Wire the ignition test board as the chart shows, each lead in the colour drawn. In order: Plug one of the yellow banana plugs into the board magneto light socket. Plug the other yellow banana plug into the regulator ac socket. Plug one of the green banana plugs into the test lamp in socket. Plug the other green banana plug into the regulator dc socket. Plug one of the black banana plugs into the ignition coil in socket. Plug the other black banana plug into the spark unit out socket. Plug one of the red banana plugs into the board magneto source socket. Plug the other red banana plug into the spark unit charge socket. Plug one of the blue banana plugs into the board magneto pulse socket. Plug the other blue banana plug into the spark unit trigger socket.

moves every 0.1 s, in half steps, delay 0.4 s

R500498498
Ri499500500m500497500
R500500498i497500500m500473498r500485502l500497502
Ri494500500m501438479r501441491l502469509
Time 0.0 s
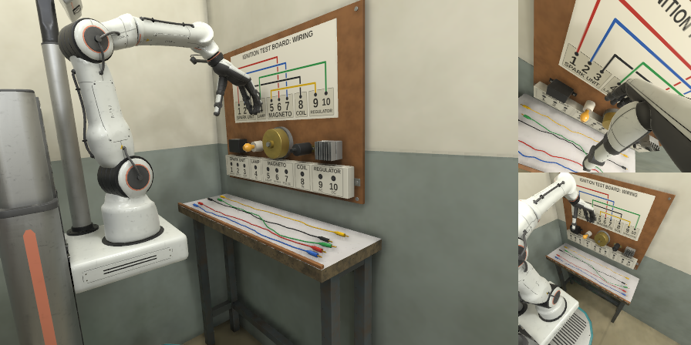C510 R475492554499600500582501558136t521485675i530648677m506649678r482650673l460647646e394448447

Ri493500499m502425446r502417458l509424494
Rm503448440r503433425l510416454
Rm502480460r502472437l506449436
Rr501496469l501488453
Rm500499491r501500493l500501482
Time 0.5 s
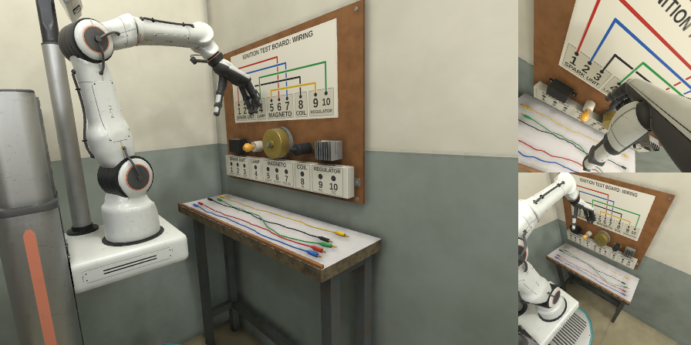C510 R475492554499600500582501558125t521485675i526648677m506614673r482623674l461636651e394448447

Ri500501500r501500497l501501493
Rt500506501i500496500r500500498l501501495
R502500500t500511501i500490500
Rt500514501i500488500
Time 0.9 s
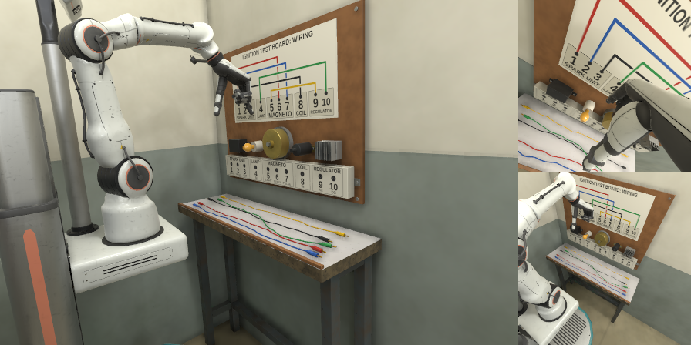C510 R475492554499600500582501558097t521484675i522643678m509562612r485557596l469554590e394448447

Rt500513500i500489500
Rt500512500i500488500
R500498498t500512500i500489500
Rt500512500i500489500
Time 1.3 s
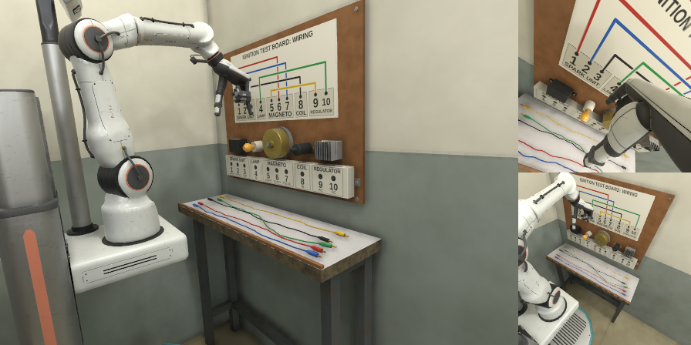C510 R475492554499600500582501558083t522493676i522635678m509562606r486557594l470555585e394448447

Rt500511500i500488500
Rt500510500i500488500
R500498496t500510500i500488500
Rt500510500i500488500
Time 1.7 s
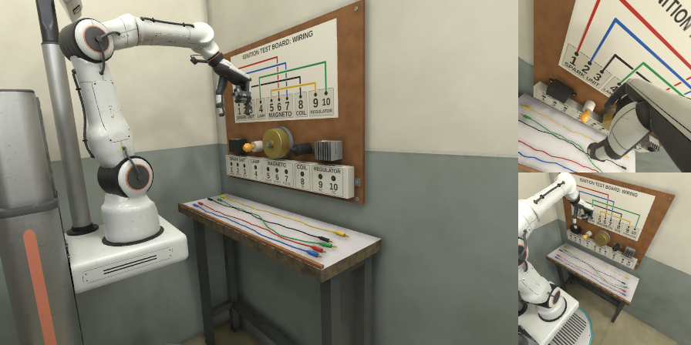C510 R475492554499600500582501558060t522510677i522620678m509562606r486557594l470555584e394448447

Rt500510500i500488500
Rt500510500i500487500
Rt500510500i499494500
Rt500511500i500494500
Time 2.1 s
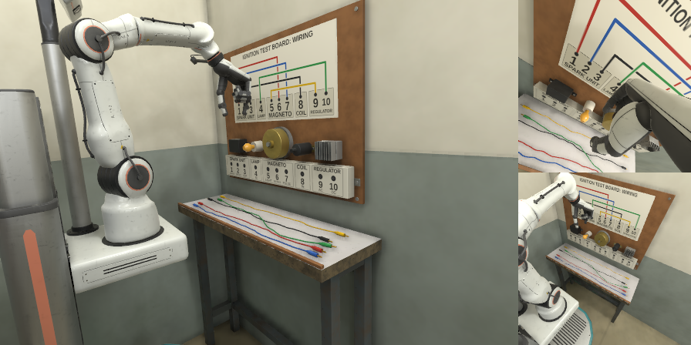C510 R475492554499600500582501558039t522523677i522604678m509562606r486557594l470555584e394448447

Rt500511500
Rt500501499i500493498m500500499r500500499 B496500500
Rt499500500i500499500r500500499 B484499500
Rt499500500i500499500r500501500 B468498500
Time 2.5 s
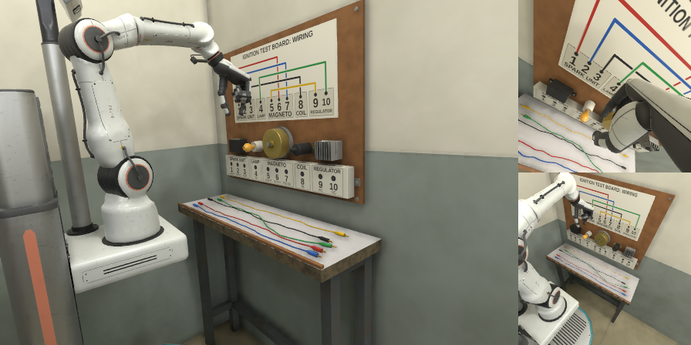C510 R475492554499600500582501558020t522536677i522592679m509562606r486557594l470555584e394448447

Rt500505499i500497499m500500499r500500499l500500499 B456498500
Rt500502500i499500500m500500501r500500501l500500501 B450498499
R500498498t501501500i500499500m500500501r500500501l501500500 B452498499
Rt500504499i500497499m500500498r500500498l501500498 B461498500
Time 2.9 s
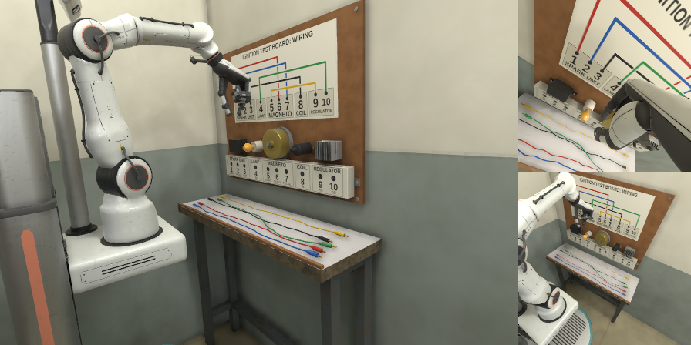C510 R472493551499600499582502558012t521541676i522588678m509562605r486557593l470555584e389448443

Rt500501500i500501500m500501500r500500499l501500500 B474498500
Rm500500501r500500501l500500501
hold
hold
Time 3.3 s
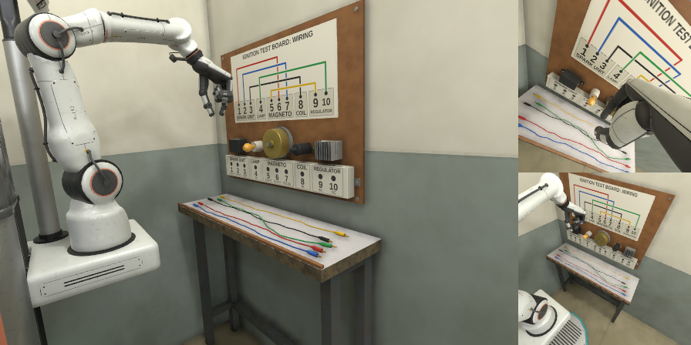C510 R455492538499600500582501558009t521544676i522586678m509562605r486557594l470556584e372448430

hold
hold
hold
hold
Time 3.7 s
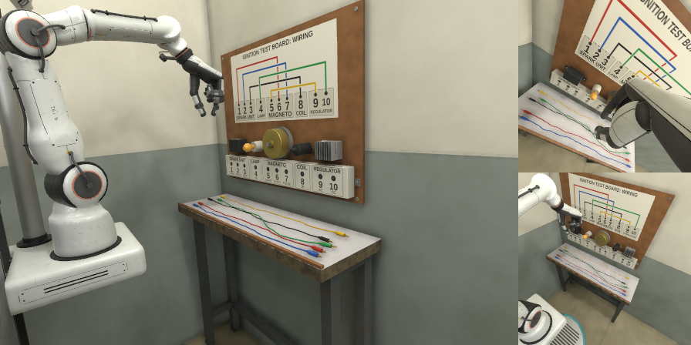C510 R452492535499600500582501558008t521545676i522587678m509562606r486557594l470556585e370448429

hold
R500502498
R500508498e500508500
R500516498e500518500
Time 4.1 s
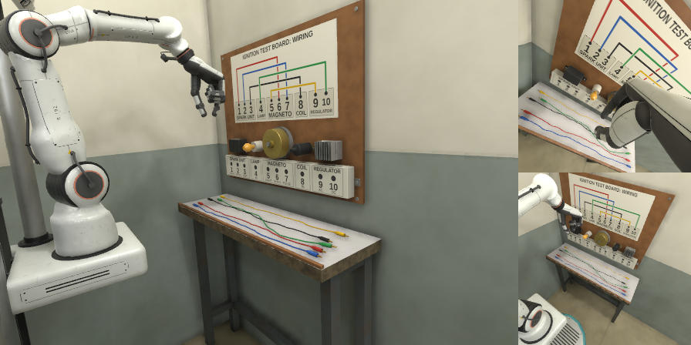C510 R452492535499600500582501558008t521545676i522587678m509562606r486557594l470556585e370448429

R500524498e500528500
R500530498e500534500
R500538498e500540500
R500546498e500542500
R500554498e498542498
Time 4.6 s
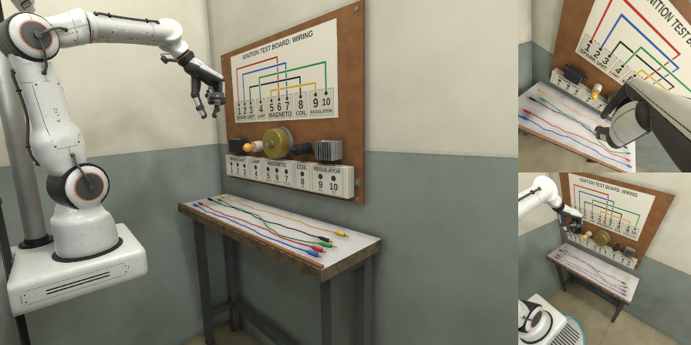C510 R452494535499600500582501558008t521545676i522587678m509562606r486557594l470556585e370449429

R500546498e500540500
R500538498e500540500
R500536498e500540500
R500540498e500540500
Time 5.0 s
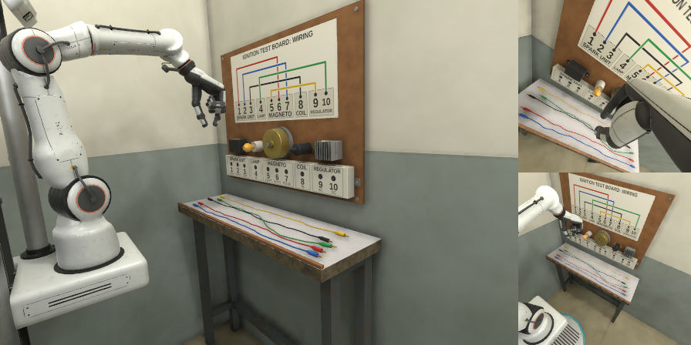C510 R452505535499600499582501558008t521545676i522587678m509562606r486557594l470556585e370460429

R500538500e500540500
R500538500e500540500
R500536498e500540500
R500540498e500540500
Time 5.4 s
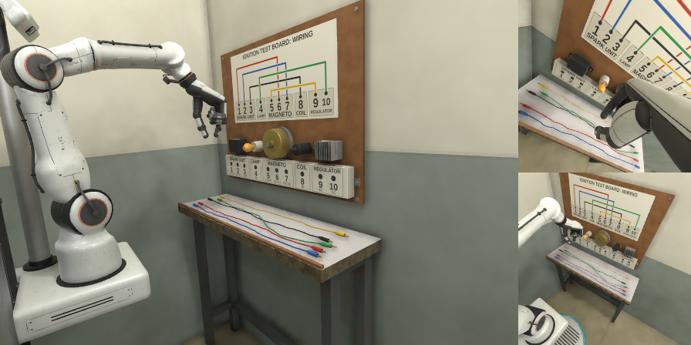C510 R452513535499600500582501558008t521545676i522587678m509562606r486557594l470556585e370467428

R500538498e500540500
R500538498e500540500
R500538498e500540500
R500540498e500540500
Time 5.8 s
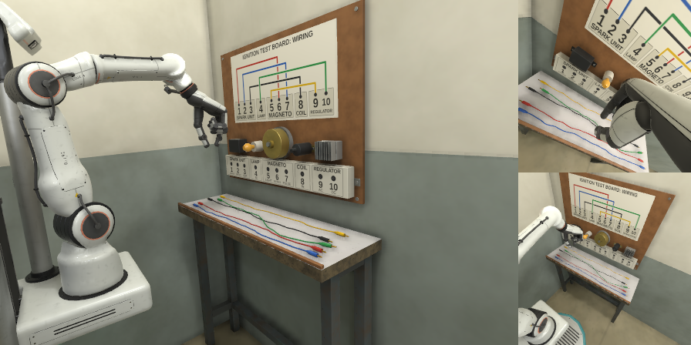C510 R452523535499600500582501558008t521545676i522587678m509562606r486557594l470556585e370478429

R500538498e500540500
R500538498e500540500
R500538498e500540500
R500538500e500540500
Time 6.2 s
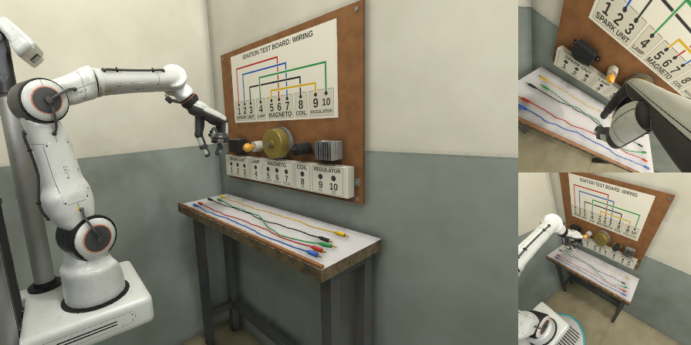C510 R452532535499600500582501558008t521545676i522587678m509562606r486557594l470556585e370487428

R500538500e500540500
R500540498e500540500
R500538498e500540500
R500538498e500540500
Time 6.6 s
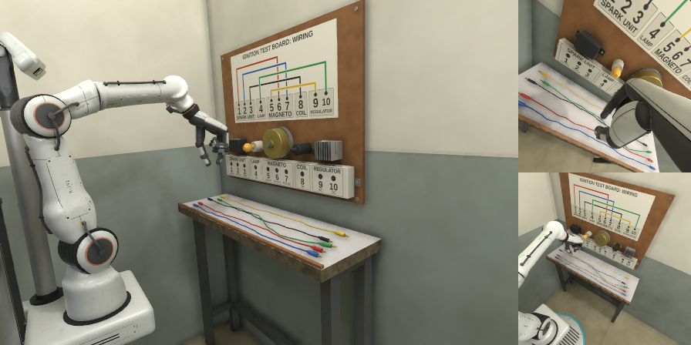C510 R452539535499600500582501558008t521545676i522587678m509562606r486557594l470556585e370493428

R500538498e500540500
R500540498e500540500
R500540498e500540500
R500538500e500540500
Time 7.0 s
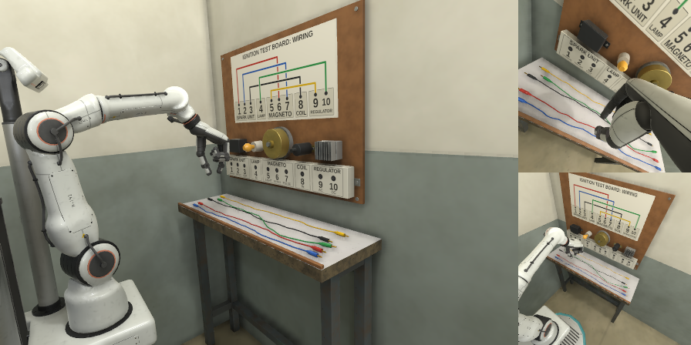C510 R452549535499600500582501558008t521545676i522587678m509562606r486557594l470556585e370504429

R500534500e502540502
R500526498e502540502
R500518498e502530502
R500510498
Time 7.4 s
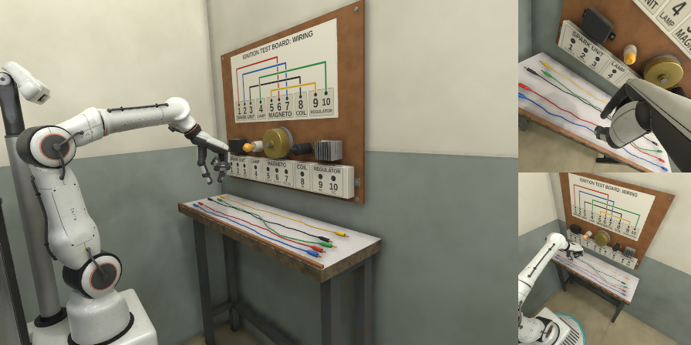C510 R452557535499600500582501558008t521545676i522587678m509562606r486557594l470556585e370511428

hold
hold
hold
R498504522506504500500t500501500i500499500
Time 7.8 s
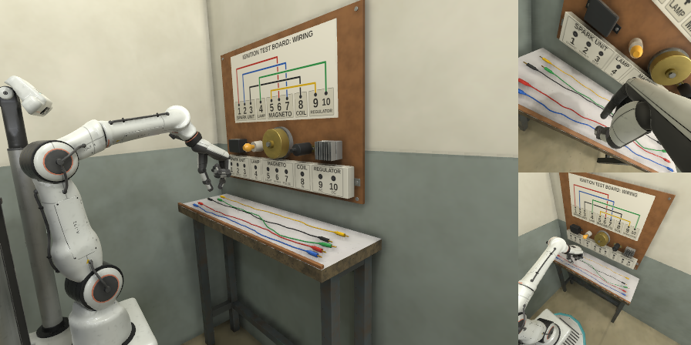C510 R452563535499600500582501558009t521545676i522587678m509562606r486557594l470556585e370519429

R496508548514510503500t500504500i500496500
R495514568520514504500
R492516582524518504500t500504500i500496500
R488520595528520504500t500503500i500496500
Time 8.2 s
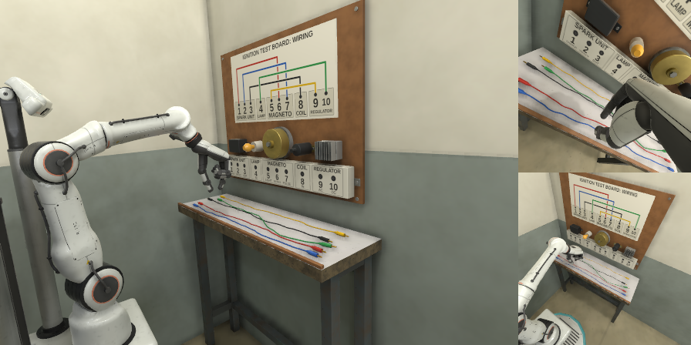C510 R452564535499600500582501558008t521545676i522587678m509562606r486557594l470556585e370519429

R487520607532522505500t500503500i501496500
R487522613534524507500t500503500i501495500
R487522613536524507500t500503500i501496500
R487522611536524505500t500503500i500495500
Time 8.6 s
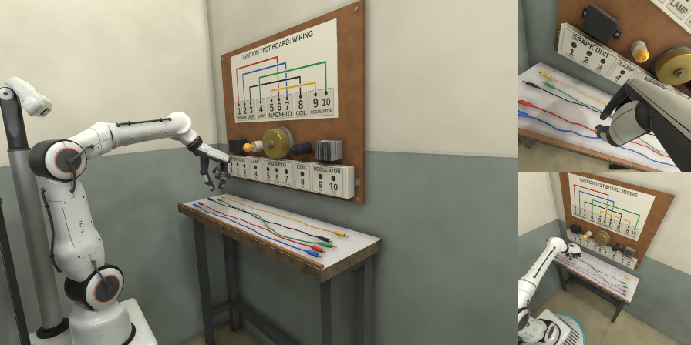C510 R450567553497599515588496547002t521549676i522583678m509562606r486557594l470556585e375518435

R485522609536524505500t500503500i500496500
R485524607534524505500t500504500
R488524595530520504500i500498500
R496532576524514502500t499504500
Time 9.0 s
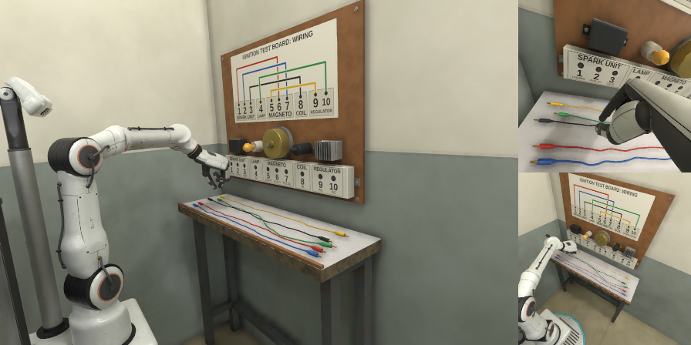C510 R447572579497592538596491528000t522553676i524577678m509562606r486557594l470556585e381518446

R504542556516510501500t500501500i501497499r500500499
R509546533510506501500t500504499i501494498m500500497r500500497l500500498
R513544517t500505498m500499495r500500496l501500496
R510526505t500505499r500500496
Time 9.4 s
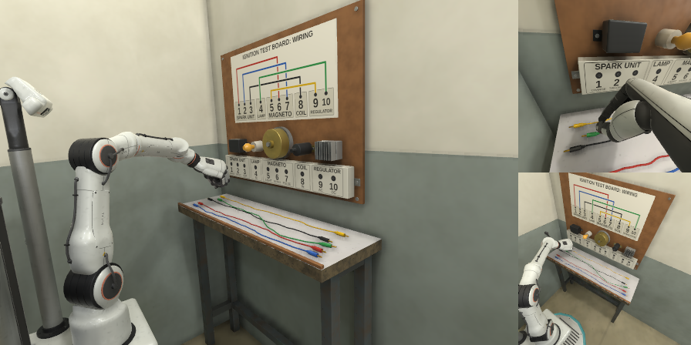C510 R445577602502582557599491510000t522556677i523575679m509562606r486557594l470556585e384521460

Rm500500496r500501496l501501497
Rm500501497r500501497l500501497
Rm500501497r500501497
Rt500504499i501496499
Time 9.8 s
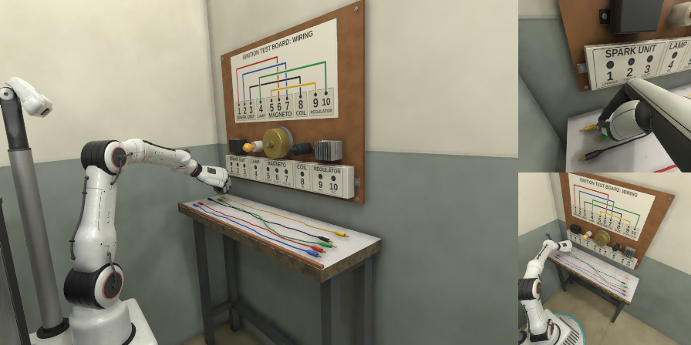C510 R447587610503579561599491506000t521556677i523574678m509561602r486557591l470556582e385522466

R504500498t500503498
R508502501m500500499
R510504501
R510504499i500497499
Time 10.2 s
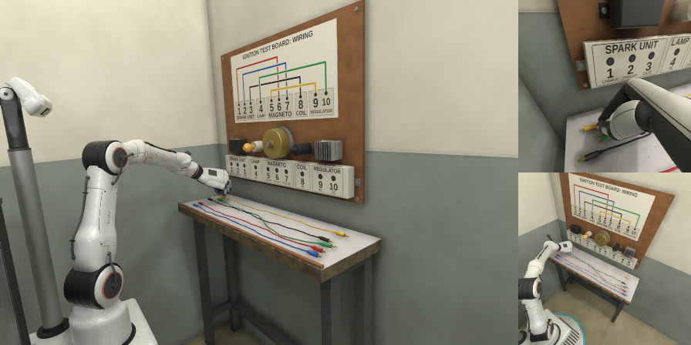C510 R447587610503579562599491506000t521557677i523574679m509562598r486558587l470557578e385522466

R510504499
R508504501
R508504501i501497499
R510502499502502500500
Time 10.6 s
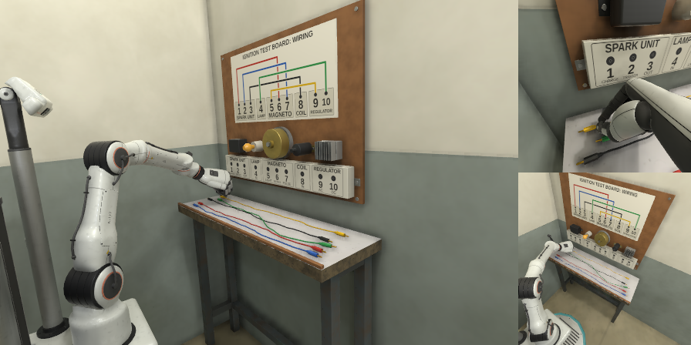C510 R449588610503579562599491506000t521556676i524573678m509562597r486558586l470557578e386523467

R510502499
R508504499
R502508498t500503499
R500510498
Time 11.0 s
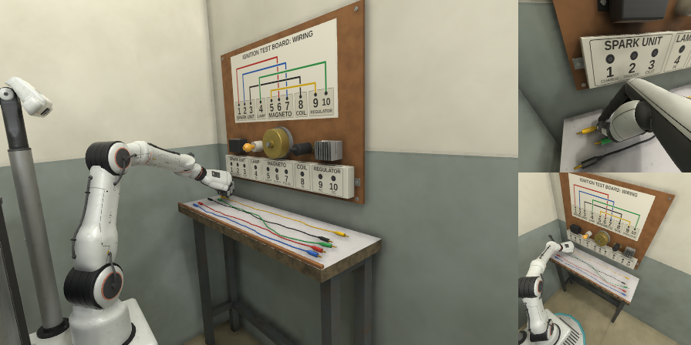C510 R451590611503579562599491506000t521556676i524574678m509562597r486558586l470557578e387523468

R498510498
R498508498
R498508498
R500510498i500498499
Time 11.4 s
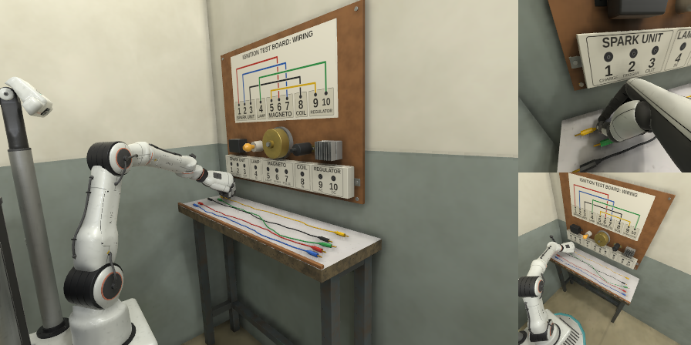C510 R452592611504578562599491505000t521556676i524574678m509562597r486558586l470557578e387523469

R500498498i501496499
hold
Rt500503499
Rt500504499i500495498
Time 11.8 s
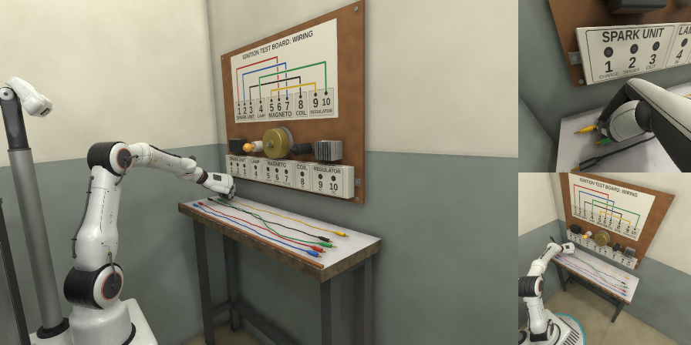C510 R452593611504578562599491505000t522556676i524574678m509562597r486558586l470557578e387523469

hold
Rt500505499
R500498498
hold
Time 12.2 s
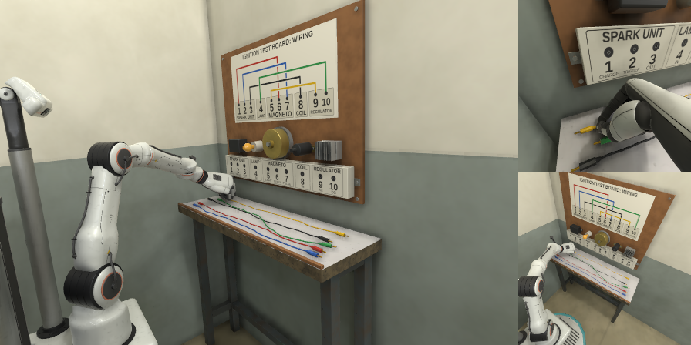C510 R452593611504578562599491505000t522556676i524573678m509562597r486558586l470557578e387524469

R496498506
R484498519498500500500
R476498530t500504499
R471498536500498500500
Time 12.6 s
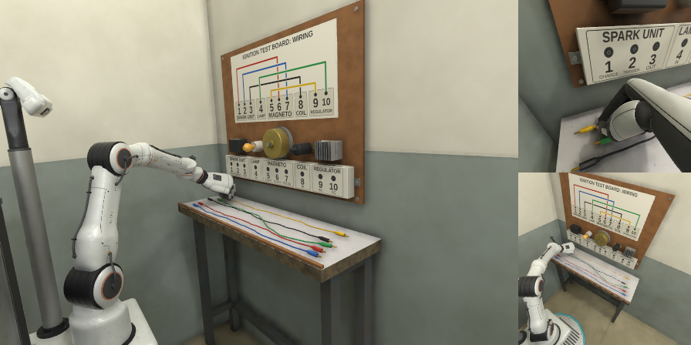C510 R452593611504578562599491505000t522556676i524573678m509562597r486558586l470557578e387523469

R464496543
R458498553
R456498555
R460498547
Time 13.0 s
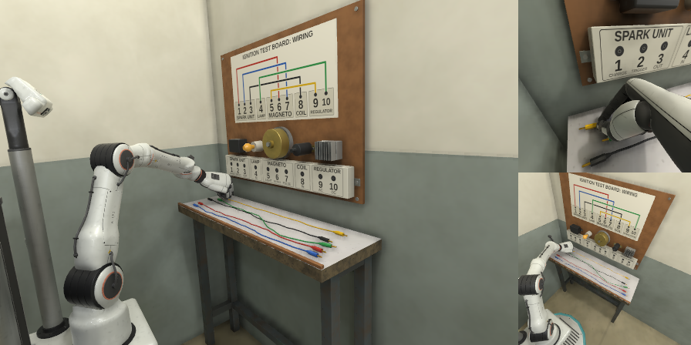C510 R447593617503579561599491506000t521558676i524572678m509562597r486558586l470557578e387525474

R473496532t500502500i500498500m500500501
R487492515t500496500i499505501m500500504r500500503l500500502
R496490504t500489501i498513501m500500507r500499506l501498504
Rt500488500i497518501m500500507r500499507l501498504
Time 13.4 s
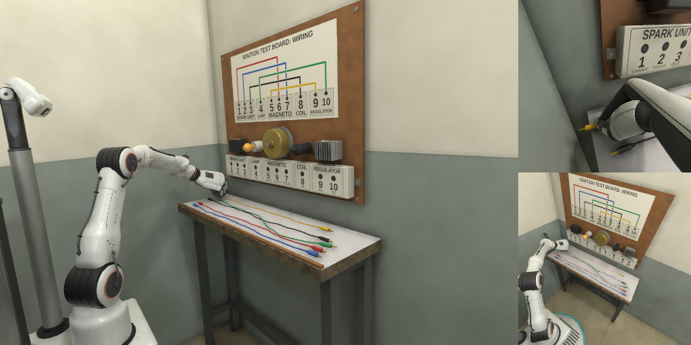C510 R439593627503579561599491506000t521558676i524572678m509562597r486558586l470557578e386528481

Ri499511499m500500503r500500503l501499503
Rm500500502r499500502l500500502
Rl500501502
hold
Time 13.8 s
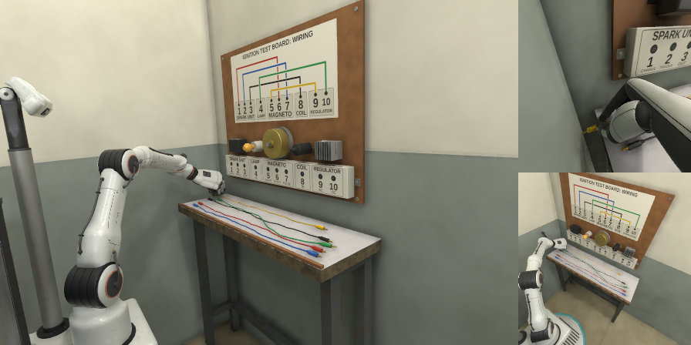C510 R436592631503579561599491506003t521549677i522584679m509562604r486557592l470555582e385530484

hold
R500496496
hold
hold
hold
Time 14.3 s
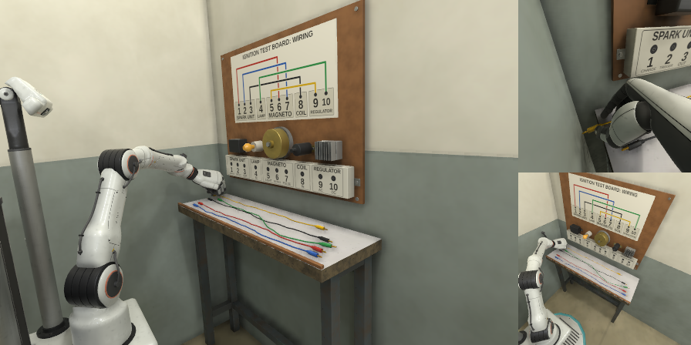C510 R436592631503579561599491506009t521545676i522588678m509562606r485557594l470556585e385530484

R500498504498486498500
R497498510494472496500
R497498512492462493500
R495498514492456493500
R497498512494458494500
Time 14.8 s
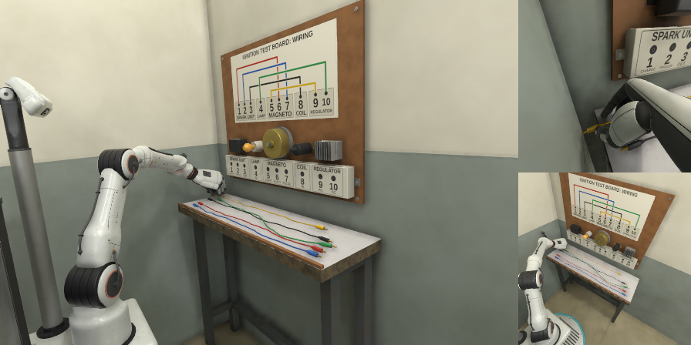C510 R436592631502579561599491508009t521545676i522588678m509562606r485557594l470556585e386530484

R497498512496460496500
R497498512496464496500
R499502510496468496500
R497510508496476496500
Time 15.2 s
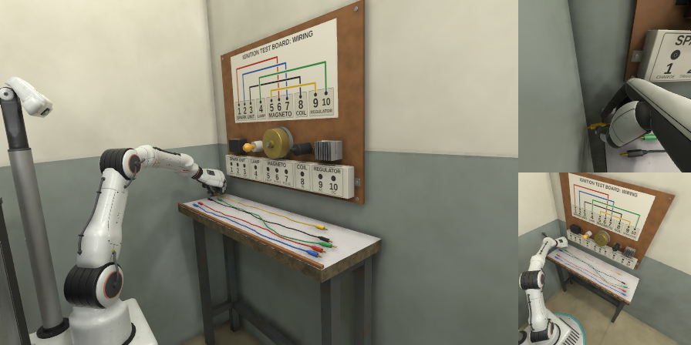C510 R434593634489583555592488536009t521545676i522588678m509562606r485557594l470556585e389530483

R500518502500488498500
R500518498502496500500t500504500i500498500
hold
Rt500504500i500497500
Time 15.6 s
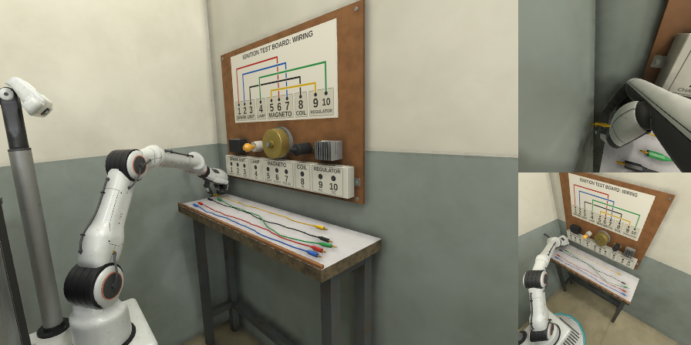C510 R433594636479585548580487559009t521545676i522588678m509562606r485557594l470556585e393532485

Rt500504500i500497500
Rt500504500
Rt500504500i500497500
Rt500504500i500497500
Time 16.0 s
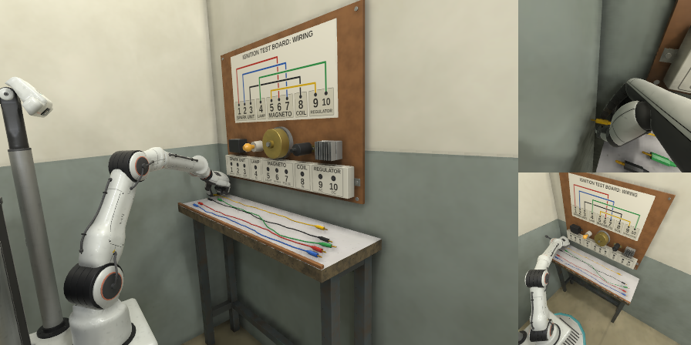C510 R433597636478585547578486561005t521548676i522586678m509562606r485557594l470556585e393532485

Rt500501500i500499500
Rt501508497i501493497m500500497r500501497l500500498
Rt502515495i503486495m500499495r500500496l501500496
Rt502518493i503483493r500500496l501501496
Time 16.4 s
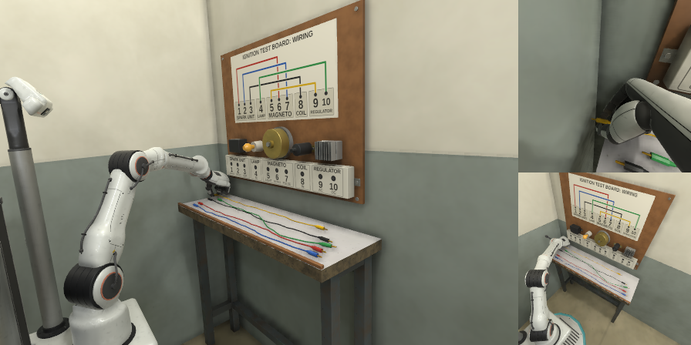C510 R433597636478585548578486561000t521552677i522583678m509562606r485557594l470556585e393532485

Ri503483494m500500495r500500496l501501496
Rm500500495r500500496l501501496
Rr500501496
Rm500500496r500501496l500501497
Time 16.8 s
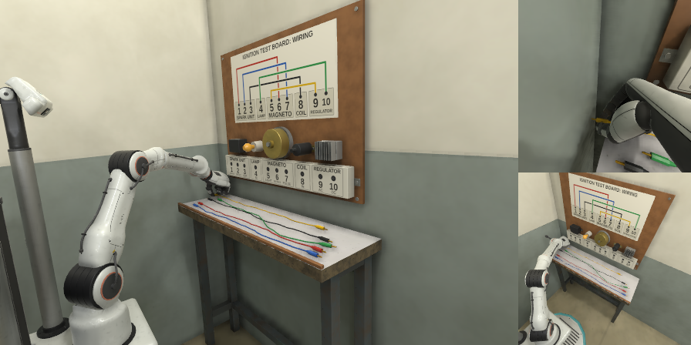C510 R433597636478585548578486561000t522554676i523582677m509562603r486557592l470556583e393532485

R496490494m500500496r500501496l500501497
R489472485
R484452473500502500500m500500496r500501496l500501497
R487438457502508500500
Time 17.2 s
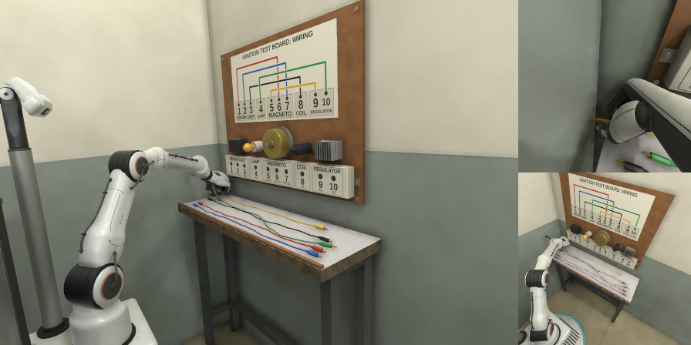C510 R433597636478585548578486561000t522555675i523582677m509562597r486557586l470557577e393532485

R497434440502516502500m500501497r500502498l500501498
R510430423504526504500
R523430408504536504500m500502498r499502499
R530428400506542504500
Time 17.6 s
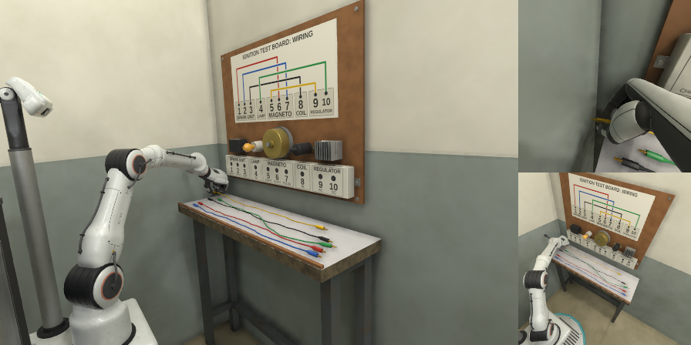C510 R431590632478585548579486560000t522555675i523582677m509562592r486558581l469559574e390528478

R532426398506544506500
R534430396504544506500
R538434395504544506500
R542440395504546506500
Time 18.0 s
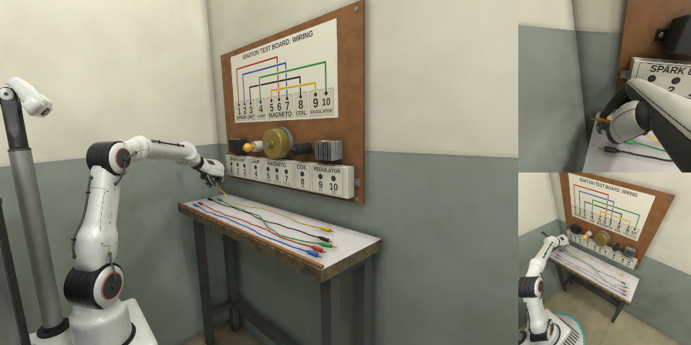C510 R435575615487582556591487540000t522555675i523582677m509564589r486560580l469559572e385521461

R548448395506550506500
R554456396506552506500
R560466396506552506500
R566480401506552506500
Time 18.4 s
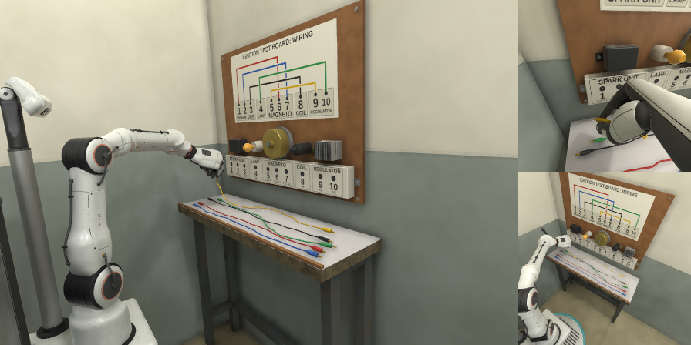C510 R444560593503579562599491508000t522555675i523582677m509564589r485560580l469559572e380518446

R572490403505554508500
R576500408505554508500
R575506414506552506500
R575510420504552506500
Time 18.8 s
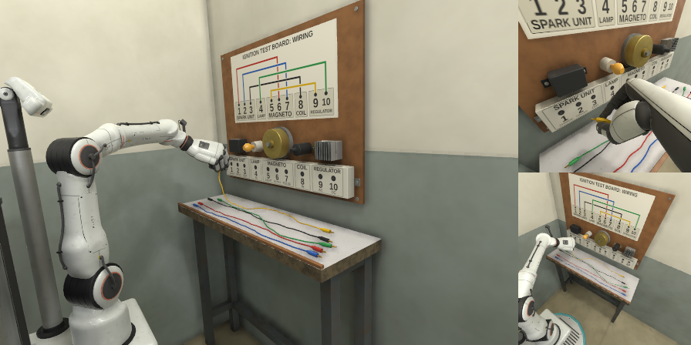C510 R457551571522575562595497470000t522555675i523582677m509564589r485561580l469559572e378518439

R573510434504546506500
R573508460504536504500
R567506487502524502500
R559504511498514502500
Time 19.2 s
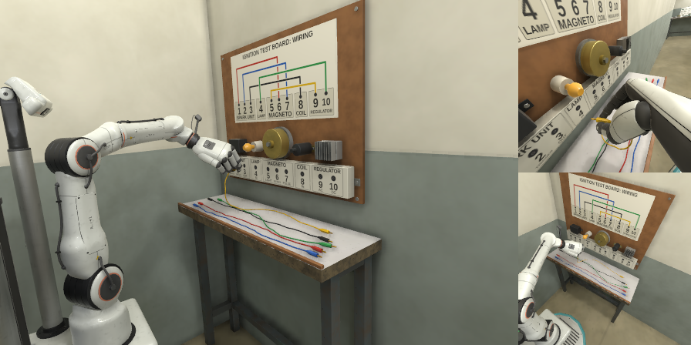C510 R474551551540574554577505436000t522555675i523582677m509564589r485561580l469559572e379518442

R543500519498506500500t503516495r500501499
R521500514
hold
hold
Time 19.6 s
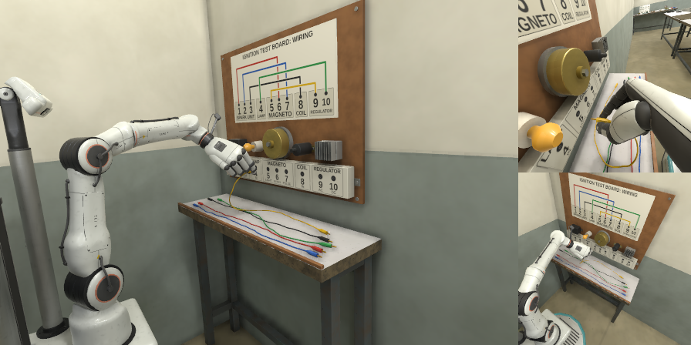C510 R488552544549574546561509421000t522555675i523582677m509564589r485561580l469559572e383519449

hold
hold
hold
hold
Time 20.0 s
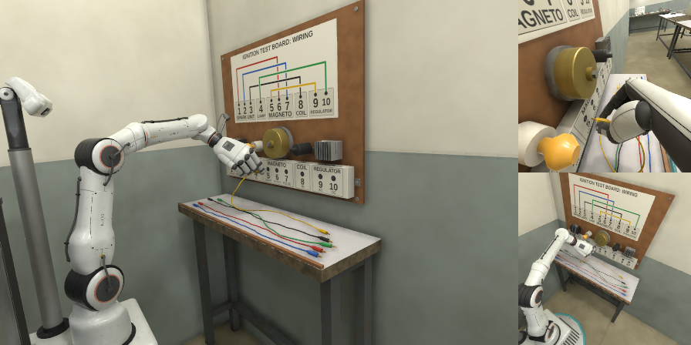C510 R494553547550575544559508420000t522555676i523582677m509564589r486561579l469559572e387520455

hold
R500498500
R504498504498502504500
R508498507496502506500
R509500507496500506500
R508500507498500506500
R508498505498500504500
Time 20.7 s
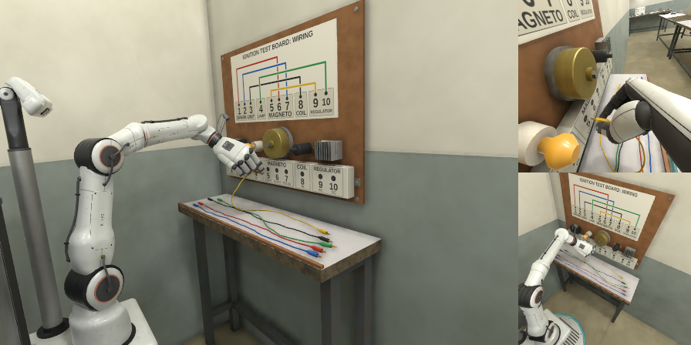C510 R494553547550575543558508419000t522555676i523582677m509564589r486561579l469559572e388520456

R510498505
R510498505
R508498505
R508498505
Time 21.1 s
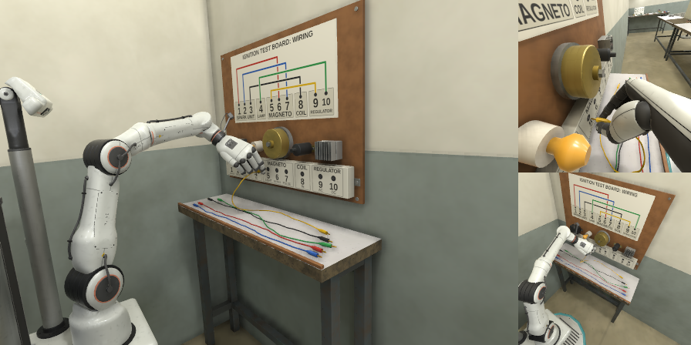C510 R496553549546579541558508419000t522555676i523582677m509564589r486561579l469559572e391521460

R508498505
R510498505
R509498507
R508500505
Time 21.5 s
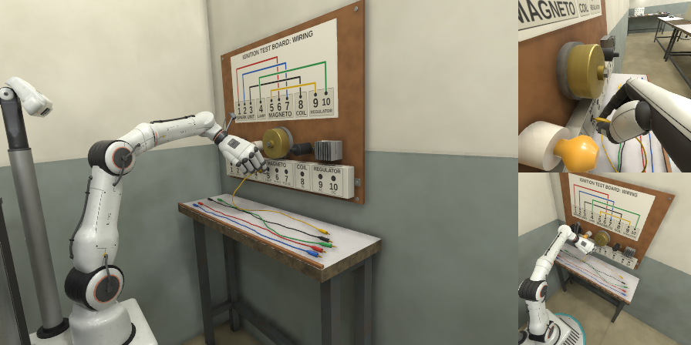C510 R498553550546579541558508419000t522555676i523582677m509564589r486561579l469559572e392522462

hold
hold
hold
R500498500t504514496i502485495
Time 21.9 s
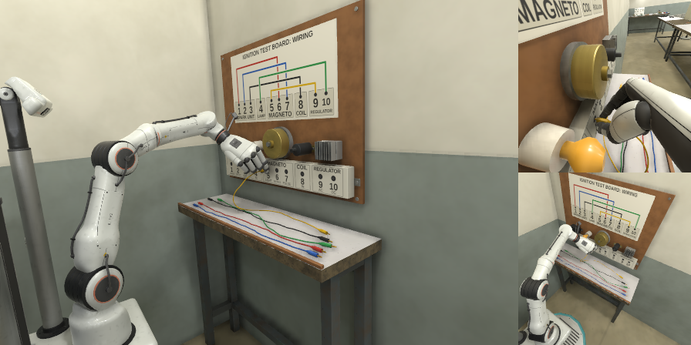C510 R499553551546579541558508419000t521555676i523582677m509564589r486561579l469559572e393523464

R498498500t502506498i501494498
R498498498t500499500i500501500
R496498496
R491498491t500499500i500501500
R483498485
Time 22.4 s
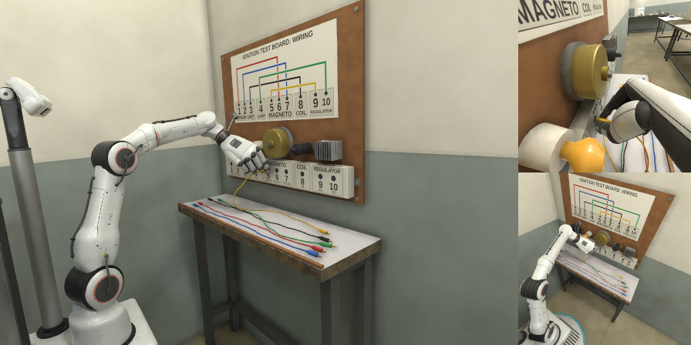C510 R499553551547579541558508419000t522555676i523582677m509564589r486561579l469559572e393523464

R477496480
R477496480
R487498487
Rt500498500m500500503r500499502l500499502
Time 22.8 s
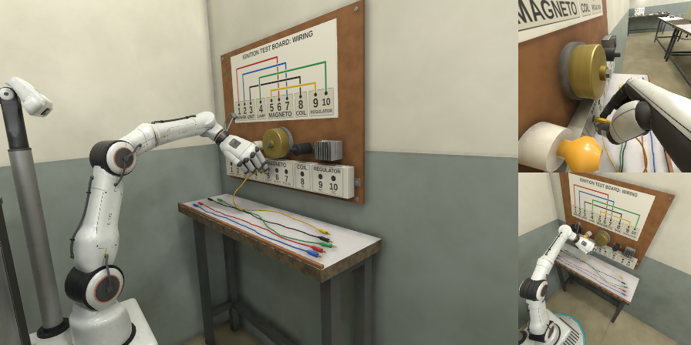C510 R497553550547578541558508419000t521553676i523584678m509564589r486561579l469559572e392522462

Rt500497500m500498507r500498506l501498505
Rt500501501i499500501m499498516r500496514l502496512
Rt500503501i499498501
Rt500504500i500496500r500499507
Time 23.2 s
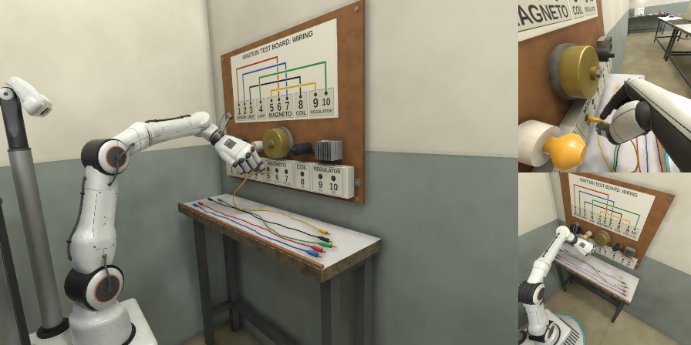C510 R494553548547578541558508419001t521552676i523584678m509564589r486561580l469559573e389521459

Rt500505500i501494500m500500502
Rt500505500i501494500
Rt500500499i500499500
Rt501508497i501491497m500500499r500500499l500501499
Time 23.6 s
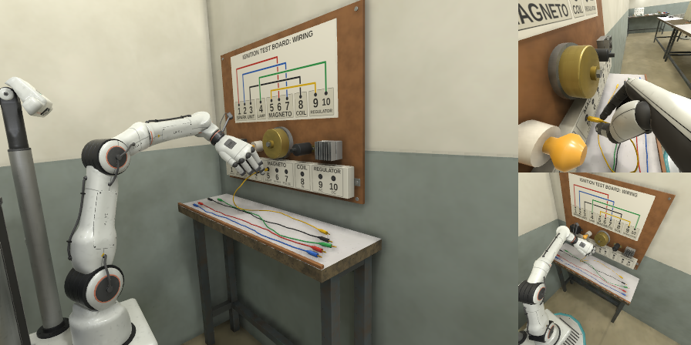C510 R494553548547579541558508419000t521554677i522582678m509562605r486557593l470555584e390521459

Rt501515495i502484494m500499495r500500496l500500497
Rt502521494i503479493l501500496
R500496496m500500495r500500496l501501496
Rt502520493i504479492m500500495r500500496l501501496
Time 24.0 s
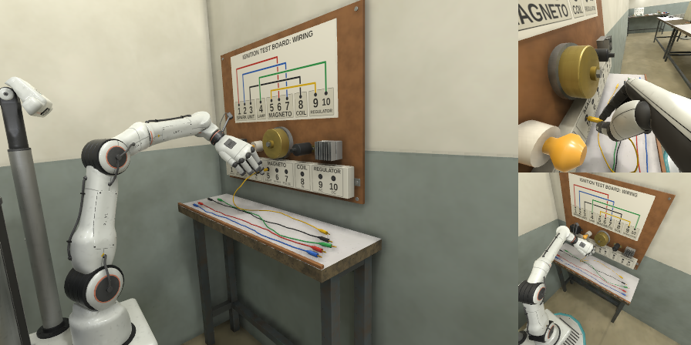C510 R494553548547579541558508419000t521555676i523579679m509562605r486557594l470555584e390521459

R504496498m500500496r500501496l501501496
R508496503t502521492i504478491m500500496r500501496l500501497
R510498505m500500496r500501496l500501497
R511500509m500500496r500501496l500501497
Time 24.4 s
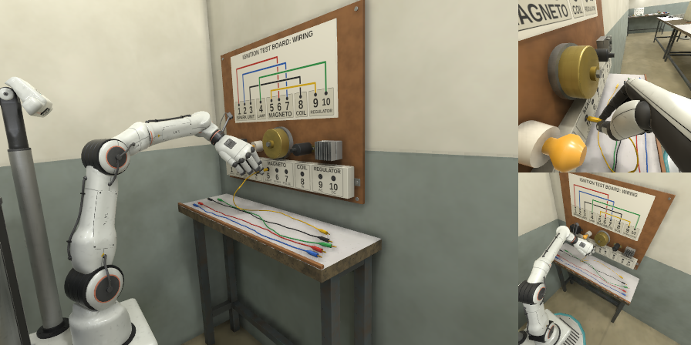C510 R495553547547579541558508419000t521557677i523579679m509562598r486557588l470556579e389521459

R513500509m500500496r500501496l500501497
R513500511m500501497r499501497
R517500513m500501497r499502498l500501498
R519500514
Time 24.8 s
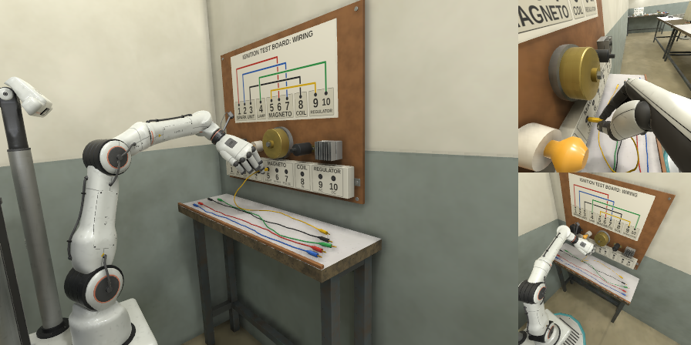C510 R495552548546579541558508419000t519558676i523579679m509562594r486558583l470557575e390521459

R517502511m500501498r500502499
hold
hold
hold
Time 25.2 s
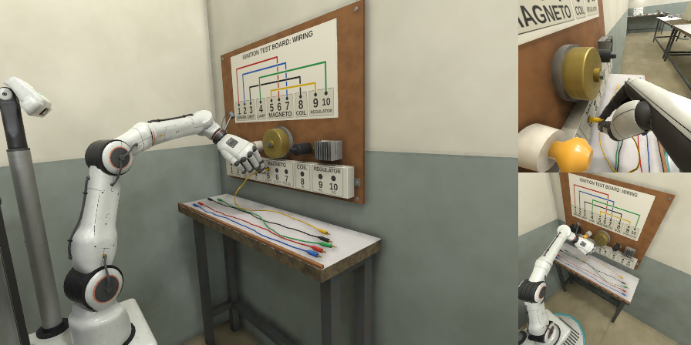C510 R496552549546579540557508418000t518558676i523580679m509563590r486560580l469559572e391522462

R508500505
R502500500
R500500498
R496500496
hold
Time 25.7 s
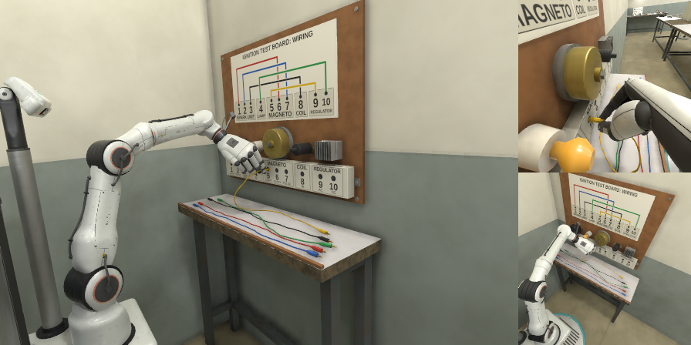C510 R496552549546579540557508418000t518558676i523580679m509564589r486561579l469559572e392522462

Rt503517494i503480493
Rt503514496i503483495
hold
Rt503515495
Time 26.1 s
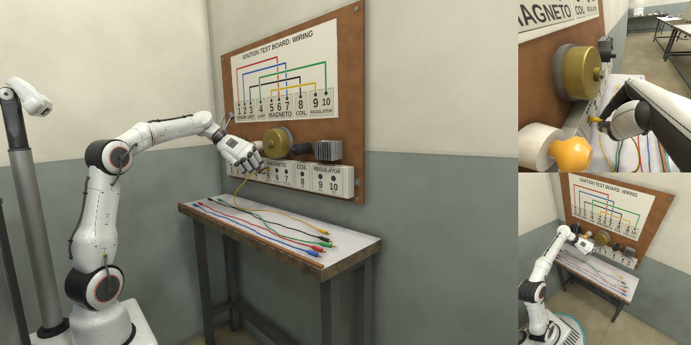C510 R496552548547579541558508419000t520558676i523579679m509564589r486561579l469559572e391521460

hold
R498498498t502513496i502485495m500500502r499500501l500500501
R498498496t502503498i501495497m500501505r500499502l501497503
R494490494t501492499i499506498m500500509r500498507l501498507
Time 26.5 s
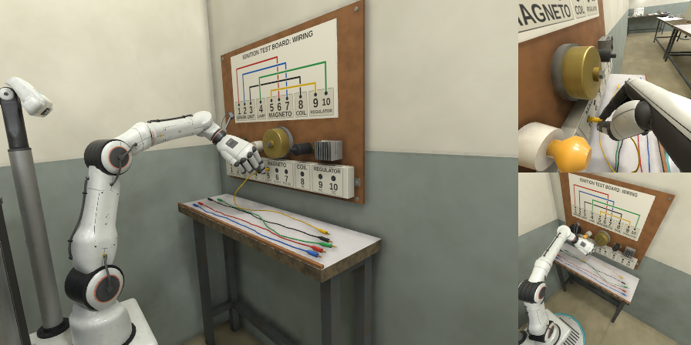C510 R496552548547579541558508419000t520557677i523579679m509564589r486561579l469559572e390521460

R489480489t501488500i499510499m500499508r500497512l501498510
R479468480t500488500i498510500m500499506l501499508
R470466472t500494501i499506501m500500503r500499506l501499505
R471472462494494500500t500499500i499501500m500500503
R482486448480484498500m500500503
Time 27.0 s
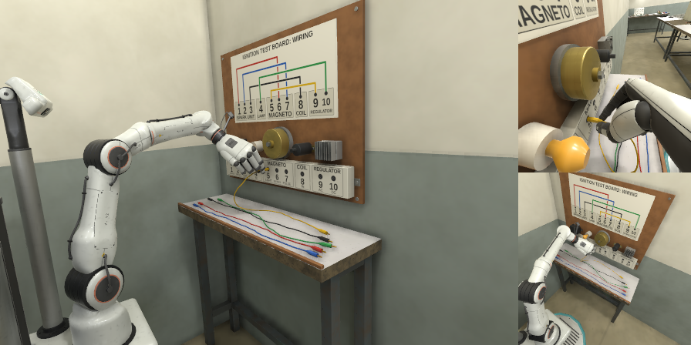C510 R495551547547578541558508419002t521550676i523583677m509563597r486558587l469556579e390521459

R499500442468474497500r500500501
R515510443462470497500m499500502
R524514446460468497500m499499502
R526516448460466497500
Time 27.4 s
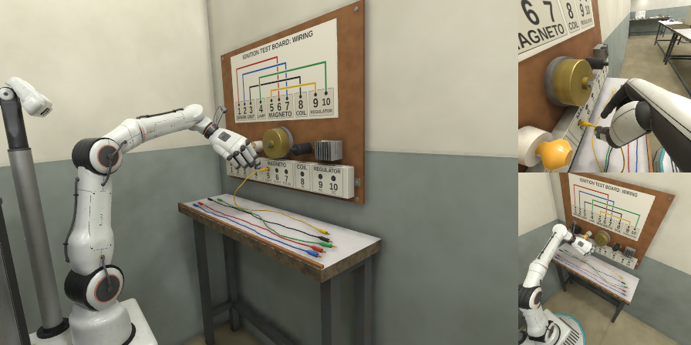C510 R490545541546580540561504421010t521544677i522589678m509563601r486557593l470555584e386520454

R524518446460466497500m500499502
R522518446460466497500
R522518448460466495500i501500500
R522518448460466495500m499500500
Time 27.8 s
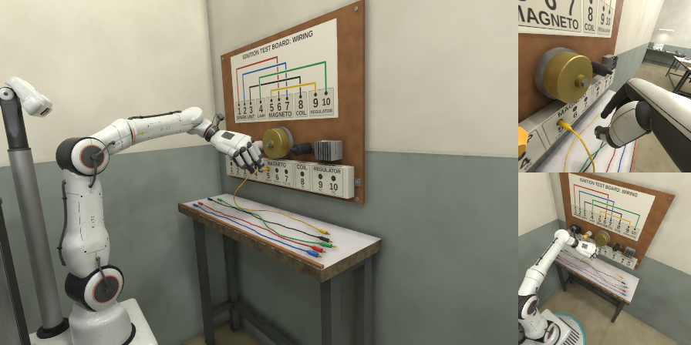C510 R493548528539588526578482440009t521545676i522588678m509562604r486557594l470555584e381518445

R522518450460468495500
R522520448460468495500
R522522450460466495500
R524522450460464495500
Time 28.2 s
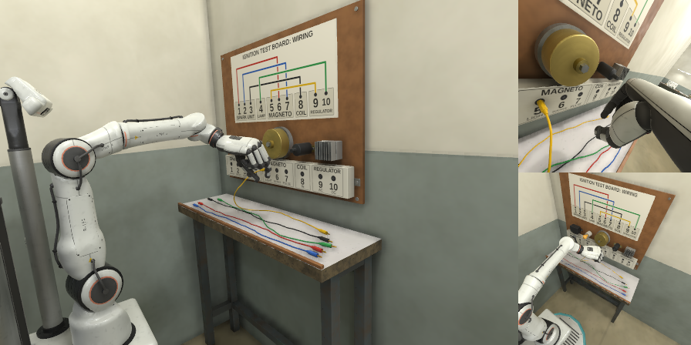C510 R499554514537593506591465476009t521545676i523588678m509562606r486557594l470555584e375518437

R526524452460466497500
R530526454462466495500
R534528457462466495500t500505500i501496500
R535530459460466495500m499500500
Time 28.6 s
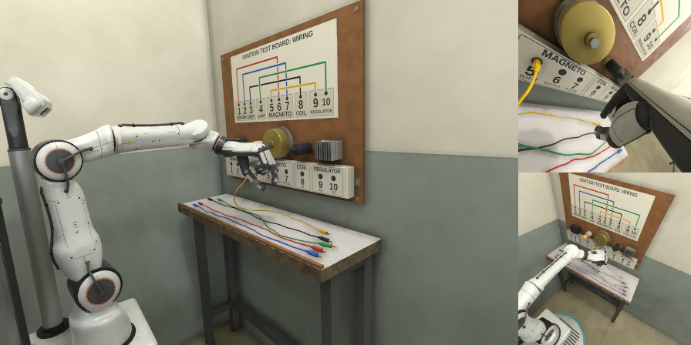C510 R504558502541590487591460512009t521545676i523588678m508562606r486557594l470555584e370519433

R543534465460466497500i501496500
R552540472462466497500t500504500i500496500
R568548483462466495500t500504500
R579554496464468495500t500504500i500496500
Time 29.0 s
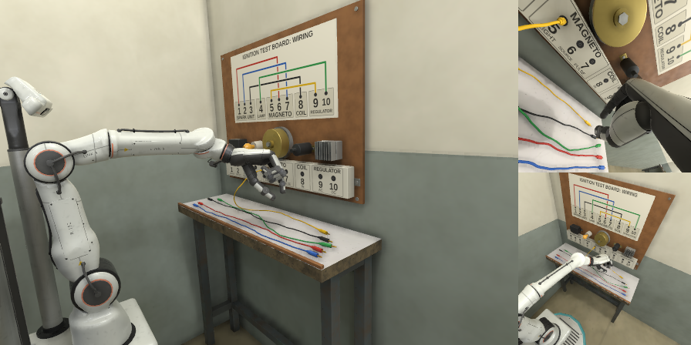C510 R512564491549583473582467547004t522548677i524585678m508562605r486557594l470555584e368519433

R578560504470474498500t499504500i500496500
R563560509480480496500t499504500i500496500
R545558512488486497500t500504500i500496500m501500500
R527552512494494498500t500504500i500496500
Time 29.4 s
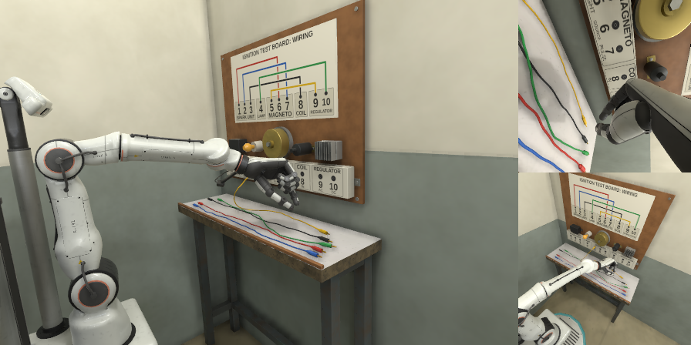C510 R527574487559572464565483574000t522553677i524581678m507562605r486557594l470555584e377518439

R515538509t501500500i500499500
R504516506t500504499i500496499m500500497r500500498l500501498
Rt501505499i501495499m500500496r500500496l500501497
R498498500t500505499m501500495r500500496l501500496
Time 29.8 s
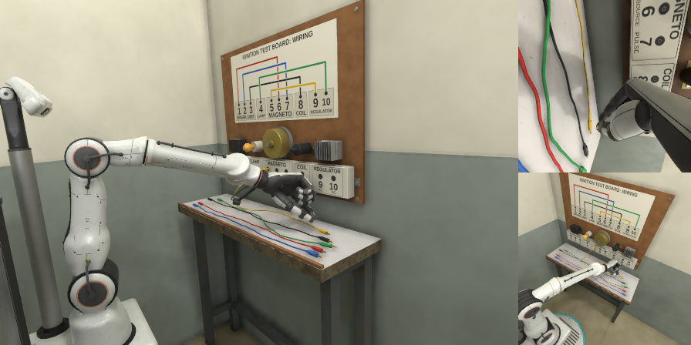C510 R538587489564567462557492582000t521557677i524577679m508562605r486557594l470555584e388519444

Rm501500496r500500496l501501496
R500500500m501500496r500501497
R504500504r500501497
R505500508r500501498l500500499
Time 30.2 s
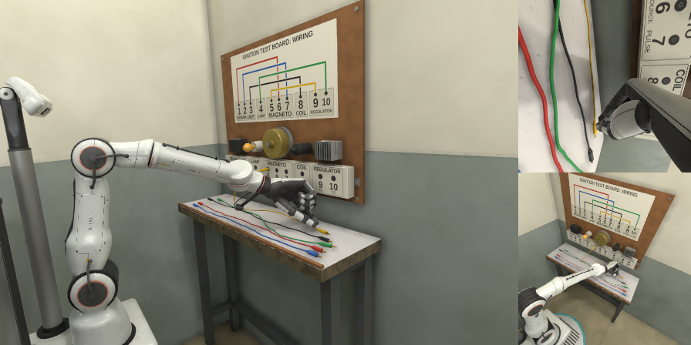C510 R538589490564566462557491582000t521558677i524576679m508562602r486557591l470556582e389519445

R505502508m500501499
R505500508
R505502508502500500500
R504502506
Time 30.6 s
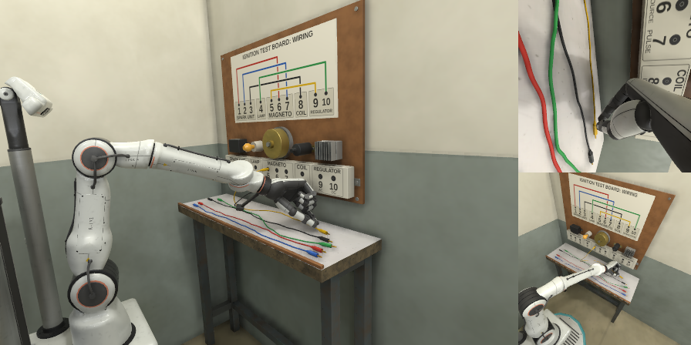C510 R539590491564567462557491582000t521558677i525575679m509562597r486558587l470557578e390519445

R502506502
R500508500
R498510498
R498508498
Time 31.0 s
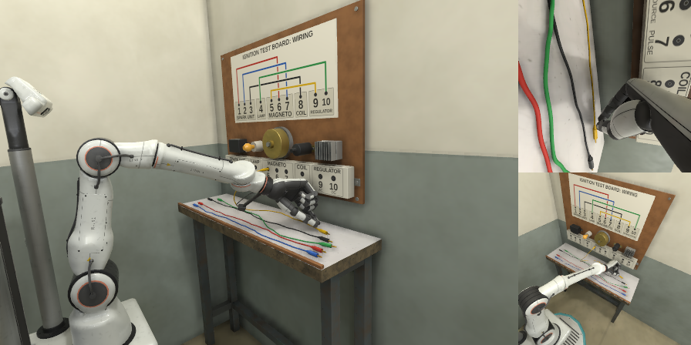C510 R541590493564567463557491581000t521558677i525575679m509563597r486558586l470557578e392520446

R500508498
R500510500
R500510500i499496498
R498498498
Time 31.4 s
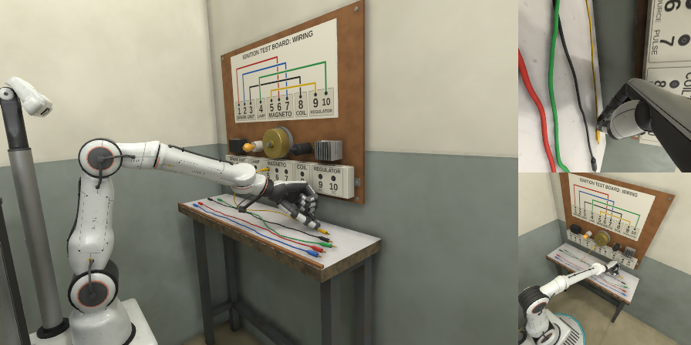C510 R541592493564567463557491582000t521558677i525575679m509563597r486558586l470557578e393520447

Rt501505499
hold
hold
hold
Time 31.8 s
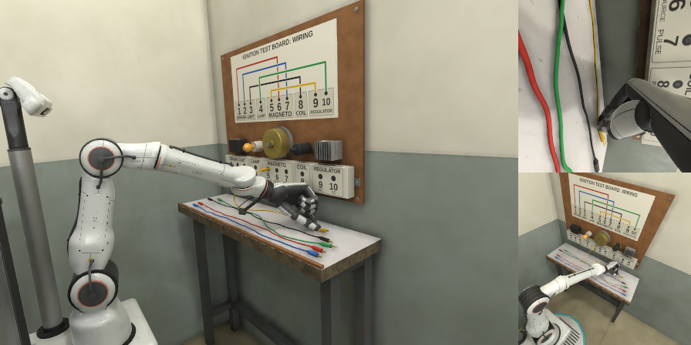C510 R541594494564567463557491582000t520558677i523575678m509563597r486558586l470557578e393520447

hold
R512498481500498500500i501495499
R523498464498498502500
R528500456498498504500
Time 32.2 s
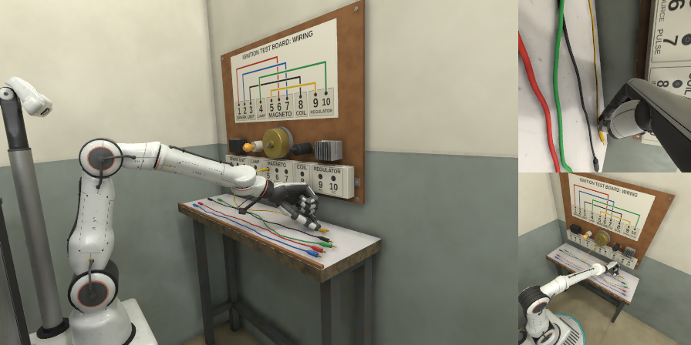C510 R541593493564567463557491582000t520559677i523576678m509563597r486558586l470557578e393520447

R527500458500498504500
R527498458500498504500
R530498456500498504500
R532498456500498506500
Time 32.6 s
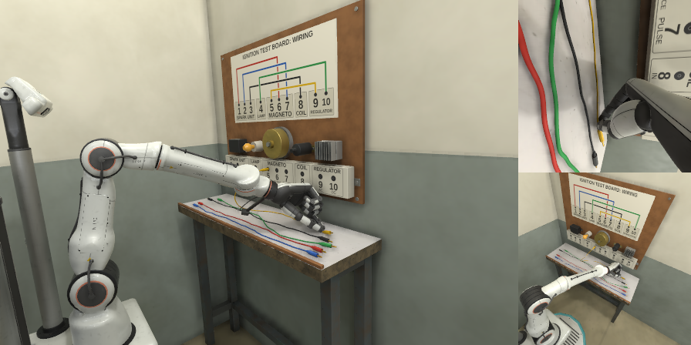C510 R545594487564568463556493582000t520559677i523576679m509563597r486558586l470557578e395520446

R534498455500498506500
R540500447500498506500
R549500434500496506500
R554500426497496508500
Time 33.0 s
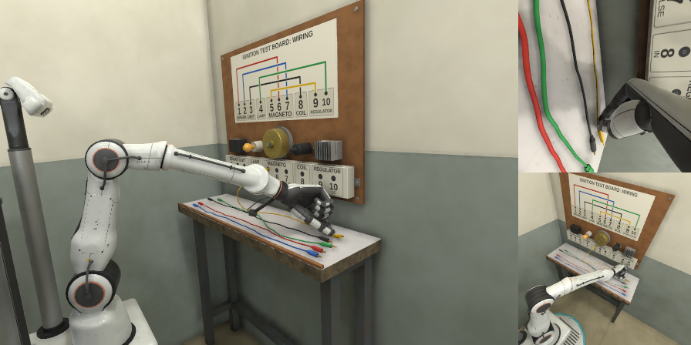C510 R551593479562569463555494583000t520559677i523576679m509563597r486558586l470557578e398521446

R552500430497496508500
R538500449500498506500t501503499i500496499
R516496475t501497499i500502499m500499503r500500503l501500502
R500492494503506492500t501489500i499509500m500501505r500499506l500500502
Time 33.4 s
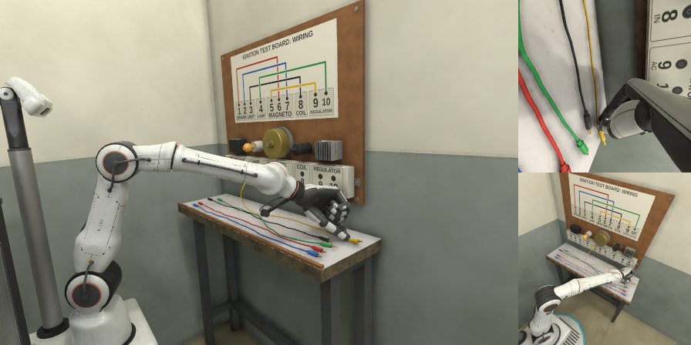C510 R562593465558573465553498585000t520559677i523576679m509563597r486558586l470557578e409524444

R496484502508518475500t501487500i499512500m500502505r500499507l500499502
R496484500510524471500m500500503r499500503l500500502
R498492494503520482500i499505500m500500502r499500502l500500502
R502496494499514492500m500499502r500500501l500500502
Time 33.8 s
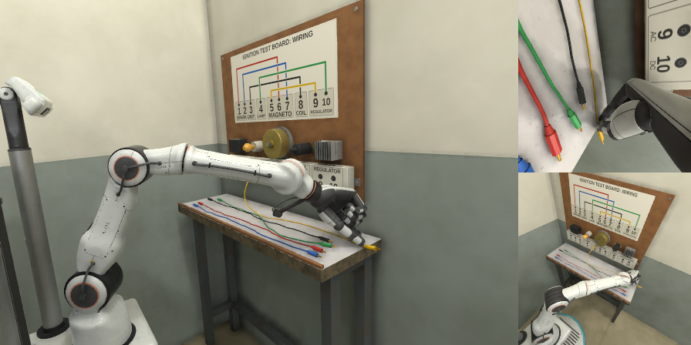C510 R567593458557575465553499585000t521557676i523577678m509562599r486558588l470557579e415526443

R504494498498508496500l500500502
R504494496498506498500m499499502l501500502
R502496494498504498500
R500498498498504498500m500499501l501499501
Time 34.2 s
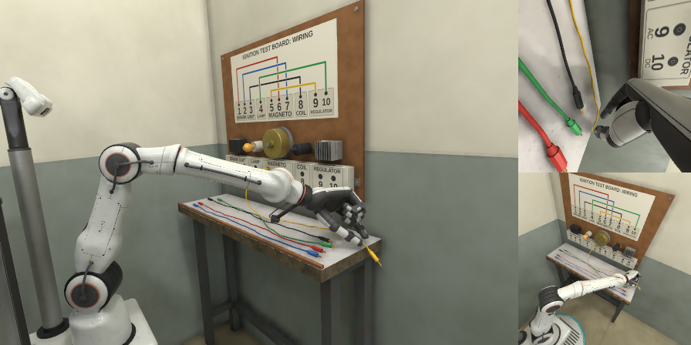C510 R568591457562567459565486575009t521545677i522588678m509563604r486557594l469556582e409524444

hold
R498496500500500500500
hold
hold
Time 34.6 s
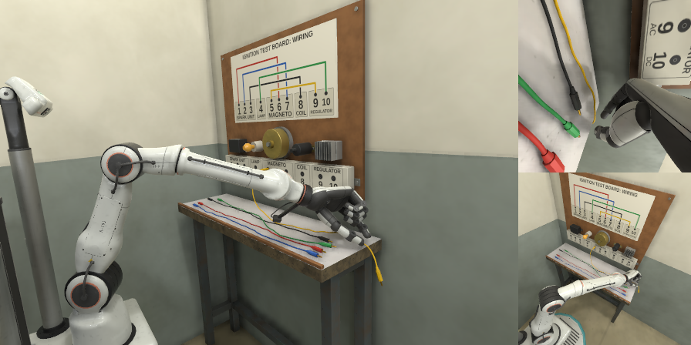C510 R569590456561566456567486573009t521545677i522588678m509562606r486557594l470556584e410524444

hold
hold
hold
hold
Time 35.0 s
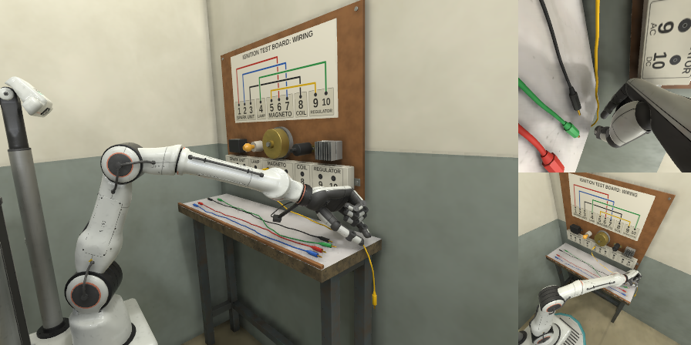C510 R569590456561566456567486573009t521545677i522588678m509562606r486557594l470555584e409524444

hold
hold
hold
hold
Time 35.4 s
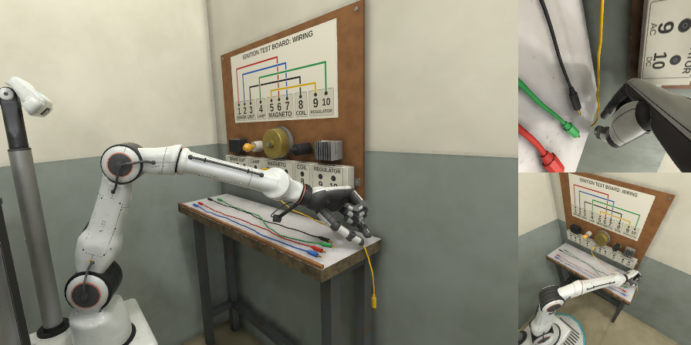C510 R569590456561566456567486573009t521545677i522588678m509562606r486557594l470555584e409524444

hold
hold
hold
hold
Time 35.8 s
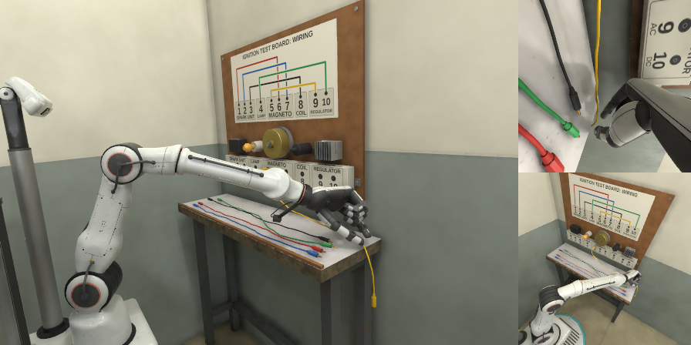C510 R569590456561566456567486573009t521545677i522588678m509562606r486557594l470555584e409524444

hold
hold
hold
hold
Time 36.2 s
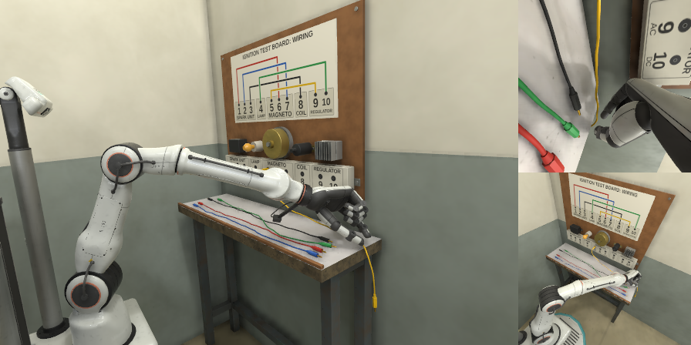C510 R569590456561566456567486573009t521545677i522588678m509562606r486557594l470555584e409524444

hold
hold
hold
hold
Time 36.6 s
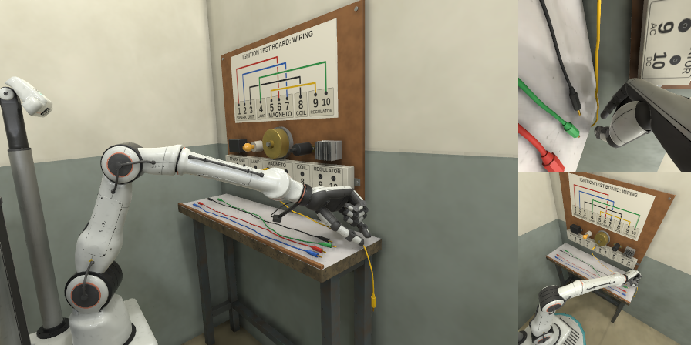C510 R569590456561566456567486573009t521545677i522588678m509562606r486557594l470555584e409524444

hold
hold
hold
hold
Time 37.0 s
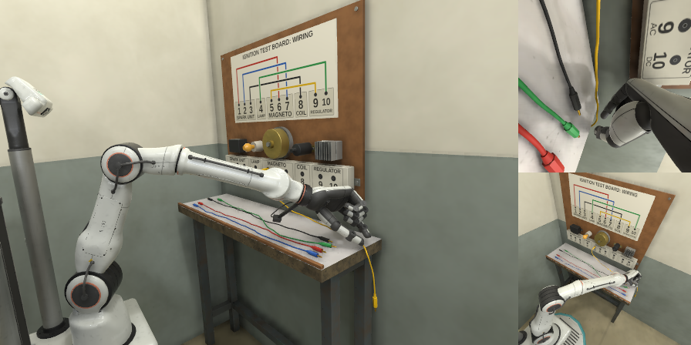C510 R569590456561566456567486573009t521545677i522588678m509562606r486557594l470555584e409524444

hold
hold
hold
hold
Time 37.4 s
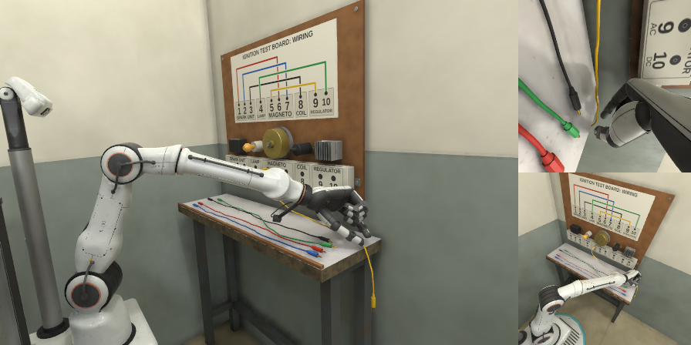C510 R569590456561566456567486573009t521545677i522588678m509562606r486557594l470555584e409524444

hold
hold
hold
hold
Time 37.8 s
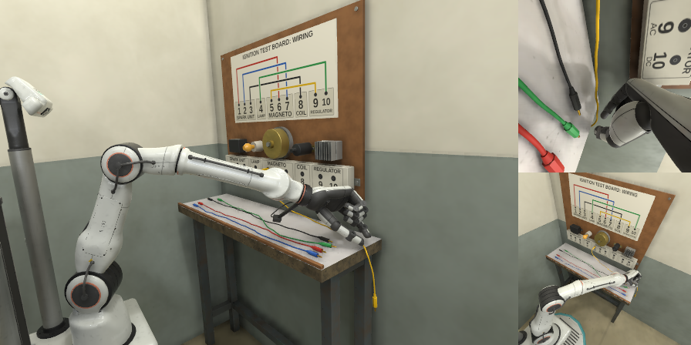C510 R569590456561566456567486573009t521545677i522588678m509562606r486557594l470555584e409524444

hold
hold
hold
hold
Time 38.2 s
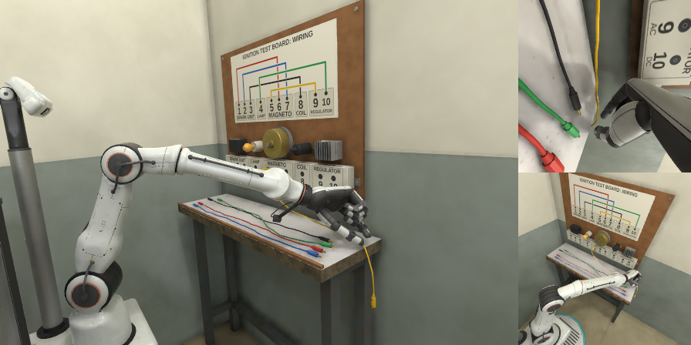C510 R569590456561566456567486573009t521545677i522588678m509562606r486557594l470555584e409524444

hold
hold
hold
hold
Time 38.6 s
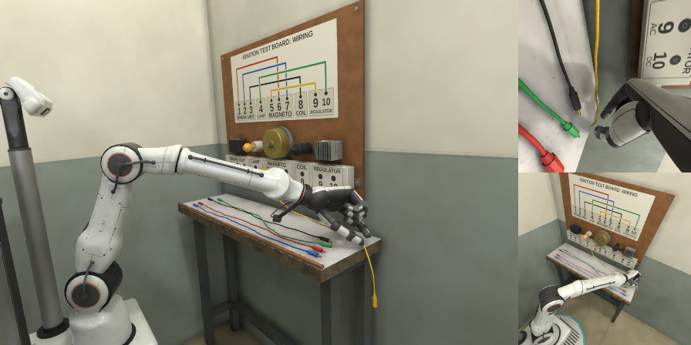C510 R569590456561566456567486573009t521545677i522588678m509562606r486557594l470555584e409524444

hold
hold
hold
hold
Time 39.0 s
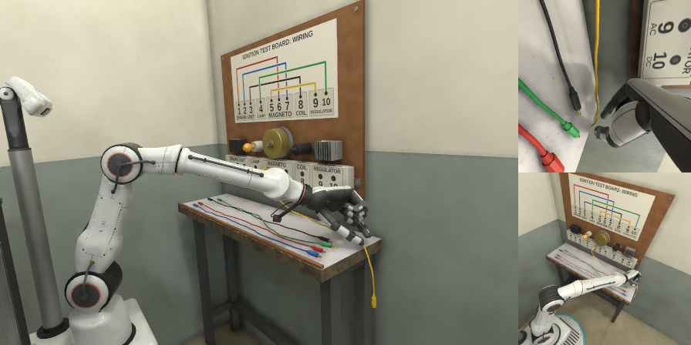C510 R569590456561566456567486573009t521545677i522588678m509562606r486557594l470555584e409524444

hold
R494502504500498504500
R485504509501498510500
R483504511503498512500
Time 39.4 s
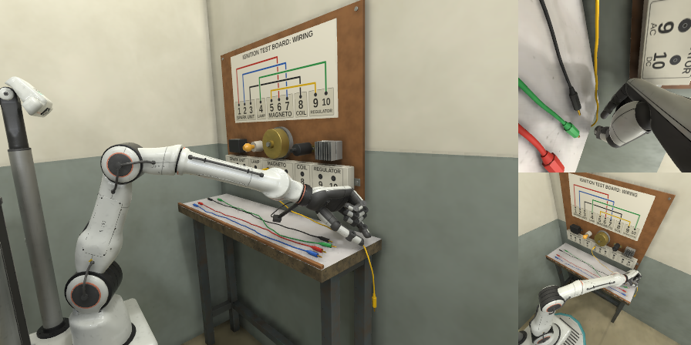C510 R569590456561566456567486573009t521545677i522588678m509562606r486557594l470555584e409524444

R485502511501496510500
R489502507502496506500
hold
hold
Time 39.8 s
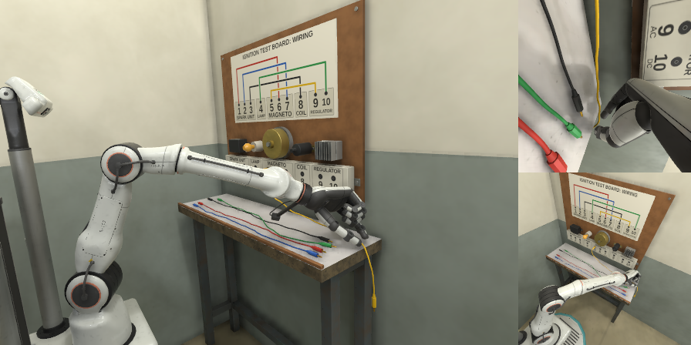C510 R566591458558570457567490573009t521545677i522588678m509562606r486557594l470555584e409524444

Rt500503500i501496500
Rt500505500i501494500
Rt500505500i501494500
Rt500505500i501494500
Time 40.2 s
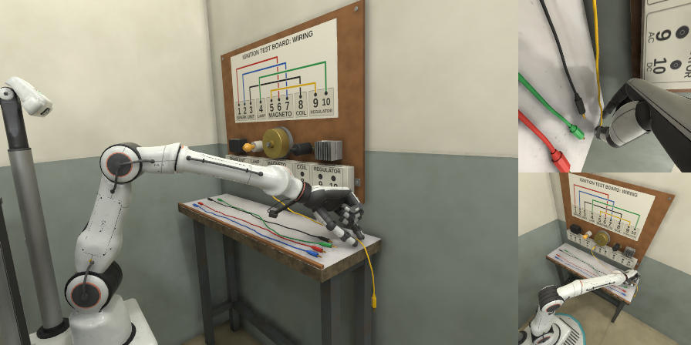C510 R565592459556572459566491575009t521545677i522588678m509562606r486557594l470555584e409524444

Rt499505500i500494500
Rt499505500i500494500
Rt500505500i501493500
Rt500505500i501493499
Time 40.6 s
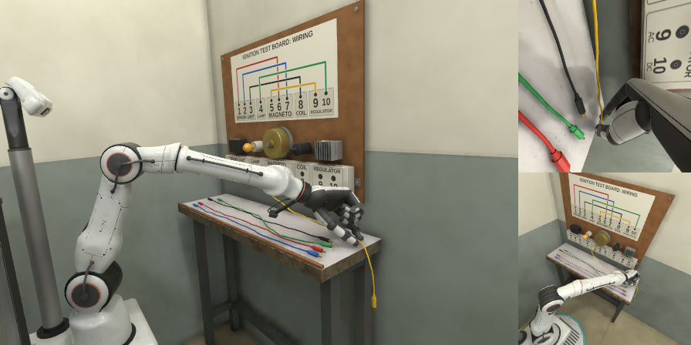C510 R565592459556572459566491574000t522550677i523581679m509562606r486557594l470555584e409524444

Rt500507499i501493498
Rt500504499i500496499
Rt500507498i501492498m500500498r500500499l500500499
Rt501510496i502487496m500499495r500500496l500500496
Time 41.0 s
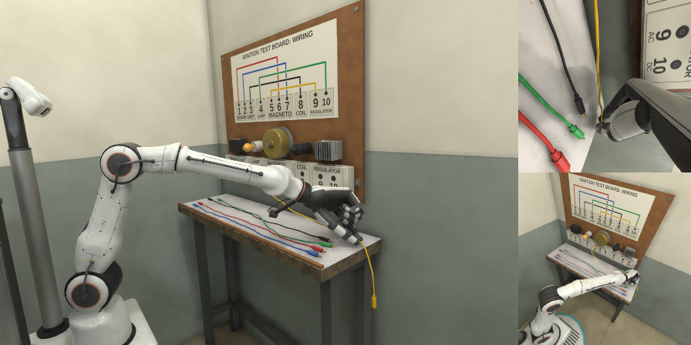C510 R565592459556572459566491574000t521554677i523576679m509562606r486557594l470555584e409524444

Rl501501496
Rm500500495r500500496l501501496
Rt500512497m500500495r500500496l501501496
Rm500500495r500500496
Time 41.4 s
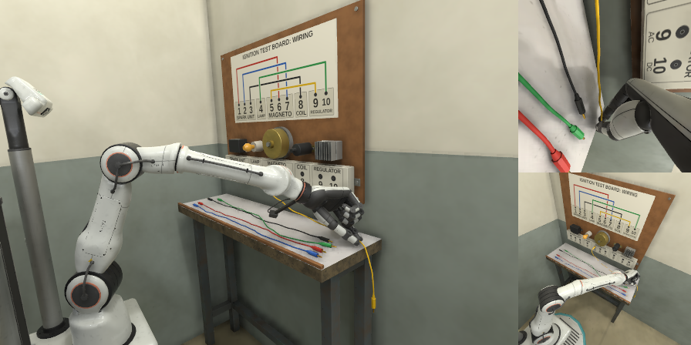C510 R565592459556572459566491574000t521554678i523574679m509562604r486557593l470556584e409524444

Rm500500496r500501496l500501497
Rm500500496r500501496l500501497
Rm500500496r499501496l500501497
Rm500501496r499501496l500501497
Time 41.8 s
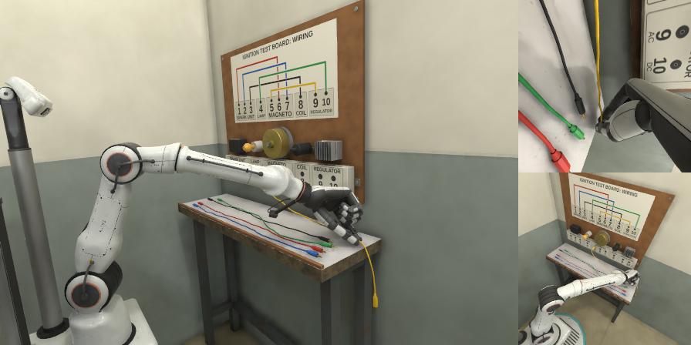C510 R565592459556572459566491574000t522554677i524573678m509561597r486557587l470557578e409524444

hold
Rm500502498r500502498l500501499
Rl500501499
Rr500502499
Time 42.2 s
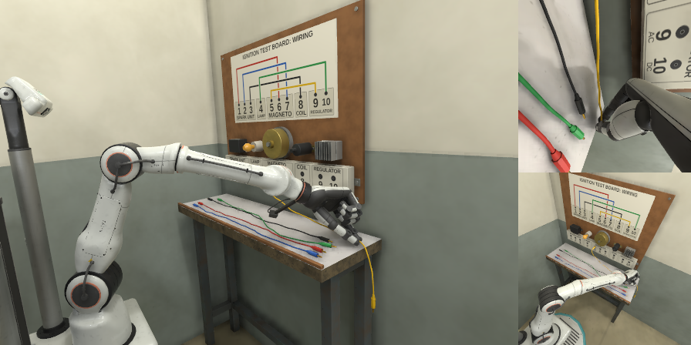C510 R565592459556572459566491574000t522554678i524573678m509561592r486558582l470558574e409524444

Rm500501499r499502499
hold
hold
hold
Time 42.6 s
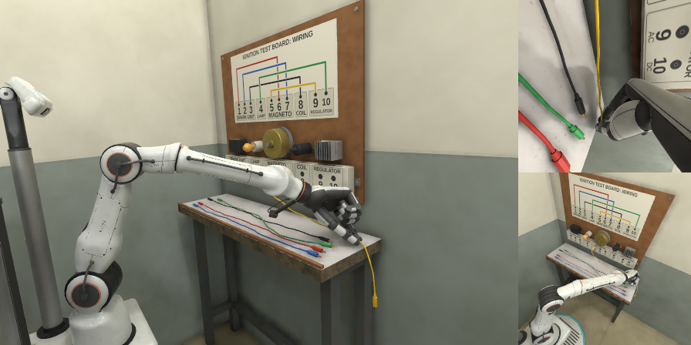C510 R565592459556572459566491574000t522554678i524573678m509563590r486560580l469560572e409524444

hold
hold
hold
R485488513
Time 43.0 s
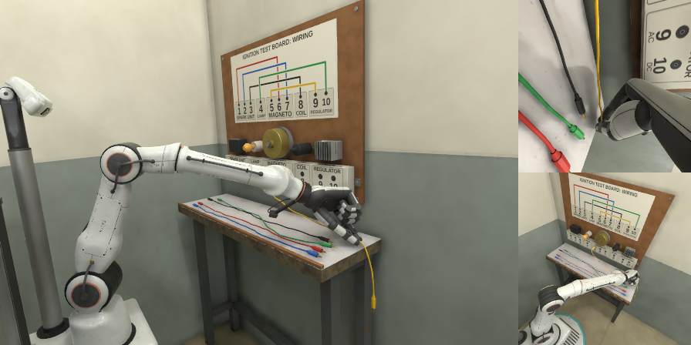C510 R565592459556572459566491574000t522554678i524573678m509564589r485561579l469560572e409524444

R470482526498502500500
R461480535498504500500
R459486535498506500500
R463490533498508498500
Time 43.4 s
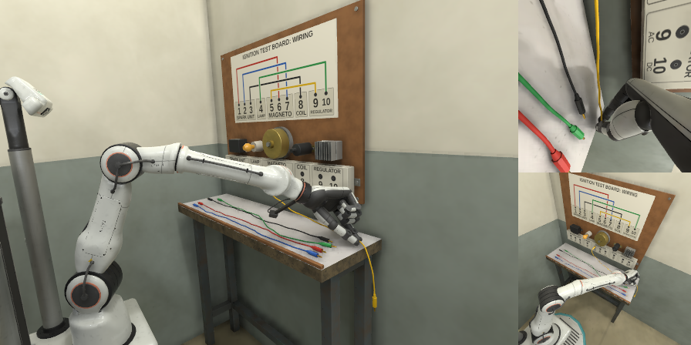C510 R564591460556572459566491575000t522554678i524573678m509564589r485561579l469560572e408523444

R467496532496510498500
R470498530496512498500
R465498533496512496500
R461502537496512496500
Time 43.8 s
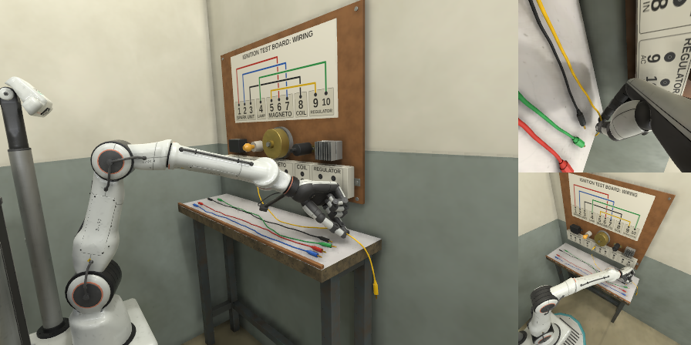C510 R556588467555570455569491572000t522554678i524573678m509564589r485561579l469560572e401521446

R465502535496510496500
R472504528
R476506524
R476508524
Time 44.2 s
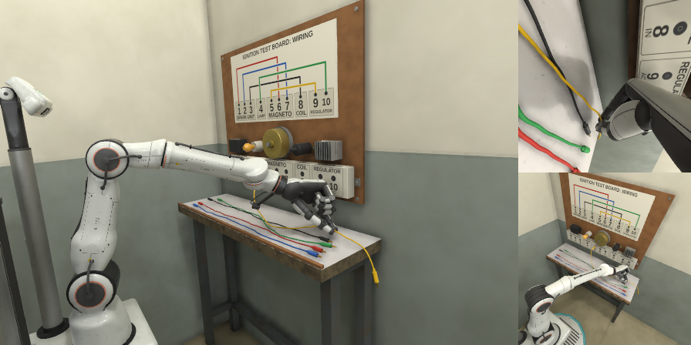C510 R548588474553568449575491566000t522554678i524573678m509564589r485561579l469560572e397520447

R476508526
R476508522
R485504515
hold
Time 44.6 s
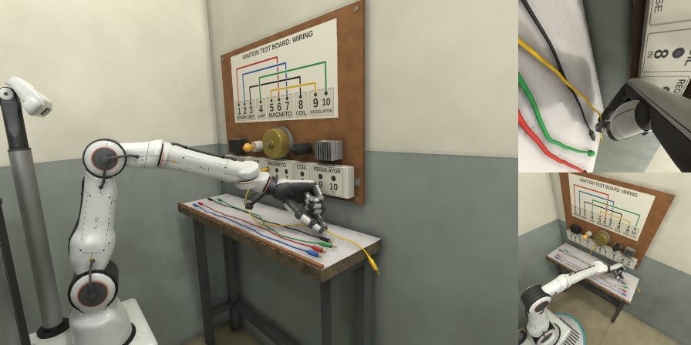C510 R542590480553566447576491564000t522554678i524573678m509564589r485561579l469560572e394520448

R498500500
hold
hold
hold
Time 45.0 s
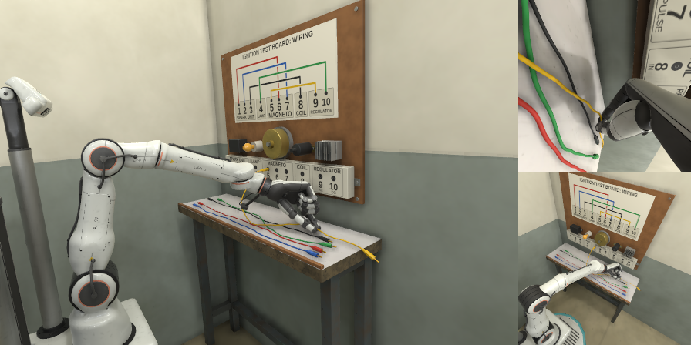C510 R539591484553566447576491564000t522554678i524573678m509564589r485561579l469560572e393520448

hold
hold
hold
hold
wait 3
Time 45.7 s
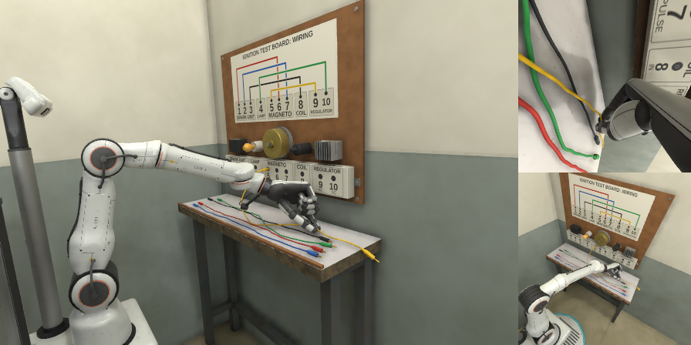C510 R539591484552567447576492564000t522554678i524573678m509564589r485561579l469560572e393520448

hold
hold
hold
hold
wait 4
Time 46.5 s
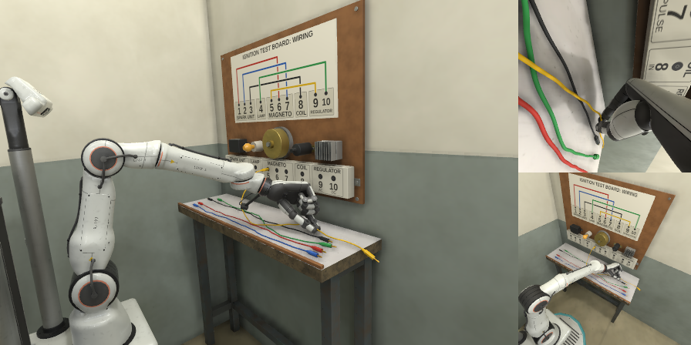C510 R539591484552567447576492564000t522554678i524573678m509564589r485561579l469560572e393520448

hold
hold
hold
hold
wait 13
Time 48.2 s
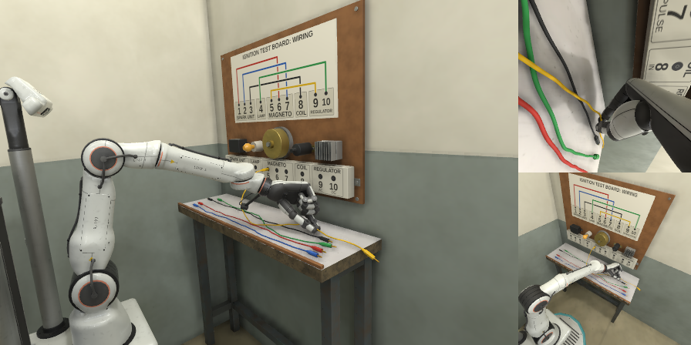C510 R539591484552567447576492564000t521554678i524573678m509564589r485561579l469560572e393520448

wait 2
R496500506
R491504509
R489506513
R489504513
hold
R496500500
hold
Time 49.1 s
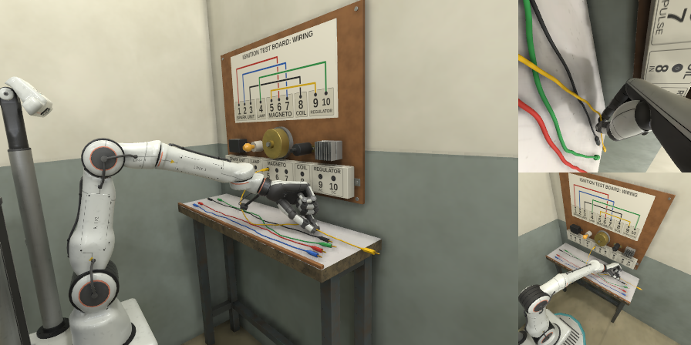C510 R538592485552566447576492564000t521554678i524573678m509564589r485561579l469560572e393520448

R498498500
hold
hold
R498494498t500509497i501493498m500499502r500500501l501499501
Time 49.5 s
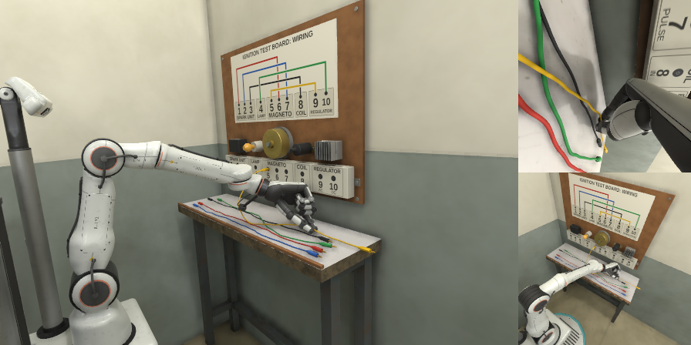C510 R537593486552566447576492564000t521554678i524573678m509564589r485561579l469560572e393520448

R500490498t500502498i500502500m500498507r501497504l502497504
R502488496t500493499i498515501m500501510r500499507l501498507
R505488492t500492499i498517500m500499513r500498508l501498507
R511482483t500492499i498515498m500499510
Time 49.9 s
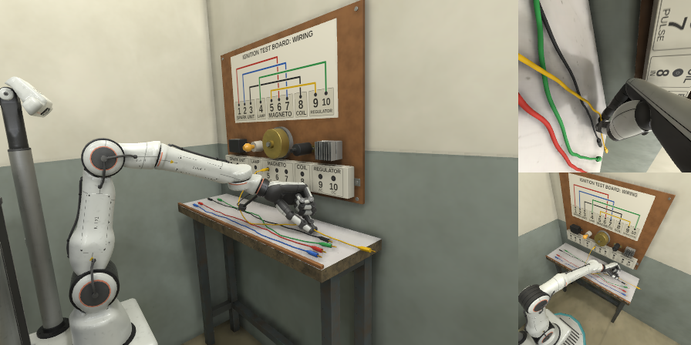C510 R537593487552567447576492564000t521554678i524573678m509564589r485561579l469560572e393520448

R520476472500502502500t500496500i499506499r500500503l500500502
R532482456500502504500r500500503l500500502
R540490445500500506500i500499501r500500503l500500502
R554494432501498508500r500500503l500500502
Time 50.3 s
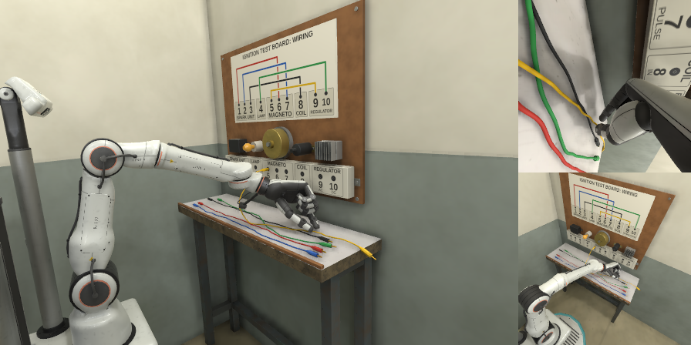C510 R537591486552567447576492564003t521548677i522583679m509563600r486559587l470557579e393520448

R563494419501500508500i500499500r500499502l501500502
R563498419499500508500r500499502
R558500424500500506500l501499501
R554502432500500504500
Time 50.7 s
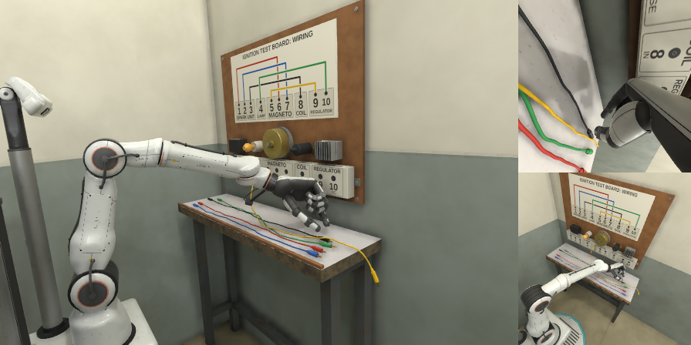C510 R544587477550568446577494564010t521544677i522589678m509562606r486558591l469556582e396520448

R547504440
R540504449
R531504458
R518502477
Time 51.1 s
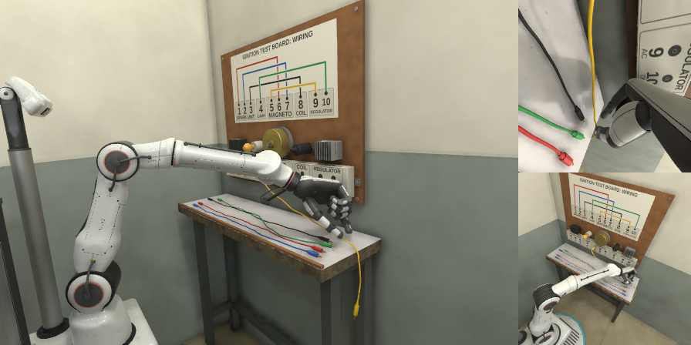C510 R558587460545572447577499564009t521544677i522588678m509562606r486557594l470556584e406523447

R505500492
R498496500
R496496500
hold
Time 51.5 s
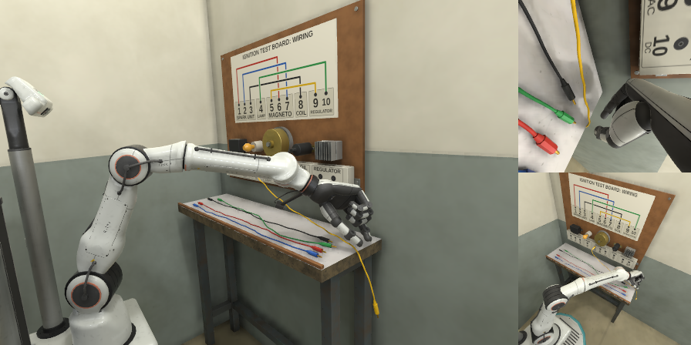C510 R568589448544572447577500564009t521544677i522588678m509562606r486557594l470555584e415526445

hold
hold
R498496502
hold
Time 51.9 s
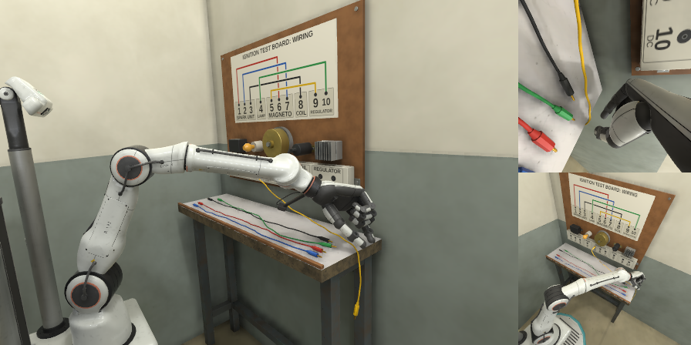C510 R568589448545572447577500564009t521544677i522588678m509562606r486557594l470555584e415526445

hold
hold
hold
hold
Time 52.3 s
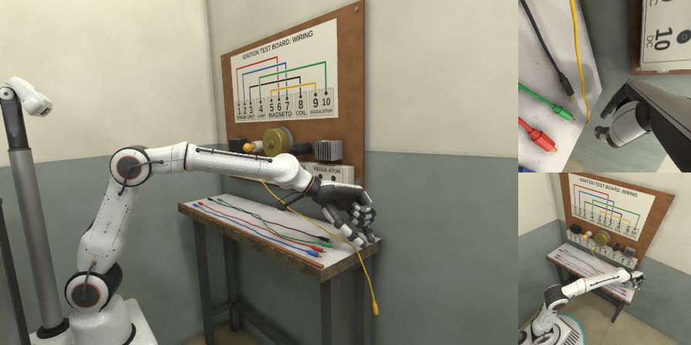C510 R568589448545572446577500564009t521544677i522588678m509562606r486557594l470555584e415526445

hold
hold
hold
hold
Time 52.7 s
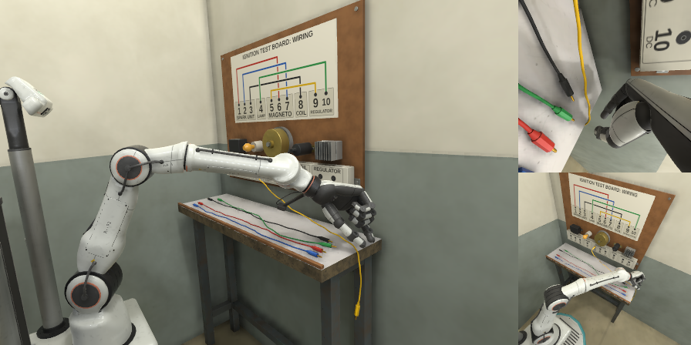C510 R568589448545572446577500564009t521544677i522588678m509562606r486557594l470555584e415526445

hold
hold
hold
hold
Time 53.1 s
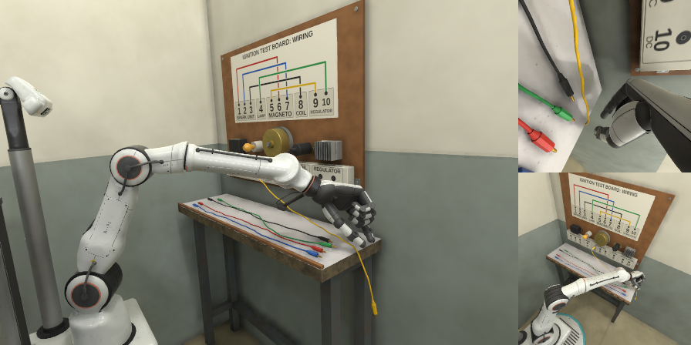C510 R568589448545572446577500564009t521544677i522588678m509562606r486557594l470555584e415526445

hold
hold
hold
hold
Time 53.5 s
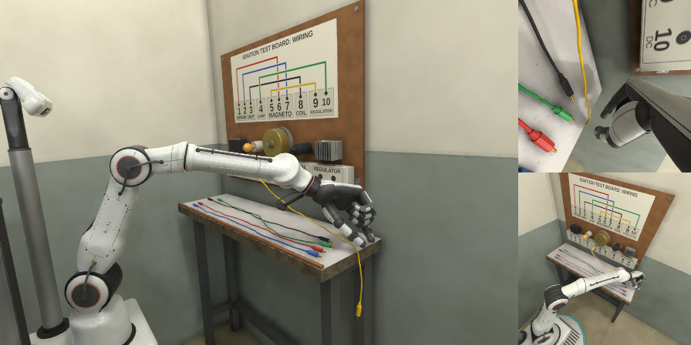C510 R568589448545572446577500564009t521544677i522588678m509562606r486557594l470555584e415526445

hold
hold
hold
hold
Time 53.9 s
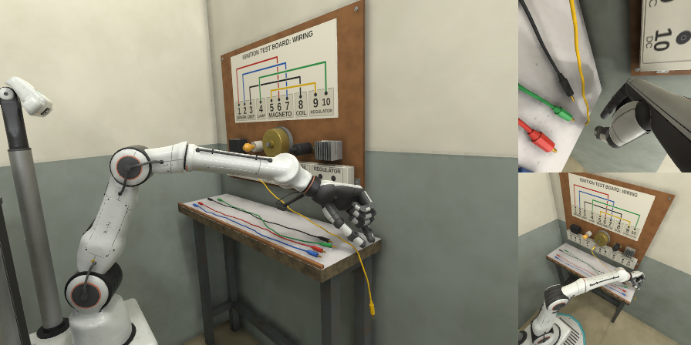C510 R568589448545572446577500564009t521544677i522588678m509562606r486557594l470555584e415526445

hold
hold
hold
hold
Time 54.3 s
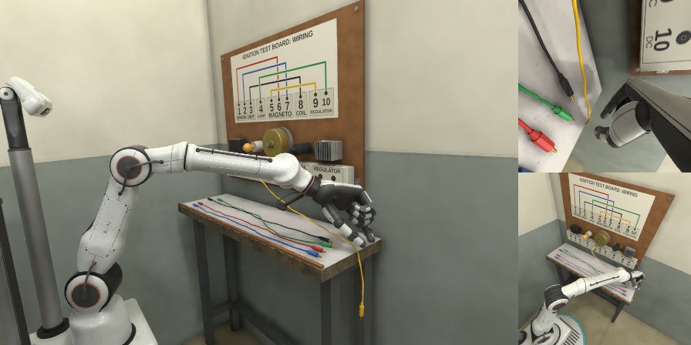C510 R568589448545572446577500564009t521544677i522588678m509562606r486557594l470555584e415526445

hold
hold
hold
hold
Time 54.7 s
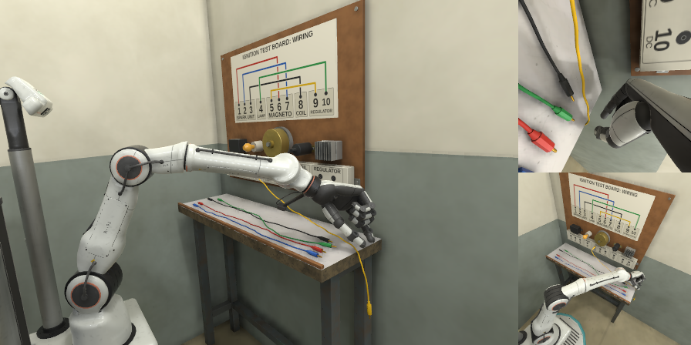C510 R568589448545572446577500564009t521544677i522588678m509562606r486557594l470555584e415526445

hold
hold
hold
hold
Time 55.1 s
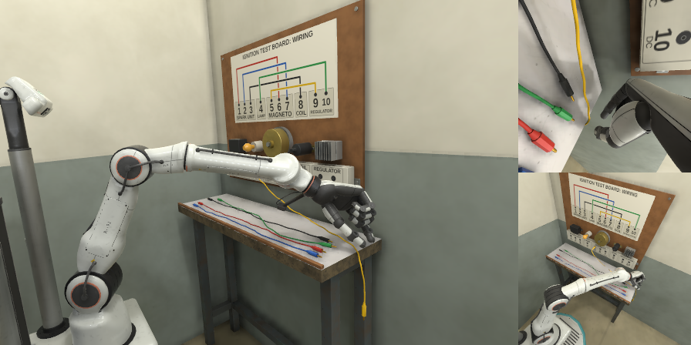C510 R568589448545572446577500564009t521544677i522588678m509562606r486557594l470555584e415526445

hold
hold
hold
hold
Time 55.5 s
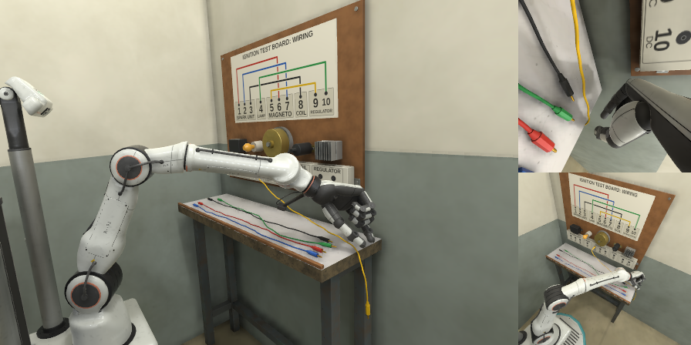C510 R568589448545572446577500564009t521544677i522588678m509562606r486557594l470555584e415526445

hold
hold
hold
hold
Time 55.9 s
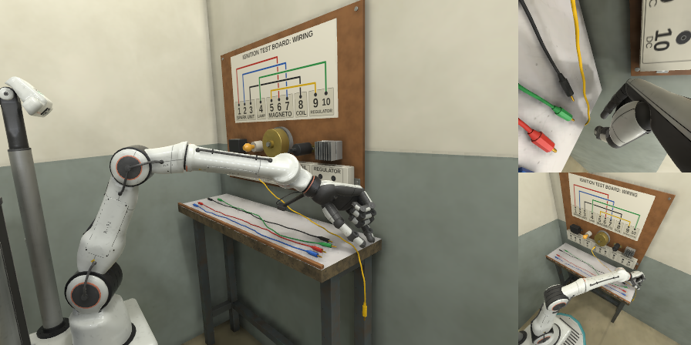C510 R568589448545572446577500564009t521544677i522588678m509562606r486557594l470555584e415526445

hold
hold
hold
hold
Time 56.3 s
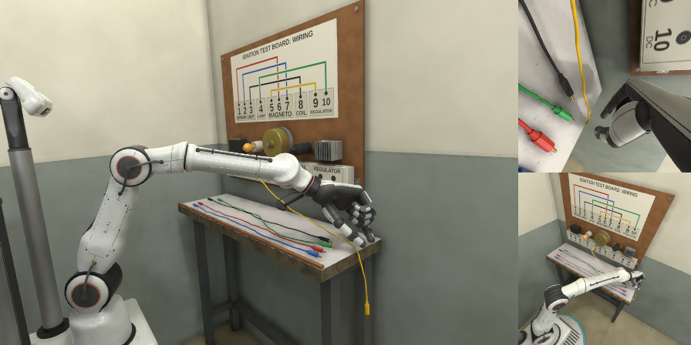C510 R568589448545572446577500564009t521544677i522588678m509562606r486557594l470555584e415526445

hold
hold
hold
hold
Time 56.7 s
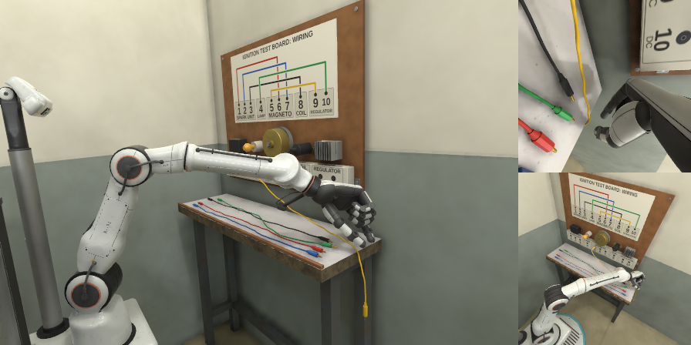C510 R568589448545572446577500564009t521544677i522588678m509562606r486557594l470555584e415526445

hold
hold
hold
hold
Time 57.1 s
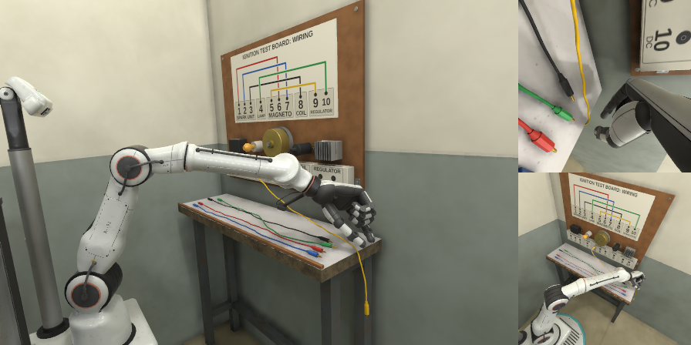C510 R568589448545572446577500564009t521544677i522588678m509562606r486557594l470555584e415526445

hold
hold
hold
hold
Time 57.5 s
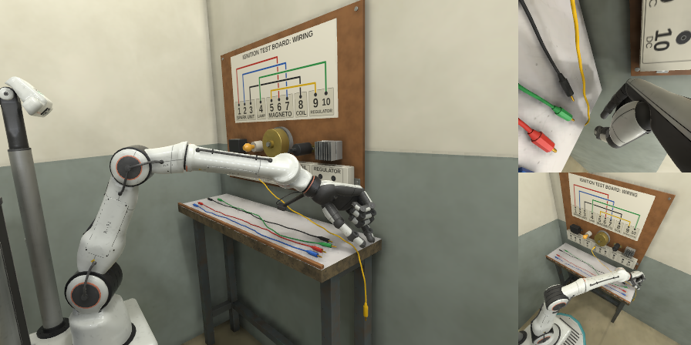C510 R568589448545572446577500564009t521544677i522588678m509562606r486557594l470555584e415526445

hold
hold
hold
hold
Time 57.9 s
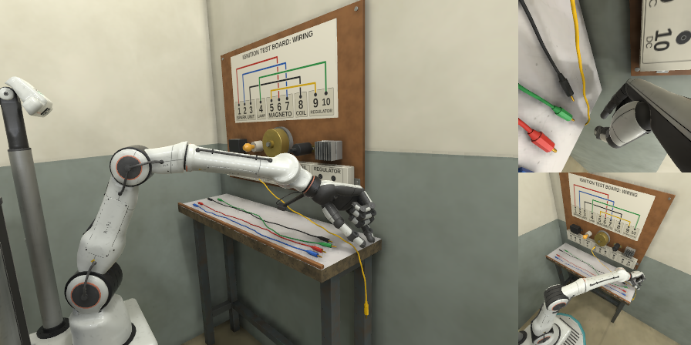C510 R568589448545572446577500564009t521544677i522588678m509562606r486557594l470555584e415526445

hold
hold
hold
hold
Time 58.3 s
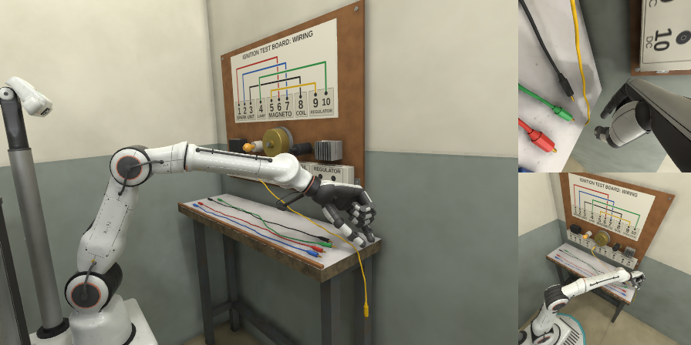C510 R568589448545572446577500564009t521544677i522588678m509562606r486557594l470555584e415526445

hold
hold
hold
hold
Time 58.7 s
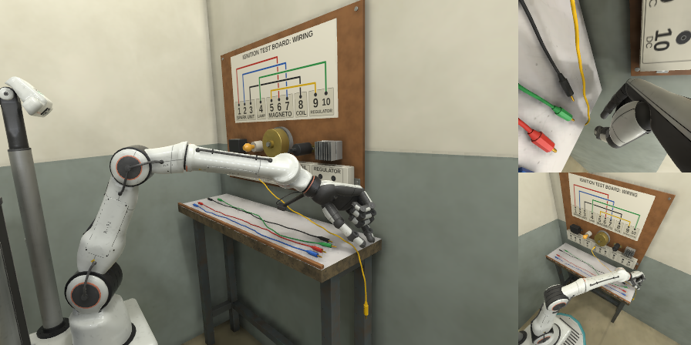C510 R568589448545572446577500564009t521544677i522588678m509562606r486557594l470555584e415526445

hold
hold
hold
hold
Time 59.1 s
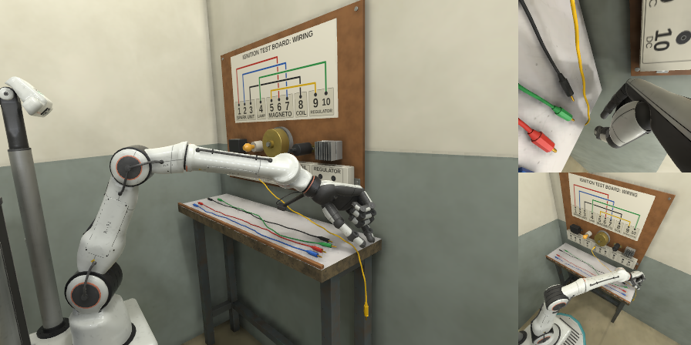C510 R568589448545572446577500564009t521544677i522588678m509562606r486557594l470555584e415526445

hold
hold
hold
hold
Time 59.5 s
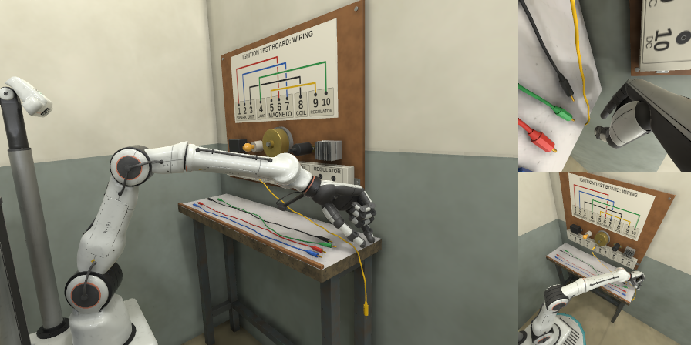C510 R568589448545572446577500564009t521544677i522588678m509562606r486557594l470555584e415526445

hold
hold
hold
R480484500504500504500
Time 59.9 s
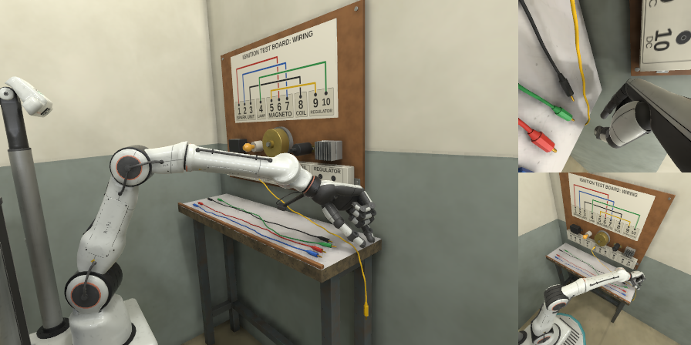C510 R568589448545572446577500564009t521544677i522588678m509562606r486557594l470555584e415526445

R458468501509500507500
R440452499513502509500
R428446498517502515500
R418436500521502518500
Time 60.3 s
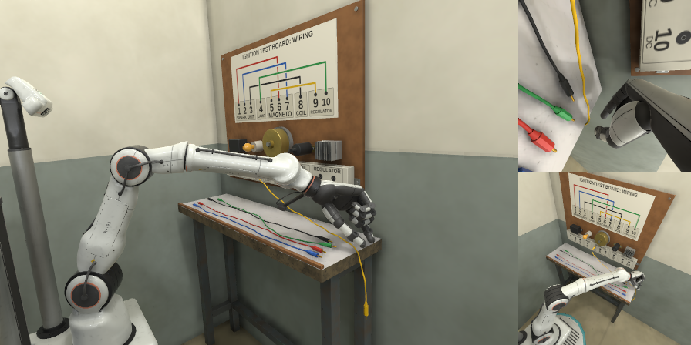C510 R567588448543573447577500564009t521544677i522588678m509562606r486557594l470555584e413526445

R412432501523504518500
R417448503521504518500
R433474507517502517500
R465510509511502513500
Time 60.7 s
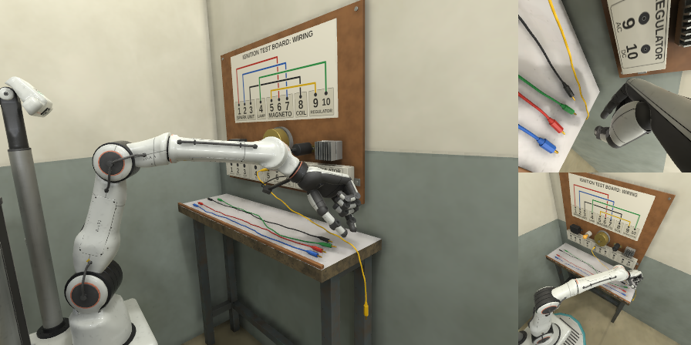C510 R554579449538581455577500564009t521544677i522588678m509562606r486557594l470555584e405522443

R495534510
R506532506502500504500
hold
hold
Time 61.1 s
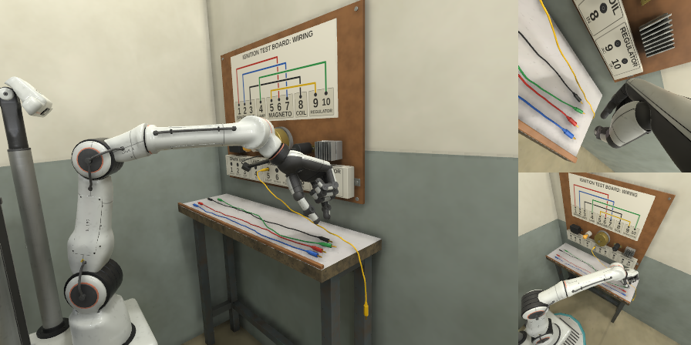C510 R537571451528590467578499562009t521544677i522588678m509562606r486557594l470555584e394520441

hold
hold
hold
R500500498
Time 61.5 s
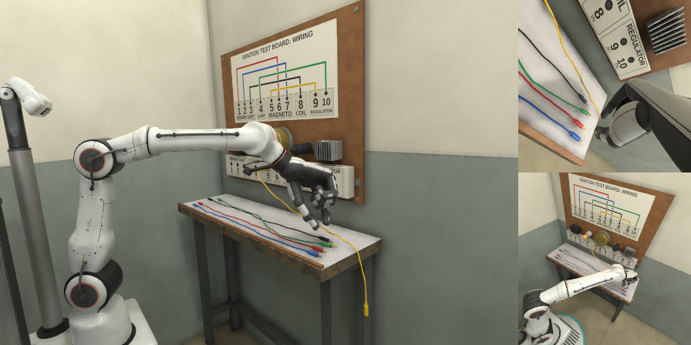C510 R538575452526591467578500562009t521544677i522588678m509562606r486557594l470555584e395520441

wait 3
R518508505492500493500
R539520513483500487500
R557532521475502482500
R564536523472502478500
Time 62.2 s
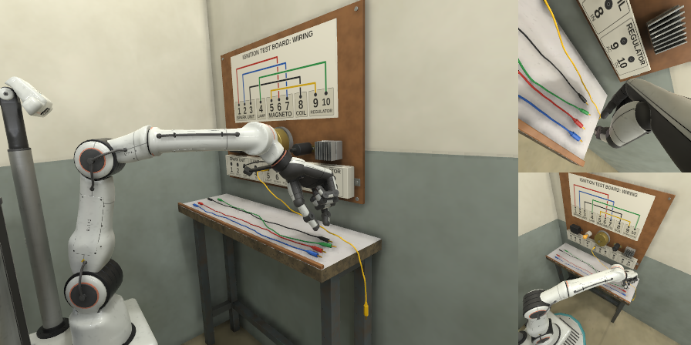C510 R538575452526591467578500562009t521544677i522588678m509562606r486557594l470555584e395520441

R553540520477500480500
R537538515483498485500
R517520507
R504506504496498496500
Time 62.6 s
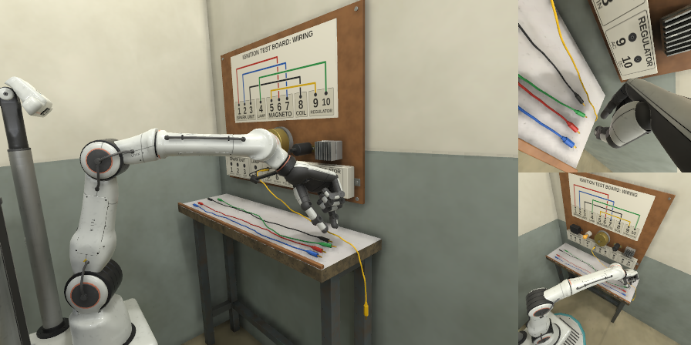C510 R548580454534583455579501561009t521544677i522588678m509562606r486557594l470555584e402521444

hold
hold
R500508500
R502518500
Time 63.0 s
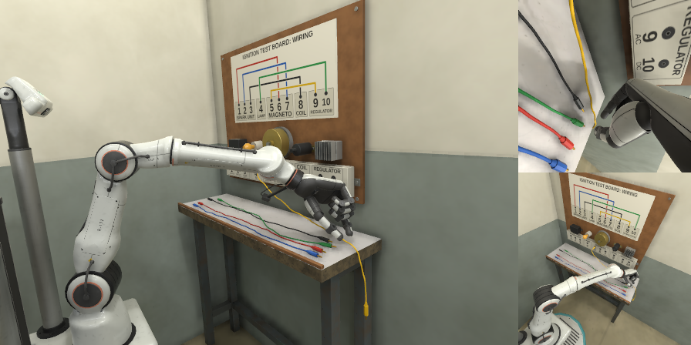C510 R555586456540575447579501561009t521544677i522588678m509562606r486557594l470555584e405522446

R502524500502498498500
R500520500
R498512500
hold
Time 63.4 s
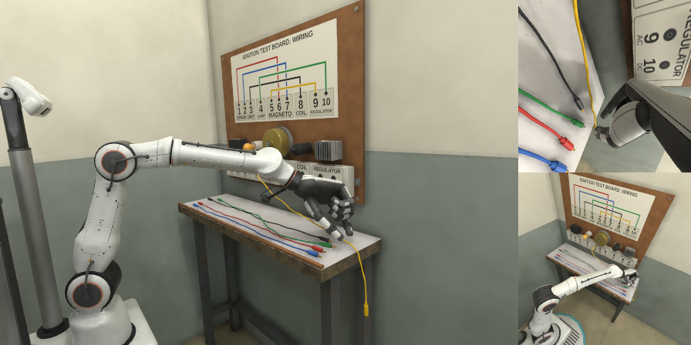C510 R555587456541574447579500562009t521544677i522588678m509562606r486557594l470555584e405522446

hold
Rt500503500i500497500
Rt500505500i500495500
Rt500505500i501495500
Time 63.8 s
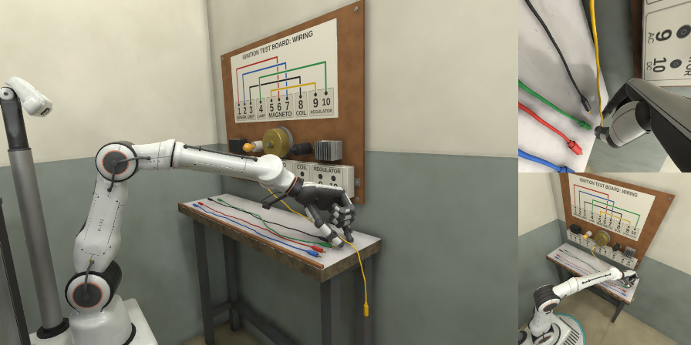C510 R556592457542574448578499562009t521544677i522588678m509562606r486557594l470555584e405523446

Rt500505500i501495500
Rt500504500i501495500
Rt500504500i500495500
Rt500504500i500495500
Rt500505500i501495500
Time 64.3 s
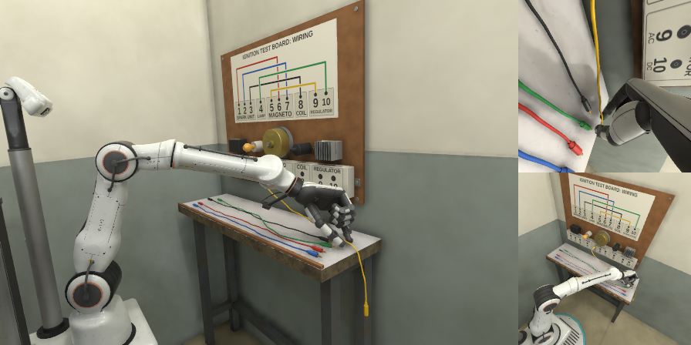C510 R556592457542574448578499562002t521549677i523583678m509562606r486557594l470555584e405523446

Rt500505500i501494500
Rt500506500i501493499
Rt500508499
Rt500506498i501494498
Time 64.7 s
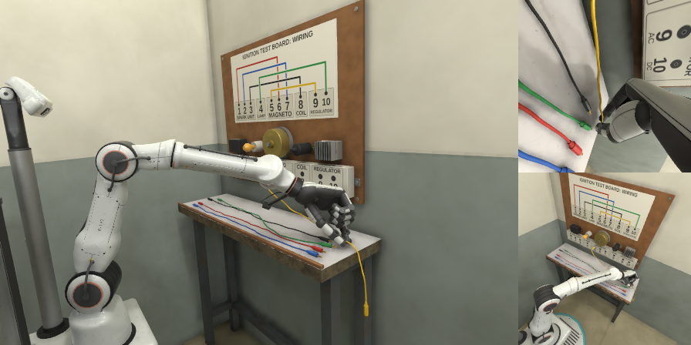C510 R556592457542574448578499562000t522554677i523578679m509562606r486557594l470555584e405523446

Rt500510497i501489497m500500497r500501497l500501498
Rt500511496i502486496m500499495r500500496l501500496
Rr500500496l501501496
R498494500m500500495r500500496l501501496
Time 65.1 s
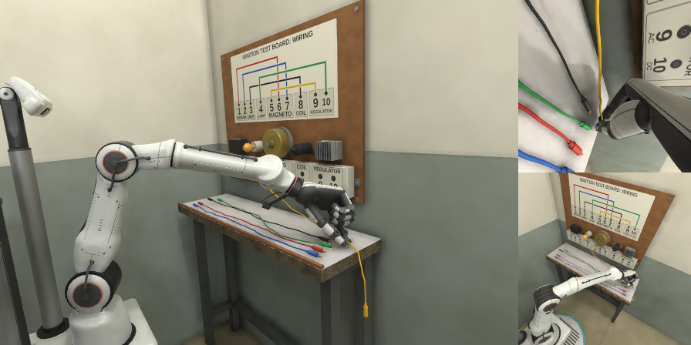C510 R556592457542574448578499562000t522556678i523576679m509562606r486557594l470555584e405523446

R498480500500502502500m500500495r500500496l501501496
R494468502m500500496r500501496
R485460507m500500496r500501496l500501497
R477456510498500500500m500500496r499501496l500501497
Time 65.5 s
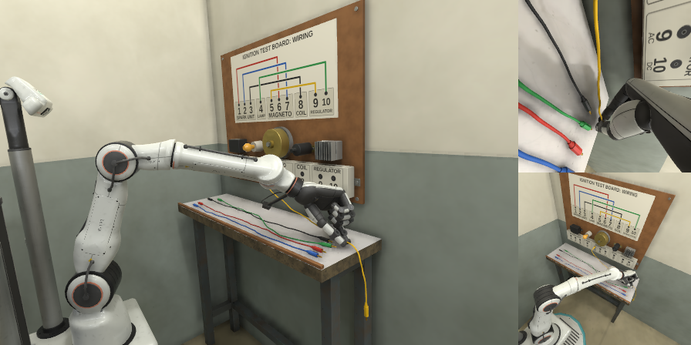C510 R556592457542574448578499562000t522554678i524573678m509561601r486557590l470556580e405523446

R473452512m500500496r499501496l500501497
R473452514m500501496r499501497l500501497
R473452514r500502498
R473452514m500502498r500502498l500501499
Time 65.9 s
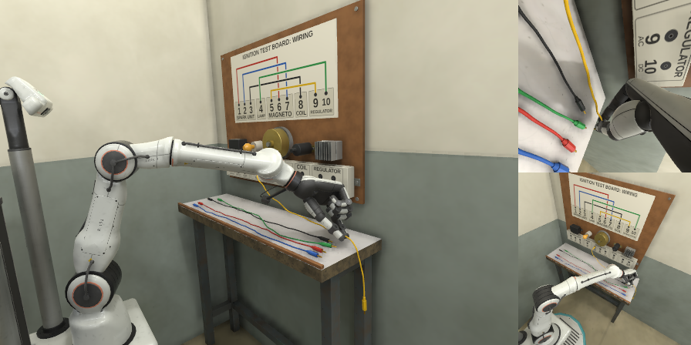C510 R554585458541575447579500562000t522554678i524573678m509562595r486558584l470558576e402522446

R473454512
R473452514m500501499r499502499
R473452514
R473452514
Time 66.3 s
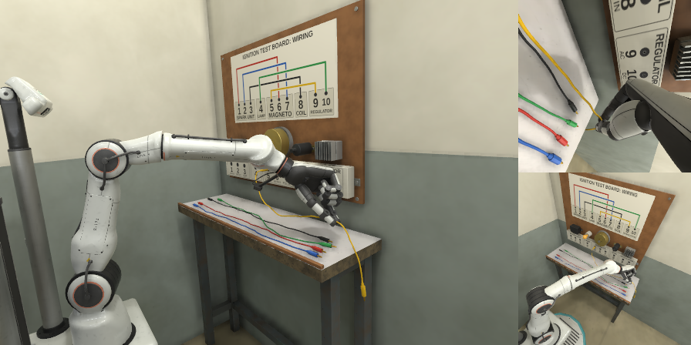C510 R548575461541574447579500562000t522554678i524573678m509563590r486559581l469559573e397520445

R471454516
R471454518
R468460520
R466468527
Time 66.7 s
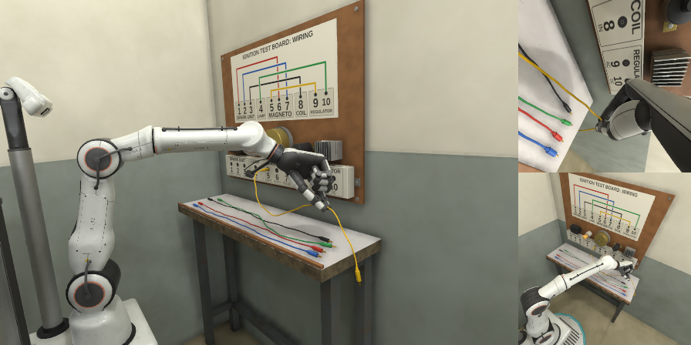C510 R542564464541574447579500562000t522554678i524573678m509564589r485561580l469560572e393519444

R465476533
R465486537
R465498539
R467508540
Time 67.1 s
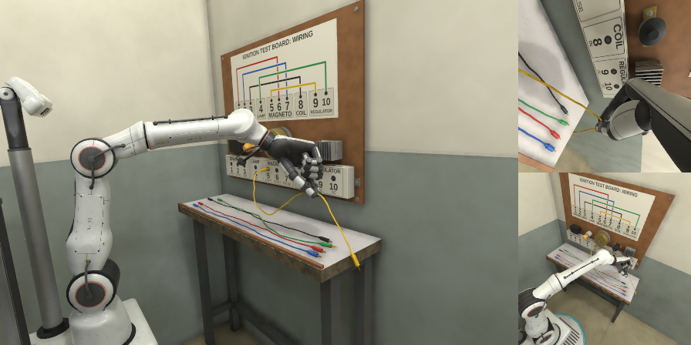C510 R537556468541574447579501562000t522554678i524573678m509564589r485561580l469560572e390519444

R469520540502500500500
R471526536
R473532534
R475536532
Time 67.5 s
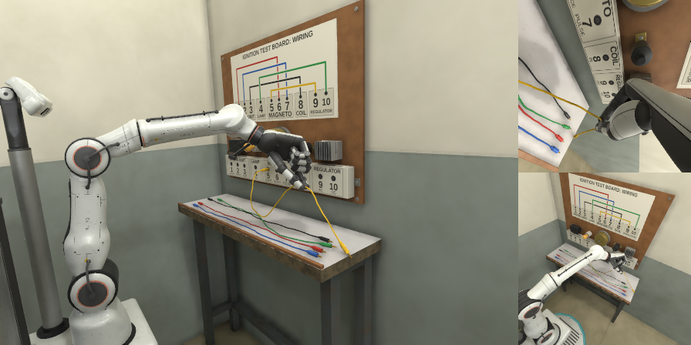C510 R528553477541574447579500562000t522554678i524573678m509564589r485561580l469560572e385519443

R476538530
R478540526
R478542526
R478542524
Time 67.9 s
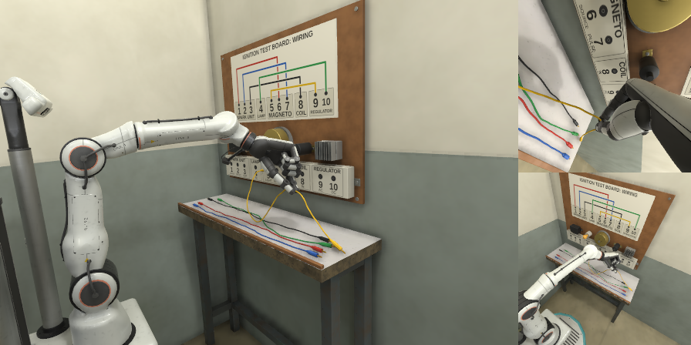C510 R522560485542574447579500562000t522554678i524573678m509564589r485561580l469560572e383518443

R480544524
R482544523
R482546521
R484548519
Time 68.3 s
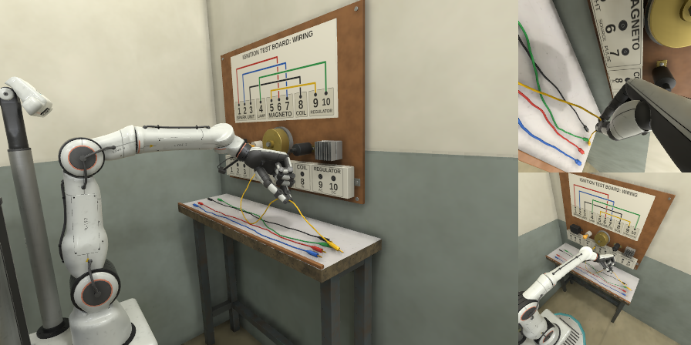C510 R517569491541574447579500562000t522554678i524573678m509564589r485561580l469560572e381518442

R487550517
R489550515
R491548511
R491538507
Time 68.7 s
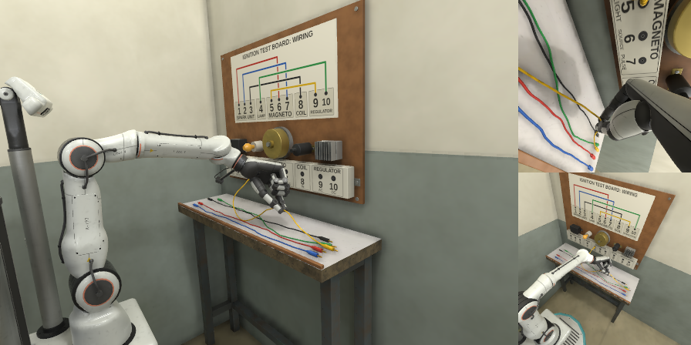C510 R513579496541574447579500562000t522554678i524573678m509564589r485561580l469560572e382518443

R496520504
hold
hold
hold
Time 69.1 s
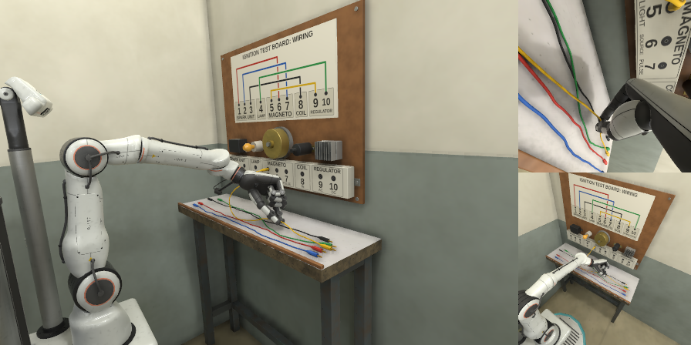C510 R511590499541574447579500561000t522554678i524573678m509564589r485561580l469560572e383518444

hold
Rt500511496i501491497m500500501
Rt500504498i500499499m500499506r500498503l501499502
Rt499495499i498513501m500498512r500498505l501498506
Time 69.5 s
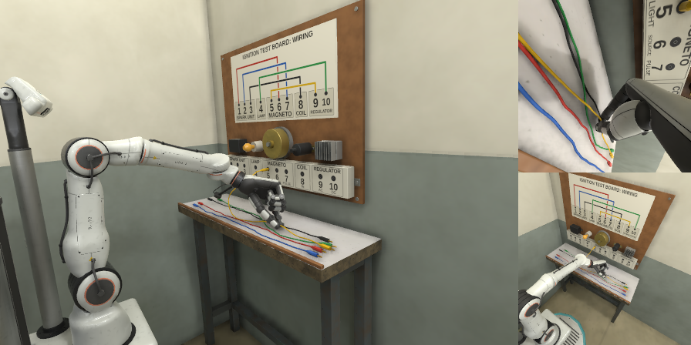C510 R510592500541574447579500562000t522554678i524573678m509564589r485561580l469560572e383518444

Rt499492499i497519501m500501511r500498508l501497511
Rt500492499i498519500m500500509l501497509
Ri499506499m500500503
Rt500498500m499499502r500500503
Rm499499502r500500503l500500501
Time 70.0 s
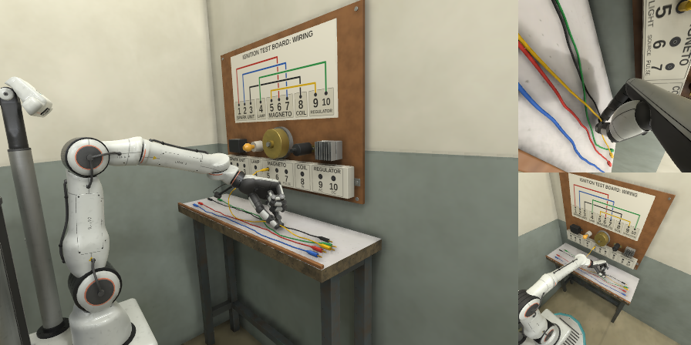C510 R510592500541574447579500562000t521551677i523579679m509562598r485559584l469558577e383518444

Ri500499500r500500503
Rr500500502
Rr500499502l501500500
hold
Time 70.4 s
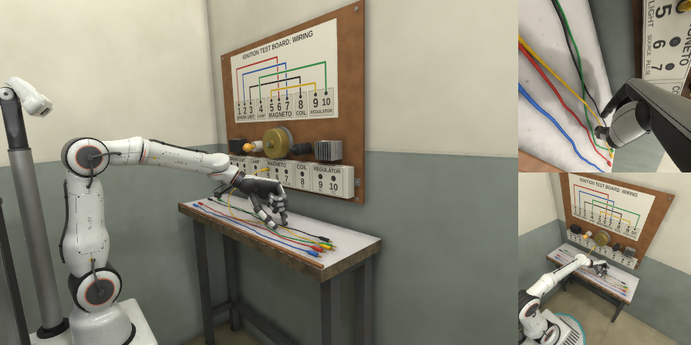C510 R510592500541574447579500562010t521544676i522589678m509563604r486558589l470555584e383518444

Ri501500500
R492496495
R477488482
R460478469
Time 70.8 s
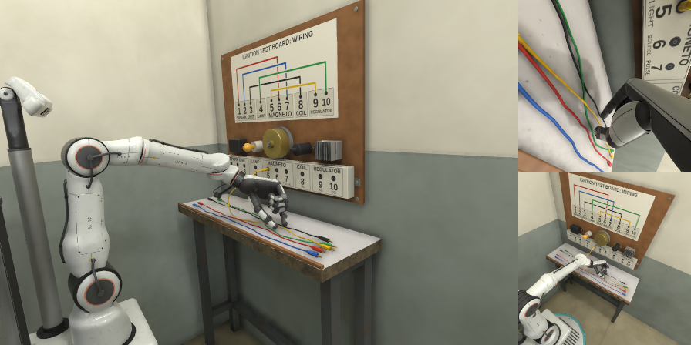C510 R510592500541574447579500562009t521544677i522589678m508562606r486558593l470555585e383518444

R445470458
R444462445t500504500i500495500
R460450429t500505500
R490446419i500494500
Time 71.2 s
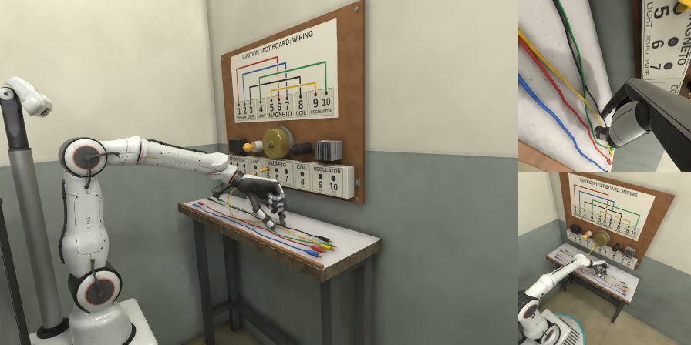C510 R507590497541574447579500562009t521544677i523589678m508562606r486557593l470555585e378518440

R537454419t500504500i500494500
R574468424t500504500i500494500
R596484433t500504500i500494500
R603496440t500504500i501494500
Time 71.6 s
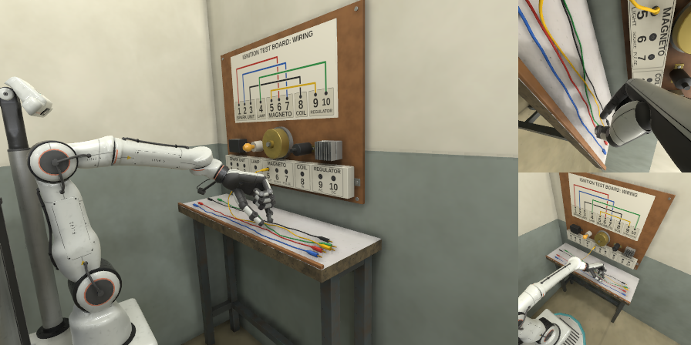C510 R497581484542574448578499562003t521548677i523584678m508562606r486557593l470555585e365520430

R600504448t500504500
R592512457t500504500
R576528472t500505500
R557540486t500502499i500496499m500500499
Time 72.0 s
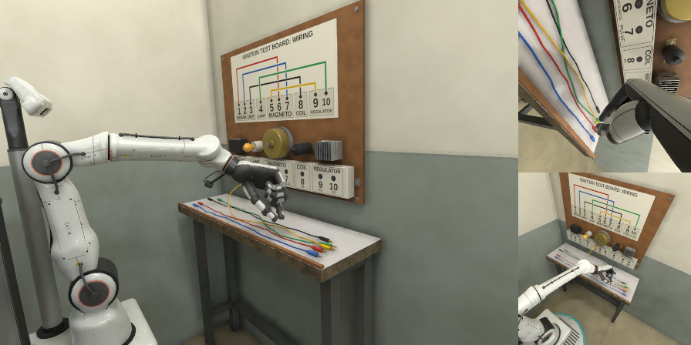C510 R514575469541575448579500562000t522553677i523577679m508562606r486557593l470555585e372518438

R534544499t500503499m501500497r500500498l500501498
R518538505m501500496r500500497l500501497
R506520506t500504499i501495499m500500496r500500496l501501497
Rm500500496r500501496l501500497
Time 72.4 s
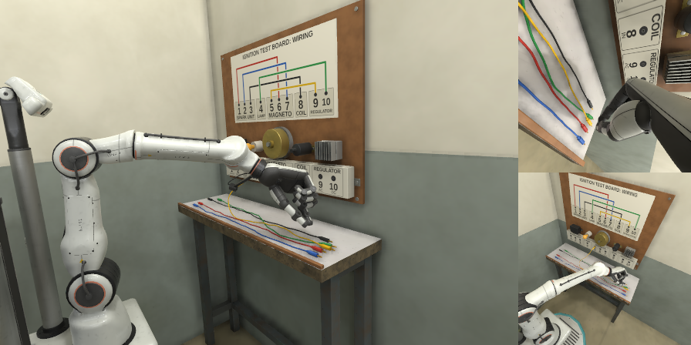C510 R533580461540575448579501561000t522557677i524575679m508562606r486557593l470555585e385519442

Ri500496499m500500497
R500500500t500504499i500497499
Ri500498499
Ri501497499
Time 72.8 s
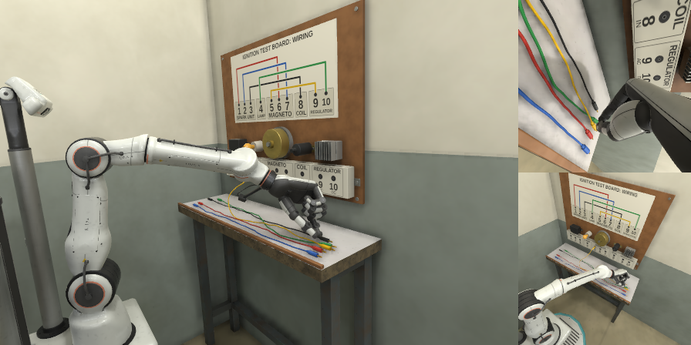C510 R536586461541575447579500561000t521556677i524573678m509562601r486557590l470556581e388519443

Rm500500499r500500499l500501499
R500502500
R500506500t500503499m500500498l500500499
R500510500r500501499
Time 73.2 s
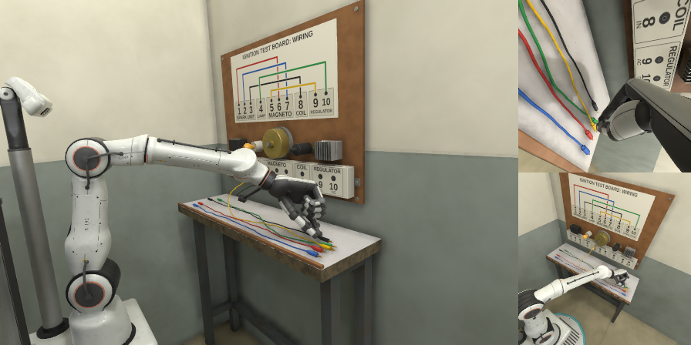C510 R536587462541574447579500562000t521556677i523574679m509562599r486558588l470556580e388519443

R500510500
R500510500l501500499
R502510500
R502510500498498500500
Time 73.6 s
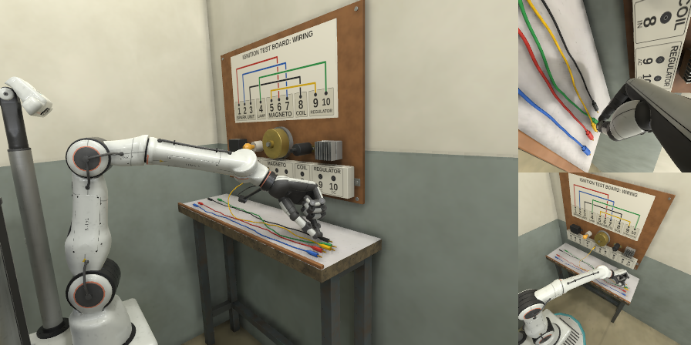C510 R536588462541574447579500562000t521557677i524574679m509562597r486558587l469557579e388519443

R500510500
R500510500t500502499
R500510500
R500510500i501494498
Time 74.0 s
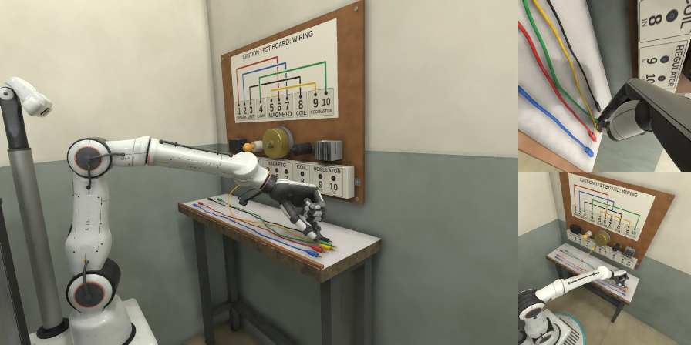C510 R537590462541574447579500562000t521557677i524574679m509562597r486559586l470557578e389519443

R498496498
hold
hold
Rt500504499
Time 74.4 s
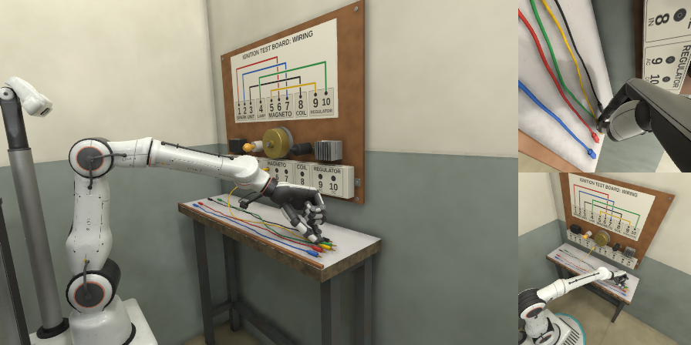C510 R537592462542574447578500562000t521556676i524574679m509562597r486559586l470557578e390519444

Ri500494498
Ri500497499
R500500500
R500506500i501498499
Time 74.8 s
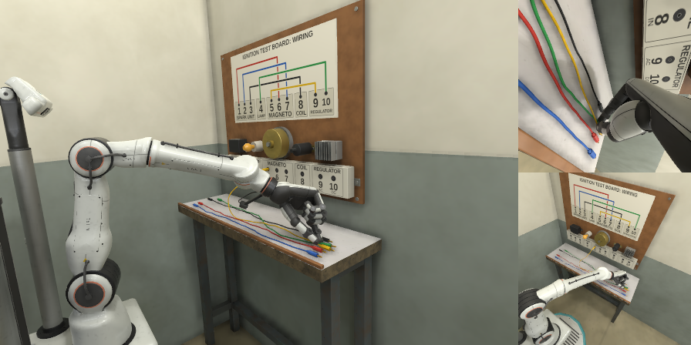C510 R537592462542574447578500562000t521556676i524573678m509562597r486559586l470557578e390519443

R498510500
R498512498502500500500t500503499
R500498498500500500500i501494498
Ri501493498
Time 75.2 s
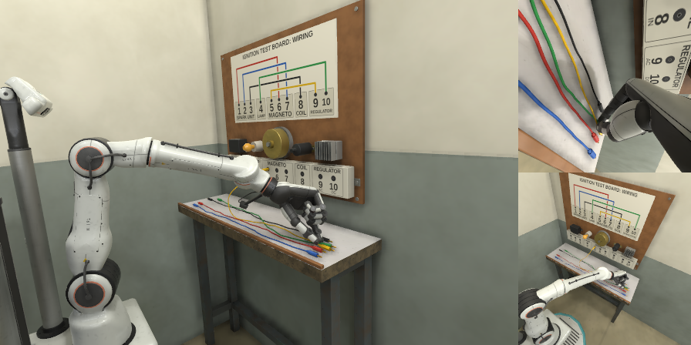C510 R537592462542574447578500562000t521556676i524573678m509562597r486559586l470557578e390519444

hold
Rt501504499
Ri501494498
hold
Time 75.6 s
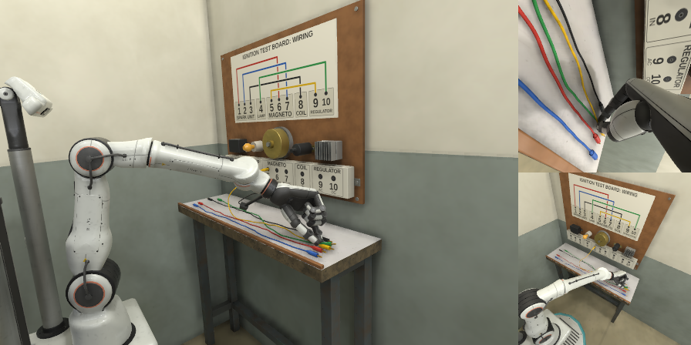C510 R537592462542574447578500562000t521557676i524574678m509562597r486559586l470557578e390519444

hold
R510500481502502500500
R521502464
R534502449
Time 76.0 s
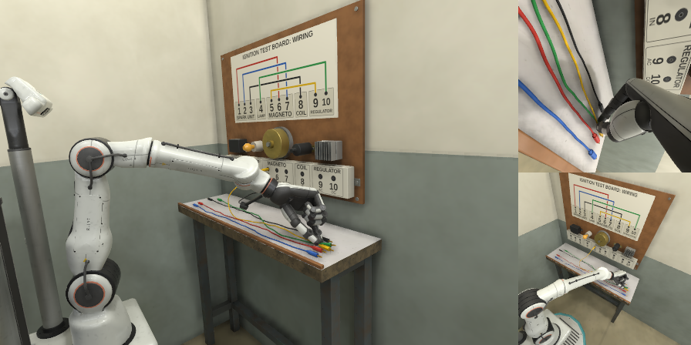C510 R537592462542574447578500562000t521556676i524573678m509562597r486559586l470557578e390519444

R543502441
R545502439
R538500447
R520496470t500501500i499499500m500500502r500499502l500500502
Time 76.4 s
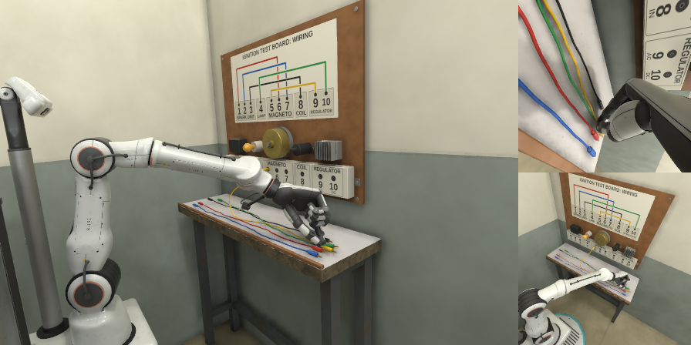C510 R541592457541574448579500562000t521556677i524572678m509562597r486559586l470557578e393519443

R505494488t500494500i498509501m500500506r500500503l501498503
R498488498494500496500t500490500i498515500m500500508r500500503l501498504
R500482498491500491500i498515499r500500503l501499504
R505486492489500489500i499509500r500500503
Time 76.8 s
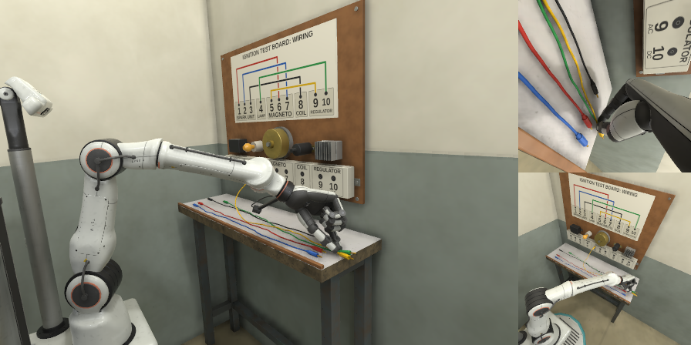C510 R549592446541575448579500562000t521555677i524572678m509562597r486559586l470557578e399521443

R511492485489500491500r500500503l500500502
R520496474489500491500r500499502l500501501
R525496466491500491500t500499500
R516498477494500496500r500499501
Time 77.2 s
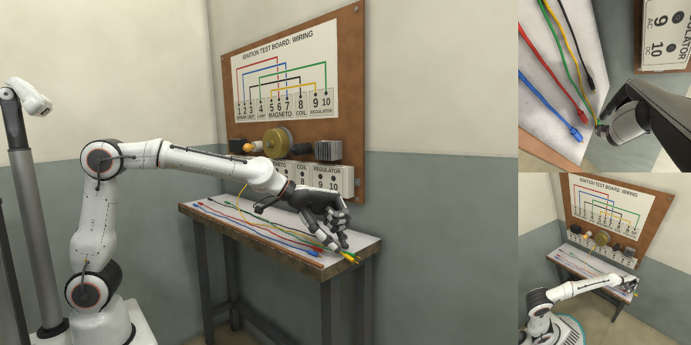C510 R550590445544571445579499562007t521546677i522587678m509562605r486558591l470555583e397520443

hold
hold
hold
R498498496504506506500
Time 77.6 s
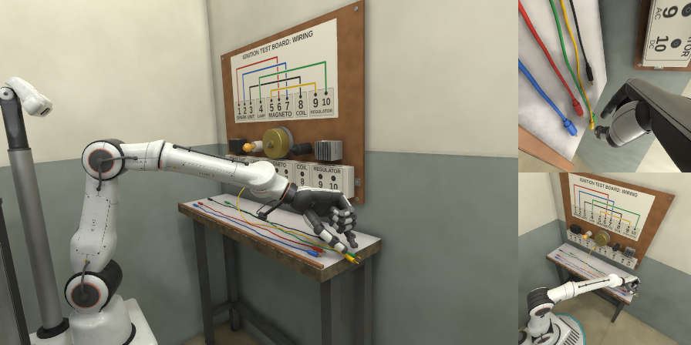C510 R554589439548564440579499562009t521545677i522588678m509562605r486558593l470556584e399521443

R499498492507512515500
R499502492509514519500
R498508494509512517500
R498514498507508511500
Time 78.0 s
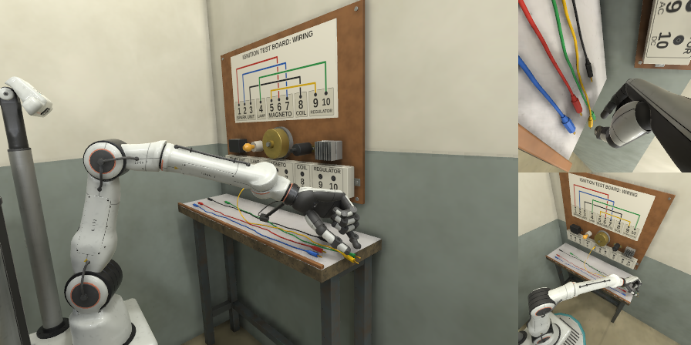C510 R555589439547564439579500561009t521545677i522588678m509562605r486557594l470556584e401521443

R496518500504504504500
R496522502
R498522502
R498514502
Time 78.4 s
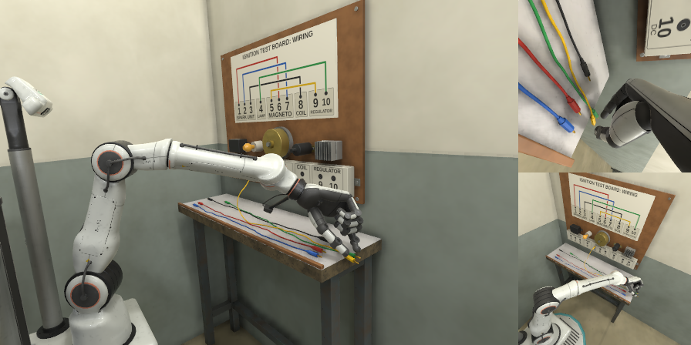C510 R554591437533573440584507554009t521545677i522588678m509562605r486557594l470556584e406523443

Ri500499499
hold
Rt500503500i500497500
Rt500505500i500497501
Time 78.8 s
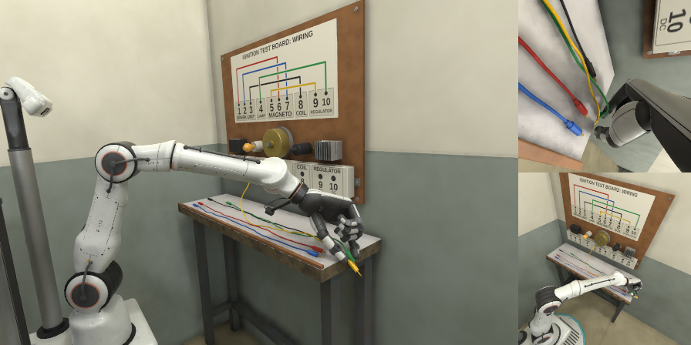C510 R554596437531574440585507553009t521545677i522589678m509562605r486557594l470556584e407523443

Rt500505500i500496500
Rt500505500i500494500
Rt500504500i501494500
Rt500504500i501495500
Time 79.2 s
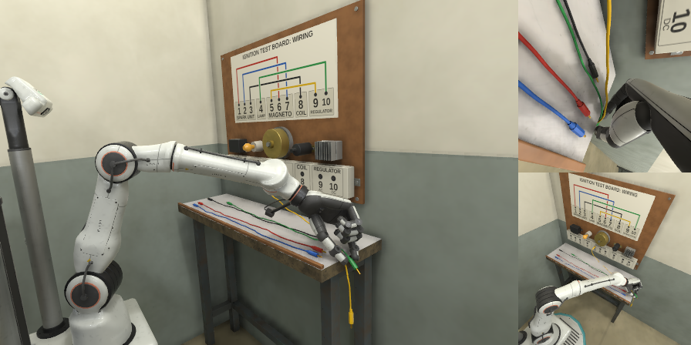C510 R554596438531574440585507553007t521546677i522587678m509562605r486557594l470556584e407523443

Rt500504500i501494500
Rt500505500i500499500
Rt501505498i501494497m500500499r500500499
Rt501507497i501491496m500499495r500500496l500500496
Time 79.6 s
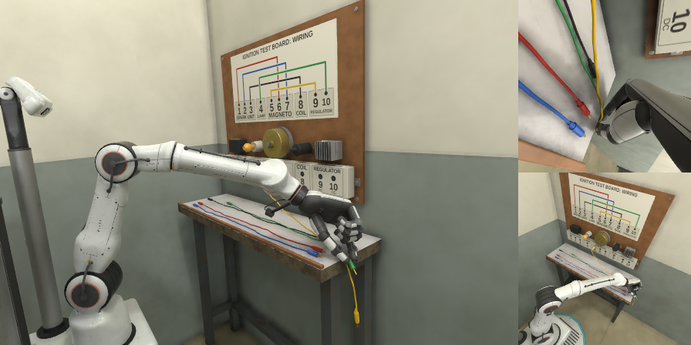C510 R554596438531574440585507553000t521552677i523581679m509562605r486557594l470556584e407523443

Rl501500496
Rt500506498i501493498m500500495r500500496l501501496
Rm500500495r500500496l501501496
Rt500501501i499505501m500501506r499500504l500499504
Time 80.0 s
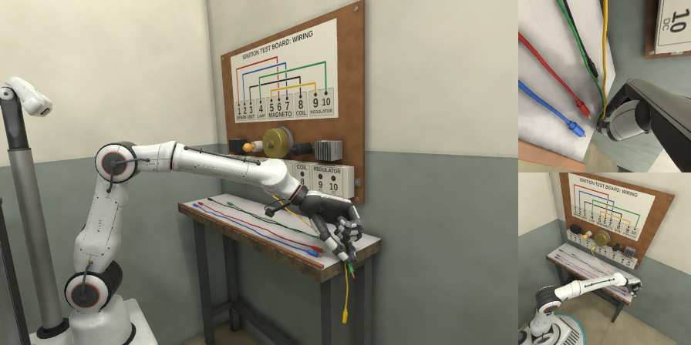C510 R554596438532574440585507553000t522557676i524576677m509562604r486557593l470556584e407523443

hold
Rt500502501
Rt500503500
Rt500491500i499504500
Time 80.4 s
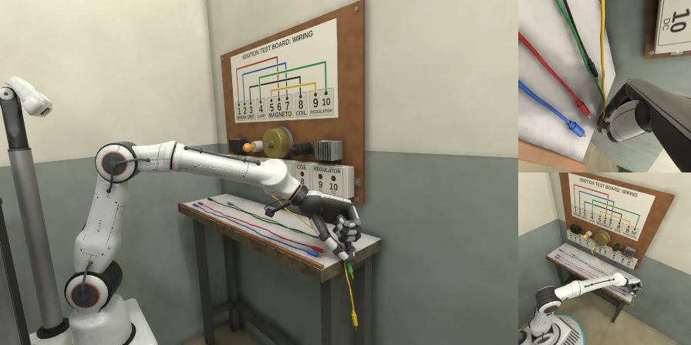C510 R554596438532574440585507553000t521558675i524574677m509562598r486557588l470557579e407523443

Rt500485500i499509500
hold
hold
hold
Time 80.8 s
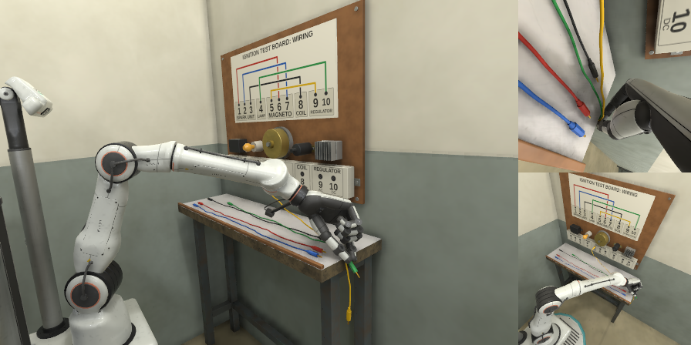C510 R554596438531574440585507553000t521559677i523580678m509562606r486557593l470555584e407523443

hold
hold
hold
hold
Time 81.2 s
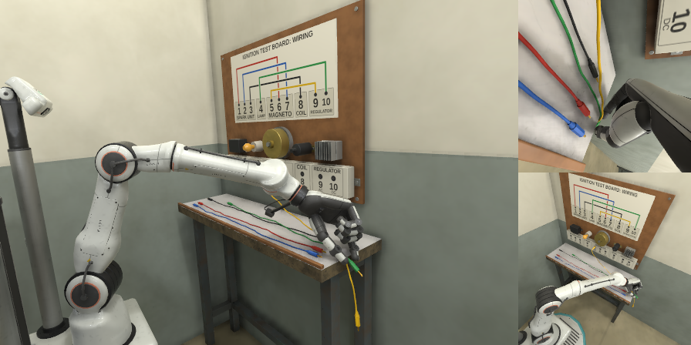C510 R554596438531574440585507553009t521545677i522588678m509562606r486557593l470555584e407523443

R498490500
R496482502500502500500
R494480506
R491486509
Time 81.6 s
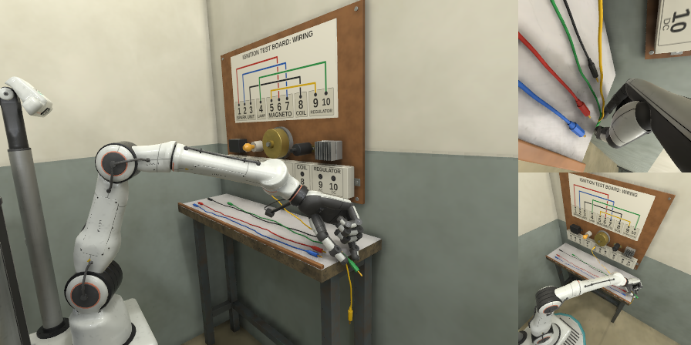C510 R554596438531574440585507553009t521544677i522588678m509562606r486557593l470555584e407523443

R493494508
hold
R498498500
R498498500502500500500
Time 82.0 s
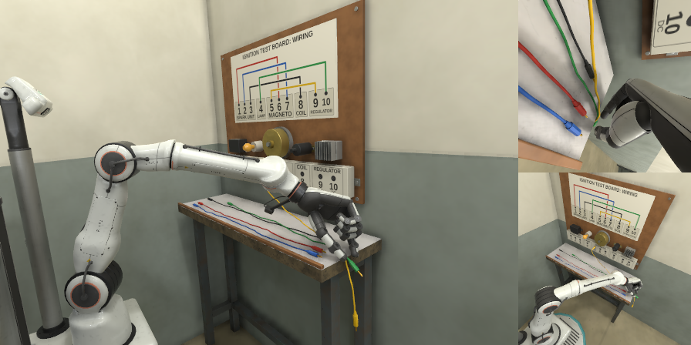C510 R553593438531574440585507552009t521544677i522588678m509562606r486557593l470555584e406523444

hold
hold
hold
hold
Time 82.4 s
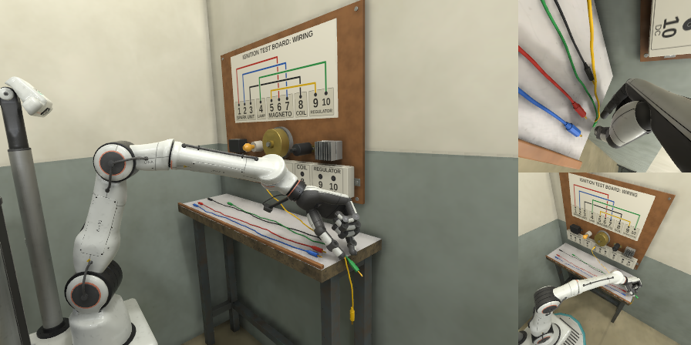C510 R552592439531574440585507552009t521544677i522588678m509562606r486557593l470555584e405522444

hold
hold
hold
hold
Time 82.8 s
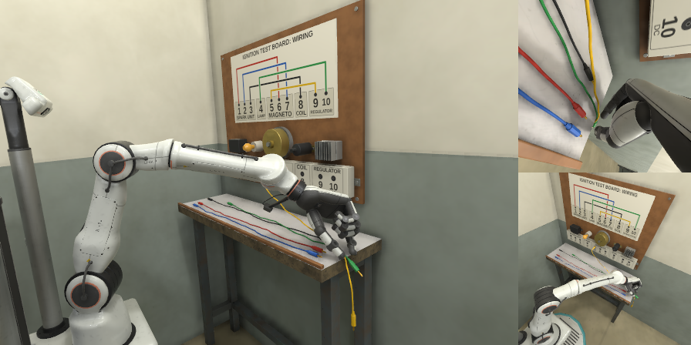C510 R552592439531574440585507552009t521544677i522588678m509562606r486557593l470555584e405522444

hold
hold
hold
hold
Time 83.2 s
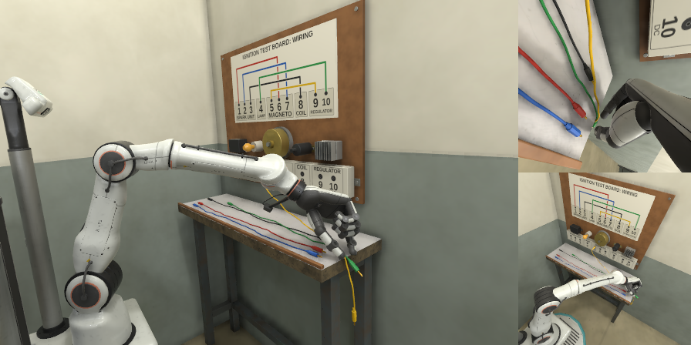C510 R552592439531574440585507552009t521544677i522588678m509562606r486557593l470555584e405522444

hold
hold
hold
hold
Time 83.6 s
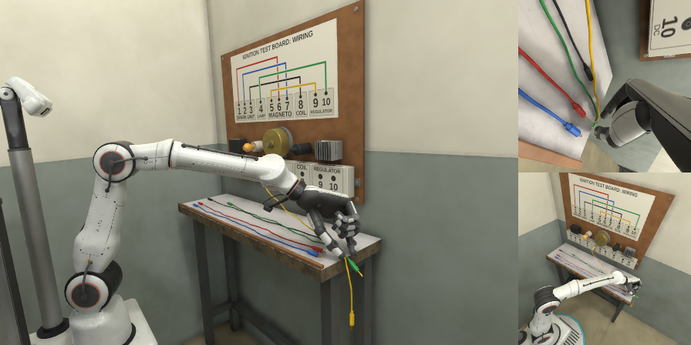C510 R552593439531574440585507552009t521544677i522588678m509562606r486557593l470555584e405522444

hold
hold
hold
hold
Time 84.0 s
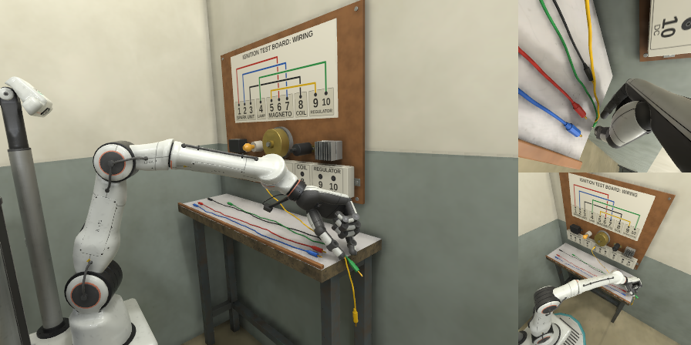C510 R552593439531574440585507552009t521544677i522588678m509562606r486557593l470555584e405522444

hold
hold
hold
hold
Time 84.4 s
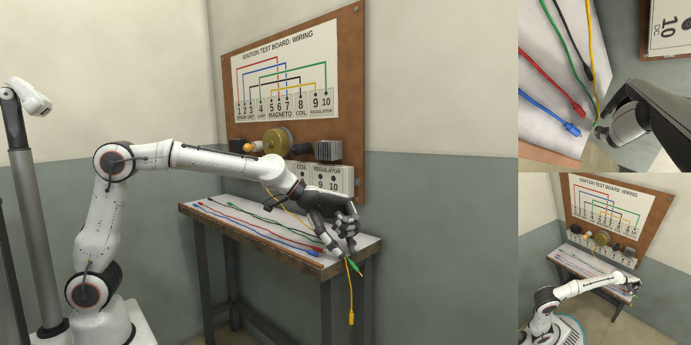C510 R552593439531574440585507552009t521544677i522588678m509562606r486557593l470555584e405522444

hold
hold
hold
hold
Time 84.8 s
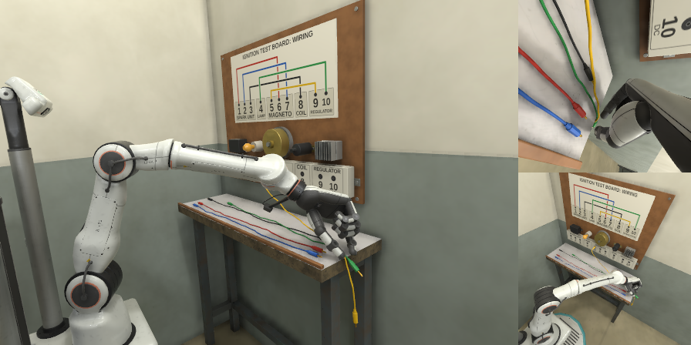C510 R552593439531574440585507552009t521544677i522588678m509562606r486557593l470555584e405522444

hold
hold
hold
hold
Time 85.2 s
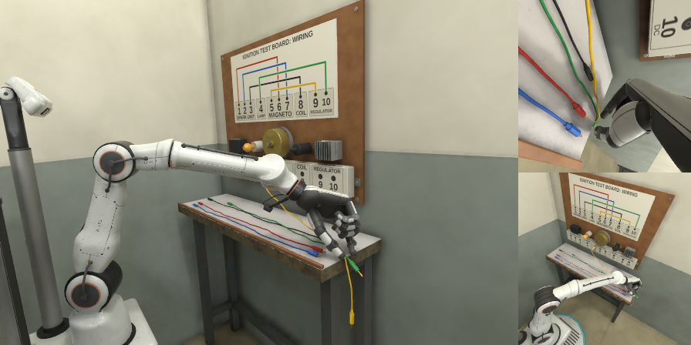C510 R552593439531574440585507552009t521544677i522588678m509562606r486557593l470555584e405522444

hold
hold
hold
hold
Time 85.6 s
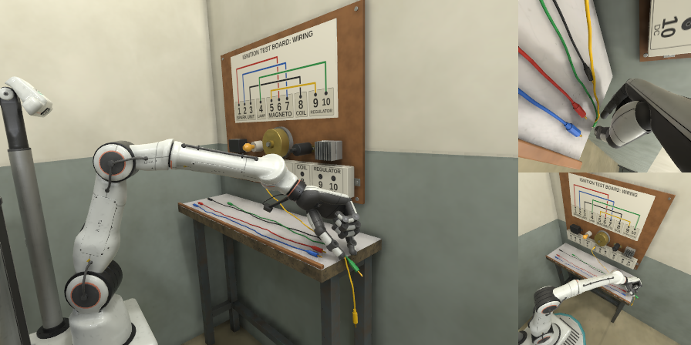C510 R552593439531574440585507552009t521544677i522588678m509562606r486557593l470555584e405522444

hold
hold
hold
hold
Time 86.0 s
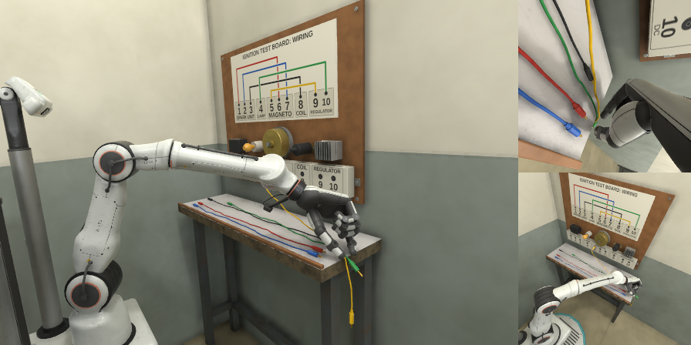C510 R552593439531574440585507552009t521544677i522588678m509562606r486557593l470555584e405522444

hold
hold
hold
hold
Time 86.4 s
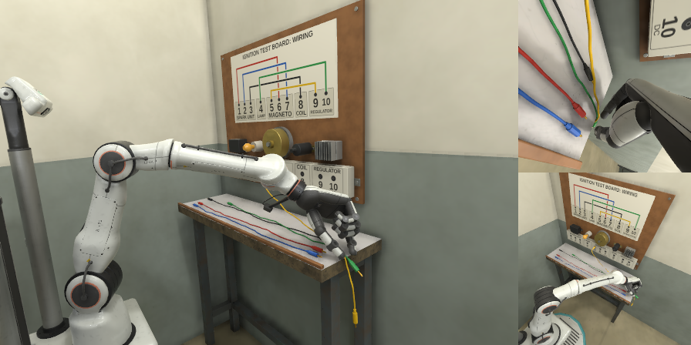C510 R552593439531574440585507552009t521544677i522588678m509562606r486557593l470555584e405522444

hold
hold
hold
hold
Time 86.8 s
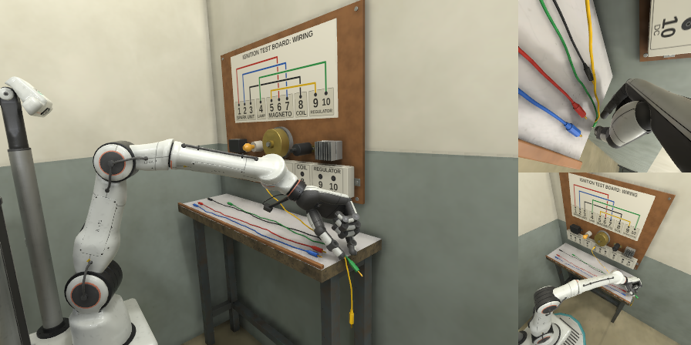C510 R552593439531574440585507552009t521544677i522588678m509562606r486557593l470555584e405522444

hold
hold
hold
hold
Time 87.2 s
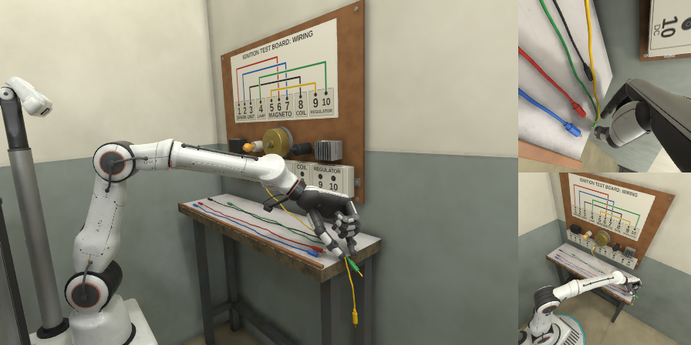C510 R552593439531574440585507552009t521544677i522588678m509562606r486557593l470555584e405522444

R498476500
R496454502
R483448513504500500500
R468456528510500503500
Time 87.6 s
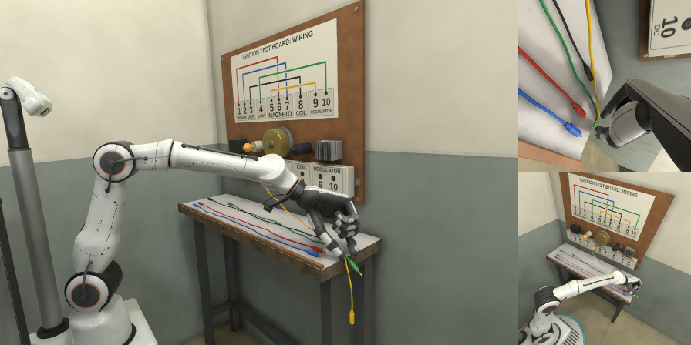C510 R552593439531574440585507552009t521544677i522588678m509562606r486557593l470555584e405522444

R450462544514500503500
R435470559520500504500
R422472568524500506500
R416468576526500506500
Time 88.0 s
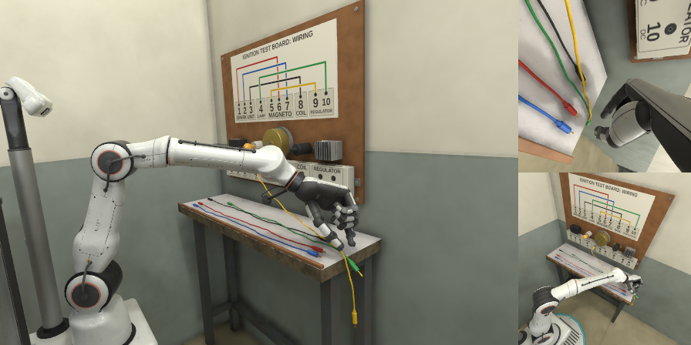C510 R550584441531575442585506553009t521544677i522588678m509562606r486557593l470555584e401521443

R414468577526500506500
R413470579525500508500
R415472580525500508500
R417474582527500510500
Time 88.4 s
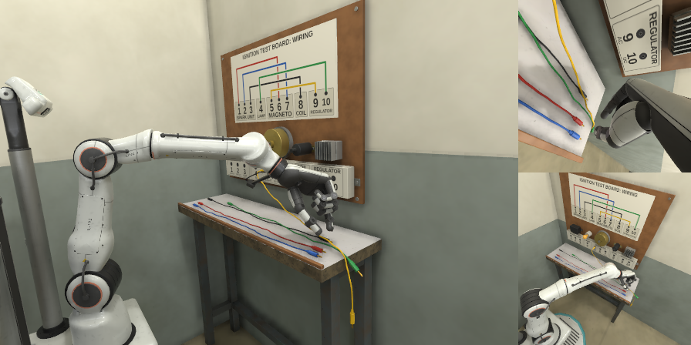C510 R535578455529584454585500553009t521544677i522588678m509562606r486557593l470555584e388519442

R419476586527500510500
R423482590525500510500t500503500i500498500
R426486592525500512500t500505500i500496500
R430492595525502514500t500505500i500496500
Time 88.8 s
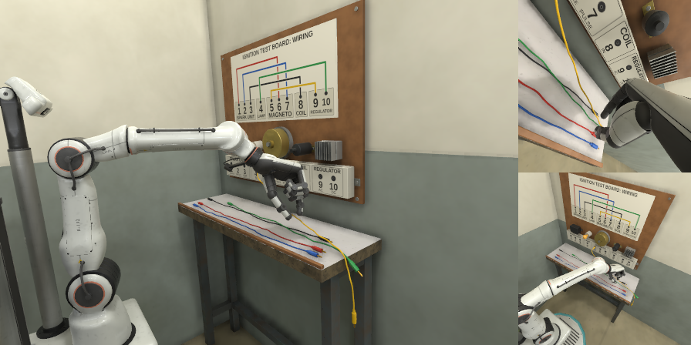C510 R516572474526592470584494553009t521544677i522588678m509562606r486557593l470555584e375518439

R434496599525500514500t500505500i500495500
R438500601525500514500t500504500i500495500
R442504602523500516500t500504500i501495500
R446508604523500516500t500504500i501495500
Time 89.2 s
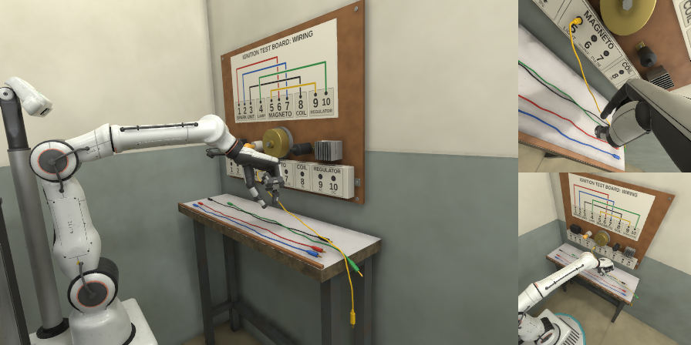C510 R501568492520597485585490552006t521547677i522586678m509562606r486557593l470555584e369519436

R451512608523500516500t500504500i501495500
R455516607523500516500t500504500i500495500
R457520609523500518500t500504500
R457522611521500518500t500503499i500496499m500499499
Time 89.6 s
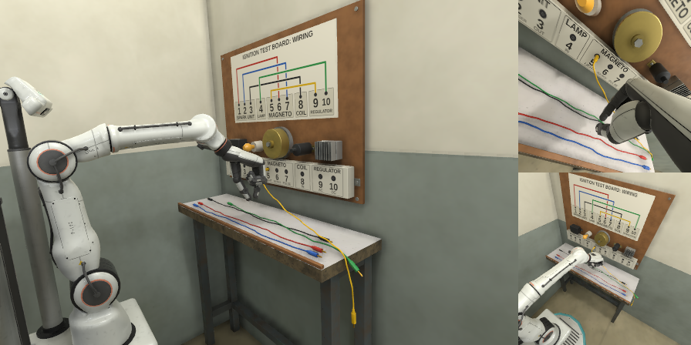C510 R486568515510599502586490549000t521553677i523580678m509562606r486557593l470555584e369519434

R459522611521500518500t500505498i501494498m500499496r500501497l500501497
R461522607521500518500m500499495r500500496l501501496
R464524601521500516500m500500495r500500496
R467524594519500514500m500500496r500501496l500501497
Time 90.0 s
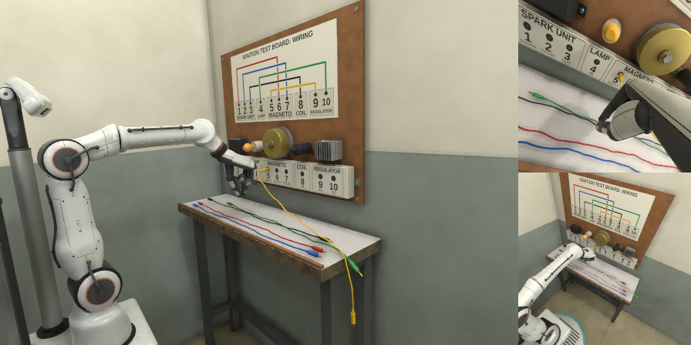C510 R474572542497598518588494548000t521557677i523575679m509562606r486557593l470555584e377518439

R478534575515500511500m500501497
R491544558511500507500m500501498r500501498
R503548536508500505500i501496499r500501499l501500499
R511544519506500502500m500500499
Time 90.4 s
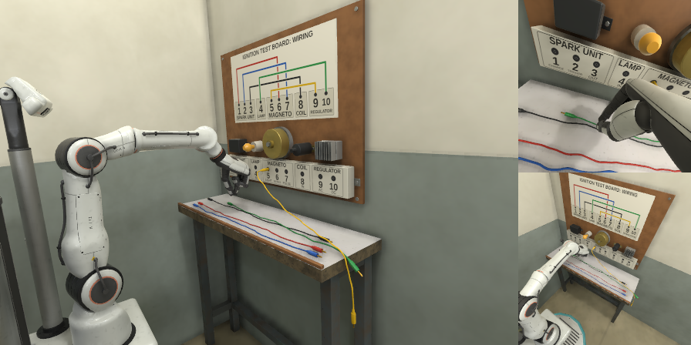C510 R466576563486595529588498547000t521557676i523574678m509561601r486557590l470556581e382518444

R510528505i501496499
R504510500t500504499
hold
hold
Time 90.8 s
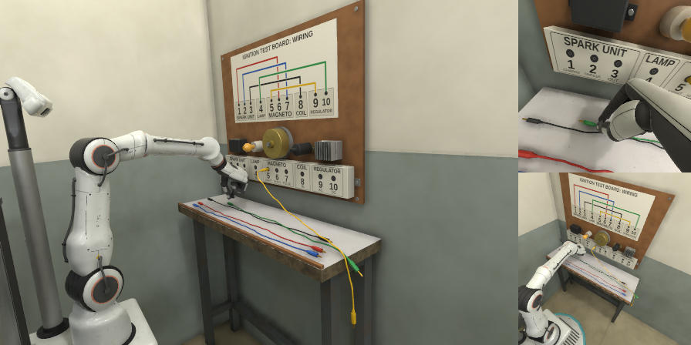C510 R463586577480591536588501548000t521557676i524574679m509563597r486558587l470557578e387519452

Rt500504499i500497499
R500502498
R502508496t500503499
R502510496i501497499
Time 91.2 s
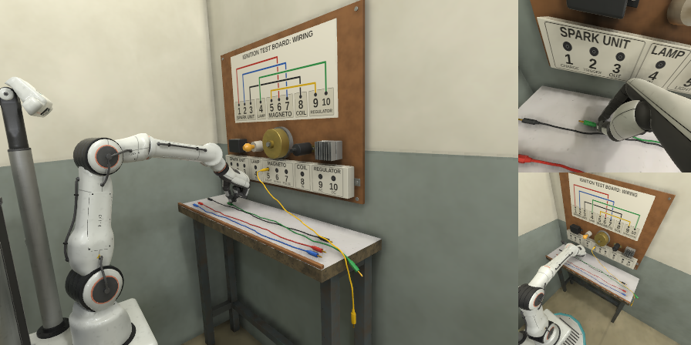C510 R464589578480591537588500547000t521557677i524574679m509562597r486558586l470557578e388520452

R502510498
R500510498
R500510498
R500508498
R500508498
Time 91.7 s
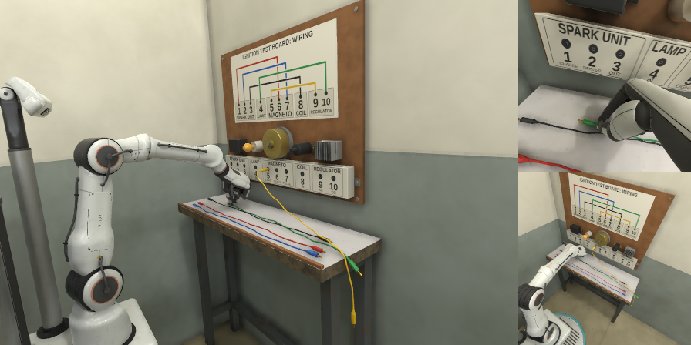C510 R464590578480591537588500547000t521556677i524574679m509562597r486558586l470557578e388520453

R500498498
Rt500504499i500496499
hold
hold
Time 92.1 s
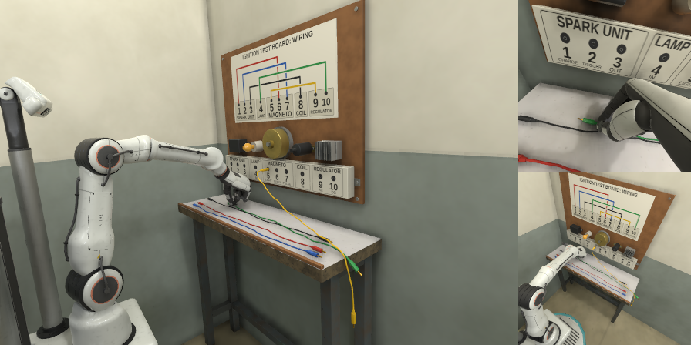C510 R464593578480591537588500547000t521557677i524574679m509562597r486558586l470557578e388520453

hold
Rt500505499i500495499
R498498500
R489498513
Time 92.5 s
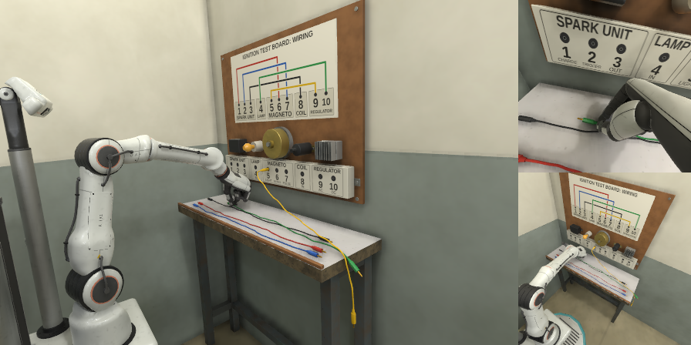C510 R464593578480591537588500547000t521557677i524574679m509562597r486558586l470557578e388520453

R476498530t501506499i501496499
R464498549
R455500567i501496499
R450502578
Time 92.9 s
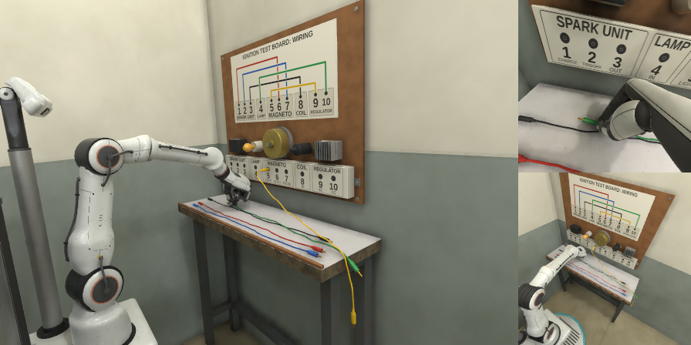C510 R464592578480591537588500547000t521557677i524573678m509562597r486558586l470557578e388520453

R443508586
R443506584
R441500582t502502500i499500500m500500501
R442500580m500500504r500499503l500499503
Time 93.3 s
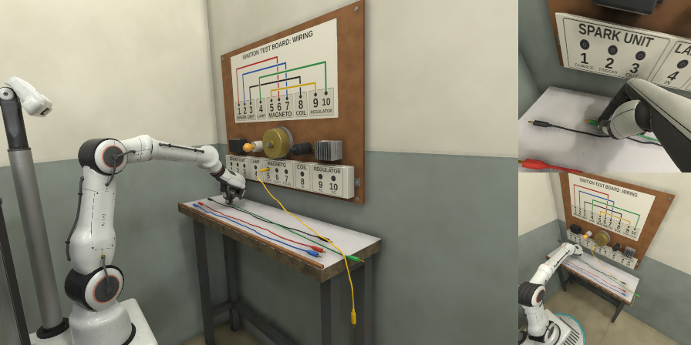C510 R456591590480591537588500547000t520558677i524572678m509562597r486558586l470557578e390521460

R440500579t502503499m500499505r500499504l500499504
R444500570t502502499m500500505r500499505l500499504
R449500560504500500500m500500504
R469496538t502499500i500501500r500500502l501500502
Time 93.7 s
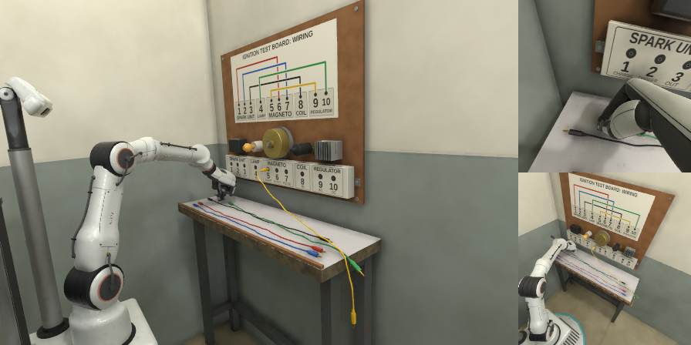C510 R443592609480591536588500547000t519558677i523575679m509562598r486558587l470557578e390525472

R487492515t502493500i499508500r500500502
R498492502t502489499i498517501m500500501l501500502
Rt501490500i499512499
hold
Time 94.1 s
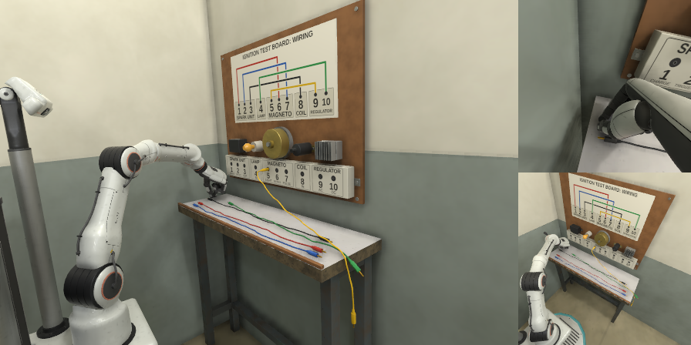C510 R431592624480591537588500547000t519557677i523575679m509562604r486557592l469556583e390529481

Rt500497500
hold
hold
R500496498
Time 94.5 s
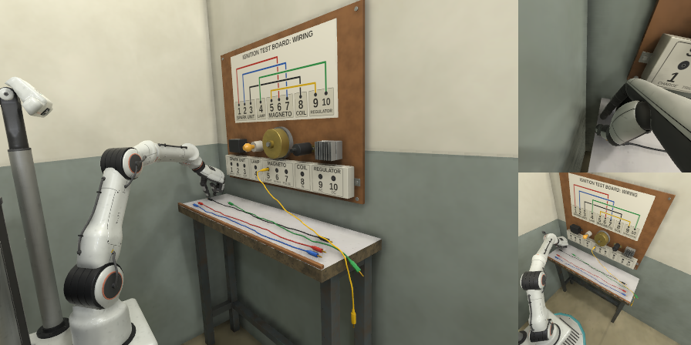C510 R431592625480591537588500547007t521546677i522587679m509562605r486557594l470556585e389529481

R500494496
hold
hold
R500498498
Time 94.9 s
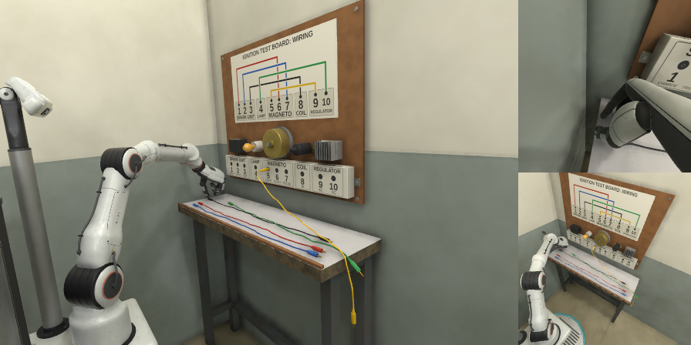C510 R431592625480591537588500547009t521544677i522588678m509562605r486557594l470556585e389529481

hold
R503496490t500505500i500496500
R512492469i500495500
R522486446t500505500i500495500
R530480424t500504500i501495500
R537478409t500504500i501495500
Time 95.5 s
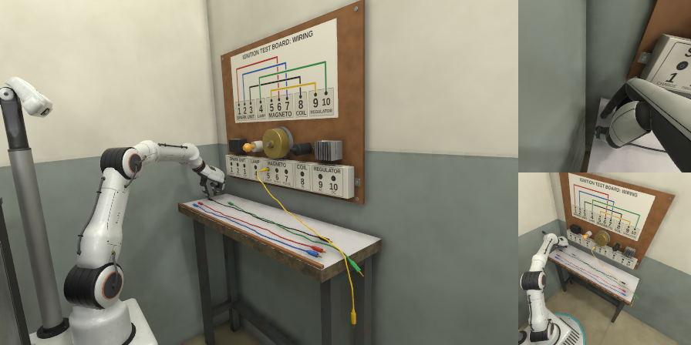C510 R431591624480591537588500547007t521545677i522587678m509562605r486557594l470556585e389529480

R542476397498500500500t500504500i501495500
R547474387t500504500i500495500
R549474384t500504500i500495500
R549476390t499504500
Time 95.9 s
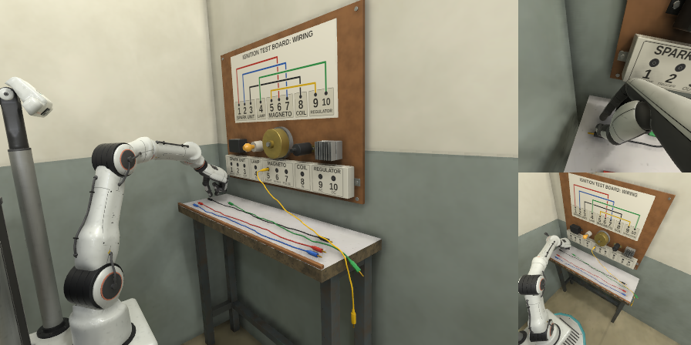C510 R438588609480590538588499547000t522552677i523580678m509562605r486557594l470556585e388523467

R546482401i500498500
R548492424t500504498i501494498m500500498r500500498l500500498
R555512462t501504498i501495498m500500496r500500496l500500496
R556528496t501505499
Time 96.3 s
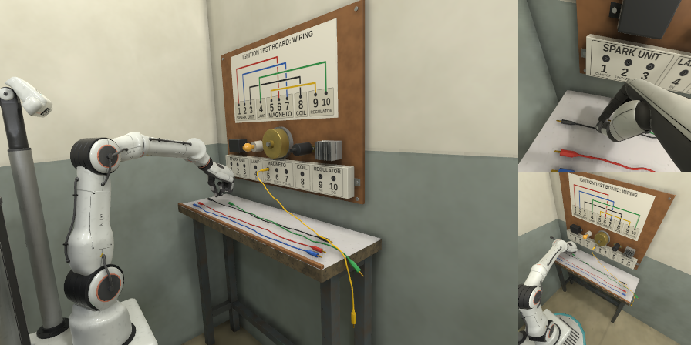C510 R449583585480590538588499547000t521556677i523575679m509562605r486557594l470556585e384519450

R547534516t500506499l500500499
R533526519t500506499i500501500
R515512511t500504499i500503501m500500501r500501501l501500501
Rm500500502r500500502l501500502
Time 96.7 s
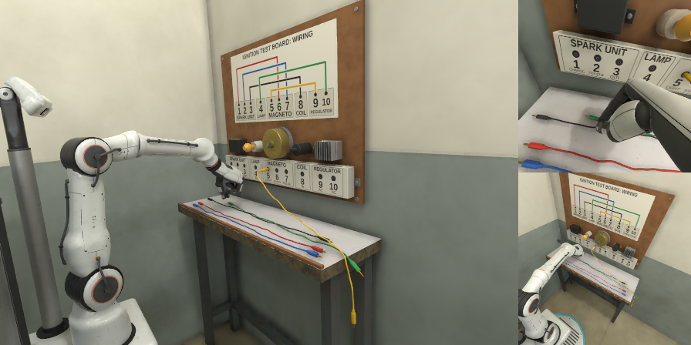C510 R460585576480590538588500547000t521554677i524571678m509562602r486557590l470556581e385519449

Rm500500503r500500502
Rt500505499i500500499l500500501
Ri500499499m499500500
Rt500503499i500501500m500500499r500500499l500500499
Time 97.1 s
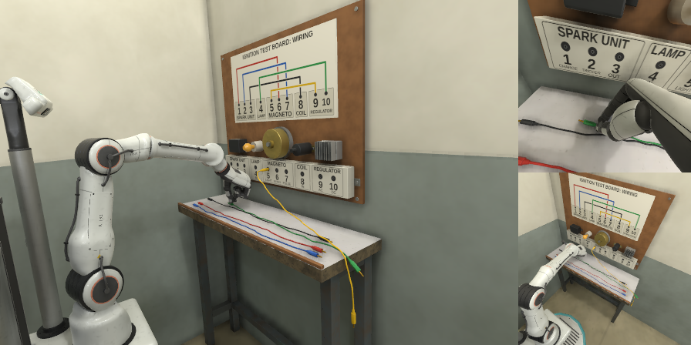C510 R465588578480591537588500547000t521555677i524573678m509562602r486557591l470556582e388520453

Rt500503499i499503501m500500499r499500500l501500500
Rt500503499m500500501r500500501l500500501
Rt500504499i500501500
Rt501505499i501497499m500500499r500500499l500500499
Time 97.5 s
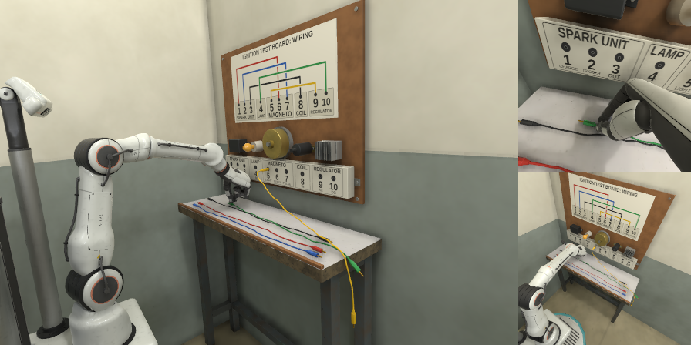C510 R464588578480591537588500547000t521555678i524572678m509562604r486557592l470556583e388520453

Rt501505498m500500498r500500498l501500498
Ri500496498m500500496r500501496l501501497
R500500498m500500496r500501496l501501497
R502506496t500504499m500500496l500501497
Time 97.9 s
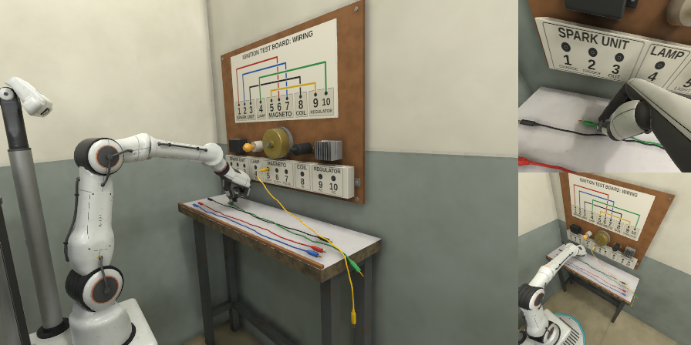C510 R464588578480591537588500547000t521556677i524575679m509562604r486557593l469556584e388520453

R502508496i501496499m500500497r499501498
R502508498r499501498
R502508498i501496499l500500499
R500510498r500500499
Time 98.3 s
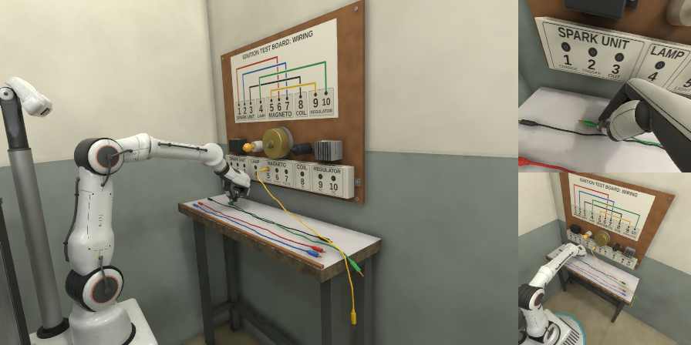C510 R464589578480591537588500547000t521557676i523575678m509562600r486558588l470557580e388520453

R498510498
R498510498
R500510498t501503499i501497499
R500498498i501494498m500500499
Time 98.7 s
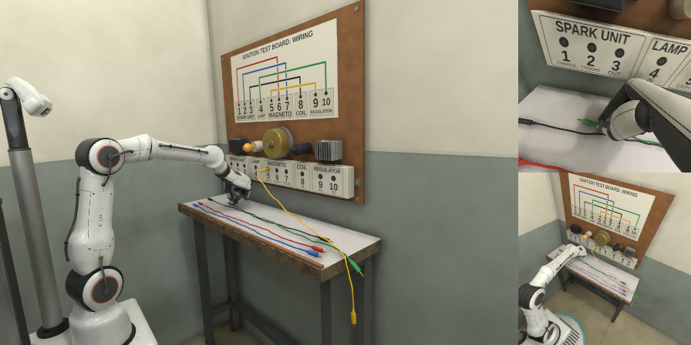C510 R465591578480591537588500547000t521558676i524575678m509562597r486558586l469557578e388520453

Rt500504499i501493498
hold
hold
Rt500505499
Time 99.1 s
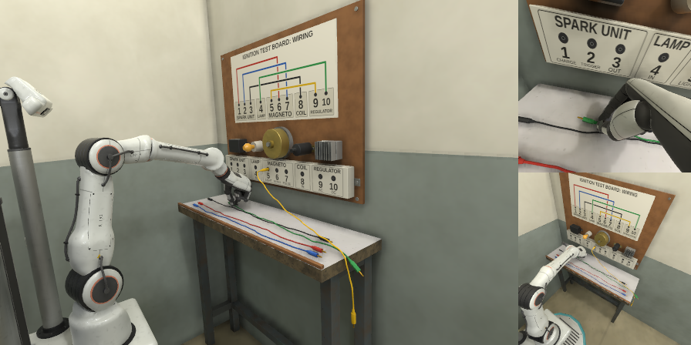C510 R465593578480591537588500547000t522558676i524575679m509562597r486558586l469557578e388520453

Ri500493498
Rt500506499
R498498500
R489500515
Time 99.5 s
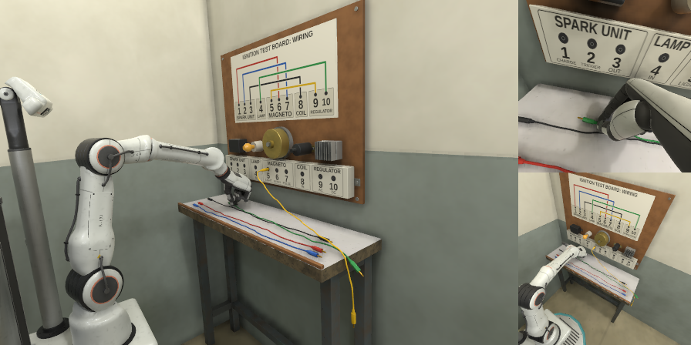C510 R465592578480591537588500547000t521557677i524574678m509562596r486558586l469557578e388520453

R477500534
R464500553i501493498
R455500567
R446502576500500502500
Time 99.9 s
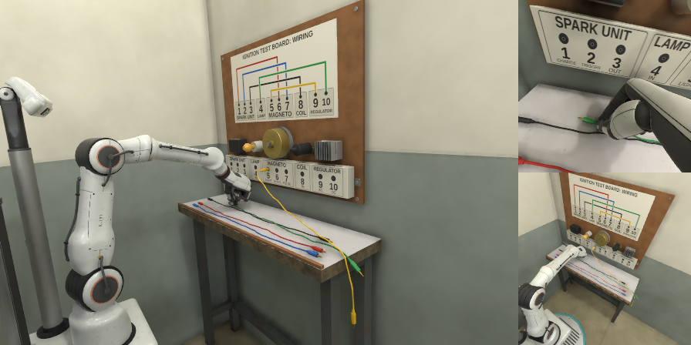C510 R465592579480591537588500547000t521558677i523574679m509562596r486558586l469557578e388520453

R439508583
R441506584
R441500582t503501500i500499500m500500501l501500500
R440500579i500501500m500500504r500500503l501499502
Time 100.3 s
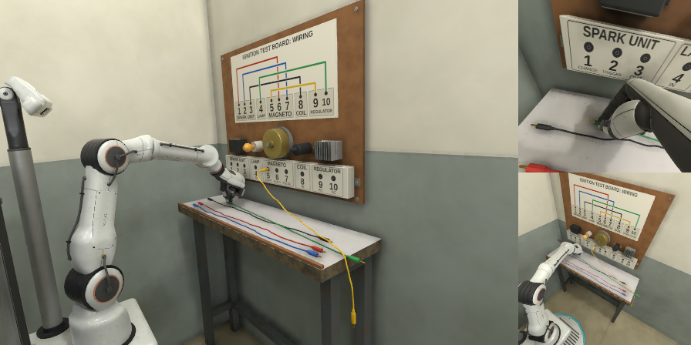C510 R457591591480591537588500547000t518559677i524572678m509562596r486558586l469557578e390521458

R438500577m500500506r500499505l501499504
R444500568m500500505r500499505l501499504
R453500560m500500504r500500503
R471496536t503500500i499504501r500500502l500500502
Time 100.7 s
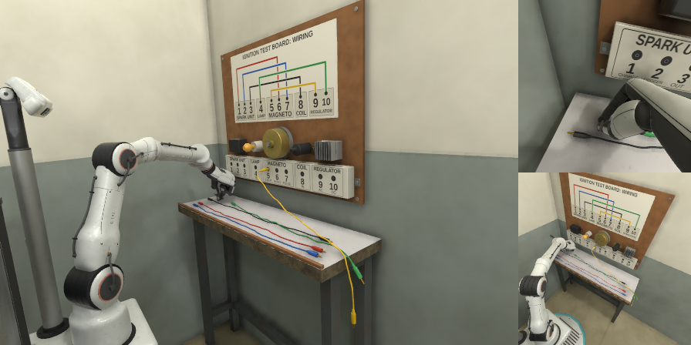C510 R442592612480591536588501547000t518557677i524573678m509562598r486558587l470557579e391525472

R489494513t503494500i498510501m500500502r500500502
R498492502504500500500t503489499i498517501l500500502
R500494498i498518501m500500501
hold
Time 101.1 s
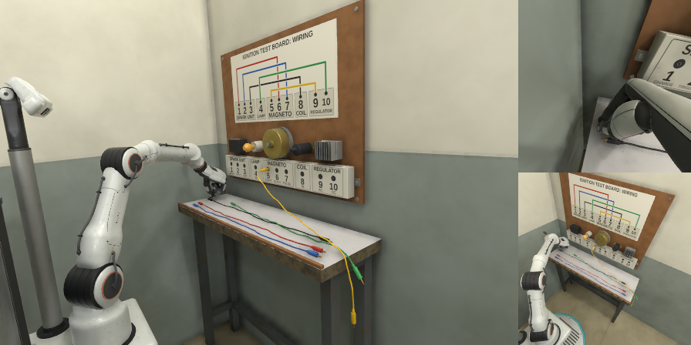C510 R432592624480591536588501547000t518556677i524573678m509562604r486557592l470556583e390529481

Ri500502499
hold
hold
R495476488
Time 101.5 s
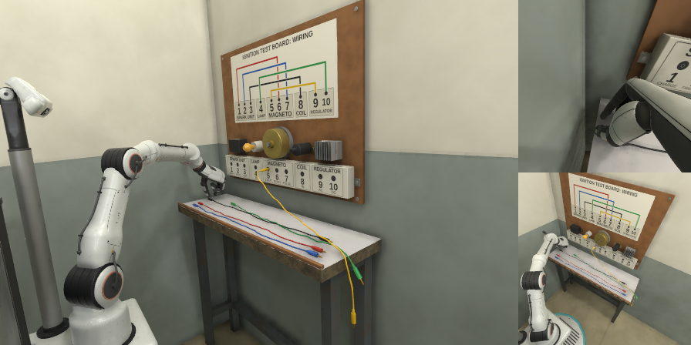C510 R431592625480591537588500547009t521545677i522590679m509562606r486557594l470556585e390529481

R494456473
R508450446498500498500
R526460422494500498500
R538468401492500497500
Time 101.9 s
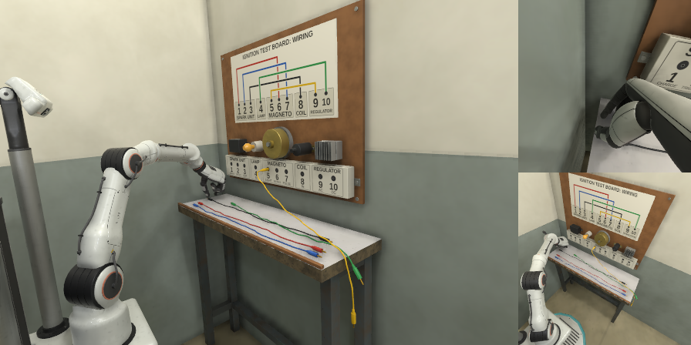C510 R431590624480591537588501547009t521545676i522588679m509562606r486557594l470556585e389528480

R547472387492500497500
R551476382492498495500
R553476382490498495500
R551476382490500497500
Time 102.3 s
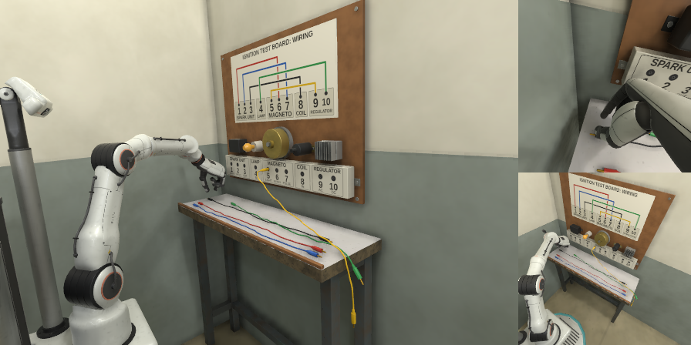C510 R436581608481592535588500547009t521545676i522588679m509562606r486557594l470556585e388523468

R551476382490500497500
R551476382488500495500
R553476382488500495500
R553478382490500495500
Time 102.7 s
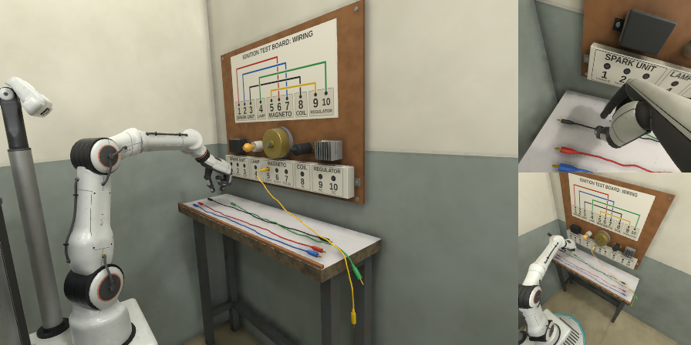C510 R446577586484594531588500548009t521545676i522588679m509562606r486557594l470556585e385520454

R555480382490498495500
R557482382488498495500
R559486384488500497500
R563488385490500495500
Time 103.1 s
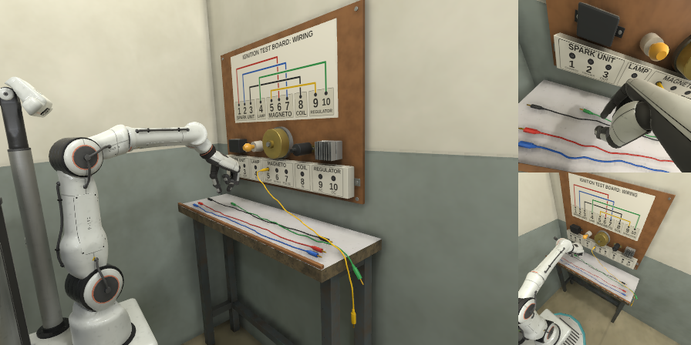C510 R459571557487596525588499548009t521545676i522588679m509562606r486557594l470556585e377518439

R567492387490500495500
R569496387488500495500
R571498391488500495500
R575500392488500495500
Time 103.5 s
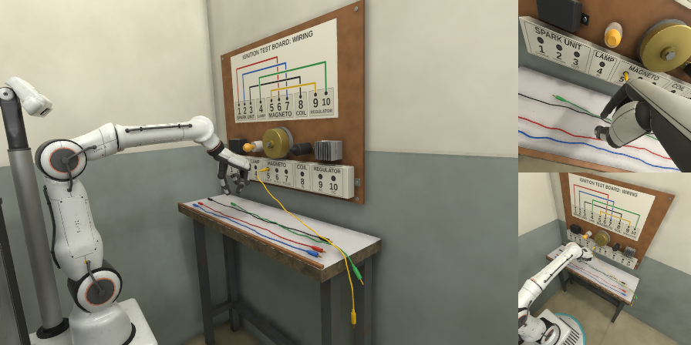C510 R472568532490597520587499549009t521545676i522588679m509562606r486557594l470556585e372519435

R576506396490500495500
R578508396490500495500
R578512396490500495500
R582514398490500495500
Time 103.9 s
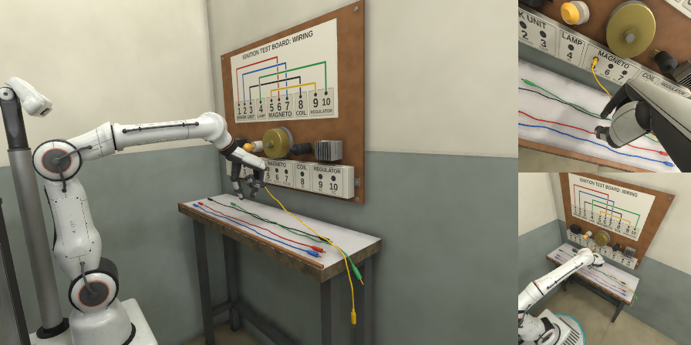C510 R488568508493599513587500549009t521545676i522588679m509562606r486557594l470556585e372518438

R584516402490500495500
R582518406490500495500
R584520404490500495500
R584520404491502493500
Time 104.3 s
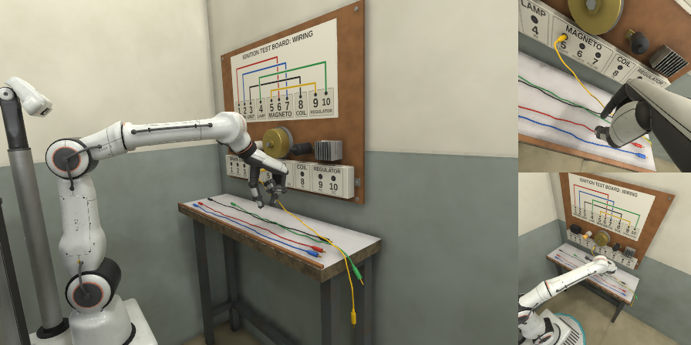C510 R506570485496600508587500549009t521545676i522588679m509562606r486557594l470556585e381518441

R584520404491502493500
R584520404491500493500
R584520406491500493500
R575520418492500495500
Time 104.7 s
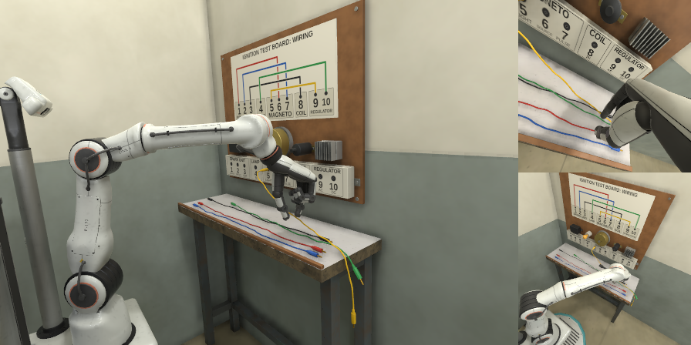C510 R525574464499600502587500550009t521545676i522588679m509562606r486557594l470556585e396520440

R566522431494500496500
R554526446494500496500
R545532459
R540540475496500496500
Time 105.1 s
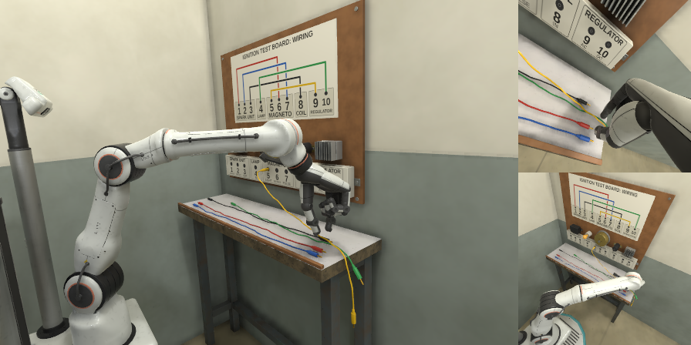C510 R541578446501600496587501550009t521545676i522588679m509562606r486557594l470556585e410524437

R535548483
R529550490
R522544496
R512526501
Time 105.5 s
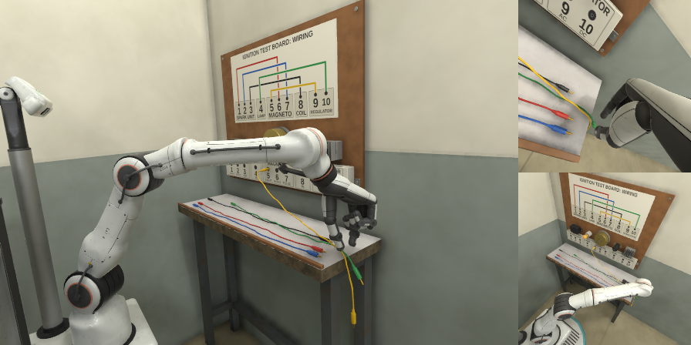C510 R553585434503600494586501550009t521545676i522588679m509562606r486557594l470556585e422530433

hold
hold
hold
hold
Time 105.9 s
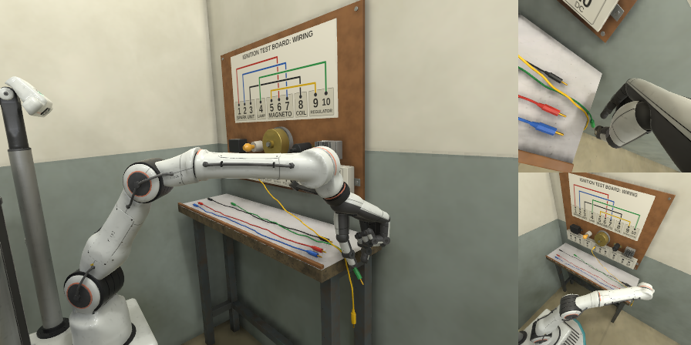C510 R560596432503600493586501550009t521545676i522588679m509562606r486557594l470556585e429535432

hold
hold
R496498502
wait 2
R498498502
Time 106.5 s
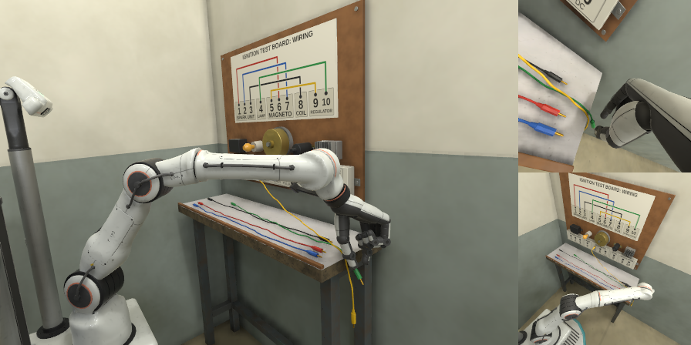C510 R560596433504600493586500550009t521545676i522588679m509562606r486557594l470556585e429534432

hold
R498502502504498502500
R496510504510492505500
R494518506510492505500
R496524504506496502500
R498526502502498502500
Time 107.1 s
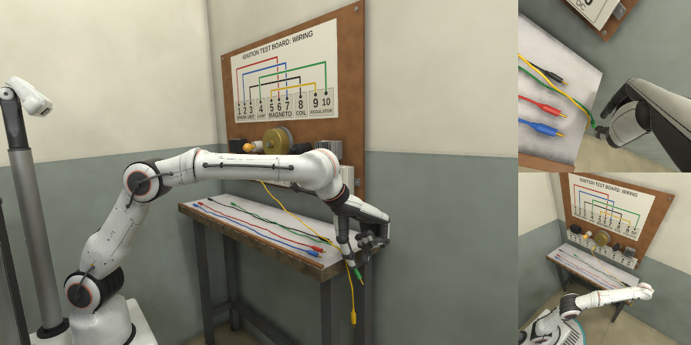C510 R559596433504600493586500550009t521545676i522588679m509562606r486557594l470556585e429534432

R498528502
R496520502
R496508502
hold
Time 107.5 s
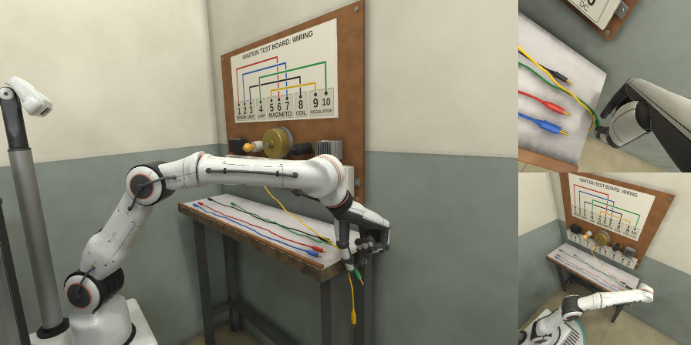C510 R559600434501600498584500554009t521545676i522588679m509562606r486557594l470556585e431536431

hold
Rt500505500i500494500
hold
Rt500505500i501493499
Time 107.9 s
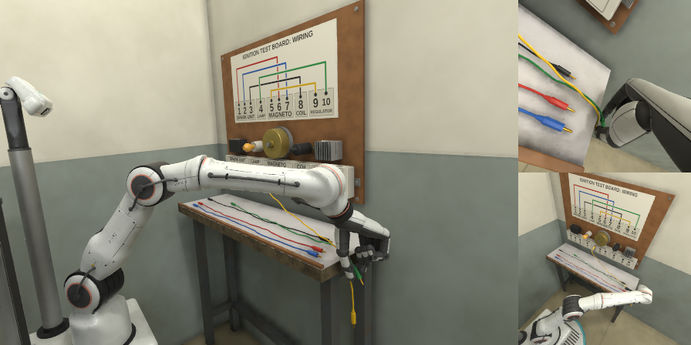C510 R558605434501600499584500554009t521545676i522588679m509562606r486557594l470556585e431536431

Rt500504500i501493500
Rt500504500
Rt500504499i500495498l501500499
Rt501514496i502486495m500500496r500500497l501500497
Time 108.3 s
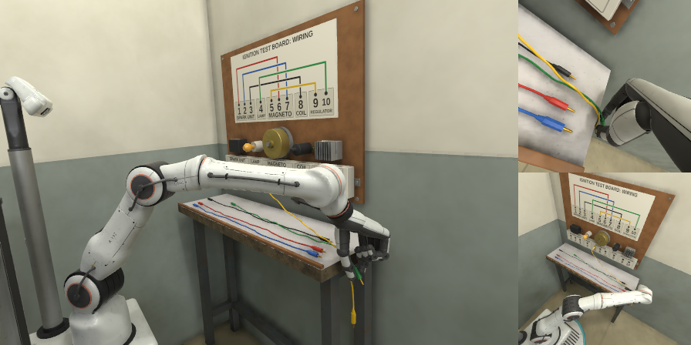C510 R558605434501600499584500554002t521549677i522583679m509562605r486557594l470556585e431536431

Rt502522493i504479492m500499495r500500496l501500496
Rt502523493i504478492m500500495r500500496l501500496
Rm500500495r500500496l501501496
Rm500500496r500500496l501501496
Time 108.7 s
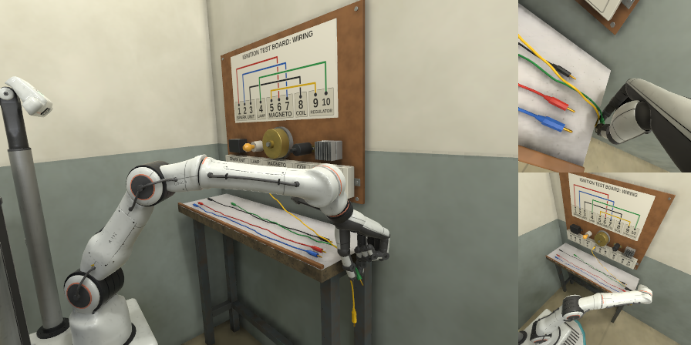C510 R558605434501600499584500554000t521551677i523579679m509562605r486557593l470556584e431536431

Rm500500496r500501496l500501497
Rm500500496r500501496l500501497
Rm500500496r500501496l500501497
Rm500500496r499501496l500501497
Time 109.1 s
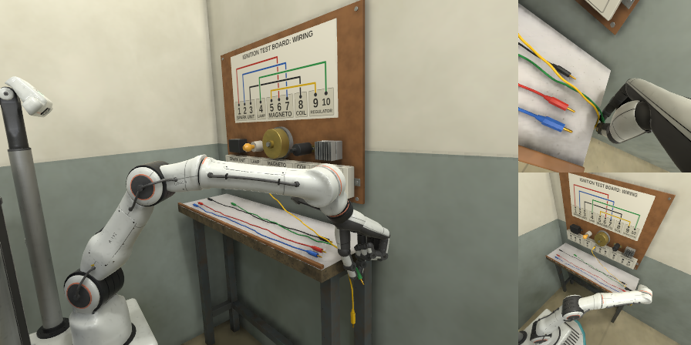C510 R558605434501600499584500554000t520553677i524579679m509562598r486557588l470557579e431536431

R498486502494500496500m500501496l500501497
R498472504487500491500r499502498l500501498
R497456508481500486500m500502498
R497452508477500484500
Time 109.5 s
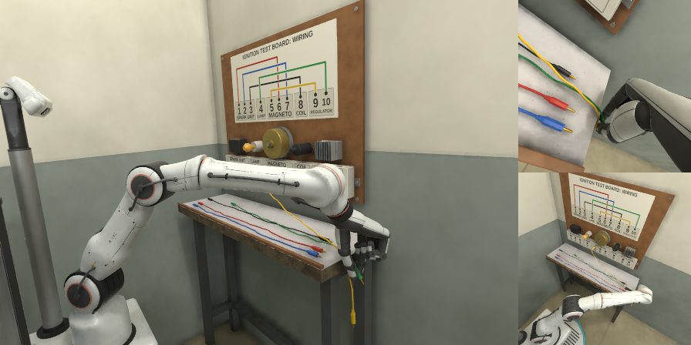C510 R558605434501600499584500554000t520553677i524579679m509562593r486558583l470558575e431536431

R493450513475500482500r500502499
R488454519475500482500
R482466531479500484500
R475478540483500487500
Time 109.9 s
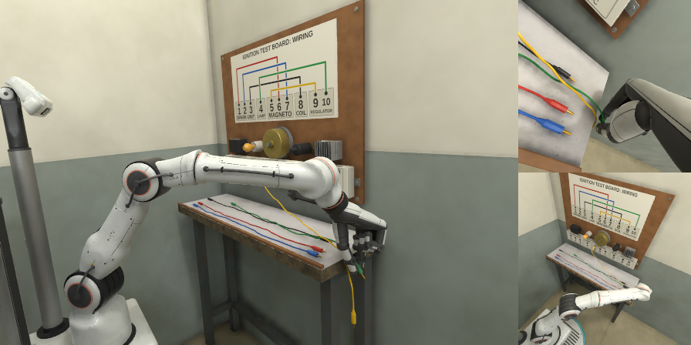C510 R559598435508599488584500554000t520553677i524579679m509564590r486560580l469559573e425532434

R470486544485500489500
R470490546485500491500
R473496540487498493500
R477500532490498495500
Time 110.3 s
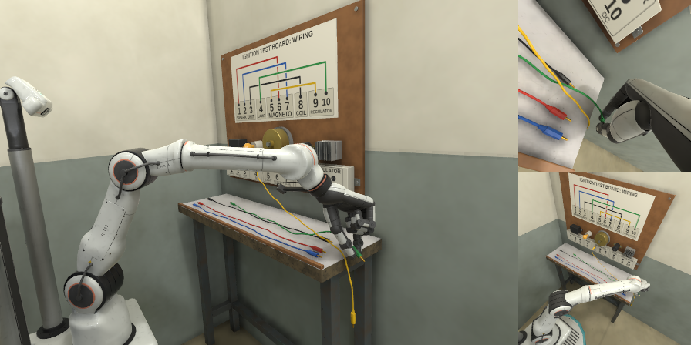C510 R557590439520594472584498554000t520553677i524579679m509564589r486561579l469559572e414526439

R482506525494500496500
R486510519
R487514515
R491516511
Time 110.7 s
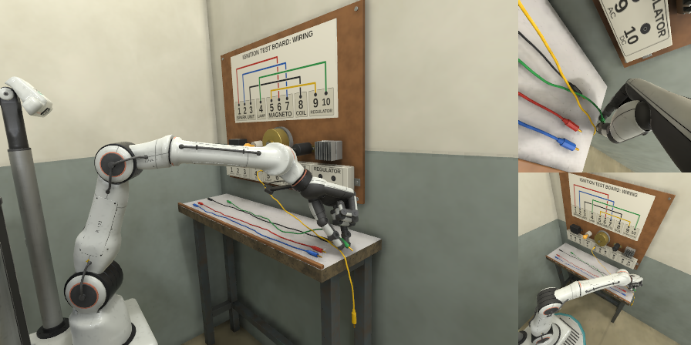C510 R551589447527589462584498555000t520553677i524579679m509564589r486561579l469559572e405522442

R494514506
hold
R498500500500500500500
hold
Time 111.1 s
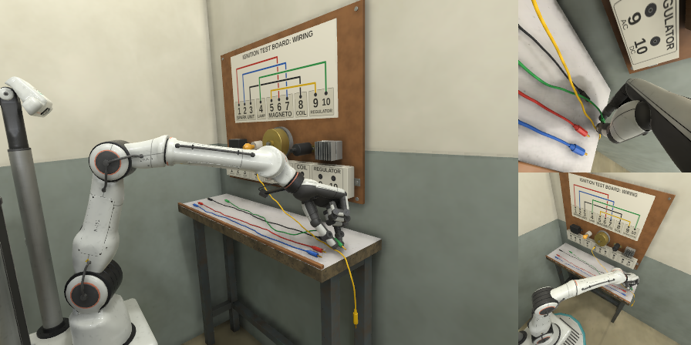C510 R548591452528588461584498555000t520553677i524579679m509564589r486561579l469559572e403522443

hold
hold
hold
hold
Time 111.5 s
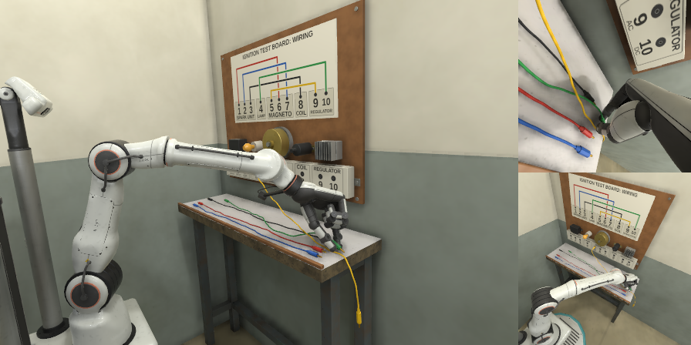C510 R548593452528588461584498555000t520553677i524579679m509564589r486561579l469559572e403522443

hold
hold
hold
hold
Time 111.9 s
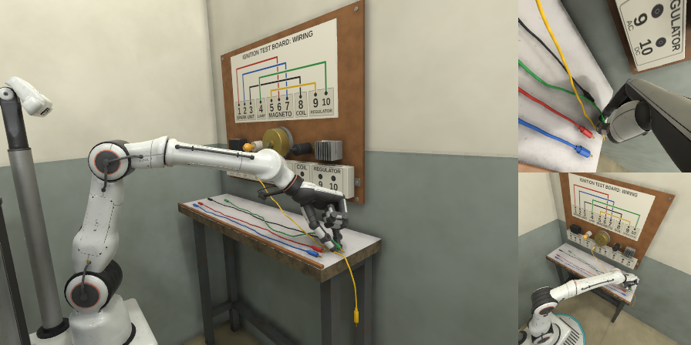C510 R548593452528588461584498555000t520553677i524579679m509564589r486561579l469559572e403522443

hold
hold
hold
hold
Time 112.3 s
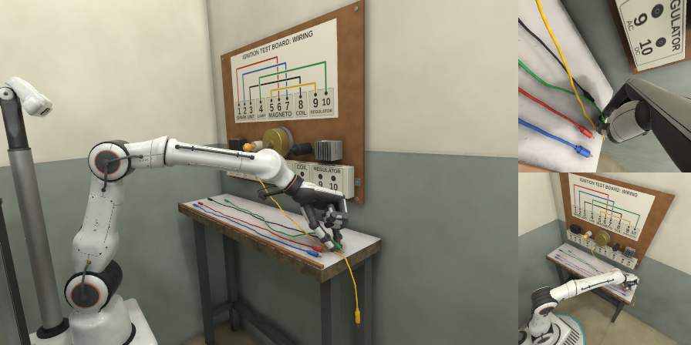C510 R548593452528588461584498555000t520553677i524579679m509564589r486561579l469559572e403522443

hold
R498498500t503520493i503479492
R498496500t502511496i501488495m500498504r500499502l501499502
Rt501499499i499501498m500495508r500495507l501498505
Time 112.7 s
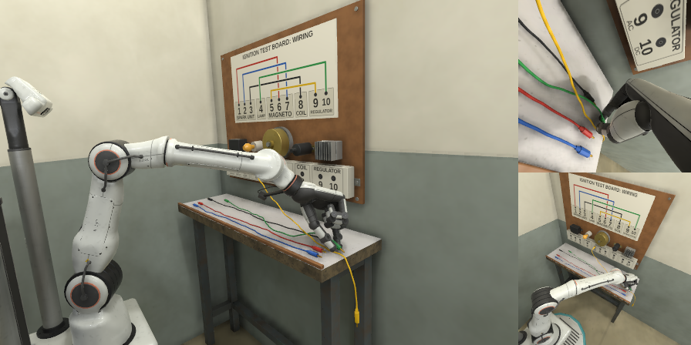C510 R548593452528588461584498555000t520553677i524579679m509564589r486561579l469559572e403522443

R500492500t501492500i499509499m500498513r500498509l501497511
R500482500t501492500i499509500r500499507
R498472498t501493501i499508501m500501506r500500503
R496462496t500498500i499503500m500501503r500500503l500500502
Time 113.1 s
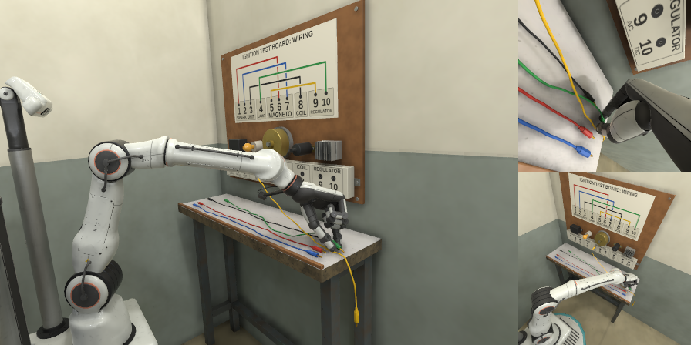C510 R548592452528588461584498555000t520552676i523580678m509563592r486560581l469558574e403522443

R496456494i499500500r500500503
R496458494i500499500r500500503
R498464494r500499502
R498480496
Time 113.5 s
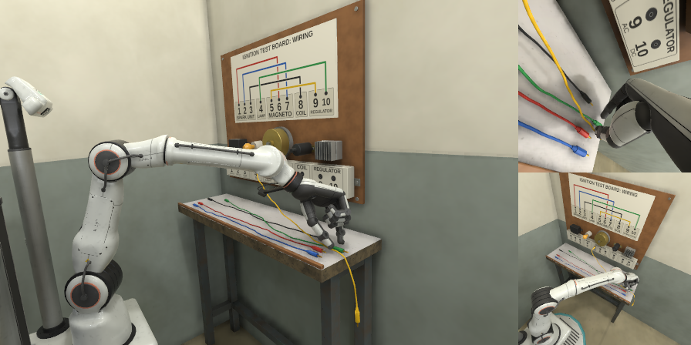C510 R548588452528588461584498555010t521544677i522589678m509561604r486558590l470556583e402521443

Rr500500501
hold
hold
hold
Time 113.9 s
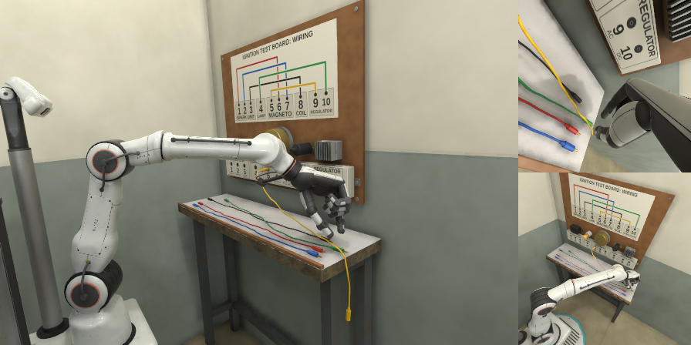C510 R548581451528588461584498555009t521545676i522588678m509562605r486557593l469556584e402521443

hold
hold
hold
hold
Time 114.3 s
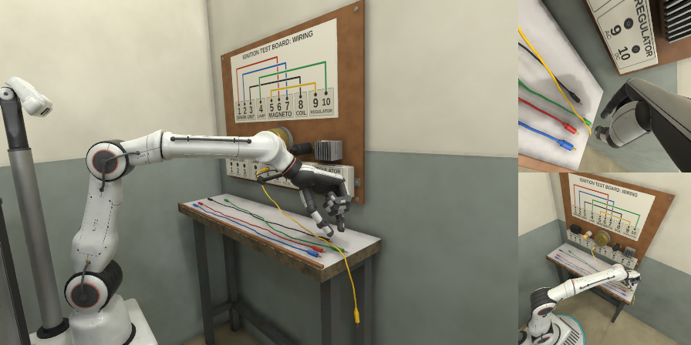C510 R548580451528588461584498555009t521545676i522588678m509562605r486557594l469556584e402521443

hold
hold
hold
hold
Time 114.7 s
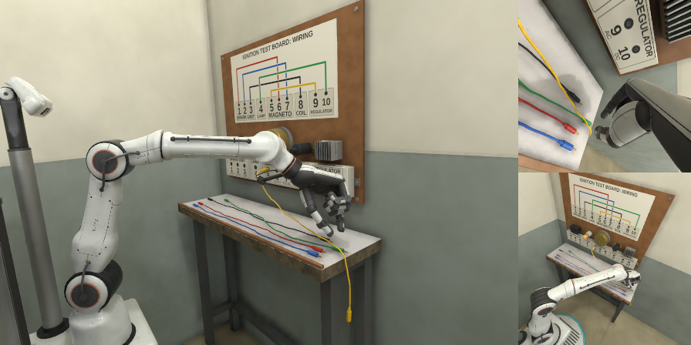C510 R548580451528588461584498555009t521545676i522588678m509562605r486557594l469556584e402521443

hold
hold
hold
hold
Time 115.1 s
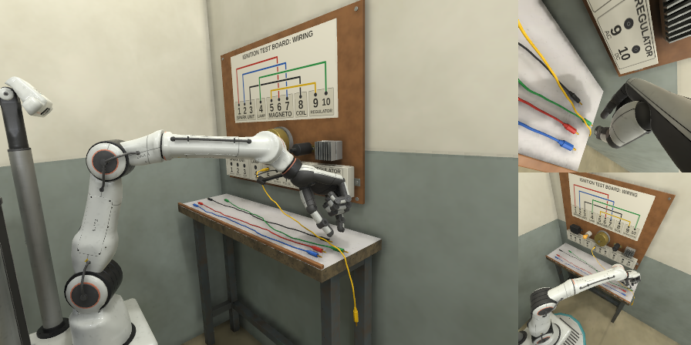C510 R548580451528588461584498555009t521545676i522588678m509562605r486557594l469556584e402521443

hold
hold
hold
hold
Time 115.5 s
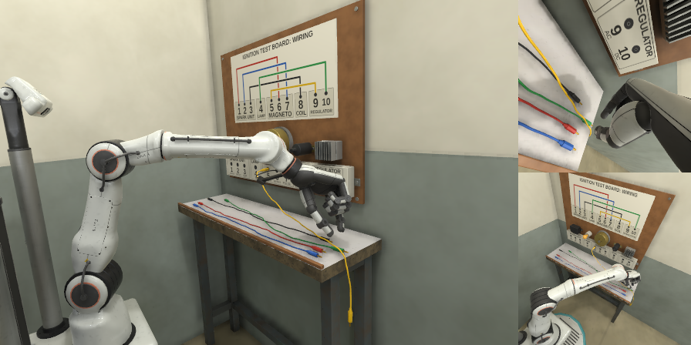C510 R548580451528588461584498555009t521545676i522588678m509562605r486557594l469556584e402521443

hold
hold
hold
hold
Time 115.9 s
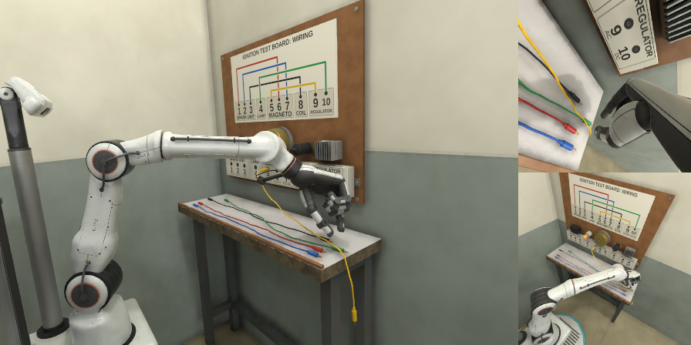C510 R548580451528588461584498555009t521545676i522588678m509562605r486557594l469556584e402521443

hold
hold
hold
hold
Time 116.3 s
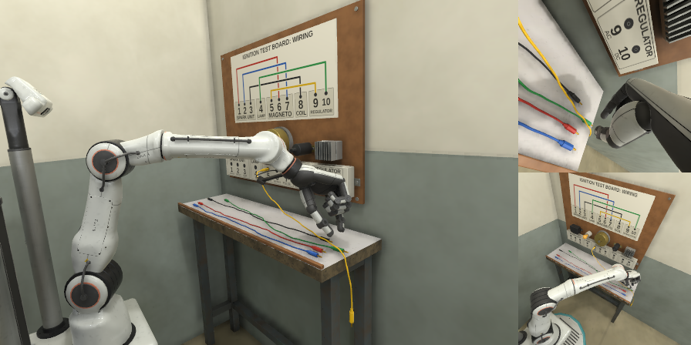C510 R548580451528588461584498555009t521545676i522588678m509562605r486557594l469556584e402521443

hold
hold
hold
hold
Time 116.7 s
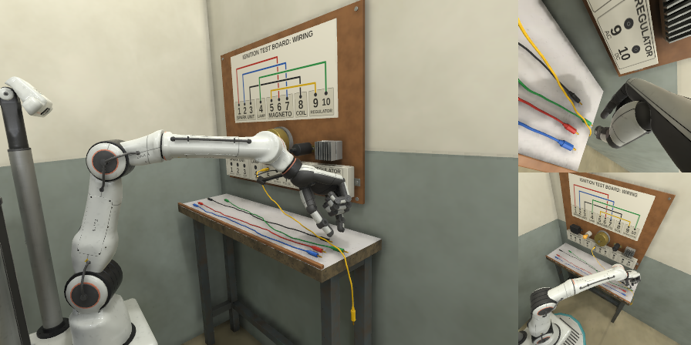C510 R548580451528588461584498555009t521545676i522588678m509562605r486557594l469556584e402521443

hold
hold
hold
hold
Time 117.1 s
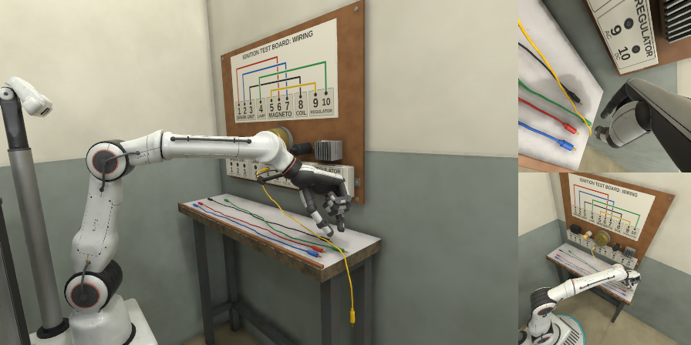C510 R548580451528588461584498555009t521545676i522588678m509562605r486557594l469556584e402521443

hold
hold
hold
hold
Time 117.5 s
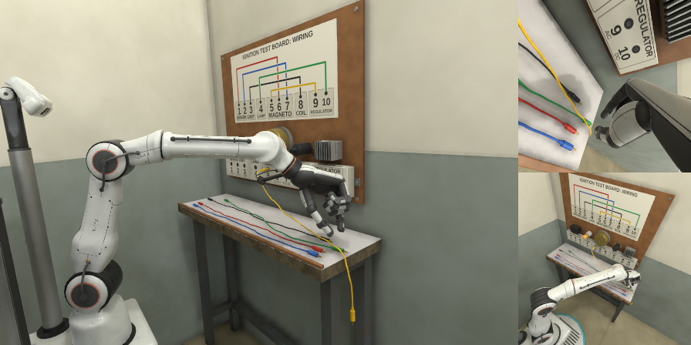C510 R548580451528588461584498555009t521545676i522588678m509562605r486557594l469556584e402521443

hold
hold
hold
hold
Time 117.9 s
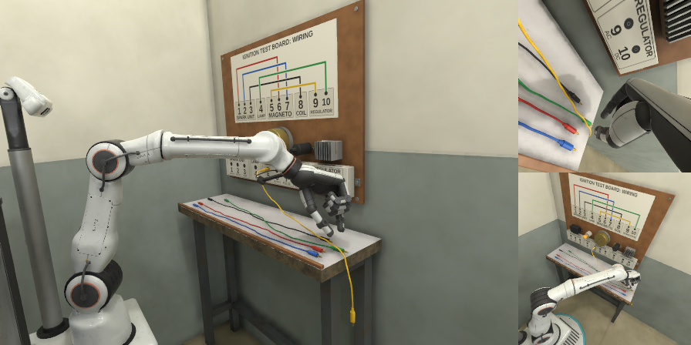C510 R548580451528588461584498555009t521545676i522588678m509562605r486557594l469556584e402521443

R504500478506504502500
R512502453514506503500
R518506427522508506500
R521512411525512508500
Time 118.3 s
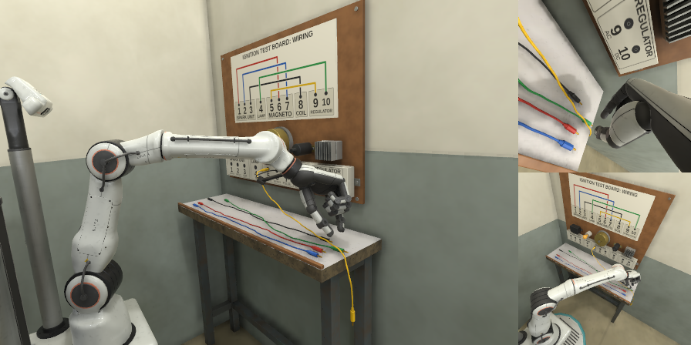C510 R548580451528588461584498555009t521545676i522588678m509562605r486557594l469556584e402521443

R524518400533516511500
R524526400539518513500
R519538417543518513500
R512550447543520513500
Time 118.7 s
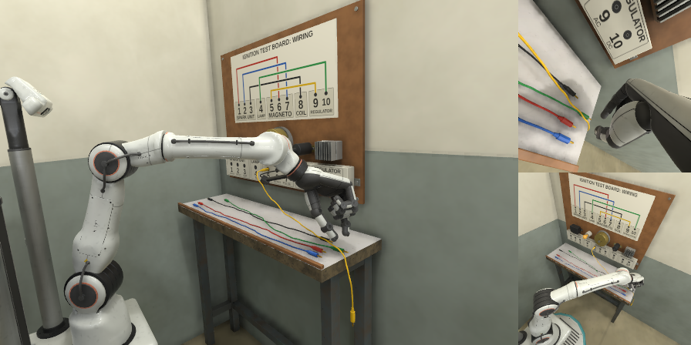C510 R550581442524592468586496551009t521545676i522588678m509562605r486557594l469556584e405522440

R506558470543520513500
R503564486543520511500
R501568492543520511500
R500566494543520513500
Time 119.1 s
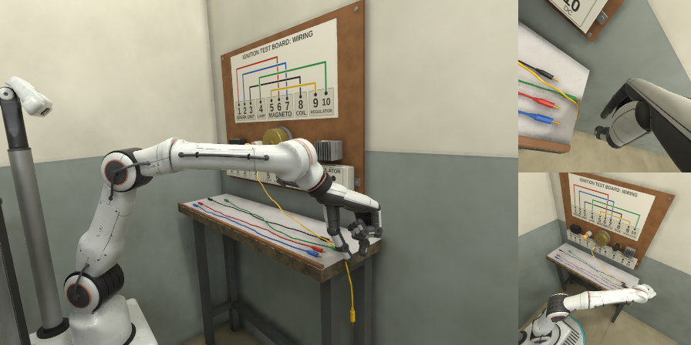C510 R555589422510599498593492536009t521545676i522588678m509562605r486557594l469556584e420529430

R500568494543520513500
R498570498539518511500
R498572500531514510500
R500574504525510508500
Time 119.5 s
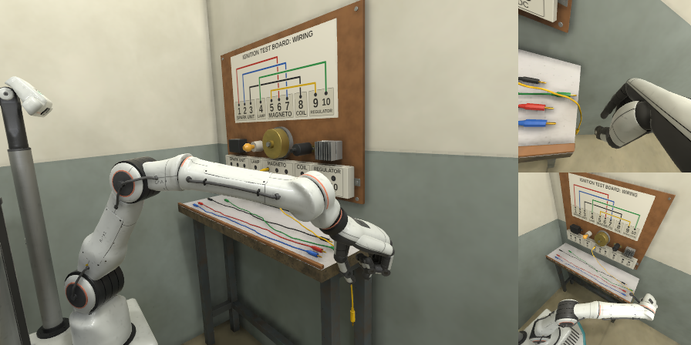C510 R556604420502595530598493518009t521545676i522588678m509562605r486557594l469556584e427535423

R500574506516508503500
R497570508508504501500
R497560510
R497548508500502500500
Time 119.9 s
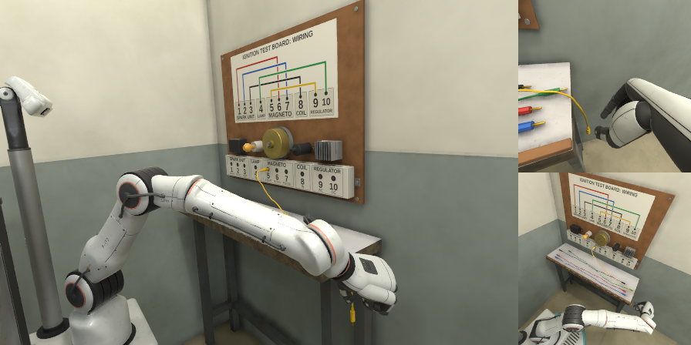C510 R556617421498585553600498506009t521545676i522588678m509562605r486557594l469556584e431539419

R498526504
hold
hold
hold
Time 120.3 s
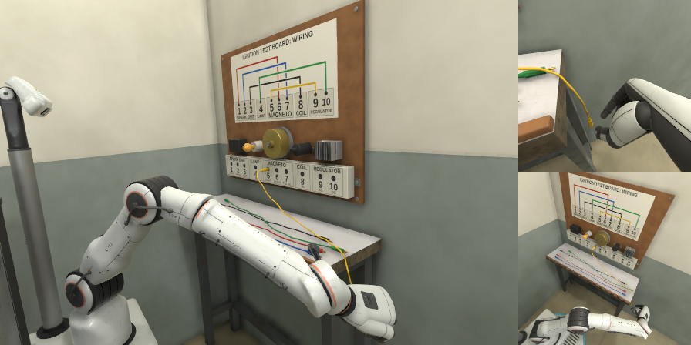C510 R556632423498580560600500503009t521545676i522588678m509562605r486557594l469556584e436543416

R499496514
R498496526502498500500
R498496530
R498496524502500498500
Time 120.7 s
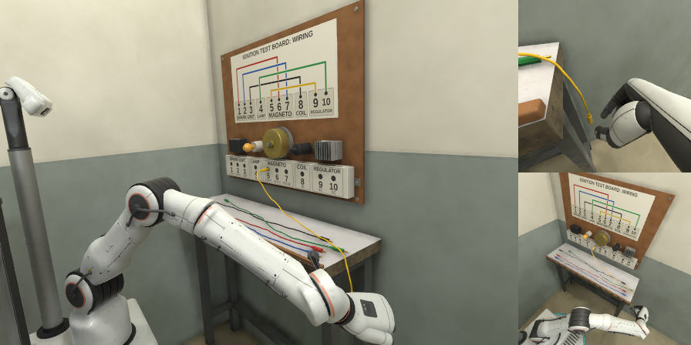C510 R556636423499580560600500502009t521545676i522588678m509562605r486557594l469556584e436544416

R498496524
R498498522
R497498514
hold
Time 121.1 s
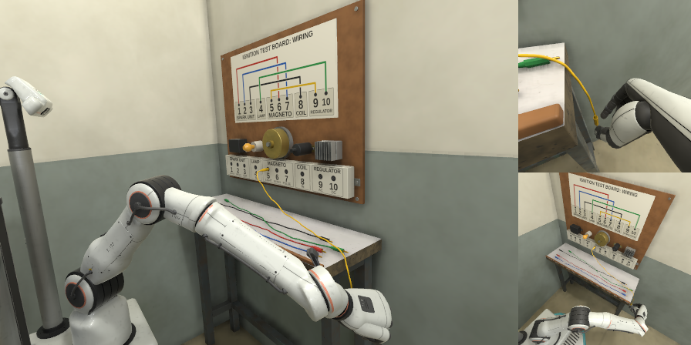C510 R555636429499579561600500502009t521545676i522588678m509562605r486557594l469556584e436543418

hold
Rt500502500i500498500
Rt500504500i500496500
Ri500495500
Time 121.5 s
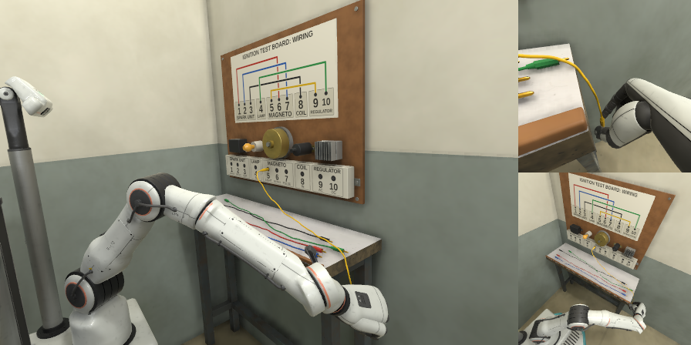C510 R555636432499579561600500502009t521545676i522588678m509562605r486557594l469556584e435542419

Rt500504500i500495500
Rt500503500i500495500
Rt500503500i500495500
Rt500499500i500499500
Rt501507498i501493497m500500499r500500498l501500499
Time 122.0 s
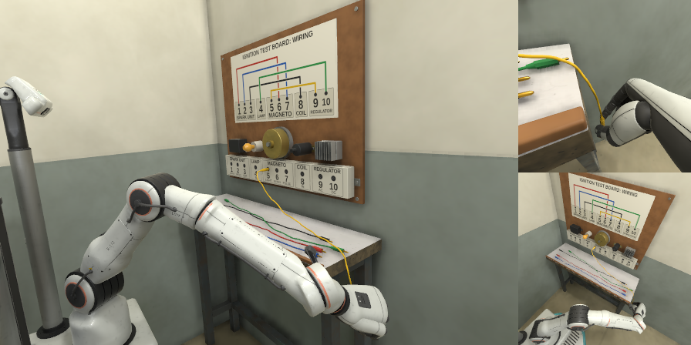C510 R555636432499579561600500502002t521549676i522583678m509562605r486557594l469556584e435542419

Rt502514495i503486494m500499495r500500496l501500496
Rt502520493i503482493r500500496
Rm500500495r500500496l501501496
Rt502518494m500500495r500500496l501501496
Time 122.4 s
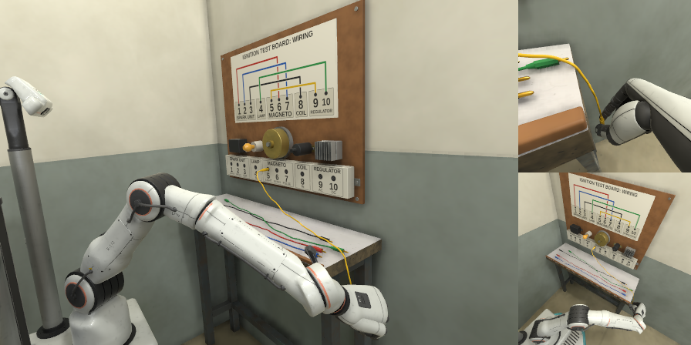C510 R555636432499579561600500502001t521549677i523581679m509562605r486557594l470556584e435542419

Rr500500496
Rm500500496r500501496l500501497
Rm500500496r500501496l500501497
R500494500498500500500
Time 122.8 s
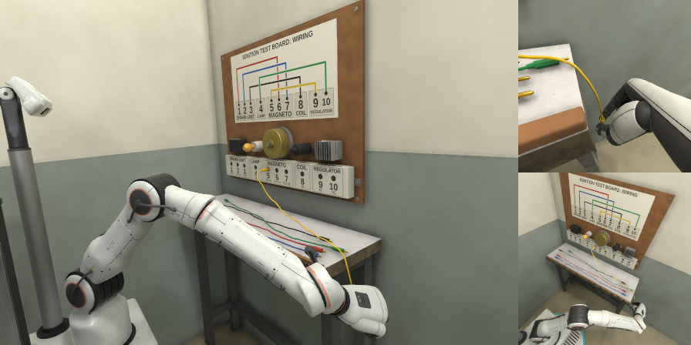C510 R555636432499579561600500502000t521552676i523579677m509562598r486557588l470557579e435542419

R500484496492496497500m500500496r499501497l500501497
R503472490483492493500
R505458482473488490500m500501497r499502498
R506446476465486487500
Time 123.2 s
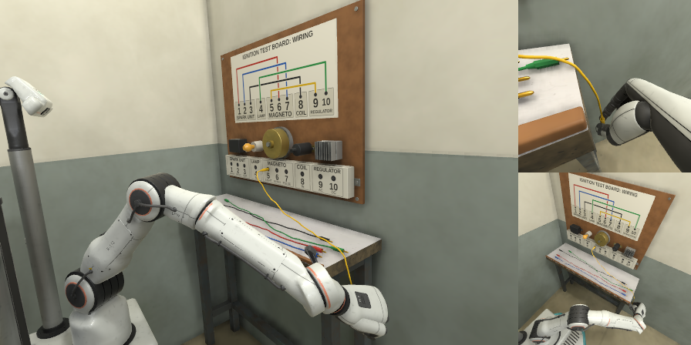C510 R555635432499579561600500502000t521552676i523579677m509562593r486558583l470558575e435542419

R504440476461484483500
R504432480455480480500m500501499r500502499l500501499
R501430486453480482500
R498430494453480482500
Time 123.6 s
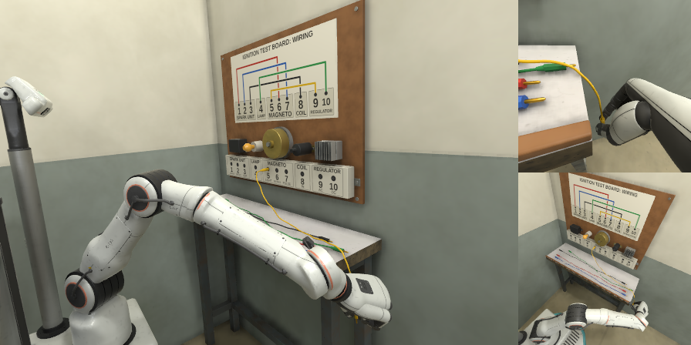C510 R556630428500588548599495510000t521552676i523579677m510563590r486559581l469559573e433540421

R496432502453480482500
R494432506453480482500
R493432508455480482500
R491434509455480482500
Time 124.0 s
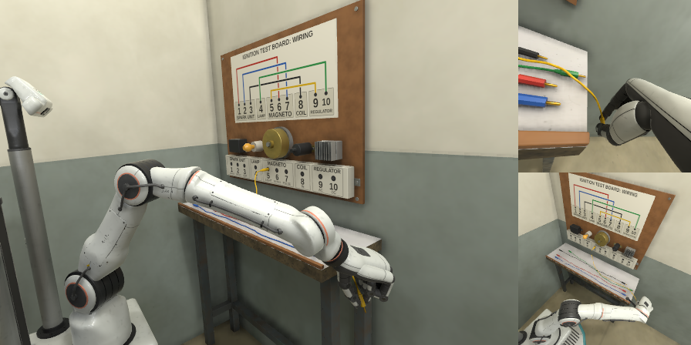C510 R558614422510599513595487529000t521552676i523579677m510564589r486561580l469560572e425532427

R489436511453480482500
R487438515453480484500
R480442521455478488500
R472444530454478492500
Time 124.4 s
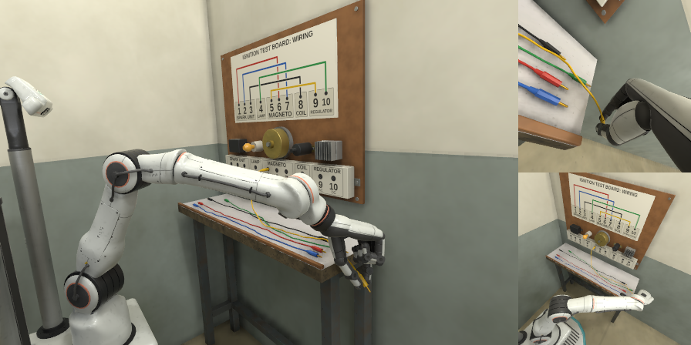C510 R558602421522596485588487546000t521552676i523579677m510564589r486561580l469560572e418528431

R461448537454478496500
R454452545454478500500
R454456549454478502500
R454458551452478502500
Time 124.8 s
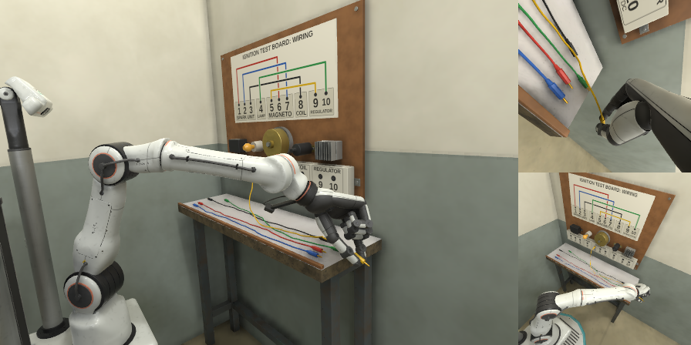C510 R554586425539580455576499565000t521552676i523579677m510564589r486561580l469560572e404522438

R458464549452478502500
R464470547454478502500
R470476546456478505500
R472480544454480504500
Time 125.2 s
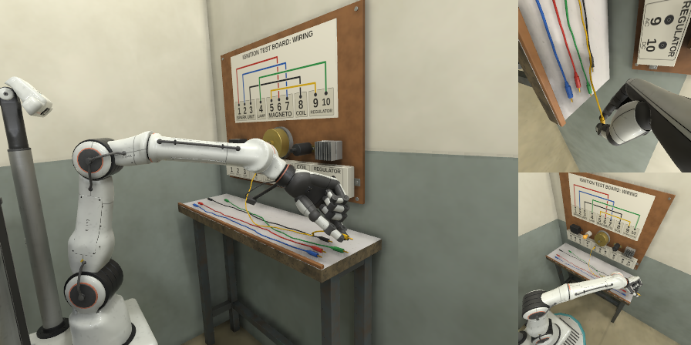C510 R545575434550559437564524573000t521552676i523579677m510564589r486561580l469560572e392519441

R474482544454480502500
R476484544454478502500
R481484543454478502500
R483488541452478502500
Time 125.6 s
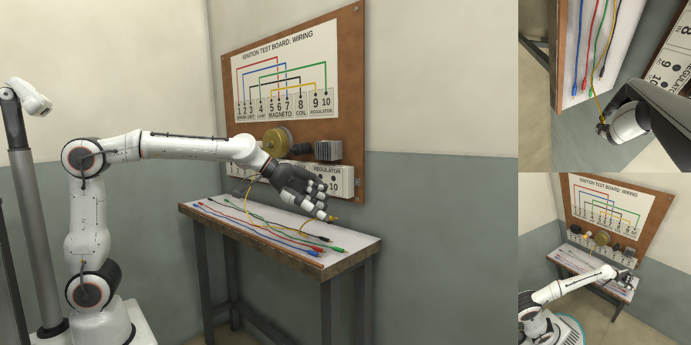C510 R539569443560539430552548571000t521552676i523579677m510564589r486561580l469560572e387519442

R485490541454478502500
R487490541454478500500
R487492539454478500500
R487492537452478502500
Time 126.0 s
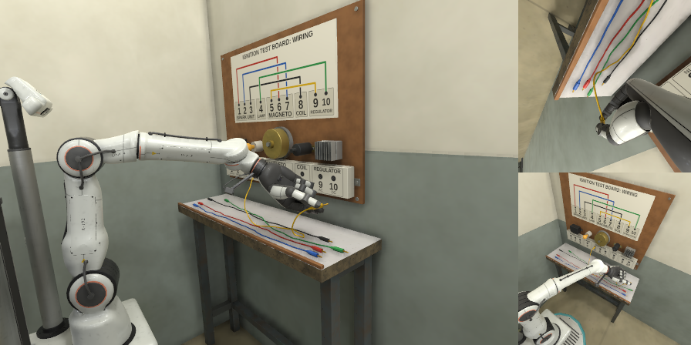C510 R535564452572513432540572557000t521552676i523579677m510564589r486561580l469560572e383518442

R489490537452478502500
R489490535454478500500
R489490535454478500500
R489490535454478502500
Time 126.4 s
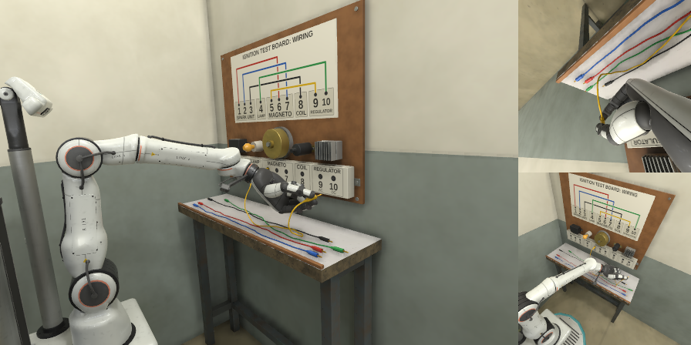C510 R533561463585489448530591529000t521552676i523579677m510564589r486561580l469560572e381518442

R491488533454478502500
R491486533454478500500
R491486533454478500500
R495486536458478501500
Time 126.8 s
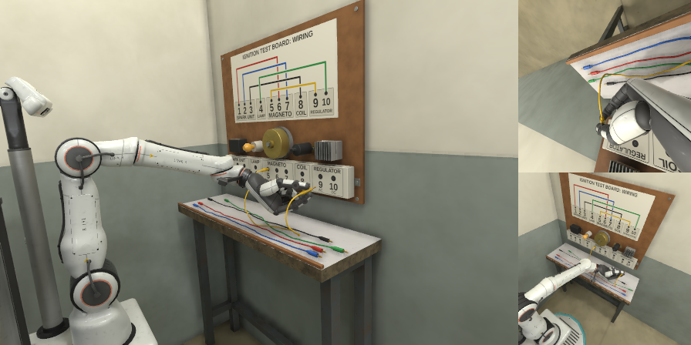C510 R531558473592474471527596500000t521552676i523579677m510564589r486561580l469560572e380518441

R509488539464482501500
R527490542472488500500
R537494541484494499500t504518494
R538498533
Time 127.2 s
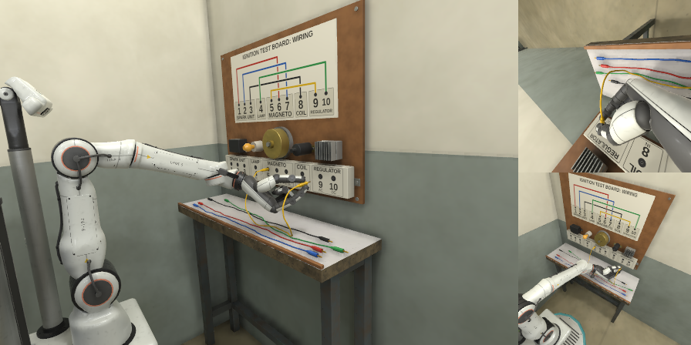C510 R529555482595469498529591472000t521552676i523579677m510564589r486561580l469560572e378518440

R521498518500498500500
R506498504
hold
Rt502515495i503486495
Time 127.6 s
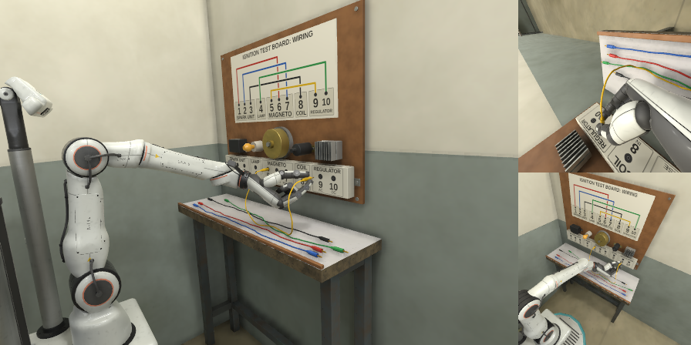C510 R537554492595470508531587461000t522552676i523579677m510564589r486561580l469560572e385519445

Rt501509498i501492498r500501499
Rt501506498i501494498
R498500498
R498500496i501492497
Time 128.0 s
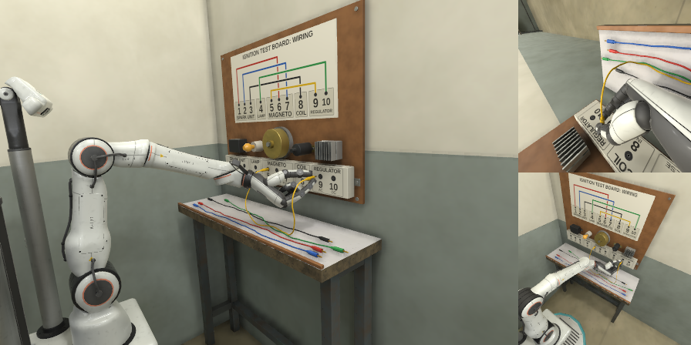C510 R537554492595470508531587461000t522552676i523579677m510564589r486561580l469560572e386519446

Ri501493498
R500498498
hold
hold
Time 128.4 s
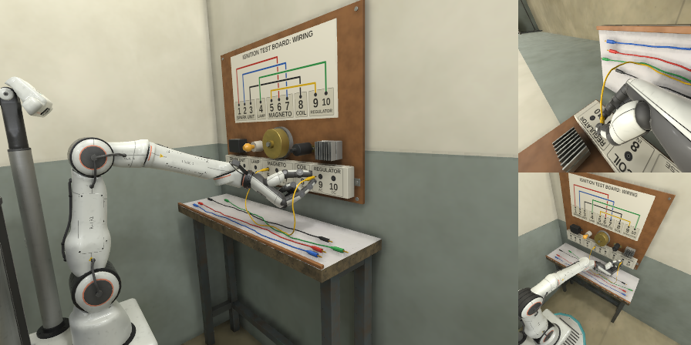C510 R537554492595470508531587461000t522551676i523580678m510564589r486562579l469560572e386519446

R502498500
R504498502498500504500
R508500505496502506500
R508500507496502504500
R508498507498500504500
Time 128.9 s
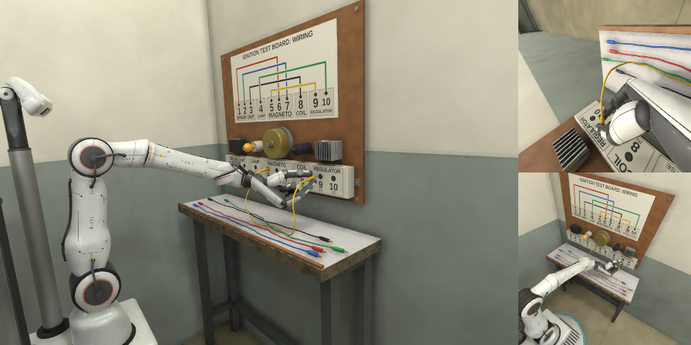C510 R537554492595470508531587461000t523551676i523580678m510564589r486562579l469560572e386519446

R508498505498500504500
R508498505
R508500505
R508498505
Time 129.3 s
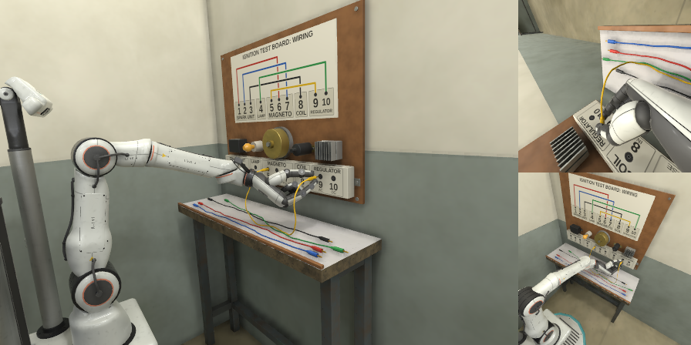C510 R539554493596473508528586459000t523551676i523580678m510564589r486562579l469560572e388519447

R508498507
R508498507
R509498507t500507499r499500500
R509498507t499509498i501490497
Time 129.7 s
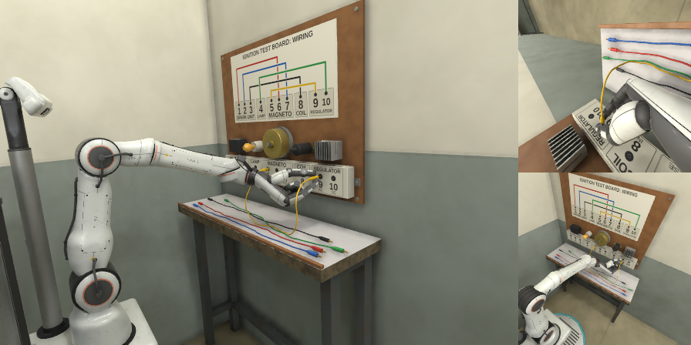C510 R541554495596474509527586458000t523551676i523580678m510564589r486562579l469560572e390519449

Rt499511497i502488496
Rt499512496i502486495
R502498502t499514495i502485494
Rt500516494i503483493
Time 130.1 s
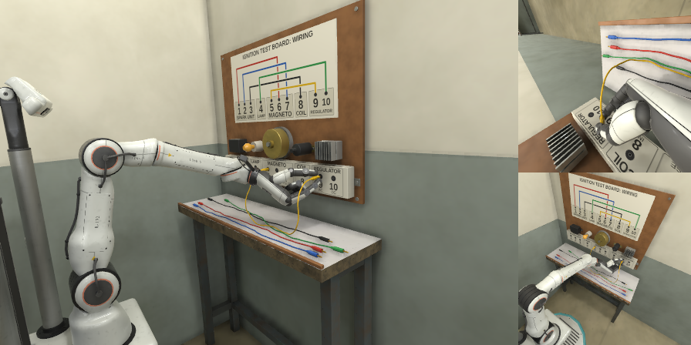C510 R543554496596474508527587458000t523552676i523579678m510564589r486562579l469560572e392520450

Rt499515495
R500500502
R492500495
R483500489
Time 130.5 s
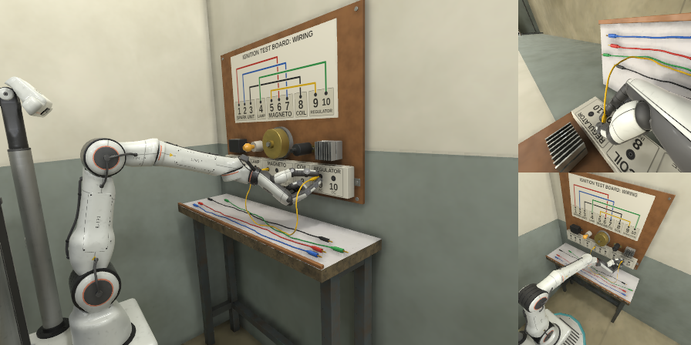C510 R543554496596474508527587458000t523554675i523578677m510564589r485561579l469560572e392520450

R477502484
R475504486t500512496i501489496
R483502491
R490500495t499494502i498505503m499498517r501496515l501496513
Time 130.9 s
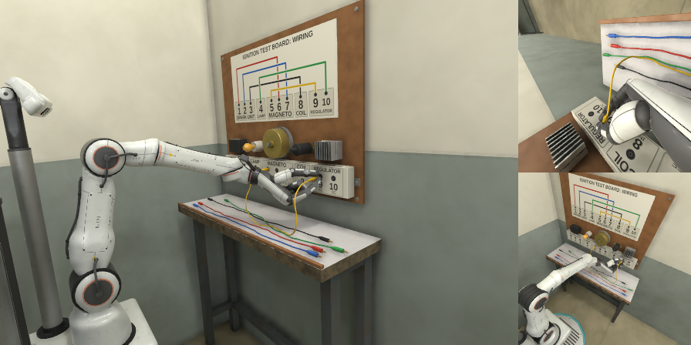C510 R543553495596474509527586458000t523557675i525572675m510564589r485561579l469560572e391519449

Rt500501500i500503501m499498515r501496513l501496512
Rt499495502i499506502m499499512r500498511l501498510
Rt500501500i500499500r500500502l501500502
Rt501506498i501493498m500500497r500500497l501500497
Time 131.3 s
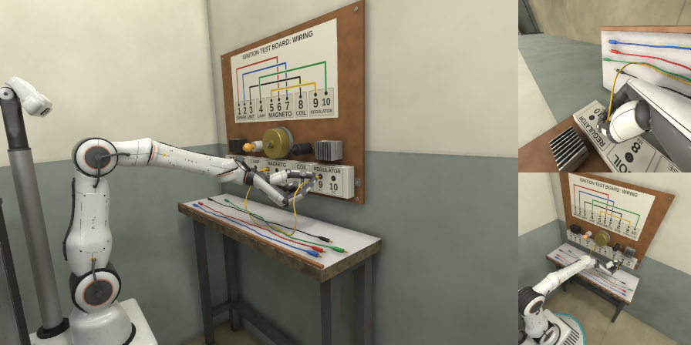C510 R539554493596474509527586458000t522558675i524571675m510564589r485561579l469560572e388519447

Rm500500495r500500496
R498498496500498502500t500506498r500500496l501501496
R497496490496492506500m500500495r500500496l501501496
R497494486493486508500r500500496
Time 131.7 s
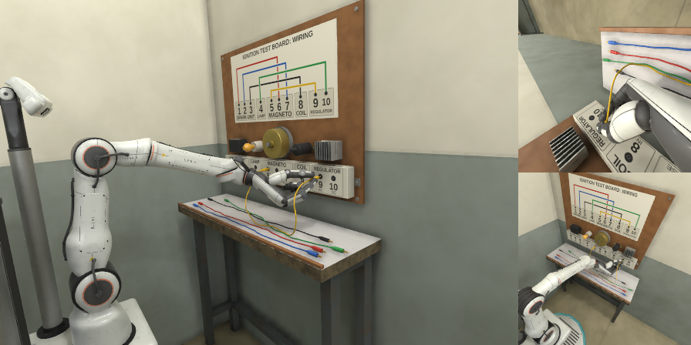C510 R539554493596474509527586458000t521555676i523576678m508561605r486557593l470556584e387519447

R495492484493484509500m501500496r500501496l500501497
R495490484493484509500t499495502i499501502m500500508r499500507l500499507
R499490488493488508500t500495502
Ri500497500
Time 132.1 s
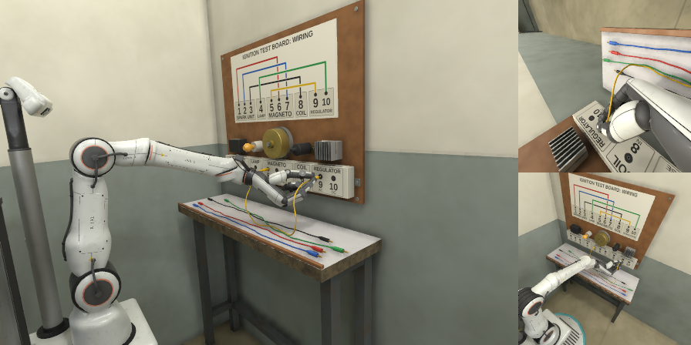C510 R539554492596476512526586457000t522557675i524572676m509562599r486557588l470557579e386519446

Rt501505499i501494498l500500501
Rt501514496i502488496m500500497r500500497l500500497
Rt502521493i503482493m500500495r500500496l501500496
Rt502521493i504481492r500500496l501501496
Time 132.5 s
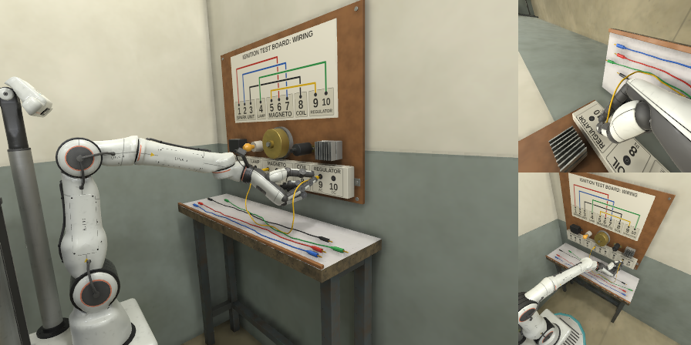C510 R538553490596483524526586456000t521553677i523574679m509561604r486557592l470556583e381518442

Rm500500495r500500496l501501496
Ri502481492m500500496r500501496l501501497
Rm500500496r500501496l501501497
Rm500500496r500501496l500501497
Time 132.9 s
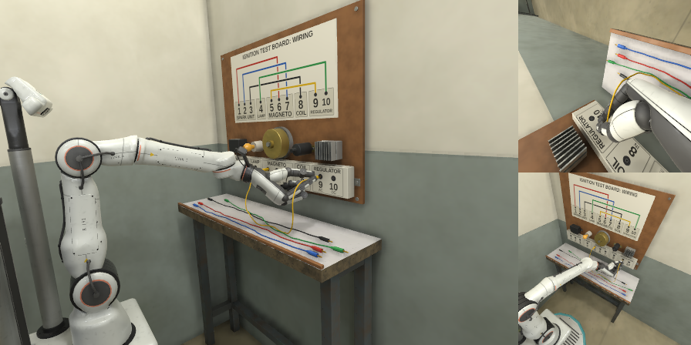C510 R538553490596484524526586456000t521556676i524571678m509562601r486557590l470556581e381518442

Rm500500496r500501496l500501497
Rm501500496r500501496l500501497
R500498498t502517494i503483493m501501496r500501497l500501497
R504498500t502515495i503485494m500501497r500502498
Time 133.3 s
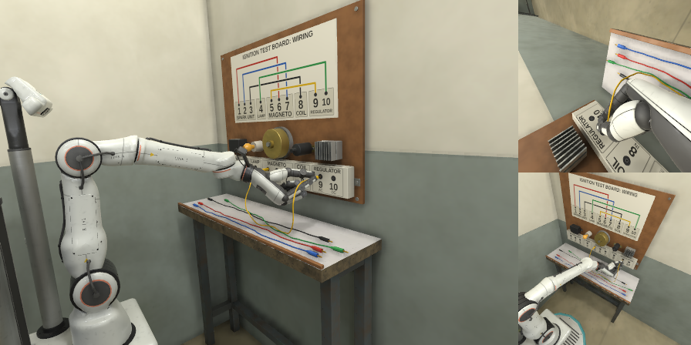C510 R538553490596484524526586456000t521556676i524571678m509562596r486558585l470557577e381518442

R506498502t501513496i502487495m500502498r499502498
R506500502t501512496r499502499
R504498502i502488496
R502498500t502511496i502489496
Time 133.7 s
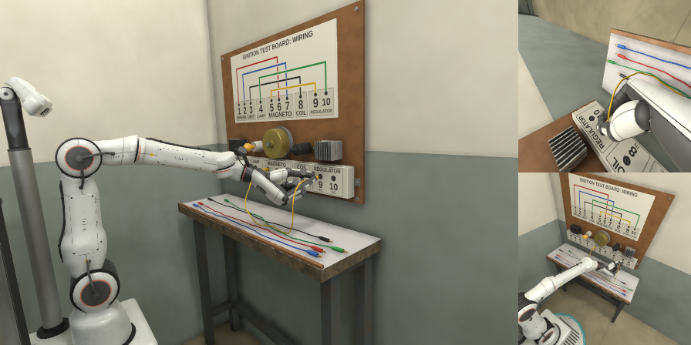C510 R539552490596484524526586456000t521556676i524571678m510563591r486559581l469559573e381518442

hold
Rt502513496i502489496
Rt501514496
hold
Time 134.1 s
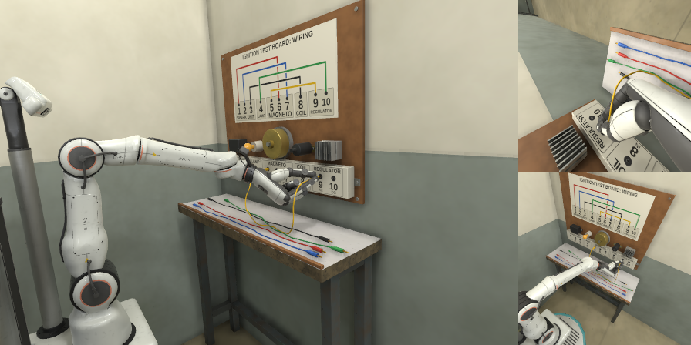C510 R540553491596484524526586455000t521556676i524572678m509564589r485561580l469559572e382518442

hold
hold
hold
Rt501514496
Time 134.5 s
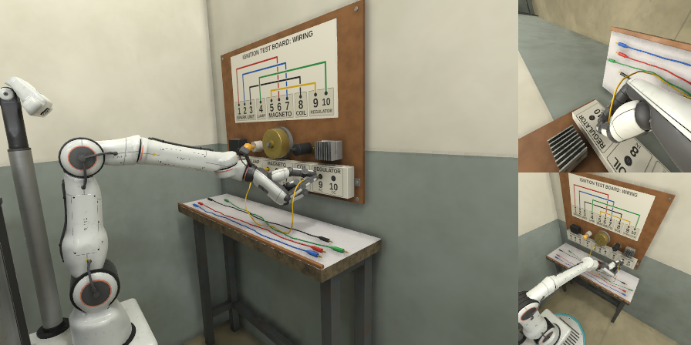C510 R540553491596484524526586456000t521553677i525569677m509564589r485561580l469559572e382518442

hold
hold
hold
hold
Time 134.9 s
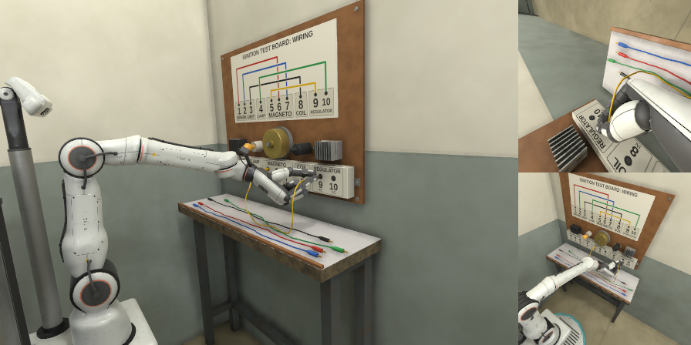C510 R540553491596484524526586456000t521553677i525569677m509564589r485561580l469559572e382518442

hold
hold
hold
hold
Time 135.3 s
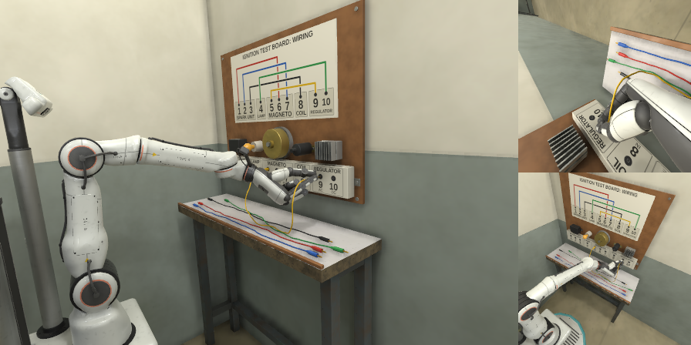C510 R540553491596484524526586456000t521553677i525569677m509564589r485561580l469559572e382518442

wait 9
R498496502t501512497i501494498m500500501r500500501l500500501
R498494504t501505498i499503500m500498507r500498505l501497503
Rt500497499i497516502m499497511r500497511l501499506
R498500504t500494499i497519502m499500509r500498507l501498506
R498502506t500494500m500500509l500499504
R497504508i499504499m500500503r500500503l500500502
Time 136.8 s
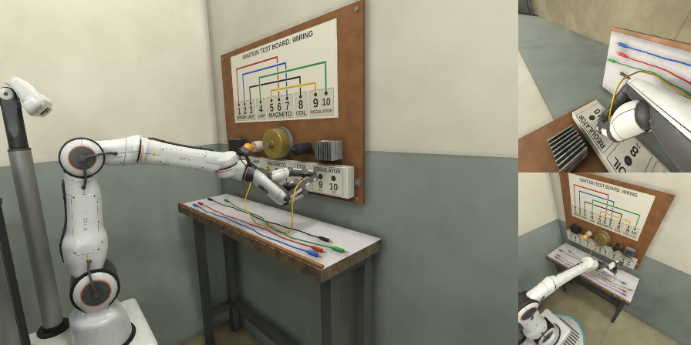C510 R540552491596484524526586455000t521554677i525569677m509564590r486561581l469559573e382518442

R499506510i500499499m500500503l501500502
R499506510m500500502r500500503l501500502
Rr500500502l500500502
R498500502r500499502l500500502
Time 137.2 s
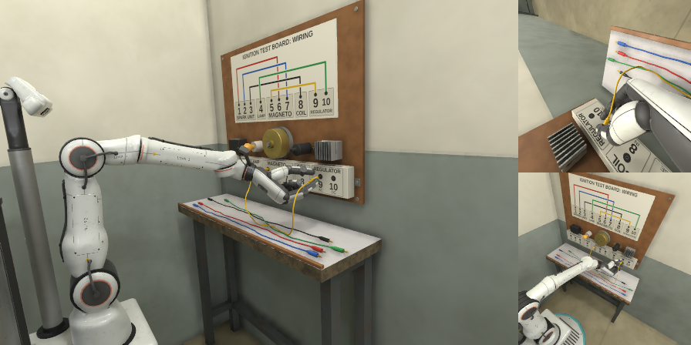C510 R539552493596484524526586456004t521549676i522586679m509563602r486558589l469556580e382518443

Rl501500502
hold
Rl501499501
hold
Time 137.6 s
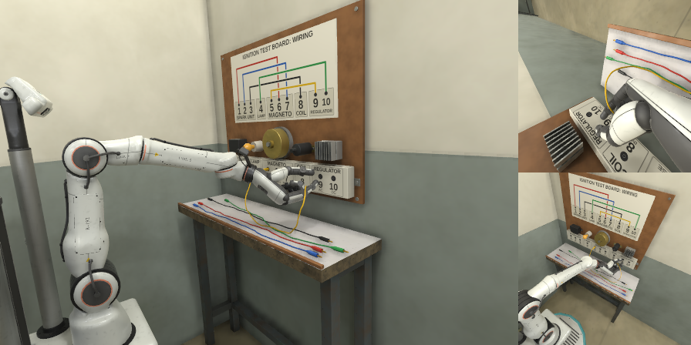C510 R539554494596484524526586455004t521548676i522585678m509562606r486558593l469556582e383518443

hold
hold
hold
hold
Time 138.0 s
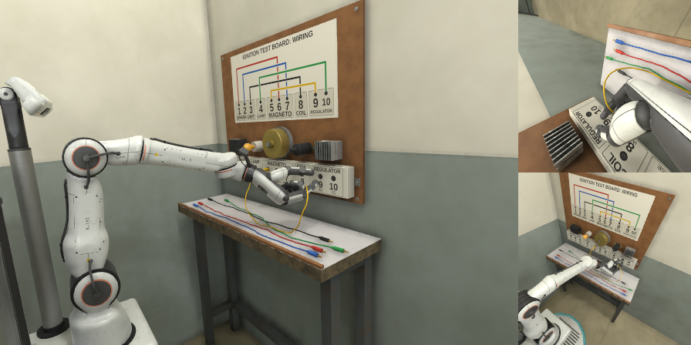C510 R539554495596484524526586455004t521548676i522585678m509562606r486557594l470556584e383518443

hold
hold
hold
hold
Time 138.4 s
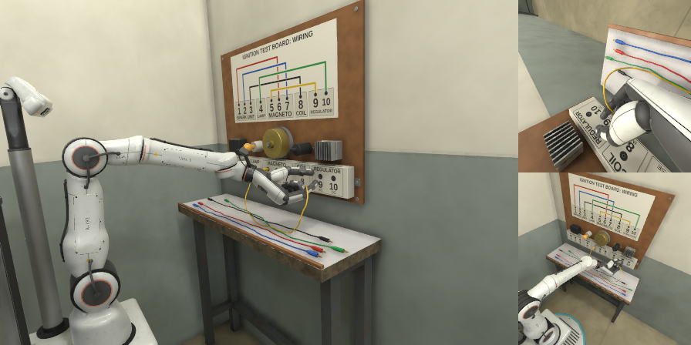C510 R539554495596484524526586455004t521548676i522585678m509562606r486557594l470555584e383518443

hold
R498498498t500504500i500495500
R496498496
R493500491t500504500i501494500
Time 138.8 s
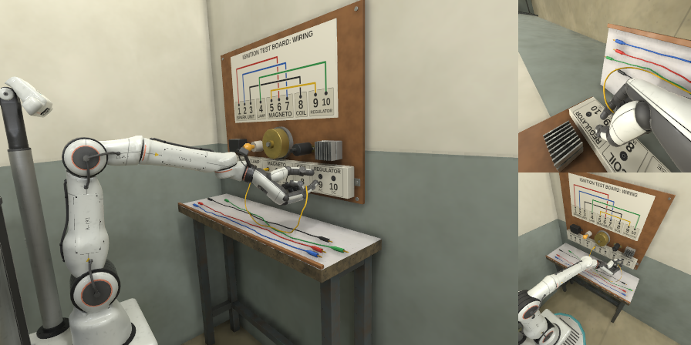C510 R539554495596484524526586455004t521548676i522585678m509562606r486557594l470555584e383518443

R487500487t500504500i501494500
R474498476t500504500i501494500
R463496465t500504500i501494499
R455498454504502500500t500504500i501494499
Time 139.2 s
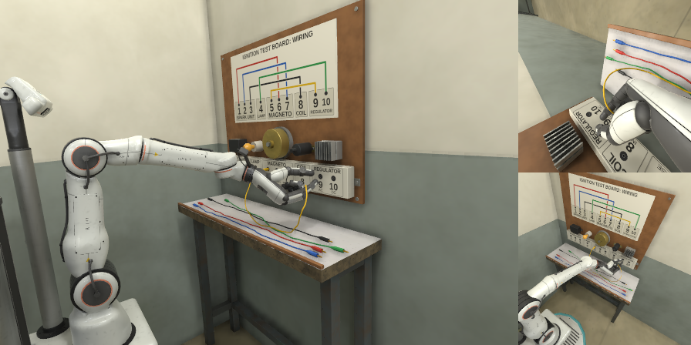C510 R539554494596484524526586455000t521551676i523581678m509562606r486557594l470555584e383518443

R458500451508504501500t500504500
R468504453516510501500t500505500i500495499
R481508458526516500500t500506500
R495510461536522501500t500507499
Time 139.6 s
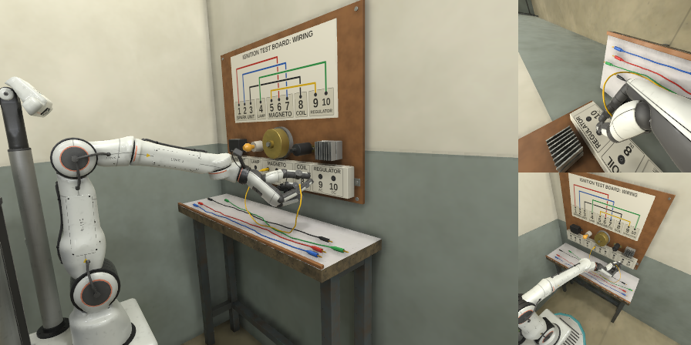C510 R532554488596483524526586456000t521555677i524574678m509562606r486557594l470555584e374518438

R507512466542524501500t501506498i501495499m500500499
R512512469546526502500t501508497i501493498m500500496r500501497l500501498
R512512469548528502500m500499495r500500496l500500496
R510508469548528500500m500500495r500500496l501500496
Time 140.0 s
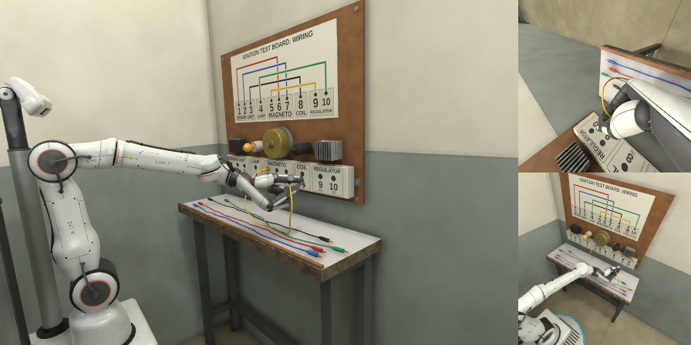C510 R526555478597481512522592468000t521556678i523573678m509562606r486557594l470555584e369519435

R513508467546526500500m500500496r500500496l501501497
R513508467546526502500m500501497r500501497l500501498
R513508467546526502500m500500498r500501497l500501498
R515508465546526500500r500501498
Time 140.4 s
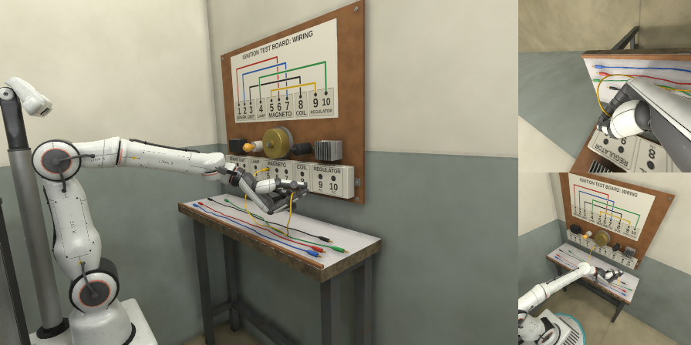C510 R529558469597482485517598498000t521557677i523574679m509562601r486557591l470556581e372518437

R515506465546526500500m500500499
R517506465546526502500
R519508465546526502500
R521510464546524500500
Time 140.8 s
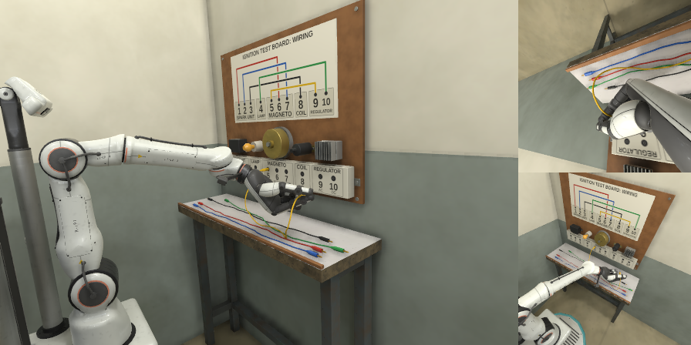C510 R532560461591493460520594529000t521557677i523573679m509562597r486558587l470557578e375518439

R523514462546524500500
R525514462546526500500
R527516462546526500500
R529518460546526500500
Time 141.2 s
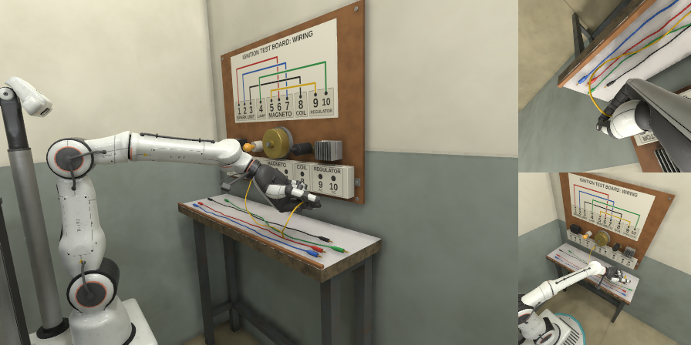C510 R535563453582509444527581552000t521557677i523573679m509562597r486558586l470557578e379518440

R531518460546526500500
R531518460546526500500
R531520458546526500500
R532520456546526500500
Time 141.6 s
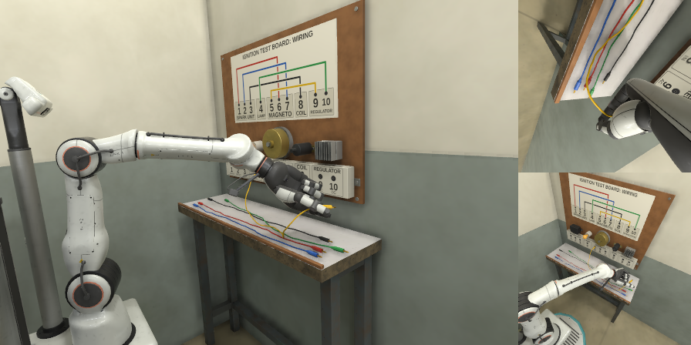C510 R541568443568534435541555573000t521557677i523573678m509562597r486558586l470557578e386519442

R530520456546524500500
R529522458546524500500
R527524460546526502500
R525528468546526506500
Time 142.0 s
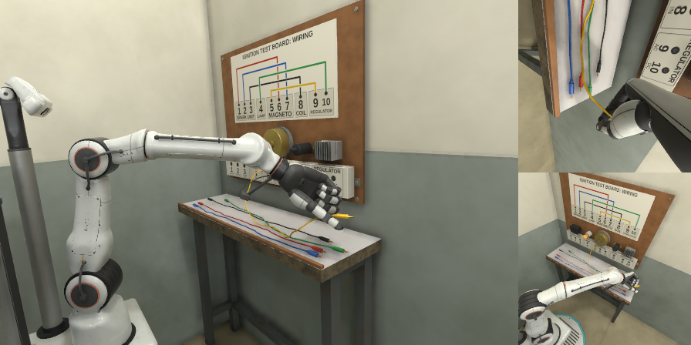C510 R547574434554558439557528577000t521557677i523573678m509562597r486558586l470557578e395520441

R520532474545526510500
R516536481543524513500
R513538485545522516500
R513540489545522516500
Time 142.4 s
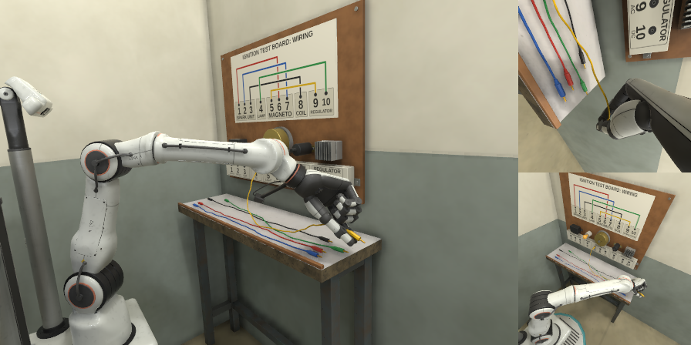C510 R553580427543577452570506571000t521557677i523573678m509562597r486558586l470557578e402521439

R513542487545524516500
R511544489545522518500t500503499i500499500m500500501
R509544489545522518500m500500504r500500503l501499503
R507544492545522518500m500499505r500499505l501499504
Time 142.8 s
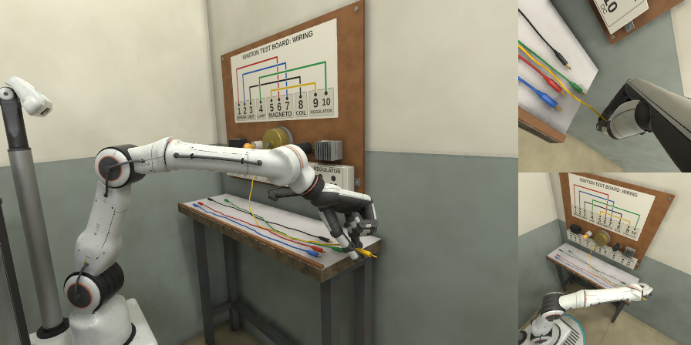C510 R556588424526593475583492556000t521557677i523573678m509562597r486558586l470557578e412525434

R502542496545524516500m500500505l500499504
R500544500545524516500r500500503l500500503
R498544502543522515500t501505499m500500502l500500502
R496542502541520515500
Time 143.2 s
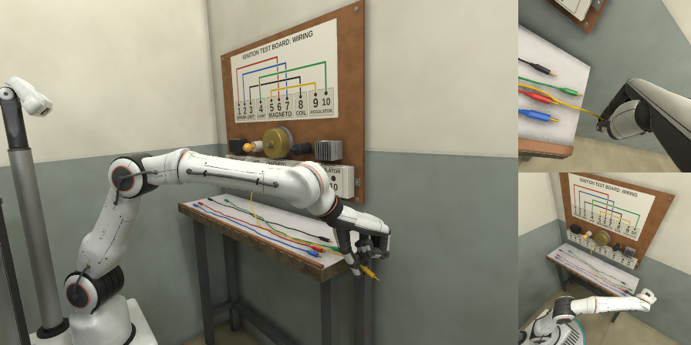C510 R558600423509599510593488534000t521556677i523574679m509562600r486558588l470556580e425532427

R496538502537518515500
R496528504529514512500t501508498i501493498
R498520502521512508500i501493498m500500497r500500497l501500497
R498510502m500500496r500500496
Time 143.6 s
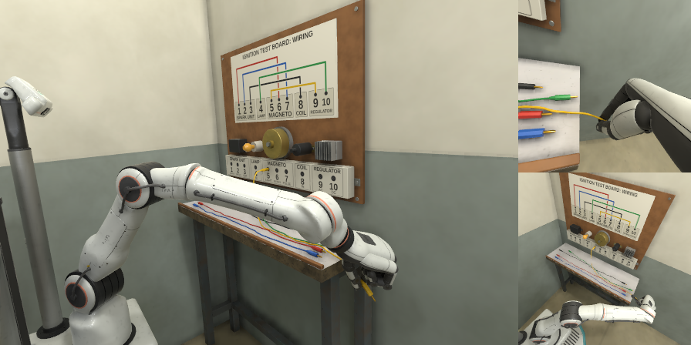C510 R558610425500591542599494513000t521556678i523574679m509562604r486557592l470556583e430537422

R498502502502502500500m500500496r500500496l500501496
R498496502500500500500m500500496r499501497
Rl500501498
R496500502r500501498
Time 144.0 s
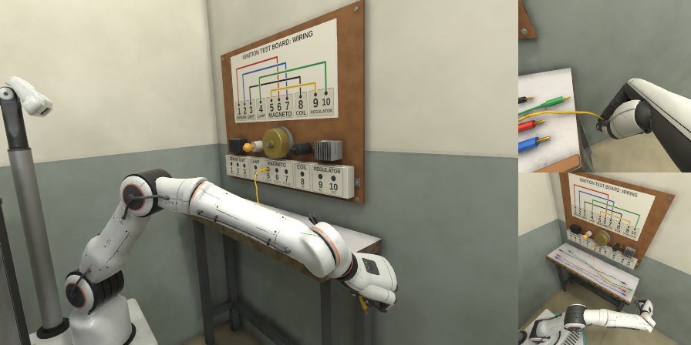C510 R558615426499580560600500502000t521558677i524573678m509562602r486557591l470556582e432540419

R489512507
R483522515
R481524517
R481522515t501506498
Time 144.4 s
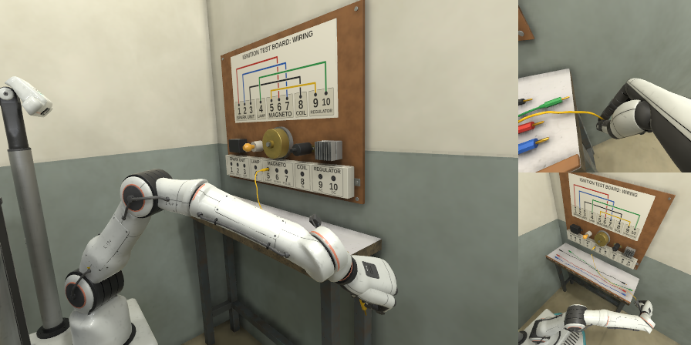C510 R558615426498580560600500502000t521558677i524573678m509562597r486558587l469557579e432540419

R487516509t500502498i500499499m500500502r500500502l501499501
R494506506t501493499i499509501m500500505r500498504l501498504
Rt500489500i498516501m500500507r500497505l500499506
R498498498t500491500i497520502m500500506r500499504l500499505
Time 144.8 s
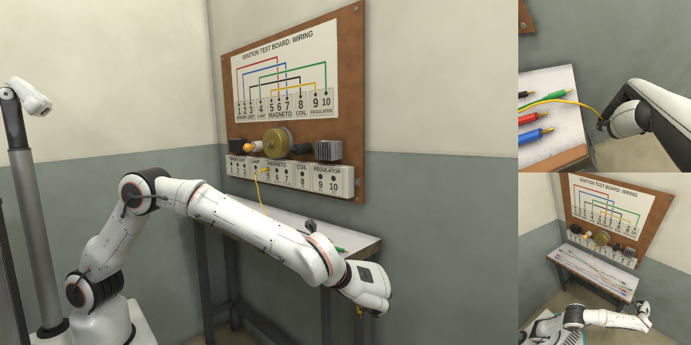C510 R554620429499580560600500502000t521558677i524573678m509562597r486558586l469557578e430538420

Rt500494500i499512499r500500503
R498498498i500503499
R498500496i500499499r499501502
R499502488
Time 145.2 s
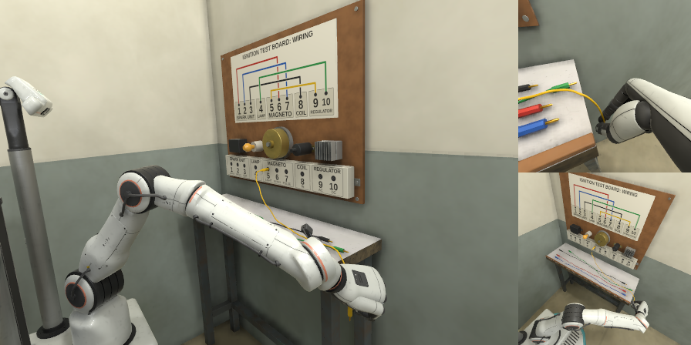C510 R553622430499580560600500502002t521549677i522582680m509562604r486556591l470556583e430537421

R498506476
R499512468
R498526470
R498536474
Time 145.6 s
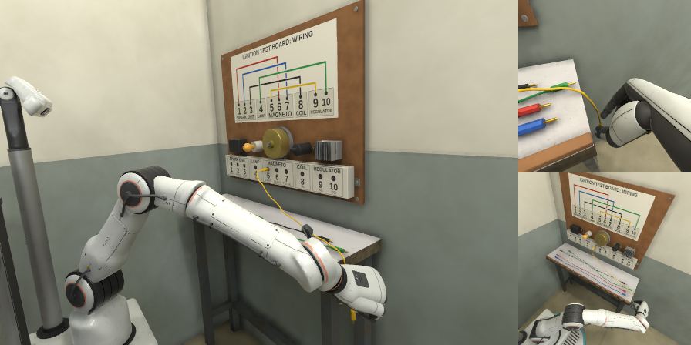C510 R553622429498580560600500502008t521545677i522589679m509562606r486556593l470555585e430538420

R497542486
R498542494
R498528500
hold
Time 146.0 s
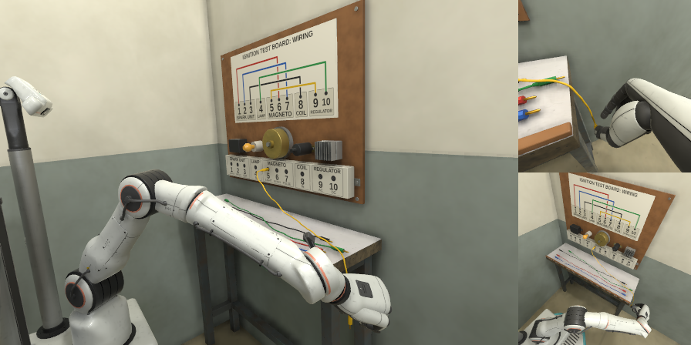C510 R553627422498580560600500502008t521545677i522588678m509562606r486557594l470555585e433541416

hold
R498496500
hold
hold
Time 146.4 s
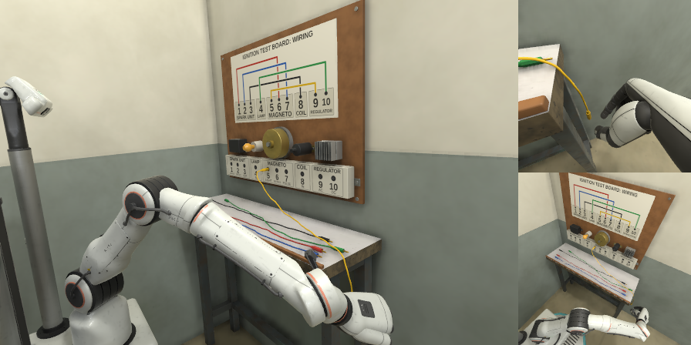C510 R553635421498580560600500502008t521545677i522588678m509562606r486557594l470555585e435543415

hold
R498496502
hold
hold
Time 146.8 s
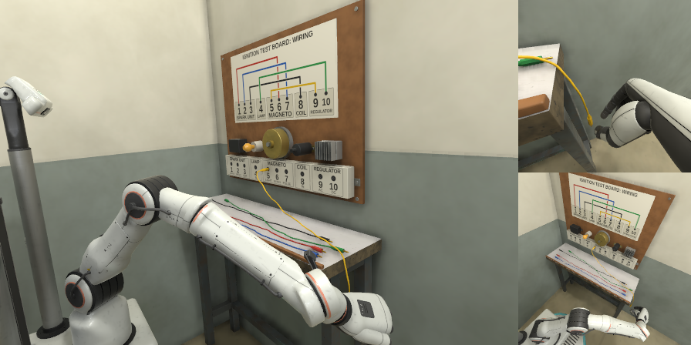C510 R553634421499580560600500502008t521545677i522588678m509562606r486557594l470555585e435543415

hold
hold
hold
hold
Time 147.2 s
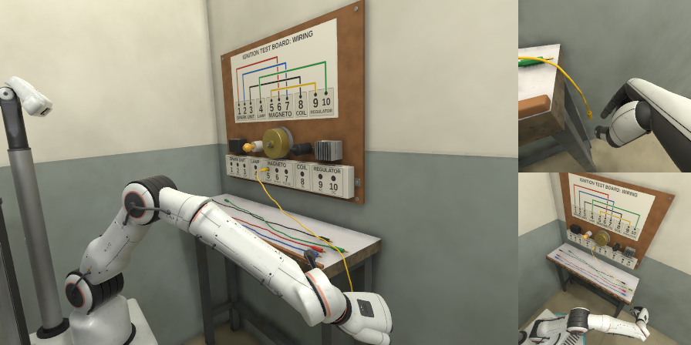C510 R553634421499580560600500502008t521545677i522588678m509562606r486557594l470555585e434543416

hold
hold
hold
hold
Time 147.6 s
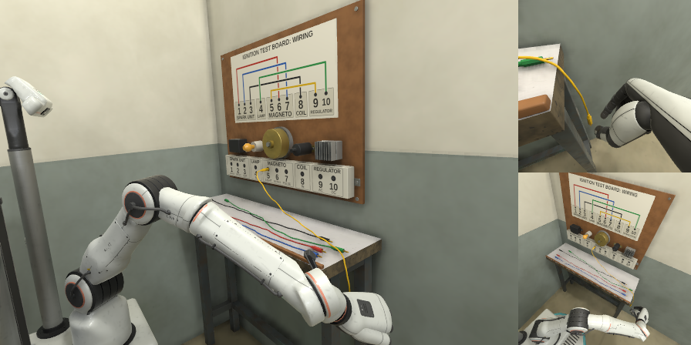C510 R553634421499580560600500502008t521545677i522588678m509562606r486557594l470555585e434543416

hold
hold
hold
hold
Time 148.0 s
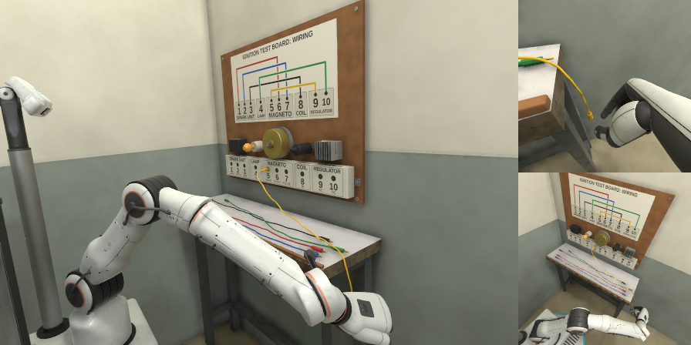C510 R553634421499580560600500502008t521545677i522588678m509562606r486557594l470555585e434543415

hold
hold
hold
hold
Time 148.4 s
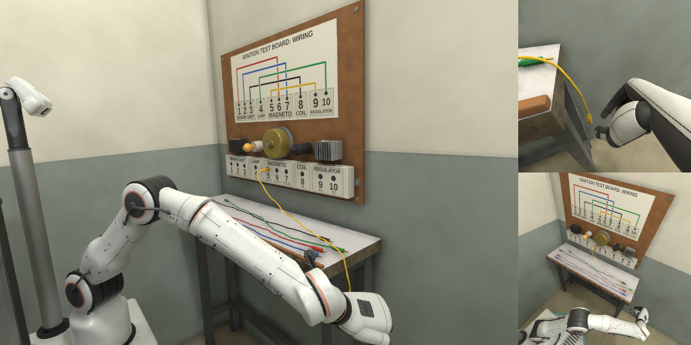C510 R553634421499580560600500502008t521545677i522588678m509562606r486557594l470555585e434543415

hold
hold
hold
hold
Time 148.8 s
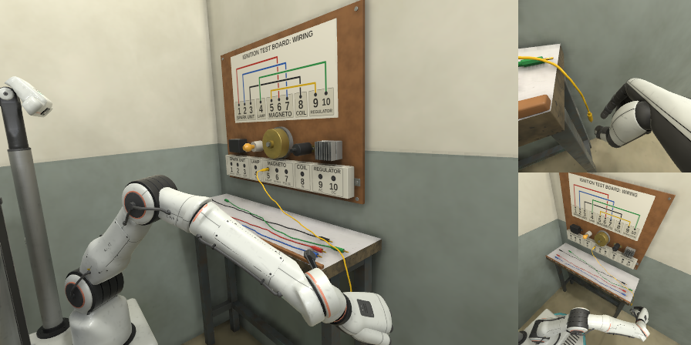C510 R553634421499580560600500502008t521545677i522588678m509562606r486557594l470555585e434543416

hold
hold
hold
hold
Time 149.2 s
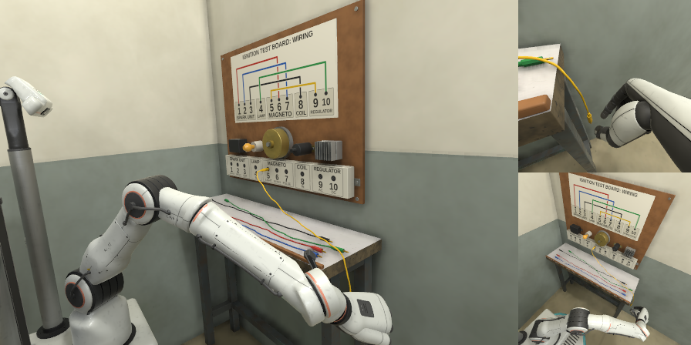C510 R553634421499580560600500502008t521545677i522588678m509562606r486557594l470555585e434543416

R503498514502500498500
R506498527502500496500
R504498530502500498500
R502496528502500498500
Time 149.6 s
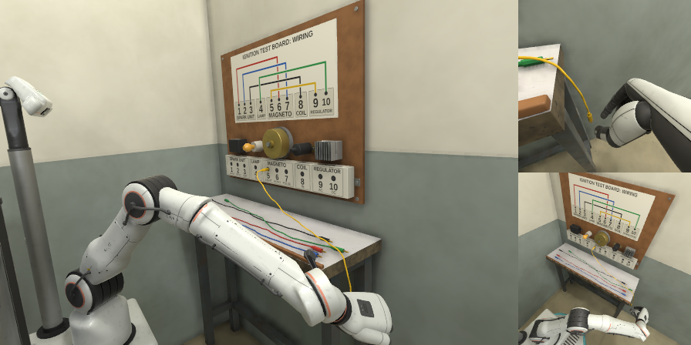C510 R553634421499580560600500502008t521545677i522588678m509562606r486557594l470555585e434543415

R500496526
R498498522
R499498514
hold
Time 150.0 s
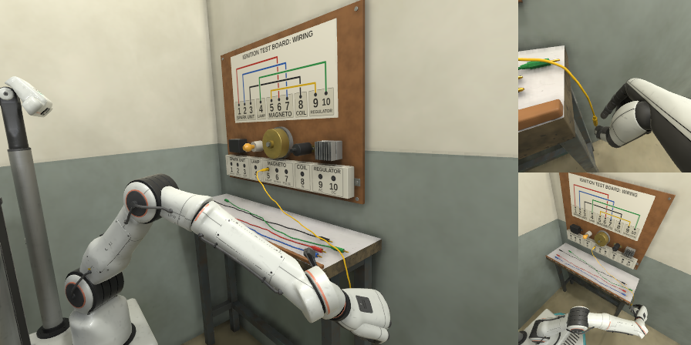C510 R554634427500579561600499502008t521545677i522588678m509562606r486557594l470555585e435542417

R498496502
Rt500503500i500496500
Rt500505500i501494500
Rt500505500i501493500
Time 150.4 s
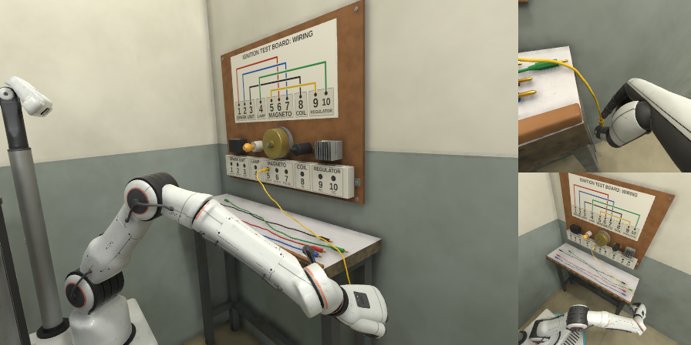C510 R554634430500579562600499502008t521545677i522588678m509562606r486557594l470555585e434541419

Rt500505500i501493500
Rt500505500i501494500
Rt500503499i500495498r500500499
Rt501510496i502489495m500500496r500501496l501501497
Rt502518494i503482493m500499495r500500496l501501496
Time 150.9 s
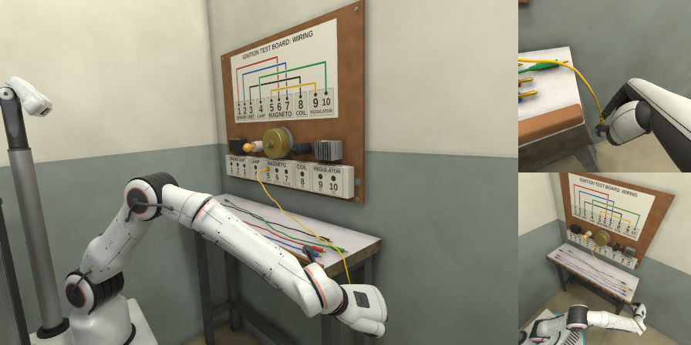C510 R554634430500579562600498502001t521549677i523583679m509562606r486557594l470555585e434541419

Rt502520493i503481493m500500495r500500496l501501496
Rm500500495r500500496l501501496
Rm500500495r500500496
Rm500500496r500501496l500501497
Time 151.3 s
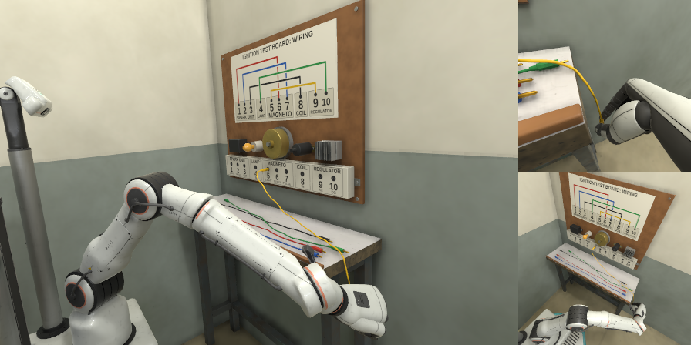C510 R554634430500579562600498502000t522551676i523579678m509562603r486557592l470556583e434541419

Rm500500496r500501496l500501497
R498496500498498500500m500500496r500501496l500501497
R500486494492496497500m500500496r500501496l500501497
R503472488483494493500m500501496l500501497
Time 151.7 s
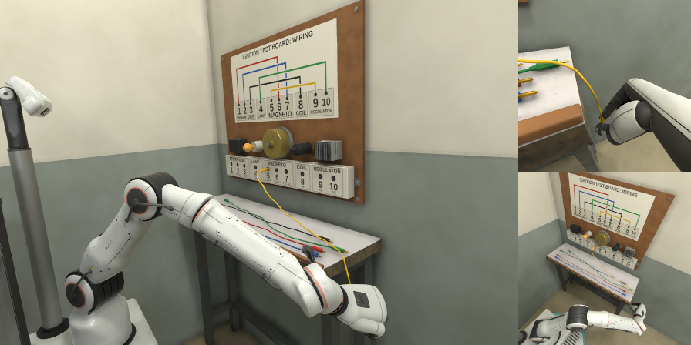C510 R554634430500579562600498502000t521552676i523579678m509562598r486557587l470557579e434541419

R505458482473488488500r500502498
R508448481465484487500m500502498r499502498
R508440479459484485500
R505434482455482482500
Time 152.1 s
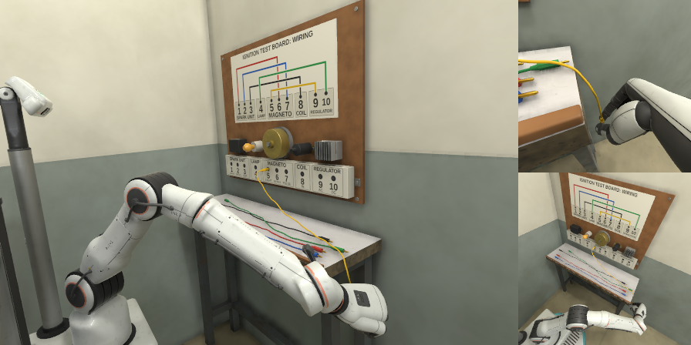C510 R554633430500580560600498503000t521552676i523579678m509562593r486558582l469558575e434541419

R503432488453480482500
R500432494453480482500
R496434502455480482500
R495434508453480482500
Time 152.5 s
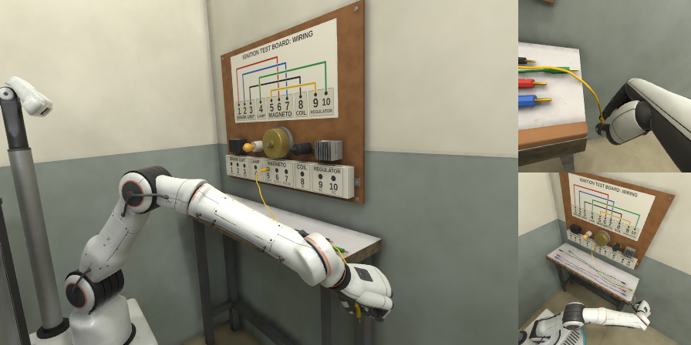C510 R557622423504594534598489517000t521552676i523579678m509564590r485560580l469559573e428535423

R493436509453480482500
R493436509453480482500
R491438511453480482500
R487440515455480484500
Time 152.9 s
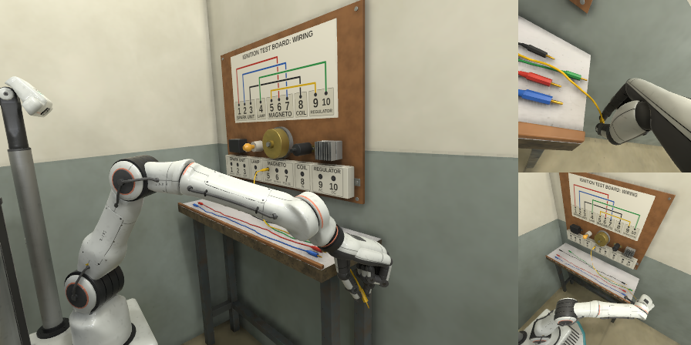C510 R557608421515599502592485537000t521552676i523579678m509564590r485560580l469559573e420529430

R478444522455480488500
R472446530454478492500
R463448541452478496500
R456452547452478500500
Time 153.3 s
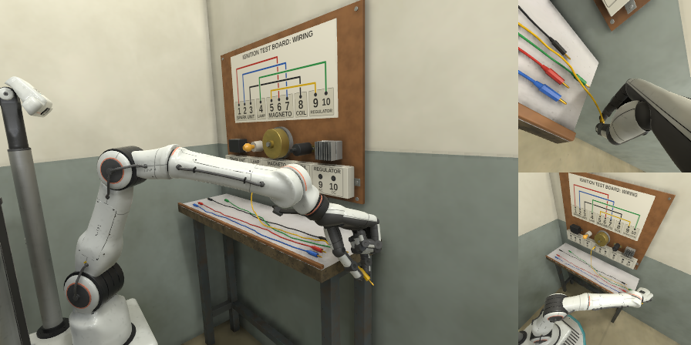C510 R557594421531590471583490555000t521552676i523579678m509564590r485560580l469559573e409524435

R452456550452478502500
R454458549454478502500
R458462549454478502500
R462470549454478504500
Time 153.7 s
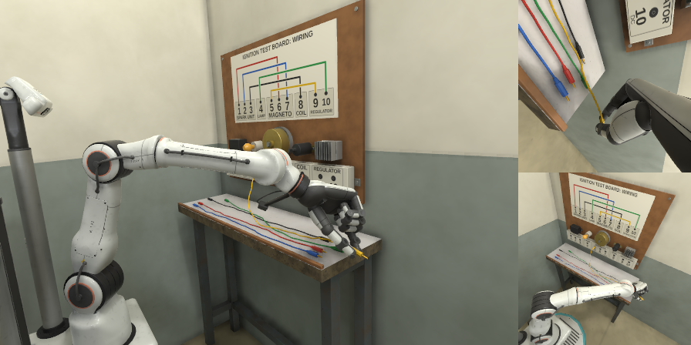C510 R551582427543573447572508569000t521552676i523579678m509564590r485560580l469559573e398520440

R468476548452478504500
R472480544454478504500
R474482544454480502500
R476486544454480502500
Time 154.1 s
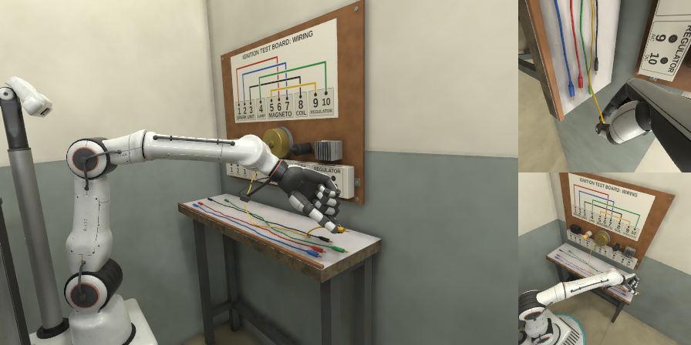C510 R542572437554551433558534573000t521552676i523579678m509564590r485560580l469559573e388519442

R480486545454478502500
R483488541454478502500
R485490539454478502500
R487490539454478500500
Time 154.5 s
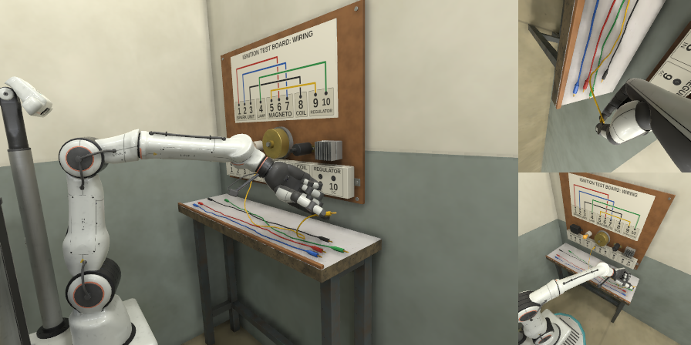C510 R537567446564529429547558566000t521552676i523579678m509564590r485560580l469559573e384518442

R487492539454478500500
R487492539454478502500
R489490539452478502500
R489490537452478500500
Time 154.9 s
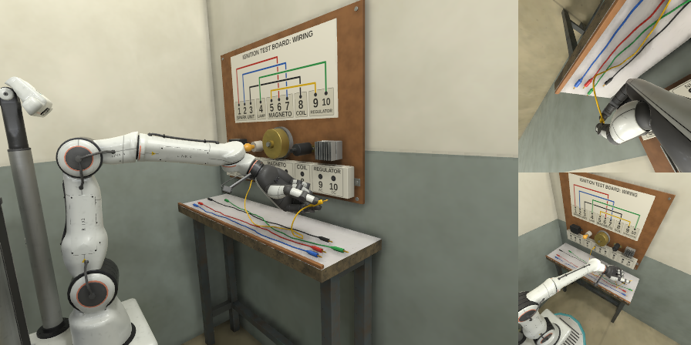C510 R534563457578502438535582546000t521552676i523579678m509564590r485560580l469559573e382518442

R489490535454478500500
R489488535454478502500
R489488533454478502500
R491486533454478500500
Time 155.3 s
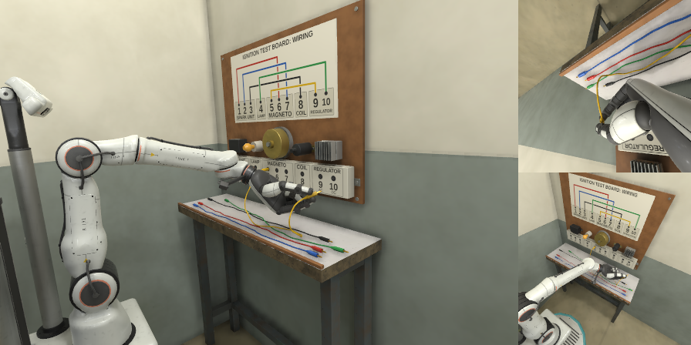C510 R532560467588482456528594518000t521552676i523579678m509564590r485560580l469559573e381518442

R491486533454478500500
R495486536456478501500
R509488539462482499500
R527490542472488500500
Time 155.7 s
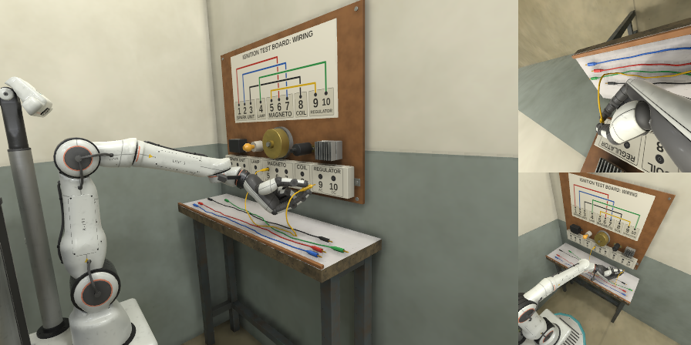C510 R530557476594472481526596488000t521552676i523579678m509564590r485560580l469559573e379518441

R537496541486494501500
R536498533494496500500
R521500518
R506498504
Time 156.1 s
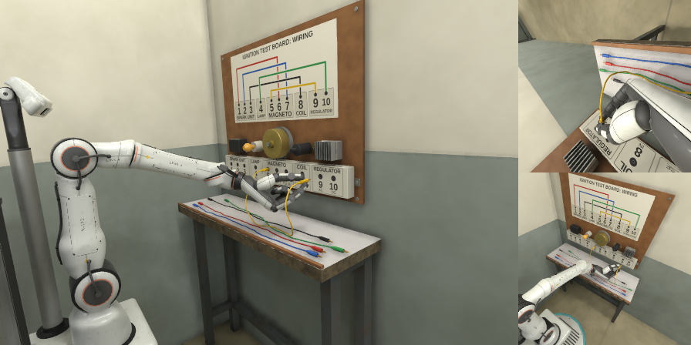C510 R531554486595469505530588464000t521552676i523579678m509564590r485560580l469559573e381518442

R498498498502500500500
R498498498
hold
hold
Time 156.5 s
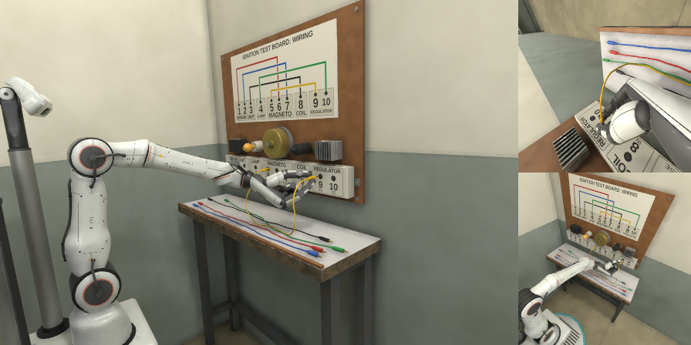C510 R537554492595470509531586460000t521552676i523579678m509564590r485560580l469559573e386519446

R504498500498498502500
R508498503496496504500
R510498503498496504500
R508500505
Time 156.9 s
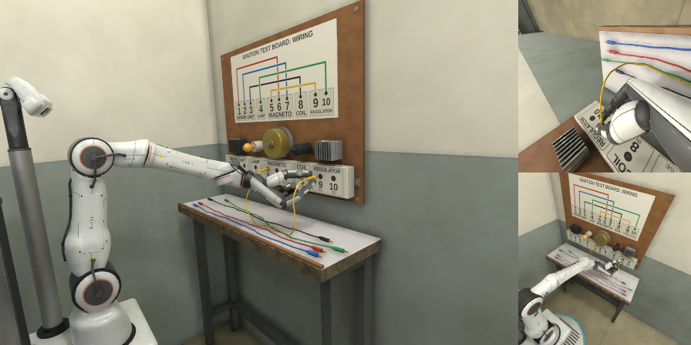C510 R537554492595470508531586460000t521552676i523579678m509564590r485560580l469559573e386519446

R508500505
R508500505t503519494m500500499r500501499
R508498505
R508498505
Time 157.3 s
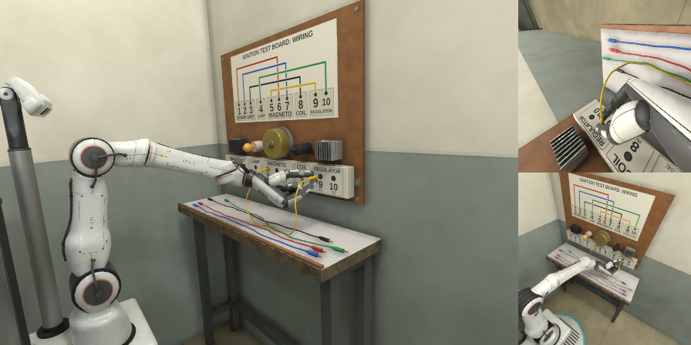C510 R539554493595472511530586460000t521552676i523579678m509564590r485560580l469559573e386519446

R508498507
R509498507
R508498505
R504498502
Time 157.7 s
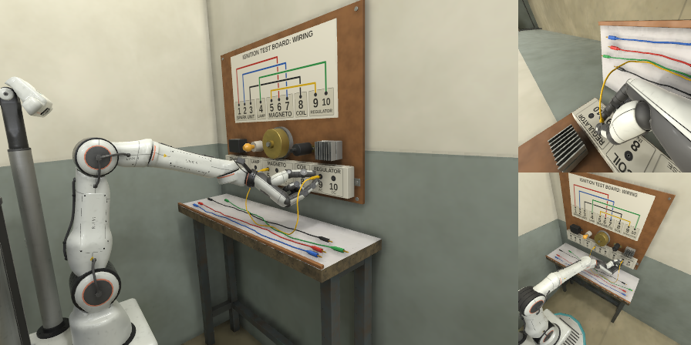C510 R541554495595472511530587460000t522552676i523579678m510564589r486561579l469559573e389519447

hold
hold
R500498500t501511497i502489497
Rt500501500i500499500
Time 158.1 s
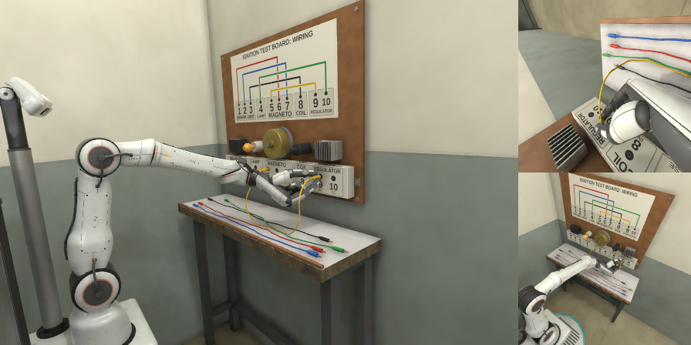C510 R542554495595472511530587460000t522552676i523579678m510564589r486561579l469559573e390519448

R500498500t500499500i500501500
R498498498t500499500
R491500493t500498499i500501499
R485500489t500498499i499502499
R481500486t500498500
R481500486i499502500
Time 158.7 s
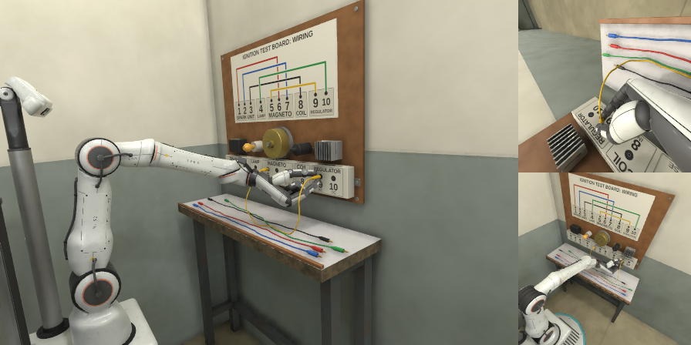C510 R542554495595472511530586460001t522550677i523581679m510564589r486561579l469559573e389519448

R487500491t500500501i499502500m500500503r500499502l500499502
Ri500502500m500498507r500499505l501497504
Rm499498511r500498505l501497508
R500498500m499499505r500498509l501499505
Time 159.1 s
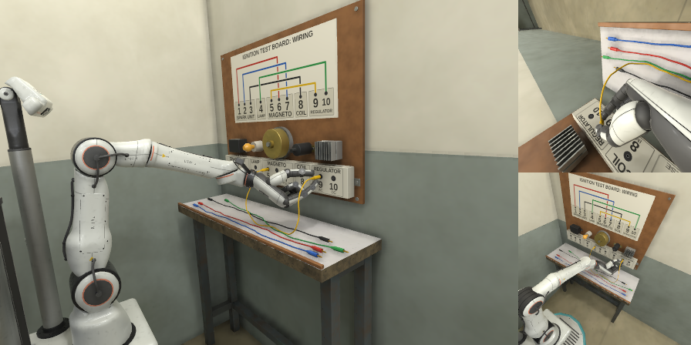C510 R538554493595472511530587460004t522548676i522583678m510564589r486561579l469559573e386519446

Rm500500503r500500506l501500503
R500496498m500500503r500501505l501500502
Rt500504500i500499501m500500508r500499504l501499505
R498496498t500506500i500496501
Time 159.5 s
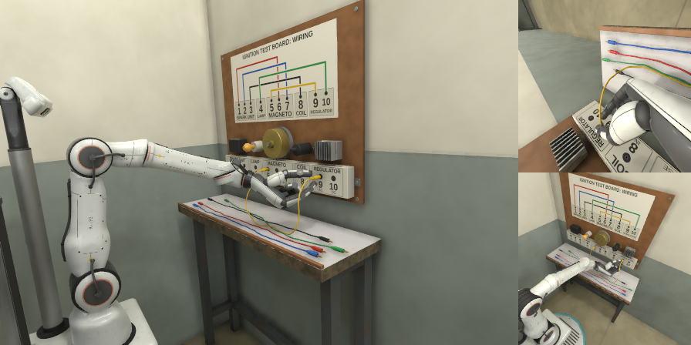C510 R537554493595472511530586460004t522548677i522585678m509562598r486559585l469556579e385519445

Rt500506500i500495500r500499502
Rt500505500i501493500
Rt500505500i501493500
Rt499501499i500498499
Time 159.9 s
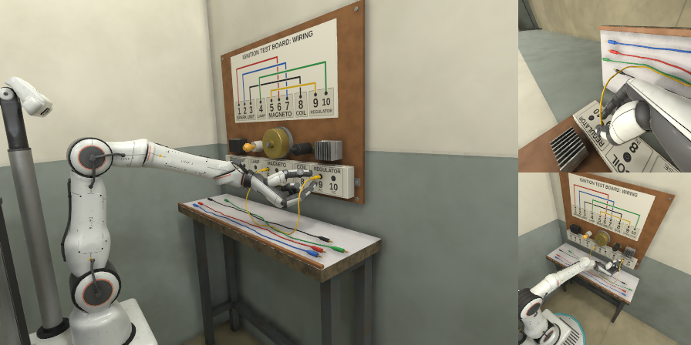C510 R538554493595472511530586460003t522549677i522585678m509562602r486558592l470556582e385519445

Rt500511497i501489496m500500498r500500498l500500498
Rt501519494i503481493m500499495r500500496l501500496
Rt502524492i504477492r500500496
R504498502m500500495r500500496l501501496
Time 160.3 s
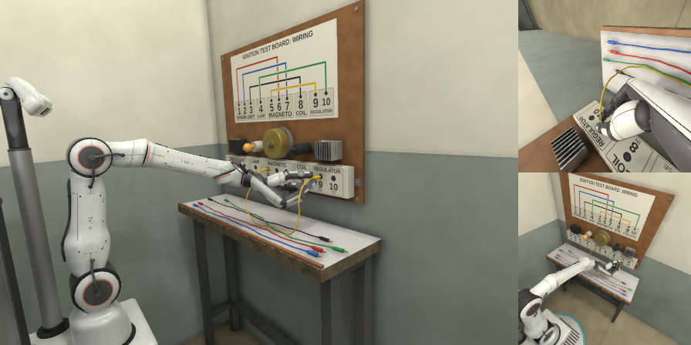C510 R537554492595472511530587460000t522555678i523579680m509562606r486557594l470555585e385519445

R508498507m500500495r500500496l501501496
R509500509m500500496r500500496
R511500511m500500496r500501496l500501497
R515498511m500500496r500501496l500501497
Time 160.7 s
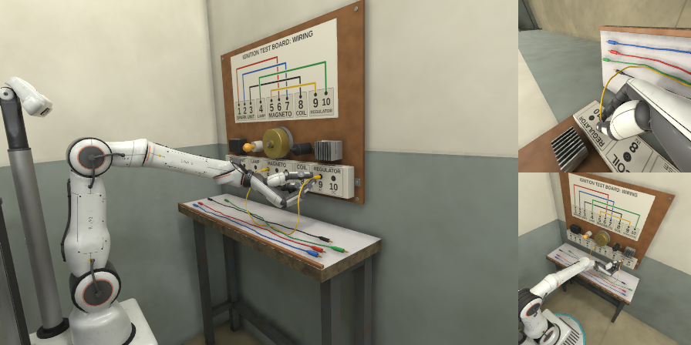C510 R537554492595472511530587460000t522556677i523578679m509561601r486557590l470555581e385519445

R515498513
R515498511m500500496r499501497l500501497
R517498513
Rm500501497r499502498l500501498
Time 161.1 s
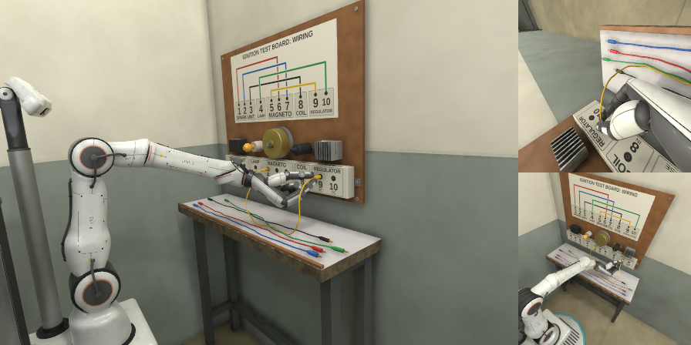C510 R538554493595472510530587460000t522556677i523578679m509562595r486558585l470557576e387519446

R513500511
Rm500502498r500502498l500501499
hold
hold
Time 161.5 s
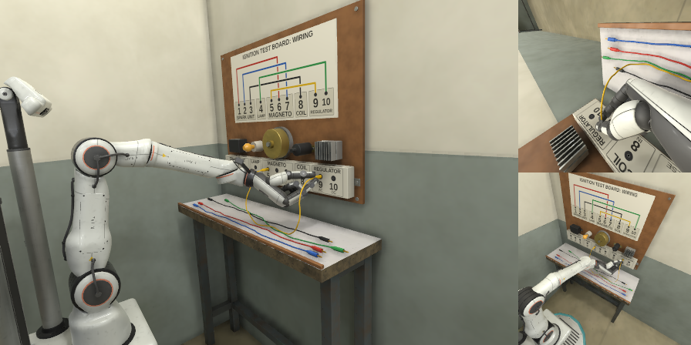C510 R539554494595472510530587460000t523556677i523578679m509562591r486558581l469558573e388519447

R508500507
R502500502
R498500500
R496500498
R496500498
hold
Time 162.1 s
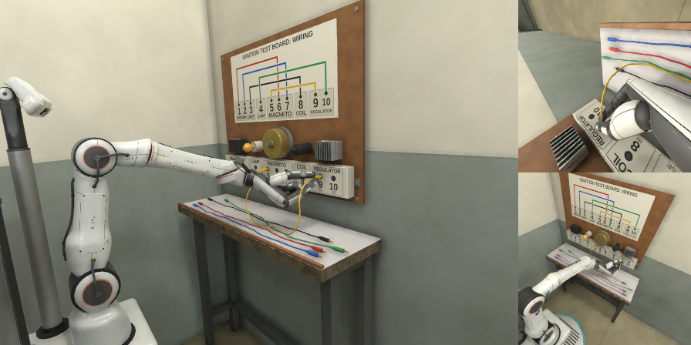C510 R539554494595472510530587460000t523556677i523577679m509564589r486560579l469559572e387519447

hold
Rt501519493i503481493m500499501r500500501l500500501
R494500500t501507496i501493496m500497505r500500504l501500504
R484504501t500493499i499506499m500499509r500497512l501497509
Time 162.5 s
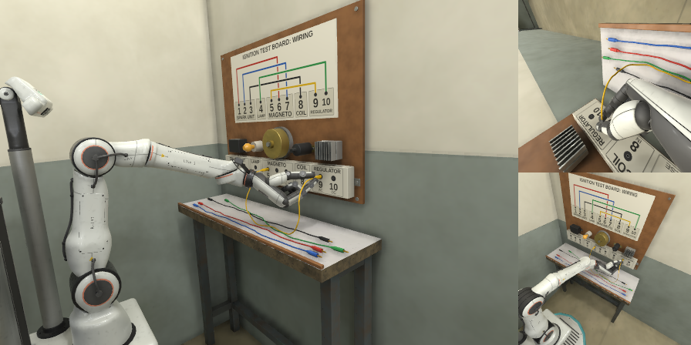C510 R539554494595472511530586460000t522556677i523577679m509564589r486560579l469559572e387519446

R470510504t500489500i499510500m500499509r500499508l501496510
R454514502t499488500i498511500r500499504
R446514498502502500500t500493500i499507500m500500503r500500503l501499503
R436514501514506503500t500499500i500502500m500500503l501500502
R425514514528510506500m499500503r500500503
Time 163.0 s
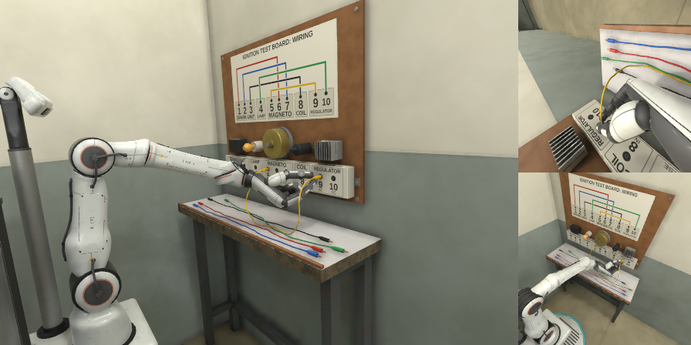C510 R537555494595472511530587460000t522553676i523580678m509562596r486558588l469557579e386519446

R428510524540516507500m499500503r500499502
R433508531547518510500m500500503
R437506535549520510500
R439504535549520510500
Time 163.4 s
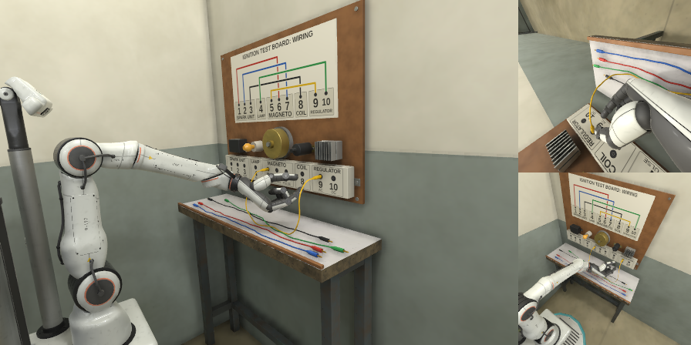C510 R522559495596474505526591467010t521544676i522589678m509562602r486558592l470555584e378518440

R441506535549518510500
R441504533549518510500
R439504531549518510500
R439502533549518510500
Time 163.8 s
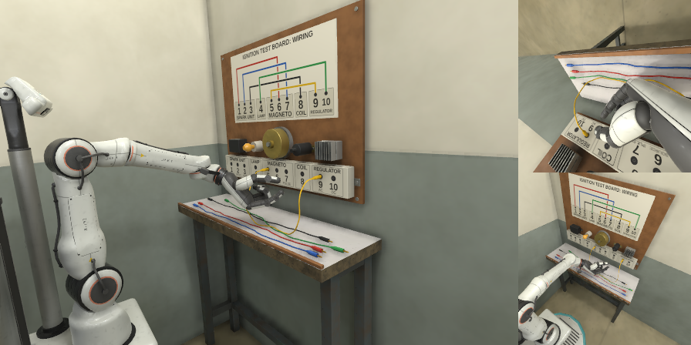C510 R507561501597483482517599499009t521545677i522589678m509562605r486557593l470555585e377518439

R441502533549518510500
R443502532549520510500
R445502532549520512500
R447502534547520512500
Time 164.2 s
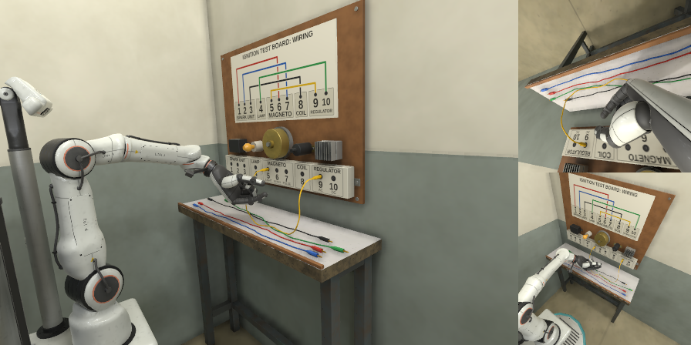C510 R493563507594500466512594532009t521545677i522588678m509562605r486557593l470555585e376518437

R451500536547520514500
R453500540549522514500
R459500541547522516500
R462502543545522516500t500502500i500497500
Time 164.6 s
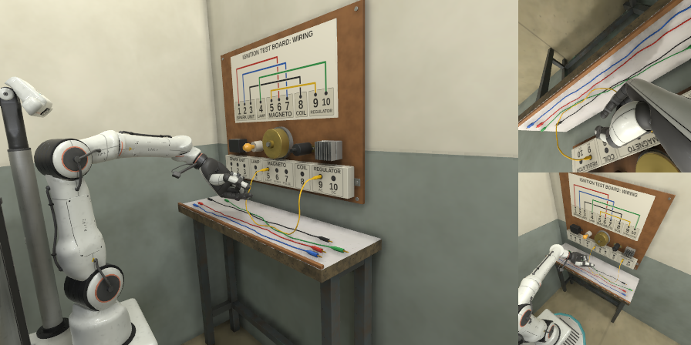C510 R482565513588519456512580559009t521545677i522588678m509562605r486557593l470555585e375518435

R466502545545524518500t500505500i500495500
R470502546545524518500i500495500
R474502548545524520500t500504500i500495500
R478502550542524521500t500504500i501495500
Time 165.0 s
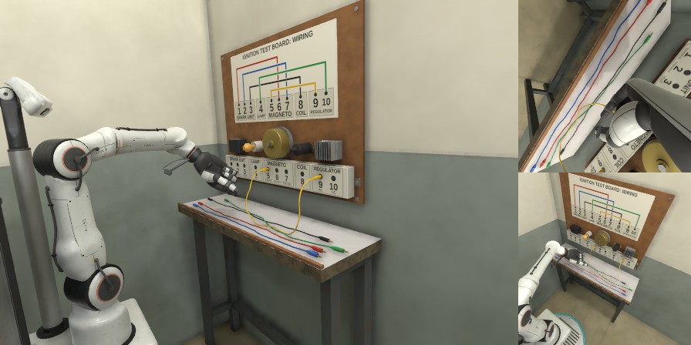C510 R470567523575548453517554583008t521545677i522588678m509562605r486557593l470555585e375518434

R484502555542524521500t500504500i501495500
R488502555540526523500t500504500i501495500
R492504556540526525500t499504500i500495500
R493506558540524525500t499504500i500495500
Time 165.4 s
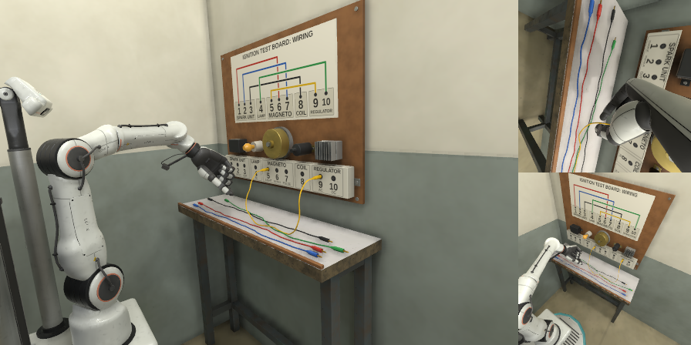C510 R463569535557572460528529591000t522551677i523581678m509562605r486557593l470555585e377518437

R497504558540524525500t500504500
R499504558538524525500t501502499i501497499
R501506558538524525500t501505498i501495498m500500497r500500497l500501498
R501508560540526527500i501495498m500500496r500500496l500501497
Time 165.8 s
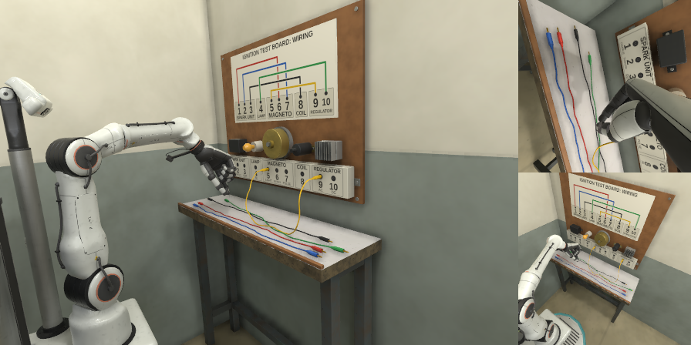C510 R459571547538588472542511590000t521555677i523576679m509562605r486557593l470555585e378518440

R499508558540526527500t500505499m500500495r500500496l501500496
R499510558538524527500m500500496r500501496l501501496
R500512556538524525500m500500497
R500514556540526525500m500500498
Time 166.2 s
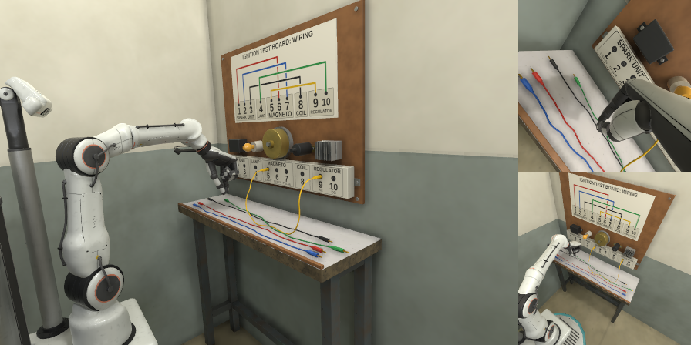C510 R457574563512599497560496580000t522557676i524574678m509562602r486557591l470556583e382518446

R496512556540526527500t500504499r499501499l500500499
R498516556536524527500m500500499
R502528550530522520500i500496499
R507542543525516516500t500503499
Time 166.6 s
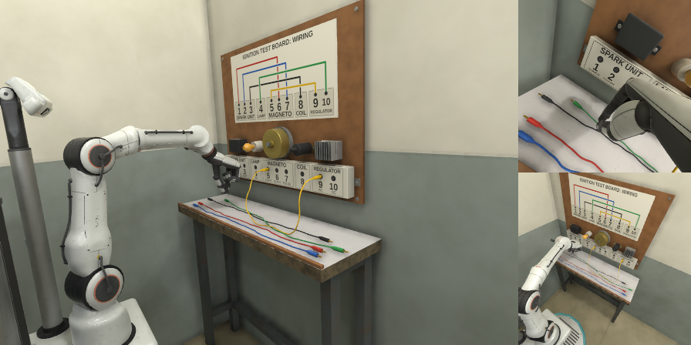C510 R456576578493597524576490564000t521557677i524574678m509562598r486558587l470557579e384519449

R510548531517510509500i501496499
R515546515
R510526505
hold
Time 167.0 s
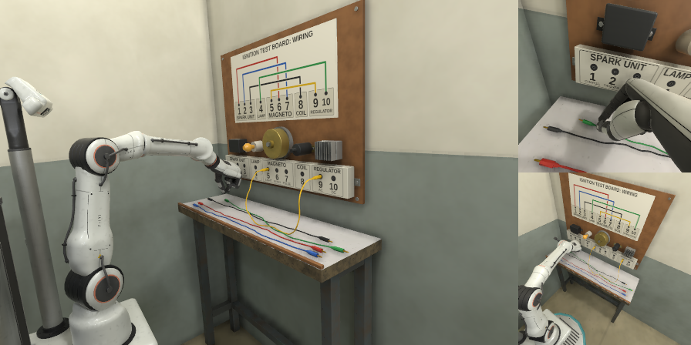C510 R455582590483587546587492549000t521557677i523575679m509562597r486559586l470557578e386519453

R500498498
hold
hold
hold
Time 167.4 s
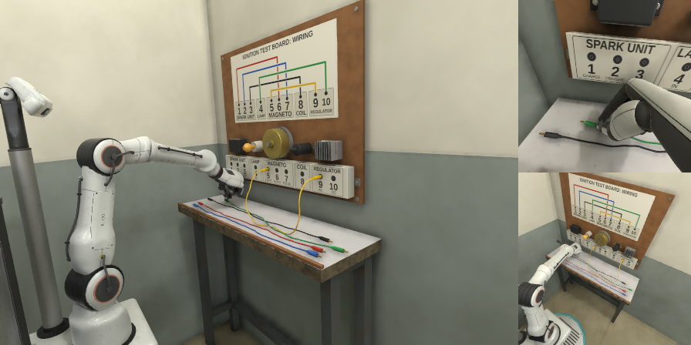C510 R457588593482585549588491547000t521557677i524575679m509562597r486559586l469557578e388520456

R500496496
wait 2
Ri500497499
hold
Ri501497499
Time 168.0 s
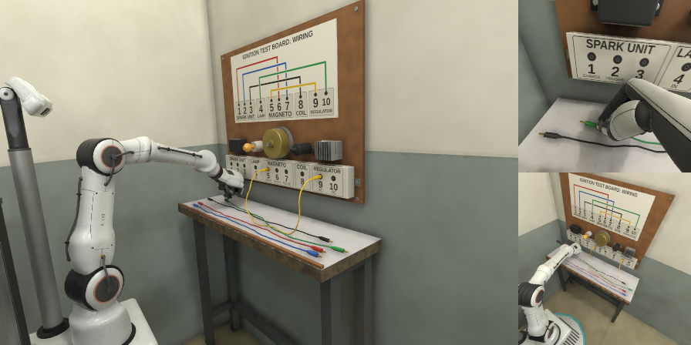C510 R457588593483585549588491547000t521557677i524575679m509562597r486559586l469557578e388520455

R500500498t500502499i501497499
R500506498
R502510498
R502510498t500503499
R502508498
R500510498
R500510498500500502500
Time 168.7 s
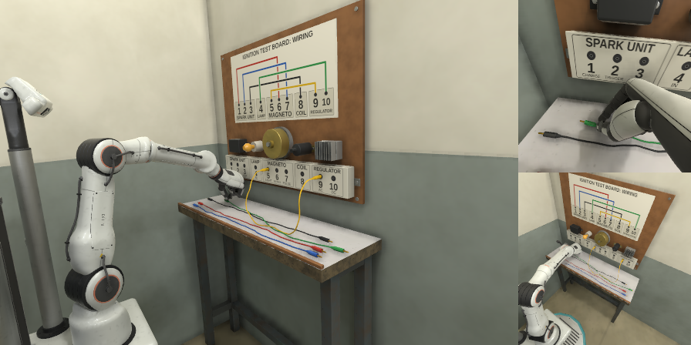C510 R457590593483585549588491547000t521557676i524574678m509562597r486559586l469557578e388520456

R500510498
R500508498
R500498498t500502499
hold
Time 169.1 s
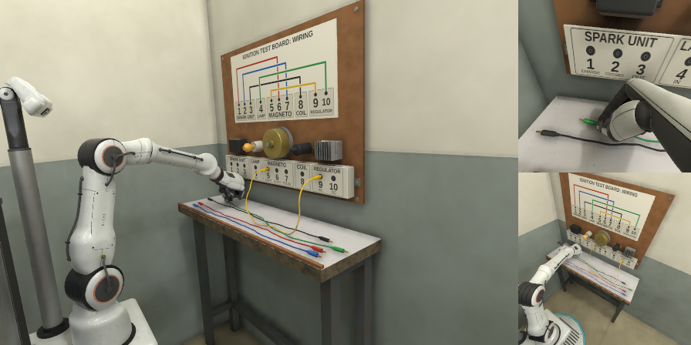C510 R458592593482585549588491547000t521557676i524574678m509562597r486559586l469557578e388520456

hold
hold
hold
R498498498
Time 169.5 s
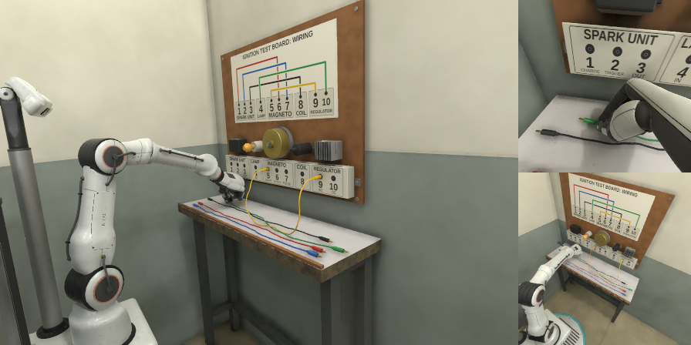C510 R458592593482585549588492547000t521556676i524575678m509562597r486559586l469557578e389520457

R494498506
R484498523502500498500
R473498540
R462496551i500497499
R453496558t500502500
R446498568
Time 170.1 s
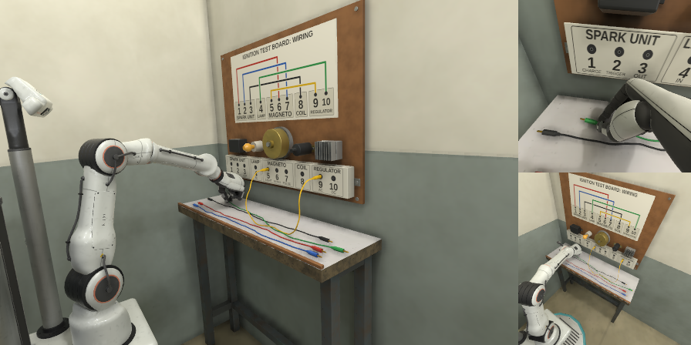C510 R456593595482585549588491547000t521557676i524573678m509562597r486559586l469557578e389521458

R444498574i500497499
R444498574t500503499i500498499
R444498570
R451496560i501497499
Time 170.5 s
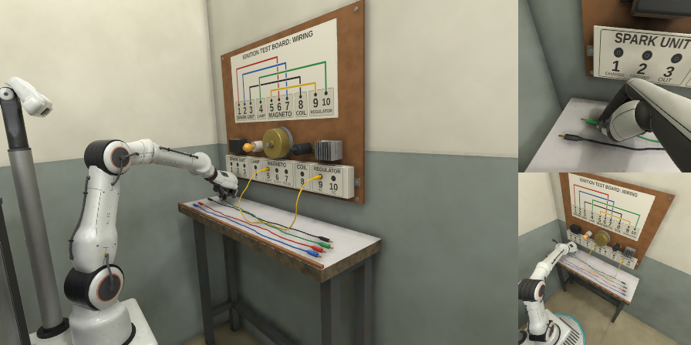C510 R446592609482585549588491547000t521557676i524572678m509562597r486559586l469557578e389522465

R462494545t500501500i500499500m500500503r500499502l501499502
R480492523t500499500i499502500m500500505r500500503l501498503
R496492504t501493500i499507500m500500506r500500503l501498504
R500492498t501488500i499512500m500500505r500500503l500500503
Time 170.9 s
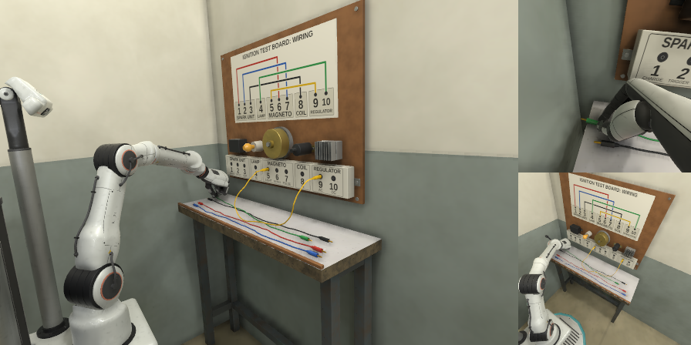C510 R434593624483586549588491547000t521558676i524573678m509562597r486559586l469557578e389526475

Ri498512500r500500503l500500502
Ri499508500r500500503l500500502
Rr500499502
R498498502500498504500
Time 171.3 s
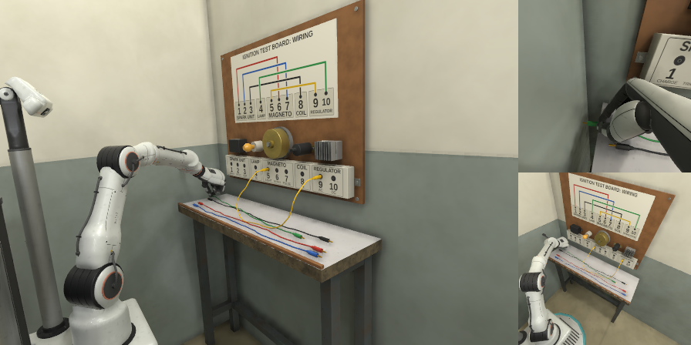C510 R432592627483585549588491547000t521553676i523577678m509562603r486558590l470555582e389527478

R493500513499492508500
R488506521499486512500
R488510521499486514500
R493512515501488510500
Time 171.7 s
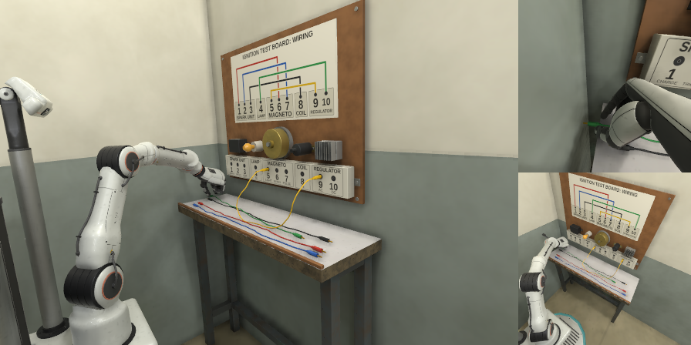C510 R432592628481585549588492548008t522545676i522587678m509562605r486557593l469555584e389527478

R498516506
R500514498502498502500
hold
hold
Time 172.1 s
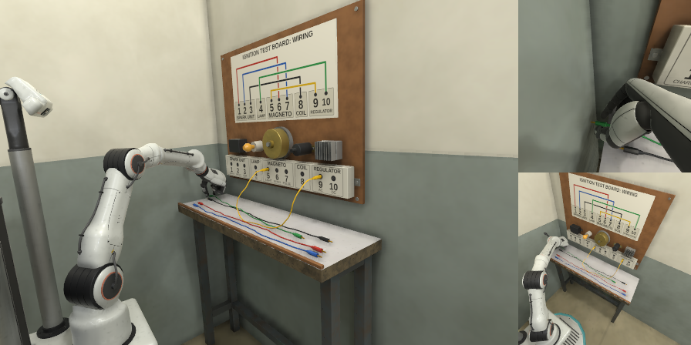C510 R429593632471584546584499555008t522545676i522587678m509562605r486557593l469555584e391530482

hold
Rt499504500i500496500
hold
Rt500504500i500496500
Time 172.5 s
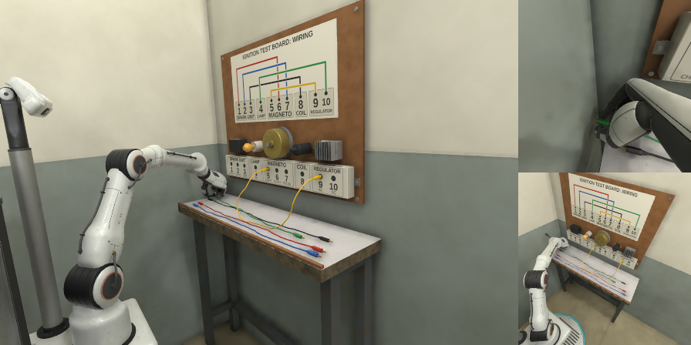C510 R429596632468583546582500557008t522545676i522587678m509562605r486557593l469555584e392530483

Rt500503500i500496500
Rt500503500i500496500
Rt500503500i500496500
Rt500502499i500497499
Rt501509497i502490496m500500497r500500497l501501498
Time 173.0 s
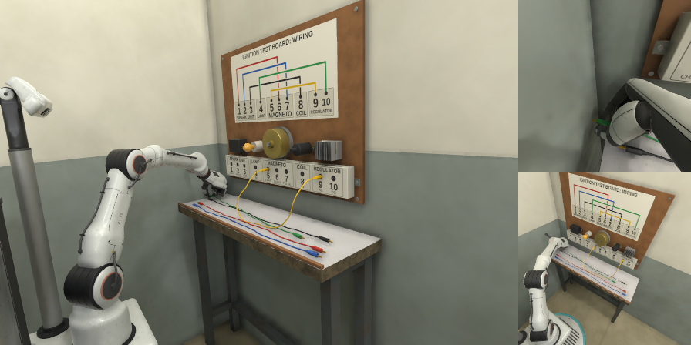C510 R429596632468583546582500557001t521550676i522583678m509562605r486557593l469555584e392530483

Rt502516495i503484494m500499495r500500496l501501496
Rt502519494i503483494r500500496
Ri503483494m500500495r500500496l501501496
Rm500500495r500500496l501501497
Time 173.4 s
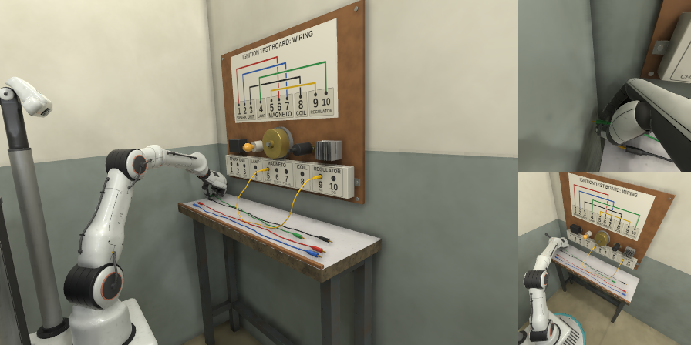C510 R429596632468583546582500557000t521551676i523580678m509562604r486557593l470555584e392530483

Ri503482493m500500496r500501496l501501497
Rm500500496r500501496l500501497
Rm500500496r500501496l500501497
R500488496m500500496r500501496l500501497
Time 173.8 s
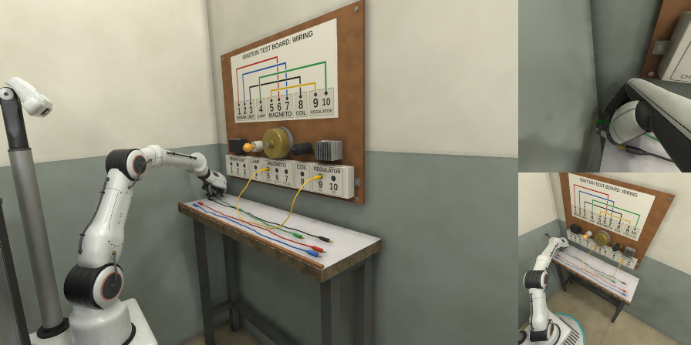C510 R429596632468583546582500557000t521552676i524579678m509562597r486557587l470557579e392530483

R502466494m500501496l500501497
R505444484500506500500r499502498
R509430467502514500500
R512424445502524500500t503518494m500501499r499502499
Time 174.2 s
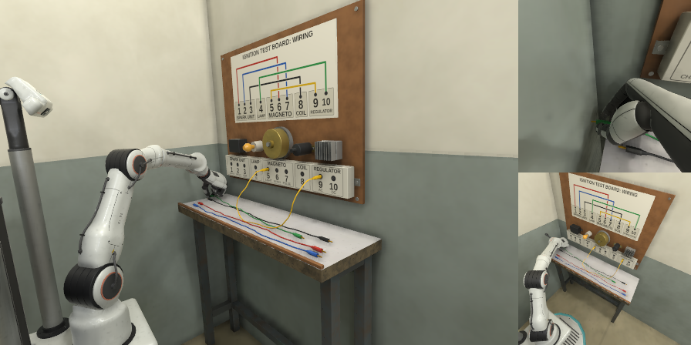C510 R429596632468583546582500557000t521552676i524579678m509562593r486558583l470558575e392530483

R518424421502536498500
R519426407502544498500
R520422399504546498500
R524424398502548498500
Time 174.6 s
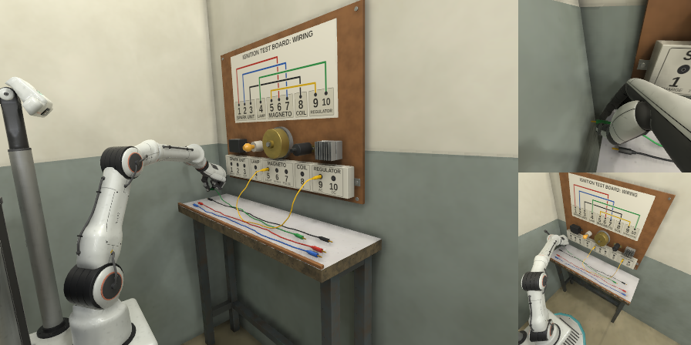C510 R431582626473582550588500548000t521552676i524579678m510563590r486560580l469559573e390526475

R528430398502552500500
R534438402502554500500
R540448405502554500500
R543460409502554498500
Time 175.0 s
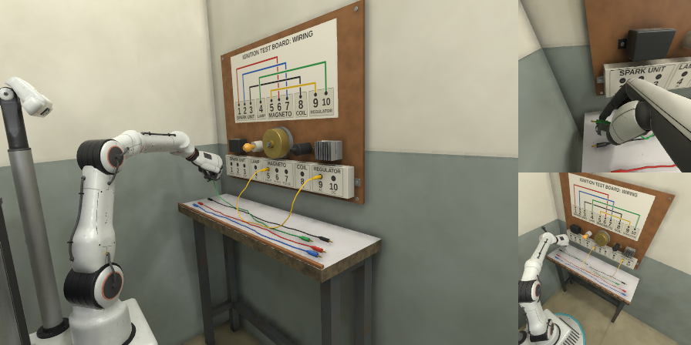C510 R436567608490581558598498520000t522552676i524579678m510564589r485561580l469559573e384521462

R549472416502554498500
R554482422502552500500
R562492425502554500500
R564500429502554500500
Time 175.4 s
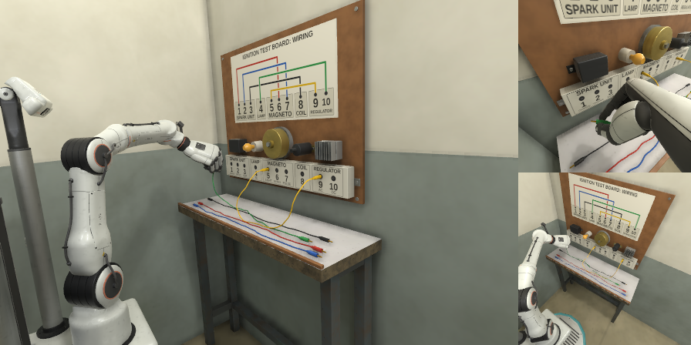C510 R447554584517578560597498475000t522552676i524579678m510564589r485561580l469559573e381519450

R563504435500552500500
R564504447500546500500
R569504469500538500500
R567504495500526498500
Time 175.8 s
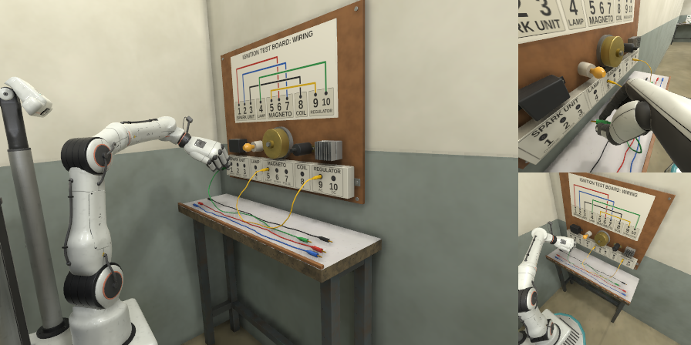C510 R461551568539577551580500439000t522552676i524579678m510564589r485561580l469559573e382519452

R555504514500514498500
R539502519
R517498509
hold
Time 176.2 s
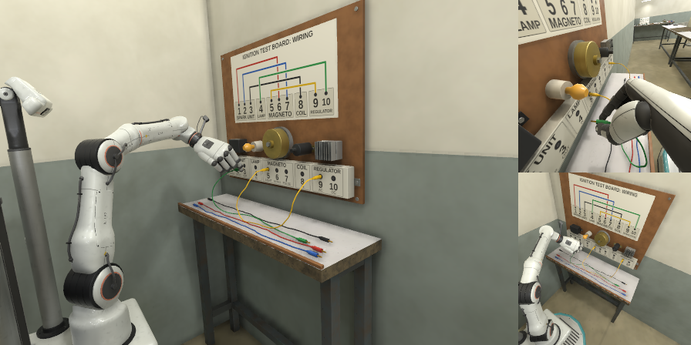C510 R476552560552576539560500420000t522552676i524579678m510564589r485561580l469559573e386521463

hold
R500498498
hold
R502498500
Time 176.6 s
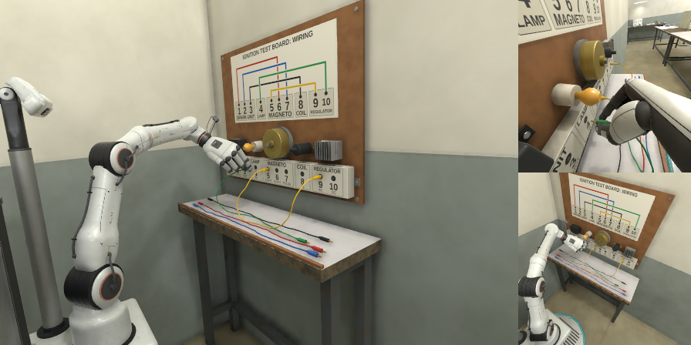C510 R481552563553576538558500419000t522552676i524579678m510564589r485561580l469559573e389523468

R504498502502502498500t504519494i502483494r500501499
R506498504502504496500
R506500506502506496500
R506500506
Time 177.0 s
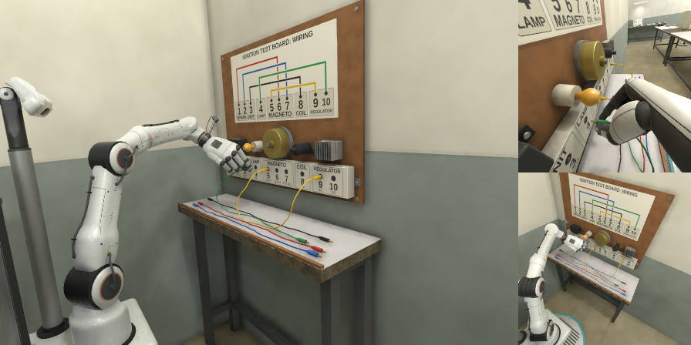C510 R481552563553576538558500419000t522552676i524579678m510564589r485561580l469559573e389523468

R508498505502502498500
R510498503
R510498503t502517494i503481493
R510496505
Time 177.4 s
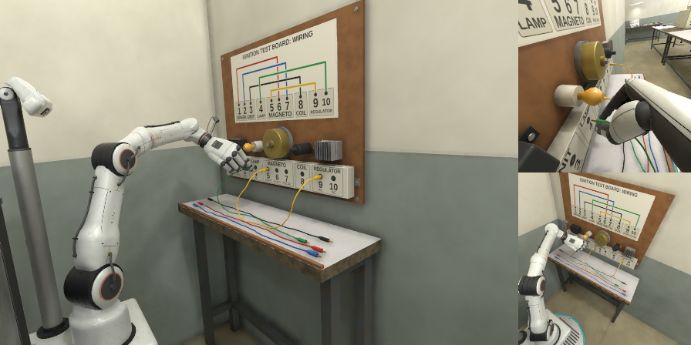C510 R483552565556574537556500417000t523553676i523580678m510564589r486561580l469559572e390524471

R510498505
R510498505
R512498505
R510500503
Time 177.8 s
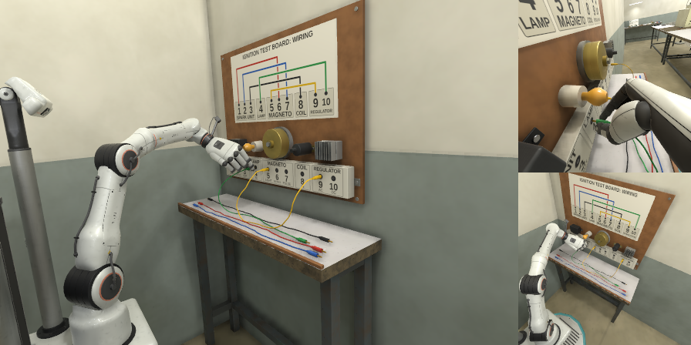C510 R485552566556574538555500417000t522553676i523580678m510564589r486561580l469559572e391525472

hold
hold
R502500500t504514495i503484494
R500500498t501506498i501493498
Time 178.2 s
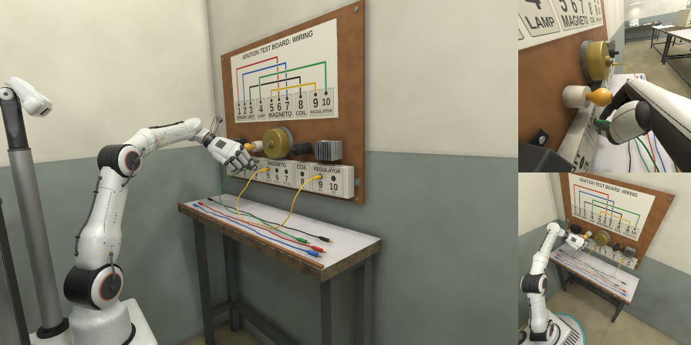C510 R486552568556574537555500417000t521553676i523580678m510564589r486561580l469559572e392526474

R498498498t500499500i500501500
R496498496
R491500491t500499500i500502500
R483500485t500498500i500502500
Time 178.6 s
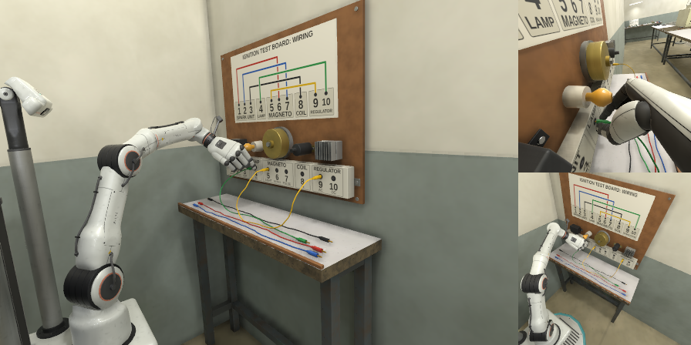C510 R486552568556574537555500417000t521552676i523580678m510564589r486561580l469559572e392526474

R479498480
R479498480t500499500
R487500487i499501500m500498504r500498503l500499502
Rm500497506r500496505l500499505
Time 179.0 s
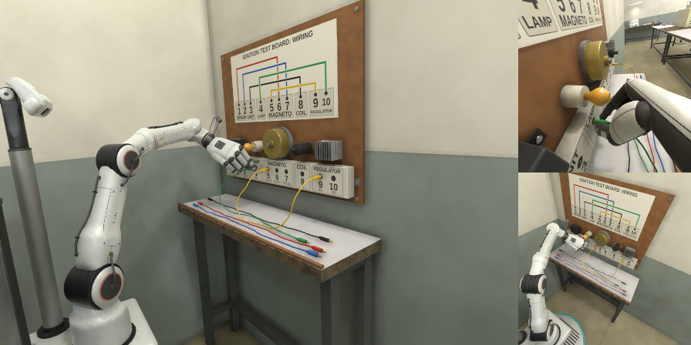C510 R484552566556573538555500417002t521550676i523583678m510564589r486561580l469559572e390525472

Rt500499501m499499510r500497509l500498504
R500498498t500501501i500496500m499500513r500498511l501497510
Rt500504501i501494500
Rt501505500i501494500
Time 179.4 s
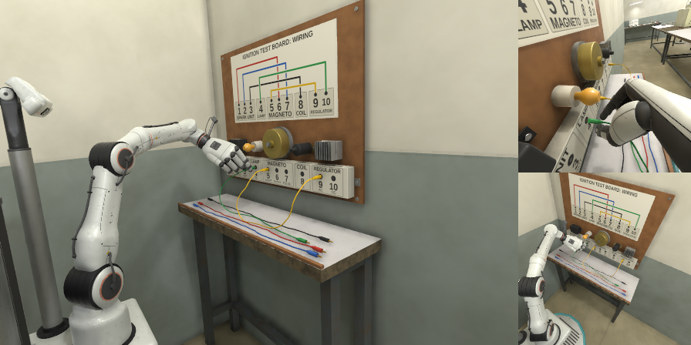C510 R481552564557573538555500417002t521549676i522585678m510561593r486559583l469558575e389524469

Rt500506500i501494500
Rt500506500i500497500
Rt501506498i501493498m500500499r500500499l501501499
Rt501512495i502487494m500500496r500500496l501501497
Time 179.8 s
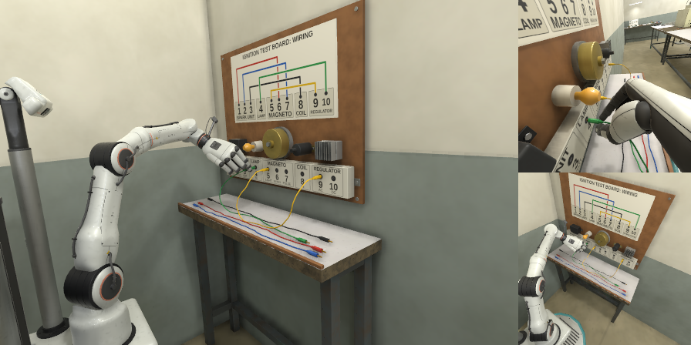C510 R481552564556574538555500417000t521552677i523580679m509561606r486557593l469555584e389524469

Rt502521492i504477492m500499495l501501496
Ri504479493m500500495r500500496l501501496
R504498500m500500495r500500496l501501496
R508498505t502522493i503478492m500500495r500501496
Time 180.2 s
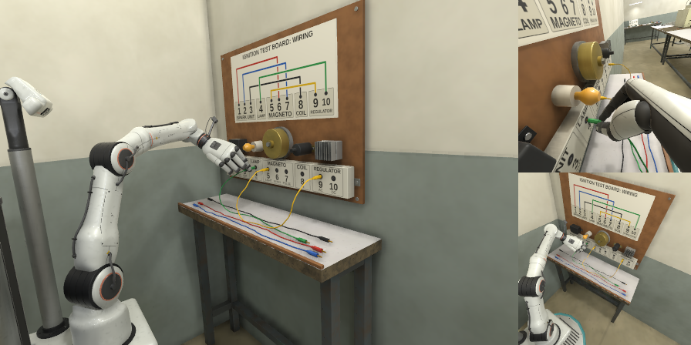C510 R481552564556574537555500417000t521554677i523578678m509562604r486557592l470556583e389524469

R509498507t502522493i503477491m500500496r500501496l500501497
R511498507m500500496r500501496l500501497
R515498509m500500496r500501496l500501497
R517500511m500500496r500501496l500501497
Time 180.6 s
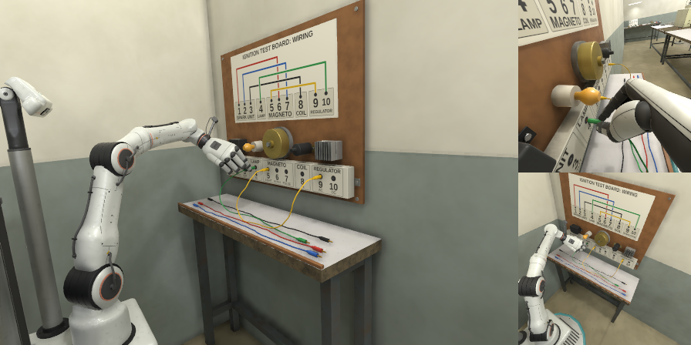C510 R482552564556574537555500417000t521555677i523577679m509561597r486557587l470557578e389524470

R519500514m500501497l500501497
R515502511m500502498r499502498
hold
Rm500501498r499502499
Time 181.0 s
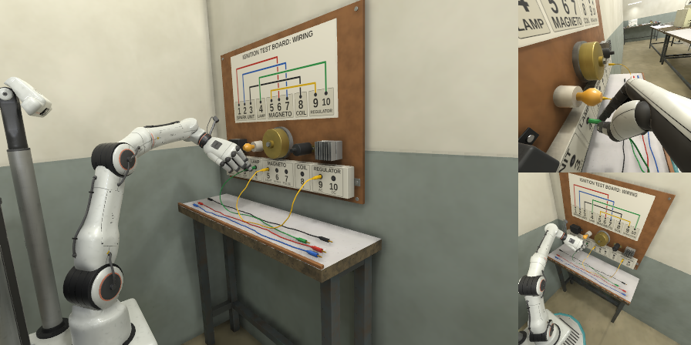C510 R483552565556574537555500416000t519556677i523578679m509561592r486558582l469558574e390525471

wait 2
R510504505
R504504500
R500502498
R498502498
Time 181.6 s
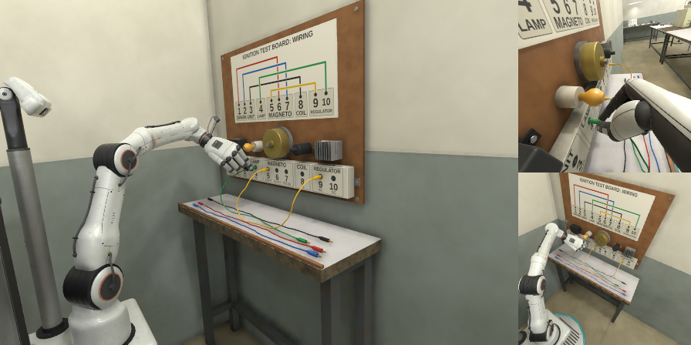C510 R483552565556574537554500416000t519556677i523578679m509564589r485560580l469559572e390525472

R498502498
hold
hold
R498500498t502519493i503479492m500500501r500501501l500500501
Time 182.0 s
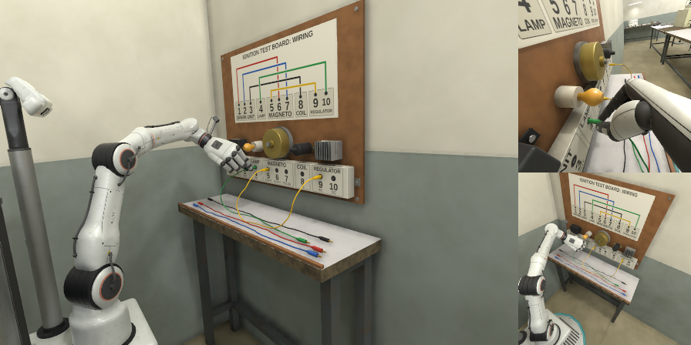C510 R483552565557574537555500416000t521556677i523578679m509564589r485560580l469559572e390524470

R496496496t502507497i501492496m500501505r500499502l502497503
R491486493t501494499i499506498m500499512r500498507l501498506
R483474487t500490500i499511499m500499509r500497512l501498507
R470464478t499489500i498512500m500499505l500499505
R465466465498498502500t500494501i499507501m500500503r500499506
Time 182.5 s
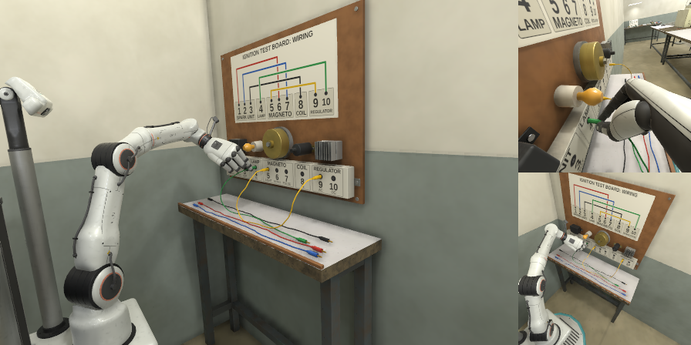C510 R482552565557573537555500417000t521555677i523577679m509564589r486561580l469559573e389524470

R483480440486490503500i499502500m500500503l500500502
R509498414474480504500m500500503l501500502
R530512400465472507500i500499500m500500503r500500501l501500502
R542520397459468507500l501500502
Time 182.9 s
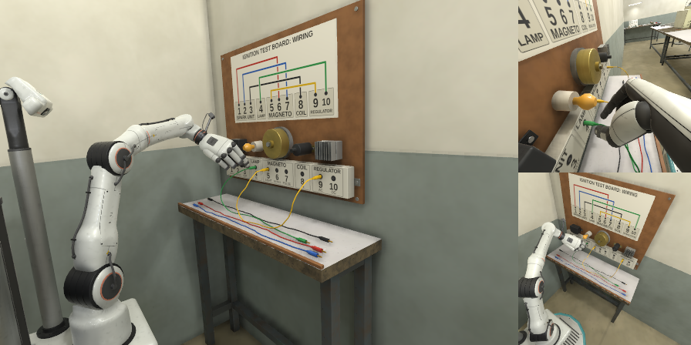C510 R477546560556574537556500417010t521544677i522589678m509563601r486557593l469556581e387522465

R548526397457466507500m500499502l500500502
R548526397457468507500
R548526397457468507500
R548528399457468507500
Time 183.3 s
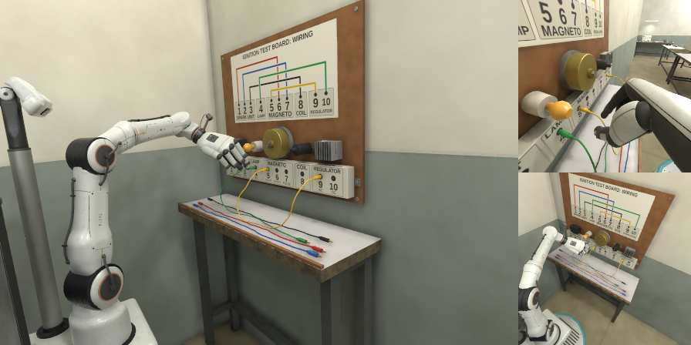C510 R482549540546584528572483432010t522544677i522589678m509563604r486557594l470556583e382519448

R548528401457468505500
R548528403457468505500t500505499i500498500
R548528403457468505500t499507499i500495500
R550528402457468505500
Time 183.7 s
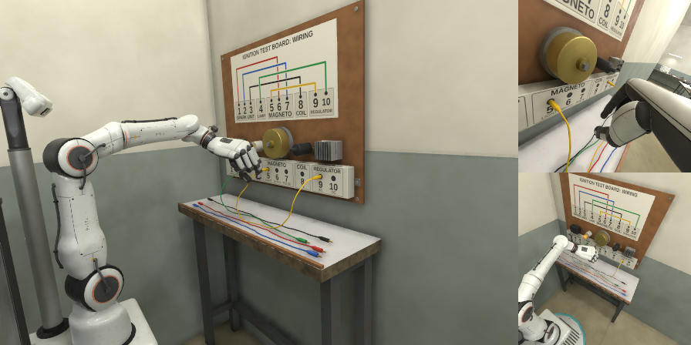C510 R492556517536593510587471461009t522544677i522588678m509562606r486557594l469556584e376518437

R550530402459468505500t500504500i501495500
R550530404459468505500t500503500i500495500
R550532406457468505500t500503500i500495500
R550532406457466505500t500503500i500495500
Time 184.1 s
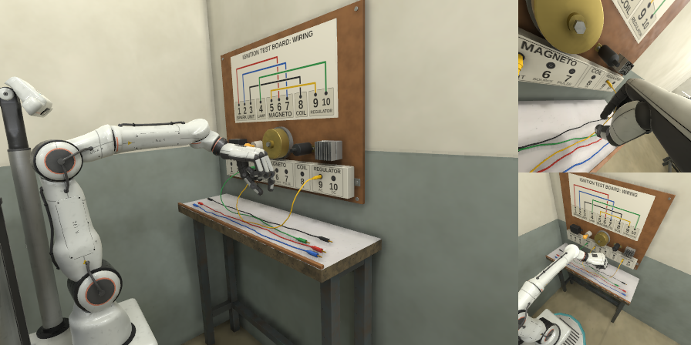C510 R501562497531595492594468491002t521550676i522585678m509562606r486557594l469556584e371519434

R550534404457466507500t500503500i501495500
R552534404457466505500t500504500i501495500
R555538408459468505500t500504500
R558542420461470505500t500504500
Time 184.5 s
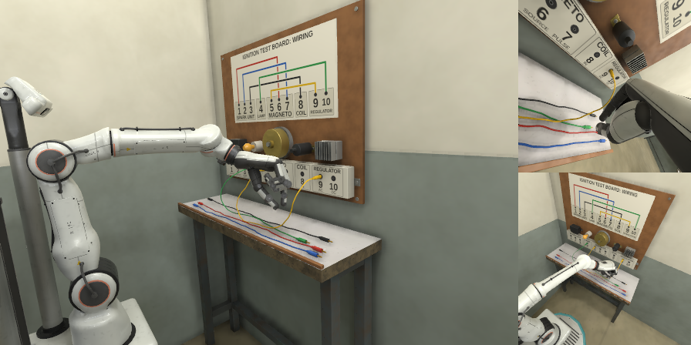C510 R513569473532589468593477529000t521554676i523578678m509562606r486557594l469556584e369519436

R567550465470476504500t501503499i501494498m500500498r500500498l501500499
R563554515482486501500t501504498m500500496r500500496l501500497
R524542554490494499500m500499495r500500496l501501496
R480520575m500500496r500500496l500501497
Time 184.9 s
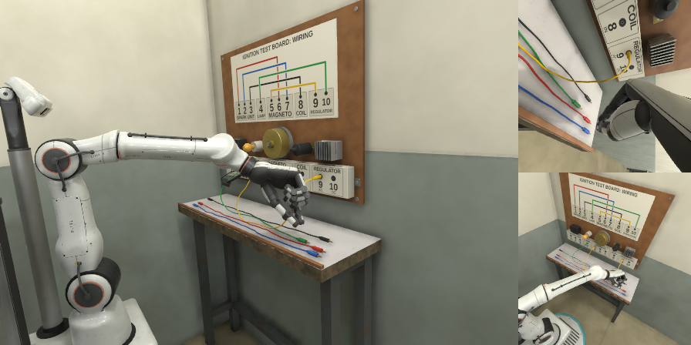C510 R526577452538578451583495556000t521557677i524575679m509562606r486557594l469556584e375518439

R455504583t500504499m500500496r500501497l500501497
R448502576i500496499m500501497r500501497
R455502563r500501498
R466502545r500501498
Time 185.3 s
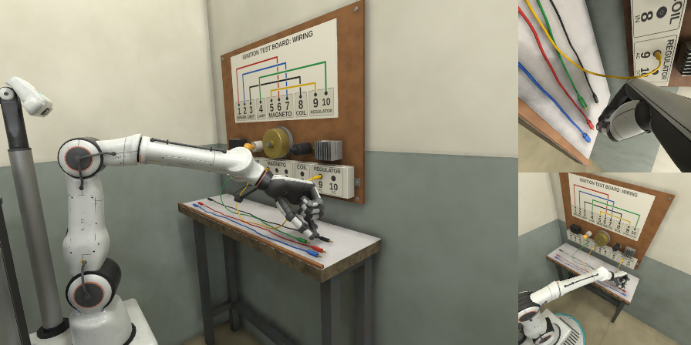C510 R532586459541574446579501561000t522557676i524574678m509561601r486557590l470556581e384518442

R482502525i501496499m500500499
R493500508
hold
Rt500504499
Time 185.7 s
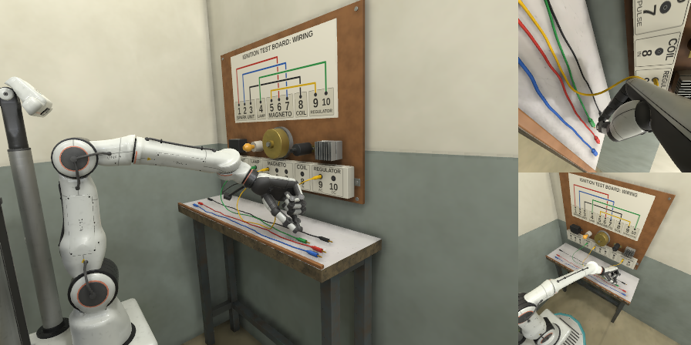C510 R522586474542573446579500561000t521556676i523574679m509562597r486558587l469557578e380518441

Ri500497499
Rt500504499
R500500500t500503499i500498499
R500500502i500499500m500500501r500500501
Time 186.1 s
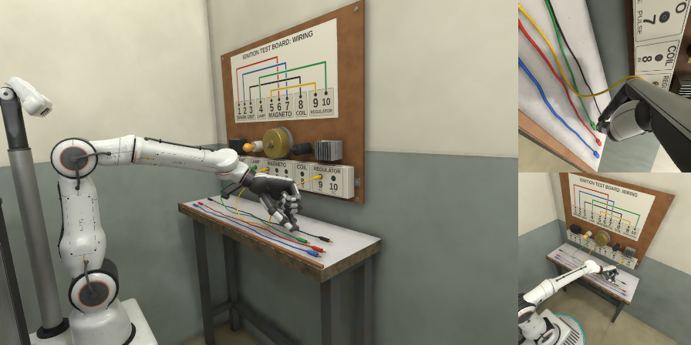C510 R521586476541574446579500561000t521556677i524573679m509562597r486558586l469557578e379518441

Rt500503499i500501500m500500503r500500502l501499502
Ri500502500m500500504r500500503l501499503
Rr500500503
Rm500500502l500500502
Rm500500502r500500502
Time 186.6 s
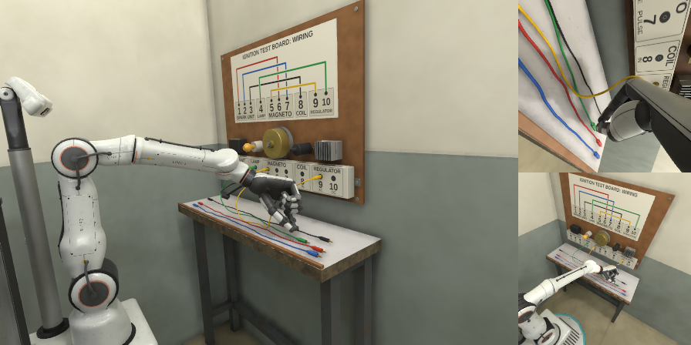C510 R521587476541574447579500561000t521555677i524572678m509562597r486558587l469557578e380518441

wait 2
Rt500503498i500503500
hold
Rt500504498i500502500
Rt500505499i500501500m500500498r499500498l501500499
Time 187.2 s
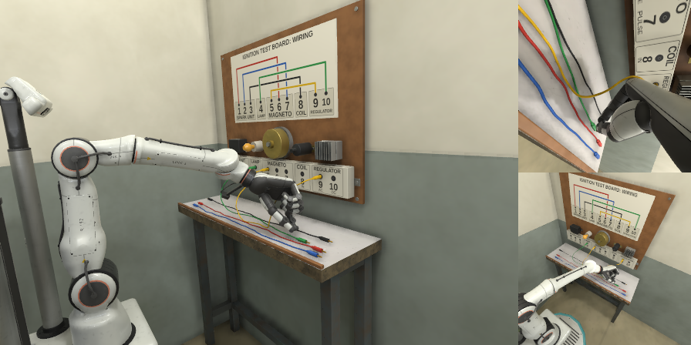C510 R521587476541574447579500561000t521554677i524571678m509562602r486558591l470556582e380518441

R500502500i500502500m500500497r499500497l501500497
R500506500502500500500m500500496r500500496
R500510500m500500497
R502510500i500503500
R502510500500498500500t500504498
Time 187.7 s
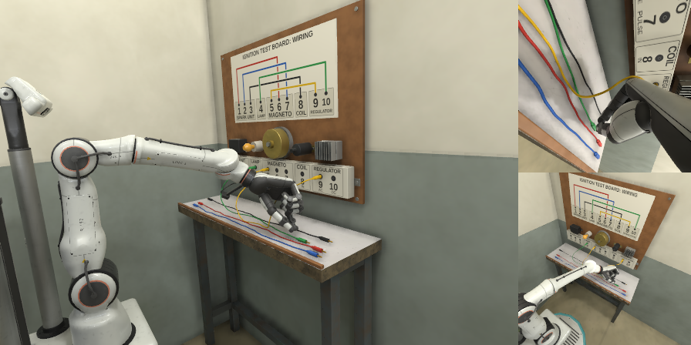C510 R521587476541574447579500561000t521553676i525570678m509562601r486558590l470556581e380518441

R502510502
R502510502
R502510502l500501499
R500510500
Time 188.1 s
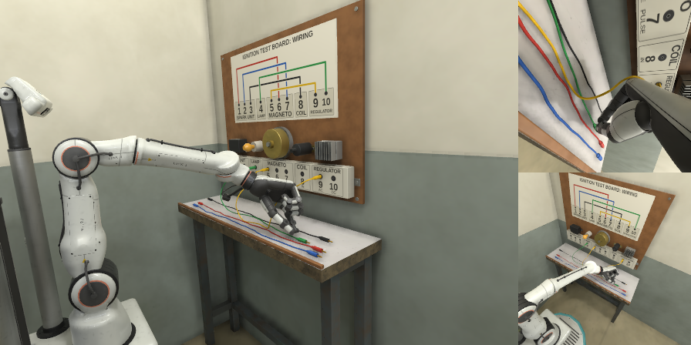C510 R521589476541574447579500561000t521554677i525571678m509562598r486558587l470556579e380518441

R500510498m500500499r499501499
R500510498
R498510500
R498510500t500505499i500501500
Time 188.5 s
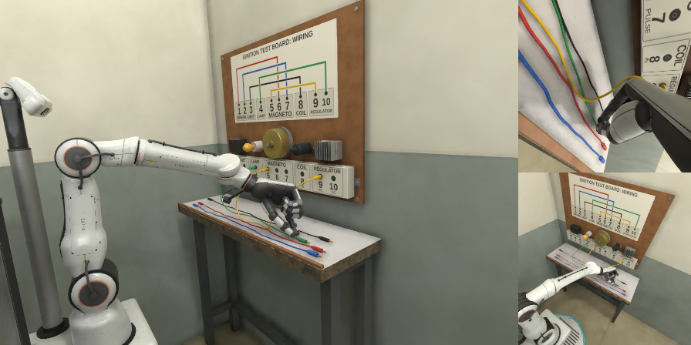C510 R522591477541575448579500562000t521553676i525571678m509562598r486558587l470557578e381518442

R500498498t500506499i500500499
R500498498
Rt501507499i500499500
hold
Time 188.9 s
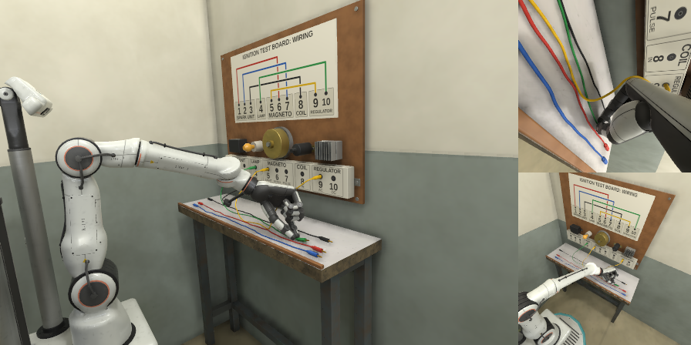C510 R522593477542574448578500562000t521553676i525570677m509562597r486558586l469557578e382518442

Rt501507499
Ri500497499
Rt500506499
hold
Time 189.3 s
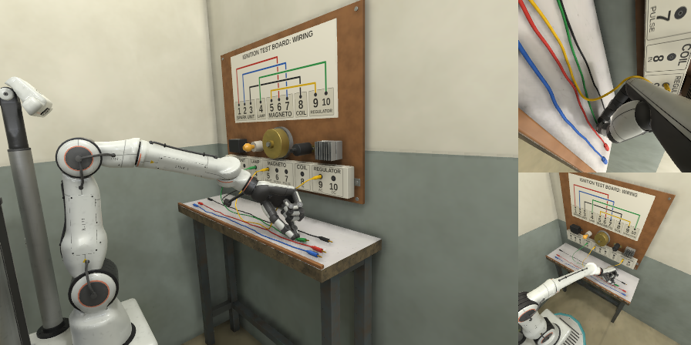C510 R522593477541574448578500562000t521554677i525571678m509562597r486558586l469557578e382518442

R502498496t501506498
R517498483t501507498i500495498
R535500469
R554500456
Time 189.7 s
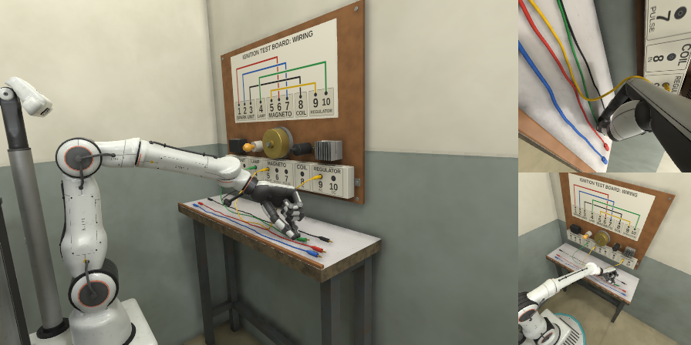C510 R522593477541575448578500562000t521555677i524572678m509562597r486558586l469557578e382518442

R564498447
R565498437
R562498431
R558498426
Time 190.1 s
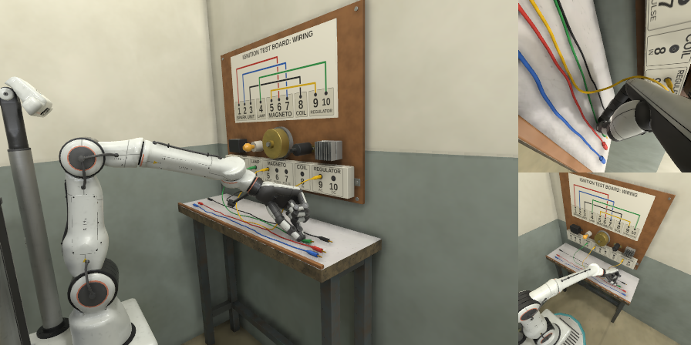C510 R529593471541575448578500562000t520555677i524571678m509562597r486558586l469557578e386519443

R554498428
R547498434
R536498449t501507498i500497499
R518494475t501502499i499503501m500500503r500500502l501499502
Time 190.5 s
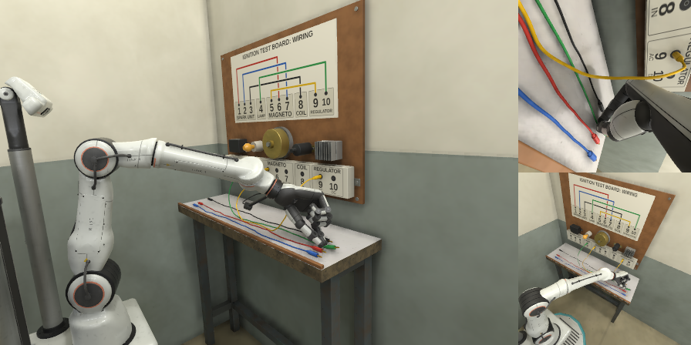C510 R543593457541575448579500562000t520555677i524571678m509562597r486558586l469557578e395520444

R502488494496500496500t501494499i498516502m500500507r500498504l500499502
R496484502491500491500t501490499i498516500m500500508r500499507l500500504
R498484500487500489500i498513499r500499504l500500502
R505490492485500487500i499506499r500500503l501500502
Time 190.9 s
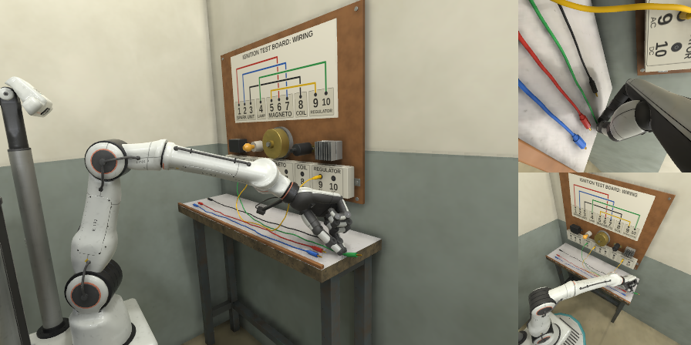C510 R551593446541575448579500562000t520554677i524571678m509562597r486558586l469557578e400521443

R511494483483500487500l501500502
R520496474483500487500l501499502
R522498472487500489500
R514500481492500495500
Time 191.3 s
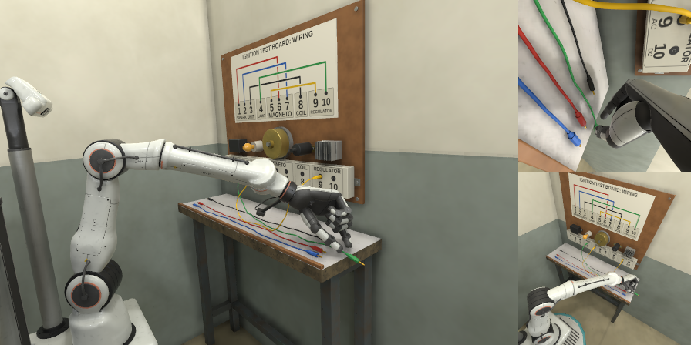C510 R552590445546567442578499562008t521545676i522587678m509562605r486557593l469556582e399521443

R502498494496500498500
hold
hold
R498498496506498504500
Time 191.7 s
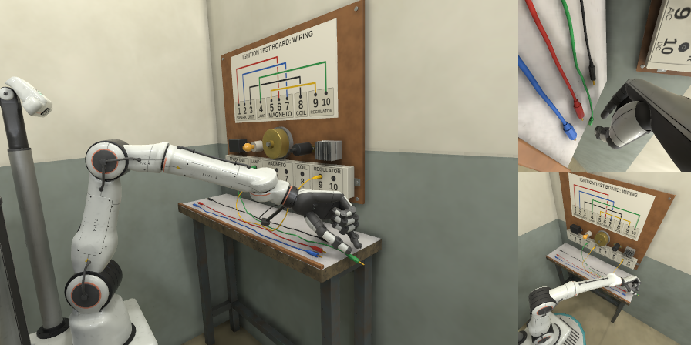C510 R557590440550558436578500562009t521545676i522588678m509562606r486557594l470556584e401521443

R498498494511496507500
R499496492515496507500
R498498494515496507500
R500498494516496505500
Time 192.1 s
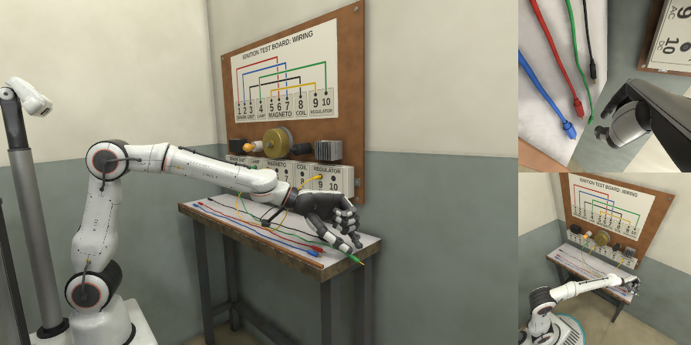C510 R557590440550559437578500562009t521545676i522588678m509562606r486557594l470556584e401521443

R500500494515494507500
R501498492515494507500
R500498494515496507500
R498510498514496505500
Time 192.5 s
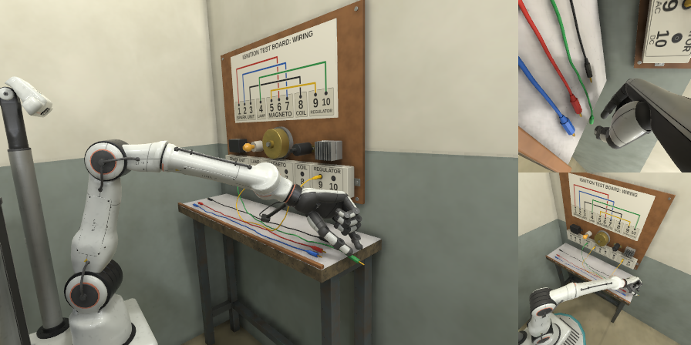C510 R557590439549568446576497565009t521545676i522588678m509562606r486557594l470556584e401521442

R498520500508498503500
R498528500
R498526502
R498516502
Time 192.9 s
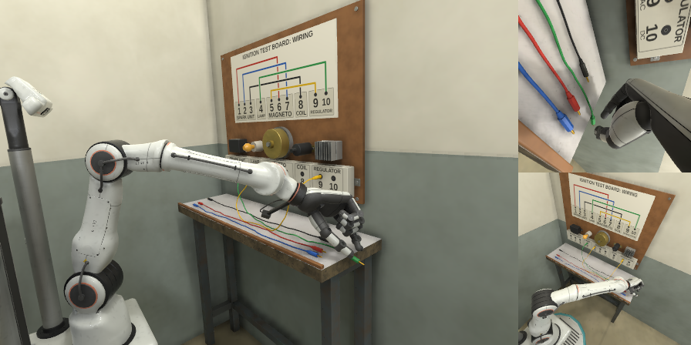C510 R557591438547575454574494567009t521545676i522588678m509562606r486557594l470556584e402522441

hold
hold
Rt500501500i500499500
Rt500504500i501496500
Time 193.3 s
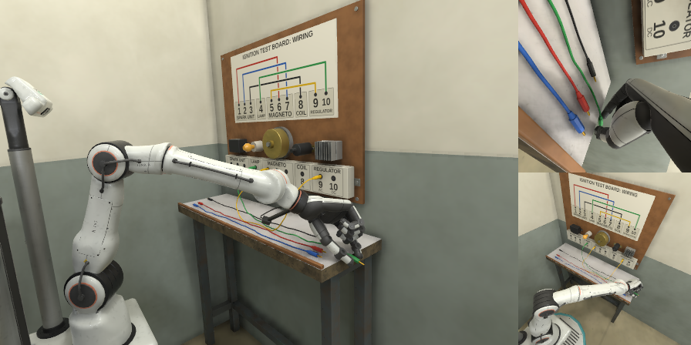C510 R557597438547577456574493567009t521545676i522588678m509562606r486557594l470556584e404522440

hold
R498498500i500496500
Rt500503500i500496500
Ri500496500
Rt500503500i501496500
Rt500499500i500499500
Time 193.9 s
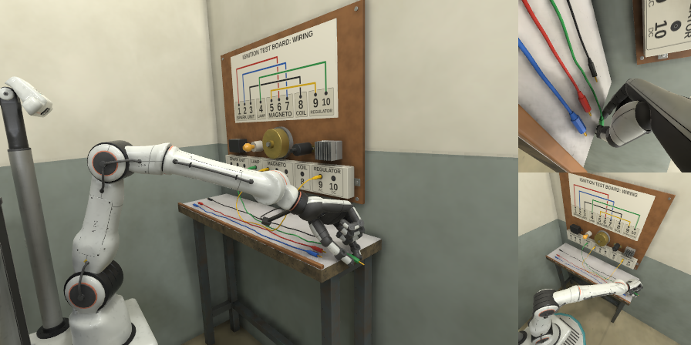C510 R557597438547577456574493567004t522548676i523584678m509562605r486557594l470556584e404522440

Rt500506498i501494498m500500498r500501498l500500499
Rt501514496i502487495m500499495r500500496l501500496
Rt502519494i503482493r500500496
Rm500500495r500500496l501501496
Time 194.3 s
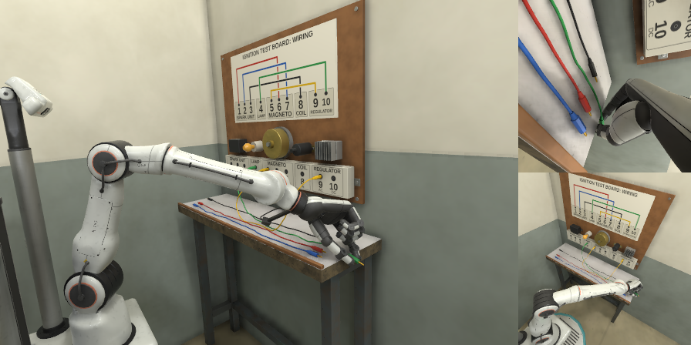C510 R557597438547577456574493567000t522550676i523581678m509562605r486557594l470556584e404522440

Rt502518494m500500495r500500496l501501496
Rr500501496
Rm500500496r500501496l500501497
R498496500m500500496r500501496l500501497
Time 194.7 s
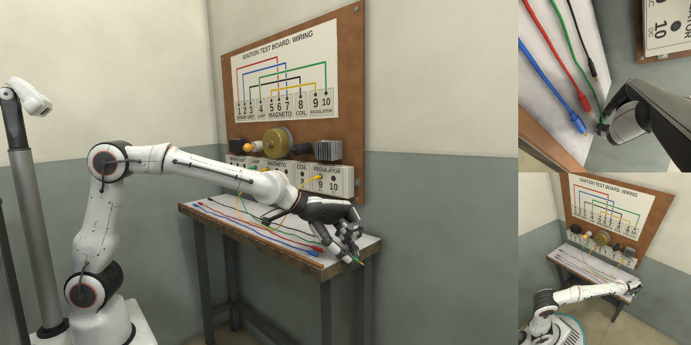C510 R557597438547577456574493567000t522551676i523579677m509561601r486557590l470556580e404522440

R496476502500498500500
R492452505498498500500m500500496r500501497l500501497
R481434511488494499500
R469430518478490500500m500501497r499502498l500501498
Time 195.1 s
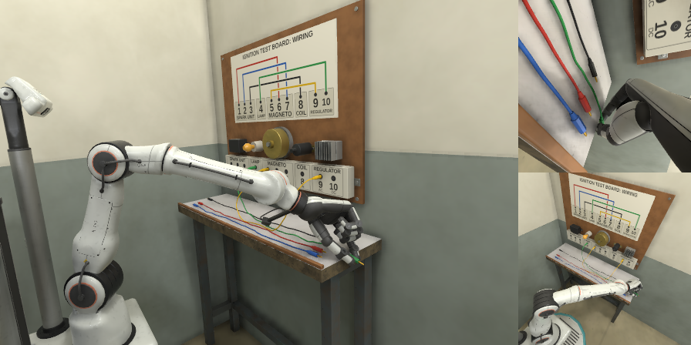C510 R557597438547577456574493567000t522552676i523579677m509562595r486557585l470557576e404522440

R458428525466484501500
R450434528456480501500m500502498r499502499
R444436528452478500500
R444438528452478500500
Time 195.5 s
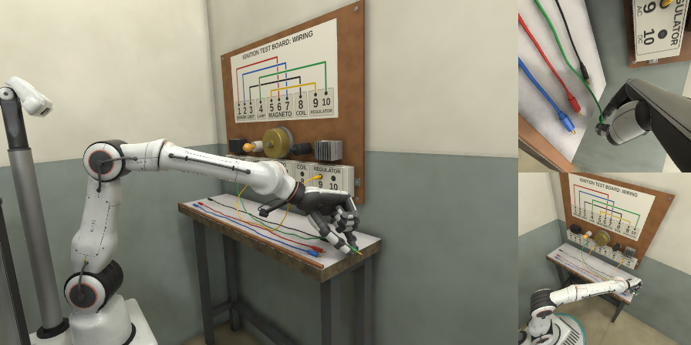C510 R555588440548575454572496569000t522552676i523579677m510562591r486558581l469559573e400521441

R446442528452478500500
R452448526452478502500
R460458525452478502500
R466464527450478502500
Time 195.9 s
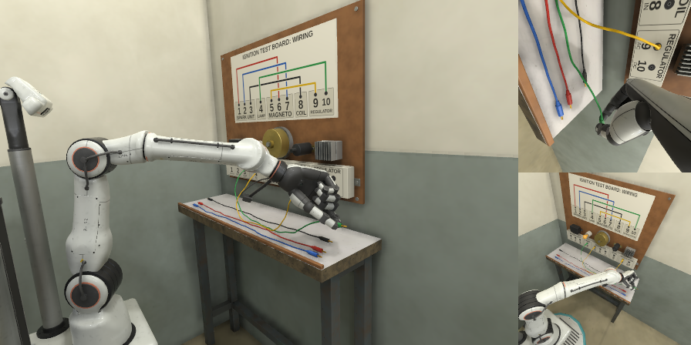C510 R543570445558555440560521577000t522552676i523579677m510564589r486560580l469559572e386518441

R474472526450478500500
R480480526450478500500
R486486525452478502500
R490492523452478502500
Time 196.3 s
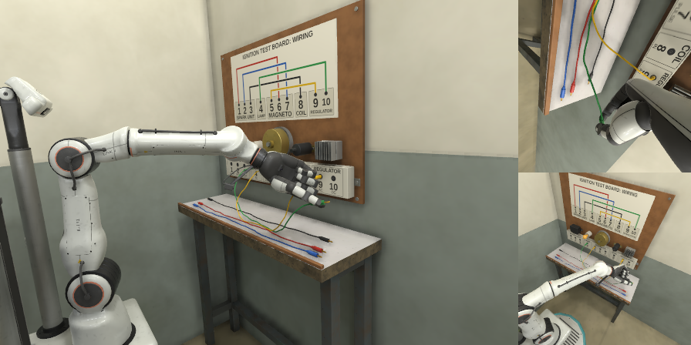C510 R534558451570531436546549574000t522552676i523579677m510565589r485560580l469559572e377518440

R494494522452478500500
R498498522452478500500
R502502522452478500500
R506506521452478500500
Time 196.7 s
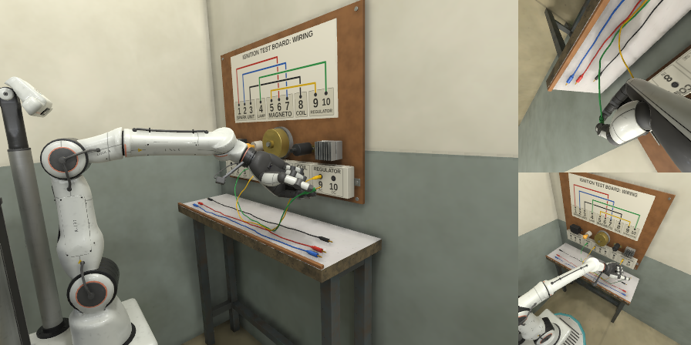C510 R531553457581508442534575557000t522552676i523579677m510565589r485560580l469559572e375518439

R508506521452478498500
R510506521452476498500
R510506521452476500500
R511506519452478500500
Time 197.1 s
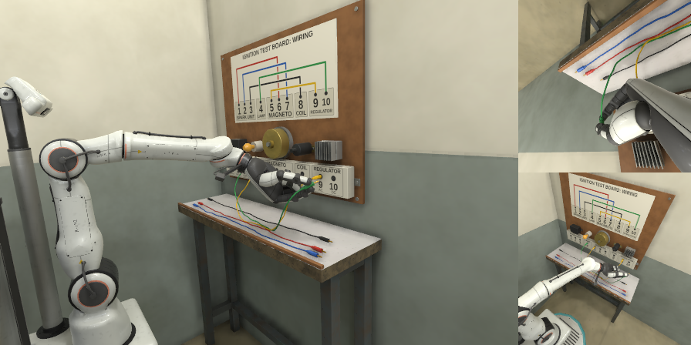C510 R531552463590488458526591531000t522552676i523579677m510565589r485560580l469559572e375518438

R511506519454478500500
R513504519456478501500
R524502526460482499500
R536502533470486500500
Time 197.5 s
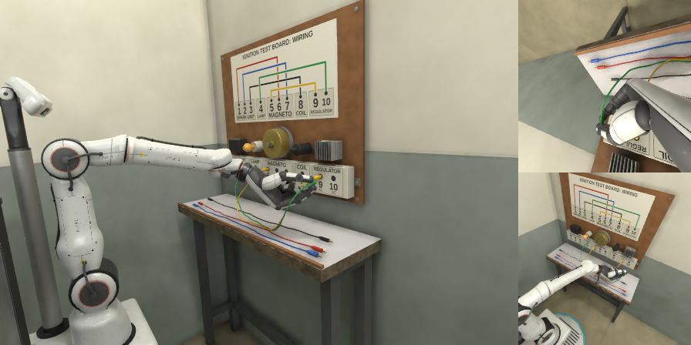C510 R534553469595476483524597499000t522552676i523579677m510565589r485560580l469559572e376518439

R541500535482492501500
R540498533
R526500520
hold
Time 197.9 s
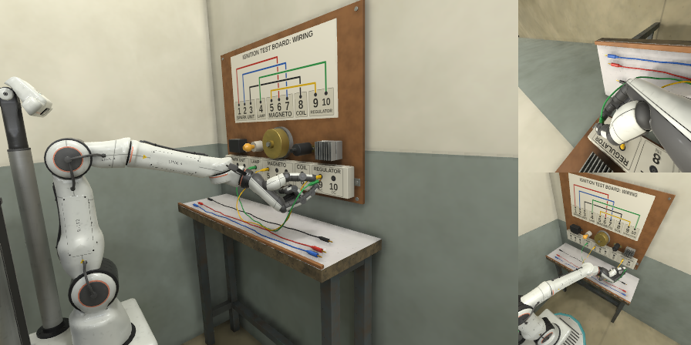C510 R538554475596473504527593475000t522552676i523579677m510565589r485560580l469559572e378518440

hold
R498496498500498500500
R498498500
hold
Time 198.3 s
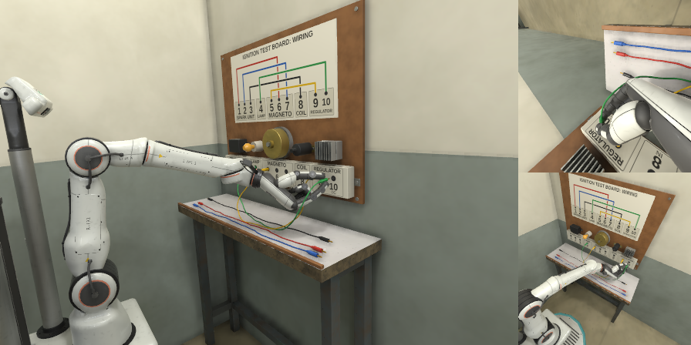C510 R546554482596474509527591468000t522552676i523579677m510565589r485560580l469559572e386519444

hold
hold
R502498500
R506496502498502502500
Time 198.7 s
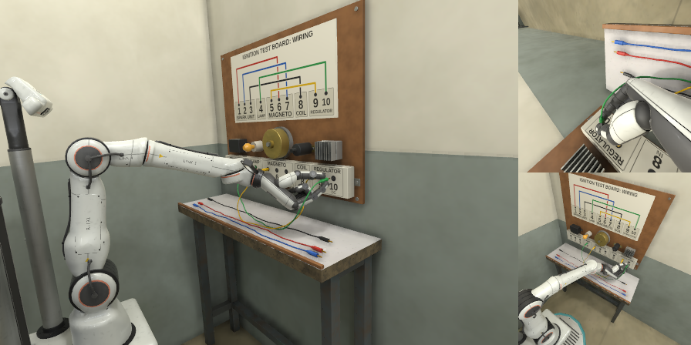C510 R546554482596474510528591468000t522552676i523579677m510565589r485560580l469559572e386519444

R508496503496504506500
R508498505495504508500
R508498507496504504500
R508498507498502502500
R508498507
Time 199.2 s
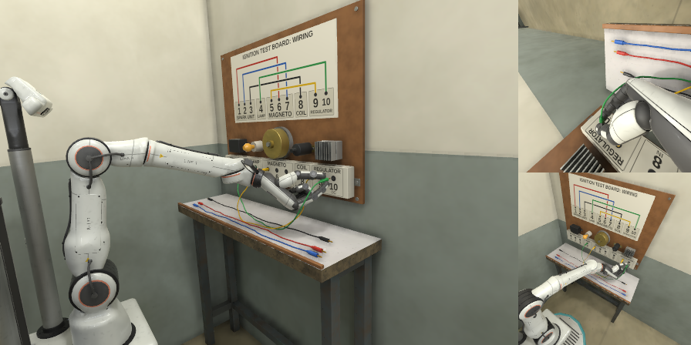C510 R547554482596476510526591467000t522552676i523579677m510565589r485560580l469559572e387519445

R508498505
R509498507
R509498507
R508498507
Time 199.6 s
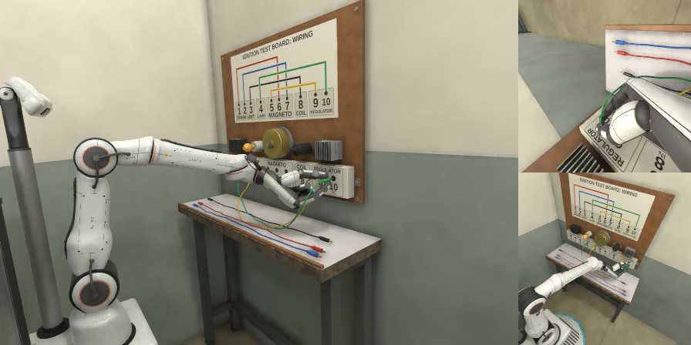C510 R549554484597479508523590464000t522552676i523579677m510565589r485560580l469559572e390519447

R508498507
hold
hold
Ri503482493r500501499
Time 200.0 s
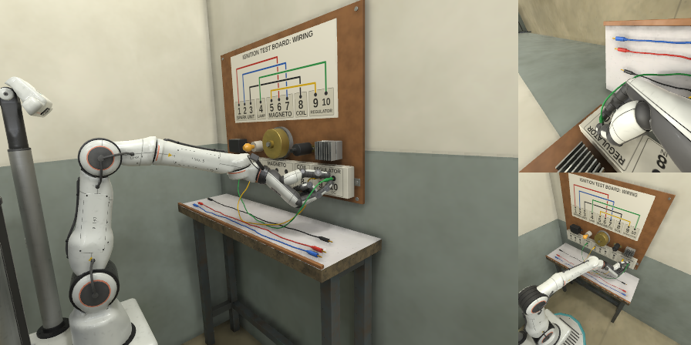C510 R551554485597479508523590464000t522552676i523579677m510565589r485560580l469559572e392520448

Rt501515495i503485494m499499502r500500501l500500501
R500498500t500507498i501494498m499501505r500497504l501499502
R498498498t500499500i500503500m499498512r500499507l501497507
R496498496t500496501i499505501m500498512r500498511l501497511
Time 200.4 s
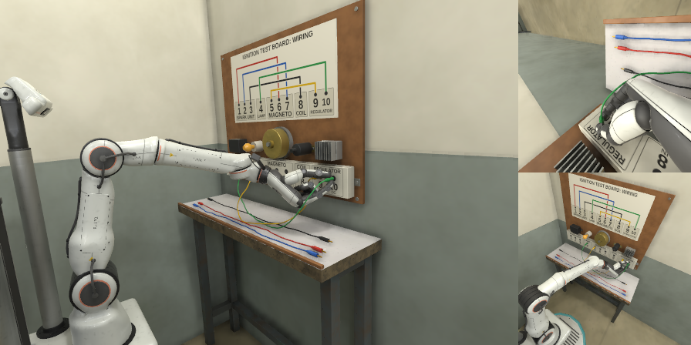C510 R551554486597479508523590464000t522552676i523579677m510564589r486561580l469559572e392520448

R491498493i499505501m500498509r500498510
R483500487t500497501m500499505r500498509
R477500484t500499500m500500503r500500506l501500502
R479500484
R487498489i500499500
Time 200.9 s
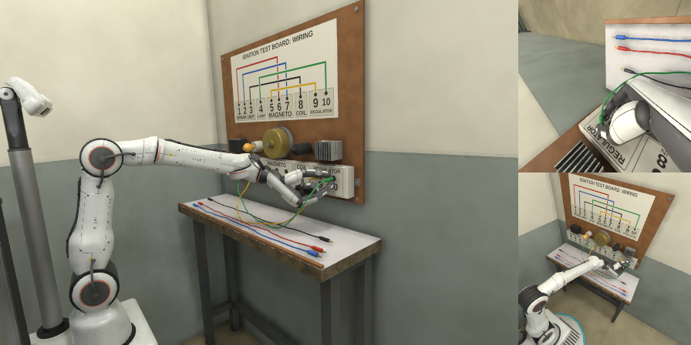C510 R551554485597479508523590464002t522549676i523584678m509562602r486558590l469556582e391519447

Rr500500498
Rr500500497
hold
hold
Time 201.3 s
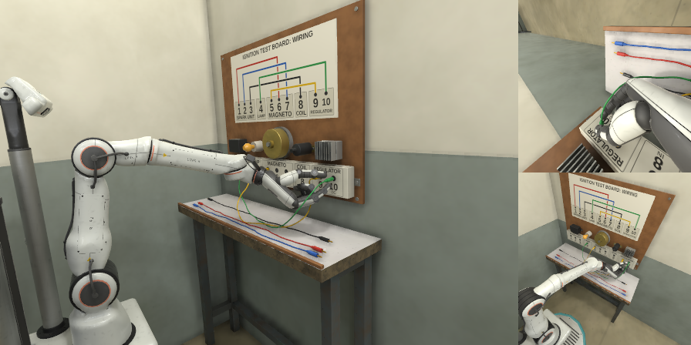C510 R546554482597479509523590464005t522548677i522586679m509562606r486557597l470556585e387519445

hold
R498498498
Rt499502500i500496500
Rt500505500i501493500
Ri501493499
Rt500504500i501493499
R500498498t500504500i500499500
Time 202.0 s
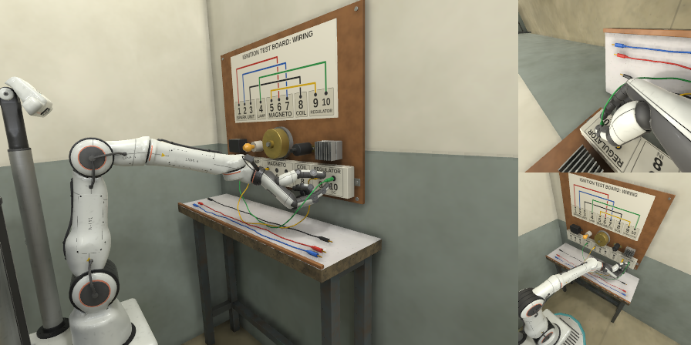C510 R546554482597479508523590464003t522548677i522584679m509562606r486557594l470555585e387519445

Rt500503499i500497499
Rt501511497i502488496m500500497r500500496l500500497
Rt501518494i503480493m500499495l501500496
Rt502520493i504479492r500500496
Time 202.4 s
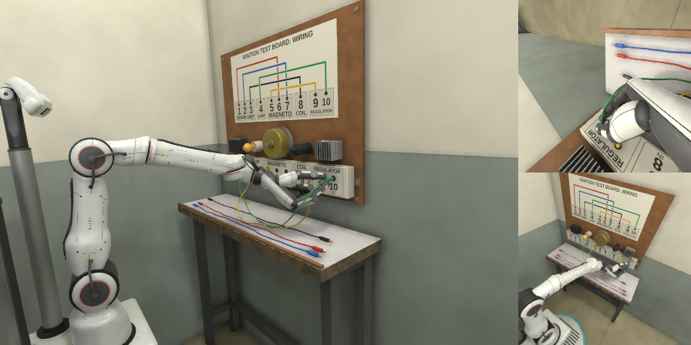C510 R546554482597479508523591464000t522552677i523578679m509562606r486557594l470555585e387519445

R502498502m500500495r500500496l501501496
R506498504m500500495r500500496
R508498507i502480492m500500496r500501496l501501497
R511498509m500500496r500501496l500501497
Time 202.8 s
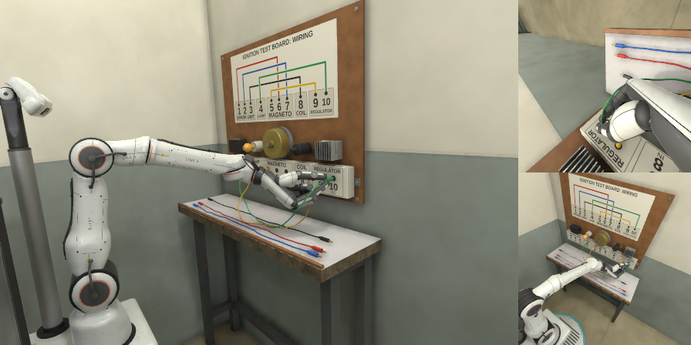C510 R546554482597479508523591464000t522554677i523576678m509561602r486557591l470556582e387519445

R513498511m500500496r500501496l500501497
R513498511m500500496r499501496l500501497
R513498513m500501496r499501496l500501497
R515498513
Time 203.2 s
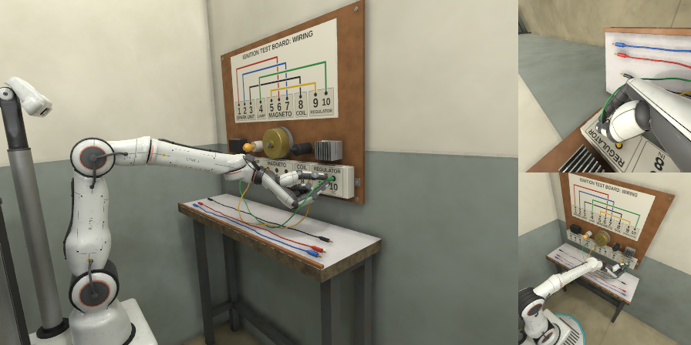C510 R547554482597479508523591464000t522554676i523576678m509561596r486557585l470557577e389519446

R513498513m500502498r500502498l500501498
R513498513
hold
Rm500500499r499502499
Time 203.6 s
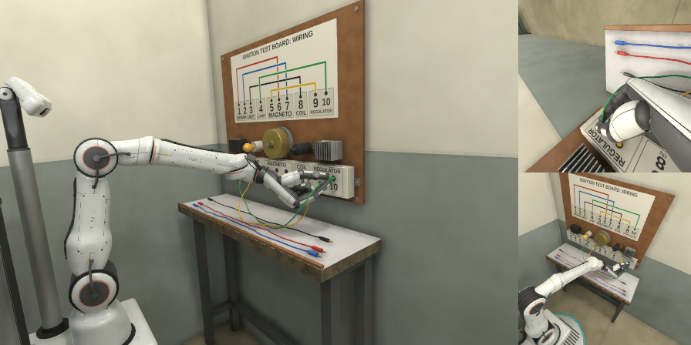C510 R548554483597479507522591464000t524554676i523576678m509562591r486558581l469559573e390519446

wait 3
R507498509
R502498504
R498498500
R494498500
R494498500
hold
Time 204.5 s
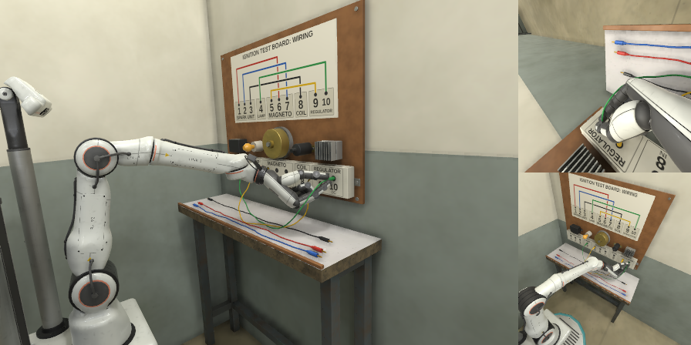C510 R548554483597479508523591464000t524554676i523576678m509564589r485561579l469559572e389519446

hold
Rt500517494i503483493m500500501r500500501l500500501
R494500500t500506497i501494497m500500503r500499502l501500504
R484504503t499494500i499508500m500500508r500497507l501497509
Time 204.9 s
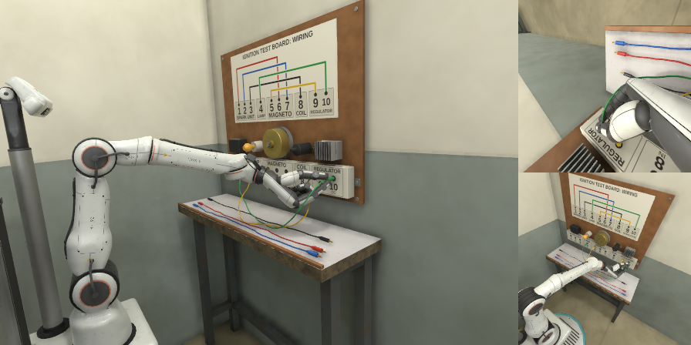C510 R548554483597479508523591464000t523555676i523576678m509564589r485561579l469559572e389519446

R470508504t499491500i499512500m500498509r500497512l501496510
R456508497t499490501i499512500m500499506l501498507
R447506484t499494500i499507500m500500503r500499506l501499504
R432504467t500498500i499502500m500500503
R419504453502502500500t500505500i500499500m499499506
R412502443508504499500i500497500
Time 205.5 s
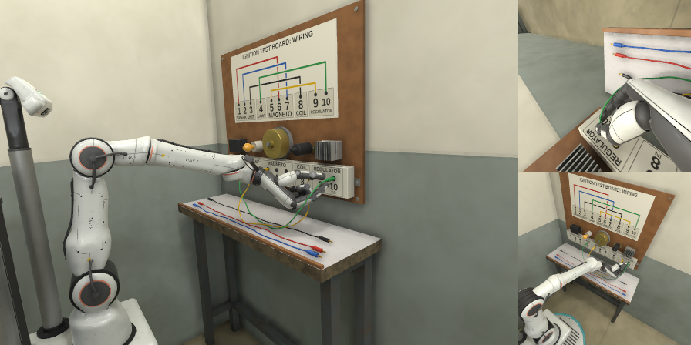C510 R543555483597479508523590464004t522548676i523585678m509563599r486558590l469556582e385518444

R417500439518510499500t500505500i500496500
R452494452532518499500t500504500i500496500
R492490469542524497500t500504500i500496500
R514488477546526498500t500504500i500496500
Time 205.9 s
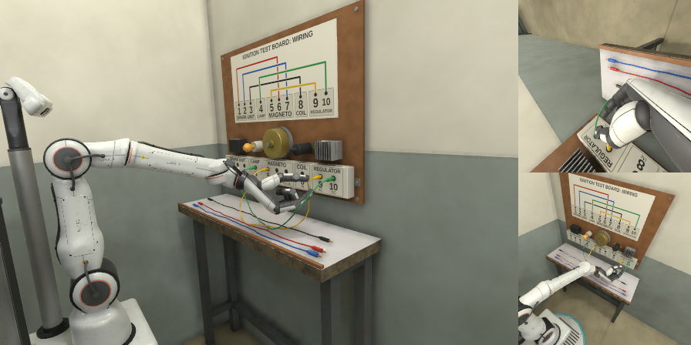C510 R528557475597478508523591465007t521547676i522588678m509562604r486557593l470555584e368519434

R518486479548526498500t500504500i500496500
R518484481548526496500t500504500i501496500
R518486481546526496500t500504500i501496500
R518488479546526496500t500504500i501496500
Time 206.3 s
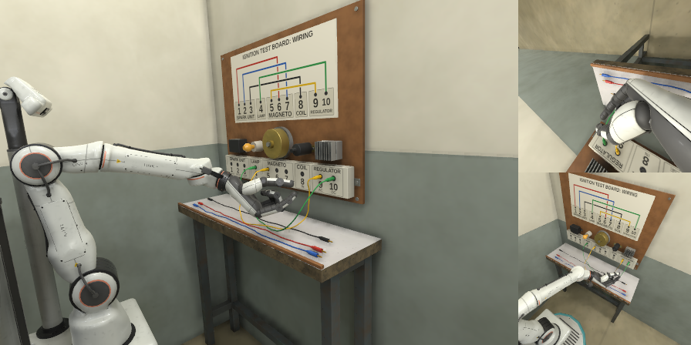C510 R519555465597477488521597486000t522552676i522583678m508562606r486557593l470555585e364520432

R520490479546524496500t500503500i500496500
R522494482546524496500t500501500
R522496482546524496500t500504499i500496499m501500498r500500499l501501499
R524502482546524496500i501496499m501500496r500501496l501501497
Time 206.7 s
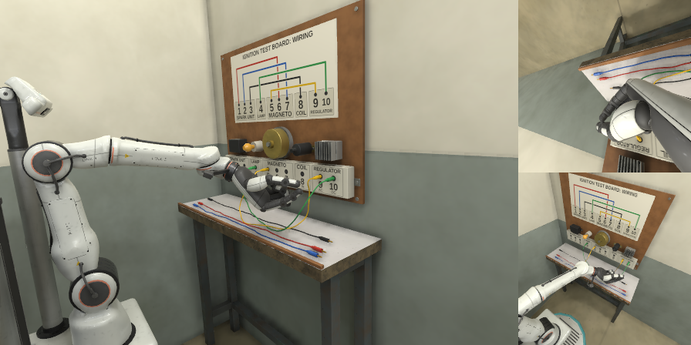C510 R523553459591484461524595518000t522557677i523578678m508562606r486557593l470555585e369519435

R526506480546524496500t500505499m500500495r500500496l501500496
R528514480546522496500m500500495r500500496l500500496
R527516482546522496500i500496499m500500496r500501497l500501497
R529520482546524496500m500500497r500501497
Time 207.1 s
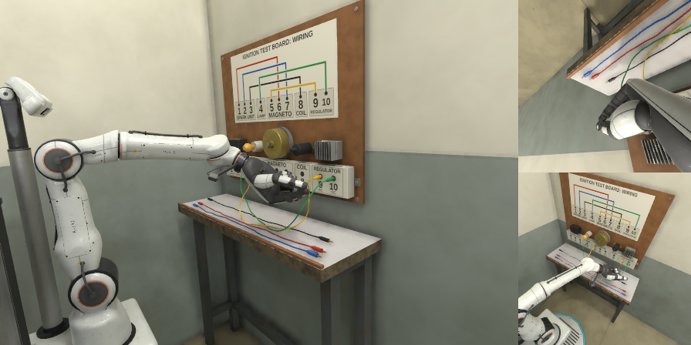C510 R528552454581500441533583545000t522558677i523576678m509562604r486557593l470556584e374518438

R531524482546524496500t500505498i500495498r500501498
R532530480546524496500l501500499
R532534480546524496500
R532538480546522496500t500504499i501496499
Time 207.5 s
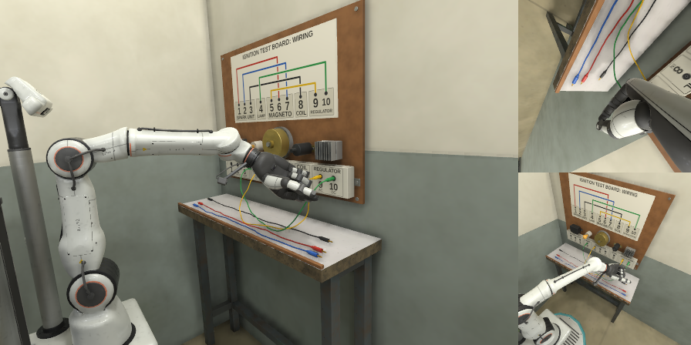C510 R533557450568522430545562564000t521559677i523576679m509562598r486558587l469557579e381518441

R534538481547522494500
R534538479547524494500
R536542481544524495500
R548550496541520495500
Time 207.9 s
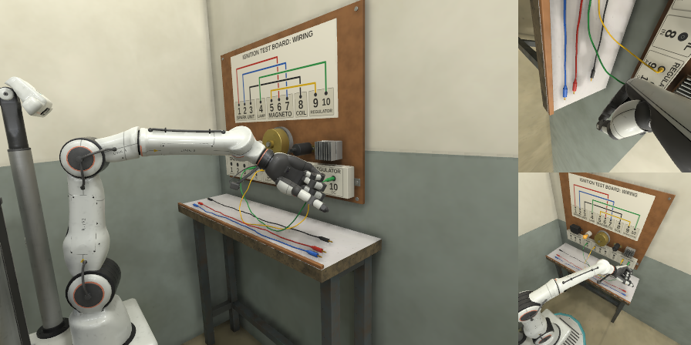C510 R540566446555546430560536571000t521559677i523576678m509562597r486558586l470557578e388519442

R557560515535518495500
R543552545520510498500t500504498
R512536571i500497499
R477518582
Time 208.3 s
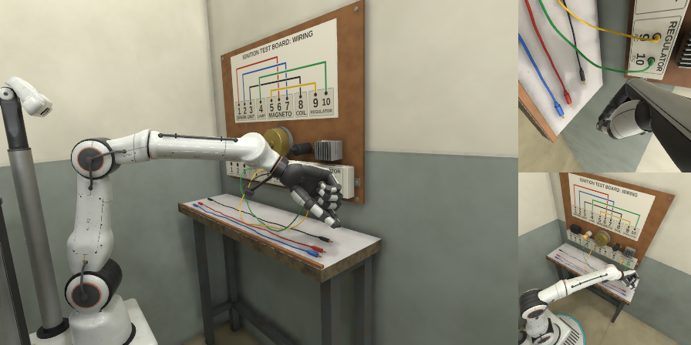C510 R548576442544568441575510566000t521559677i524576679m509562597r486558586l470557578e397520442

R453506581t500503499
R444498576i501497499
R444502572
R453502560502500500500
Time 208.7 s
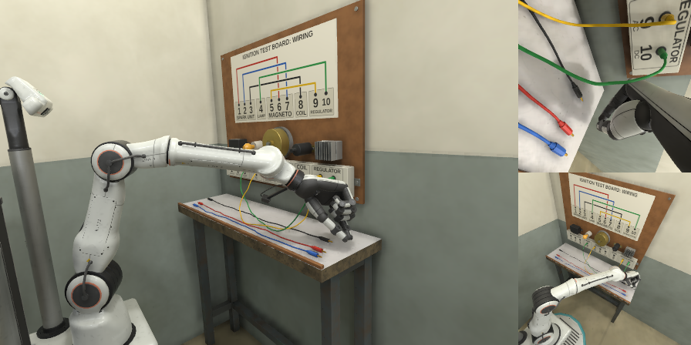C510 R554587454540575447579501561000t521558676i523576679m509562597r486558586l470557578e403522445

R464500547
R480498524500500500500t500504499
R491498507i500496499
hold
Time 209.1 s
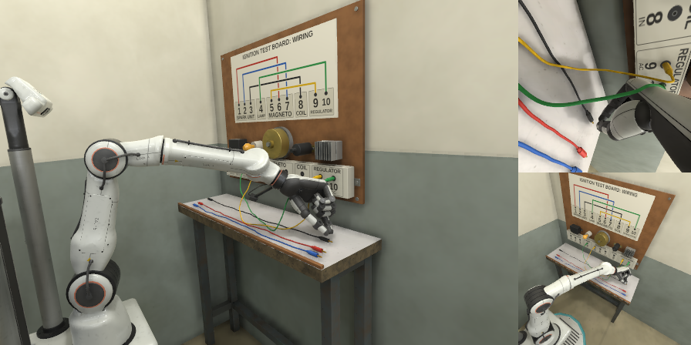C510 R542588470541574447579500562000t521558676i524576678m509562597r486558586l470557578e395520446

hold
hold
R496512504t501505499i501496499
R494526506
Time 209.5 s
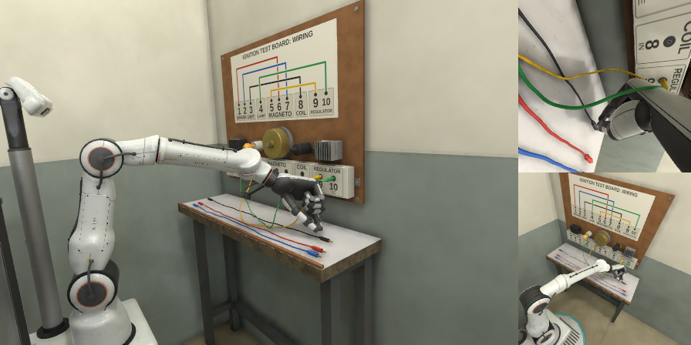C510 R539588475541575448579500561000t521558676i523576679m509562597r486558586l470557578e394520446

R496526504
R502516496t500505499
R514508481
R525500464
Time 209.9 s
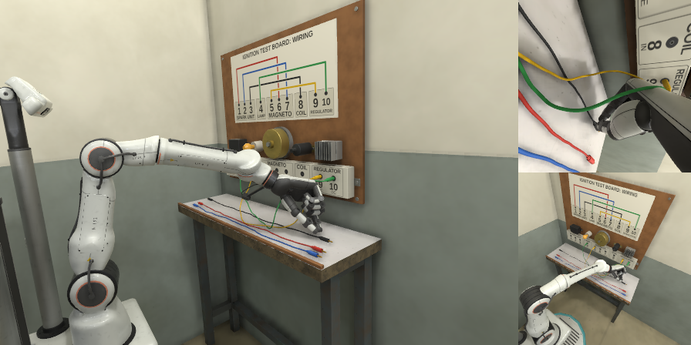C510 R538591476541575448579500562000t521558677i524576679m509562597r486558586l470557578e394520447

R536498449
R545500439i500496499
R552500432
R552498430498498500500
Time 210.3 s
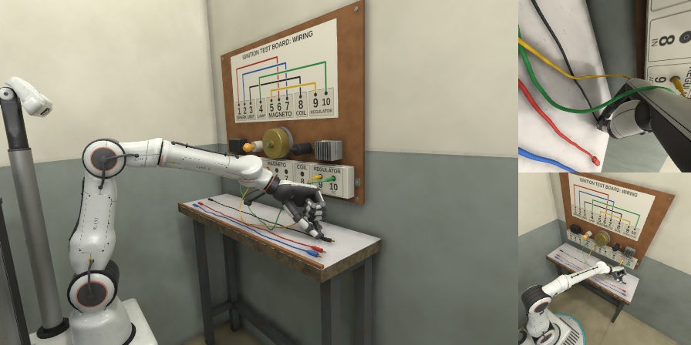C510 R540593473541574447579500562000t521560677i524575679m509562597r486558586l470557578e395520447

R547498436t501504499
R536498449500500498500
R520494470t501499499i500500499m500500502r500500502l500500501
R505490492t500491500i499508500m500499504r500500503l501498503
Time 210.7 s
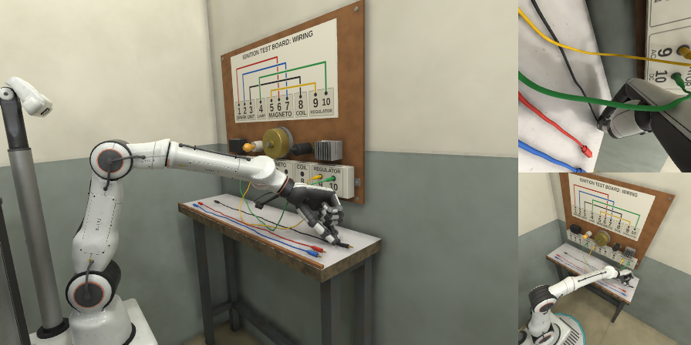C510 R552593458541575447578501562000t521560677i523575679m509562597r486558586l470557578e403522446

R496484502494500496500t500485500i498513500m500498506r500501505l500499506
R498482500491500491500m500499505r500501504
R505486492489500491500i499507500m500500503r500500503l500500503
R511492485489500491500m500501502r500499502
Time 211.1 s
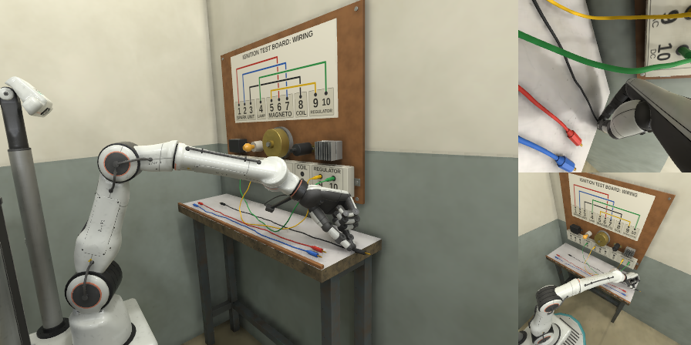C510 R558592451541575448578500562000t521557676i523577678m509561599r486558588l470556579e407523445

R518496475489500491500m500501501
R523496468489500491500r500499501
R514498477
hold
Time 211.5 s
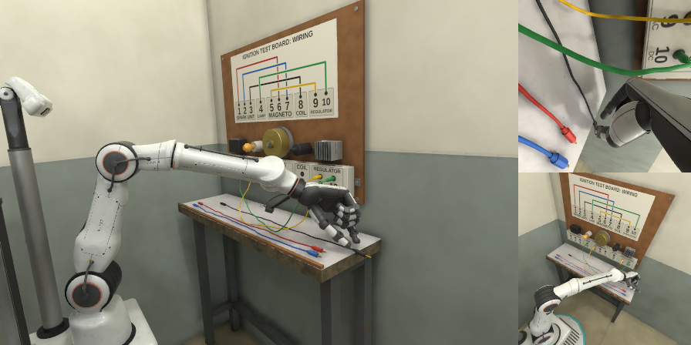C510 R559590450545569443578500562007t521545676i522587678m509561605r486558592l469555584e406523445

R498496500
hold
hold
R500500496508498507500
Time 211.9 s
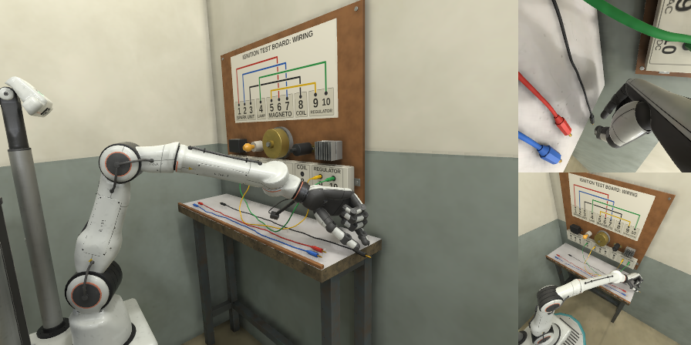C510 R563589445548563439579500562008t521545677i522588678m509562605r486557593l470555584e408523445

R502504494515496511500
R504510494513496509500
R502518500508498505500
R498524500504500502500
R496524502
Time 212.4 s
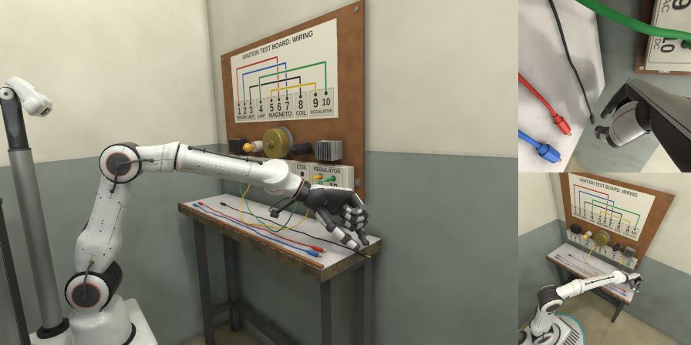C510 R563590444546568443578500563008t521545677i522588678m509562605r486557593l470555584e409524444

R498516502
hold
hold
Rt500502500i500497500
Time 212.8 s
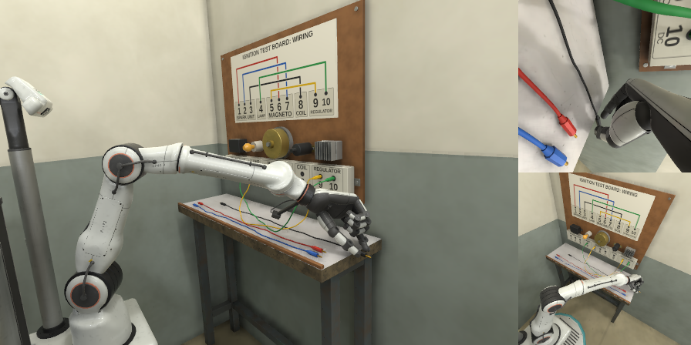C510 R563595444544571446577500564008t521545677i522588678m509562605r486557593l470555584e411524444

Rt500505500i500495500
Ri501494500
Rt500504500i501494500
Rt500504500i501494500
Rt500501500i500496500
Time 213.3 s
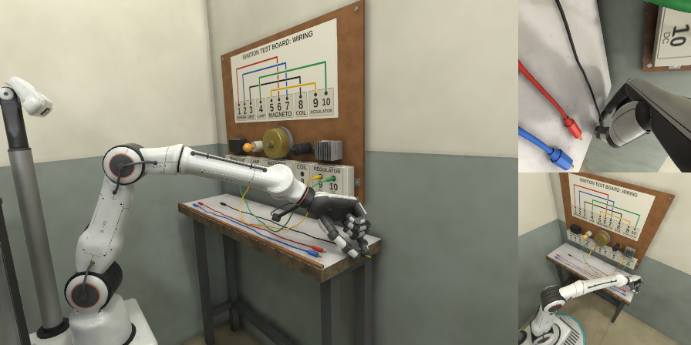C510 R563596445544571446577500564007t521546677i522587678m509562605r486557593l470555584e411524444

Rt501506498i501493497m500500499r500500499l501500499
Rt501514495i502486494m500500495r500500496l501501496
Rt502521493i503481492
Ri503482493m500500495r500500496l501501496
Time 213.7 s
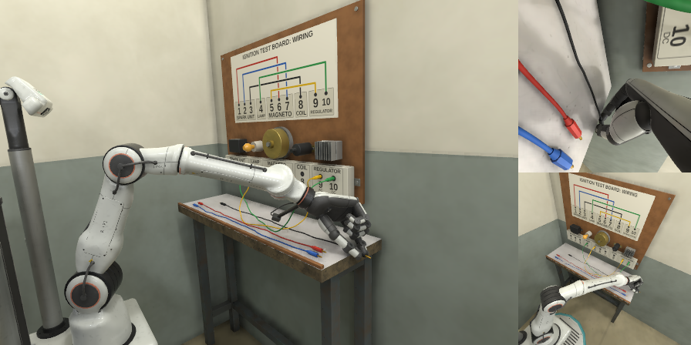C510 R563596445544571446577500564000t521550677i523581679m509562605r486557593l470555584e411524444

Rm500500495r500500496l501501497
Rr500500496l501501497
Rm500500496r499501496l500501497
Rm500500496r499501496l500500497
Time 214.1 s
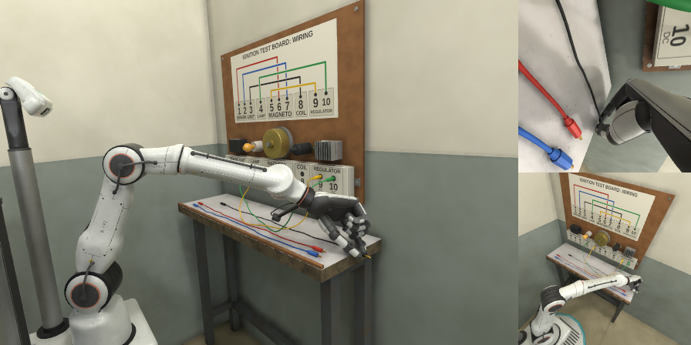C510 R563596445544571446577500564000t521551676i523579678m509562601r486557590l470556581e411524444

Rm500500496r500501496l500501497
Rm500500496r500501496l500501497
R496496498m500501496
Rr499502498l500501498
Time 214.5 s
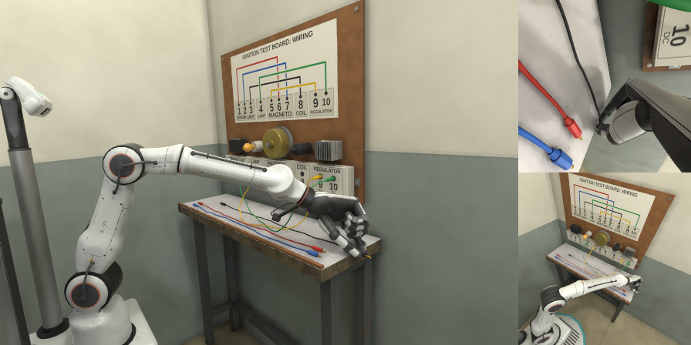C510 R563596445544571446577500564000t521551676i523579678m509562596r486558585l470557577e411524444

hold
hold
R483486491
R466472479
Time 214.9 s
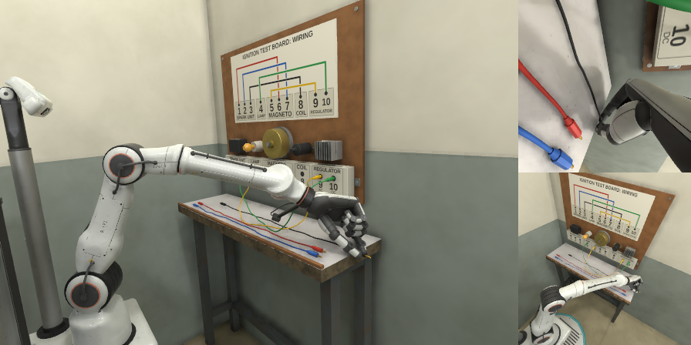C510 R563596444544571446577500564000t521551676i523579678m509563590r486559580l469559573e411524444

R450456470498498500500
R442450471494496502500
R441448487484490505500
R445450508471484508500
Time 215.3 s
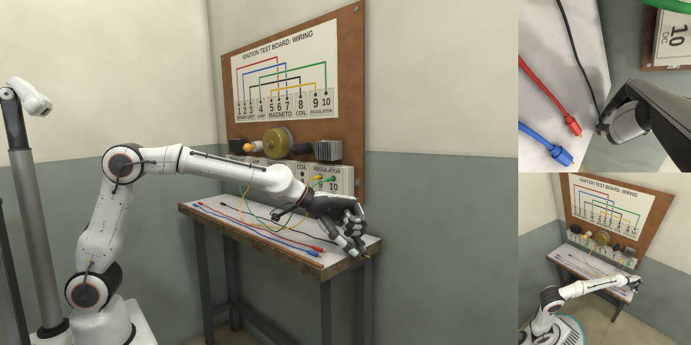C510 R561594443544571446577500564000t521551676i523579678m509563590r486560580l469559572e407523443

R450452524463478509500
R453452534457474511500
R455456537455474510500
R455456537457474511500
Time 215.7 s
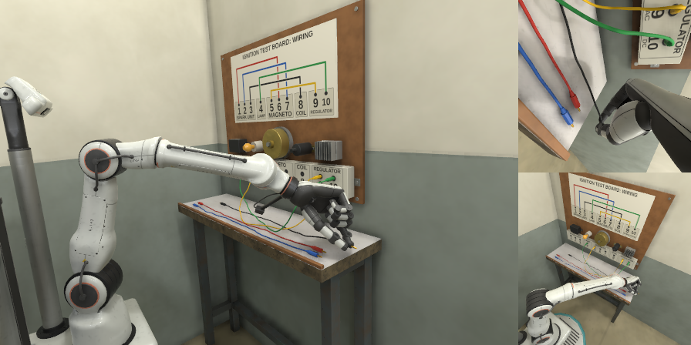C510 R551585439547568444574504567000t521551676i523579678m509563590r486560580l469559572e396520442

R455454537457474511500
R455456537455474510500
R459460537455476510500
R461462539453476508500
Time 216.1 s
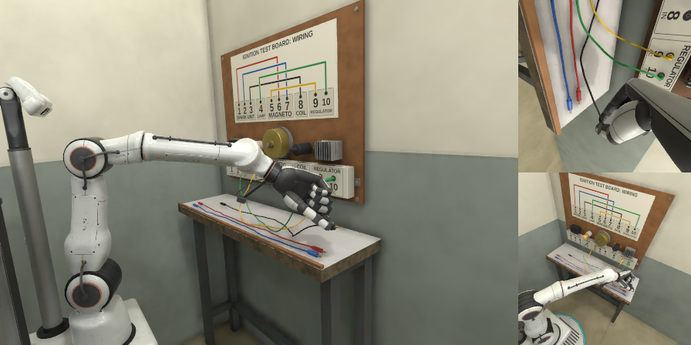C510 R539573445557550434557534575000t521551676i523579678m509563590r486560580l469559572e385518442

R463468541455476508500
R464472543455476506500
R468476544454476504500
R470480546452476504500
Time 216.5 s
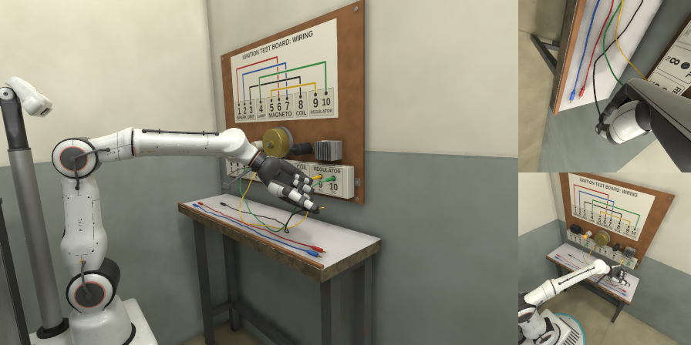C510 R531563453568531433539562568000t521551676i523579678m509563590r486560580l469559572e379518441

R472482550452476502500
R476488550454478500500
R482494553454478498500
R484500555452478498500
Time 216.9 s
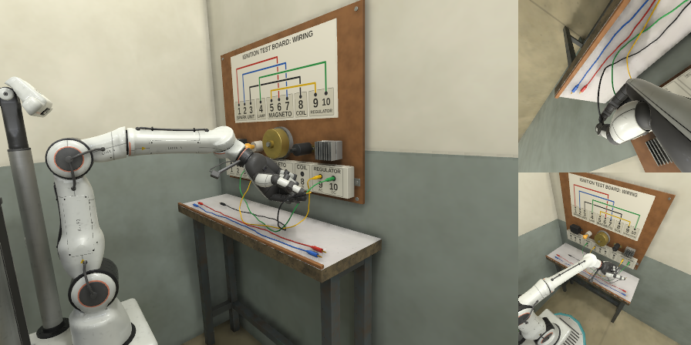C510 R524556463580511441525584548000t521551676i523579678m509563590r486560580l469559572e376518439

R486502555452478496500
R489504557454478494500
R491506558454478494500
R492506556454478494500
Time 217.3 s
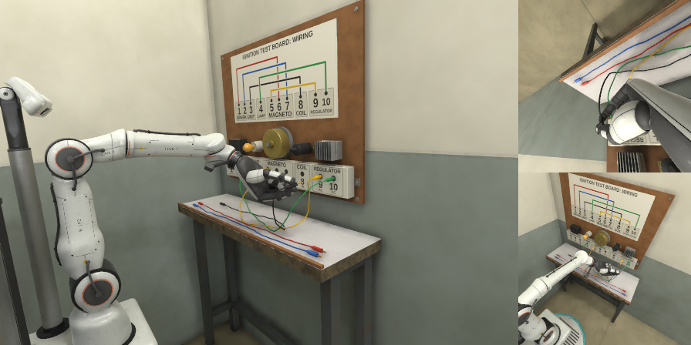C510 R520553474588494454519595523000t521551676i523579678m509563590r486560580l469559572e376518438

R492506554456478495500
R496506554458478495500
R512504555464482495500
R526502554474486496500
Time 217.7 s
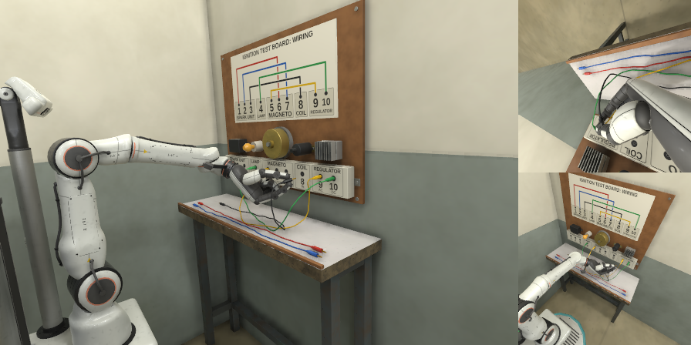C510 R517554489595476478522597487000t521551676i523579678m509563590r486560580l469559572e379518441

R537500545486492497500
R538500533
R523500518
hold
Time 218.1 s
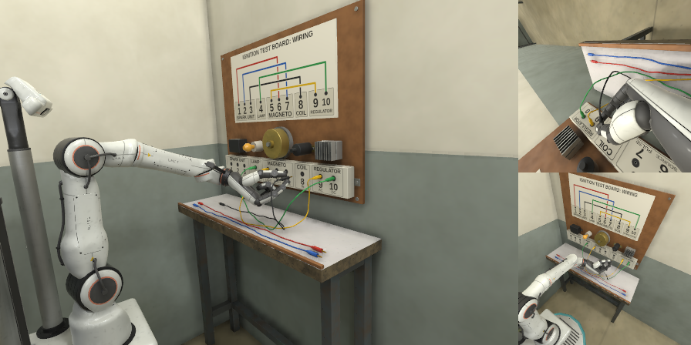C510 R518554503595469501529588464000t521552676i523579678m509563590r486560580l469559572e383518446

hold
hold
hold
hold
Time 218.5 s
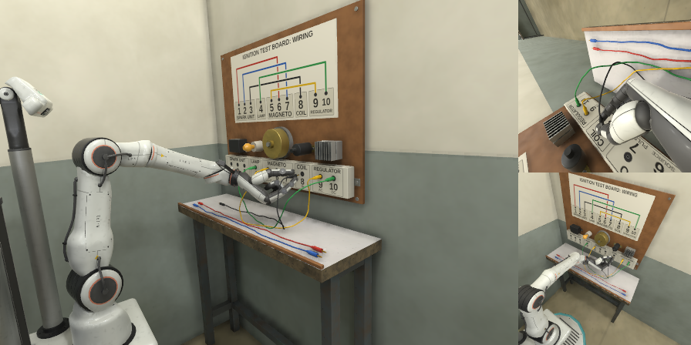C510 R524555510595468504531587461000t521552676i523579678m509563590r486560580l469559572e388519451

R500498496
hold
hold
hold
R502498498
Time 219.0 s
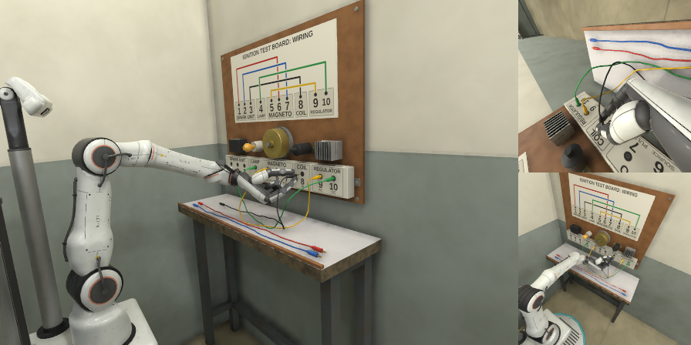C510 R524555510595468505531587461000t521552676i523579678m509563590r486560580l469559572e387519450

R506498500498498502500
R508498503498496502500
R508498503500494502500
R508500505
R508500505
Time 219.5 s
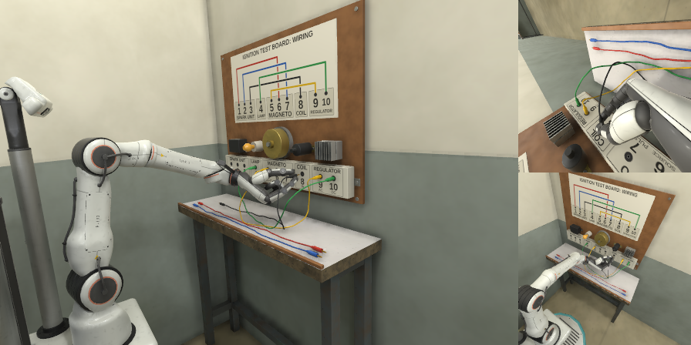C510 R525554509595468505531587461000t521552676i523579678m509563590r486560580l469559572e388519450

R509500507
R509498507
R508496507
R508498505
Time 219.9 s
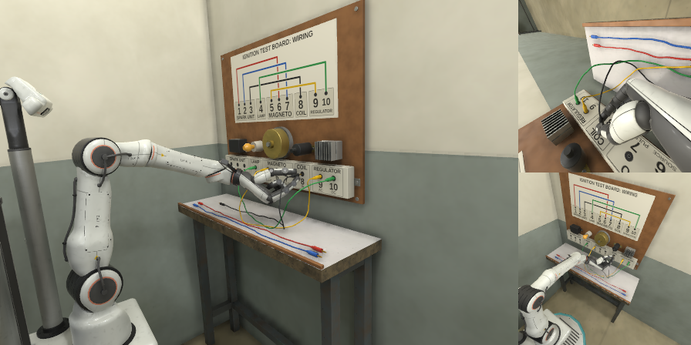C510 R527555511595470508531587461000t521552676i523579678m509563590r486560580l469559572e388519451

R510498505
R508498505
hold
hold
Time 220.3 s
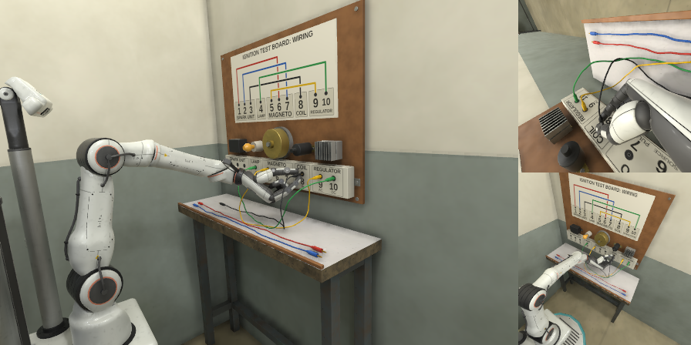C510 R529554512595470508531587461000t522552676i523579678m509563590r486560580l469559572e390520452

Rt501516495i502486495r500501499
R500498498t501506498i501495498r500501500
Rt500499500i500501500r500499500
R498498496t500499500i500501500r500499500
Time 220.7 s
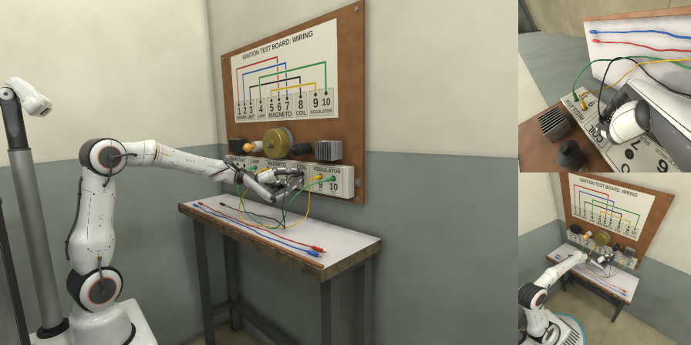C510 R530555513595470508531587461000t522552676i523579678m509563590r486560580l469559572e390520453

R491498491t500498500i500501500
R483500487t500498500i500502500
R477500482
R475498482t500500499
R485498489t500501500i499502500m500499506r500500505l500499502
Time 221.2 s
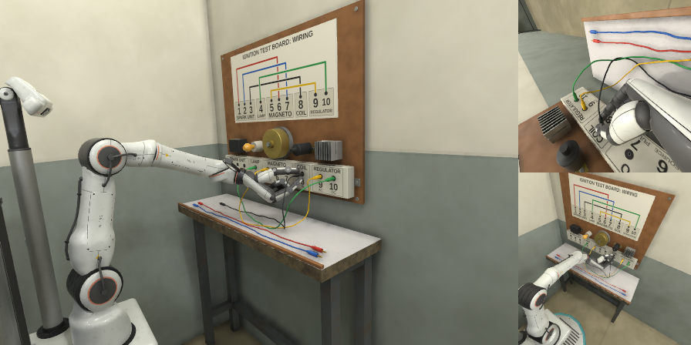C510 R529555512595470508531587461002t522549676i523581678m509563590r486559580l469559572e390520452

R494500496t499500500r500499505l501497508
Ri499502500m500497507r500498510l501498505
Rm499500509l502497505
R500498498m499500507r500499506l501498504
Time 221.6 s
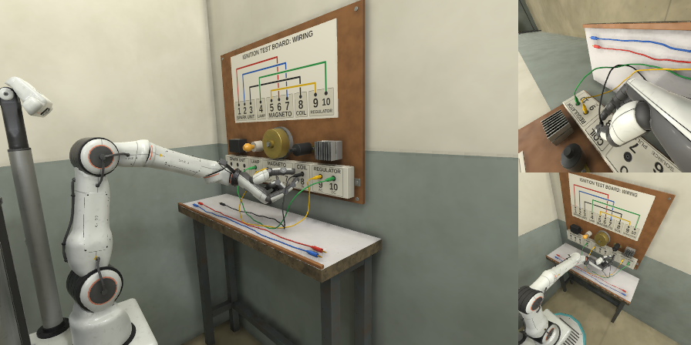C510 R525555509595470508531587461003t522549676i523583678m509563591r486559581l469559573e386519449

Rm499502505
Rt500502500i500498500m500500503r500500503l500501504
Rt500504500i500495500l500501503
hold
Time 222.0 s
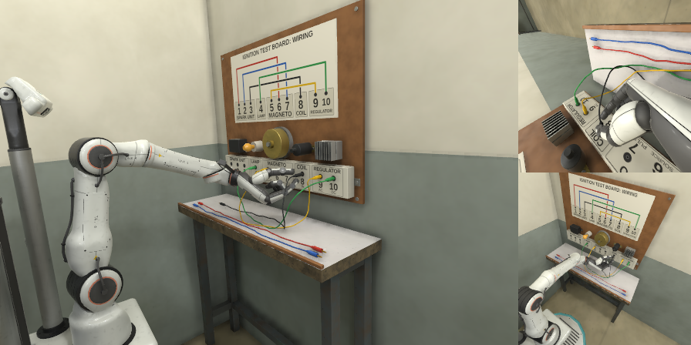C510 R525555509595470508531587461003t521548676i522585678m509561602r486557591l470555580e386519449

Rt500503500i501495500
Rt500503500i501495500
Rt500503500i501495500
Rt500499500i500499499
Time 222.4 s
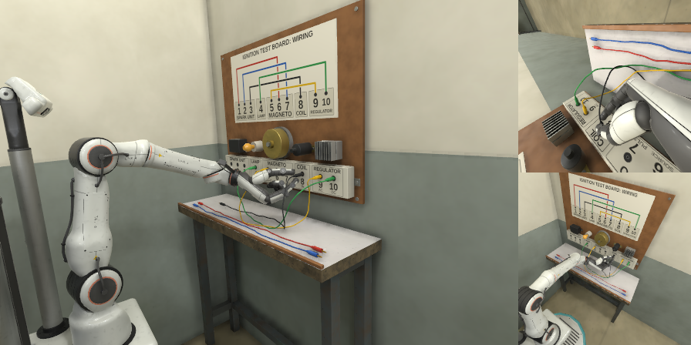C510 R525555509595470508531587461000t521552676i523581678m509561605r486557594l470556584e386519449

Rt501506498i501493497m500500499r500500498l500500499
Rt501514495i502486494m500500496r500500496l501500496
Rt502519494i503481493m500500495r500500496
Rt502518494m500500495r500500496l501501496
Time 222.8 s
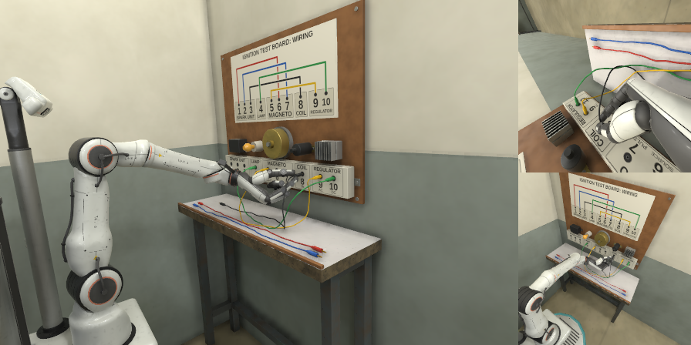C510 R525555509595470508531587461000t521553677i523578679m509561605r486557594l470556585e386519449

R502496502m500500495r500500496l501501496
R506496504t502518494i504481493m500500496r500500496
R509496507m500500496r500501496l500501497
R511496509i503481493m500500496r500501496l500501497
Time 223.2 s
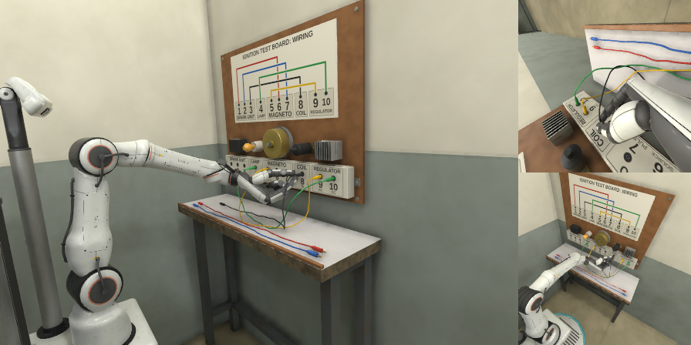C510 R525555509595470508531587461000t522554676i523576678m509562600r486557589l470556580e386519449

R513498509m500500496r499501496l500501497
R515498511m500501496r499501497l500501497
R519496514
R521496514498498500500t500519493m500502498r500502498l500501498
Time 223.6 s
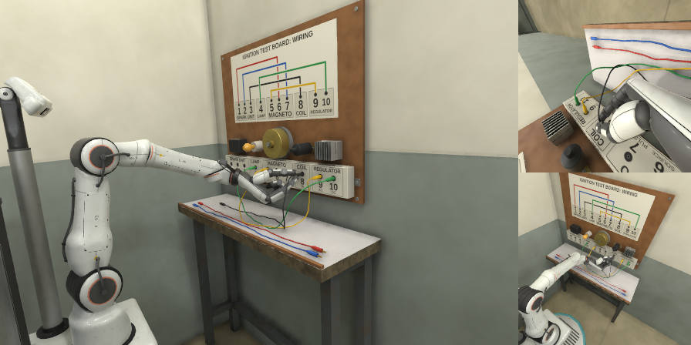C510 R525555510595470507531587461000t523554676i526576678m509562595r486557585l470557576e387519449

hold
hold
Ri502481492m500500499r499502499
hold
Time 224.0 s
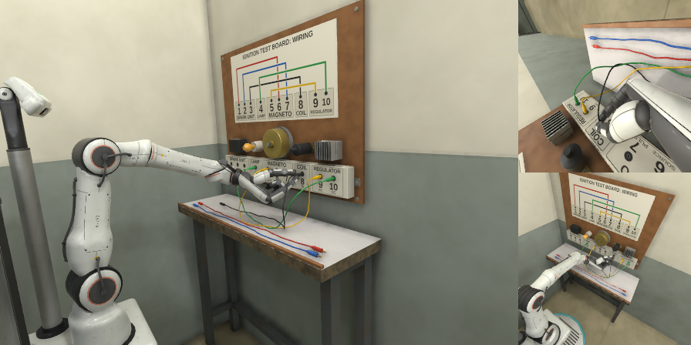C510 R526555511595470507531587461000t524554676i525576678m509563590r486559581l469559573e388519451

hold
R510494505
R504494500
R500496498
R498496496
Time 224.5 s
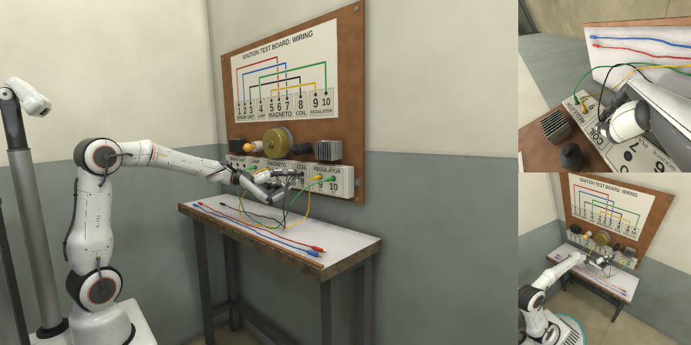C510 R526555511595470507531587461000t524553676i524576678m509564589r485561579l469559572e388519451

R498496496
hold
hold
hold
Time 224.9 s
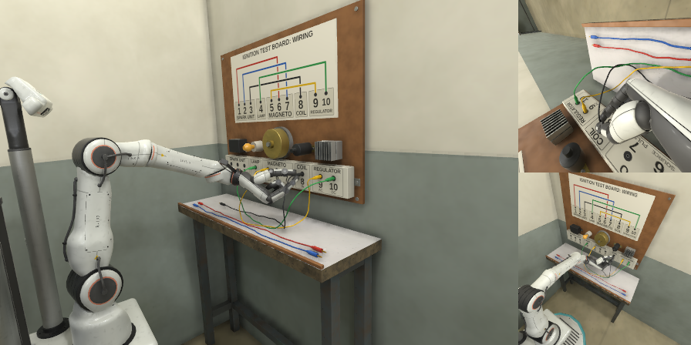C510 R526555511595470508531587461000t522554676i523576678m509564589r485561579l469559572e388519450

hold
R498496496
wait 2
Rt502519494
R494498498t501512496i502488495m500500503r500499502l501499502
R486502499t501500499i500502499m500499506r500498505l501497508
R474508500t500492500i499511500m500496511r500497511l501498508
R458512495t500490501i498512501m500498511r500498507l501498509
R449510486m500500508
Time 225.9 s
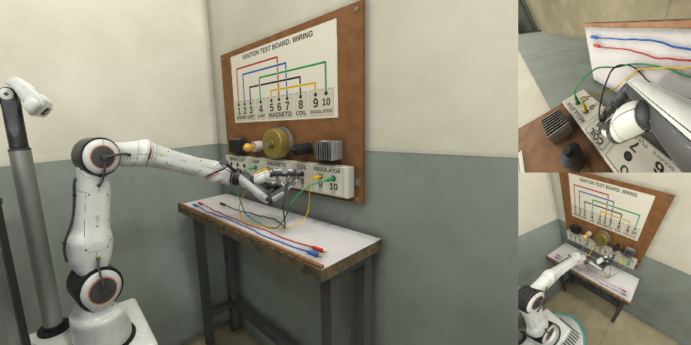C510 R526554510595470508531587461000t521554676i523576678m509564589r485561579l469559572e387519450

R434508475m500500503r500500503
R420504470504502500500t500499500i500501500m500501503l500500502
R408490499518508505500r500500503
R405476539531514509500i500499500r500500502
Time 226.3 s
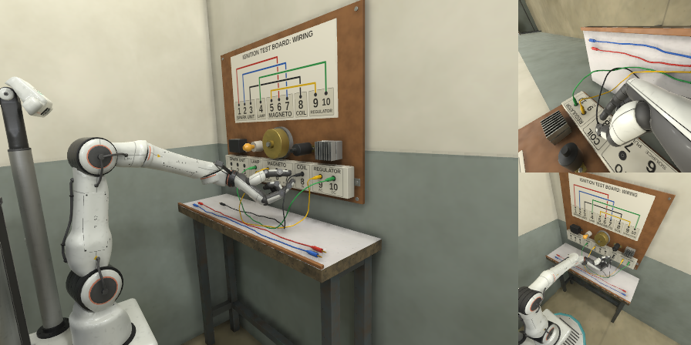C510 R519557510595470508531587461006t521546676i522587678m509561602r486557589l470556582e383519446

R416464574541518511500l501500500
R428458593547520512500r500500501
R434456597547520512500
R436456597547520512500
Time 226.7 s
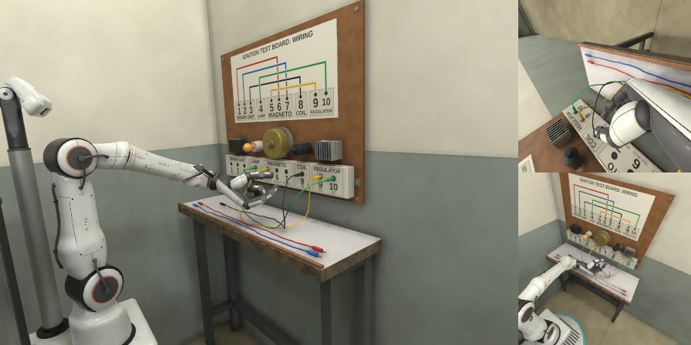C510 R503557506596471505529589465010t521544677i522589678m509562605r486557592l469556585e377518438

R441460592547522512500
R443466586547524512500
R450474576545524512500
R457480567543524511500t500503500i500496500
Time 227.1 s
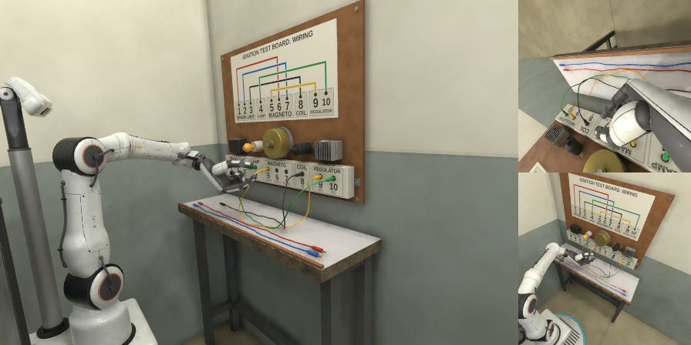C510 R484548526597484481515599497009t521544676i522588679m509562606r486557594l470556585e382519450

R463488559543526513500t501505500i501494500
R468494552543528515500t500505500i501493500
R472498544541528515500t500504500i501493500
R477504538539528515500t500504500i501493500
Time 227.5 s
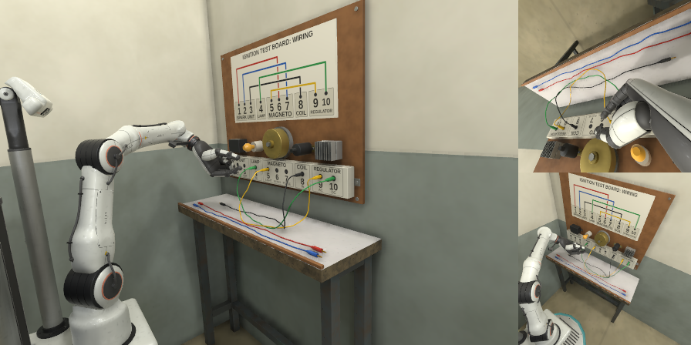C510 R471542543592505461507595529009t521544676i522588679m509562606r486557594l470556585e385522466

R481508533539530517500t500504500i501493499
R486512527539530519500t500504500
R488516521537530519500t500504500
R491520517537532519500t500504500i500499500
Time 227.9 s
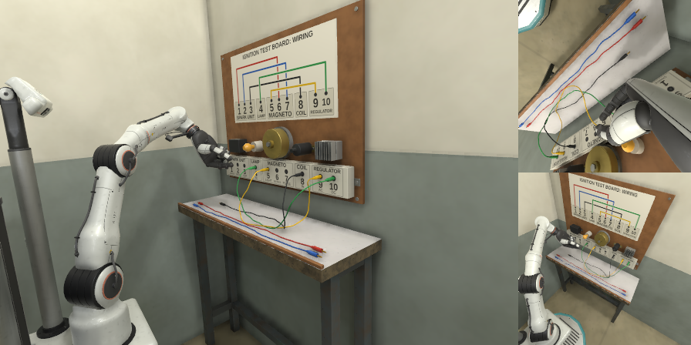C510 R463543553580530447506583556000t521550677i523579679m509562606r486557594l470556585e389528479

R493522515537532519500t500505500
R495524512536532521500t500502499m500500499
R495524510538532521500t500504499i500495499m500500496r500500497l500500497
R495524508538532521500i501494499m500499495r500500496l500500496
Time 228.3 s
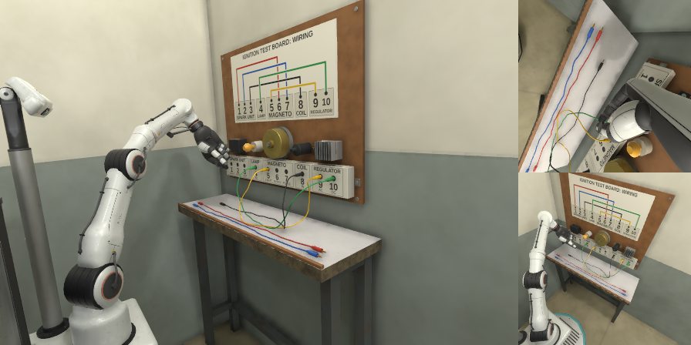C510 R459547559563553443509568573000t521554677i524574678m509562606r486557594l470556585e392531483

R493526508538530521500t500504499m500500495r500500496
R494528506538532521500t501505499i501496499m500500496r500501496l501501497
R494528506538532521500l501501497
R494528506539532519500t500505499
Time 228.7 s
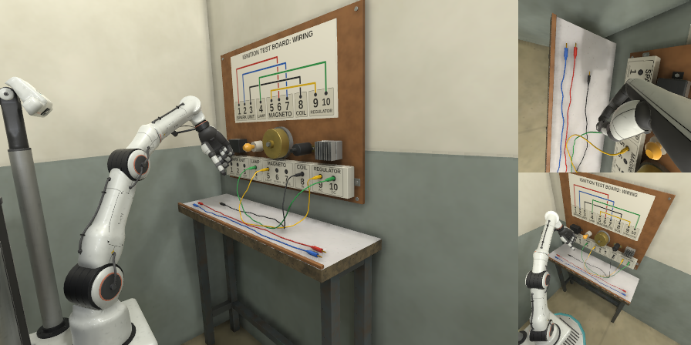C510 R456554562538576447521549585000t521556677i523574679m509562604r486557593l470556584e395530481

R494530504539532519500t500504499i500497499m500500501r500500501l500500501
R494530502538532521500i500499499m500500502r500500502
R492530501538532521500t500503499m500500503r500500503l500499503
R492532501538532521500t500503499i500501500m500500503r500500503
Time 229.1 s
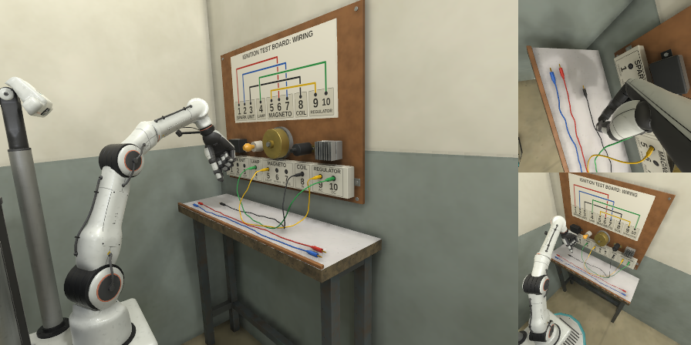C510 R453561565513592463536530588000t521556677i524574679m509562598r486558587l470557579e394525470

R492532501539532519500i500503501m500500503r500500503l501499502
R490536501539534519500t500504499m500500503r500500503l501500502
R494538504537532519500i500502500
R501540508533528517500t500505498i500499499r499500500
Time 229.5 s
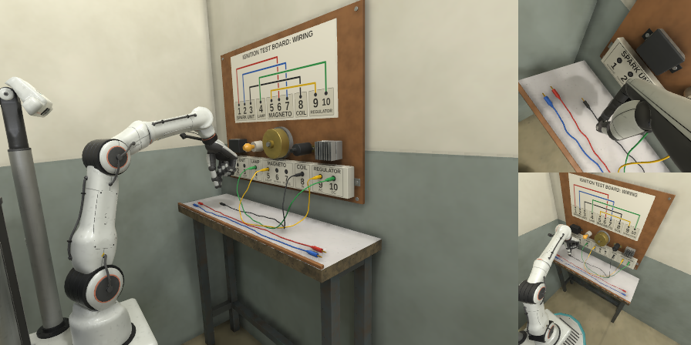C510 R449569568489599492556512582000t521555678i524572678m509562601r486558590l469556581e387520454

R519544518523520512500m500500499r500500499l500500499
R534546529513512507500t500503499i499502500m499500500l500500499
R540544531508506505500t500504499i500502500r500500501l500499500
R536532525r500500501l500500501
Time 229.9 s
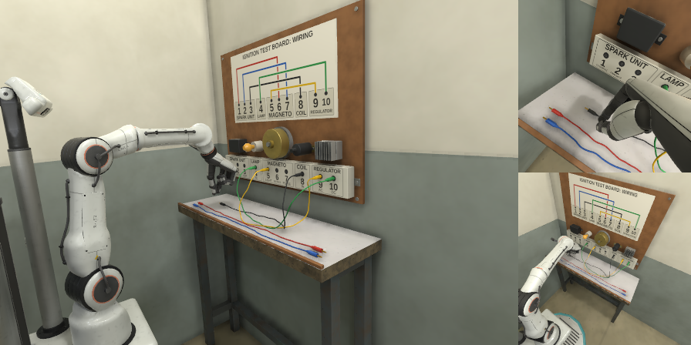C510 R447577571476594523573502568000t521555677i524573678m509562604r486558593l470556584e381518445

R521516514
Ri500503501
R500498498
Rt500504499
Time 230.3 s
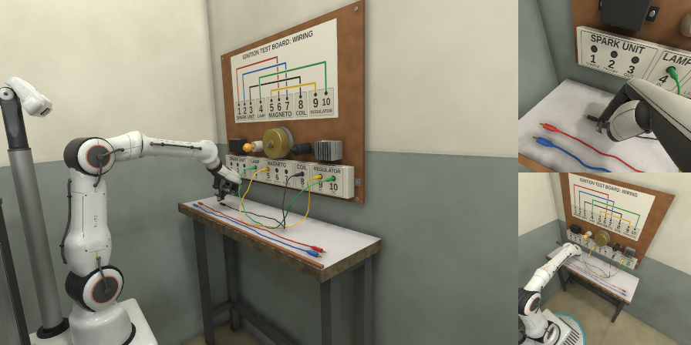C510 R453586577473591533578501563000t521554677i524572678m508562604r486557592l470556583e385519449

Rt500505498i500499499m501500499r500500499l501500499
Rm501500498r500500497l501500498
Rm500500497l501500497
R500498500t501504499i500502500m500500499l500500499
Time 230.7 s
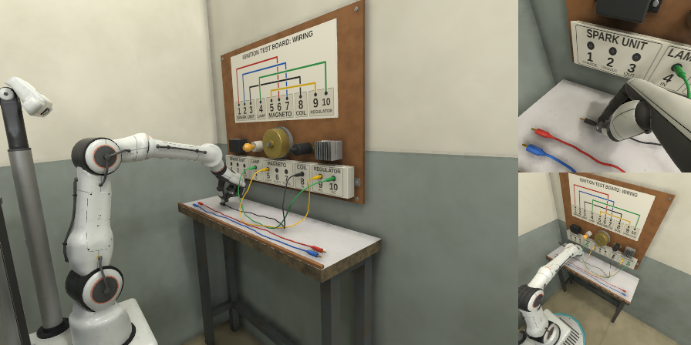C510 R455588579473590533578500562000t521556677i524574679m508562604r486557593l469556584e387519451

hold
hold
Ri500503500
Rr500500501
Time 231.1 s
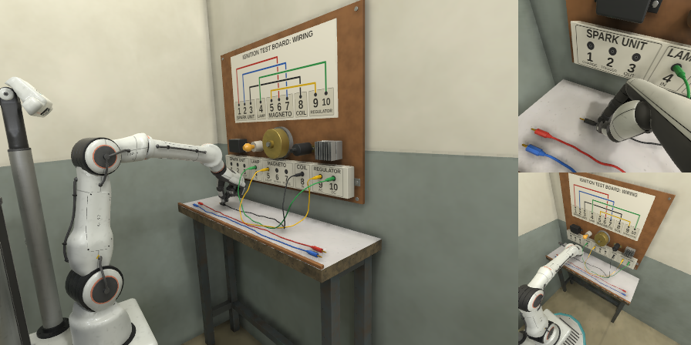C510 R455588579473590533578500562000t521555677i524571678m509562602r486557591l470556582e387519451

Rt500504498
Ri500503500
hold
Rt500505499i500502500m500500499r499500499l501500499
R502502498m500500497r499501497l501501498
R506514500500502500500t500505498m500500496r500501497l500501497
R504522504t500504498i500503500
R495516512m500500499
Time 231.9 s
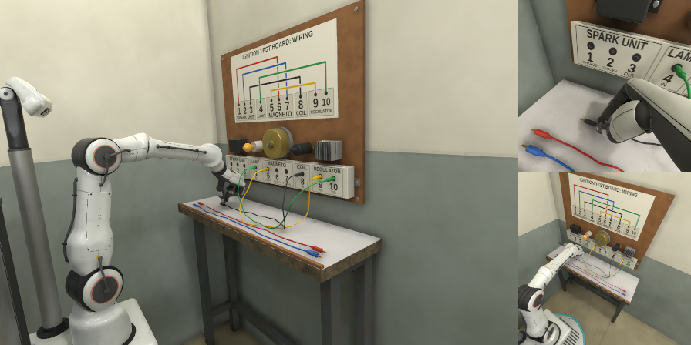C510 R455588579473590533578500562000t521554676i525571678m509562602r486557591l470556582e387519451

R484506523500500498500t500505499i500503500r500500499
R471500536m500500499
R458500549i500501500r500501499l501500499
R449500562t501505499i500500499
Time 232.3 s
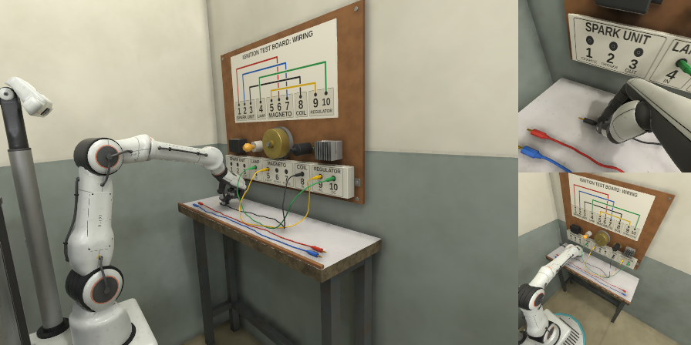C510 R456592580473590533579500562000t521554676i525571678m509562598r486558588l469557579e388520453

R442498574r499500499
R440498575t501506499i499500500
R440498575t501507499i499500500
R440498573t502507499
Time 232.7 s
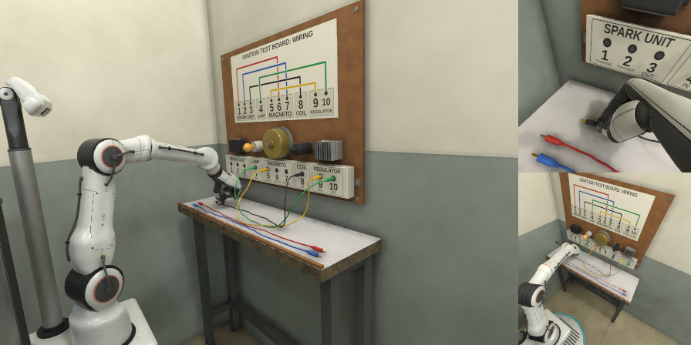C510 R447592591474591533579500562000t520555676i526569677m509562597r486559587l470557578e389520457

R442498572i500498499
R449500564
R460498551t502505499i499501500m500500503r500500502l501500502
R476494528t502502499i499504501m500500505r500500503l501499503
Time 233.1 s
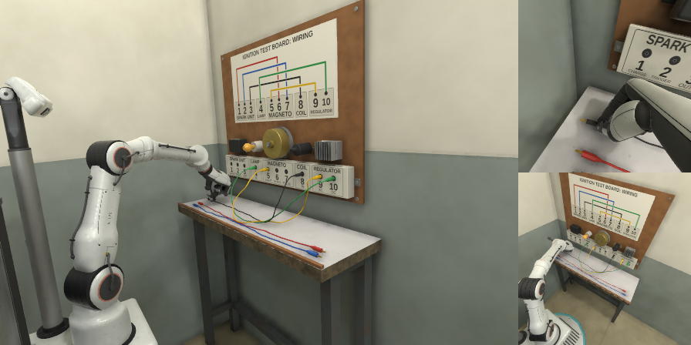C510 R434592608474591532579500562000t519556677i524570678m509562597r485558586l470557578e389523467

R491492507t502498499i499508501m500500506r500498504l500499505
R500492498t502493499i498513501m500500505r500499504l500499503
Rt502488500i498518501r500500503l500500503
Rt501490500i498516500r500500503
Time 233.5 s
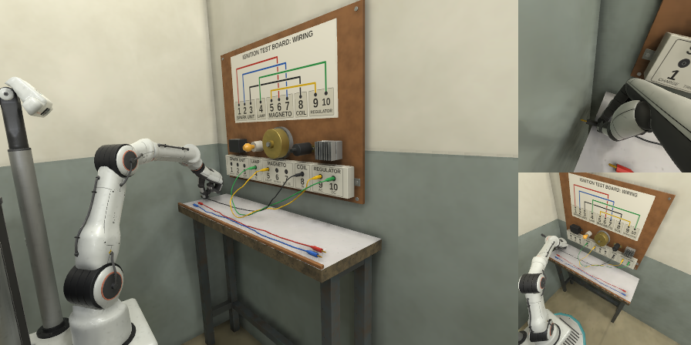C510 R425592620474591532579500562000t519555677i524570677m509562600r486558588l470556580e389526475

Rt500496500i499508500r500500502
Rt500501500
hold
hold
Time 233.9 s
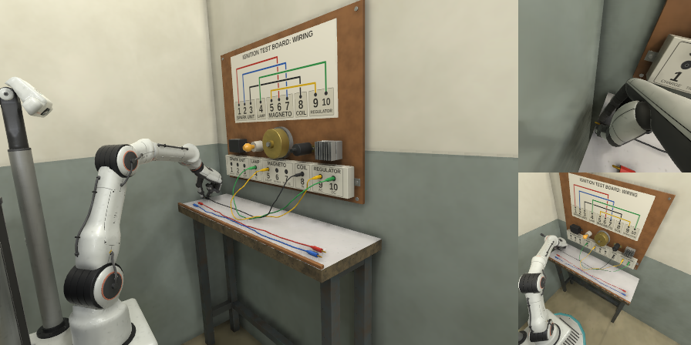C510 R425592620474591533579500562009t521544677i522586678m509562605r486557593l469556584e389526475

hold
hold
hold
hold
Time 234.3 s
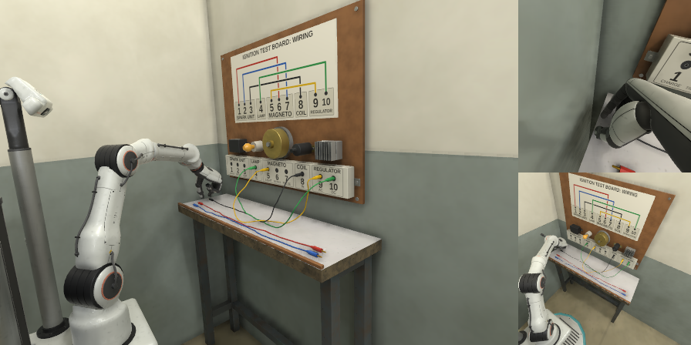C510 R425592620474591533579500562009t521544677i522588678m509562605r486557594l469556584e389526475

R508486481t500505500i500494500
R519474461
R529460442t500505500i501493500
R533458432t500505500i501493500
R539468433t500504500i501494500
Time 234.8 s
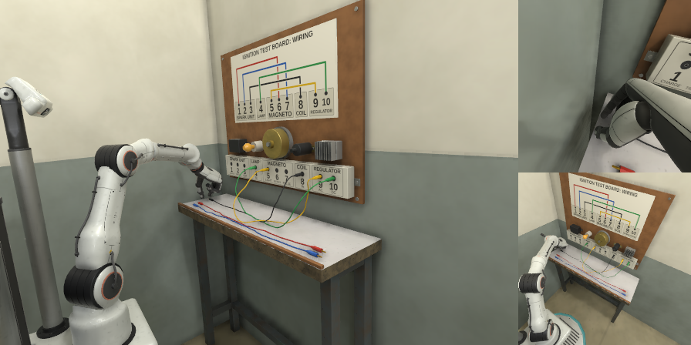C510 R426591618474591533579500562007t521546677i522587679m509562605r486557594l469556584e389526474

R541490443t500505500i501493500
R532518470t500505500
R520534496t500505500
R510528503t500501499i500498499
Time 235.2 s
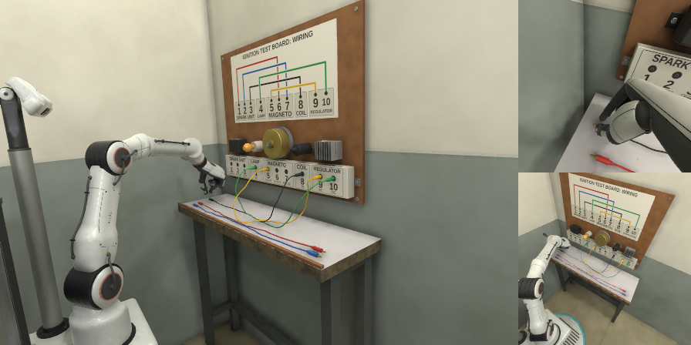C510 R433583605474591534579499562000t521552677i523578679m509562605r486557594l469556584e388522463

Rt500504498i501495498m500500498r500500498l501500499
Rm500500496r500500496l501501496
Rm500500495r500500496
Rm500500495r500501496l500500496
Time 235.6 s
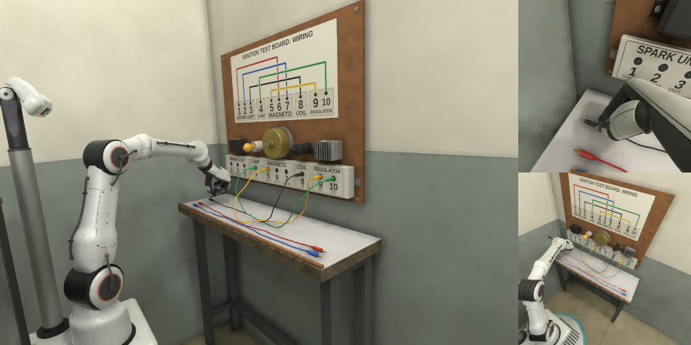C510 R438588602474591533579500562000t521556677i523575679m509562605r486557594l469556584e389522463

R500502498r500501497l500500497
R500508500m500500498r500501497
R500510500502500502500m500500499r500501498
R500508498m500500499
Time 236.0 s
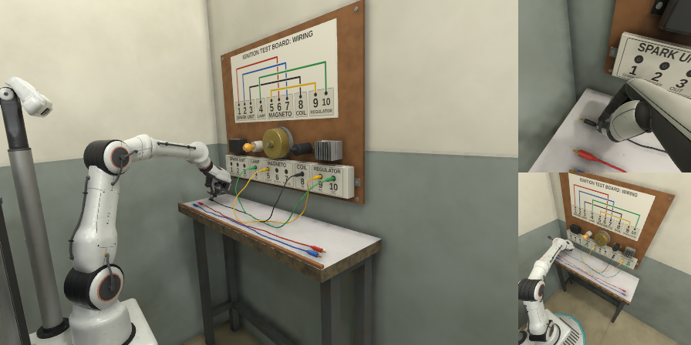C510 R438588602474591533579500562000t521556676i524574678m509562600r486557589l470556580e389522463

R502508498
R500508498
R500510498
R500508498t500503499
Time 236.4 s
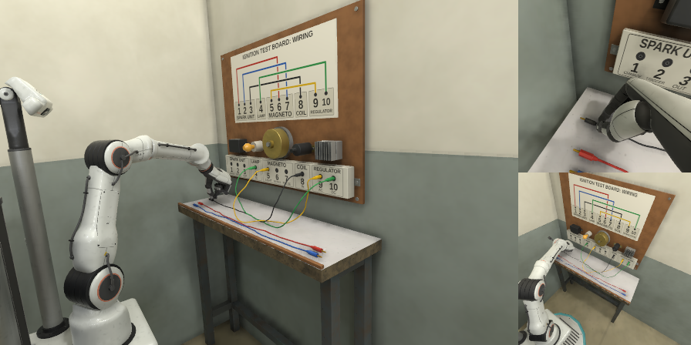C510 R438590602473590534579500562000t521556676i524574678m509562597r486558586l469557578e389522463

R500510498i500497499
R500498498i500495499
hold
hold
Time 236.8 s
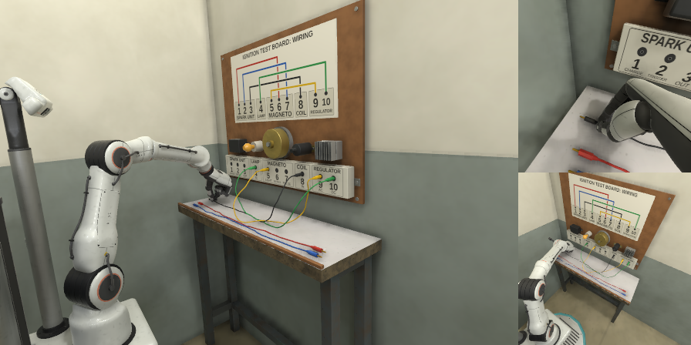C510 R438593603473590534579500562000t521556676i524574678m509562597r486558586l469557578e389522464

Rt500504499i501495498
hold
hold
hold
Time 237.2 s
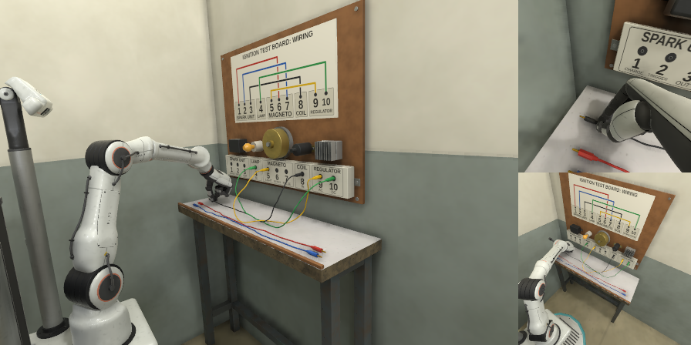C510 R439593603473590534579500562000t521556676i524573678m509562597r486558586l469557578e389522464

R487498511500500498500
R476498524
R469498534
R469498538500500500500
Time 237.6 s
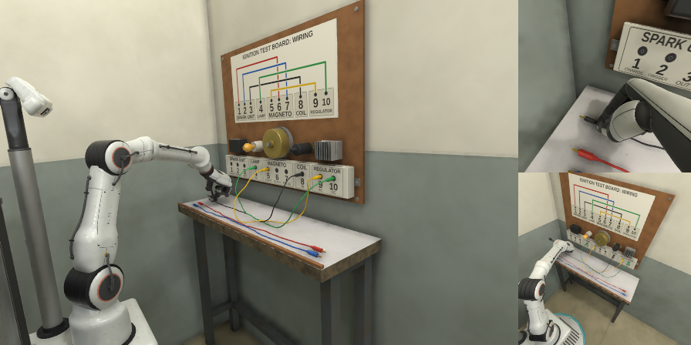C510 R438593603473590534579500562000t521556676i524573678m509562597r486558586l469557578e389522464

R469498540
R467498540
R469498538
R473498534
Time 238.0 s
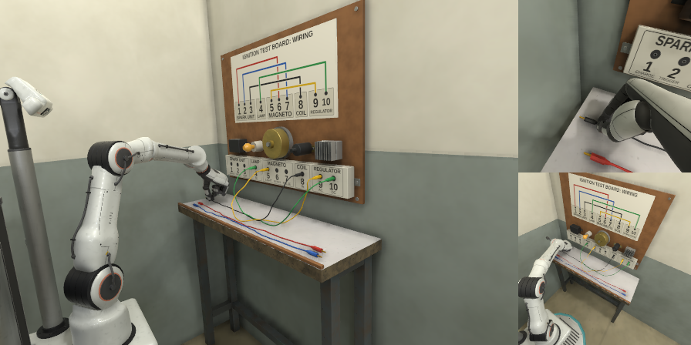C510 R432593610474591533579500562000t521557676i524572678m509562597r486558586l469557578e389523468

R484498519
R494498506
hold
hold
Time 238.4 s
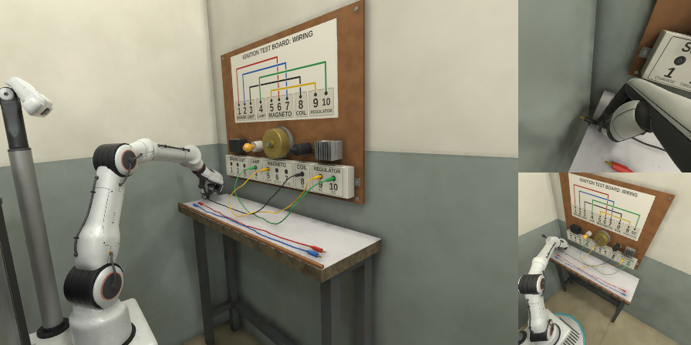C510 R426593618474591533579500562000t521557676i524572678m509562597r486558586l469557578e389526474

hold
hold
hold
Ri500497499
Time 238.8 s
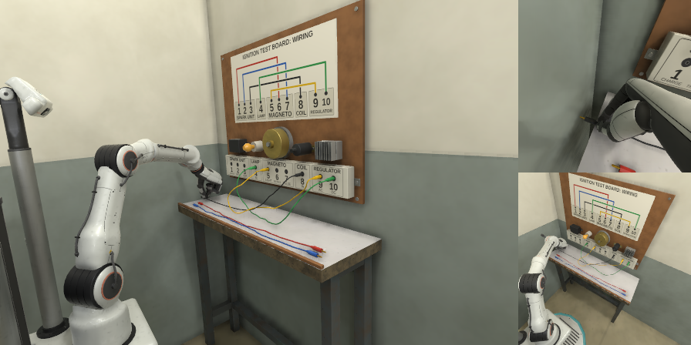C510 R425593619474591533579500562000t521557676i524572678m509562597r486558586l469557578e389526475

R498498498
R498498500
R496498502
R496498504
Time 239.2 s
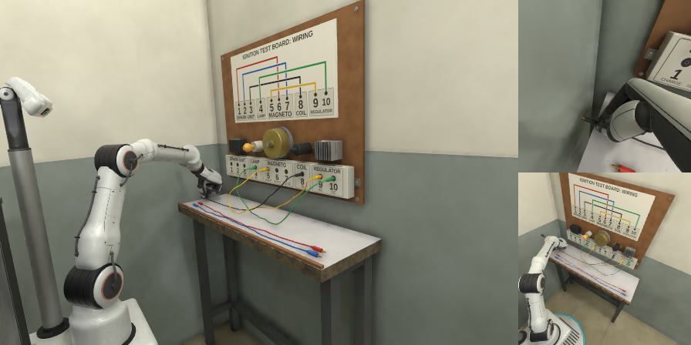C510 R425593619474591533579500562000t521556676i524573678m509562597r486558586l469557578e389526475

R496498504
R496498502i501496499
hold
R502498496i501496499
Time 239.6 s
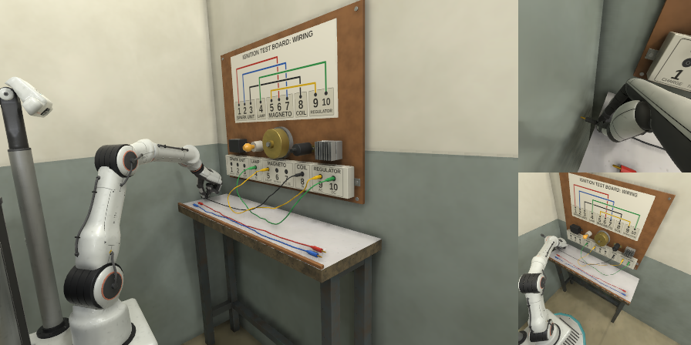C510 R425593620474591533579500562000t520556676i524573678m509562597r486558586l469557578e389526475

R505498492
R505498490
R507498491
R507498491i500498499
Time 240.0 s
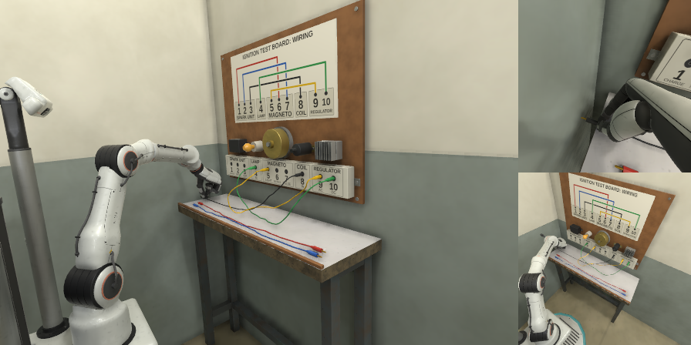C510 R424593620474591533579500562000t521558676i524572678m509562597r486558586l469557578e389526476

R505498490
R503498492
hold
hold
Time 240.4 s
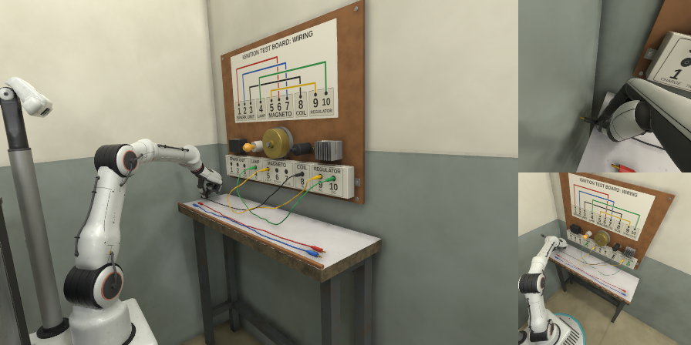C510 R426593619474591533579500562000t521557676i524572678m509562597r486558586l469557578e389526474

R498494500
R498490500t501500500i500499500m500500501r500500501l501500501
Rt501494500i499507500m500500505r500500503l501500502
Rt501489500i498515500m500500508r500499507l500500502
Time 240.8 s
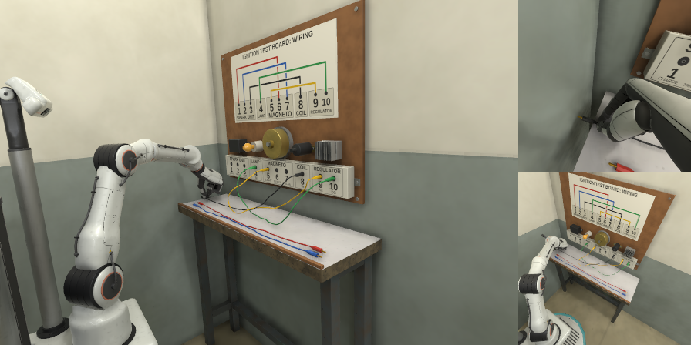C510 R426593618474591533579500562000t521557676i524574678m509562597r486558586l469557578e389525474

Rt500490501i498513500l500500502
Rt500494501i499508500r500500503l500500502
Rr500500501l500500502
R498498500l500500502
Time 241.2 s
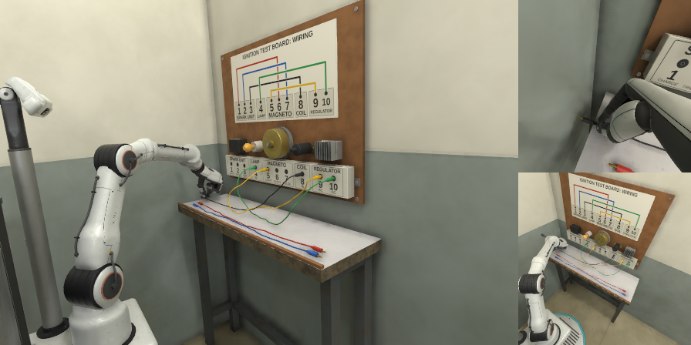C510 R426592618474591533579500562000t521551676i523580678m509562602r486558590l470556580e389526474

R489500507508502507500l501500502
R481504517515502511500
R476506522521502514500l501499501
R476508522521502516500l500499501
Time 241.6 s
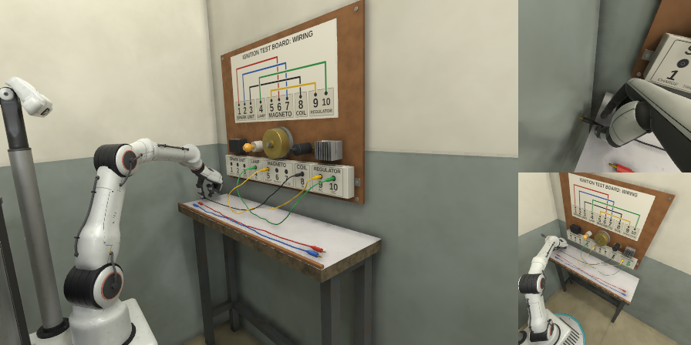C510 R426592618474591533579500562008t521545677i522588678m509562605r486557593l469556582e389526474

R485512513515502511500
R494516504508502507500
R498510498
R500502498502500500500
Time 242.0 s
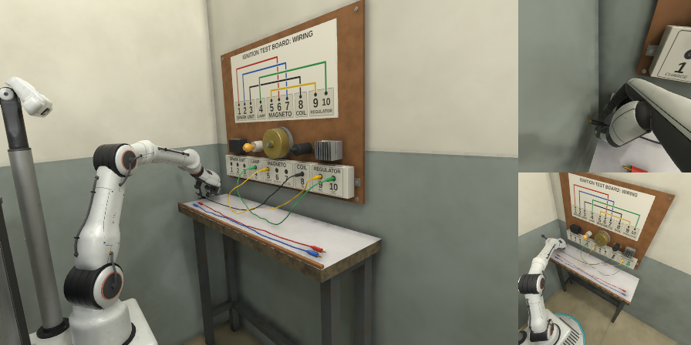C510 R421593623467584543579500561008t521545677i522588678m509562605r486557594l470556584e389525474

hold
Rt500504500i500497500
Rt500506500i500495500
Rt500506500i500495500
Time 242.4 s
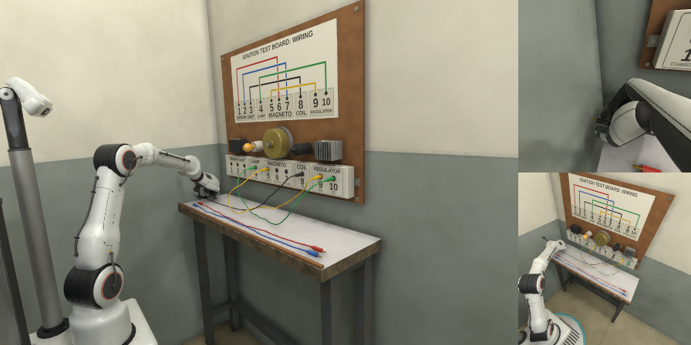C510 R420596625464580548580500560008t521545677i522588678m509562605r486557594l470555584e389525474

Rt500506500i501494500
Rt500506500i501494500
Rt500504499i500496499
Rt501511496i502489496m500500497r500500497l501501498
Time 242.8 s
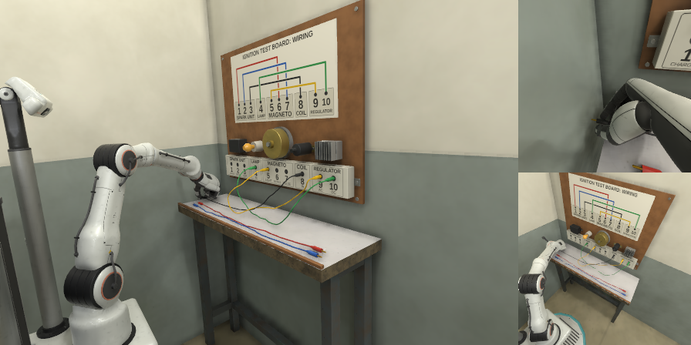C510 R420596625464580548580500560001t521550677i522583678m509562605r486557594l470555584e389525474

Rt502518493i503482493m500499495r500500496l501501496
Rt502520492i503481492r500500496
Rt502521493i503480493m500500495r500500496l501501496
Rt502521493m500500495r500500496l501501497
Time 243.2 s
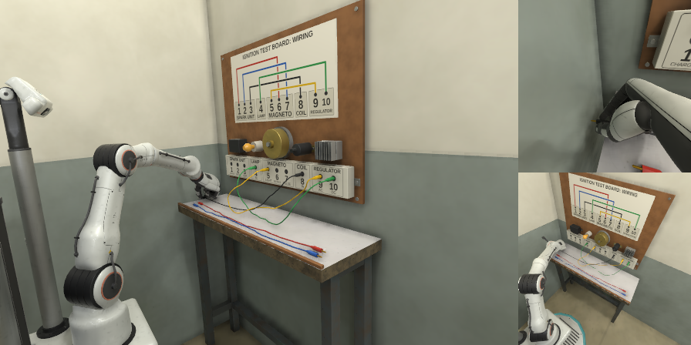C510 R420596625464580548580500560000t521552678i522582679m509562605r486557593l470555584e389525474

Rm500500496r500501496l500501497
Rm500500496r499501496l500501497
R500494498m500500496r499501496l500501497
R500474496
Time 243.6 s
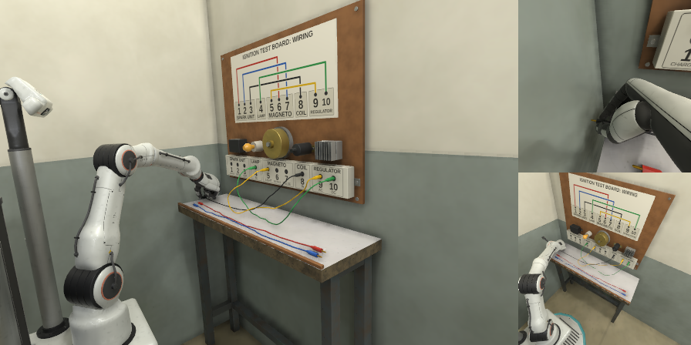C510 R420596625464580548580500560000t521553676i523581678m509562599r486557588l470557579e389525474

R503452490500502500500m500500496r500501497l500501497
R510434477500512500500
R515426463502524500500m500501497r500502498
R520426451502534500500
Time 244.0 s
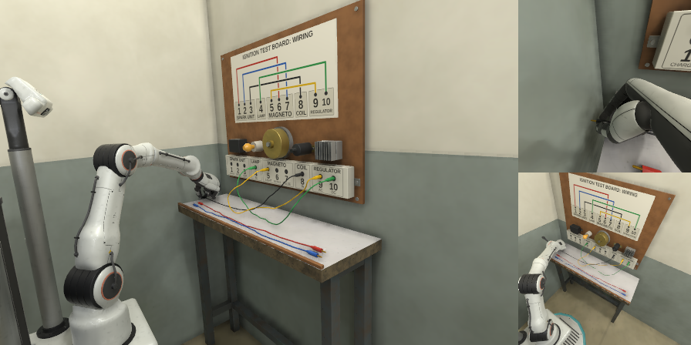C510 R420594625464580548580500560000t521553677i523580678m509562593r486558583l469558575e389525473

R523432444500542500500
R525434438500546500500m500501499r499502499
R527432434500550500500
R531432434500554500500
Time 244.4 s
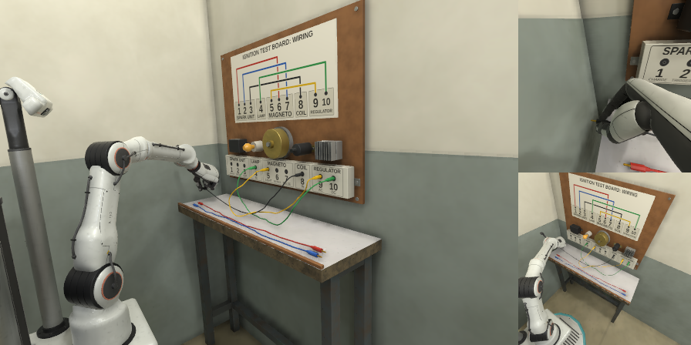C510 R423579618472579554589500546000t521553677i523580678m510563590r486560580l469559573e385522465

R533438436500554498500
R535450439498552500500
R537456441500554500500
R538466445500554500500
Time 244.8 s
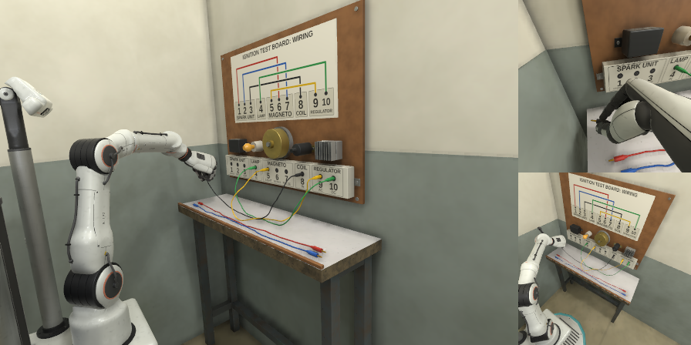C510 R431564604494579561599500510000t521553677i523580678m510564589r485561580l469559573e382520456

R540476447498554500500
R542486449498552500500
R544492451500552500500
R548496454500554500500
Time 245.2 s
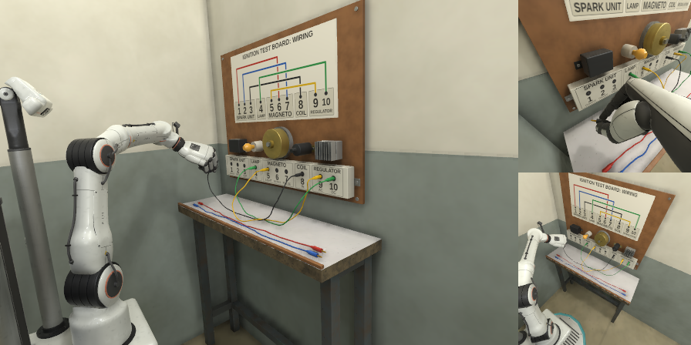C510 R440555591518578560596500471000t521553677i523580678m510564589r485561580l469559573e381520457

R549498458500552500500
R554498474498544500500
R559500493498536500500
R557502511498522500500
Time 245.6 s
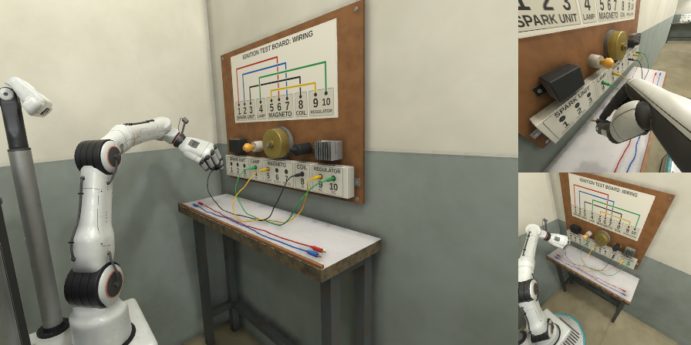C510 R450552582537578550580501440000t521553677i523580678m510564589r485561580l469559573e382521463

R550502522498510500500
R531500516
hold
hold
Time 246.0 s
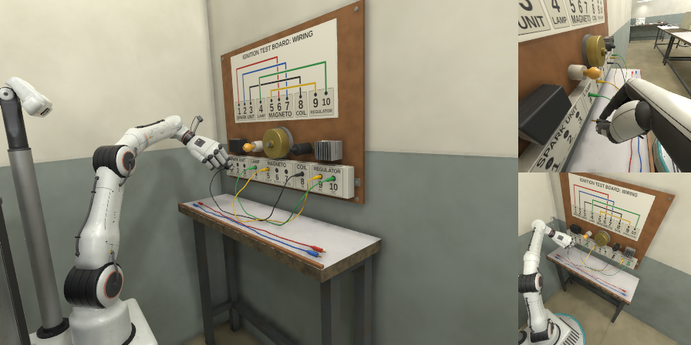C510 R462552577550578537559501419000t521553677i523580678m510564589r485561580l469559573e386527477

hold
hold
hold
R502498500
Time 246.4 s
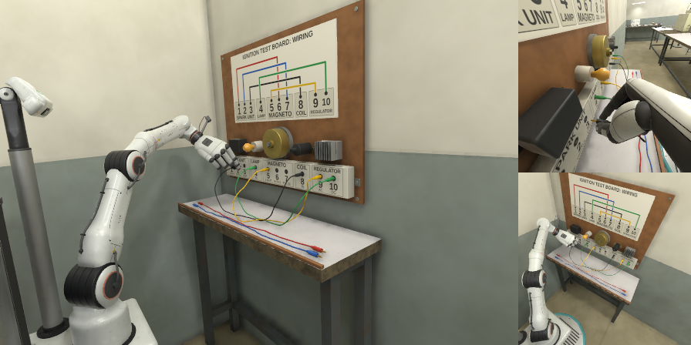C510 R468552580551579535557500418000t521553677i523580678m510564589r485561580l469559573e389531485

R506498504502502500500
R508498507502504498500
R508498507
R508498505500502500500
R510498503
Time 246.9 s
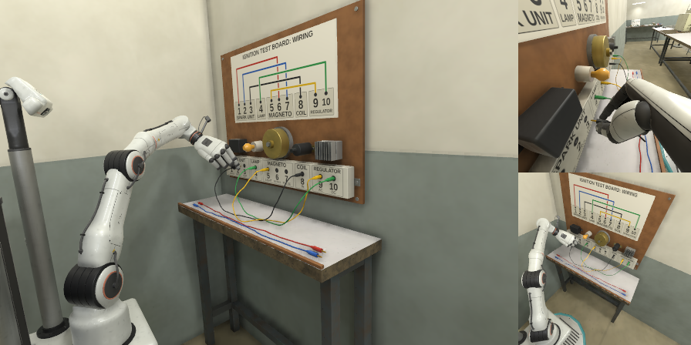C510 R468552580551578535557500418000t521553677i523580678m510564589r485561580l469559573e389531486

R510500505t504520493i504480492
R508498505
R508498503
R508498505
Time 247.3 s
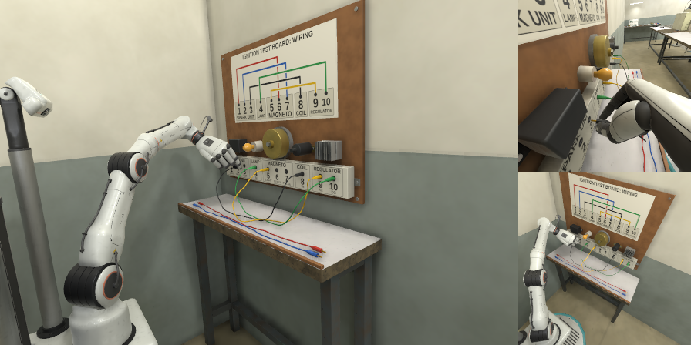C510 R470552582552578535555500417000t521553677i523580678m510564589r485561580l469559573e391534489

R510498505
R512498505
hold
hold
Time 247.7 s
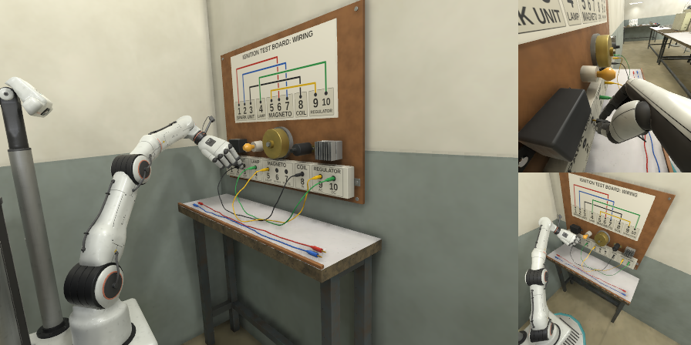C510 R472552584552578534555500416000t522553677i524580678m510564589r485561580l469559573e392536492

R500498498
hold
hold
hold
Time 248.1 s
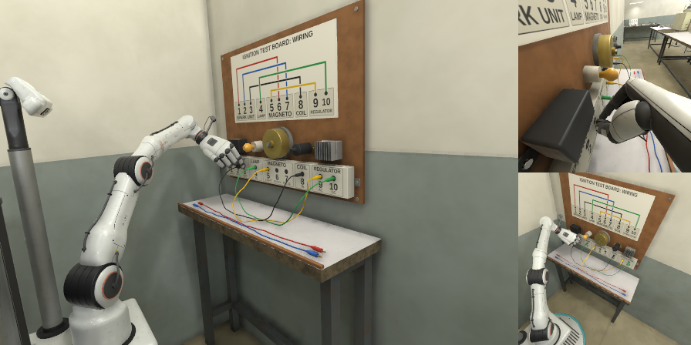C510 R473552585552578534555500416000t522553676i524581678m510564589r485561580l469559573e393537493

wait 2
R500498498t502512497i501487496
R498498498t500502499i500498499
R498498496t500499500i500501500
R496498496t500499500i500501500
R491498489t500499500i500502500
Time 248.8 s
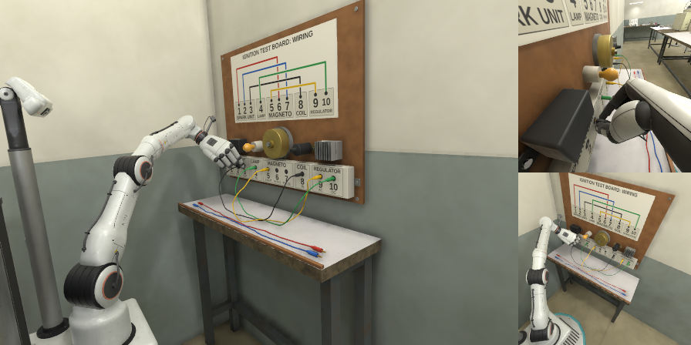C510 R473552584552578535555500416000t522553677i523581678m510564589r485561580l469559573e392537493

R483500485t500498500i500502500
R479498480t500497500i500503500
R479500482i500501500m500500501r500500501l500500501
R487498487m500500503r500500504l500500504
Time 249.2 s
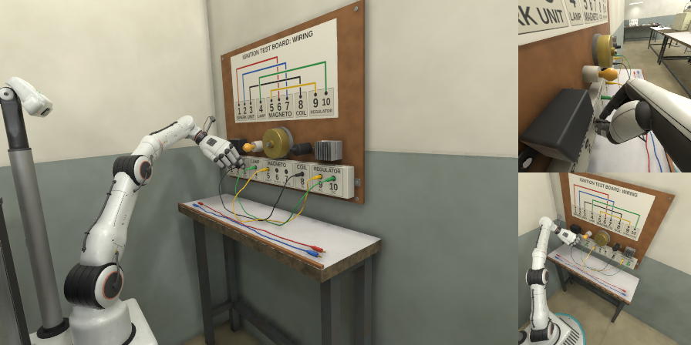C510 R472552584552578535555500417001t522551677i523583679m510564589r485561580l469559573e392536492

Ri499500500m499498510r500499506l501497507
Rm499499506r500498505l501498504
Rt499504500i499496500m499499512r500496510l501497508
Rt499506500i500494500
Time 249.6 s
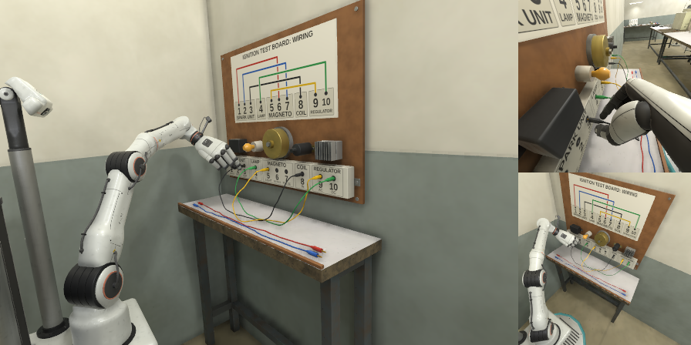C510 R468552581552578535555500417005t522548677i523585679m510564589r485561580l469559573e390532487

Ri501493500
Rt500506500i501493500m500500502
Rt500501500
Rt501507498i501492497m500500499r500501499l501500499
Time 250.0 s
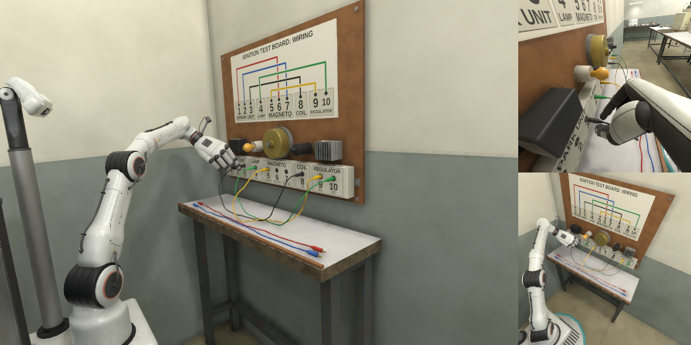C510 R468552581552578535555500417001t521550677i522583679m509562602r486557591l469556582e390532487

Rt502517495i503483494m500499495r500500496l501501496
Rt502522493i503479492r500500496
R500498498m501500495r500500496l501501496
R504498500t502521493i504478492m501500495r500500496l501501496
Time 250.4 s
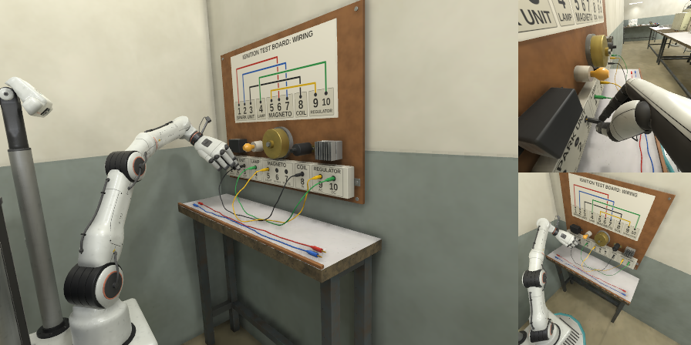C510 R468552581552578535555500416000t521553677i523578679m509562605r486557593l469555584e390532487

R508498501r500501496
R512498503t503522492i504477491m500500496r500501496l500501497
R512498505i504476491m500500496r500501496l500501497
R513498507m500500496r500501496l500501497
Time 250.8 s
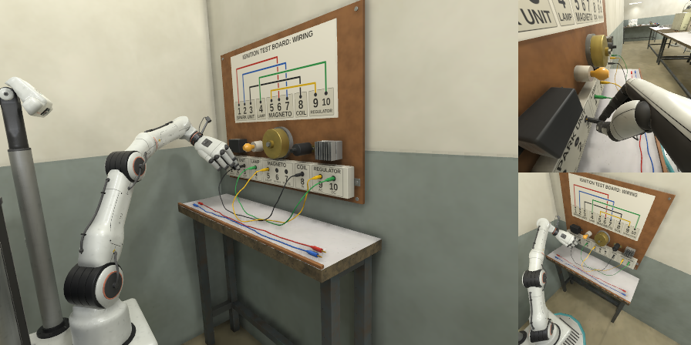C510 R468552581552578535555500416000t520556677i523578679m509562598r486557588l470557579e390532487

R515498509m500501496r500501496l500501497
R517500509
R515502509m500502498r499502498l500501498
hold
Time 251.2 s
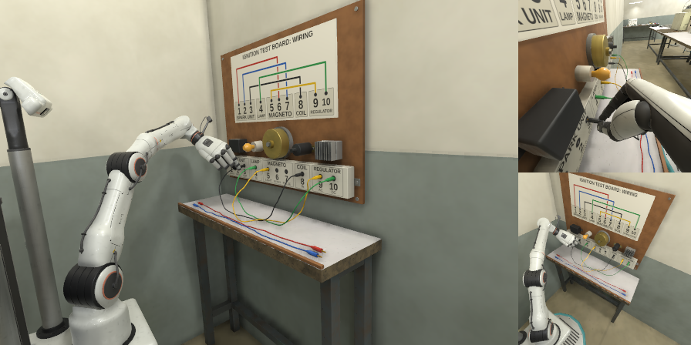C510 R469552581552578534555500416000t518557676i523579680m509561593r486558583l469558575e390533488

hold
hold
hold
R508502503
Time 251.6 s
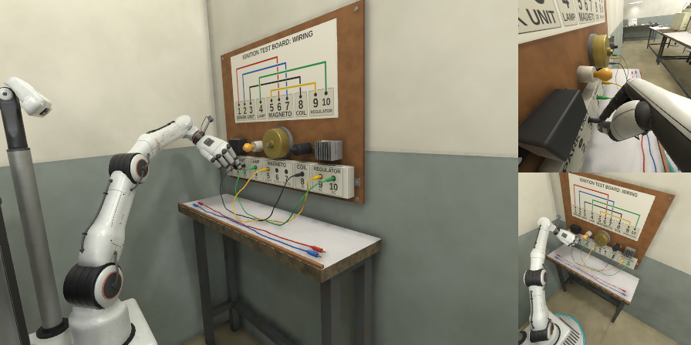C510 R470552582552578534555501416000t518557676i523579680m509563590r486559580l469559572e391534490

R502502498
R498502496
R496500494
R496500494
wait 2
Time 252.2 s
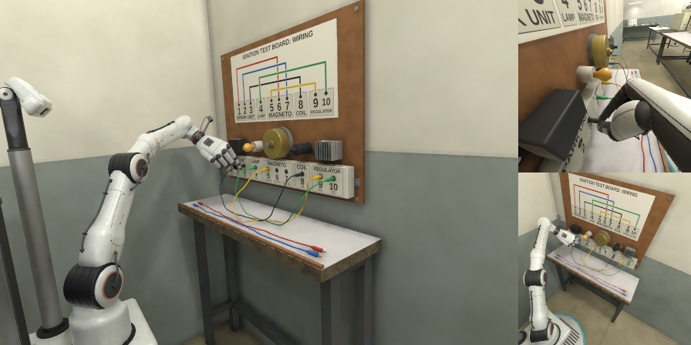C510 R470552582552578534555500416000t519557676i523578679m510564590r485560580l469559572e390533488

hold
Rt503518493i504479492r500501501l501499501
R496494494t502506497i502492496m500499506r500499505l501499502
R489486491t500493499i499506498m500496509r500497512l501497506
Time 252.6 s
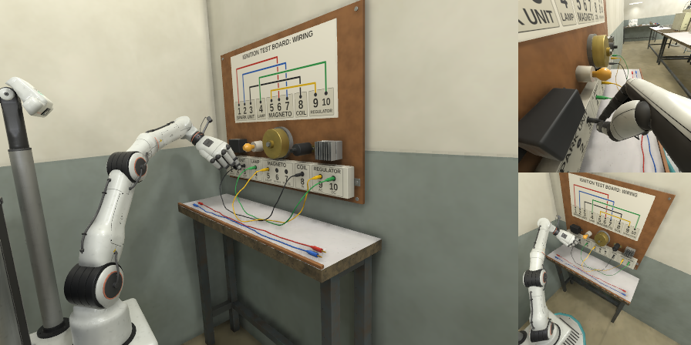C510 R469552581552578535555500417000t521556677i523578679m510564590r485560580l469559572e390533488

R481474486t500489500i498511499m499499508r500499508l501497510
R470464478t499489501i498512500m499500504r500499504
R469466465498498500500t500494501i499507501m500500503r500500503l501499505
R485478441490492501500i500502500m500500503l501500502
R509492414480484504500m500500503r500500503
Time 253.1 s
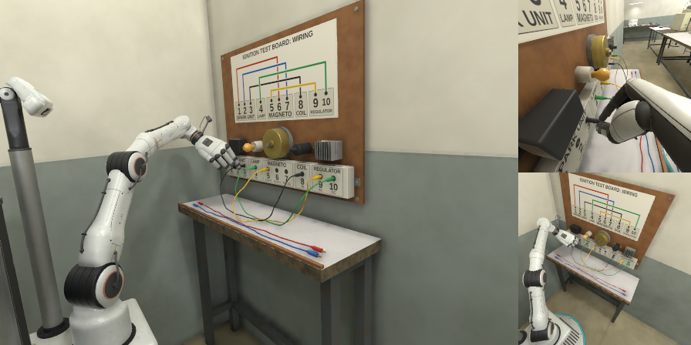C510 R468551580552578534555500417000t522553676i523580677m510561597r486558588l469557577e390533487

R536508397471476506500m500500503l500500501
R551518390467472507500m500500503
R557522388463470507500
R557520390463470505500
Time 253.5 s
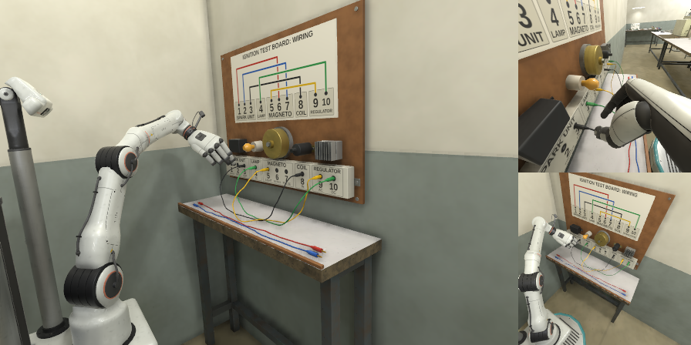C510 R464546568549581532561494421010t521544677i522589678m509562602r486558593l470555584e386525473

R559522390463472505500
R559522388463472505500
R559524388463472505500
R557522390466472503500
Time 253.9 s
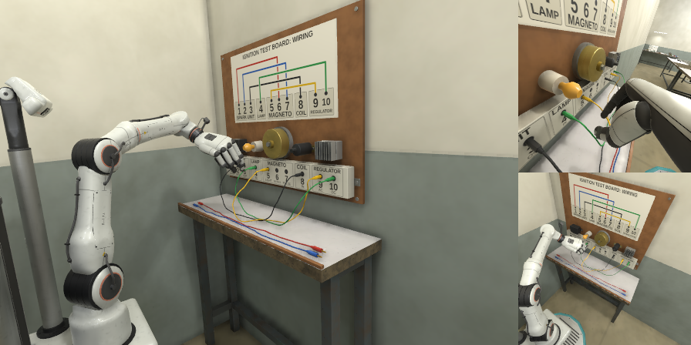C510 R476551543539590520578479441010t521544677i522589678m509561605r486557593l470555585e383519452

R557524392466470503500
R557524392464470503500t500504500i500499501
R559524390464472503500t500506500i500497501
R559524390464472503500t500506500i500495500
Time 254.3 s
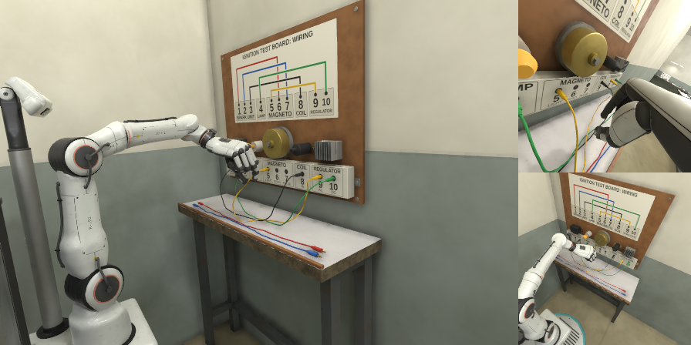C510 R487556522532594505589472463010t521544677i522589678m509561605r486558593l470555585e379518441

R557524392466472503500t500505500i501493500
R557526392466470503500t500505500i501493500
R557526390464470503500t500505500i501494500
R557528390464470503500t499505500i500493500
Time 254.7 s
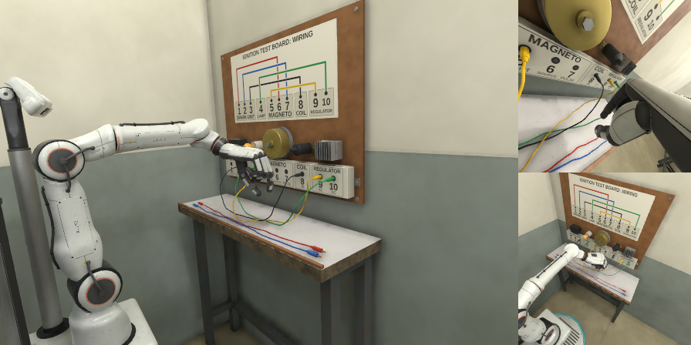C510 R500562497529595487595470493004t522549677i522587679m509561605r486558593l470555585e372519434

R557528390464470503500t499505500i500494500
R559528390464470503500t500503499i500495498
R557526394466472503500t501505498i501494498m500500497r500500497l501501497
R556530396466472503500t501506498i501494498m500500496r500500496
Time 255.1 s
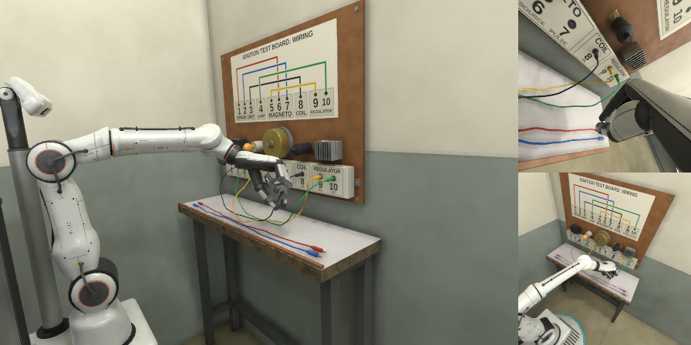C510 R512568473530590470594476523000t522555677i523579679m509562605r486558593l470555585e368519435

R565538415468474503500m500500495r500500496l501500496
R577548440472476504500m500500496r500501496l500501497
R559548495482486503500m500501496l500501497
R528538548t500505499i501495499r500501498
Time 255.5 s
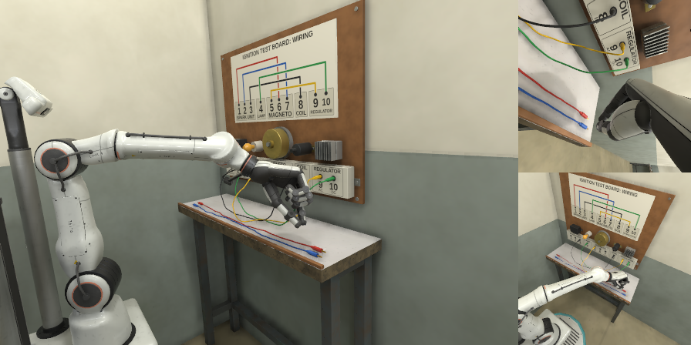C510 R526575446537580453585491552000t521558676i523575679m509562603r486558591l470556582e374518440

R492520578498498496500t500504499
R464508577r500500499
R457502565t500503499i500497499m500499501r500500501l501500501
R464502549t500503499i500498499m500499503r500499502l501499502
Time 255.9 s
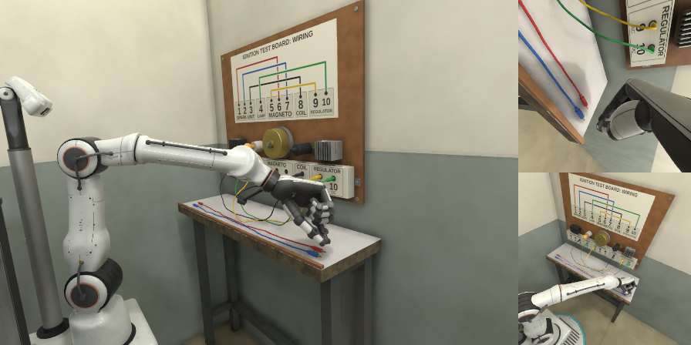C510 R538584441540575447579501561000t521558677i523575679m509562598r486558587l470557579e385518441

R480502526m500499504r500499503l500499503
Rt501507498i501496499m500500501r500500501l500500501
Rm500501498r500501499l500501499
Rr500501498l500501498
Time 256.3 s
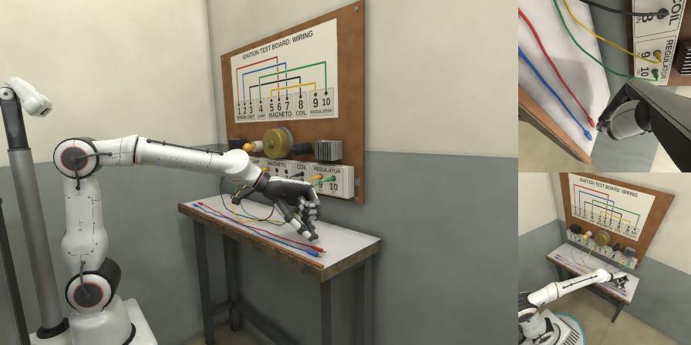C510 R530586457542574447579500562000t521556677i524573678m509562599r486558588l470557580e381518441

Rm500500498r500500498l501500498
Rt501508498i501495498
Rm500500499r499500499
R498500502l500500499
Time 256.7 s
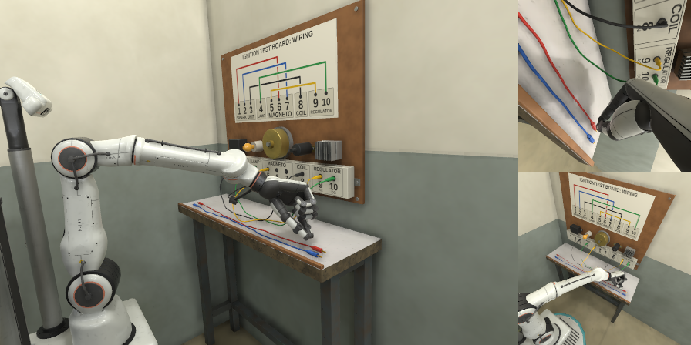C510 R529586459542574447579500562000t521557677i524574679m509562598r486558588l469557579e381518441

hold
Rr500501499
hold
hold
R502516500
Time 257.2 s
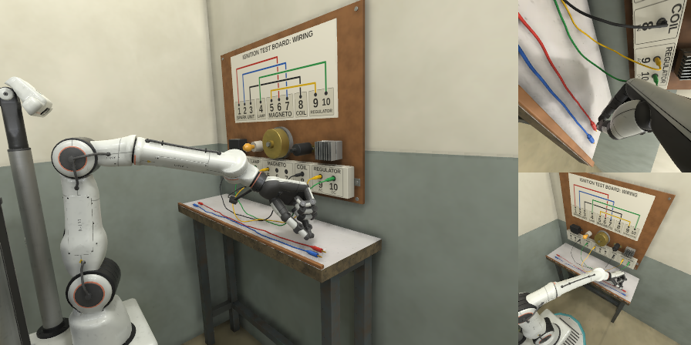C510 R529587459542574447579500562000t521558677i524575679m509562597r486558587l470557578e381518441

R504530500
R504532500
R504520494502500500500
R516510481
R529502466500500500500
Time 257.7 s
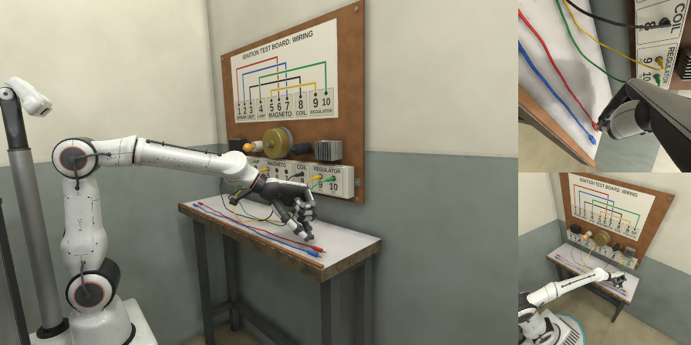C510 R530590459541574447579500562000t521558677i524575679m509562597r486559586l469557578e382518441

R544500449
R555500438
R555500438
R546498445t500504499i500495499
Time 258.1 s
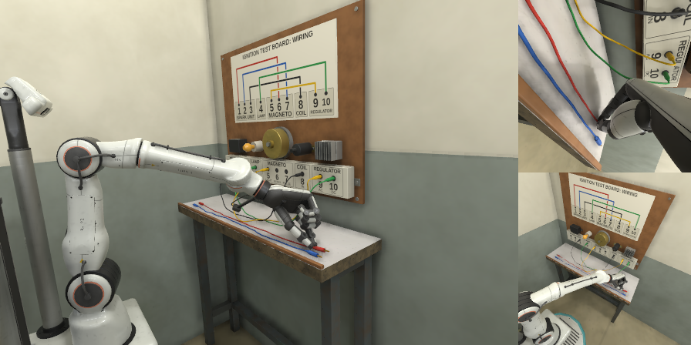C510 R534593455541575448579500562000t521560676i524574678m509562597r486559586l469557578e385518442

R524496470t500500499i499499500m500500502r500499502l501500502
R505492490498500498500t500491500i498508500m500500505r500498504l500500502
R496484500492500493500t501487500i499514500m500500508r500497505l500500504
R498482502487500489500t501488500i499514499r500498504l500500504
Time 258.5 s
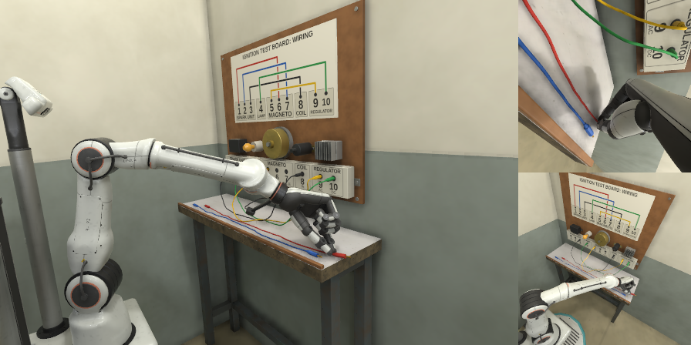C510 R545593443541575448579500562000t521560677i524574678m509562597r486559586l469557578e395520442

R504488496485500487500i499508500r500500503
R509496485483500487500r500501502
R518496473483500487500r500501502l501499501
R522498470485500489500r500501501
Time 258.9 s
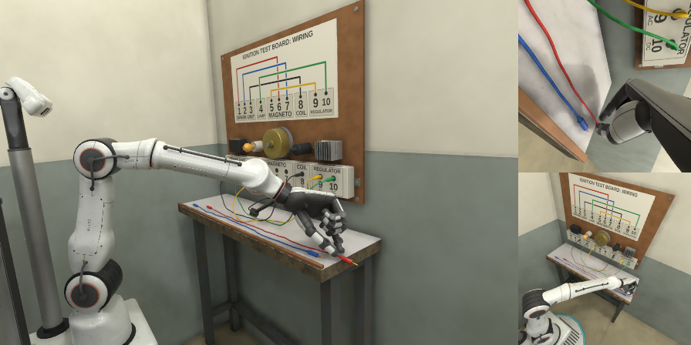C510 R546591441543572445579500562002t521549677i523583678m509562604r486556591l469557581e395520442

R516498479491500493500l501499501
hold
hold
hold
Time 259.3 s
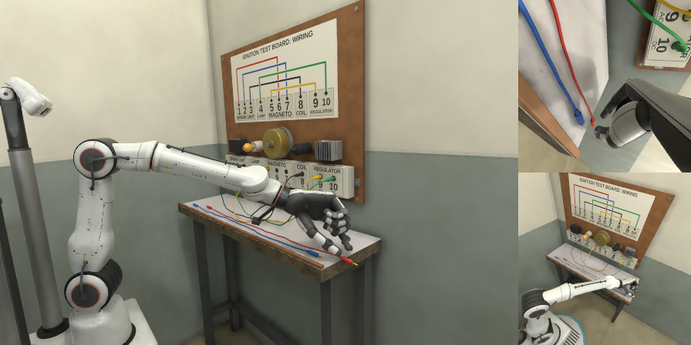C510 R550589436550559436579500562009t522545676i522588678m509562606r486557594l470556584e395520442

hold
hold
R498500498508502505500
R500500494513502509500
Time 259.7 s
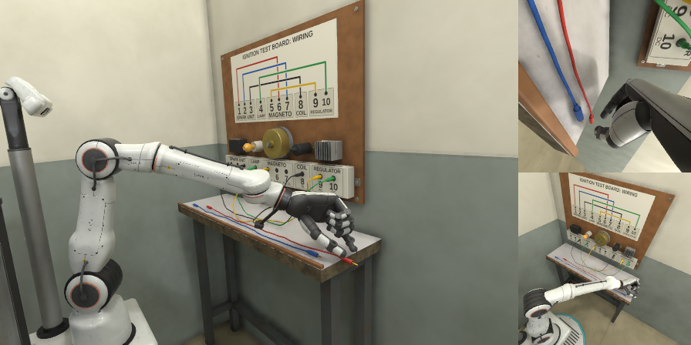C510 R551589435550558436579500562009t522544676i522588678m509562606r486557594l470555584e396520442

R502504496513502511500
R500516500509502509500
R498524500506500504500
R498526500
R498520502
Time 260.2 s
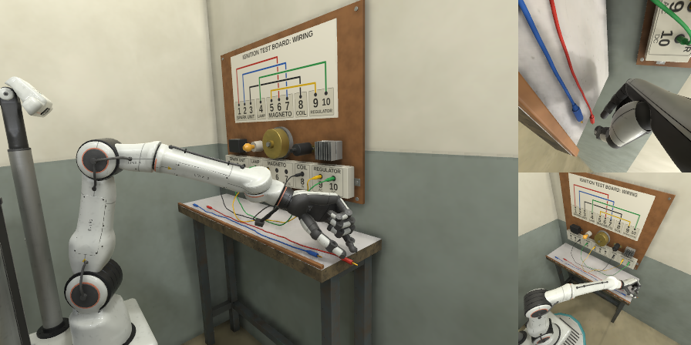C510 R551590435547564439579500561009t522544676i522588678m509562606r486557594l470555584e397520442

R498512502
hold
hold
Rt500504500i501494500
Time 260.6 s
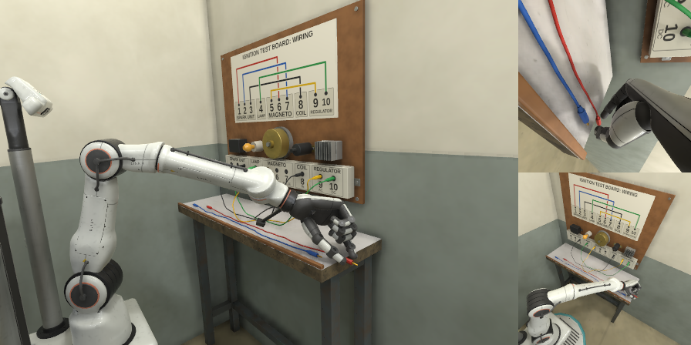C510 R551595435545567441580500561009t522544676i522588678m509562606r486557594l470555584e399521442

hold
Rt500504500i501494499
Rt499504500i500494500
Rt500503500i500495500
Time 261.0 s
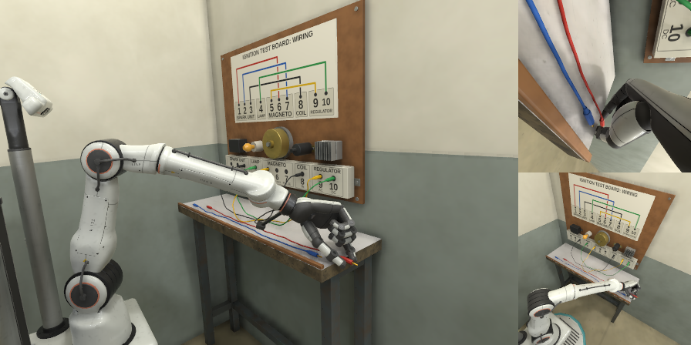C510 R551596435545567441580500561008t522545676i522587679m509562606r486557594l470555584e399521442

Rt500499500i500499500
Rt501506498i501494497m500499498r500500499l500500499
Rt501514496i502487495m500499495r500500496l500500496
Rt502520494i503482493l501500496
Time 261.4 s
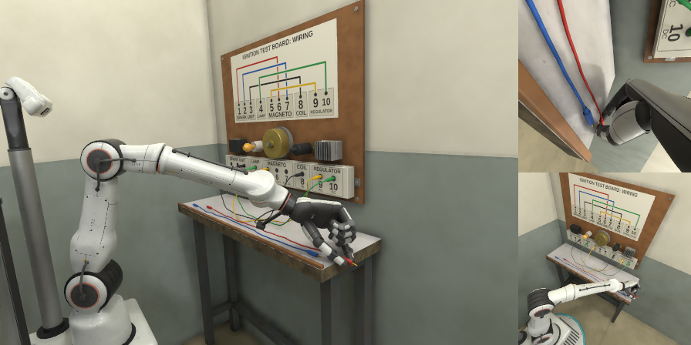C510 R551596435545567441580500561001t521549677i523581679m509562606r486557594l470555584e399521442

Rt502519494m500500495r500500496l501501496
Rt502519494i503482493m500500495r500500496l501501496
Rr500500496
Rm500500496r500501496l500501497
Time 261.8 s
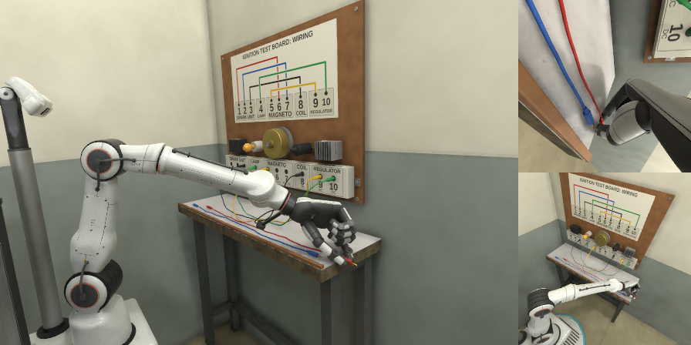C510 R551596435545567441580500561000t521551676i523579678m509562601r486557590l470556581e399521442

Rm500500496r500501496l500501497
hold
R492488497m500500496r499501497l500501497
R483468493
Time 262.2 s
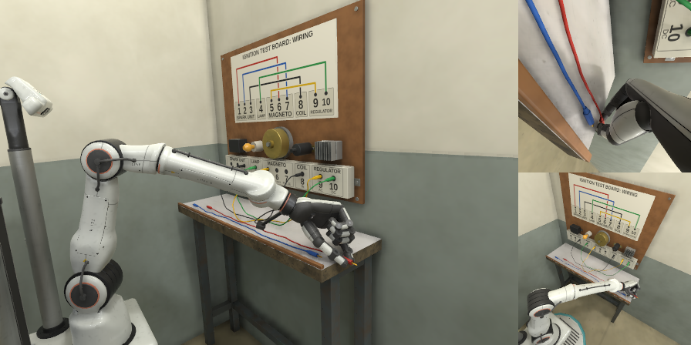C510 R551596435545567441580500561000t521551676i523579678m509562597r486557586l470557577e399521442

R470450496496498500500m500501497r499502498l500501498
R457438507488494501500
R448434526476488502500m500502498r500502498l500501499
R444438546463484505500
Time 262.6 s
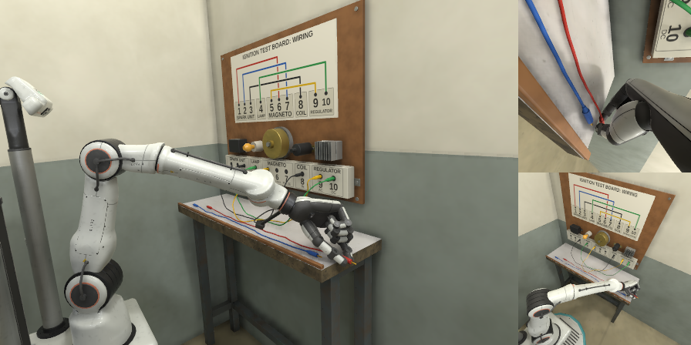C510 R550595435545567441580500561000t521551676i523579678m509562592r486558582l469558574e398520442

R445444562455480506500
R442444568451478506500
R442446568451478506500
R442446568451478506500
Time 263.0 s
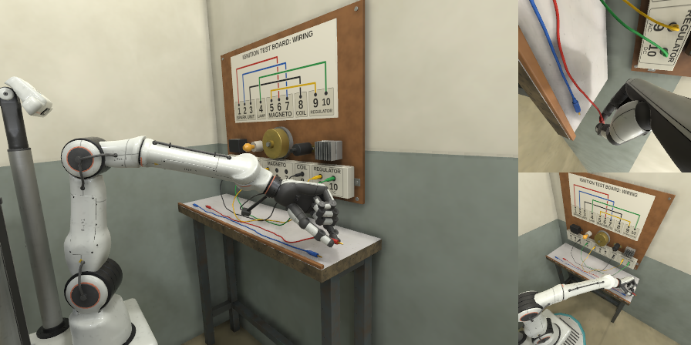C510 R540579439550557434574512567000t521551676i523579678m510564589r486560580l469560572e384518441

R442448568451478506500
R443452566451478506500
R445458566451476506500
R447464566451478506500
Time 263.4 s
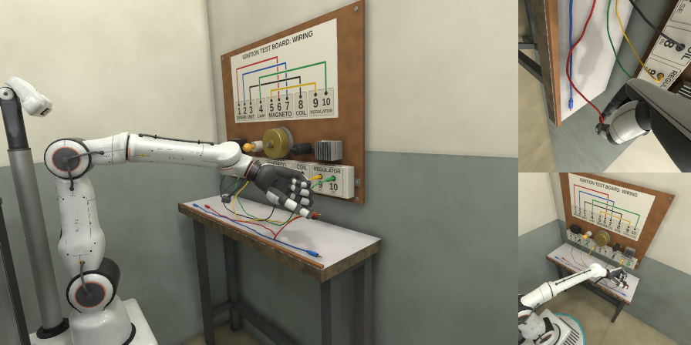C510 R529568452560535428562536569000t521551676i523579678m510564589r486560580l469560572e377518440

R449470566452478504500
R451476566452478504500
R451482566452478504500
R453488566451478506500
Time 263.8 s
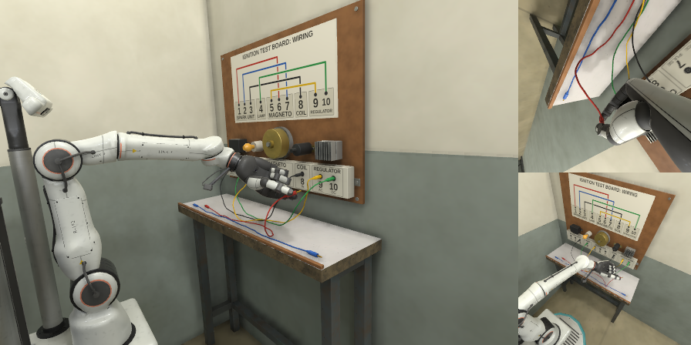C510 R516556468574508433546566559000t521551676i523579678m510564589r486560580l469560572e371519435

R455494567451478506500
R456500569452478504500
R458504569452478504500
R460508569452478504500
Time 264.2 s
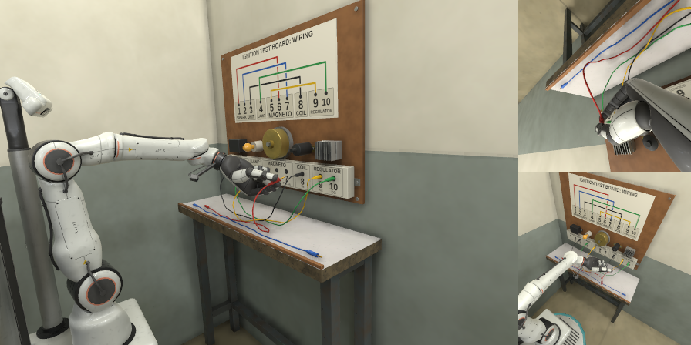C510 R505550483585489449535586538000t521551676i523579678m510564589r486560580l469560572e371519432

R462512569452476504500
R462512569452476504500
R465510567452478502500
R469510566454478502500
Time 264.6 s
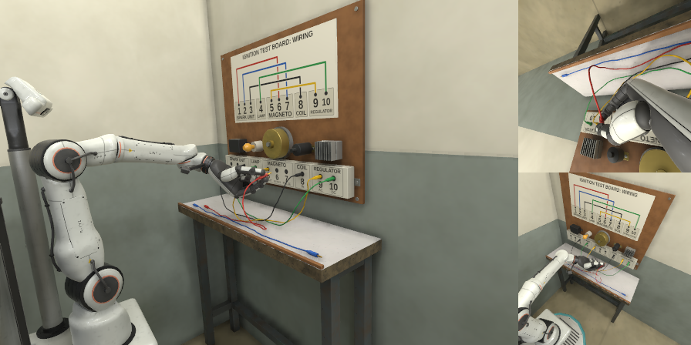C510 R497550498592478468528595514000t521551676i523579678m510564589r486560580l469560572e373519433

R483510565462480503500
R509504563472486502500
R535502561482492501500
R552502554
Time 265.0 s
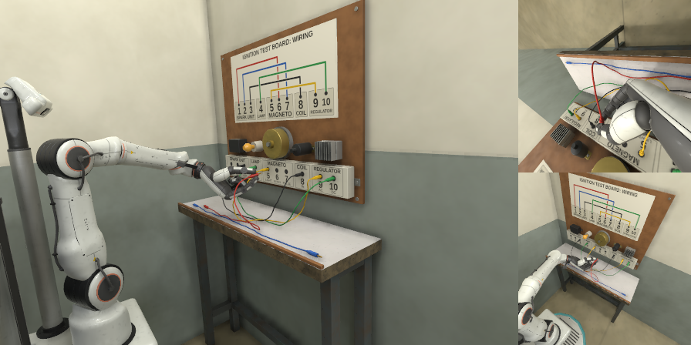C510 R489552514596474495525595483000t521551676i523579678m510564589r486560580l469560572e376518436

R557500545498498500500
R551498538
R536498527
R517498511
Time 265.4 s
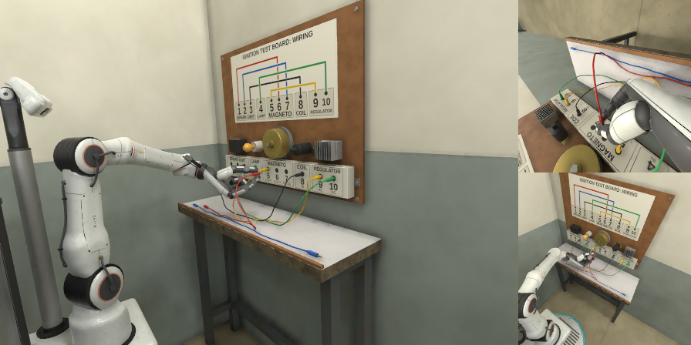C510 R494554530597476509526591467000t521551676i523579678m510564589r486560580l469560572e382519448

hold
hold
hold
hold
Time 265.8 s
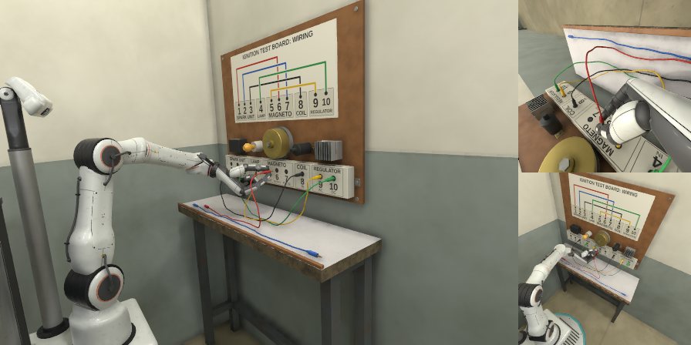C510 R502554537597476509526591467000t521551676i523579678m510564589r486560580l469560572e386520456

hold
R500496496
hold
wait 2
R502498498
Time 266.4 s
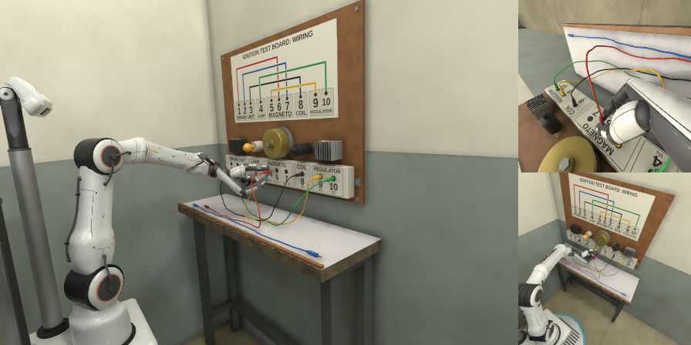C510 R502554537596475510526591467000t521551676i523579678m510564589r486560580l469560572e386520456

R506500500
R508500505500502500500
R510500505
R510500505502502500500
R508500505
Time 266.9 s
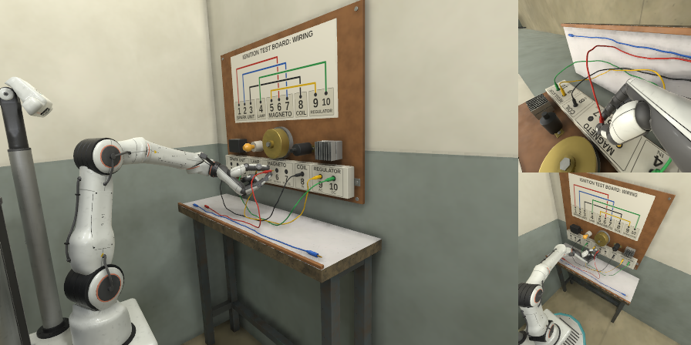C510 R503554537596475510526591467000t521551676i523579678m510564589r486560580l469560572e386520456

R508498505
R508498503
R510498505
R510498505
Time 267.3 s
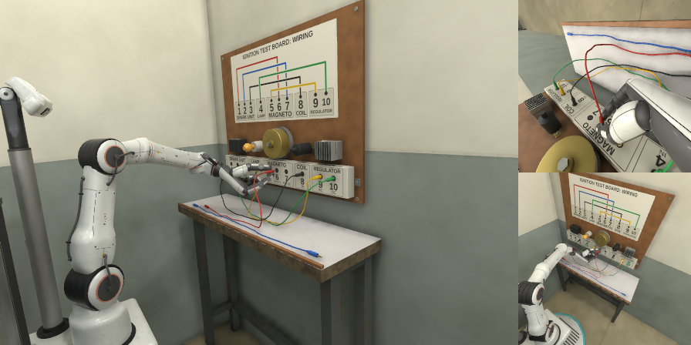C510 R505554538597475508526591467000t521551676i523579678m510565589r486560580l469560572e388521459

R510498505
R509498507
R509498507
hold
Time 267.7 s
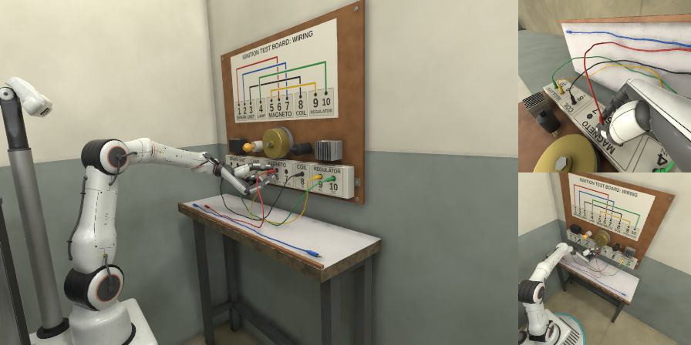C510 R507554539597475508526591467000t522551676i523579678m510565589r486560580l469560572e389521460

hold
hold
R500498498t501517494m500499501r499501500l500500501
Rt500511497i501490497m500497505r500500504l502498503
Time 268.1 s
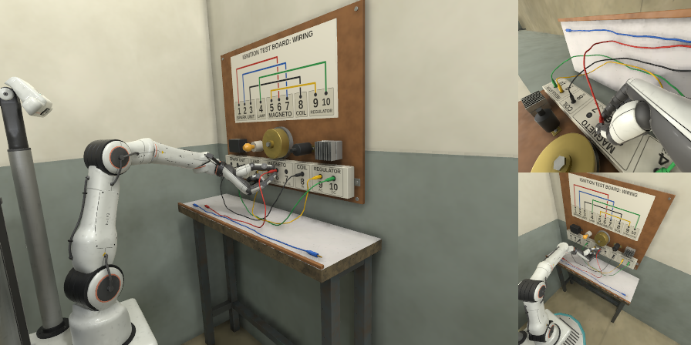C510 R508554540597475508526591467000t522551676i523579678m510565589r486560580l469560572e390522461

R498498498t500501499i500501499m500495508r500498506l502496510
R496498496t499497500i499506500m499499513r500497511l501498506
R491498491t499496500i499506500m499501512r500499505l500499504
R481498484i499505501m499502509r500500503l500500502
R477498482i500501500m499501506r500500503l500500502
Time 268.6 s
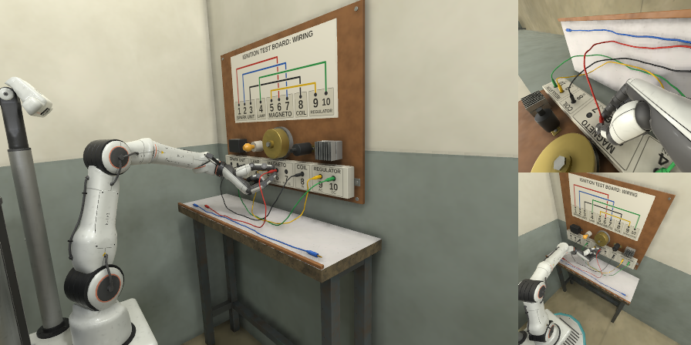C510 R508554540597475508526591467000t522551676i523580678m510561594r486559584l470557576e389521461

R477500482m500500501l500500502
R487500489t500500501i500499500m500500499r500500503l500500503
Rm500500498r500500502
R500498498t500501500
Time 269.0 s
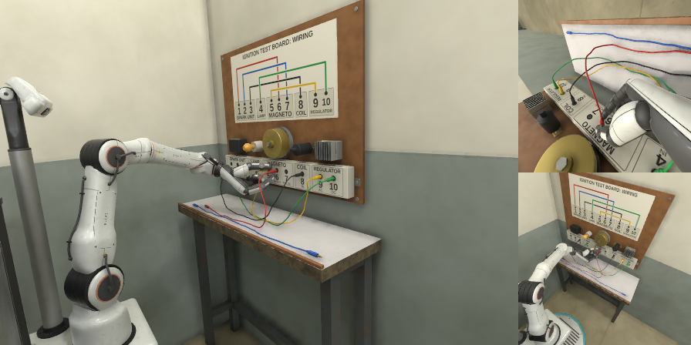C510 R504554538597475509526591467005t521547676i522586678m509562607r486558591l469556581e388520458

Rl501499501
hold
hold
Rt500502500i500497500
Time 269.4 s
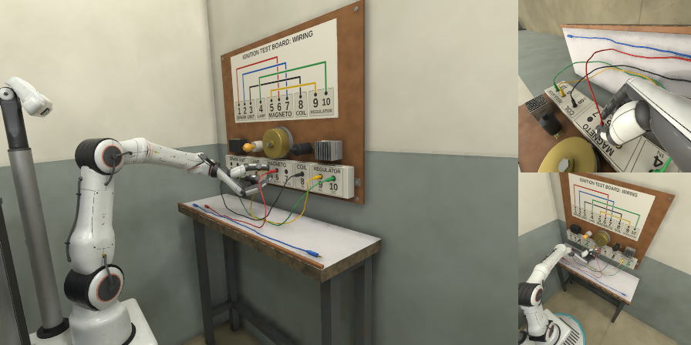C510 R503554537597475508526591467004t521548677i522585678m509562606r486557594l470555585e387520457

Rt500504500i500495500
Rt500504500i500495500
Rt500504500i501494500
Rt500504500i501494500
R498498496t500504500
Rt500503499i500495498m500500499
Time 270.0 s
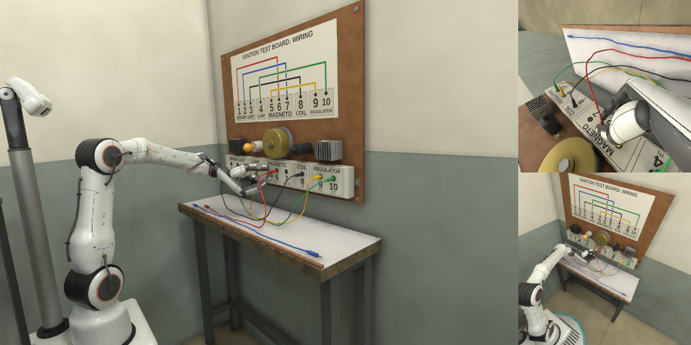C510 R503554537597475508526591467000t521551677i523581678m509562606r486557594l470555585e387520457

R500498498t501513496i502486495m500500496r500500497l500501497
Rt502520493i504479492m500499495r500500496l501501496
Rt502522493i504478492m500500495r500500496
Rm500500495r500500496l501501496
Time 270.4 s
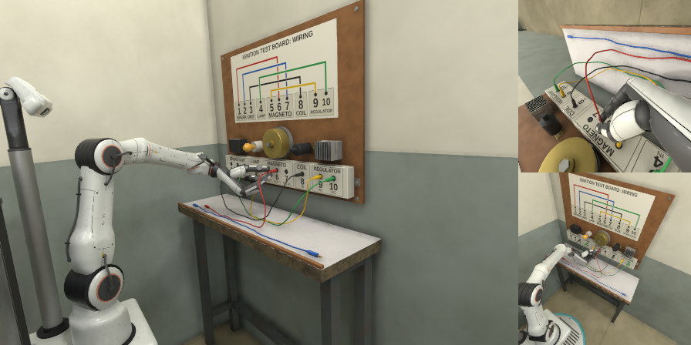C510 R502554536597475508526591467000t521553677i523578679m508562606r486557594l470555585e387520456

R498498500m501500496r500500496
Ri503478491m501500496r500501496l501501497
R502498502m500500496r500501496l500501497
R508498505m500500496r500501496l500501497
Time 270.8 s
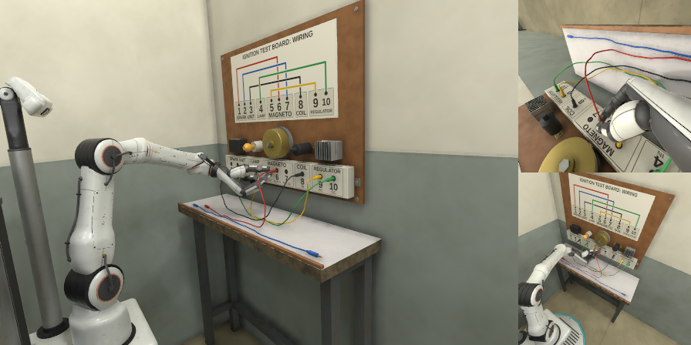C510 R503554536597475508526591467000t521554677i524576679m509562599r486557589l470556580e387520456

R511498507m500500496r499501496l500501497
R513498507
R515498509i504478492m500501497r499501497l500501497
R517498511
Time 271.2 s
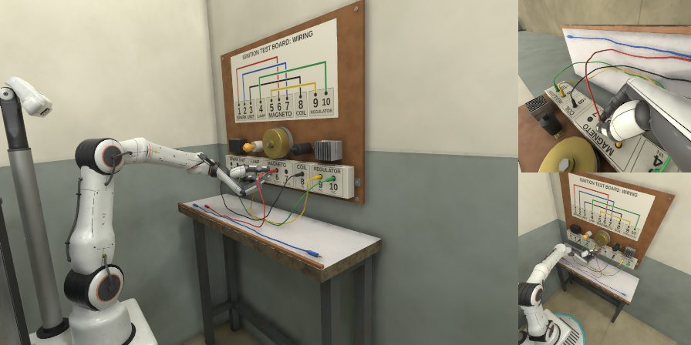C510 R503554537597475508526591468000t521554677i523576679m509562594r486558584l470558576e387520457

R515498509m500502498r500502498
R517496511
R519496512
hold
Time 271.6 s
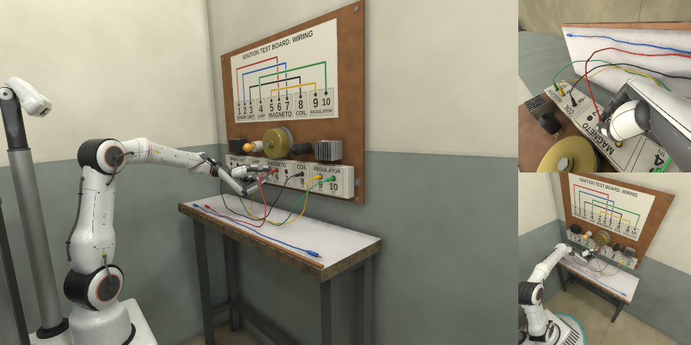C510 R504554538597476507525591468000t522554677i524576679m509563590r485559580l469559572e388521459

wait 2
R510496503
R504496498
R500496496
R496496494
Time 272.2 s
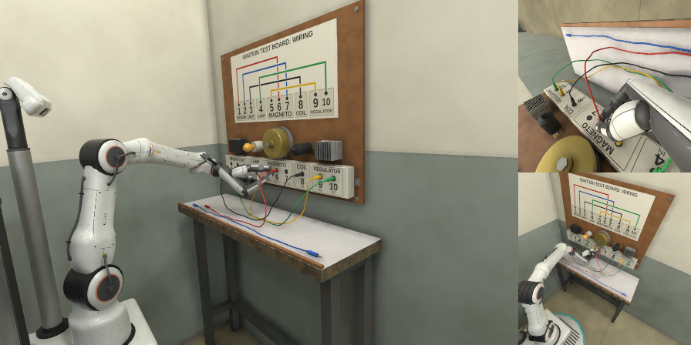C510 R504554538597476507525591468000t523554677i524576679m509564589r486560579l469559572e388521459

hold
hold
hold
hold
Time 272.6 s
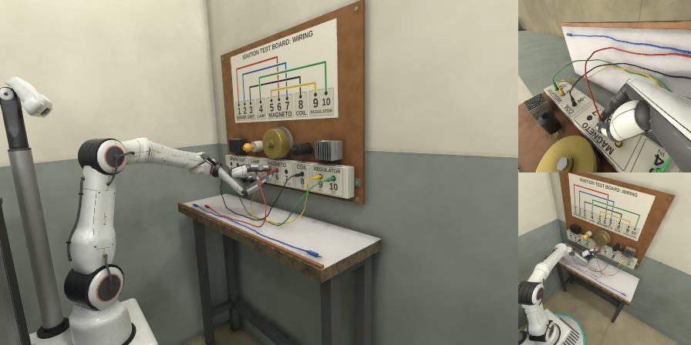C510 R504554538597475508526591467000t522554677i524576679m509564589r486560579l469559572e388521458

R496498496
R494500496t502514495i502485494m500499504r500499502l501499502
R484504499t501501498i499500498m500497510r500498509l501498507
R472508502t501491500i498510499m500499509r500498508l501497510
R456508497t501490500i498512499m499499511l501498508
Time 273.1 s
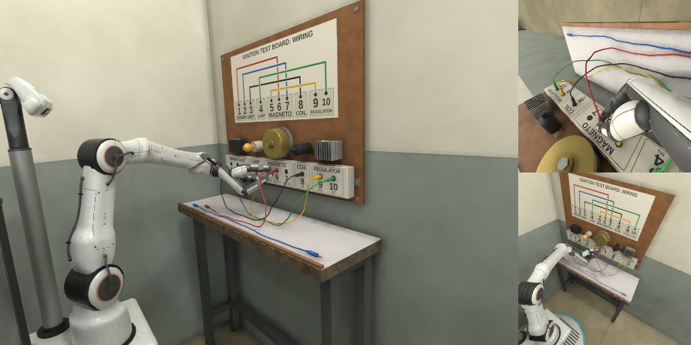C510 R504554538597476508526591467000t521555677i524576679m509564589r486560579l469559572e387520458

R447508486m499500508r500500503l500499506
R434506471m500499505r500500503l500500503
R423508464504504500500m500500501r500500503l500500502
R420508476518514505500r500500503
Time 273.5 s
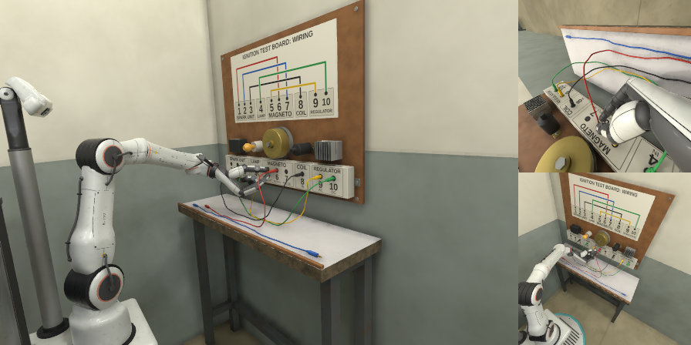C510 R498556538597476508526591467004t521548676i522584678m509562600r486558588l470556582e386520456

R426510494531524510500
R445510512537530515500r500499502
R464510523541532515500i501500500
R472508528541532513500m499500500
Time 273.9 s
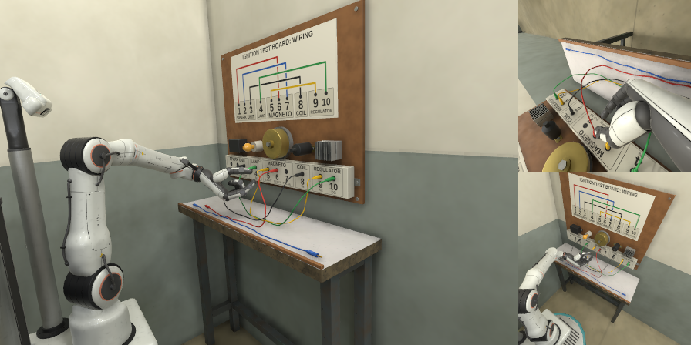C510 R482558532597477504523593471009t522544676i522588678m509562606r486558592l469556585e381519448

R474504526541532513500
R474504524541530515500
R474504524541530515500
R474502522541530513500
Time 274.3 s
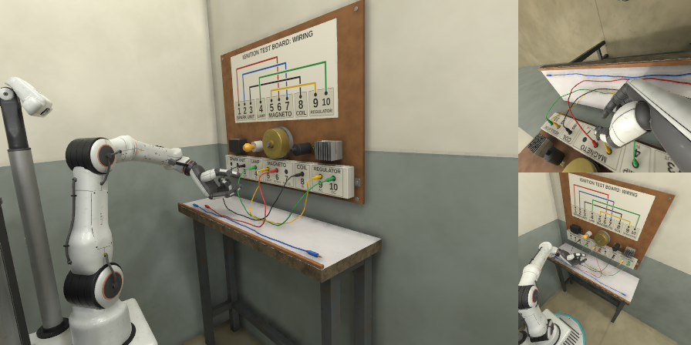C510 R472560534597488479510599493009t522544676i523588678m509562605r486557594l469556585e382519454

R474502522541530513500
R476502520541530515500
R476502520541530515500
R476502518543530513500
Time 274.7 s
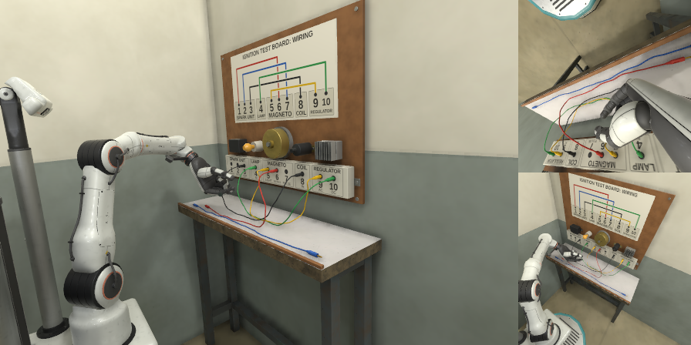C510 R465563539588512454500597526009t522544676i523588678m508562606r486557594l469556585e385522464

R476502518541530513500
R479502516541530515500
R479504514541530515500m499500500
R477502514541530513500
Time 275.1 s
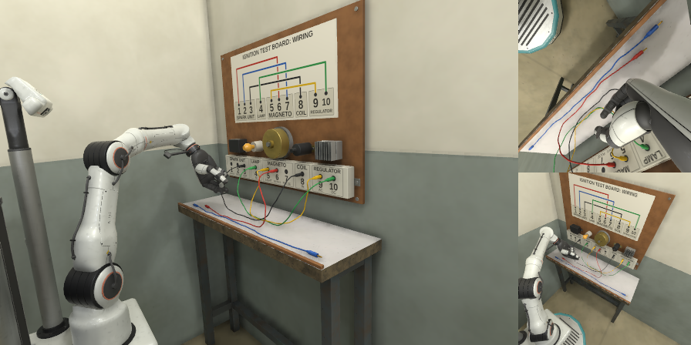C510 R458565543573537443500584554009t522544676i523588678m508562606r486557594l469556585e386523467

R475502512543530513500i501500500
R477502512543530513500m499499500
R477504510543530515500
R479506510541530515500i501501501m499500500
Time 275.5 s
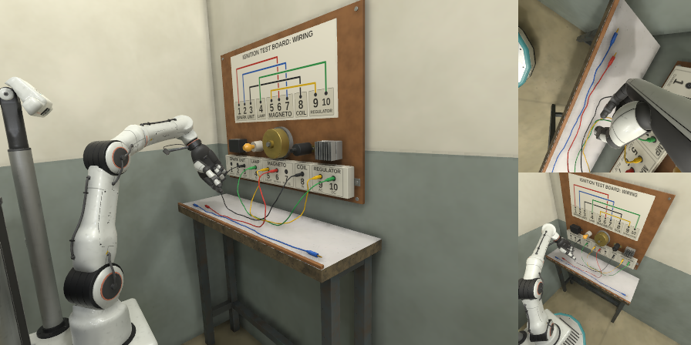C510 R452567547556559442505568573009t522544676i523588678m508562606r486557594l469556585e387522465

R481504511541530515500m499500499
R479504510543530515500i500501500
R481506511541530515500t500502500i500498500
R481508511541530517500t500505500i500496500
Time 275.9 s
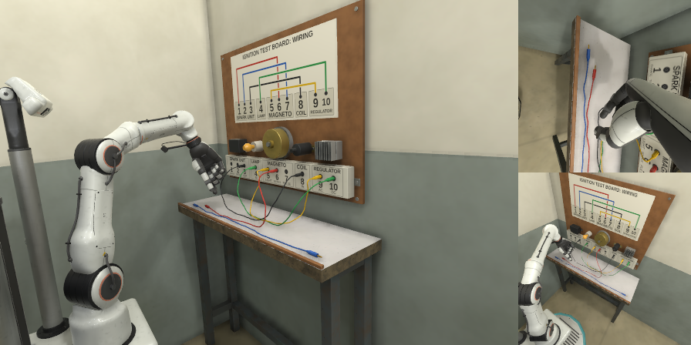C510 R446570550535581452519544588009t522544676i524587678m507562606r486557594l469556585e385520458

R483508513539532519500
R487508513539532519500t500504500i501495500
R489510515536532521500t500504500i501496500
R493512517536532523500t500504500i501496500m499500500
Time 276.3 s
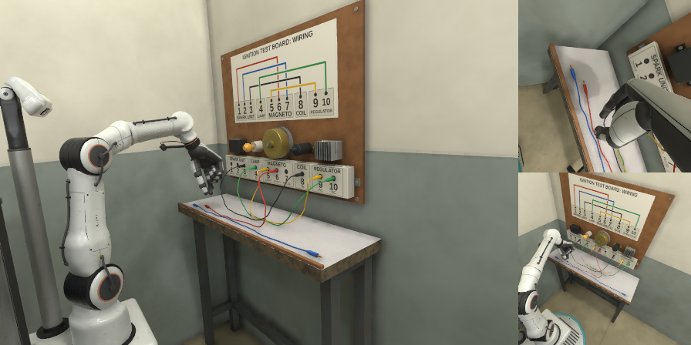C510 R440573555513596476539518590006t522546676i525586678m506562605r486557594l469556585e381518446

R496512522534530525500t499504500i500496500
R500512522532530527500t500504500i500496500
R504516522530528526500t500504500i500495500m501500500
R508530523526524522500t500504500i500495500
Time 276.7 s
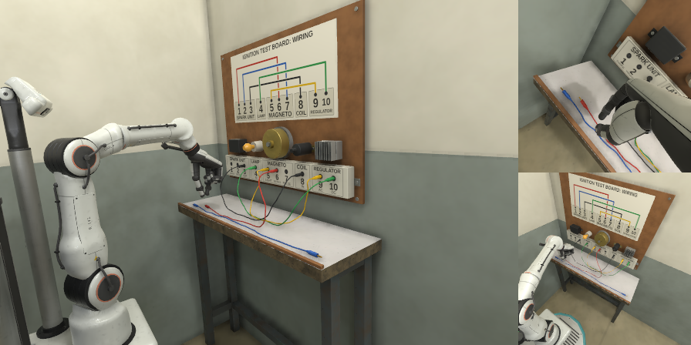C510 R436575561493600502559502581000t522552677i526581678m506562605r486557594l469556585e377518438

R510542523521520518500t500504500
R513550517511512511500t500503499i499497498m501500499r500500499l501500499
R515546511t500504499i499495498m501500496r500501496l501500497
R510530505t500504499m501500495r500500496l501500496
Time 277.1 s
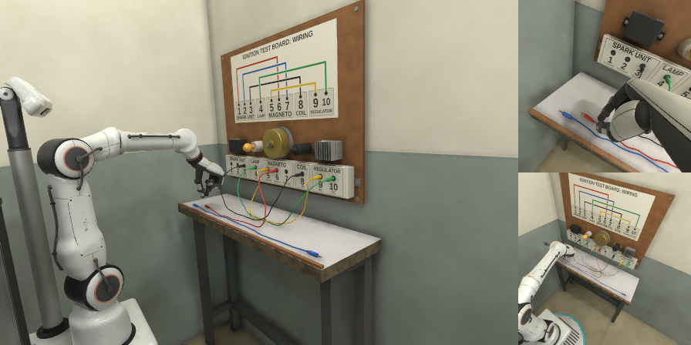C510 R435579568477593527575500566000t522556677i526576679m506562605r486557594l469556585e376518436

Rm501500495r500500496l500500496
Ri500495499m501500496r500501496l500501497
Rl500501497
hold
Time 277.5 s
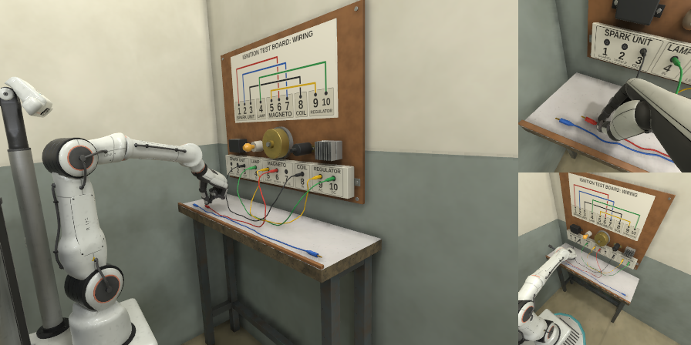C510 R438588571473591532578501562000t521557677i525575678m507562602r486558591l470556583e377518438

R500498498502500500500t501505498i500495498m501500499
hold
hold
Rt501505499
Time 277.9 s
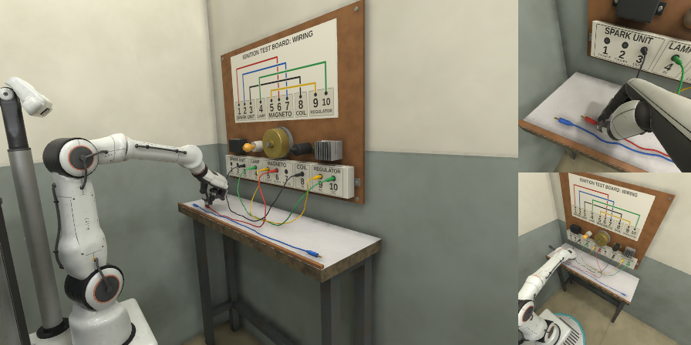C510 R438588571474591532578501562000t521557677i525574679m508562598r486558587l470557578e377518439

R500502500i500495499
R502506500
R504510498
R504510498
R502510498502502498500
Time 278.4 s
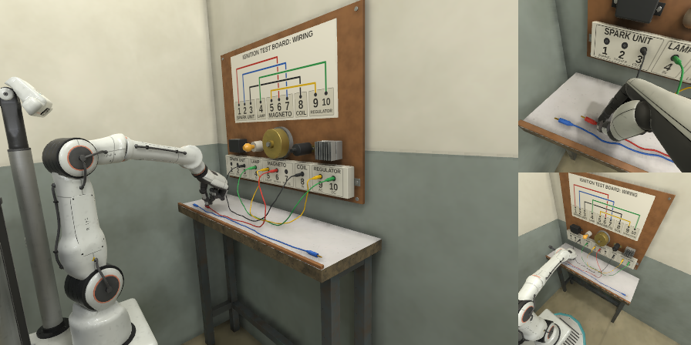C510 R438588571474591533578500562000t520557677i524574678m509562597r486558586l470557578e377518439

R500510498
R498508498500500500500
R500510498
R500510498
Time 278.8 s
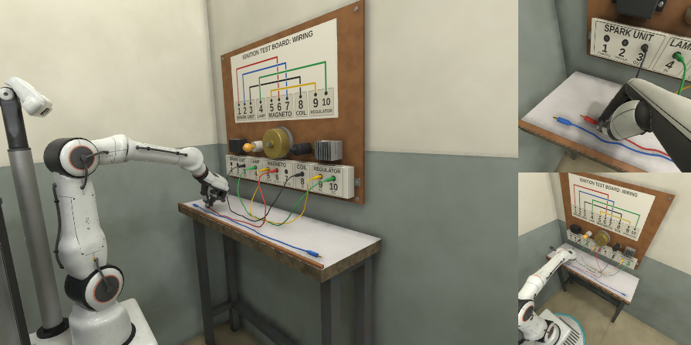C510 R439591571474591533578500562000t520557677i523574679m509562597r486558586l470557578e378518439

R500498498t501506498
hold
hold
hold
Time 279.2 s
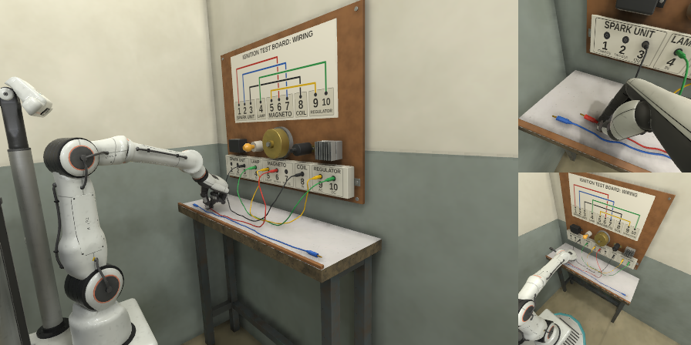C510 R438592571474590534579499562000t521557677i523574679m509562597r486558586l470557578e378518439

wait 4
R491498517
R479498538
R472500554
R467500560
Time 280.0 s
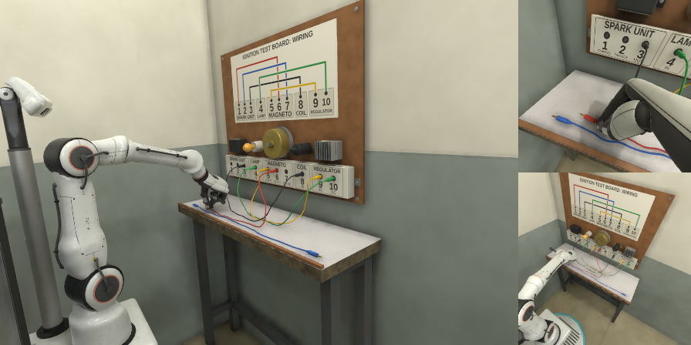C510 R438592571474591534579500562000t520557677i523574679m509562597r486558586l470557578e378518439

R463498559
R459498559t501504499
R457498557
R456498555
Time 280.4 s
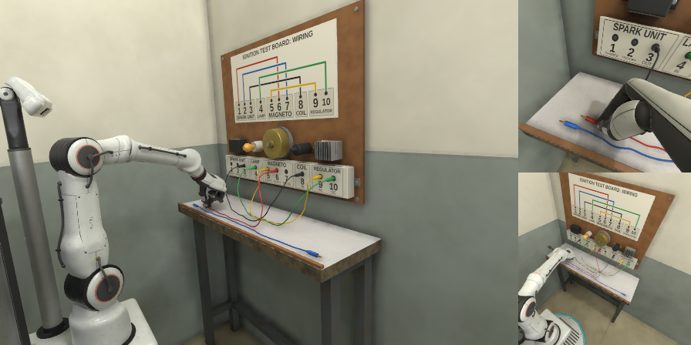C510 R434592580474591533579500562000t521558676i524573678m509562597r486558586l470557578e381518445

R456498555
R458498555
R458498553
R464498545
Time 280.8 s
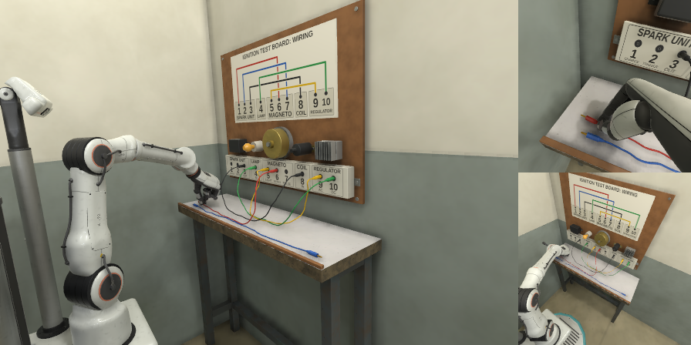C510 R425592594474591533579500562000t521558676i524573678m509562597r486558586l470557578e383519453

R480498524
R494498506
hold
hold
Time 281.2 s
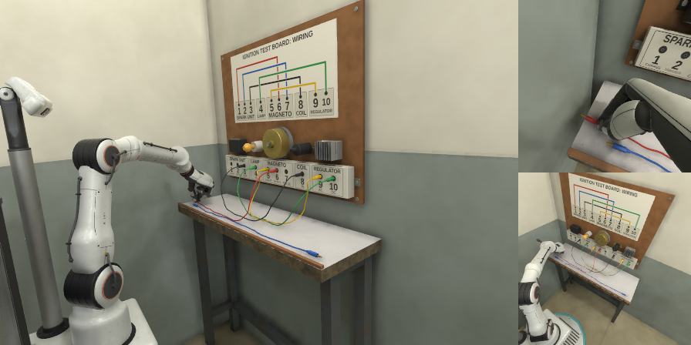C510 R415592606474591533579500562000t521558676i524573678m509562597r486558586l470557578e384521462

hold
R498498500
R498496502
R498494502t501500500i500500499m500500502r500500501l500500501
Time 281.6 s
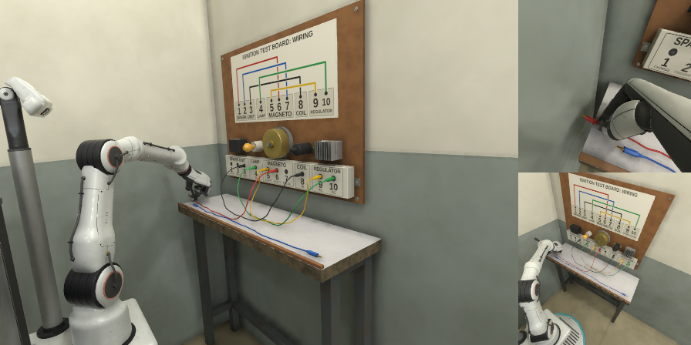C510 R413592608474591533579500562000t521558676i524573678m509562597r486558586l470557578e384521462

R500492500t501492500i499510501m500500506r500500503l500500502
R500492498t501487500i498516500m500500508r499501505l500500504
Rt500488500m500500503l500500502
Rm500500503r500500503l500500502
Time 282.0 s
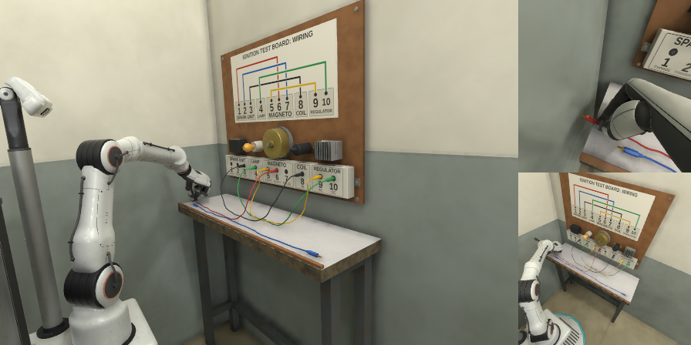C510 R413592608474591533579500562000t521558676i524573678m509562597r486558586l470557578e384521463

Rr500499502l500500502
R498500498502500502500i500501500
R493502508509502507500r500499501l501499501
R489504517517506513500r500499501l501499501
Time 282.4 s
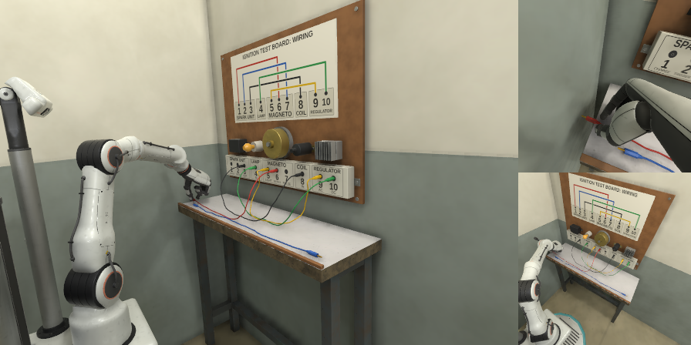C510 R413591608474591533579500562007t521546676i522587678m509562604r486559591l469557582e383521463

R484506523521506516500
R484508523523506516500
R489512513517506513500
R496516504509504507500
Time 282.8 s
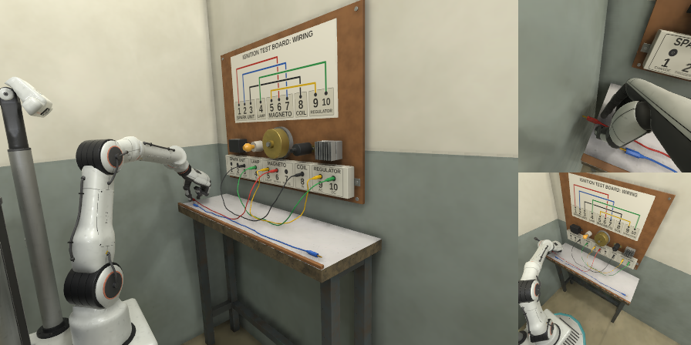C510 R412592609472589536579500561009t521545676i522588678m509562606r486558593l469557584e383521462

hold
R500502498502500502500
hold
Rt500502500i500498500
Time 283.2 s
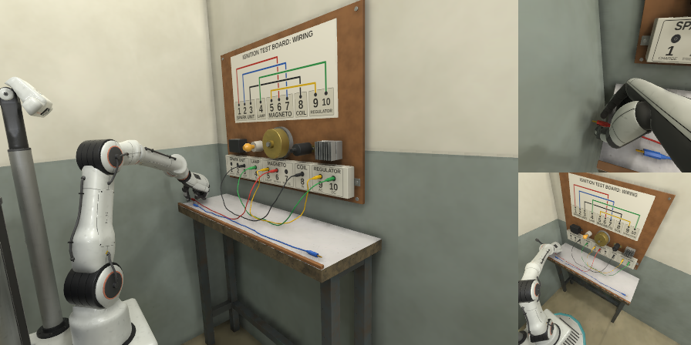C510 R409594615465579550582501557009t521545676i522588678m509562606r486557594l470556584e384521462

Rt500504500i500495500
Rt500504500
Rt500504500i500495500
Rt500504500i501495500
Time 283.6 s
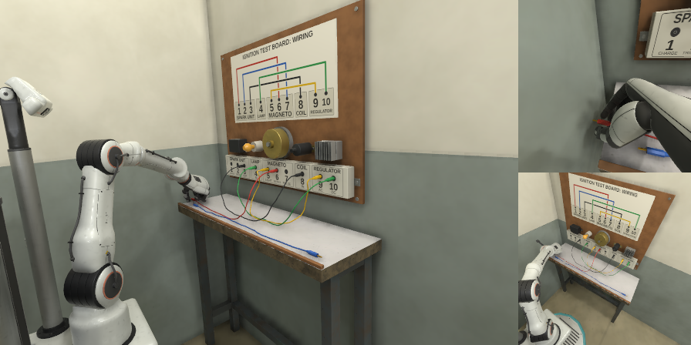C510 R409595615464578551582501557009t521545676i522588678m509562606r486557594l470556584e384521462

Rt500504500i501495500
Rt500499500i500499500
Rt501507498i501492497m500500498r500500498l501500499
Rt501515495i502485494m500499495r500500496l501500496
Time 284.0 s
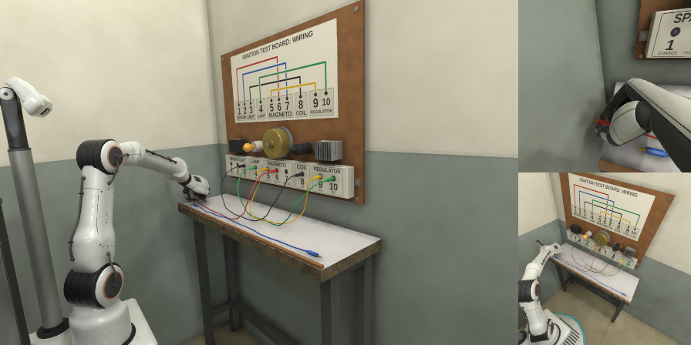C510 R409595615464578551582501557001t521549676i522582678m509562606r486557594l470556584e384521462

Rt502520493i503482493r500500496
Rm500500495r500500496l501501496
Ri503482493m500500495r500500496l501501496
Rt502519494r500501496
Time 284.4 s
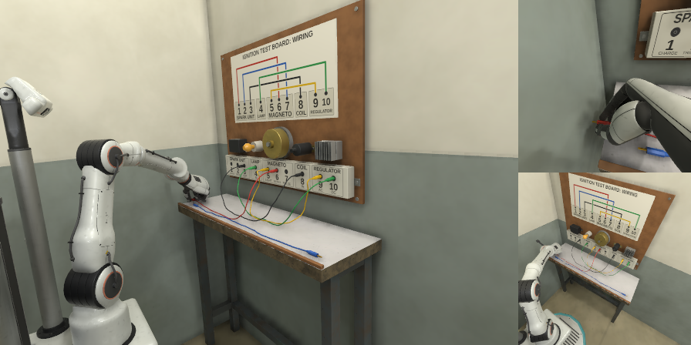C510 R409595615464578551582501557000t521550677i523579678m509562605r486557593l470556583e384521462

Rm500500496r500501496l500501497
Rm500500496r500501496l500501497
R500494498
R500474496m500500496r500501497l500501497
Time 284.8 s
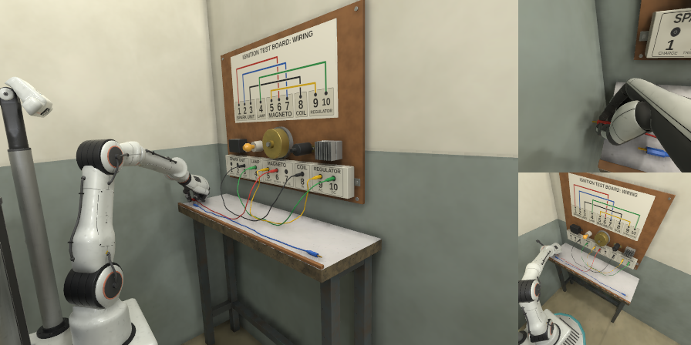C510 R409595615464578551582501557000t521551676i523579678m509562599r486557588l470557578e384521462

R505452492502502500500
R515434487502514506500m500501497r499502498l500501498
R524428482501526514500
R528430476503536518500t503519494m500502498r499502498
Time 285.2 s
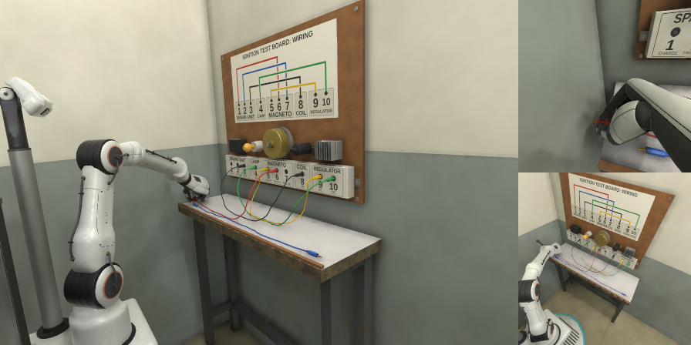C510 R409595615464578551582501557000t521551676i523579678m509562594r486558583l470558575e384521462

R534440473502542520500
R536442473502546522500
R536442473502548524500
R536444473502550524500
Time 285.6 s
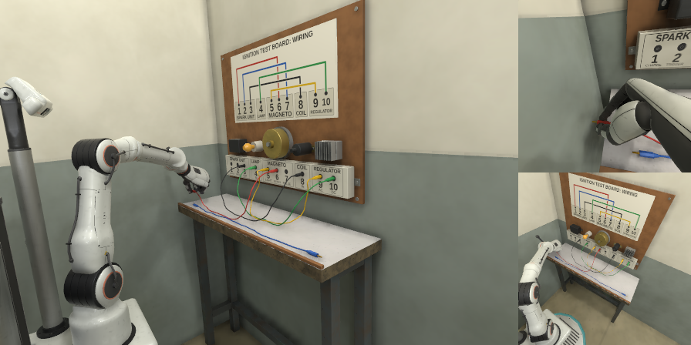C510 R412580612466575557589506545000t521551676i523579678m509563590r486560580l469559572e382520457

R536450473502548524500
R534460475502548524500
R534464475502548524500
R532470476502548524500
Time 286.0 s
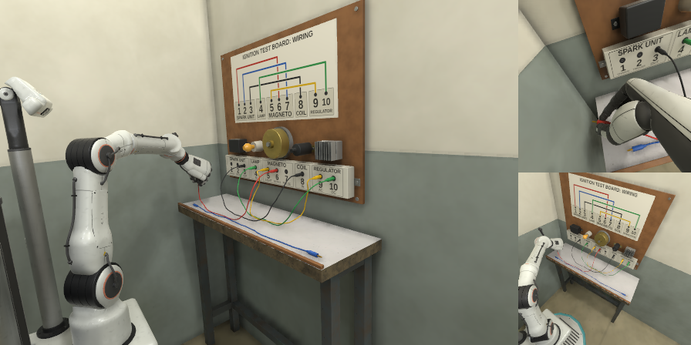C510 R421567607475568569597523512000t521551676i523579678m509564589r485560579l469559572e381519454

R534474477502548524500
R534480477502548524500
R534484477502548524500
R534488479502546524500
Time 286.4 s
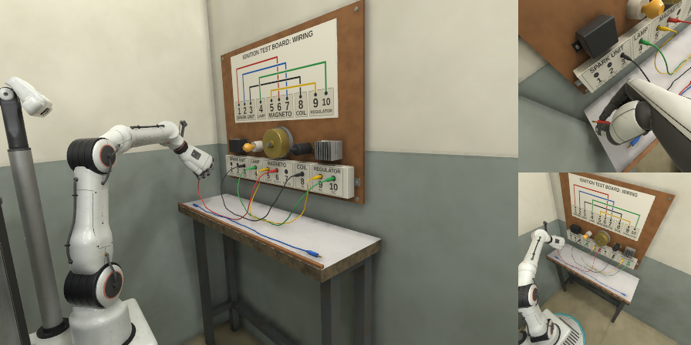C510 R429558602490563577589540478000t521551676i523579678m509564589r485560579l469559572e382520457

R535488483502544522500
R544490495503538518500
R551492510501530514500
R552496522499518510500
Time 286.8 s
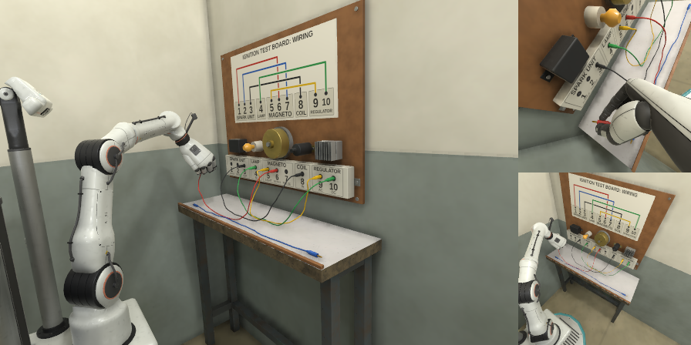C510 R437554598507562578567556451000t521551676i523579678m509564589r485560579l469559572e384522465

R544500526
R527500516
R508498505502500498500
hold
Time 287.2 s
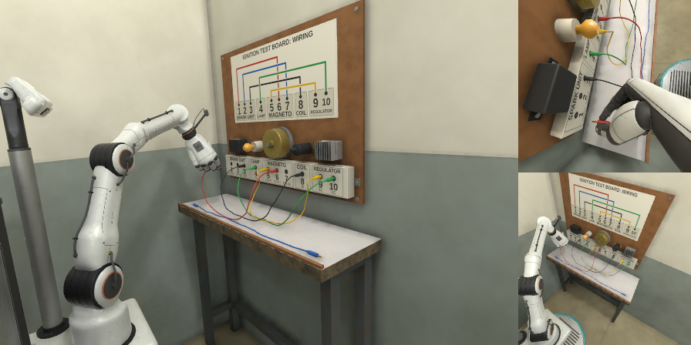C510 R447552597518562576546563437000t521551676i523579678m509564589r485560579l469559572e388525474

hold
Rt504520493i503483494
hold
hold
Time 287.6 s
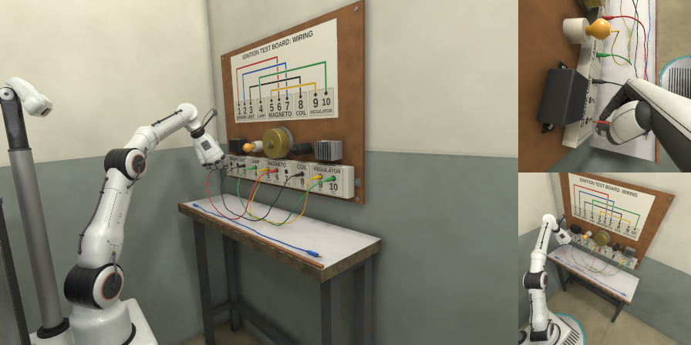C510 R453552601519563575543564436000t521551676i523579678m509564589r485560579l469559572e392530482

R500496502502502496500
R502496504504506494500
R504498506506508494500
R506500506504506496500
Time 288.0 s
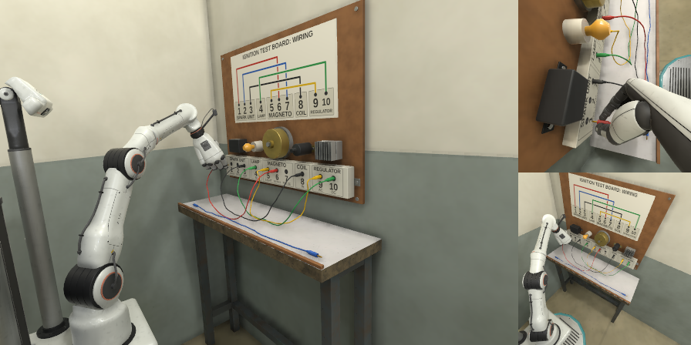C510 R453552601519563575543564436000t522552676i523579678m509564589r485560579l469559572e392529481

R508498505502502498500
R510498503
R510498503
R508498505
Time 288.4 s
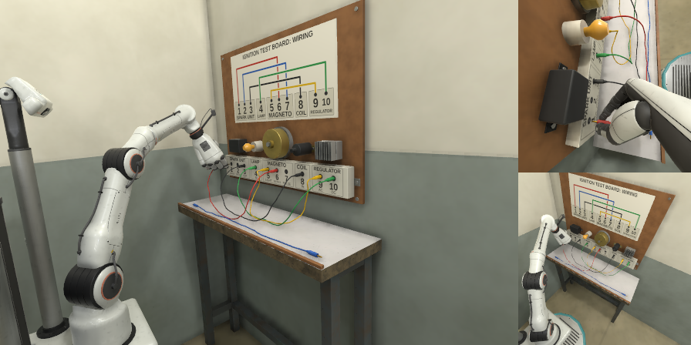C510 R454552603524560576543564436000t522552676i523579678m509564589r485560579l469559572e391529481

R508496505
R510498505
R508498505
hold
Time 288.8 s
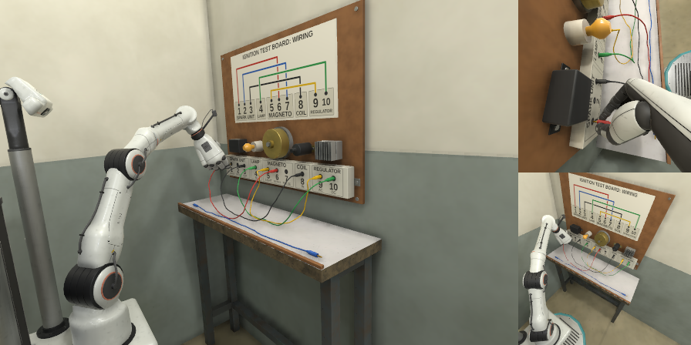C510 R456552604525559577542564436000t522552676i523579678m509564589r485560579l469559572e392531483

hold
hold
Rt502514496i502486495
R500498498t501505499i501495499
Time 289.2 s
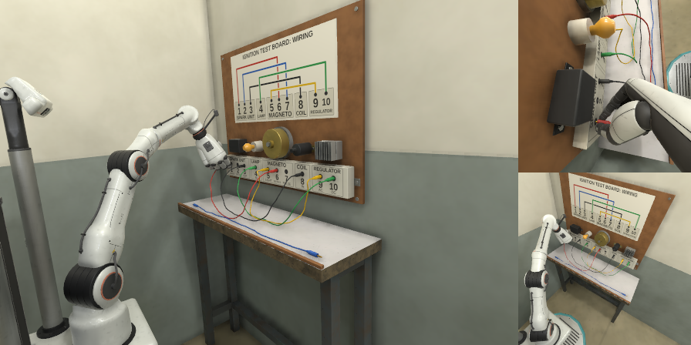C510 R457552605525559577542564436000t522552676i523580678m509564589r485560579l469559572e393532485

R498498496t500499500i500501500
R496498496t500499500i500501500
R489498491t500499500i500502500
R479500484t500498500i500502500
R474498480
R476498480
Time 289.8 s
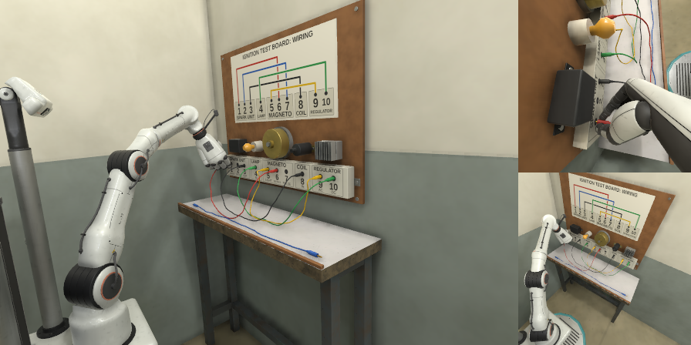C510 R457552605525559577543564436001t521550676i523581679m509564589r485560579l469559572e392531484

R485498485t500501500
Ri499502500m500500503r501499502l500499502
Rt501500500m500497506r501499505l500498505
Rt500502500i500496500m499498516r501497514l500496512
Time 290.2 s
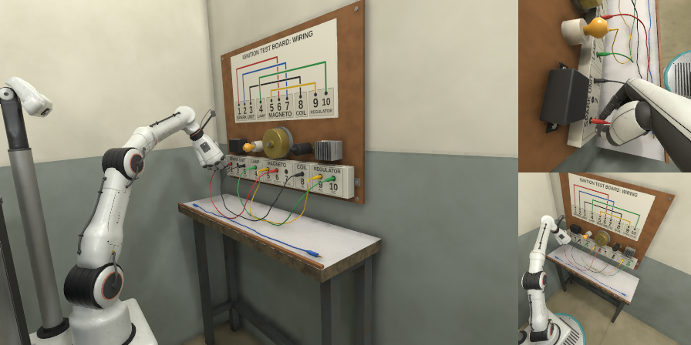C510 R453552602525559577543564437004t521548676i523583679m509564589r485560579l469559572e390528479

R500498498t500504501i501494500m499499513
Rt500504500i501493499l501499506
Rt500505500i501493500r499500502
Rt500505500i500499500
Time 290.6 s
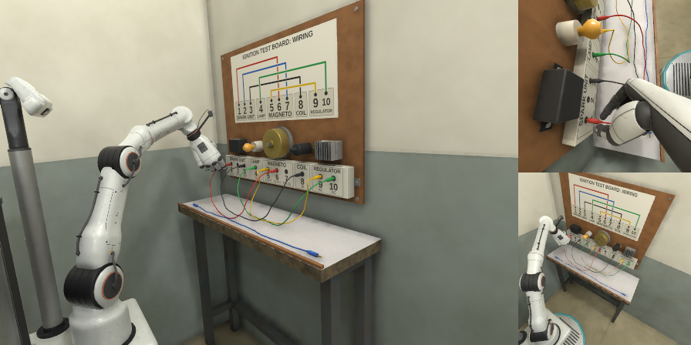C510 R451553601525559577543564436003t522549676i522585679m509562594r487559584l469557576e389527478

Rt500504499i500496498r499500500
Rt501514496i502486495m500500496r500501496l501501497
Rt502524492i504476491r500500496l501501496
Rt502524492i504475491m500500495r500500496
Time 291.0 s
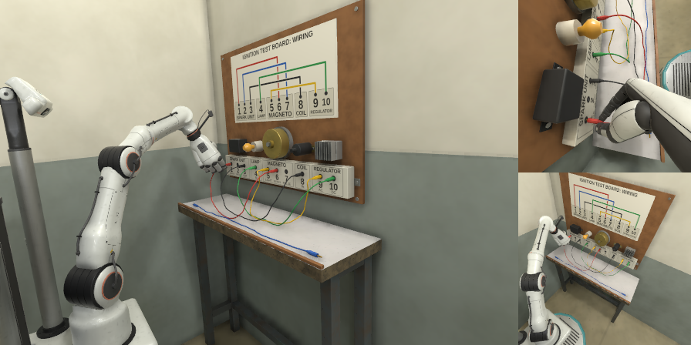C510 R451553601525559577543564436000t521553677i523579680m509562605r486557594l469555584e389528478

R502496500m500500495r500500496l501501497
R506496502t502523492r500500496l501501497
R510498505m500500496r500501496l501501497
R511498507m501500496r500501496l500501497
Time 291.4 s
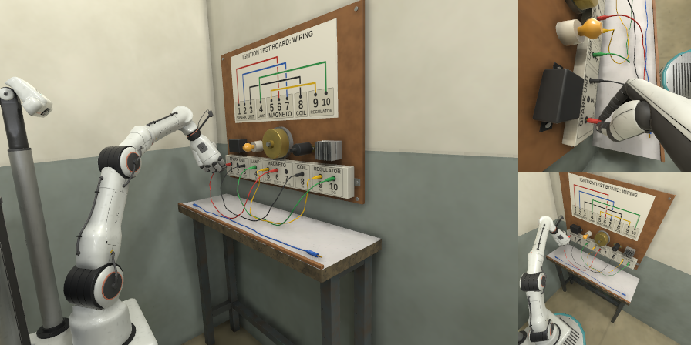C510 R451553601525559577543564436000t521555677i523578679m509562602r486557591l470556581e389528478

R513498507
R515500509m500500496r500501496l500501497
R515500509m500500496l500501497
R515500509m500501496r499501497
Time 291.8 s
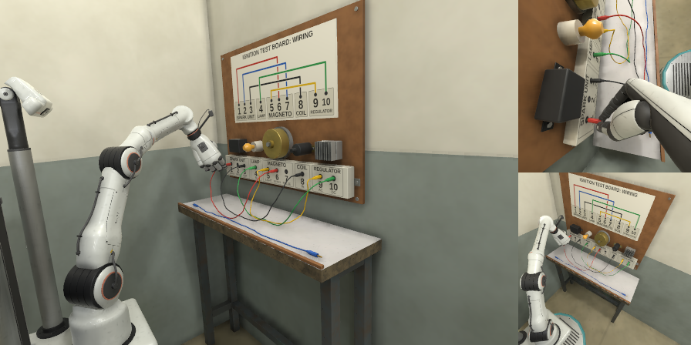C510 R452552602525559576542564436000t520556677i523578680m509562596r486558586l470558577e390528480

R515502509
R515502509m500501499r499502498
hold
hold
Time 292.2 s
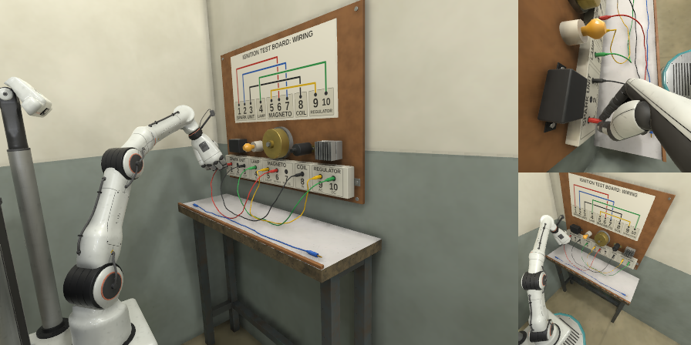C510 R453552603525560576542564436000t519557677i523579680m509562591r486559582l469559574e391529481

R508502505
R502502500
R498502496
R496500494
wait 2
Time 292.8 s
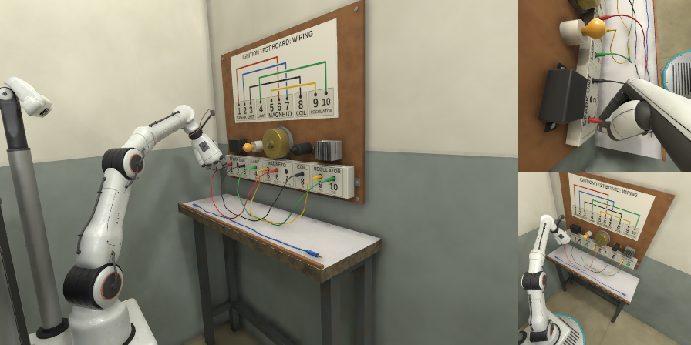C510 R453552603525559576542564436000t520557677i523579680m509564589r485560580l469559573e390529481

R498498496r500501500
R496496494t502514495i503483494m500500503r500499502l501499502
R495490486t501500498i501498497m500500506r500498505l501497508
R490480473t500490499i499509498m500496511r500497511l501498506
R481470458t499489500i499512499m499498511r500499507l501498508
R480468446498498498500l501499506
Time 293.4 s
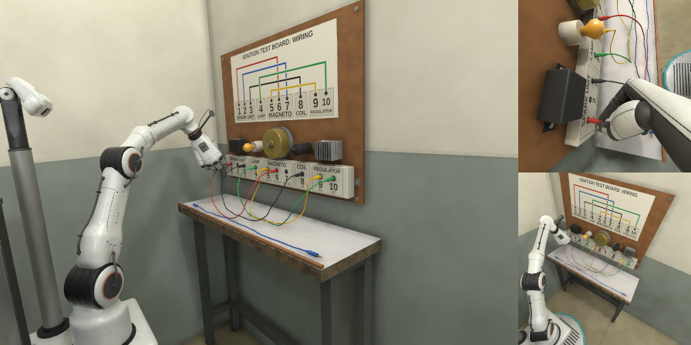C510 R452552602525559577543564436000t521556677i523578680m509564589r486561580l469559573e390528479

R496482427488490497500t500496501i499504501m500500503r500500503l501499504
R517494409478478496500m500500502r500500503l500500502
R540504399468470493500t500501500r500500503
R555512394463466491500r500500502
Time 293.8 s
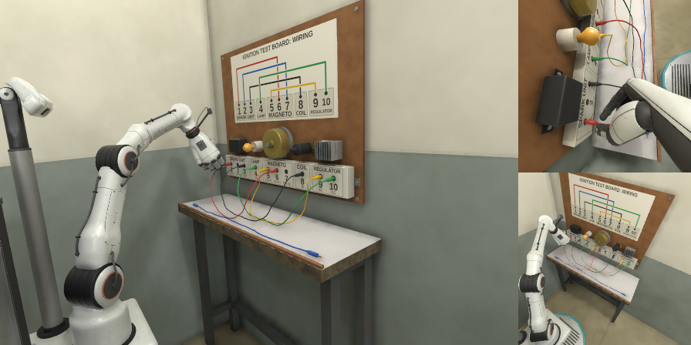C510 R450549597525559577543564437003t521548676i522585677m509561601r486557589l470556580e388526475

R561518394461464491500
R558516396461464491500
R558516398461464491500i500499500
R560518396461464491500
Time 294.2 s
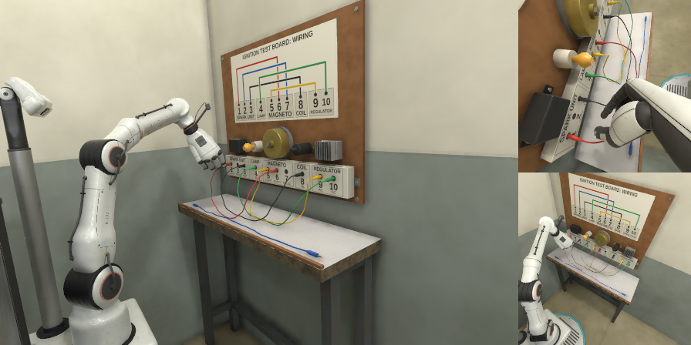C510 R455548576515571569558551436009t521544677i522589678m509561605r486558593l469555585e386520458

R560520396461464491500
R558518398461464491500m499501501
R558520398461462489500
R556520400463464489500t500504500i501496500
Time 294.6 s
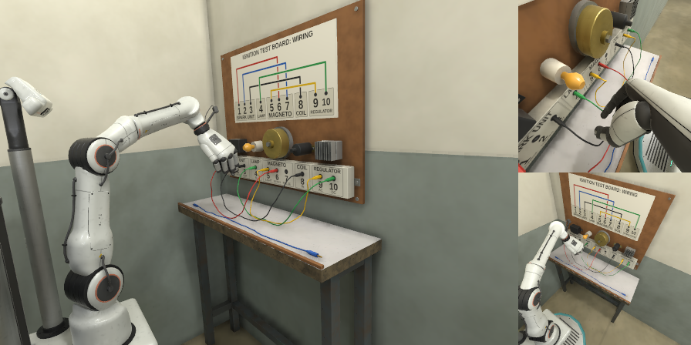C510 R465552555504585552576532443009t521545677i522589678m509561605r486557594l469555585e385519451

R554522398461464489500t500506500i501494500
R554522400461464489500t500506500i501494500
R556522400461464489500t500506500i501494500
R556522400461462489500t500506500i501494500
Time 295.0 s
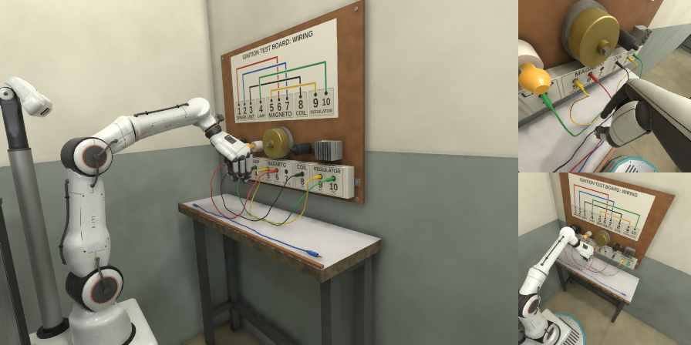C510 R479558529498597523593510465009t521545677i522588678m508562606r486557594l469555585e382518444

R554522400463462489500t500506500i500494500
R552524398463464489500t500506500i500494500m501500500
R552524400463464489500t500503499i500496499m501500499l501500499
R554526400461462489500t500505498i500494498m501500496r500500497l501501497
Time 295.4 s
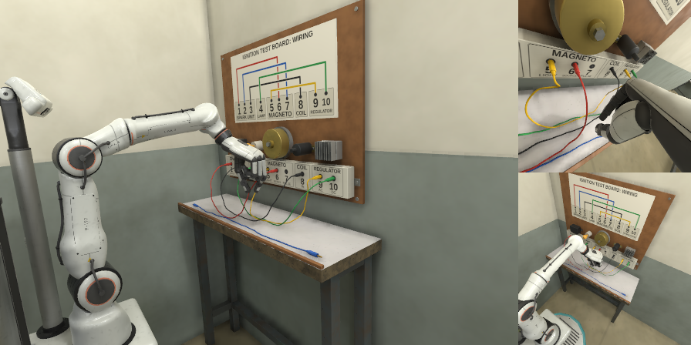C510 R490563508501600499599498488000t521552677i523581679m508562606r486557594l469555585e379518441

R552526400463462489500t500504499i500498499m500500497
R550526400463462489500t500505499i500501500m500500499r500500499l500500499
R548526401465464489500m500500501r500500501l500499501
R545528409469468490500t500504499i500502501m500500502r500500502l500499502
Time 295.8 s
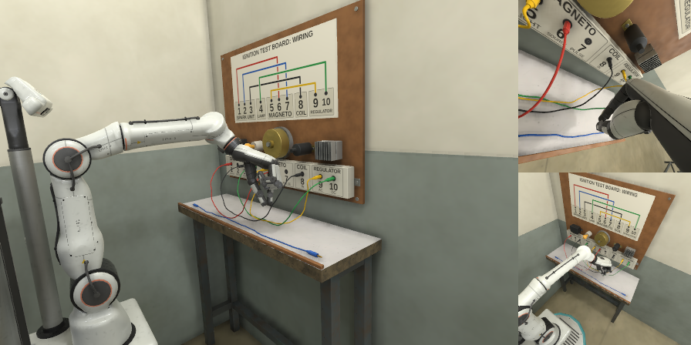C510 R504569482514594470597493523000t521556677i524573678m509562605r486557594l470556584e374518438

R542536427473472492500
R538548451479480492500
R530552478488488495500t500504499i500499500
R520548500
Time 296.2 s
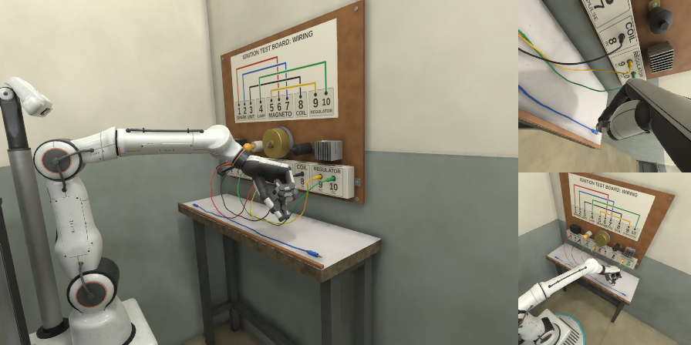C510 R516574460531582453586496551000t521555678i524572678m509562603r486557592l470555583e371519438

R512530505t500504499
Rl501500499
Ri501497499m500500499r500500499
Rt501504499
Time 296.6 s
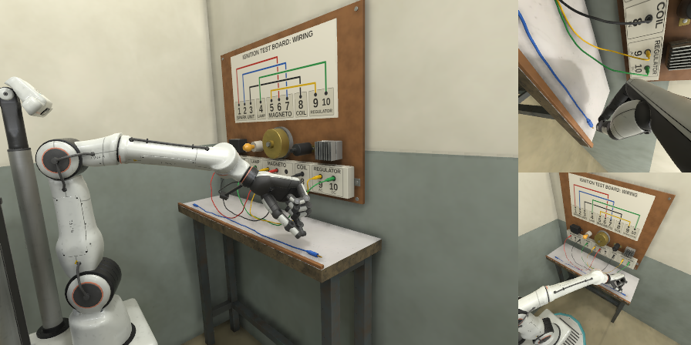C510 R523583451541575448579500562000t521556677i524575679m509562605r486557593l470555584e373518439

Rr500500499
Rt500505498i500496498m500499498r500500498l500501498
Rm500500497r500500497
Rt500505498i500495498m500500497r500501497l500501498
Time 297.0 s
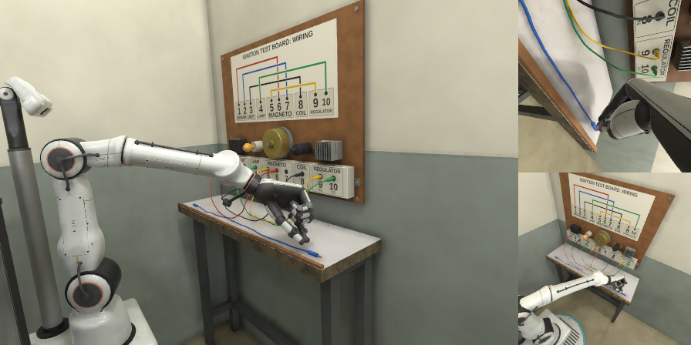C510 R525587452541575448579500562000t521557677i524575679m509562604r486557593l470555584e375518439

Rt501504499i501495499m500500497r499501497l500500498
Rm500500497r499501497l500500497
Rm500500497
hold
R500508502r500500499l501501499
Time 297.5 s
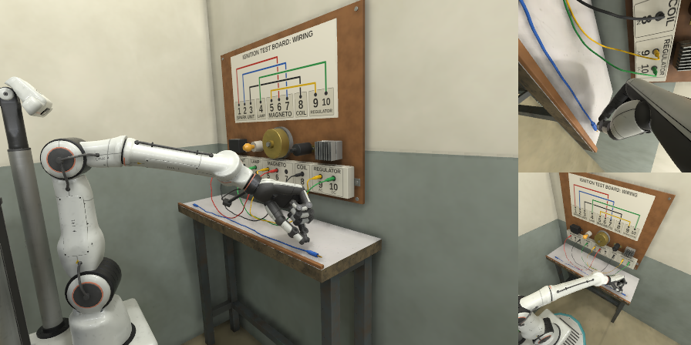C510 R525587452541575448579500562000t521559676i523576678m509562601r486558589l470556581e375518439

R502524502498500500500
R504530500i501496498
R502526500t500504498i501496499
R507514492
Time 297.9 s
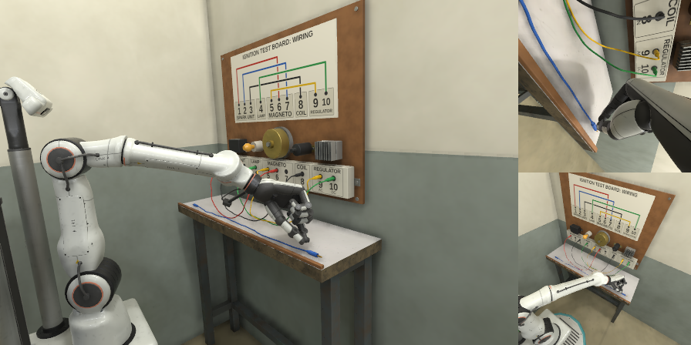C510 R525587452541575448579500562000t521558677i524575679m509562597r485558587l469557578e376518440

R520506479
R537502465i500494498
R552500454t500504499
R558500452
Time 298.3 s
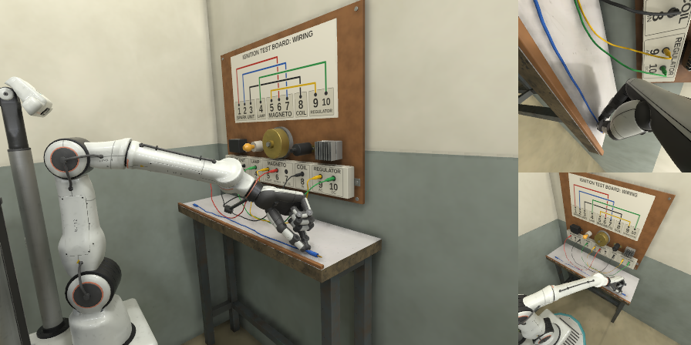C510 R526593452541574447579501562000t521558676i524575679m509562597r486558586l470557578e378518440

R556498456t501505500i501496499
R539496469t501503500i500498500l501500501
R515494485t501496500i499505500m500500503r500500503l500500502
R500488498496500494500t501487500i498517502m500500507r500501505l501498504
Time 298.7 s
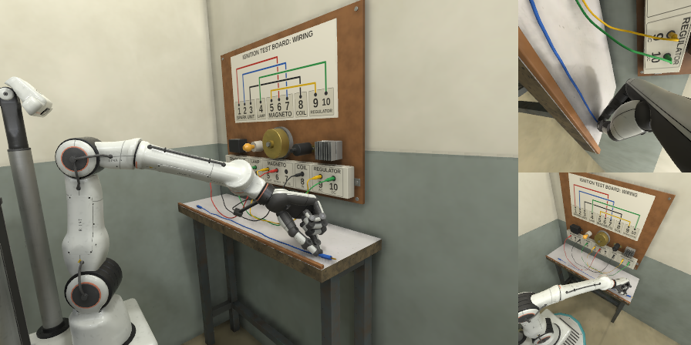C510 R537593443541575447579501562000t520559676i524573678m509562597r486558586l470557578e387519441

R498484502489500489500t501487500i498519501m500500507r500501505l501498504
R500484498485500489500i498517501m500500505r500500503l501499504
R507490489485500487500t500496500r500499502
R514496479485500487500i500500498
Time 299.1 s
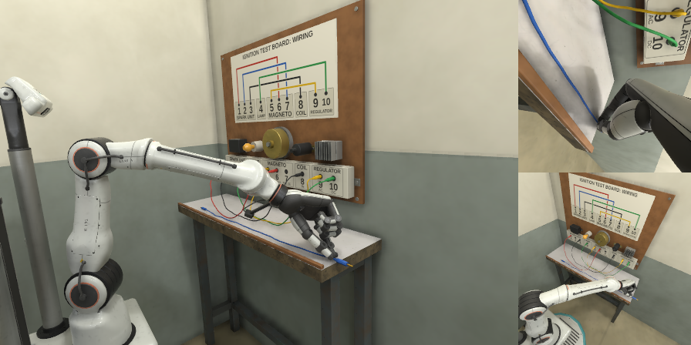C510 R542592439542574447579500562000t521554676i523575679m509562601r486558589l469557580e391519441

R522498472483500487500r500499501l500500501
R520500474487500491500i500498499r500499501
R509500487
hold
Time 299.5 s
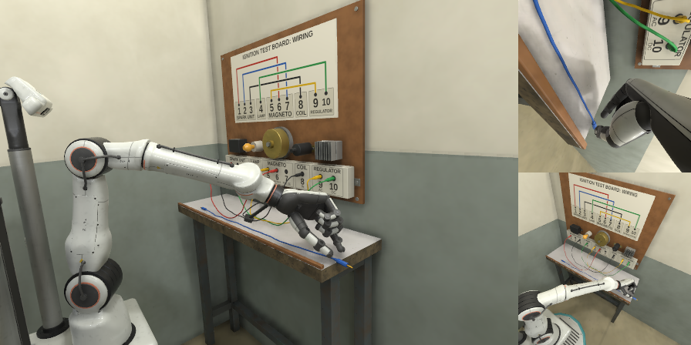C510 R544589436548563439579500562009t521545676i522590679m509562606r486558593l470555584e390519441

hold
hold
hold
R500498496506500504500
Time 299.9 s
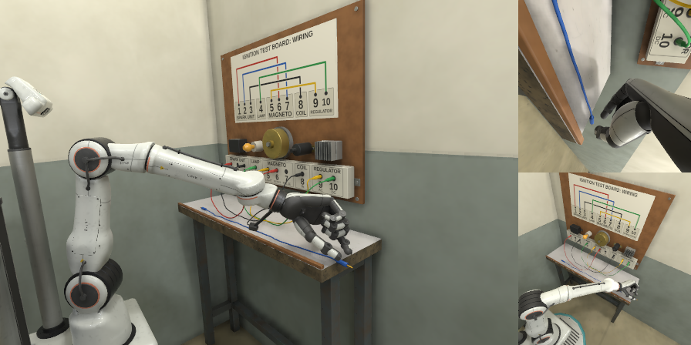C510 R547589432550557435579500562008t521545676i522588678m509562606r486557594l470555585e392519441

R502500494511502509500
R502506494513502509500
R500516498509502507500
R498520500506502504500
R498524502
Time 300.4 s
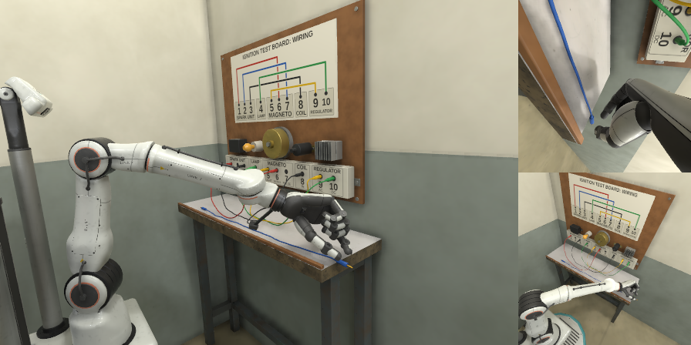C510 R547590432548562438579500561008t521545676i522588678m509562606r486557594l470555585e393519441

R498522502
hold
R498502500
hold
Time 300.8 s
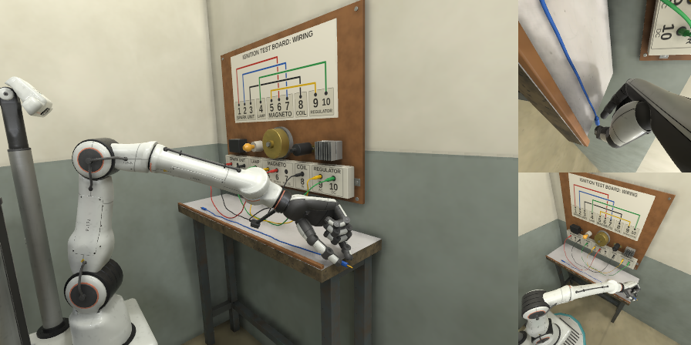C510 R547594432545566440580500560008t521545676i522588678m509562606r486557594l470555585e395520441

Rt500504500i500495500
hold
Rt500504500i501494500
Rt500504500i501495500
Rt500504500i501495500
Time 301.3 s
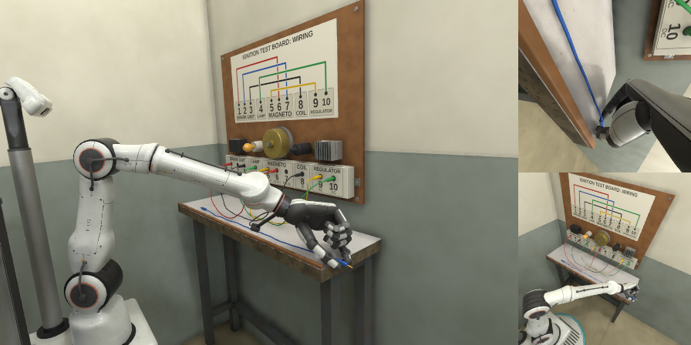C510 R547596432545566440580500560008t521545677i522588678m509562606r486557594l470555585e395520441

Rt500501499i500498499
Rt500508497i501491496m500500497r500500498l501500498
Rt501515495i502484494m500499495r500500496l501500496
Rt502519494i503481493r500500496
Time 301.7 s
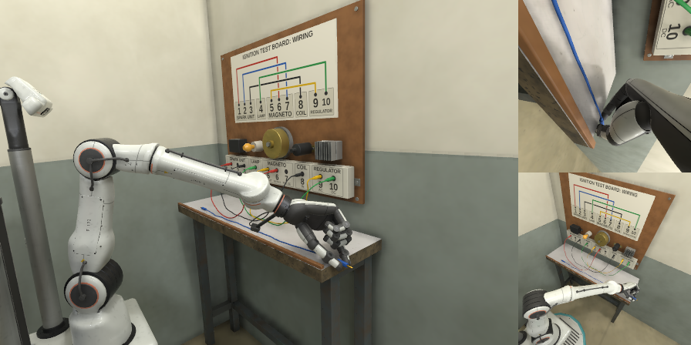C510 R547596432545566440580500560000t522550677i523581679m509562606r486557594l470555585e395520441

Rm500500495r500500496l501501496
Rt502519494m500500495r500500496l501501496
Rm500500496r500501496
Rm500500496r500501496l500501497
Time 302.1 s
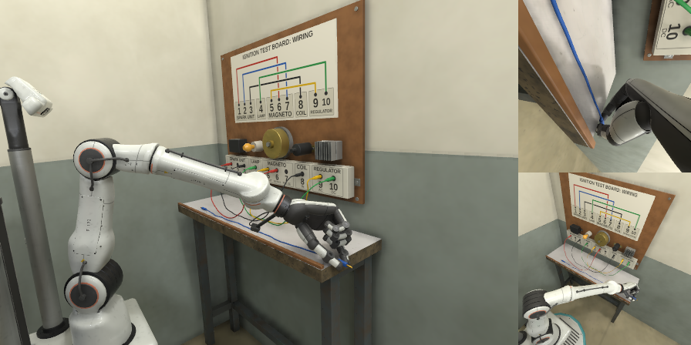C510 R547596432545566440580500560000t521551676i523579678m509562602r486557591l470555582e395520441

R498488500m500500496r500501496l500501497
R496468504500498500500
R489448511496496500500m500500496r499501497l500501497
R478436522484492501500
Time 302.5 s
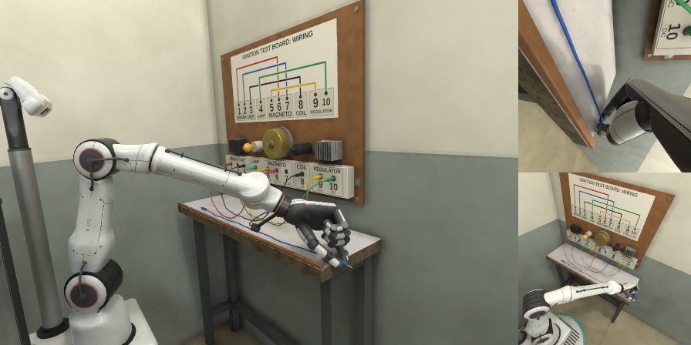C510 R547596432545566440580500560000t521551676i523579678m509562597r486557586l470557578e395520441

R467434538472488502500m500501497r499502498l500501498
R458440549463484505500
R452446554455480506500m500502498r500502499l500501499
R447448556453478506500
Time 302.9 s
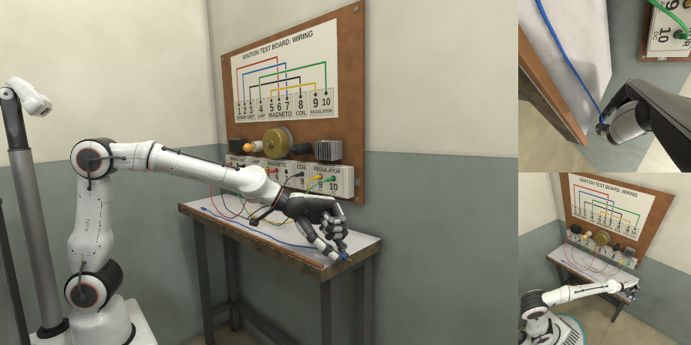C510 R546588434546564439578502562000t521551676i523579678m509562592r486558581l469558574e390519441

R445448558454476504500
R447450556452476504500
R450454554451478506500
R449456556451480506500
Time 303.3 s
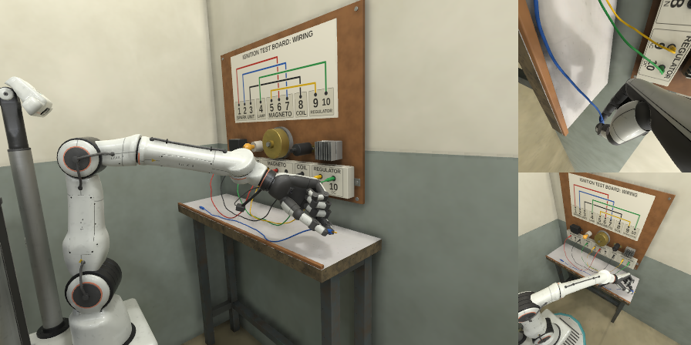C510 R537575444554546430568524569000t521551676i523579678m509564590r486560580l469559572e381518441

R450460554453480506500
R452468554453478506500
R453474556451478506500
R457478557451478506500
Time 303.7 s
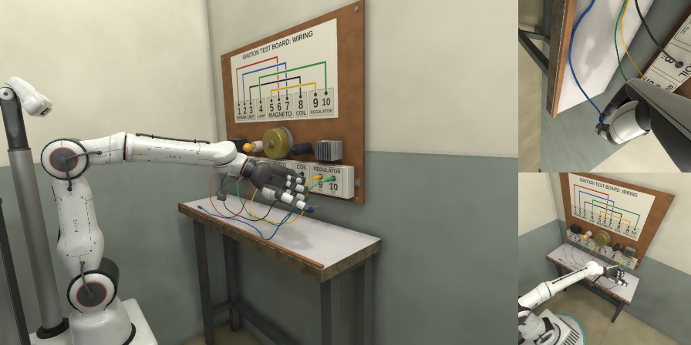C510 R526562456567521429554551567000t521551676i523579678m509564589r486560580l469559572e373518438

R460482555451478506500
R459488557452478504500
R461494557454478504500
R463500557454480504500
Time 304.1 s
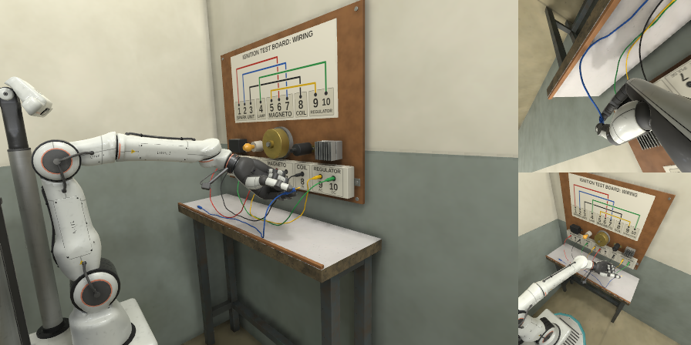C510 R516554469579499438541575552000t521551676i523579678m509564589r486560580l469559572e370519434

R465502559452478504500
R467506560450478504500
R469510558452478504500
R469510560451478506500
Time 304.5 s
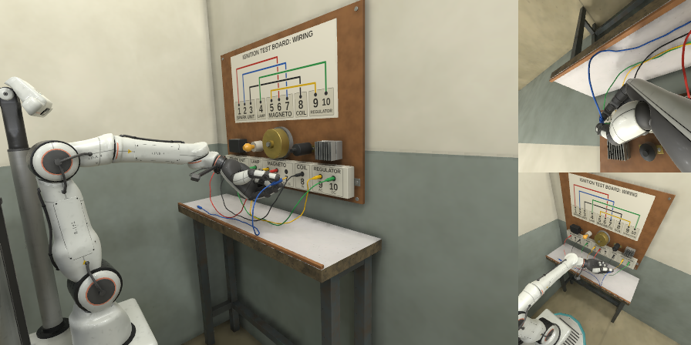C510 R508551483589483457531591528000t521551676i523579678m509564589r486560580l469559572e371519432

R469508558454478504500
R473508558456478505500
R489506557462482503500
R514504557472486502500
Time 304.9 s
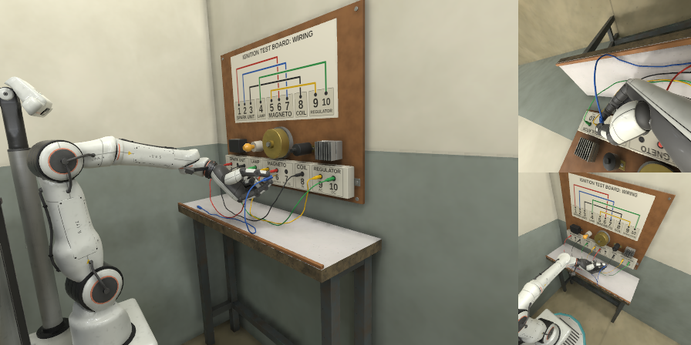C510 R501552495594475479526596501000t521551676i523579678m509564589r486560580l469559572e372519432

R536502557484492501500
R552500552492496501500
R556500547
R551498538
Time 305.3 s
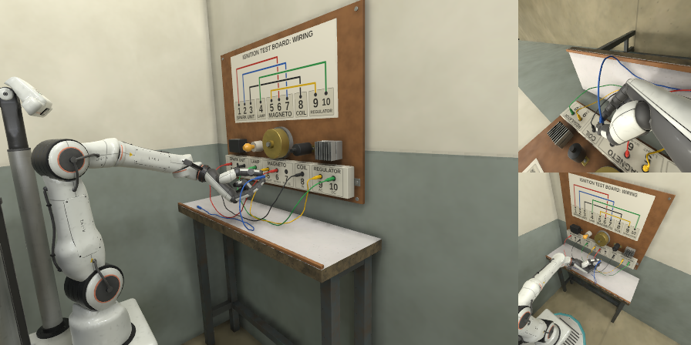C510 R496554511597475505525592471000t521551676i523579678m509564589r486560580l469559572e376518437

R538498527
R519498512
hold
hold
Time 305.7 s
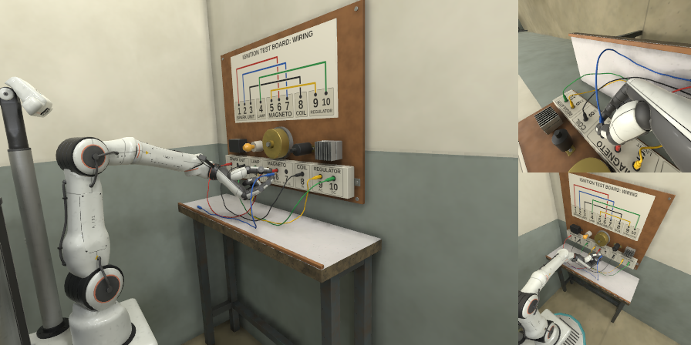C510 R507554523597476509525591466000t521551676i523579678m509564589r486560580l469559572e384519449

hold
hold
hold
hold
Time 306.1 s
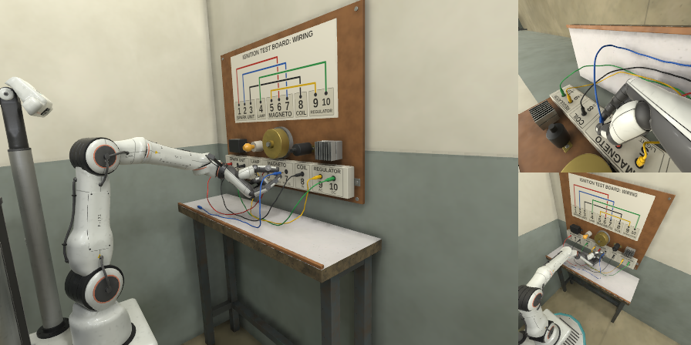C510 R511554526597476509526591467000t521551676i523579678m509564589r486561580l469559572e386519451

hold
R500496498
R504498500502500498500
R508498503
R510500505502498498500
R510498505
R508498505500498498500
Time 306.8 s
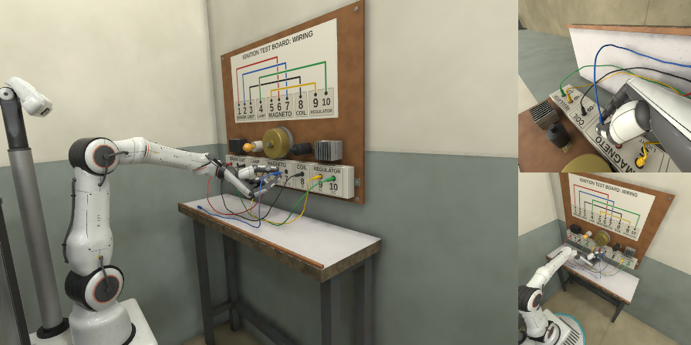C510 R511554526597476509526591467000t521551676i523579678m509564589r486561580l469559572e386519451

R508498507
R509498507
R510498505
R508498505
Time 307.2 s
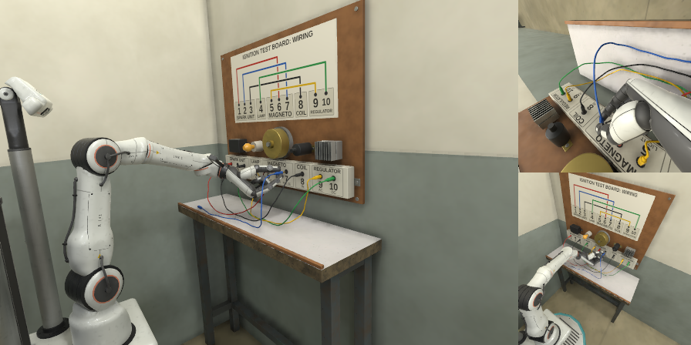C510 R513554527596474510527591468000t521551676i523579678m509565589r486561580l469559572e387519452

R509498507
R511498507
hold
hold
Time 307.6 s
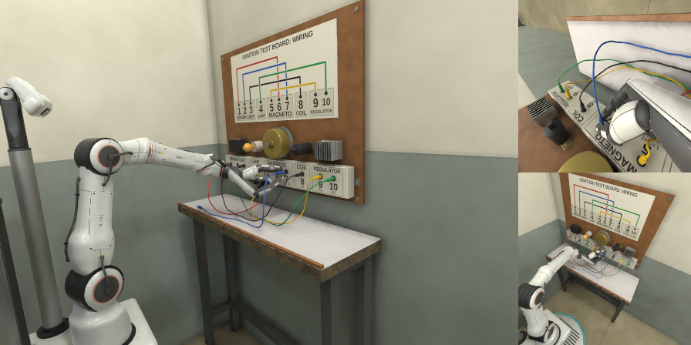C510 R515554529596474510528591468000t521551676i523579678m509565589r486561580l469559572e388520454

hold
R502496500
R500498500t501514495i502486495m500499502r500500502l501499502
R498498498t500505498i501497498m500498509r500496505l502497507
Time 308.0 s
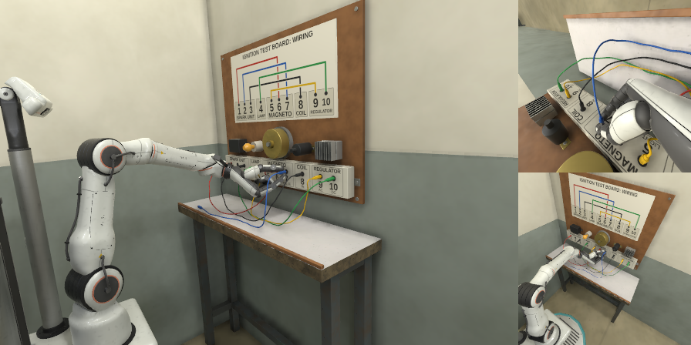C510 R516554530596474510528591468000t522551676i523579678m509565589r486561580l469559572e389520455

R496496496t499498500i499505500m499499510r500496509l501498506
R491498491t499496501i499506501m499498513r500498510l501498509
R481500486t500496501m499499510r500500507
R475500482m500499508r500501505l501498504
R477500482t501500500m500501505l500500502
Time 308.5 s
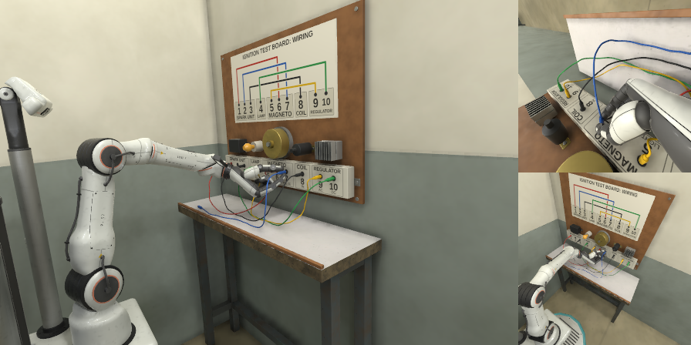C510 R516554530596474511528591468000t521551676i523581678m509563595r486558584l470557577e388520455

R487500489m500500501l500500501
R496498496m500500498
Ri500500499
Rm500500498
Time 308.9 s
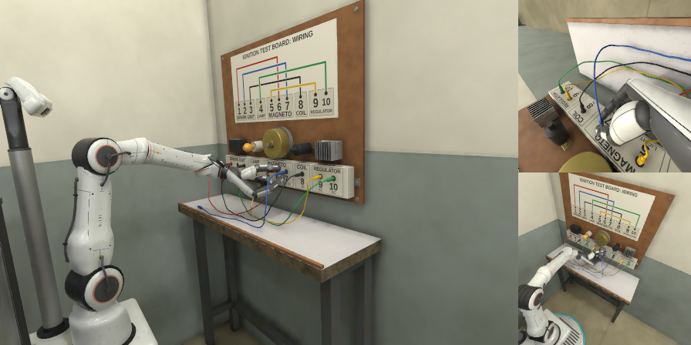C510 R512554527596474511528591468005t521547677i522586679m509561607r486557593l470555584e385519451

hold
R500500496
Rt500503500i500499501
Rt500505500i500497501
Ri501496500
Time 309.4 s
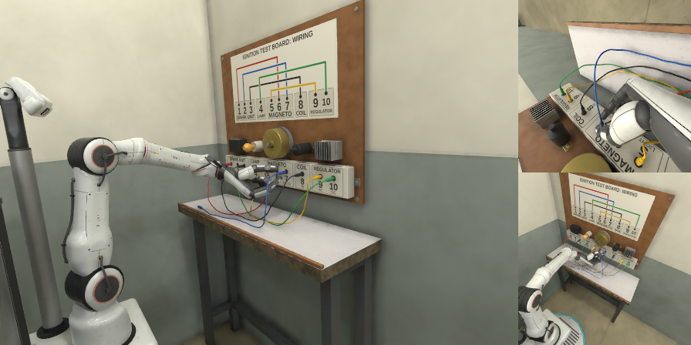C510 R511554526596474510528591468004t522548677i522585678m509562606r486557594l470555585e385519450

Rt500504500i501494500
Rt500504500i501494500
Rt499504500i500495500
Rt500503499i500496499
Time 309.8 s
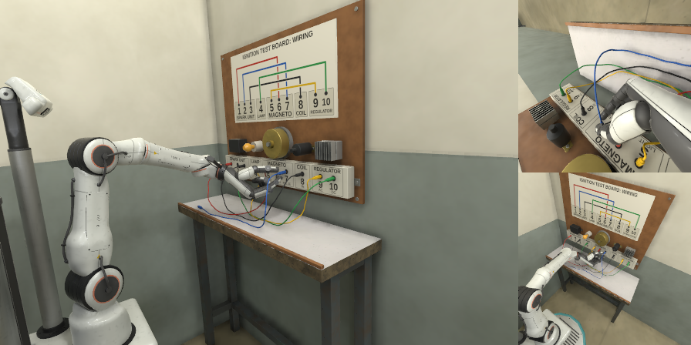C510 R511554526596474510528591468000t522552677i522583679m509562606r486557594l470555585e385519450

Rt501512496i502487495m500500496r500500497l500501497
Rt502520493i504479492m500499495r500500496l501500496
Rt502522493i504478492m500500495r500500496l501501496
Rm500500495r500500496l501501496
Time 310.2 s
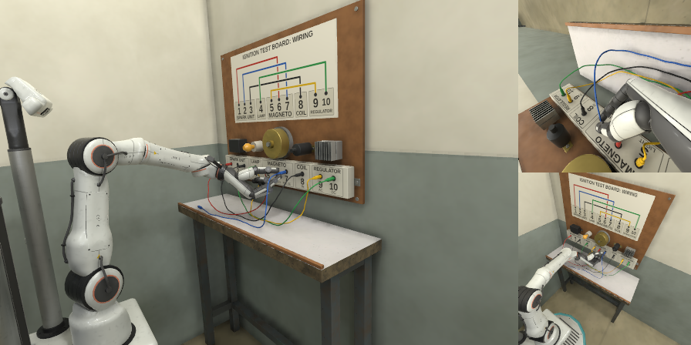C510 R511554526596474510528591468000t521554677i523579679m509562606r486557594l470555585e385519450

Rm500500496r500500496
R500498500i503478491m500500496r500501496l500501497
R504498502m500500496r500501496l500501497
R508498505m500500496r500501496l500501497
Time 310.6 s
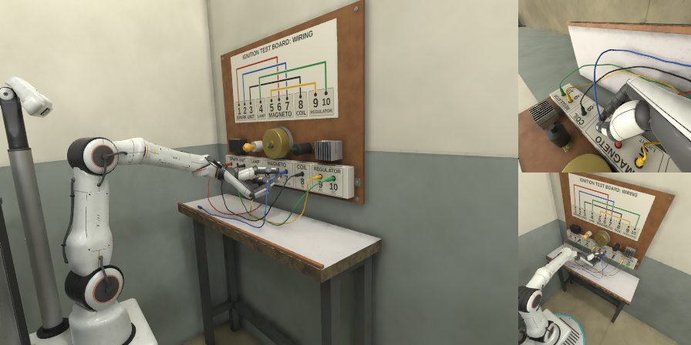C510 R511554526596474510528591468000t522555677i524577679m509562599r486557589l470557580e385519450

R511498507m500500496r499501496l500501497
R513498509t502522492m500501496r499501496l500501497
R515498511
R517498513m500502498r500502498
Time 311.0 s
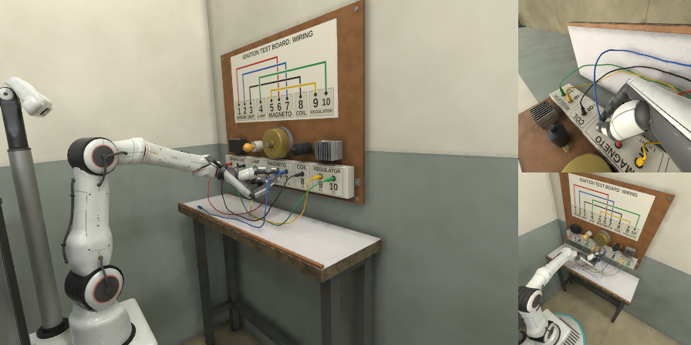C510 R511554526596474510528591468000t522555677i523577679m509562594r486558584l470558576e385519451

R515498511
R517498511
R517498511
hold
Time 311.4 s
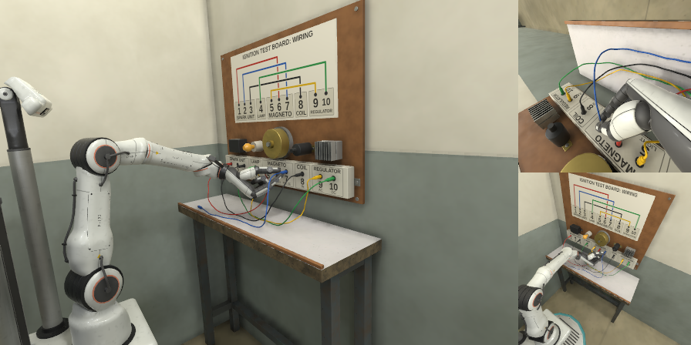C510 R513554527596474509528591469000t522555677i523576678m509563590r486559580l469559573e386519452

hold
R510496505
R504496500
R500496498
R496498496
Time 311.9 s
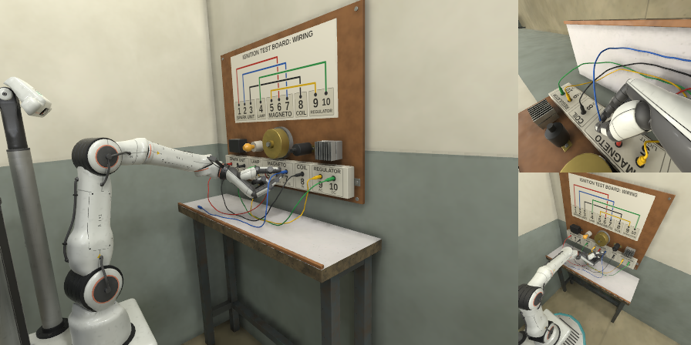C510 R513555527596474509527591469000t523554677i523576678m509564589r486560580l469559573e387520453

R496498496
hold
hold
Rt501520493i503482493m500499501r500501501
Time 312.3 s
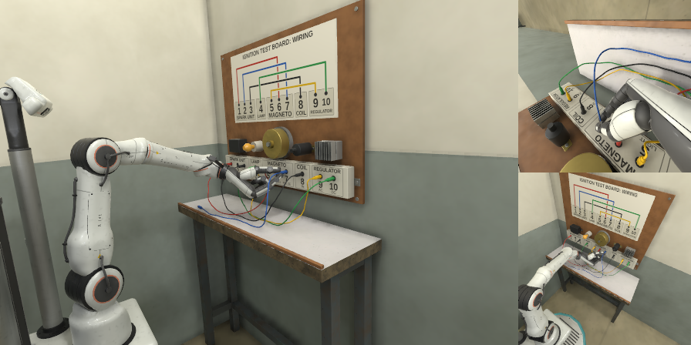C510 R512554527596474510528591468000t522554677i523576678m509564590r486560580l469559573e386519452

R494500498t500508496i501494497m500500503r500499502l501498505
R484504501t500495499i499507499m500499508r500498507l501497510
R472508500t500491500i499511500m500499509r500497512l500499507
R458510495t500490500i498513500l500499503
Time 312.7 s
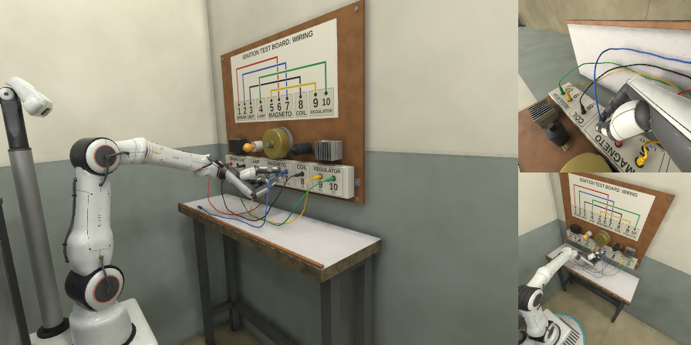C510 R512554527596474510528591468000t522554677i523576678m509564590r486560580l469559573e386519452

R447508486i499507501m500500503r500499506l500500502
R432508473502502500500t500498500m500500503
R418508465506504502500m500500503l501500502
R419508480518512505500m500500503l501500502
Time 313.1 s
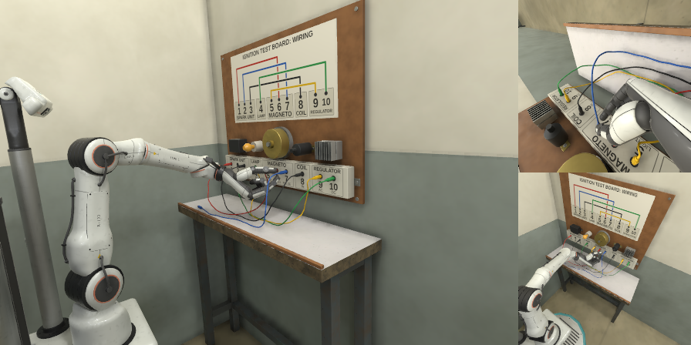C510 R507556527596474510528591468007t521546677i522586678m509563600r486557592l469557581e384519450

R424510500531522510500m500500502l501499502
R442510520539530515500m500499502
R457508531541532515500
R465506535541532515500
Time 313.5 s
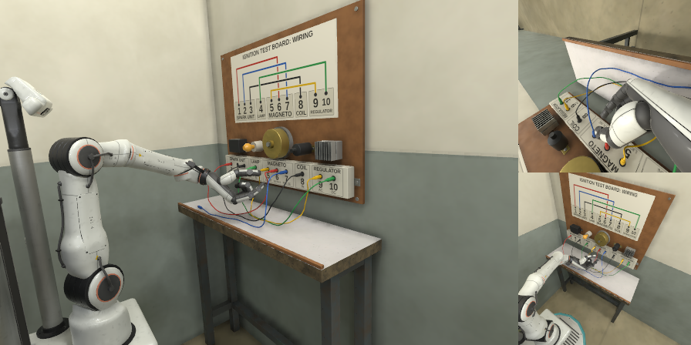C510 R490558521597476505525593473010t521544677i522589678m509563603r486557594l470556584e379518441

R467504534543530515500
R467504534543530513500
R467504532543530513500
R467504532543530515500
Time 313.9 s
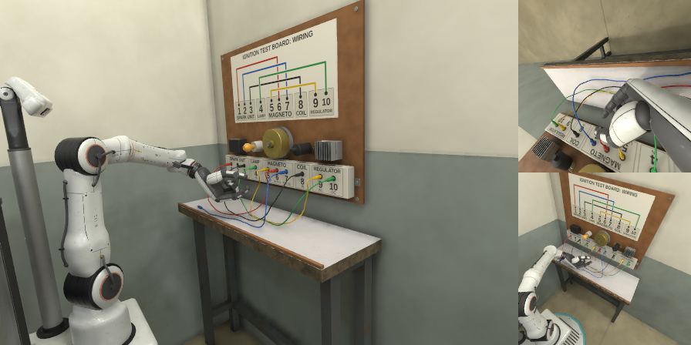C510 R479561525597489478510599497010t521544677i522589678m509562605r486557594l470555585e381519449

R470502530541530515500
R470502530541530515500
R470502528543530515500
R470502528543528513500
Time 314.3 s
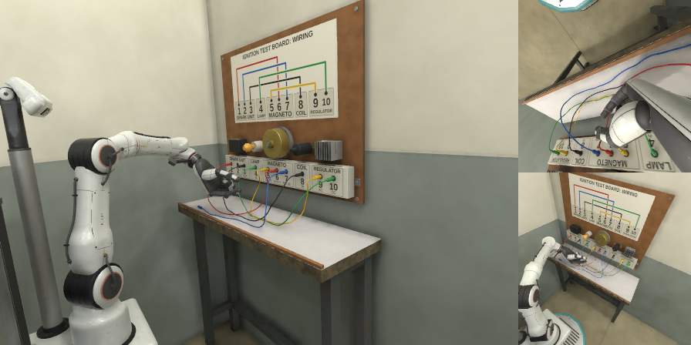C510 R472563531591508458503597524010t521544677i522589678m509562605r486557594l470555585e383520455

R472500526543528513500
R472500524543530515500
R472500522543530515500
R470502522543528515500
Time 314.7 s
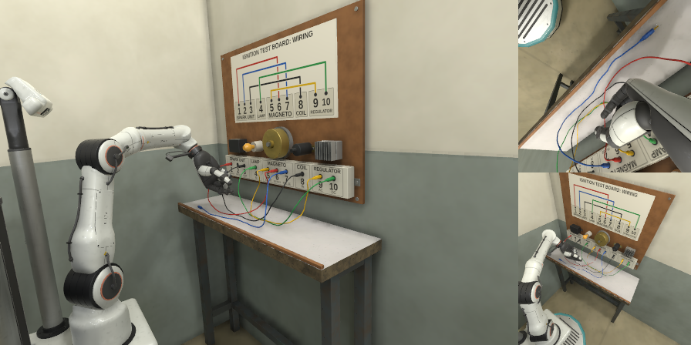C510 R463565537575536444502583555010t521544677i522589678m509562605r486557594l470555585e385521460

R470502522543528515500
R472502520543530515500
R473504518543530515500
R473504518543530515500
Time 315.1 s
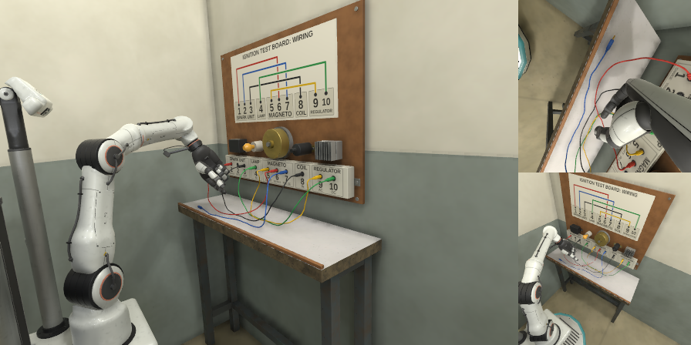C510 R455567543556561444508563577010t521544677i522589678m509562605r486557594l470555585e385520458

R473504518543530515500
R473504518543530515500
R473506518543530517500t500503500i500496500
R473506518543530519500t500505500i500494500
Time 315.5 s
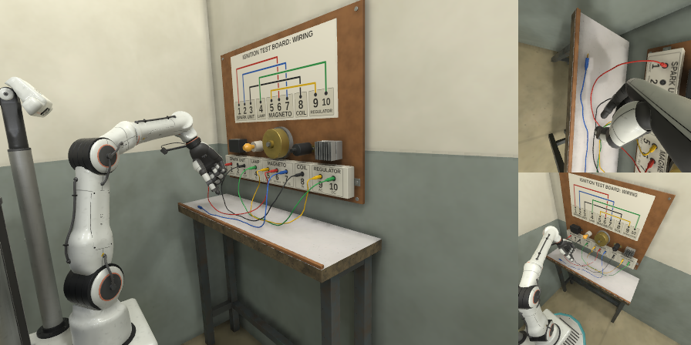C510 R447570548536582456522538590010t521544677i522589678m509562605r486557594l470555585e383519452

R473508518541532519500i501494500
R474508518538532521500t500504500i501494500
R476510520538530523500t500504500i501494500
R478510520538530525500t500504500i501494500
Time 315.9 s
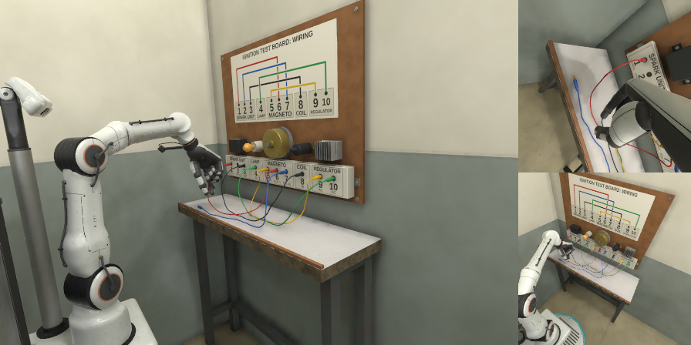C510 R441572553518595474538518591007t521546677i522587678m509562605r486557594l470555585e381518445

R480512521536530527500t500504500i501494500
R482512521532530529500t500504500
R486516521530528530500t500504500i500497499
R492530523526522526500t500505500
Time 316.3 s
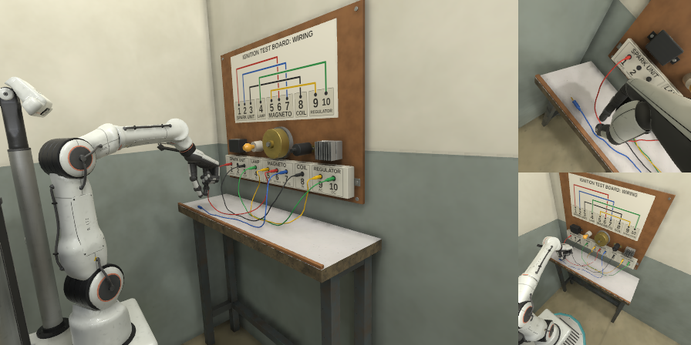C510 R433575560496600503560500580000t521552677i523578679m509562605r486557594l470555585e376518435

R498542522521518520500t500501499i500498499
R507550517513512513500t500503499i501495499m500500498r500501498l500500498
R511546511m500500496r500500496l500500496
R508528505m500500495r500500496
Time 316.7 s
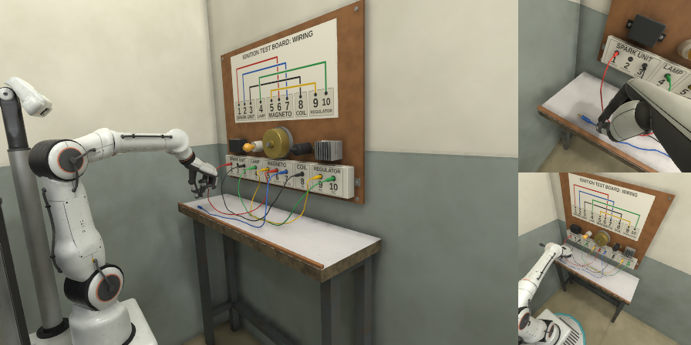C510 R429578566479595525574499567000t521555677i524574679m509562605r486557594l470555585e374519432

Rm500500495r500500496l501501497
R500498498r499501497l501501497
Rl500501498
hold
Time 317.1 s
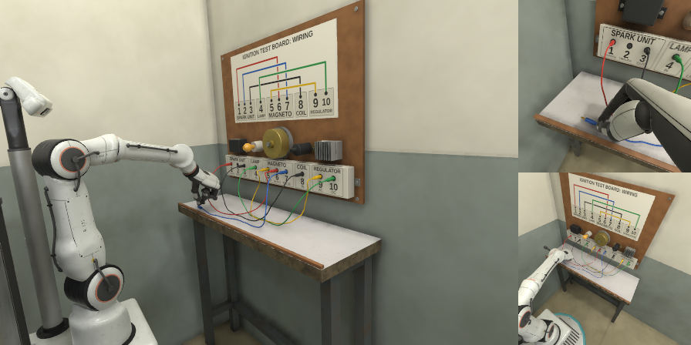C510 R430588570473590533579501562000t521556677i524573679m509562602r486557591l470555582e375519433

hold
hold
Ri500497499
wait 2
Rt500503499i500499500m500500501l501500501
Rm500500502r500500501
Rt500504498
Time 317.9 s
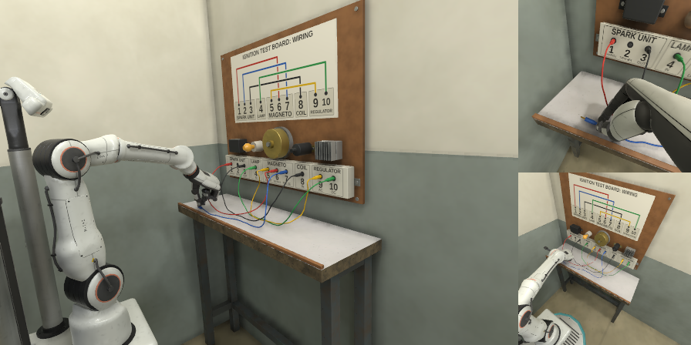C510 R430588570474591533579500562000t521555677i524573678m509562598r486558587l469557579e375518434

Ri501497499m499500500
R502502498m500500498r500501499l500500499
R504506500i501495498r500501498
R504508502t501504499i501494498m500500498
R504508502l501500499
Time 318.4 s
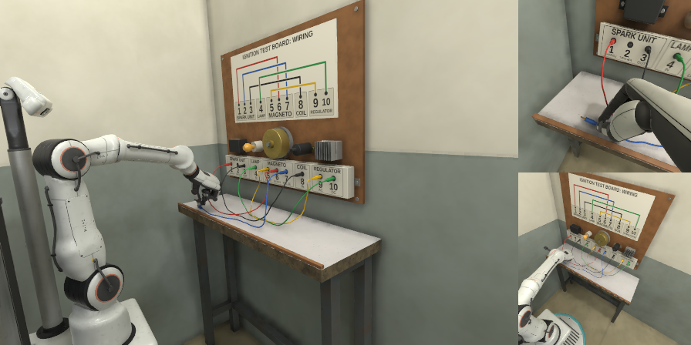C510 R430588570474591533579500562000t521556676i524574679m509562600r486558588l470557580e375518434

R502510500i501494498
R500510498t500505499
R500510498
R500510498
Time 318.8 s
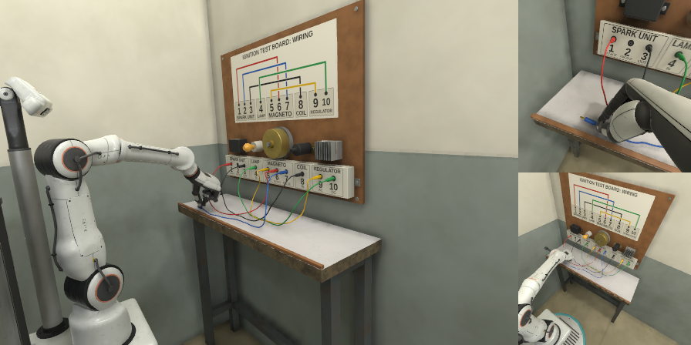C510 R431590570474591533579500562000t521556676i524573678m509562597r486558587l469557578e375518435

R500510498
R500498498
hold
hold
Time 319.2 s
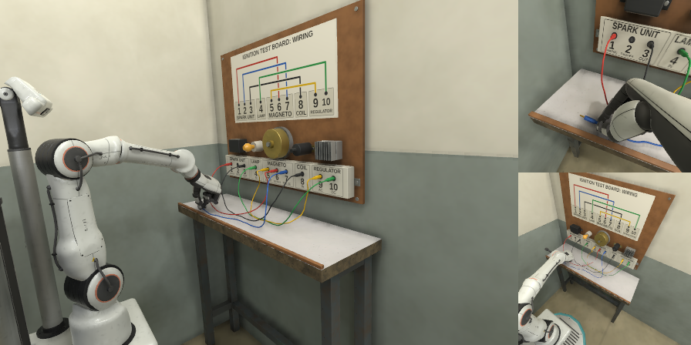C510 R431593570474591533579500562000t521556676i524573678m509562597r486558586l470557578e376518435

hold
hold
hold
R500498502
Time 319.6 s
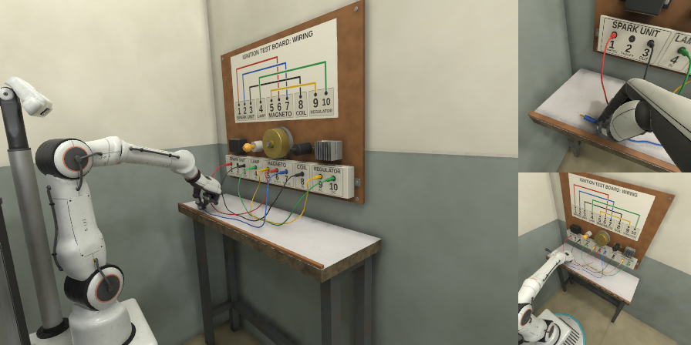C510 R431592570474591533579500562000t521556676i524573678m509562597r486558586l470557578e376518435

R490498519
R479500538
R470500556i500496499
R463498565
R460498571
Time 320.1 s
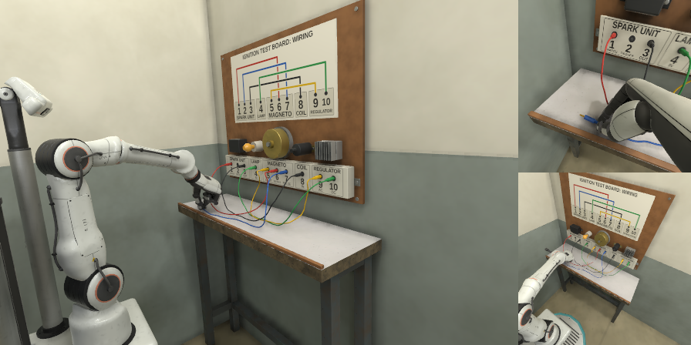C510 R431592571474591533579500562000t521556676i524573678m509562597r486558586l470557578e376518435

R458498575
R456498575
R456498571
R455498563
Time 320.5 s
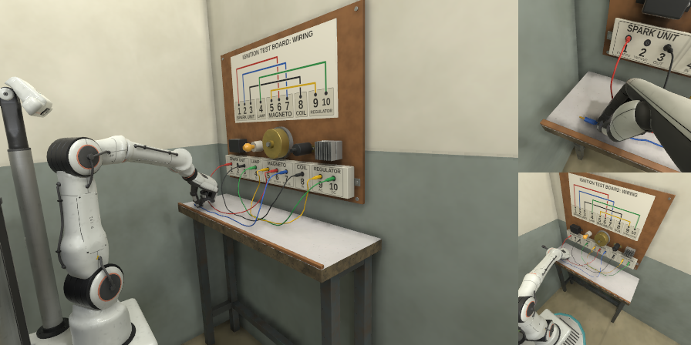C510 R424593582474591533579500562000t521557676i524571678m509562597r486558586l470557578e379518442

R460498551
R476498530
hold
hold
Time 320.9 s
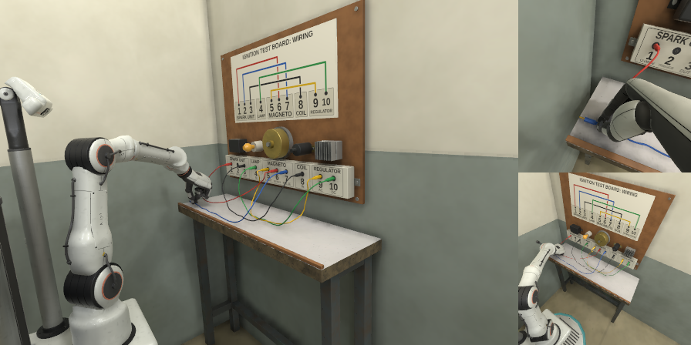C510 R413593601474591532579501562000t521557676i524571678m509562597r486558586l470557578e382520457

hold
Rt501504499
hold
hold
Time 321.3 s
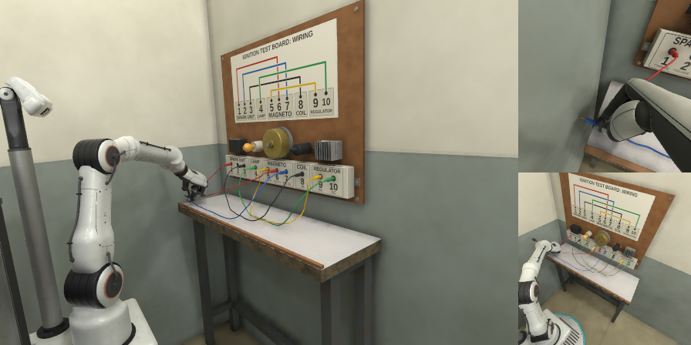C510 R410592606474591533579500562000t521557676i524571678m509562597r486558586l470557578e382521460

R505496490
R513488483498500500500t501502499i500499499m500500501r500500501l500500501
R518482477t501495500i499508501m500499505r500500503l500500502
R518478473t501490500i498515500m500500508r500498505l500500504
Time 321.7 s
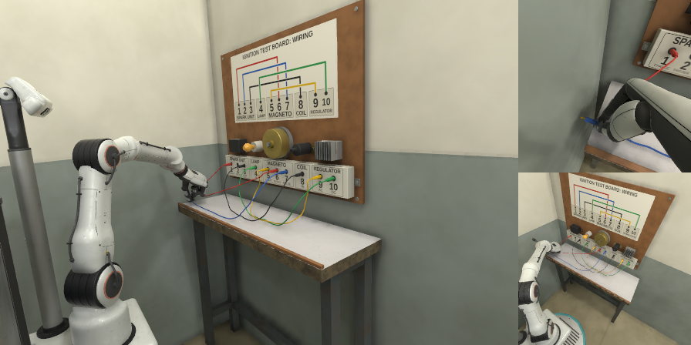C510 R409592606474591534579500562000t520555677i524572678m509562597r486558586l470557578e382521460

R521474468t501490500i498514500m500500503r500498505
R523468462i499510499m500500503r500500503l500500502
R519460459i499506500m500500502r500501502l500500502
R513452461i499505500l501499502
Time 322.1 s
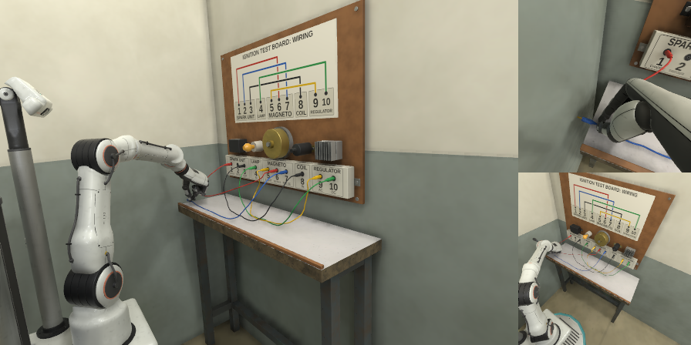C510 R411590604474591533579500561000t520555676i523574678m509562599r486558588l469557579e382520458

R505452466i499504501m500499501r500500501
R502456472l501499501
R501472484
Rm500499499
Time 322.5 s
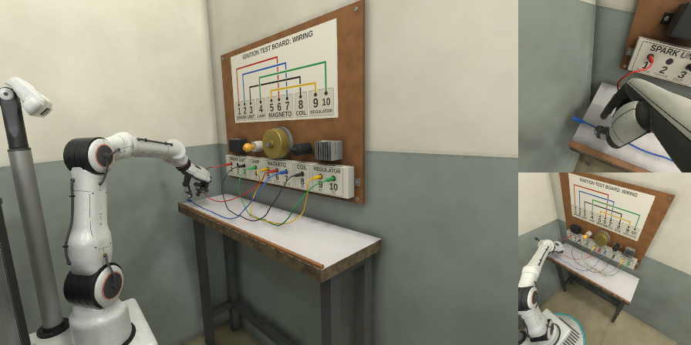C510 R416582595474591533579500561009t521545676i522588677m509562606r486557593l469557583e381519449

Rm500499498
hold
Ri500501500
R498496498t500496500i499505500
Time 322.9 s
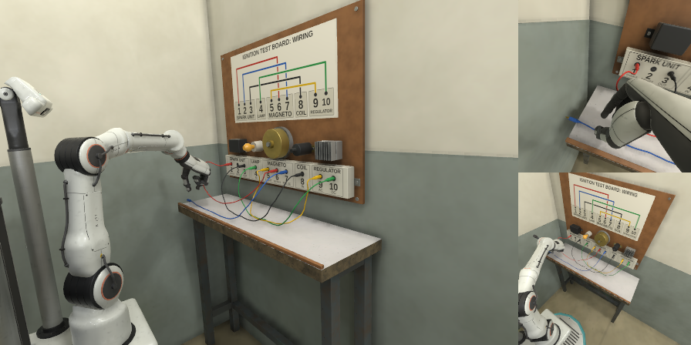C510 R417575591474591533579500561010t521545676i522590678m509562607r486557594l470555585e380518446

R494492494t500490500i499512500m500500499
R491488489t500486501i499519500
R487488487t500484500i500524499m499500499
R487490489t500485500i500516499
R493492491i500505500
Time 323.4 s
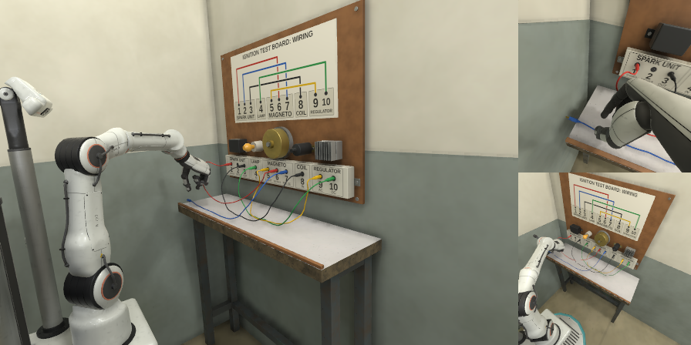C510 R416575591474591533579500562013t521542676i521591678m509562606r486557594l470555585e380518446

Ri500498501m501500500
R500498498t500498500
hold
hold
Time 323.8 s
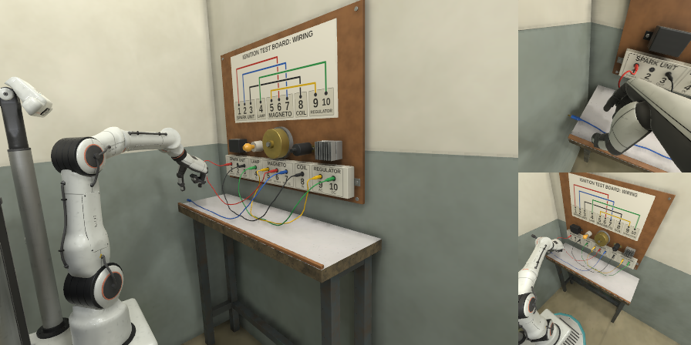C510 R414573589474591533579500562044t521523677i521616677m508562605r486557594l470555585e379518443

R483498491502500504500t500504500i500497500
R463498483504500506500t500509500i500491500
R456498478503500508500t500512500i500488500
R456498478503500510500t500511500i500487500
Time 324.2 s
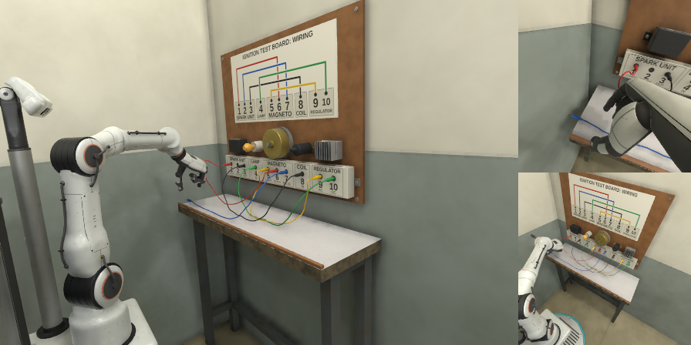C510 R414572589474591533579500562046t521520677i521613678m509562605r486557594l470555585e379518444

R455500480501500510500t500510500i500487500
R459498483501500510500t500510500i500487500
R477500488t500510500i500493500
R494498494t500501500i500496499
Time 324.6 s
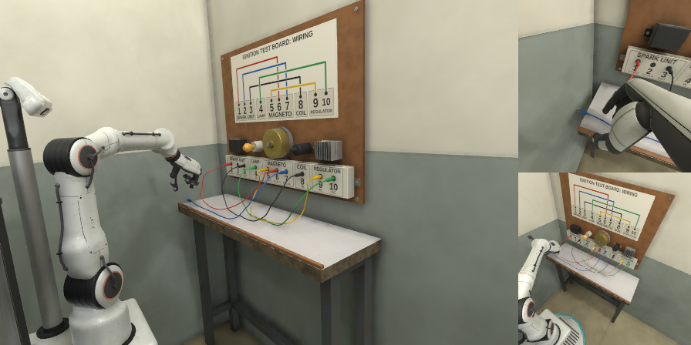C510 R406572585470589535579503561031t521530677i521603678m509562605r486557594l470555585e378518439

Rt500504499i501493498m500500497r500500497l500500497
Rt500502500i500499500m500500501r499500500l501500500
Rt500503500i500498500m499500500r500500499l501500500
Rt500503499i500497499m500500497r500501497l500501498
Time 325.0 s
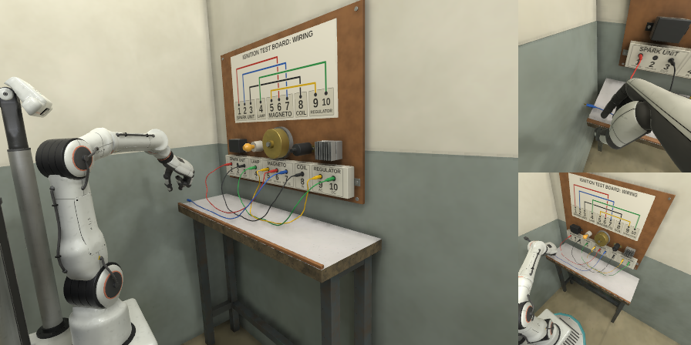C510 R399572582465587536579507561012t521542677i522589678m509562605r486557594l470555585e377518434

Rt500501500i500500499m500500501r500500501l500500501
R500500502502500500500i500503501
R505508518504500500500t500499501
R509516537508500503500
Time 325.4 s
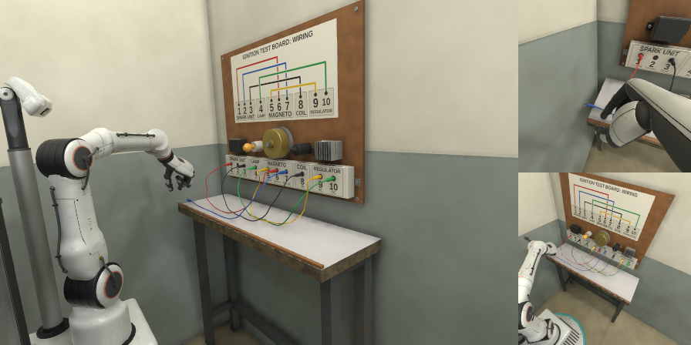C510 R399572582465587535579507561008t521544676i522586678m509562604r486557593l470556584e377518434

R512526555512502503500
R515530567516502503500
R516534572516502505500
R517534568516504505500
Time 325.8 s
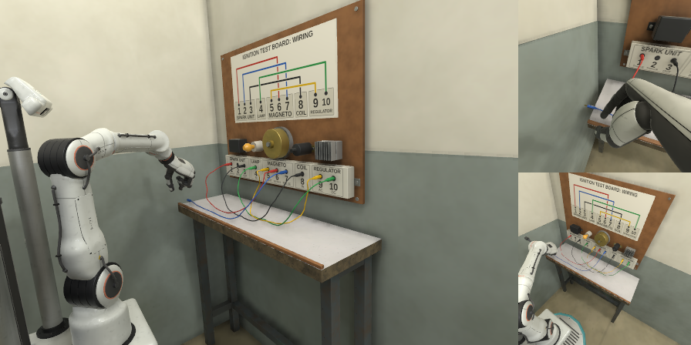C510 R399574586465586537579506562009t521545677i522588678m509561605r486557594l470555585e377518435

R516534553514504503500
R515536537510502501500
R516536523508502501500
R513534513
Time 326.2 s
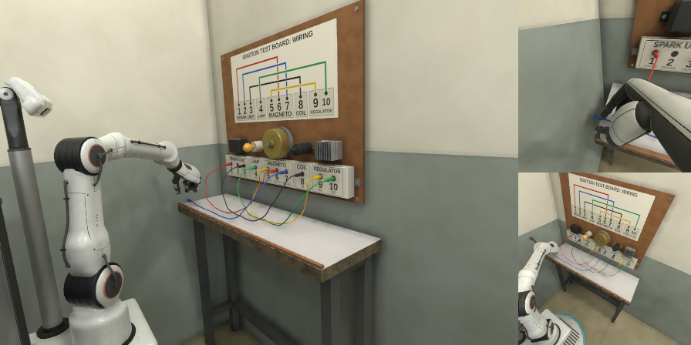C510 R402582603462580546579503561009t521545677i522588678m509561605r486557594l470555585e380519449

R508522505
hold
hold
hold
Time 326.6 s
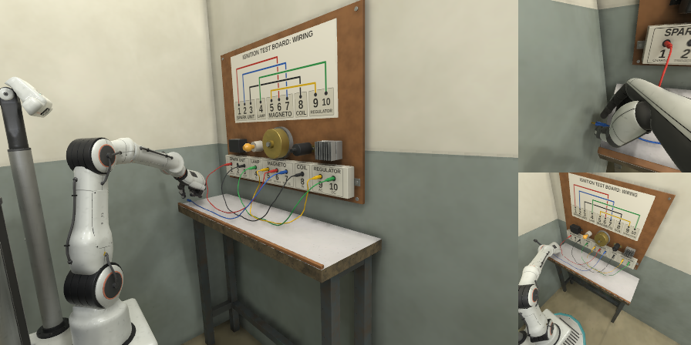C510 R405590609462578550580500560009t521545677i522588678m509561606r486557594l470555585e382520456

R495506508
R491512513500498500500
R493518509
R500514502500498498500
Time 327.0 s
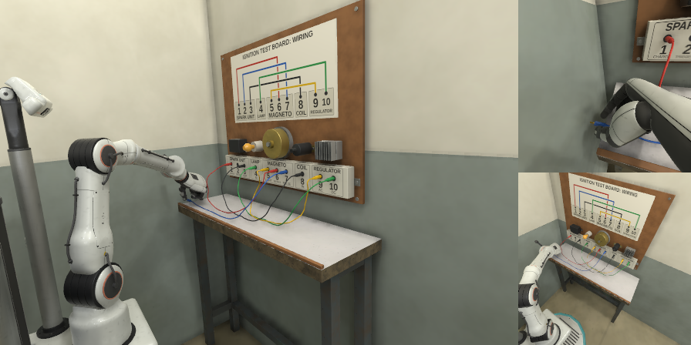C510 R406591610462577551580500560009t521545677i522588678m509561606r486557594l470555585e382520456

R502508498
R500502498500500500500
hold
Rt500504500i500497500
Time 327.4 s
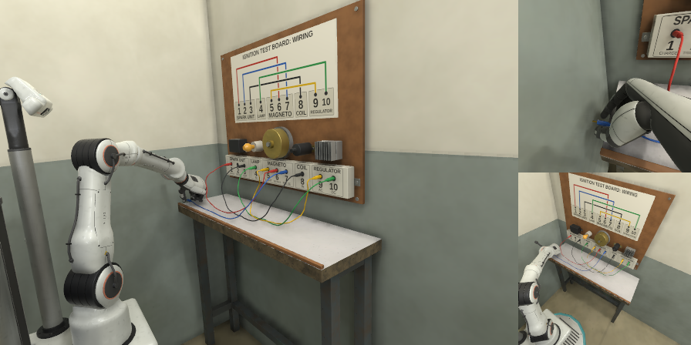C510 R405595612462578550579500561009t521545677i522588678m509561606r486557594l470555585e383520459

Rt500506500i500494500
Rt500506500i500494500
Rt500505500i501494500
Rt500505500i501494500
Rt500504498i501495498
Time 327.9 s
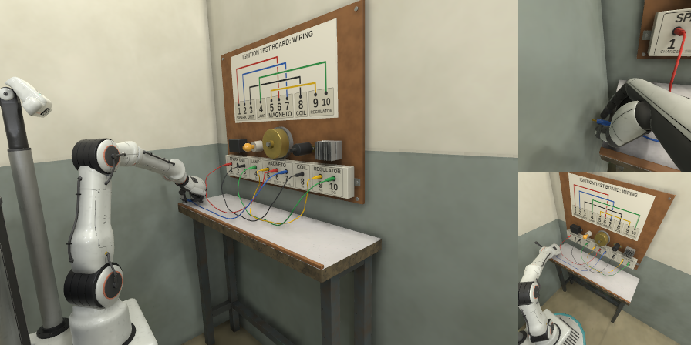C510 R405595612462578550579500561006t522547677i522587678m509561606r486557594l470555585e383520459

Rt501511496i502489496m500500496r500501497l500501497
Rt502519493i503482493m500499495r500500496l501500496
Rt502520493i503481493m500500495r500500496l501501496
Rm500500495r500500496l501501496
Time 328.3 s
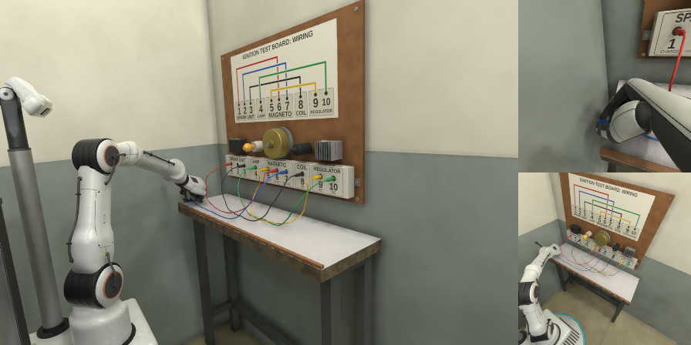C510 R405595612462578550579500561000t522551677i523582679m509561606r486557594l470555585e383520459

Ri503481493m500500495r500500496
Rm500500496r500501496l500501497
Rm500500496r500501496l500501497
R498496496m500500496r500501496l500501497
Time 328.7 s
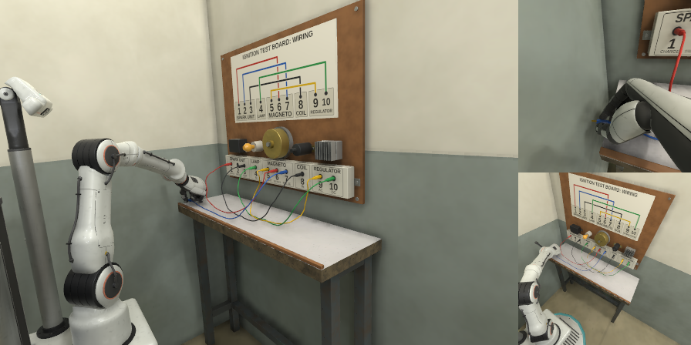C510 R405595612462578550579500561000t522553676i523580678m509561601r486557590l470556581e383520459

R487486485m500500496r500501496l500501497
R474472472m500501496l500501497
R463458461500502500500t503519494r499502498
R461448455500506500500m500502498r499502498
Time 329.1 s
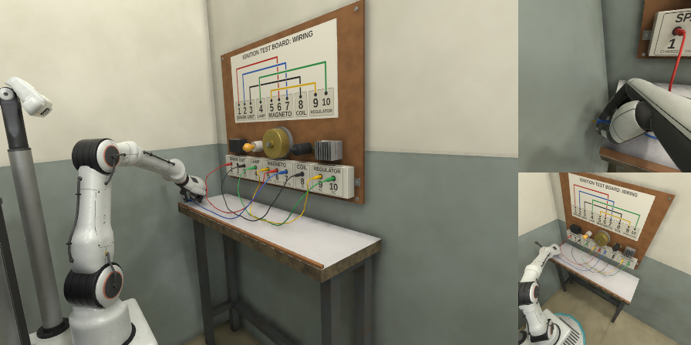C510 R405595612462578550579500561000t521553676i524580678m509562594r486558584l469558576e383520459

R483442457500518502500
R511438463500532502500
R535436469500542504500
R552432474500548504500
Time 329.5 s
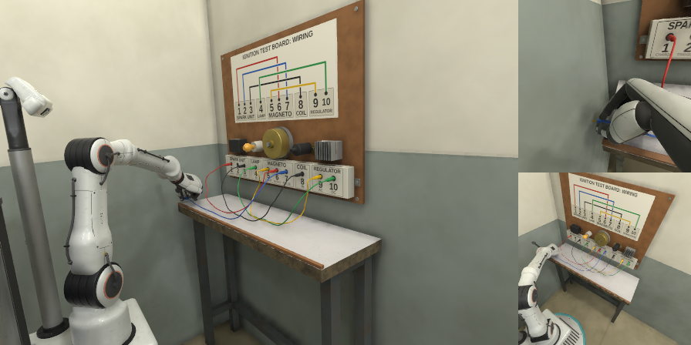C510 R399589605462578551580500560000t522553676i524580678m509563590r486559581l469559573e380519449

R558436477500550502500
R558438477502552502500
R558442478502552502500
R558448480500552502500
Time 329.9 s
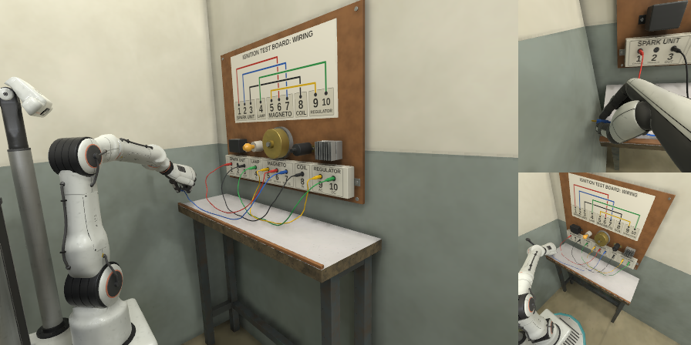C510 R403575598475577559593501537000t522553676i524580678m509564589r486560580l469559573e378518442

R560458481500554504500
R558466480500554504500
R558472480500552502500
R558478482500552502500
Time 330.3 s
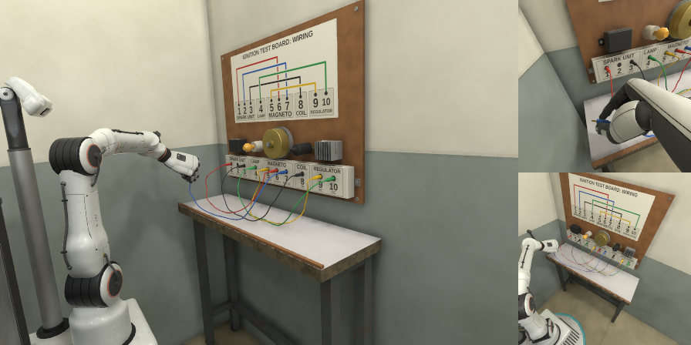C510 R415564594495576565600503505000t522553676i524580678m509564589r486560580l469559573e379518444

R560484483500554502500
R559490485500552502500
R559494487502550502500
R557494490502548502500
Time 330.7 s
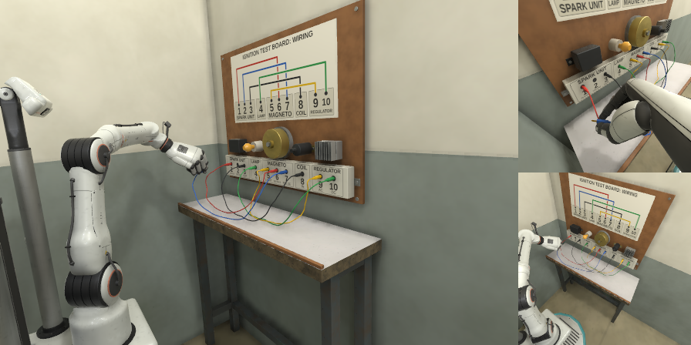C510 R431555589521576562592506461000t522553676i524580678m509564589r486560580l469559573e379520458

R560496503500540502500
R565498515500528502500
R558500523500516500500
R546500526t504519494r500501499
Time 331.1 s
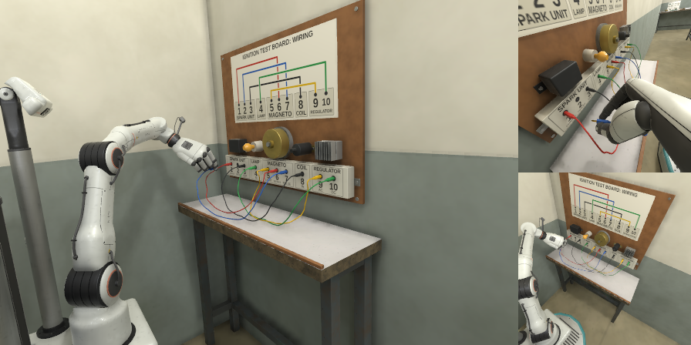C510 R445553586541576550571508430000t522553676i524580678m509564589r486560580l469559573e382526476

R527500516500502498500
R510498505
hold
hold
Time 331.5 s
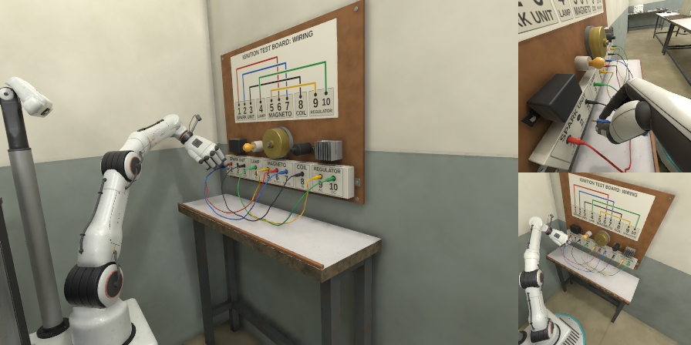C510 R457552589548577542557509418000t522553676i524580678m509564589r486560580l469559573e388535491

hold
R500498498
R502498500
R506496502
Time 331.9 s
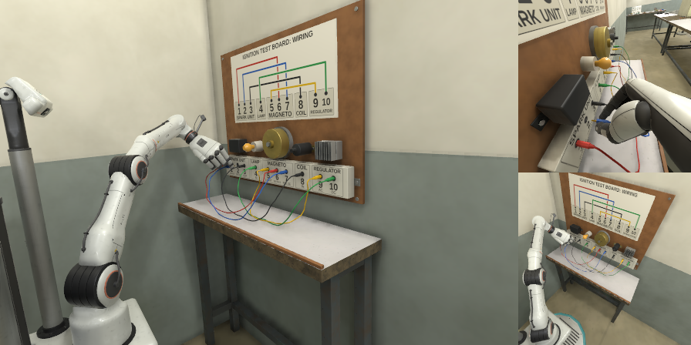C510 R460552591549577542557509418000t522553676i524580678m509564589r486561580l469559572e388536493

R508496505502502498500
R508498507
R508498507
R510496505
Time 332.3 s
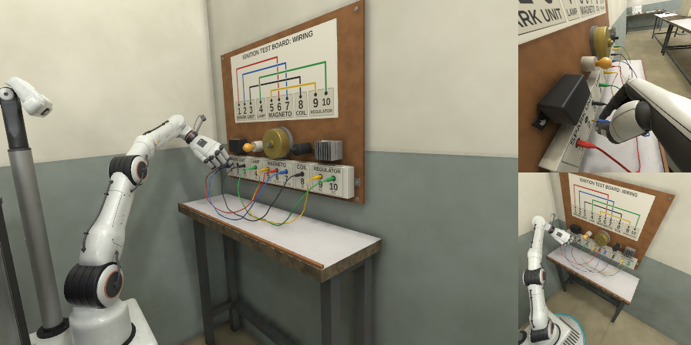C510 R460552592549577542557509418000t522553676i524580678m509564589r486561580l469559572e389537494

R510498503
R508498503
R508498505
R510498505
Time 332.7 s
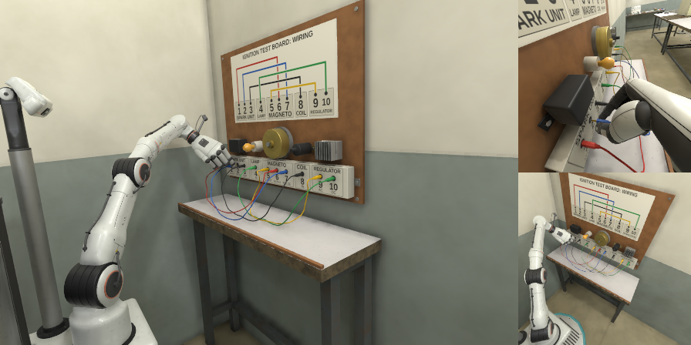C510 R462552594550576542556509418000t522553676i524580678m509564589r486561579l469559572e390539497

R510498505
R510498505
hold
hold
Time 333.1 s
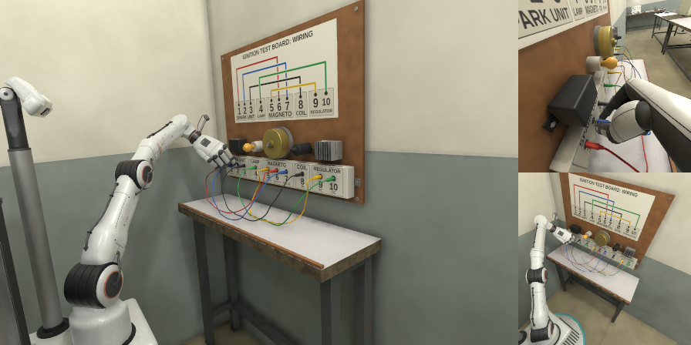C510 R464552595550576542556509418000t522553676i524580678m509564589r486561579l469559572e391542499

R502498500
Rt504515495i502484494
R500498498t502506498i501494498
R498500498t500499500i500501500
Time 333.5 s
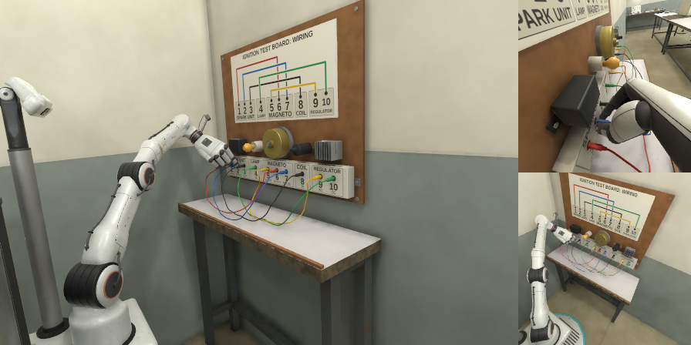C510 R465552595550576542556509418000t521553676i524581678m509564589r486561579l469559572e391543500

R498500496t500499500i500501500
R496498496t500498500i500501500
R491498491t500498500i500502500
R483498485t500498500i500503500
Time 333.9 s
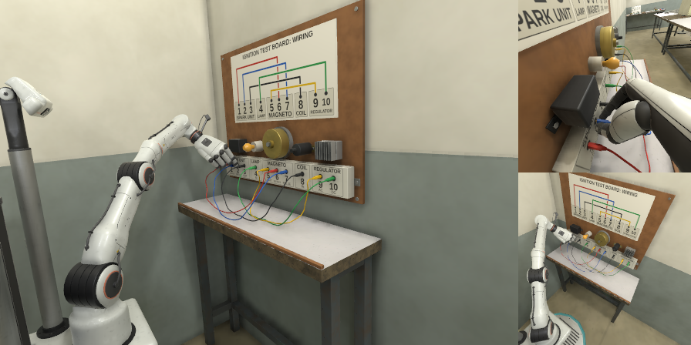C510 R465552595550576542556509418000t522552676i523582679m509564589r486561579l469559572e391543500

R477498480
R477498480t500499500i499501500m500498504r500499502l501498503
R487500487t500499500m500497506r500499505l501497504
Rm500499511r500496507l501498508
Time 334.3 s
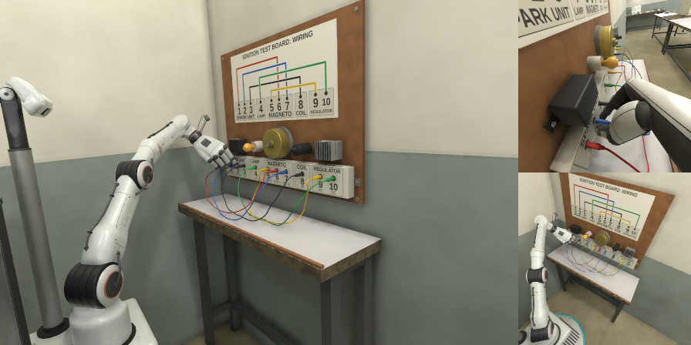C510 R463552594550576542556509418003t521550677i523584679m509564589r486561579l469559572e390540497

R498500496m499500508r500498508l500499505
Rt500502500i500496500m499501509r500499509l501499507
Rt500505500i500494500
Ri500493500m500500504
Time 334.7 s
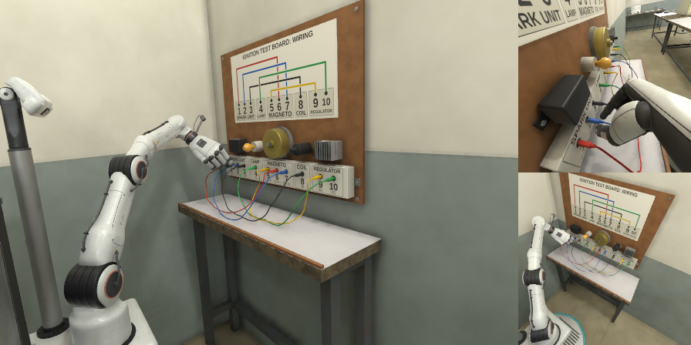C510 R460552592550576542556509418004t521548677i523586679m510561596r486558585l469556577e388536493

Rt500505500i501493500r500500501
Rt500504500i501493499
Rt500502499
Rt501511496i502486495m500500497r500500497l500501498
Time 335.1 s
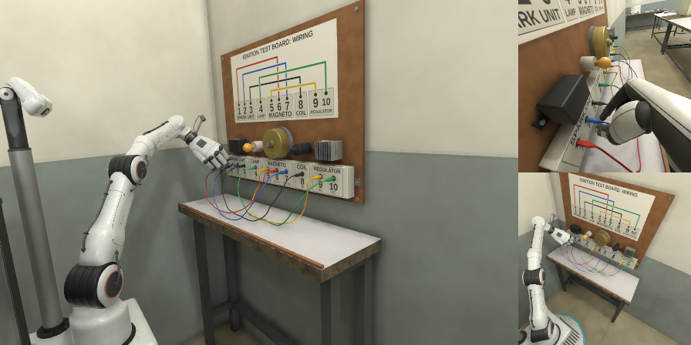C510 R460552591550576542556509418000t521551677i523581679m509562605r486557593l470555584e388536493

Rt502519494i504479493m500499495r500500496l501500496
Rt502522493i504477491r500500496l501501496
R504496500m500500495r500500496l501501496
R508496505m500500495r500500496l501501496
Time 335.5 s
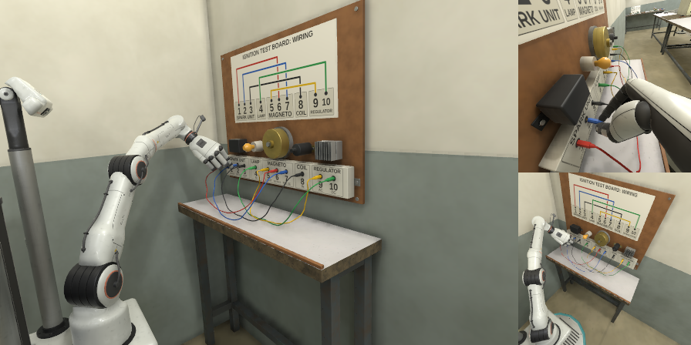C510 R460552591550576542556509418000t521553677i523577679m509562605r486557594l470555584e388536493

R510496505m500500496r500501496
R511498507m500500496r500501496l500501497
R515500507m500500496r499501496l500501497
R517500507m500500496r499501496l500501497
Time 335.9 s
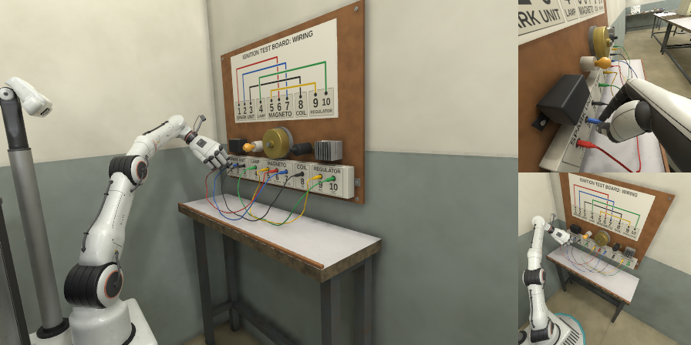C510 R460552592550576542556509418000t521554677i523577679m509561598r486557587l470557578e388537494

R515500509m500501496l500501497
R515502509r500502498
R515502509m500502498r500502498l500501499
hold
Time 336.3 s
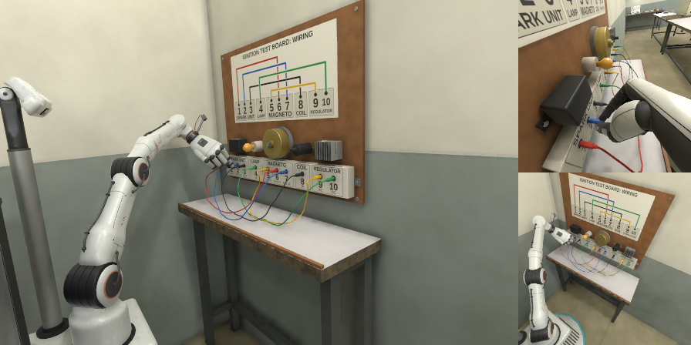C510 R461552592549576542556509418000t520555676i523578679m509561593r486558582l470558574e389539496

hold
R510504503
R504504498
R500502496
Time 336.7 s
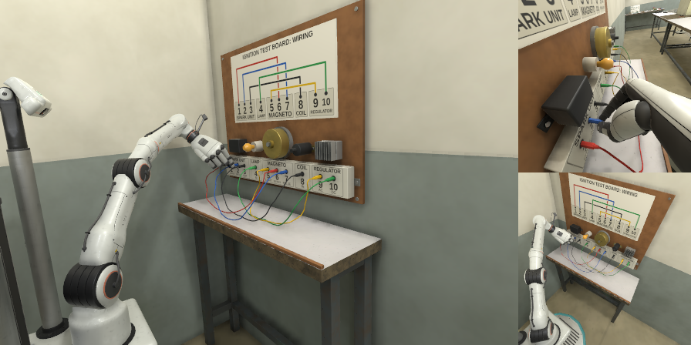C510 R461552593549576542555509417000t519556676i523579679m509563590r486560580l469559572e389539497

R496502496
hold
hold
hold
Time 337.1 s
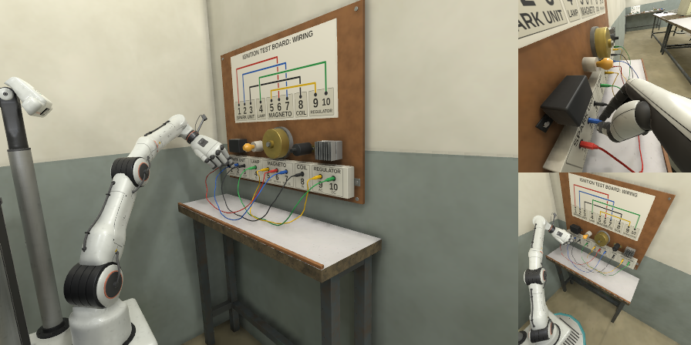C510 R461552592550576542556509417000t520556676i523578679m509564590r486560580l469559572e389538495

R498498496t502517494i504479492m500500501r500501500l500500501
R496496496t501506497i501491496m500499506r500498503l501499502
R493488491t500494500i499506499m500496509r500497509l501498506
R487478487t500490500i499511499m500499507r500497512l501498507
R476468478t500490501i499512500m500500504l500498505
R468464471t500494500i499508500m500500503r500501504l500499502
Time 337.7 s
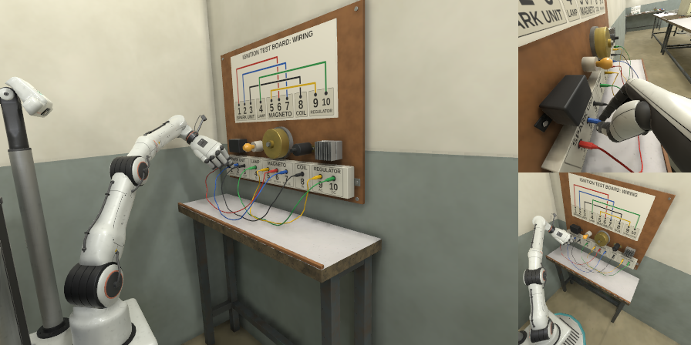C510 R461552592550576542556509418000t522554677i523577679m509563592r486560581l469559573e389537494

R457456462t500499500i499502500m500500503r500500502l500500502
R447448454m500500503l501500502
R436434447m500500503l501500502
R434428445m500500503l500500502
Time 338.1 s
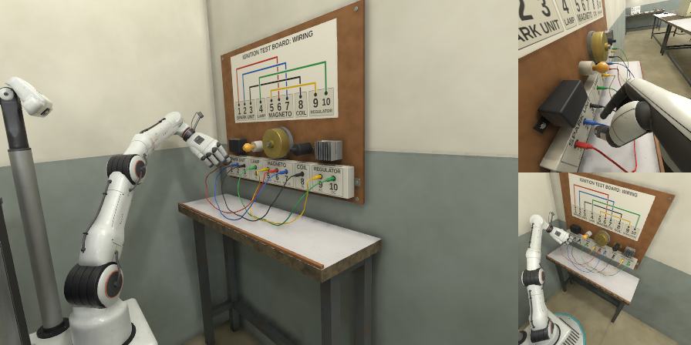C510 R456546588550576542556509418009t521544677i522588678m509562600r486557592l469556580e386534491

R438430449l500500502
R445438456l500499502
R457452464
R470464474
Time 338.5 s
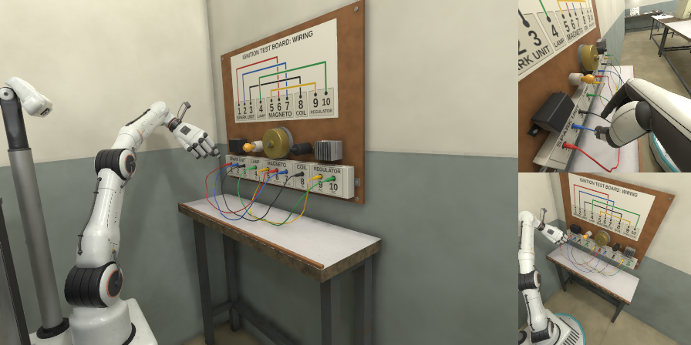C510 R443533578550575543557509418009t521545677i522589678m509561604r486557594l470556583e382529482

R485480485
hold
hold
R500500498i501500500m499501501
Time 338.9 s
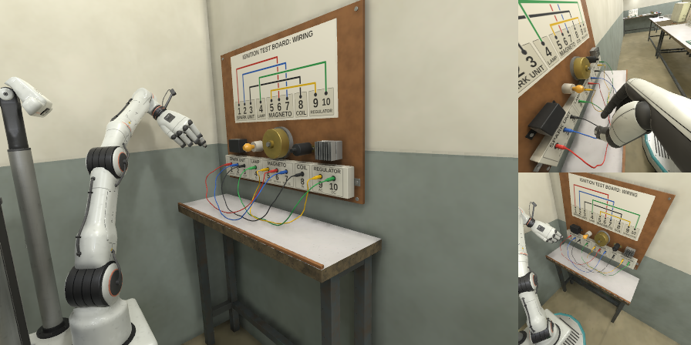C510 R433521570550575543557509418009t521545677i522589678m509561605r486557594l469555585e378527480

hold
hold
hold
hold
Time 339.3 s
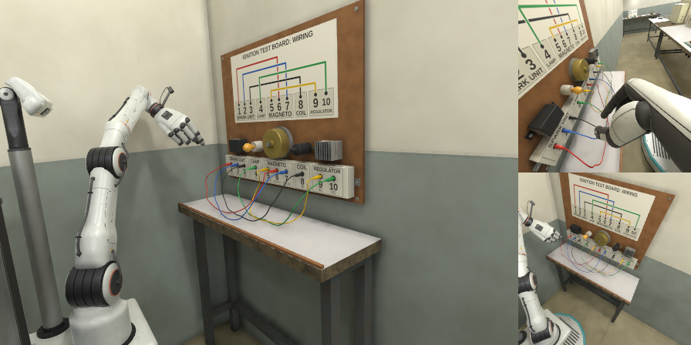C510 R432521569550576542556509418009t521545677i522589678m509561605r486557594l469555585e378528480

hold
hold
hold
hold
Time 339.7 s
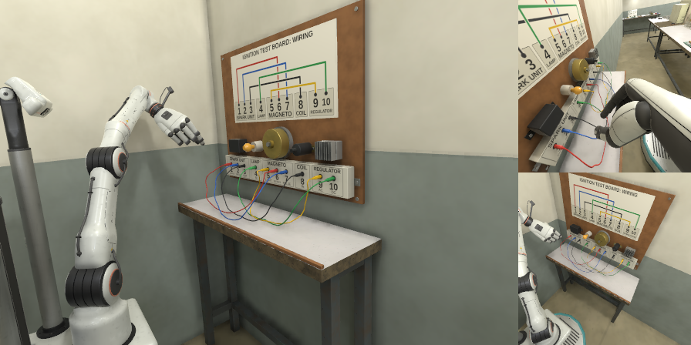C510 R432521569550576542556508418009t521545677i523589678m508562606r486557594l469555585e378528480

hold
hold
hold
hold
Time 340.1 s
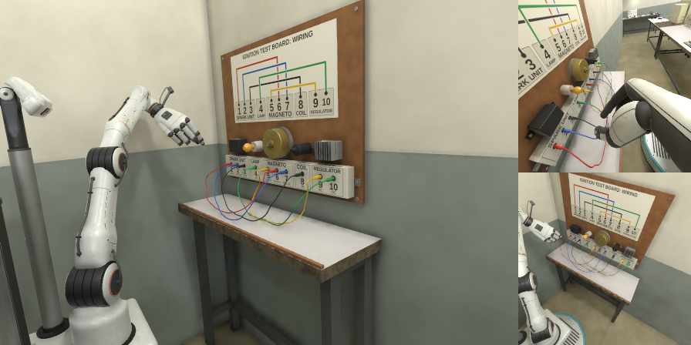C510 R432521569550576542556508418009t521545677i523589678m508562606r486557594l469555585e378528480

done
